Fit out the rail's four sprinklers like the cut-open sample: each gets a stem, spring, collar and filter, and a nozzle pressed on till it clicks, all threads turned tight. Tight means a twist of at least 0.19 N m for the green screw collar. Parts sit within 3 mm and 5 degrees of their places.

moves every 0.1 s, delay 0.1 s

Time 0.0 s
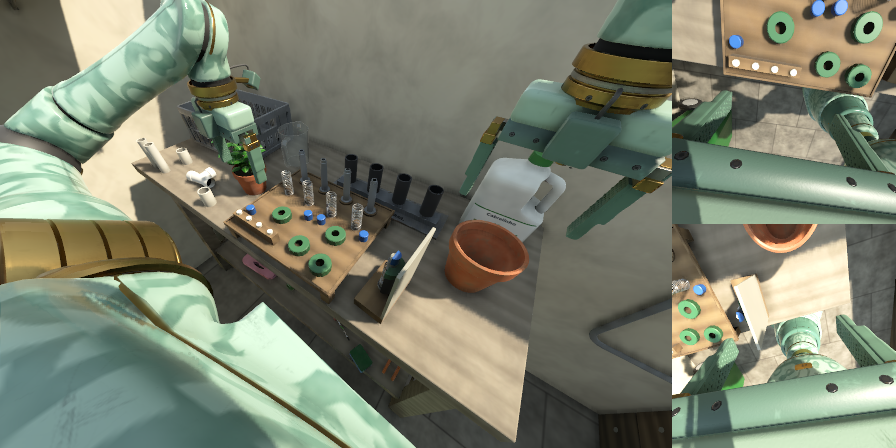C547 R558549300501600500576499435110e595500239 L453567350500600500576500436110e395543320 E540548

hold
R500503500 L500503500
R501510500e500506500 L500510500e501510501
R501519500e501513500 L501518500e501520502
R501523500e502519501 L501523500e501525502
R500521500e503518502 L500521500e501523501
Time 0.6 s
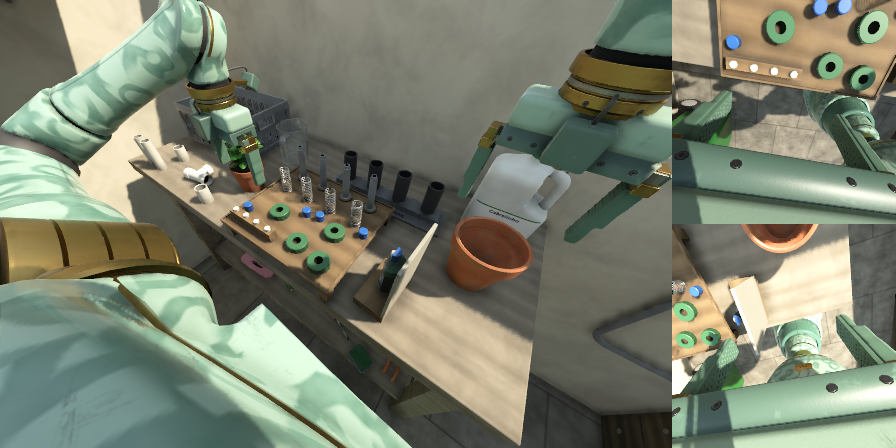C547 R557550299501600500576499435110e594498238 L452568349500600500576500436110e394543319 E540548

R499515499e502514501 L499516499e500517500
Re500506500
R499500498
hold
hold
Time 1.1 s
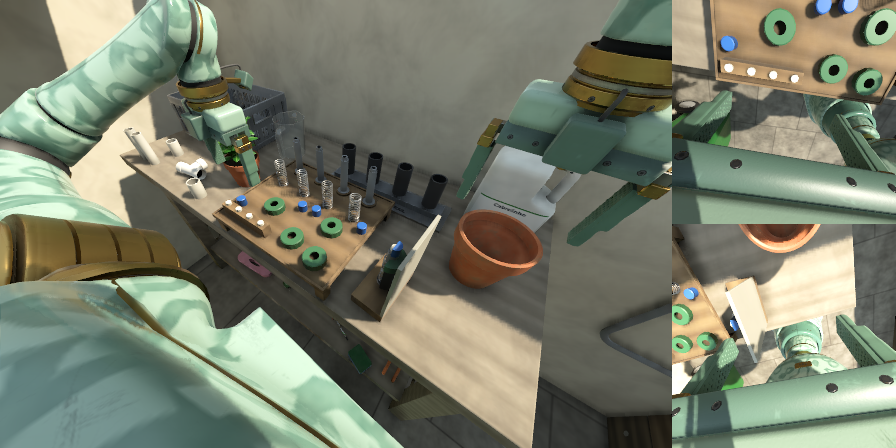C547 R556549297501600500576499435110e594497237 L451567348500600500576500436110e393543318 E540548

hold
hold
B501504503
B504512508
B507521515
B510529521
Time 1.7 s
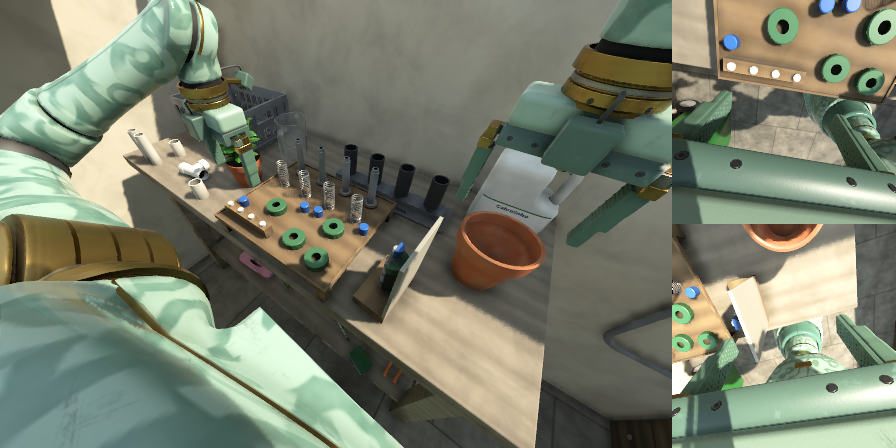C547 R556549297501600500576500435110e592497240 L451567348499600500576501436110e391543319 E540548

B513538527
L499500500 B515545532
B516551537
B518556540
B519561543
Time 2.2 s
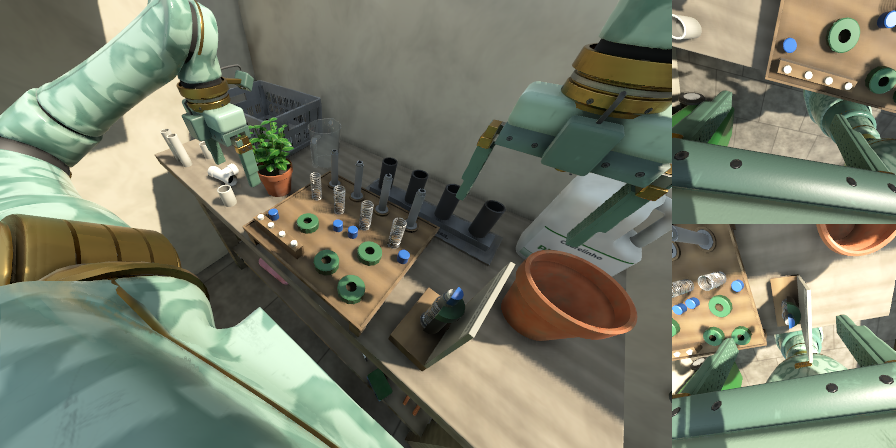C547 R556549297501600500576499435110e593497237 L451567348499600500576501436110e392543318 E540548

B519563545
B519564545
B520563545
B519562544
B518559542
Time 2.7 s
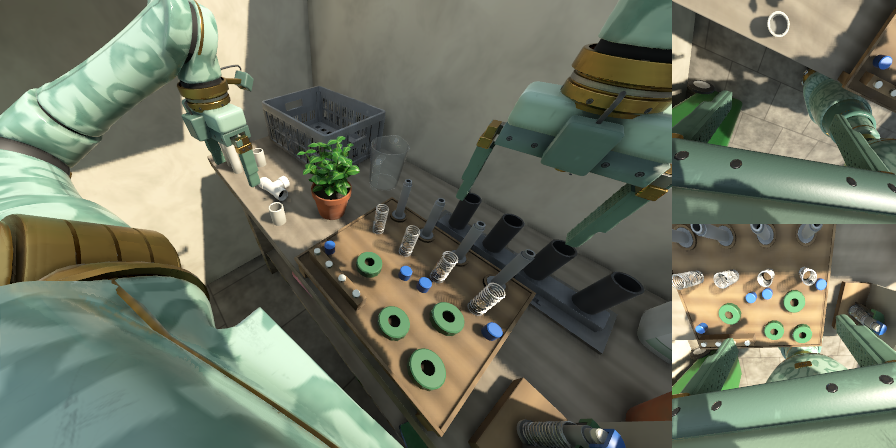C547 R556549297501600500576499435110e594497237 L451567348500600500576500436110e393543318 E540548

B517554538
B516548535
B514542530
B511534524
B509526518
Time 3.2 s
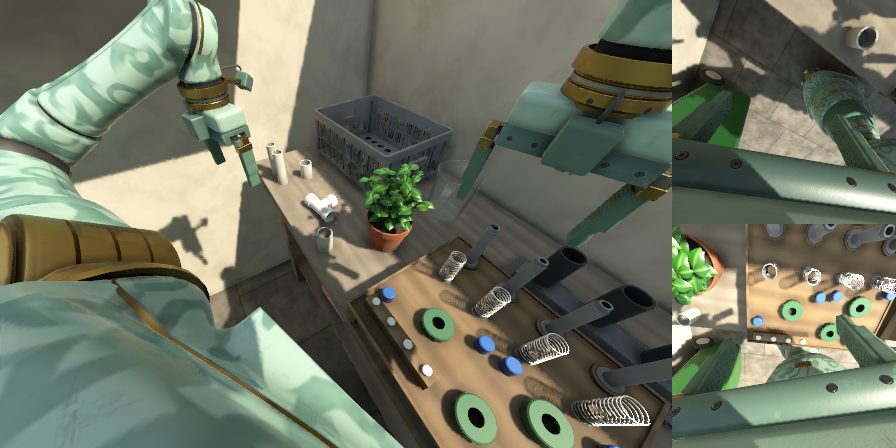C548 R556549297501600500576499435110e593497238 L451567348500600500576500436110e391543318 E540548

B506517513
B503508506
hold
hold
hold
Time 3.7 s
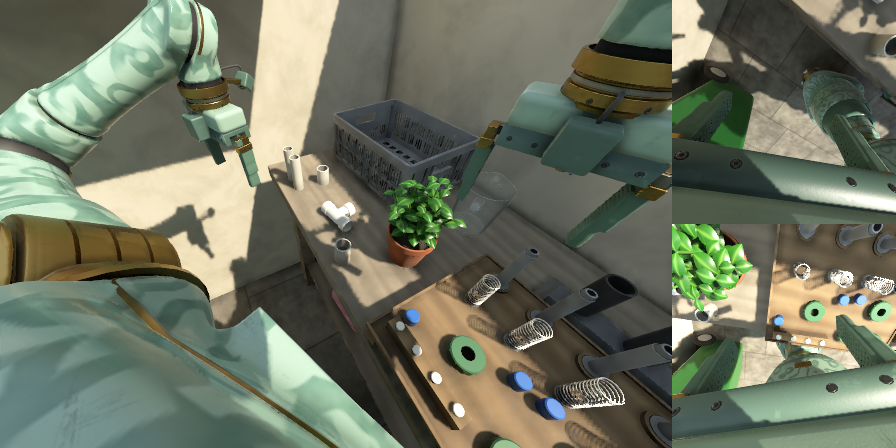C547 R556549297501600500576499435110e594497237 L451567348500600500576500436110e393543317 E540548

hold
hold
E488500
E465499
E432497
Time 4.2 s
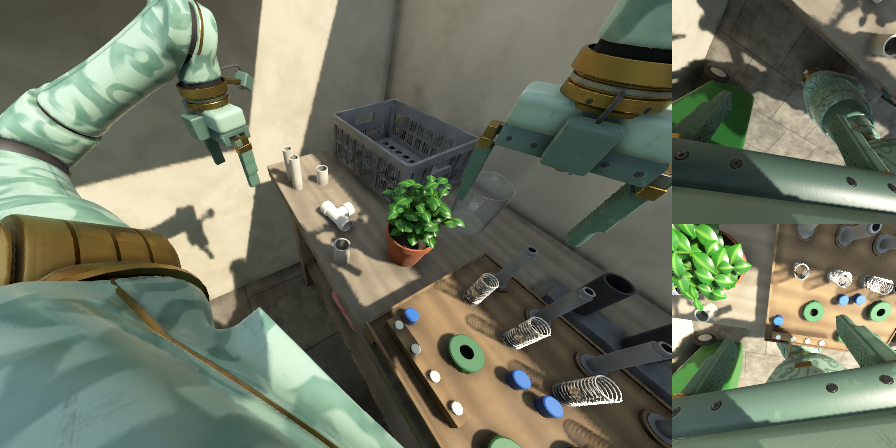C547 R554549298501600500578499437110e594497239 L448567346500600500578500437110e391543315 E538548

E400496
E373494
E355494
E349494
E355494
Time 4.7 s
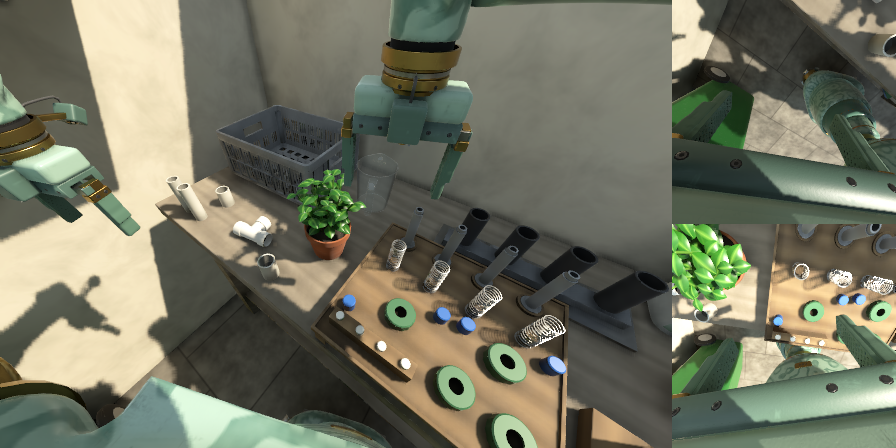C546 R515549316501600500598499482110e578497282 L399568307500600500598500483110e363543252 E509546

E373495
E401496
E436497
hold
hold
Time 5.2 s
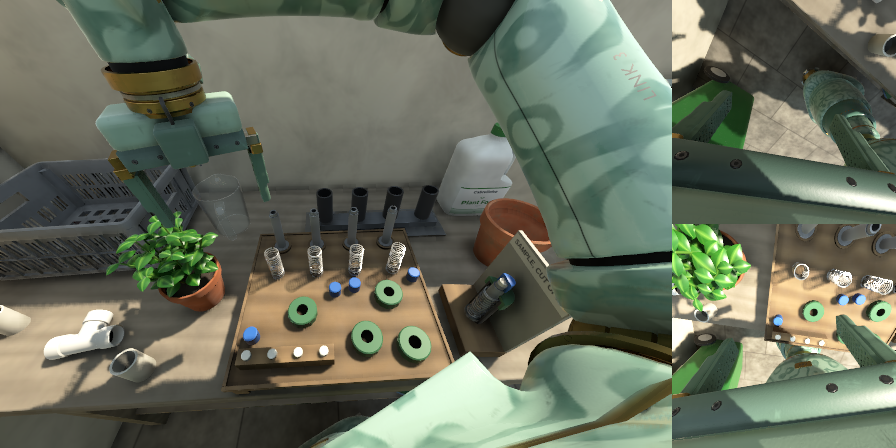C545 R460550307501600501589499546110e530498319 L373568228500600500589500546110e379544163 E472545

hold
hold
hold
hold
R501494503500503500460
R501491508500506500460
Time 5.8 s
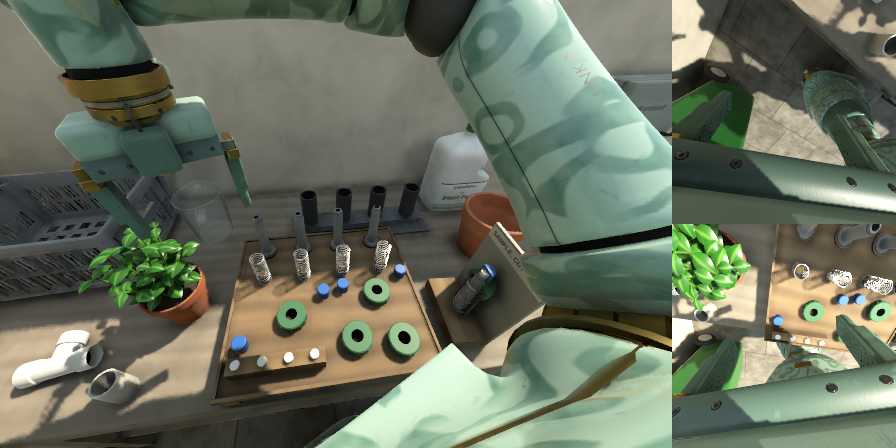C545 R458549306501600501588499547105e527498319 L373568225500600500587500549110e381544160 E470545

R501503519500509500460
R501519529500511500468
R502528536500512500500
R502529538500512501500
R502529537500512501500
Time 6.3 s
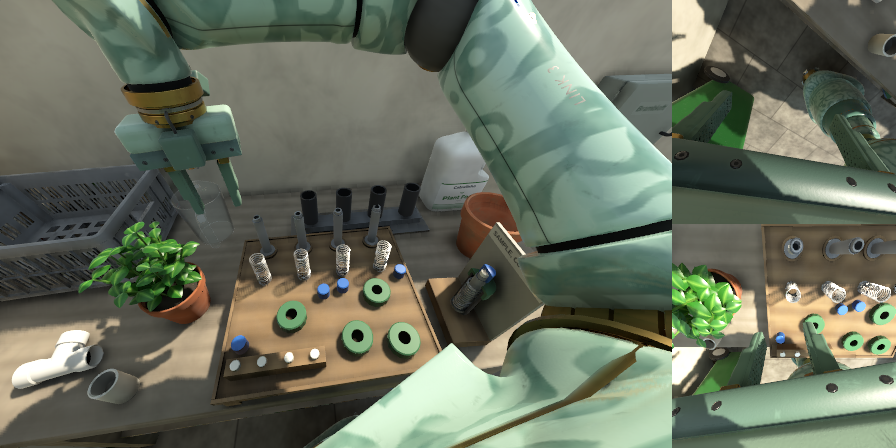C545 R458557319501600500595499531042e529502323 L373568225500600500587500549110e381544160 E470545

R502529536500511500500
R502529535500511500500
R502526533501510500500
R502520526501507500500
R502514518
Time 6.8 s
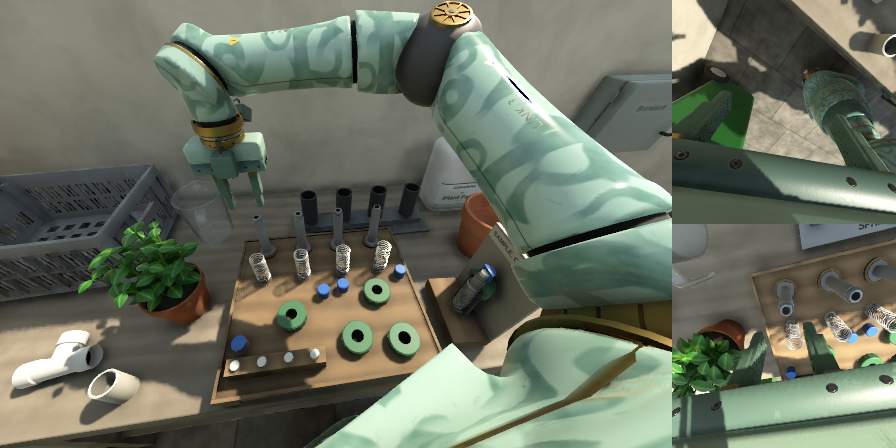C545 R459572337501600500599499512042e530512328 L373568225500600500587500549110e381544160 E470545

R501508510
hold
hold
hold
hold
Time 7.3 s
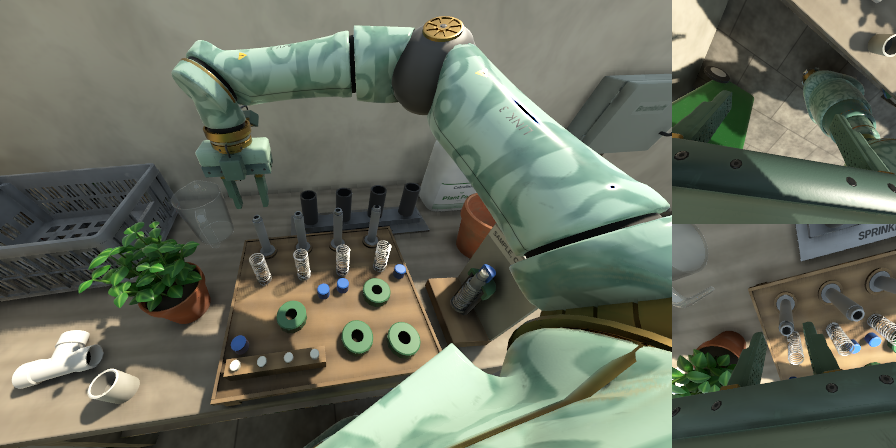C545 R460575341501600500599499511042e530514329 L373568225500600500587500549110e381544160 E470545

hold
R500499499
hold
R501499499
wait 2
R501503497
R502508494
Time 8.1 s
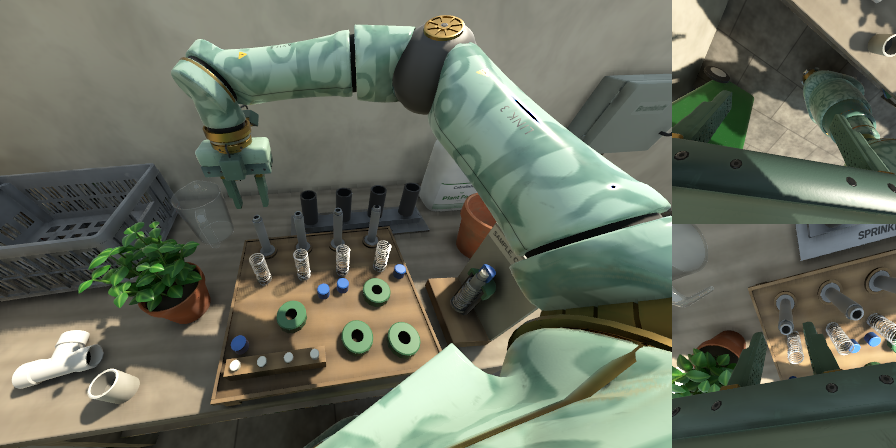C545 R460574341500600500599499511042e530514329 L373568225500600500587500549110e381544160 E470545

R502510495
R501510497
R501510498
R501510499
R500510500
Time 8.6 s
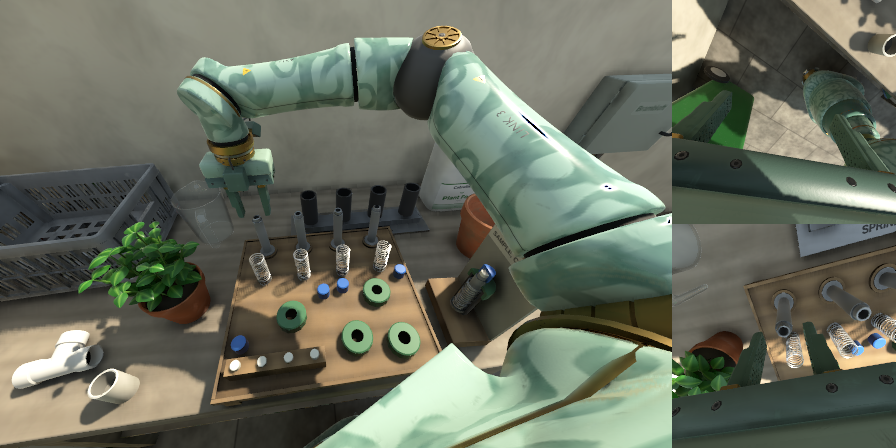C545 R460579339501600500599499511042e531517330 L373568225500600500587500549110e381544160 E470545

R500509500
R500507500
R501506500
R501507500
R501509499
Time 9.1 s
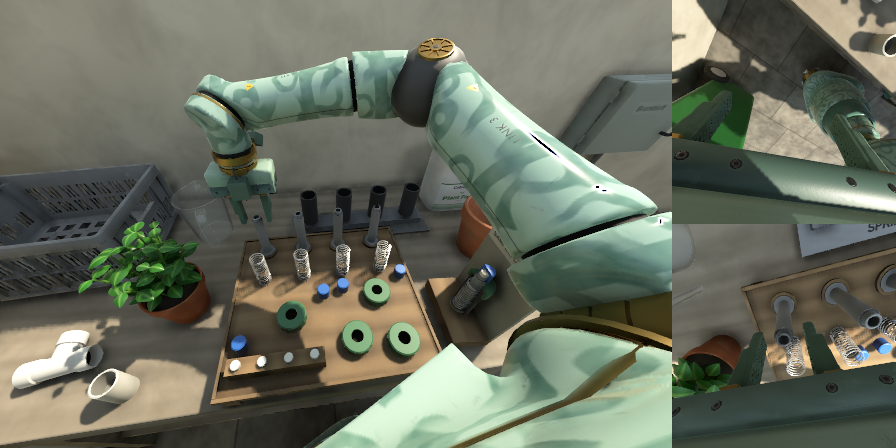C545 R460584339501600500599499511042e531520331 L373568225500600500587500549110e381544160 E470545

R500506499
hold
hold
hold
R501500500500500501474
hold
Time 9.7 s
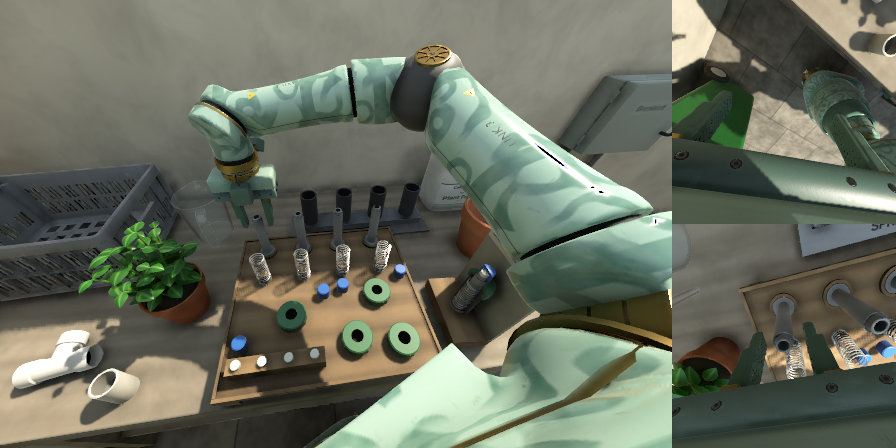C545 R460586339501600500599499511042e530521331 L373568225500600500587500549110e381544160 E470545

hold
hold
R500493500
R500482500
R500467499
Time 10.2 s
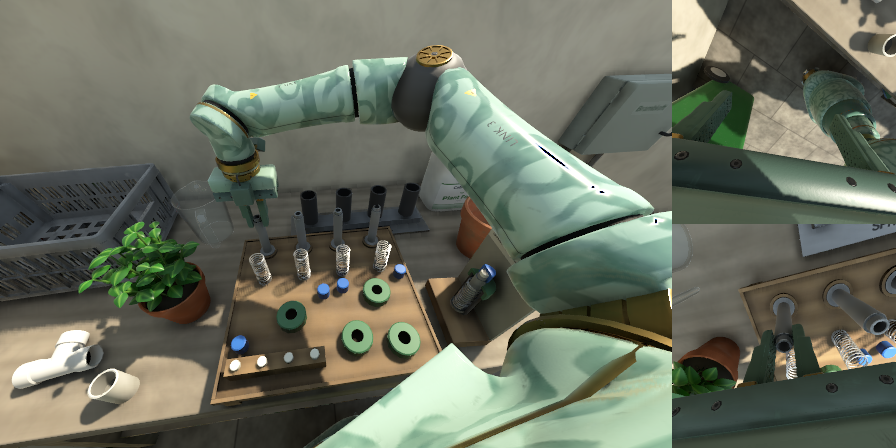C545 R460586339500600500599500511020e531520331 L373568225500600500587500549110e381544160 E470545

R500456499500501499500
R502449503
R506449510500501500500
R513458522500501500500
R521474536500502500500
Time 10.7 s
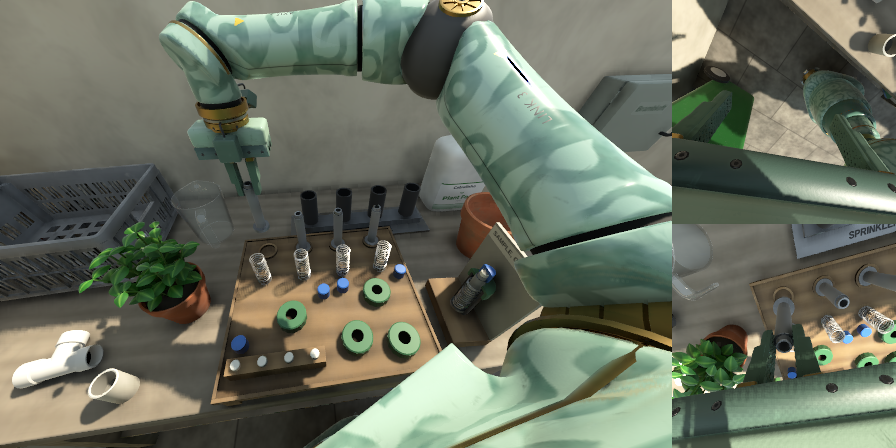C544 R462561342500600500600500509020e533506327 L373568225500600500587500549110e381544160 E470545

R527488545
R529496548500501500500
R528500547501501500500
R527504546501502500500
R523508539
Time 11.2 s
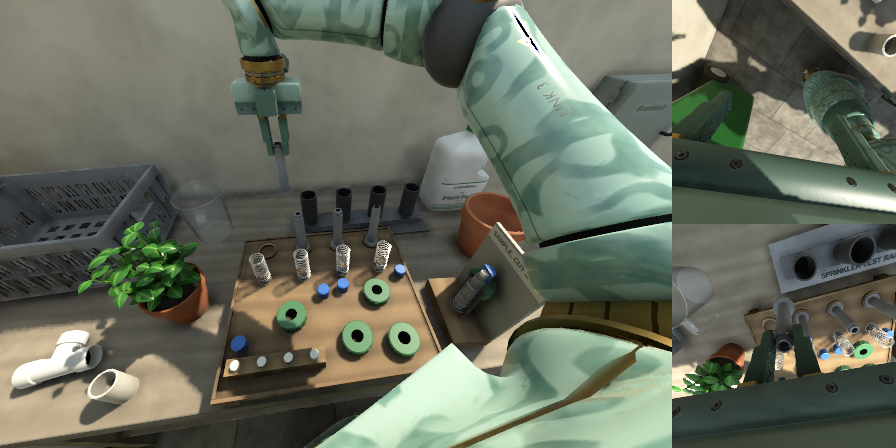C545 R476556365500600499600501507020e538508329 L373568225500600500587500549110e381544160 E470545

R517511529
R510509518
R505505507
hold
R500499499
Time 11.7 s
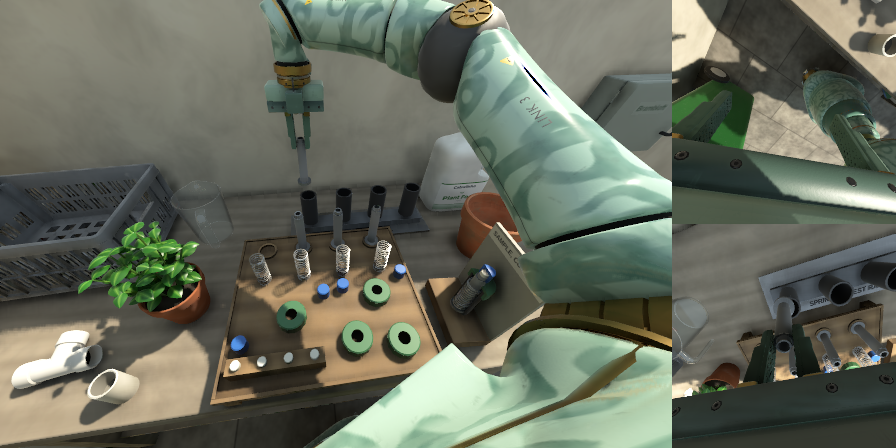C545 R483561376500600499600500506020e538511330 L373568225500600500587500549110e381544160 E470545

hold
hold
R502503496
R504506492
R505507491
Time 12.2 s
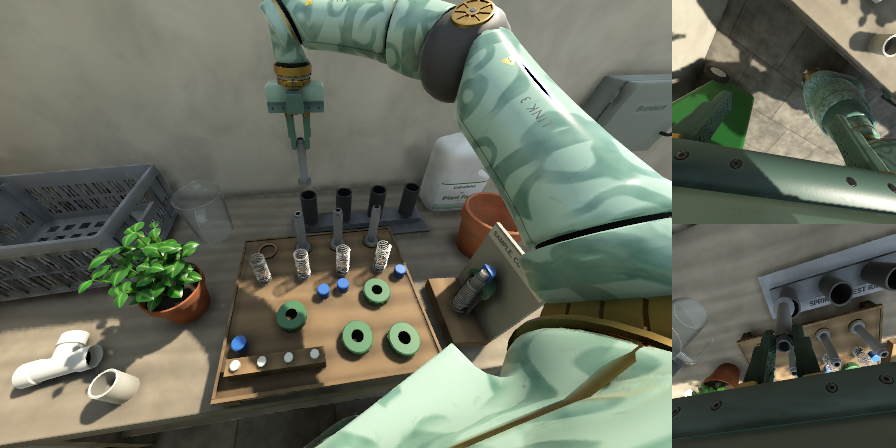C545 R483562375500600500600500506020e540511330 L373568225500600500587500549110e381544160 E470545

R504507492
R503507495
R501508497
R501508499
R501509499
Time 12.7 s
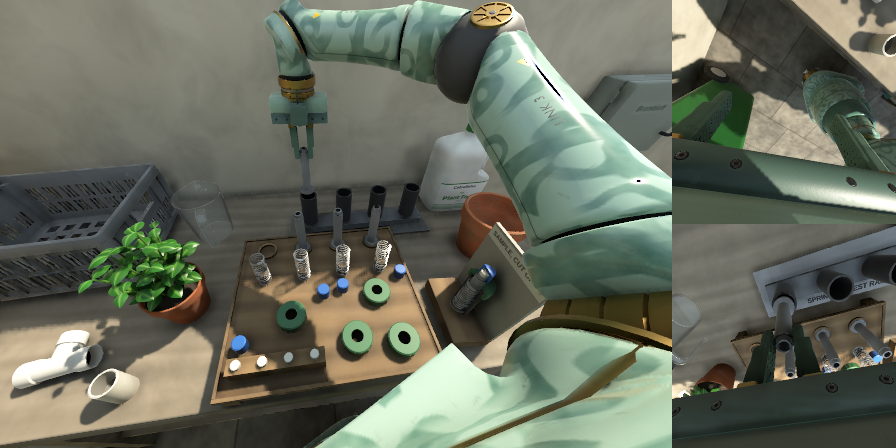C545 R484565372500600500600500506020e543512331 L373568225500600500587500549110e381544160 E470545

R500510500
R500511500
R500514500
R500520499
R501528499
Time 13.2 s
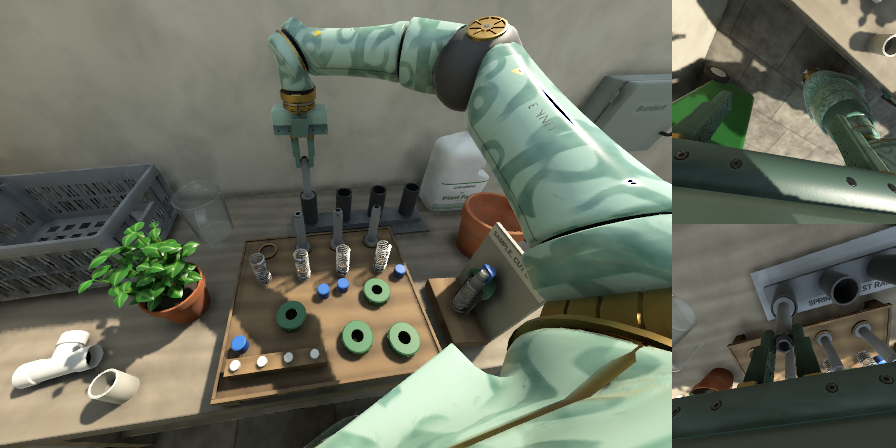C545 R484572372500600500600500506020e544516333 L373568225500600500587500549110e381544160 E470545

R501532500
R500534500
R500532500
R500523499
R501512499
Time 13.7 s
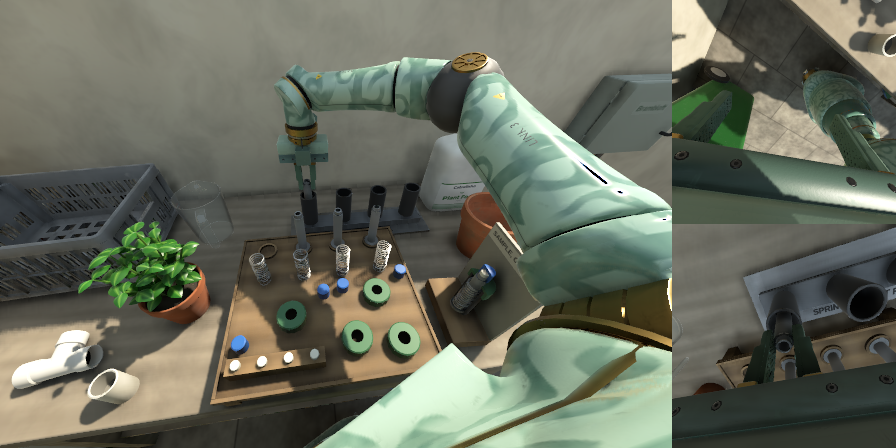C545 R484588372500600500600500506020e545524335 L373568225500600500587500549110e381544160 E470545

R501504499
hold
R500500500
hold
R500500500500500500522
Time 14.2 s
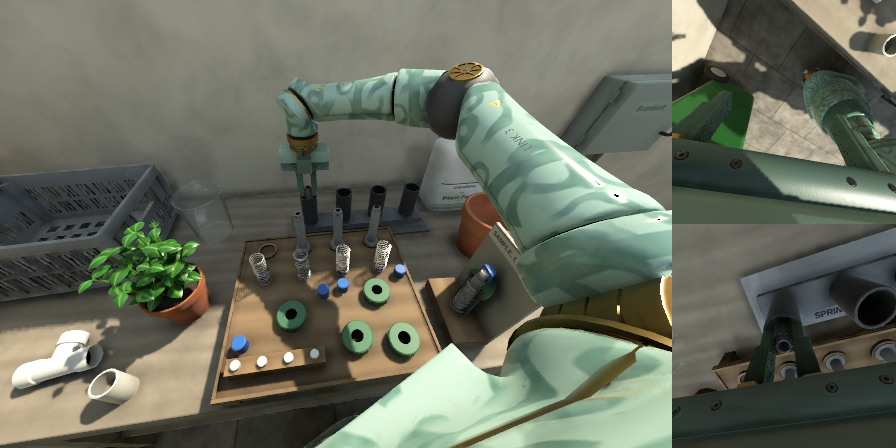C545 R484591372500600500600500506020e545525335 L373568225500600500587500549110e381544160 E470545

hold
hold
hold
R501497500
R501487500
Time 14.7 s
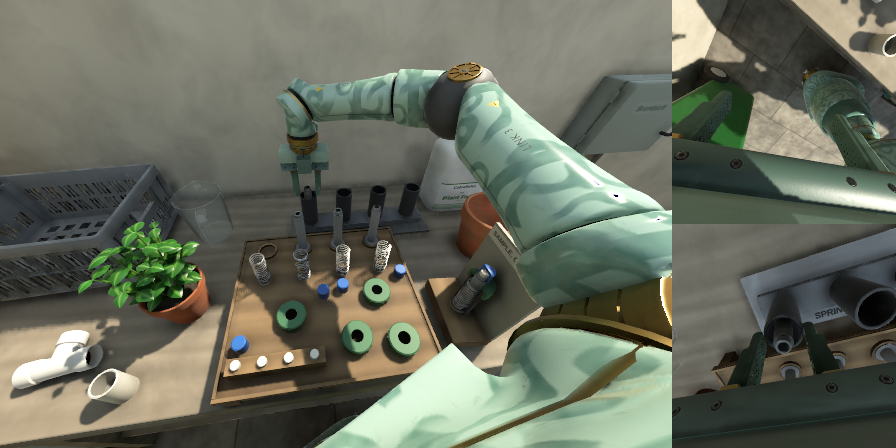C545 R484592372500600500600500506042e545525335 L373568225500600500587500549110e381544160 E470545

R500474499
R500461495
R499456488
R498468471
R498485454
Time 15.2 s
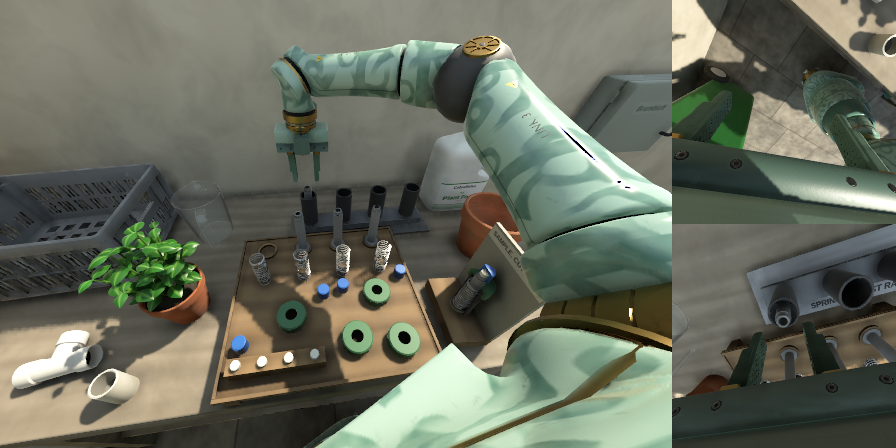C545 R484575369500600500600500506042e547515333 L373568225500600500587500549110e381544160 E470545

R498497446
R497502447
R497506457
R498508470
R499506484
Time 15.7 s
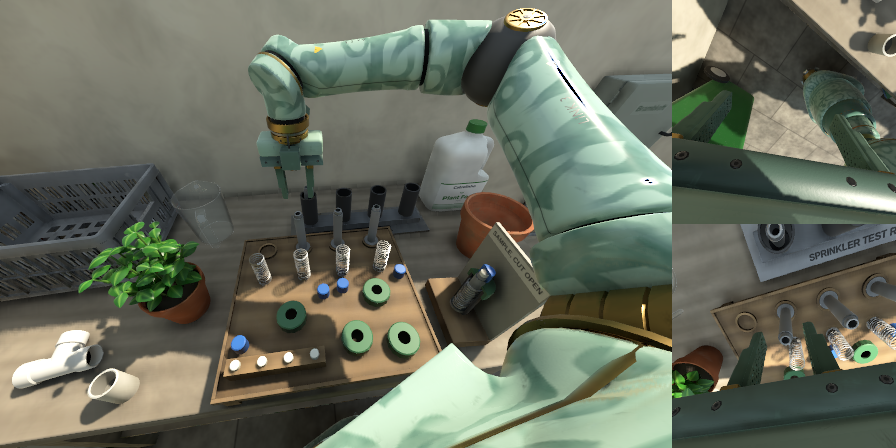C544 R482574346500600501600500506042e553513332 L373568225500600500587500549110e381544160 E470545

R500503494
hold
hold
hold
hold
R500510499
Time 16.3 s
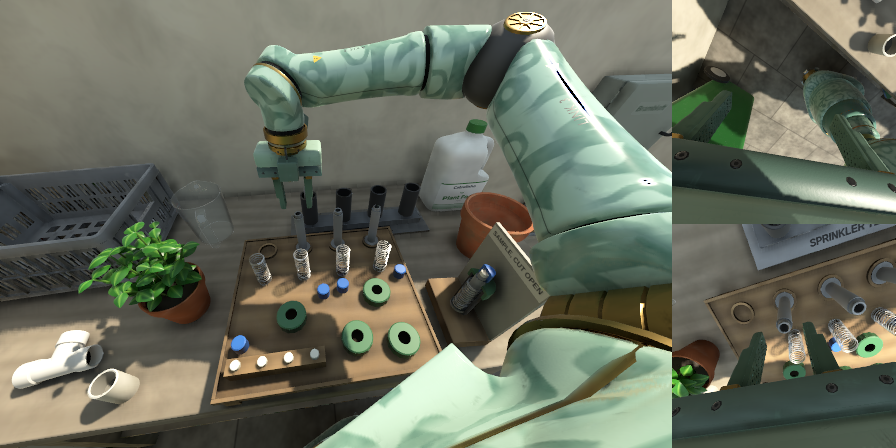C545 R482576342500600500600500506042e553514333 L373568225500600500587500549110e381544160 E470545

R500521498
R501526498
R501523499
R501513500
R500504500
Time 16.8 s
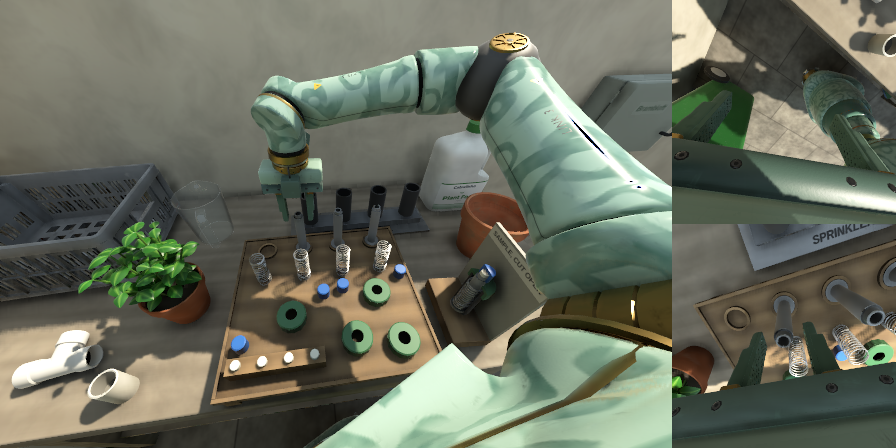C545 R482586341500600500600500506042e552519334 L373568225500600500587500549110e381544160 E470545

hold
hold
R500500499500500500474
hold
R501499500
R501499500
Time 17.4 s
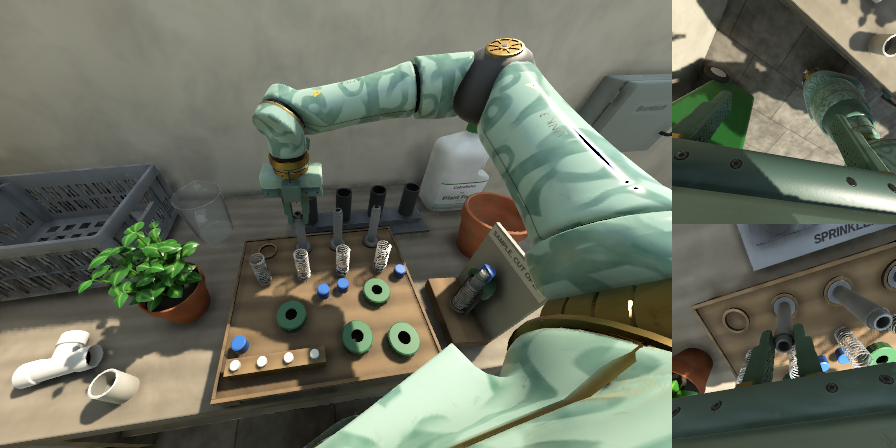C545 R482587341500600500600500506020e552519334 L373568225500600500587500549110e381544160 E470545

R501493500
R500482500
R500467500
R500455499500501499500
R503450504
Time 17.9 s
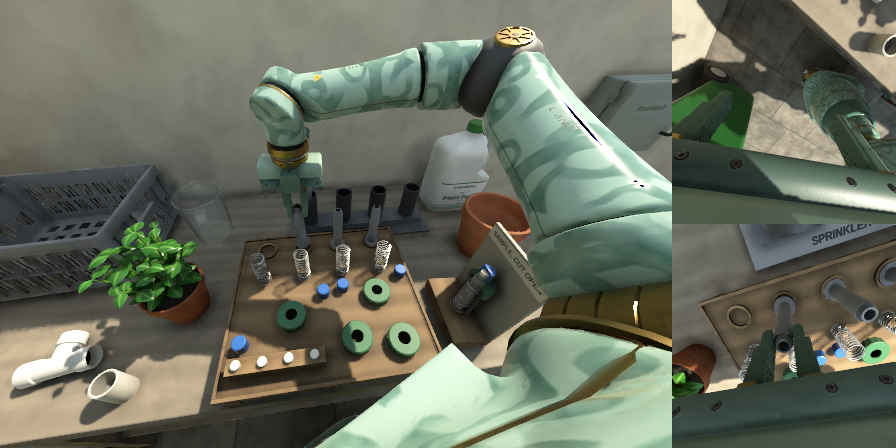C545 R482580341500600500600500506020e553516333 L373568225500600500587500549110e381544160 E470545

R510452514500501500500
R518463526
R527478537500501500500
R531491543
R532498546501501500500
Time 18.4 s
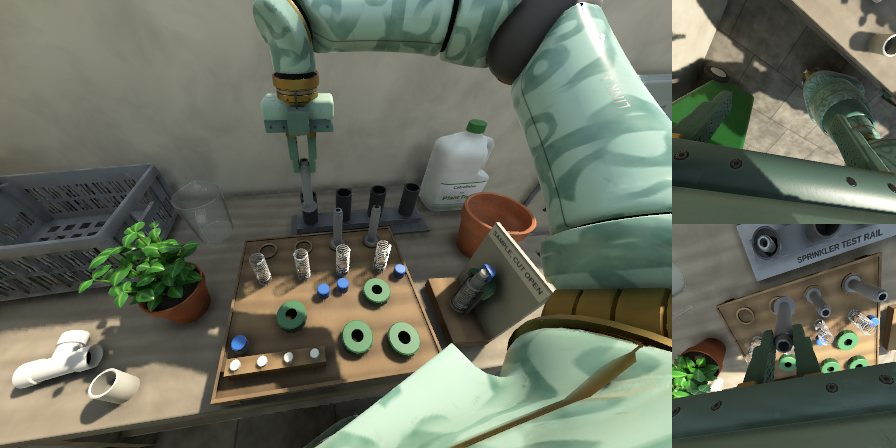C544 R489559351500600499600500504020e557506329 L373568225500600500587500549110e381544160 E470545

R532501546
R532504544501501499500
R527508537
R520512527
R512511517
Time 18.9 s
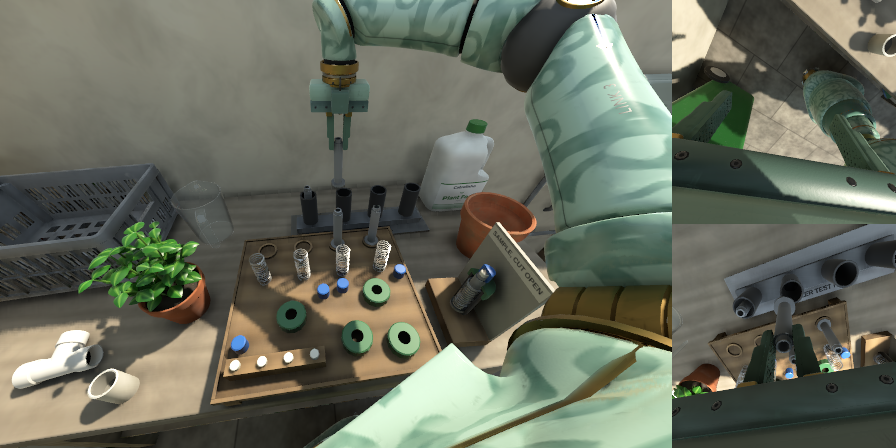C545 R505560373500600499600500503020e562509330 L373568225500600500587500549110e381544160 E470545

R505505507
hold
hold
hold
R500503495
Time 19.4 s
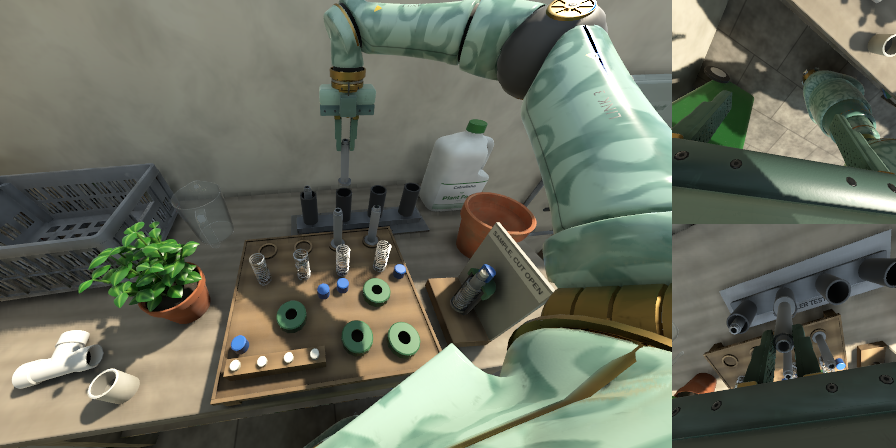C545 R509563378500600500600500503020e563511331 L373568225500600500587500549110e381544160 E470545

R499506490
R500507491
R500507494
R500508497
R500509499
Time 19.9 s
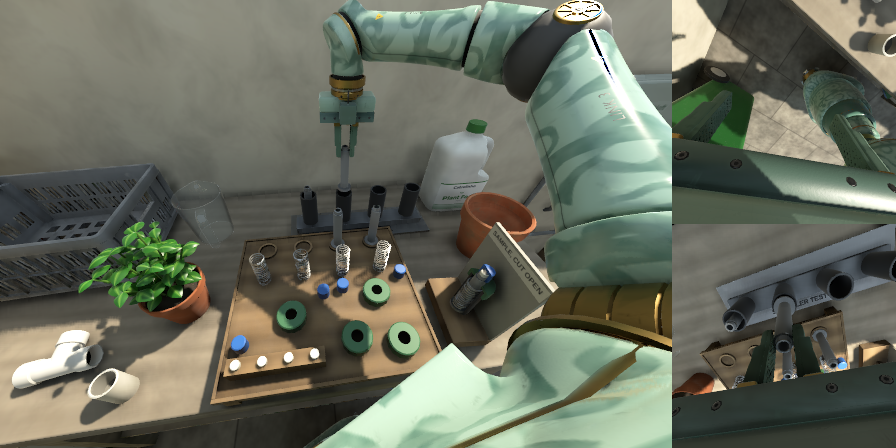C545 R508566375500600500600500503020e565512331 L373568225500600500587500549110e381544160 E470545

R500509500
R500510500
R501515500
R501521500
R500527500500501501500
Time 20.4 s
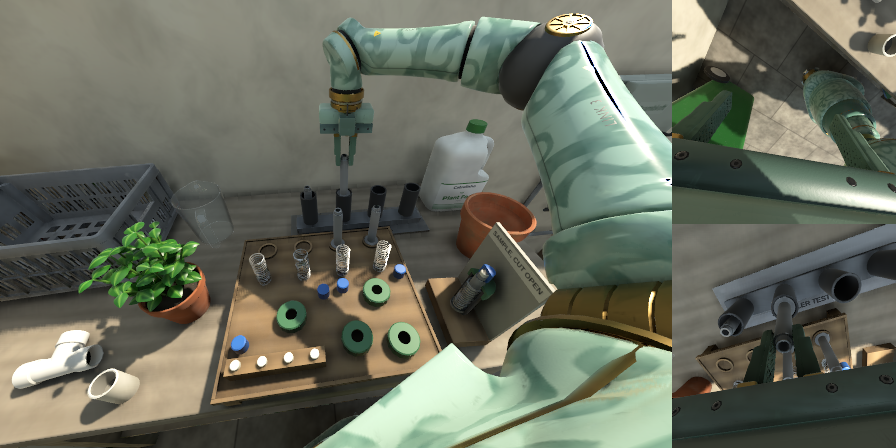C545 R508572375500600500600500503020e566515332 L373568225500600500587500549110e381544160 E470545

R500532499
R500534499500500500500
R500532500
R500523500
R501512499
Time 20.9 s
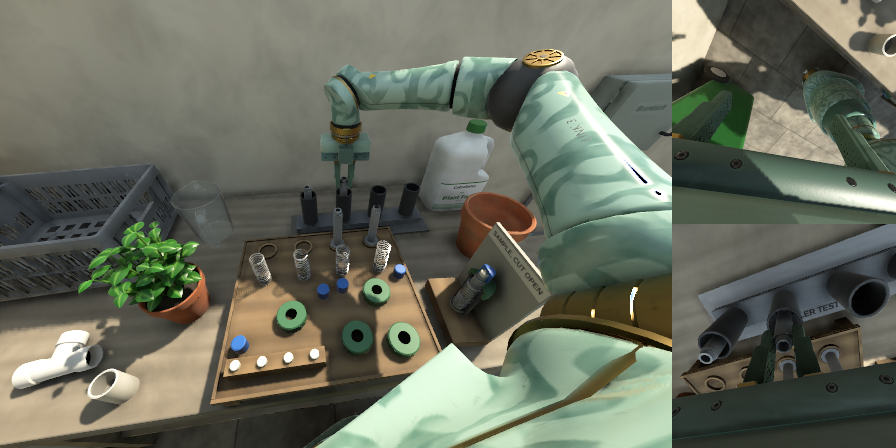C545 R508590375500600500600500502020e566524334 L373568225500600500587500549110e381544160 E470545

R501504499
hold
hold
hold
R500500500500500500522
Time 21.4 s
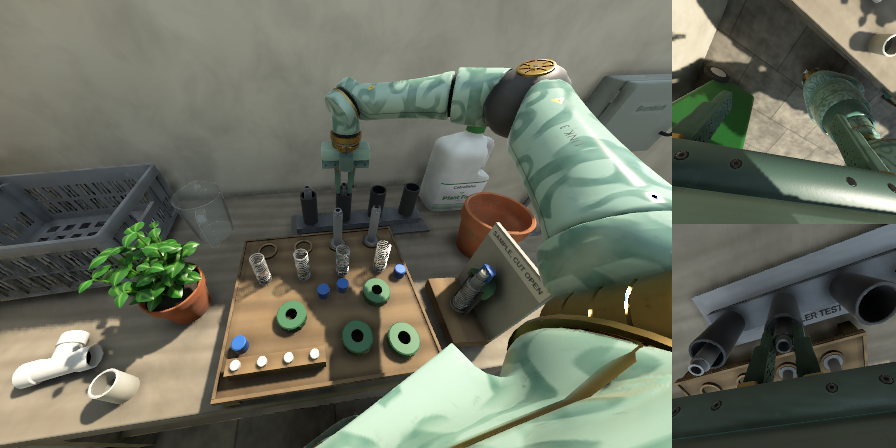C545 R508592375500600500600500502020e567524334 L373568225500600500587500549110e381544160 E470545

hold
hold
hold
R500493499
R500481499
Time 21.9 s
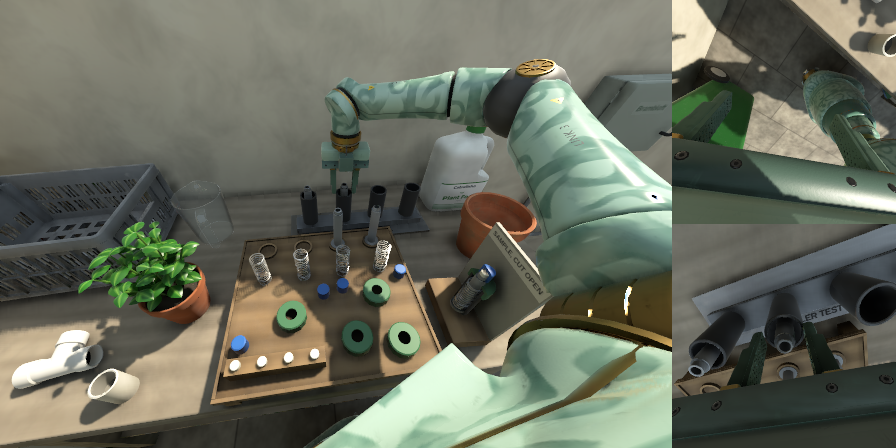C545 R508592375500600500600500502042e566525334 L373568225500600500587500549110e381544160 E470545

R500467498500501500500
R500456494500502500500
R498460481500503500500
R495476461500504500500
R493491449500505500500
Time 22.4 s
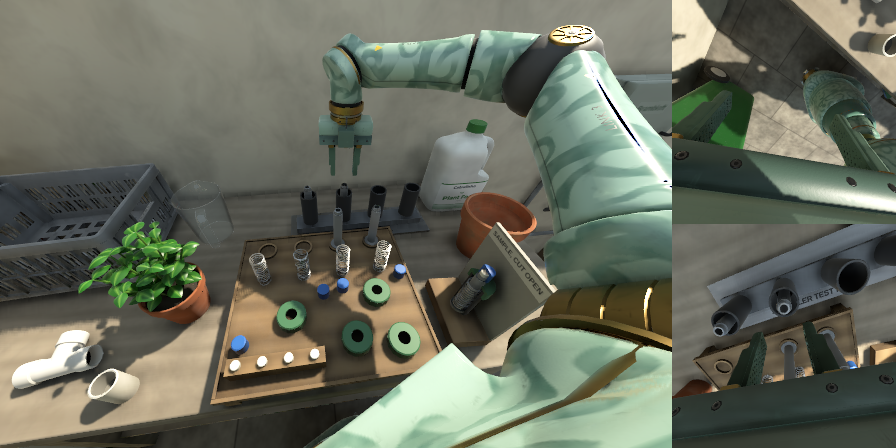C545 R507574366500600501600500498042e570515331 L373568225500600500587500549110e381544160 E470545

R493500445499505500500
R494505451499504500500
R496508463
R497508477499501500500
R499505490
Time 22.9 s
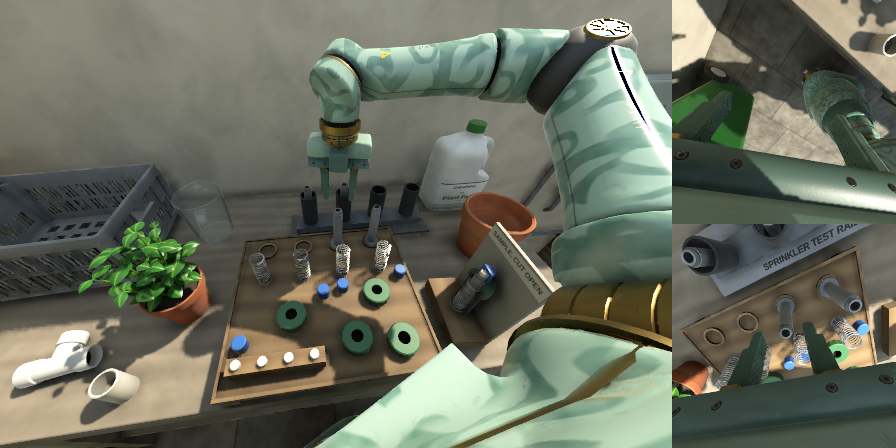C544 R504576345500600501600500492042e574515330 L373568225500600500587500549110e381544160 E470545

hold
hold
hold
hold
R500511498
R500521497
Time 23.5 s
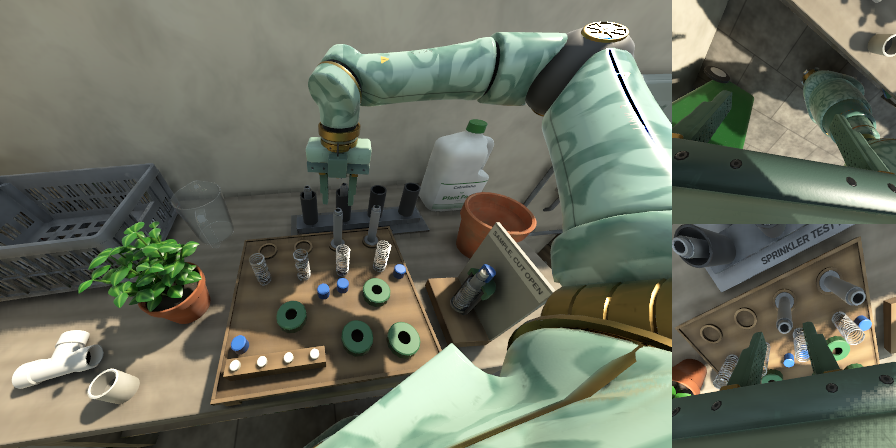C545 R504577344500600500600500492042e574516331 L373568225500600500587500549110e381544160 E470545

R501525498
R501522500
R500514500
hold
hold
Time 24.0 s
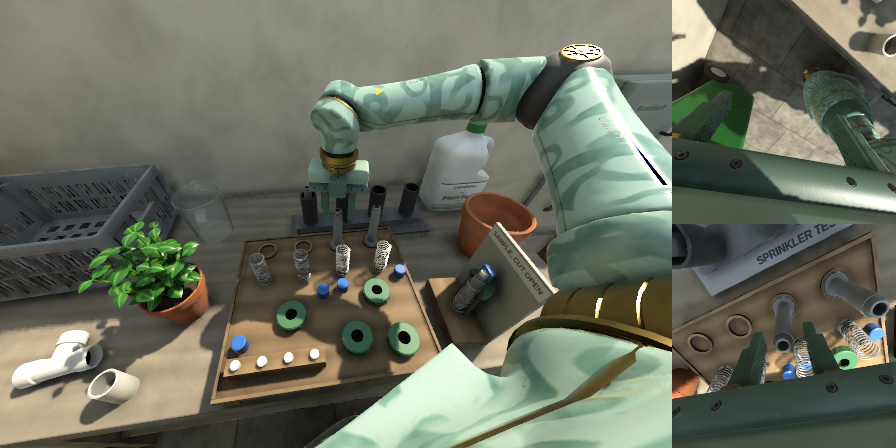C545 R504587343500600500600500492042e574521332 L373568225500600500587500549110e381544160 E470545

hold
R501499500500500500474
hold
hold
hold
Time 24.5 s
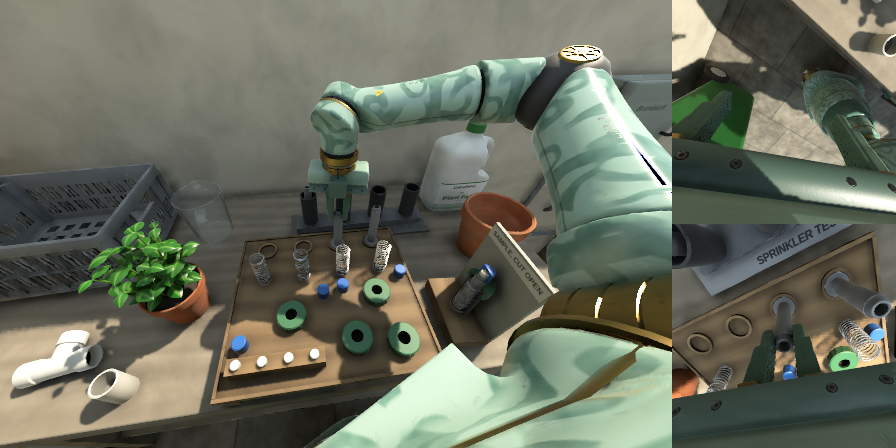C545 R504587343500600500600500492020e574521332 L373568225500600500587500549110e381544160 E470545

R500493499
R500481500
R500467500
R500454500500501500500
R504450505
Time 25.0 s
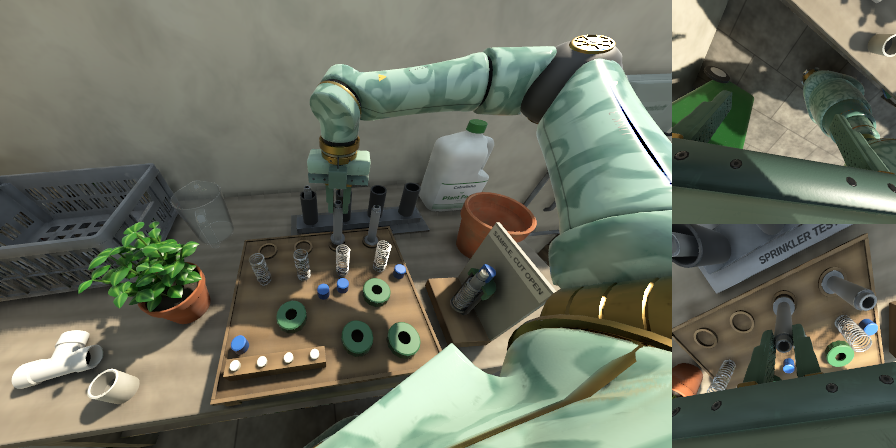C545 R504579344500600500600500492020e574517331 L373568225500600500587500549110e381544160 E470545

R512452514500501500500
R521464526500502499500
R529480537
R534493544
R535498546501501500500
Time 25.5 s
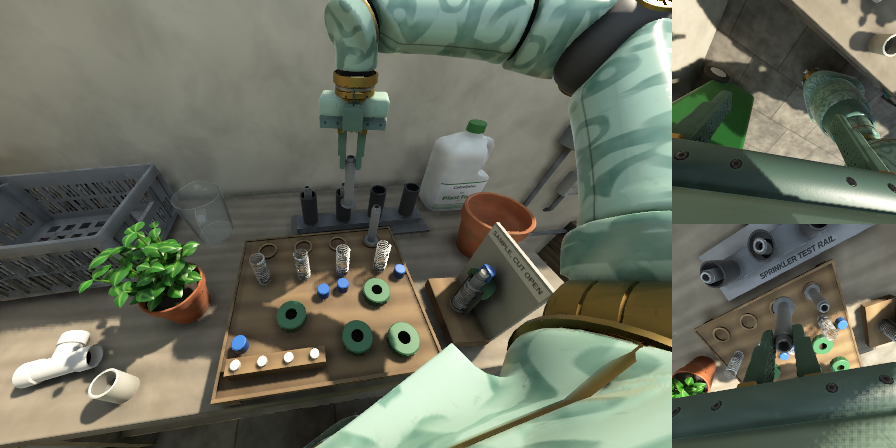C544 R512559354500600500599500490020e578509327 L373568225500600500587500549110e381544160 E470545

R535501545501502500500
R534505543
R530509537501501499500
R522513528
R513511517
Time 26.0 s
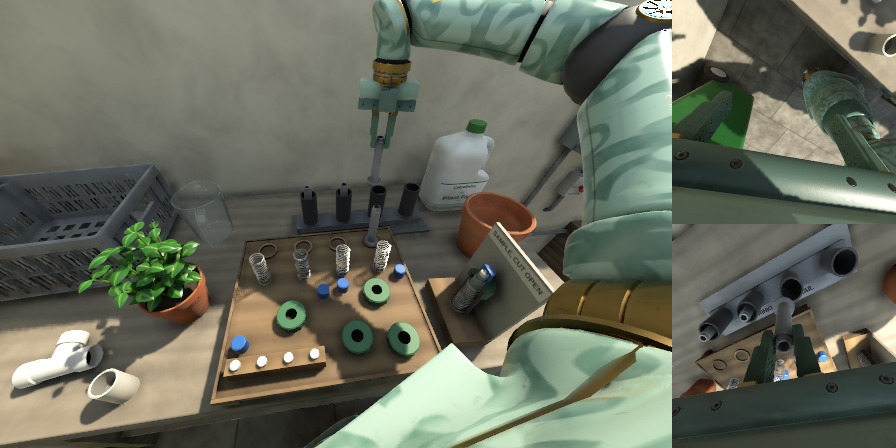C545 R529560376499600499599500487020e581511326 L373568225500600500587500549110e381544160 E470545

R506506507
hold
hold
hold
hold
R500503495
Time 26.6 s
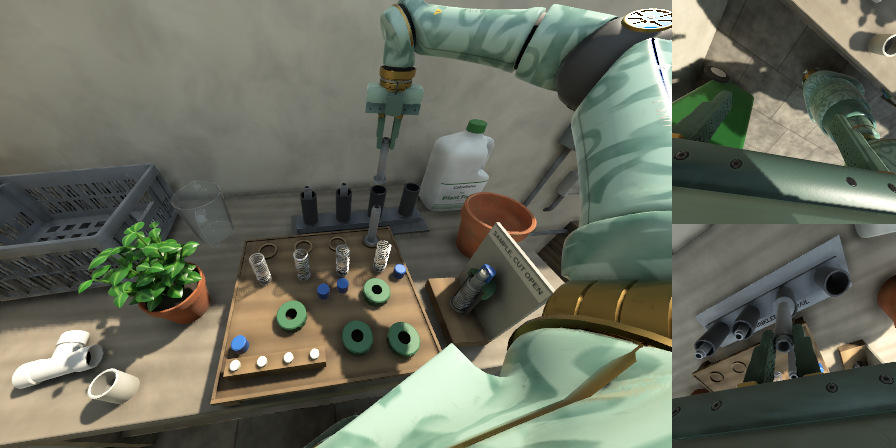C545 R533563380500600500599500487020e581513327 L373568225500600500587500549110e381544160 E470545

R499506491
R500506492
R500506495
R500508498
R500509500
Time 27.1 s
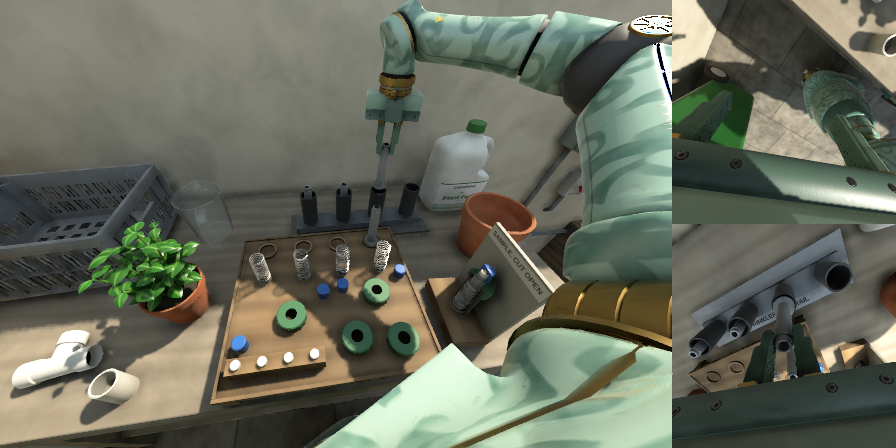C545 R533566377500600500599500487020e583514327 L373568225500600500587500549110e381544160 E470545

R500510500
R500511499e501502500
R500515499
R500520500
R501527500
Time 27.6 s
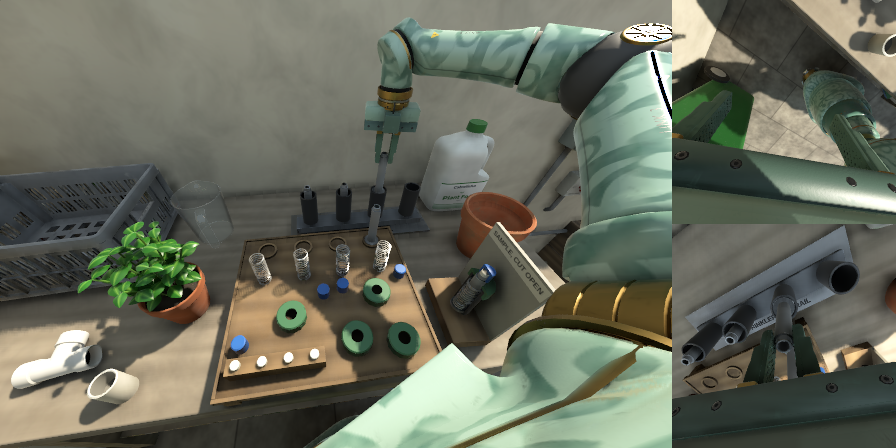C545 R533573377500600500599500487020e584517327 L373568224500600500587500549110e381544160 E470545

R501532500
R500534500
R500532500
R500523499
R501513499
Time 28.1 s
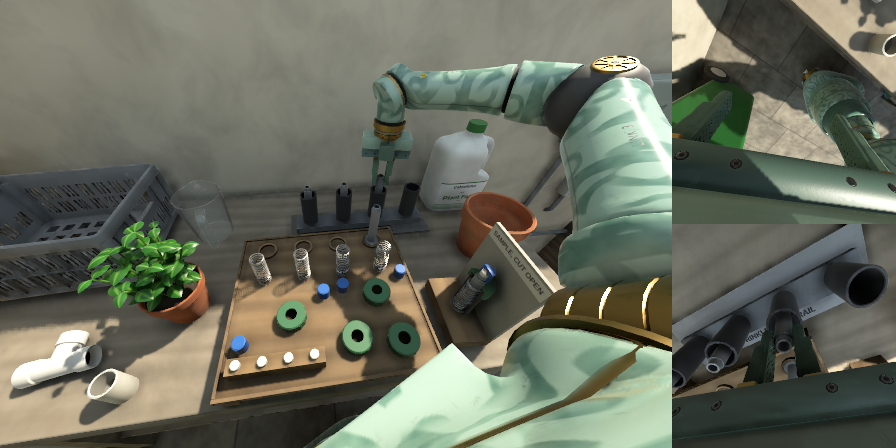C545 R533588377500600500599500487020e584524329 L373568224500600500587500549110e381544160 E470545

hold
hold
hold
R500501500499501500522
hold
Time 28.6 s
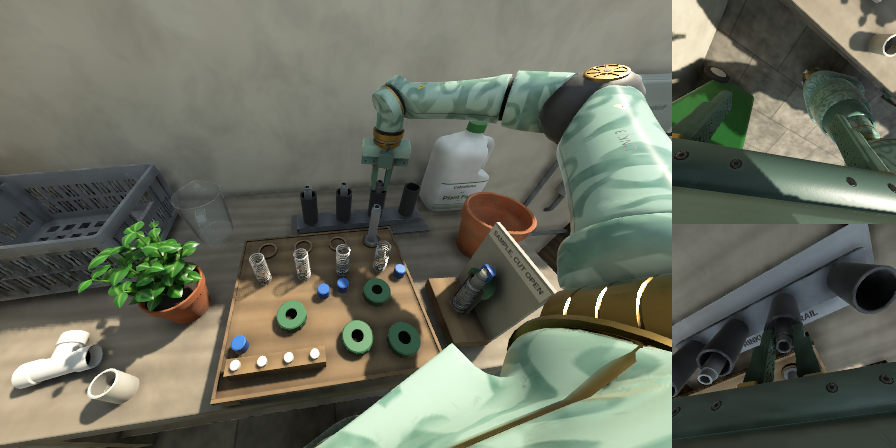C545 R533592377500600500599500487020e585525329 L373568225500600500587500549110e381544160 E470545

R500501499500500500500
hold
R501497500
R501489500
R500479500
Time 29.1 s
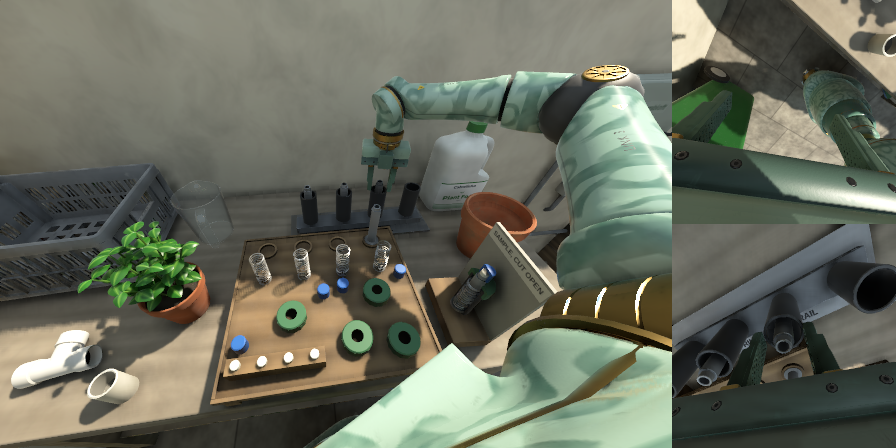C545 R533592377500600500599500487042e585525329 L373568224500600500587500549110e381544160 E470545

R500468499500501500500
R499461497500503500500
R497465484500506500500
R494476469500508500500
R492487459500508500500
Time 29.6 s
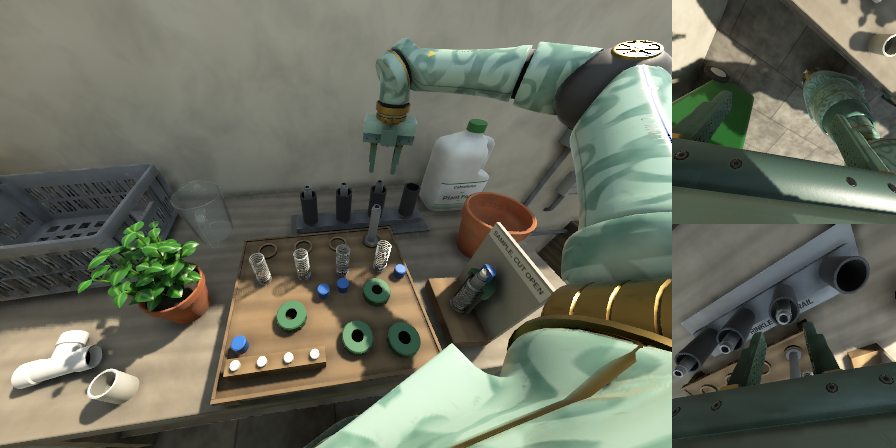C545 R532576375500600500598500482042e586519327 L373568224500600500587500549110e381544160 E470545

R491495455499508500500
R490501454499507500500
R491505457499506500500
R493507466499504500500
R495508476499502500500
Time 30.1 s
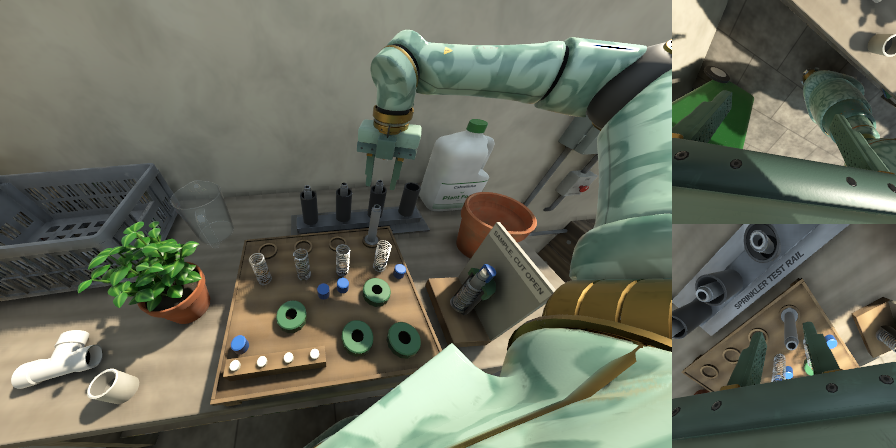C545 R527574352500600501595500469042e593519323 L373568224500600500587500549110e381544160 E470545

R497505488
R499502496
hold
hold
R500511498
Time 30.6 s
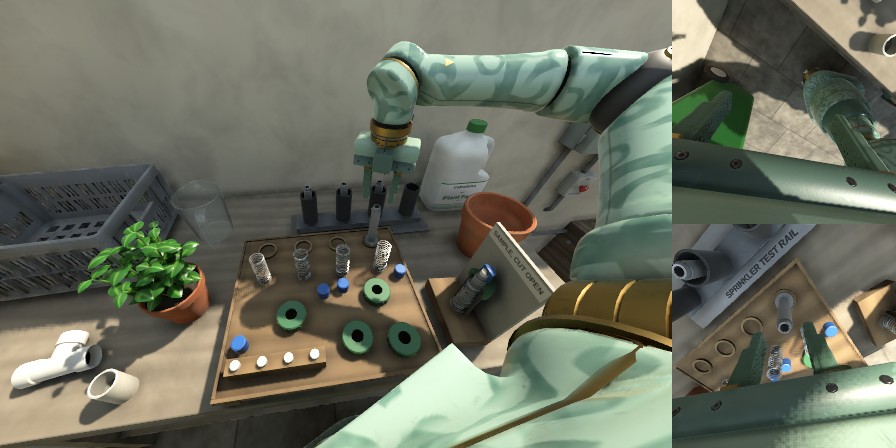C545 R526576346500600500595500468042e593520323 L373568224500600500587500549110e381544160 E470545

R500522497e502506501
R500526498e501508502
R500523500e500506502
R500514500e501504501
hold
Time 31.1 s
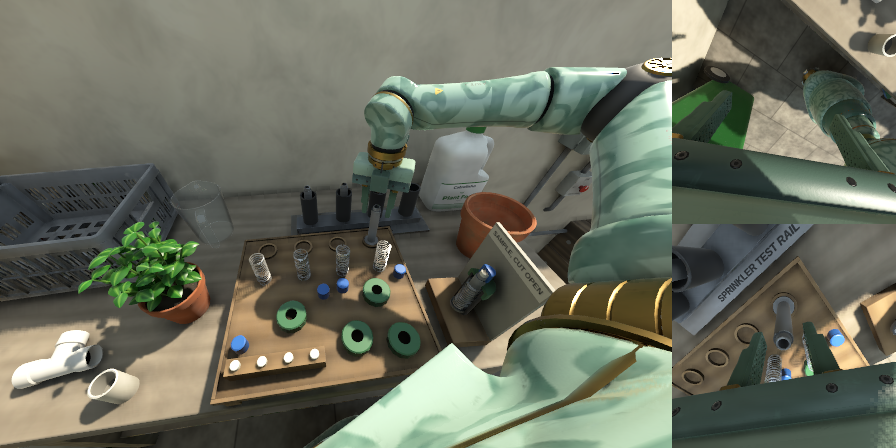C545 R525587346500600500595500468042e593523324 L373568225500600500587500549110e381544160 E470545

hold
hold
R500499500500500500474
hold
hold
hold
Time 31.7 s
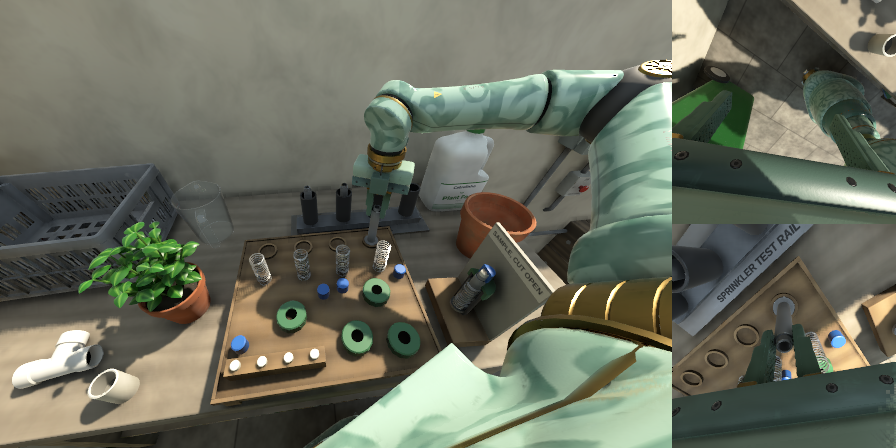C545 R525587346500600500595500468020e593523324 L373568225500600500587500549110e381544160 E470545

R501494499
R501484499
R500471500
R500460500
R502454502500501500500
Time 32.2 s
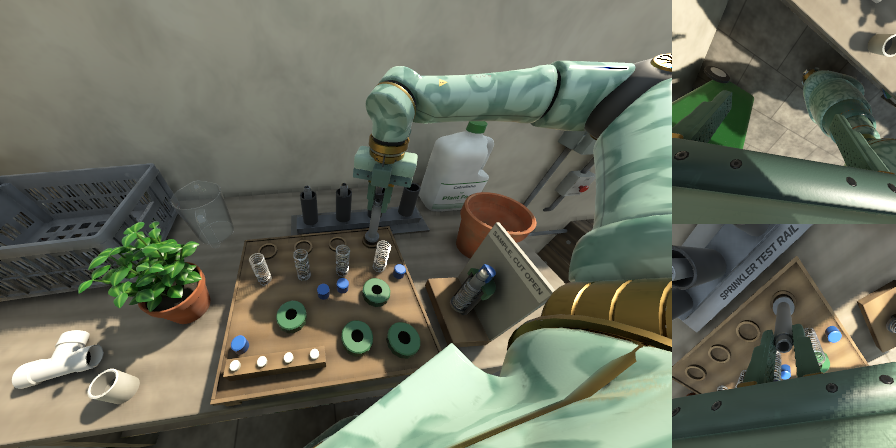C545 R525579346500600500595500468020e593519323 L373568225500600500587500549110e381544160 E470545

R507453507
R515460516
R525474526
R532487534500501499500
R534495537
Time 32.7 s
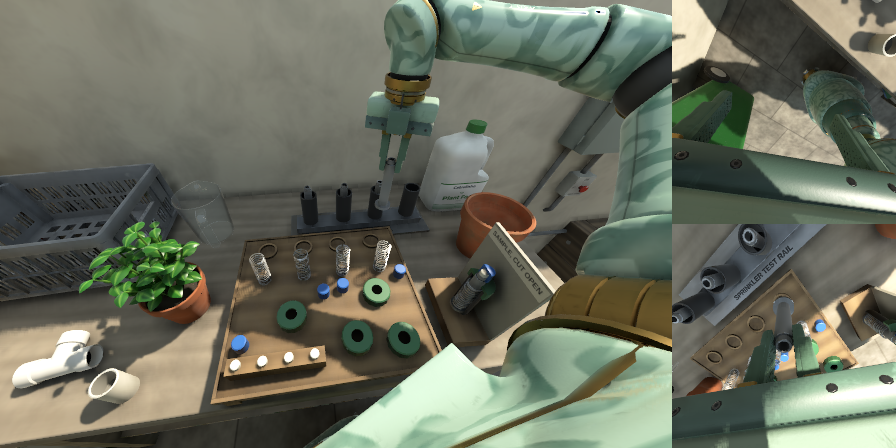C544 R532560352499600500594500467020e595514320 L373568225500600500587500549110e381544160 E470545

R535499538501501499500
R535500538
R535502537
R533506535
R528511530
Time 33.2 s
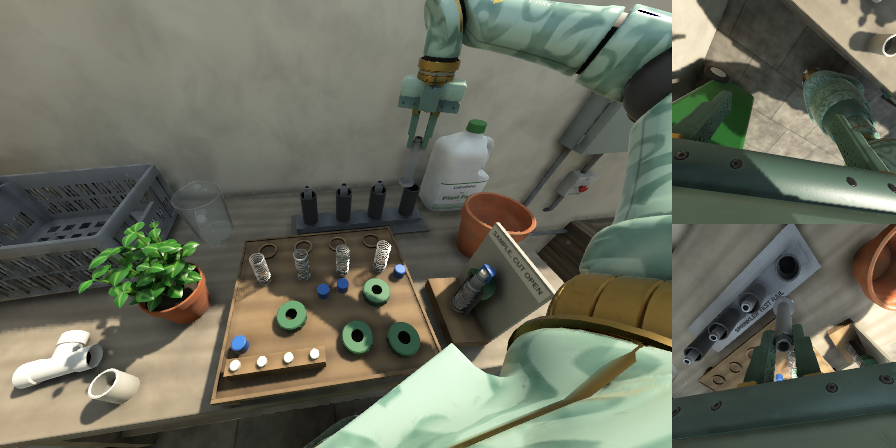C545 R550559371500600499594500466020e597515319 L373568225500600500587500549110e381544160 E470545

R521513522
R513511514
hold
R501501501501501500500
hold
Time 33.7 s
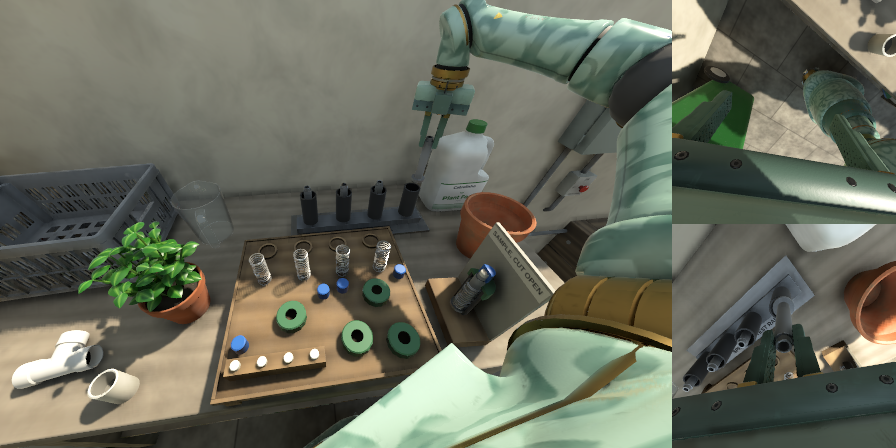C545 R559564381500600499594500466020e596517320 L373568225500600500587500549110e381544160 E470545

hold
R496502497
R493505495
R494507495
R497507497
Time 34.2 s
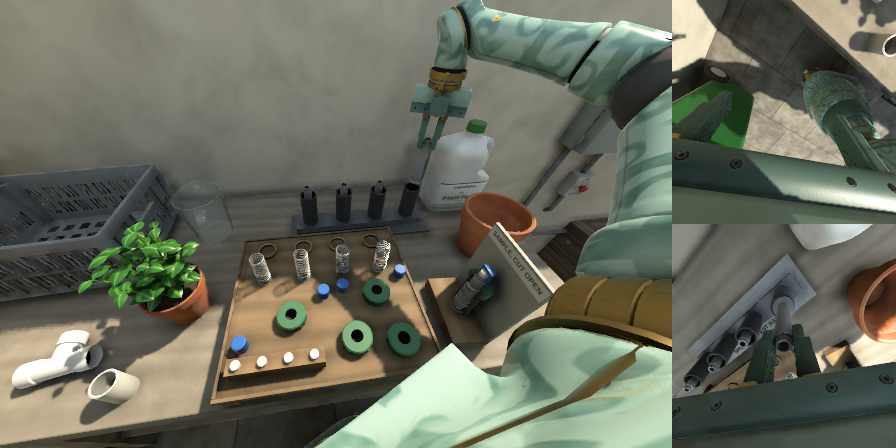C545 R558565380500600500594500465020e596517320 L373568225500600500587500549110e381544160 E470545

R499508499
R499508499
R500509499
R500510500
R500515500
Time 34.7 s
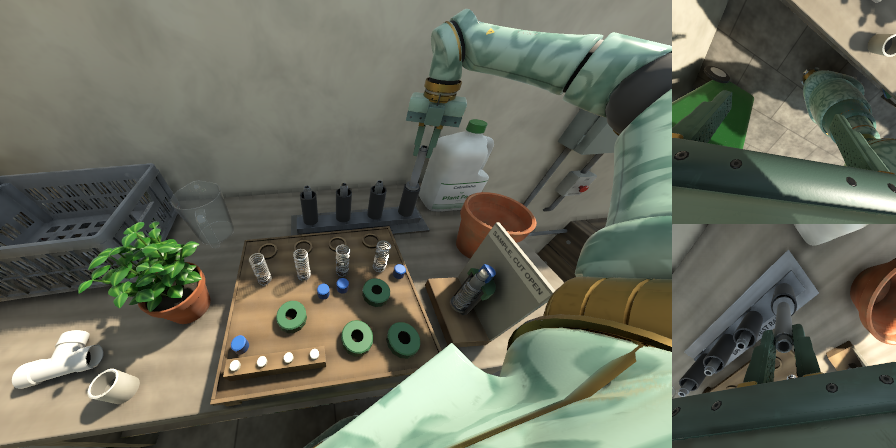C545 R557569380500600500594500465020e597519320 L373568225500600500587500549110e381544160 E470545

R500521500
R501528500
R501532500
R500534499e501510502
R500532499e500508502
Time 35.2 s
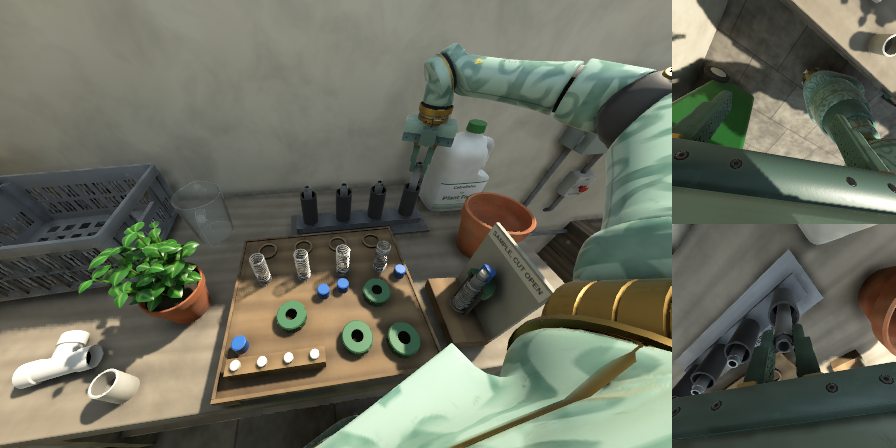C545 R557582380500600500594500465020e598525321 L373568225500600500587500549110e381544160 E470545

R500523500
R500513500
hold
hold
hold
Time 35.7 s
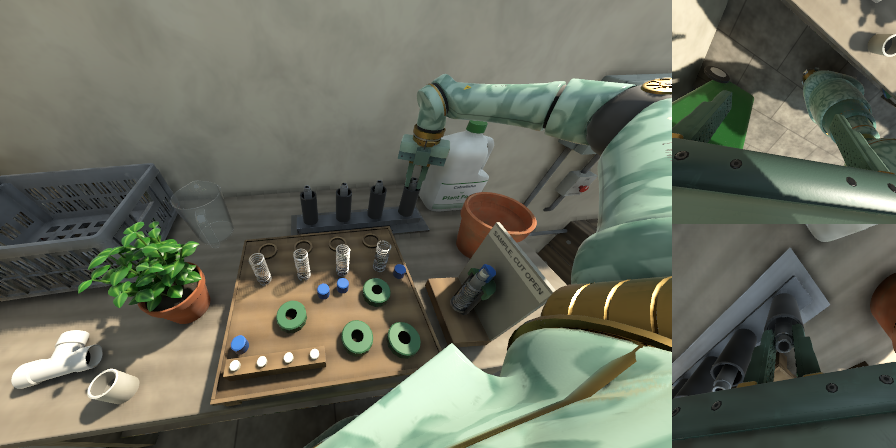C545 R557592380500600500594500465020e598527322 L373568225500600500587500549110e381544160 E470545

R501501499500500500530
hold
hold
R500499500
R500497500
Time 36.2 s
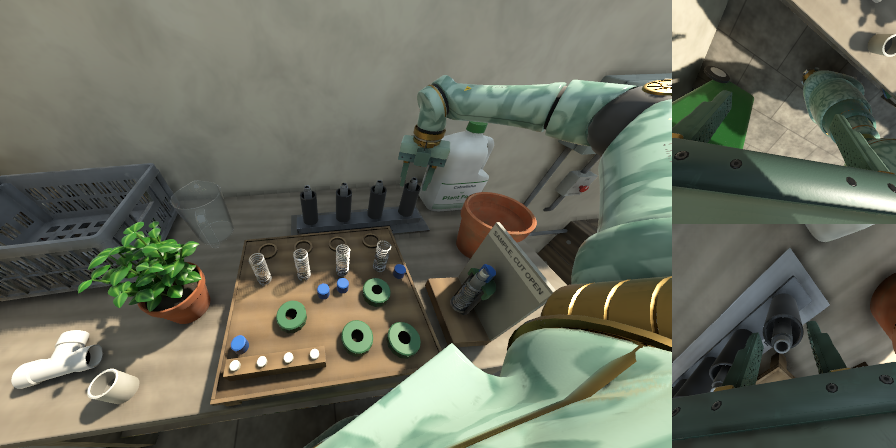C545 R557592380500600500594500465050e598527322 L373568225500600500587500549110e381544160 E470545

R500487500
R499476499
R494466496
R487463491
R473475482
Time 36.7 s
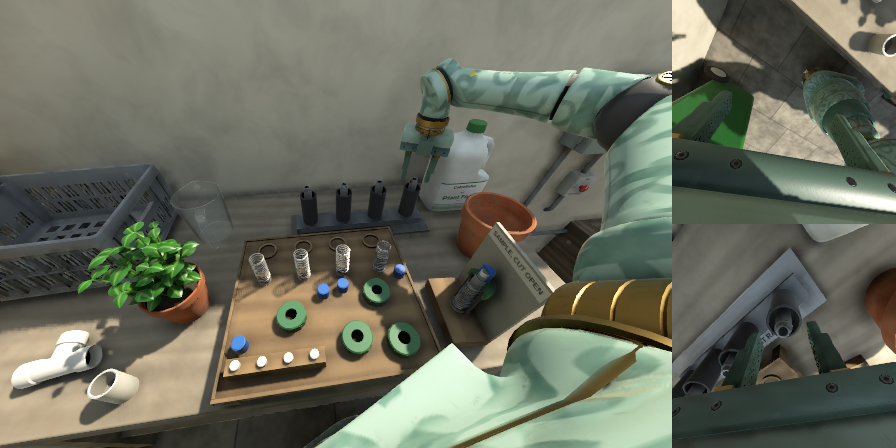C545 R556583379500600501594500465050e598524321 L373568225500600500587500549110e381544160 E470545

R461491474499500500500
R455501470
R454502469
R453502468
R453503468
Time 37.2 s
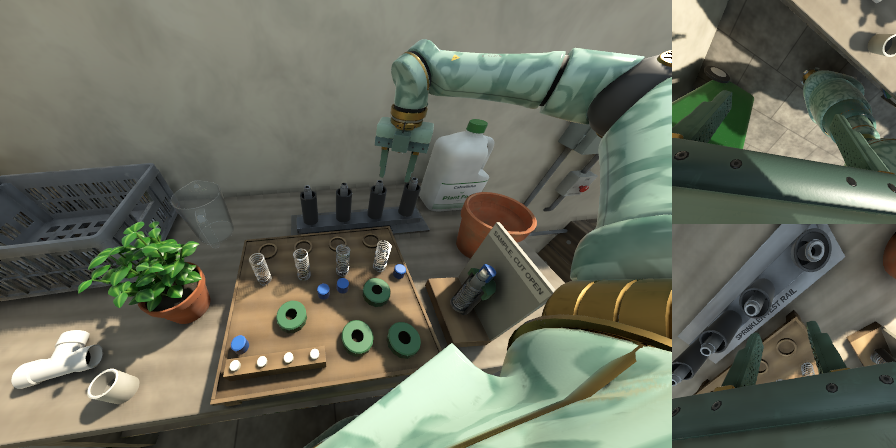C545 R534577365501600500594500465050e591520324 L373568225500600500587500549110e381544160 E470545

R453503468
R453503468e472494511
R453503468e469492510
R454503468
R454503469
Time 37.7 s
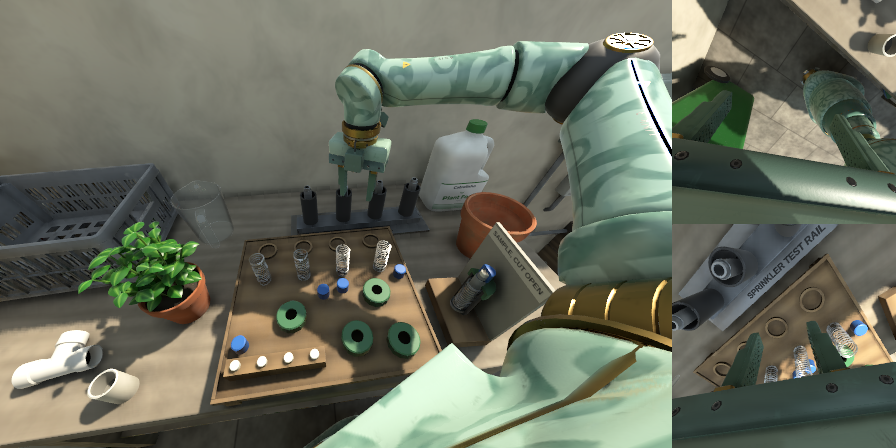C545 R512579351501600501594499465050e579517329 L373568225500600500587500549110e381544160 E470545

R453503469
R453503468499500501500
R453503468
R453503468
R454504468
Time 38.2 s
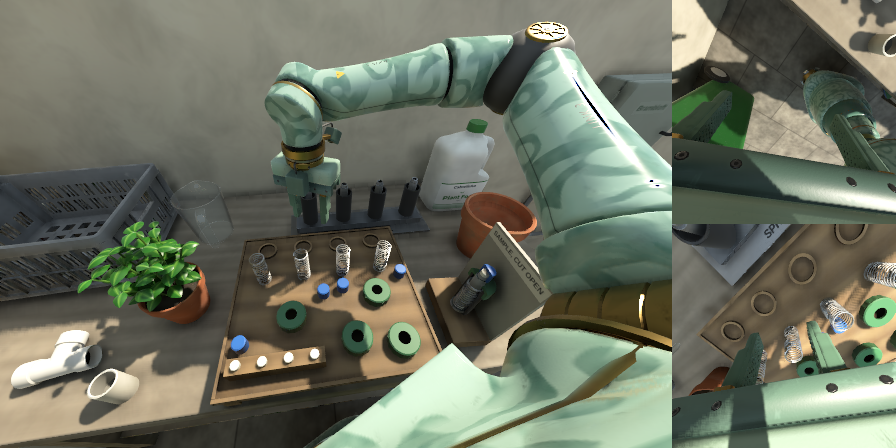C545 R485580333501600500594499465050e553516333 L373568224500600500587500549110e381543160 E470545

R455507469
R458510472
R467512477
R477512484
R488508492
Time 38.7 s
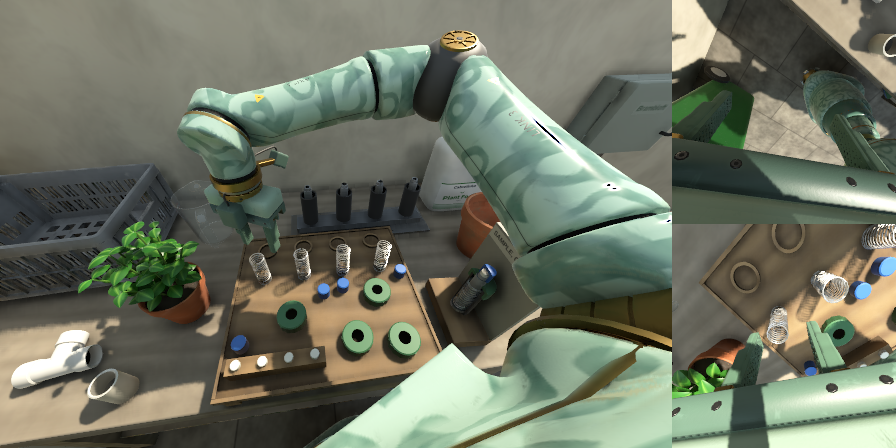C545 R465584320501600500594499465050e535518332 L373568225500600500587500549110e381543160 E470545

hold
hold
hold
hold
R501507501
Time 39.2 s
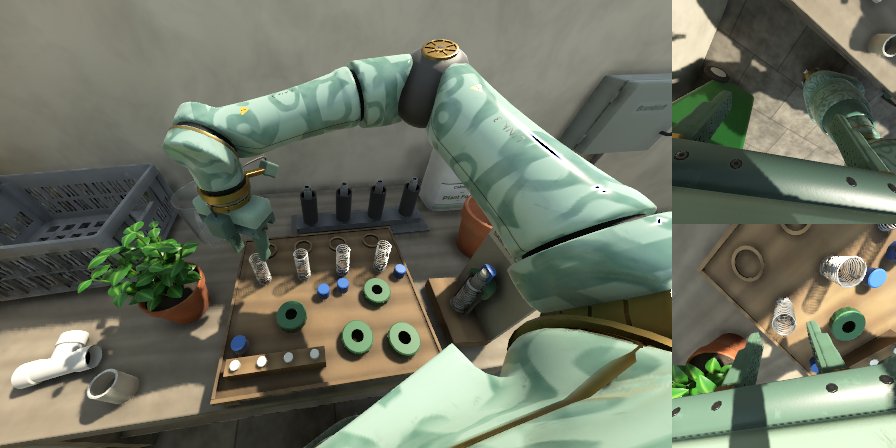C545 R462586319500600500594500465050e531519331 L373568224500600500587500549110e381544160 E470545

R502514502
R502516502
R501514500
R501509499
hold
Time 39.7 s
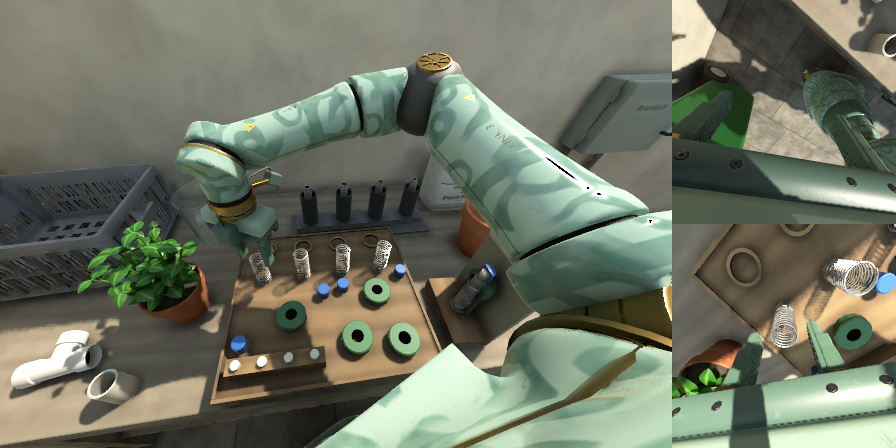C545 R462592319500600500594500465050e531523332 L373568224500600500587500549110e381544160 E470545

hold
hold
R500499500500500500477
hold
hold
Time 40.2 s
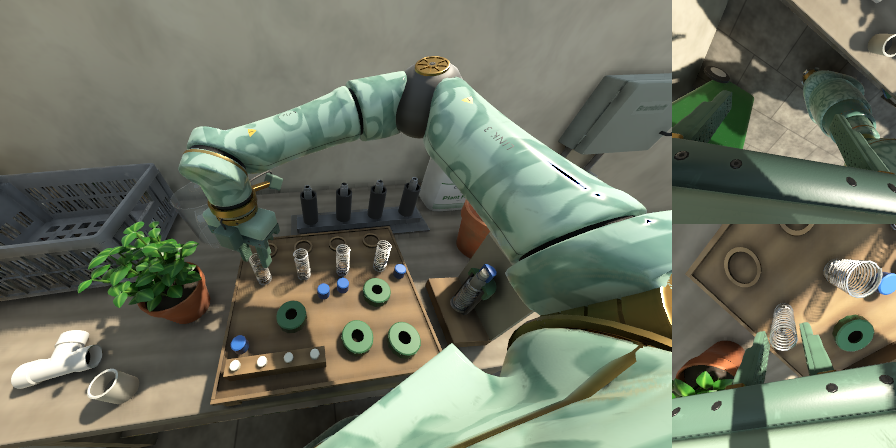C545 R463593319500600500594500465030e531523332 L373568224500600500587500549110e381544160 E470545

hold
R500494500
R500483500
R500470500
R501459499
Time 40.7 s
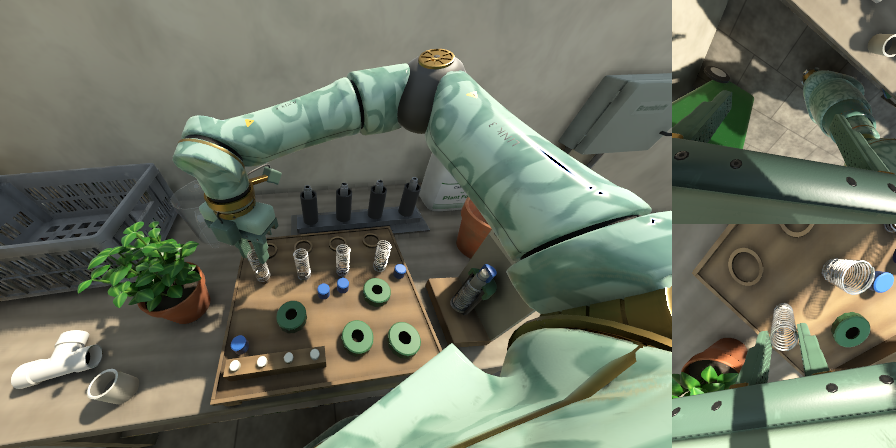C545 R462588319500600500594500465030e532522332 L373568224500600500587500549110e381544160 E470545

R501452500
R501449501
R504453510
R509461524
R514474537
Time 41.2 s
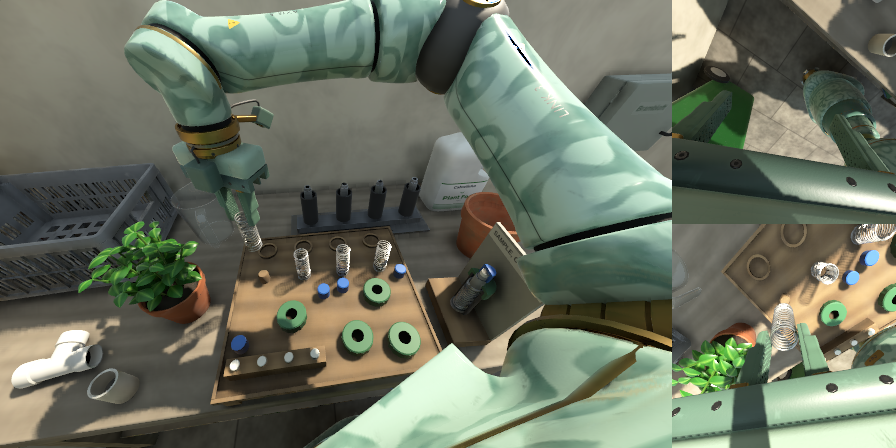C544 R464562324500600500594500465030e536506328 L373568225500600500587500549110e381544160 E470545

R518487545
R519496548
R519499549
R519500549
R520500549
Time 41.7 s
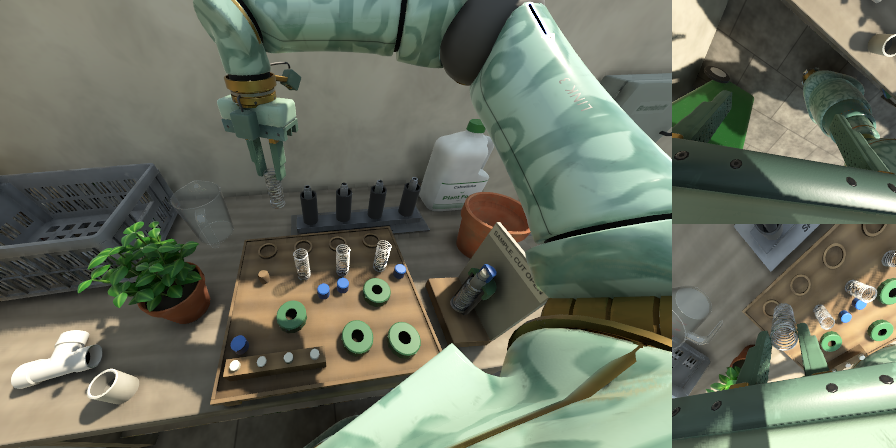C545 R473559346500600499594500465030e542506328 L373568224500600500587500549110e381544160 E470545

R519502548
R518506546
R515510539
R511513528
R507510517
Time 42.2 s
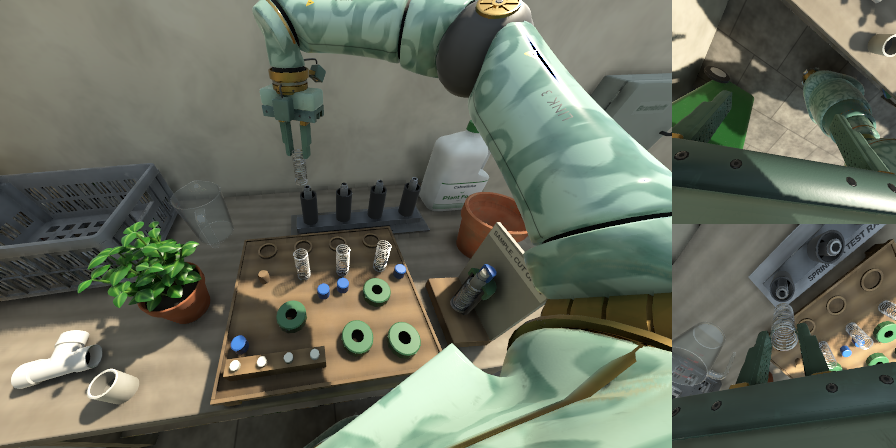C545 R483562369500600499594500465030e543510330 L373568224500600500587500549110e381544160 E470545

R503505507501499500500
hold
hold
hold
R501501500
R502503500
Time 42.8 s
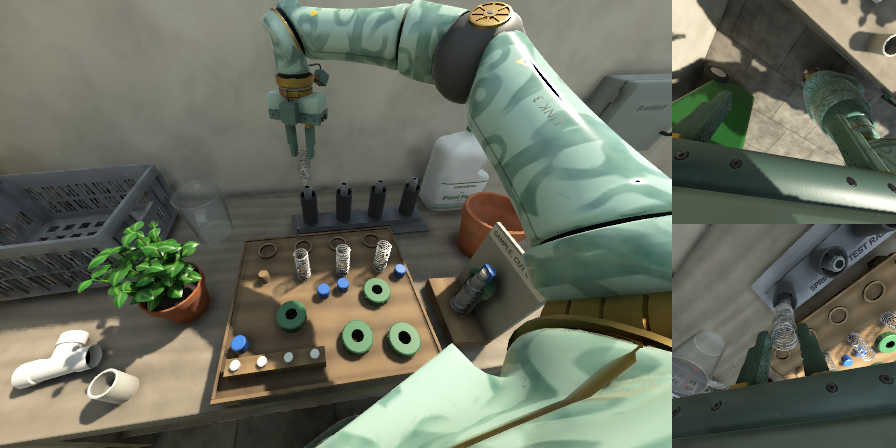C545 R484564372500600500594500466030e543512331 L373568224500600500587500549110e381544160 E470545

R502504500
R502504500
R501506499
R500508499
R500509500
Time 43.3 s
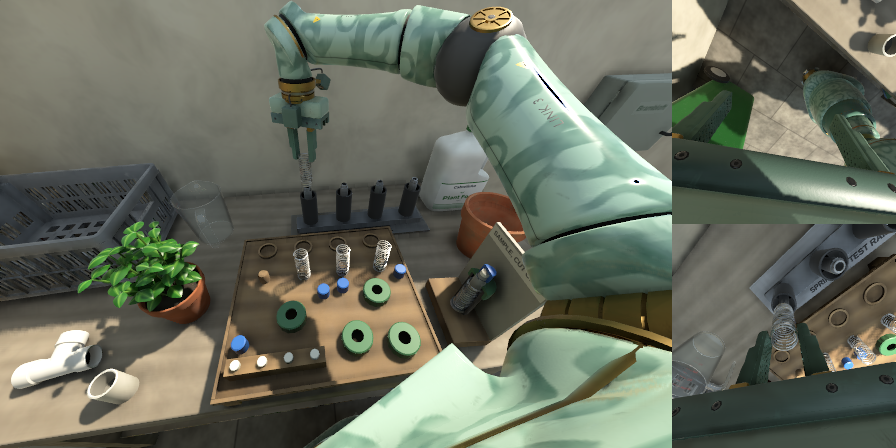C545 R484567372500600500594500466030e544513332 L373568224500600500587500549110e381544160 E470545

R500510500
R501515499
R501521499
R500527500
R500532500
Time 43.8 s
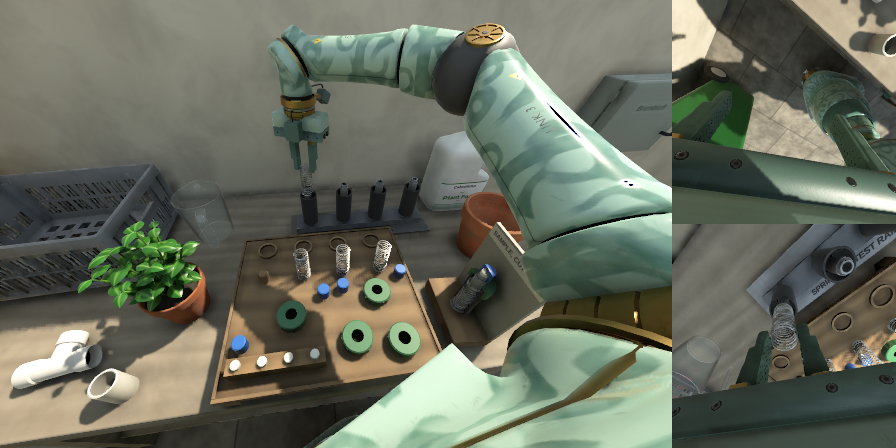C545 R484574372500600500594500466030e545517333 L373568224500600500587500549110e381544160 E470545

R500535500
R501533500
R501523499
R500513499
hold
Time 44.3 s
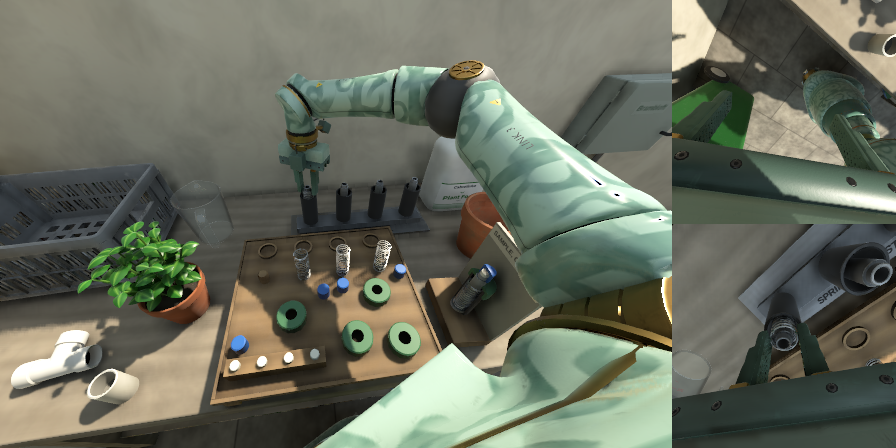C545 R485590372500600500594499466030e545525335 L373568224500600500587500549110e381544160 E470545

hold
hold
R501500500500501500520
hold
hold
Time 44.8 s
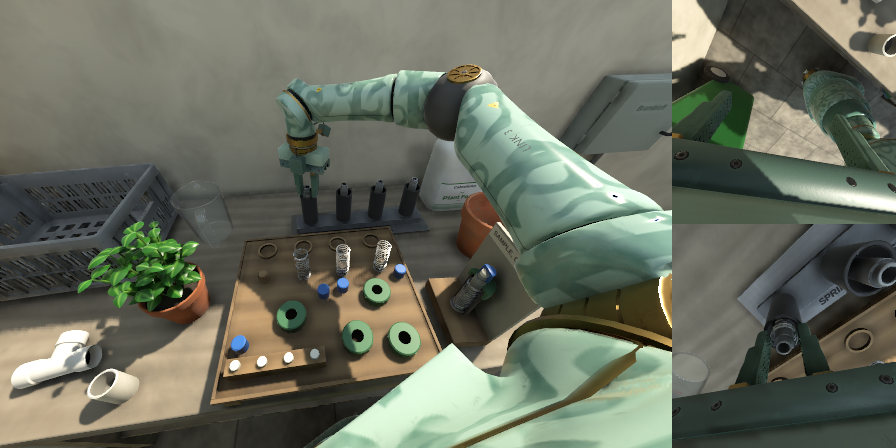C545 R484592372500600500594500465044e545526335 L373568224500600500587500549110e381544160 E470545

R500499499
R500493499
R500483499
R500471497
R500462493
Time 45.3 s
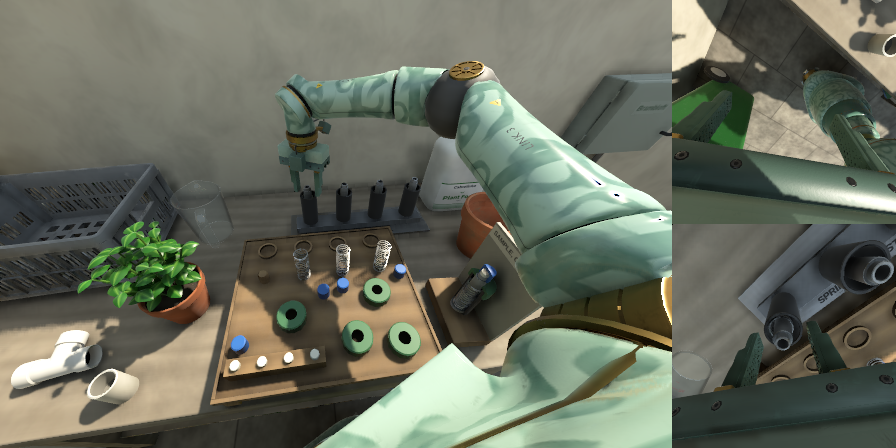C545 R484587372500600500594500465050e545522335 L373568224500600500587500549110e381544160 E470545

R501468480
R501485463
R501500451
R501505447
R501506446
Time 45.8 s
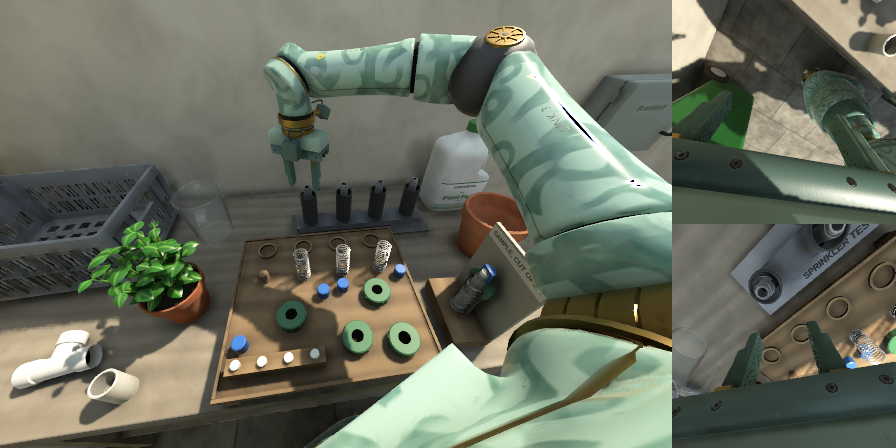C545 R484578358500600501594500465050e551517334 L373568224500600500587500549110e381544160 E470545

R501506446
R501508447
R500511449
R500513457
R500514468
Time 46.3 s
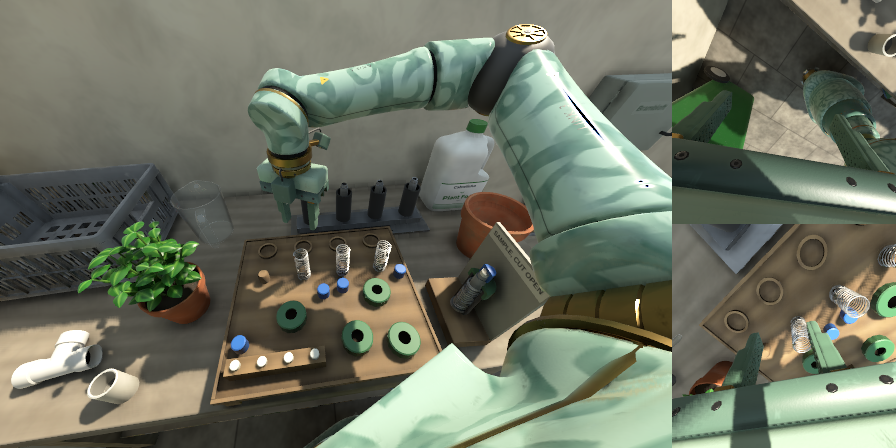C545 R484582328500600501594500465050e554517334 L373568224500600500587500549110e381544160 E470545

R500511480
R501505491
R500501498499500500500
hold
hold
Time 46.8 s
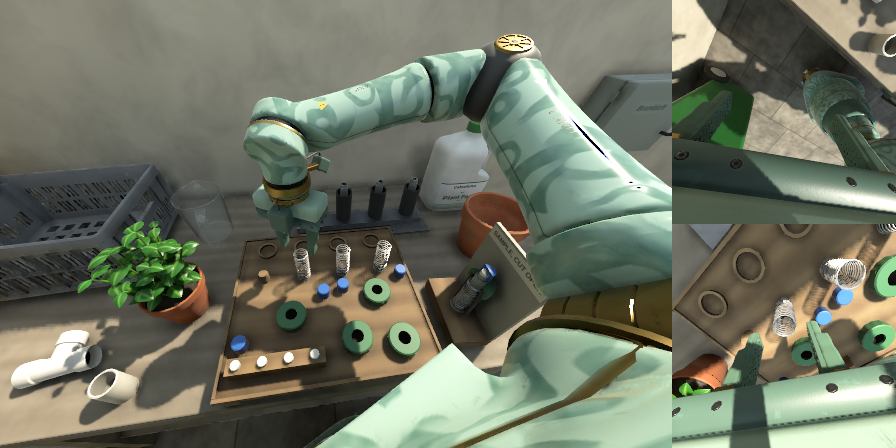C545 R484586321500600500594500465050e553519334 L373568224500600500587500549110e381544160 E470545

hold
R502507499
R502514499
R502517500
R501515500
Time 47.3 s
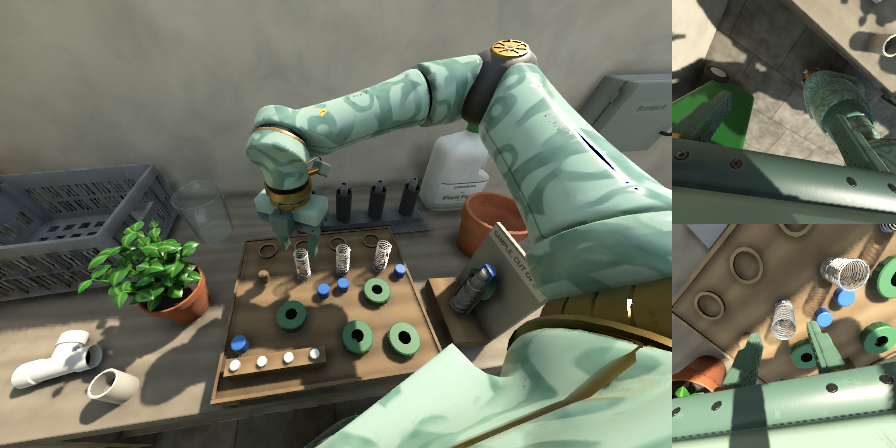C545 R484590321500600500594500465050e553521335 L373568224500600500587500549110e381544160 E470545

R500508500
hold
hold
R500500499500500500477
hold
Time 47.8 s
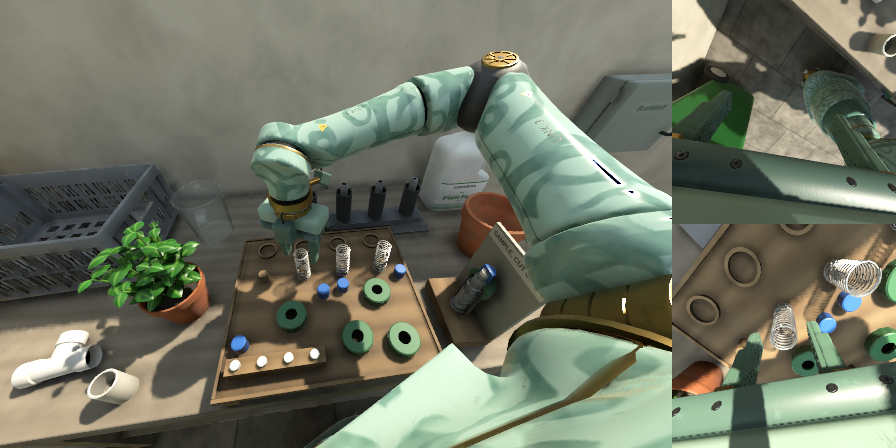C545 R484593321500600500594500465050e553523335 L373568224500600500587500549110e381544160 E470545

hold
R501499500
R501497500
R500488500
R500476500
R500463500
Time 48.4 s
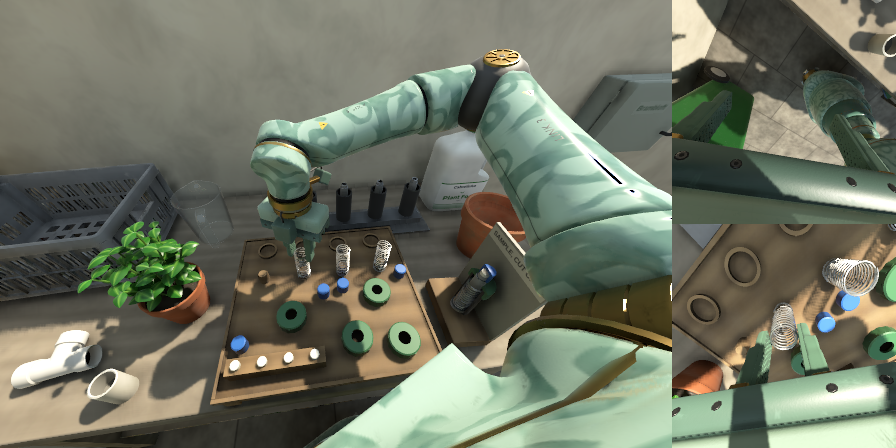C545 R484591321500600500594500465030e553521335 L373568224500600500587500549110e381544160 E470545

R501454500
R501449501
R502449504
R507456517
R514467531
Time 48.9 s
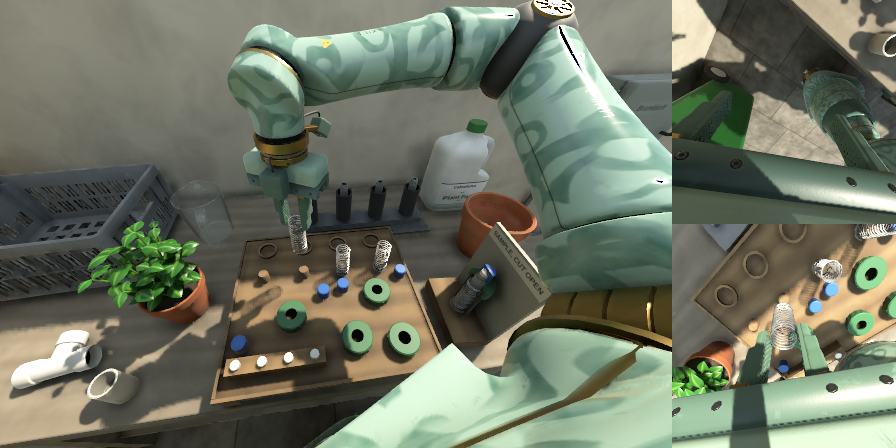C544 R485565323500600500594500465030e557507330 L373568225500600500587500549110e381544160 E470545

R519481542
R521492548
R522498550501500500500
R522500550
R522501550
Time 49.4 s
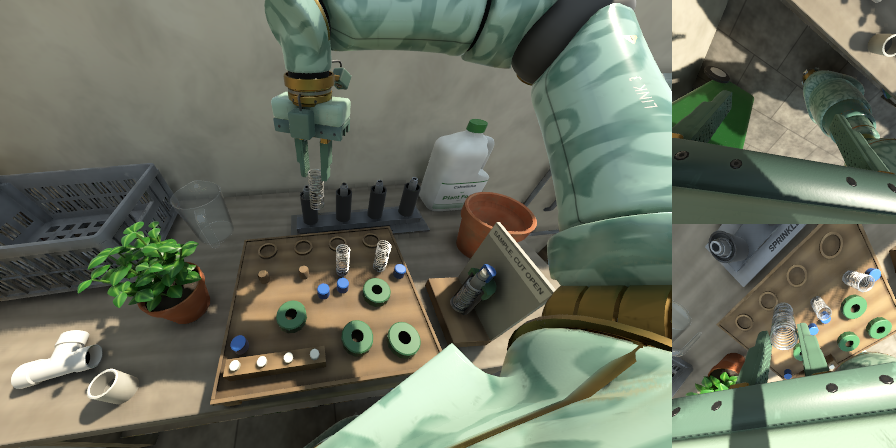C545 R495558346500600499594500465030e566507329 L373568224500600500587500549110e381544160 E470545

R522502550
R521505548
R519508545
R515512535
R511513524
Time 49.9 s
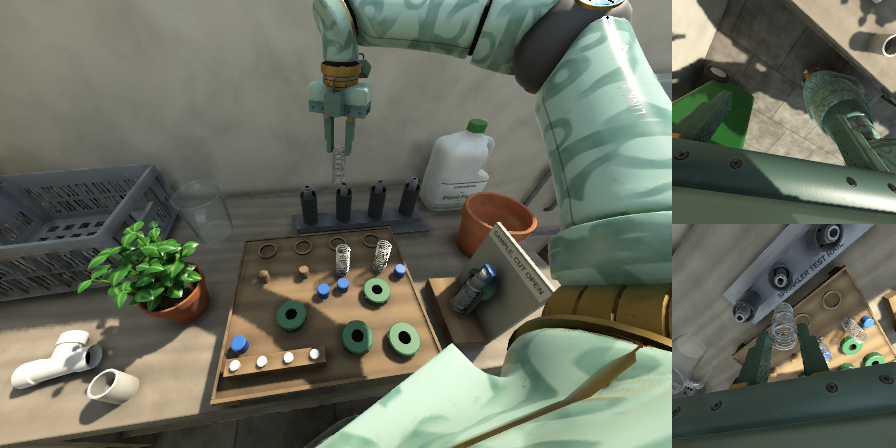C545 R506559368499600499594500465030e566509330 L373568224500600500587500549110e381544160 E470545

R506509512
R502503504
hold
hold
hold
hold
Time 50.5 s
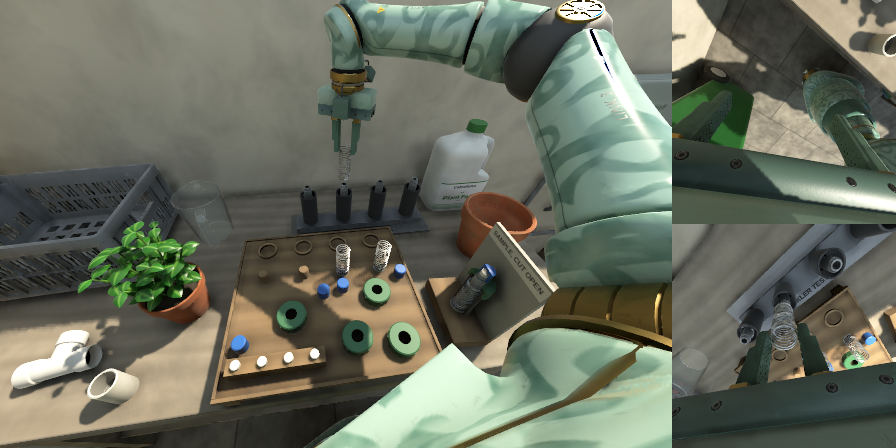C545 R509563375500600500594500465030e565511331 L373568224500600500587500549110e381544160 E470545

R500504499
R501508498
R501510499
R501510499
R500510499
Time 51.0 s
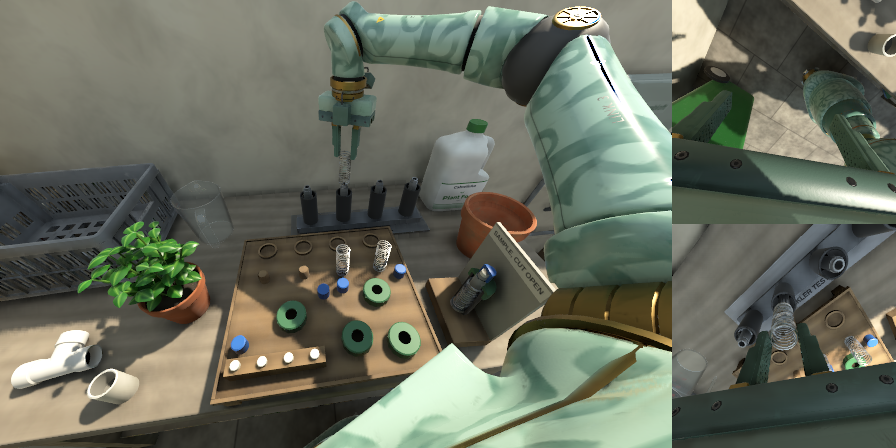C545 R509567375500600500594500465030e566513331 L373568224500600500587500549110e381544160 E470545

R500510499
R500515500
R500521500
R500528500
R501532500
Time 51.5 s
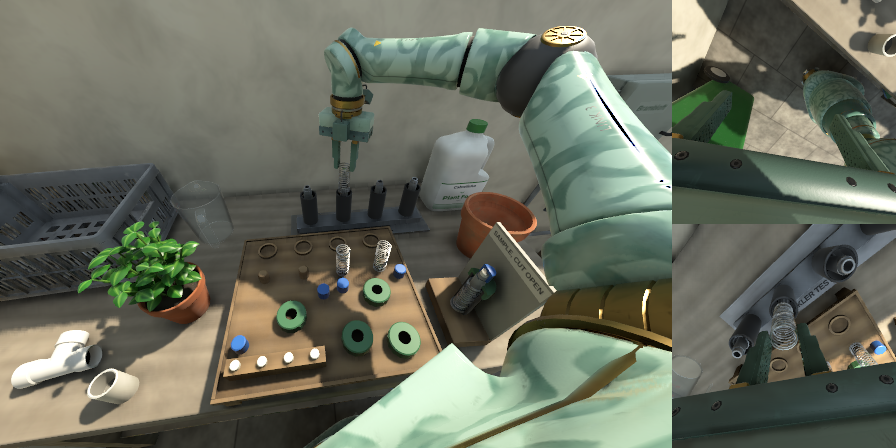C545 R508575375500600500594500465030e566517332 L373568224500600500587500549110e381544160 E470545

R501535500
R501534499
R500524499
R500513500
hold
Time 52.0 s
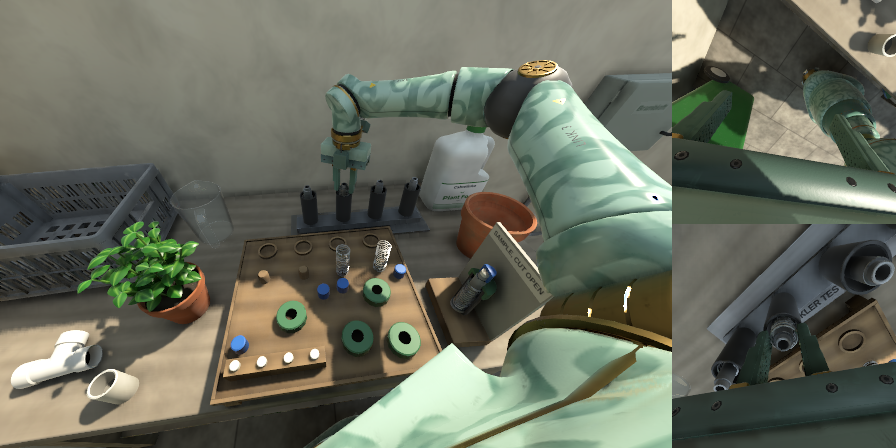C545 R509591375500600500594500465030e567525334 L373568224500600500587500549110e381544160 E470545

R500501499
hold
hold
R500499500500500500520
hold
hold
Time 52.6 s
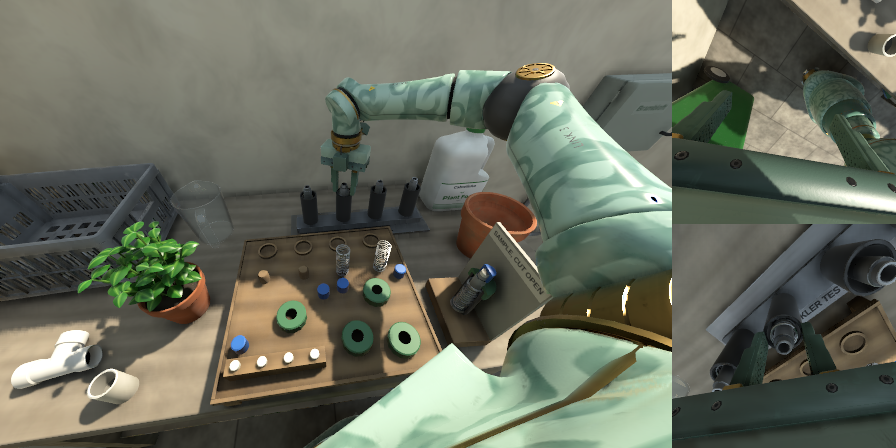C545 R509592375500600500594500465050e567526335 L373568224500600500587500549110e381544160 E470545

hold
R501498499
R501488499
R500477499
R500466495
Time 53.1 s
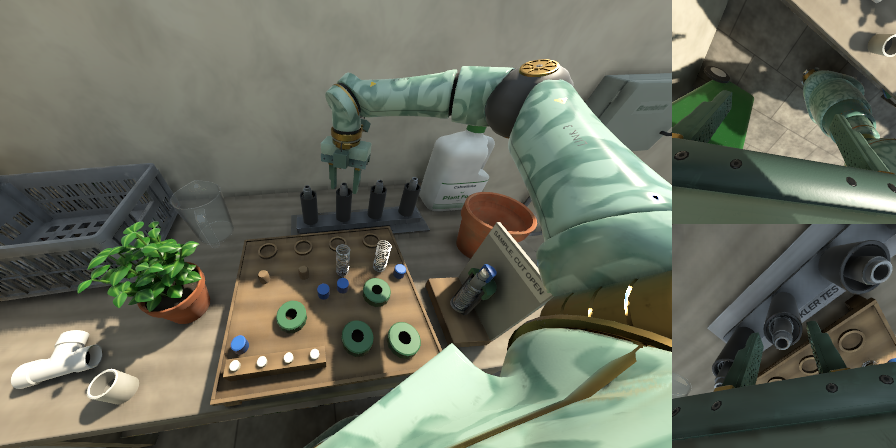C545 R509587374500600500594500465050e567523334 L373568224500600500587500549110e381544160 E470545

R500463488
R499476471
R499493455
R499503448
R499505447
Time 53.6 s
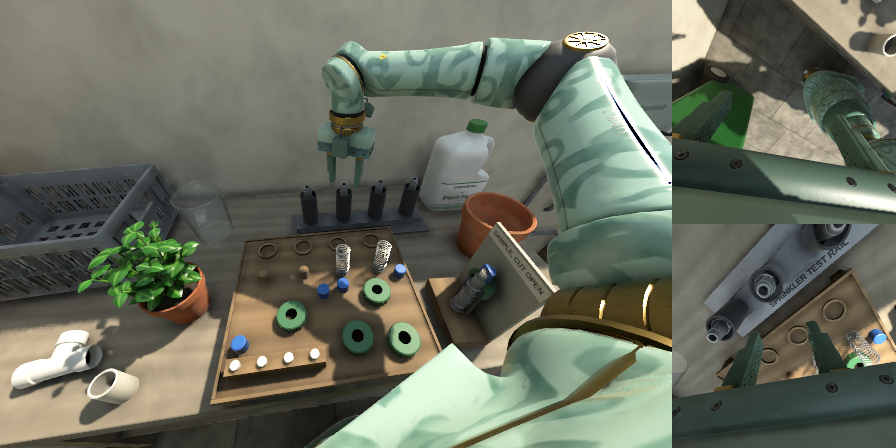C545 R508577360500600500594500465050e572518332 L373568224500600500587500549110e381544160 E470545

R498506447
R498507446e506500498
R498510448e502499499
R498512452e498502501
R499514462
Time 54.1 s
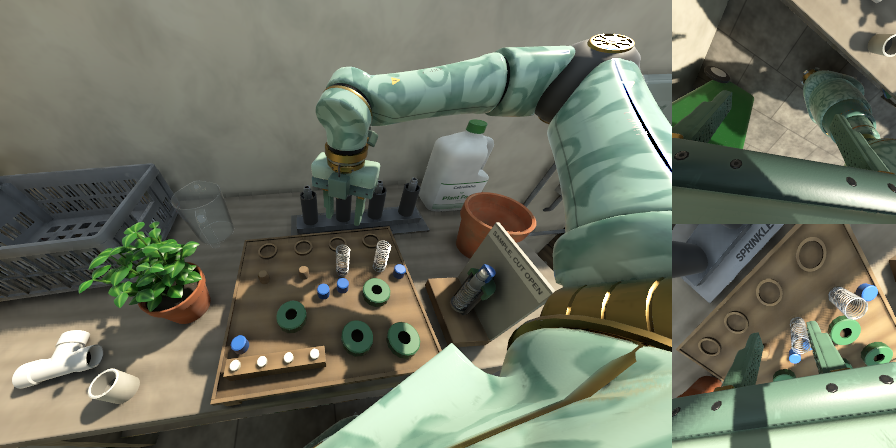C544 R506582334500600501594500465050e577518330 L373568225500600500587500549110e381544160 E470545

R499513474
R500509486
hold
hold
hold
R500507499
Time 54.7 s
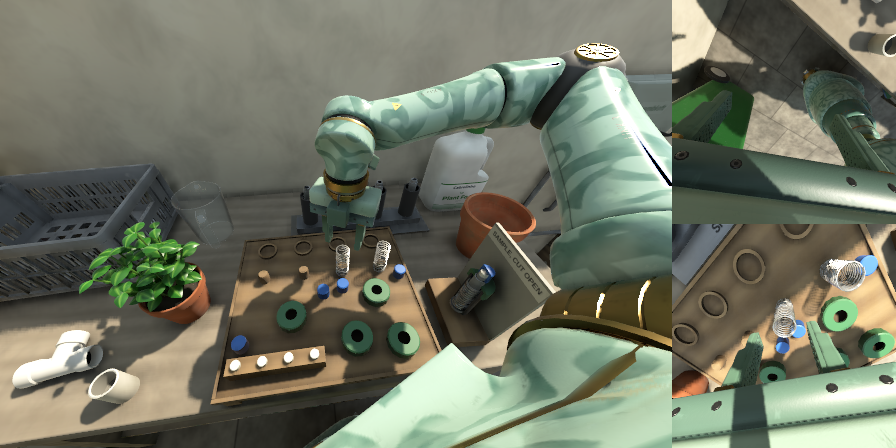C545 R506586324500600500594500465050e577520331 L373568225500600500587500549110e381544160 E470545

R500515498
R501518498
R500515500
R500509500
hold
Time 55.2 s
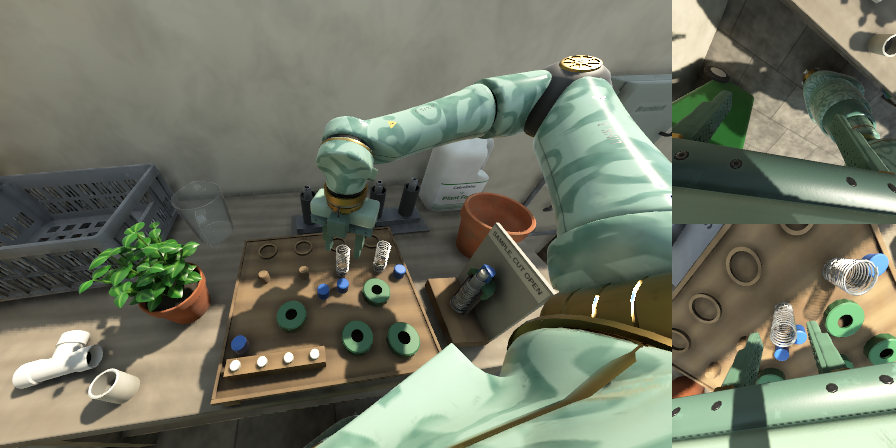C545 R506593324500600500594500465050e576524332 L373568225500600500587500549110e381544160 E470545

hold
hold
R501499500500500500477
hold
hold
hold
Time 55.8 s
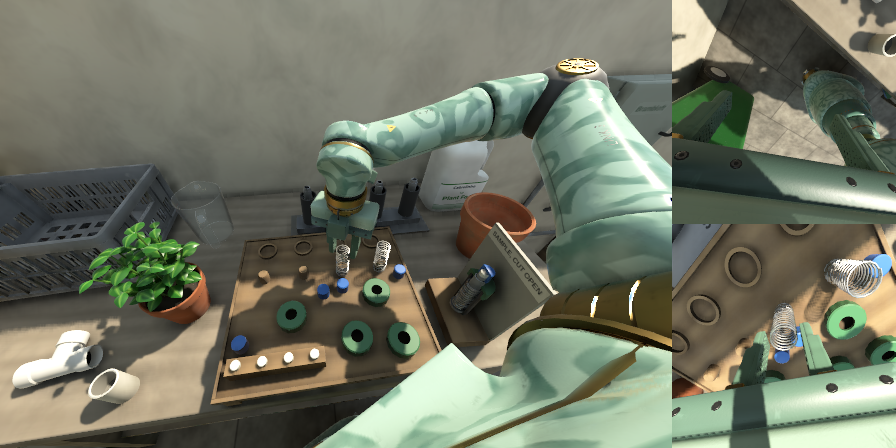C545 R506594324500600500594500465030e576524332 L373568225500600500587500549110e381544160 E470545

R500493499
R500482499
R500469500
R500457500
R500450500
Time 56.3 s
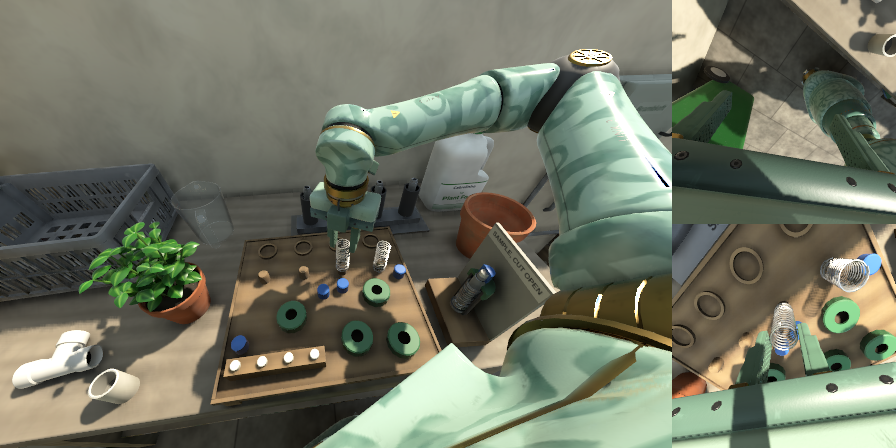C545 R506584324500600500594500465031e577518330 L373568225500600500587500549110e381544160 E470545

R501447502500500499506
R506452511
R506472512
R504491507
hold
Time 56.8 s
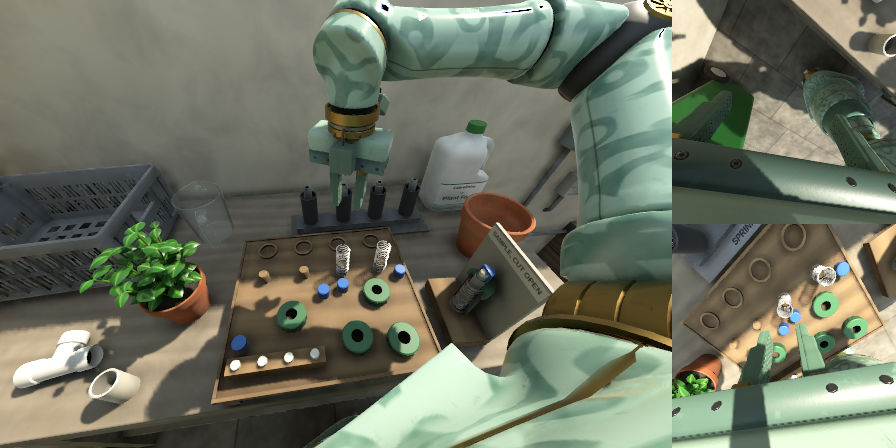C544 R508563327500600500594500465027e579510327 L373568225500600500587500549110e381544160 E470545

R500500500500500500500
R500500499500500500523
R500507498
R499519497
R498533495
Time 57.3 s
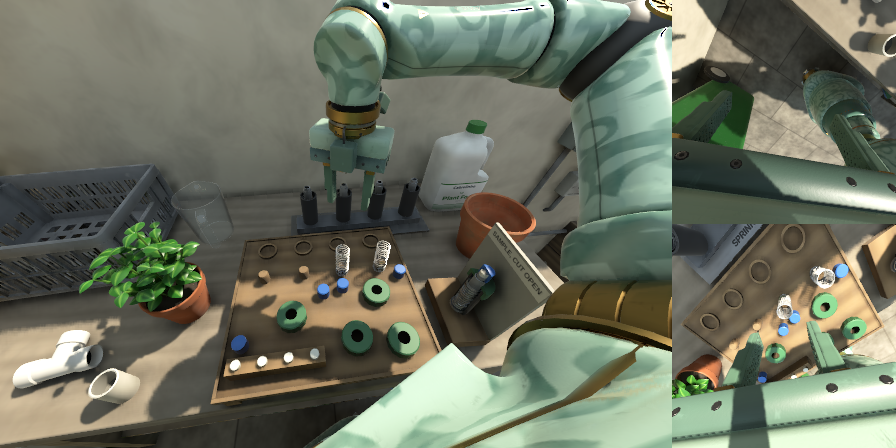C544 R508564327500600500594500465050e579511327 L373568225500600500587500549110e381544160 E470545

R497545494
R497545493
R498536494
R499521496500500501500
R500509498
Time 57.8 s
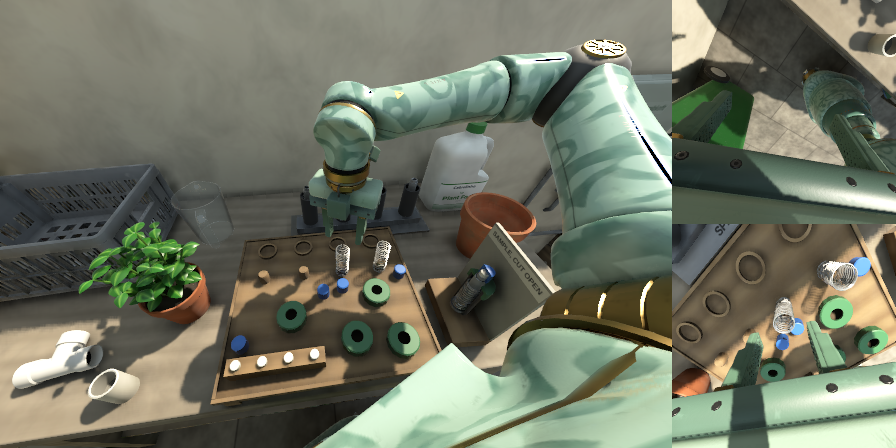C545 R506584324501600500594499465050e577520331 L373568225500600500587500549110e381544160 E470545

hold
hold
R500500500
R500506500
R499513500
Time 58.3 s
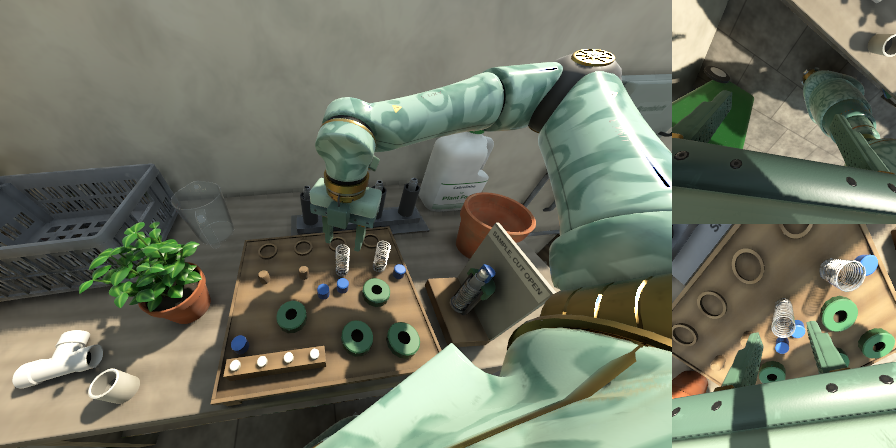C545 R506588324500600500594500465050e577522331 L373568225500600500587500549110e381544160 E470545

R499516500
R500514500
R501508500
R501502499
hold
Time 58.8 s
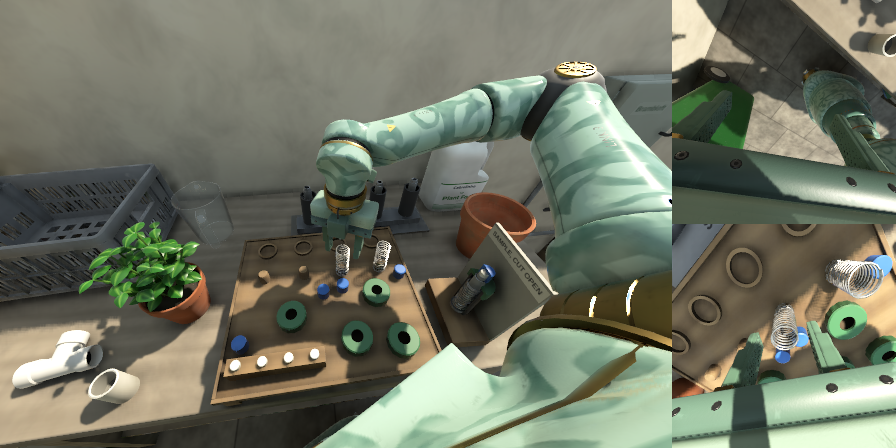C545 R506593324500600500594500465050e576525332 L373568225500600500587500549110e381544160 E470545

hold
R500500500500500500477
hold
hold
hold
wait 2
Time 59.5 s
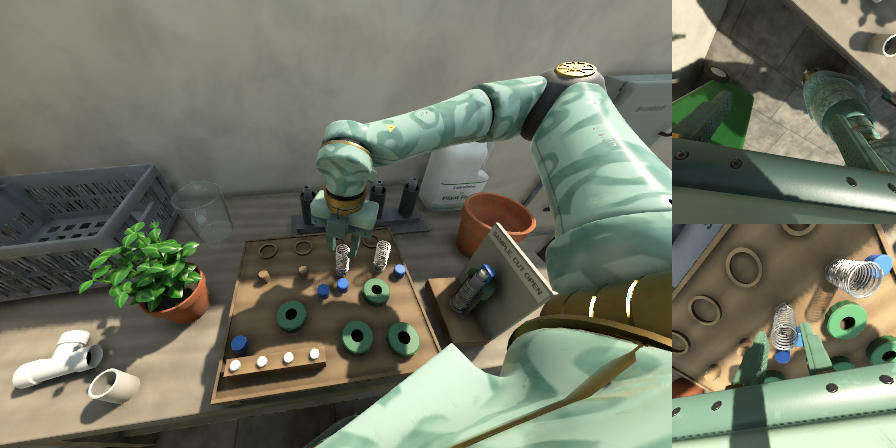C545 R506593324500600500594500465030e576525332 L373568225500600500587500549110e381544160 E470545

R500497499
R500488499
R500476500
R500462500
R501452500
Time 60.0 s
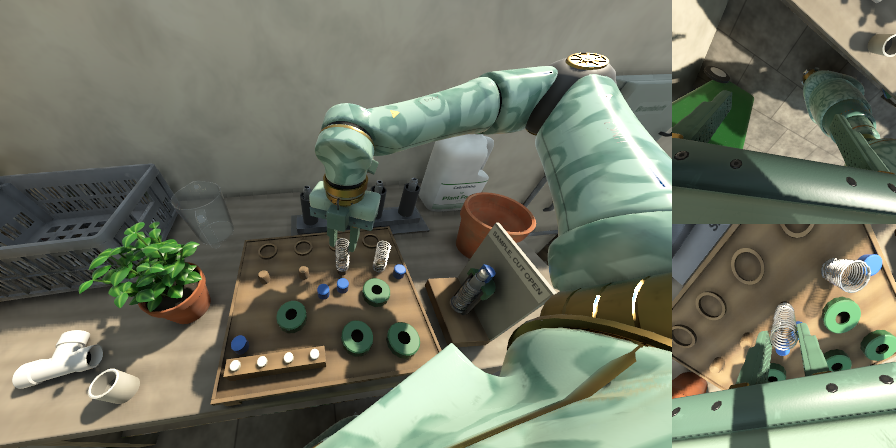C545 R506587324500600500594500465030e576523332 L373568225500600500587500549110e381544160 E470545

R501448502
R503449505
R509456518
R516468532
R521482543
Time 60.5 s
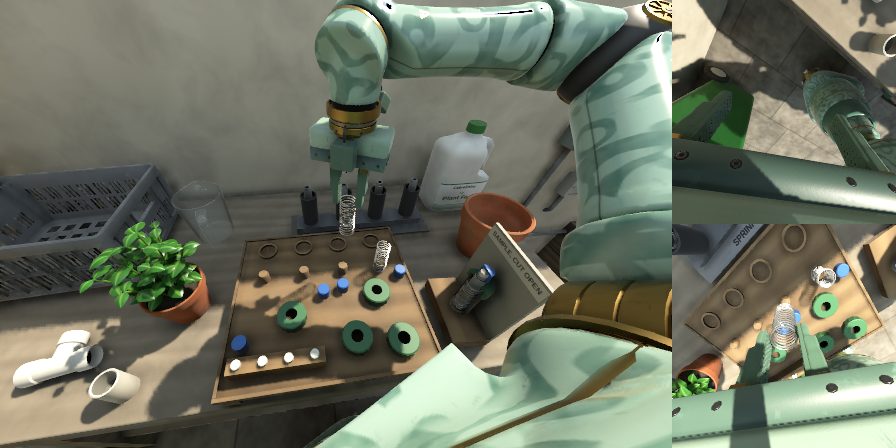C544 R509561329500600500594500465030e580511327 L373568225500600500587500549110e381544160 E470545

R524493548e513499494
R525499550e510499495
R525501550e507501497
R525501550
R525502550
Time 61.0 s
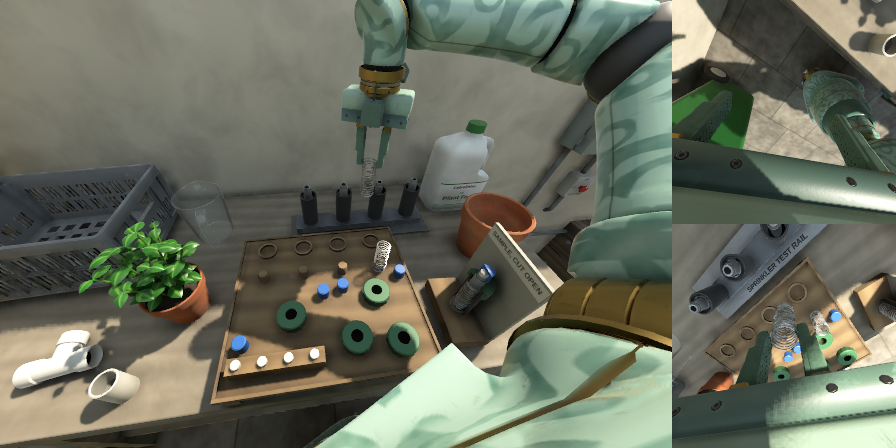C545 R521558354499600499594500465030e586510324 L373568225500600500587500549110e381544160 E470545

R524505549502500499500
R523509545
R518513535
R513514524
R507509513
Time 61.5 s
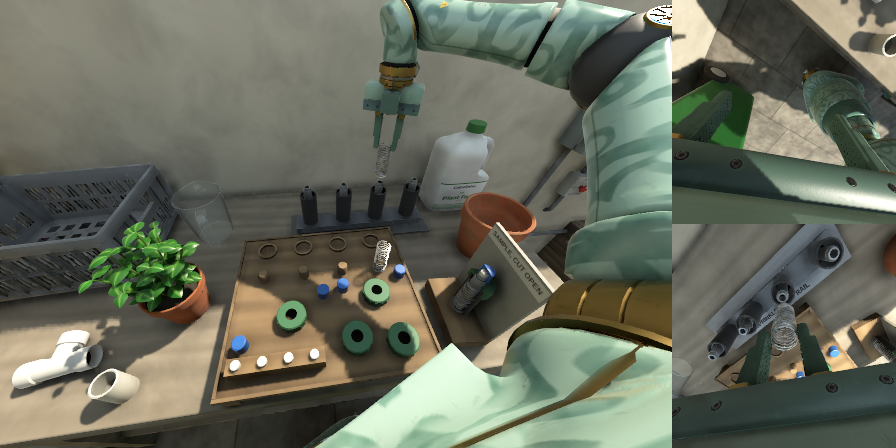C545 R532562375500600499594500465030e584512326 L373568225500600500587500549110e381544160 E470545

hold
R500501500
hold
hold
hold
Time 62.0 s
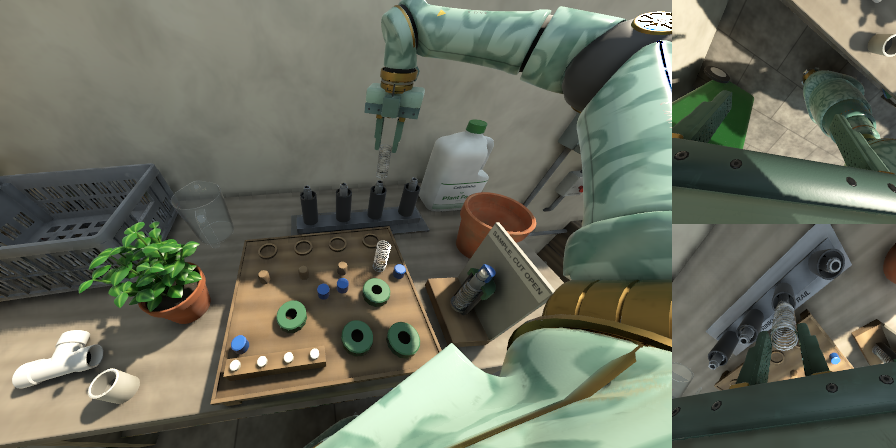C545 R533563378500600500594500465030e583514326 L373568225500600500587500549110e381544160 E470545

R500505500
R500509500
R500511500
R500510499
R500510499
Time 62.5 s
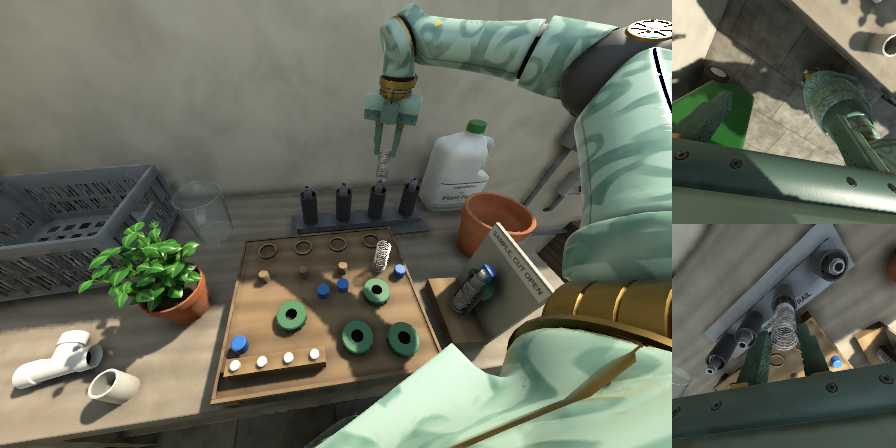C545 R533567378500600500594500465030e583515327 L373568225500600500587500549110e381544160 E470545

R500510500
R500514500
R500521500
R500528499
R501533500
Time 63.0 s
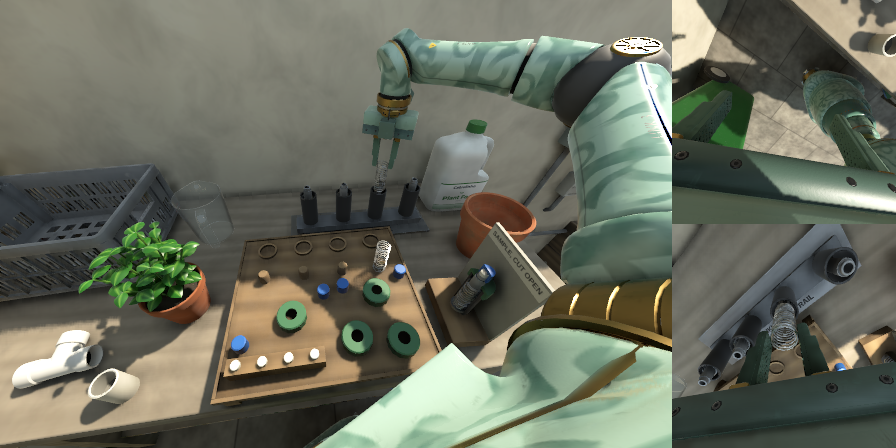C545 R533576378500600500594500465030e584519328 L373568225500600500587500549110e381544160 E470545

R501535500
R500534499
R500524499
R500513500
R500505500
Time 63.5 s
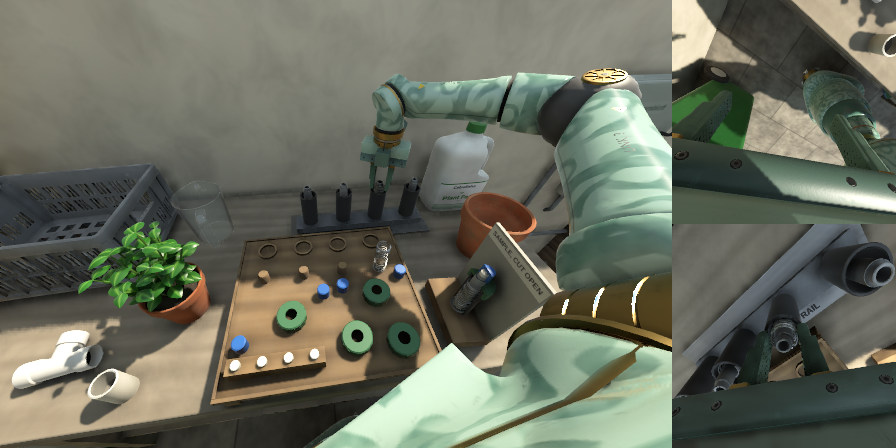C545 R533592378500600500594500465030e585526329 L373568225500600500587500549110e381544160 E470545

hold
hold
R500499500500500500520
hold
hold
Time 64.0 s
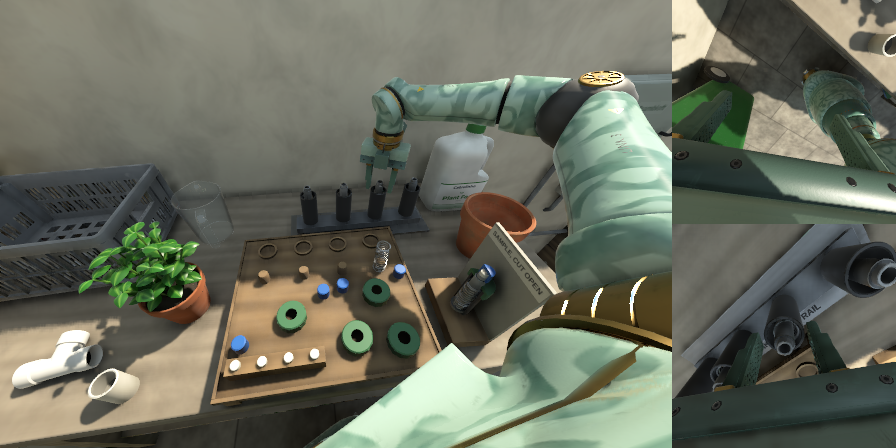C545 R533592378500600500594500465050e585527329 L373568225500600500587500549110e381544160 E470545

hold
R501494499
R501483499
R500471497
R499462492
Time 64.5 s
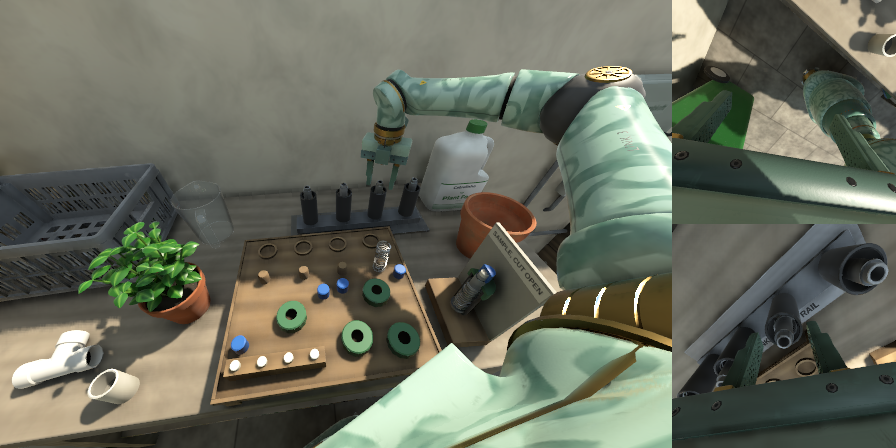C545 R533588377500600500594500465050e585525329 L373568225500600500587500549110e381544160 E470545

R498468479
R497485462
R497499450
R497505446
R496506445
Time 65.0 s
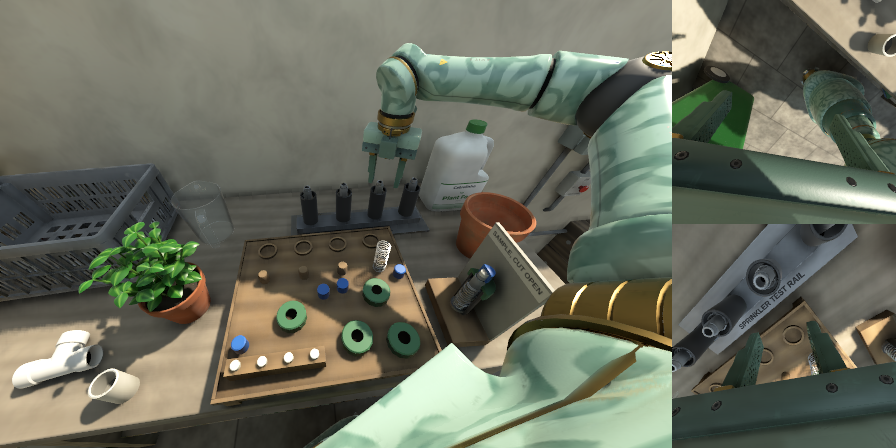C545 R531579358500600501594500465050e594522323 L373568225500600500587500549110e381544160 E470545

R496506446
R496508447
R496511448e507504496
R497513456498500500500e504503498
R497514467e501502500
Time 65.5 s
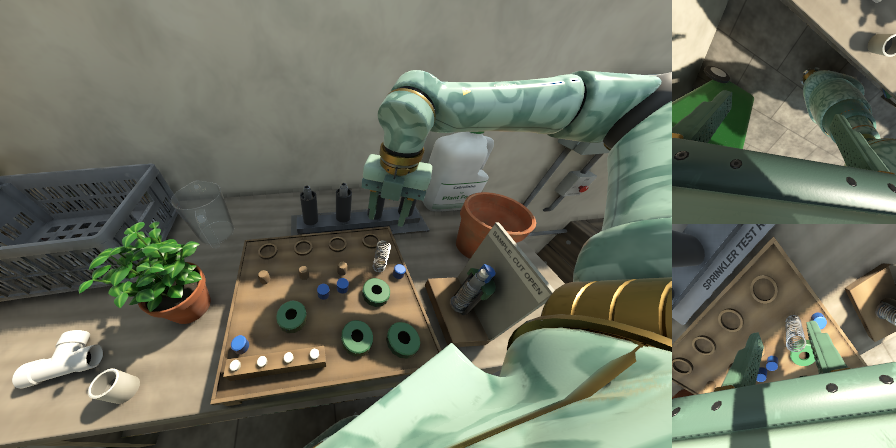C544 R528583332500600501594500465050e599525321 L373568225500600500587500549110e381544160 E470545

R498512480e501504501
R499506491e500503501
R500501498
hold
hold
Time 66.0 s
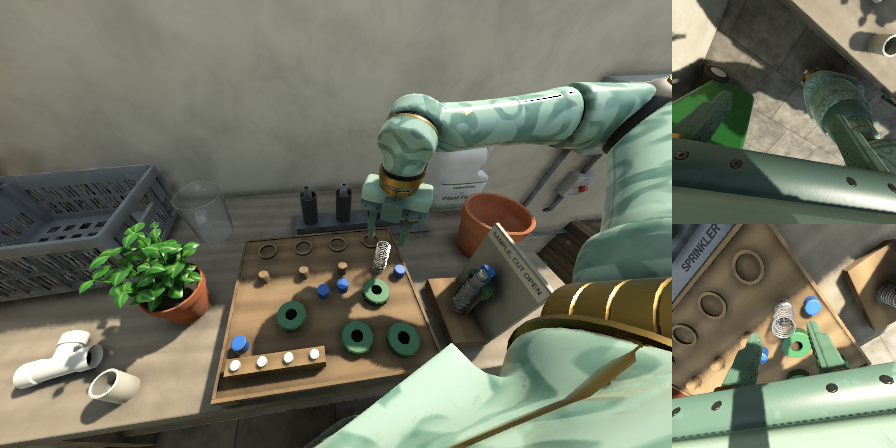C545 R528587327500600500594500465050e599526321 L373569225500600500587500549110e381544160 E470545

R500507499
R500515499
R500517499
R500515499
R500509499
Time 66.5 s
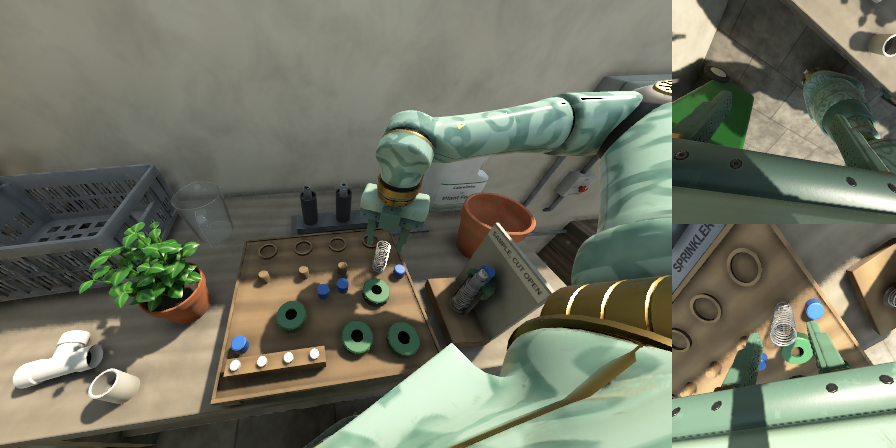C545 R528592326500600500594500465050e599528321 L373568225500600500587500549110e381544160 E470545

hold
hold
hold
R500499500500500500477
hold
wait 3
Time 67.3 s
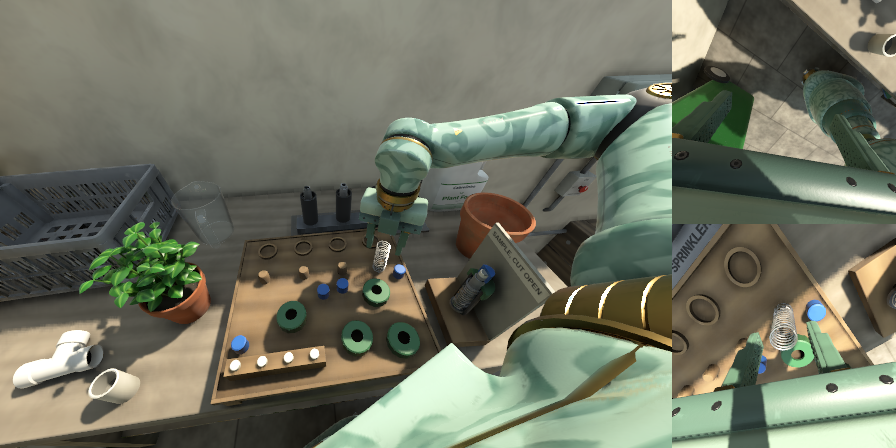C545 R528594326500600500594500465050e598528322 L373569225500600500587500549110e381544160 E470545

hold
hold
hold
R500494500
R500482500
R500468500
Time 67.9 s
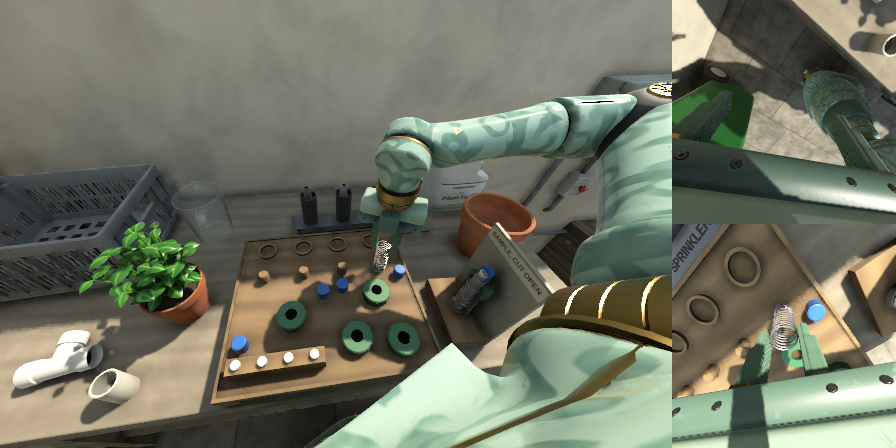C545 R528593326500600500594500465030e598528322 L373569225500600500587500549110e381544160 E470545

R500456499
R501449500
R502447503
R507452513e502480492
R514463527500501500500
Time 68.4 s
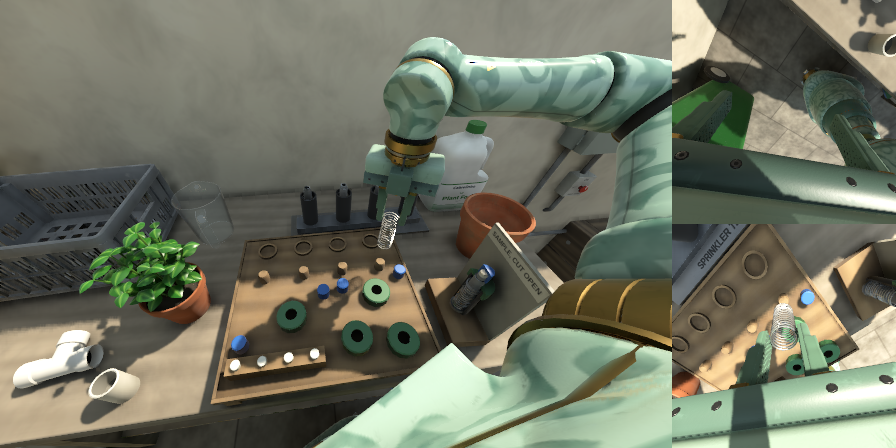C545 R528570327500600500594500465030e599521319 L373569225500600500587500549110e381544160 E470545

R521477539
R525489546
R527497549
R527500550
R527501550
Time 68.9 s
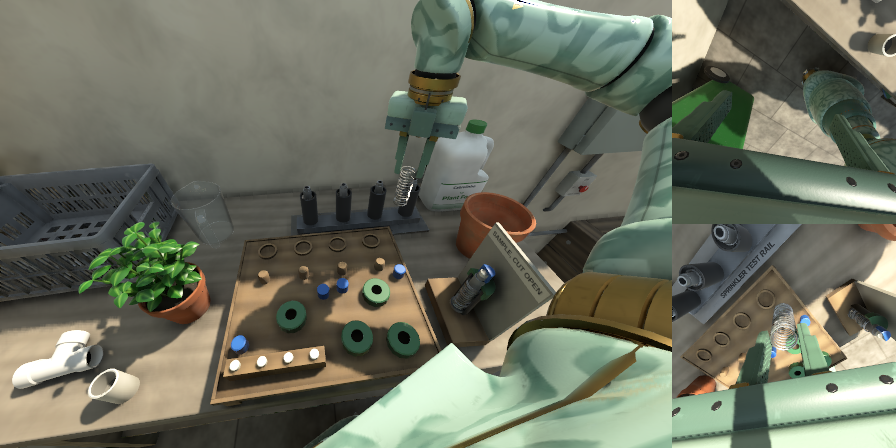C545 R539559346499600499593500464030e602518316 L373568225500600500587500549110e381544160 E470545

R527501550
R526503549
R525507547
R522510540502500499500
R517513530
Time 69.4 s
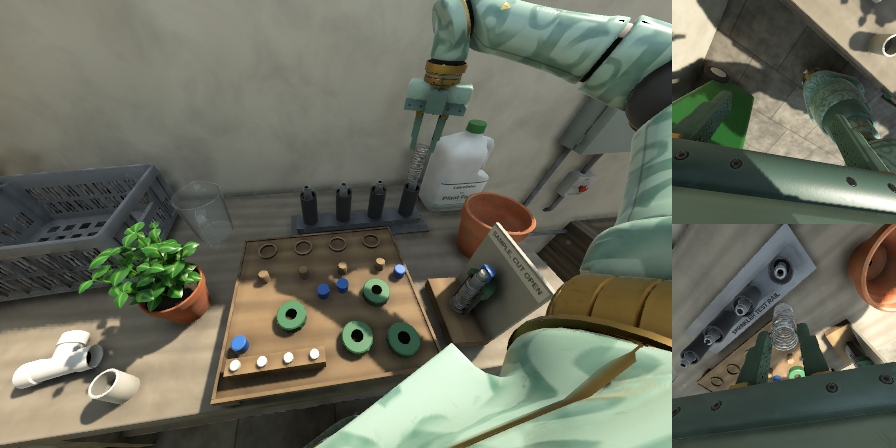C545 R552560371499600499593500464030e599517318 L373568225500600500587500549110e381544160 E470545

R511512518
R505506508
hold
hold
hold
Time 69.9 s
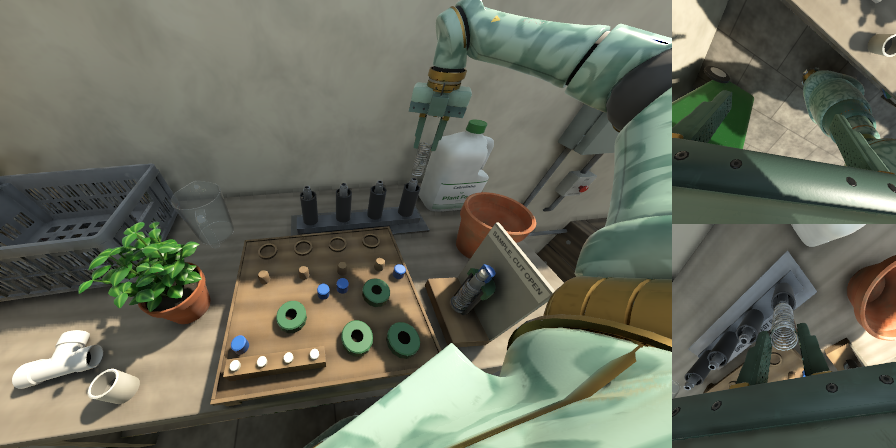C545 R557564380500600500593500464030e596518321 L373568225500600500587500549110e381544160 E470545

hold
hold
R500501500
hold
R500500500
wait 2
R499503499
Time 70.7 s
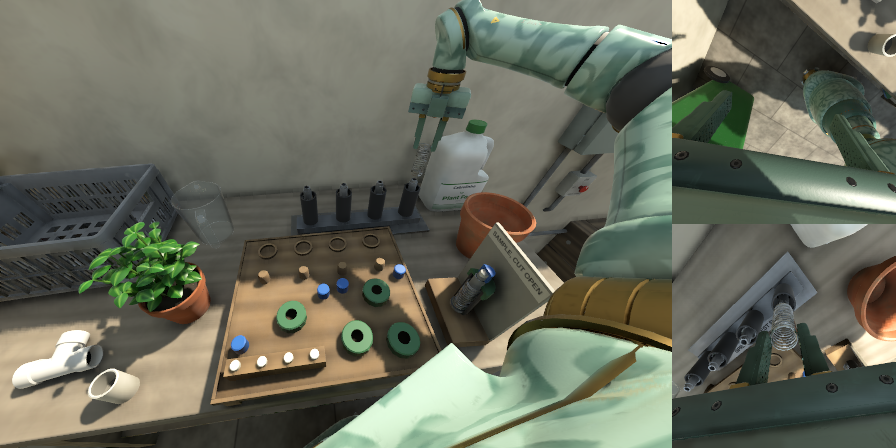C545 R557564380500600500593500464030e596518321 L373568225500600500587500549110e381544160 E470545

R499507499
R499509499
R500510499
R500510499
R500510500
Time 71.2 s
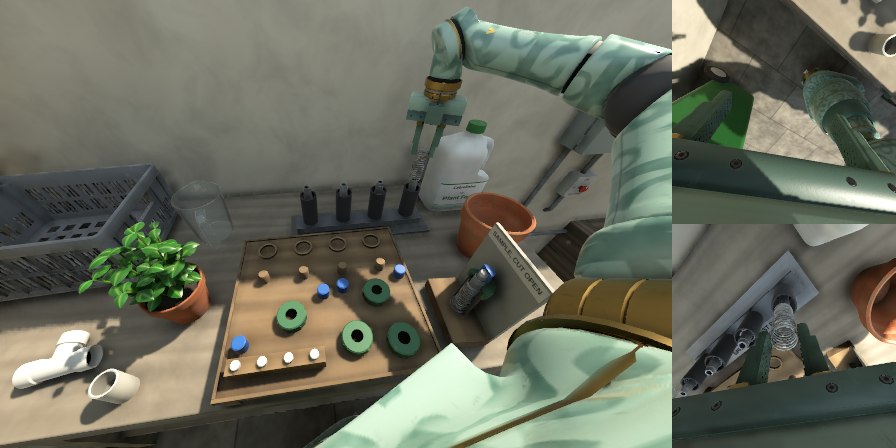C545 R557569380500600500594500465030e597520321 L373568225500600500587500549110e381544160 E470545

R500514500
R500520500
R501528499
R500533500
R500535500
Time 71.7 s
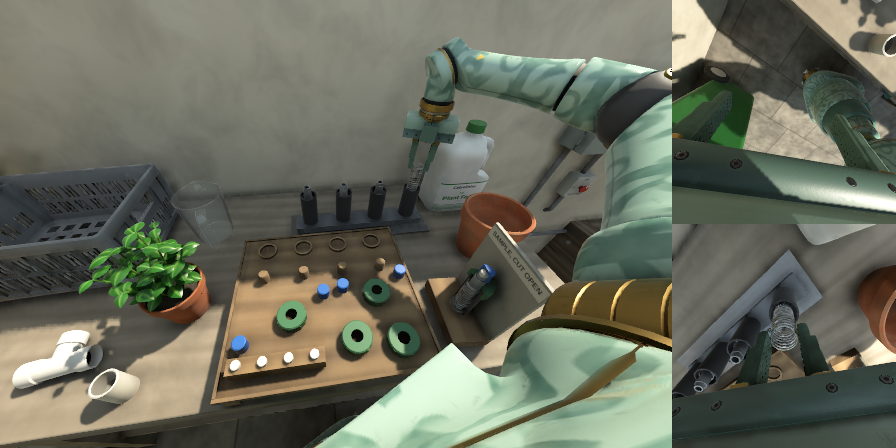C545 R557580380500600500593500464030e598524321 L373568225500600500587500549110e381544160 E470545

R500534500
R501524499
R500513499
hold
R500500500
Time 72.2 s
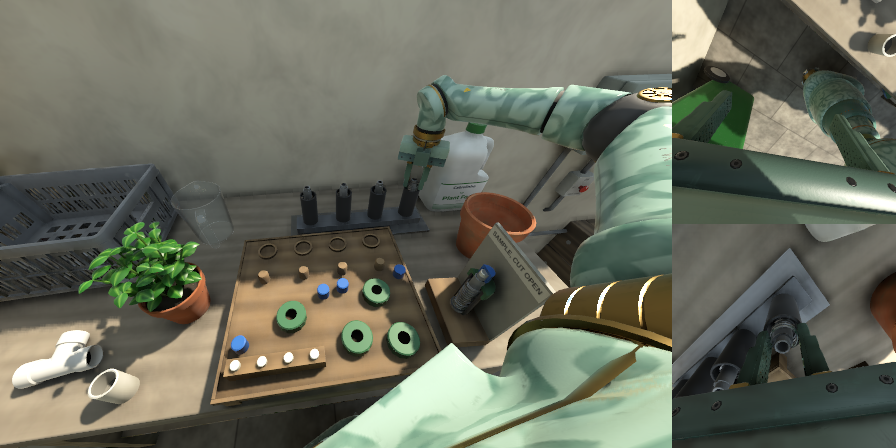C545 R557593380500600500593500464030e598530322 L373568225500600500587500549110e381544160 E470545

hold
hold
R500499500500500500540
R500499500500500500540
R500500499500500500540
R500500499500500500514
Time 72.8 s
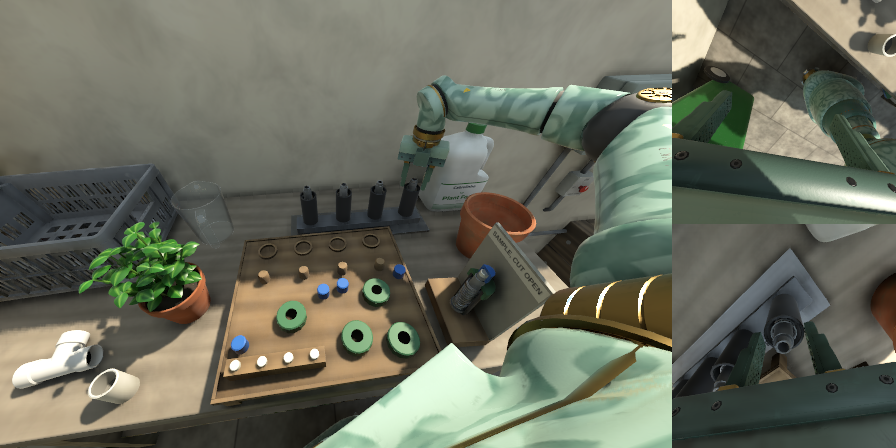C545 R557592380500600500593500465060e598530322 L373568225500600500587500549110e381544160 E470545

hold
hold
R500493500
R500481500
R498470497
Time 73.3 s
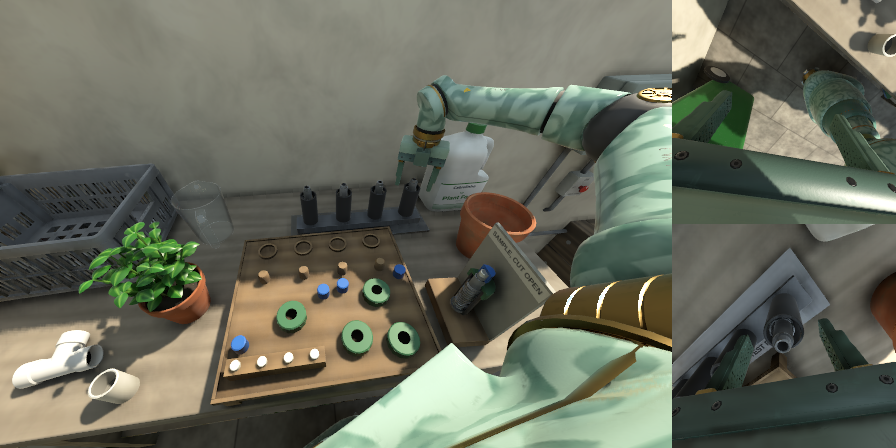C545 R557591380500600500594500465074e598528322 L373568225500600500587500549110e381544160 E470545

R493464491e500485497
R484472481e501486496
R472490469
R466505461
R464510459
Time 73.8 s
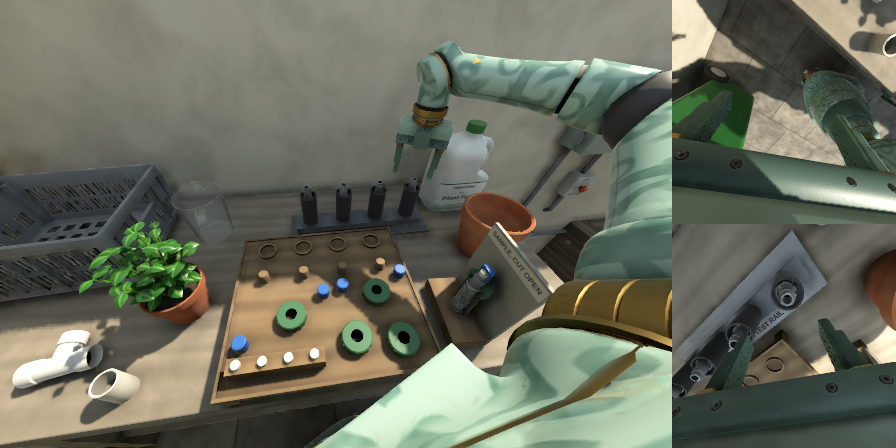C545 R548579370500600501593500465074e599524320 L373568225500600500587500549110e381544160 E470545

R463511458
R462511458499500501500
R463512458
R463511458
R463511458
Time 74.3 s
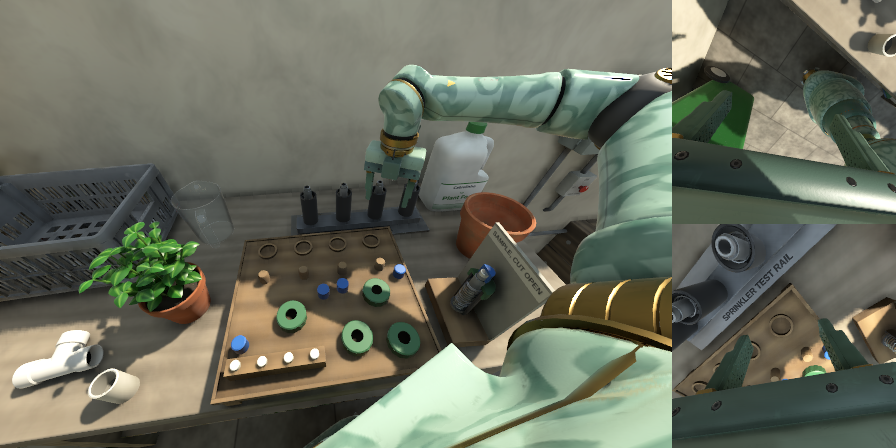C545 R530584351501600501593500464074e596525323 L373568225500600500587500549110e381544160 E470545

R463511458
R462511458e470496514
R462511458499500501500
R462511457
R462511457
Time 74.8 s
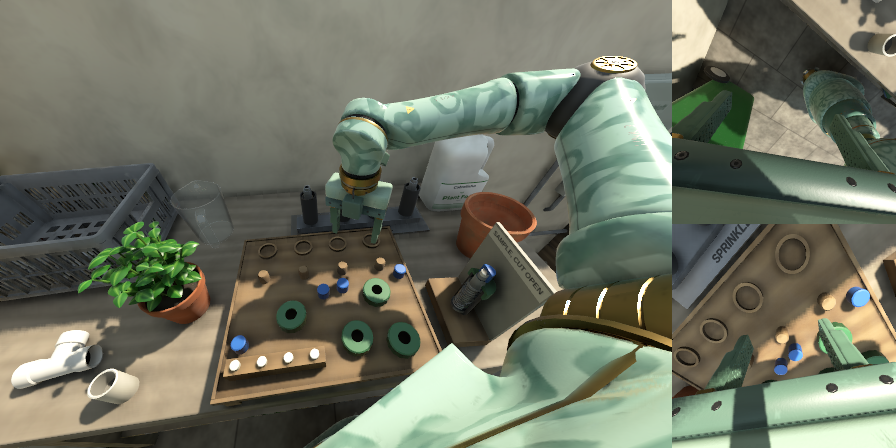C545 R511589330501600501593500464074e581523330 L373568225500600500587500549110e381544160 E470545

R463511458
R463511458499500501500
R463512458
R464514459
R469515465499500501500
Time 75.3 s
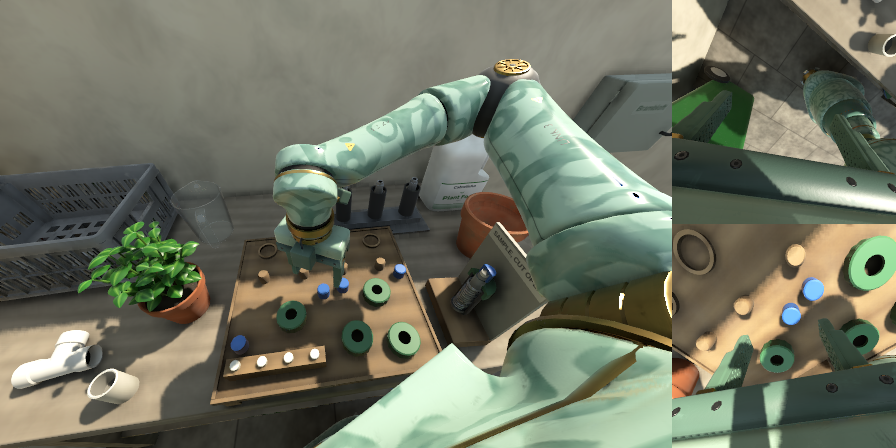C545 R489596306501600501593500464074e549526336 L373568225500600499587500549110e381544160 E470545

R477515473
R486511483
R494505493
hold
hold
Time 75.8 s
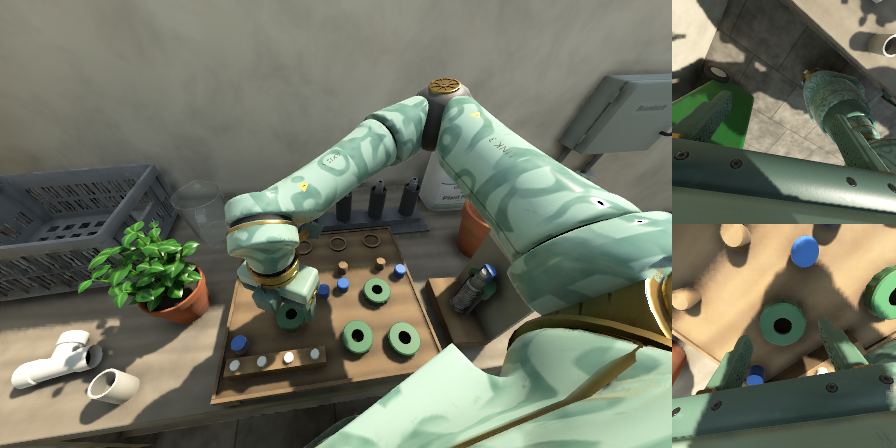C545 R480601297500600500593500464074e539530335 L373568225500600500587500549110e381544160 E470545

R500509500
R499518501
R500520501
R500517501
R500510500
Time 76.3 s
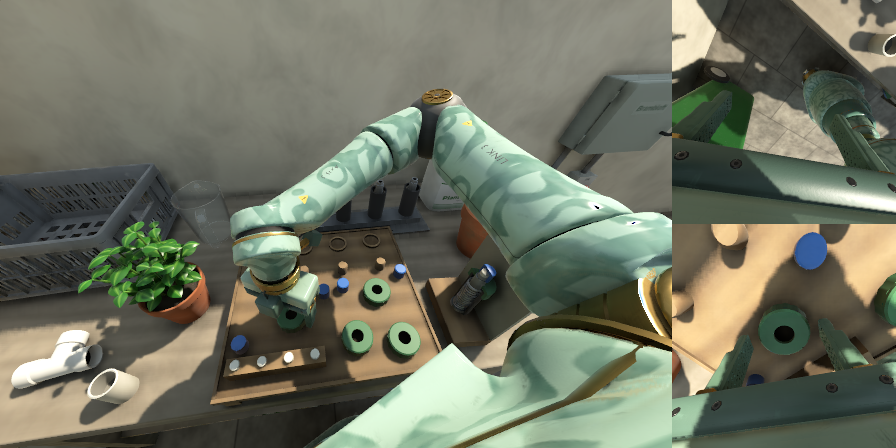C545 R480607297500600500593500464074e538533335 L373568224500600500587500549110e381544160 E470545

hold
R501500500
hold
hold
hold
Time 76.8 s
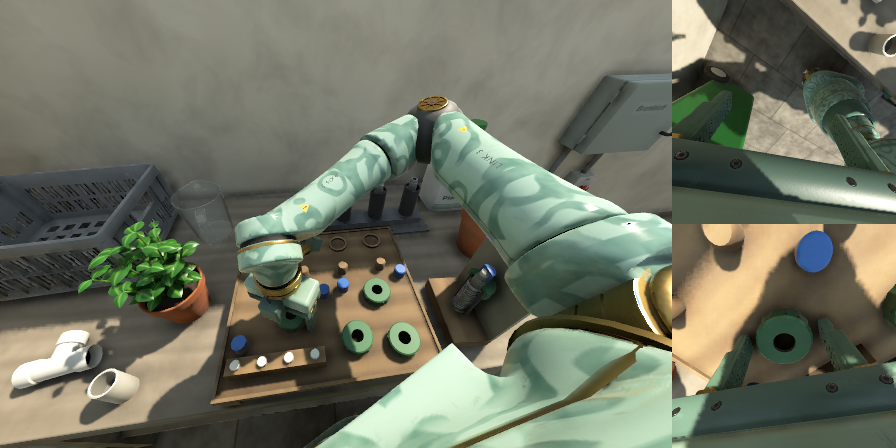C545 R480610297500600500593500464074e538535335 L373568225500600500587500549110e381544160 E470545

R500499500500500500479
hold
hold
hold
R500494499
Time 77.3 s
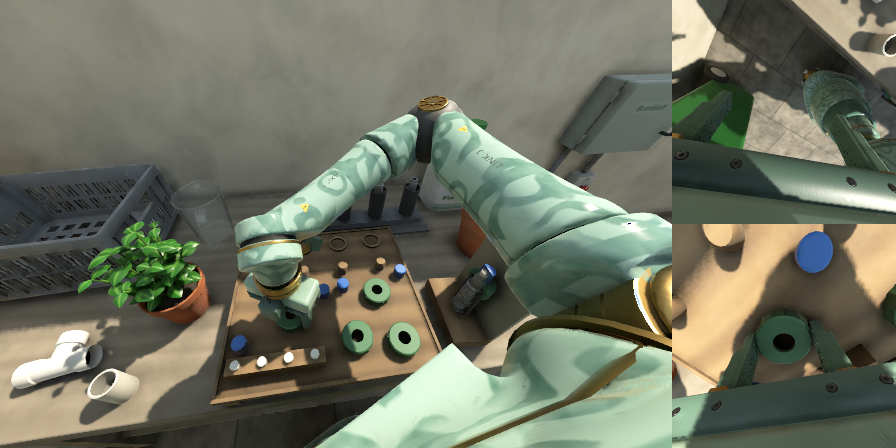C545 R480610297500600500593500464057e538535335 L373568225500600500587500549110e381544160 E470545

R500482499500499500500
R500469500500497500500
R501458500500496500500
R501451501500495500500
R500448504500494499500
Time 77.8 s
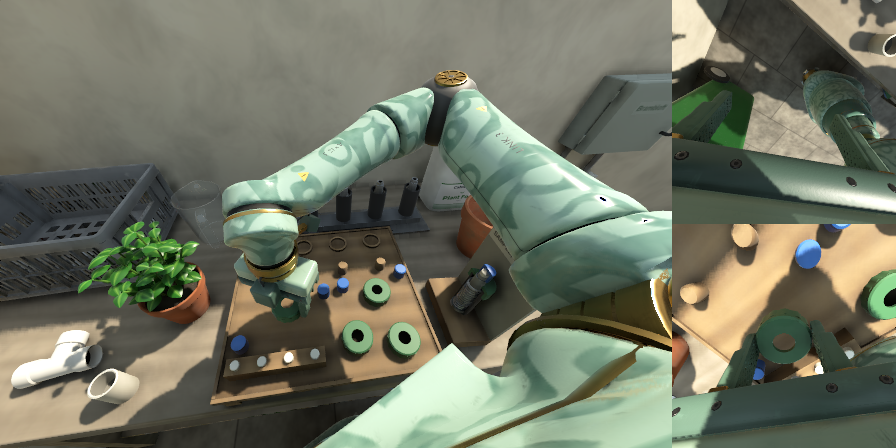C545 R480593298499600500595501469057e541524334 L373568225500600500587500549110e381544160 E470545

R500454514500493499500
R499464529500492500500
R499478543500493500500
R499490550500494500500
R500497553500494500500
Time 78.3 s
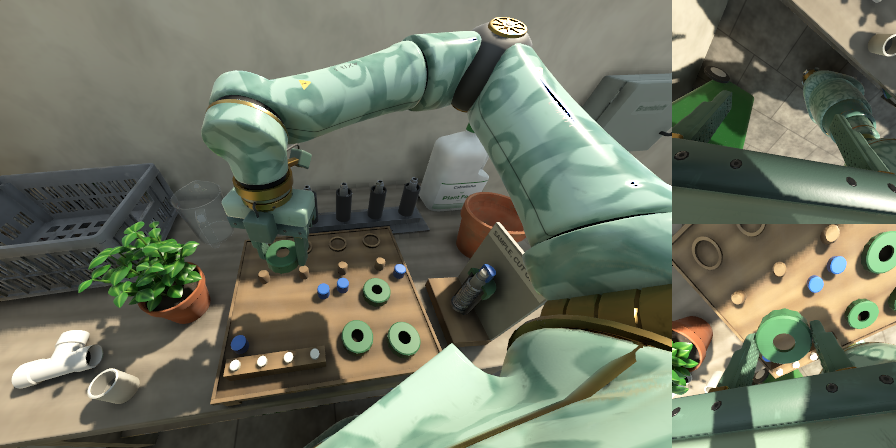C545 R480577314500600499598500482057e549515333 L373568224500600500587500549110e381544160 E470545

R500499553501494500500
R499500553501494500500
R499501554501494500500
R499502554501494500500
R499501554502494500500
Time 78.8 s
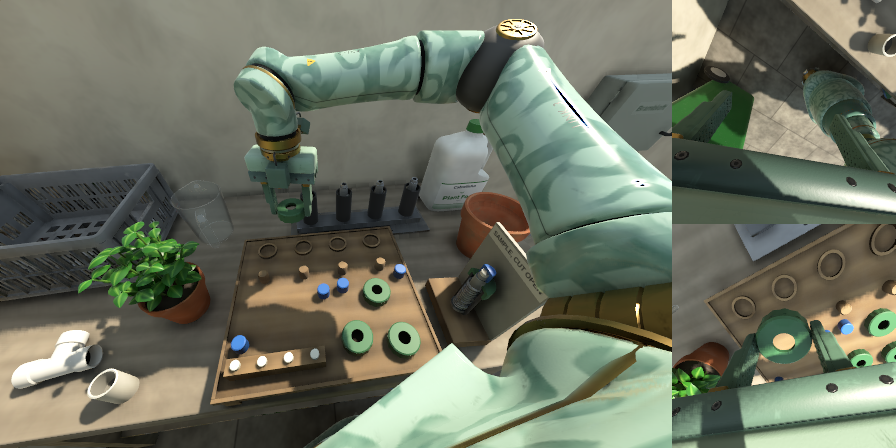C545 R480576342500600499600500493057e551516333 L373568225500600500587500549110e381544160 E470545

R500501553502494500500
R500501553502494500500
R499504552501494500500
R499508550501494500500
R499511542501496500500
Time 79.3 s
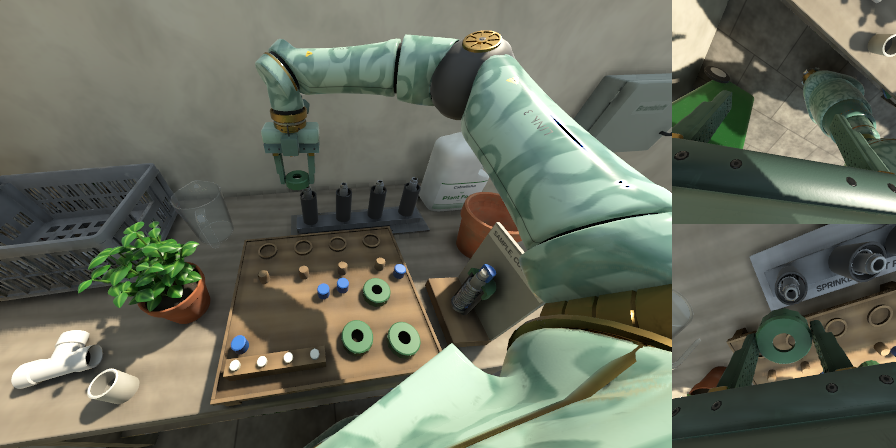C545 R480577367500600499600500503057e544518333 L373568225500600500587500549110e381544160 E470545

R500513531502498500500
R500511519502499500500
R500506508
hold
hold
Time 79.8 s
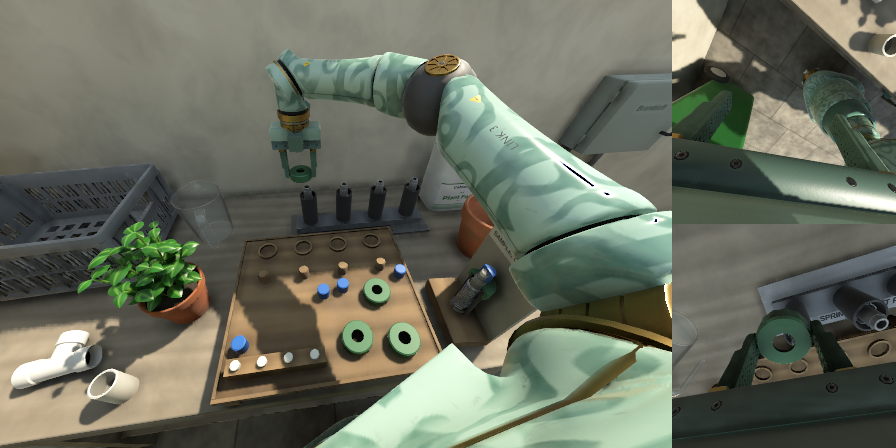C545 R480581379500600500600500506057e536523333 L373568224500600500587500549110e381544160 E470545

R505503493
R509506487
R510506486
R509506488
R505507492
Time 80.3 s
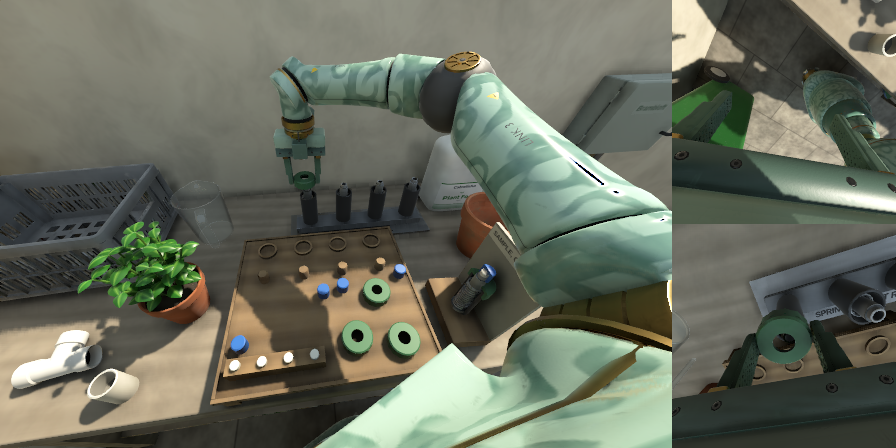C545 R483584373500600501600500506057e544523335 L373568225500600500587500549110e381544160 E470545

R503507495
R501508498
R501509499
R500510500
R500509500
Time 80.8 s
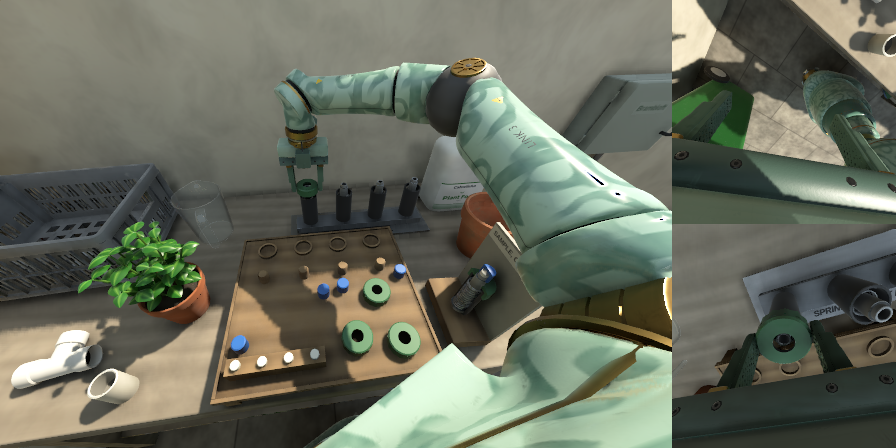C545 R484588372500600500600500506057e545524335 L373568225500600500587500549110e381544160 E470545

R500508500
R501507499
R501506499
R501505500
R501503500
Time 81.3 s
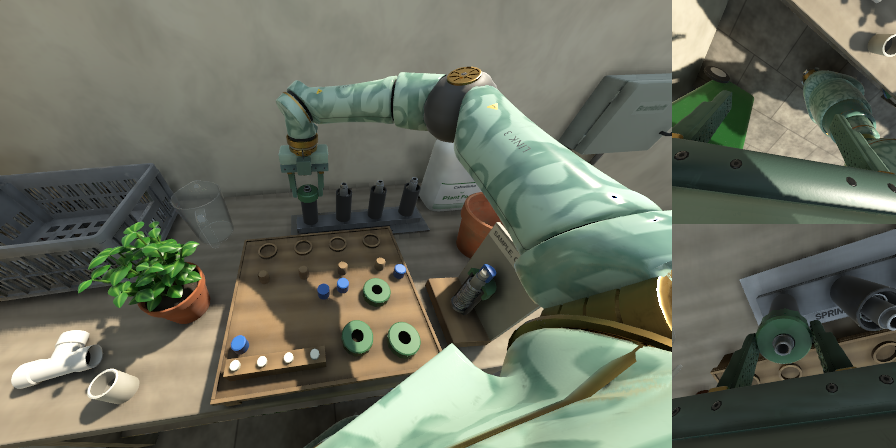C545 R484592372500600500600500506057e545527335 L373568225500600500587500549110e381544160 E470545

hold
hold
R500503500499523500500
R500503500499546500500
R501503500500555500500
R501503500500556500500
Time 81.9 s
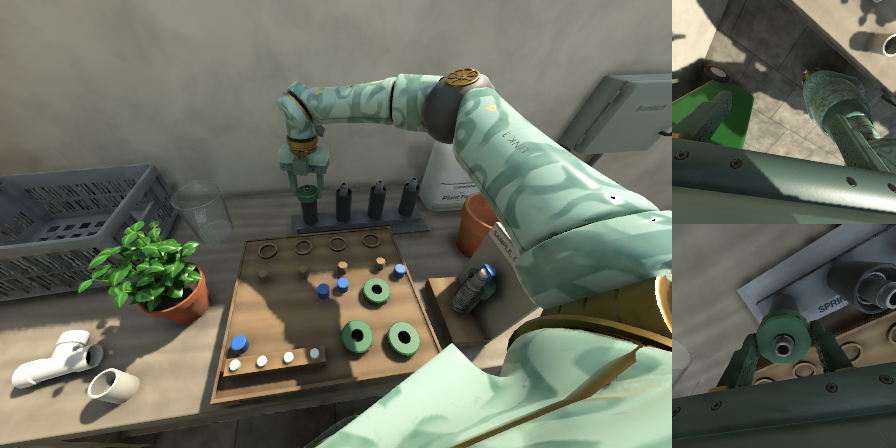C544 R484593373500600500597500474057e545527336 L373568225500600500587500549110e381544160 E470545

R501503500499557500500
R501503500499557500500
R501503500499557500500
R501503500499557500500
R501503500499557500500
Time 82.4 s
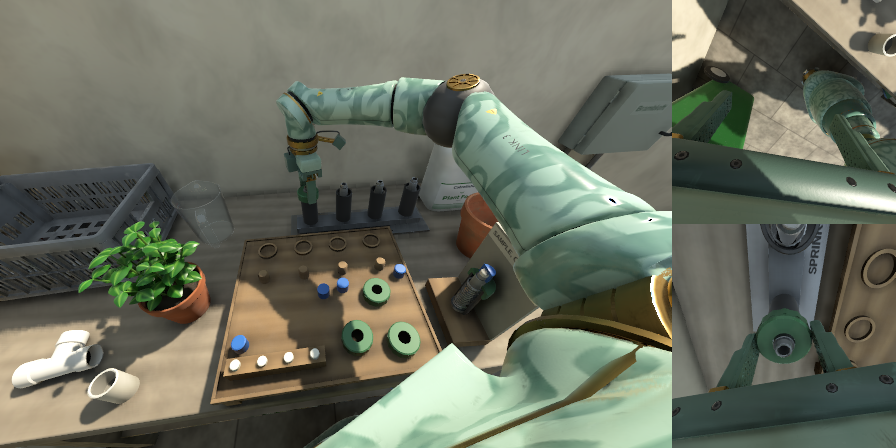C544 R484593373500600500518500402057e546529336 L373568225500600500587500549110e381544160 E470545

R501503500499557500500
R501503500499557500500
R501503500499557500500
R501503500499557500500
R501503500499557500500
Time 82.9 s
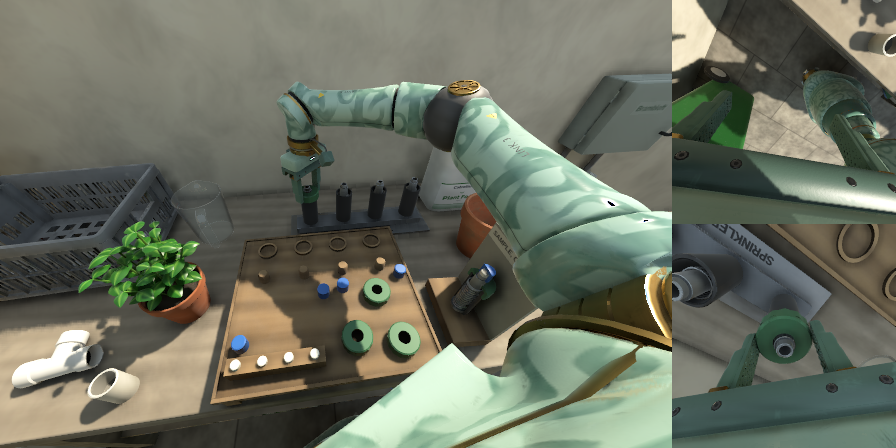C544 R484593373500600501432500427057e546531336 L373568225500600500587500549110e381544160 E470545

R501503500499557500500
R501503500499557500500
R501503500498557500500
R501503500499557500500
R501503500499557500500
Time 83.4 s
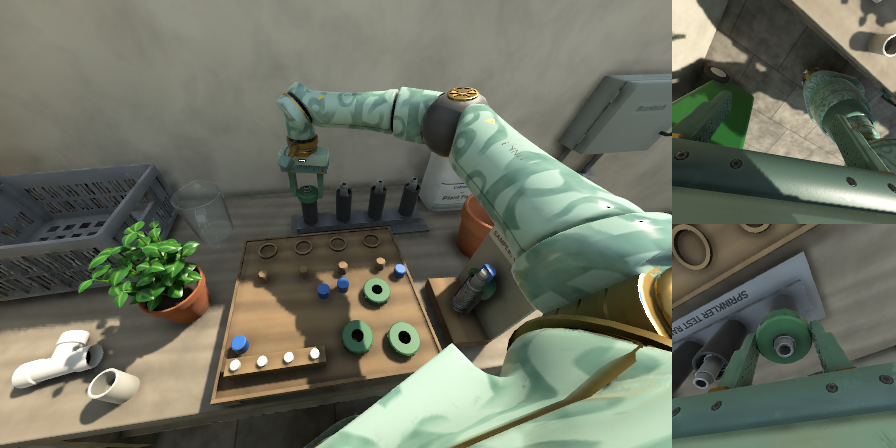C544 R484593373500600500402500521057e546533337 L373568225500600500587500549110e381544160 E470545

R501503500499557500500
R501503500499557500500
R501503500499557500500
R501503499499557500500
R501503499499557499500
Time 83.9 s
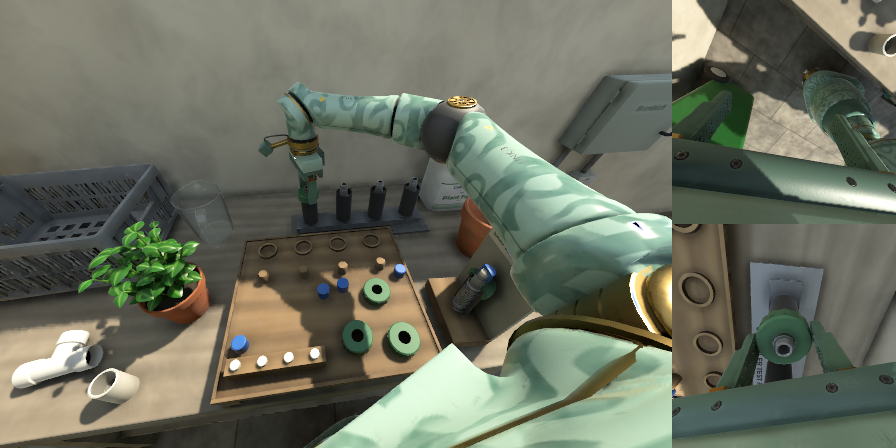C544 R484593373500600500468500595057e547536337 L373568225500600500587500549110e381544160 E470545

R501503499499557499500
R501503499499553500500e499512500
R501503499499534500500
hold
R501503499499503500500
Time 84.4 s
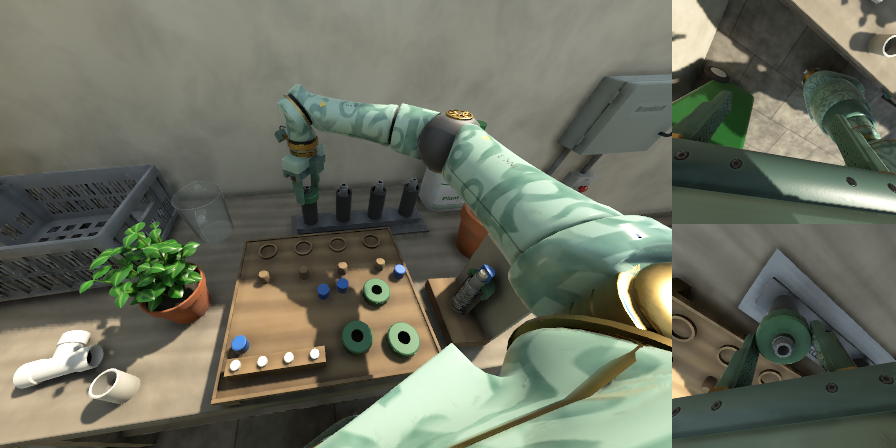C545 R484594373500600501554499584057e547540337 L373569225500600500587500549110e381544160 E470545

hold
hold
R501503499499500500510
hold
hold
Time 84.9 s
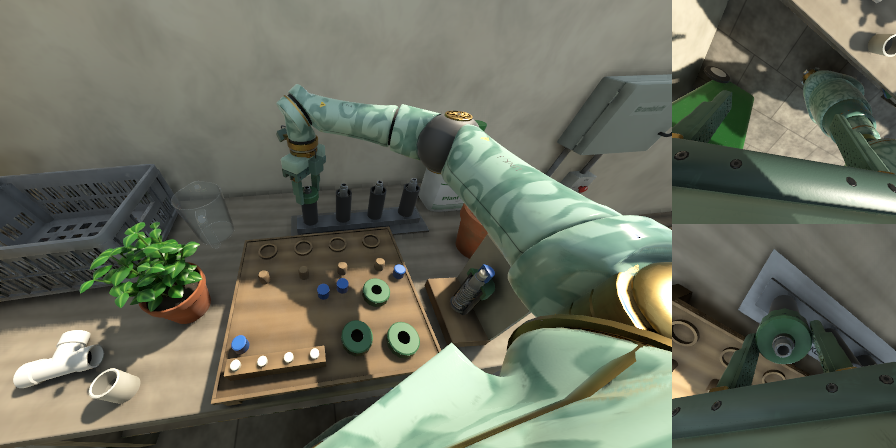C545 R484594373500600501556499583067e547541337 L373569225500600500587500549110e381544160 E470545

hold
R500499500500496500500
R500499500500477500500
R500499500500456500500
R500500500500446500500
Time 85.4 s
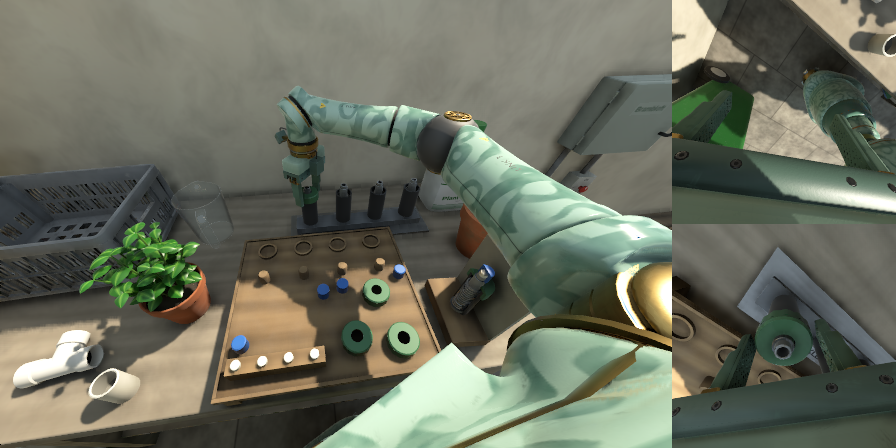C545 R484594373500600500544500590067e546540337 L373569225500600500587500549110e381544160 E470545

R500499500500444501500
R500499500501443501500
R501499500501443500500
R501500499501443500500
R500500499500443500500
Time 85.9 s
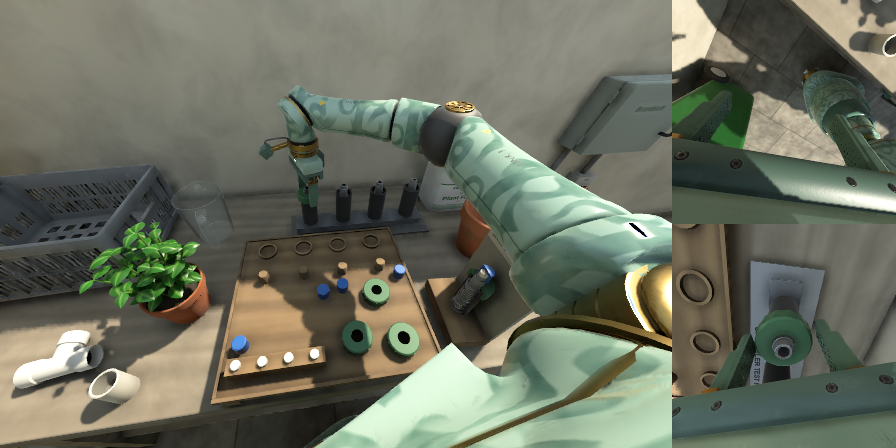C545 R484594373500600500447500584067e546537337 L373569225500600500587500549110e381544160 E470545

R500499500500444500500
R500499500500444500500
R500500500501443501500
R500499500501443501500
R501499500500443500500
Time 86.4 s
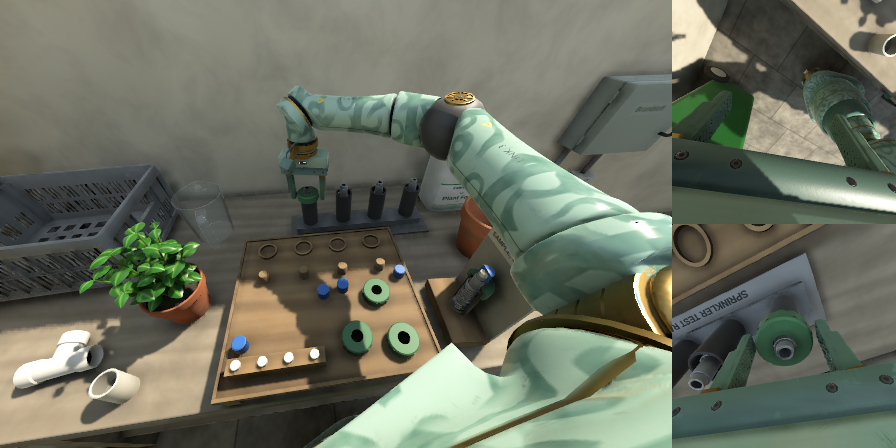C545 R484595373500600500400500496067e546534337 L373569225500600500587500549110e381544160 E470545

R501499499500443500500
R500500499501444500500
R500499500501444501500
R500500500500443500500
R500500500500443500500
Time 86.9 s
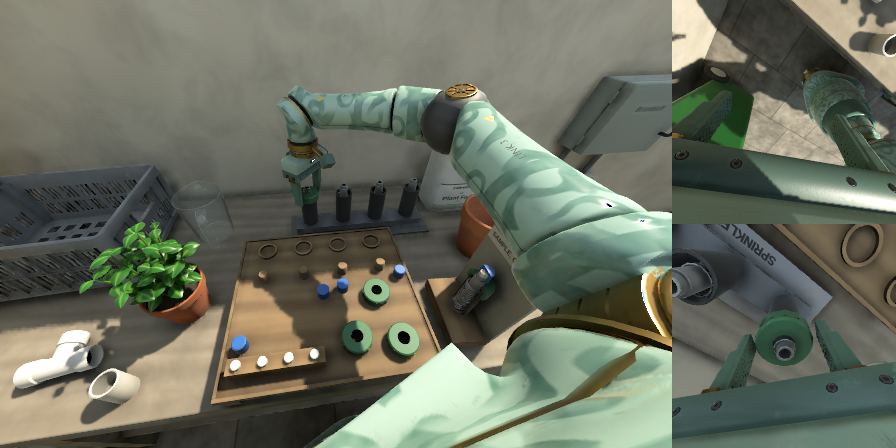C545 R484595372500600500453500412067e546531336 L373569225500600500587500549110e381544160 E470545

R500499500500443500500
R501499500501444500500
R501499499501444500500
R501500500500443500500
R500499500500443500500
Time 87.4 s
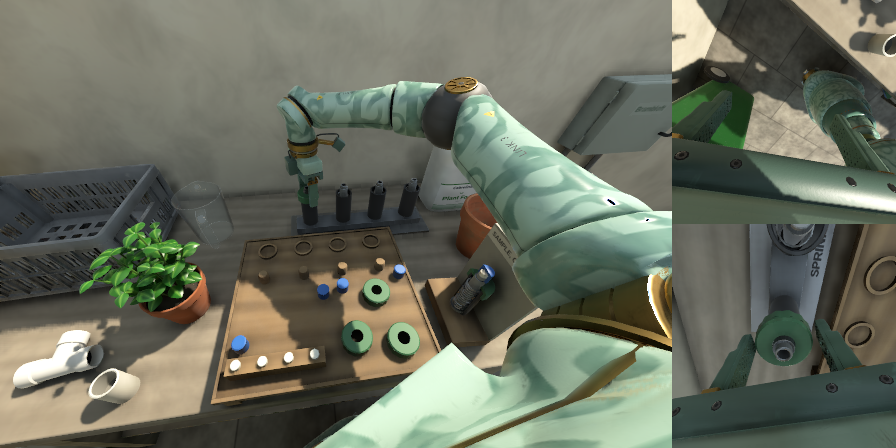C545 R484594372500600500561500421067e545529336 L373569225500600500587500549110e381544160 E470545

R500500500500447500500
R500499500500467500500
R500499500500488500500
hold
hold
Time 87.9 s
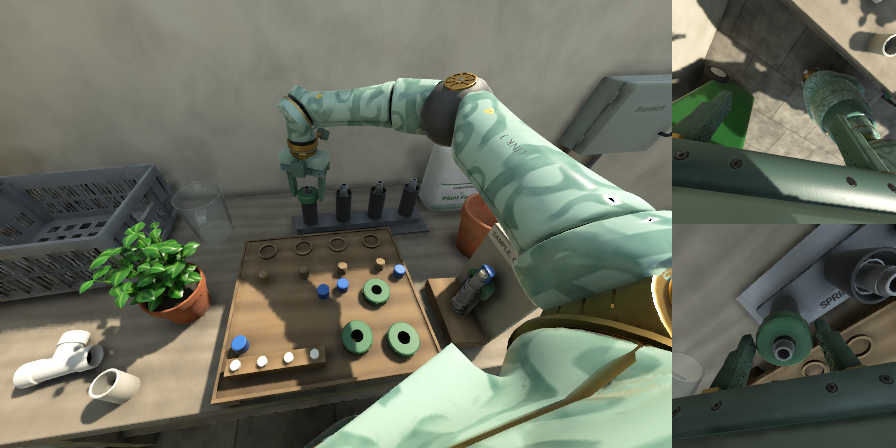C545 R484594373500600500596500470067e545528336 L373569225500600500587500549110e381544160 E470545

R501500499500500500486
hold
hold
hold
R500500499500504500500
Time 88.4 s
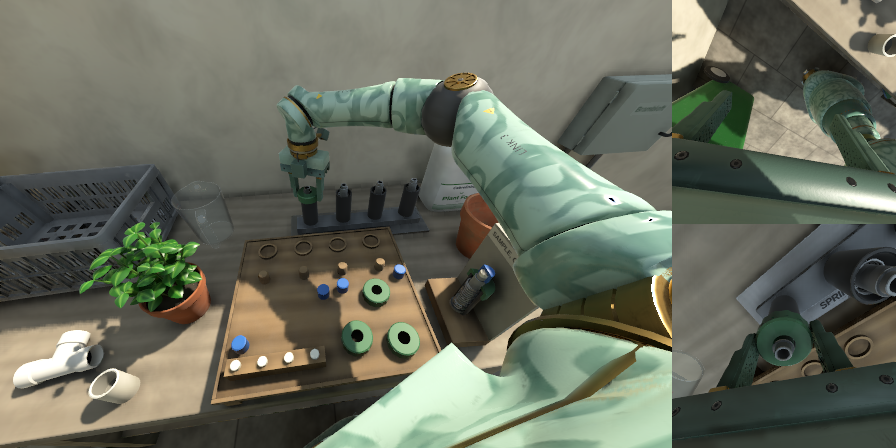C545 R484594373500600500596500470057e545528336 L373569225500600500587500549110e381544160 E470545

R500500499500524500500
R500500499500544500500
R500500499499554500500
R500500500499556500500
R500500500500557500500
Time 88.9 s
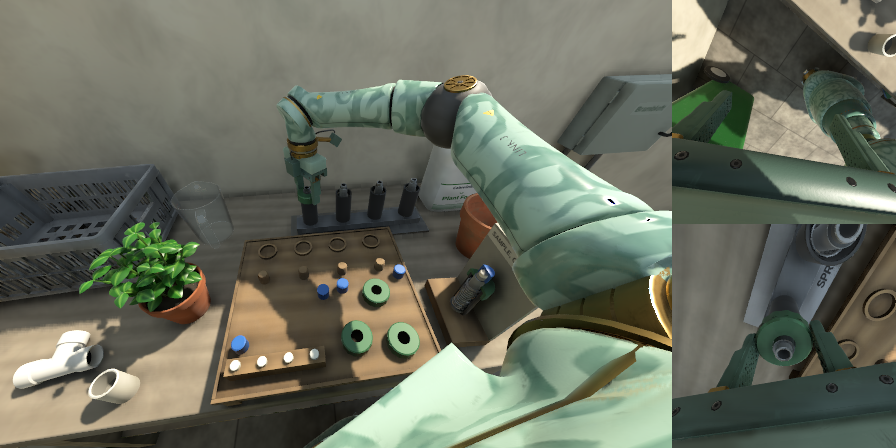C545 R484595373500600500551500414057e545529336 L373569225500600500587500549110e381544160 E470545

R500500500500557500500
R500500500499557500500
R500500500499557500500
R500500500499557500500
R500500500499557500500
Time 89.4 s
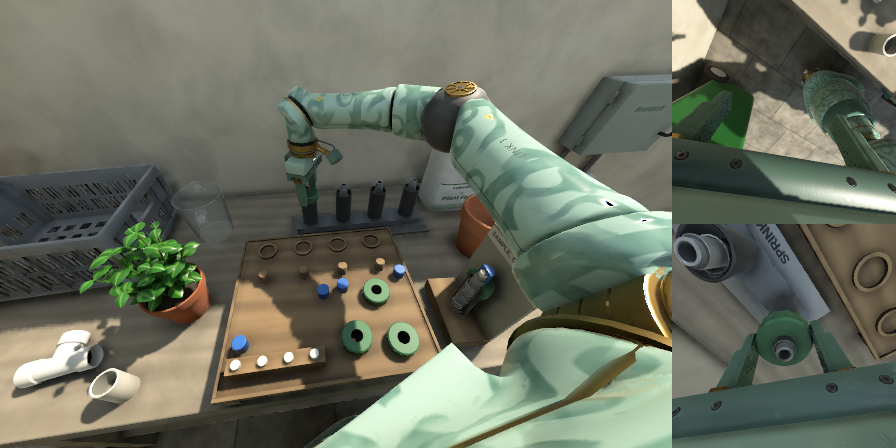C544 R484595373500600500460501408057e545531336 L373569225500600500587500549110e381544160 E470545

R500500500499557500500
R500500500499557501500
R500500500500556501500
R500500500500556501500
R500500500499557500500
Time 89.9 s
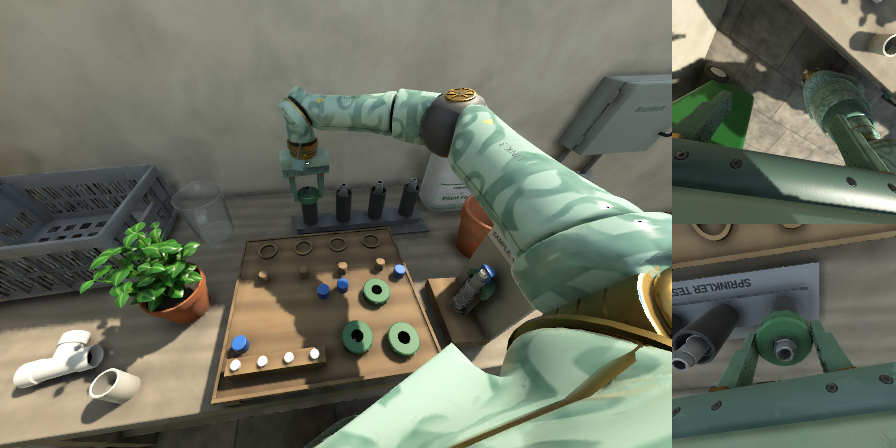C545 R484595372501600500400501499057e546533337 L373569225500600500587500549110e381544160 E470545

R501500500499557500500
R501500500500557500500
R501500500500557500500
R501500500500557500500
R501500500499556500500
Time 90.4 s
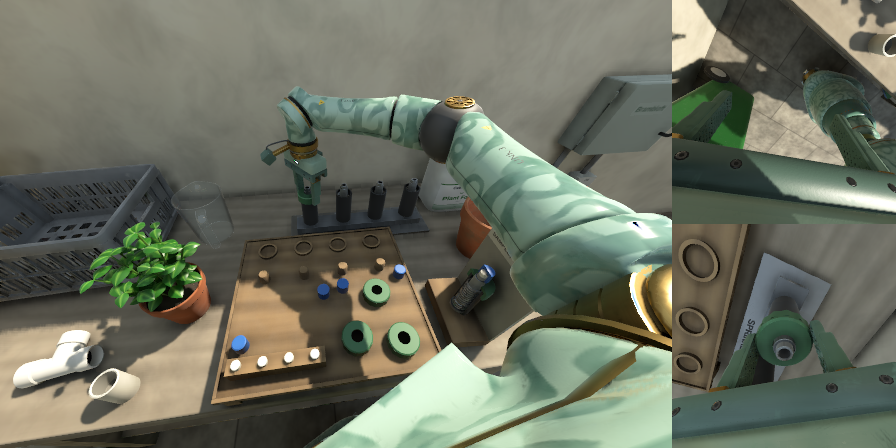C545 R484595372500600500440500580057e546536337 L373569225500600500587500549110e381544160 E470545

R501500500499556500500
R501501500499557500500e502510500
R501501500499557500500
R501501499499553500500
R501501499499534500500
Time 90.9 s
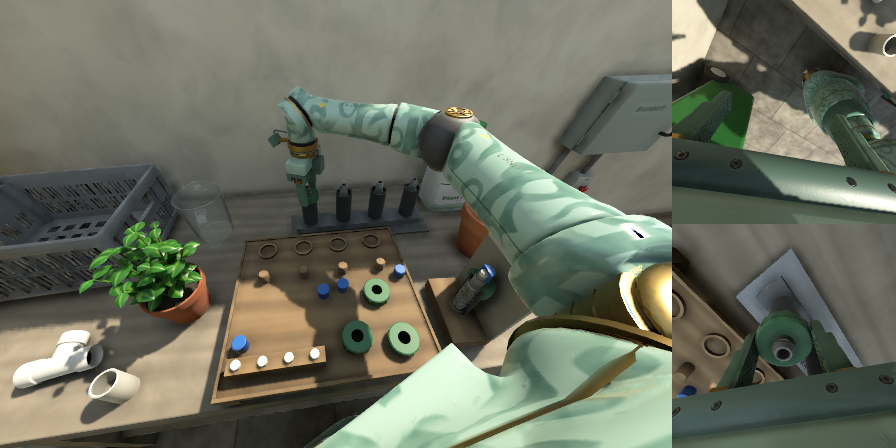C545 R484595373500600501538499592057e547539337 L373568225500600500587500549110e381544160 E470545

hold
hold
hold
R501500499499500500510
hold
hold
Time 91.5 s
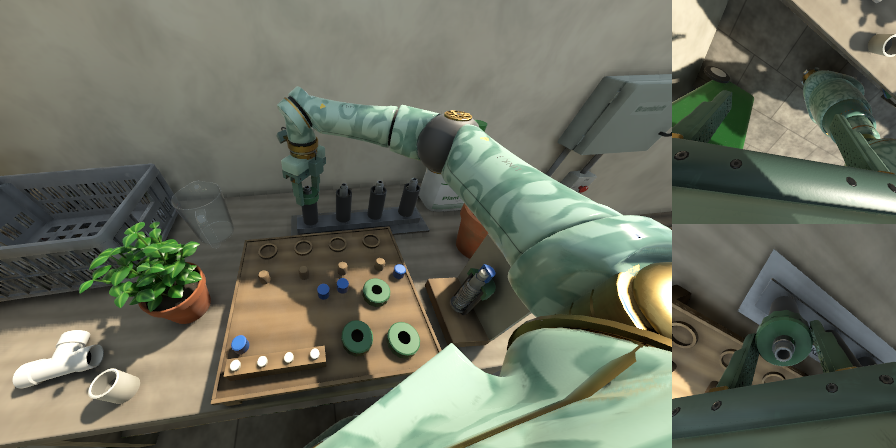C545 R484595373500600501556499583062e547541337 L373568225500600500587500549110e381544160 E470545

hold
R500500499500487500500
R500500500500465500500
R500499500500449500500
R500499500501444501500
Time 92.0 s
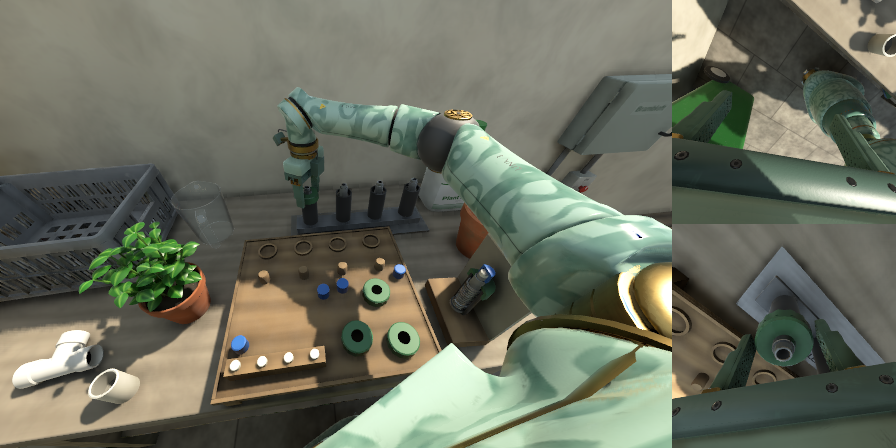C545 R484595372500600500536500593067e546540337 L373568225500600500587500549110e381544160 E470545

R501499499501444501500
R501499500501443500500
R500499500500443500500
R500500500500443500500
R500499500501444500500
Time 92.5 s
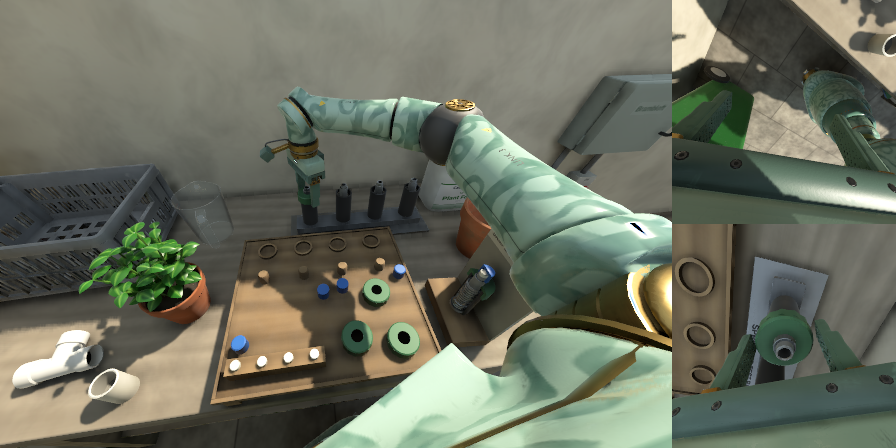C545 R484595372500600500438500578067e546536337 L373568225500600500587500549110e381544160 E470545

R500499500501443500500
R500499499500443500500
R500499500500443500500
R500500500500444501500
R500500500500444501500
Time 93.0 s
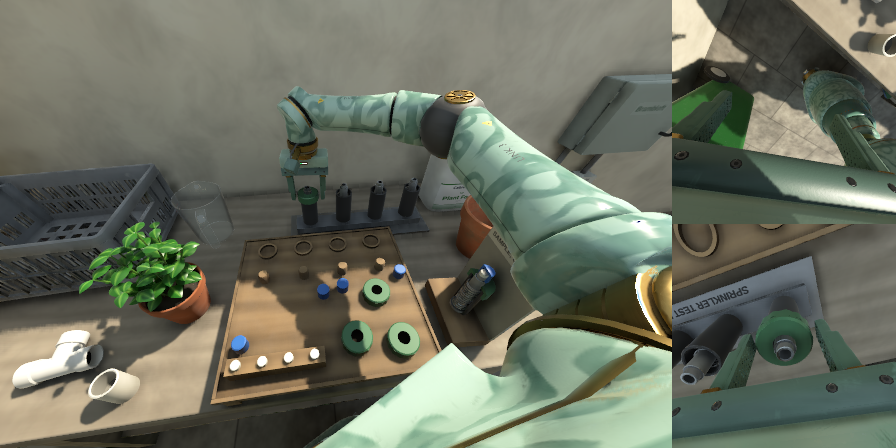C545 R484595373500600500403500475067e546533336 L373568225500600500587500549110e381544160 E470545

R501499500501443500500
R500499500501443500500
R500500499500444500500
R500500499500444501500
R501499500501443501500
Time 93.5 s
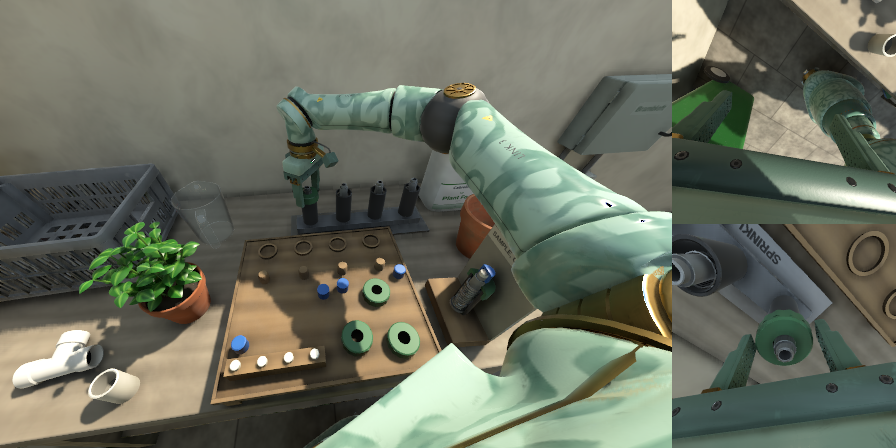C545 R484595372501600500462500407067e545531336 L373568225500600500587500549110e381544160 E470545

R501499500501443500500
R500499500500443500500
R500500500500444500500
R500499500500456500500
R501499499500478500500
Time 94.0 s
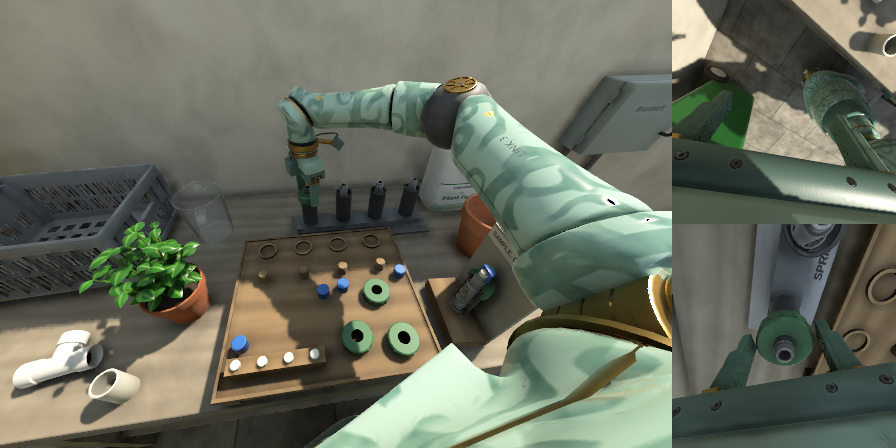C545 R484595373500600500561500421067e545529336 L373568225500600500587500549110e381544160 E470545

R501499499500494500500
hold
hold
R500500500500500500486
hold
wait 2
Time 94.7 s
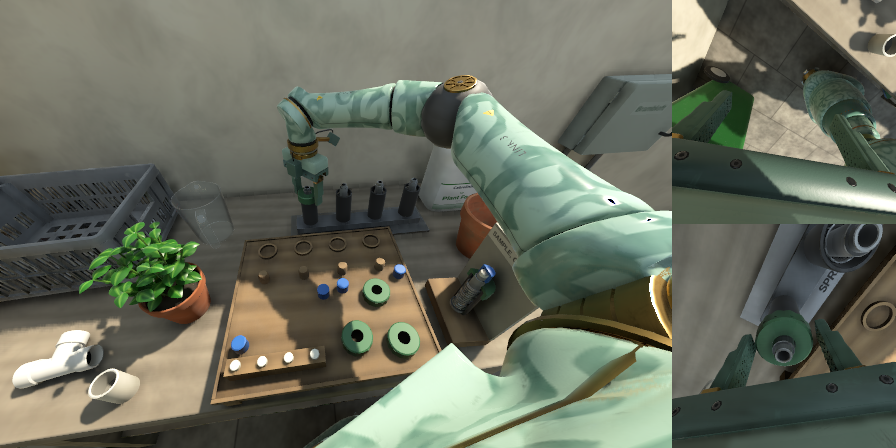C545 R484595372500600500575500434067e545529336 L373568225500600500587500549110e381544160 E470545

hold
hold
R500499500500513500500
R500499500500535500500
R501499500500551500500
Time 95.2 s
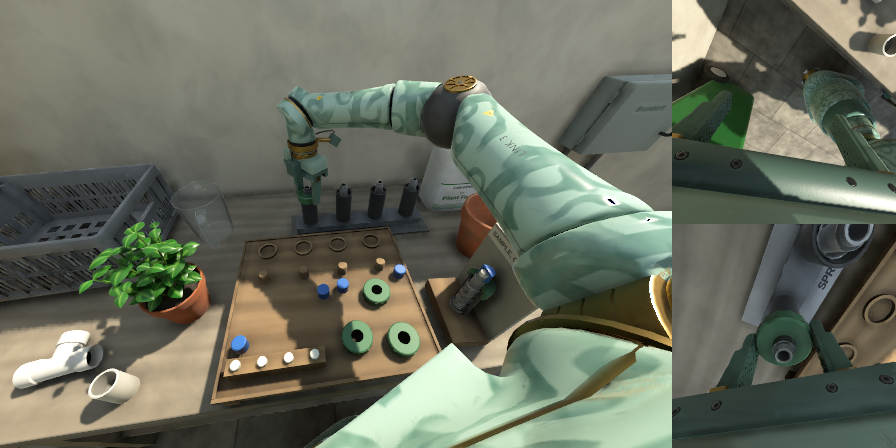C545 R484595372500600500566500424057e545529336 L373568225500600500587500549110e381544160 E470545

R501500500500556500500
R500500500500557500500
R500500500499557500500
R500500500499556500500
R500500500499556500500
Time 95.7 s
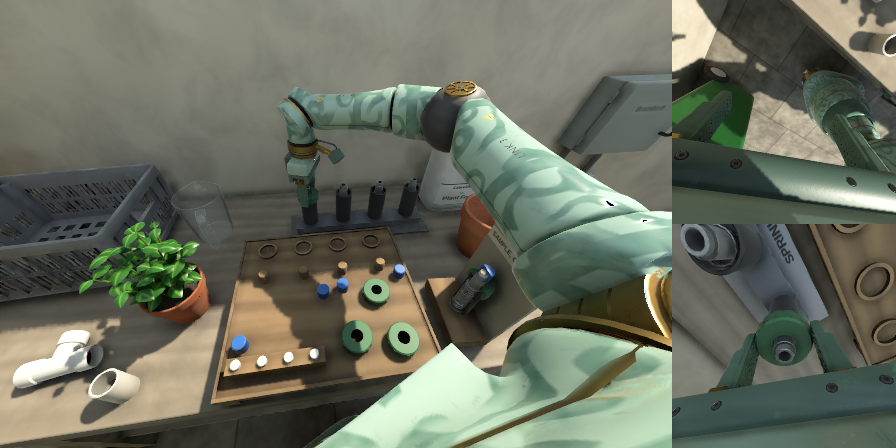C544 R484595373500600500469501405057e545531336 L373568225500600500587500549110e381544160 E470545

R501500500499557500500
R501500500499557500500
R501500500499557500500
R500500500499557501500
R500500500499557501500
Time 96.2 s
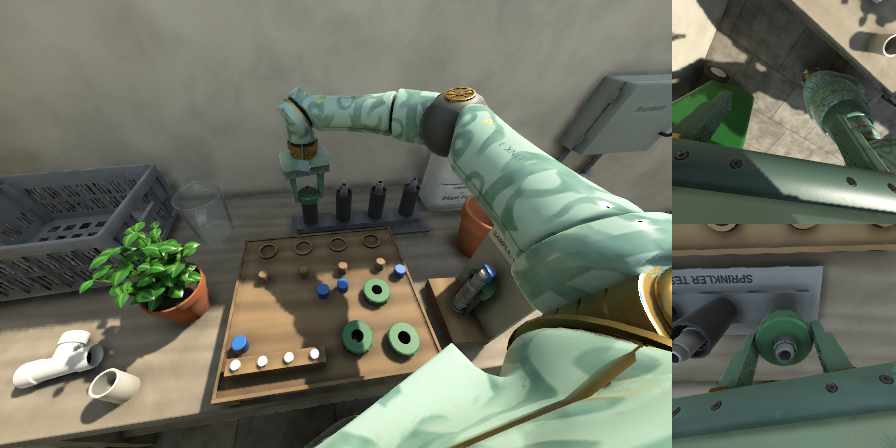C545 R484595373501600500402501478057e546533336 L373568225500600500587500549110e381544160 E470545

R501500500499556501500
R501500500500556500500
R501500500500557500500
R501500500500557500500
R501500500500557500500
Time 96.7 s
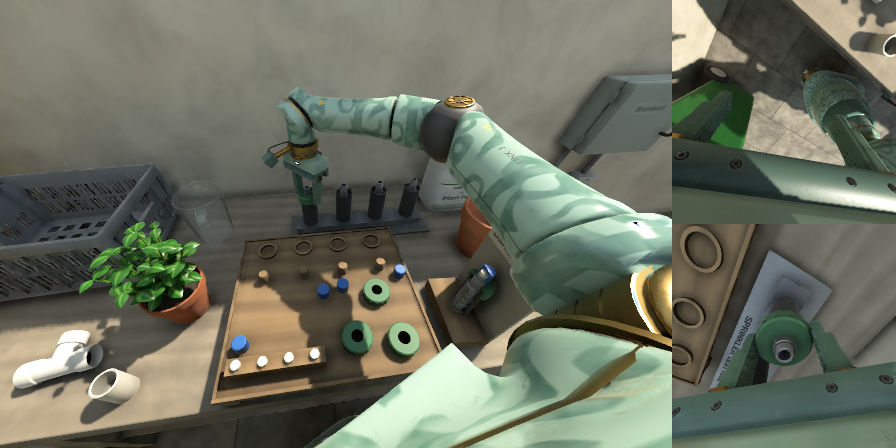C545 R484595373500600500440500580057e546536337 L373568225500600500587500549110e381544160 E470545

R501500500499557500500
R501500500499557500500
R501500499499556500500
R501500499499556500500e501511500
R501500499499545500500
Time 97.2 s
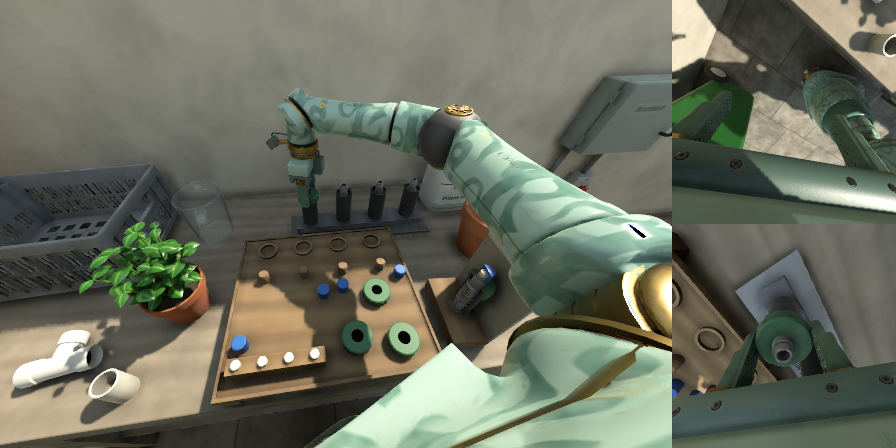C545 R484595373500600501529499596057e547539337 L373568225500600500587500549110e381544160 E470545

R501500499499523500500
hold
hold
R501500499499499500510
hold
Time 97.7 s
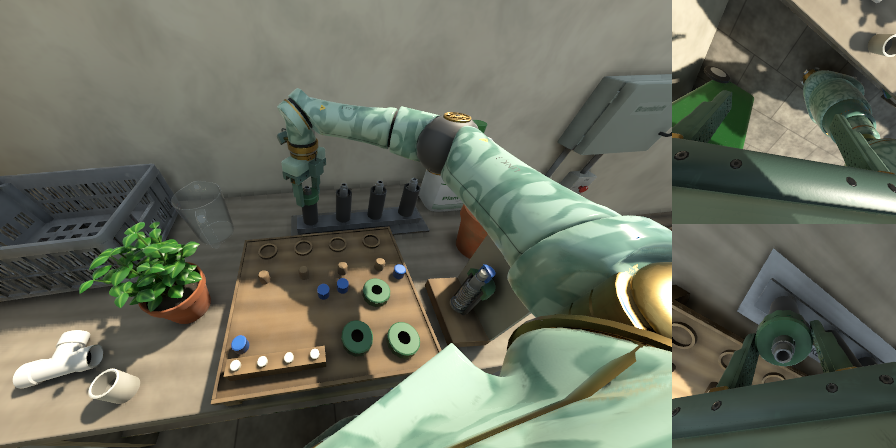C545 R484595373500600501556499583059e547541337 L373569225500600500587500549110e381544160 E470545

hold
hold
R500499500500496500500
R500499500500477501500
R500499500500457501500
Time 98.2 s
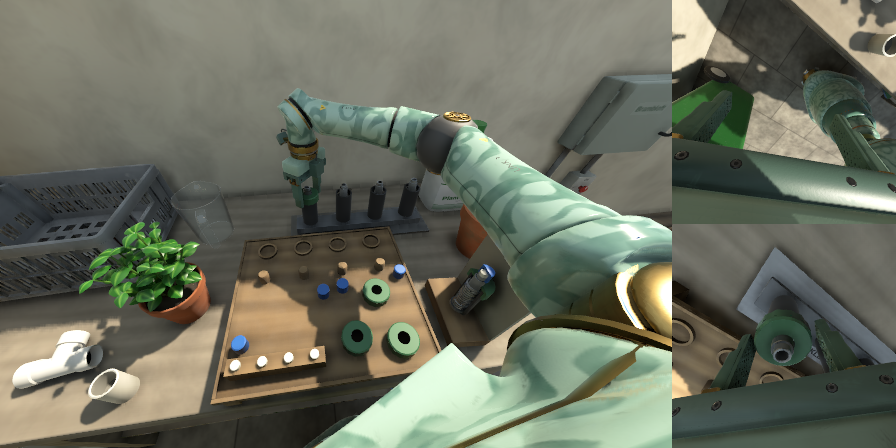C545 R484596373500600500551500586067e547541337 L373568225500600500587500549110e381544160 E470545

R500499500501446500500
R500499499501444500500
R500500499500443500500
R501500500500444500500
R500499500501444501500
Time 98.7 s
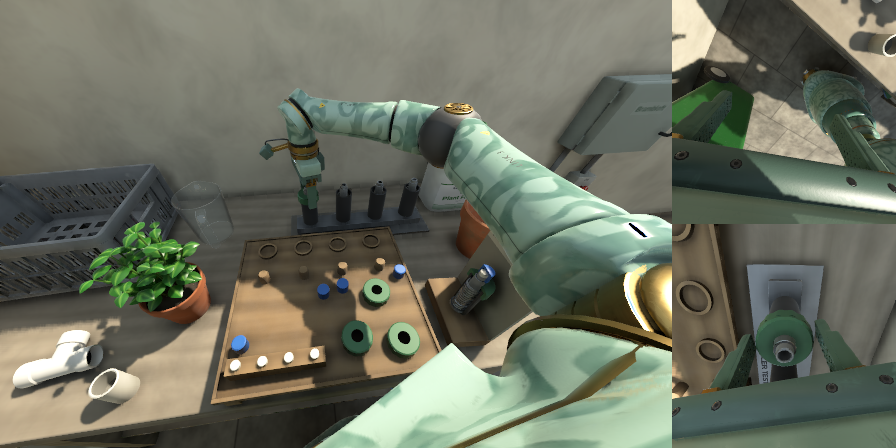C545 R484596372500600500456501590067e546538337 L373568225500600500587500549110e381544160 E470545

R500499500501444501500
R500499500501443500500
R500499500500443500500
R500500499500444500500
R500499500501444500500
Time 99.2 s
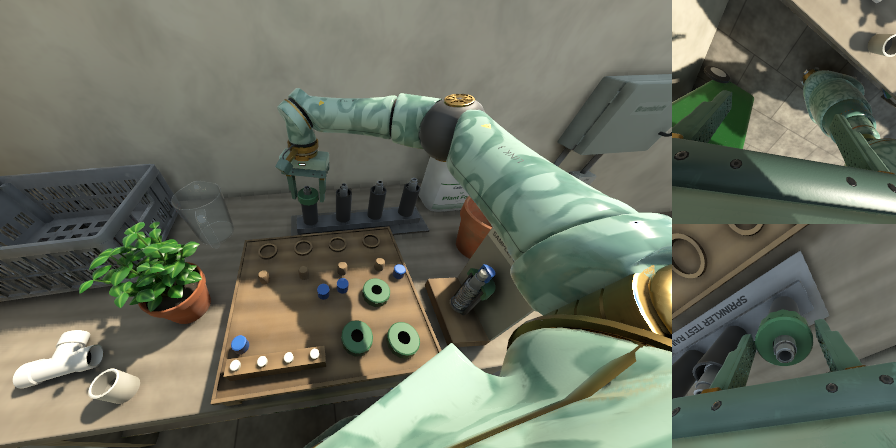C545 R484596372500600500400500498067e546534337 L373568225500600500587500549110e381544160 E470545

R501499500501444500500
R500499500500444500500
R500500500500443501500
R500499500500443501500
R501499500501444500500
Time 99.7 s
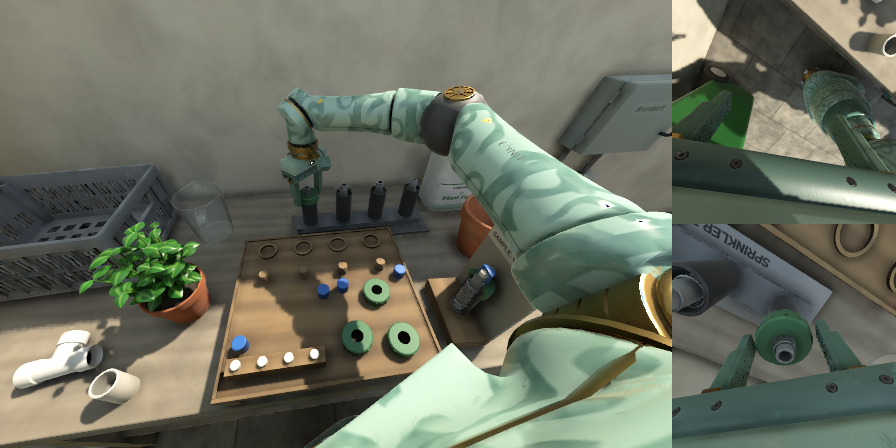C545 R484596373500600500443500418067e546532336 L373568225500600500587500549110e381544160 E470545

R500499499501444500500
R500500499500444500500
R500499500500444500500
R501499500500444500500
R501500500500447500500
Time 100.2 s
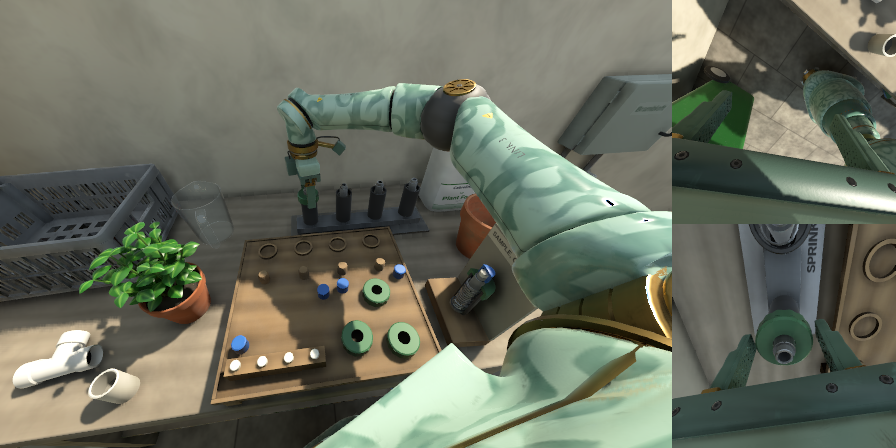C545 R484595373500600500541500409067e545530336 L373568225500600500587500549110e381544160 E470545

R500500499500466500500
hold
hold
hold
R501499500500500500486
hold
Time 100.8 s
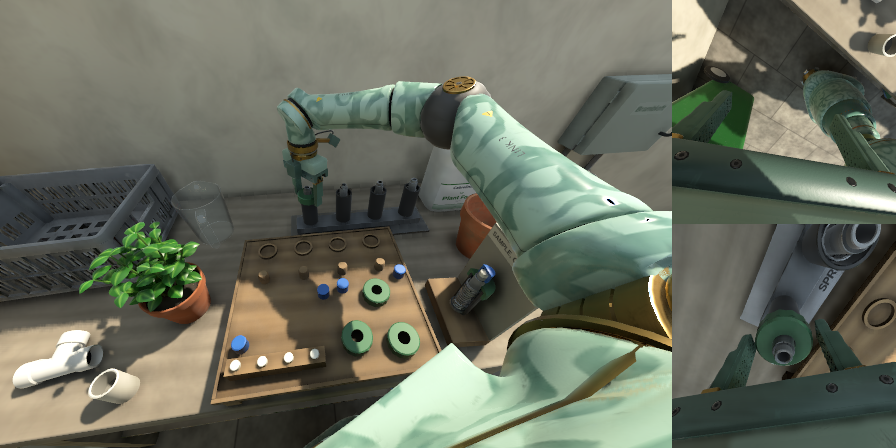C545 R484596372500600500574500432067e545529336 L373568225500600500587500549110e381544160 E470545

hold
hold
R500500500500513500500
R500500500500535500500
R500500500500550500500
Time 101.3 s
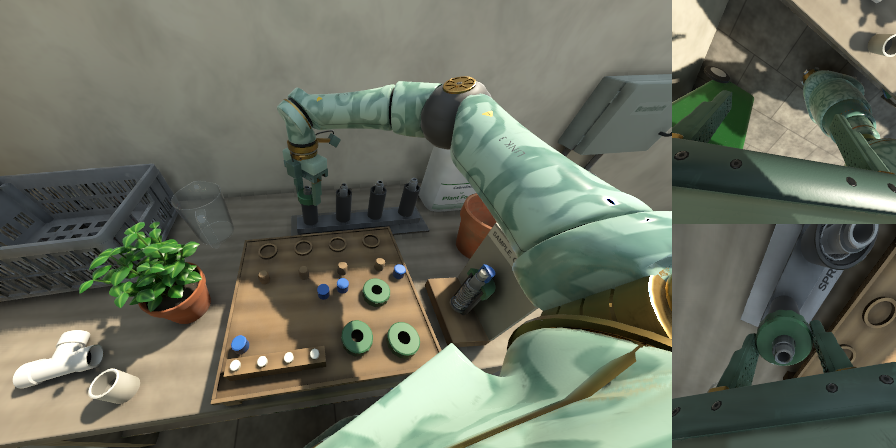C545 R484596373500600500564500423057e545530336 L373568225500600500587500549110e381544160 E470545

R501500500500555500500
R501500500500556500500
R501500500500557500500
R500500500499557500500
R500500500499556500500
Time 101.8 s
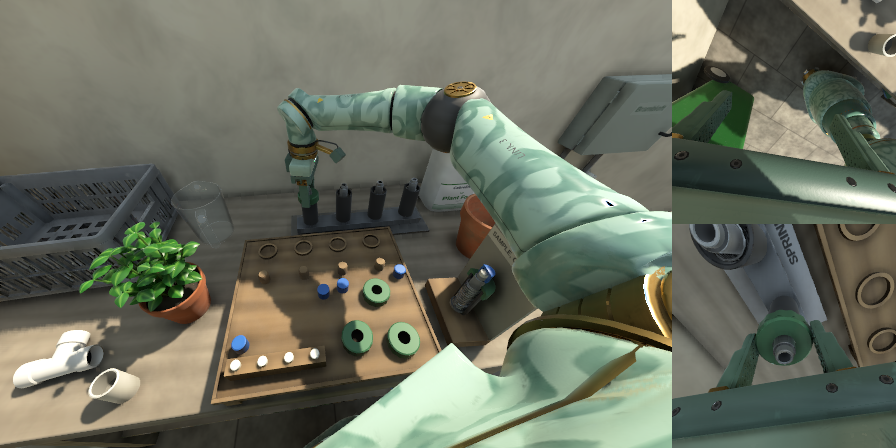C545 R484596373500600500468500405057e546532336 L373568225500600500587500549110e381544160 E470545

R500500500499556500500
R501500500499557500500
R501500500499557500500
R501500500499556500500
R500500500500556500500
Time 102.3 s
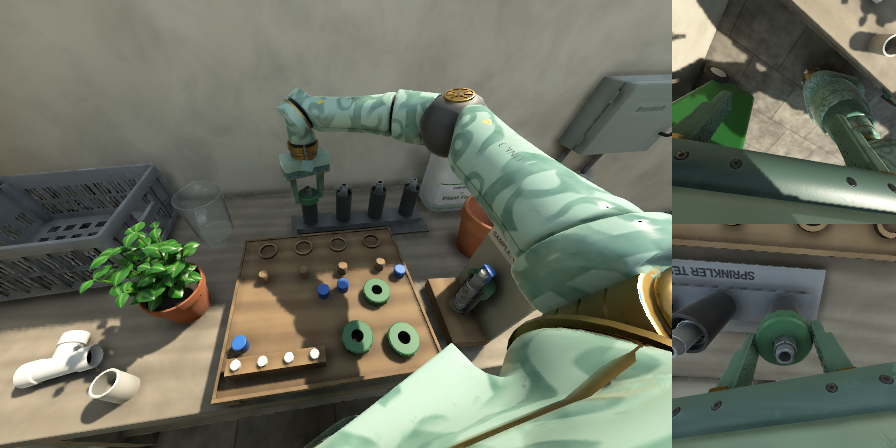C545 R484596373501600500405501470057e546533337 L373569225500600500587500549110e381544160 E470545

R501500500500556500500
R501500500500557500500
R501500500500557500500
R501500500500556500500
R501500500499556500500
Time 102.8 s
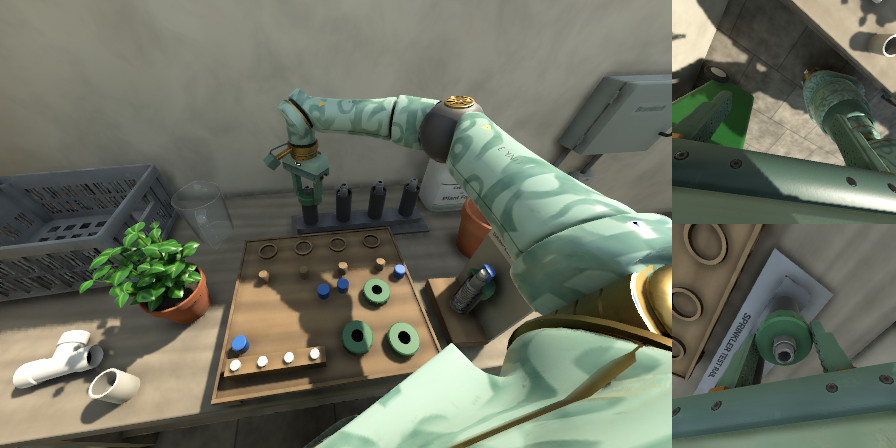C545 R484596373500600500433500574057e546536337 L373568225500600500587500549110e381544160 E470545

R501501500499556500500
R501501500499557500500
R501501499499558500500
R501501499499558500500
R501500499499546499500
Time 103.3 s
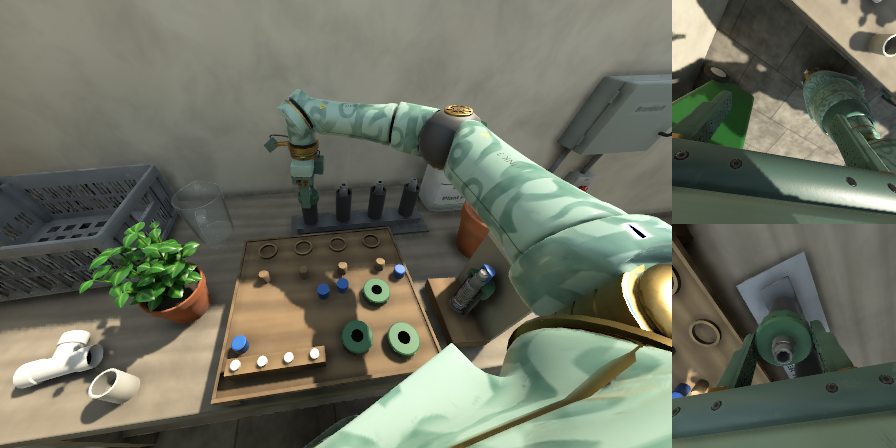C545 R484596373500600501528500596057e547540337 L373569225500600500587500549110e381544160 E470545

R501500499499524499500
hold
hold
hold
R500500500500501501512
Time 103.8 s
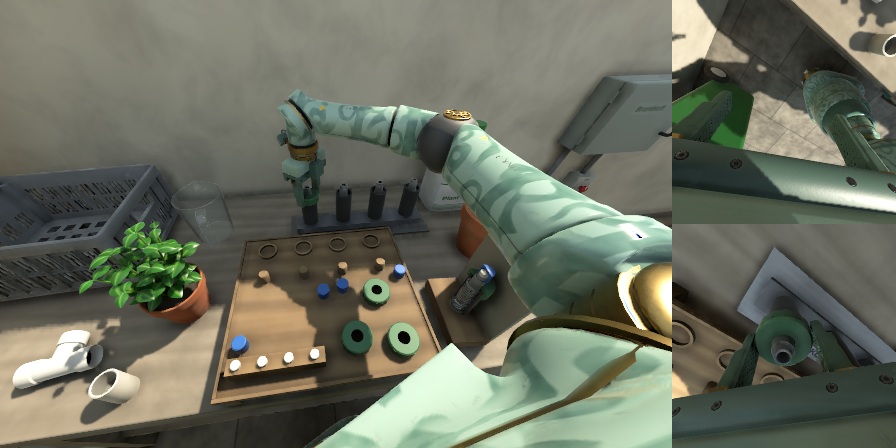C545 R484596373500600500555500584057e547540337 L373568225500600500587500549110e381544160 E470545

hold
hold
hold
R501493499
R501481499
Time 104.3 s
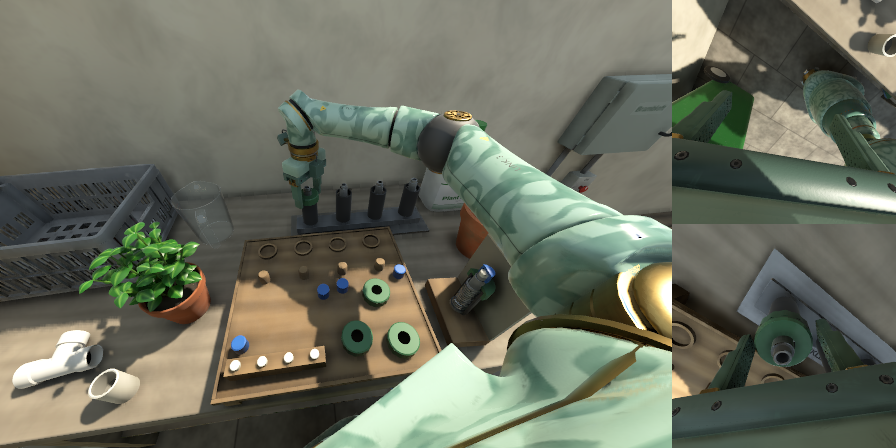C545 R484596373500600500556500583069e547540337 L373568225500600500587500549110e381544160 E470545

R500467500500499500500
R500457499500496500500
R498461491500491500500
R495477478500485500500
R493493467500481499500
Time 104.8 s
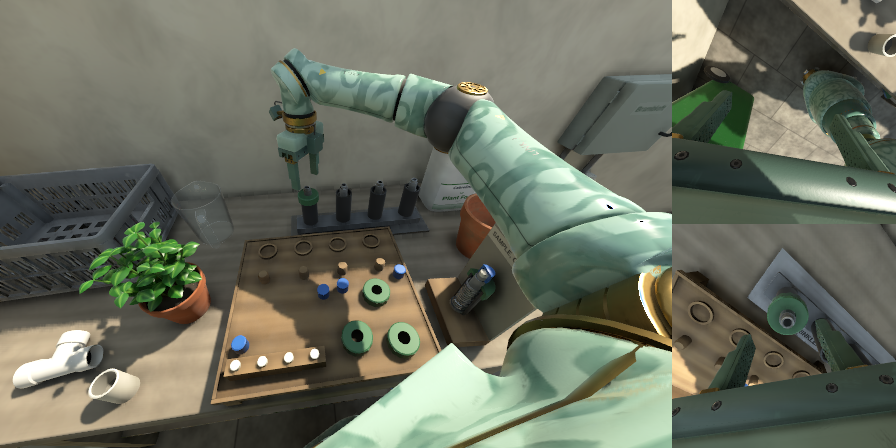C545 R484579370499600500548500588069e547531336 L373568225500600500587500549110e381544160 E470545

R492502460500481499500
R491506456499481500500
R490507454499481500500
R490507454499481500500
R490507454500481500500
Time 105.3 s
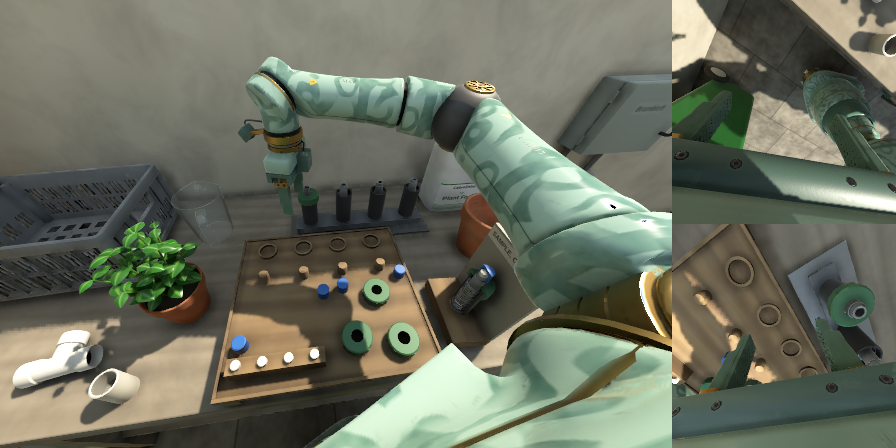C545 R478581348500600500514500599069e549531336 L373568225500600500587500549110e381544160 E470545

R490508455500481501500
R490508454499481500500
R490507454499481500500
R490507455499481500500
R490507455499481500500
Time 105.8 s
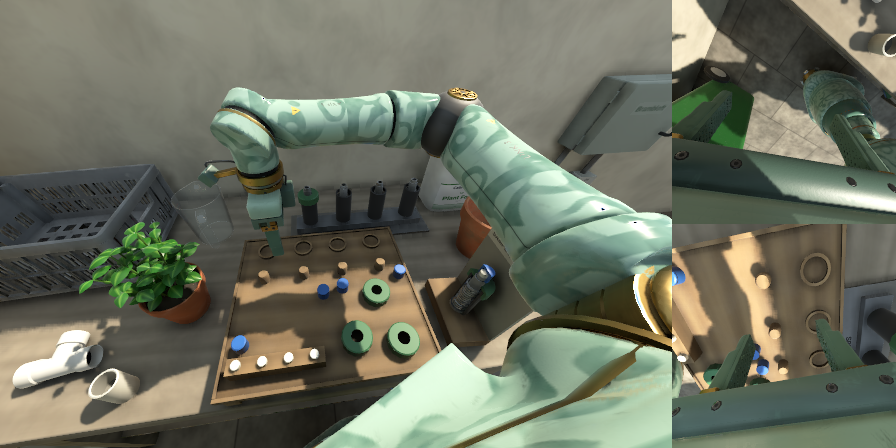C545 R473585324500600501479500598069e544533336 L373568225500600500587500549110e381544160 E470545

R490507454499480500500
R490507454500480500500
R491508454500481501500
R491508455499481501500
R490507455499481500500
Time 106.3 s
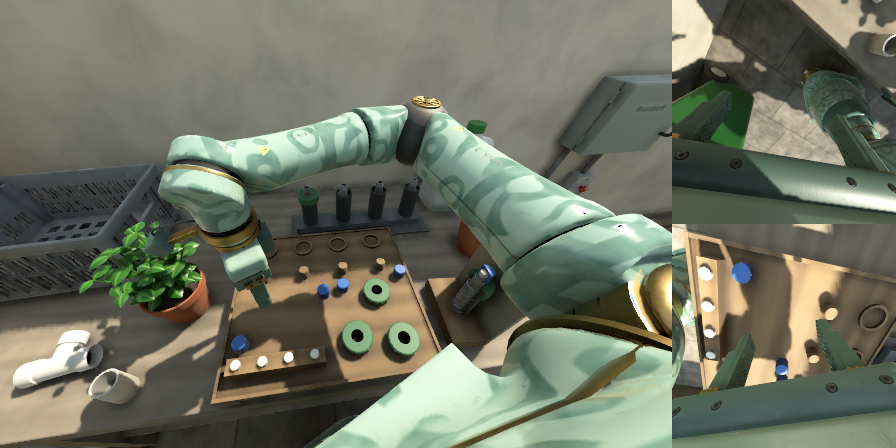C545 R467590298500600500443500582069e529535333 L373568225500600500587500549110e381544160 E470545

R490508456500482500500
R491511457500482500500
R493512462499485500500
R495513470499491500500
R497510482500496501500
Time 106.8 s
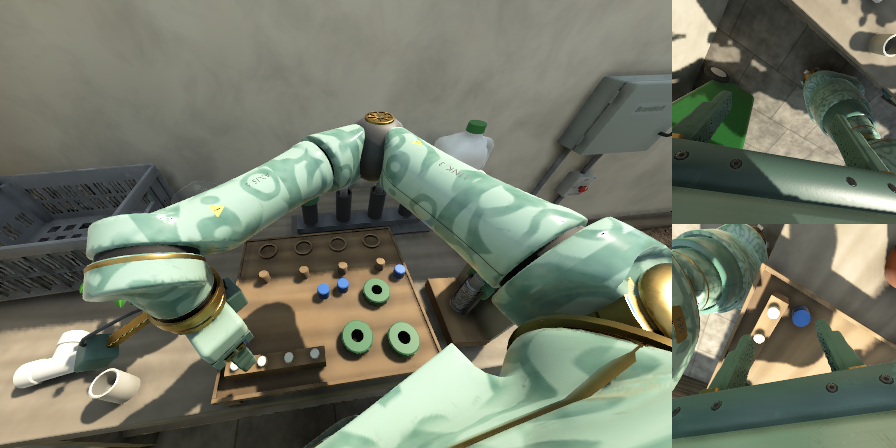C544 R462595279501600500423500563069e516538328 L373569225500600500587500549110e381544160 E470545

R498505492
hold
hold
hold
R501499500500500500461
hold
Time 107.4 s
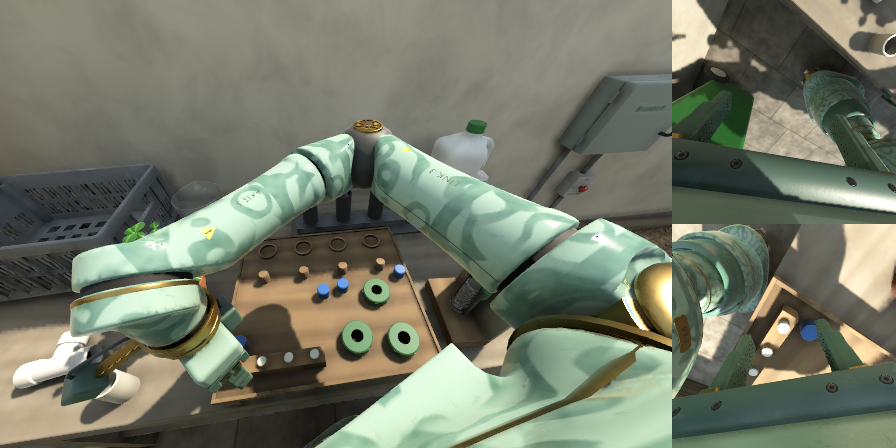C545 R461597275500600500421500562063e512540326 L373568225500600500587500549110e381544160 E470545

hold
hold
R501503501
R501510501
R502514501
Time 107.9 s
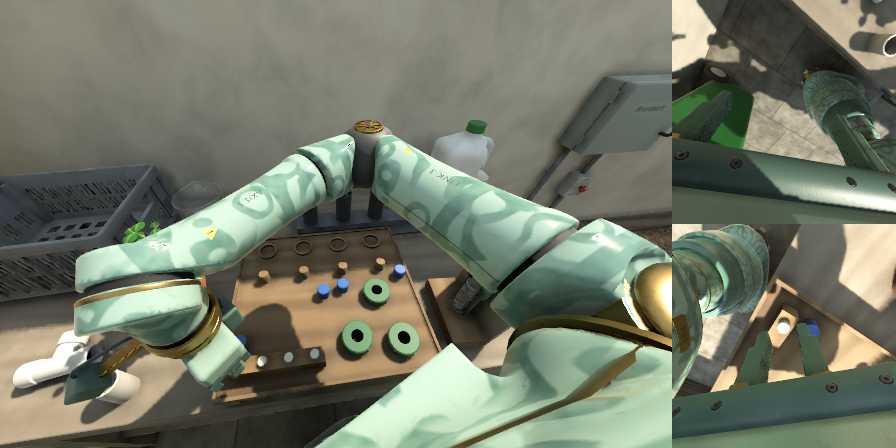C545 R461599276500600500421500562030e513541326 L373568225500600500587500549110e381544160 E470545

R501514501
R500510500
R500505499
hold
hold
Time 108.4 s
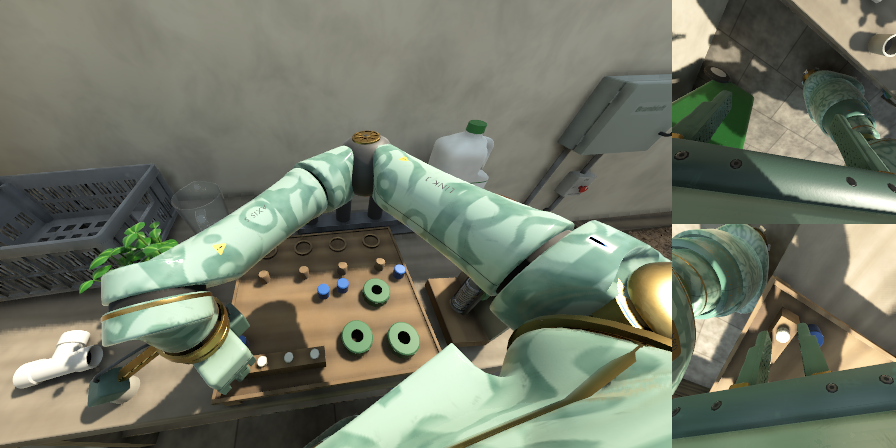C545 R462603276500600500421500562030e513543326 L373568225500600500587500549110e381544160 E470545

hold
R501499500500500500480
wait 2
R500500500
R500494500
R500482500
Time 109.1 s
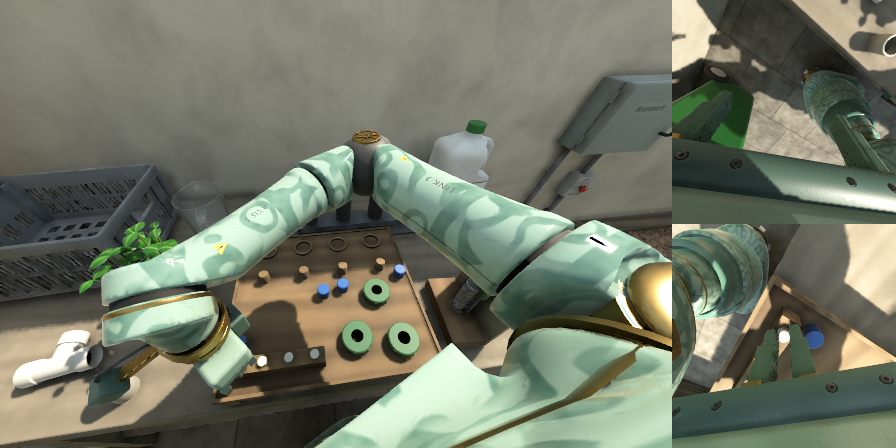C545 R462603276500600500421500562014e513543326 L373568225500600500587500549110e381544160 E470545

R500469500
R500457500
R501450501
R502447504
R504454515
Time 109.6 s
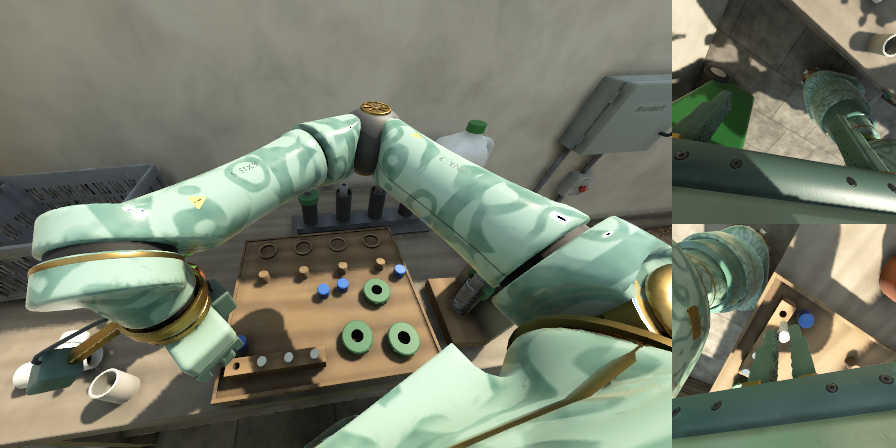C545 R462585276499600500421499562014e513532326 L373568225500600500587500549110e381544160 E470545

R507466532
R510480546
R511491552
R511497553
R511499554
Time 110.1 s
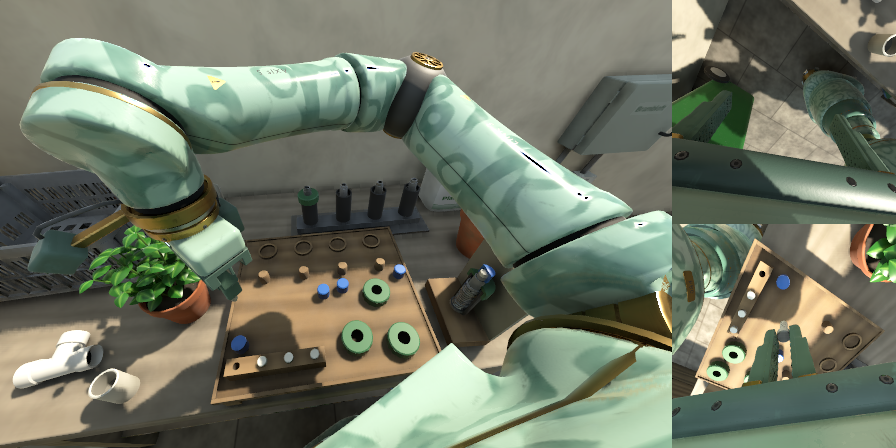C545 R466570296500600499421500562014e531522331 L373568225500600500587500549110e381544160 E470545

R512500554
R512501554
R511500554
R511500554
R511500554
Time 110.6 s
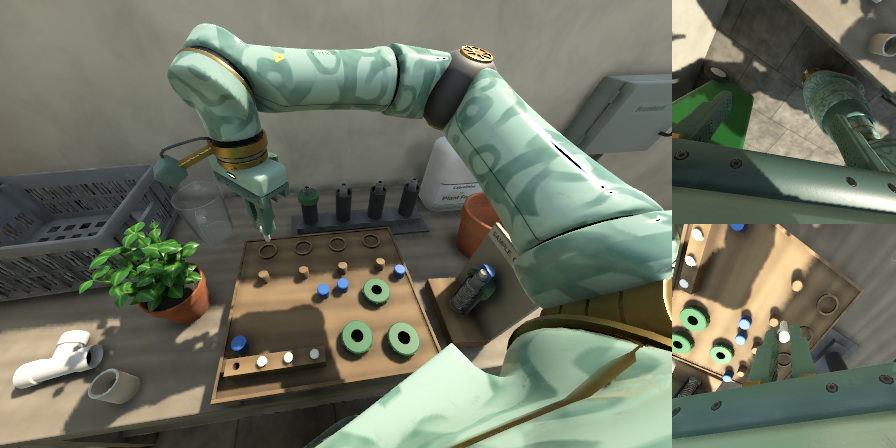C545 R472570322500600499421501562014e542521334 L373568225500600500587500549110e381544160 E470545

R512500554
R512500554
R511500553
R511502553
R511506551
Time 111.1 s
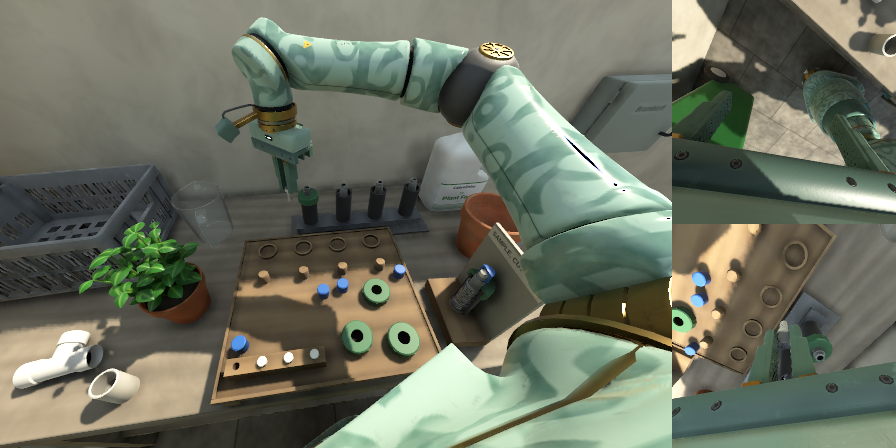C545 R479570350500600499421501562014e548520334 L373568225500600500587500549110e381544160 E470545

R509510543
R506512532502500500500
R504511519
R502506508
hold
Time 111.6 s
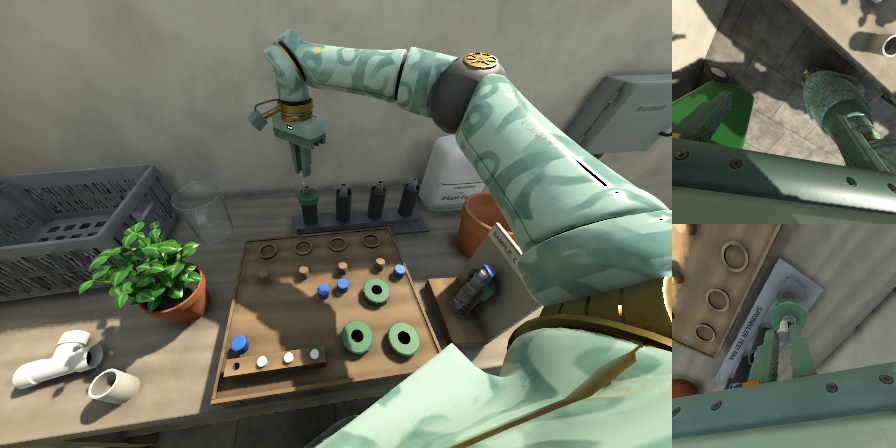C545 R483574370500600500421500562014e546523335 L373568225500600500587500549110e381544160 E470545

hold
hold
hold
R501501503
R502502506
R502503505
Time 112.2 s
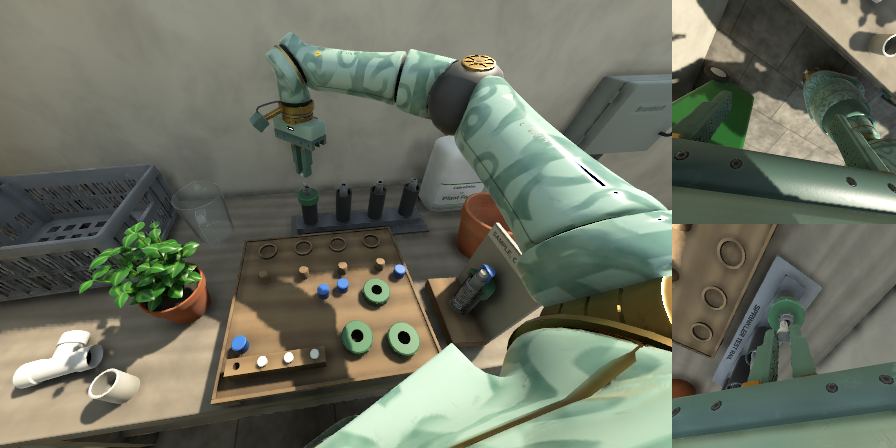C545 R484575372500600500421500562014e545524335 L373568225500600500587500549110e381544160 E470545

R501504503
R501506501
R501508500
R501510500
R500510499
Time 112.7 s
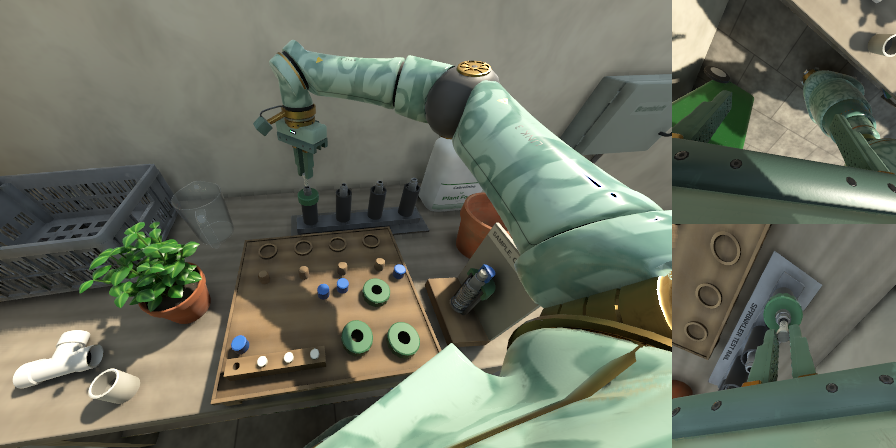C545 R484578373500600500421500562014e545525335 L373568225500600500587500549110e381544160 E470545

R500512499
R500515499
R501515500
R501513500
hold
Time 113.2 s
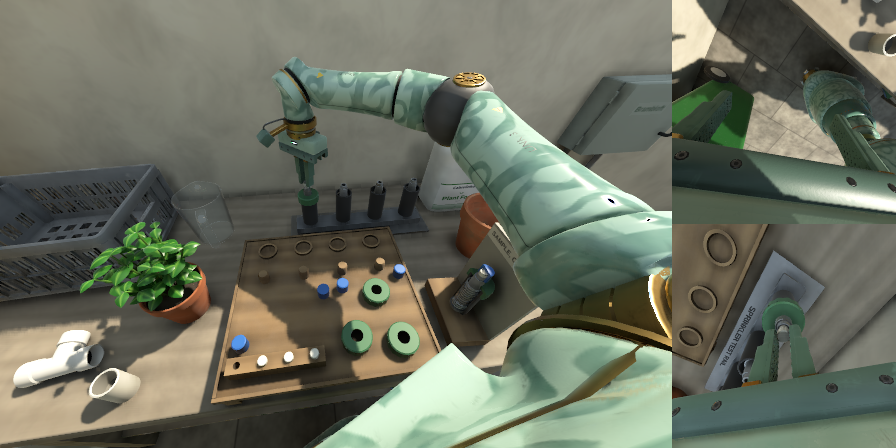C544 R484584373500600500421500562014e546529336 L373569225500600500587500549110e381544160 E470545

R500505500
hold
hold
R500506500
R500508500
hold
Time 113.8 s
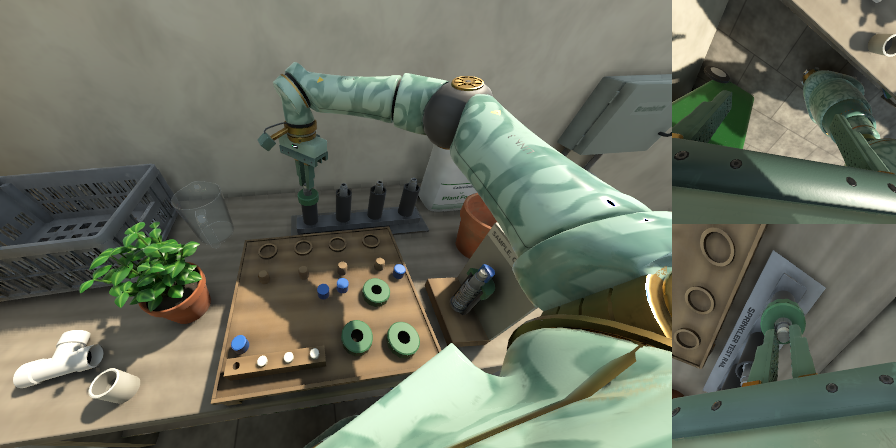C544 R484586373500600500421500562014e546530336 L373568225500600500587500549110e381544160 E470545

hold
R501503500
R501501500
R500500500
hold
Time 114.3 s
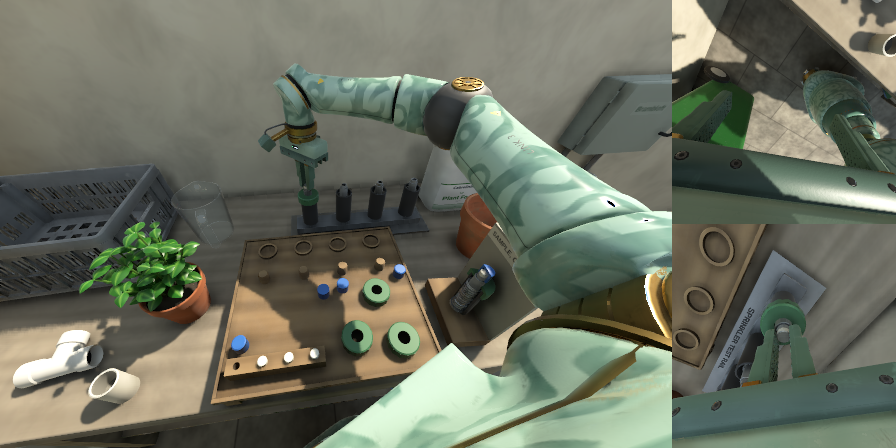C545 R484586373500600500421500562014e546530336 L373568225500600500587500549110e381544160 E470545

hold
R500500500500500500528
hold
hold
hold
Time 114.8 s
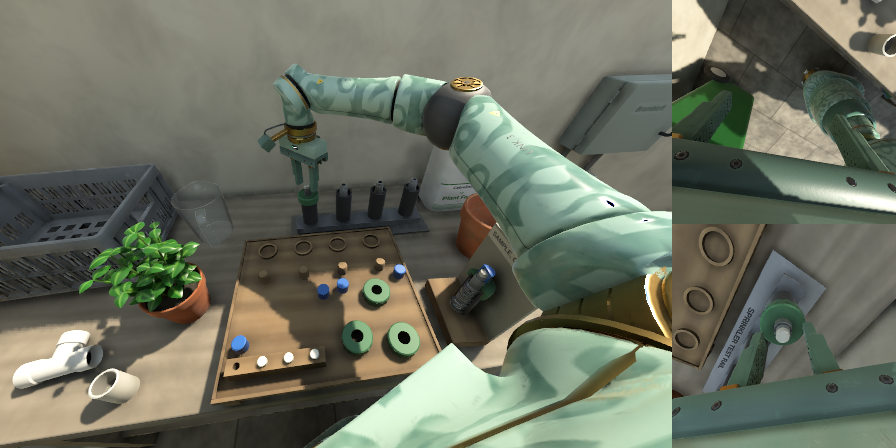C545 R484586373500600500421500562042e546530336 L373568225500600500587500549110e381544160 E470545

R501493499
R501482499
R498476492500496500500
R494479477500491500500
R490489463500489500500
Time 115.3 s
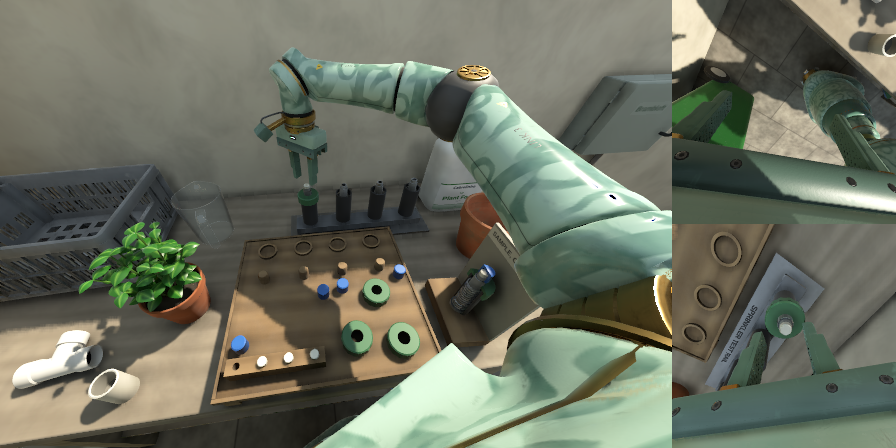C545 R483579370500600500419500559042e546526335 L373568225500600500587500549110e381544160 E470545

R488501454500488500500
R487510449499488500500
R487513447499489500500
R486513447499489500500
R486513447499488500500
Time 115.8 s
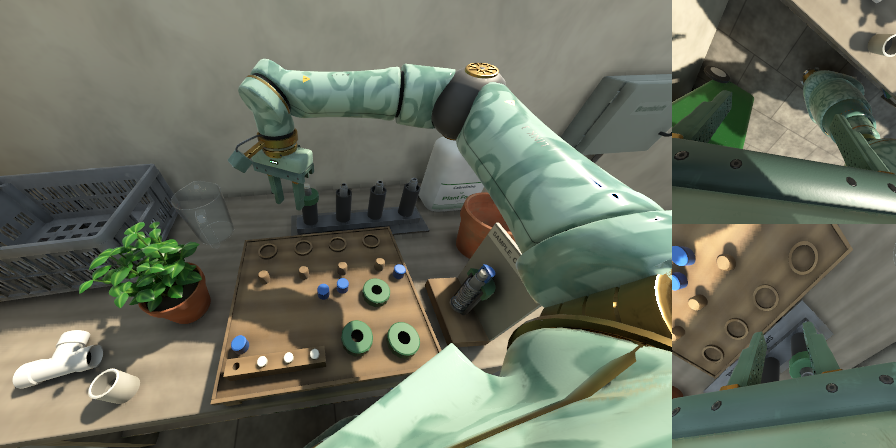C545 R476581345500600501408500540042e548526336 L373568225500600500587500549110e381544160 E470545

R486513447499488500500
R486513447499489500500
R486513447499489500500
R487513448499489500500
R487513448500489501500
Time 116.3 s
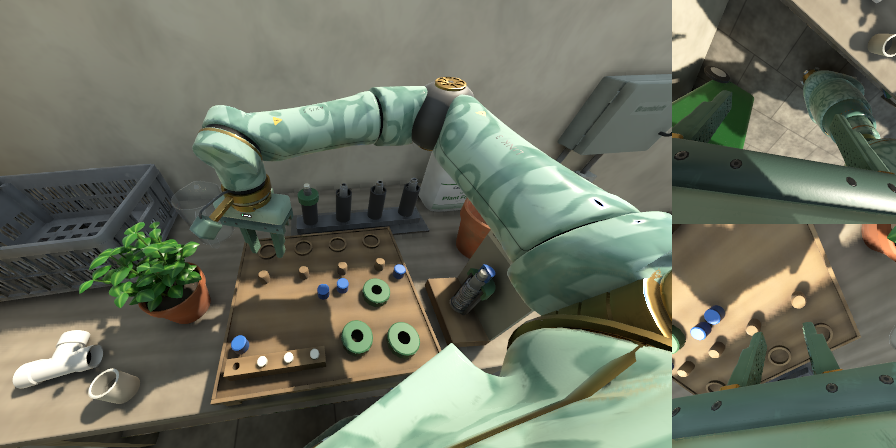C545 R468588318501600500402500520042e539529335 L373568225500600500587500549110e381544160 E470545

R487514448500489501500
R486515449499489500500
R487518451499489500500e468517489
R490519459500491500500
R493517469500494500500
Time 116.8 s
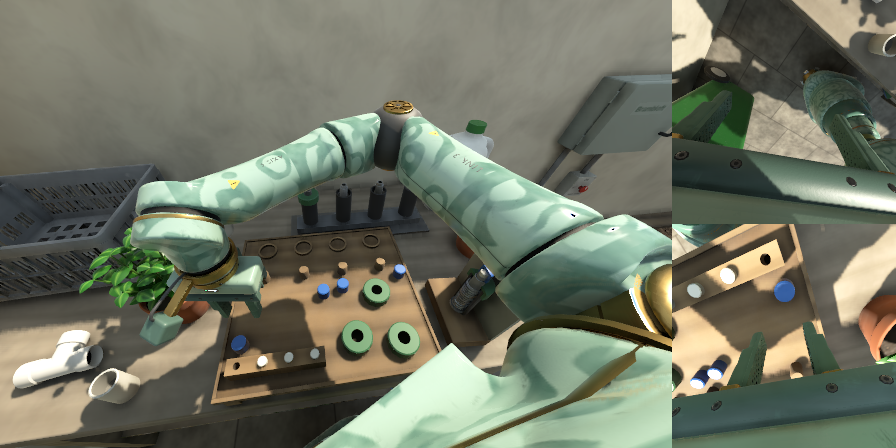C545 R461597292500600500400500500042e523535331 L373568225500600500587500549110e381544160 E470545

R496511481
R498505492
hold
hold
hold
R500509500
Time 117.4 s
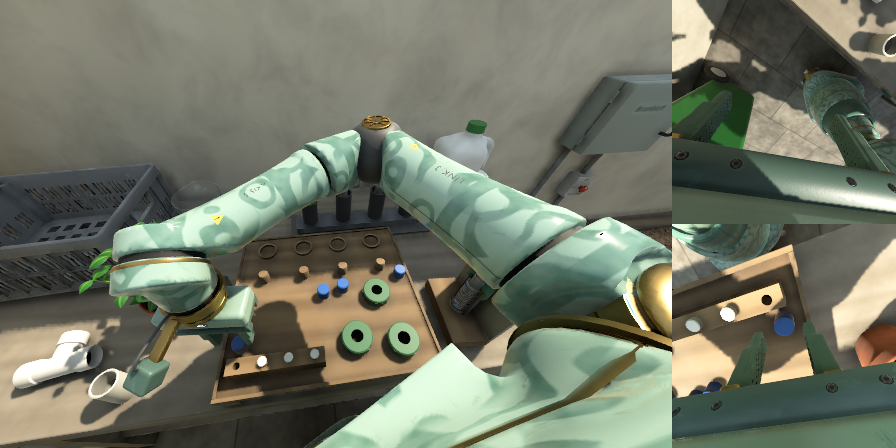C545 R459601285500600500400500496042e516539328 L373568225500600500587500549110e381544160 E470545

R500518501
R501520501
R501517500
R501511500
R500503500
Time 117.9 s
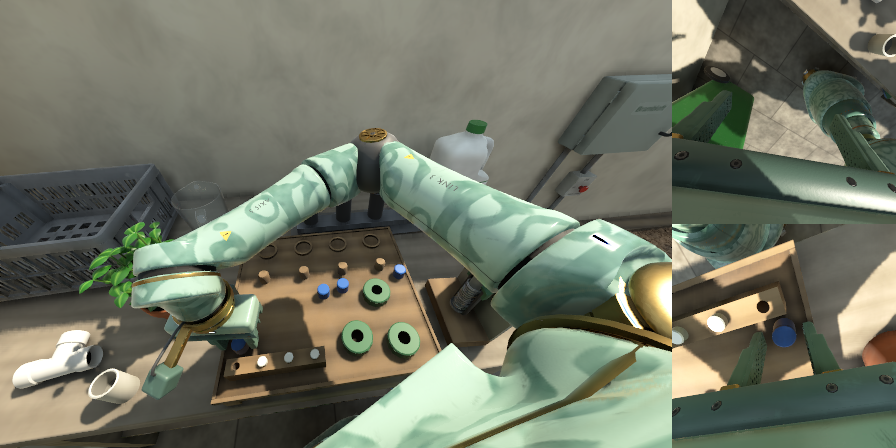C545 R459609285500600500400500496042e516544327 L373568225500600500587500549110e381544160 E470545

hold
hold
hold
R500500499500500500460
R500500499500500500460
R501500500500500500470
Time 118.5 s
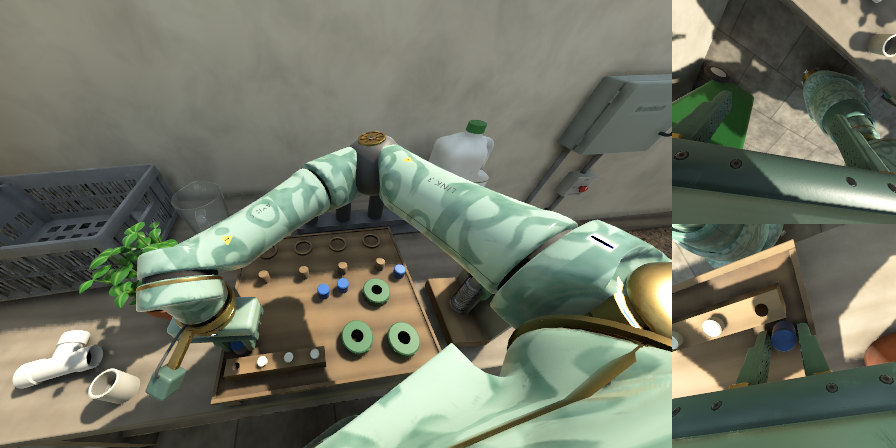C545 R459610285500600500400500496024e516544327 L373568225500600500587500549110e381544160 E470545

hold
R500497500
R500486500
R500473500
R501459500
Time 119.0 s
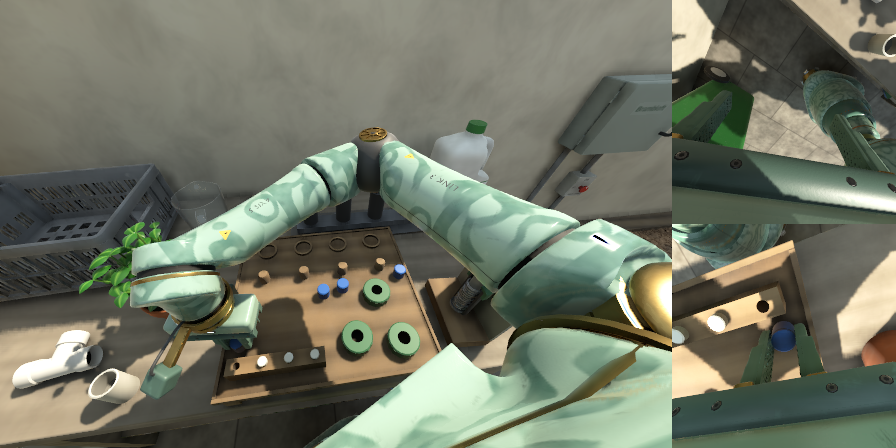C545 R459606285500600500400500496024e516543327 L373568225500600500587500549110e381544160 E470545

R501449500
R501444502
R502446508
R506456523
R510469538
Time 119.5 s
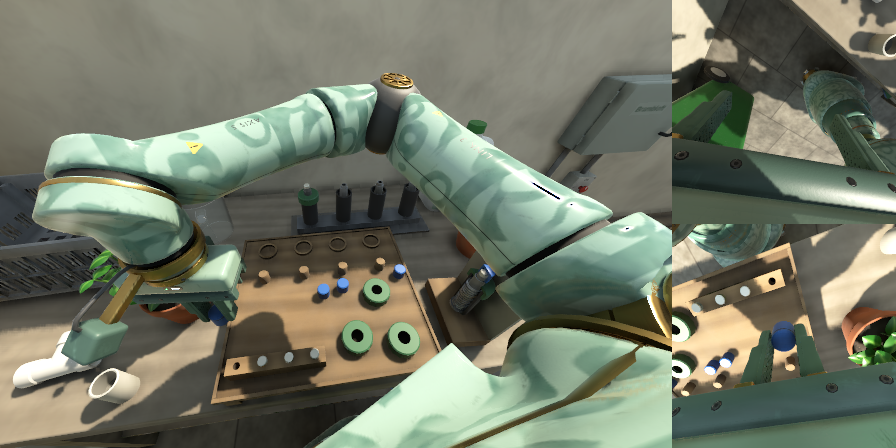C544 R460579288500600501400500496024e518527328 L373569225500600500587500549110e381544160 E470545

R513483549
R515494554500500500500
R515499556
R515500556
R515500556
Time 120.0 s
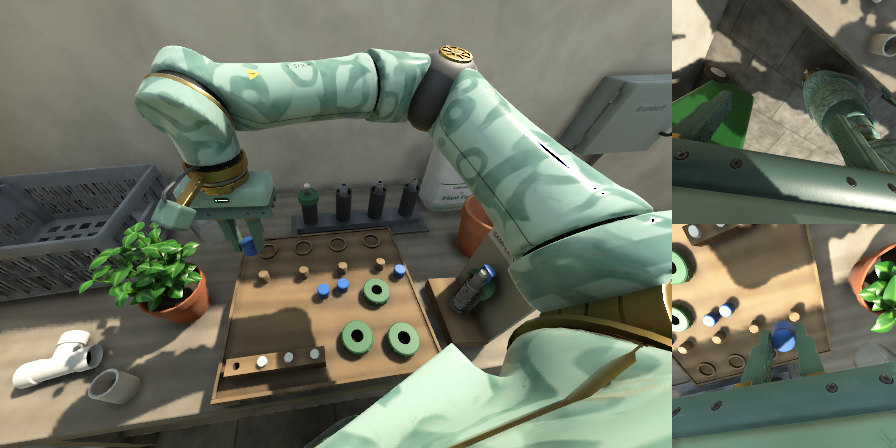C545 R467573314500600499400500496024e535521332 L373568225500600500587500549110e381544160 E470545

R515500555
R515500555
R515500555
R515500556
R514501556
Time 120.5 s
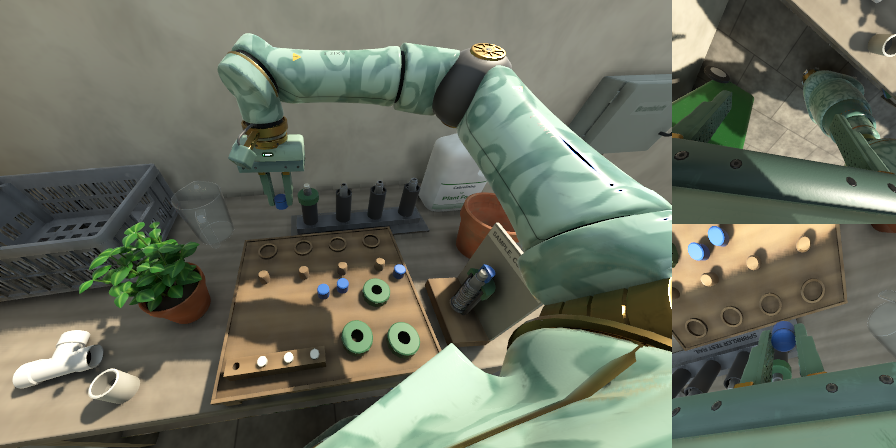C545 R476573344500600499400500496024e546521334 L373568225500600500587500549110e381544160 E470545

R514504554
R513507550502500500500
R511511540
R507512527
R503509513
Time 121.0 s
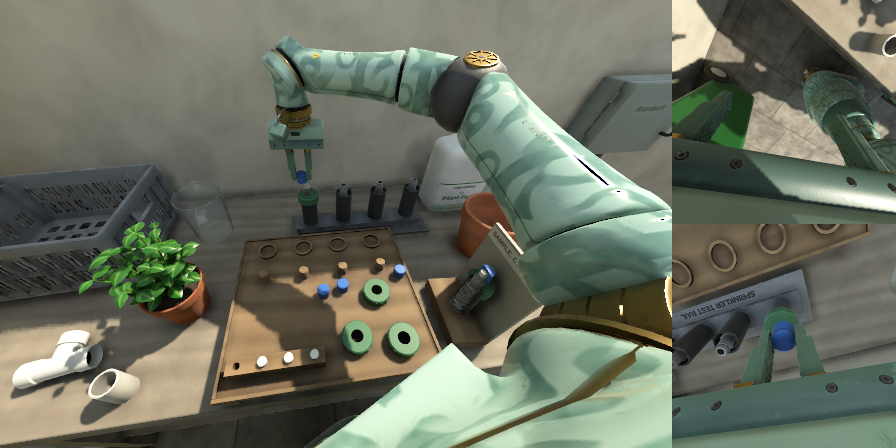C545 R483577369500600499400500497024e546522335 L373568225500600500587500549110e381544160 E470545

R501503504
hold
hold
hold
R501501503
R502503506
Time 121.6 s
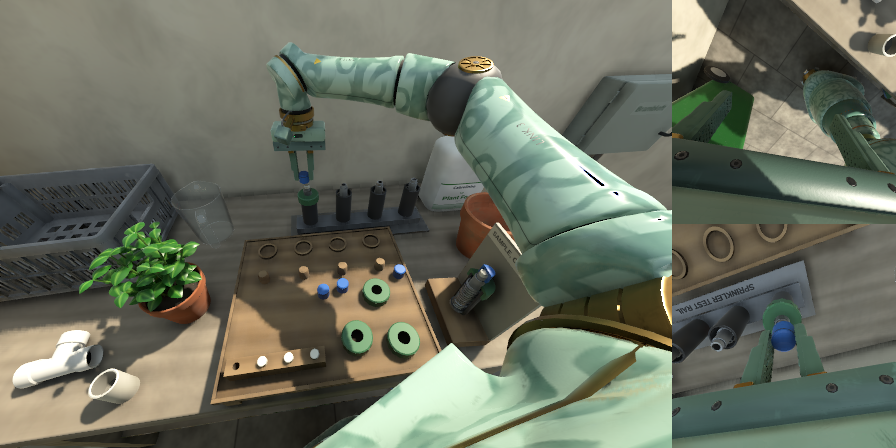C545 R483578371500600500400500496024e545524335 L373568225500600500587500549110e381544160 E470545

R502504505
R502505503
R501506501
R501508500
R500509499
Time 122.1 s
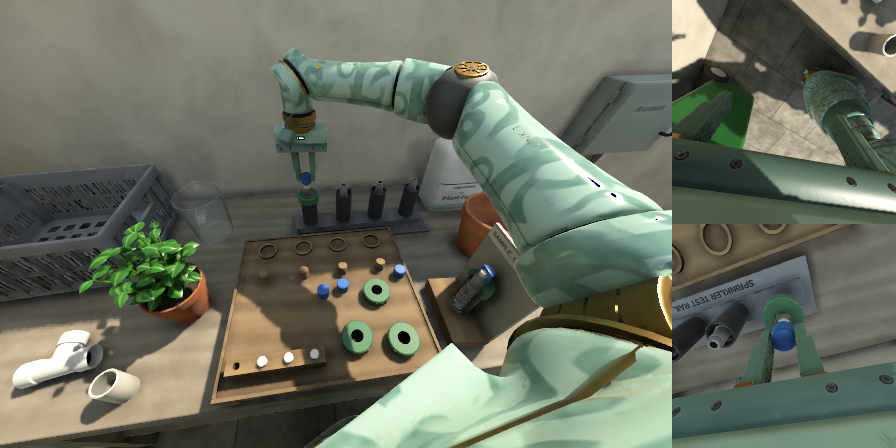C545 R484581373500600500400500496024e545526335 L373568225500600500587500549110e381544160 E470545

R500510499
R500513500
R501515500
R500516500
R500518500
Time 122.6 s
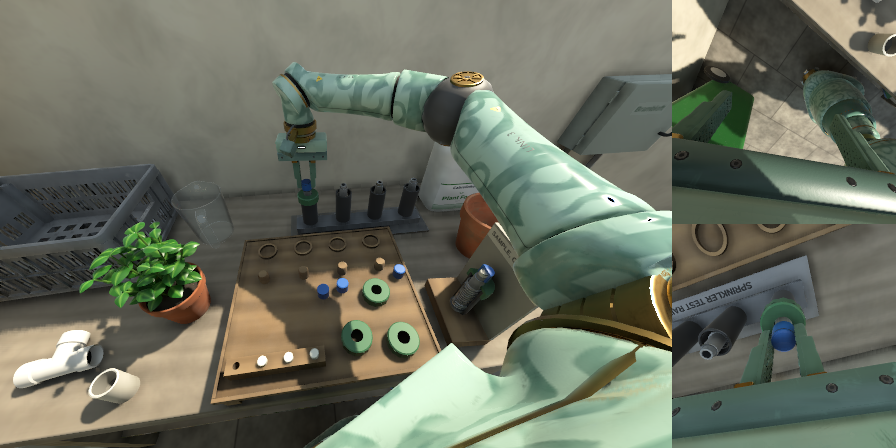C544 R484585373500600500400500496024e545528336 L373568225500600500587500549110e381544160 E470545

R500515500499500500500
hold
hold
R501508500
R501502500
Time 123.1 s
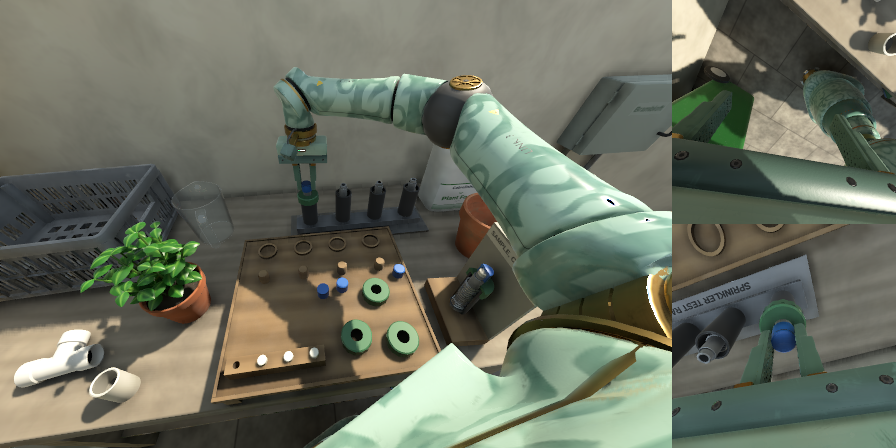C544 R484587373500600501400500497024e545529337 L373569225500600500587500549110e381544160 E470545

R500497500
R500492500
R500491500
hold
hold
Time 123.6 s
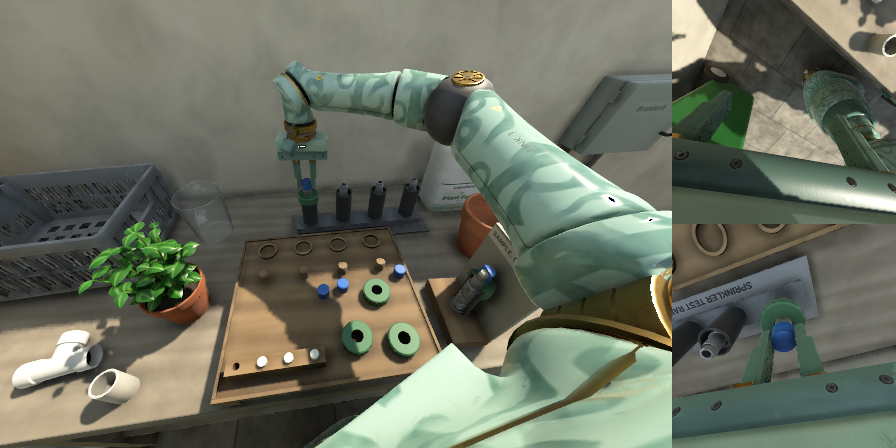C545 R484585373500600500400500496024e545528336 L373568225500600500587500549110e381544160 E470545

R501500499
R501502498501500501500
R501504499
R501504500
R501503500
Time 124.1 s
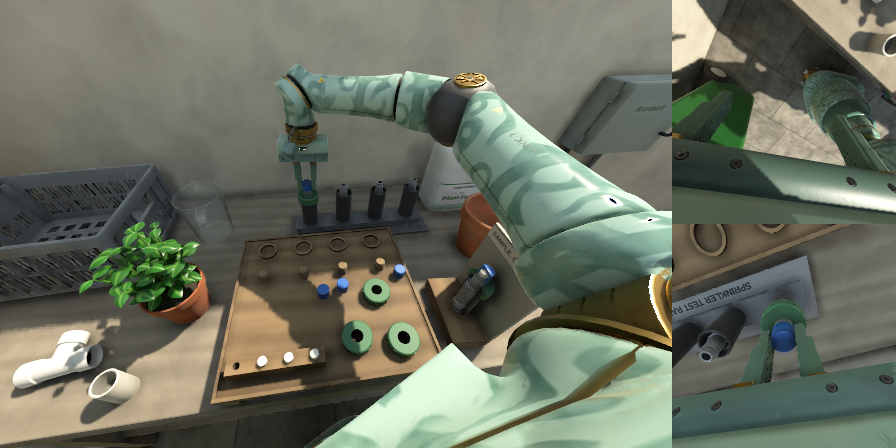C545 R484586373499600501400499497024e546528336 L373568225500600500587500549110e381544160 E470545

hold
hold
R500500499500500500540
R500500499500500500540
R500500499500500500540
R501500500500500500517
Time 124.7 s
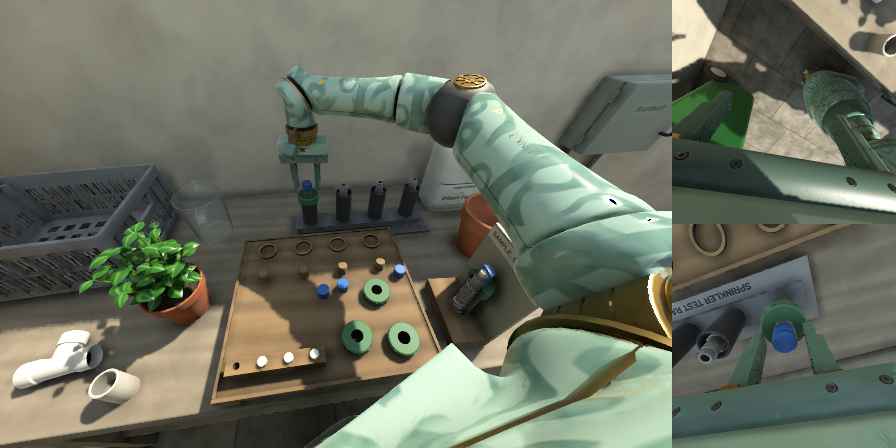C545 R484587372499600501400499496066e547529336 L373568225500600500587500549110e381544160 E470545

hold
hold
R500497500
R500487500
R500477498500499500500
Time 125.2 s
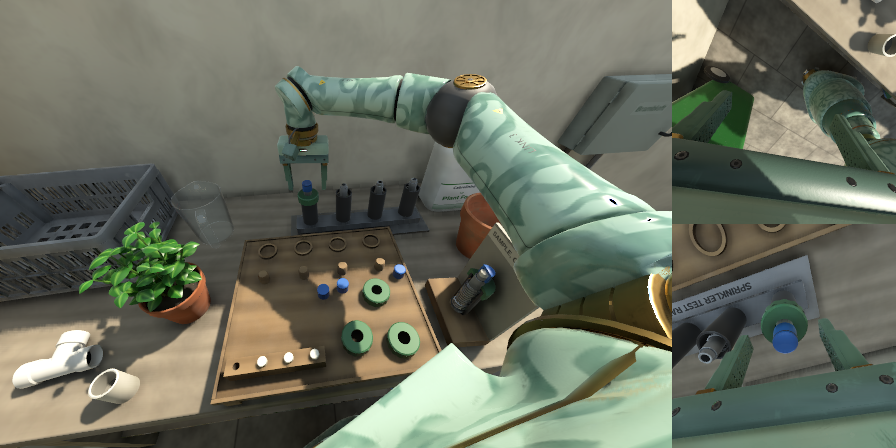C545 R484586373499600500400499497074e547528336 L373568225500600500587500549110e381544160 E470545

R499471493500494500500
R497472486500488499500
R493486472500484499500
R490502459499482500500
R489511453499481500500
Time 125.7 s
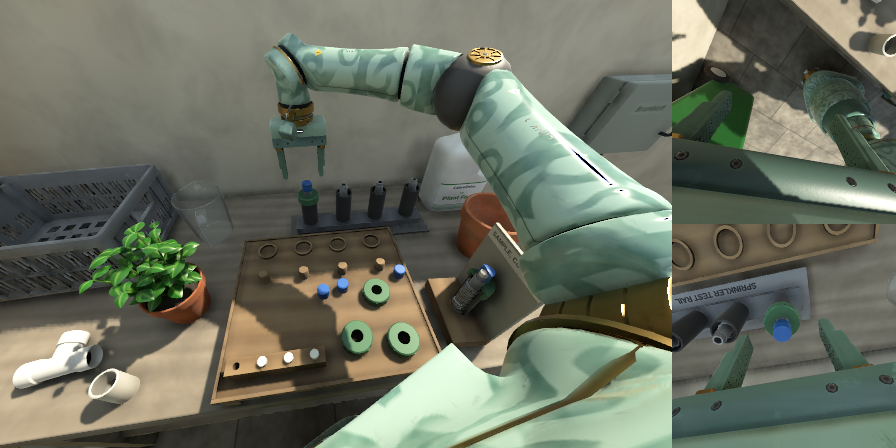C545 R483575366500600501402500481074e547522335 L373568225500600500587500549110e381544160 E470545

R489513452499481500500
R488514451500481500500
R488514450499482500500
R489514450499482500500
R489514451499481500500
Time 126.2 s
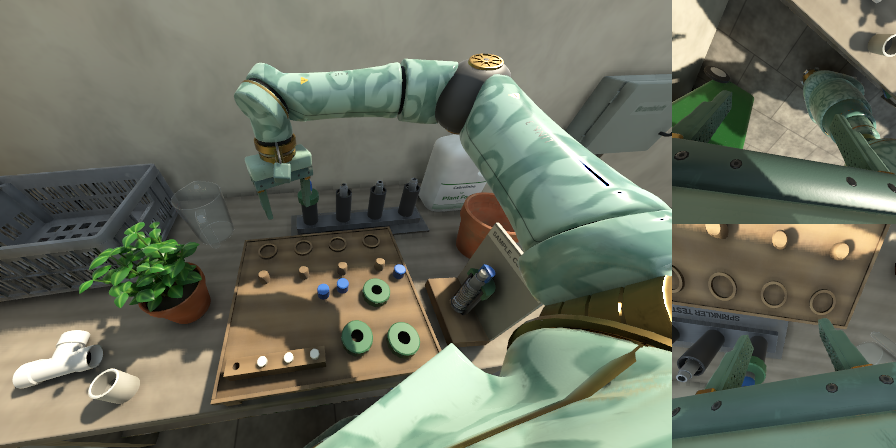C545 R476582341500600501414501449074e547523335 L373568225500600500587500549110e381544160 E470545

R488514451500481501500
R488514451499481501500
R488514451499481500500
R489514451499482500500
R489515452500482500500
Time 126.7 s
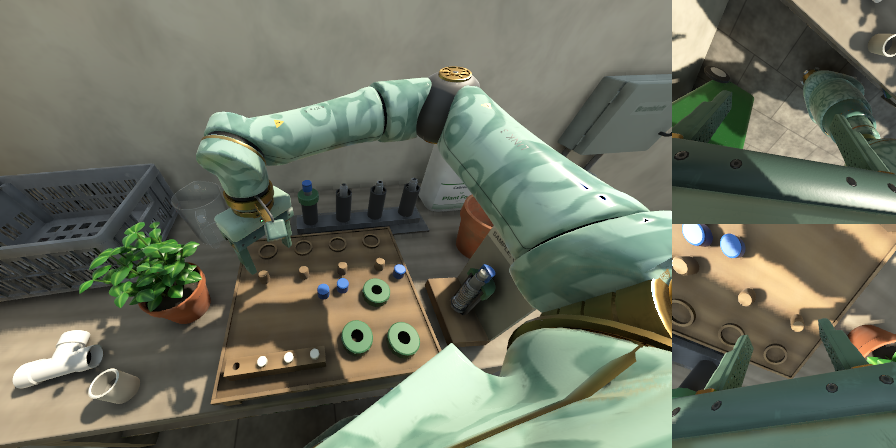C545 R469589316500600500437500422074e538527334 L373568225500600500587500549110e381544160 E470545

R490516456500483500500
R492515465499488500500
R495513475499494500500
R497508486
hold
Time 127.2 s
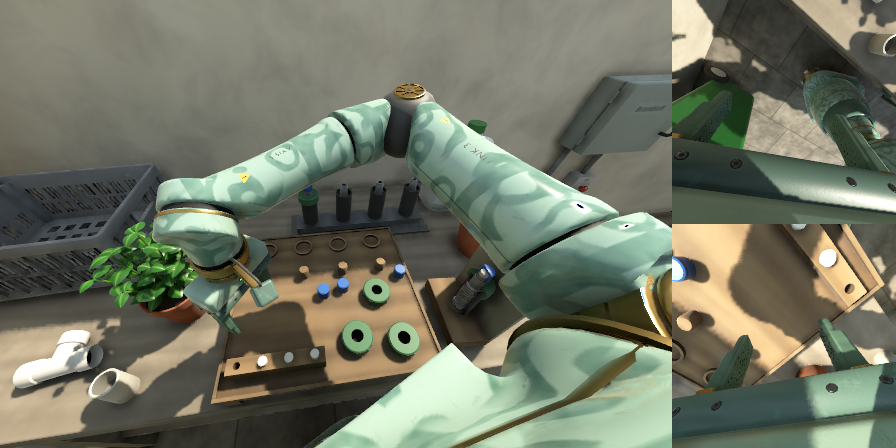C545 R464597295501600500458500409074e525531331 L373568225500600500587500549110e381544160 E470545

hold
hold
hold
hold
B498496502
B494489507
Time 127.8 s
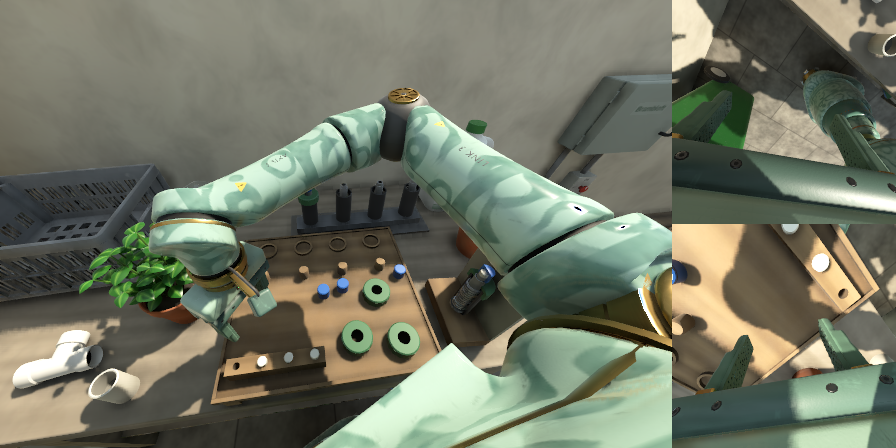C545 R464598294500600500458500409074e524532331 L373568225500600500587500549110e381544160 E470545

R502499500 B489481512
B484474516
B481467520
B478462523
B476458526
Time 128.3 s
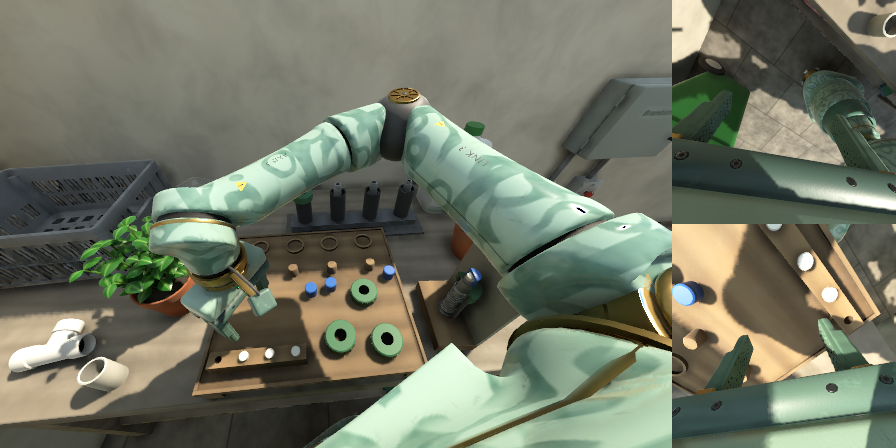C544 R464598294501600500458500409074e524532331 L373569225500600500587500549110e381544160 E470545

B474454528
B474453529
B474453528
B474454527
B476457526
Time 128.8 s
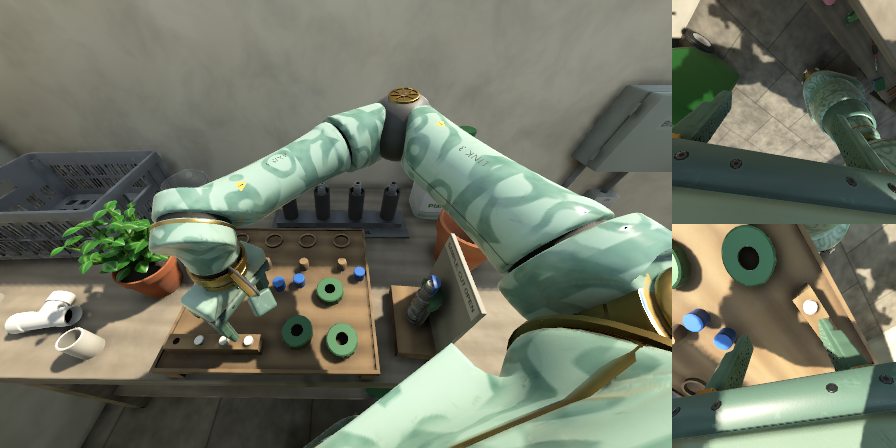C544 R464598294500600500458500409074e524532331 L373568225500600500587500549110e381544160 E470545

B478462524
B481467520
B485473516
B489481512
B493489507
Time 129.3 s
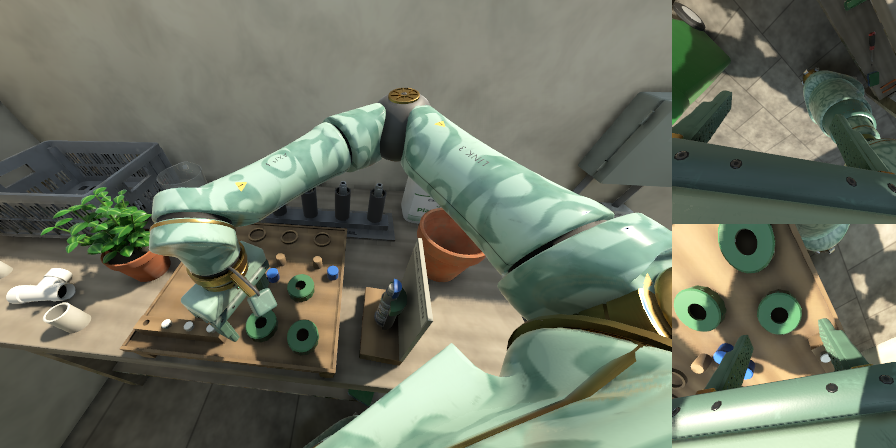C544 R464598294500600500458500409074e524532331 L373568225500600500587500549110e381544159 E470545

hold
hold
hold
hold
hold
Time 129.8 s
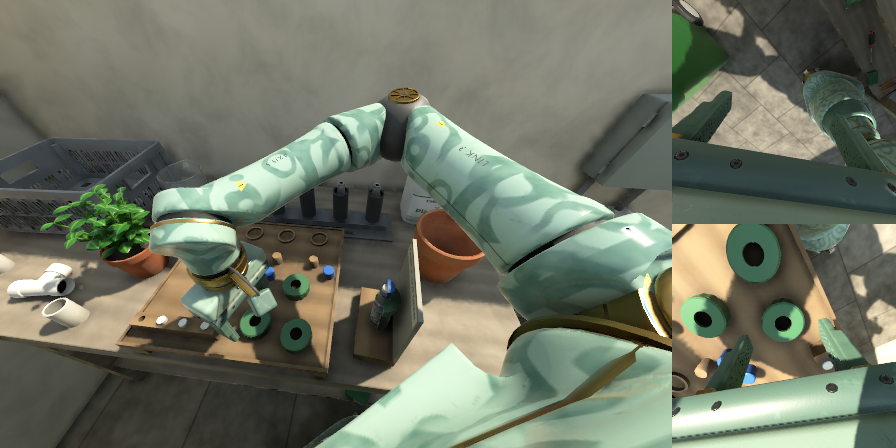C545 R464598294500600500458500409074e524532331 L373569225500600500587500549110e381544160 E470545

hold
hold
E505500
E523500
E550500
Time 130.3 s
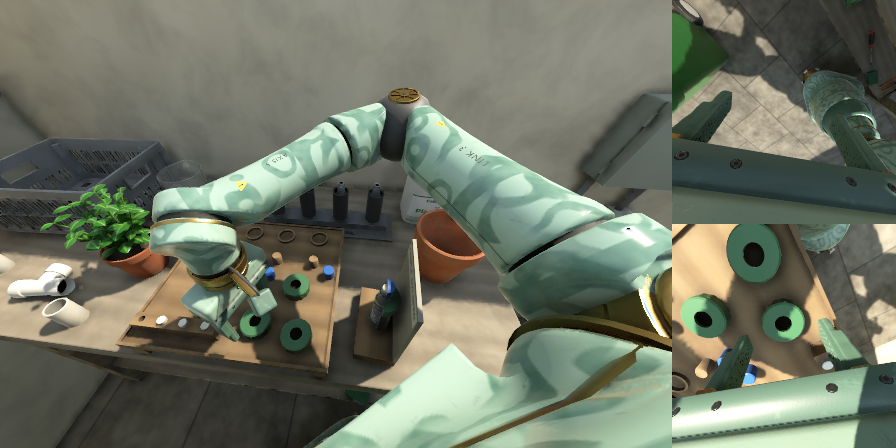C545 R465598295500600500457500410074e525532331 L373568226500600500588500548110e380544161 E471545

E571500
E572500
E551500
hold
hold
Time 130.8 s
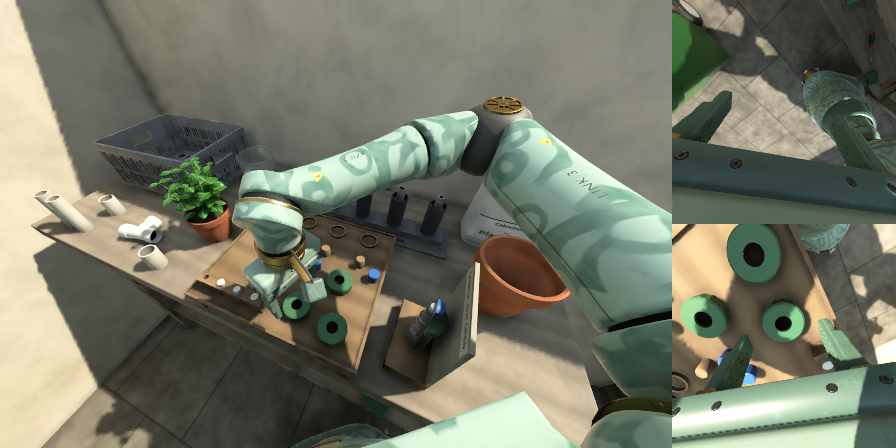C545 R486598302500600500432500427074e554532319 L378568265500600500598500519110e365544200 E488545

hold
hold
hold
hold
R500507501
R500515502
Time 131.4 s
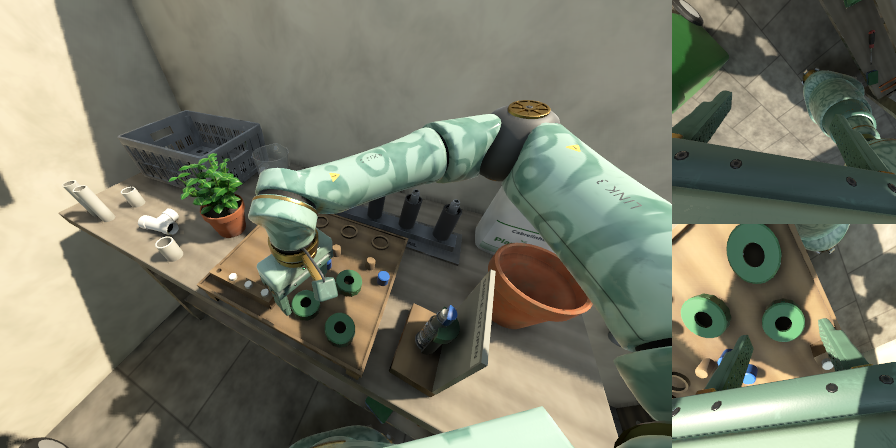C545 R487598303500600500430500428074e556532317 L379568267500600500599500517110e364544203 E489545

R500521501
R500522500
R500520500
R500516500
R500509500
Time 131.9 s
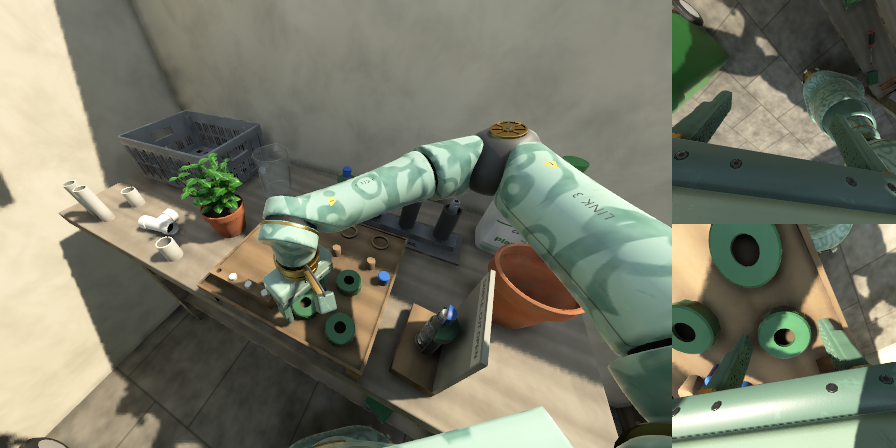C545 R487609303500600500430500428074e555538318 L379568267500600500599500517110e364544203 E489545

hold
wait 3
R500500500500500500479
hold
hold
hold
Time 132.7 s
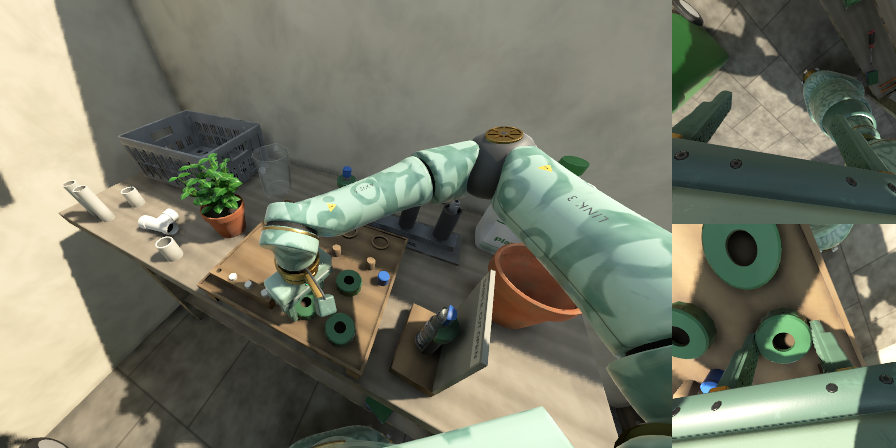C545 R487611303500600500430500428057e555539318 L379568267500600500599500517110e364544203 E489545

R501492499500499500500
R501480499500497500496
R500466500500492501500
R500453500500487500500
R502447501500484500500
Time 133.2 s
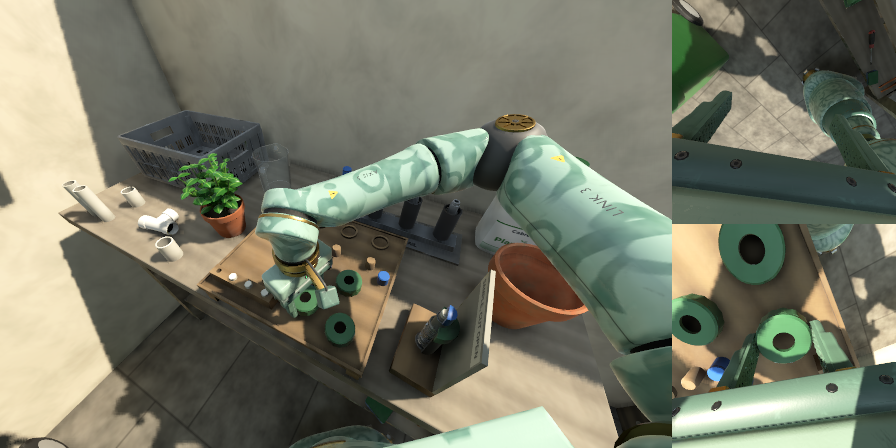C545 R487603303500600500434500425057e556534318 L379568267500600500599500517110e364544203 E489545

R503446504500483500500
R510454513500482500500
R519467525500481500500
R526481536500481500500
R531492543500482500500
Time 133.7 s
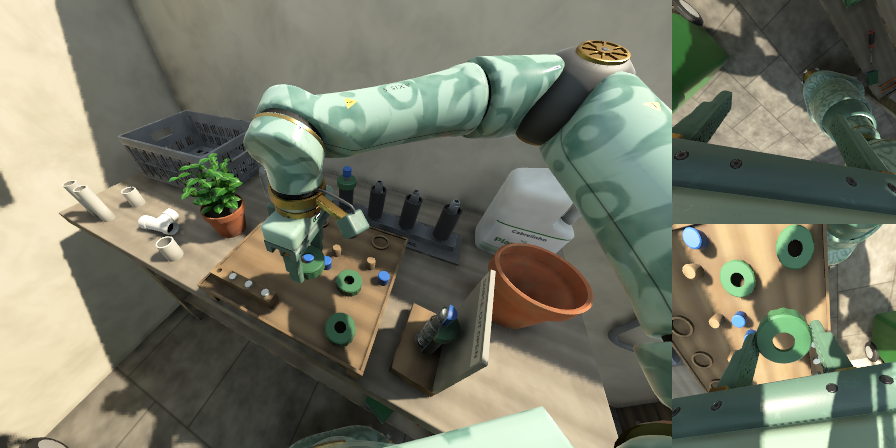C544 R492578309500600500462500408057e563517315 L379569267500600500599500517110e364544203 E489545

R533498546501483500500
R534500546501483500500
R534500546501483500500
R534500546501483499500
R534500546501483499500
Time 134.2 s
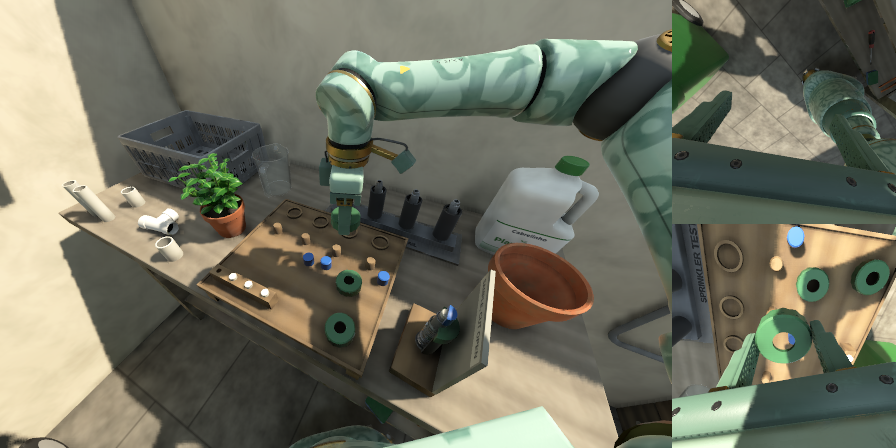C545 R509576332499600499493499400057e578516312 L379568267500600500599500517110e364544203 E489545

R533500546501483500500
R533500546501483500500
R534500546501483500500
R533502545501483499500
R532505544502483499500
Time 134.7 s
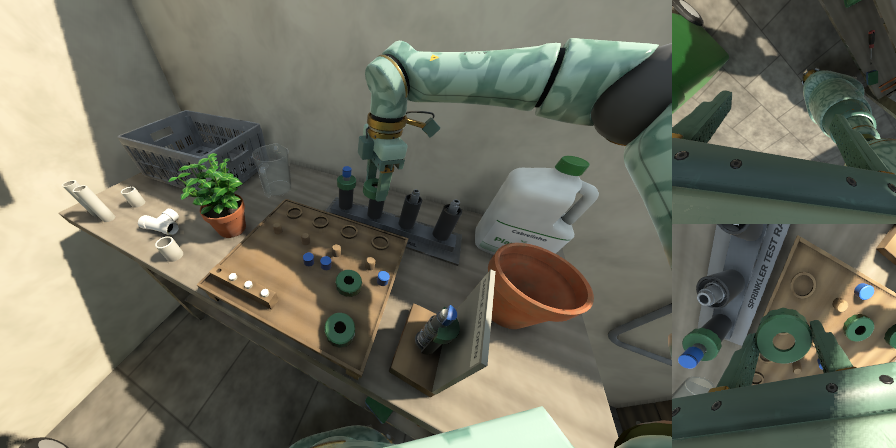C545 R529576359499600499526499404057e582517311 L379568267500600500599500517110e364544203 E489545

R527509538501486500500
R520513528501492500500
R512511517501496499500
R505506507
hold
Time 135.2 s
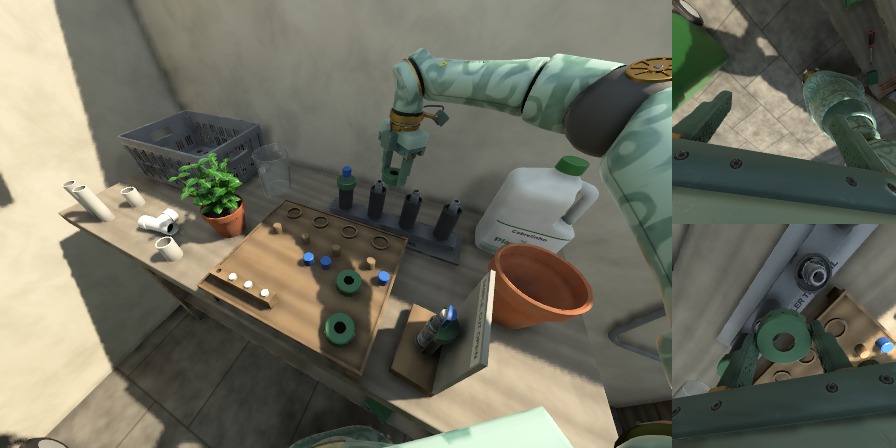C545 R540581373500600500542500409057e579521313 L379568267500600500599500517110e364544203 E489545

hold
hold
R491503504
R484506508
R482508508
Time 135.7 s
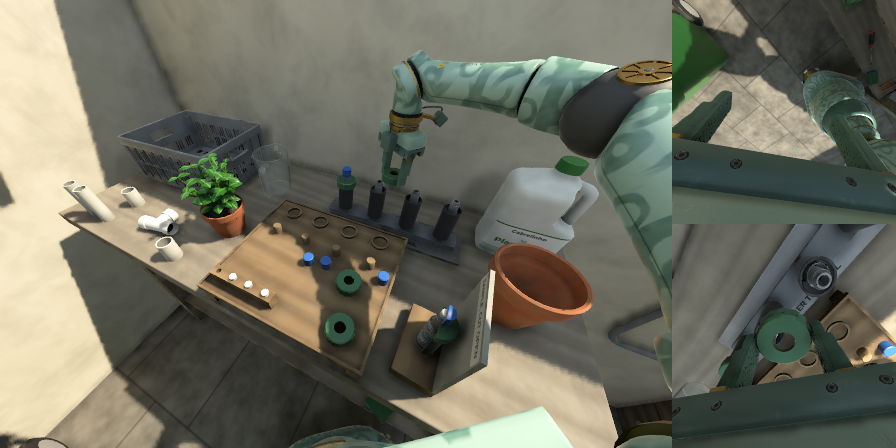C545 R539582375500600500543500410057e577522314 L379568267500600500599500517110e364544203 E489545

R485508507
R491508504
R496508502
R499508500
R500509500
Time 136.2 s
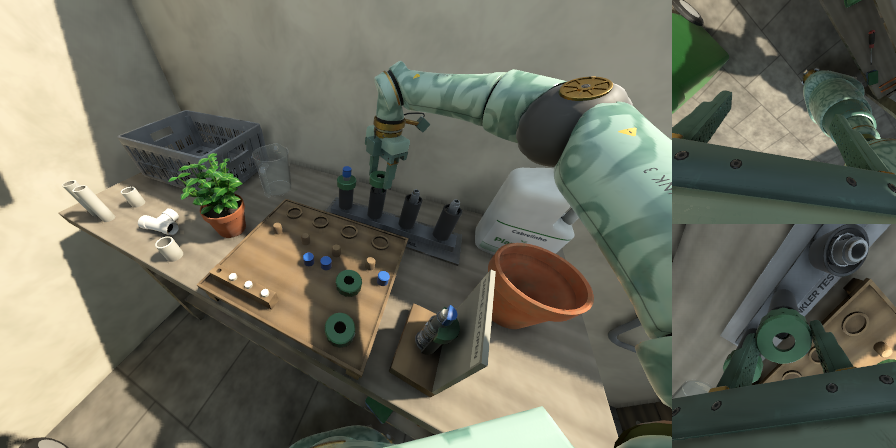C545 R533586378500600500543500410057e569526316 L379568267500600500599500517110e364544203 E489545

R500509500
R500509500
R501508499
R501507499
R501506499
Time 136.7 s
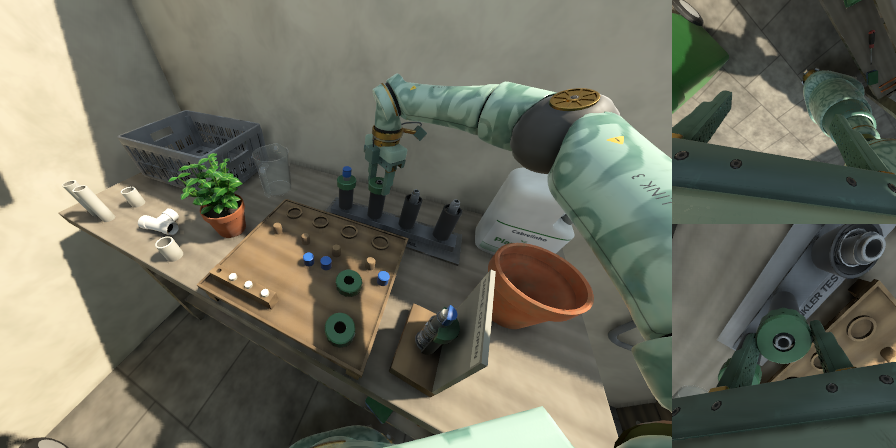C545 R533592378500600500543500410057e569529317 L379568267500600500599500517110e364544203 E489545

R500505500
R499503499500500501500
hold
hold
R500502499500523501500
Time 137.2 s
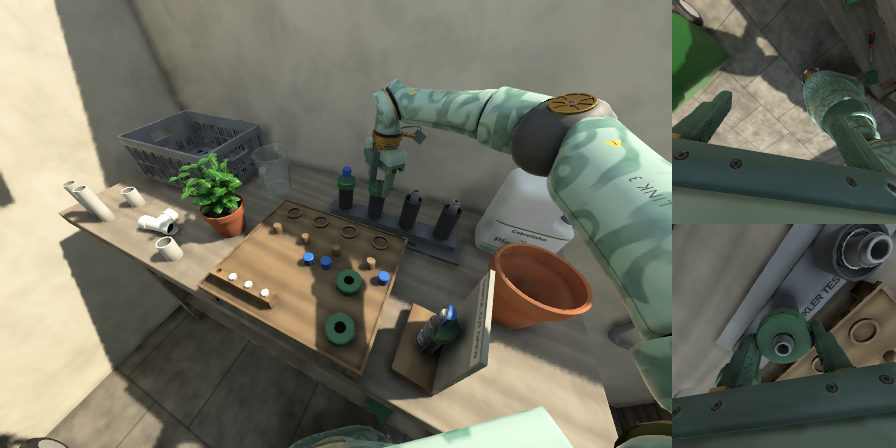C545 R533593378500600500543500410057e569529317 L379568267500600500599500517110e364544203 E489545

R500502499500546501500
R500502499500556500500
R500502499499557500500
R500502499499557501500
R500502498499558501500
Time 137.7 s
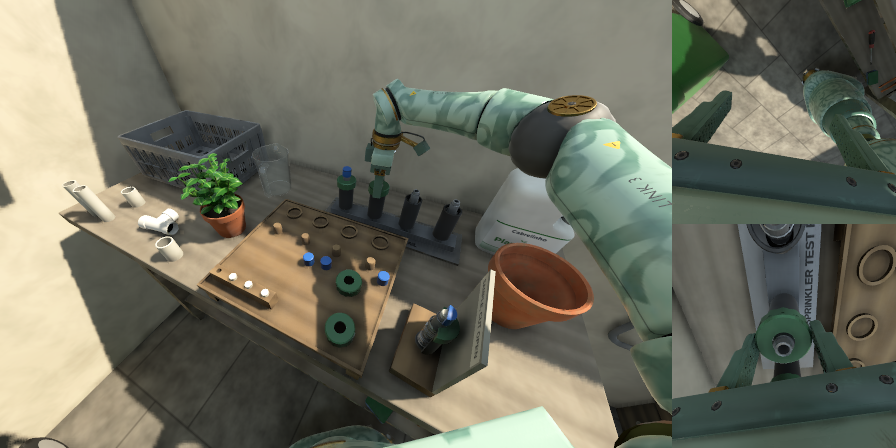C545 R533593378500600500461501408057e569530317 L379568267500600500598500517110e364544203 E489545

R500503498499558501500
R500503498499557501500
R499503498499557501500
R499503497498558501500
R499503497498558501500
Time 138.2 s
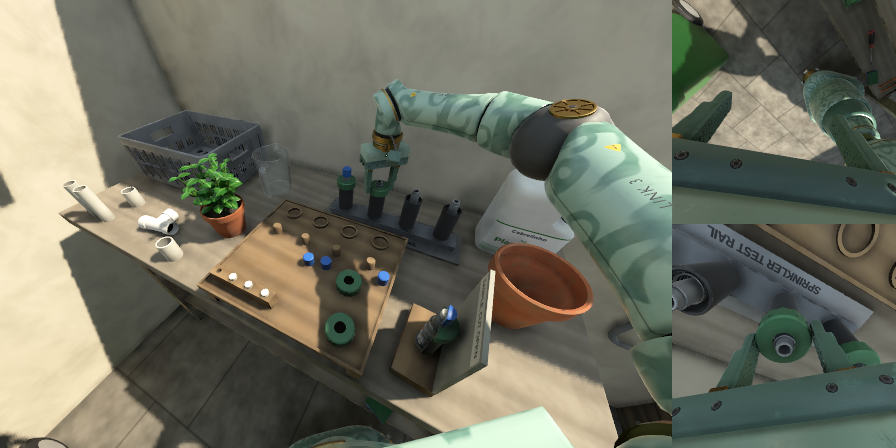C545 R533593379501600501401501487057e570531317 L379568267500600500599500517110e364544203 E489545

R499503497499557501500
R499503497499557501500
R498503497499557502500
R498503497499557502500
R498503498499557501500
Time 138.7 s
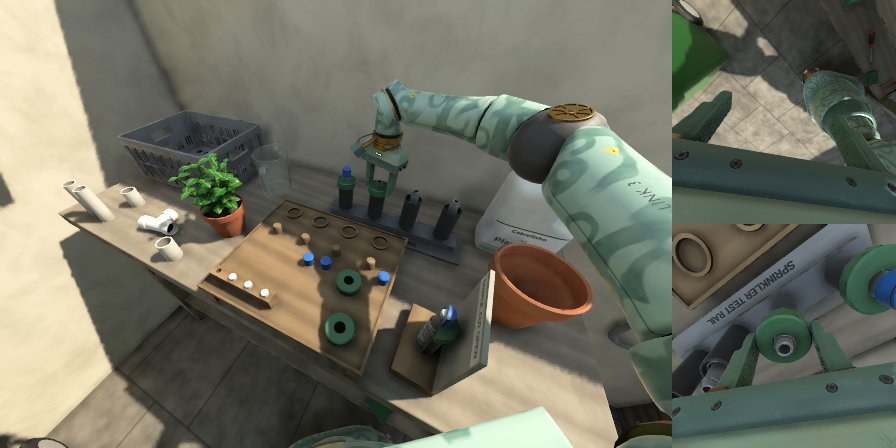C545 R533593378501600501439500579057e570532317 L379568267500600500599500517110e364544203 E489545

R498502498499558501500
R498502498499558501500
R498503498499557501500
R498503498499557501500
R498503498499557501500
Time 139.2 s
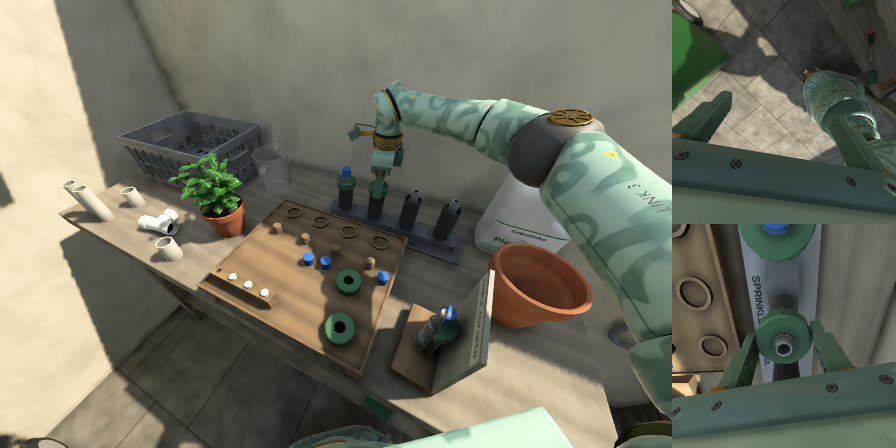C544 R533593378501600501538499593057e570534317 L379568267500600500599500517110e364544203 E489545

R498503499499553501500
R498503499499534501500
hold
R498502499499503501500
hold
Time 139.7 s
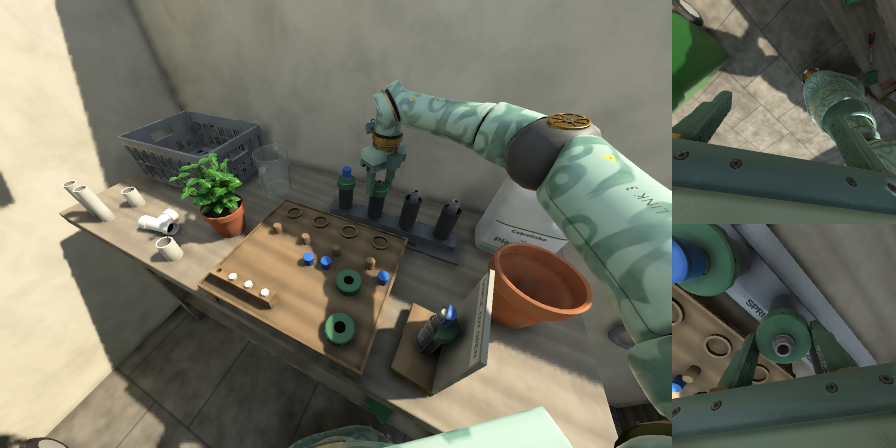C544 R533594378501600500584499554057e570535317 L379568267500600500599500517110e364544203 E489545

hold
R498502499500500501510
hold
hold
hold
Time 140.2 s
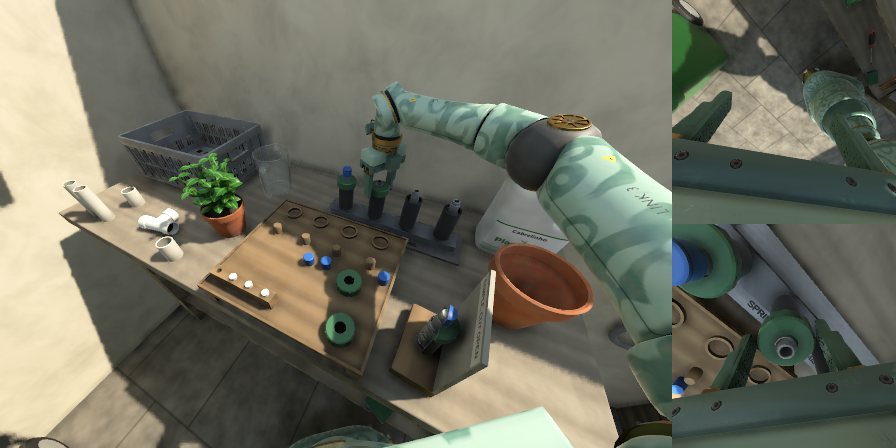C545 R533594378501600501584499554067e571535317 L379568267500600500599500517110e364544203 E489545

R501500499499496501500
R500500499500477500500
R500500500500456500500
R500499500500445500500
R500499500501443500500
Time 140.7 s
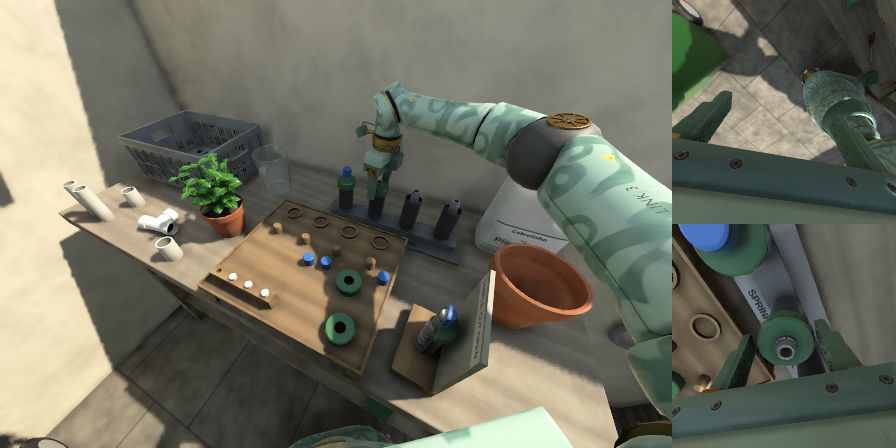C545 R533594378500600500554500584067e571535317 L379568267500600500599500517110e364544203 E489545

R500499500501444500500
R501499500501444500500
R500499499500443500500
R501500499500443500500
R500500500501444500500
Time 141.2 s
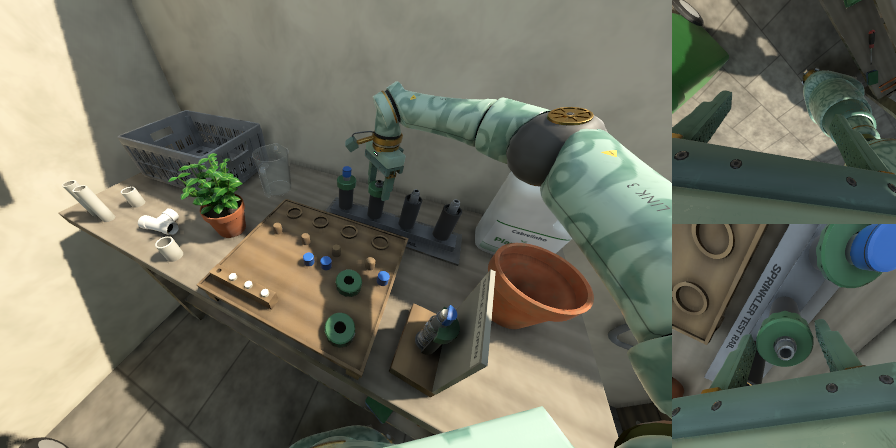C545 R533594378500600500446500584067e570533317 L379568267500600500599500517110e364544203 E489545

R500499500501443500500
R500499500501443500500
R500499500500443500500
R500500499500443500500
R501500499501444500500
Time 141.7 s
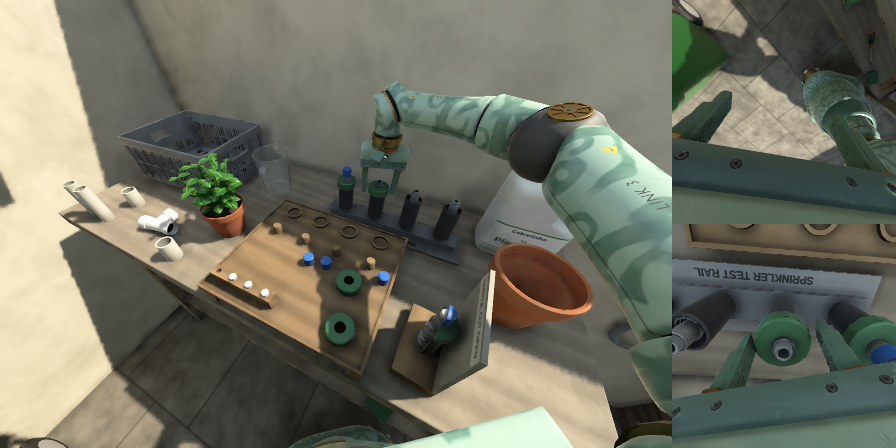C545 R533594378500600500400500506067e570532317 L379568267500600500599500517110e364544203 E489545

R501500500501444500500
R500499500501443500500
R500499500500443500500
R500499499500444500500
R500499500501443500500
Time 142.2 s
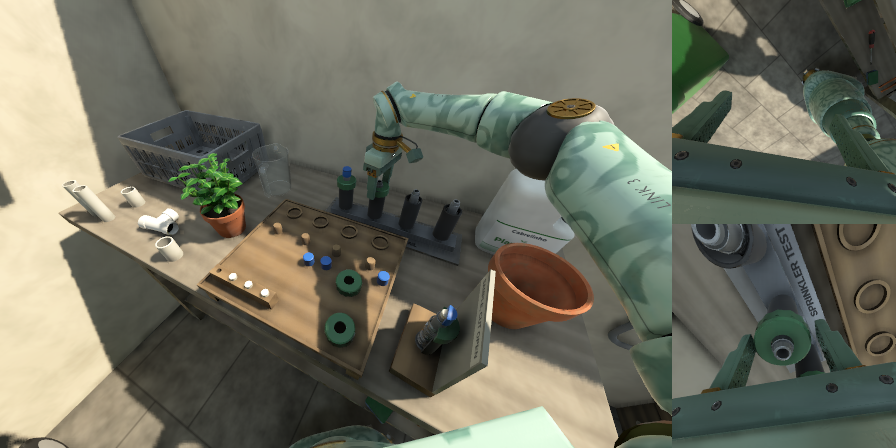C545 R533594378500600500453500412067e570531317 L379568267500600500599500517110e364544203 E489545

R500500500501443500500
R500500499500444500500
R500500499500444500500
R500499500501443500500
R500499500501447500500
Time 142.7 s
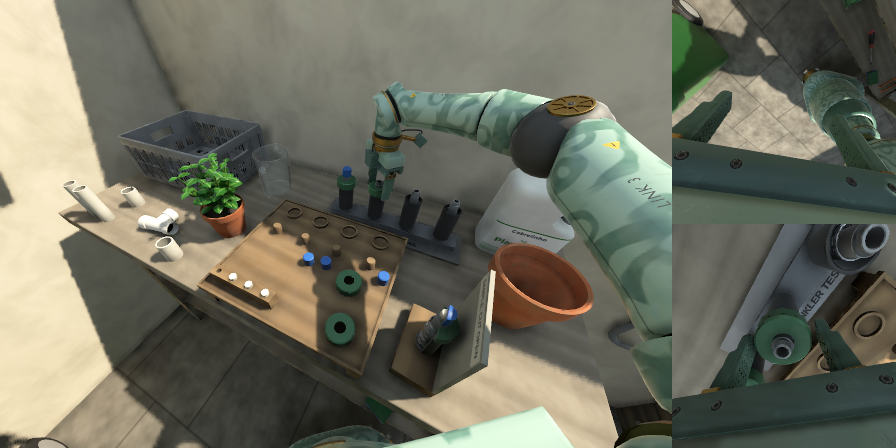C545 R533594378500600500553500415067e570530317 L379568267500600500599500517110e364544203 E489545

R500499499500466500500
R500500499
hold
hold
R501500500500500500486
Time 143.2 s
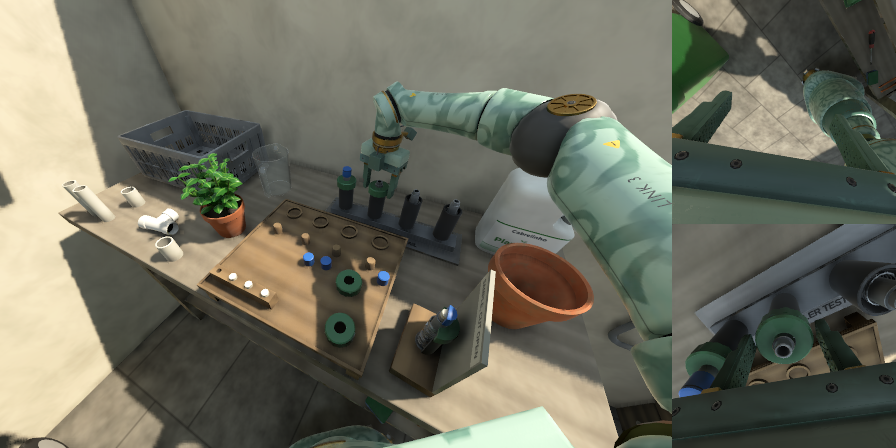C545 R533594378500600500576500435067e569530317 L379568267500600500599500517110e364544203 E489545

hold
hold
hold
R500499500500513500500
R500499500500535500500
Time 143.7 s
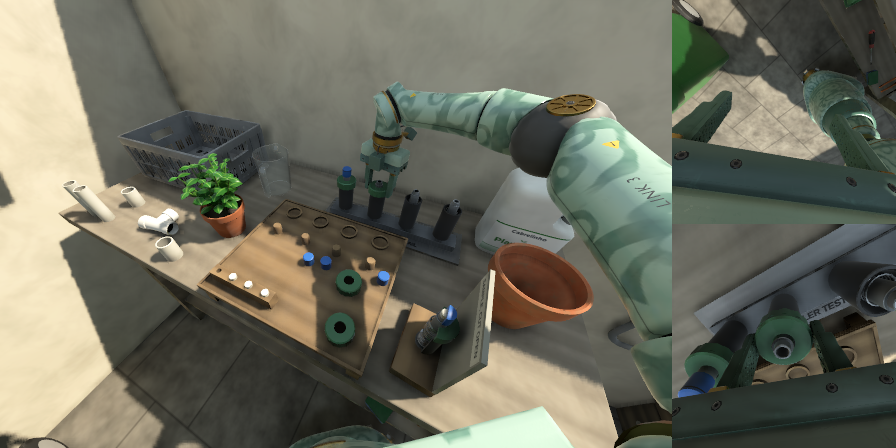C545 R533594378500600500575500433057e569530317 L379568267500600500599500517110e364544203 E489545

R500500500500551500500
R500500499500556500500
R500500499499556500500
R500500499499556500500
R500500499499557500500
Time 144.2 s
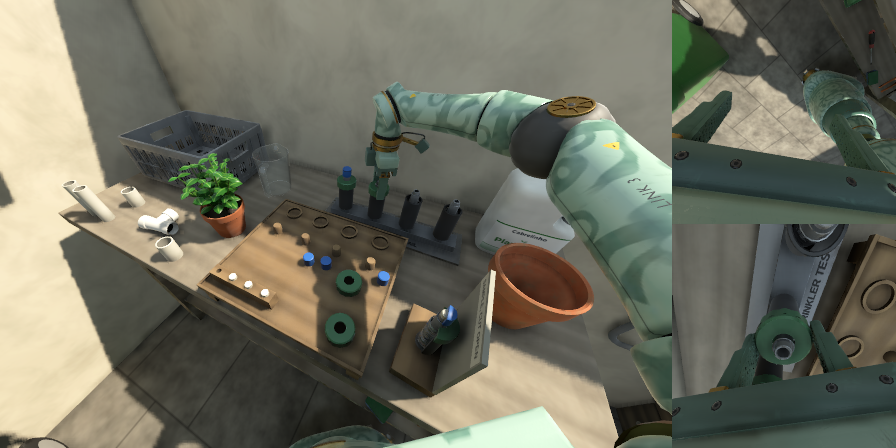C545 R533594378500600500491500400057e570530317 L379568267500600500599500517110e364544203 E489545

R500500498499557500500
R500500498499557501500
R500500498499557501500
R500500498499557501500
R499500497499557501500
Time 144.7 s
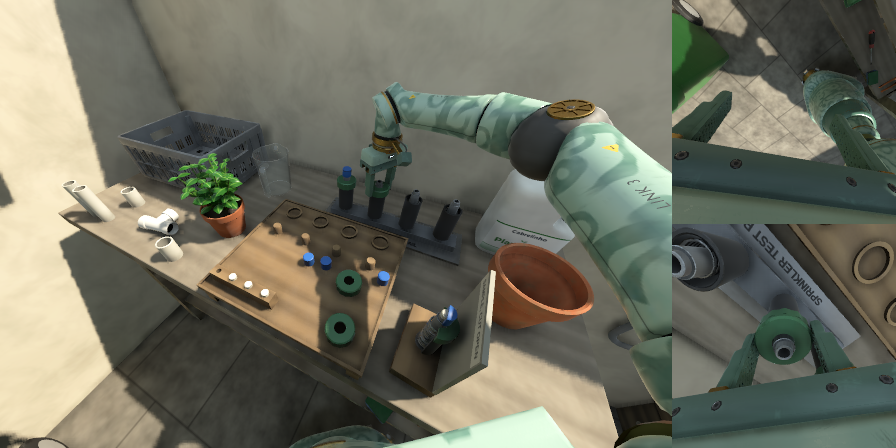C545 R533594378501600501409501458057e570531317 L379568267500600500599500517110e364544203 E489545

R499500497499557501500
R499500497499557502500
R499500497499556502500
R498500497499556502500
R498500497499557502500
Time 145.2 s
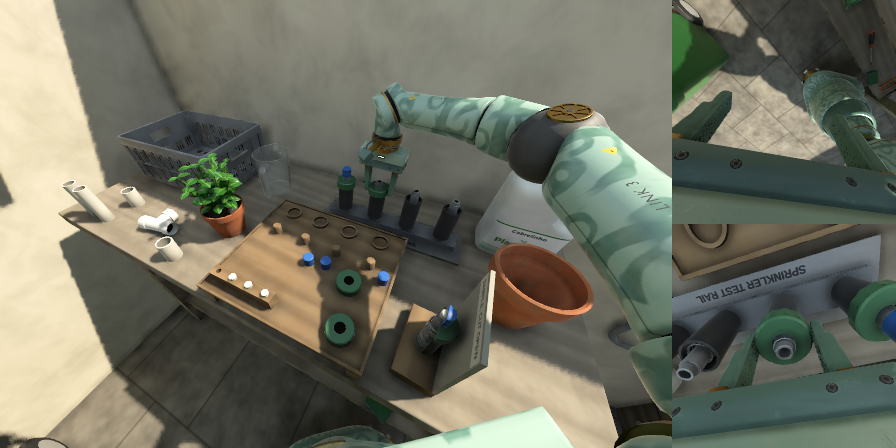C545 R533595378501600501418501557057e570532317 L379568267500600500599500517110e364544203 E489545

R498500497499557502500
R498500498499557501500
R498500498499557501500
R498500498500557501500
R498500498500556501500
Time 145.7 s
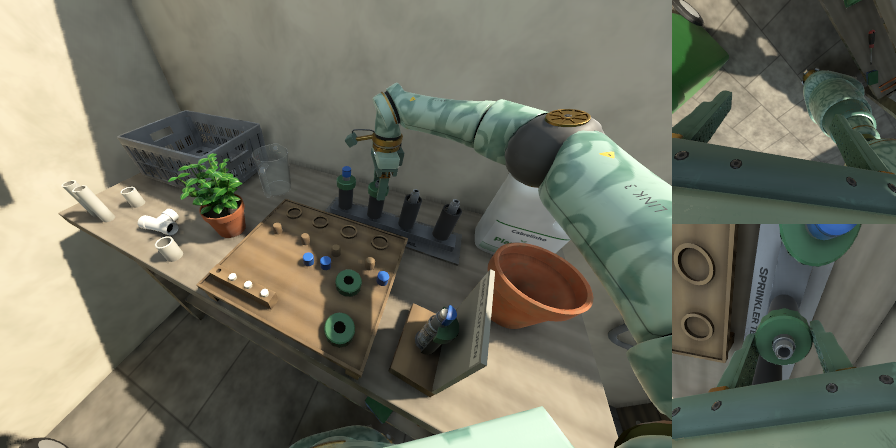C545 R533595378501600500508500600057e570534317 L379568267500600500599500517110e364544203 E489545

R498500498500556501500
R498500499500557501500
R498500499500544501500
R498500499500522501500
hold
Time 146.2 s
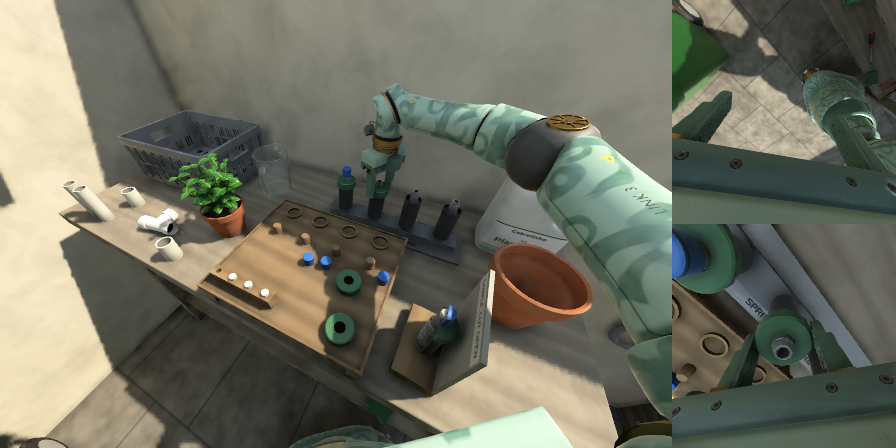C545 R533595378501600500583499555057e571535317 L379568267500600500599500517110e364544203 E489545

hold
R498500499500500501510
hold
hold
R500499500
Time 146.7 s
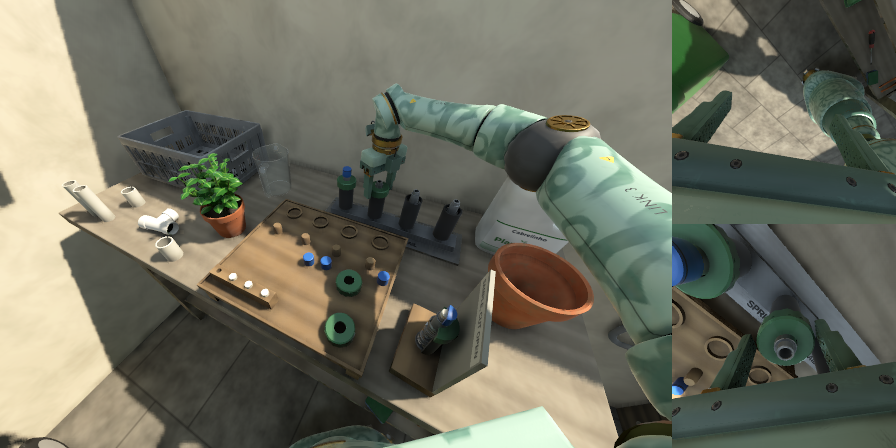C545 R533595378500600500585500553067e571536317 L379568267500600500599500517110e364544203 E489545

R501499500500495500500
R500499500500476500500
R500499499500456500500
R500500500501446500500
R501500500501444500500
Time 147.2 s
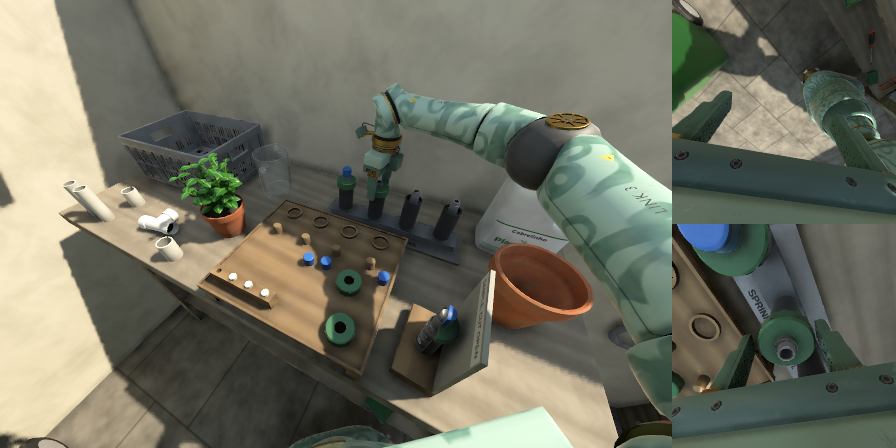C545 R533595378500600500545500589067e571535317 L379568267500600500599500517110e364544203 E489545

R501499500500443500500
R500499500500443500500
R499499499501443500500
R500499499501443500500
R501499500500444500500
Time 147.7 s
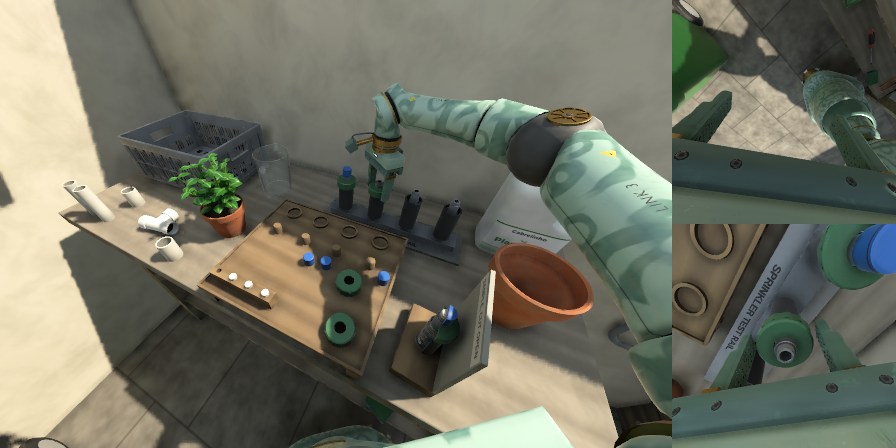C545 R533595378500600500455500589067e570533317 L379568267500600500599500517110e364544203 E489545

R501500500500444500500
R500500500501443500500
R500499500501443500500
R500499500501444500500
R500499499500444500500
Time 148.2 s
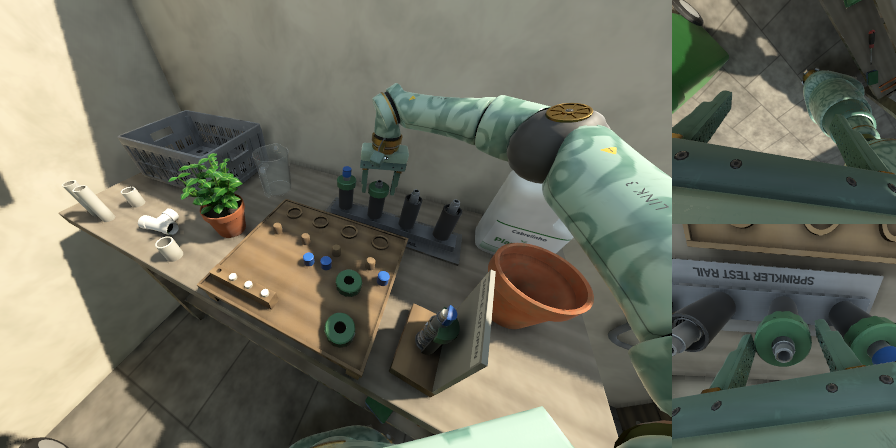C545 R533595378500600500400500506067e570532317 L379568267500600500599500517110e364544203 E489545

R500500499500443500500
R500500500501443500500
R500500500501443500500
R501499500500443500500
R500499499500444500500
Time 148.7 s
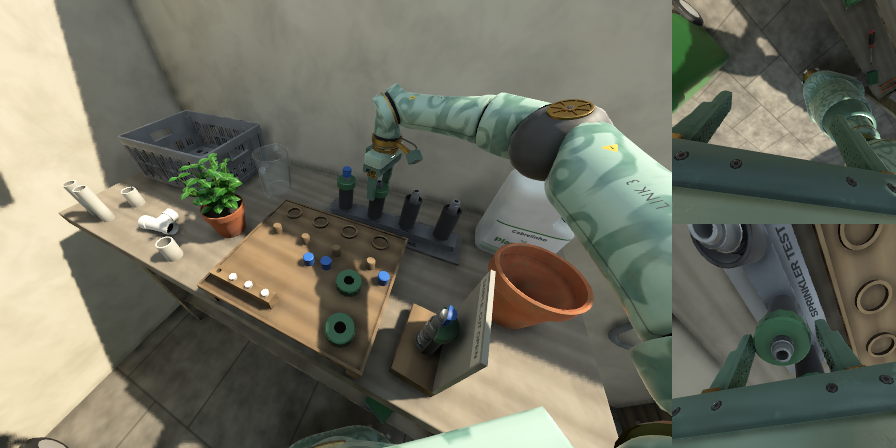C545 R533595378500600500445500417067e570531317 L379568267500600500599500517110e364544203 E489545

R500499499500444500500
R500499500501443500500
R500499500501443500500
R500500500500443500500
R500500499500447500500
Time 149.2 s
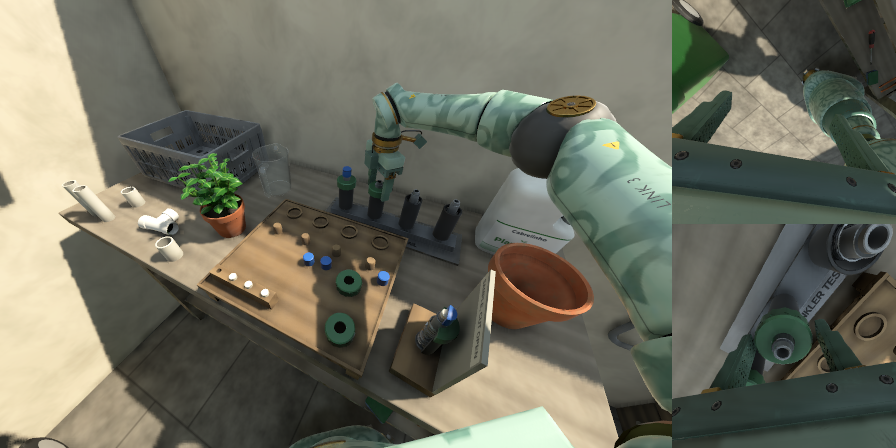C545 R533595378500600500544500410067e569530317 L379568267500600500599500517110e364544203 E489545

R500500499500467500500
R501499500500488500500
hold
hold
R500500499500500500486
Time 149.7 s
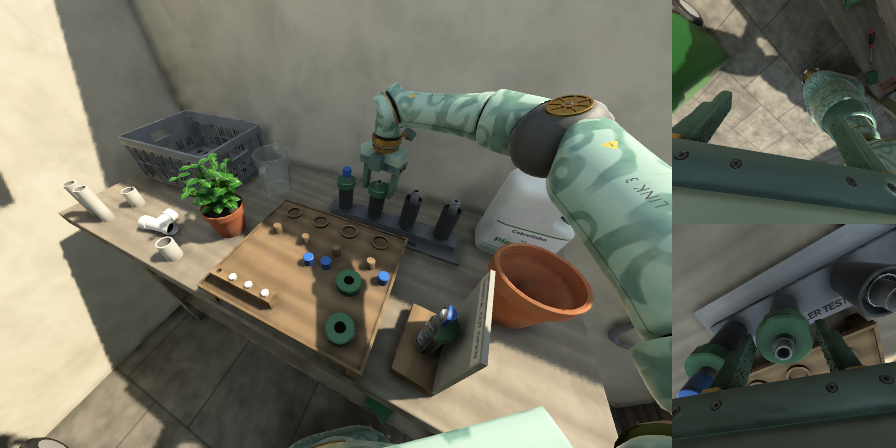C545 R533595378500600500576500435067e569530317 L379568267500600500599500517110e364544203 E489545

hold
hold
hold
R500499500500504500500
R500499500500523500500
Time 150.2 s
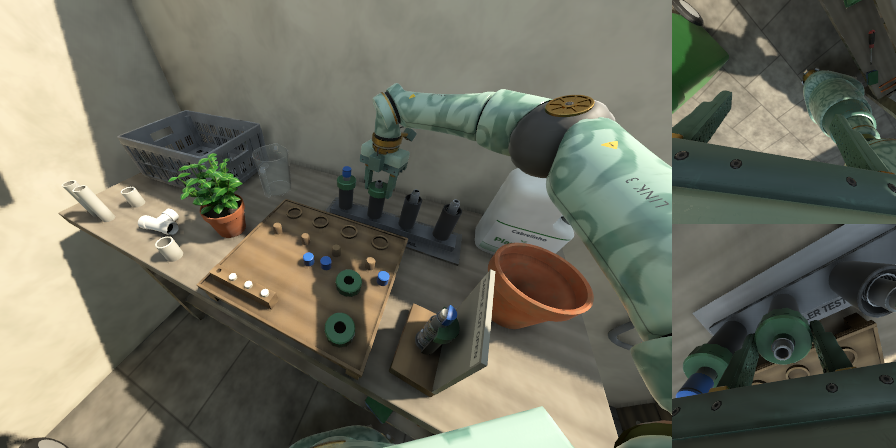C545 R533595378500600500576500434057e569530317 L379568267500600500599500517110e364544203 E489545

R500500500500544500500
R500500500500555500500
R500500500500557500500
R500500499500557500500
R500500499499557500500
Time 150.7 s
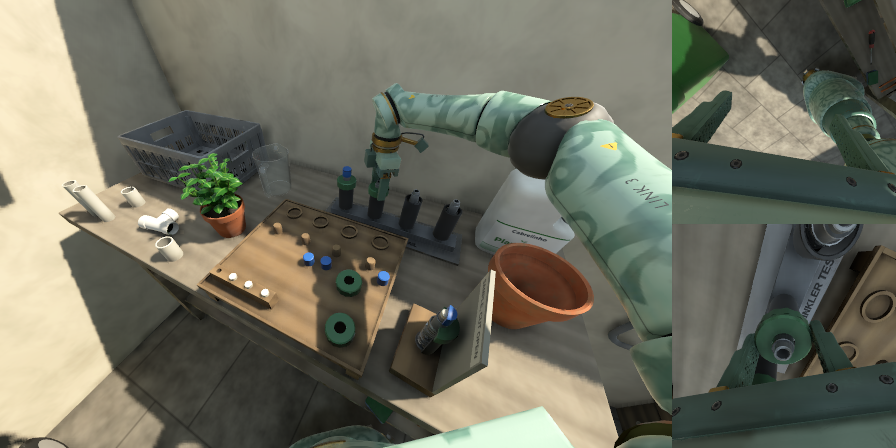C545 R533595378500600500501500400057e569531317 L379568267500600500599500517110e364544203 E489545

R500500498499557500500
R500500498499556501500
R500500498499557501500
R500500497499557501500
R500500497499557501500
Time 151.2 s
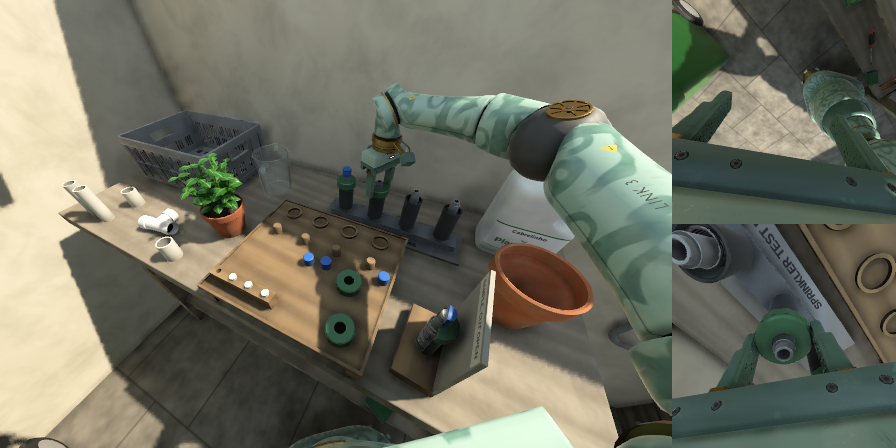C545 R533595378501600501409501458057e570532317 L379568267500600500599500517110e364544203 E489545

R499500497499556501500
R499500497499557501500
R499500497499557501500
R498500497499557502500
R498500497499557502500
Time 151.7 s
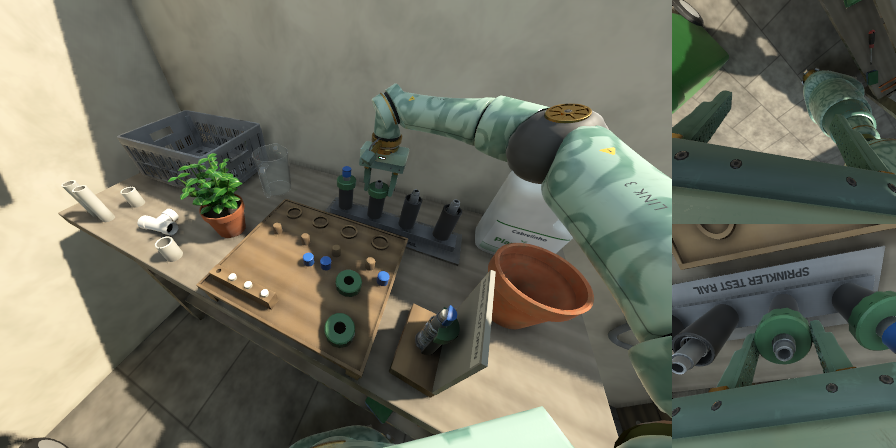C545 R533595378501600501412501548057e569532317 L379568267500600500599500517110e364544203 E489545

R498500497499557502500
R498500497499556502500
R498500497499556501500
R497500498500557501500
R497500498500557501500
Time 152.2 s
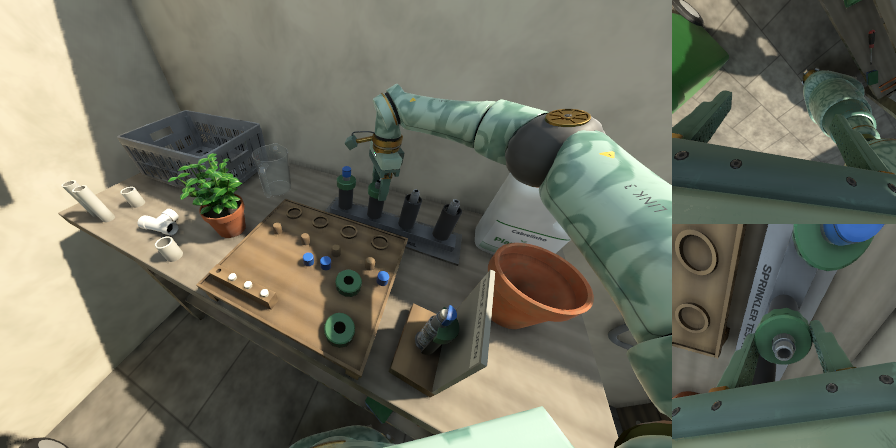C545 R533595378501600500497500600057e570534317 L379568267500600500599500517110e364544203 E489545

R497500498499556501500
R497500499499556501500
R498500499500553501500
R498500499500534501500
R498500499500513501500
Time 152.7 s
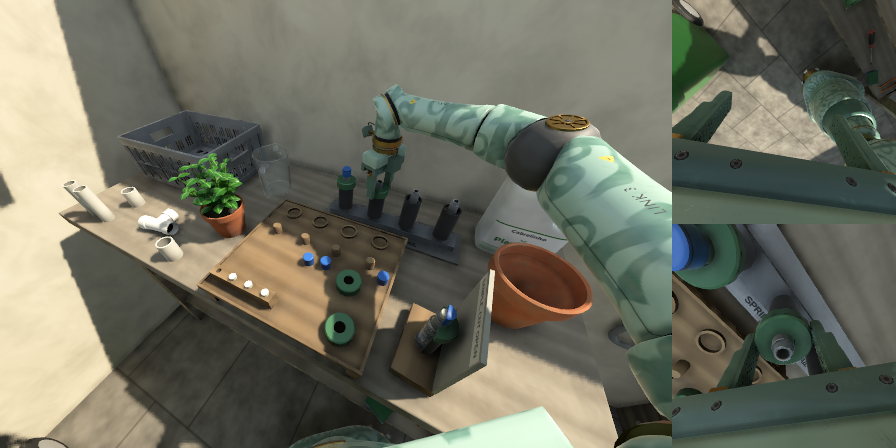C545 R533595378501600500582499558057e571535317 L379568267500600500599500517110e364544203 E489545

hold
hold
R498500500500499501510
hold
R499500499500496500500
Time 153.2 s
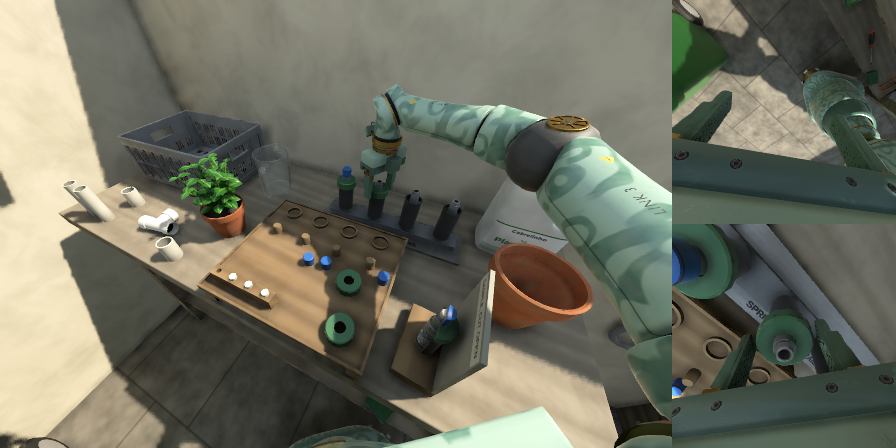C545 R533595378500600500584500554067e571536317 L379568267500600500599500517110e364544203 E489545

R500499499500477500500
R500499500500456500500
R500499500500446500500
R500499500500445500500
R501499500501445500500
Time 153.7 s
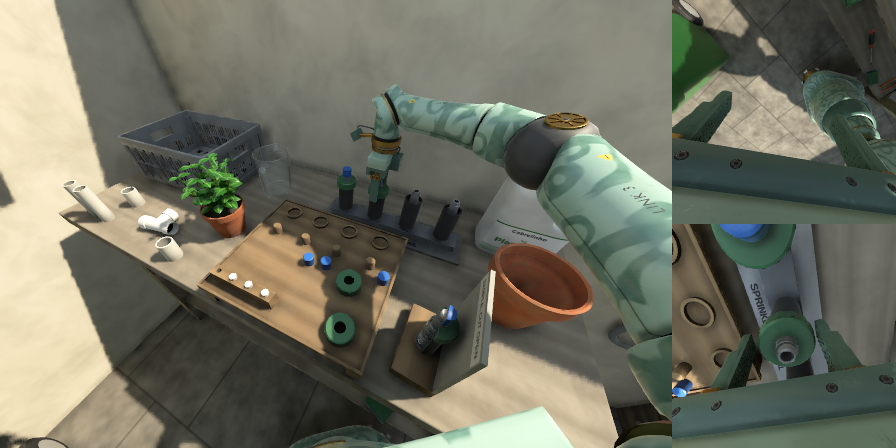C545 R532595378500600500536500593067e570535317 L379568267500600500599500517110e364544203 E489545

R501499500501444501500
R501500499500444500500
R500500499500444500500
R499499500501444500500
R500499500501444500500
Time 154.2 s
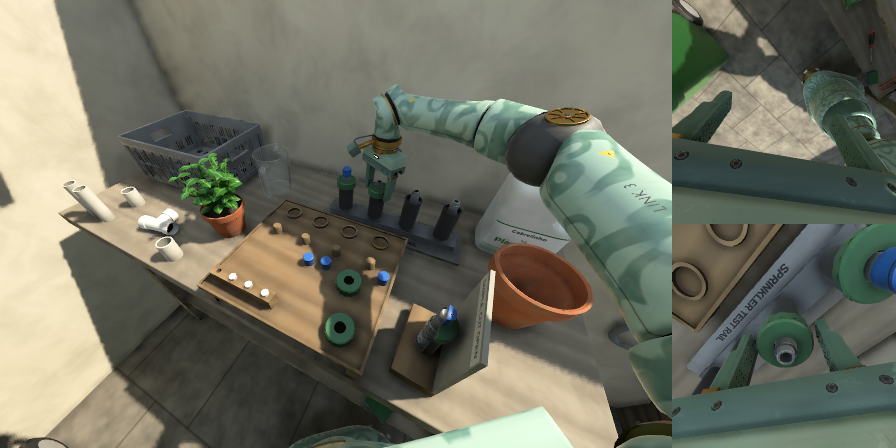C545 R533595378500600500439500579067e570533317 L379568267500600500599500517110e364544203 E489545

R501500500501445500500
R501499500501445500500
R500499500500444500500
R500499499500444500500
R500500499501444500500
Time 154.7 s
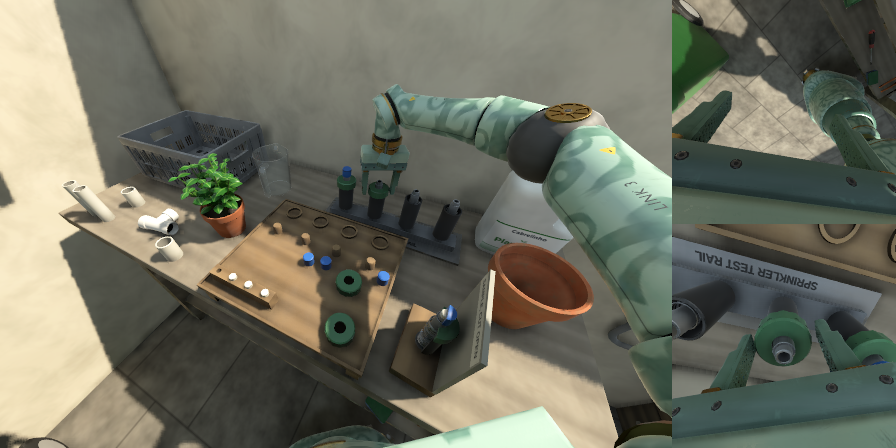C545 R533595378500600500401500489067e570532317 L379568267500600500599500517110e364544203 E489545

R500500500501444500500
R500500500500444500500
R500499500500444500500
R500499500501444500500
R500499499501445500500
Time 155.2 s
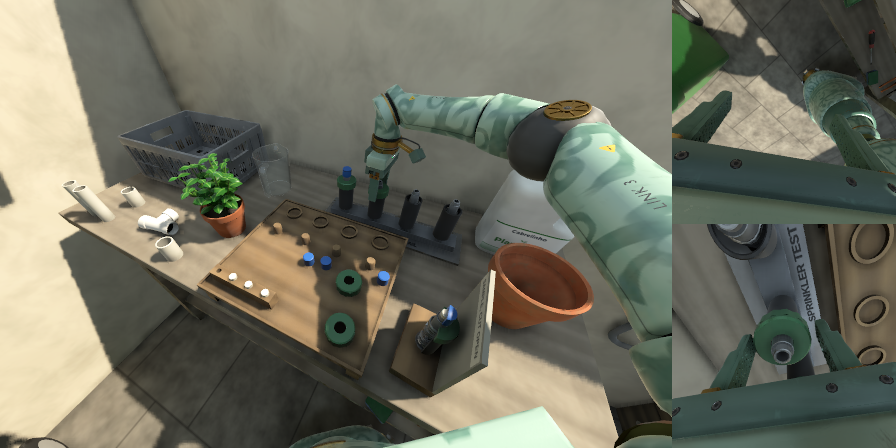C545 R533595378500600500458500409067e569531317 L379568267500600500599500517110e364544203 E489545

R501499499500445500500
R500499500500444500500
R500500500501444500500
R500500500501448500500
R501499499500467500500
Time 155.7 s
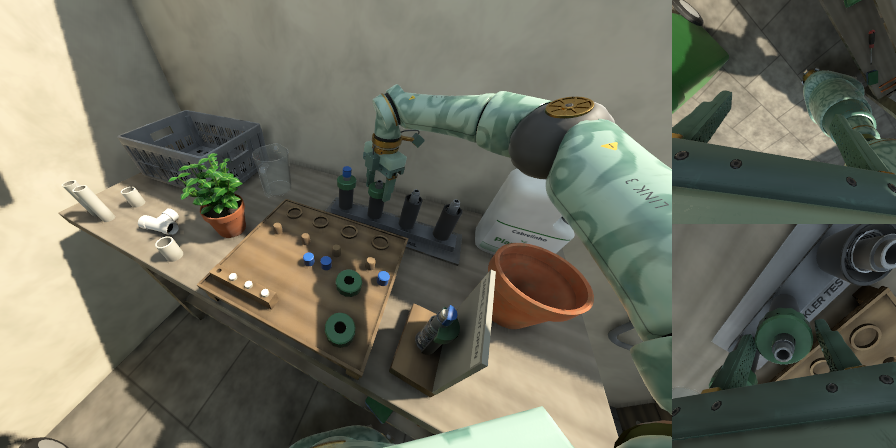C545 R533595378500600500555500417067e569530317 L379568267500600500599500517110e364544203 E489545

R500499499
R500500499500498500500
hold
hold
R500500500500501500486
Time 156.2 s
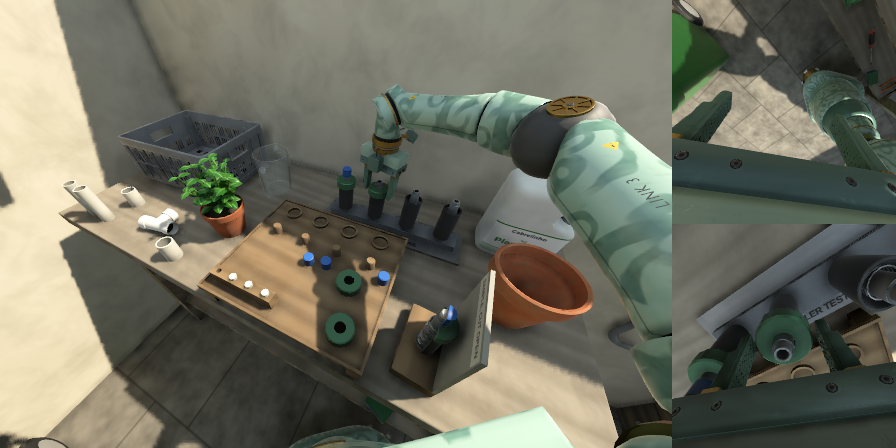C545 R533595378500600500571500429067e570530317 L379568267500600500599500517110e364544203 E489545

hold
hold
R500499500
R500499500500503500500
R500499500500522500500
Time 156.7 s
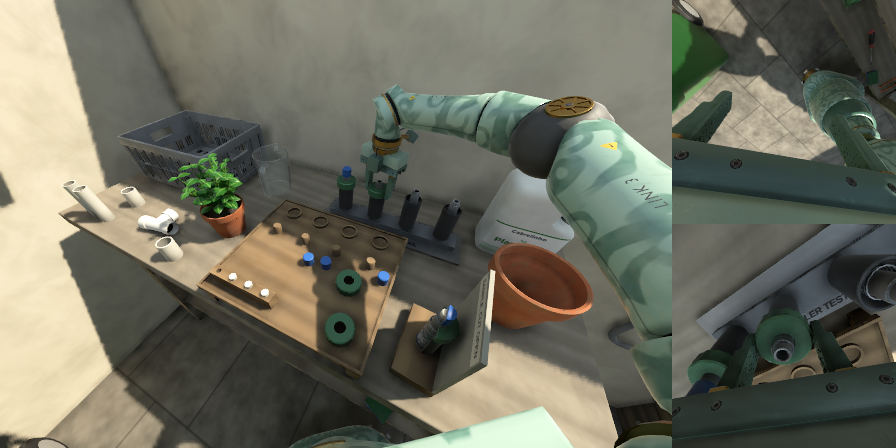C545 R533595378500600500569500428057e569530317 L379568267500600500599500517110e364544203 E489545

R500499500500543500500
R500499500499554500500
R500499499499556500500
R500499499499556500500
R500500499499556500500
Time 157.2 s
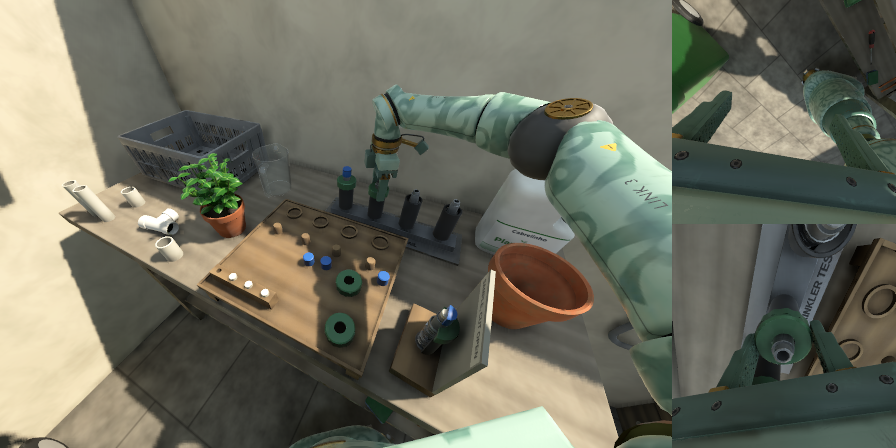C545 R533596378500600500495500400057e569531317 L379568267500600500599500517110e364544203 E489545

R500500498499556500500
R500500498499556501500
R500500498499556501500
R500500497499556501500
R500500497499556501500
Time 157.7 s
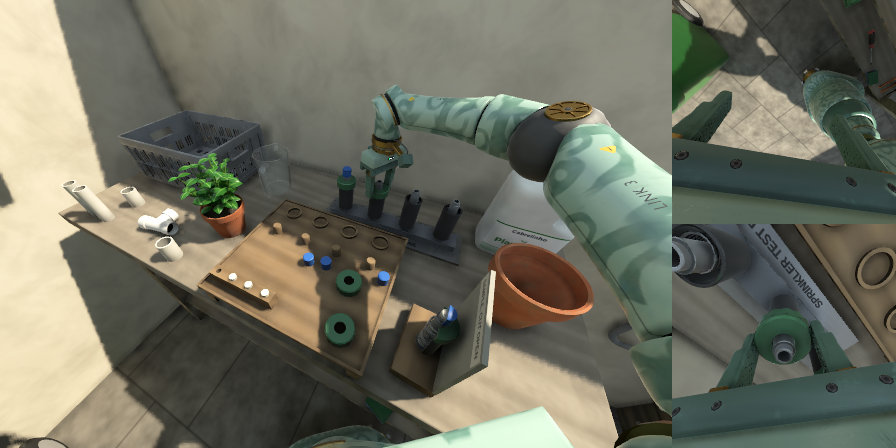C545 R533596378501600501412501453057e570532317 L379568267500600500599500517110e364544203 E489545

R499500497499556501500
R499500497499556501500
R499500497499556502500
R498500497499556502500
R498500497499555502500
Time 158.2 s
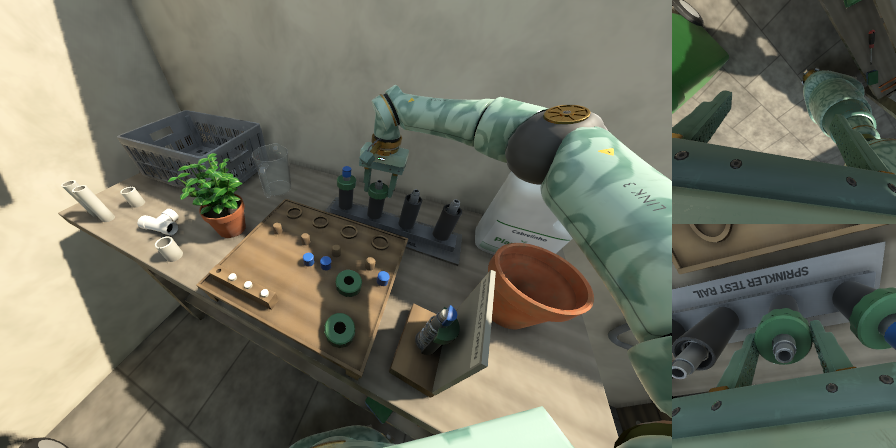C545 R533596378501600501414501551057e570533317 L379568267500600500599500517110e364544203 E489545

R498500497499555502500
R498500497499556502500
R498500498500556501500
R498500498500556501500
R497500498500556501500
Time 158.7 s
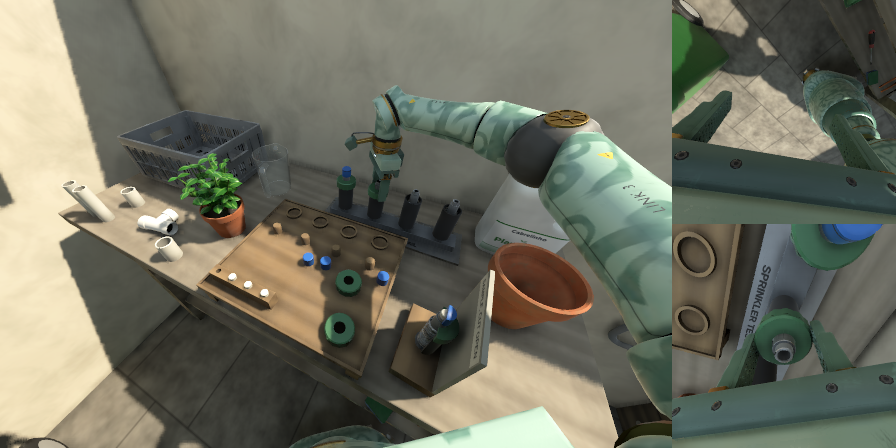C545 R533596378501600500509500600057e570534317 L379568267500600500599500517110e364544203 E489545

R497500498500556501500
R498500499499557501500
R499500498499554500500
R500500497499535500500
R499500497
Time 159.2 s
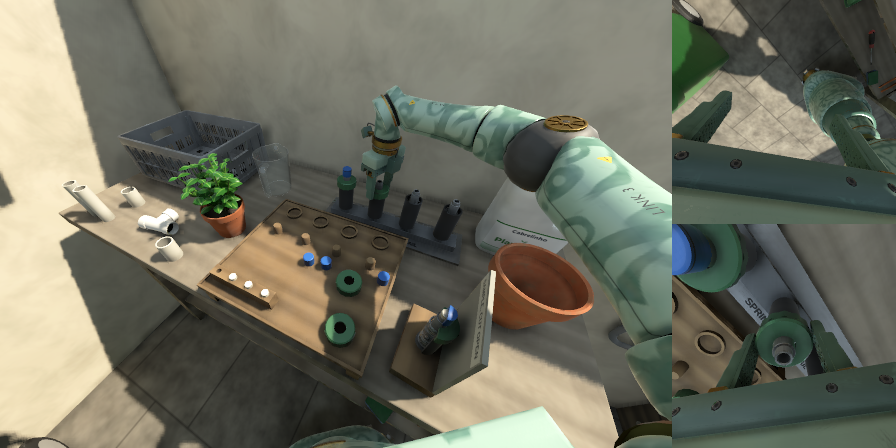C545 R533596378501600500581499559058e570536317 L379568267500600500599500517110e364544203 E489545

hold
R499500498500502501500
hold
hold
R499500498499501500517
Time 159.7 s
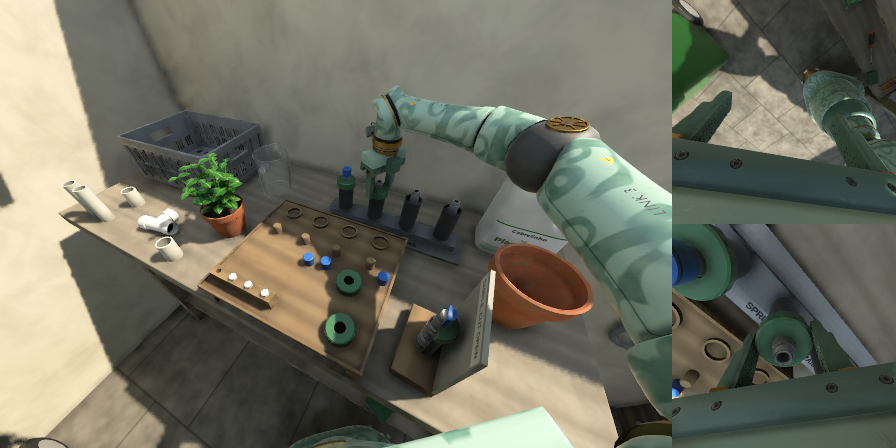C545 R533596378500600501584500554057e571536317 L379568267500600500599500517110e364544203 E489545

hold
hold
hold
R501497500
R501487499
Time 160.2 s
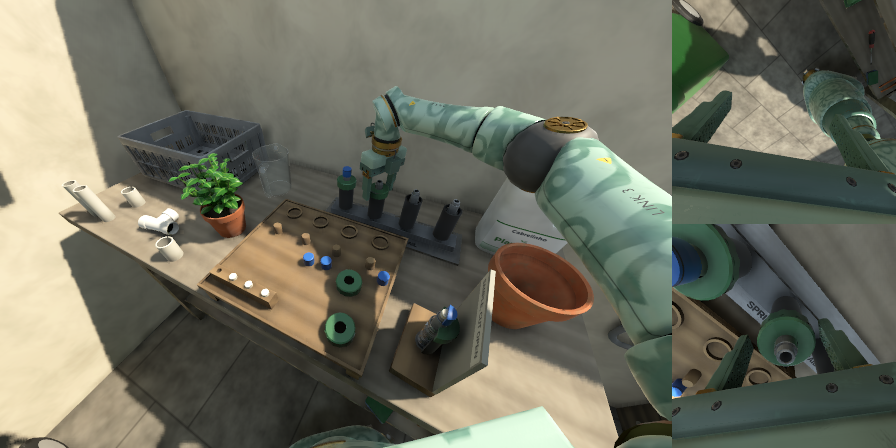C545 R533596378500600500584500554074e571536317 L379568267500600500599500517110e364544203 E489545

R500475499500499500500
R500463499500497500500
R499458498500494500500
R497470489500488500500
R493487479500483500500
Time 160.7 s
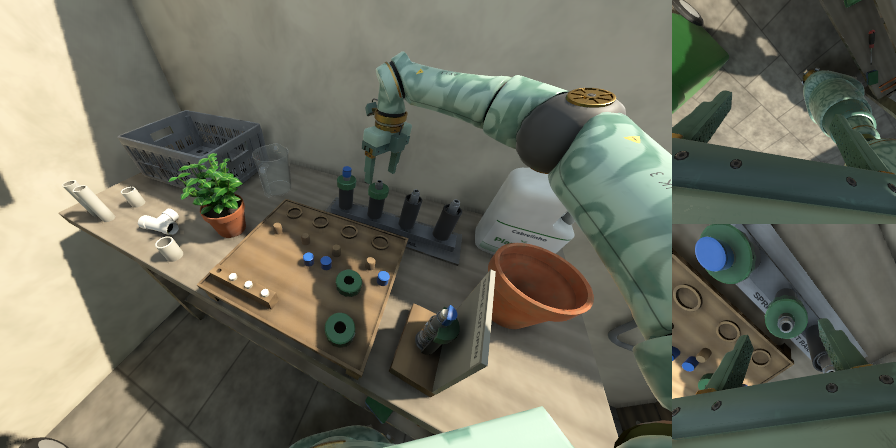C545 R532580376500600500579500562074e572527316 L379568267500600500599500517110e364544203 E489545

R491501471500481500500
R489508466500481500500
R488512464500481500500
R487513463499481500500
R487513463499481500500
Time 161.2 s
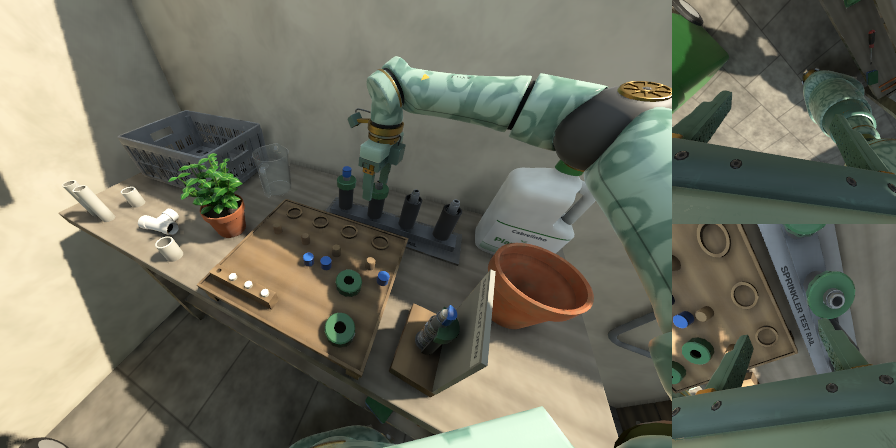C545 R526583361500600501556499583074e580526314 L379568267500600500599500517110e364544203 E489545

R487513463499481500500
R488513463499481500500
R487513463499481501500
R487513463500481501500
R488513463500482500500
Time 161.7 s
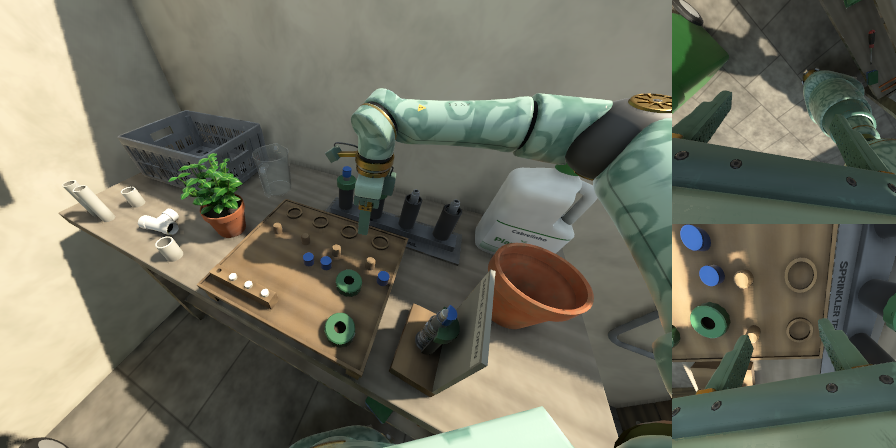C545 R519590342500600500523500597074e585529313 L379568267500600500599500517110e364544203 E489545

R488513463499481500500
R487513464499481500500
R488514465500482500500
R489515466500483500500
R490514471499488500500
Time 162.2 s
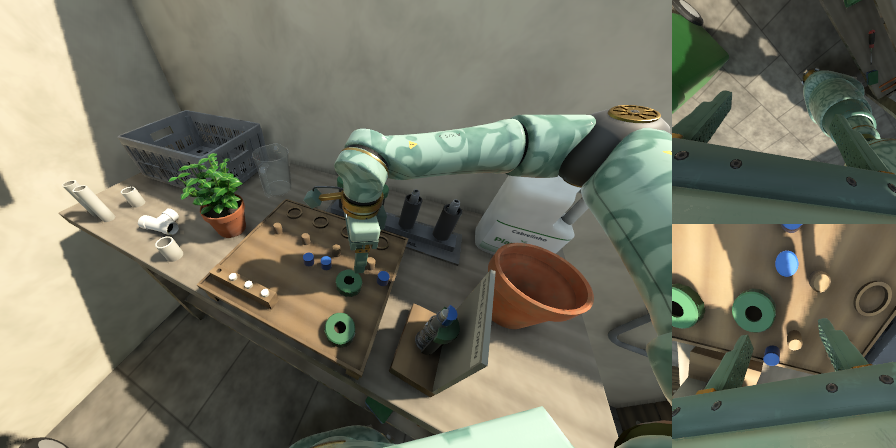C545 R513597323500600501489500599074e583532314 L379568267500600500599500517110e364544203 E489545

R493512478499494500500
R496507488
R499502496500499501500
hold
hold
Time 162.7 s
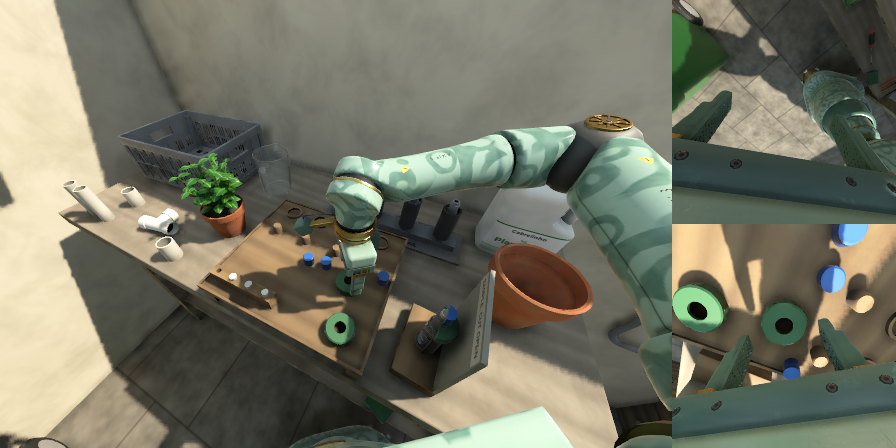C545 R510602315500600500480500598074e580535315 L379568267500600500599500517110e364544203 E489545

R499509500
R499519500
R500522500
R500518500
R500511499
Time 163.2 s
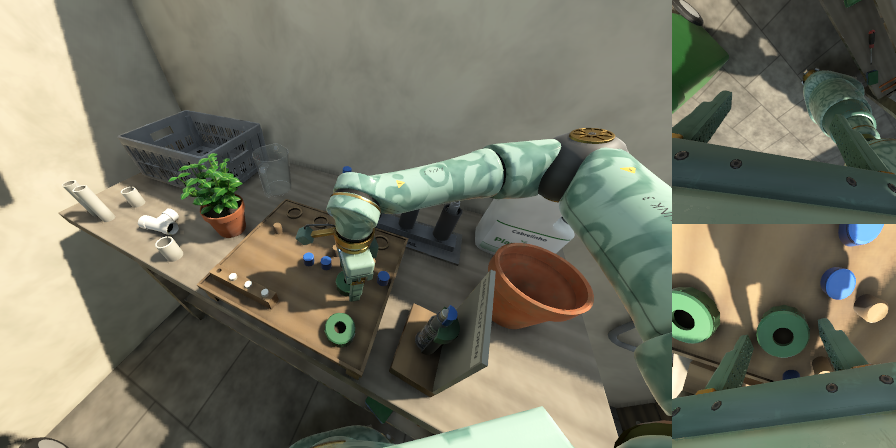C545 R510609315500600500480500598074e580539315 L379568267500600500599500517110e364544203 E489545

hold
hold
hold
R500500500500500500479
hold
hold
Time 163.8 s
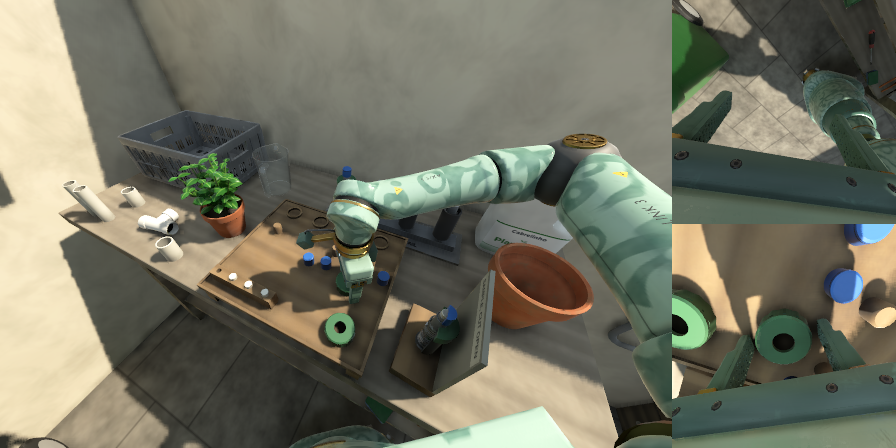C545 R509611315500600500480500598057e580541315 L379568267500600500599500517110e364544203 E489545

hold
R501494499500499500500
R501485499500497500500
R500476500500492500500
R500469500500487500500
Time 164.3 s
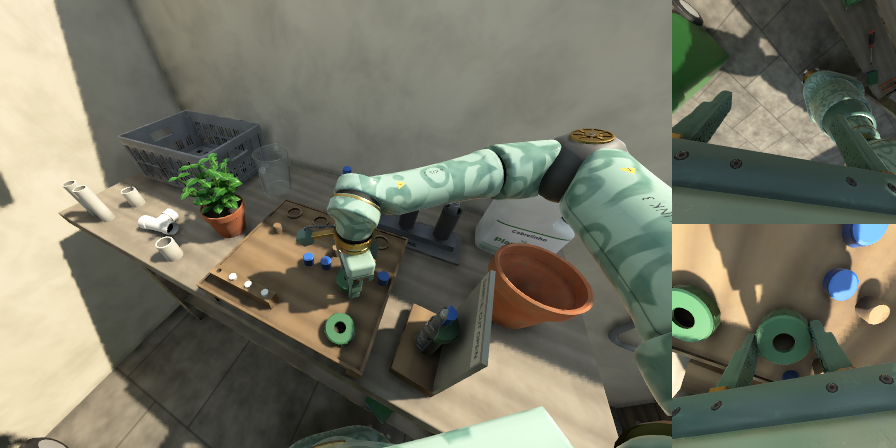C545 R510605315500600500475500597057e580537315 L379568267500600500598500517110e364544203 E489545

R500466500500484500500
R500466500500482500500
R500467500500482500500
R502468501500482500500
R504470504500482500500
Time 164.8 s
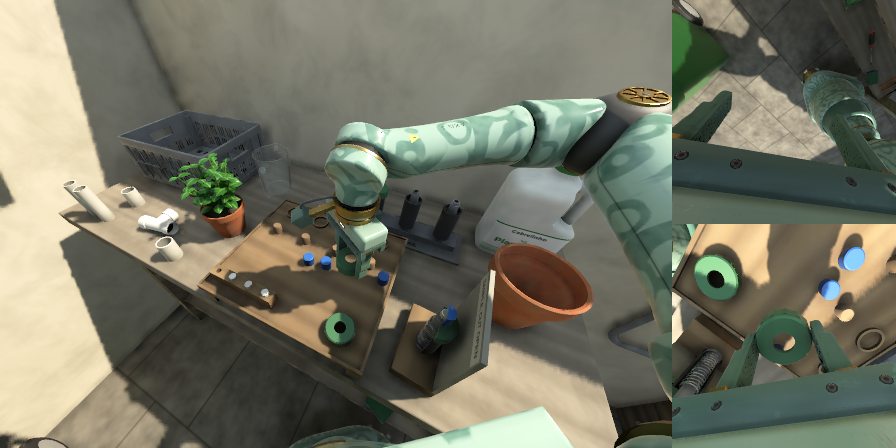C545 R510588316500600500446500584057e581525314 L379568267500600500599500517110e364544203 E489545

R506473506500482500500
R509479510500482500500
R512484514500482500500
R516489518501482500500
R519494521501482500500
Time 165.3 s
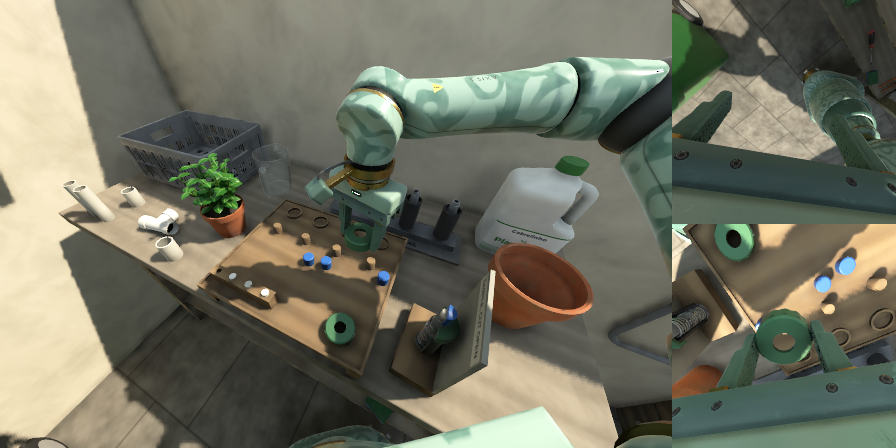C545 R514578321500600500423500564057e585519311 L379568267500600500599500517110e364544203 E489545

R521497523500482500500
R522498524500482500500
R523499525501482499500
R523500526501482500500
R523500526501482500500
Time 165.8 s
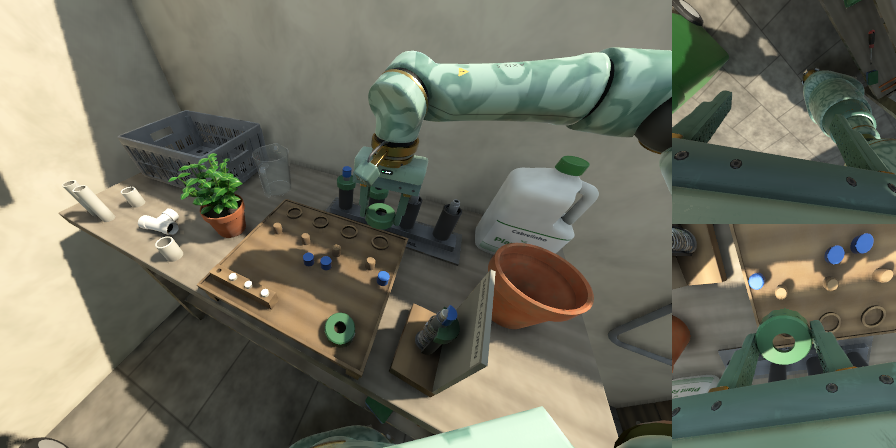C545 R527577334500600499405500532057e593518307 L379568267500600500599500517110e364544203 E489545

R523499525501482500500
R523499525501482500500
R523500525501482500500
R523500526501482500500
R523500525501482499500
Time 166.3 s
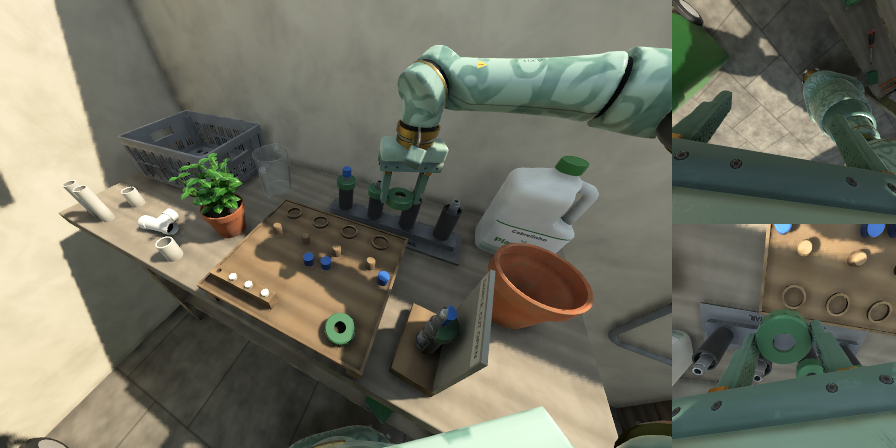C545 R539577348500600500400500499057e597518305 L379568267500600500599500517110e364544203 E489545

R522502524501482499500
R521506523501483500500
R519509520500486500500
R516511517500492500500
R510509512501496500500
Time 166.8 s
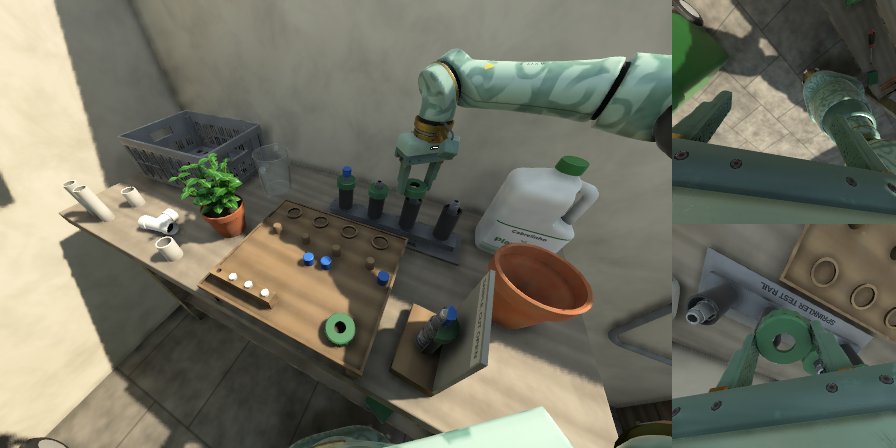C545 R549580358500600499403500474057e597519305 L379568267500600500599500517110e364544203 E489545

R504504505
hold
hold
hold
R504503507
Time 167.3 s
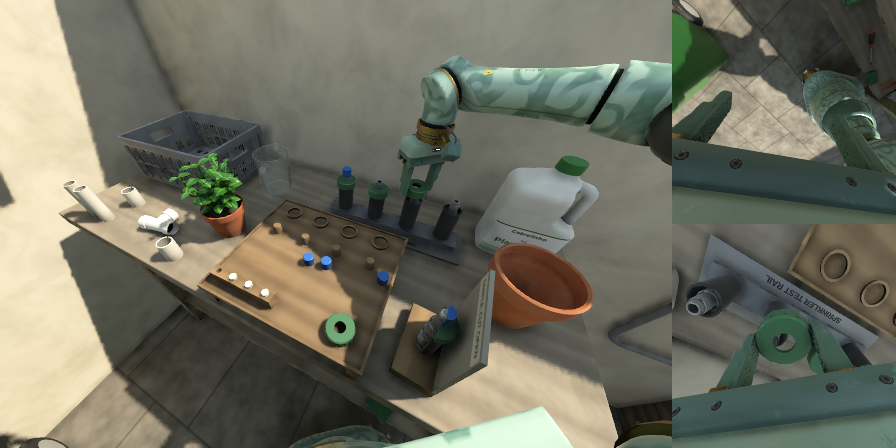C545 R551582361500600500404500472057e597521306 L379568267500600500599500517110e364544203 E489545

R508506513
R508508514
R507508512
R504508507
R502507503
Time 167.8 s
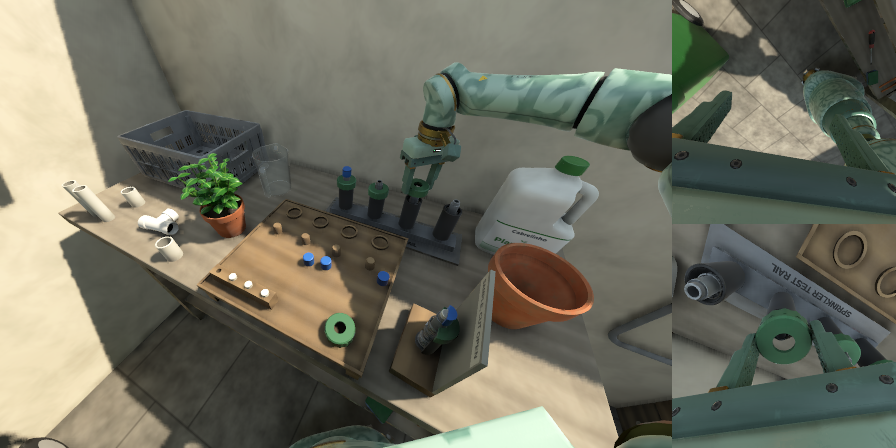C545 R554586367500600500404500472057e595523308 L379568267500600500599500517110e364544203 E489545

R501507501
R501509501
R501510500
R500509499
R500508499
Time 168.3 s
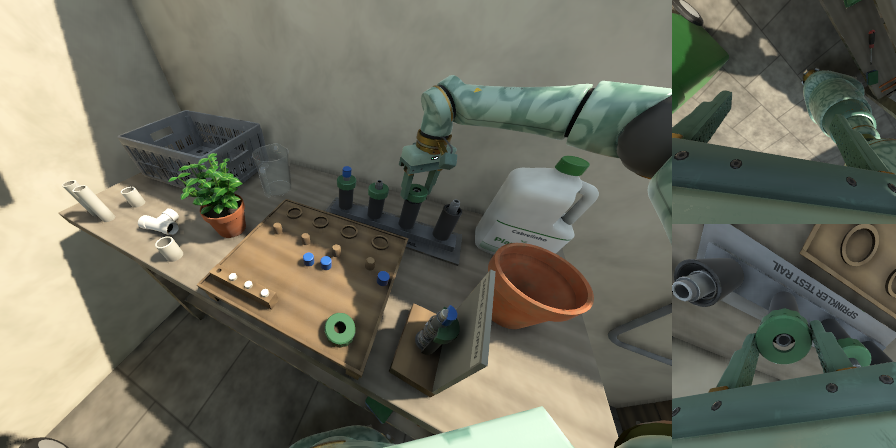C545 R555590367500600500404500472057e595525308 L379568267500600500599500517110e364544203 E489545

R500507500
R500506500
R500505500
R500503500
hold
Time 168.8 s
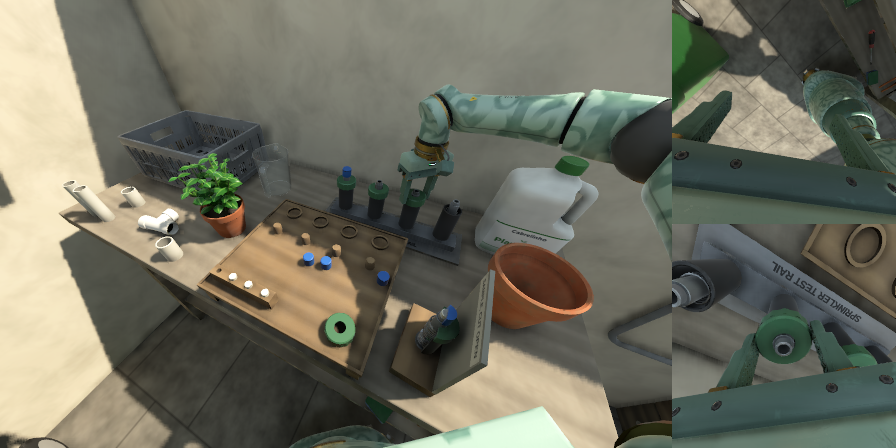C544 R555593367500600500404500472057e595527309 L379568267500600500599500517110e364544203 E489545

hold
R500502500500523500500
R500502500500546500500
R500502500500556500500e500500500
R500502500499556500500
R500502500499556500500
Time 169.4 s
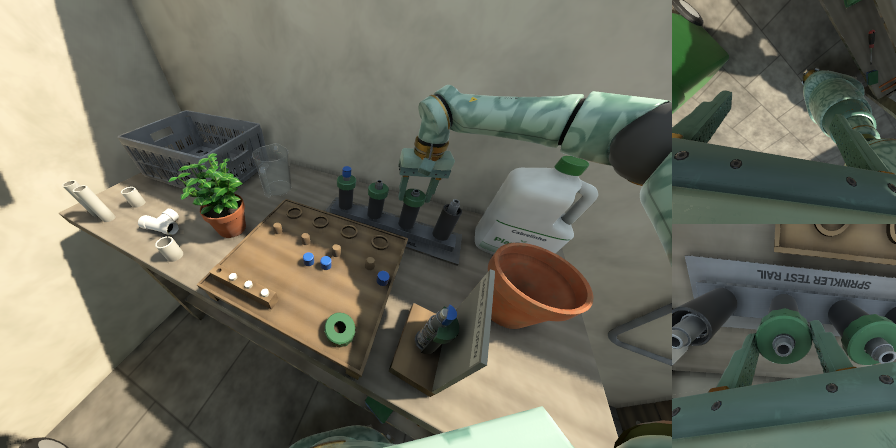C544 R555593367500600500406500534057e595527309 L379568267500600500599500517110e364544203 E489545

R500502500500557501500
R500502500500557500500
R500502500499557500500
R500502500500557501500
R500502500500557501500
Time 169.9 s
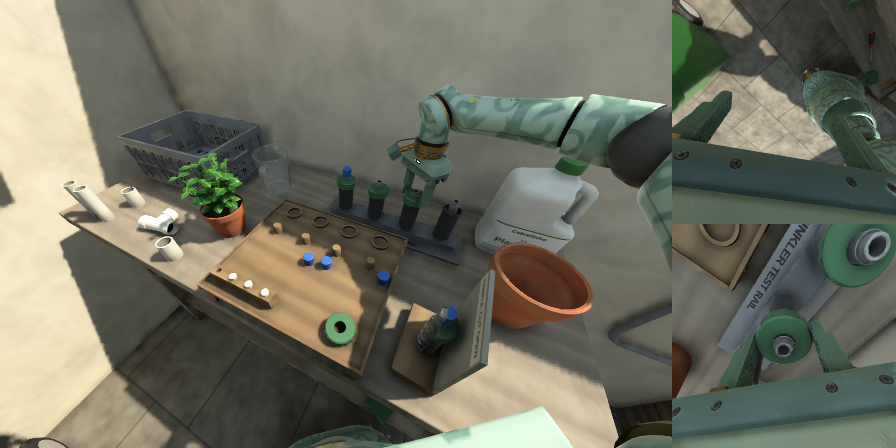C544 R555593367500600500470500596057e595529309 L379568267500600500599500517110e364544203 E489545

R500502500499556501500
R500502500499556501500
R499502500499557500500
R499502500499553501500
R500502500499534501500
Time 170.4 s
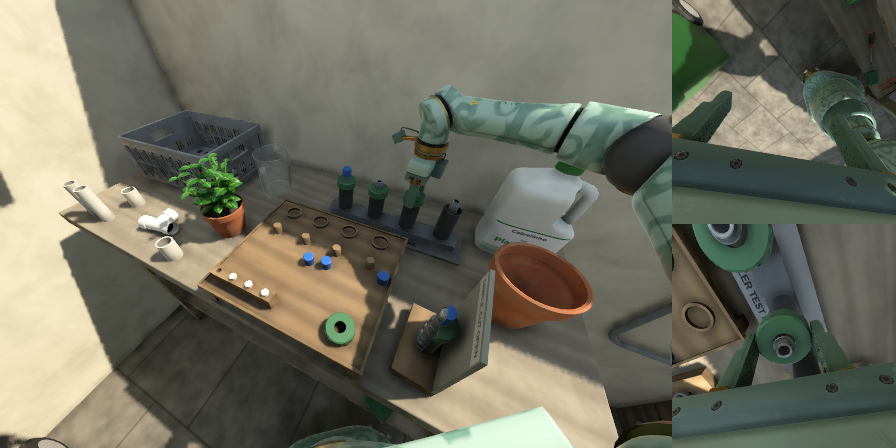C544 R555593367501600500567499575057e596532309 L379568267500600500599500517110e364544203 E489545

hold
hold
hold
R500502500500501501510
hold
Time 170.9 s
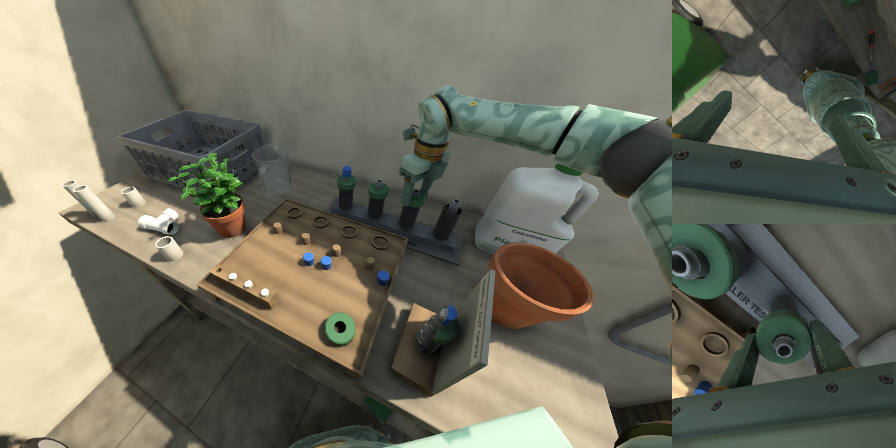C544 R555593367501600500586499552057e596533309 L379568267500600500599500517110e364544203 E489545

hold
hold
R500499499500488500500
R500499499500466500500
R500500500500451500500
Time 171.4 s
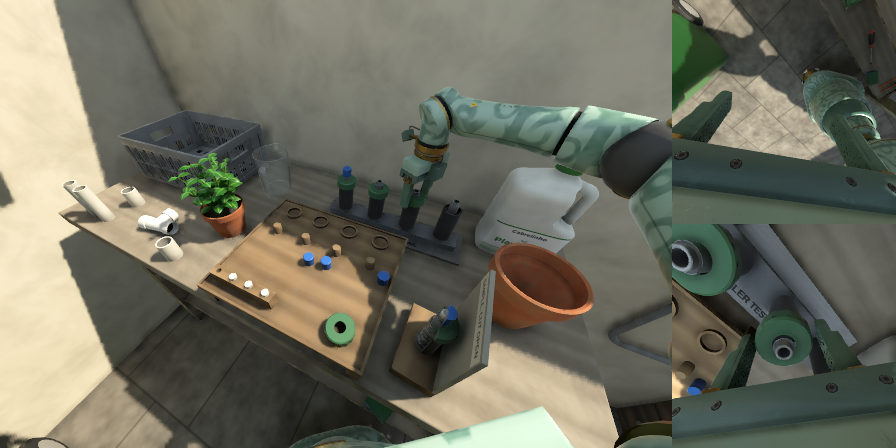C545 R555594367500600500579500562067e596533309 L379568267500600500599500517110e364544203 E489545

R500500500500446500500
R500499500500446500500
R500499500501446500500
R500499500501446500500
R500500499500446500500
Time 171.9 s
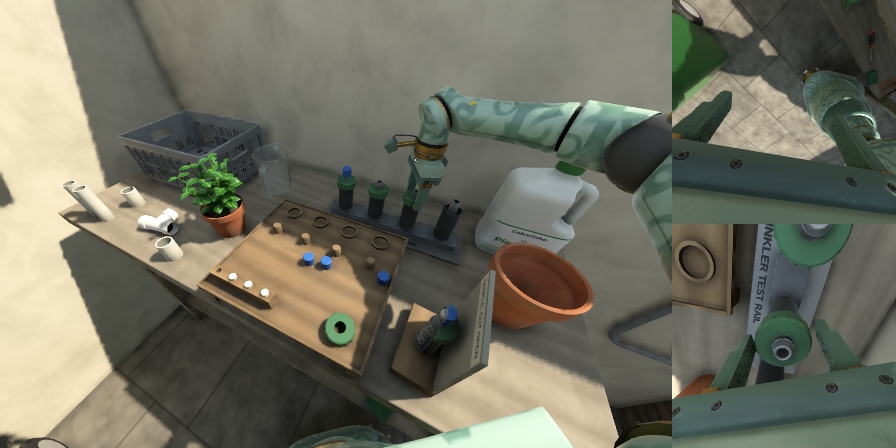C545 R555594367500600500492500600067e596531309 L379568267500600500599500517110e364544203 E489545

R500499499500445500500
R500499500501445500500
R500500500501446500500e498493500
R500500500501446500500
R500499500501446500500
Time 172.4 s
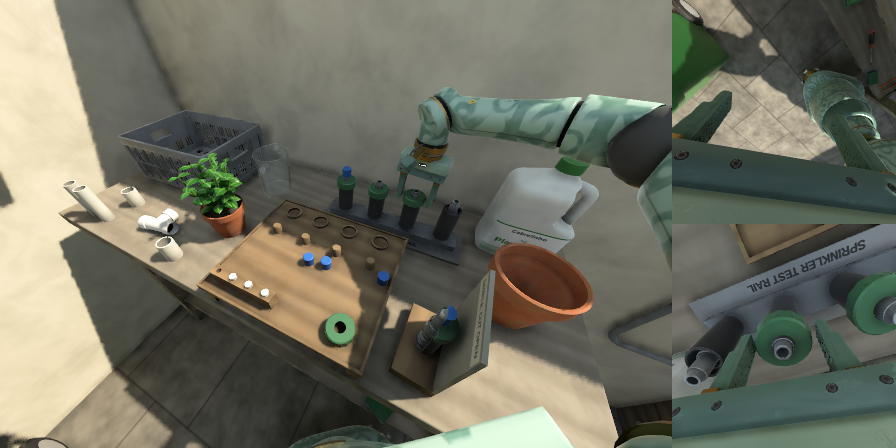C545 R555594367500600500412500547067e595529309 L379568267500600500598500517110e364544203 E489545

R501500499500446500500
R500499499500446500500
R500499500501445500500
R500499500501445500500
R501500500500446500500
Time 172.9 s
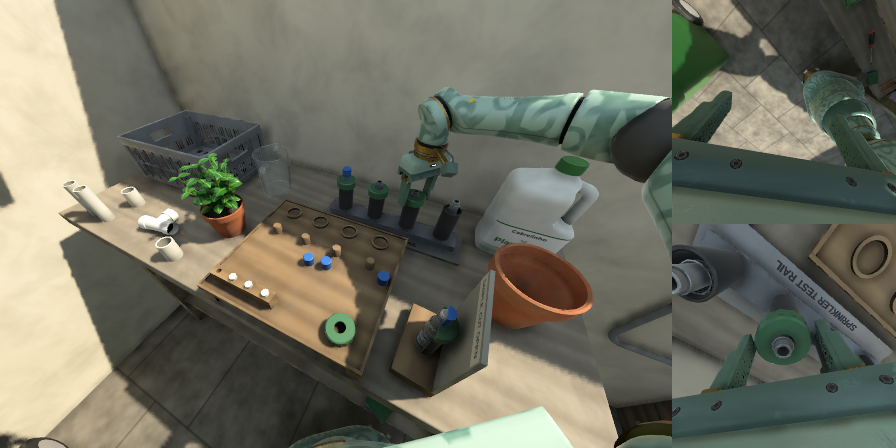C545 R555594367500600500413500451067e595527309 L379568267500600500599500517110e364544203 E489545

R500500500500446500500
R500500499501446500500
R500499499501446500500
R501499500500446500500
R500499500500445499500
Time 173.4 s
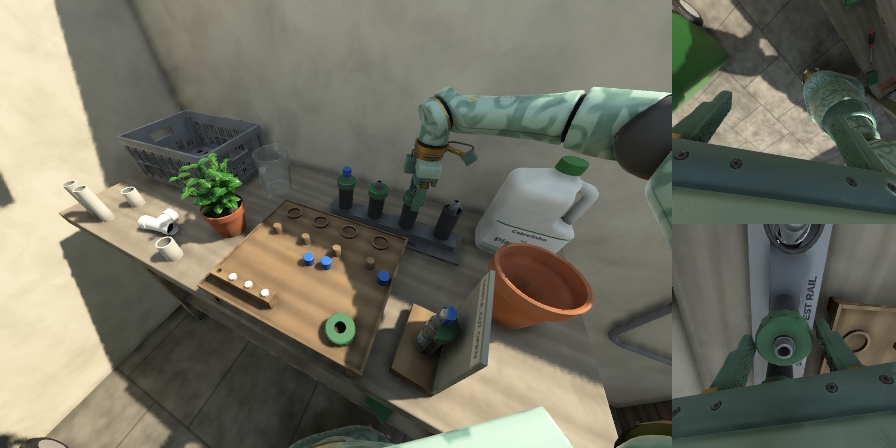C545 R555594367500600500494500400067e594526309 L379568267500600500599500517110e364544203 E489545

R500500500500445500500
R500500499500446500500
R501499499501446500500
R500499500501446500500
R500500500500446500500
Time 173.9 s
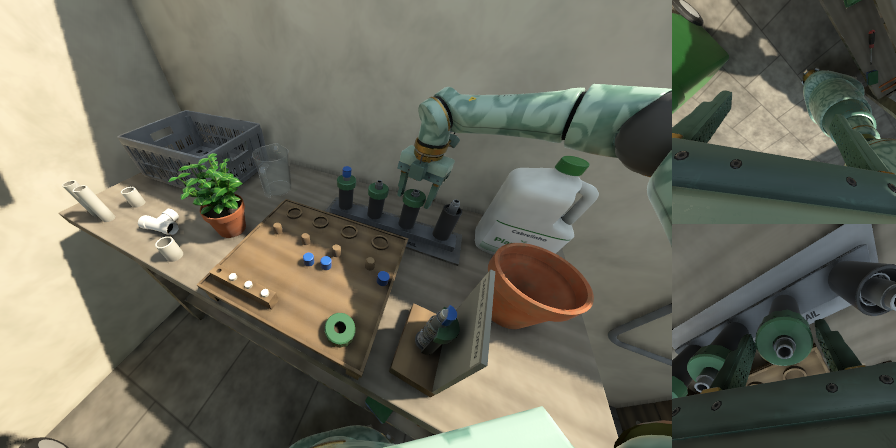C545 R555594367500600500581500441067e594525309 L379568267500600500599500517110e364544203 E489545

R500500500500457500500
R500499500500478500500
hold
R500500499
hold
R500500500500501500486
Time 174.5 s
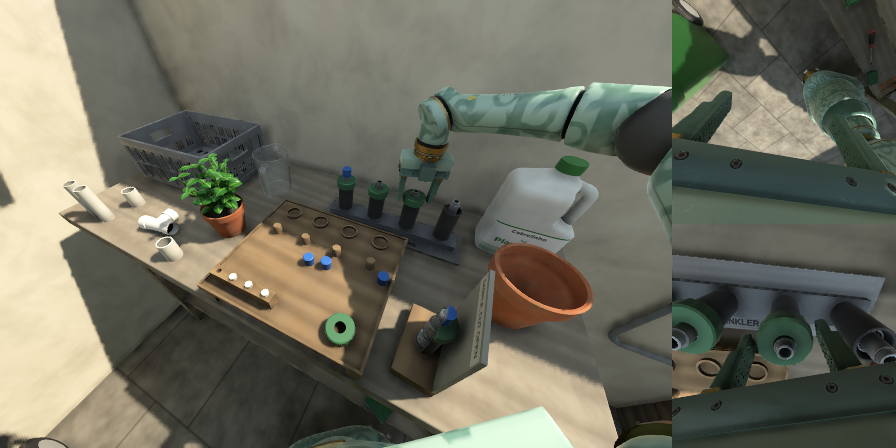C545 R555594367500600500599500486067e594524309 L379568267500600500599500517110e364544203 E489545

hold
R500499499500500500500
hold
R500499499500512500500
R500499499500533500500
R500500499500548500500e499499501
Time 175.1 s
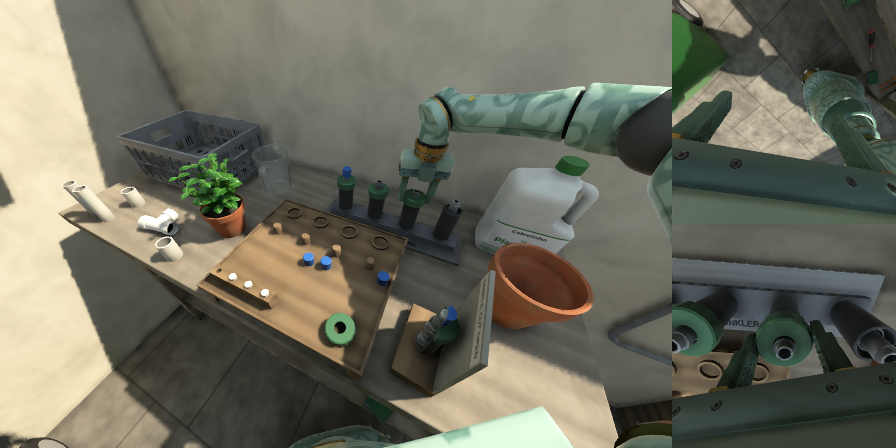C545 R555594367500600500598500479057e594524308 L379568267500600500599500517110e364544203 E489545

R500500499500554500500
R500500499500554500500
R499500500499554500500
R499500500499555500500
R499500500500555500500
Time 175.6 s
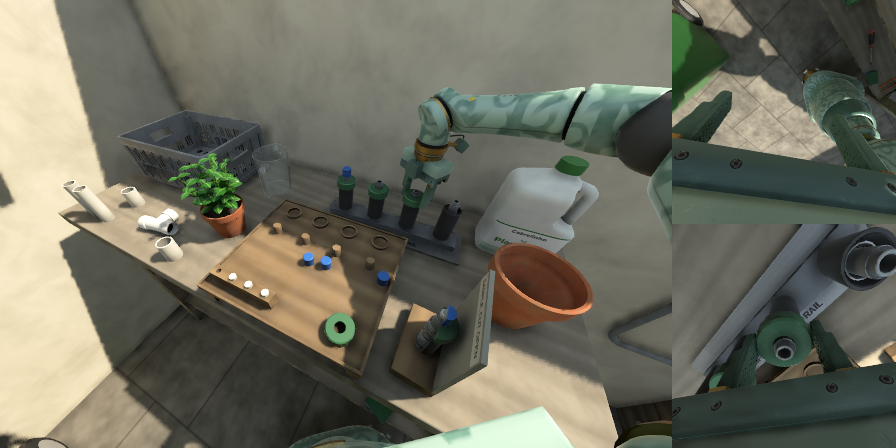C544 R555594367500600500531500405057e594525309 L379568267500600500598500517110e364544203 E489545

R499500500500554500500
R499500500500554501500
R499500500500555501500
R499500500499555501500
R499500501499554501500
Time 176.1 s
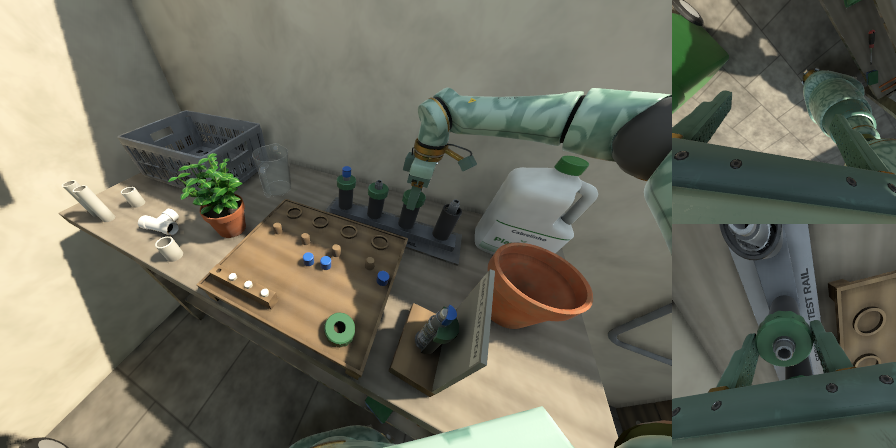C544 R555594367501600500445501417057e594526309 L379568267500600500599500517110e364544203 E489545

R499500501500554501500
R499500501500554501500
R499500501500554501500
R500500501500555501500e500502501
R500500501500555501500
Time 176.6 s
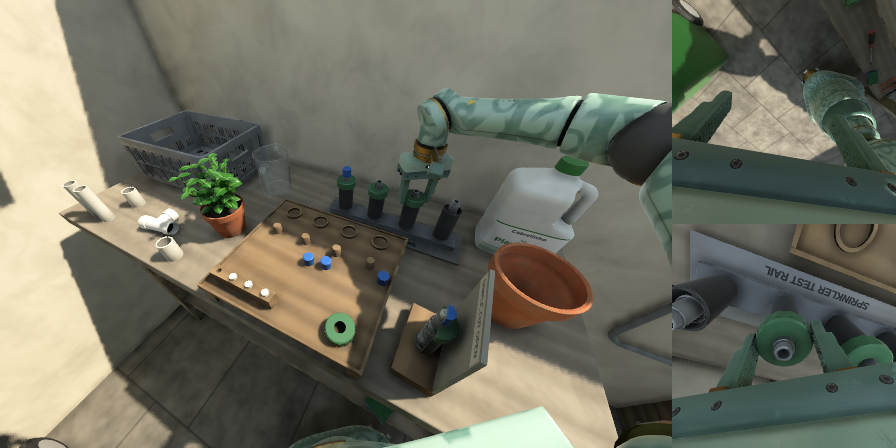C544 R555595367501600500400501501057e595528309 L379568267500600500599500517110e364544203 E489545

R500500501500554501500
R500500501500554501500
R500500501500555501500
R500500501500555501500
R500500500500554501500
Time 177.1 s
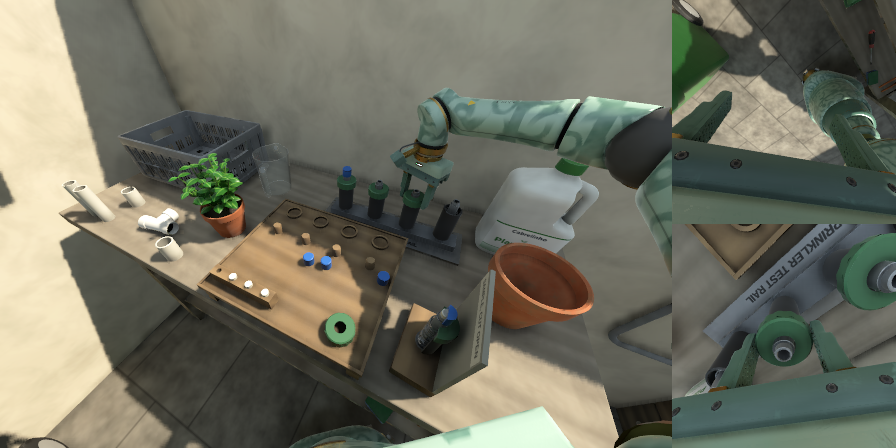C545 R555595367501600500447501585057e595530309 L379568267500600500599500517110e364544203 E489545

R501500500500554500500
R501500500500555500500
R501500500500555500500
R501500500500554500500
R500500499500554500500e500500500
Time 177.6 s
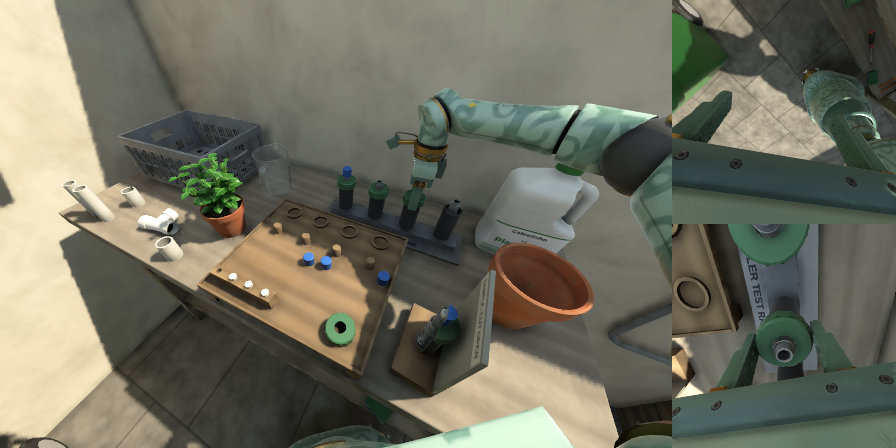C545 R555595367500600500552500586057e596533309 L379568267500600500599500517110e364544203 E489545

R500500499500543500500
R500500499500521500500
hold
hold
R500500499500500500510
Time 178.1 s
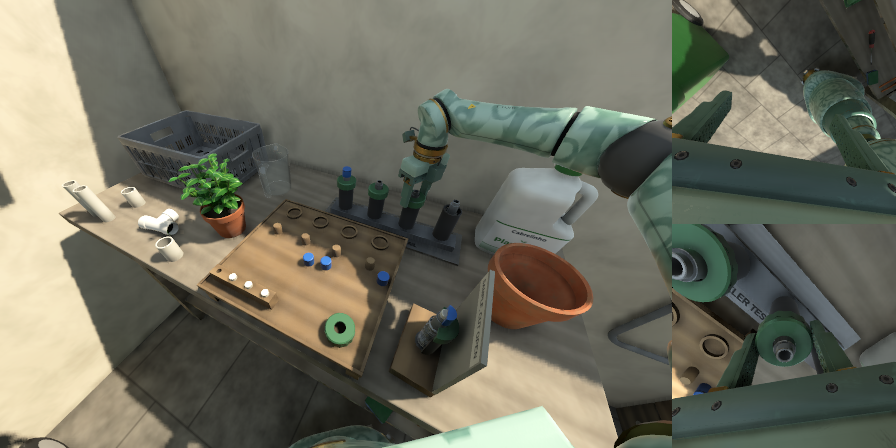C545 R555595367500600500586500552057e596533309 L379569267500600500599500517110e364544203 E489545

hold
hold
hold
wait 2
R501499500500497500500
R501499500500478500500
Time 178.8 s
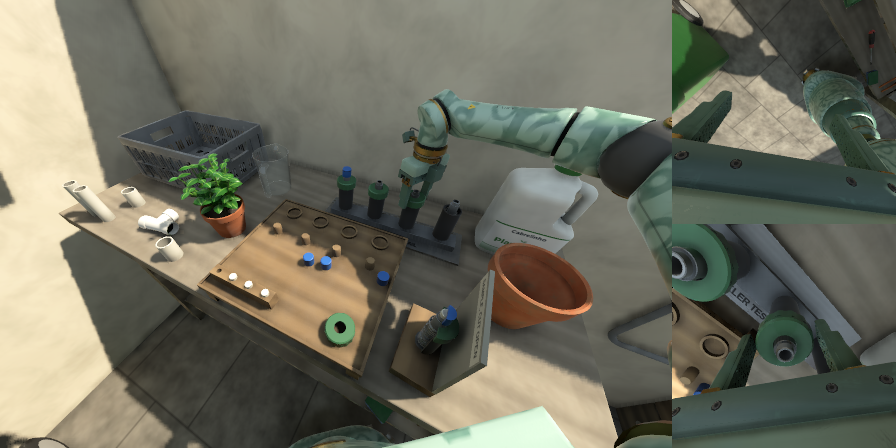C545 R555595367500600500585500553067e596533309 L379569267500600500598500517110e364544203 E489545

R500499500500458500500
R500500500500448500500
R500500499500446500500
R500499499501445500500
R500499500501445500500
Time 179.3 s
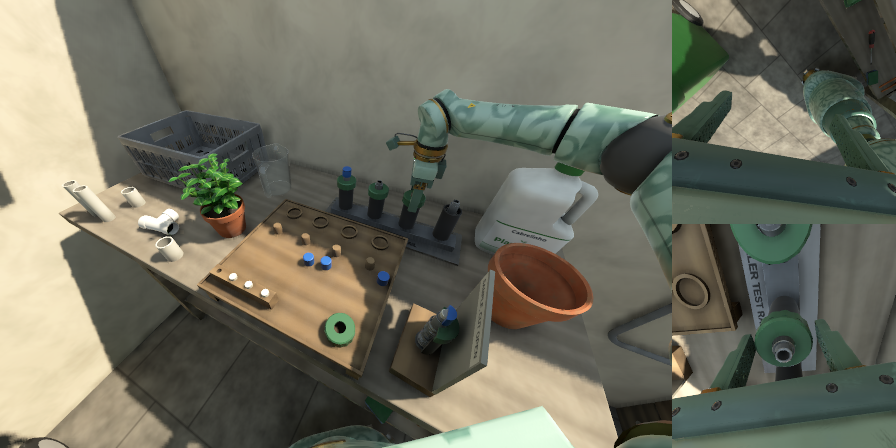C545 R555595367500600500522500598067e596532309 L379569267500600500599500517110e364544203 E489545

R500499500500446500500
R500499500500446500500
R500499500501446500500
R500499499501445500500
R501500499500445500500
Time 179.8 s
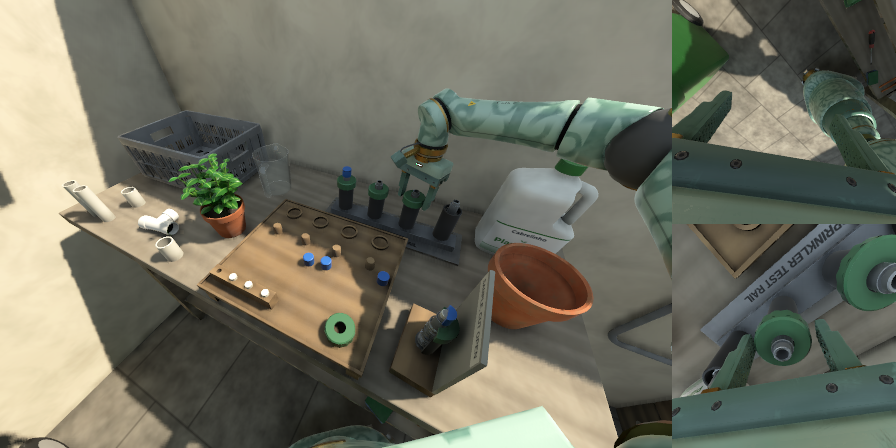C545 R555595367500600500430500571067e595530309 L379569267500600500599500517110e364544203 E489545

R500500500500446500500
R500500500501446500500
R500499500501446500500
R500499500500446500500
R500499500500446500500
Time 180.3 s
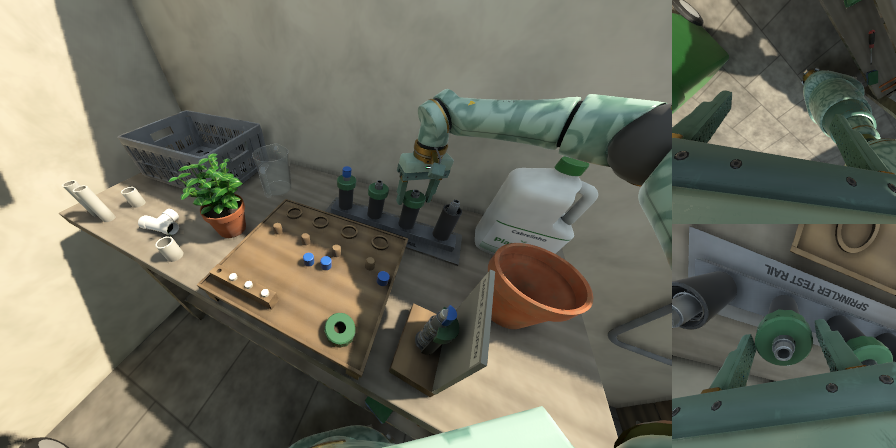C545 R555595367500600500402500479067e595528309 L379569267500600500599500517110e364544203 E489545

R500500499501446500500
R501500499501445500500
R501499500500445500500
R500499500500446500500
R500500500500446500500
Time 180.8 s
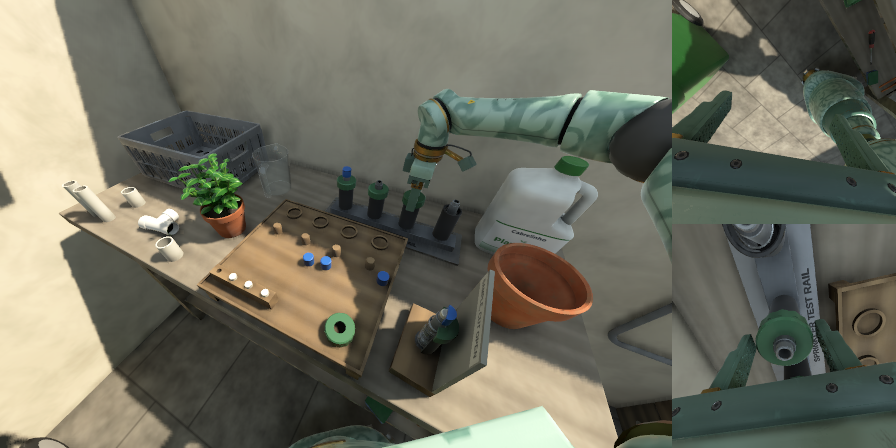C545 R555595367500600500474500403067e594527309 L379569267500600500599500517110e364544203 E489545

R500500500501446500500
R500499500501446500500e498493500
R500499499500446500500
R500499499500445500500
R500500499500445500500
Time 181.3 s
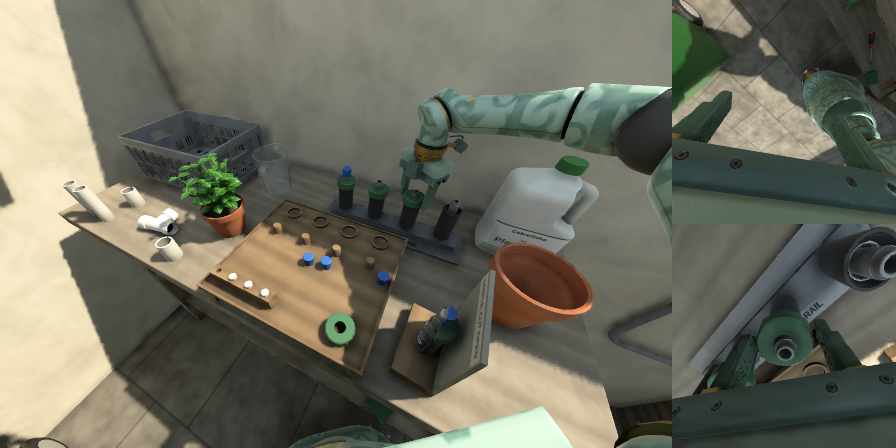C545 R555595367500600500567500426067e594524309 L379568267500600500599500517110e364544203 E489545

R501500500501446500500
R500499500501450500500
R500499500500468499500
R500500500500488499500
R500500500500498500500
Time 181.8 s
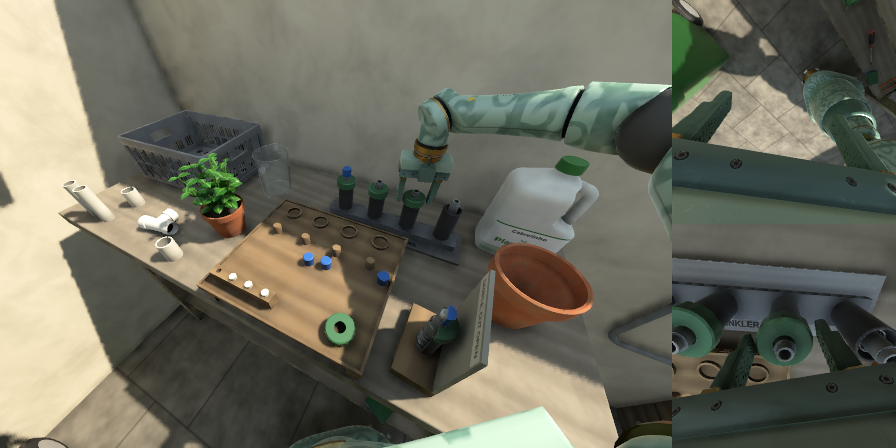C545 R555595367500600500599500486067e593524309 L379568267500600500599500517110e364544203 E489545

hold
hold
R500499499500500500486
hold
hold
hold
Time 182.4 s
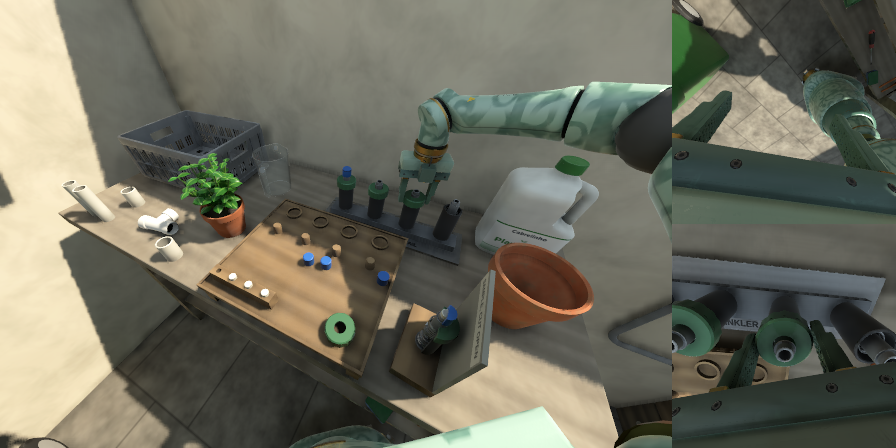C545 R555595367500600500599500486057e593524309 L379568267500600500599500517110e364544203 E489545

R500499499500504500500
R500499499500523500500
R500500499500543500500
R500500499500552500500
R500500499500554500500
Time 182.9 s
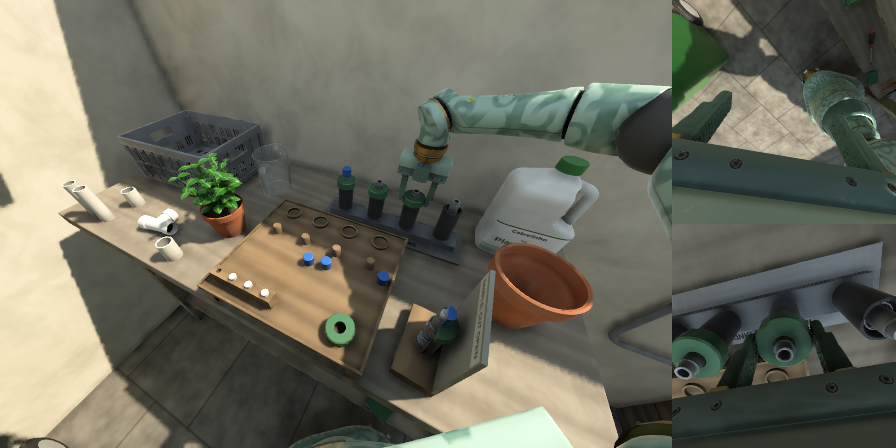C545 R555595367500600500585500447057e593524309 L379568267500600500599500517110e364544203 E489545

R499500499500554501500
R499500500499554501500
R499500500499554501500
R499500500500555500500
R499500500500555500500
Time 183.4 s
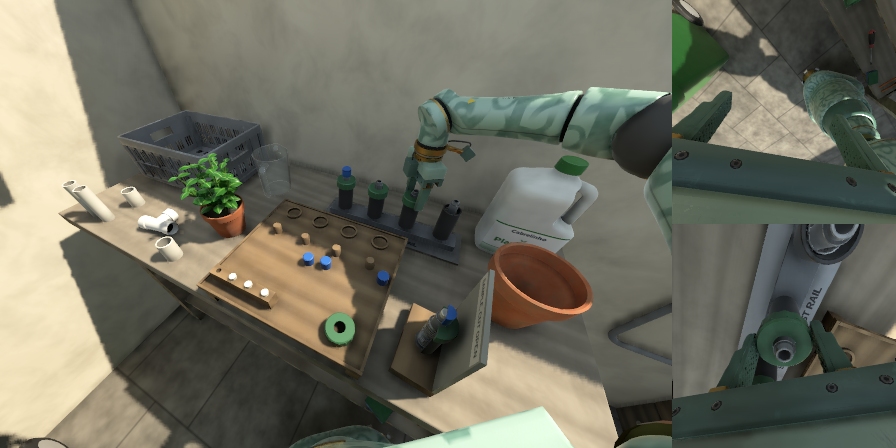C544 R555595367500600500502500400057e594526309 L379568267500600500599500517110e364544203 E489545

R499500500500554501500
R499500500500554501500
R499500500500554501500
R499500501499554501500
R499500501499555501500e499500500
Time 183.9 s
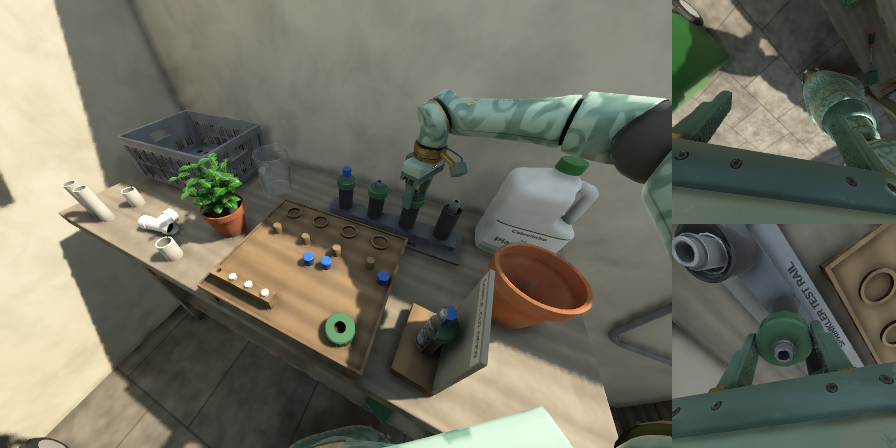C544 R555595367501600500417501444057e595527309 L379568267500600500599500517110e364544203 E489545

R499500501500555501500
R500500501500554501500
R500500501500554501500
R500500501500555501500
R500500501500555501500
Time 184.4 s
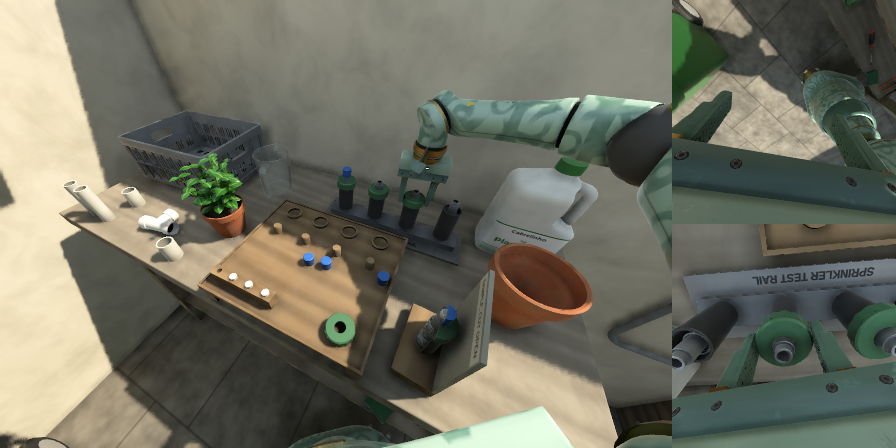C544 R555596367501600500408501540057e595528309 L379569267500600500599500517110e364544203 E489545

R500500501500554501500
R500500501500554500500
R500500501500555500500
R500500500500555500500
R501500500500554500500
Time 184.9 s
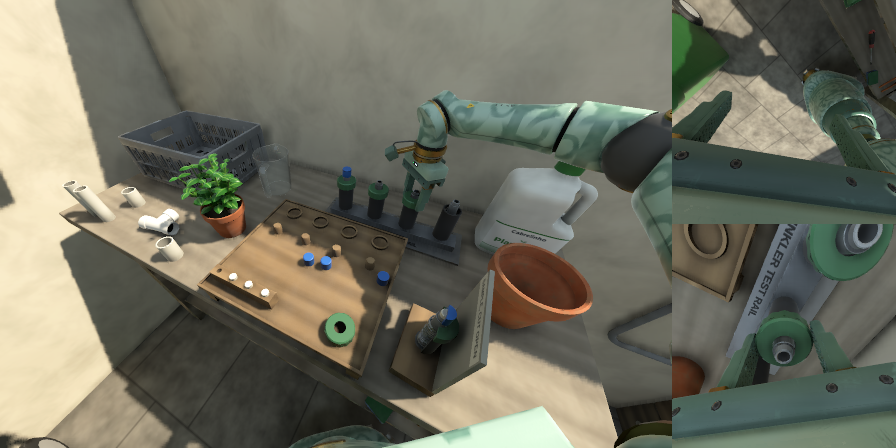C544 R555596367500600500485500599057e595531309 L379569267500600500599500517110e364544203 E489545

R501500500500554500500
R501500500500555500500
R500500500500555500500
R500500499500550500500
R500500499500532501500
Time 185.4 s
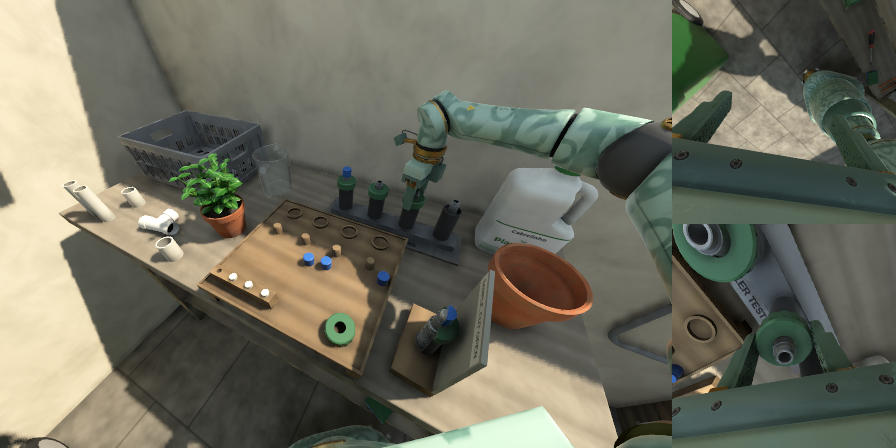C545 R555596367500600500574500567057e596533309 L379569267500600500599500517110e364544203 E489545

hold
hold
hold
R500500499499500500510
hold
hold
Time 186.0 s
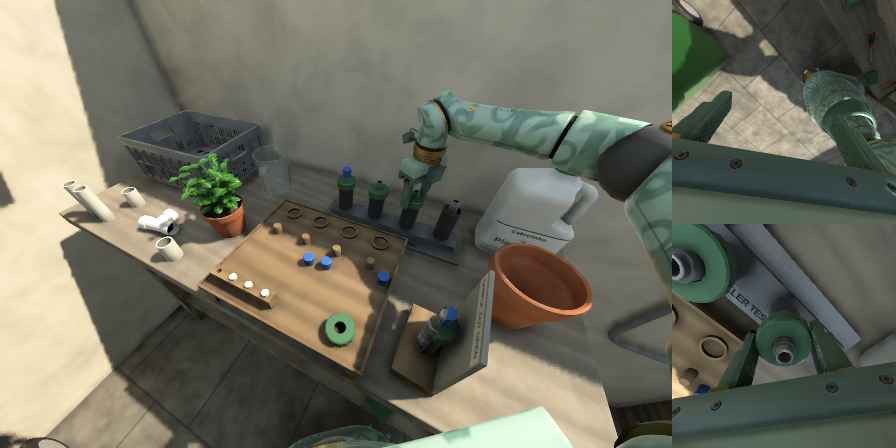C545 R555596367500600500586500551067e596534309 L379569267500600500599500517110e364544203 E489545

hold
R501499500501489500500
R500499500501468500500
R500499500500453500500e499492499
R500500500500448500500
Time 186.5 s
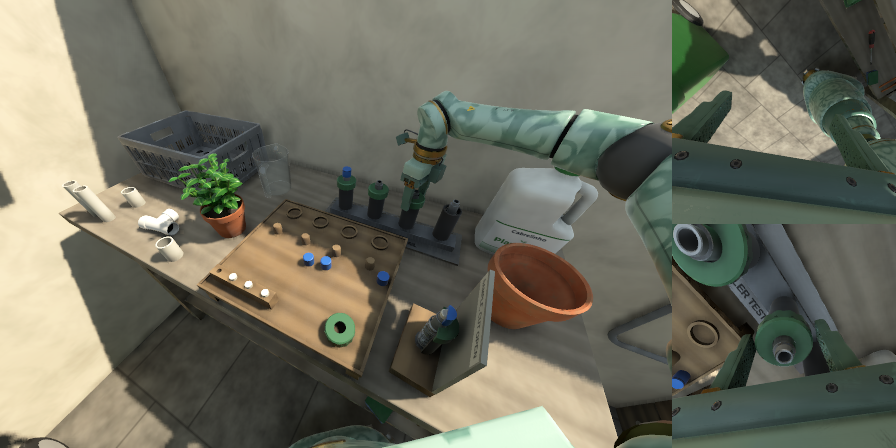C545 R555596367500600500566500575067e596534309 L379569267500600500599500517110e364544203 E489545

R500499500500447500500
R500499499500447500500
R500499499501447500500
R500500500501447500500
R501500500500447500500
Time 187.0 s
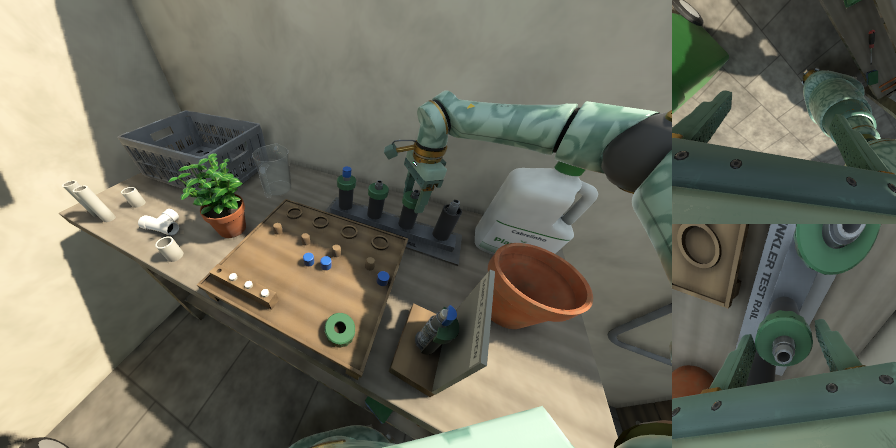C545 R555596367500600500467500594067e595531309 L379569267500600500599500517110e364544203 E489545

R500499500500447500500
R500499500501447500500
R500500499501448500500
R500500499500448500500
R500499500500447500500
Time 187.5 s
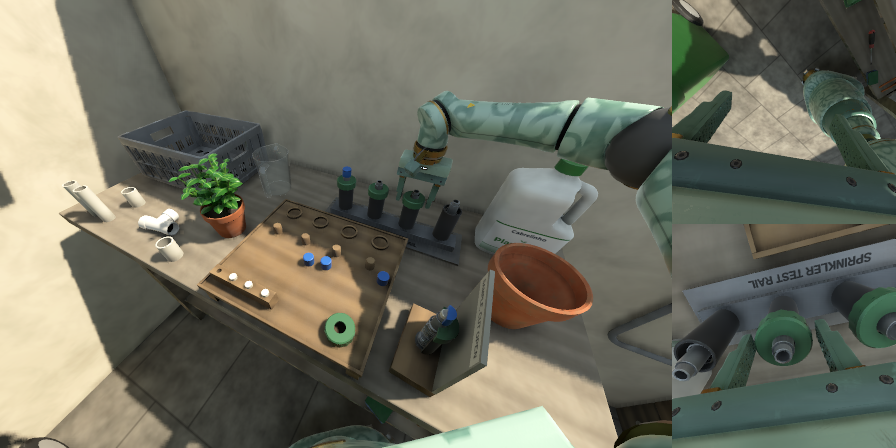C545 R555596367500600500406500535067e595529309 L379569267500600500599500517110e364544203 E489545

R500499500501447500500
R500499500501447500500
R501499499500448500500
R500500500500448500500
R500500500500447500500
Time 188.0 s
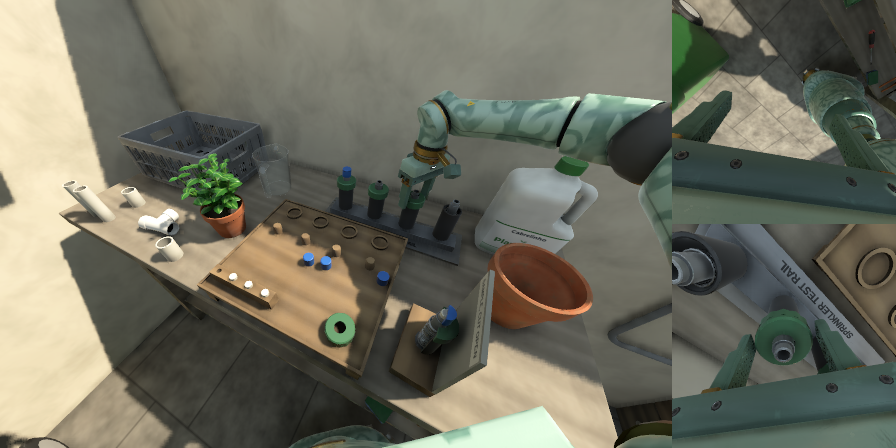C545 R555596367500600500418500443067e595528309 L379569267500600500599500517110e364544203 E489545

R500500500501447500500
R501499499501447500500
R501499499500447500500
R500499500500448500500
R500500500501448500500e498493500
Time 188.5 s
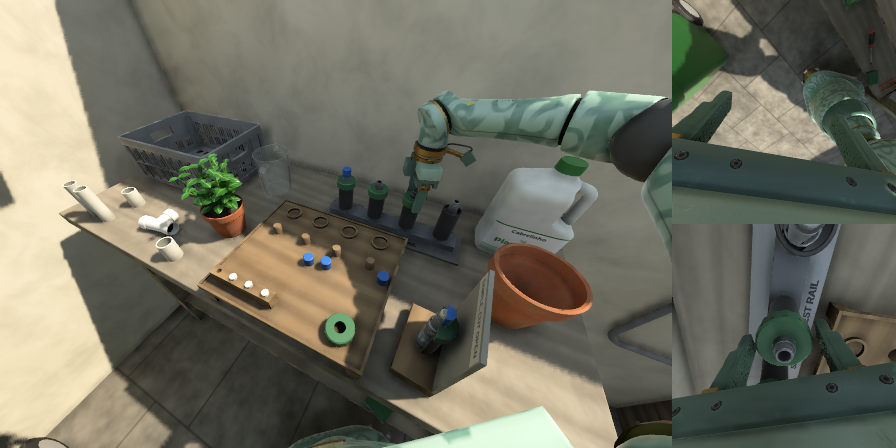C545 R555596367500600500502500400067e594527309 L379569267500600500599500517110e364544203 E489545

R500500500501447500500
R500499500500447499500
R500499500500447499500
R500500499500447500500
R500500499500459500500
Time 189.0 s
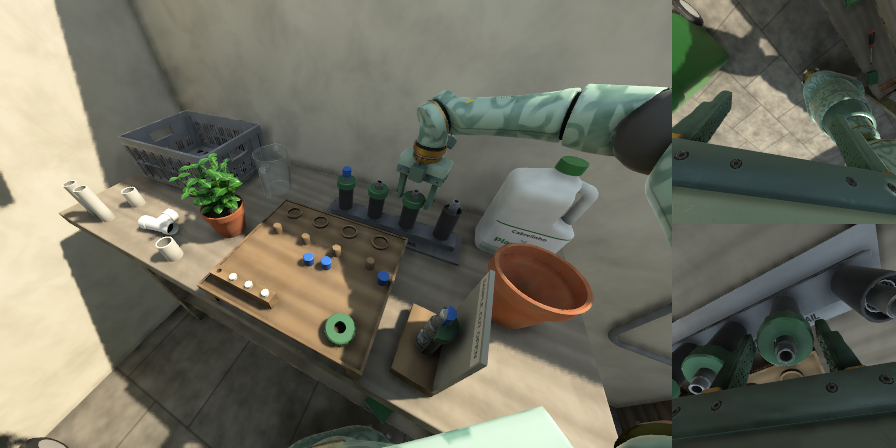C545 R555596367500600500589500453067e593524309 L379569267500600500598500517110e364544203 E489545

R500499500500480500500
R500499500
hold
R501500499500500500500
hold
hold
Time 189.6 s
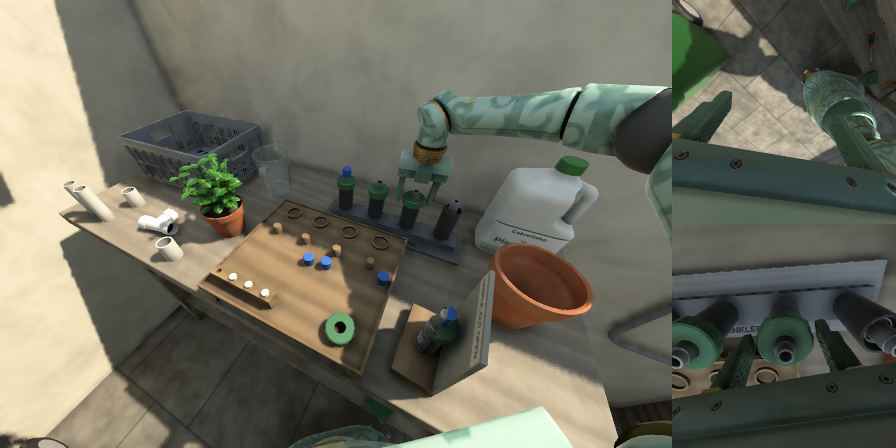C545 R555596367500600500595500470067e593524309 L379569267500600500599500517110e364544203 E489545

R500499500500500500486
hold
hold
hold
R500500500500512500500
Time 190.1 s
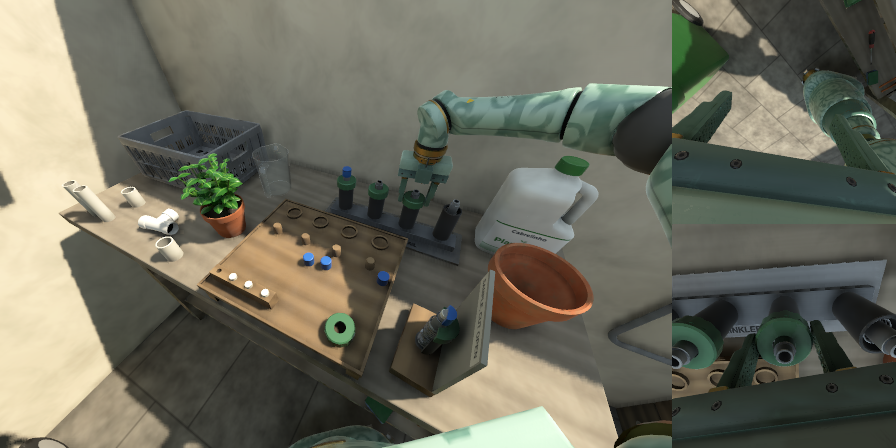C545 R555596367500600500596500470057e593524309 L379569267500600500599500517110e364544203 E489545

R500500500500533500500
R500500500500547500500
R500500500500552500500
R500500500500553500500
R499500500500553501500
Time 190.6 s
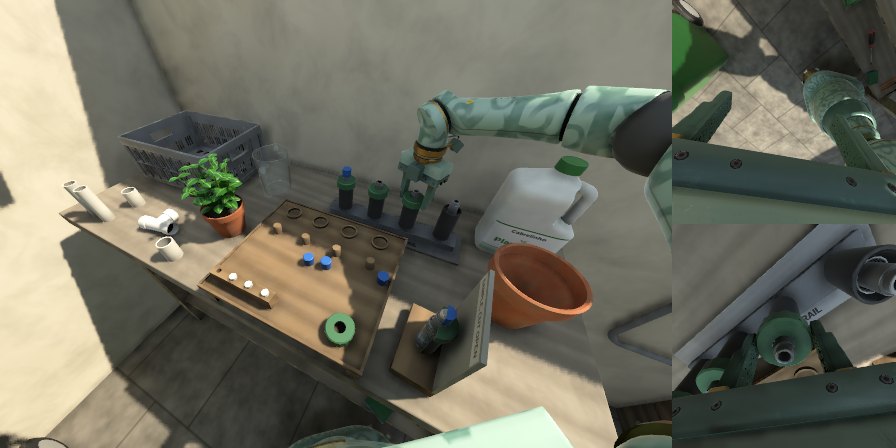C544 R555596367500600500546500411057e593525309 L379569267500600500599500517110e364544203 E489545

R499500500500553501500
R499500500500552500500
R499500500500552500500
R499500500500553501500
R499500500500553501500
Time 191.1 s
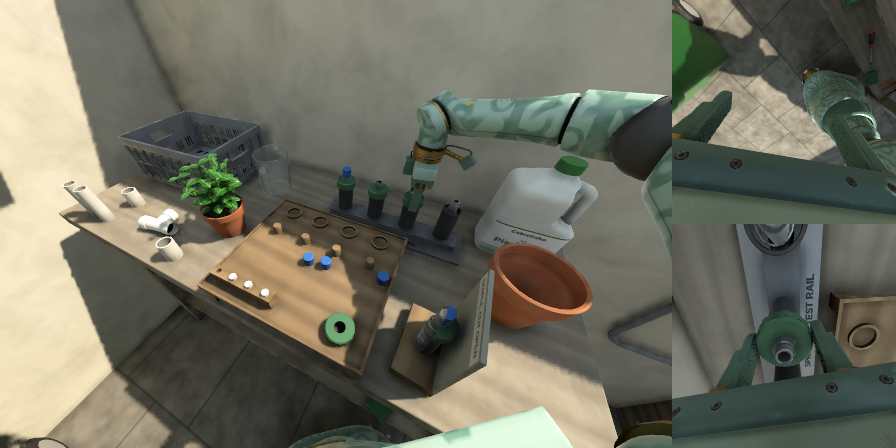C544 R555596367501600500462500408057e594526309 L379568267500600500599500517110e364544203 E489545

R499500500500553501500
R499500501500553501500
R499500501499553501500
R500500501500553501500
R500500501500553501500
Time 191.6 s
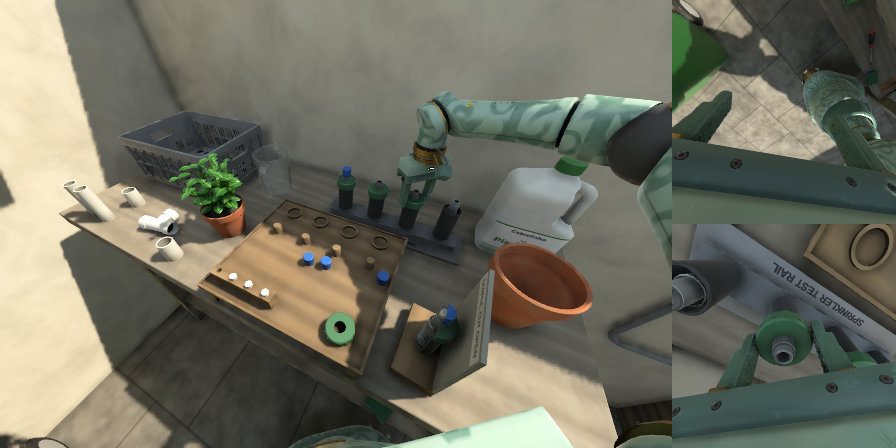C544 R555596367501600500401501490057e595528309 L379569267500600500599500517110e364544203 E489545

R500500501500553501500
R500500501500553501500e500500500
R500500501500553501500
R500500501500552501500
R500500501500552501500
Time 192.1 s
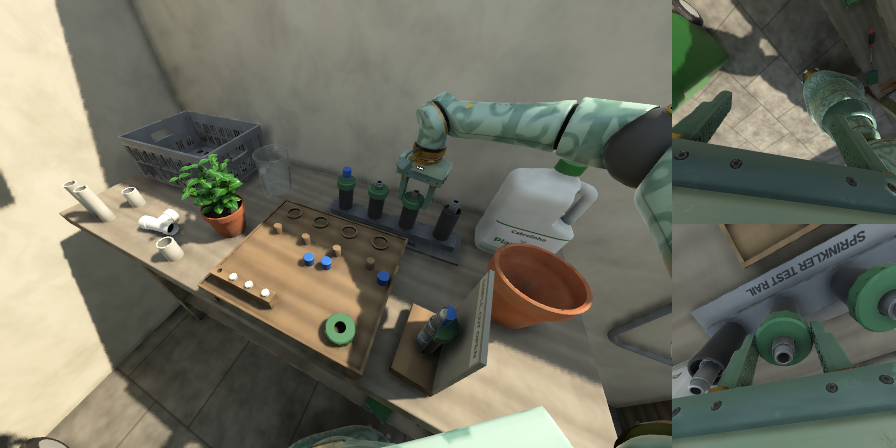C544 R555596367501600500428501570057e595529309 L379569267500600500599500517110e364544203 E489545

R500500500500553501500
R500500500500553500500
R500501500500553500500
R500501500500553500500
R501501500500553500500
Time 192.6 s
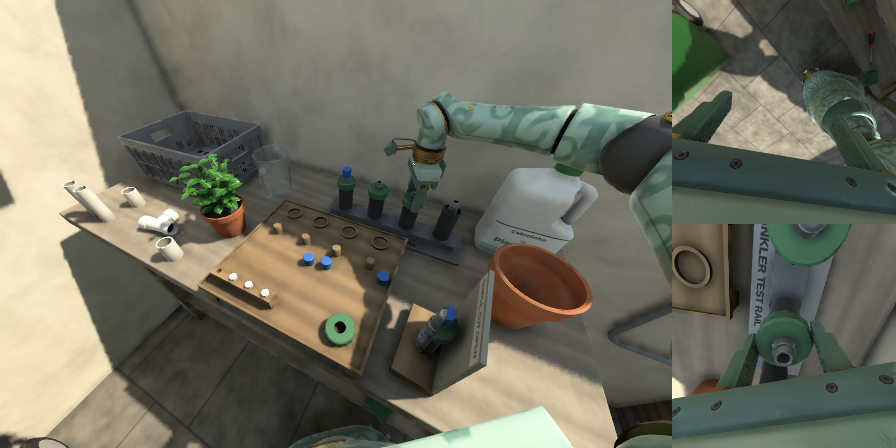C545 R555596367500600500526500597057e595532309 L379569267500600500599500517110e364544203 E489545

R501501500500554500500
R500501500500554500500
R500500500500543500500
R500500499499522501505
hold
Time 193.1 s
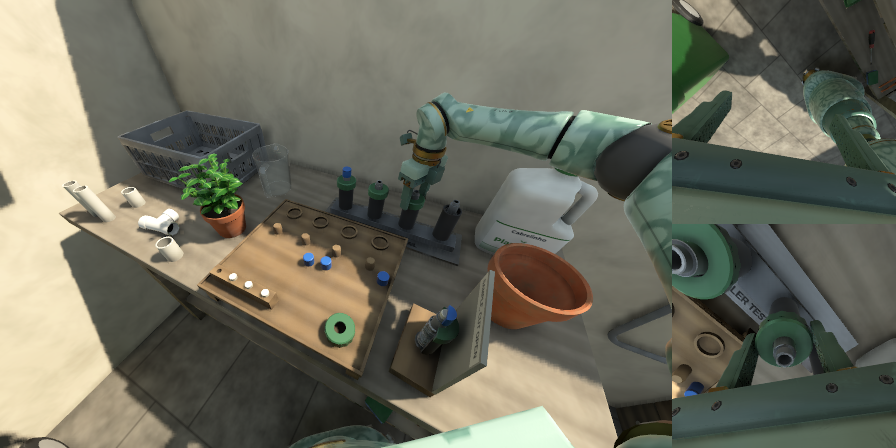C545 R555597367500600500585500553057e596534309 L379569267500600500599500517110e364544203 E489545

R500500499500502500500
R500500499500502500500
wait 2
R500500499500502500517
hold
R500499500500501500500
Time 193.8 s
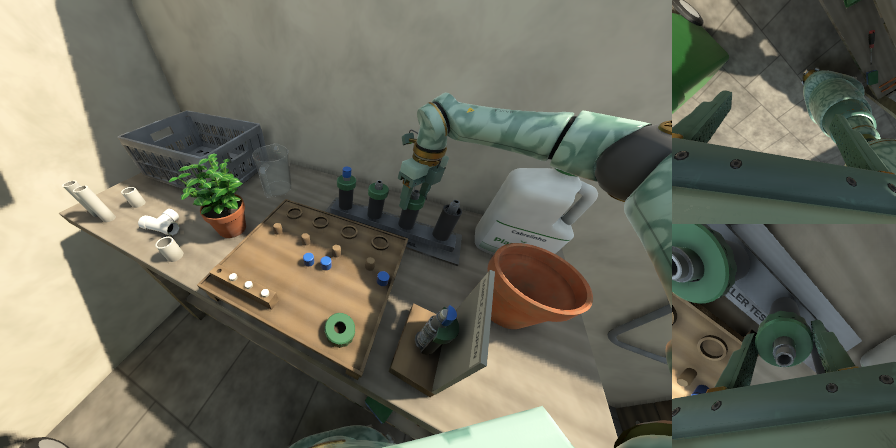C545 R555597367500600500586500552074e596534309 L379569267500600500599500517110e364544203 E489545

hold
R500493500
R501482499
R501468499500498500500
R500458499500496500500
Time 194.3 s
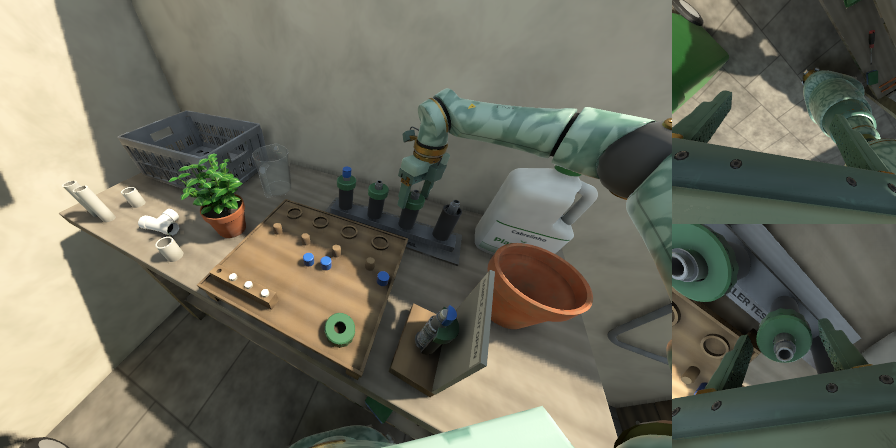C545 R555593367500600500586500551074e596533309 L379569267500600500599500517110e364544203 E489545

R496462495500492500500
R491477487500486500500
R487492478500482500500
R483502472500481500500
R480507468500481500500
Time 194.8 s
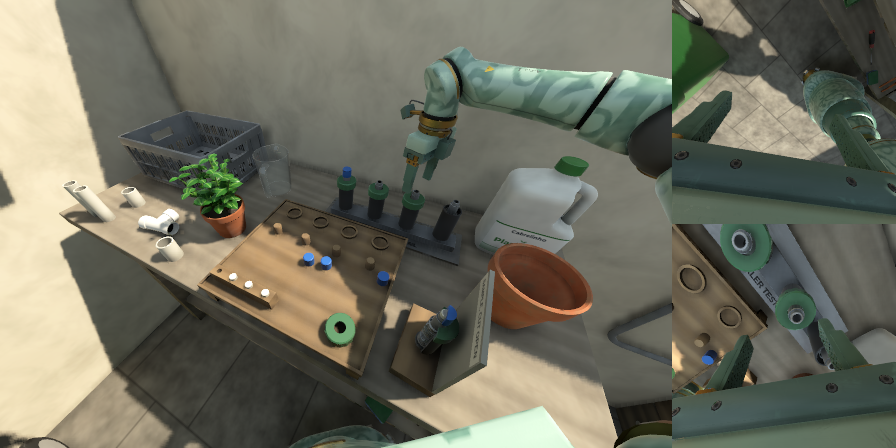C545 R551579362500600500574500567074e597525307 L379569267500600500599500517110e364544203 E489545

R479508467499481500500
R479509467499481500500e503498499
R479509467499481500500
R479509467500482500500
R478509467500482501500
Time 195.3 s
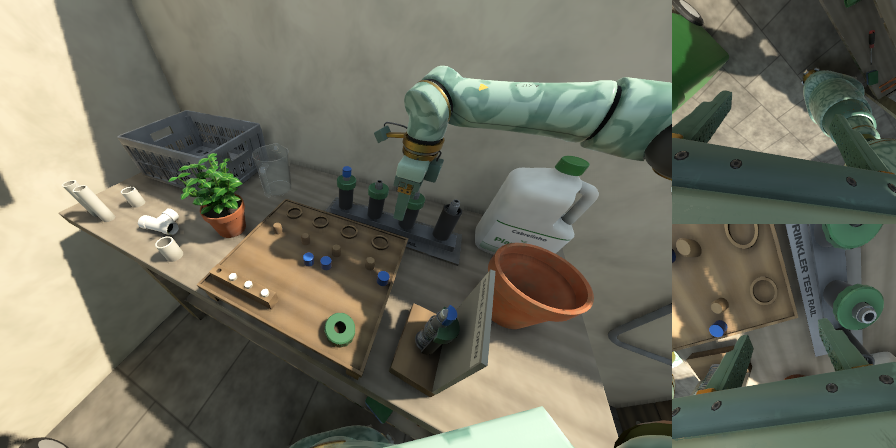C545 R539583343500600500544500590074e599525305 L379568267500600500598500517110e364544203 E489545

R478509466499481501500
R479509466499481500500
R479509467500481500500
R479509467500481500500
R479509467499482500500
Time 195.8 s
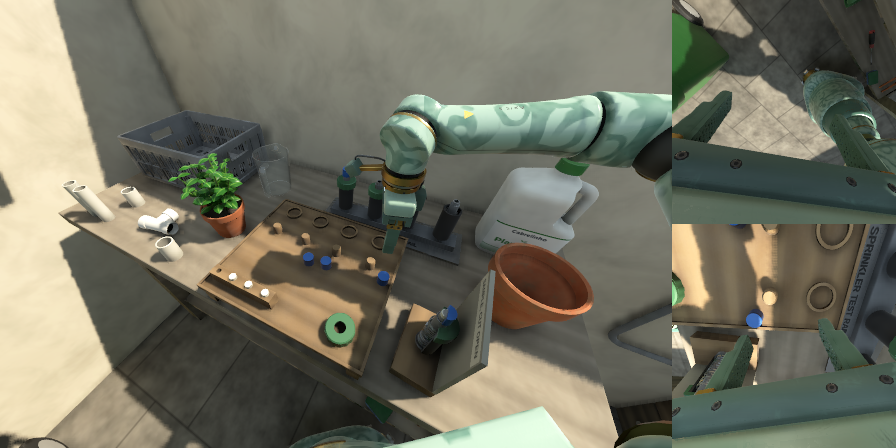C545 R527589326500600501510499599074e595526308 L379568267500600500598500517110e364544203 E489545

R479509467499482501500
R479509467500481501500
R479509467500481500500
R479509466499482500500
R479509466499482500500
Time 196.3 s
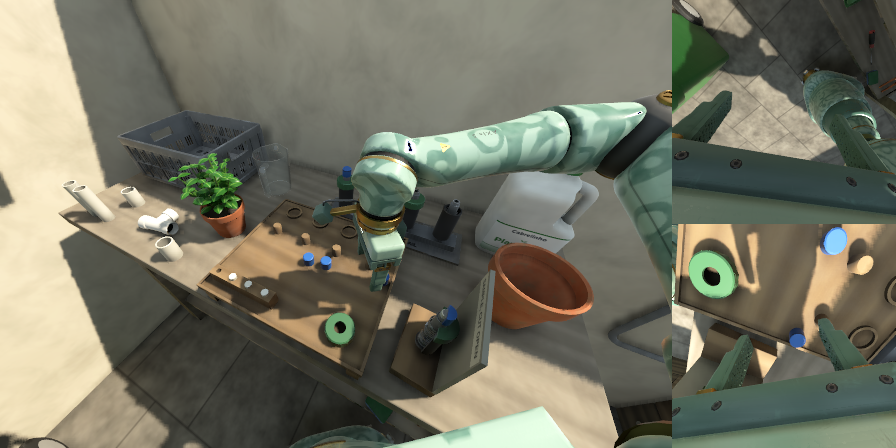C545 R517593311500600501479500598074e588528312 L379568267500600500599500517110e364544203 E489545

R480510468500481501500
R481512469500482501500
R483513472499486500500
R486513477500491500500
R491510485
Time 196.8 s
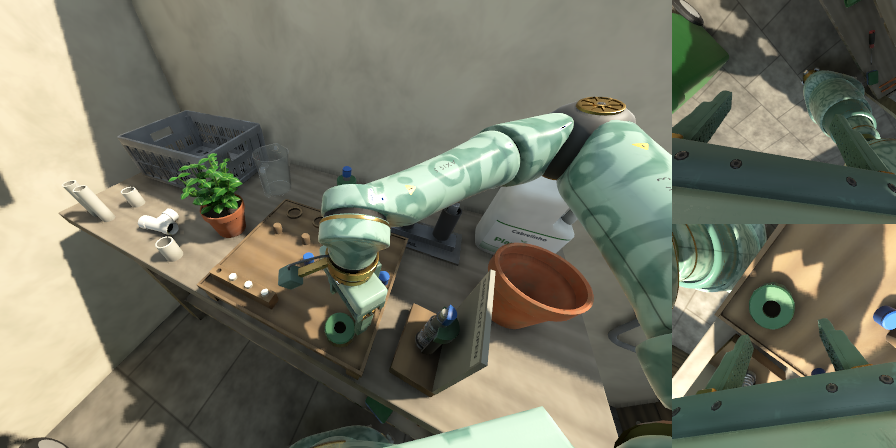C545 R505600293500600500448500585074e570532317 L379568267500600500599500517110e364544203 E489545

R496504493
hold
hold
hold
R500509501e501502501
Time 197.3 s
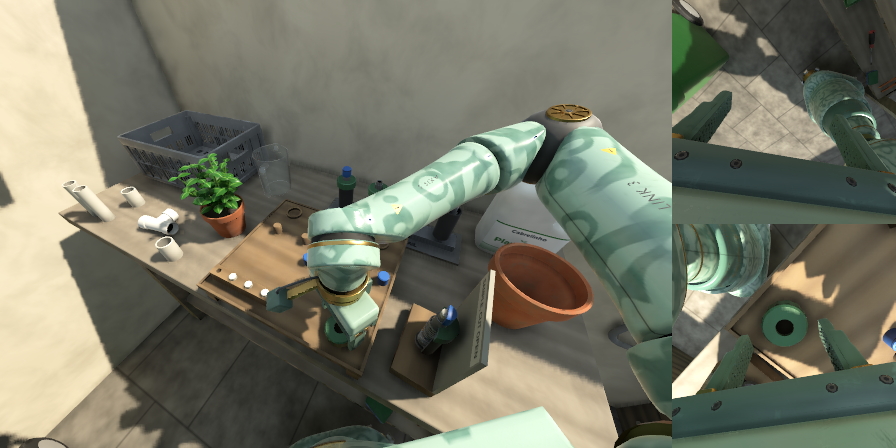C545 R504602291500600500447500584074e569533317 L379568267500600500599500517110e364544203 E489545

R501518501
R501521501
R501518500
R500511500
hold
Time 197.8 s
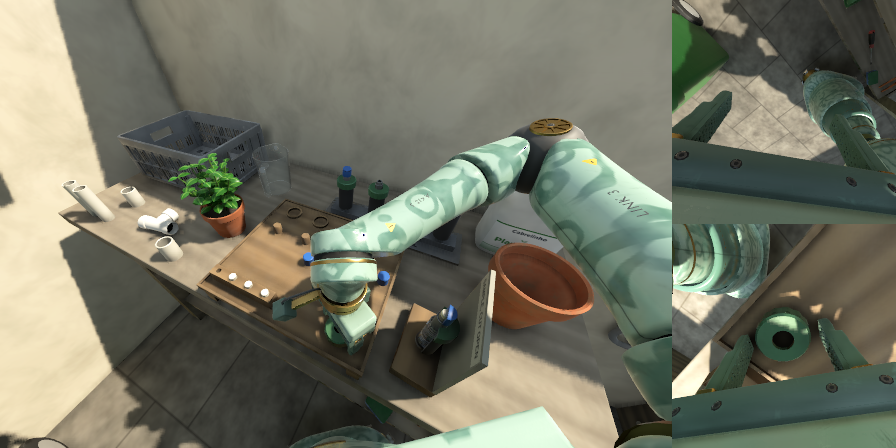C545 R504610291500600500446500584074e568537317 L379568267500600500599500517110e364544203 E489545

hold
hold
R501500500500499500479
hold
R500499500500500500500
hold
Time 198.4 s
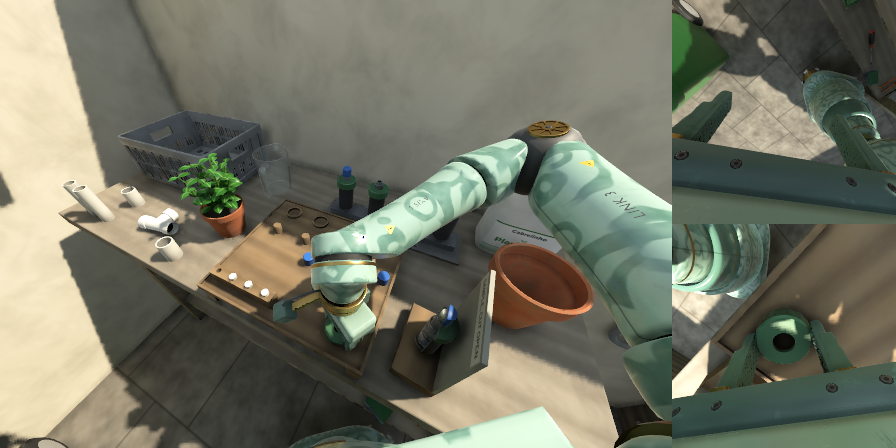C545 R504611291500600500446500584057e568537317 L379568267500600500599500517110e364544203 E489545

R500493499
R501482499500498500500
R500468500500494500500
R500457500500488500500
R501451500500484500500
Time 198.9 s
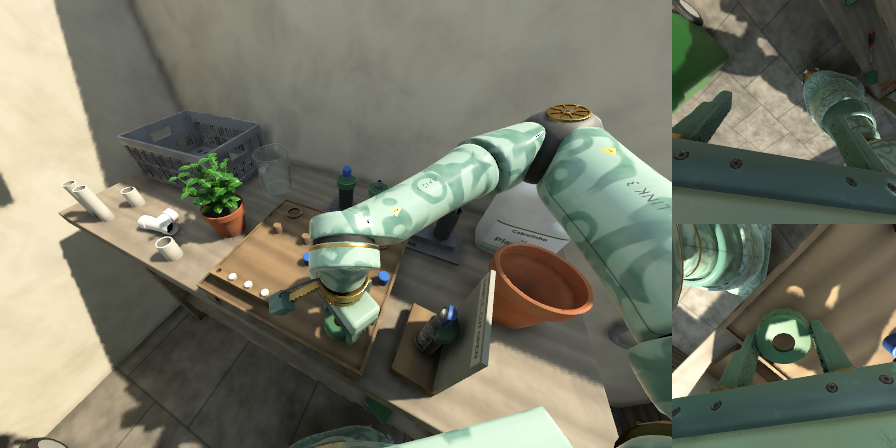C545 R504601291500600500441500581057e569533317 L379568267500600500599500517110e364544203 E489545

R503450502500483500500
R508455507499482500500
R516465513499482500500
R525477522500482500500
R533488529501482500500
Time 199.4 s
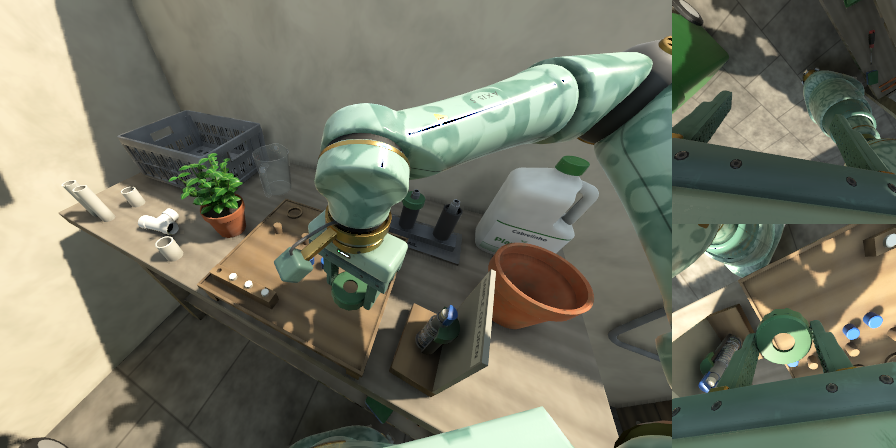C545 R509579295500600500418500558057e577517313 L379568267500600500599500517110e364544203 E489545

R538495533501482500500
R540498535501483500500e542498481
R541500536501483499500e538498480
R541500536501483499500
R541500536501483499500
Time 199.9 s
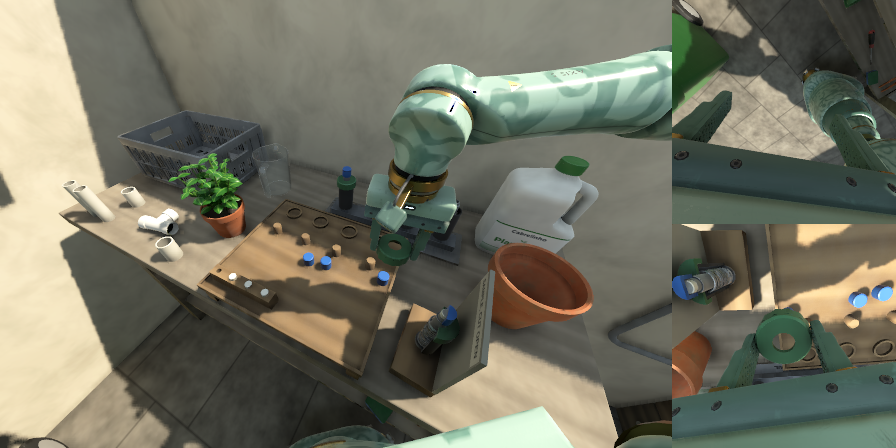C545 R529577312499600500404500529057e598515303 L379568267500600500598500517110e364544203 E489545

R541500536501483499500
R542501536501483499500
R542501536501483499500
R541500536501483499500
R541500536501482499500
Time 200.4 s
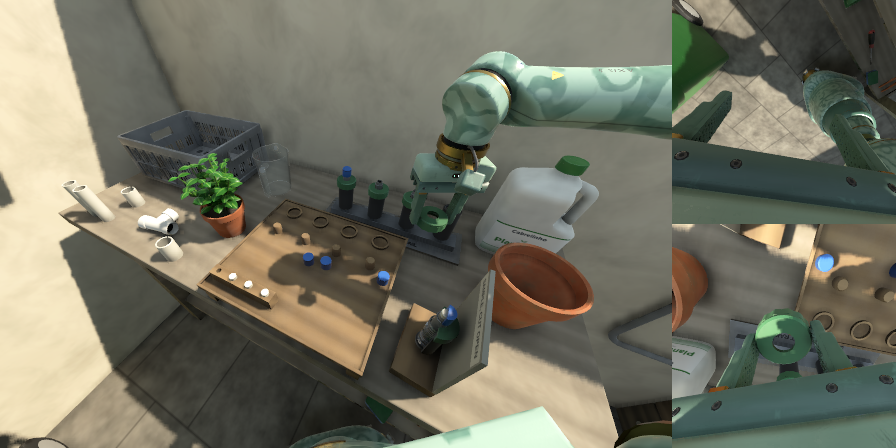C545 R553576332500600500400500494057e613518293 L379568267500600500599500517110e364544203 E489545

R540503536501482499500
R539507534501483499500
R534510529501487499500
R525512521501493499500
R515511513501497499500
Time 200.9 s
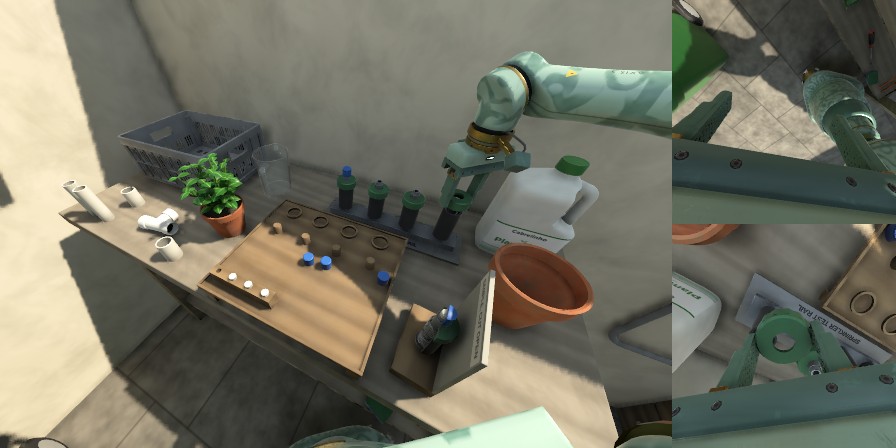C545 R571580348500600500405500469057e615521292 L379568267500600500599500517110e364544203 E489545

R507505506
R502501501
R500500499500500500500
hold
R502501504
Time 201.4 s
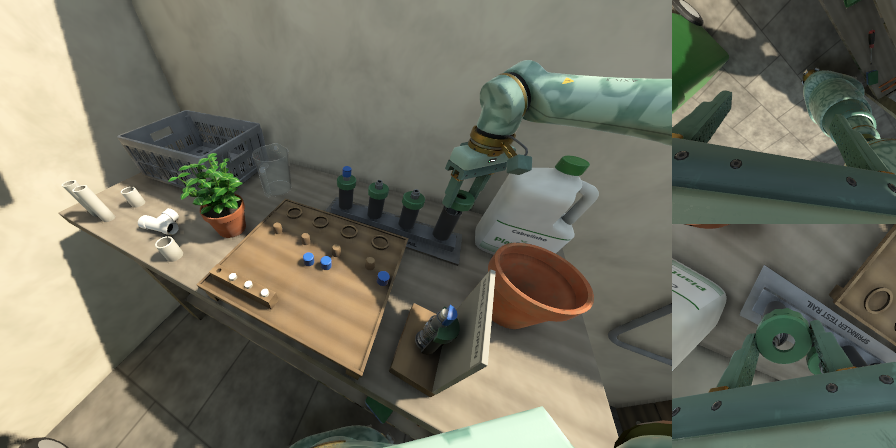C545 R573582349500600500405500468057e615521292 L379568267500600500599500517110e364544203 E489545

R505505511
R507507514
R507508513e494500506
R505508510
R502508506
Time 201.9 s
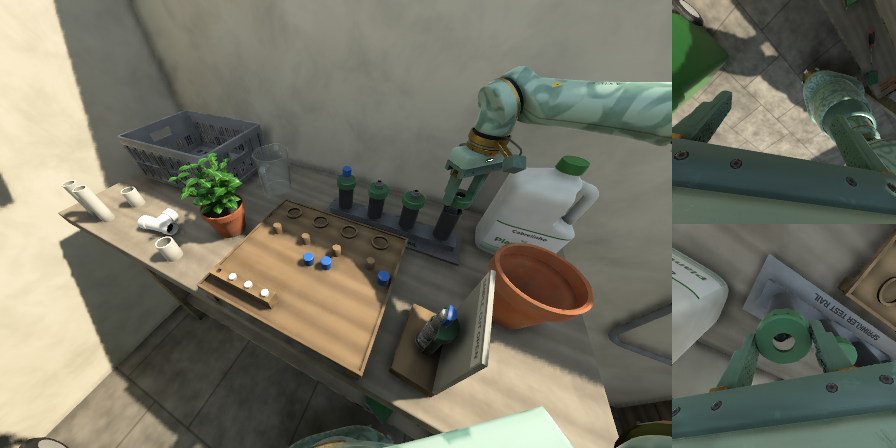C545 R576585355500600500405500468057e613522294 L379568267500600500599500517110e364544203 E489545

R501508502
R501508501
R501509500
R500510499
R500509499
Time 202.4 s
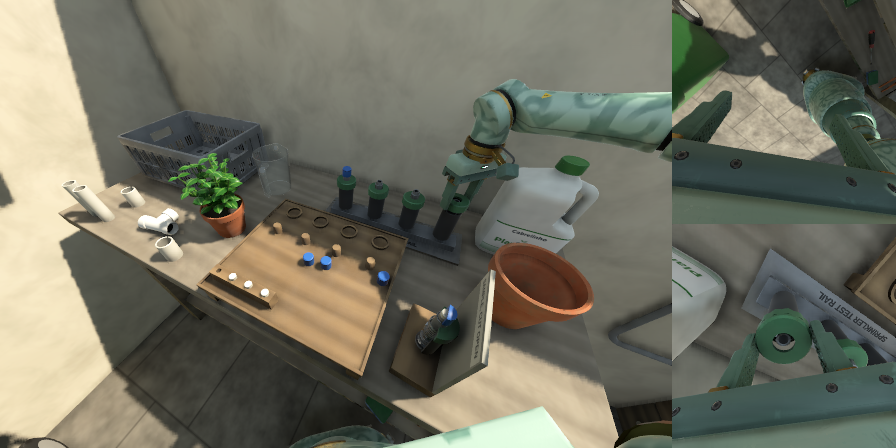C545 R576590356500600500405500468057e613524295 L379568267500600500599500517110e364544203 E489545

R500507499
R500506499
R500506499
R500505500
hold
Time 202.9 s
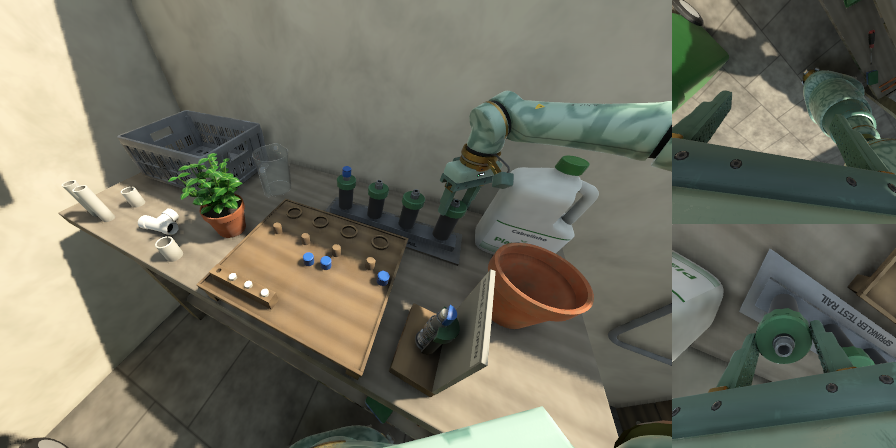C545 R576593356501600500405501468057e613526296 L379568267500600500599500517110e364544203 E489545

hold
hold
R499502500500523501500
R499503500500546501500
R499503500500556501500
R499503500500557501500
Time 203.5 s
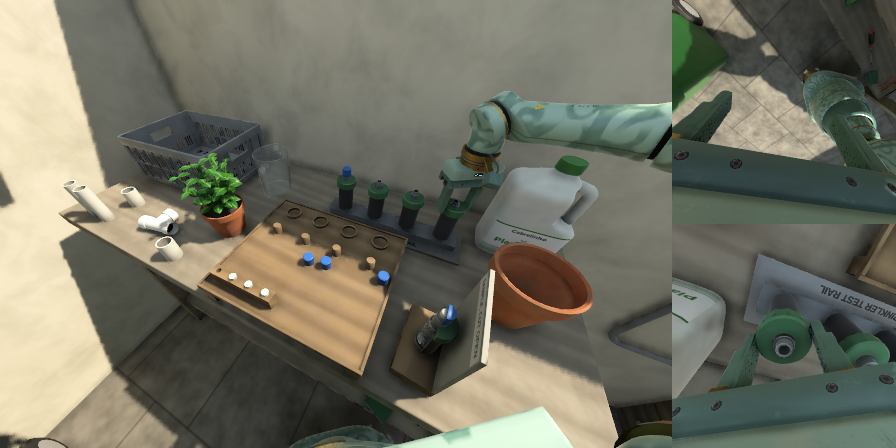C544 R576593356501600500401501510057e613527296 L379568267500600500599500517110e364544203 E489545

R499503500500557501500
R499503500500557501500e501503500
R499503500500558501500
R499503500500558501500
R498503500500557501500
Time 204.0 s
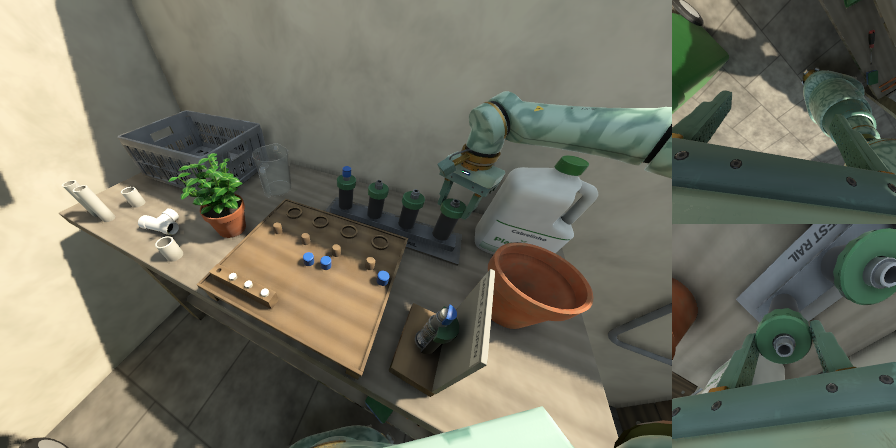C544 R576593356501600500449500586057e613528296 L379568267500600500598500517110e364544204 E489545

R498503500500557501500
R498503500500557501500
R498503500500557501500e501505500
R498503500500557501500
R498503500500554501500
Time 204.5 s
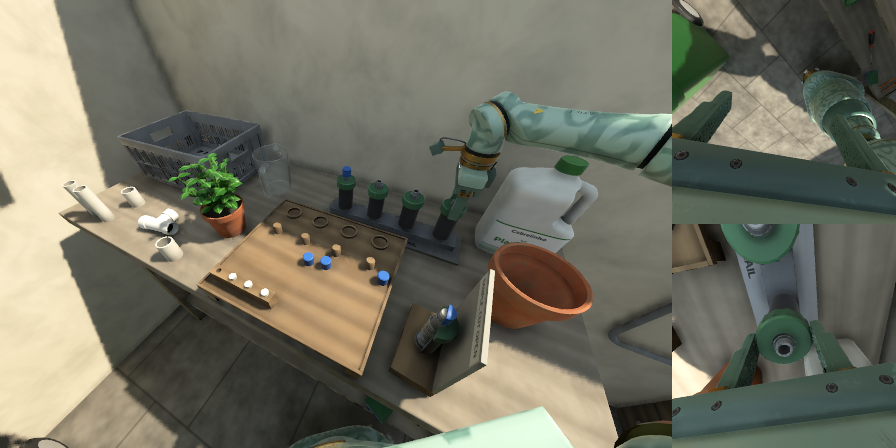C544 R576594356501600500549500587057e614531296 L379568267500600500599500517110e364544204 E489545

R498503500500534501500
R499503500500513501500
hold
hold
R498503501500500500510
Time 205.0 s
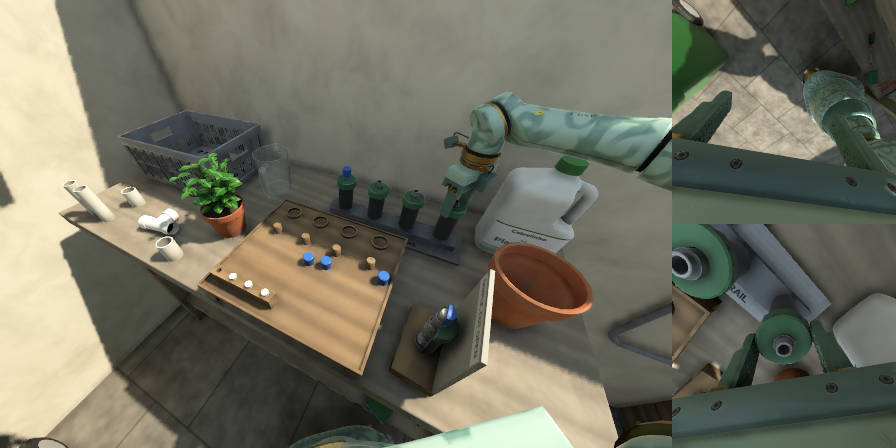C544 R576594356500600500585500552057e614532296 L379568267500600500599500517110e364544204 E489545

hold
hold
hold
R501499499500497501500
R501499499500478501500
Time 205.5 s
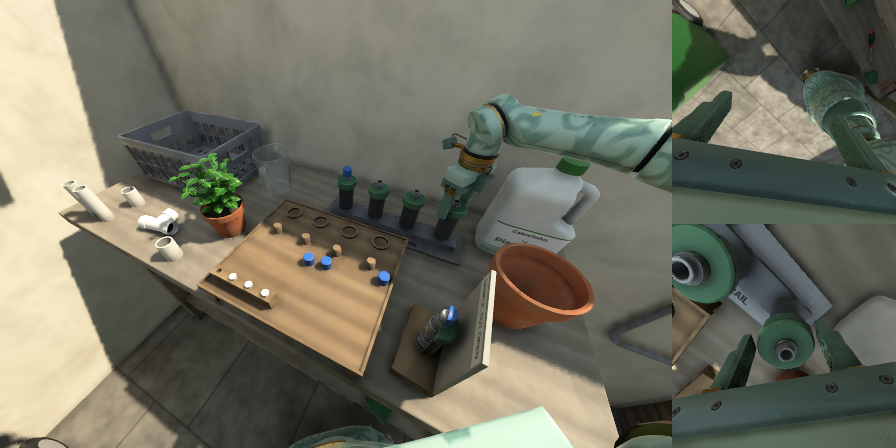C545 R576594356500600500585500552067e614532296 L379568267500600500599500517110e364544203 E489545

R500500499500457500500e500494499
R500500500501448500500
R500499500501446500500
R501499499500446500500
R500499500500445500500
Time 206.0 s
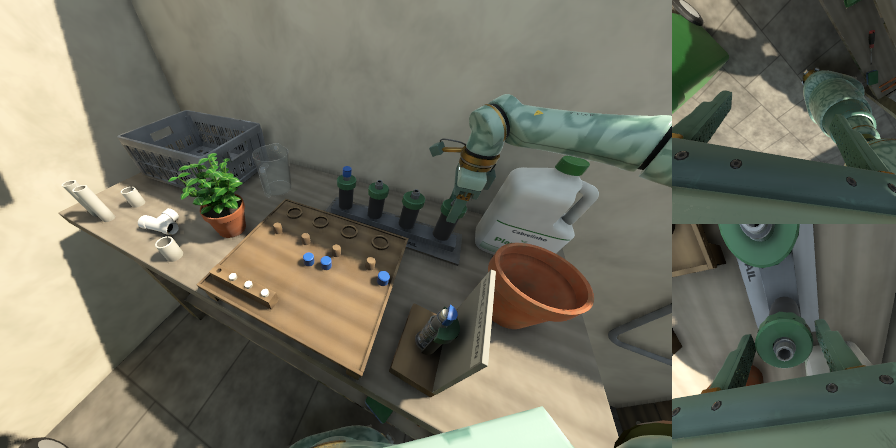C545 R576595356500600500531500595067e614531296 L379568267500600500599500517110e364544203 E489545

R500499500501445500500
R500500500501446500500
R500500500501446499500e499493500
R500499500501446499500
R500499500500446500500
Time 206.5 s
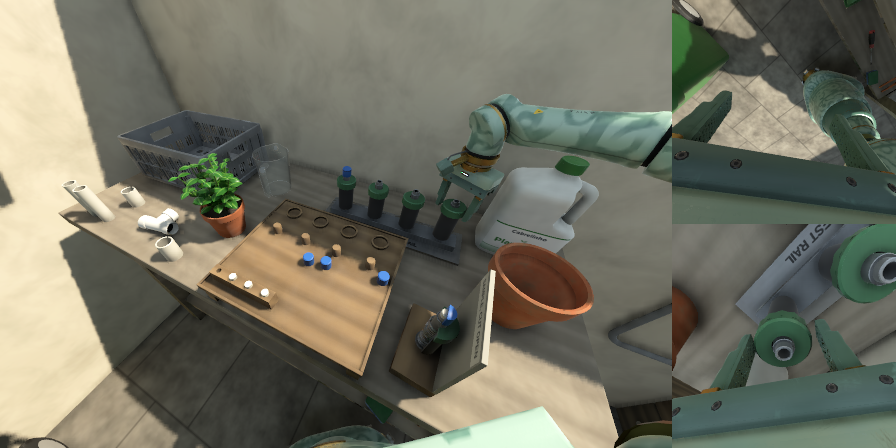C545 R576595356500600500437500577067e613529296 L379568267500600500599500517110e364544203 E489545

R500500499500446500500
R500500499500445500500
R500499499500445500500
R500499500500446500500
R500499500501446500500
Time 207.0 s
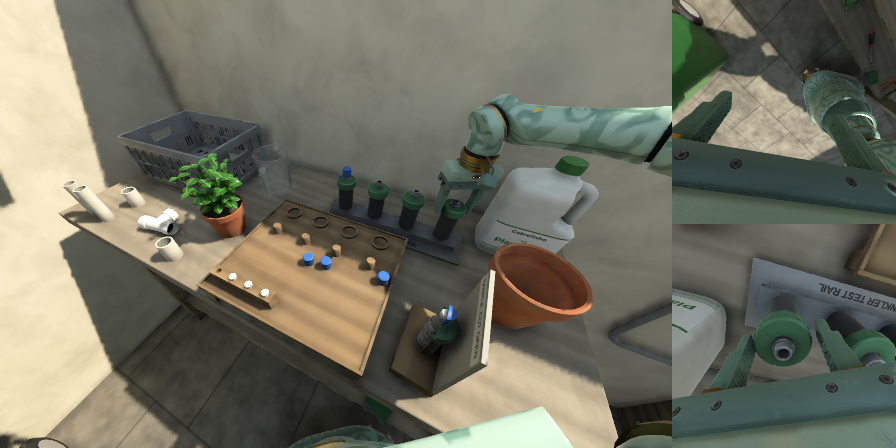C545 R576595356500600500401500488067e613527296 L379568267500600500598500517110e364544203 E489545

R500500500501446500500e498494500
R501500500500446500500
R501499500500446500500
R500500499500446500500
R500500499500446500500
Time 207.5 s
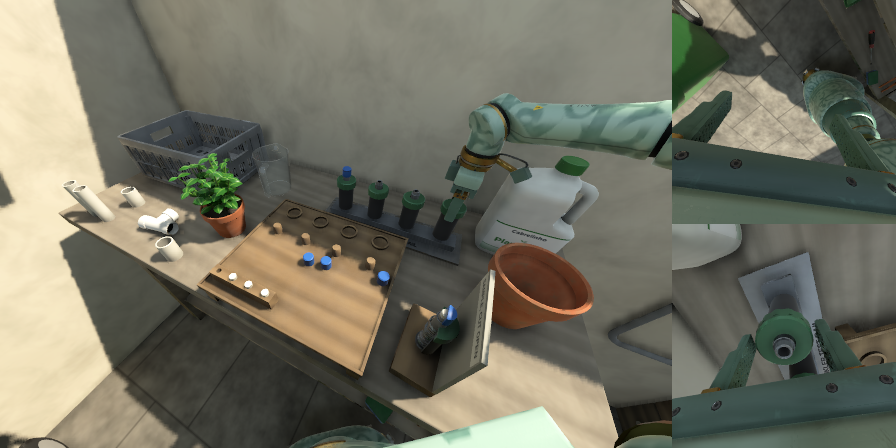C545 R576594356500600500465500406067e612525296 L379568267500600500599500517110e364544203 E489545

R500499500501445500500
R500499500501445500500
R500499500500446499500
R500500500500446499500
R500500500500446500500
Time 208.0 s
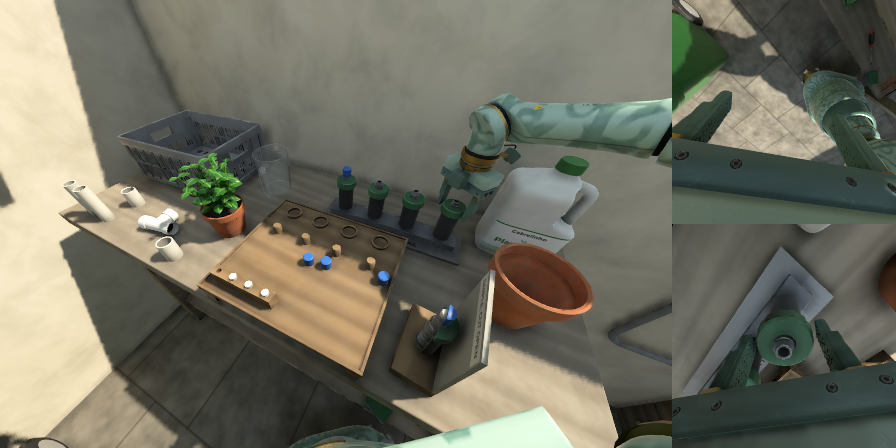C545 R576594356500600500552500415067e612524296 L379568267500600500599500517110e364544203 E489545

R500500499500446500500
R500499499500449500500
R500499499500467500500
hold
hold
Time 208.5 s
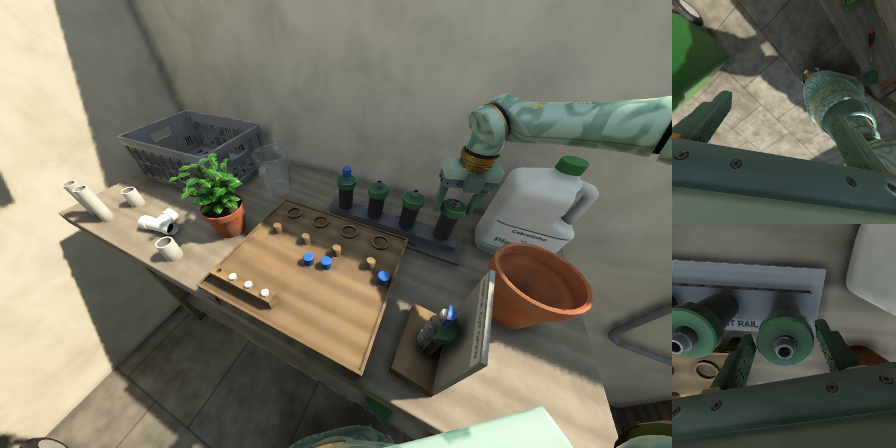C545 R576594356500600500599500485067e612523296 L379568267500600500599500517110e364544203 E489545

R500500500
R500500500500500500486
hold
hold
hold
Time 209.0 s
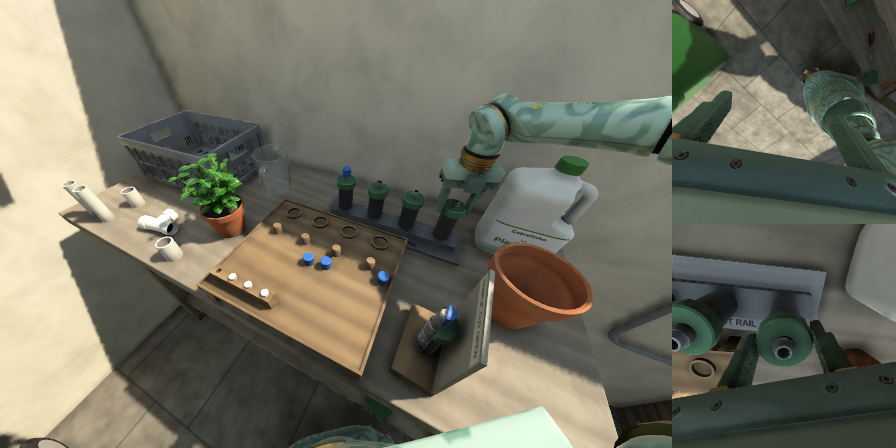C545 R576594356500600500599500487057e612523296 L379568267500600500599500517110e364544203 E489545

R499500500500504500500
R499500500500522500500
R499500500500542500500
R499500499500553500500
R499500500500555500500
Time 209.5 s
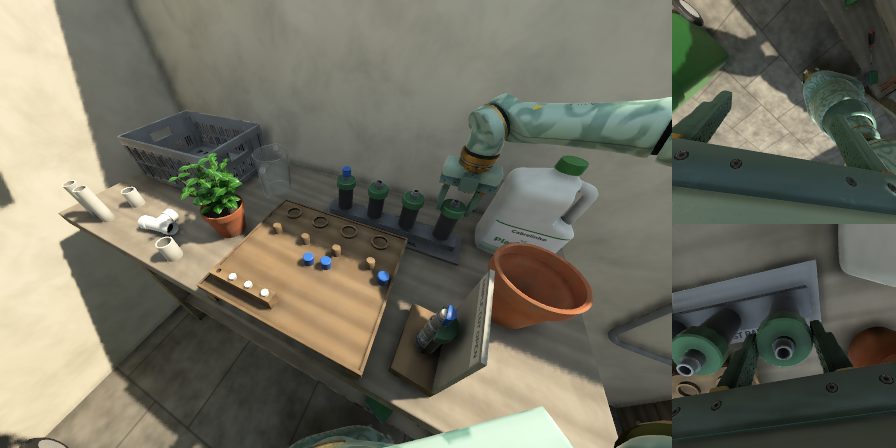C545 R576595356500600500586500448057e612524296 L379568267500600500599500517110e364544203 E489545

R499500500500555501500
R499500500500555501500
R498500500500555501500
R498500500500555501500
R498500500500555501500
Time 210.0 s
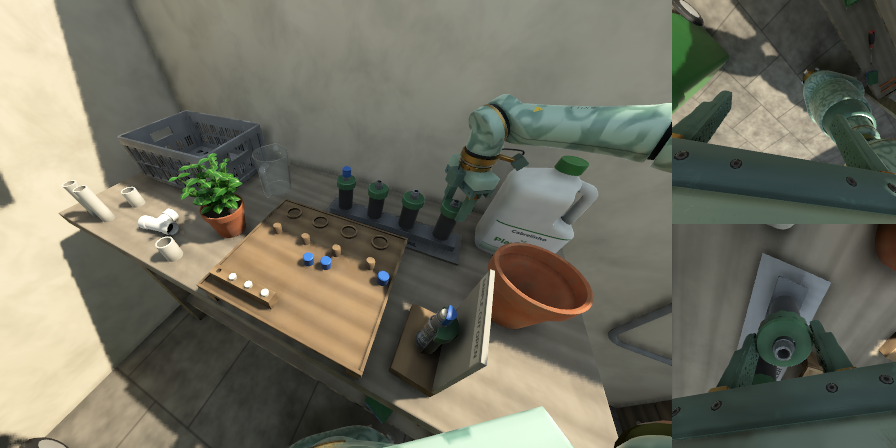C544 R576595356501600500503500400057e613526296 L379568267500600500599500517110e364544203 E489545

R498500500500555501500
R498500500500555501500
R498500501500555501500
R498500501500556501500
R498500501500555501500
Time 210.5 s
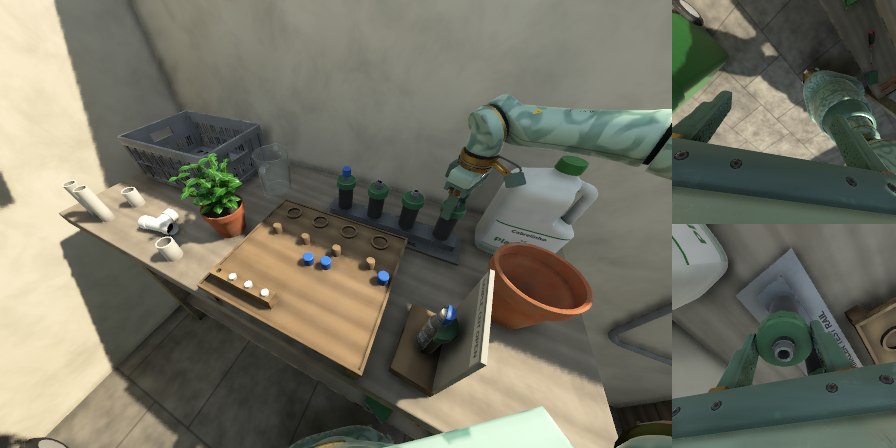C544 R576595356501600500417501444057e613528296 L379568267500600500599500517110e364544203 E489545

R499500501500555501500e500502501
R499500501500555501500
R499500501500555501500
R499500501500555501500
R499500501500555501500
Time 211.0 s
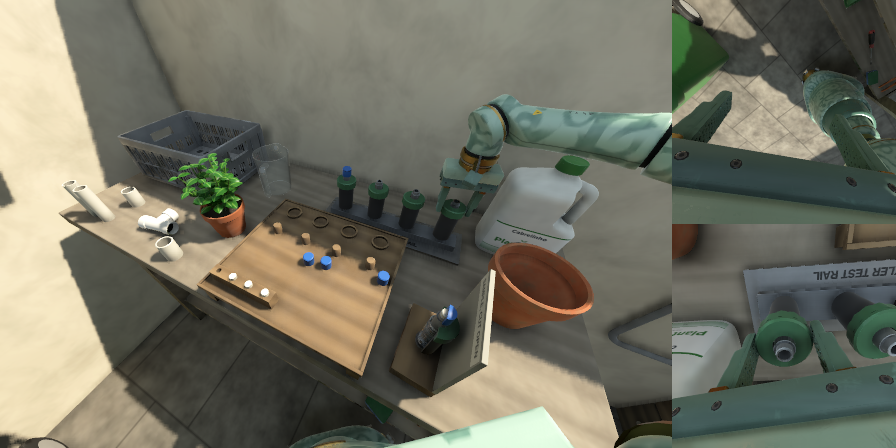C544 R576595356501600500408501539057e614530296 L379568267500600500599500517110e364544203 E489545

R499500501500556501500
R499500501500556501500
R499500501500555501500
R499500500500555500500e501502499
R500501500500555500500
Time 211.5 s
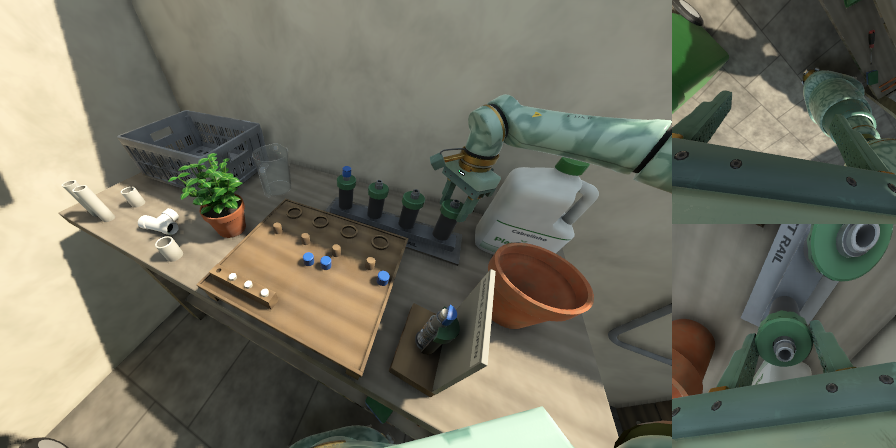C545 R576595356500600499493501600057e614533296 L379568267500600500599500517110e364544203 E489545

R500501500500555500500
R500501500500555500500
R499501500500555500500
R499501500500551500500
R499501499500532500500
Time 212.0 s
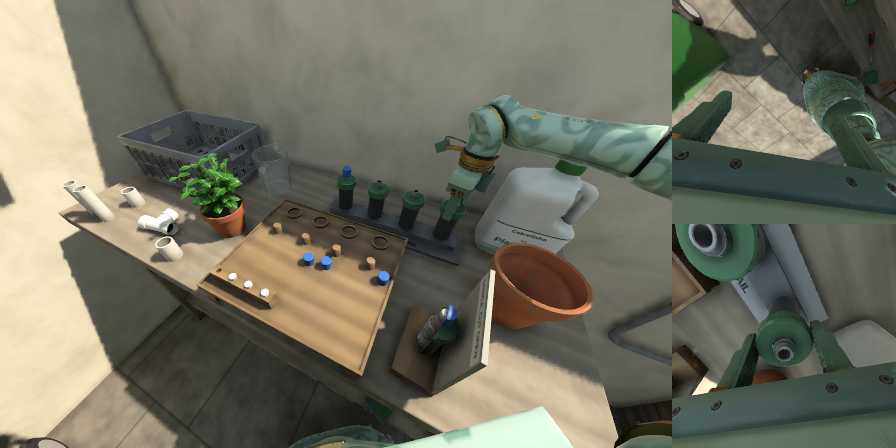C545 R576595356500600500579500561057e614535296 L379568267500600500599500517110e364544203 E489545

R499501499500512500500
hold
hold
R499500499500500500510
hold
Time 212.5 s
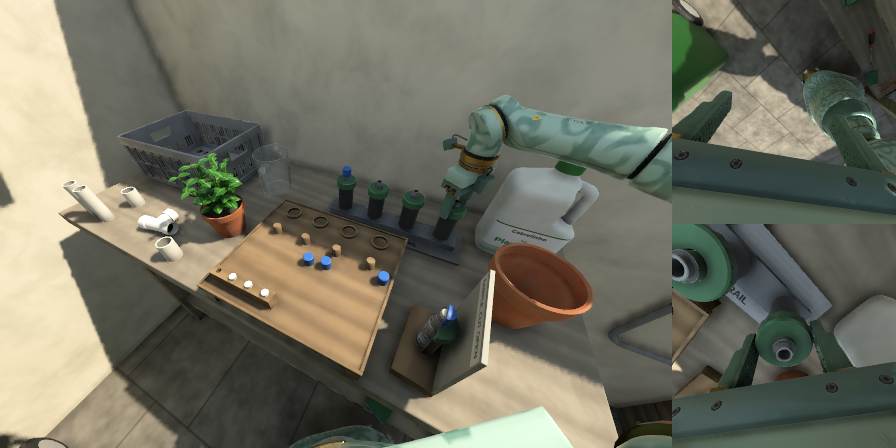C545 R576595356500600500585500552057e614536296 L379568267500600500598500517110e364544203 E489545

hold
hold
R501500500500496500500
R500500500500478500500
R500500500500459500500e499492500
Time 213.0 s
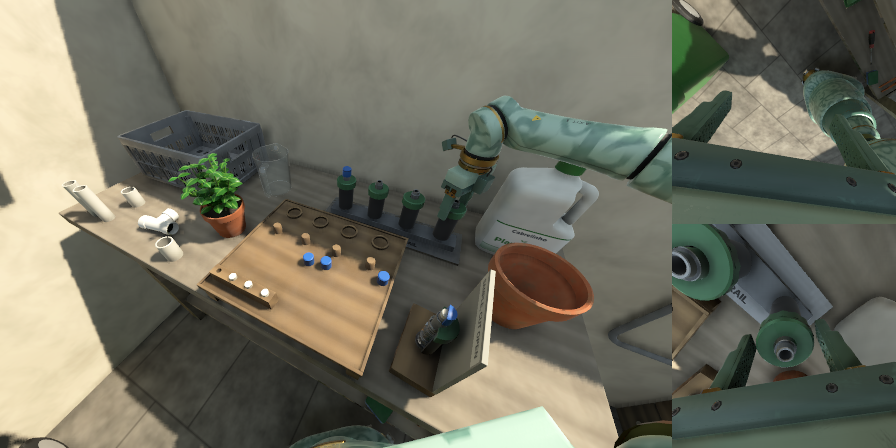C545 R576595356500600500582500557067e615536296 L379568267500600500599500517110e364544203 E489545

R500499500500449500500
R500499499501447500500
R500500499501447500500
R501500500500447500500
R500499500500447500500
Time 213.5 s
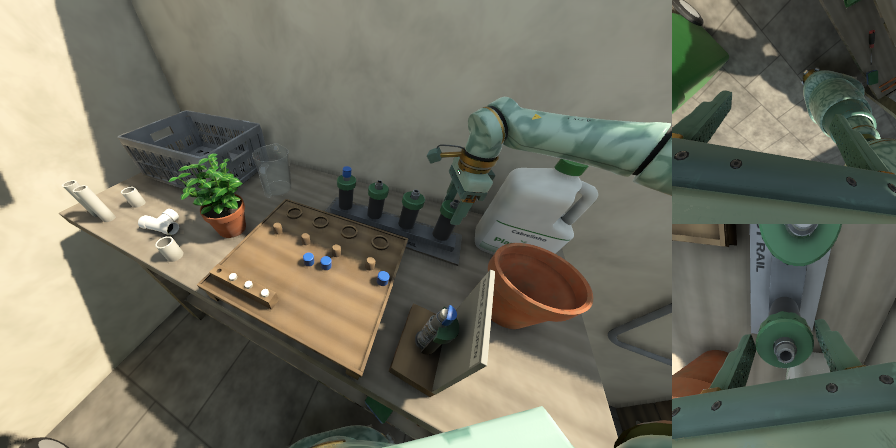C545 R576595356500600500503500600067e614533296 L379569267500600500599500517110e364544203 E489545

R500499500500447500500
R500499500501446500500
R501499500501446500500
R501500499500447500500
R500500499500447500500e499493500
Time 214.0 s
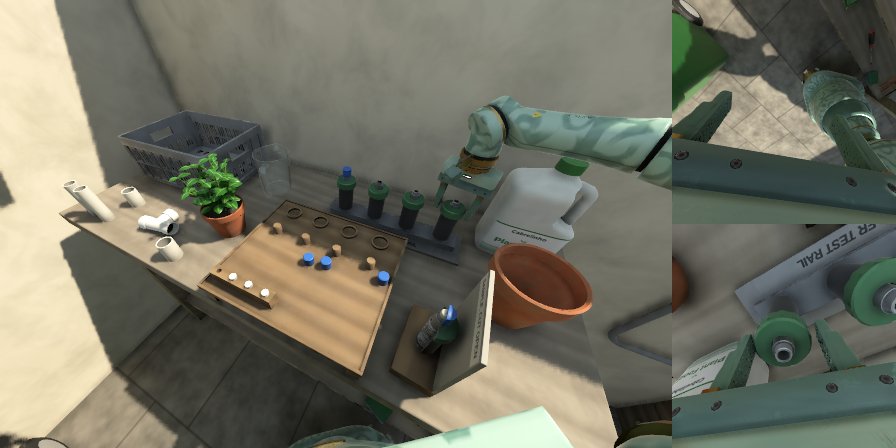C545 R576595356500600500413500550067e614531296 L379569267500600500599500517110e364544203 E489545

R500500500501447500500
R500499500501447500500
R500499500500447500500
R500499500500447500500
R500499500501447500500
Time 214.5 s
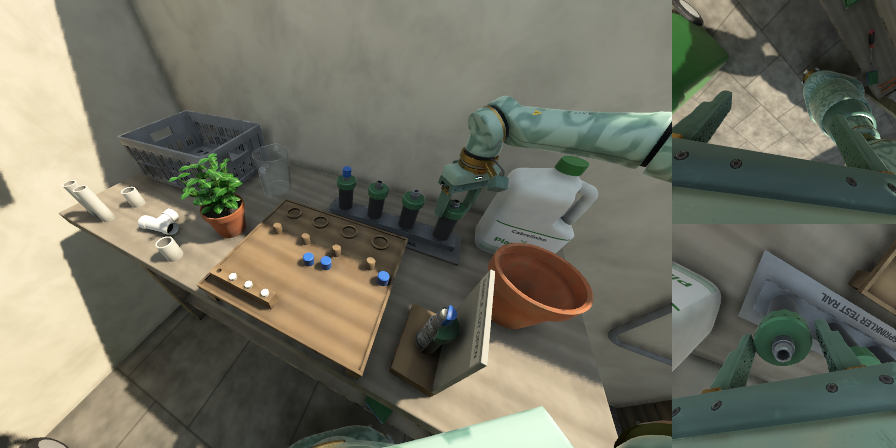C545 R576595356500600500406500465067e613529296 L379568267500600500598500517110e364544203 E489545

R500500499501447500500
R500500499500446499500
R500499500500446499500
R500499500500447500500
R500500500500447500500e498494499
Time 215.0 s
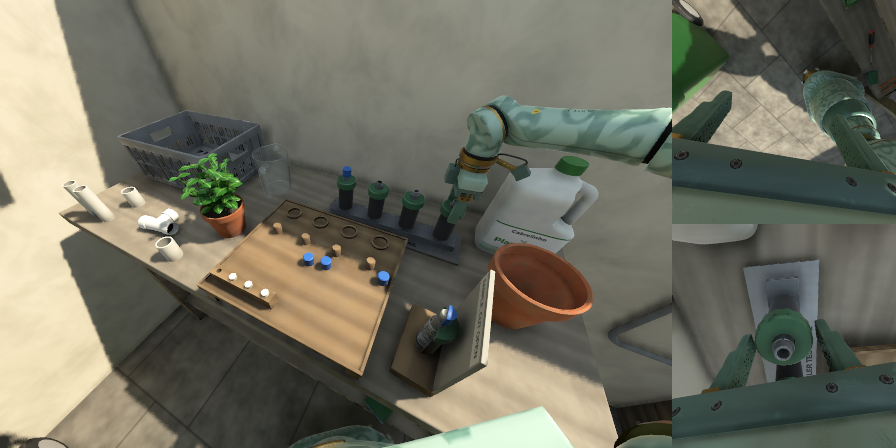C545 R576595356500600500477500403067e613528296 L379569267500600500599500517110e364544203 E489545

R501500500500447500500
R500499500500447500500
R500499499500447500500
R500499499500447500500
R500500499500447500500
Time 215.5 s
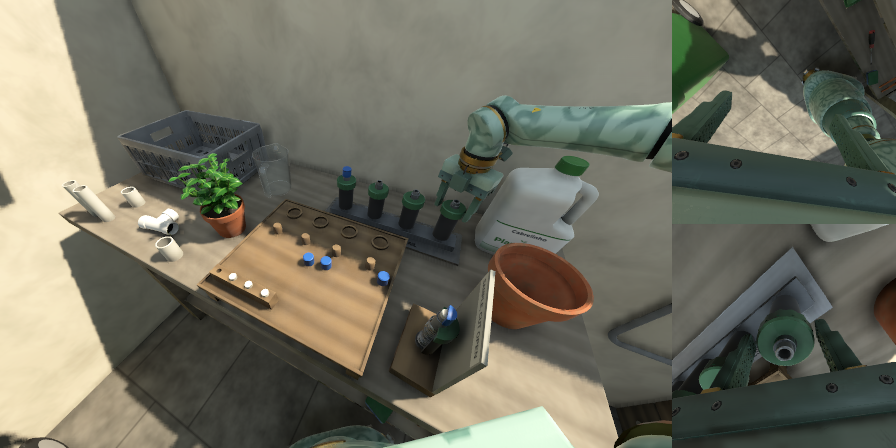C545 R576595356500600500568500427067e612525296 L379568267500600500599500517110e364544203 E489545

R500500500500450500500
R500500500500468500500
hold
hold
R500499500500500500500
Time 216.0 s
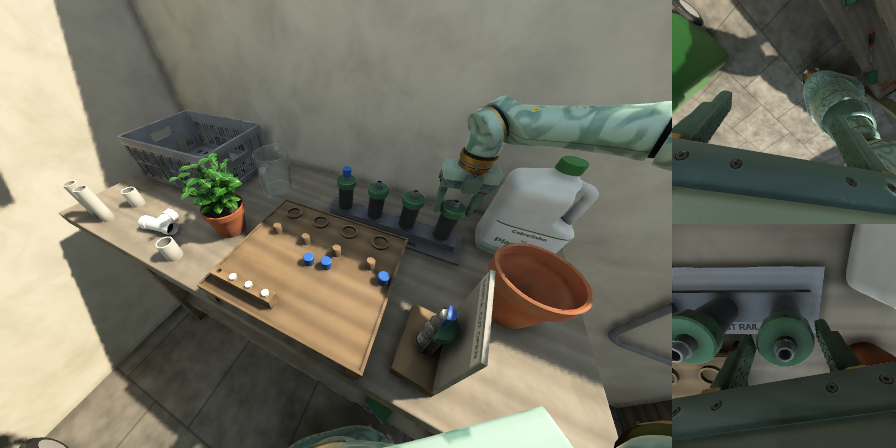C545 R576595356500600500597500476067e612525296 L379568267500600500599500517110e364544203 E489545

hold
hold
R501500499500500500486
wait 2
R499499500
R499499500500504500500
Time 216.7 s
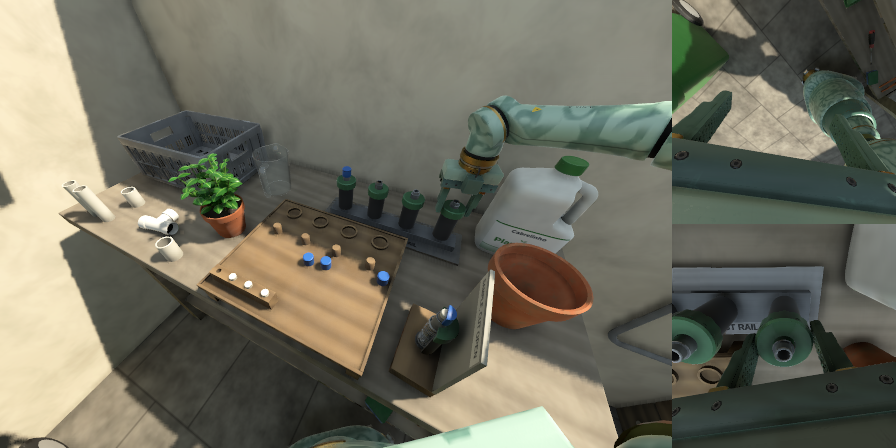C545 R576595356500600500597500476057e612525296 L379568267500600500599500517110e364544203 E489545

R499499500500522500500
R499500500500542500500
R499500500500553500500e500501500
R499500500500555500500
R499500500500555500500
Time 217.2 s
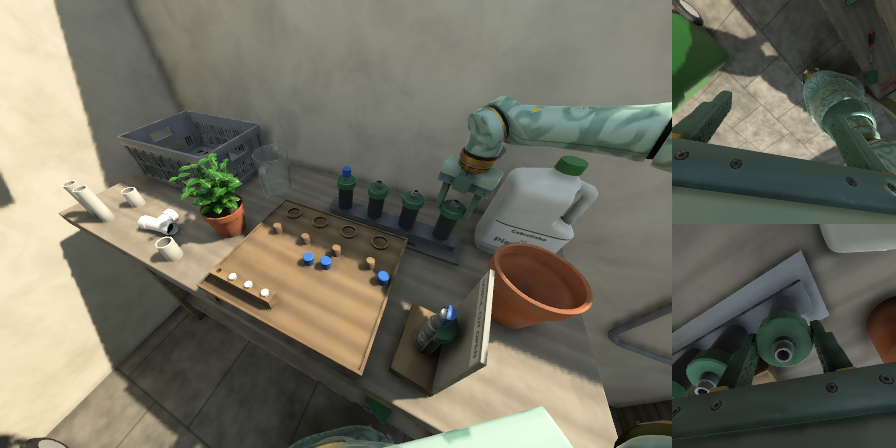C544 R576595356500600500558500419057e612525296 L379568267500600500599500517110e364544203 E489545

R499500500500555500500
R499500500500555500500
R499500500500555501500
R499500500500555501500
R499500500500555500500e500501501
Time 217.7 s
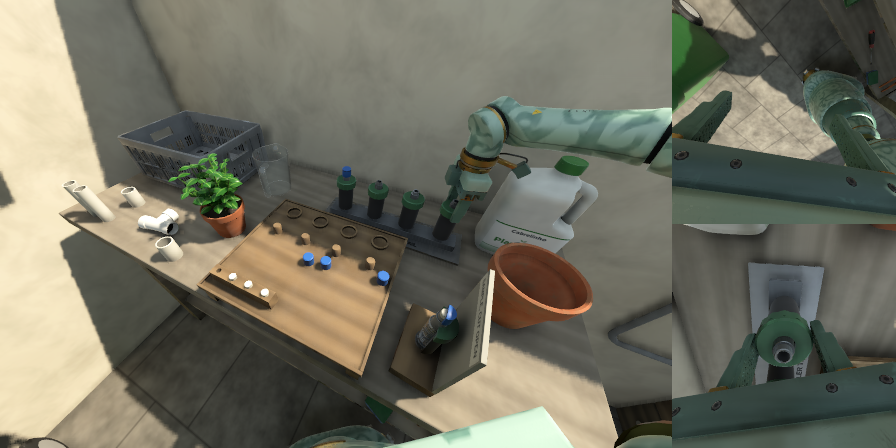C544 R576595356500600500472500404057e613527296 L379568267500600500599500517110e364544203 E489545

R498500500500555500500
R498500501500555501500
R499500501500555501500
R499500501500555501500
R499500501500555501500
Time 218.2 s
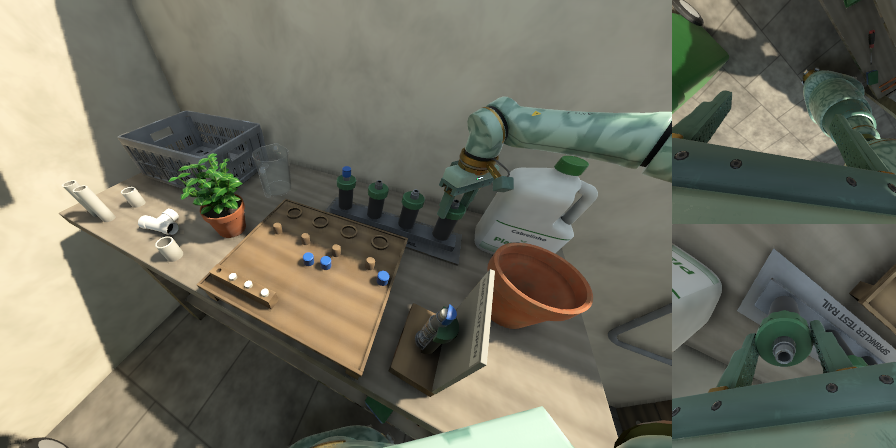C544 R576595356501600500404501471057e613529296 L379568267500600500599500517110e364544203 E489545

R499500501500555501500
R499500501500555501500
R499500501500555501500e501501499
R499500501500555501500
R499500501500555501500
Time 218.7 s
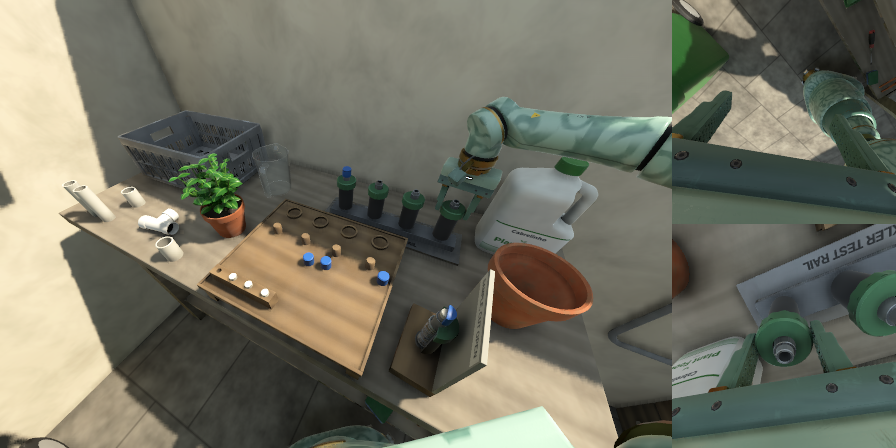C544 R576596356501600500424501565057e614531296 L379568267500600500599500517110e364544203 E489545

R499500500500555501500
R499500500500555501500
R499500500500555501500
R499500500500555501500
R499500500500555500500
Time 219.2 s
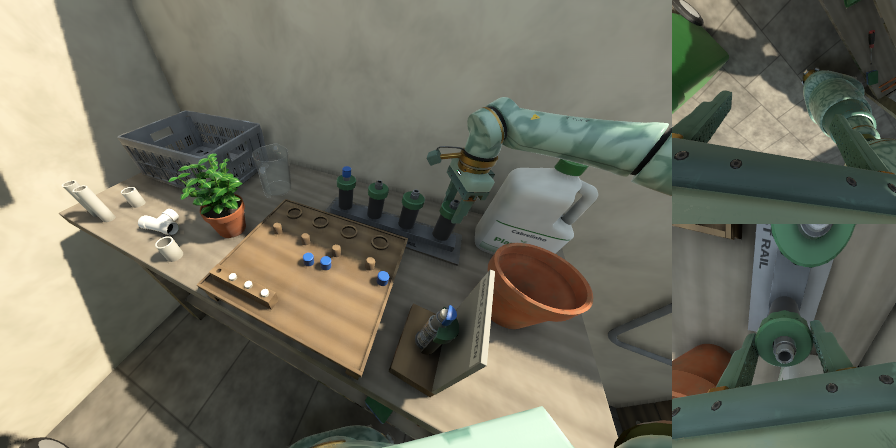C545 R576596356500600500514500599057e614533296 L379568267500600500599500517110e364544203 E489545

R499500500500555500500
R499500500500555501500e501501499
R499500500500551500500
R499500499500533500500
hold
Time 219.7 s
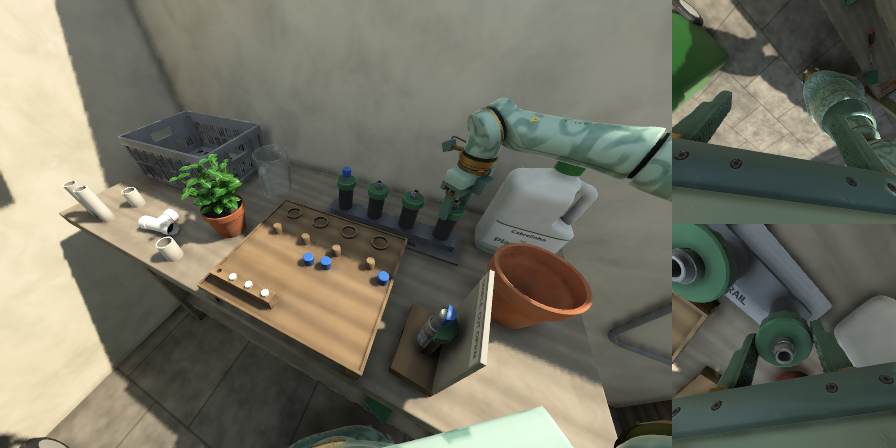C545 R576596356500600500590500544057e614535296 L379569267500600500599500517110e364544203 E489545

hold
hold
R499500499500500500510
hold
hold
R500500500
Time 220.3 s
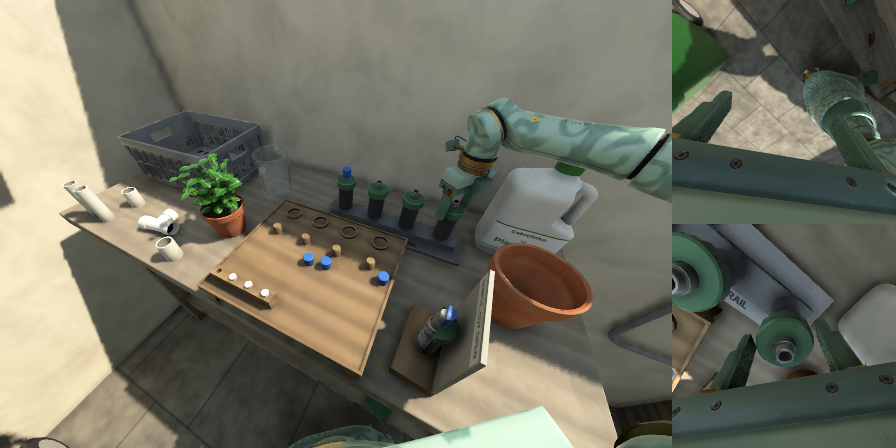C545 R576596356500600500591500542067e614535296 L379569267500600500599500517110e364544203 E489545

R501500500500487500500
R500500500500465500500
R500499500500450500500
R500499500500444500500
R500500499500443500500
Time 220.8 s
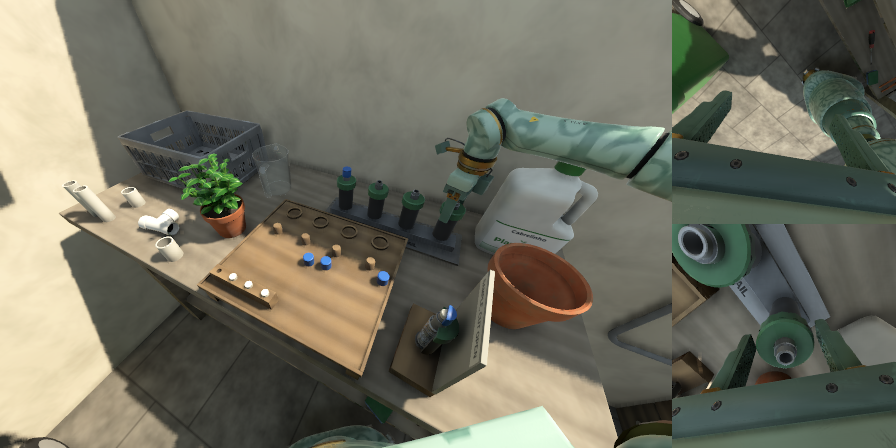C545 R576596356500600500565500576067e614535296 L379569267500600500599500517110e364544203 E489545

R500499500501444500500
R501499500501444500500
R501499499500444500500
R500500499500443500500
R500500500500443500500e499493500
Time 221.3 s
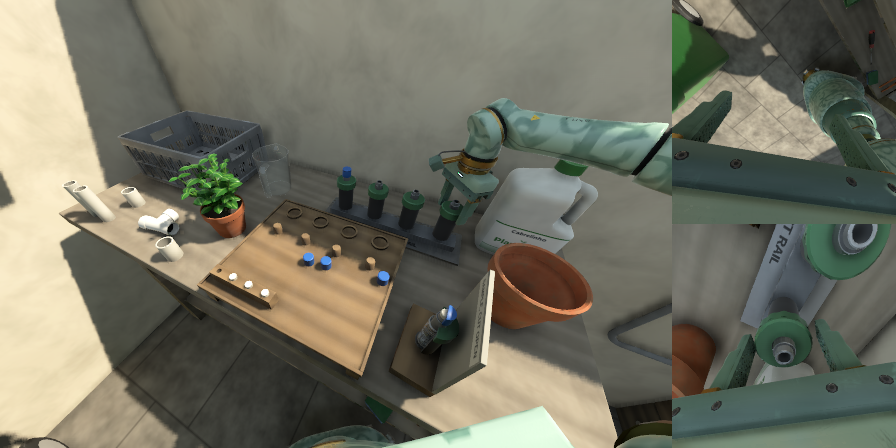C545 R576596356500600500467500595067e614533296 L379569267500600500599500517110e364544203 E489545

R500500500500443500500
R500499500501444500500
R500499500501444500500
R501499499500444500500
R500499500500443500500
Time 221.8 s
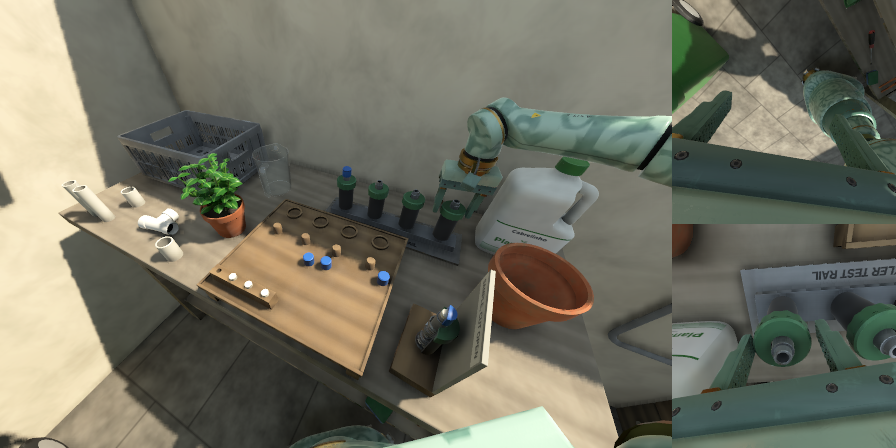C545 R576596356500600500402500520067e614530296 L379568267500600500598500517110e364544203 E489545

R500500500500443500500
R500500500501444500500
R500499500501444500500e499493501
R500499499500443500500
R500499500500443500500
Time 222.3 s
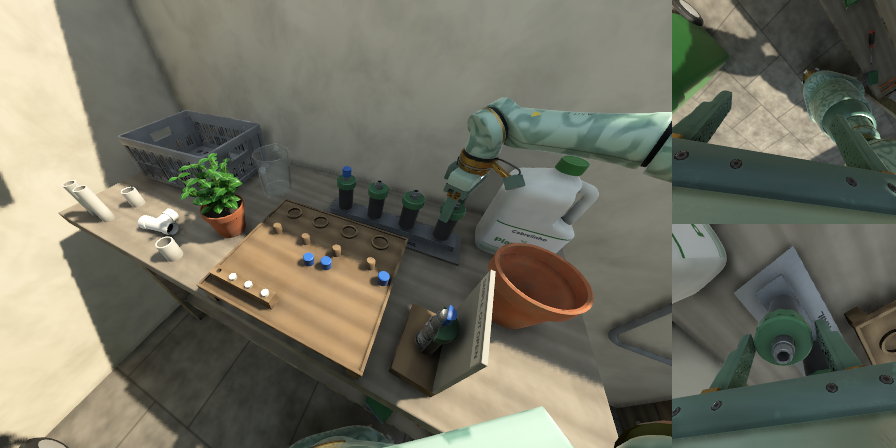C545 R576596356500600500442500419067e613527296 L379568267500600500599500517110e364544203 E489545

R500500500500444500500
R500500500500444500500
R500499499501443500500
R501499499501444500500
R501500499500444500500
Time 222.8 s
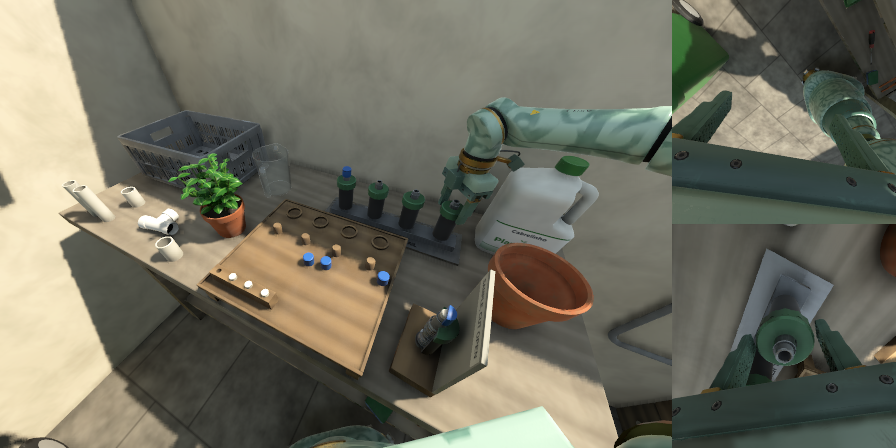C545 R576596356500600500531500405067e613526296 L379568267500600500599500517110e364544203 E489545

R500500500500444499500
R500499500500456499500
R500499500500478500500
hold
hold
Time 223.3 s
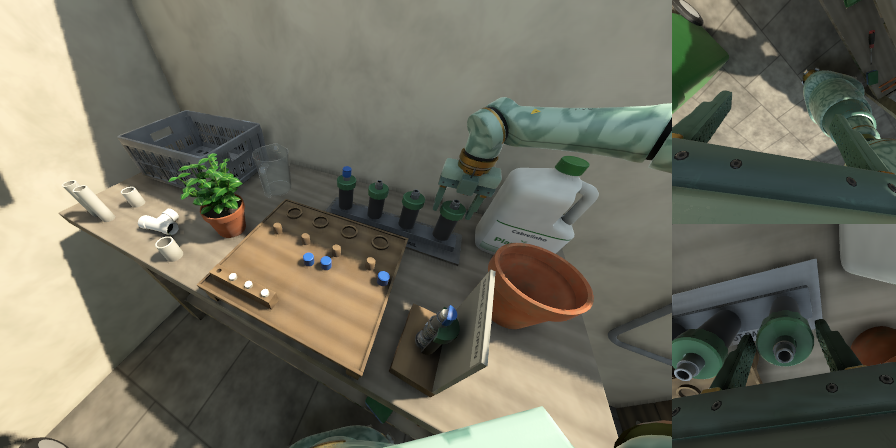C545 R576596356500600500590500457067e612526296 L379568267500600500599500517110e364544203 E489545

R500500500500500500486
hold
R500499499
hold
R499499500500504500500
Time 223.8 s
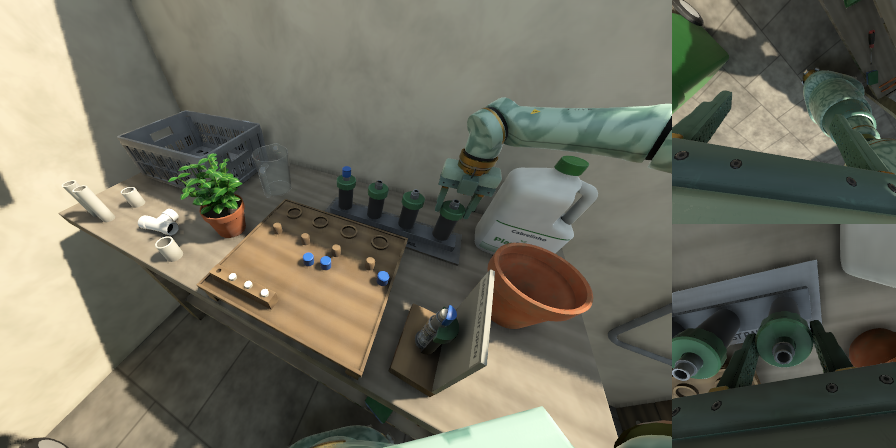C545 R576596356500600500591500458057e612526296 L379568267500600500599500517110e364544203 E489545

R499499500500523500500e499498500
R499499500500544500500
R499499500500555500500
R499499500500557500500
R499499500500557501500
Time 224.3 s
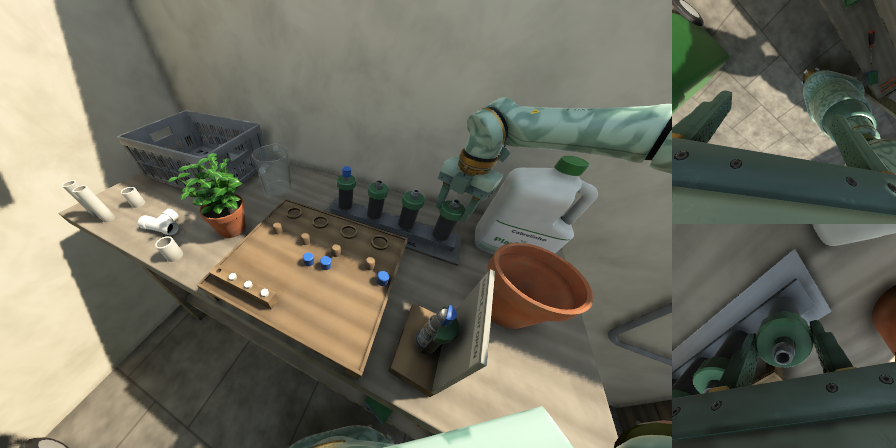C545 R576596356500600500556500417057e612526296 L379568267500600500599500517110e364544203 E489545

R498499500500557501500
R498500500500557500500
R498500500500557500500e500501500
R498500500500557501500
R498500501500556501500
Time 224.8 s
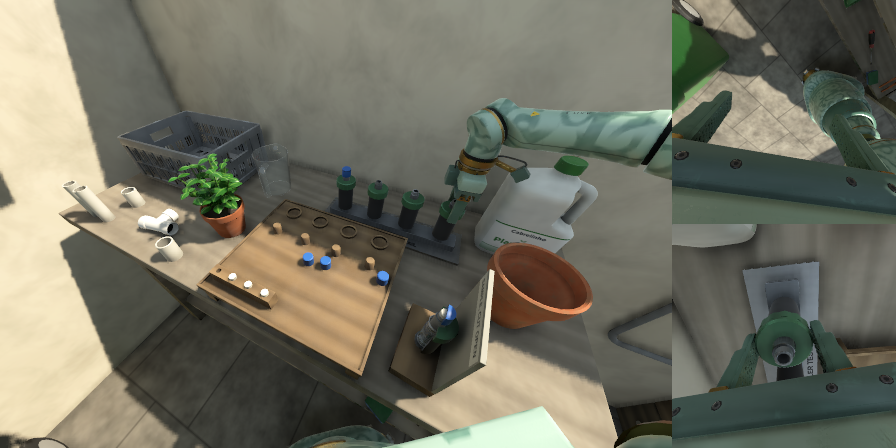C544 R576596356501600500457500410057e613528296 L378568267500600500599500517110e364544203 E489545

R498500501500556501500
R498500501500557501500
R499500501500557501500
R499500501500557501500
R499500501500557501500
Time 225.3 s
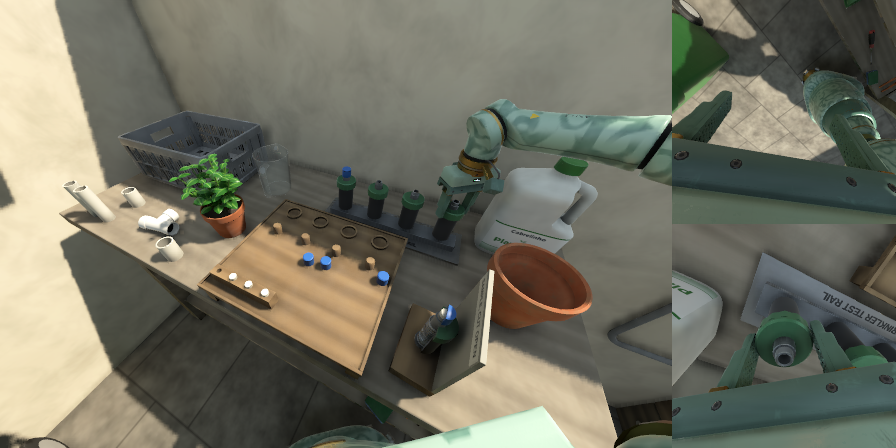C544 R576596356501600500400501491057e613530296 L379569267500600500599500517110e364544203 E489545

R499500501500557501500e500503501
R499500501500557501500
R499500501500557501500
R499500501500557501500
R499500501500557501500
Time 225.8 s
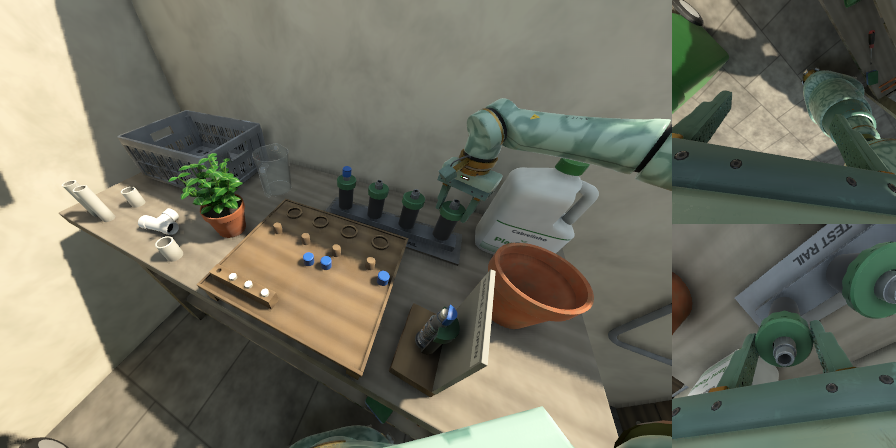C545 R576596356500600500442501581057e614532296 L379568267500600500598500517110e364544203 E489545

R499500500500557500500
R500500500500557500500e501502499
R500500500500557501500
R500500500500557500500
R499500500500557500500
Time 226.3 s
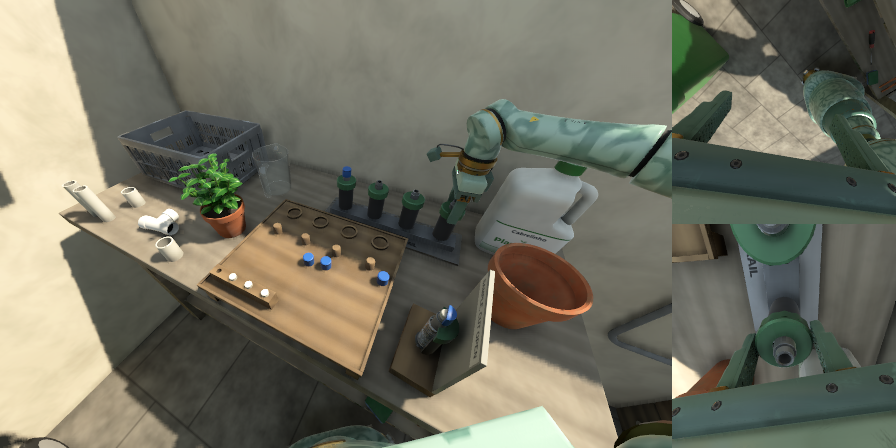C545 R576597356500600500540500592057e614534296 L379569267500600500599500517110e364544203 E489545

R500500499499555500500
R500500499500536501500
R500500498500515500495
hold
hold
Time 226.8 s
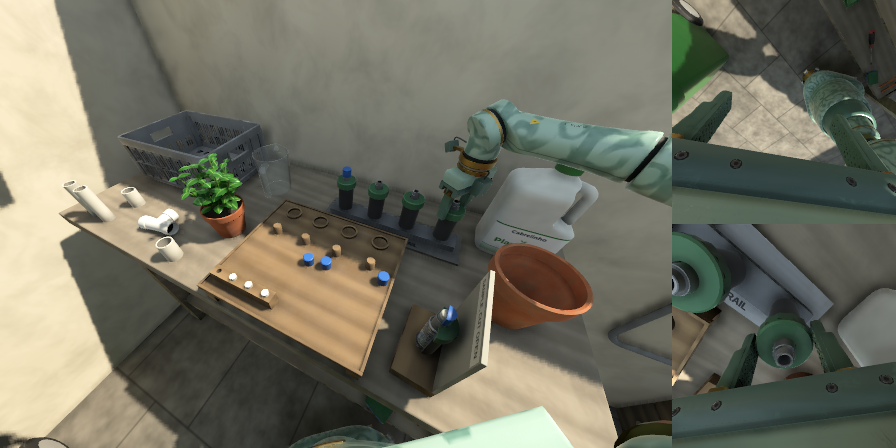C545 R576597356500600501590500544057e614536296 L379569267500600500599500517110e364544203 E489545

hold
hold
R500500498499501500512
hold
hold
hold
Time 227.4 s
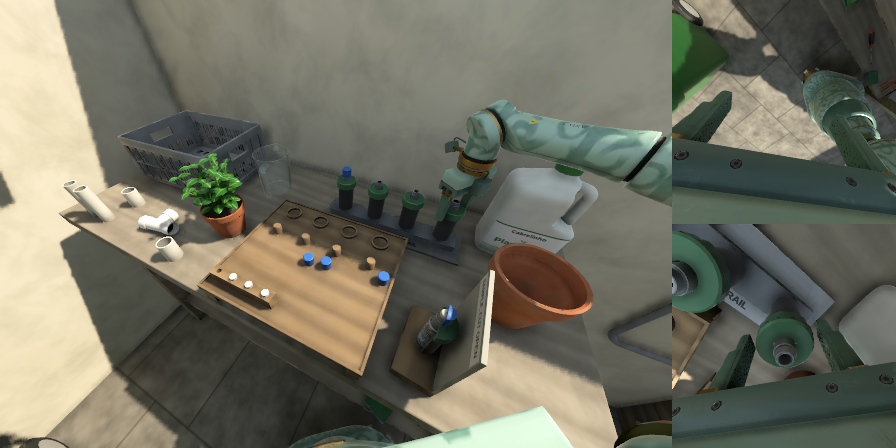C545 R576597356500600500590500543069e614536296 L379569267500600500599500517110e364544203 E489545

R500493500
R500481500
R499467499501499500500
R499456499501497500500
R488460496500493500500
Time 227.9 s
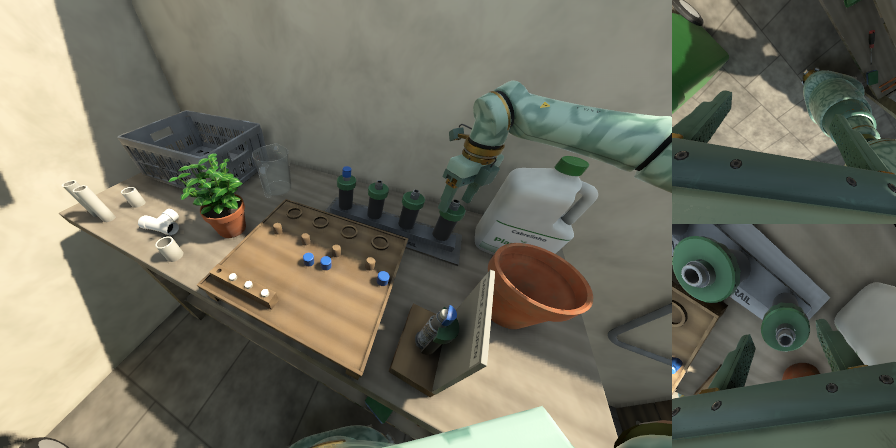C545 R576584356500600501590500544069e614531295 L379569267500600500598500517110e364544203 E489545

R468478490499489500500e490485507
R452495484499487500500
R447502482500487500500
R447505482500487500500
R448506482500487501500
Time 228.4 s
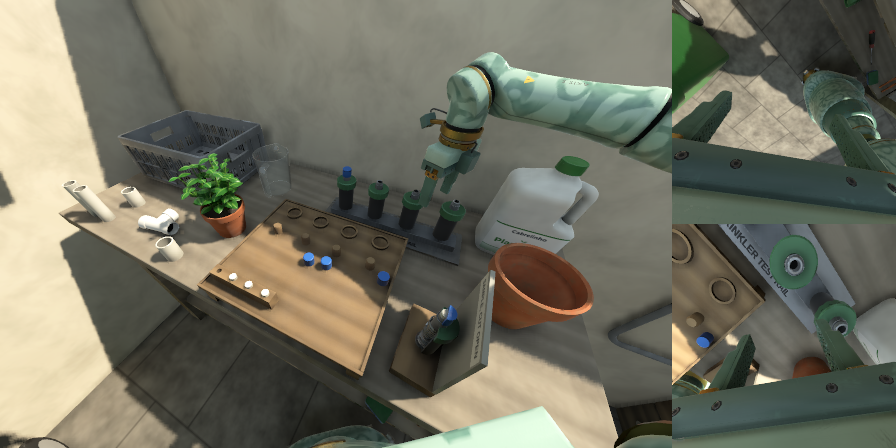C545 R556579350500600500579499561069e609527300 L379569267500600500599500517110e364544203 E489545

R447507482500487501500
R447507482499487501500
R447506482499487500500
R447506482500488500500
R447506482500488501500
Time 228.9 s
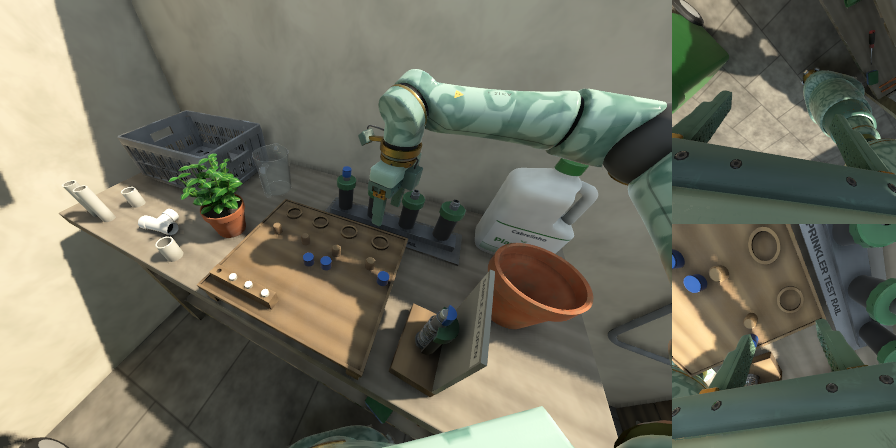C545 R528583341501600500562500578069e594529309 L379569267500600500599500517110e364544203 E489545

R448506482500487501500
R448506483500487501500e458499511
R447506483500487501500e455500509
R447506482500487501500
R448506482500488501500
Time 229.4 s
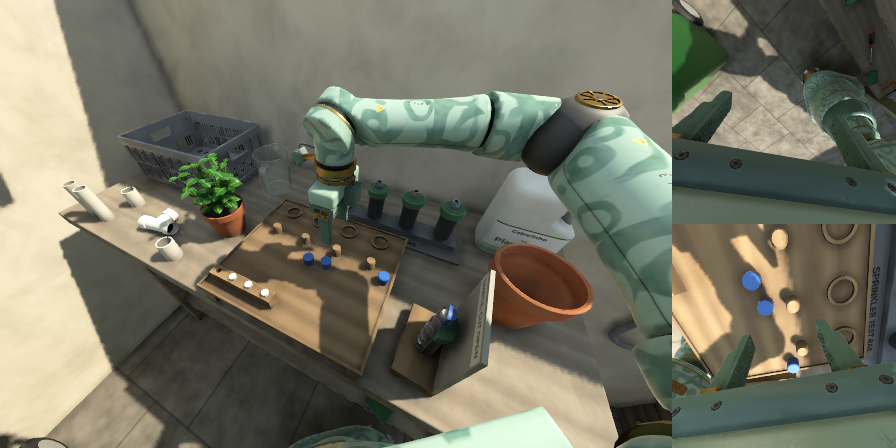C545 R499586332500600500542500591069e572529316 L379568267500600500599500517110e364544203 E489545

R448506482500488501500
R448506482500487501500
R448506482501487501500
R448506483501487501500
R449508483500488500500
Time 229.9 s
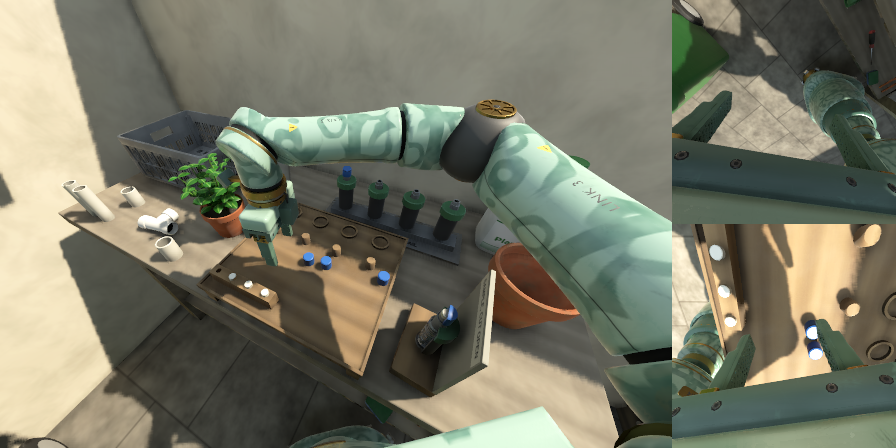C545 R471590323500600500520500598069e545531316 L379568267500600500599500517110e364544203 E489545

R450510484500488500500
R457512487501490501500
R469514490501494501500
R483511495
R494505499500499501500
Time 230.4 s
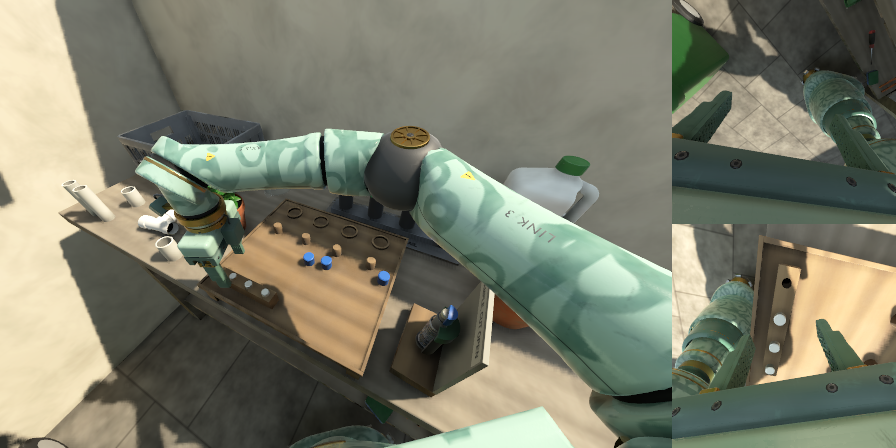C545 R450596316501600500504500600069e521535307 L379568267500600500599500517110e364544203 E489545

R499501500
hold
hold
R500499500500500500461
hold
hold
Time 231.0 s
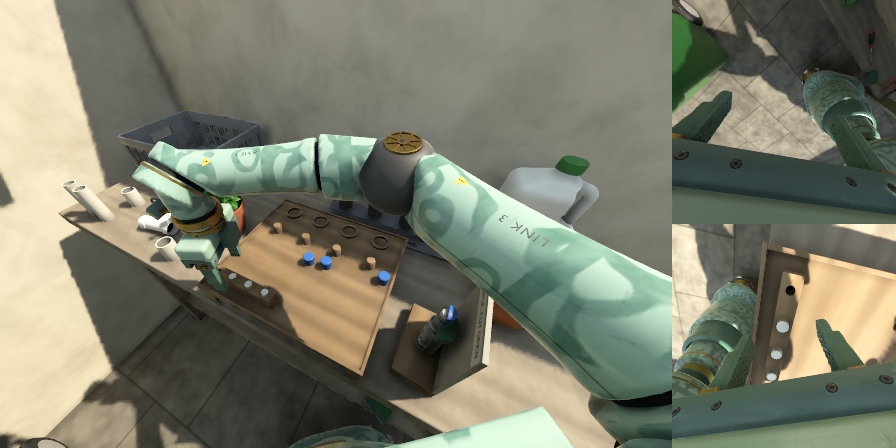C545 R448597316500600499503501600042e519536306 L379568267500600500599500517110e364544203 E489545

R501500500
R501503500
R500509499
R500513499
R500514499
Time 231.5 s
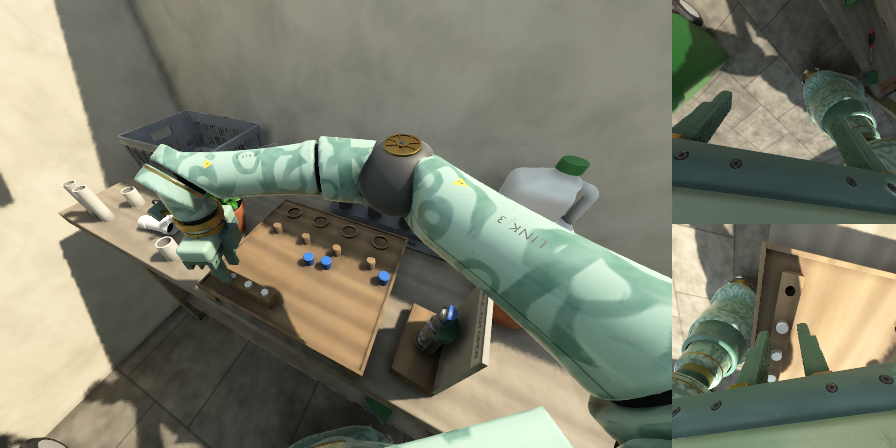C545 R448598316500600499503501600030e519537306 L379568267500600500599500517110e364544203 E489545

R500511499
hold
hold
hold
hold
R501500500500500500480
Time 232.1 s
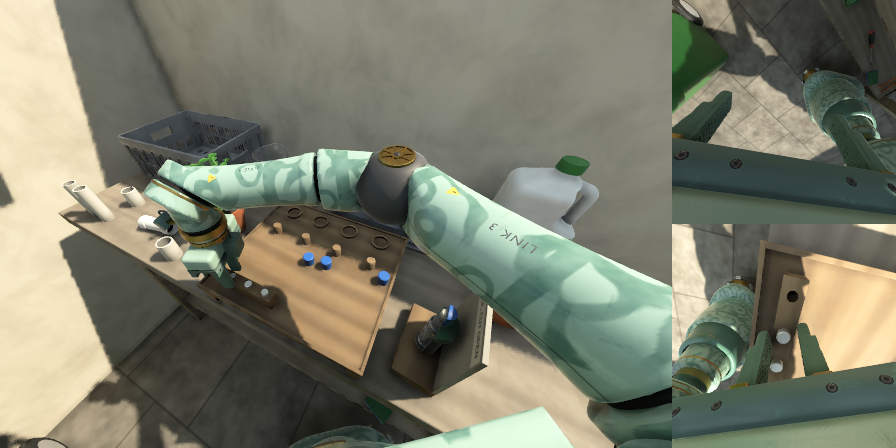C545 R448603316500600500503500600030e519540306 L379568267500600500599500517110e364544203 E489545

hold
hold
hold
R500497499
R500487500500500500496
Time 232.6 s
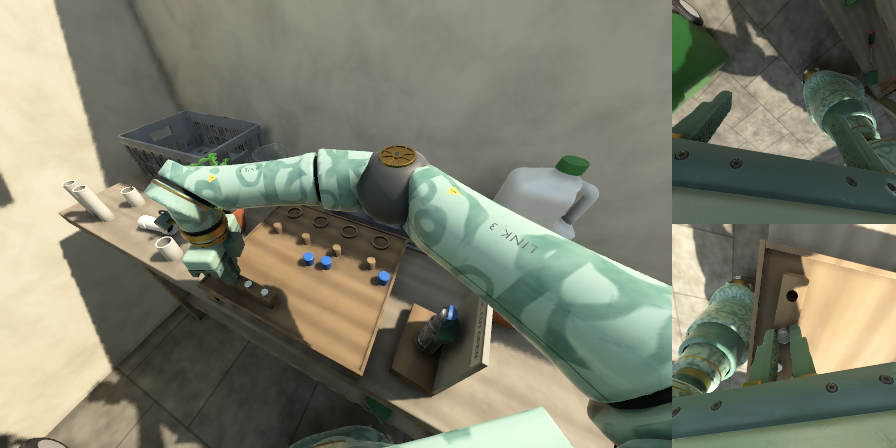C545 R448603316500600500503500600014e519540306 L379568267500600500599500517110e364544203 E489545

R500474500500500500505
R500461500
R501451500
R505447503
R511449507
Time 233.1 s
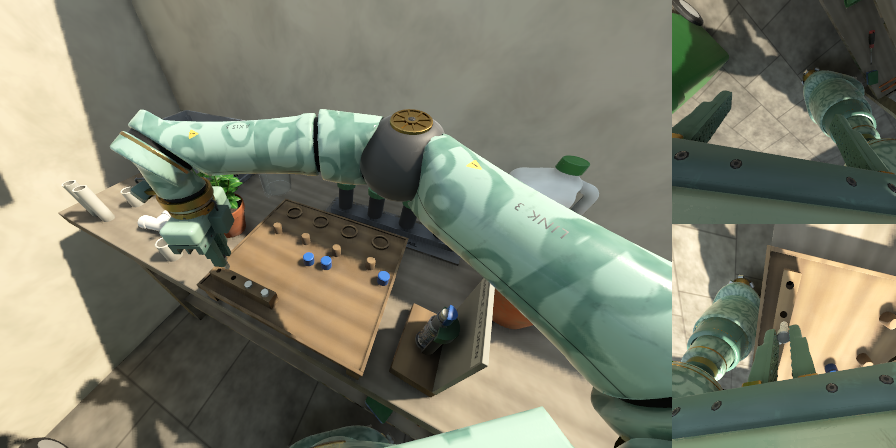C545 R449585316500600500503500600014e519530306 L379568267500600500599500517110e364544203 E489545

R523462517
R536477527
R544489533
R546496535
R545499534
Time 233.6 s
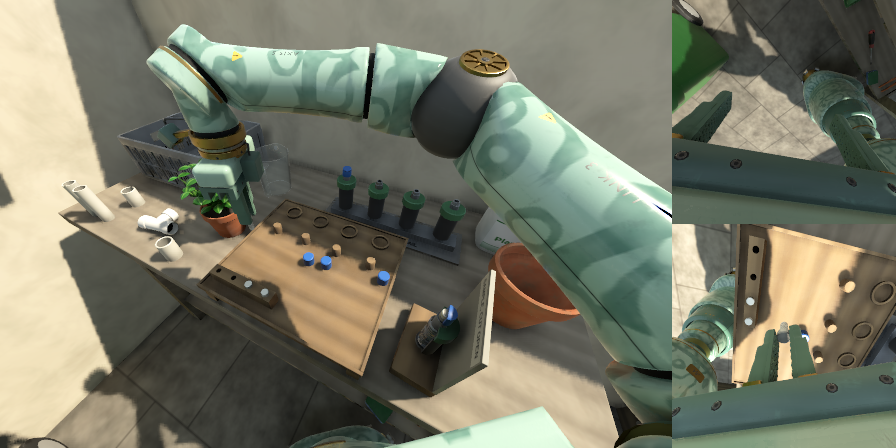C545 R465570328500600499503501600014e532519310 L379568267500600500599500517110e364544203 E489545

R545500534501500500500
R545500534
R545500534
R545499534
R545499534
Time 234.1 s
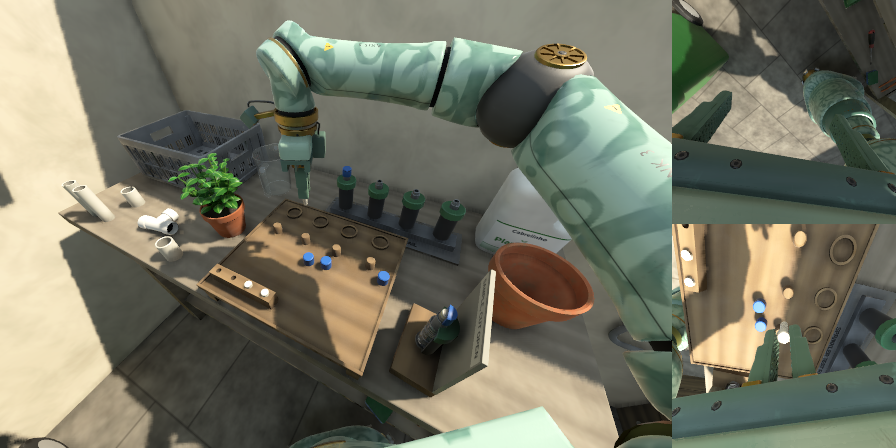C545 R491570348499600500503500600014e555519315 L379568267500600500599500517110e364544203 E489545

R545500534
R545500534
R546500534
R545500534
R544503533
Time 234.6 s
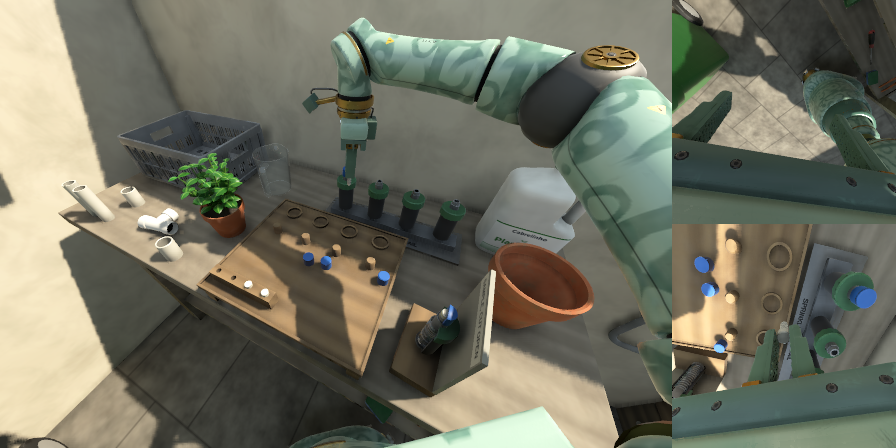C545 R513570364499600499503501600014e565519315 L379568267500600500599500517110e364544203 E489545

R541507531501500499500
R532511524
R522512516
R511508508
R504502503
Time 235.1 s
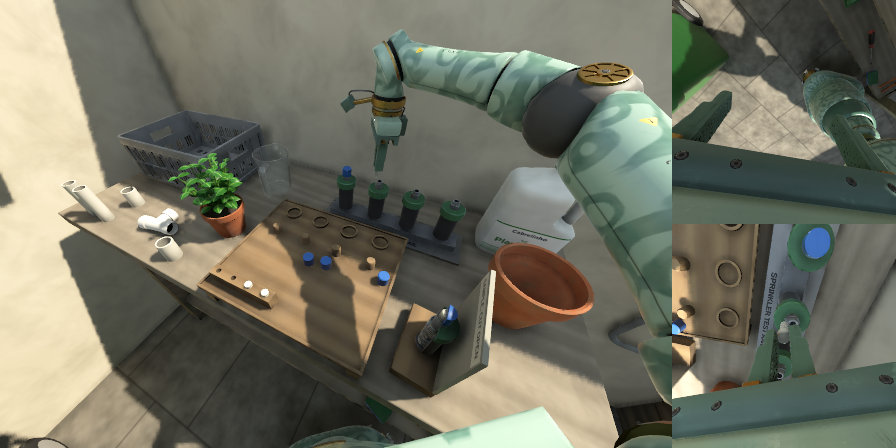C545 R530575376500600500503500600014e568522315 L379568267500600500599500517110e364544203 E489545

hold
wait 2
R500500499
R502500500
R505501503
R507502504
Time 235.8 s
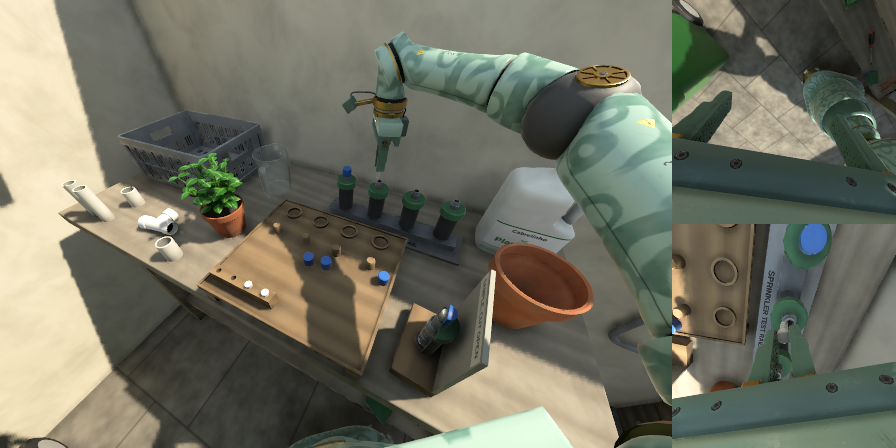C545 R531575377500600500503500600014e569523316 L379568267500600500599500517110e364544203 E489545

R505503502
R503504501
R501507500
R500509500
R500510499
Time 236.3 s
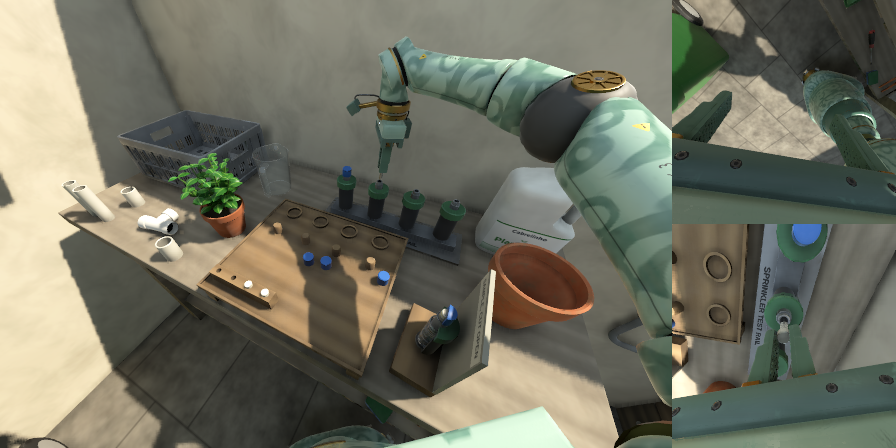C545 R533578378500600500503500600014e569525316 L379568267500600500599500517110e364544203 E489545

R500511499
R500513500
R500515500
R500516500
R500514500
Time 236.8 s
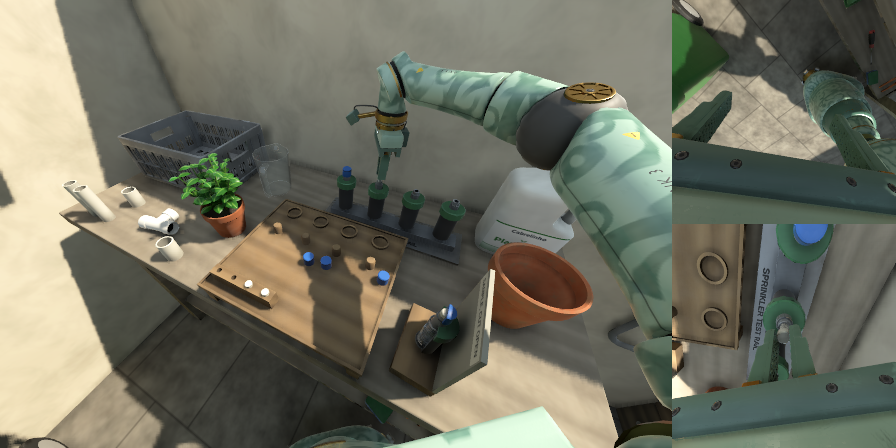C544 R533582378500600500503500600014e570527317 L379568267500600500598500517110e364544204 E489545

R501509500
hold
hold
R500507500
R500510500
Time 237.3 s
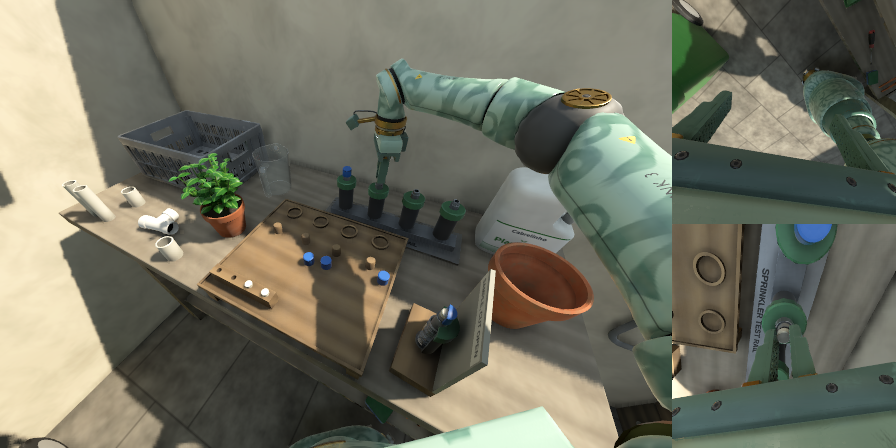C544 R533585378500600500503500600014e570528317 L379568267500600500598500517110e364544204 E489545

hold
hold
R501503500
R501501500
hold
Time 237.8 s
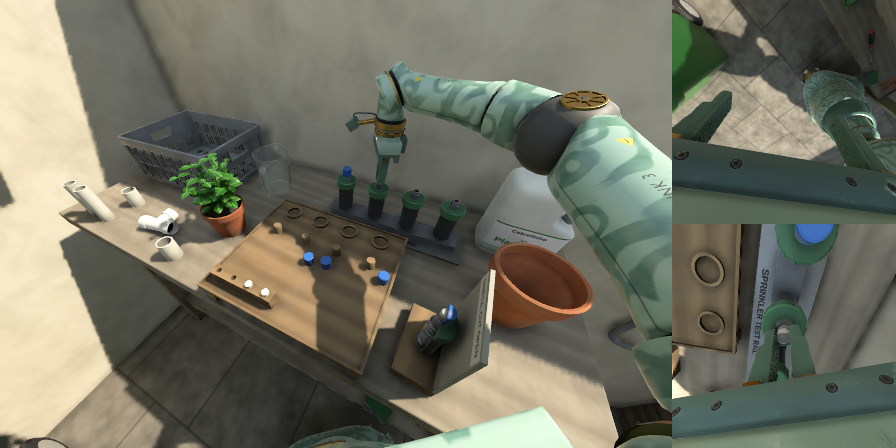C544 R533586378500600500503500600014e570529317 L379568267500600500599500517110e364544203 E489545

hold
hold
R501500500500500500516
hold
hold
R500500499
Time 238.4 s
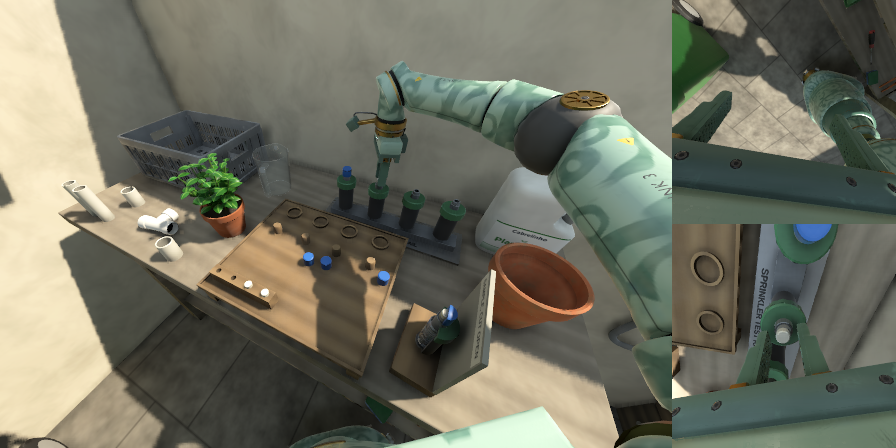C545 R533586378500600500503500600030e570529316 L379568267500600500599500517110e364544203 E489545

R500494499
R500483499
R495476495
R485476485500498500500
R474485476500497500500
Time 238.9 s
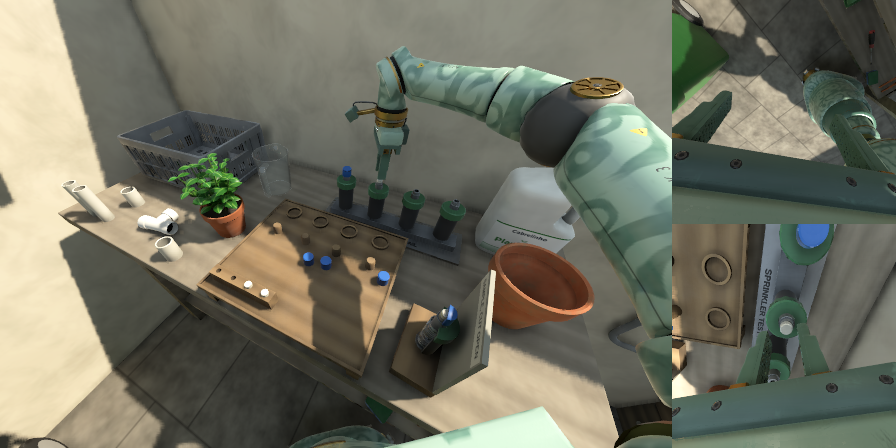C545 R530578375500600500502500600030e570524316 L379568267500600500599500517110e364544203 E489545

R466497469500497500500
R462506465499497500500
R461510463499497500500
R461510463500497500500
R461510464500497500500
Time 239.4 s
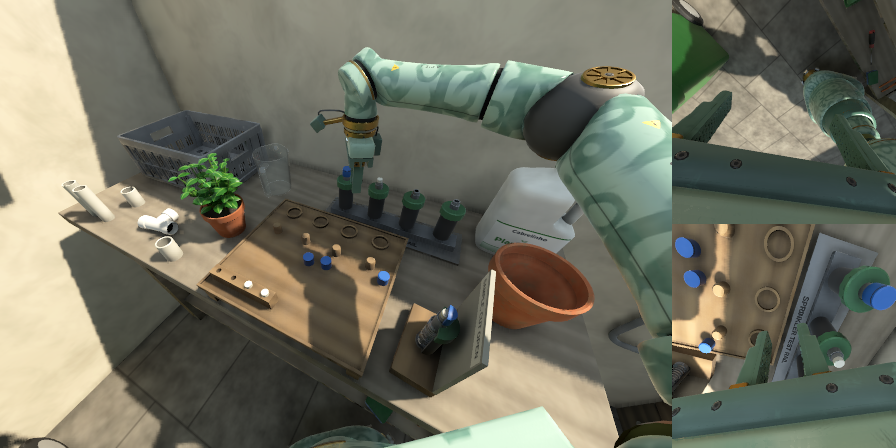C545 R513579360500600500497500600030e569523315 L379568267500600500599500517110e364544203 E489545

R461509464499497501500
R461510464499497501500
R461510464499497501500
R461510463499497500500
R461509463500497500500
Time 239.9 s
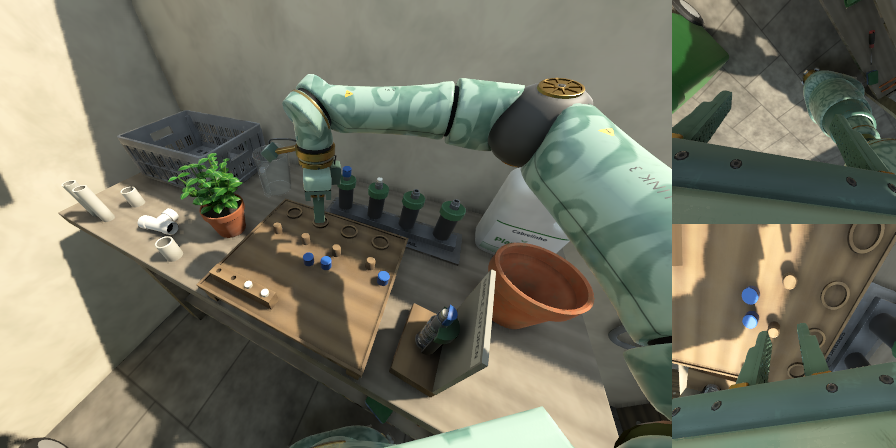C545 R491585341500600500491500600030e560526317 L379568267500600500599500517110e364544203 E489545

R461509464500497500500
R462510464500497501500
R462510464500497501500
R462510464500497500500
R463512466499497500500
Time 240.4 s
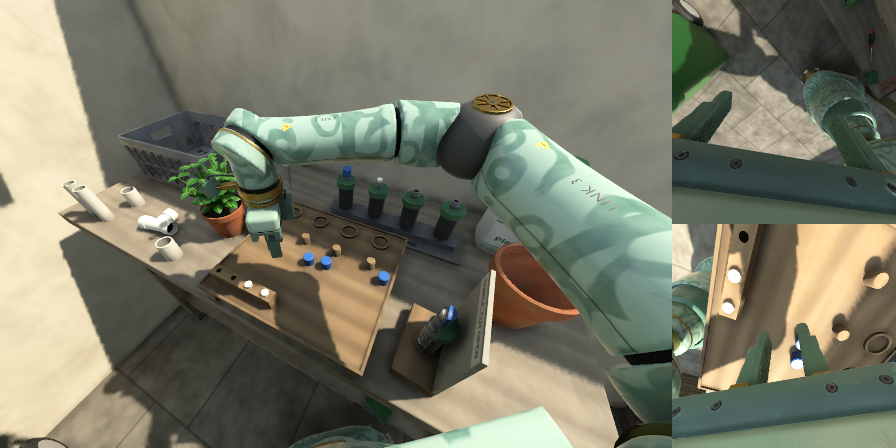C545 R470590323500600500486500599030e543529315 L379568267500600500599500517110e364544203 E489545

R469514471
R478513479500499501500
R487510487
R495505494
hold
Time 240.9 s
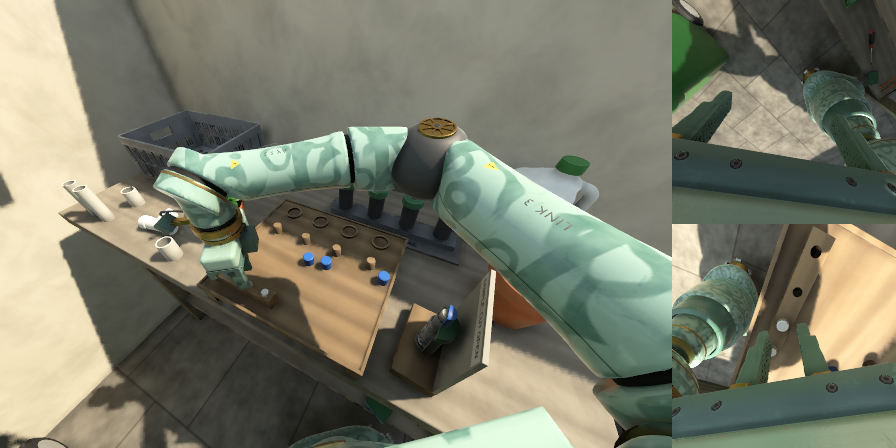C545 R458597311500600500483500599030e529534311 L379568267500600500599500517110e364544203 E489545

hold
hold
R501506500
R501512500
R501514501
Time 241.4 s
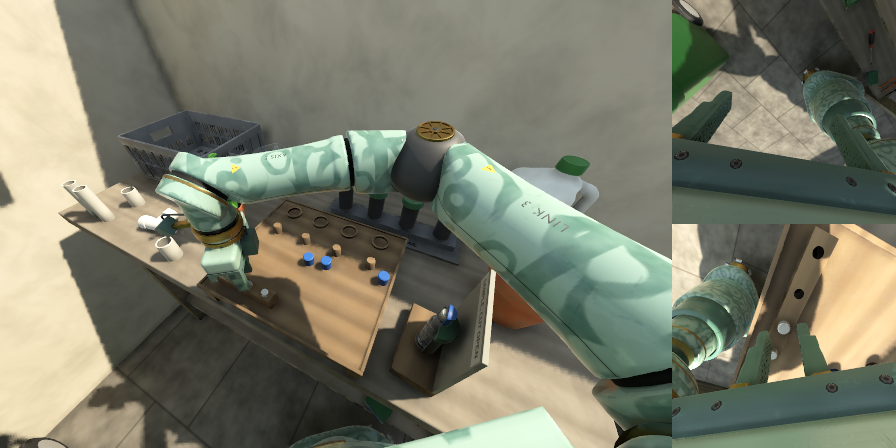C545 R458599311500600500483500599030e529536311 L379568267500600500599500517110e364544203 E489545

R501512500
R500507499
R500502499
hold
hold
R500500500500500500480
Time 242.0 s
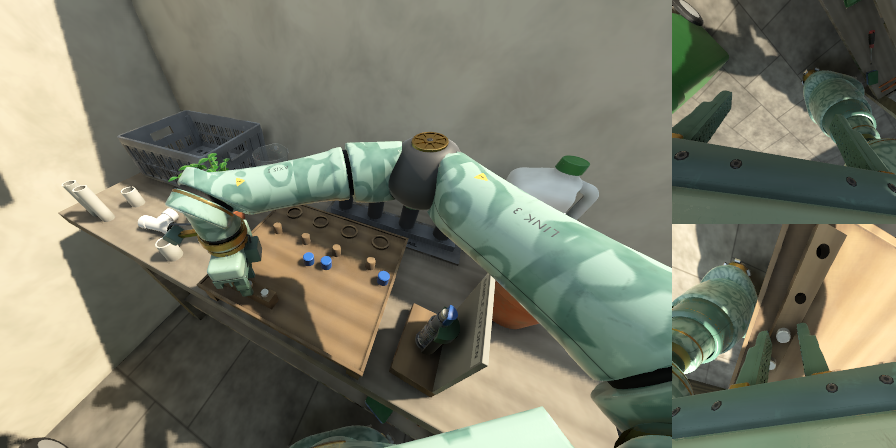C545 R458603311500600500483500599030e529538311 L379568267500600500599500517110e364544203 E489545

hold
hold
hold
R501493500
R501482500
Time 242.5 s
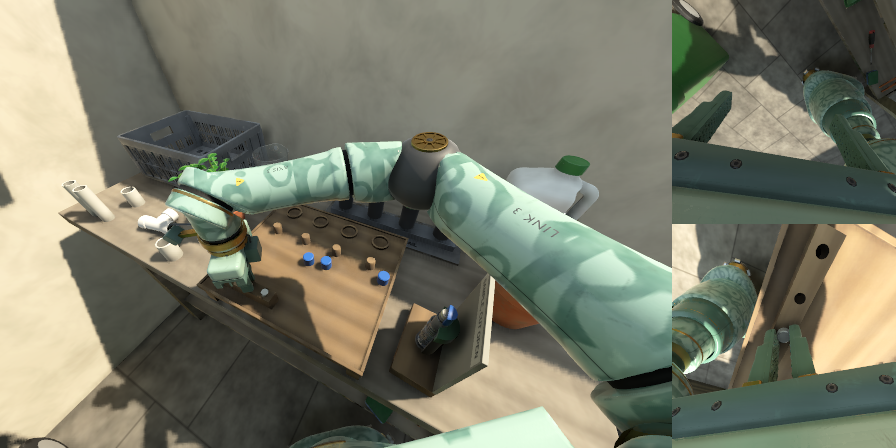C545 R458603311500600500483500599014e529538311 L379568267500600500599500517110e364544203 E489545

R500469500
R500457500
R502449500
R505447502
R514454508
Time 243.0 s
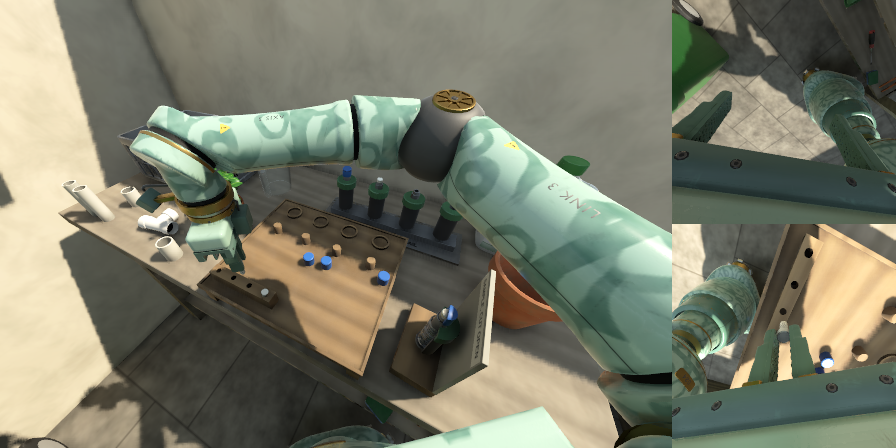C545 R458582312500600500483500599014e530527311 L379568267500600500599500517110e364544203 E489545

R528467517
R540480524
R546491527
R548497528
R548500528
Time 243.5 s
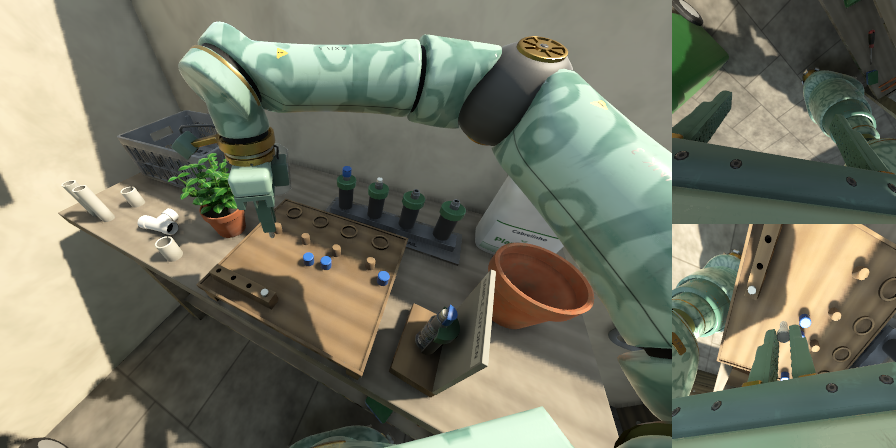C545 R476569322499600500483500599014e545517313 L379568267500600500599500517110e364544203 E489545

R547500528
R548500528
R548500528
R547500528
R547499528
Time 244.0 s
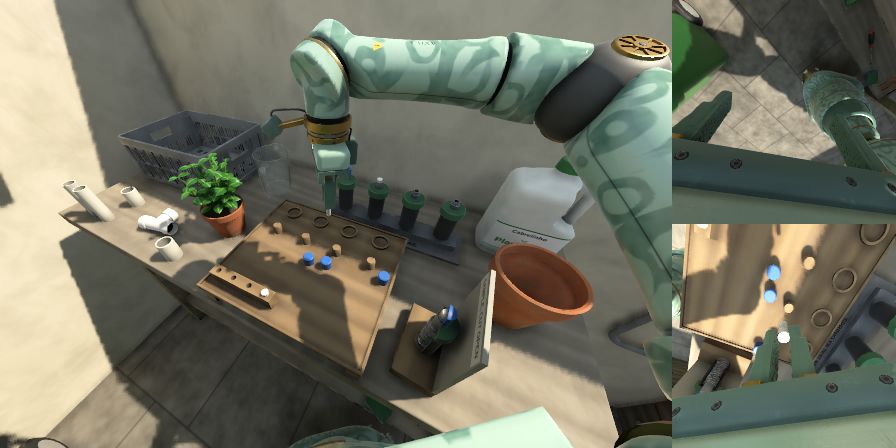C545 R502570337499600499483501599014e568517314 L379568267500600500599500517110e364544203 E489545

R547499528501500499500
R548500528
R548500528
R547499528
R547500528
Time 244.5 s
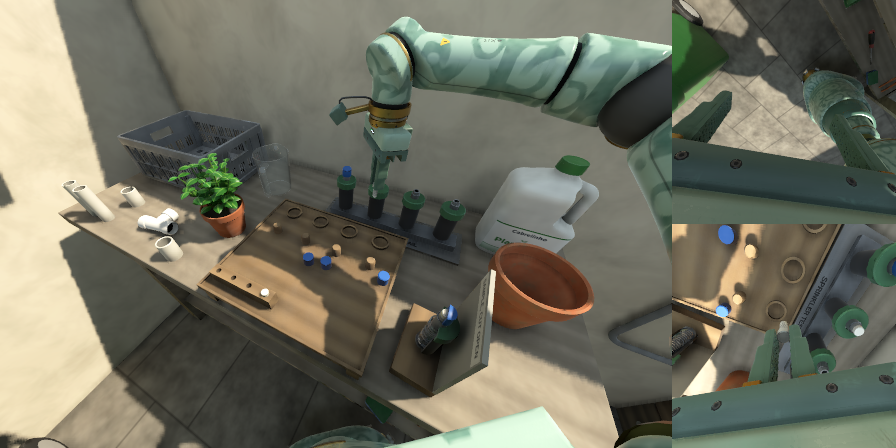C545 R530570353500600499483501599014e587518310 L379568267500600500599500517110e364544203 E489545

R546502527
R545506526501500500500
R539509522
R529511517
R517510510
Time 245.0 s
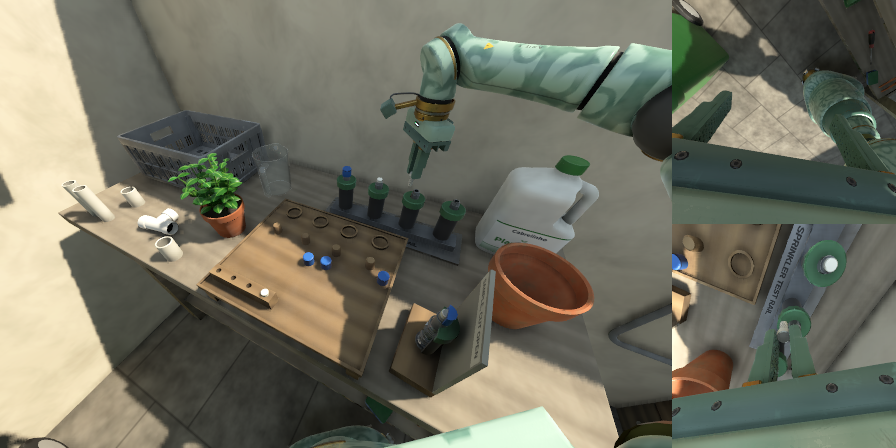C545 R551573365499600500483500599014e594520307 L379568267500600500599500517110e364544203 E489545

hold
hold
R500499499
hold
R502501501
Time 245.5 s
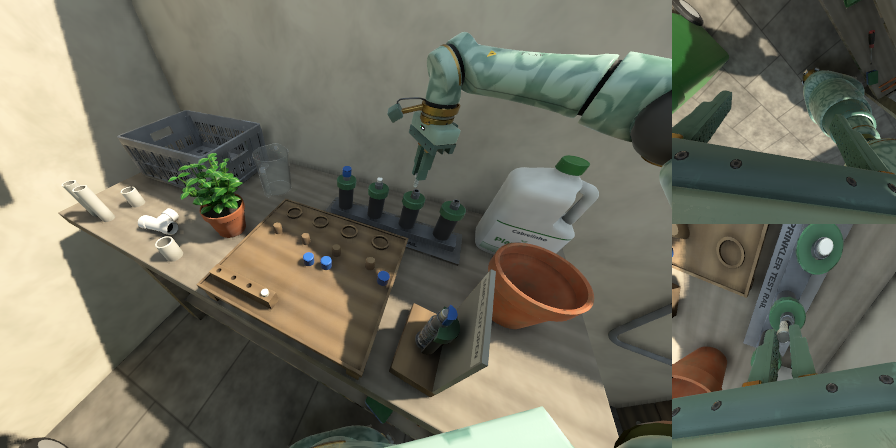C545 R553575366500600500483500599014e595521307 L379568267500600500599500517110e364544203 E489545

R505502503
R507503503
R505504502
R502505501
R501507500
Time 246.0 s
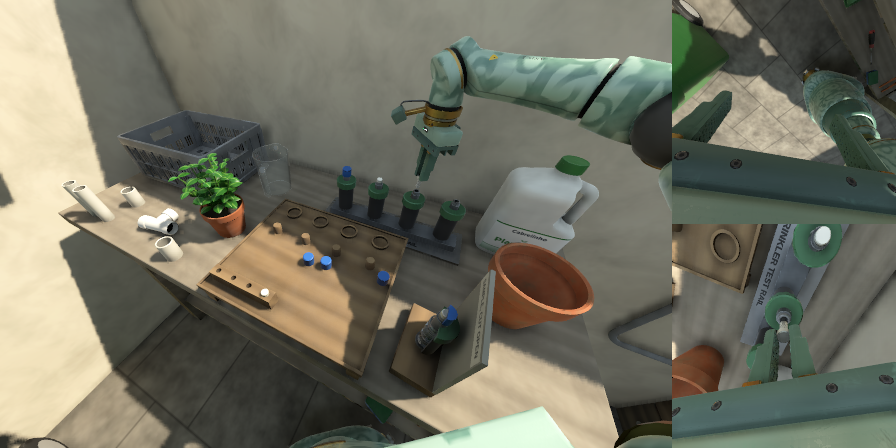C545 R555577367500600500483500599014e595522307 L379568267500600500599500517110e364544203 E489545

R500509499
R500509499
R500511499
R500514499
R500515500
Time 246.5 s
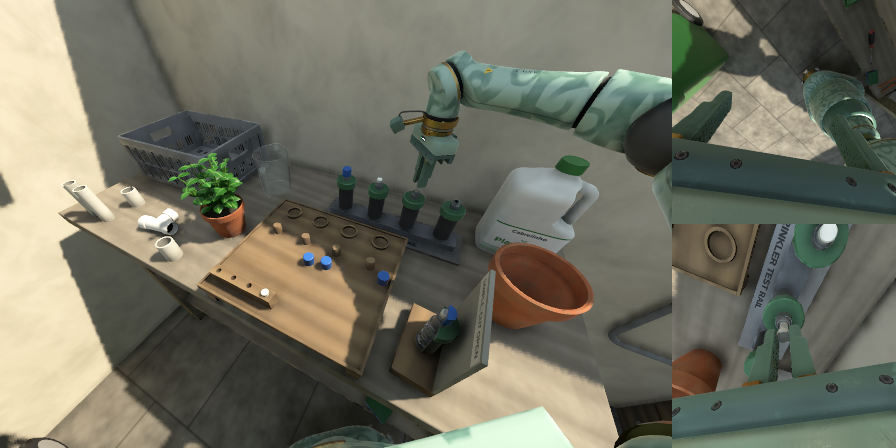C545 R555581367500600500483500599013e596524308 L379568267500600500599500517110e364544203 E489545

R501514500
R501510500
hold
hold
hold
R501505500
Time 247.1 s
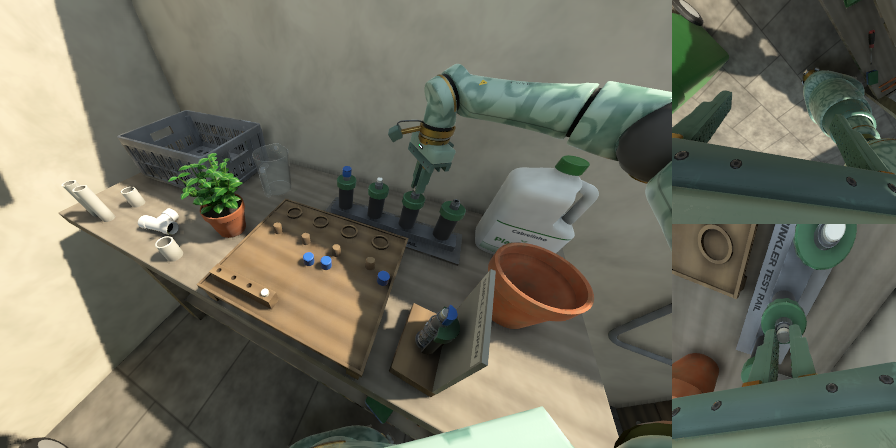C544 R555585367500600500483500599013e596527308 L379568267500600500599500517110e364544203 E489545

R501508500
hold
hold
R501503500
R501500500
hold
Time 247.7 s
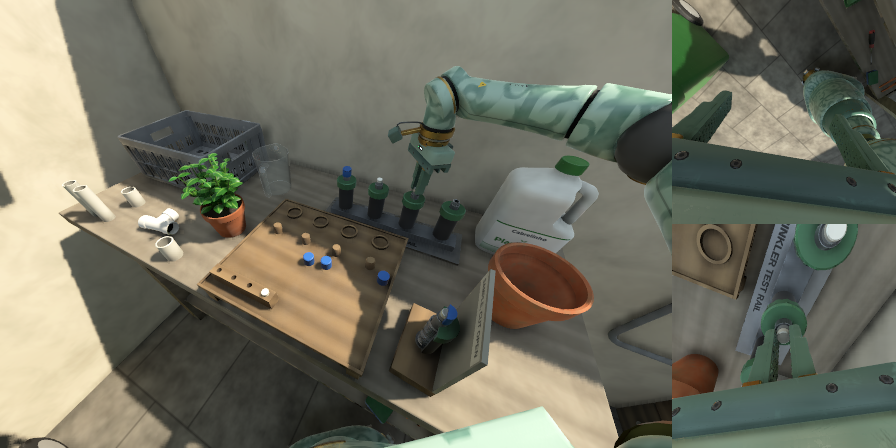C544 R555586367500600500483500599014e596527308 L379568267500600500599500517110e364544203 E489545

hold
hold
R500500499500500500516
hold
hold
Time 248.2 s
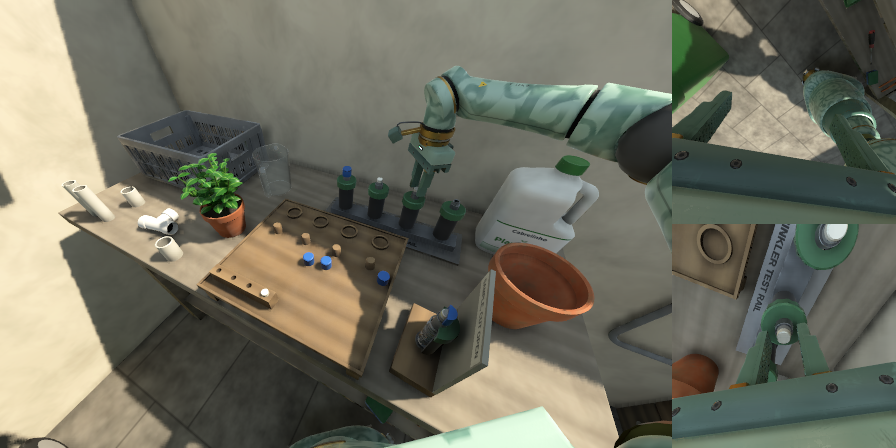C545 R555586367500600500483500599030e596527308 L379568267500600500599500517110e364544203 E489545

hold
R501493500
R501481500
R493475495
R480477485500499500500
R468487477
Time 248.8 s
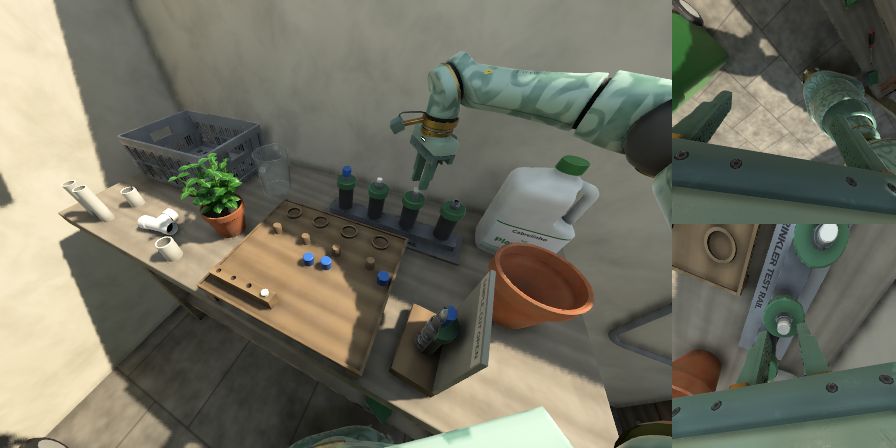C545 R554580366500600500483500599030e596524307 L379568267500600500599500517110e364544203 E489545

R459499471500498500500
R455507468
R455509467499498500500
R455509467
R454510467499499500500
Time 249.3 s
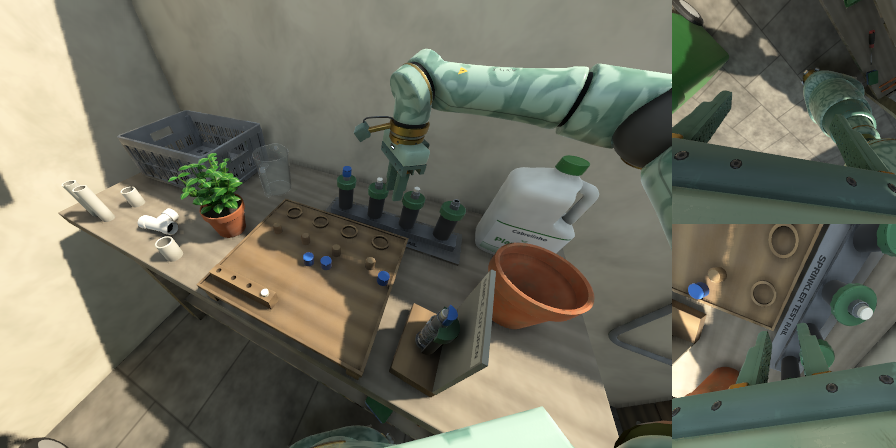C545 R533579352500600500480500598030e591523309 L379568267500600500599500517110e364544203 E489545

R454510467500499500500
R455510467500498501500
R455509468
R455510467499499501500
R455510467499498500500
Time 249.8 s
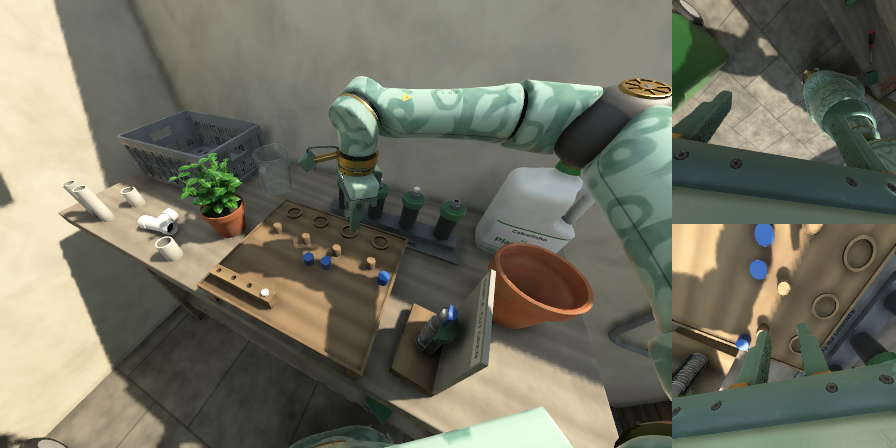C545 R506585334500600500478500598030e573527316 L379568267500600500599500517110e364544203 E489545

R455510467
R455509467500498501500
R455509467
R456510469500499500500
R457513469500499500500
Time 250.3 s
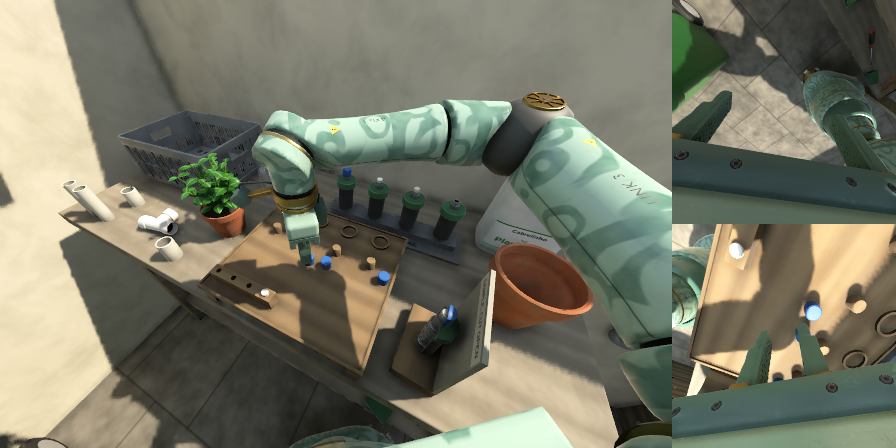C545 R484590318500600500475500597030e556530317 L379568267500600500599500517110e364544203 E489545

R464514473
R473513480500499501500
R484510488
R494505495
hold
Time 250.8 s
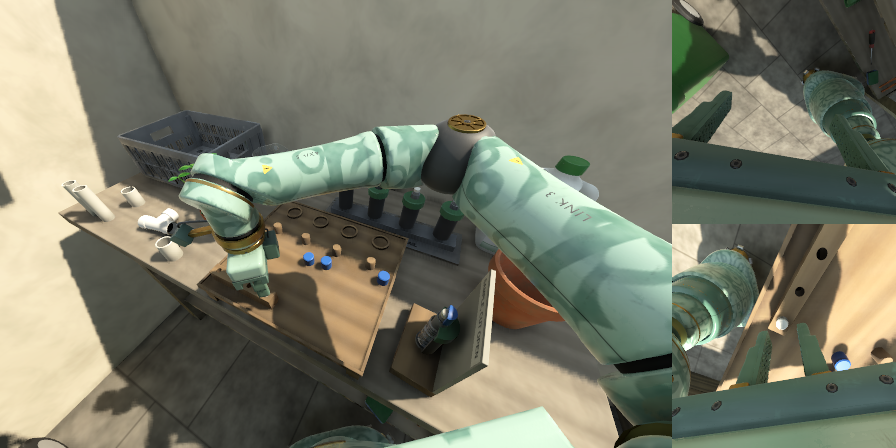C545 R467596307500600500474500597030e538535315 L379568267500600500599500517110e364544203 E489545

hold
hold
R501506500
R501512500
R501515501
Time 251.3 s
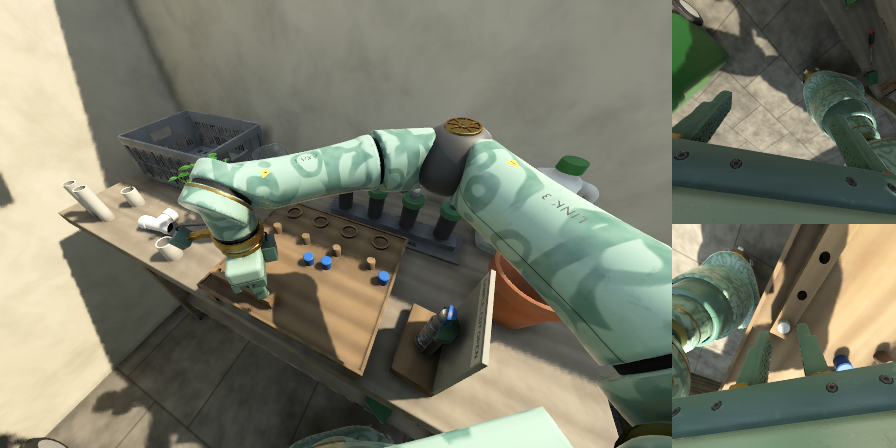C545 R467598306500600500474500596030e538536315 L379568267500600500599500517110e364544203 E489545

R501513500
hold
R500502499
R500500500
hold
R501499500500500500480
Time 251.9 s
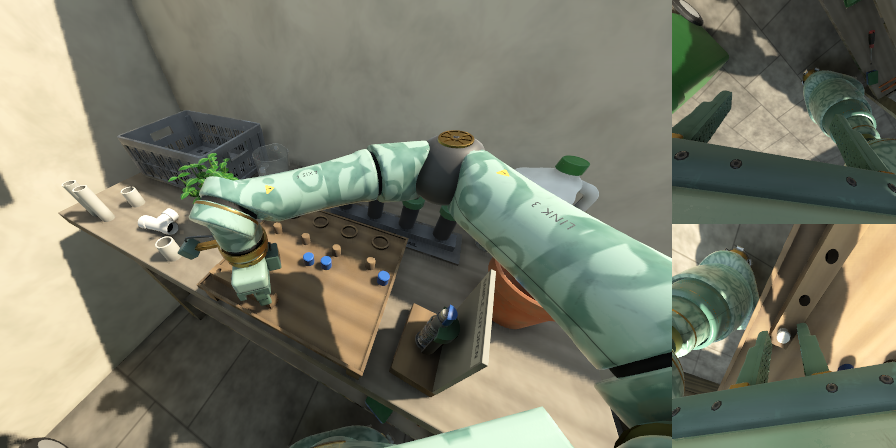C545 R467603307500600500474500596030e538539315 L379568267500600500598500517110e364544203 E489545

hold
hold
hold
R500498500
R500489500
R500476500
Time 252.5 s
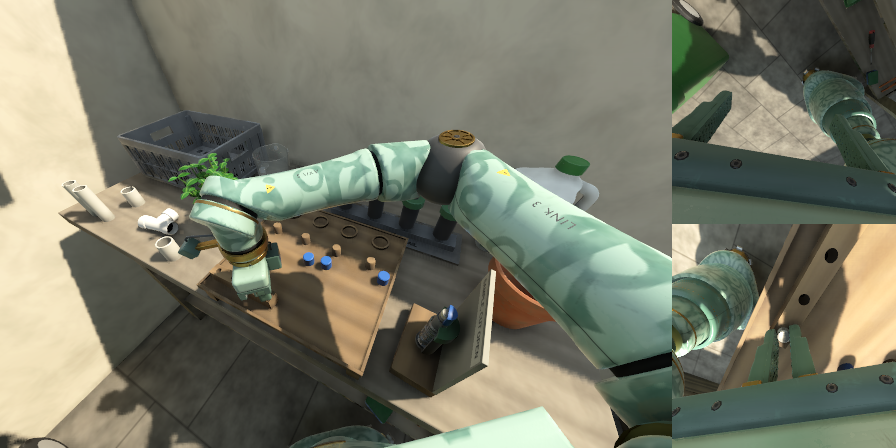C545 R467602307500600500474500596014e538538315 L379568267500600500599500517110e364544203 E489545

R500463500
R501454500
R503449500
R507450502
R520460509
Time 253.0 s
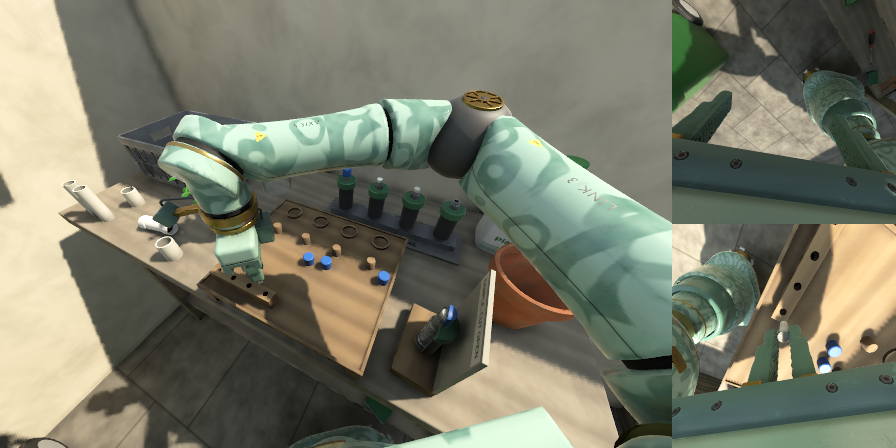C545 R468583307500600501474499596014e539526314 L379568267500600500599500517110e364544203 E489545

R535472516
R545485521
R548494523
R549499523
R549500523
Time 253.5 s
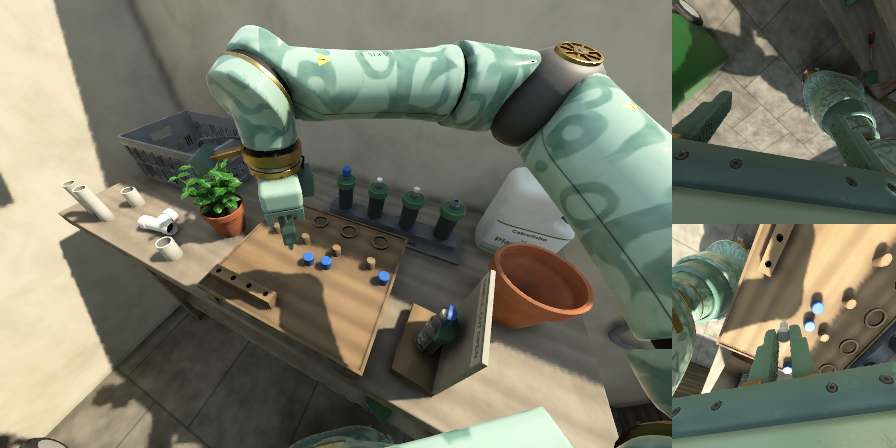C545 R488570316499600500474500596014e563518315 L379568267500600500599500517110e364544203 E489545

R549501523
R550501523
R550500523
R549500523
R549500523
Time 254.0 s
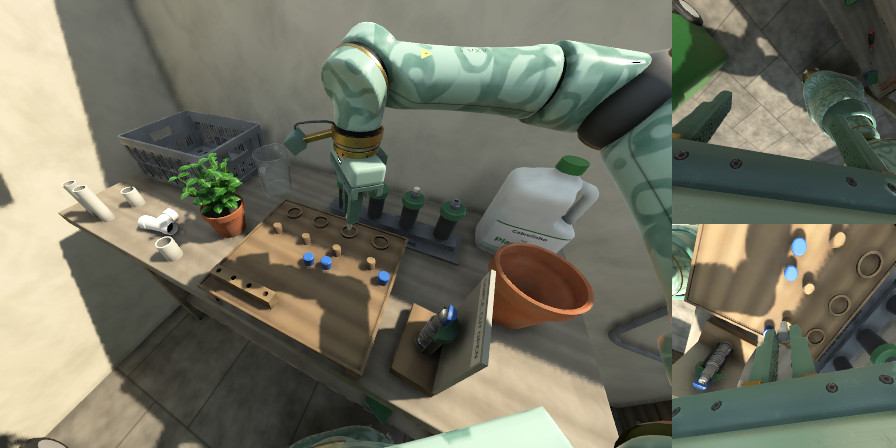C545 R512570327499600500474500597014e582519312 L379568267500600500599500517110e364544203 E489545

R549500523
R549500523
R549500523
R549500523
R549499523501500499500
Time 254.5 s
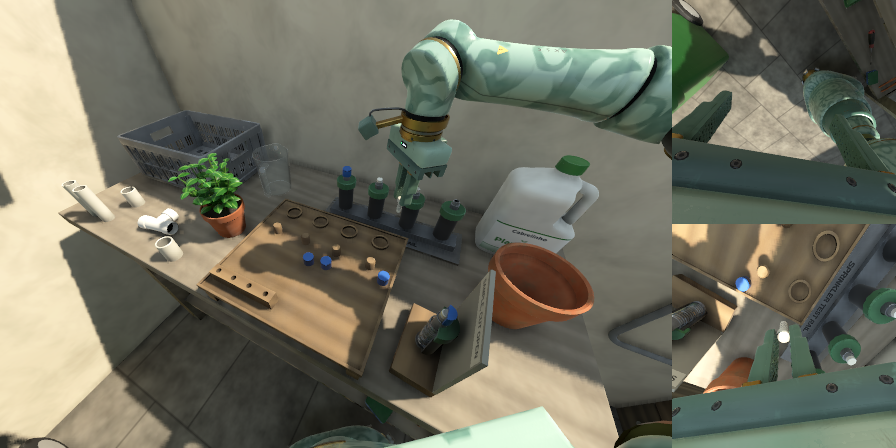C545 R538570338499600499474500596014e600520304 L379568267500600500599500517110e364544203 E489545

R549499523
R548501522
R547504522
R544507520
R534511516
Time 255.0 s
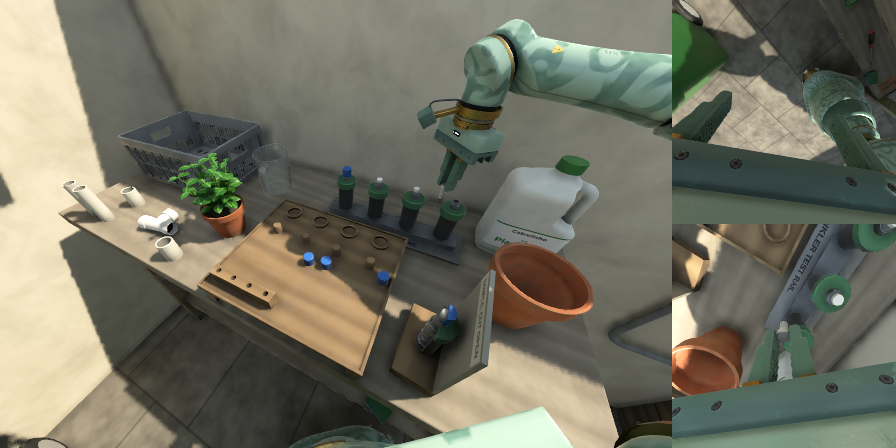C545 R566571351500600499474501596014e612522295 L379568267500600500599500517110e364544203 E489545

R523511511
R512507505
hold
R500500500
hold
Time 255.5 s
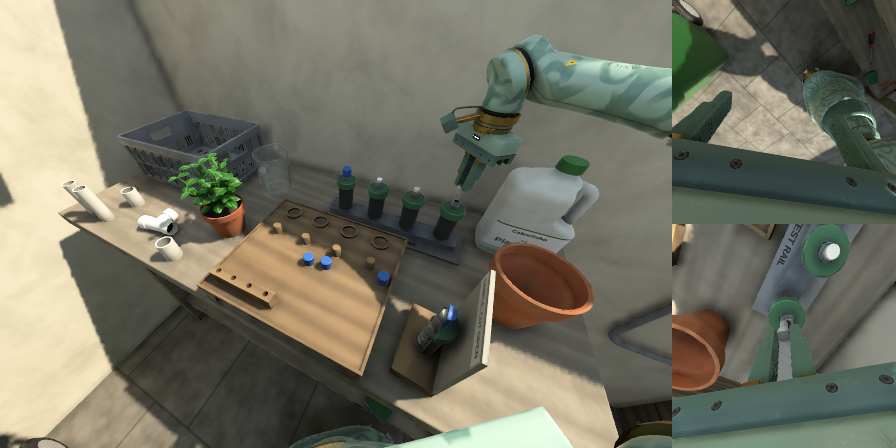C545 R575575355500600500474500596014e613524295 L379568267500600500599500517110e364544203 E489545

hold
R502501502
R505503503
R504504503
R503504502
R501505501
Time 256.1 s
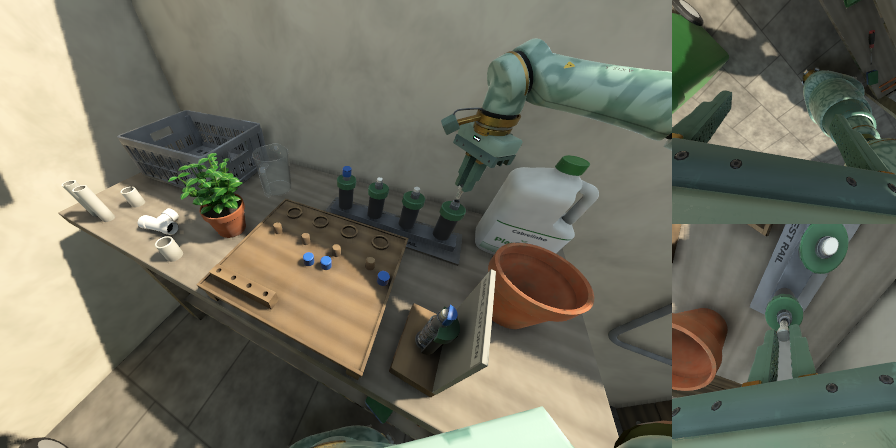C545 R576576356500600500474500596014e613525295 L379568267500600500599500517110e364544203 E489545

R500508500
R500510499
R500510499
R500512500
R500516500
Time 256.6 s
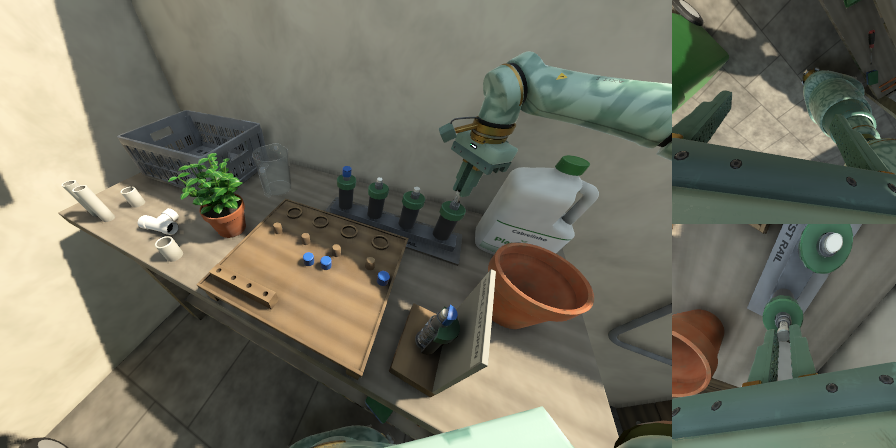C545 R576580356500600500474500596014e614526295 L379568267500600500599500517110e364544203 E489545

R500516500
R501514500
R501510500
hold
hold
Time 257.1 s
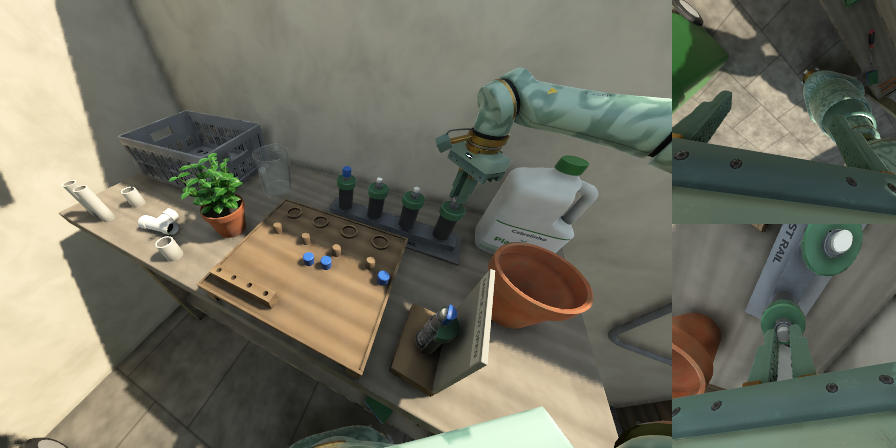C544 R576585356500600500474500596014e614529296 L379568267500600500599500517110e364544204 E489545

R500507500
R500509500
hold
hold
R501504500
R501501500
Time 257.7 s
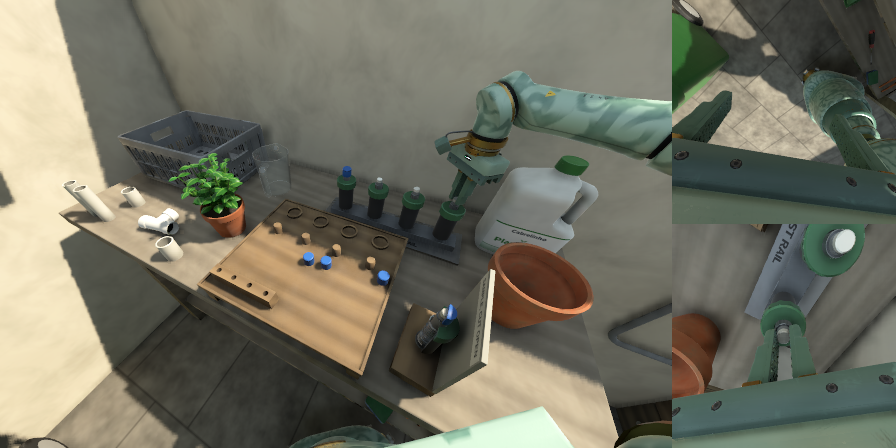C544 R576586356500600500474500596014e614529296 L379568267500600500599500517110e364544204 E489545

hold
hold
hold
R500501500500500500528
hold
hold
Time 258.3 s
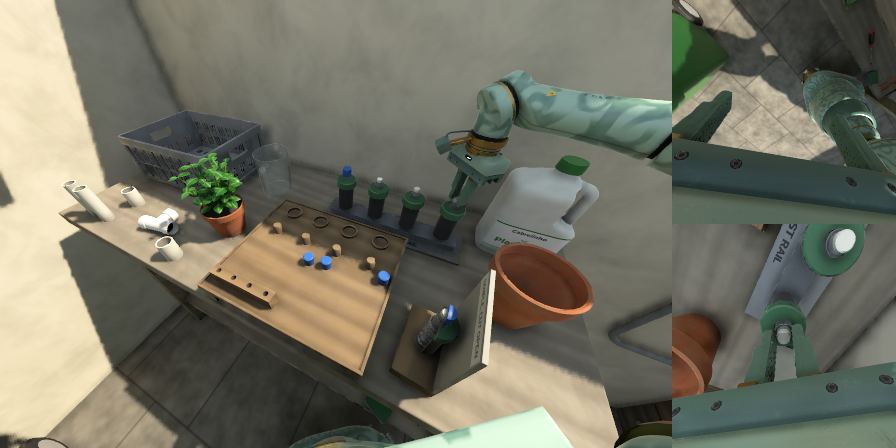C545 R576586356500600500473500596042e614529295 L379568267500600500599500517110e364544203 E489545

hold
R500493500
R500481500e498488498
R492476497
R478479492
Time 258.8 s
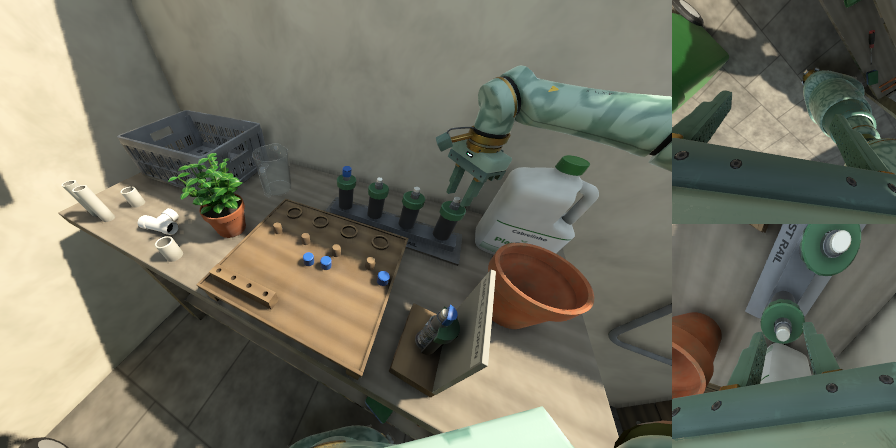C545 R576583356500600500474500596042e614527295 L379568267500600500598500517110e364544203 E489545

R463490488
R453502487
R448512485
R447514484
R448514483
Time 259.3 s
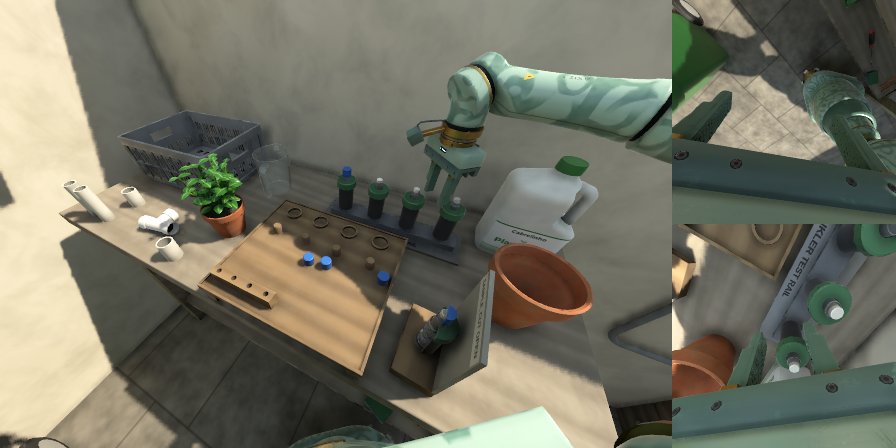C545 R554581350501600500474500596042e605526302 L379569267500600500599500517110e364544203 E489545

R448513483
R448514484
R448514484
R448513484
R448513484
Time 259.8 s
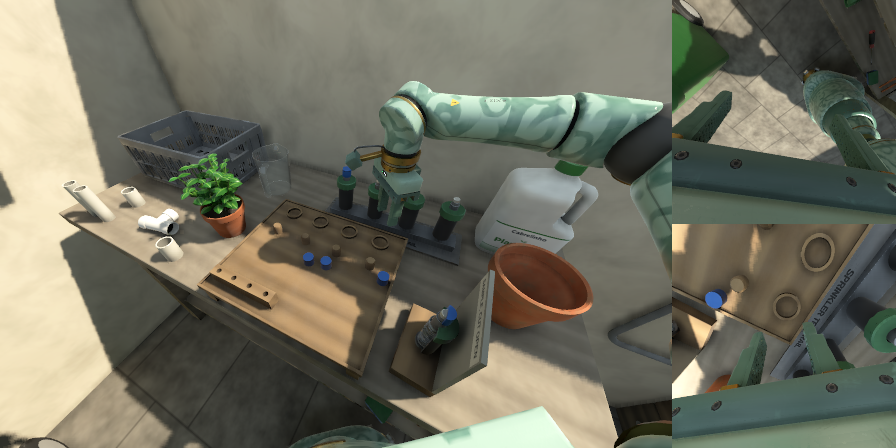C545 R526588342501600500474500596042e588530312 L379569267500600500599500517110e364544203 E489545

R448514484
R448514484e457508511
R450514484500500501500e458508508
R452515485e458509505
R458516487e462511503
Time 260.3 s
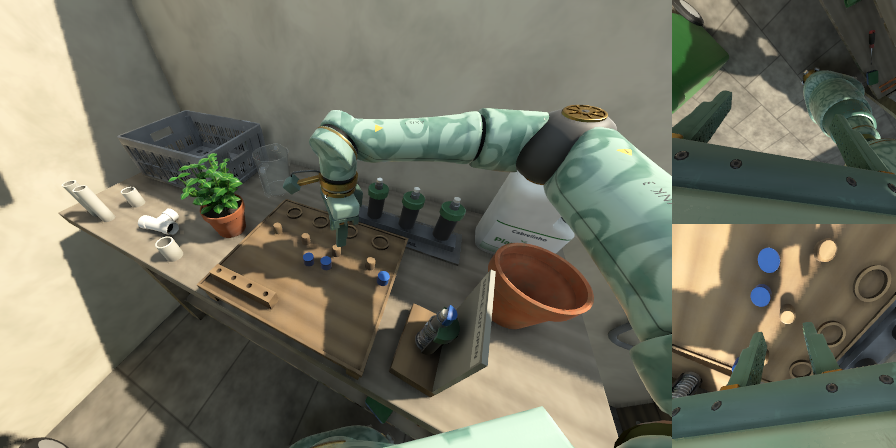C545 R501595335501600500474500596042e570533317 L379568267500600500599500517110e364544203 E489545

R468515490
R481511494
R492504498
hold
hold
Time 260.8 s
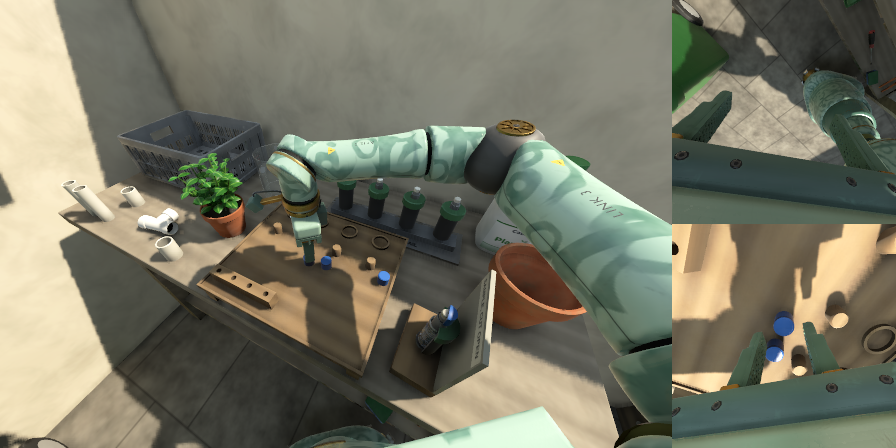C545 R486601331500600500474500596042e556537318 L379568267500600500599500517110e364544203 E489545

hold
R501509500
R501519500
R501522500
R500519500
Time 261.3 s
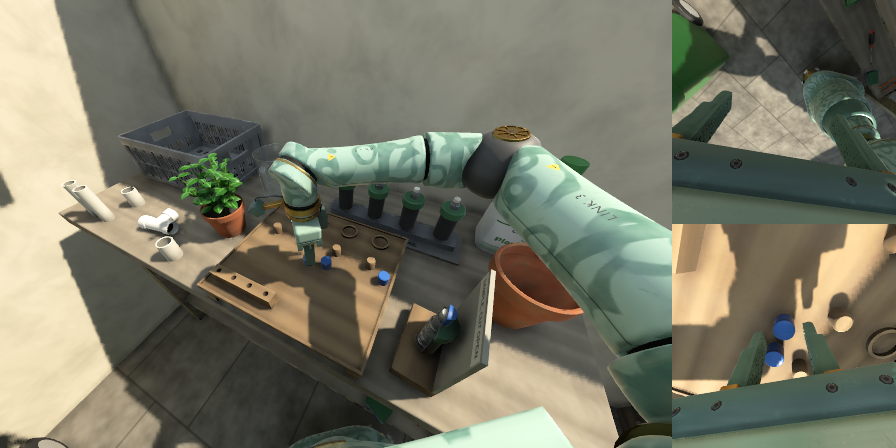C545 R487606331500600500474500596042e556541318 L379568267500600500599500517110e364544203 E489545

R500511500
hold
R501500500
hold
R501500499500500500460
R500499499500500500460
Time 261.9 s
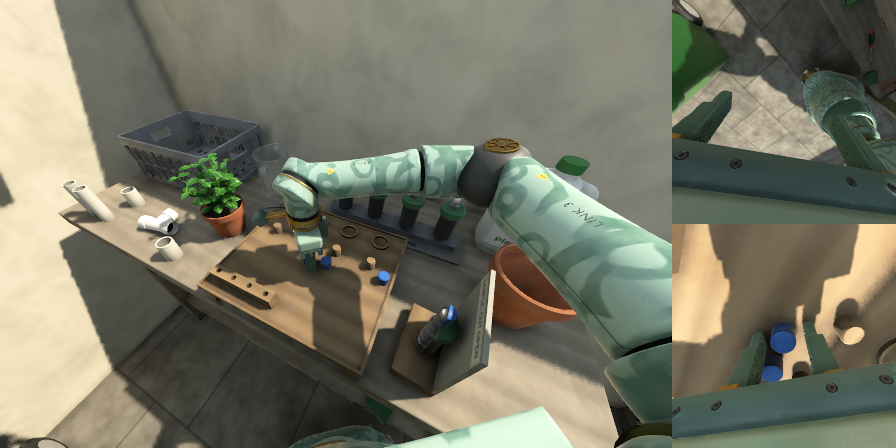C545 R487610331500600500474500596042e556543318 L379568267500600500599500517110e364544203 E489545

R500499500500500500460
R500499500500500500490
R500498500500500500490
R500487499500500500490
R500474500
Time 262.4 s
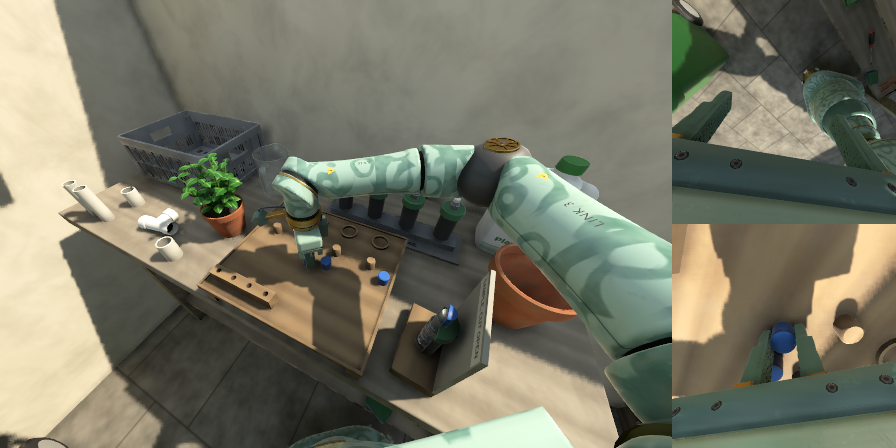C545 R487610331500600500474500596024e556543318 L379568267500600500599500517110e364544203 E489545

R501460500
R501451500
R502446501
R505447504
R515455515
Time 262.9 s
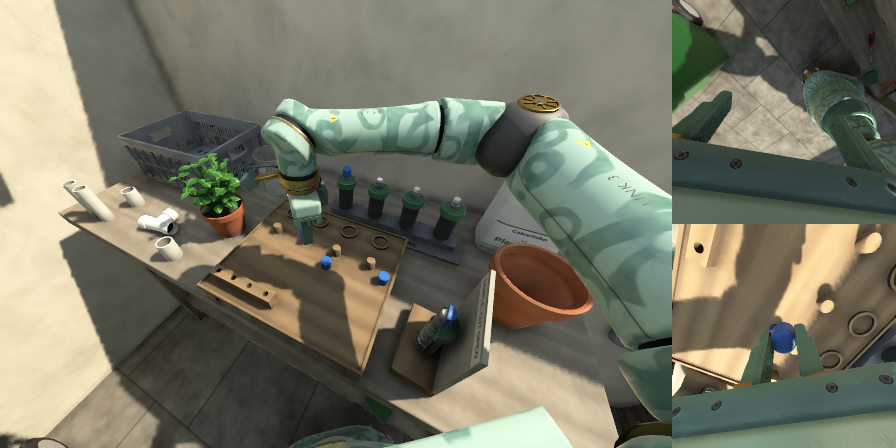C545 R487586332500600500474499596024e557530317 L379568267500600500599500517110e364544203 E489545

R526468526
R534482534
R538493538
R539498539
R539500539
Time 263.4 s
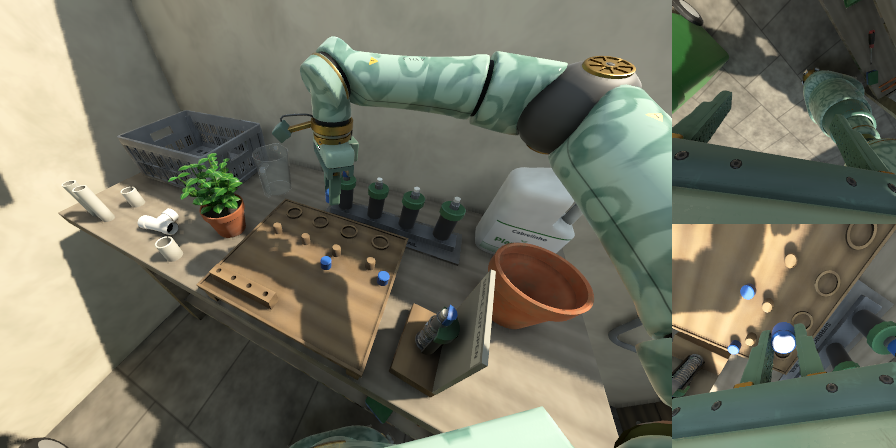C545 R503574347500600499474500596024e566521315 L379568267500600500599500517110e364544203 E489545

R540500539
R540501539
R538504538
R535508535
R528511527
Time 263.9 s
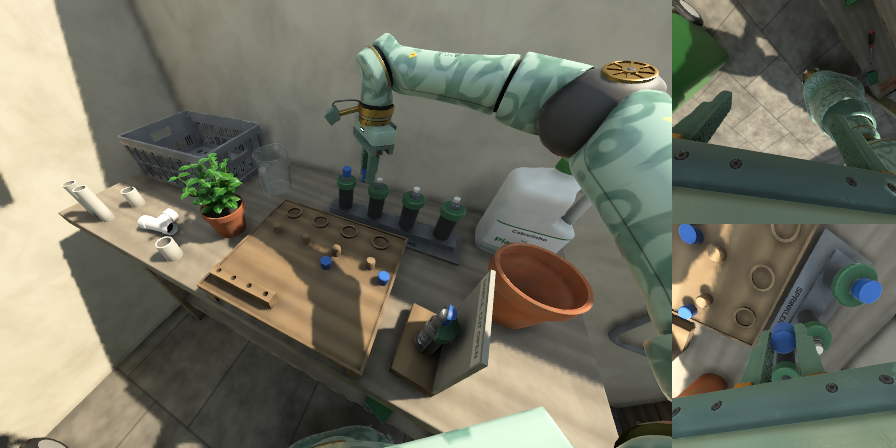C545 R524575367499600499474501596024e572522315 L379568267500600500599500517110e364544203 E489545

R519512519
R509508509
R503503502
hold
hold
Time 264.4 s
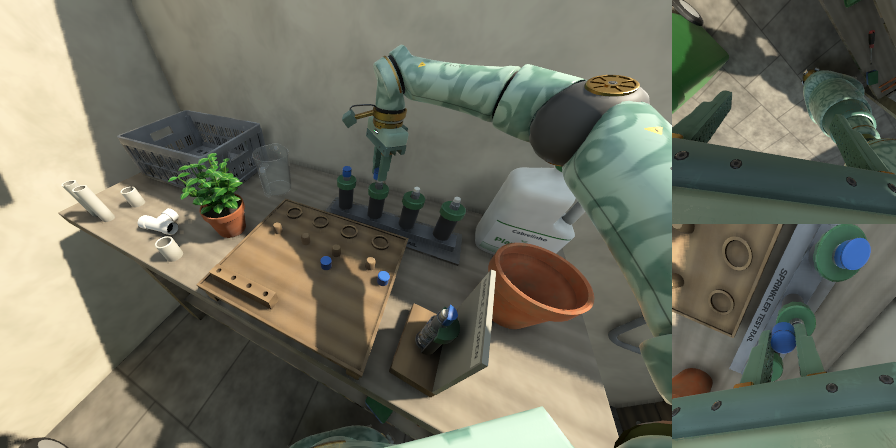C545 R531579374500600500474500596024e572525315 L379568267500600500599500517110e364544203 E489545

R500500500
hold
R501500502
R504501506
R505502509
R505502509501500500500
R504502507
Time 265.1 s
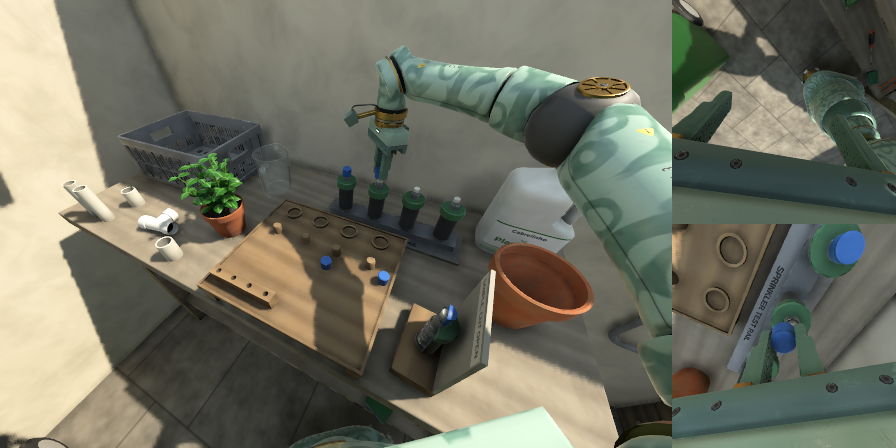C545 R532580376500600499474501596024e571526316 L379568267500600500599500517110e364544203 E489545

R503502504
R501503501
R500506500
R500509500
R500510500
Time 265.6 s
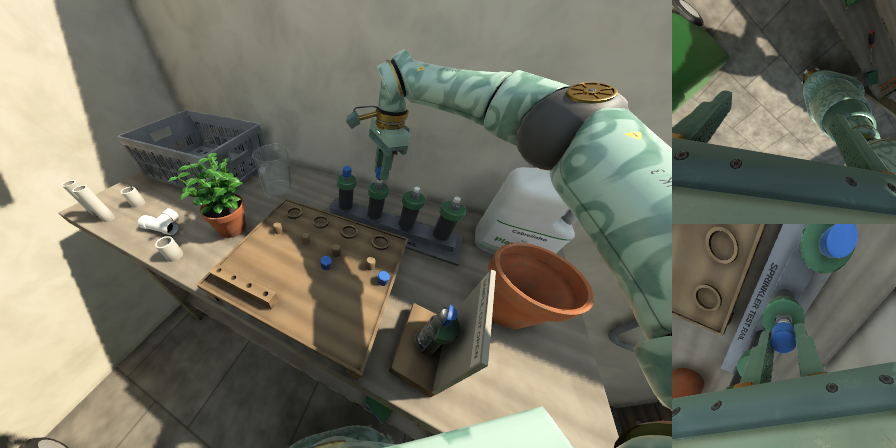C545 R533582378500600500474500596024e570527316 L379568267500600500599500517110e364544203 E489545

R500511500
R501514499
R500515499
R500518500
R500519500
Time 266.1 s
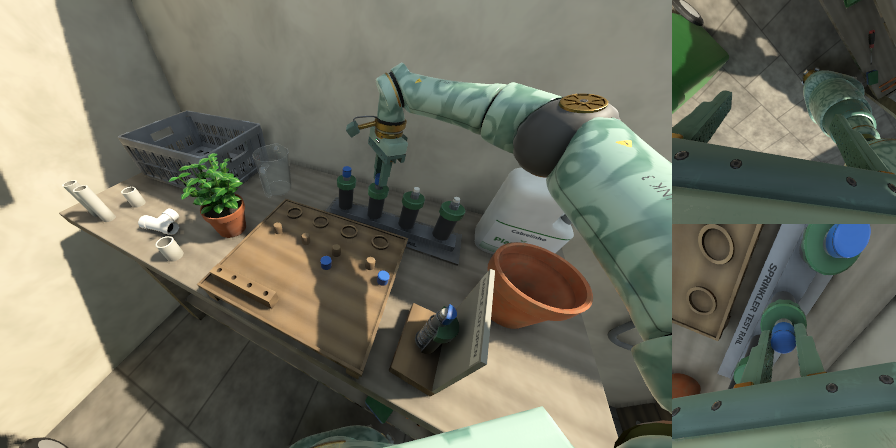C544 R533586379500600501474499596024e570530317 L379568267500600500598500517110e364544204 E489545

hold
hold
R501509500
R501503500
R501498500
R500493500
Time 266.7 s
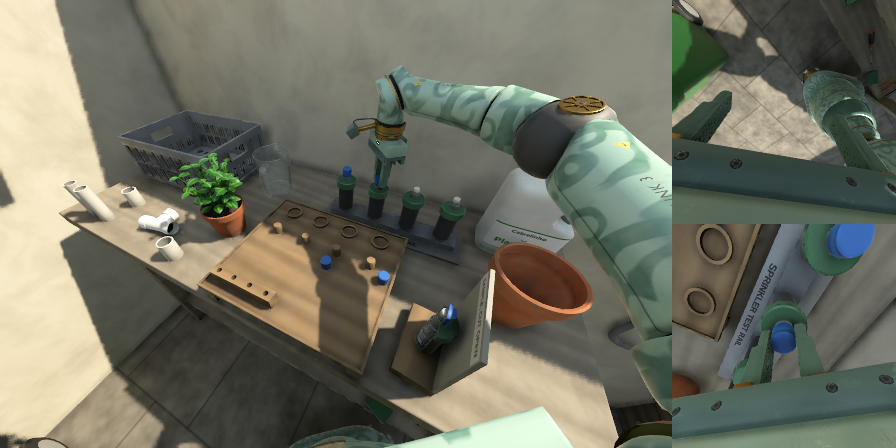C544 R533587378500600501474499596024e570530317 L379568267500600500599500517110e364544203 E489545

R500492499
hold
hold
R500498500
hold
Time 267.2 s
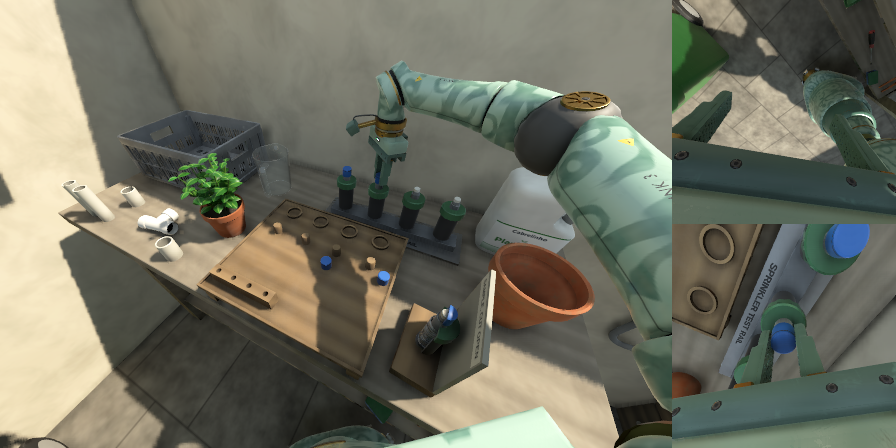C545 R533586378500600500474500596024e570529316 L379568267500600500599500517110e364544203 E489545

hold
R501500499
R501502499
R501504499
R501505499
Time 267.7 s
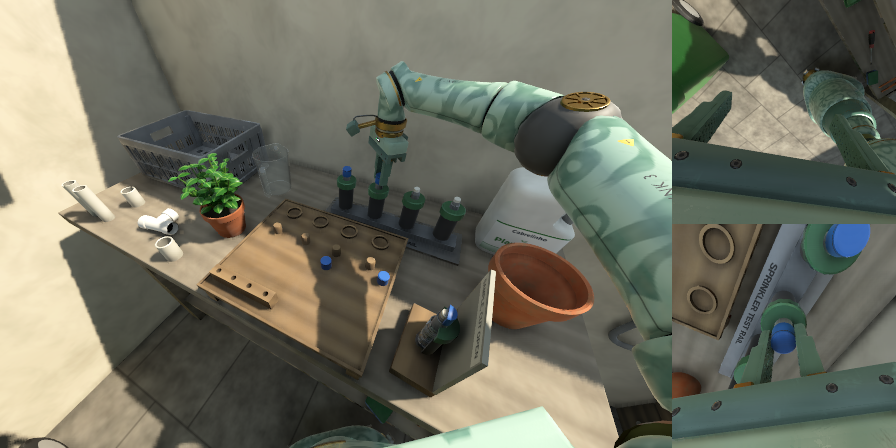C545 R533586378500600500474500596024e570529316 L379568267500600500599500517110e364544203 E489545

hold
hold
R500500499500500500518
hold
hold
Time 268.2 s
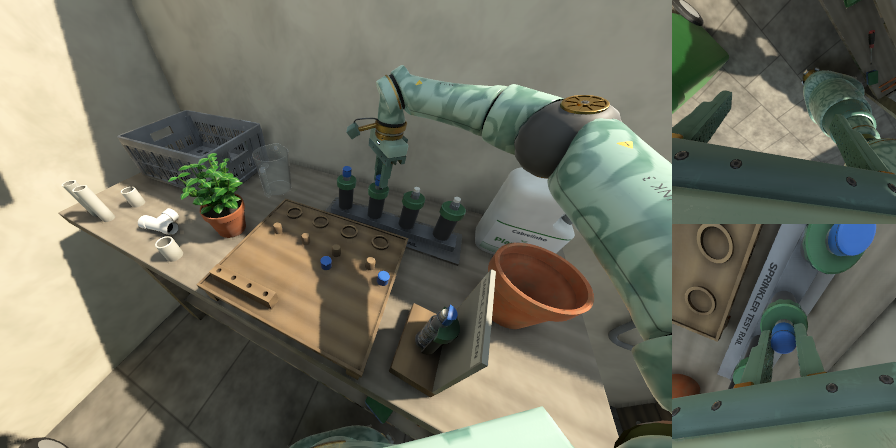C545 R533587378500600500474500596026e571530317 L379568267500600500598500517110e364544203 E489545

R500500500
R500498500
R500488499
R500477498
R495471492
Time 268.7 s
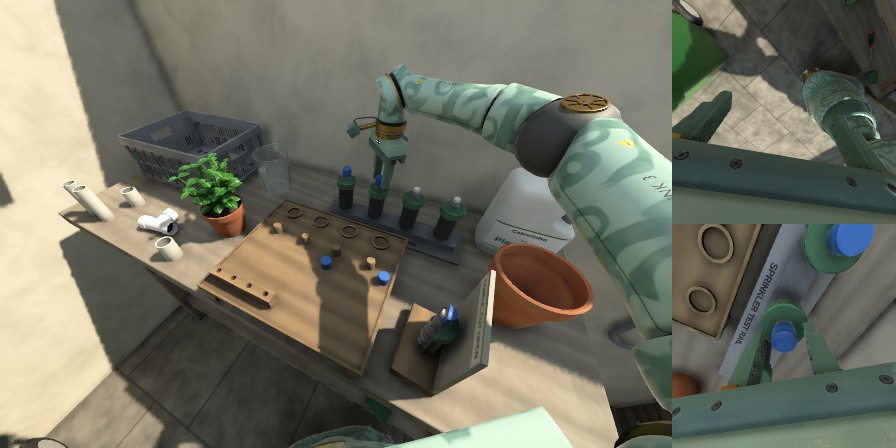C545 R533586378500600500474500596042e571529316 L379568267500600500599500517110e364544203 E489545

R489473484
R481490473
R475510464
R472520459499500500500
R471521458
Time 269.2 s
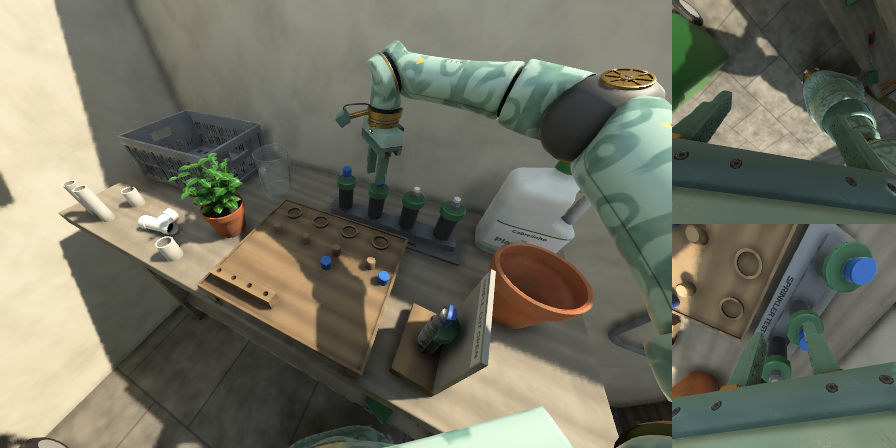C545 R524580366500600501474499596042e576525315 L379568267500600500599500517110e364544203 E489545

R470522458
R470522458
R471522457
R471521458
R472522460
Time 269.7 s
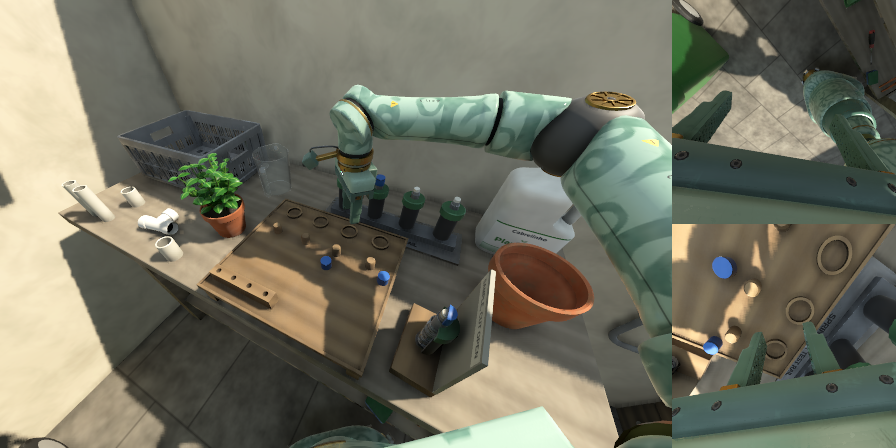C545 R510590346500600501474499596042e575530316 L379568267500600500599500517110e364544203 E489545

R473521462
R479518469
R485514479
R493508489
R498502496
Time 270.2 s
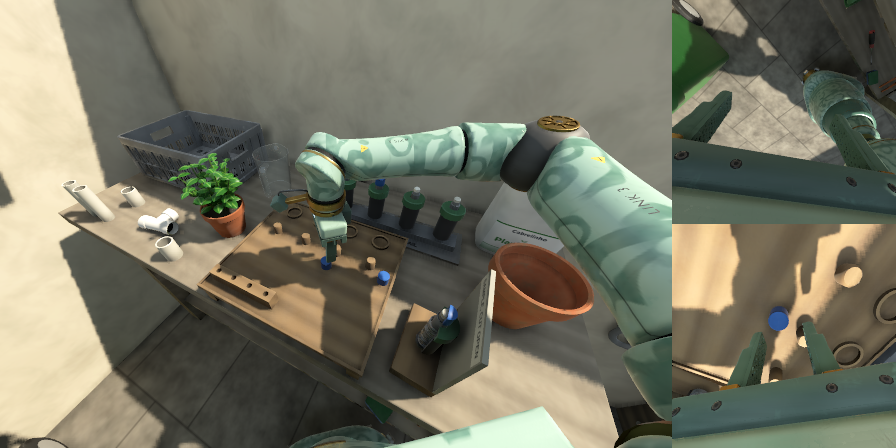C545 R497601328500600501474499596042e567537318 L379568267500600500599500517110e364544203 E489545

hold
hold
R501509500
R501519501
R501523500
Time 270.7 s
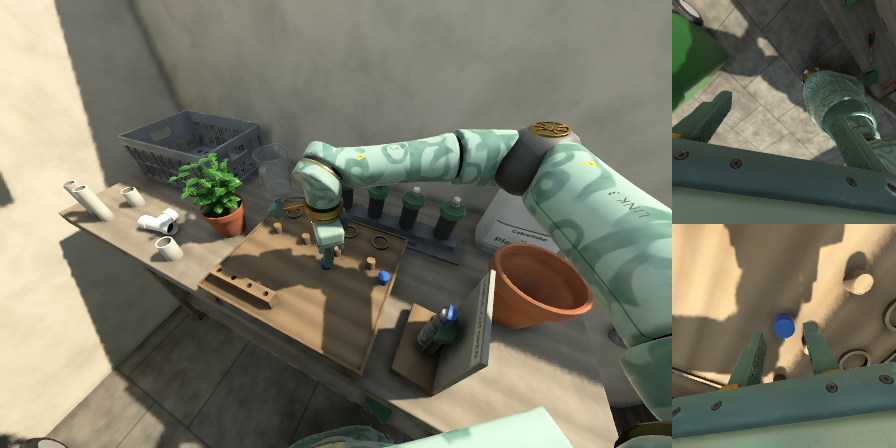C545 R497604328500600500474500596042e567538318 L379568267500600500599500517110e364544203 E489545

R500519500
R500512499
hold
hold
hold
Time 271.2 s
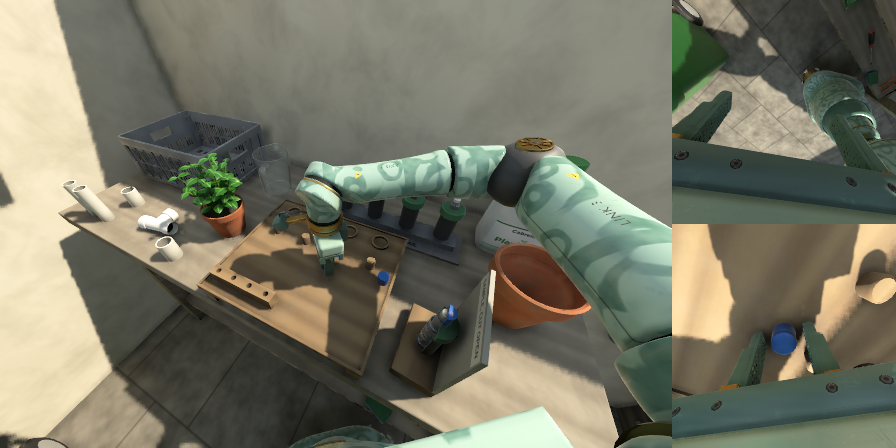C545 R497610328500600500474500596042e567543318 L379568267500600500598500517110e364544203 E489545

R500499500500500500460
R500499500500500500460
R500499500500500500475
hold
R501493500
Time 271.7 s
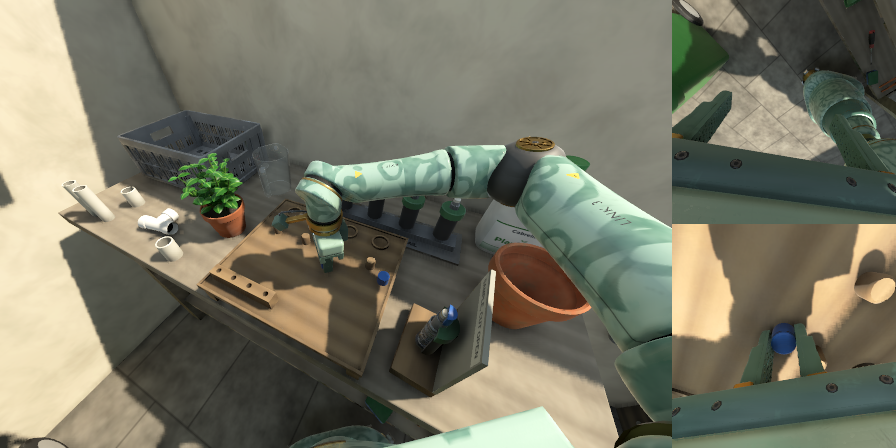C545 R497610328500600500474500596024e566543318 L379568267500600500599500517110e364544203 E489545

R501480499
R500465499
R500453500
R501446501
R504444503
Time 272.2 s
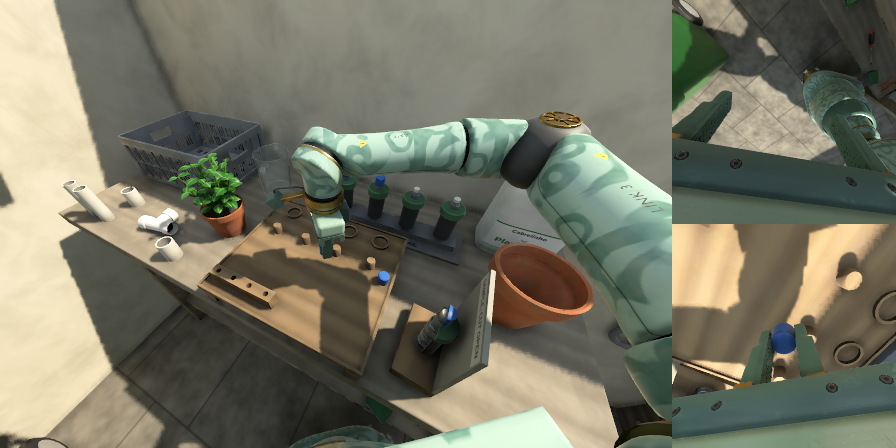C545 R497594328500600501474499596024e567535317 L379568267500600500599500517110e364544203 E489545

R514451509
R528463519
R538478527
R544490531
R547497533
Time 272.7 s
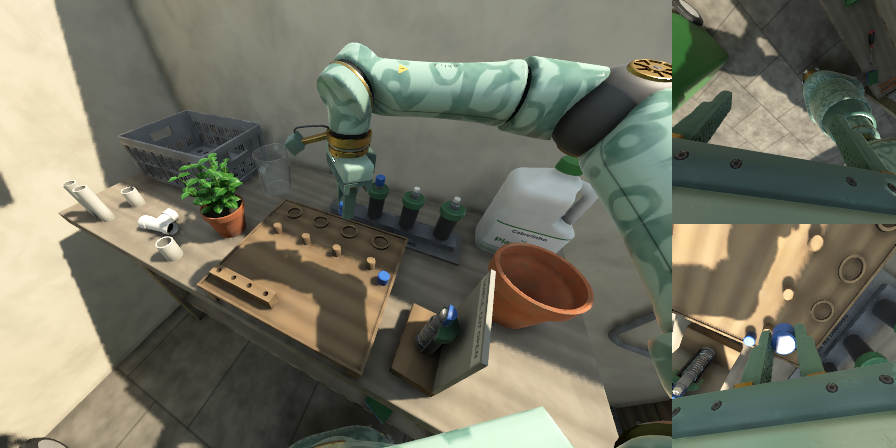C545 R512574339500600500474500596024e579521313 L379568267500600500599500517110e364544203 E489545

R548500533
R547500533
R547500533
R546502533
R545505531
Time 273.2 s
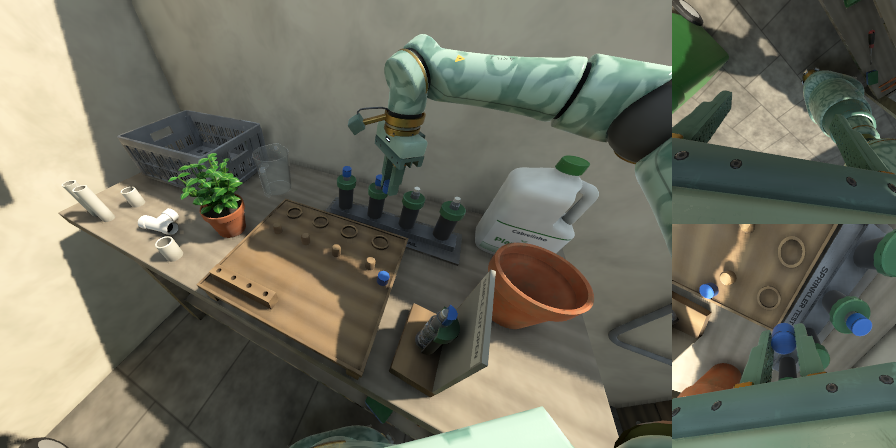C545 R535574354499600499474500596024e590521310 L379568267500600500599500517110e364544203 E489545

R539509527
R529512520
R517511512
hold
R501501500
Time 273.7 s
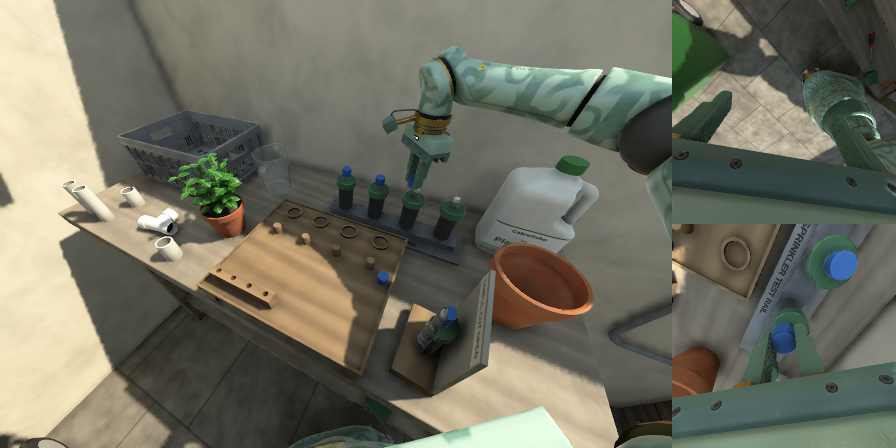C545 R550579365500600499474500596024e594524308 L379568267500600500599500517110e364544203 E489545

hold
hold
hold
R505500502
R509501504
R511502505
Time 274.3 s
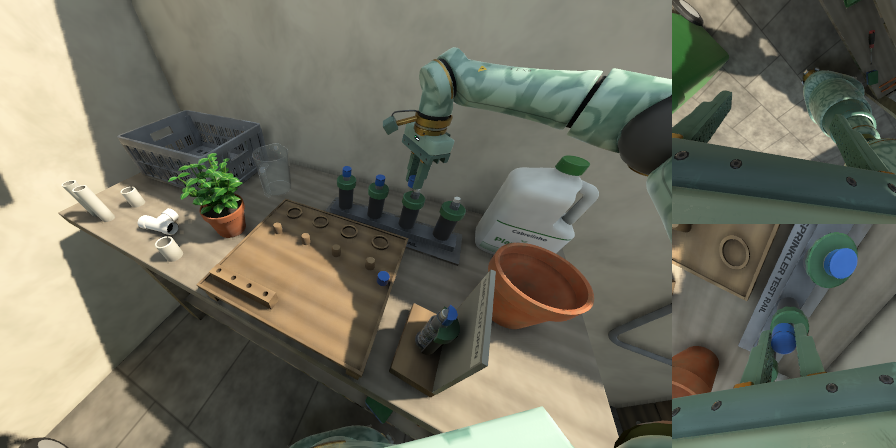C545 R551579365500600500474500596024e595525308 L379568267500600500599500517110e364544203 E489545

R509502504
R505502503
R502503501
R501505500
R501508500
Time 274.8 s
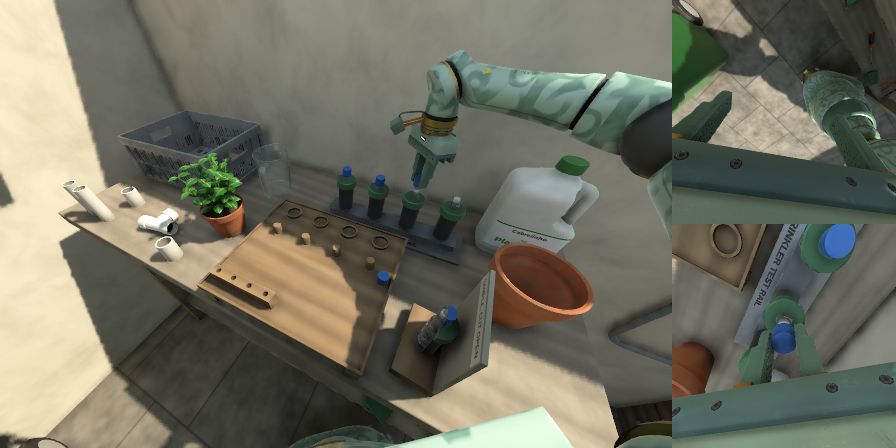C545 R555581367500600500474500597024e595525308 L379568267500600500599500517110e364544203 E489545

R500509500
R500510499
R500512499
R501515500
R501516500
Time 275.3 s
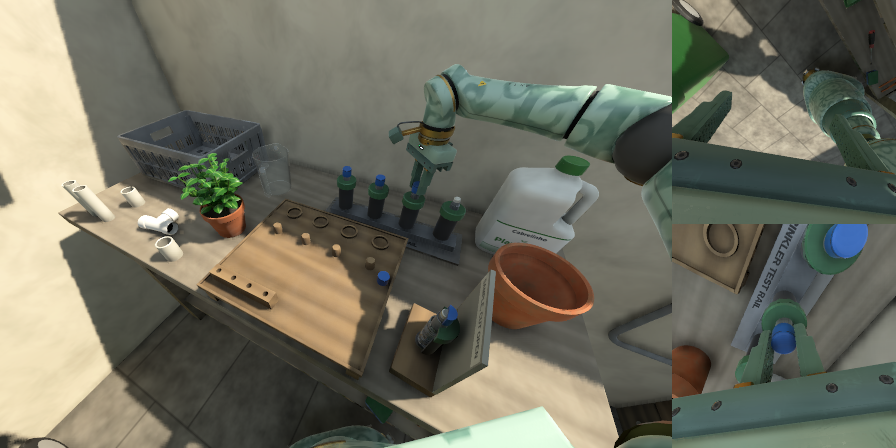C545 R555586367500600500474500596024e596528308 L379568267500600500599500517110e364544203 E489545

R501518500
R502518500
hold
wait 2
R501509500
R501503500
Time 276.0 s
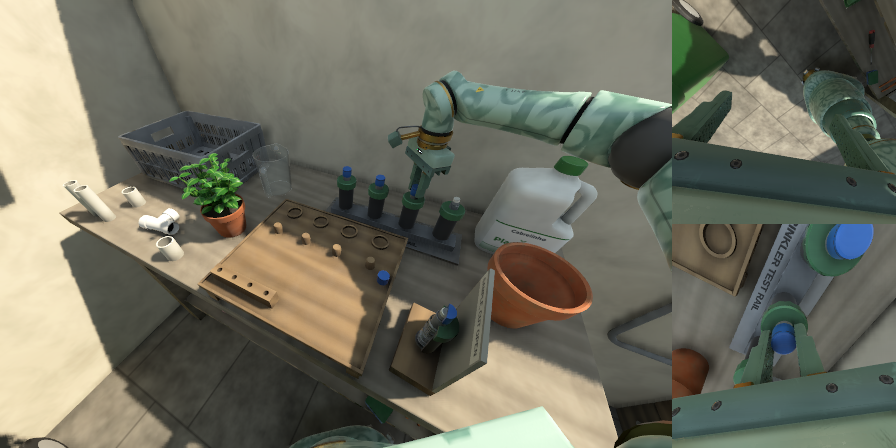C544 R555587368500600501474499597024e596529309 L379568267500600500599500517110e364544204 E489545

R501497500
R501492500
R501491499
hold
hold
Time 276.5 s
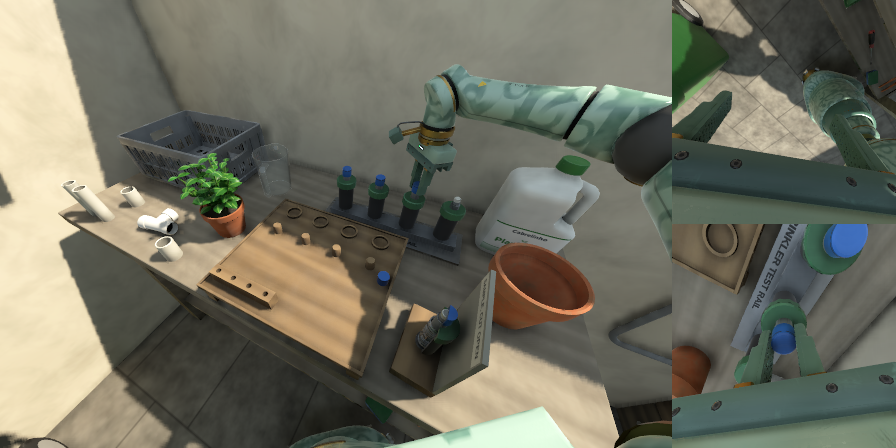C545 R555586367500600500474500596024e596528308 L379568267500600500599500517110e364544203 E489545

R500500500
R499502500
R499504500
R499504500500500501500
R500503500
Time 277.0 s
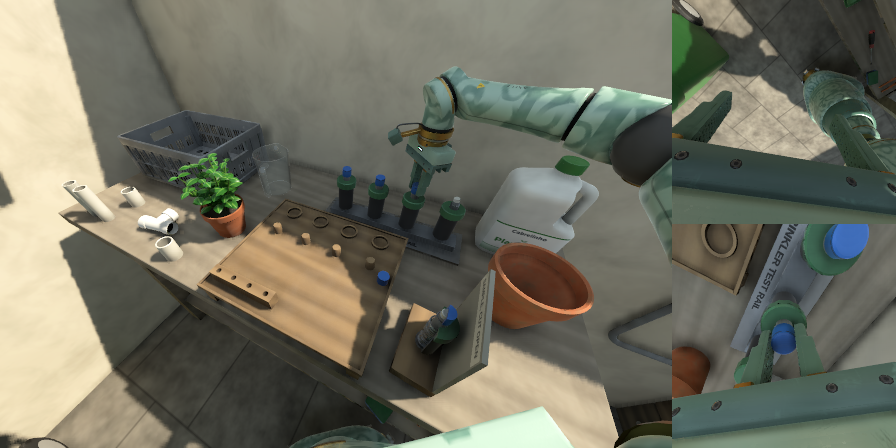C545 R555586367500600500474500597024e596529308 L379568267500600500598500517110e364544203 E489545

hold
R500500500501500500500
hold
hold
R500500500500500500518
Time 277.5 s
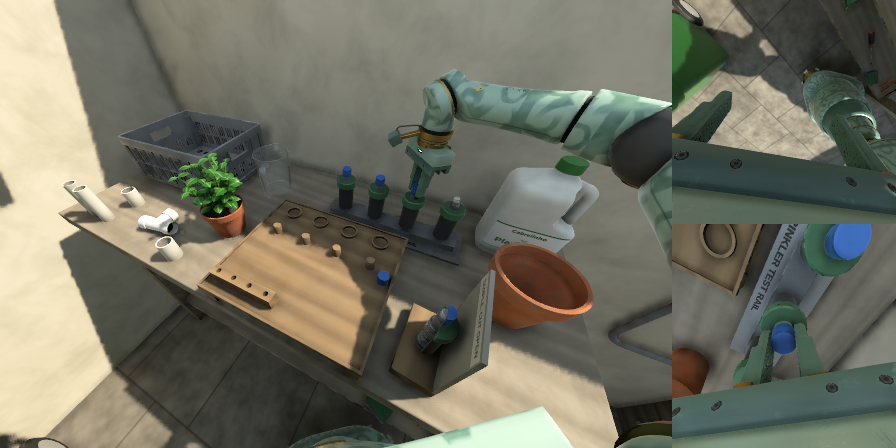C545 R555587367499600500474500596024e596529308 L379568267500600500599500517110e364544203 E489545

hold
hold
hold
R501497499
R500487500
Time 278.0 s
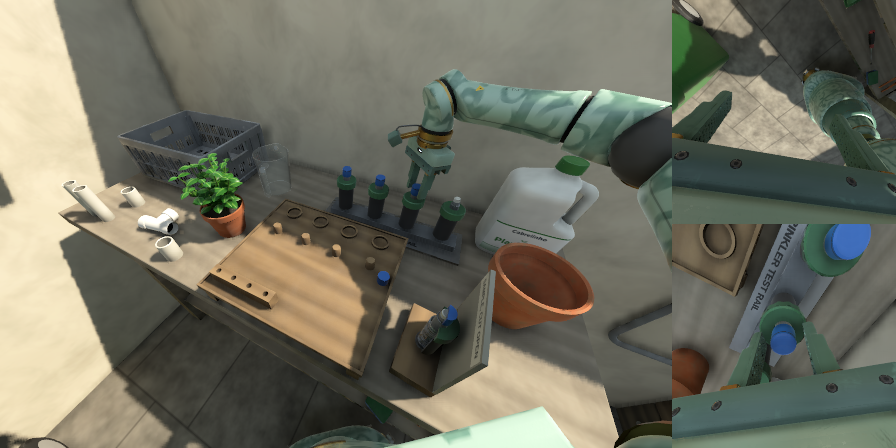C545 R555587367499600500474500597042e596529308 L379568267500600500599500517110e364544203 E489545

R500476499500499500500
R498470496500493500500
R496472491500487500500
R491488481500483500500
R486505472500482500500
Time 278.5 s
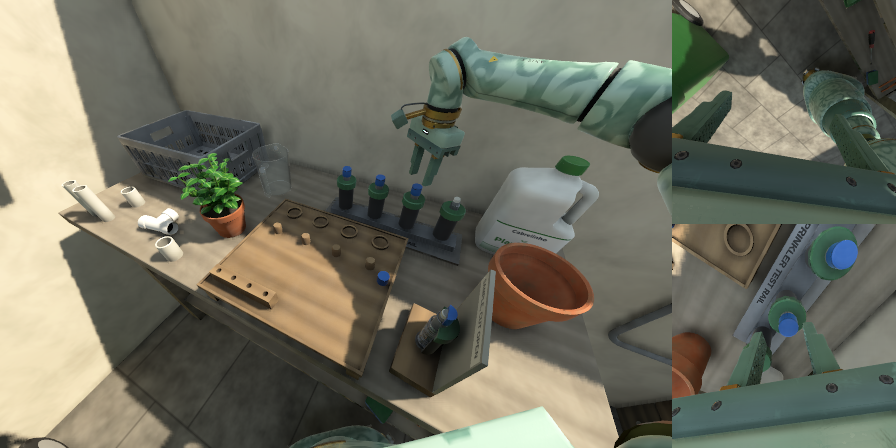C545 R553575365499600500462500592042e596523307 L379568267500600500599500517110e364544203 E489545

R484515466500481500500
R483517464500481500500
R482518464500480500500
R482519464500480500500
R481519464499481500500e503503499
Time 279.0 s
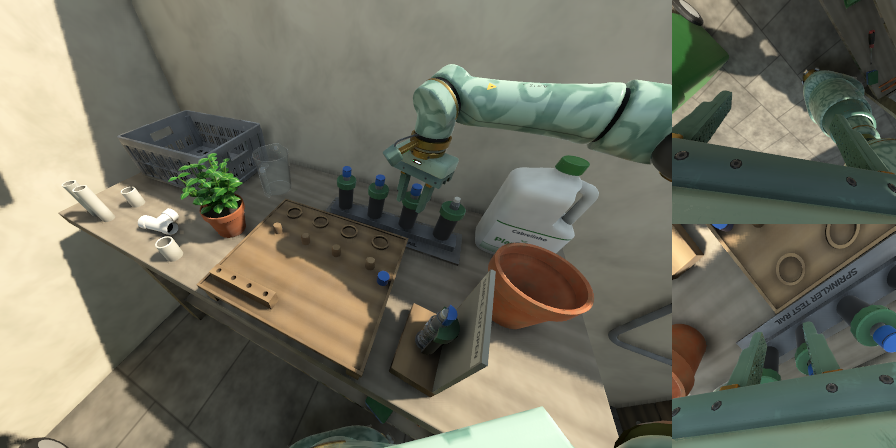C545 R543585345500600501429500570042e602526304 L379568267500600500598500517110e364544203 E489545

R482519464499481500500
R482519464499481500500
R482520464500481500500
R483519465500481501500
R483519466499482501500
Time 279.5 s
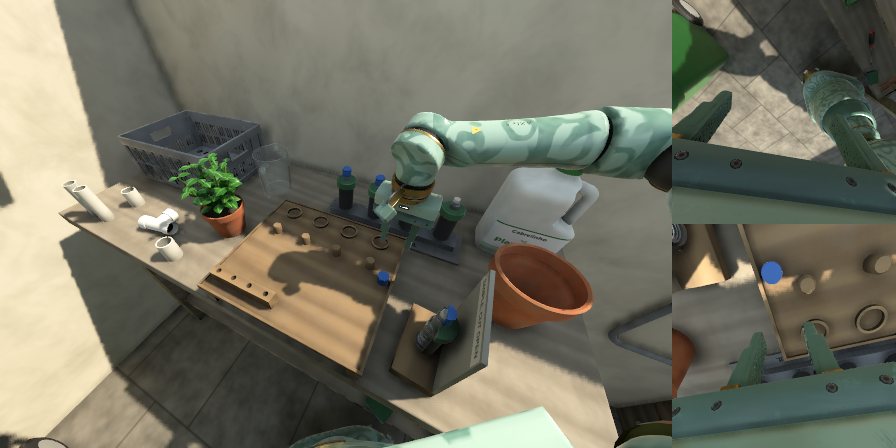C545 R533595326500600500409500541042e601529306 L379568267500600500599500517110e364544203 E489545

R486516472499488500500
R490514478500494500500
R494508488
hold
hold
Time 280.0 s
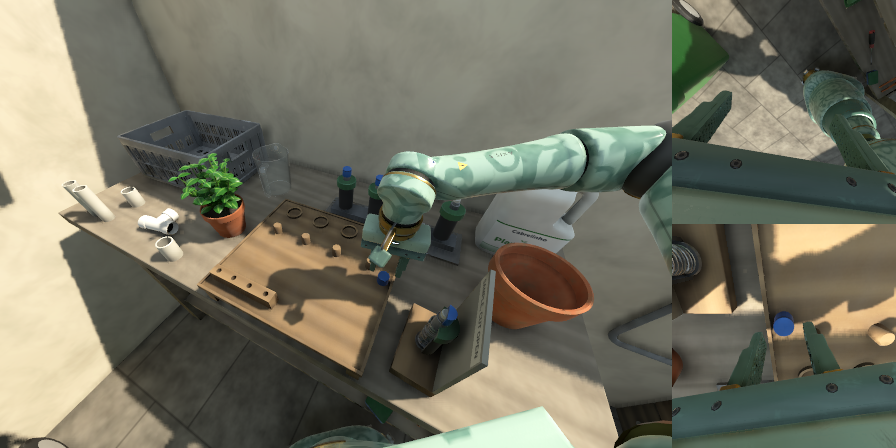C545 R528601317500600500405500530042e598532308 L379568267500600500599500517110e364544203 E489545

hold
hold
R501508500
R501517500
R501520500
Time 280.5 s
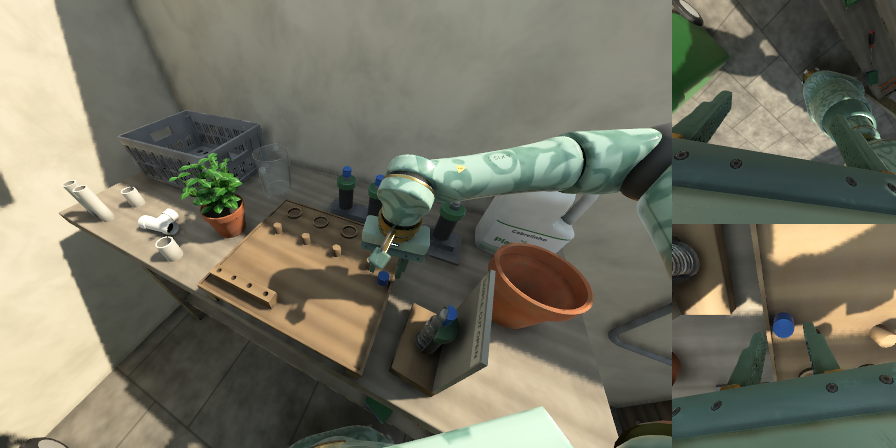C545 R528603317500600500405500530042e598533308 L379568267500600500599500517110e364544203 E489545

R500517499
R500510499
hold
R500500500500499500500
hold
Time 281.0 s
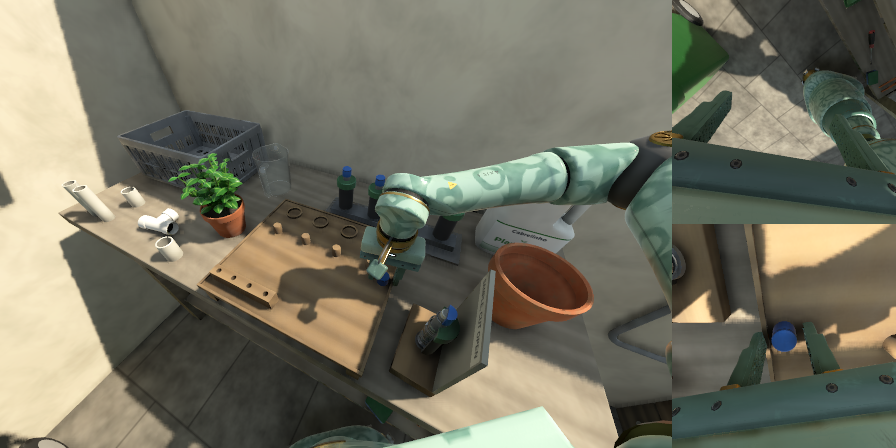C545 R528609317500600500405500530042e597537308 L379568267500600500598500517110e364544203 E489545

hold
R500500500500500500460
R500500500500500500460
R500499499500500500475
hold
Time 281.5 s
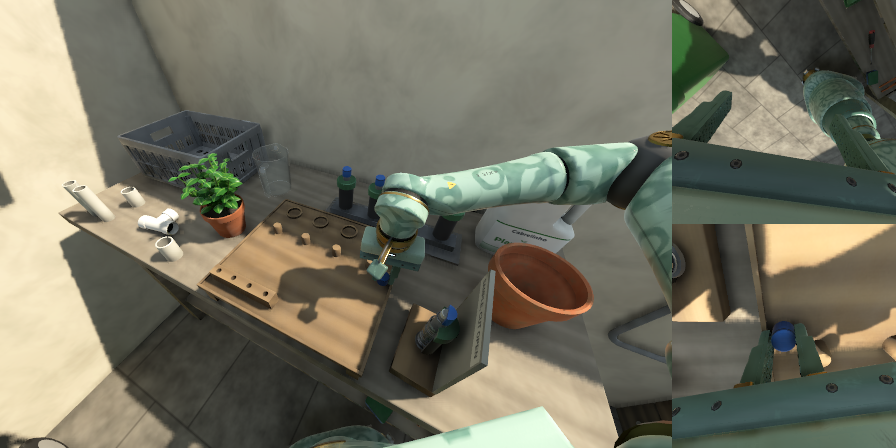C545 R528609317500600500404500529024e597537308 L379568267500600500599500517110e364544203 E489545

R500498500
R501488500
R501475500
R500462500
R500454500
R501449500
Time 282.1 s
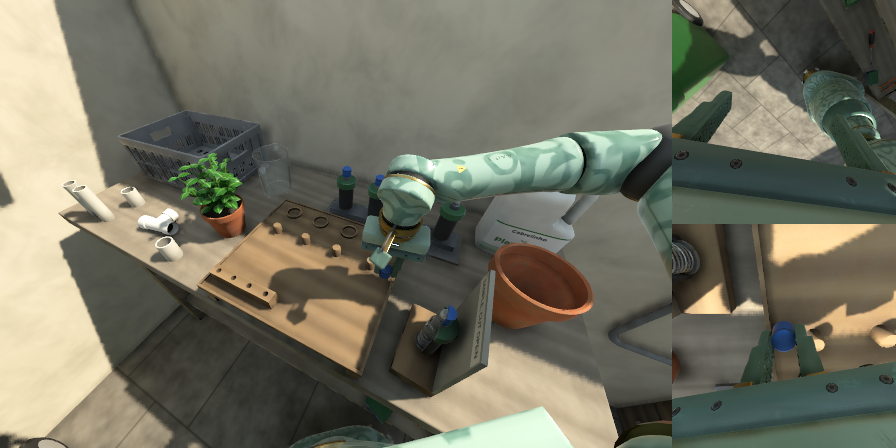C545 R528600317500600500404500529024e598532307 L379568267500600500599500517110e364544203 E489545

R504448503
R513454511
R523464519
R532478527e519490484
R538491533e520495484
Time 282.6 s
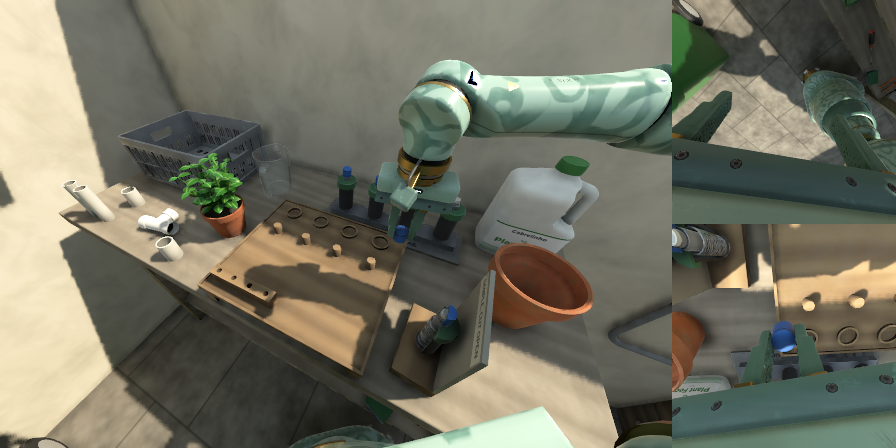C545 R534576322500600500404500529024e603520302 L379568267500600500599500517110e364544203 E489545

R541498535
R541500535
R541500535
R541501535
R540505534
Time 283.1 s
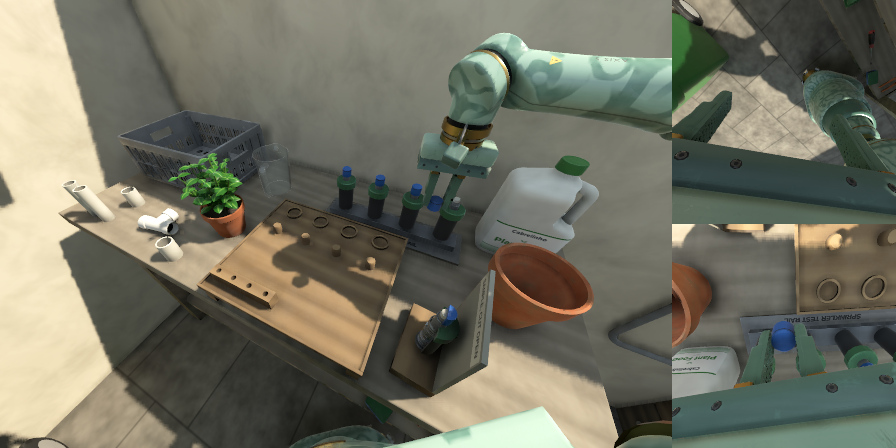C545 R554573339499600499404500530024e611520295 L379568267500600500599500517110e364544203 E489545

R536509531
R529512524
R520513517
R510508509
R503503502501500499500
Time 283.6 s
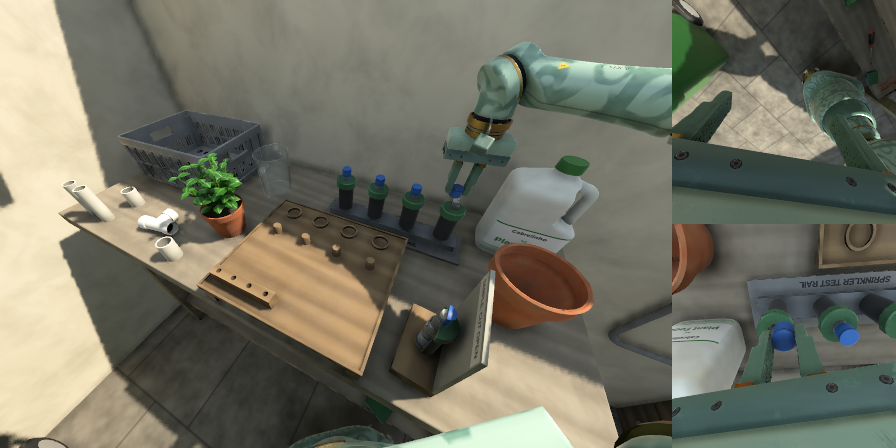C545 R571577353499600499404500530024e613522295 L379568267500600500599500517110e364544203 E489545

hold
hold
R505501502
R509503505
R510503506
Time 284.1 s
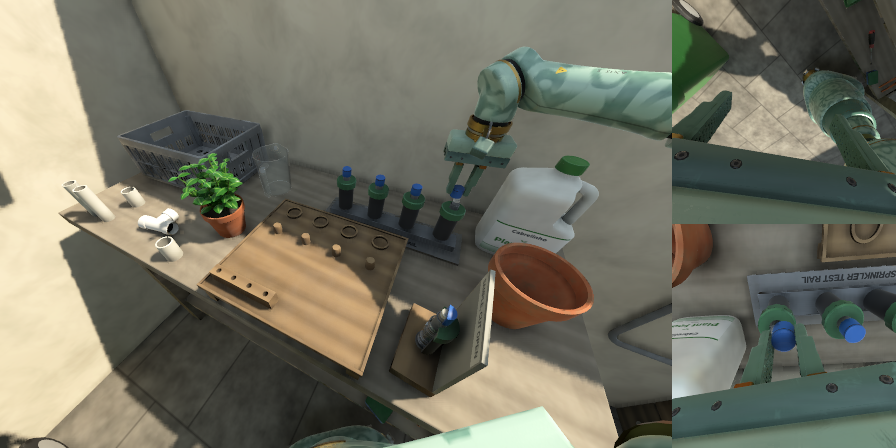C545 R573578354500600500404500529024e613523295 L379568267500600500599500517110e364544203 E489545

R508503505
R505502503
R502503501
R501505500
R500508499
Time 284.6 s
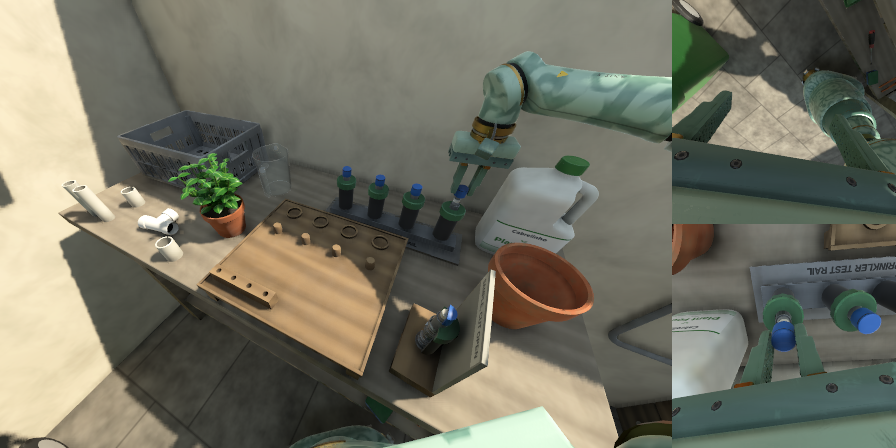C545 R576580356500600500404500530024e613524295 L379568267500600500599500517110e364544203 E489545

R500510499
R500510500
R500512500
R500515500
R500516500
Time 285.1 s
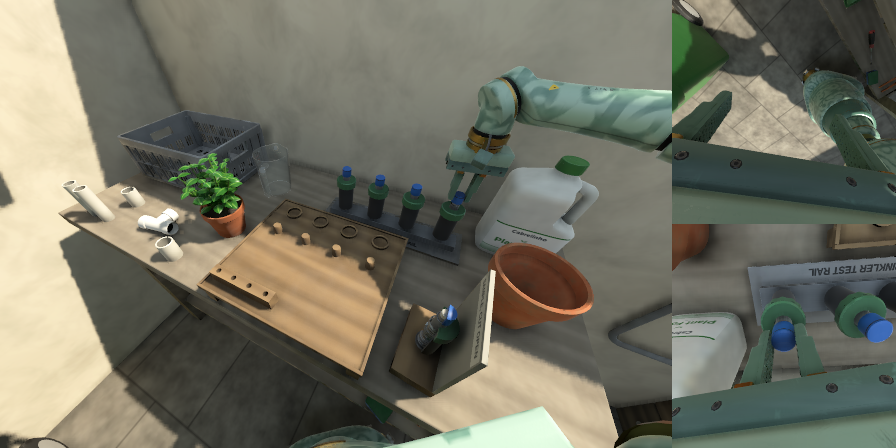C545 R576585356500600500404500530024e613526295 L379568267500600500599500517110e364544203 E489545

R501517500
R501515500
hold
hold
hold
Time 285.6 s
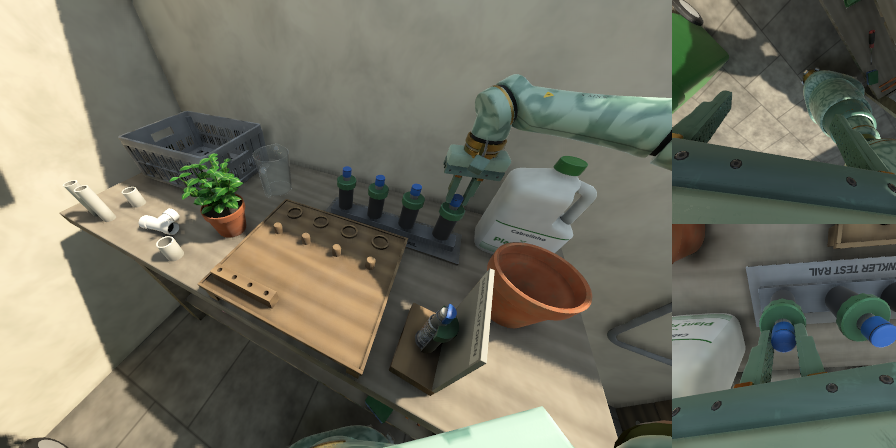C544 R576587357501600501404500530024e614527296 L379569267500600500599500517110e364544204 E489545

R501508499
R501503499
R501497500
R500493499
R500492499
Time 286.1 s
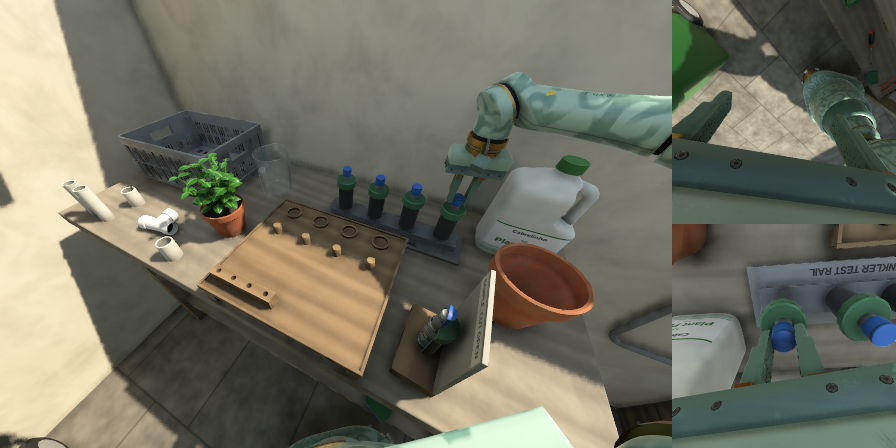C545 R576586356500600500404500530024e614527295 L379568267500600500599500517110e364544203 E489545

hold
R500498500
hold
hold
R500500499502500500500
R500503499
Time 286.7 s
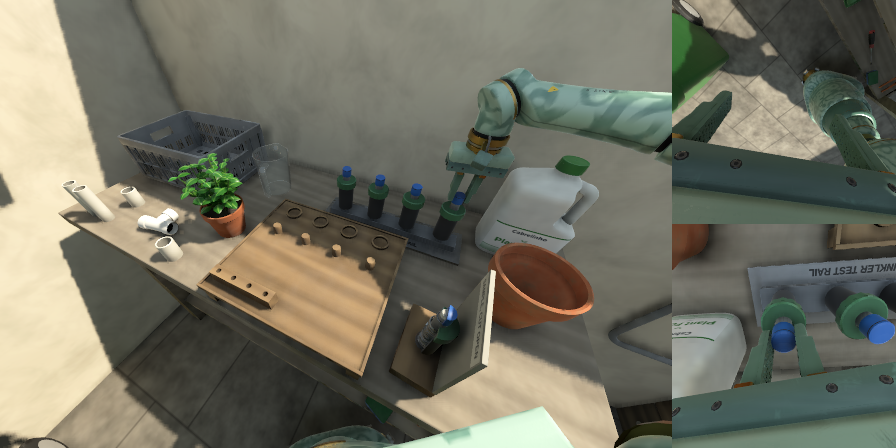C545 R576585356500600500404500530024e613526295 L379568267500600500599500517110e364544203 E489545

R500505499
R500505500
hold
hold
hold
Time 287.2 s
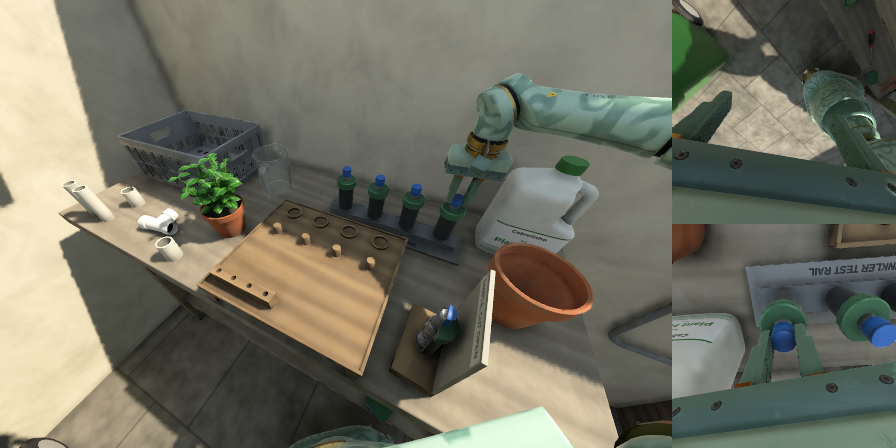C545 R576587356500600501404500530024e614527295 L379568267500600500599500517110e364544203 E489545

R501501499500500500526
hold
hold
hold
R500493500
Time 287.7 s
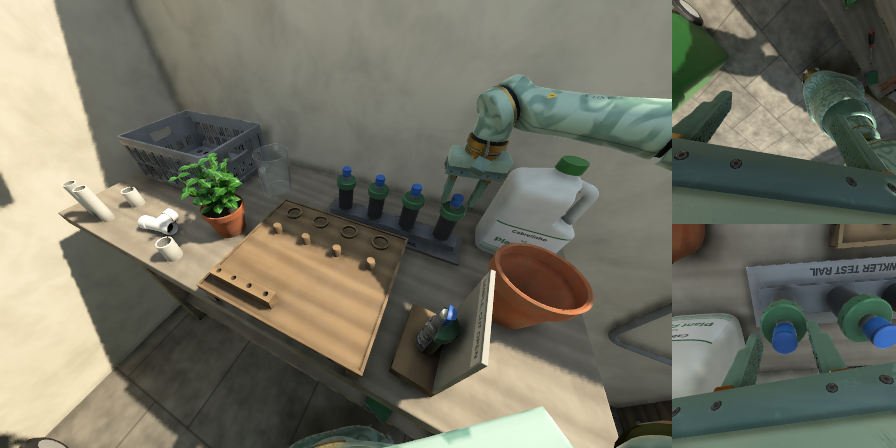C545 R576587356500600501404500530050e614527295 L379568267500600500598500517110e364544203 E489545

R500481500
R500467499e497482498
R500455499
R498452491499500500500
R497458476
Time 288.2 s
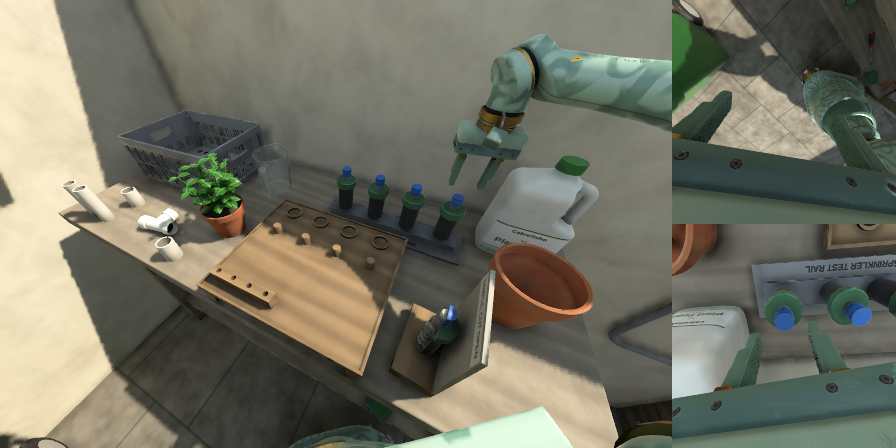C545 R576572355500600501404500530050e613521294 L379568267500600500598500517110e364544203 E489545

R496472461
R495488451
R495500453499500500500
R496507464
R497507477
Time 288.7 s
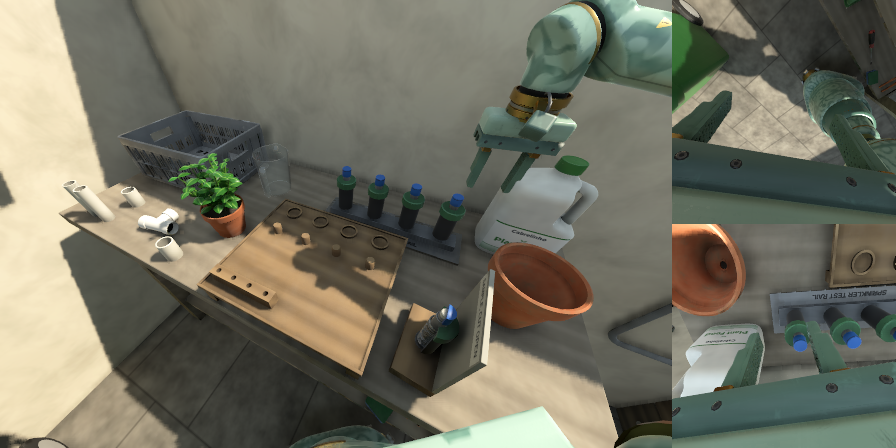C544 R574563335500600501404500530050e621518284 L379568267500600500599500517110e364544204 E489545

R498504490
hold
hold
hold
hold
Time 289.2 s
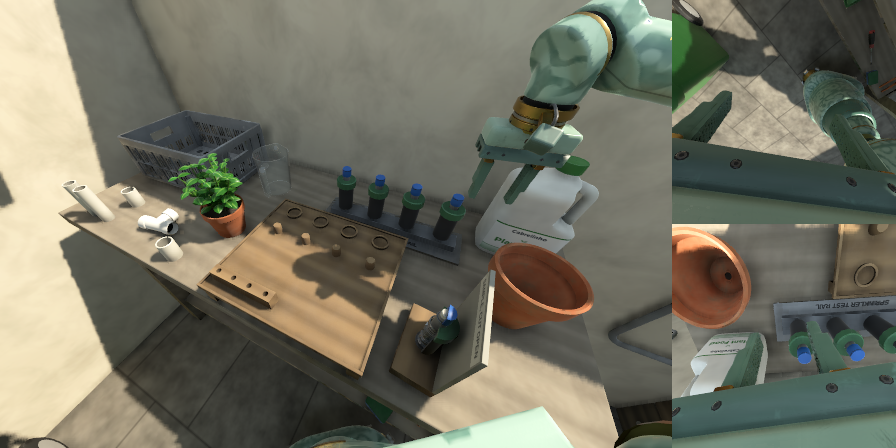C545 R573565331500600500404500530050e623520281 L379568267500600500599500517110e364544203 E489545

hold
hold
hold
hold
hold
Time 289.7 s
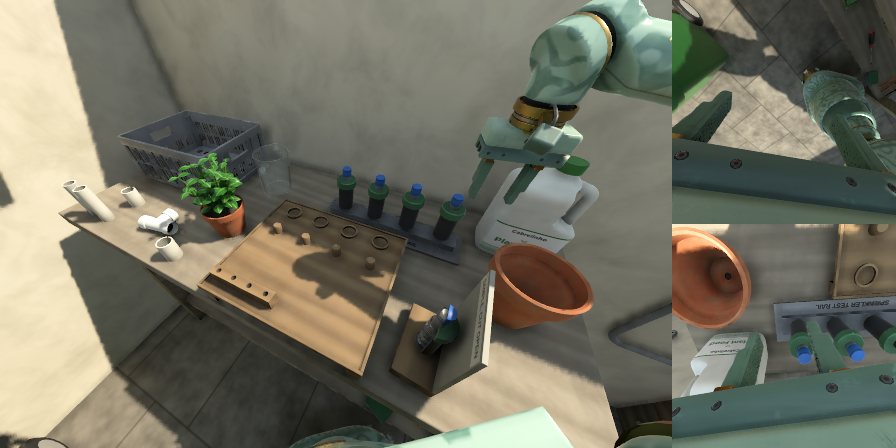C545 R573565331500600500404500530050e623520281 L379568267500600500599500517110e364544203 E489545

hold
hold
hold
hold
hold
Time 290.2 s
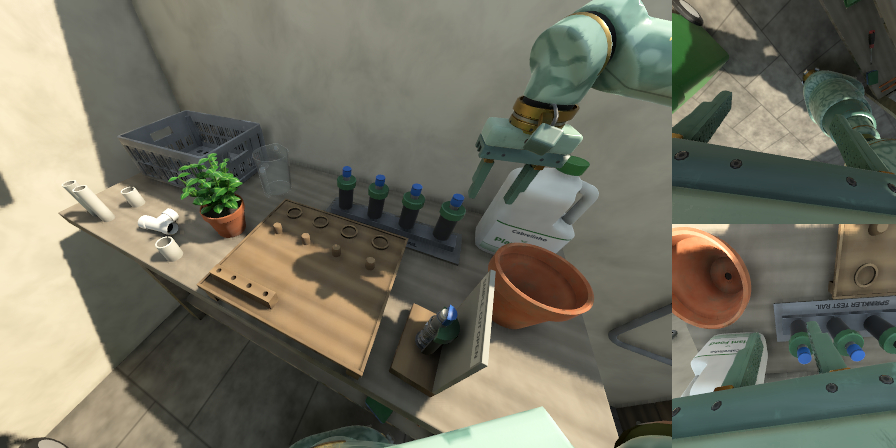C545 R573565331500600500404500530050e623520281 L379568267500600500599500517110e364544203 E489545

done
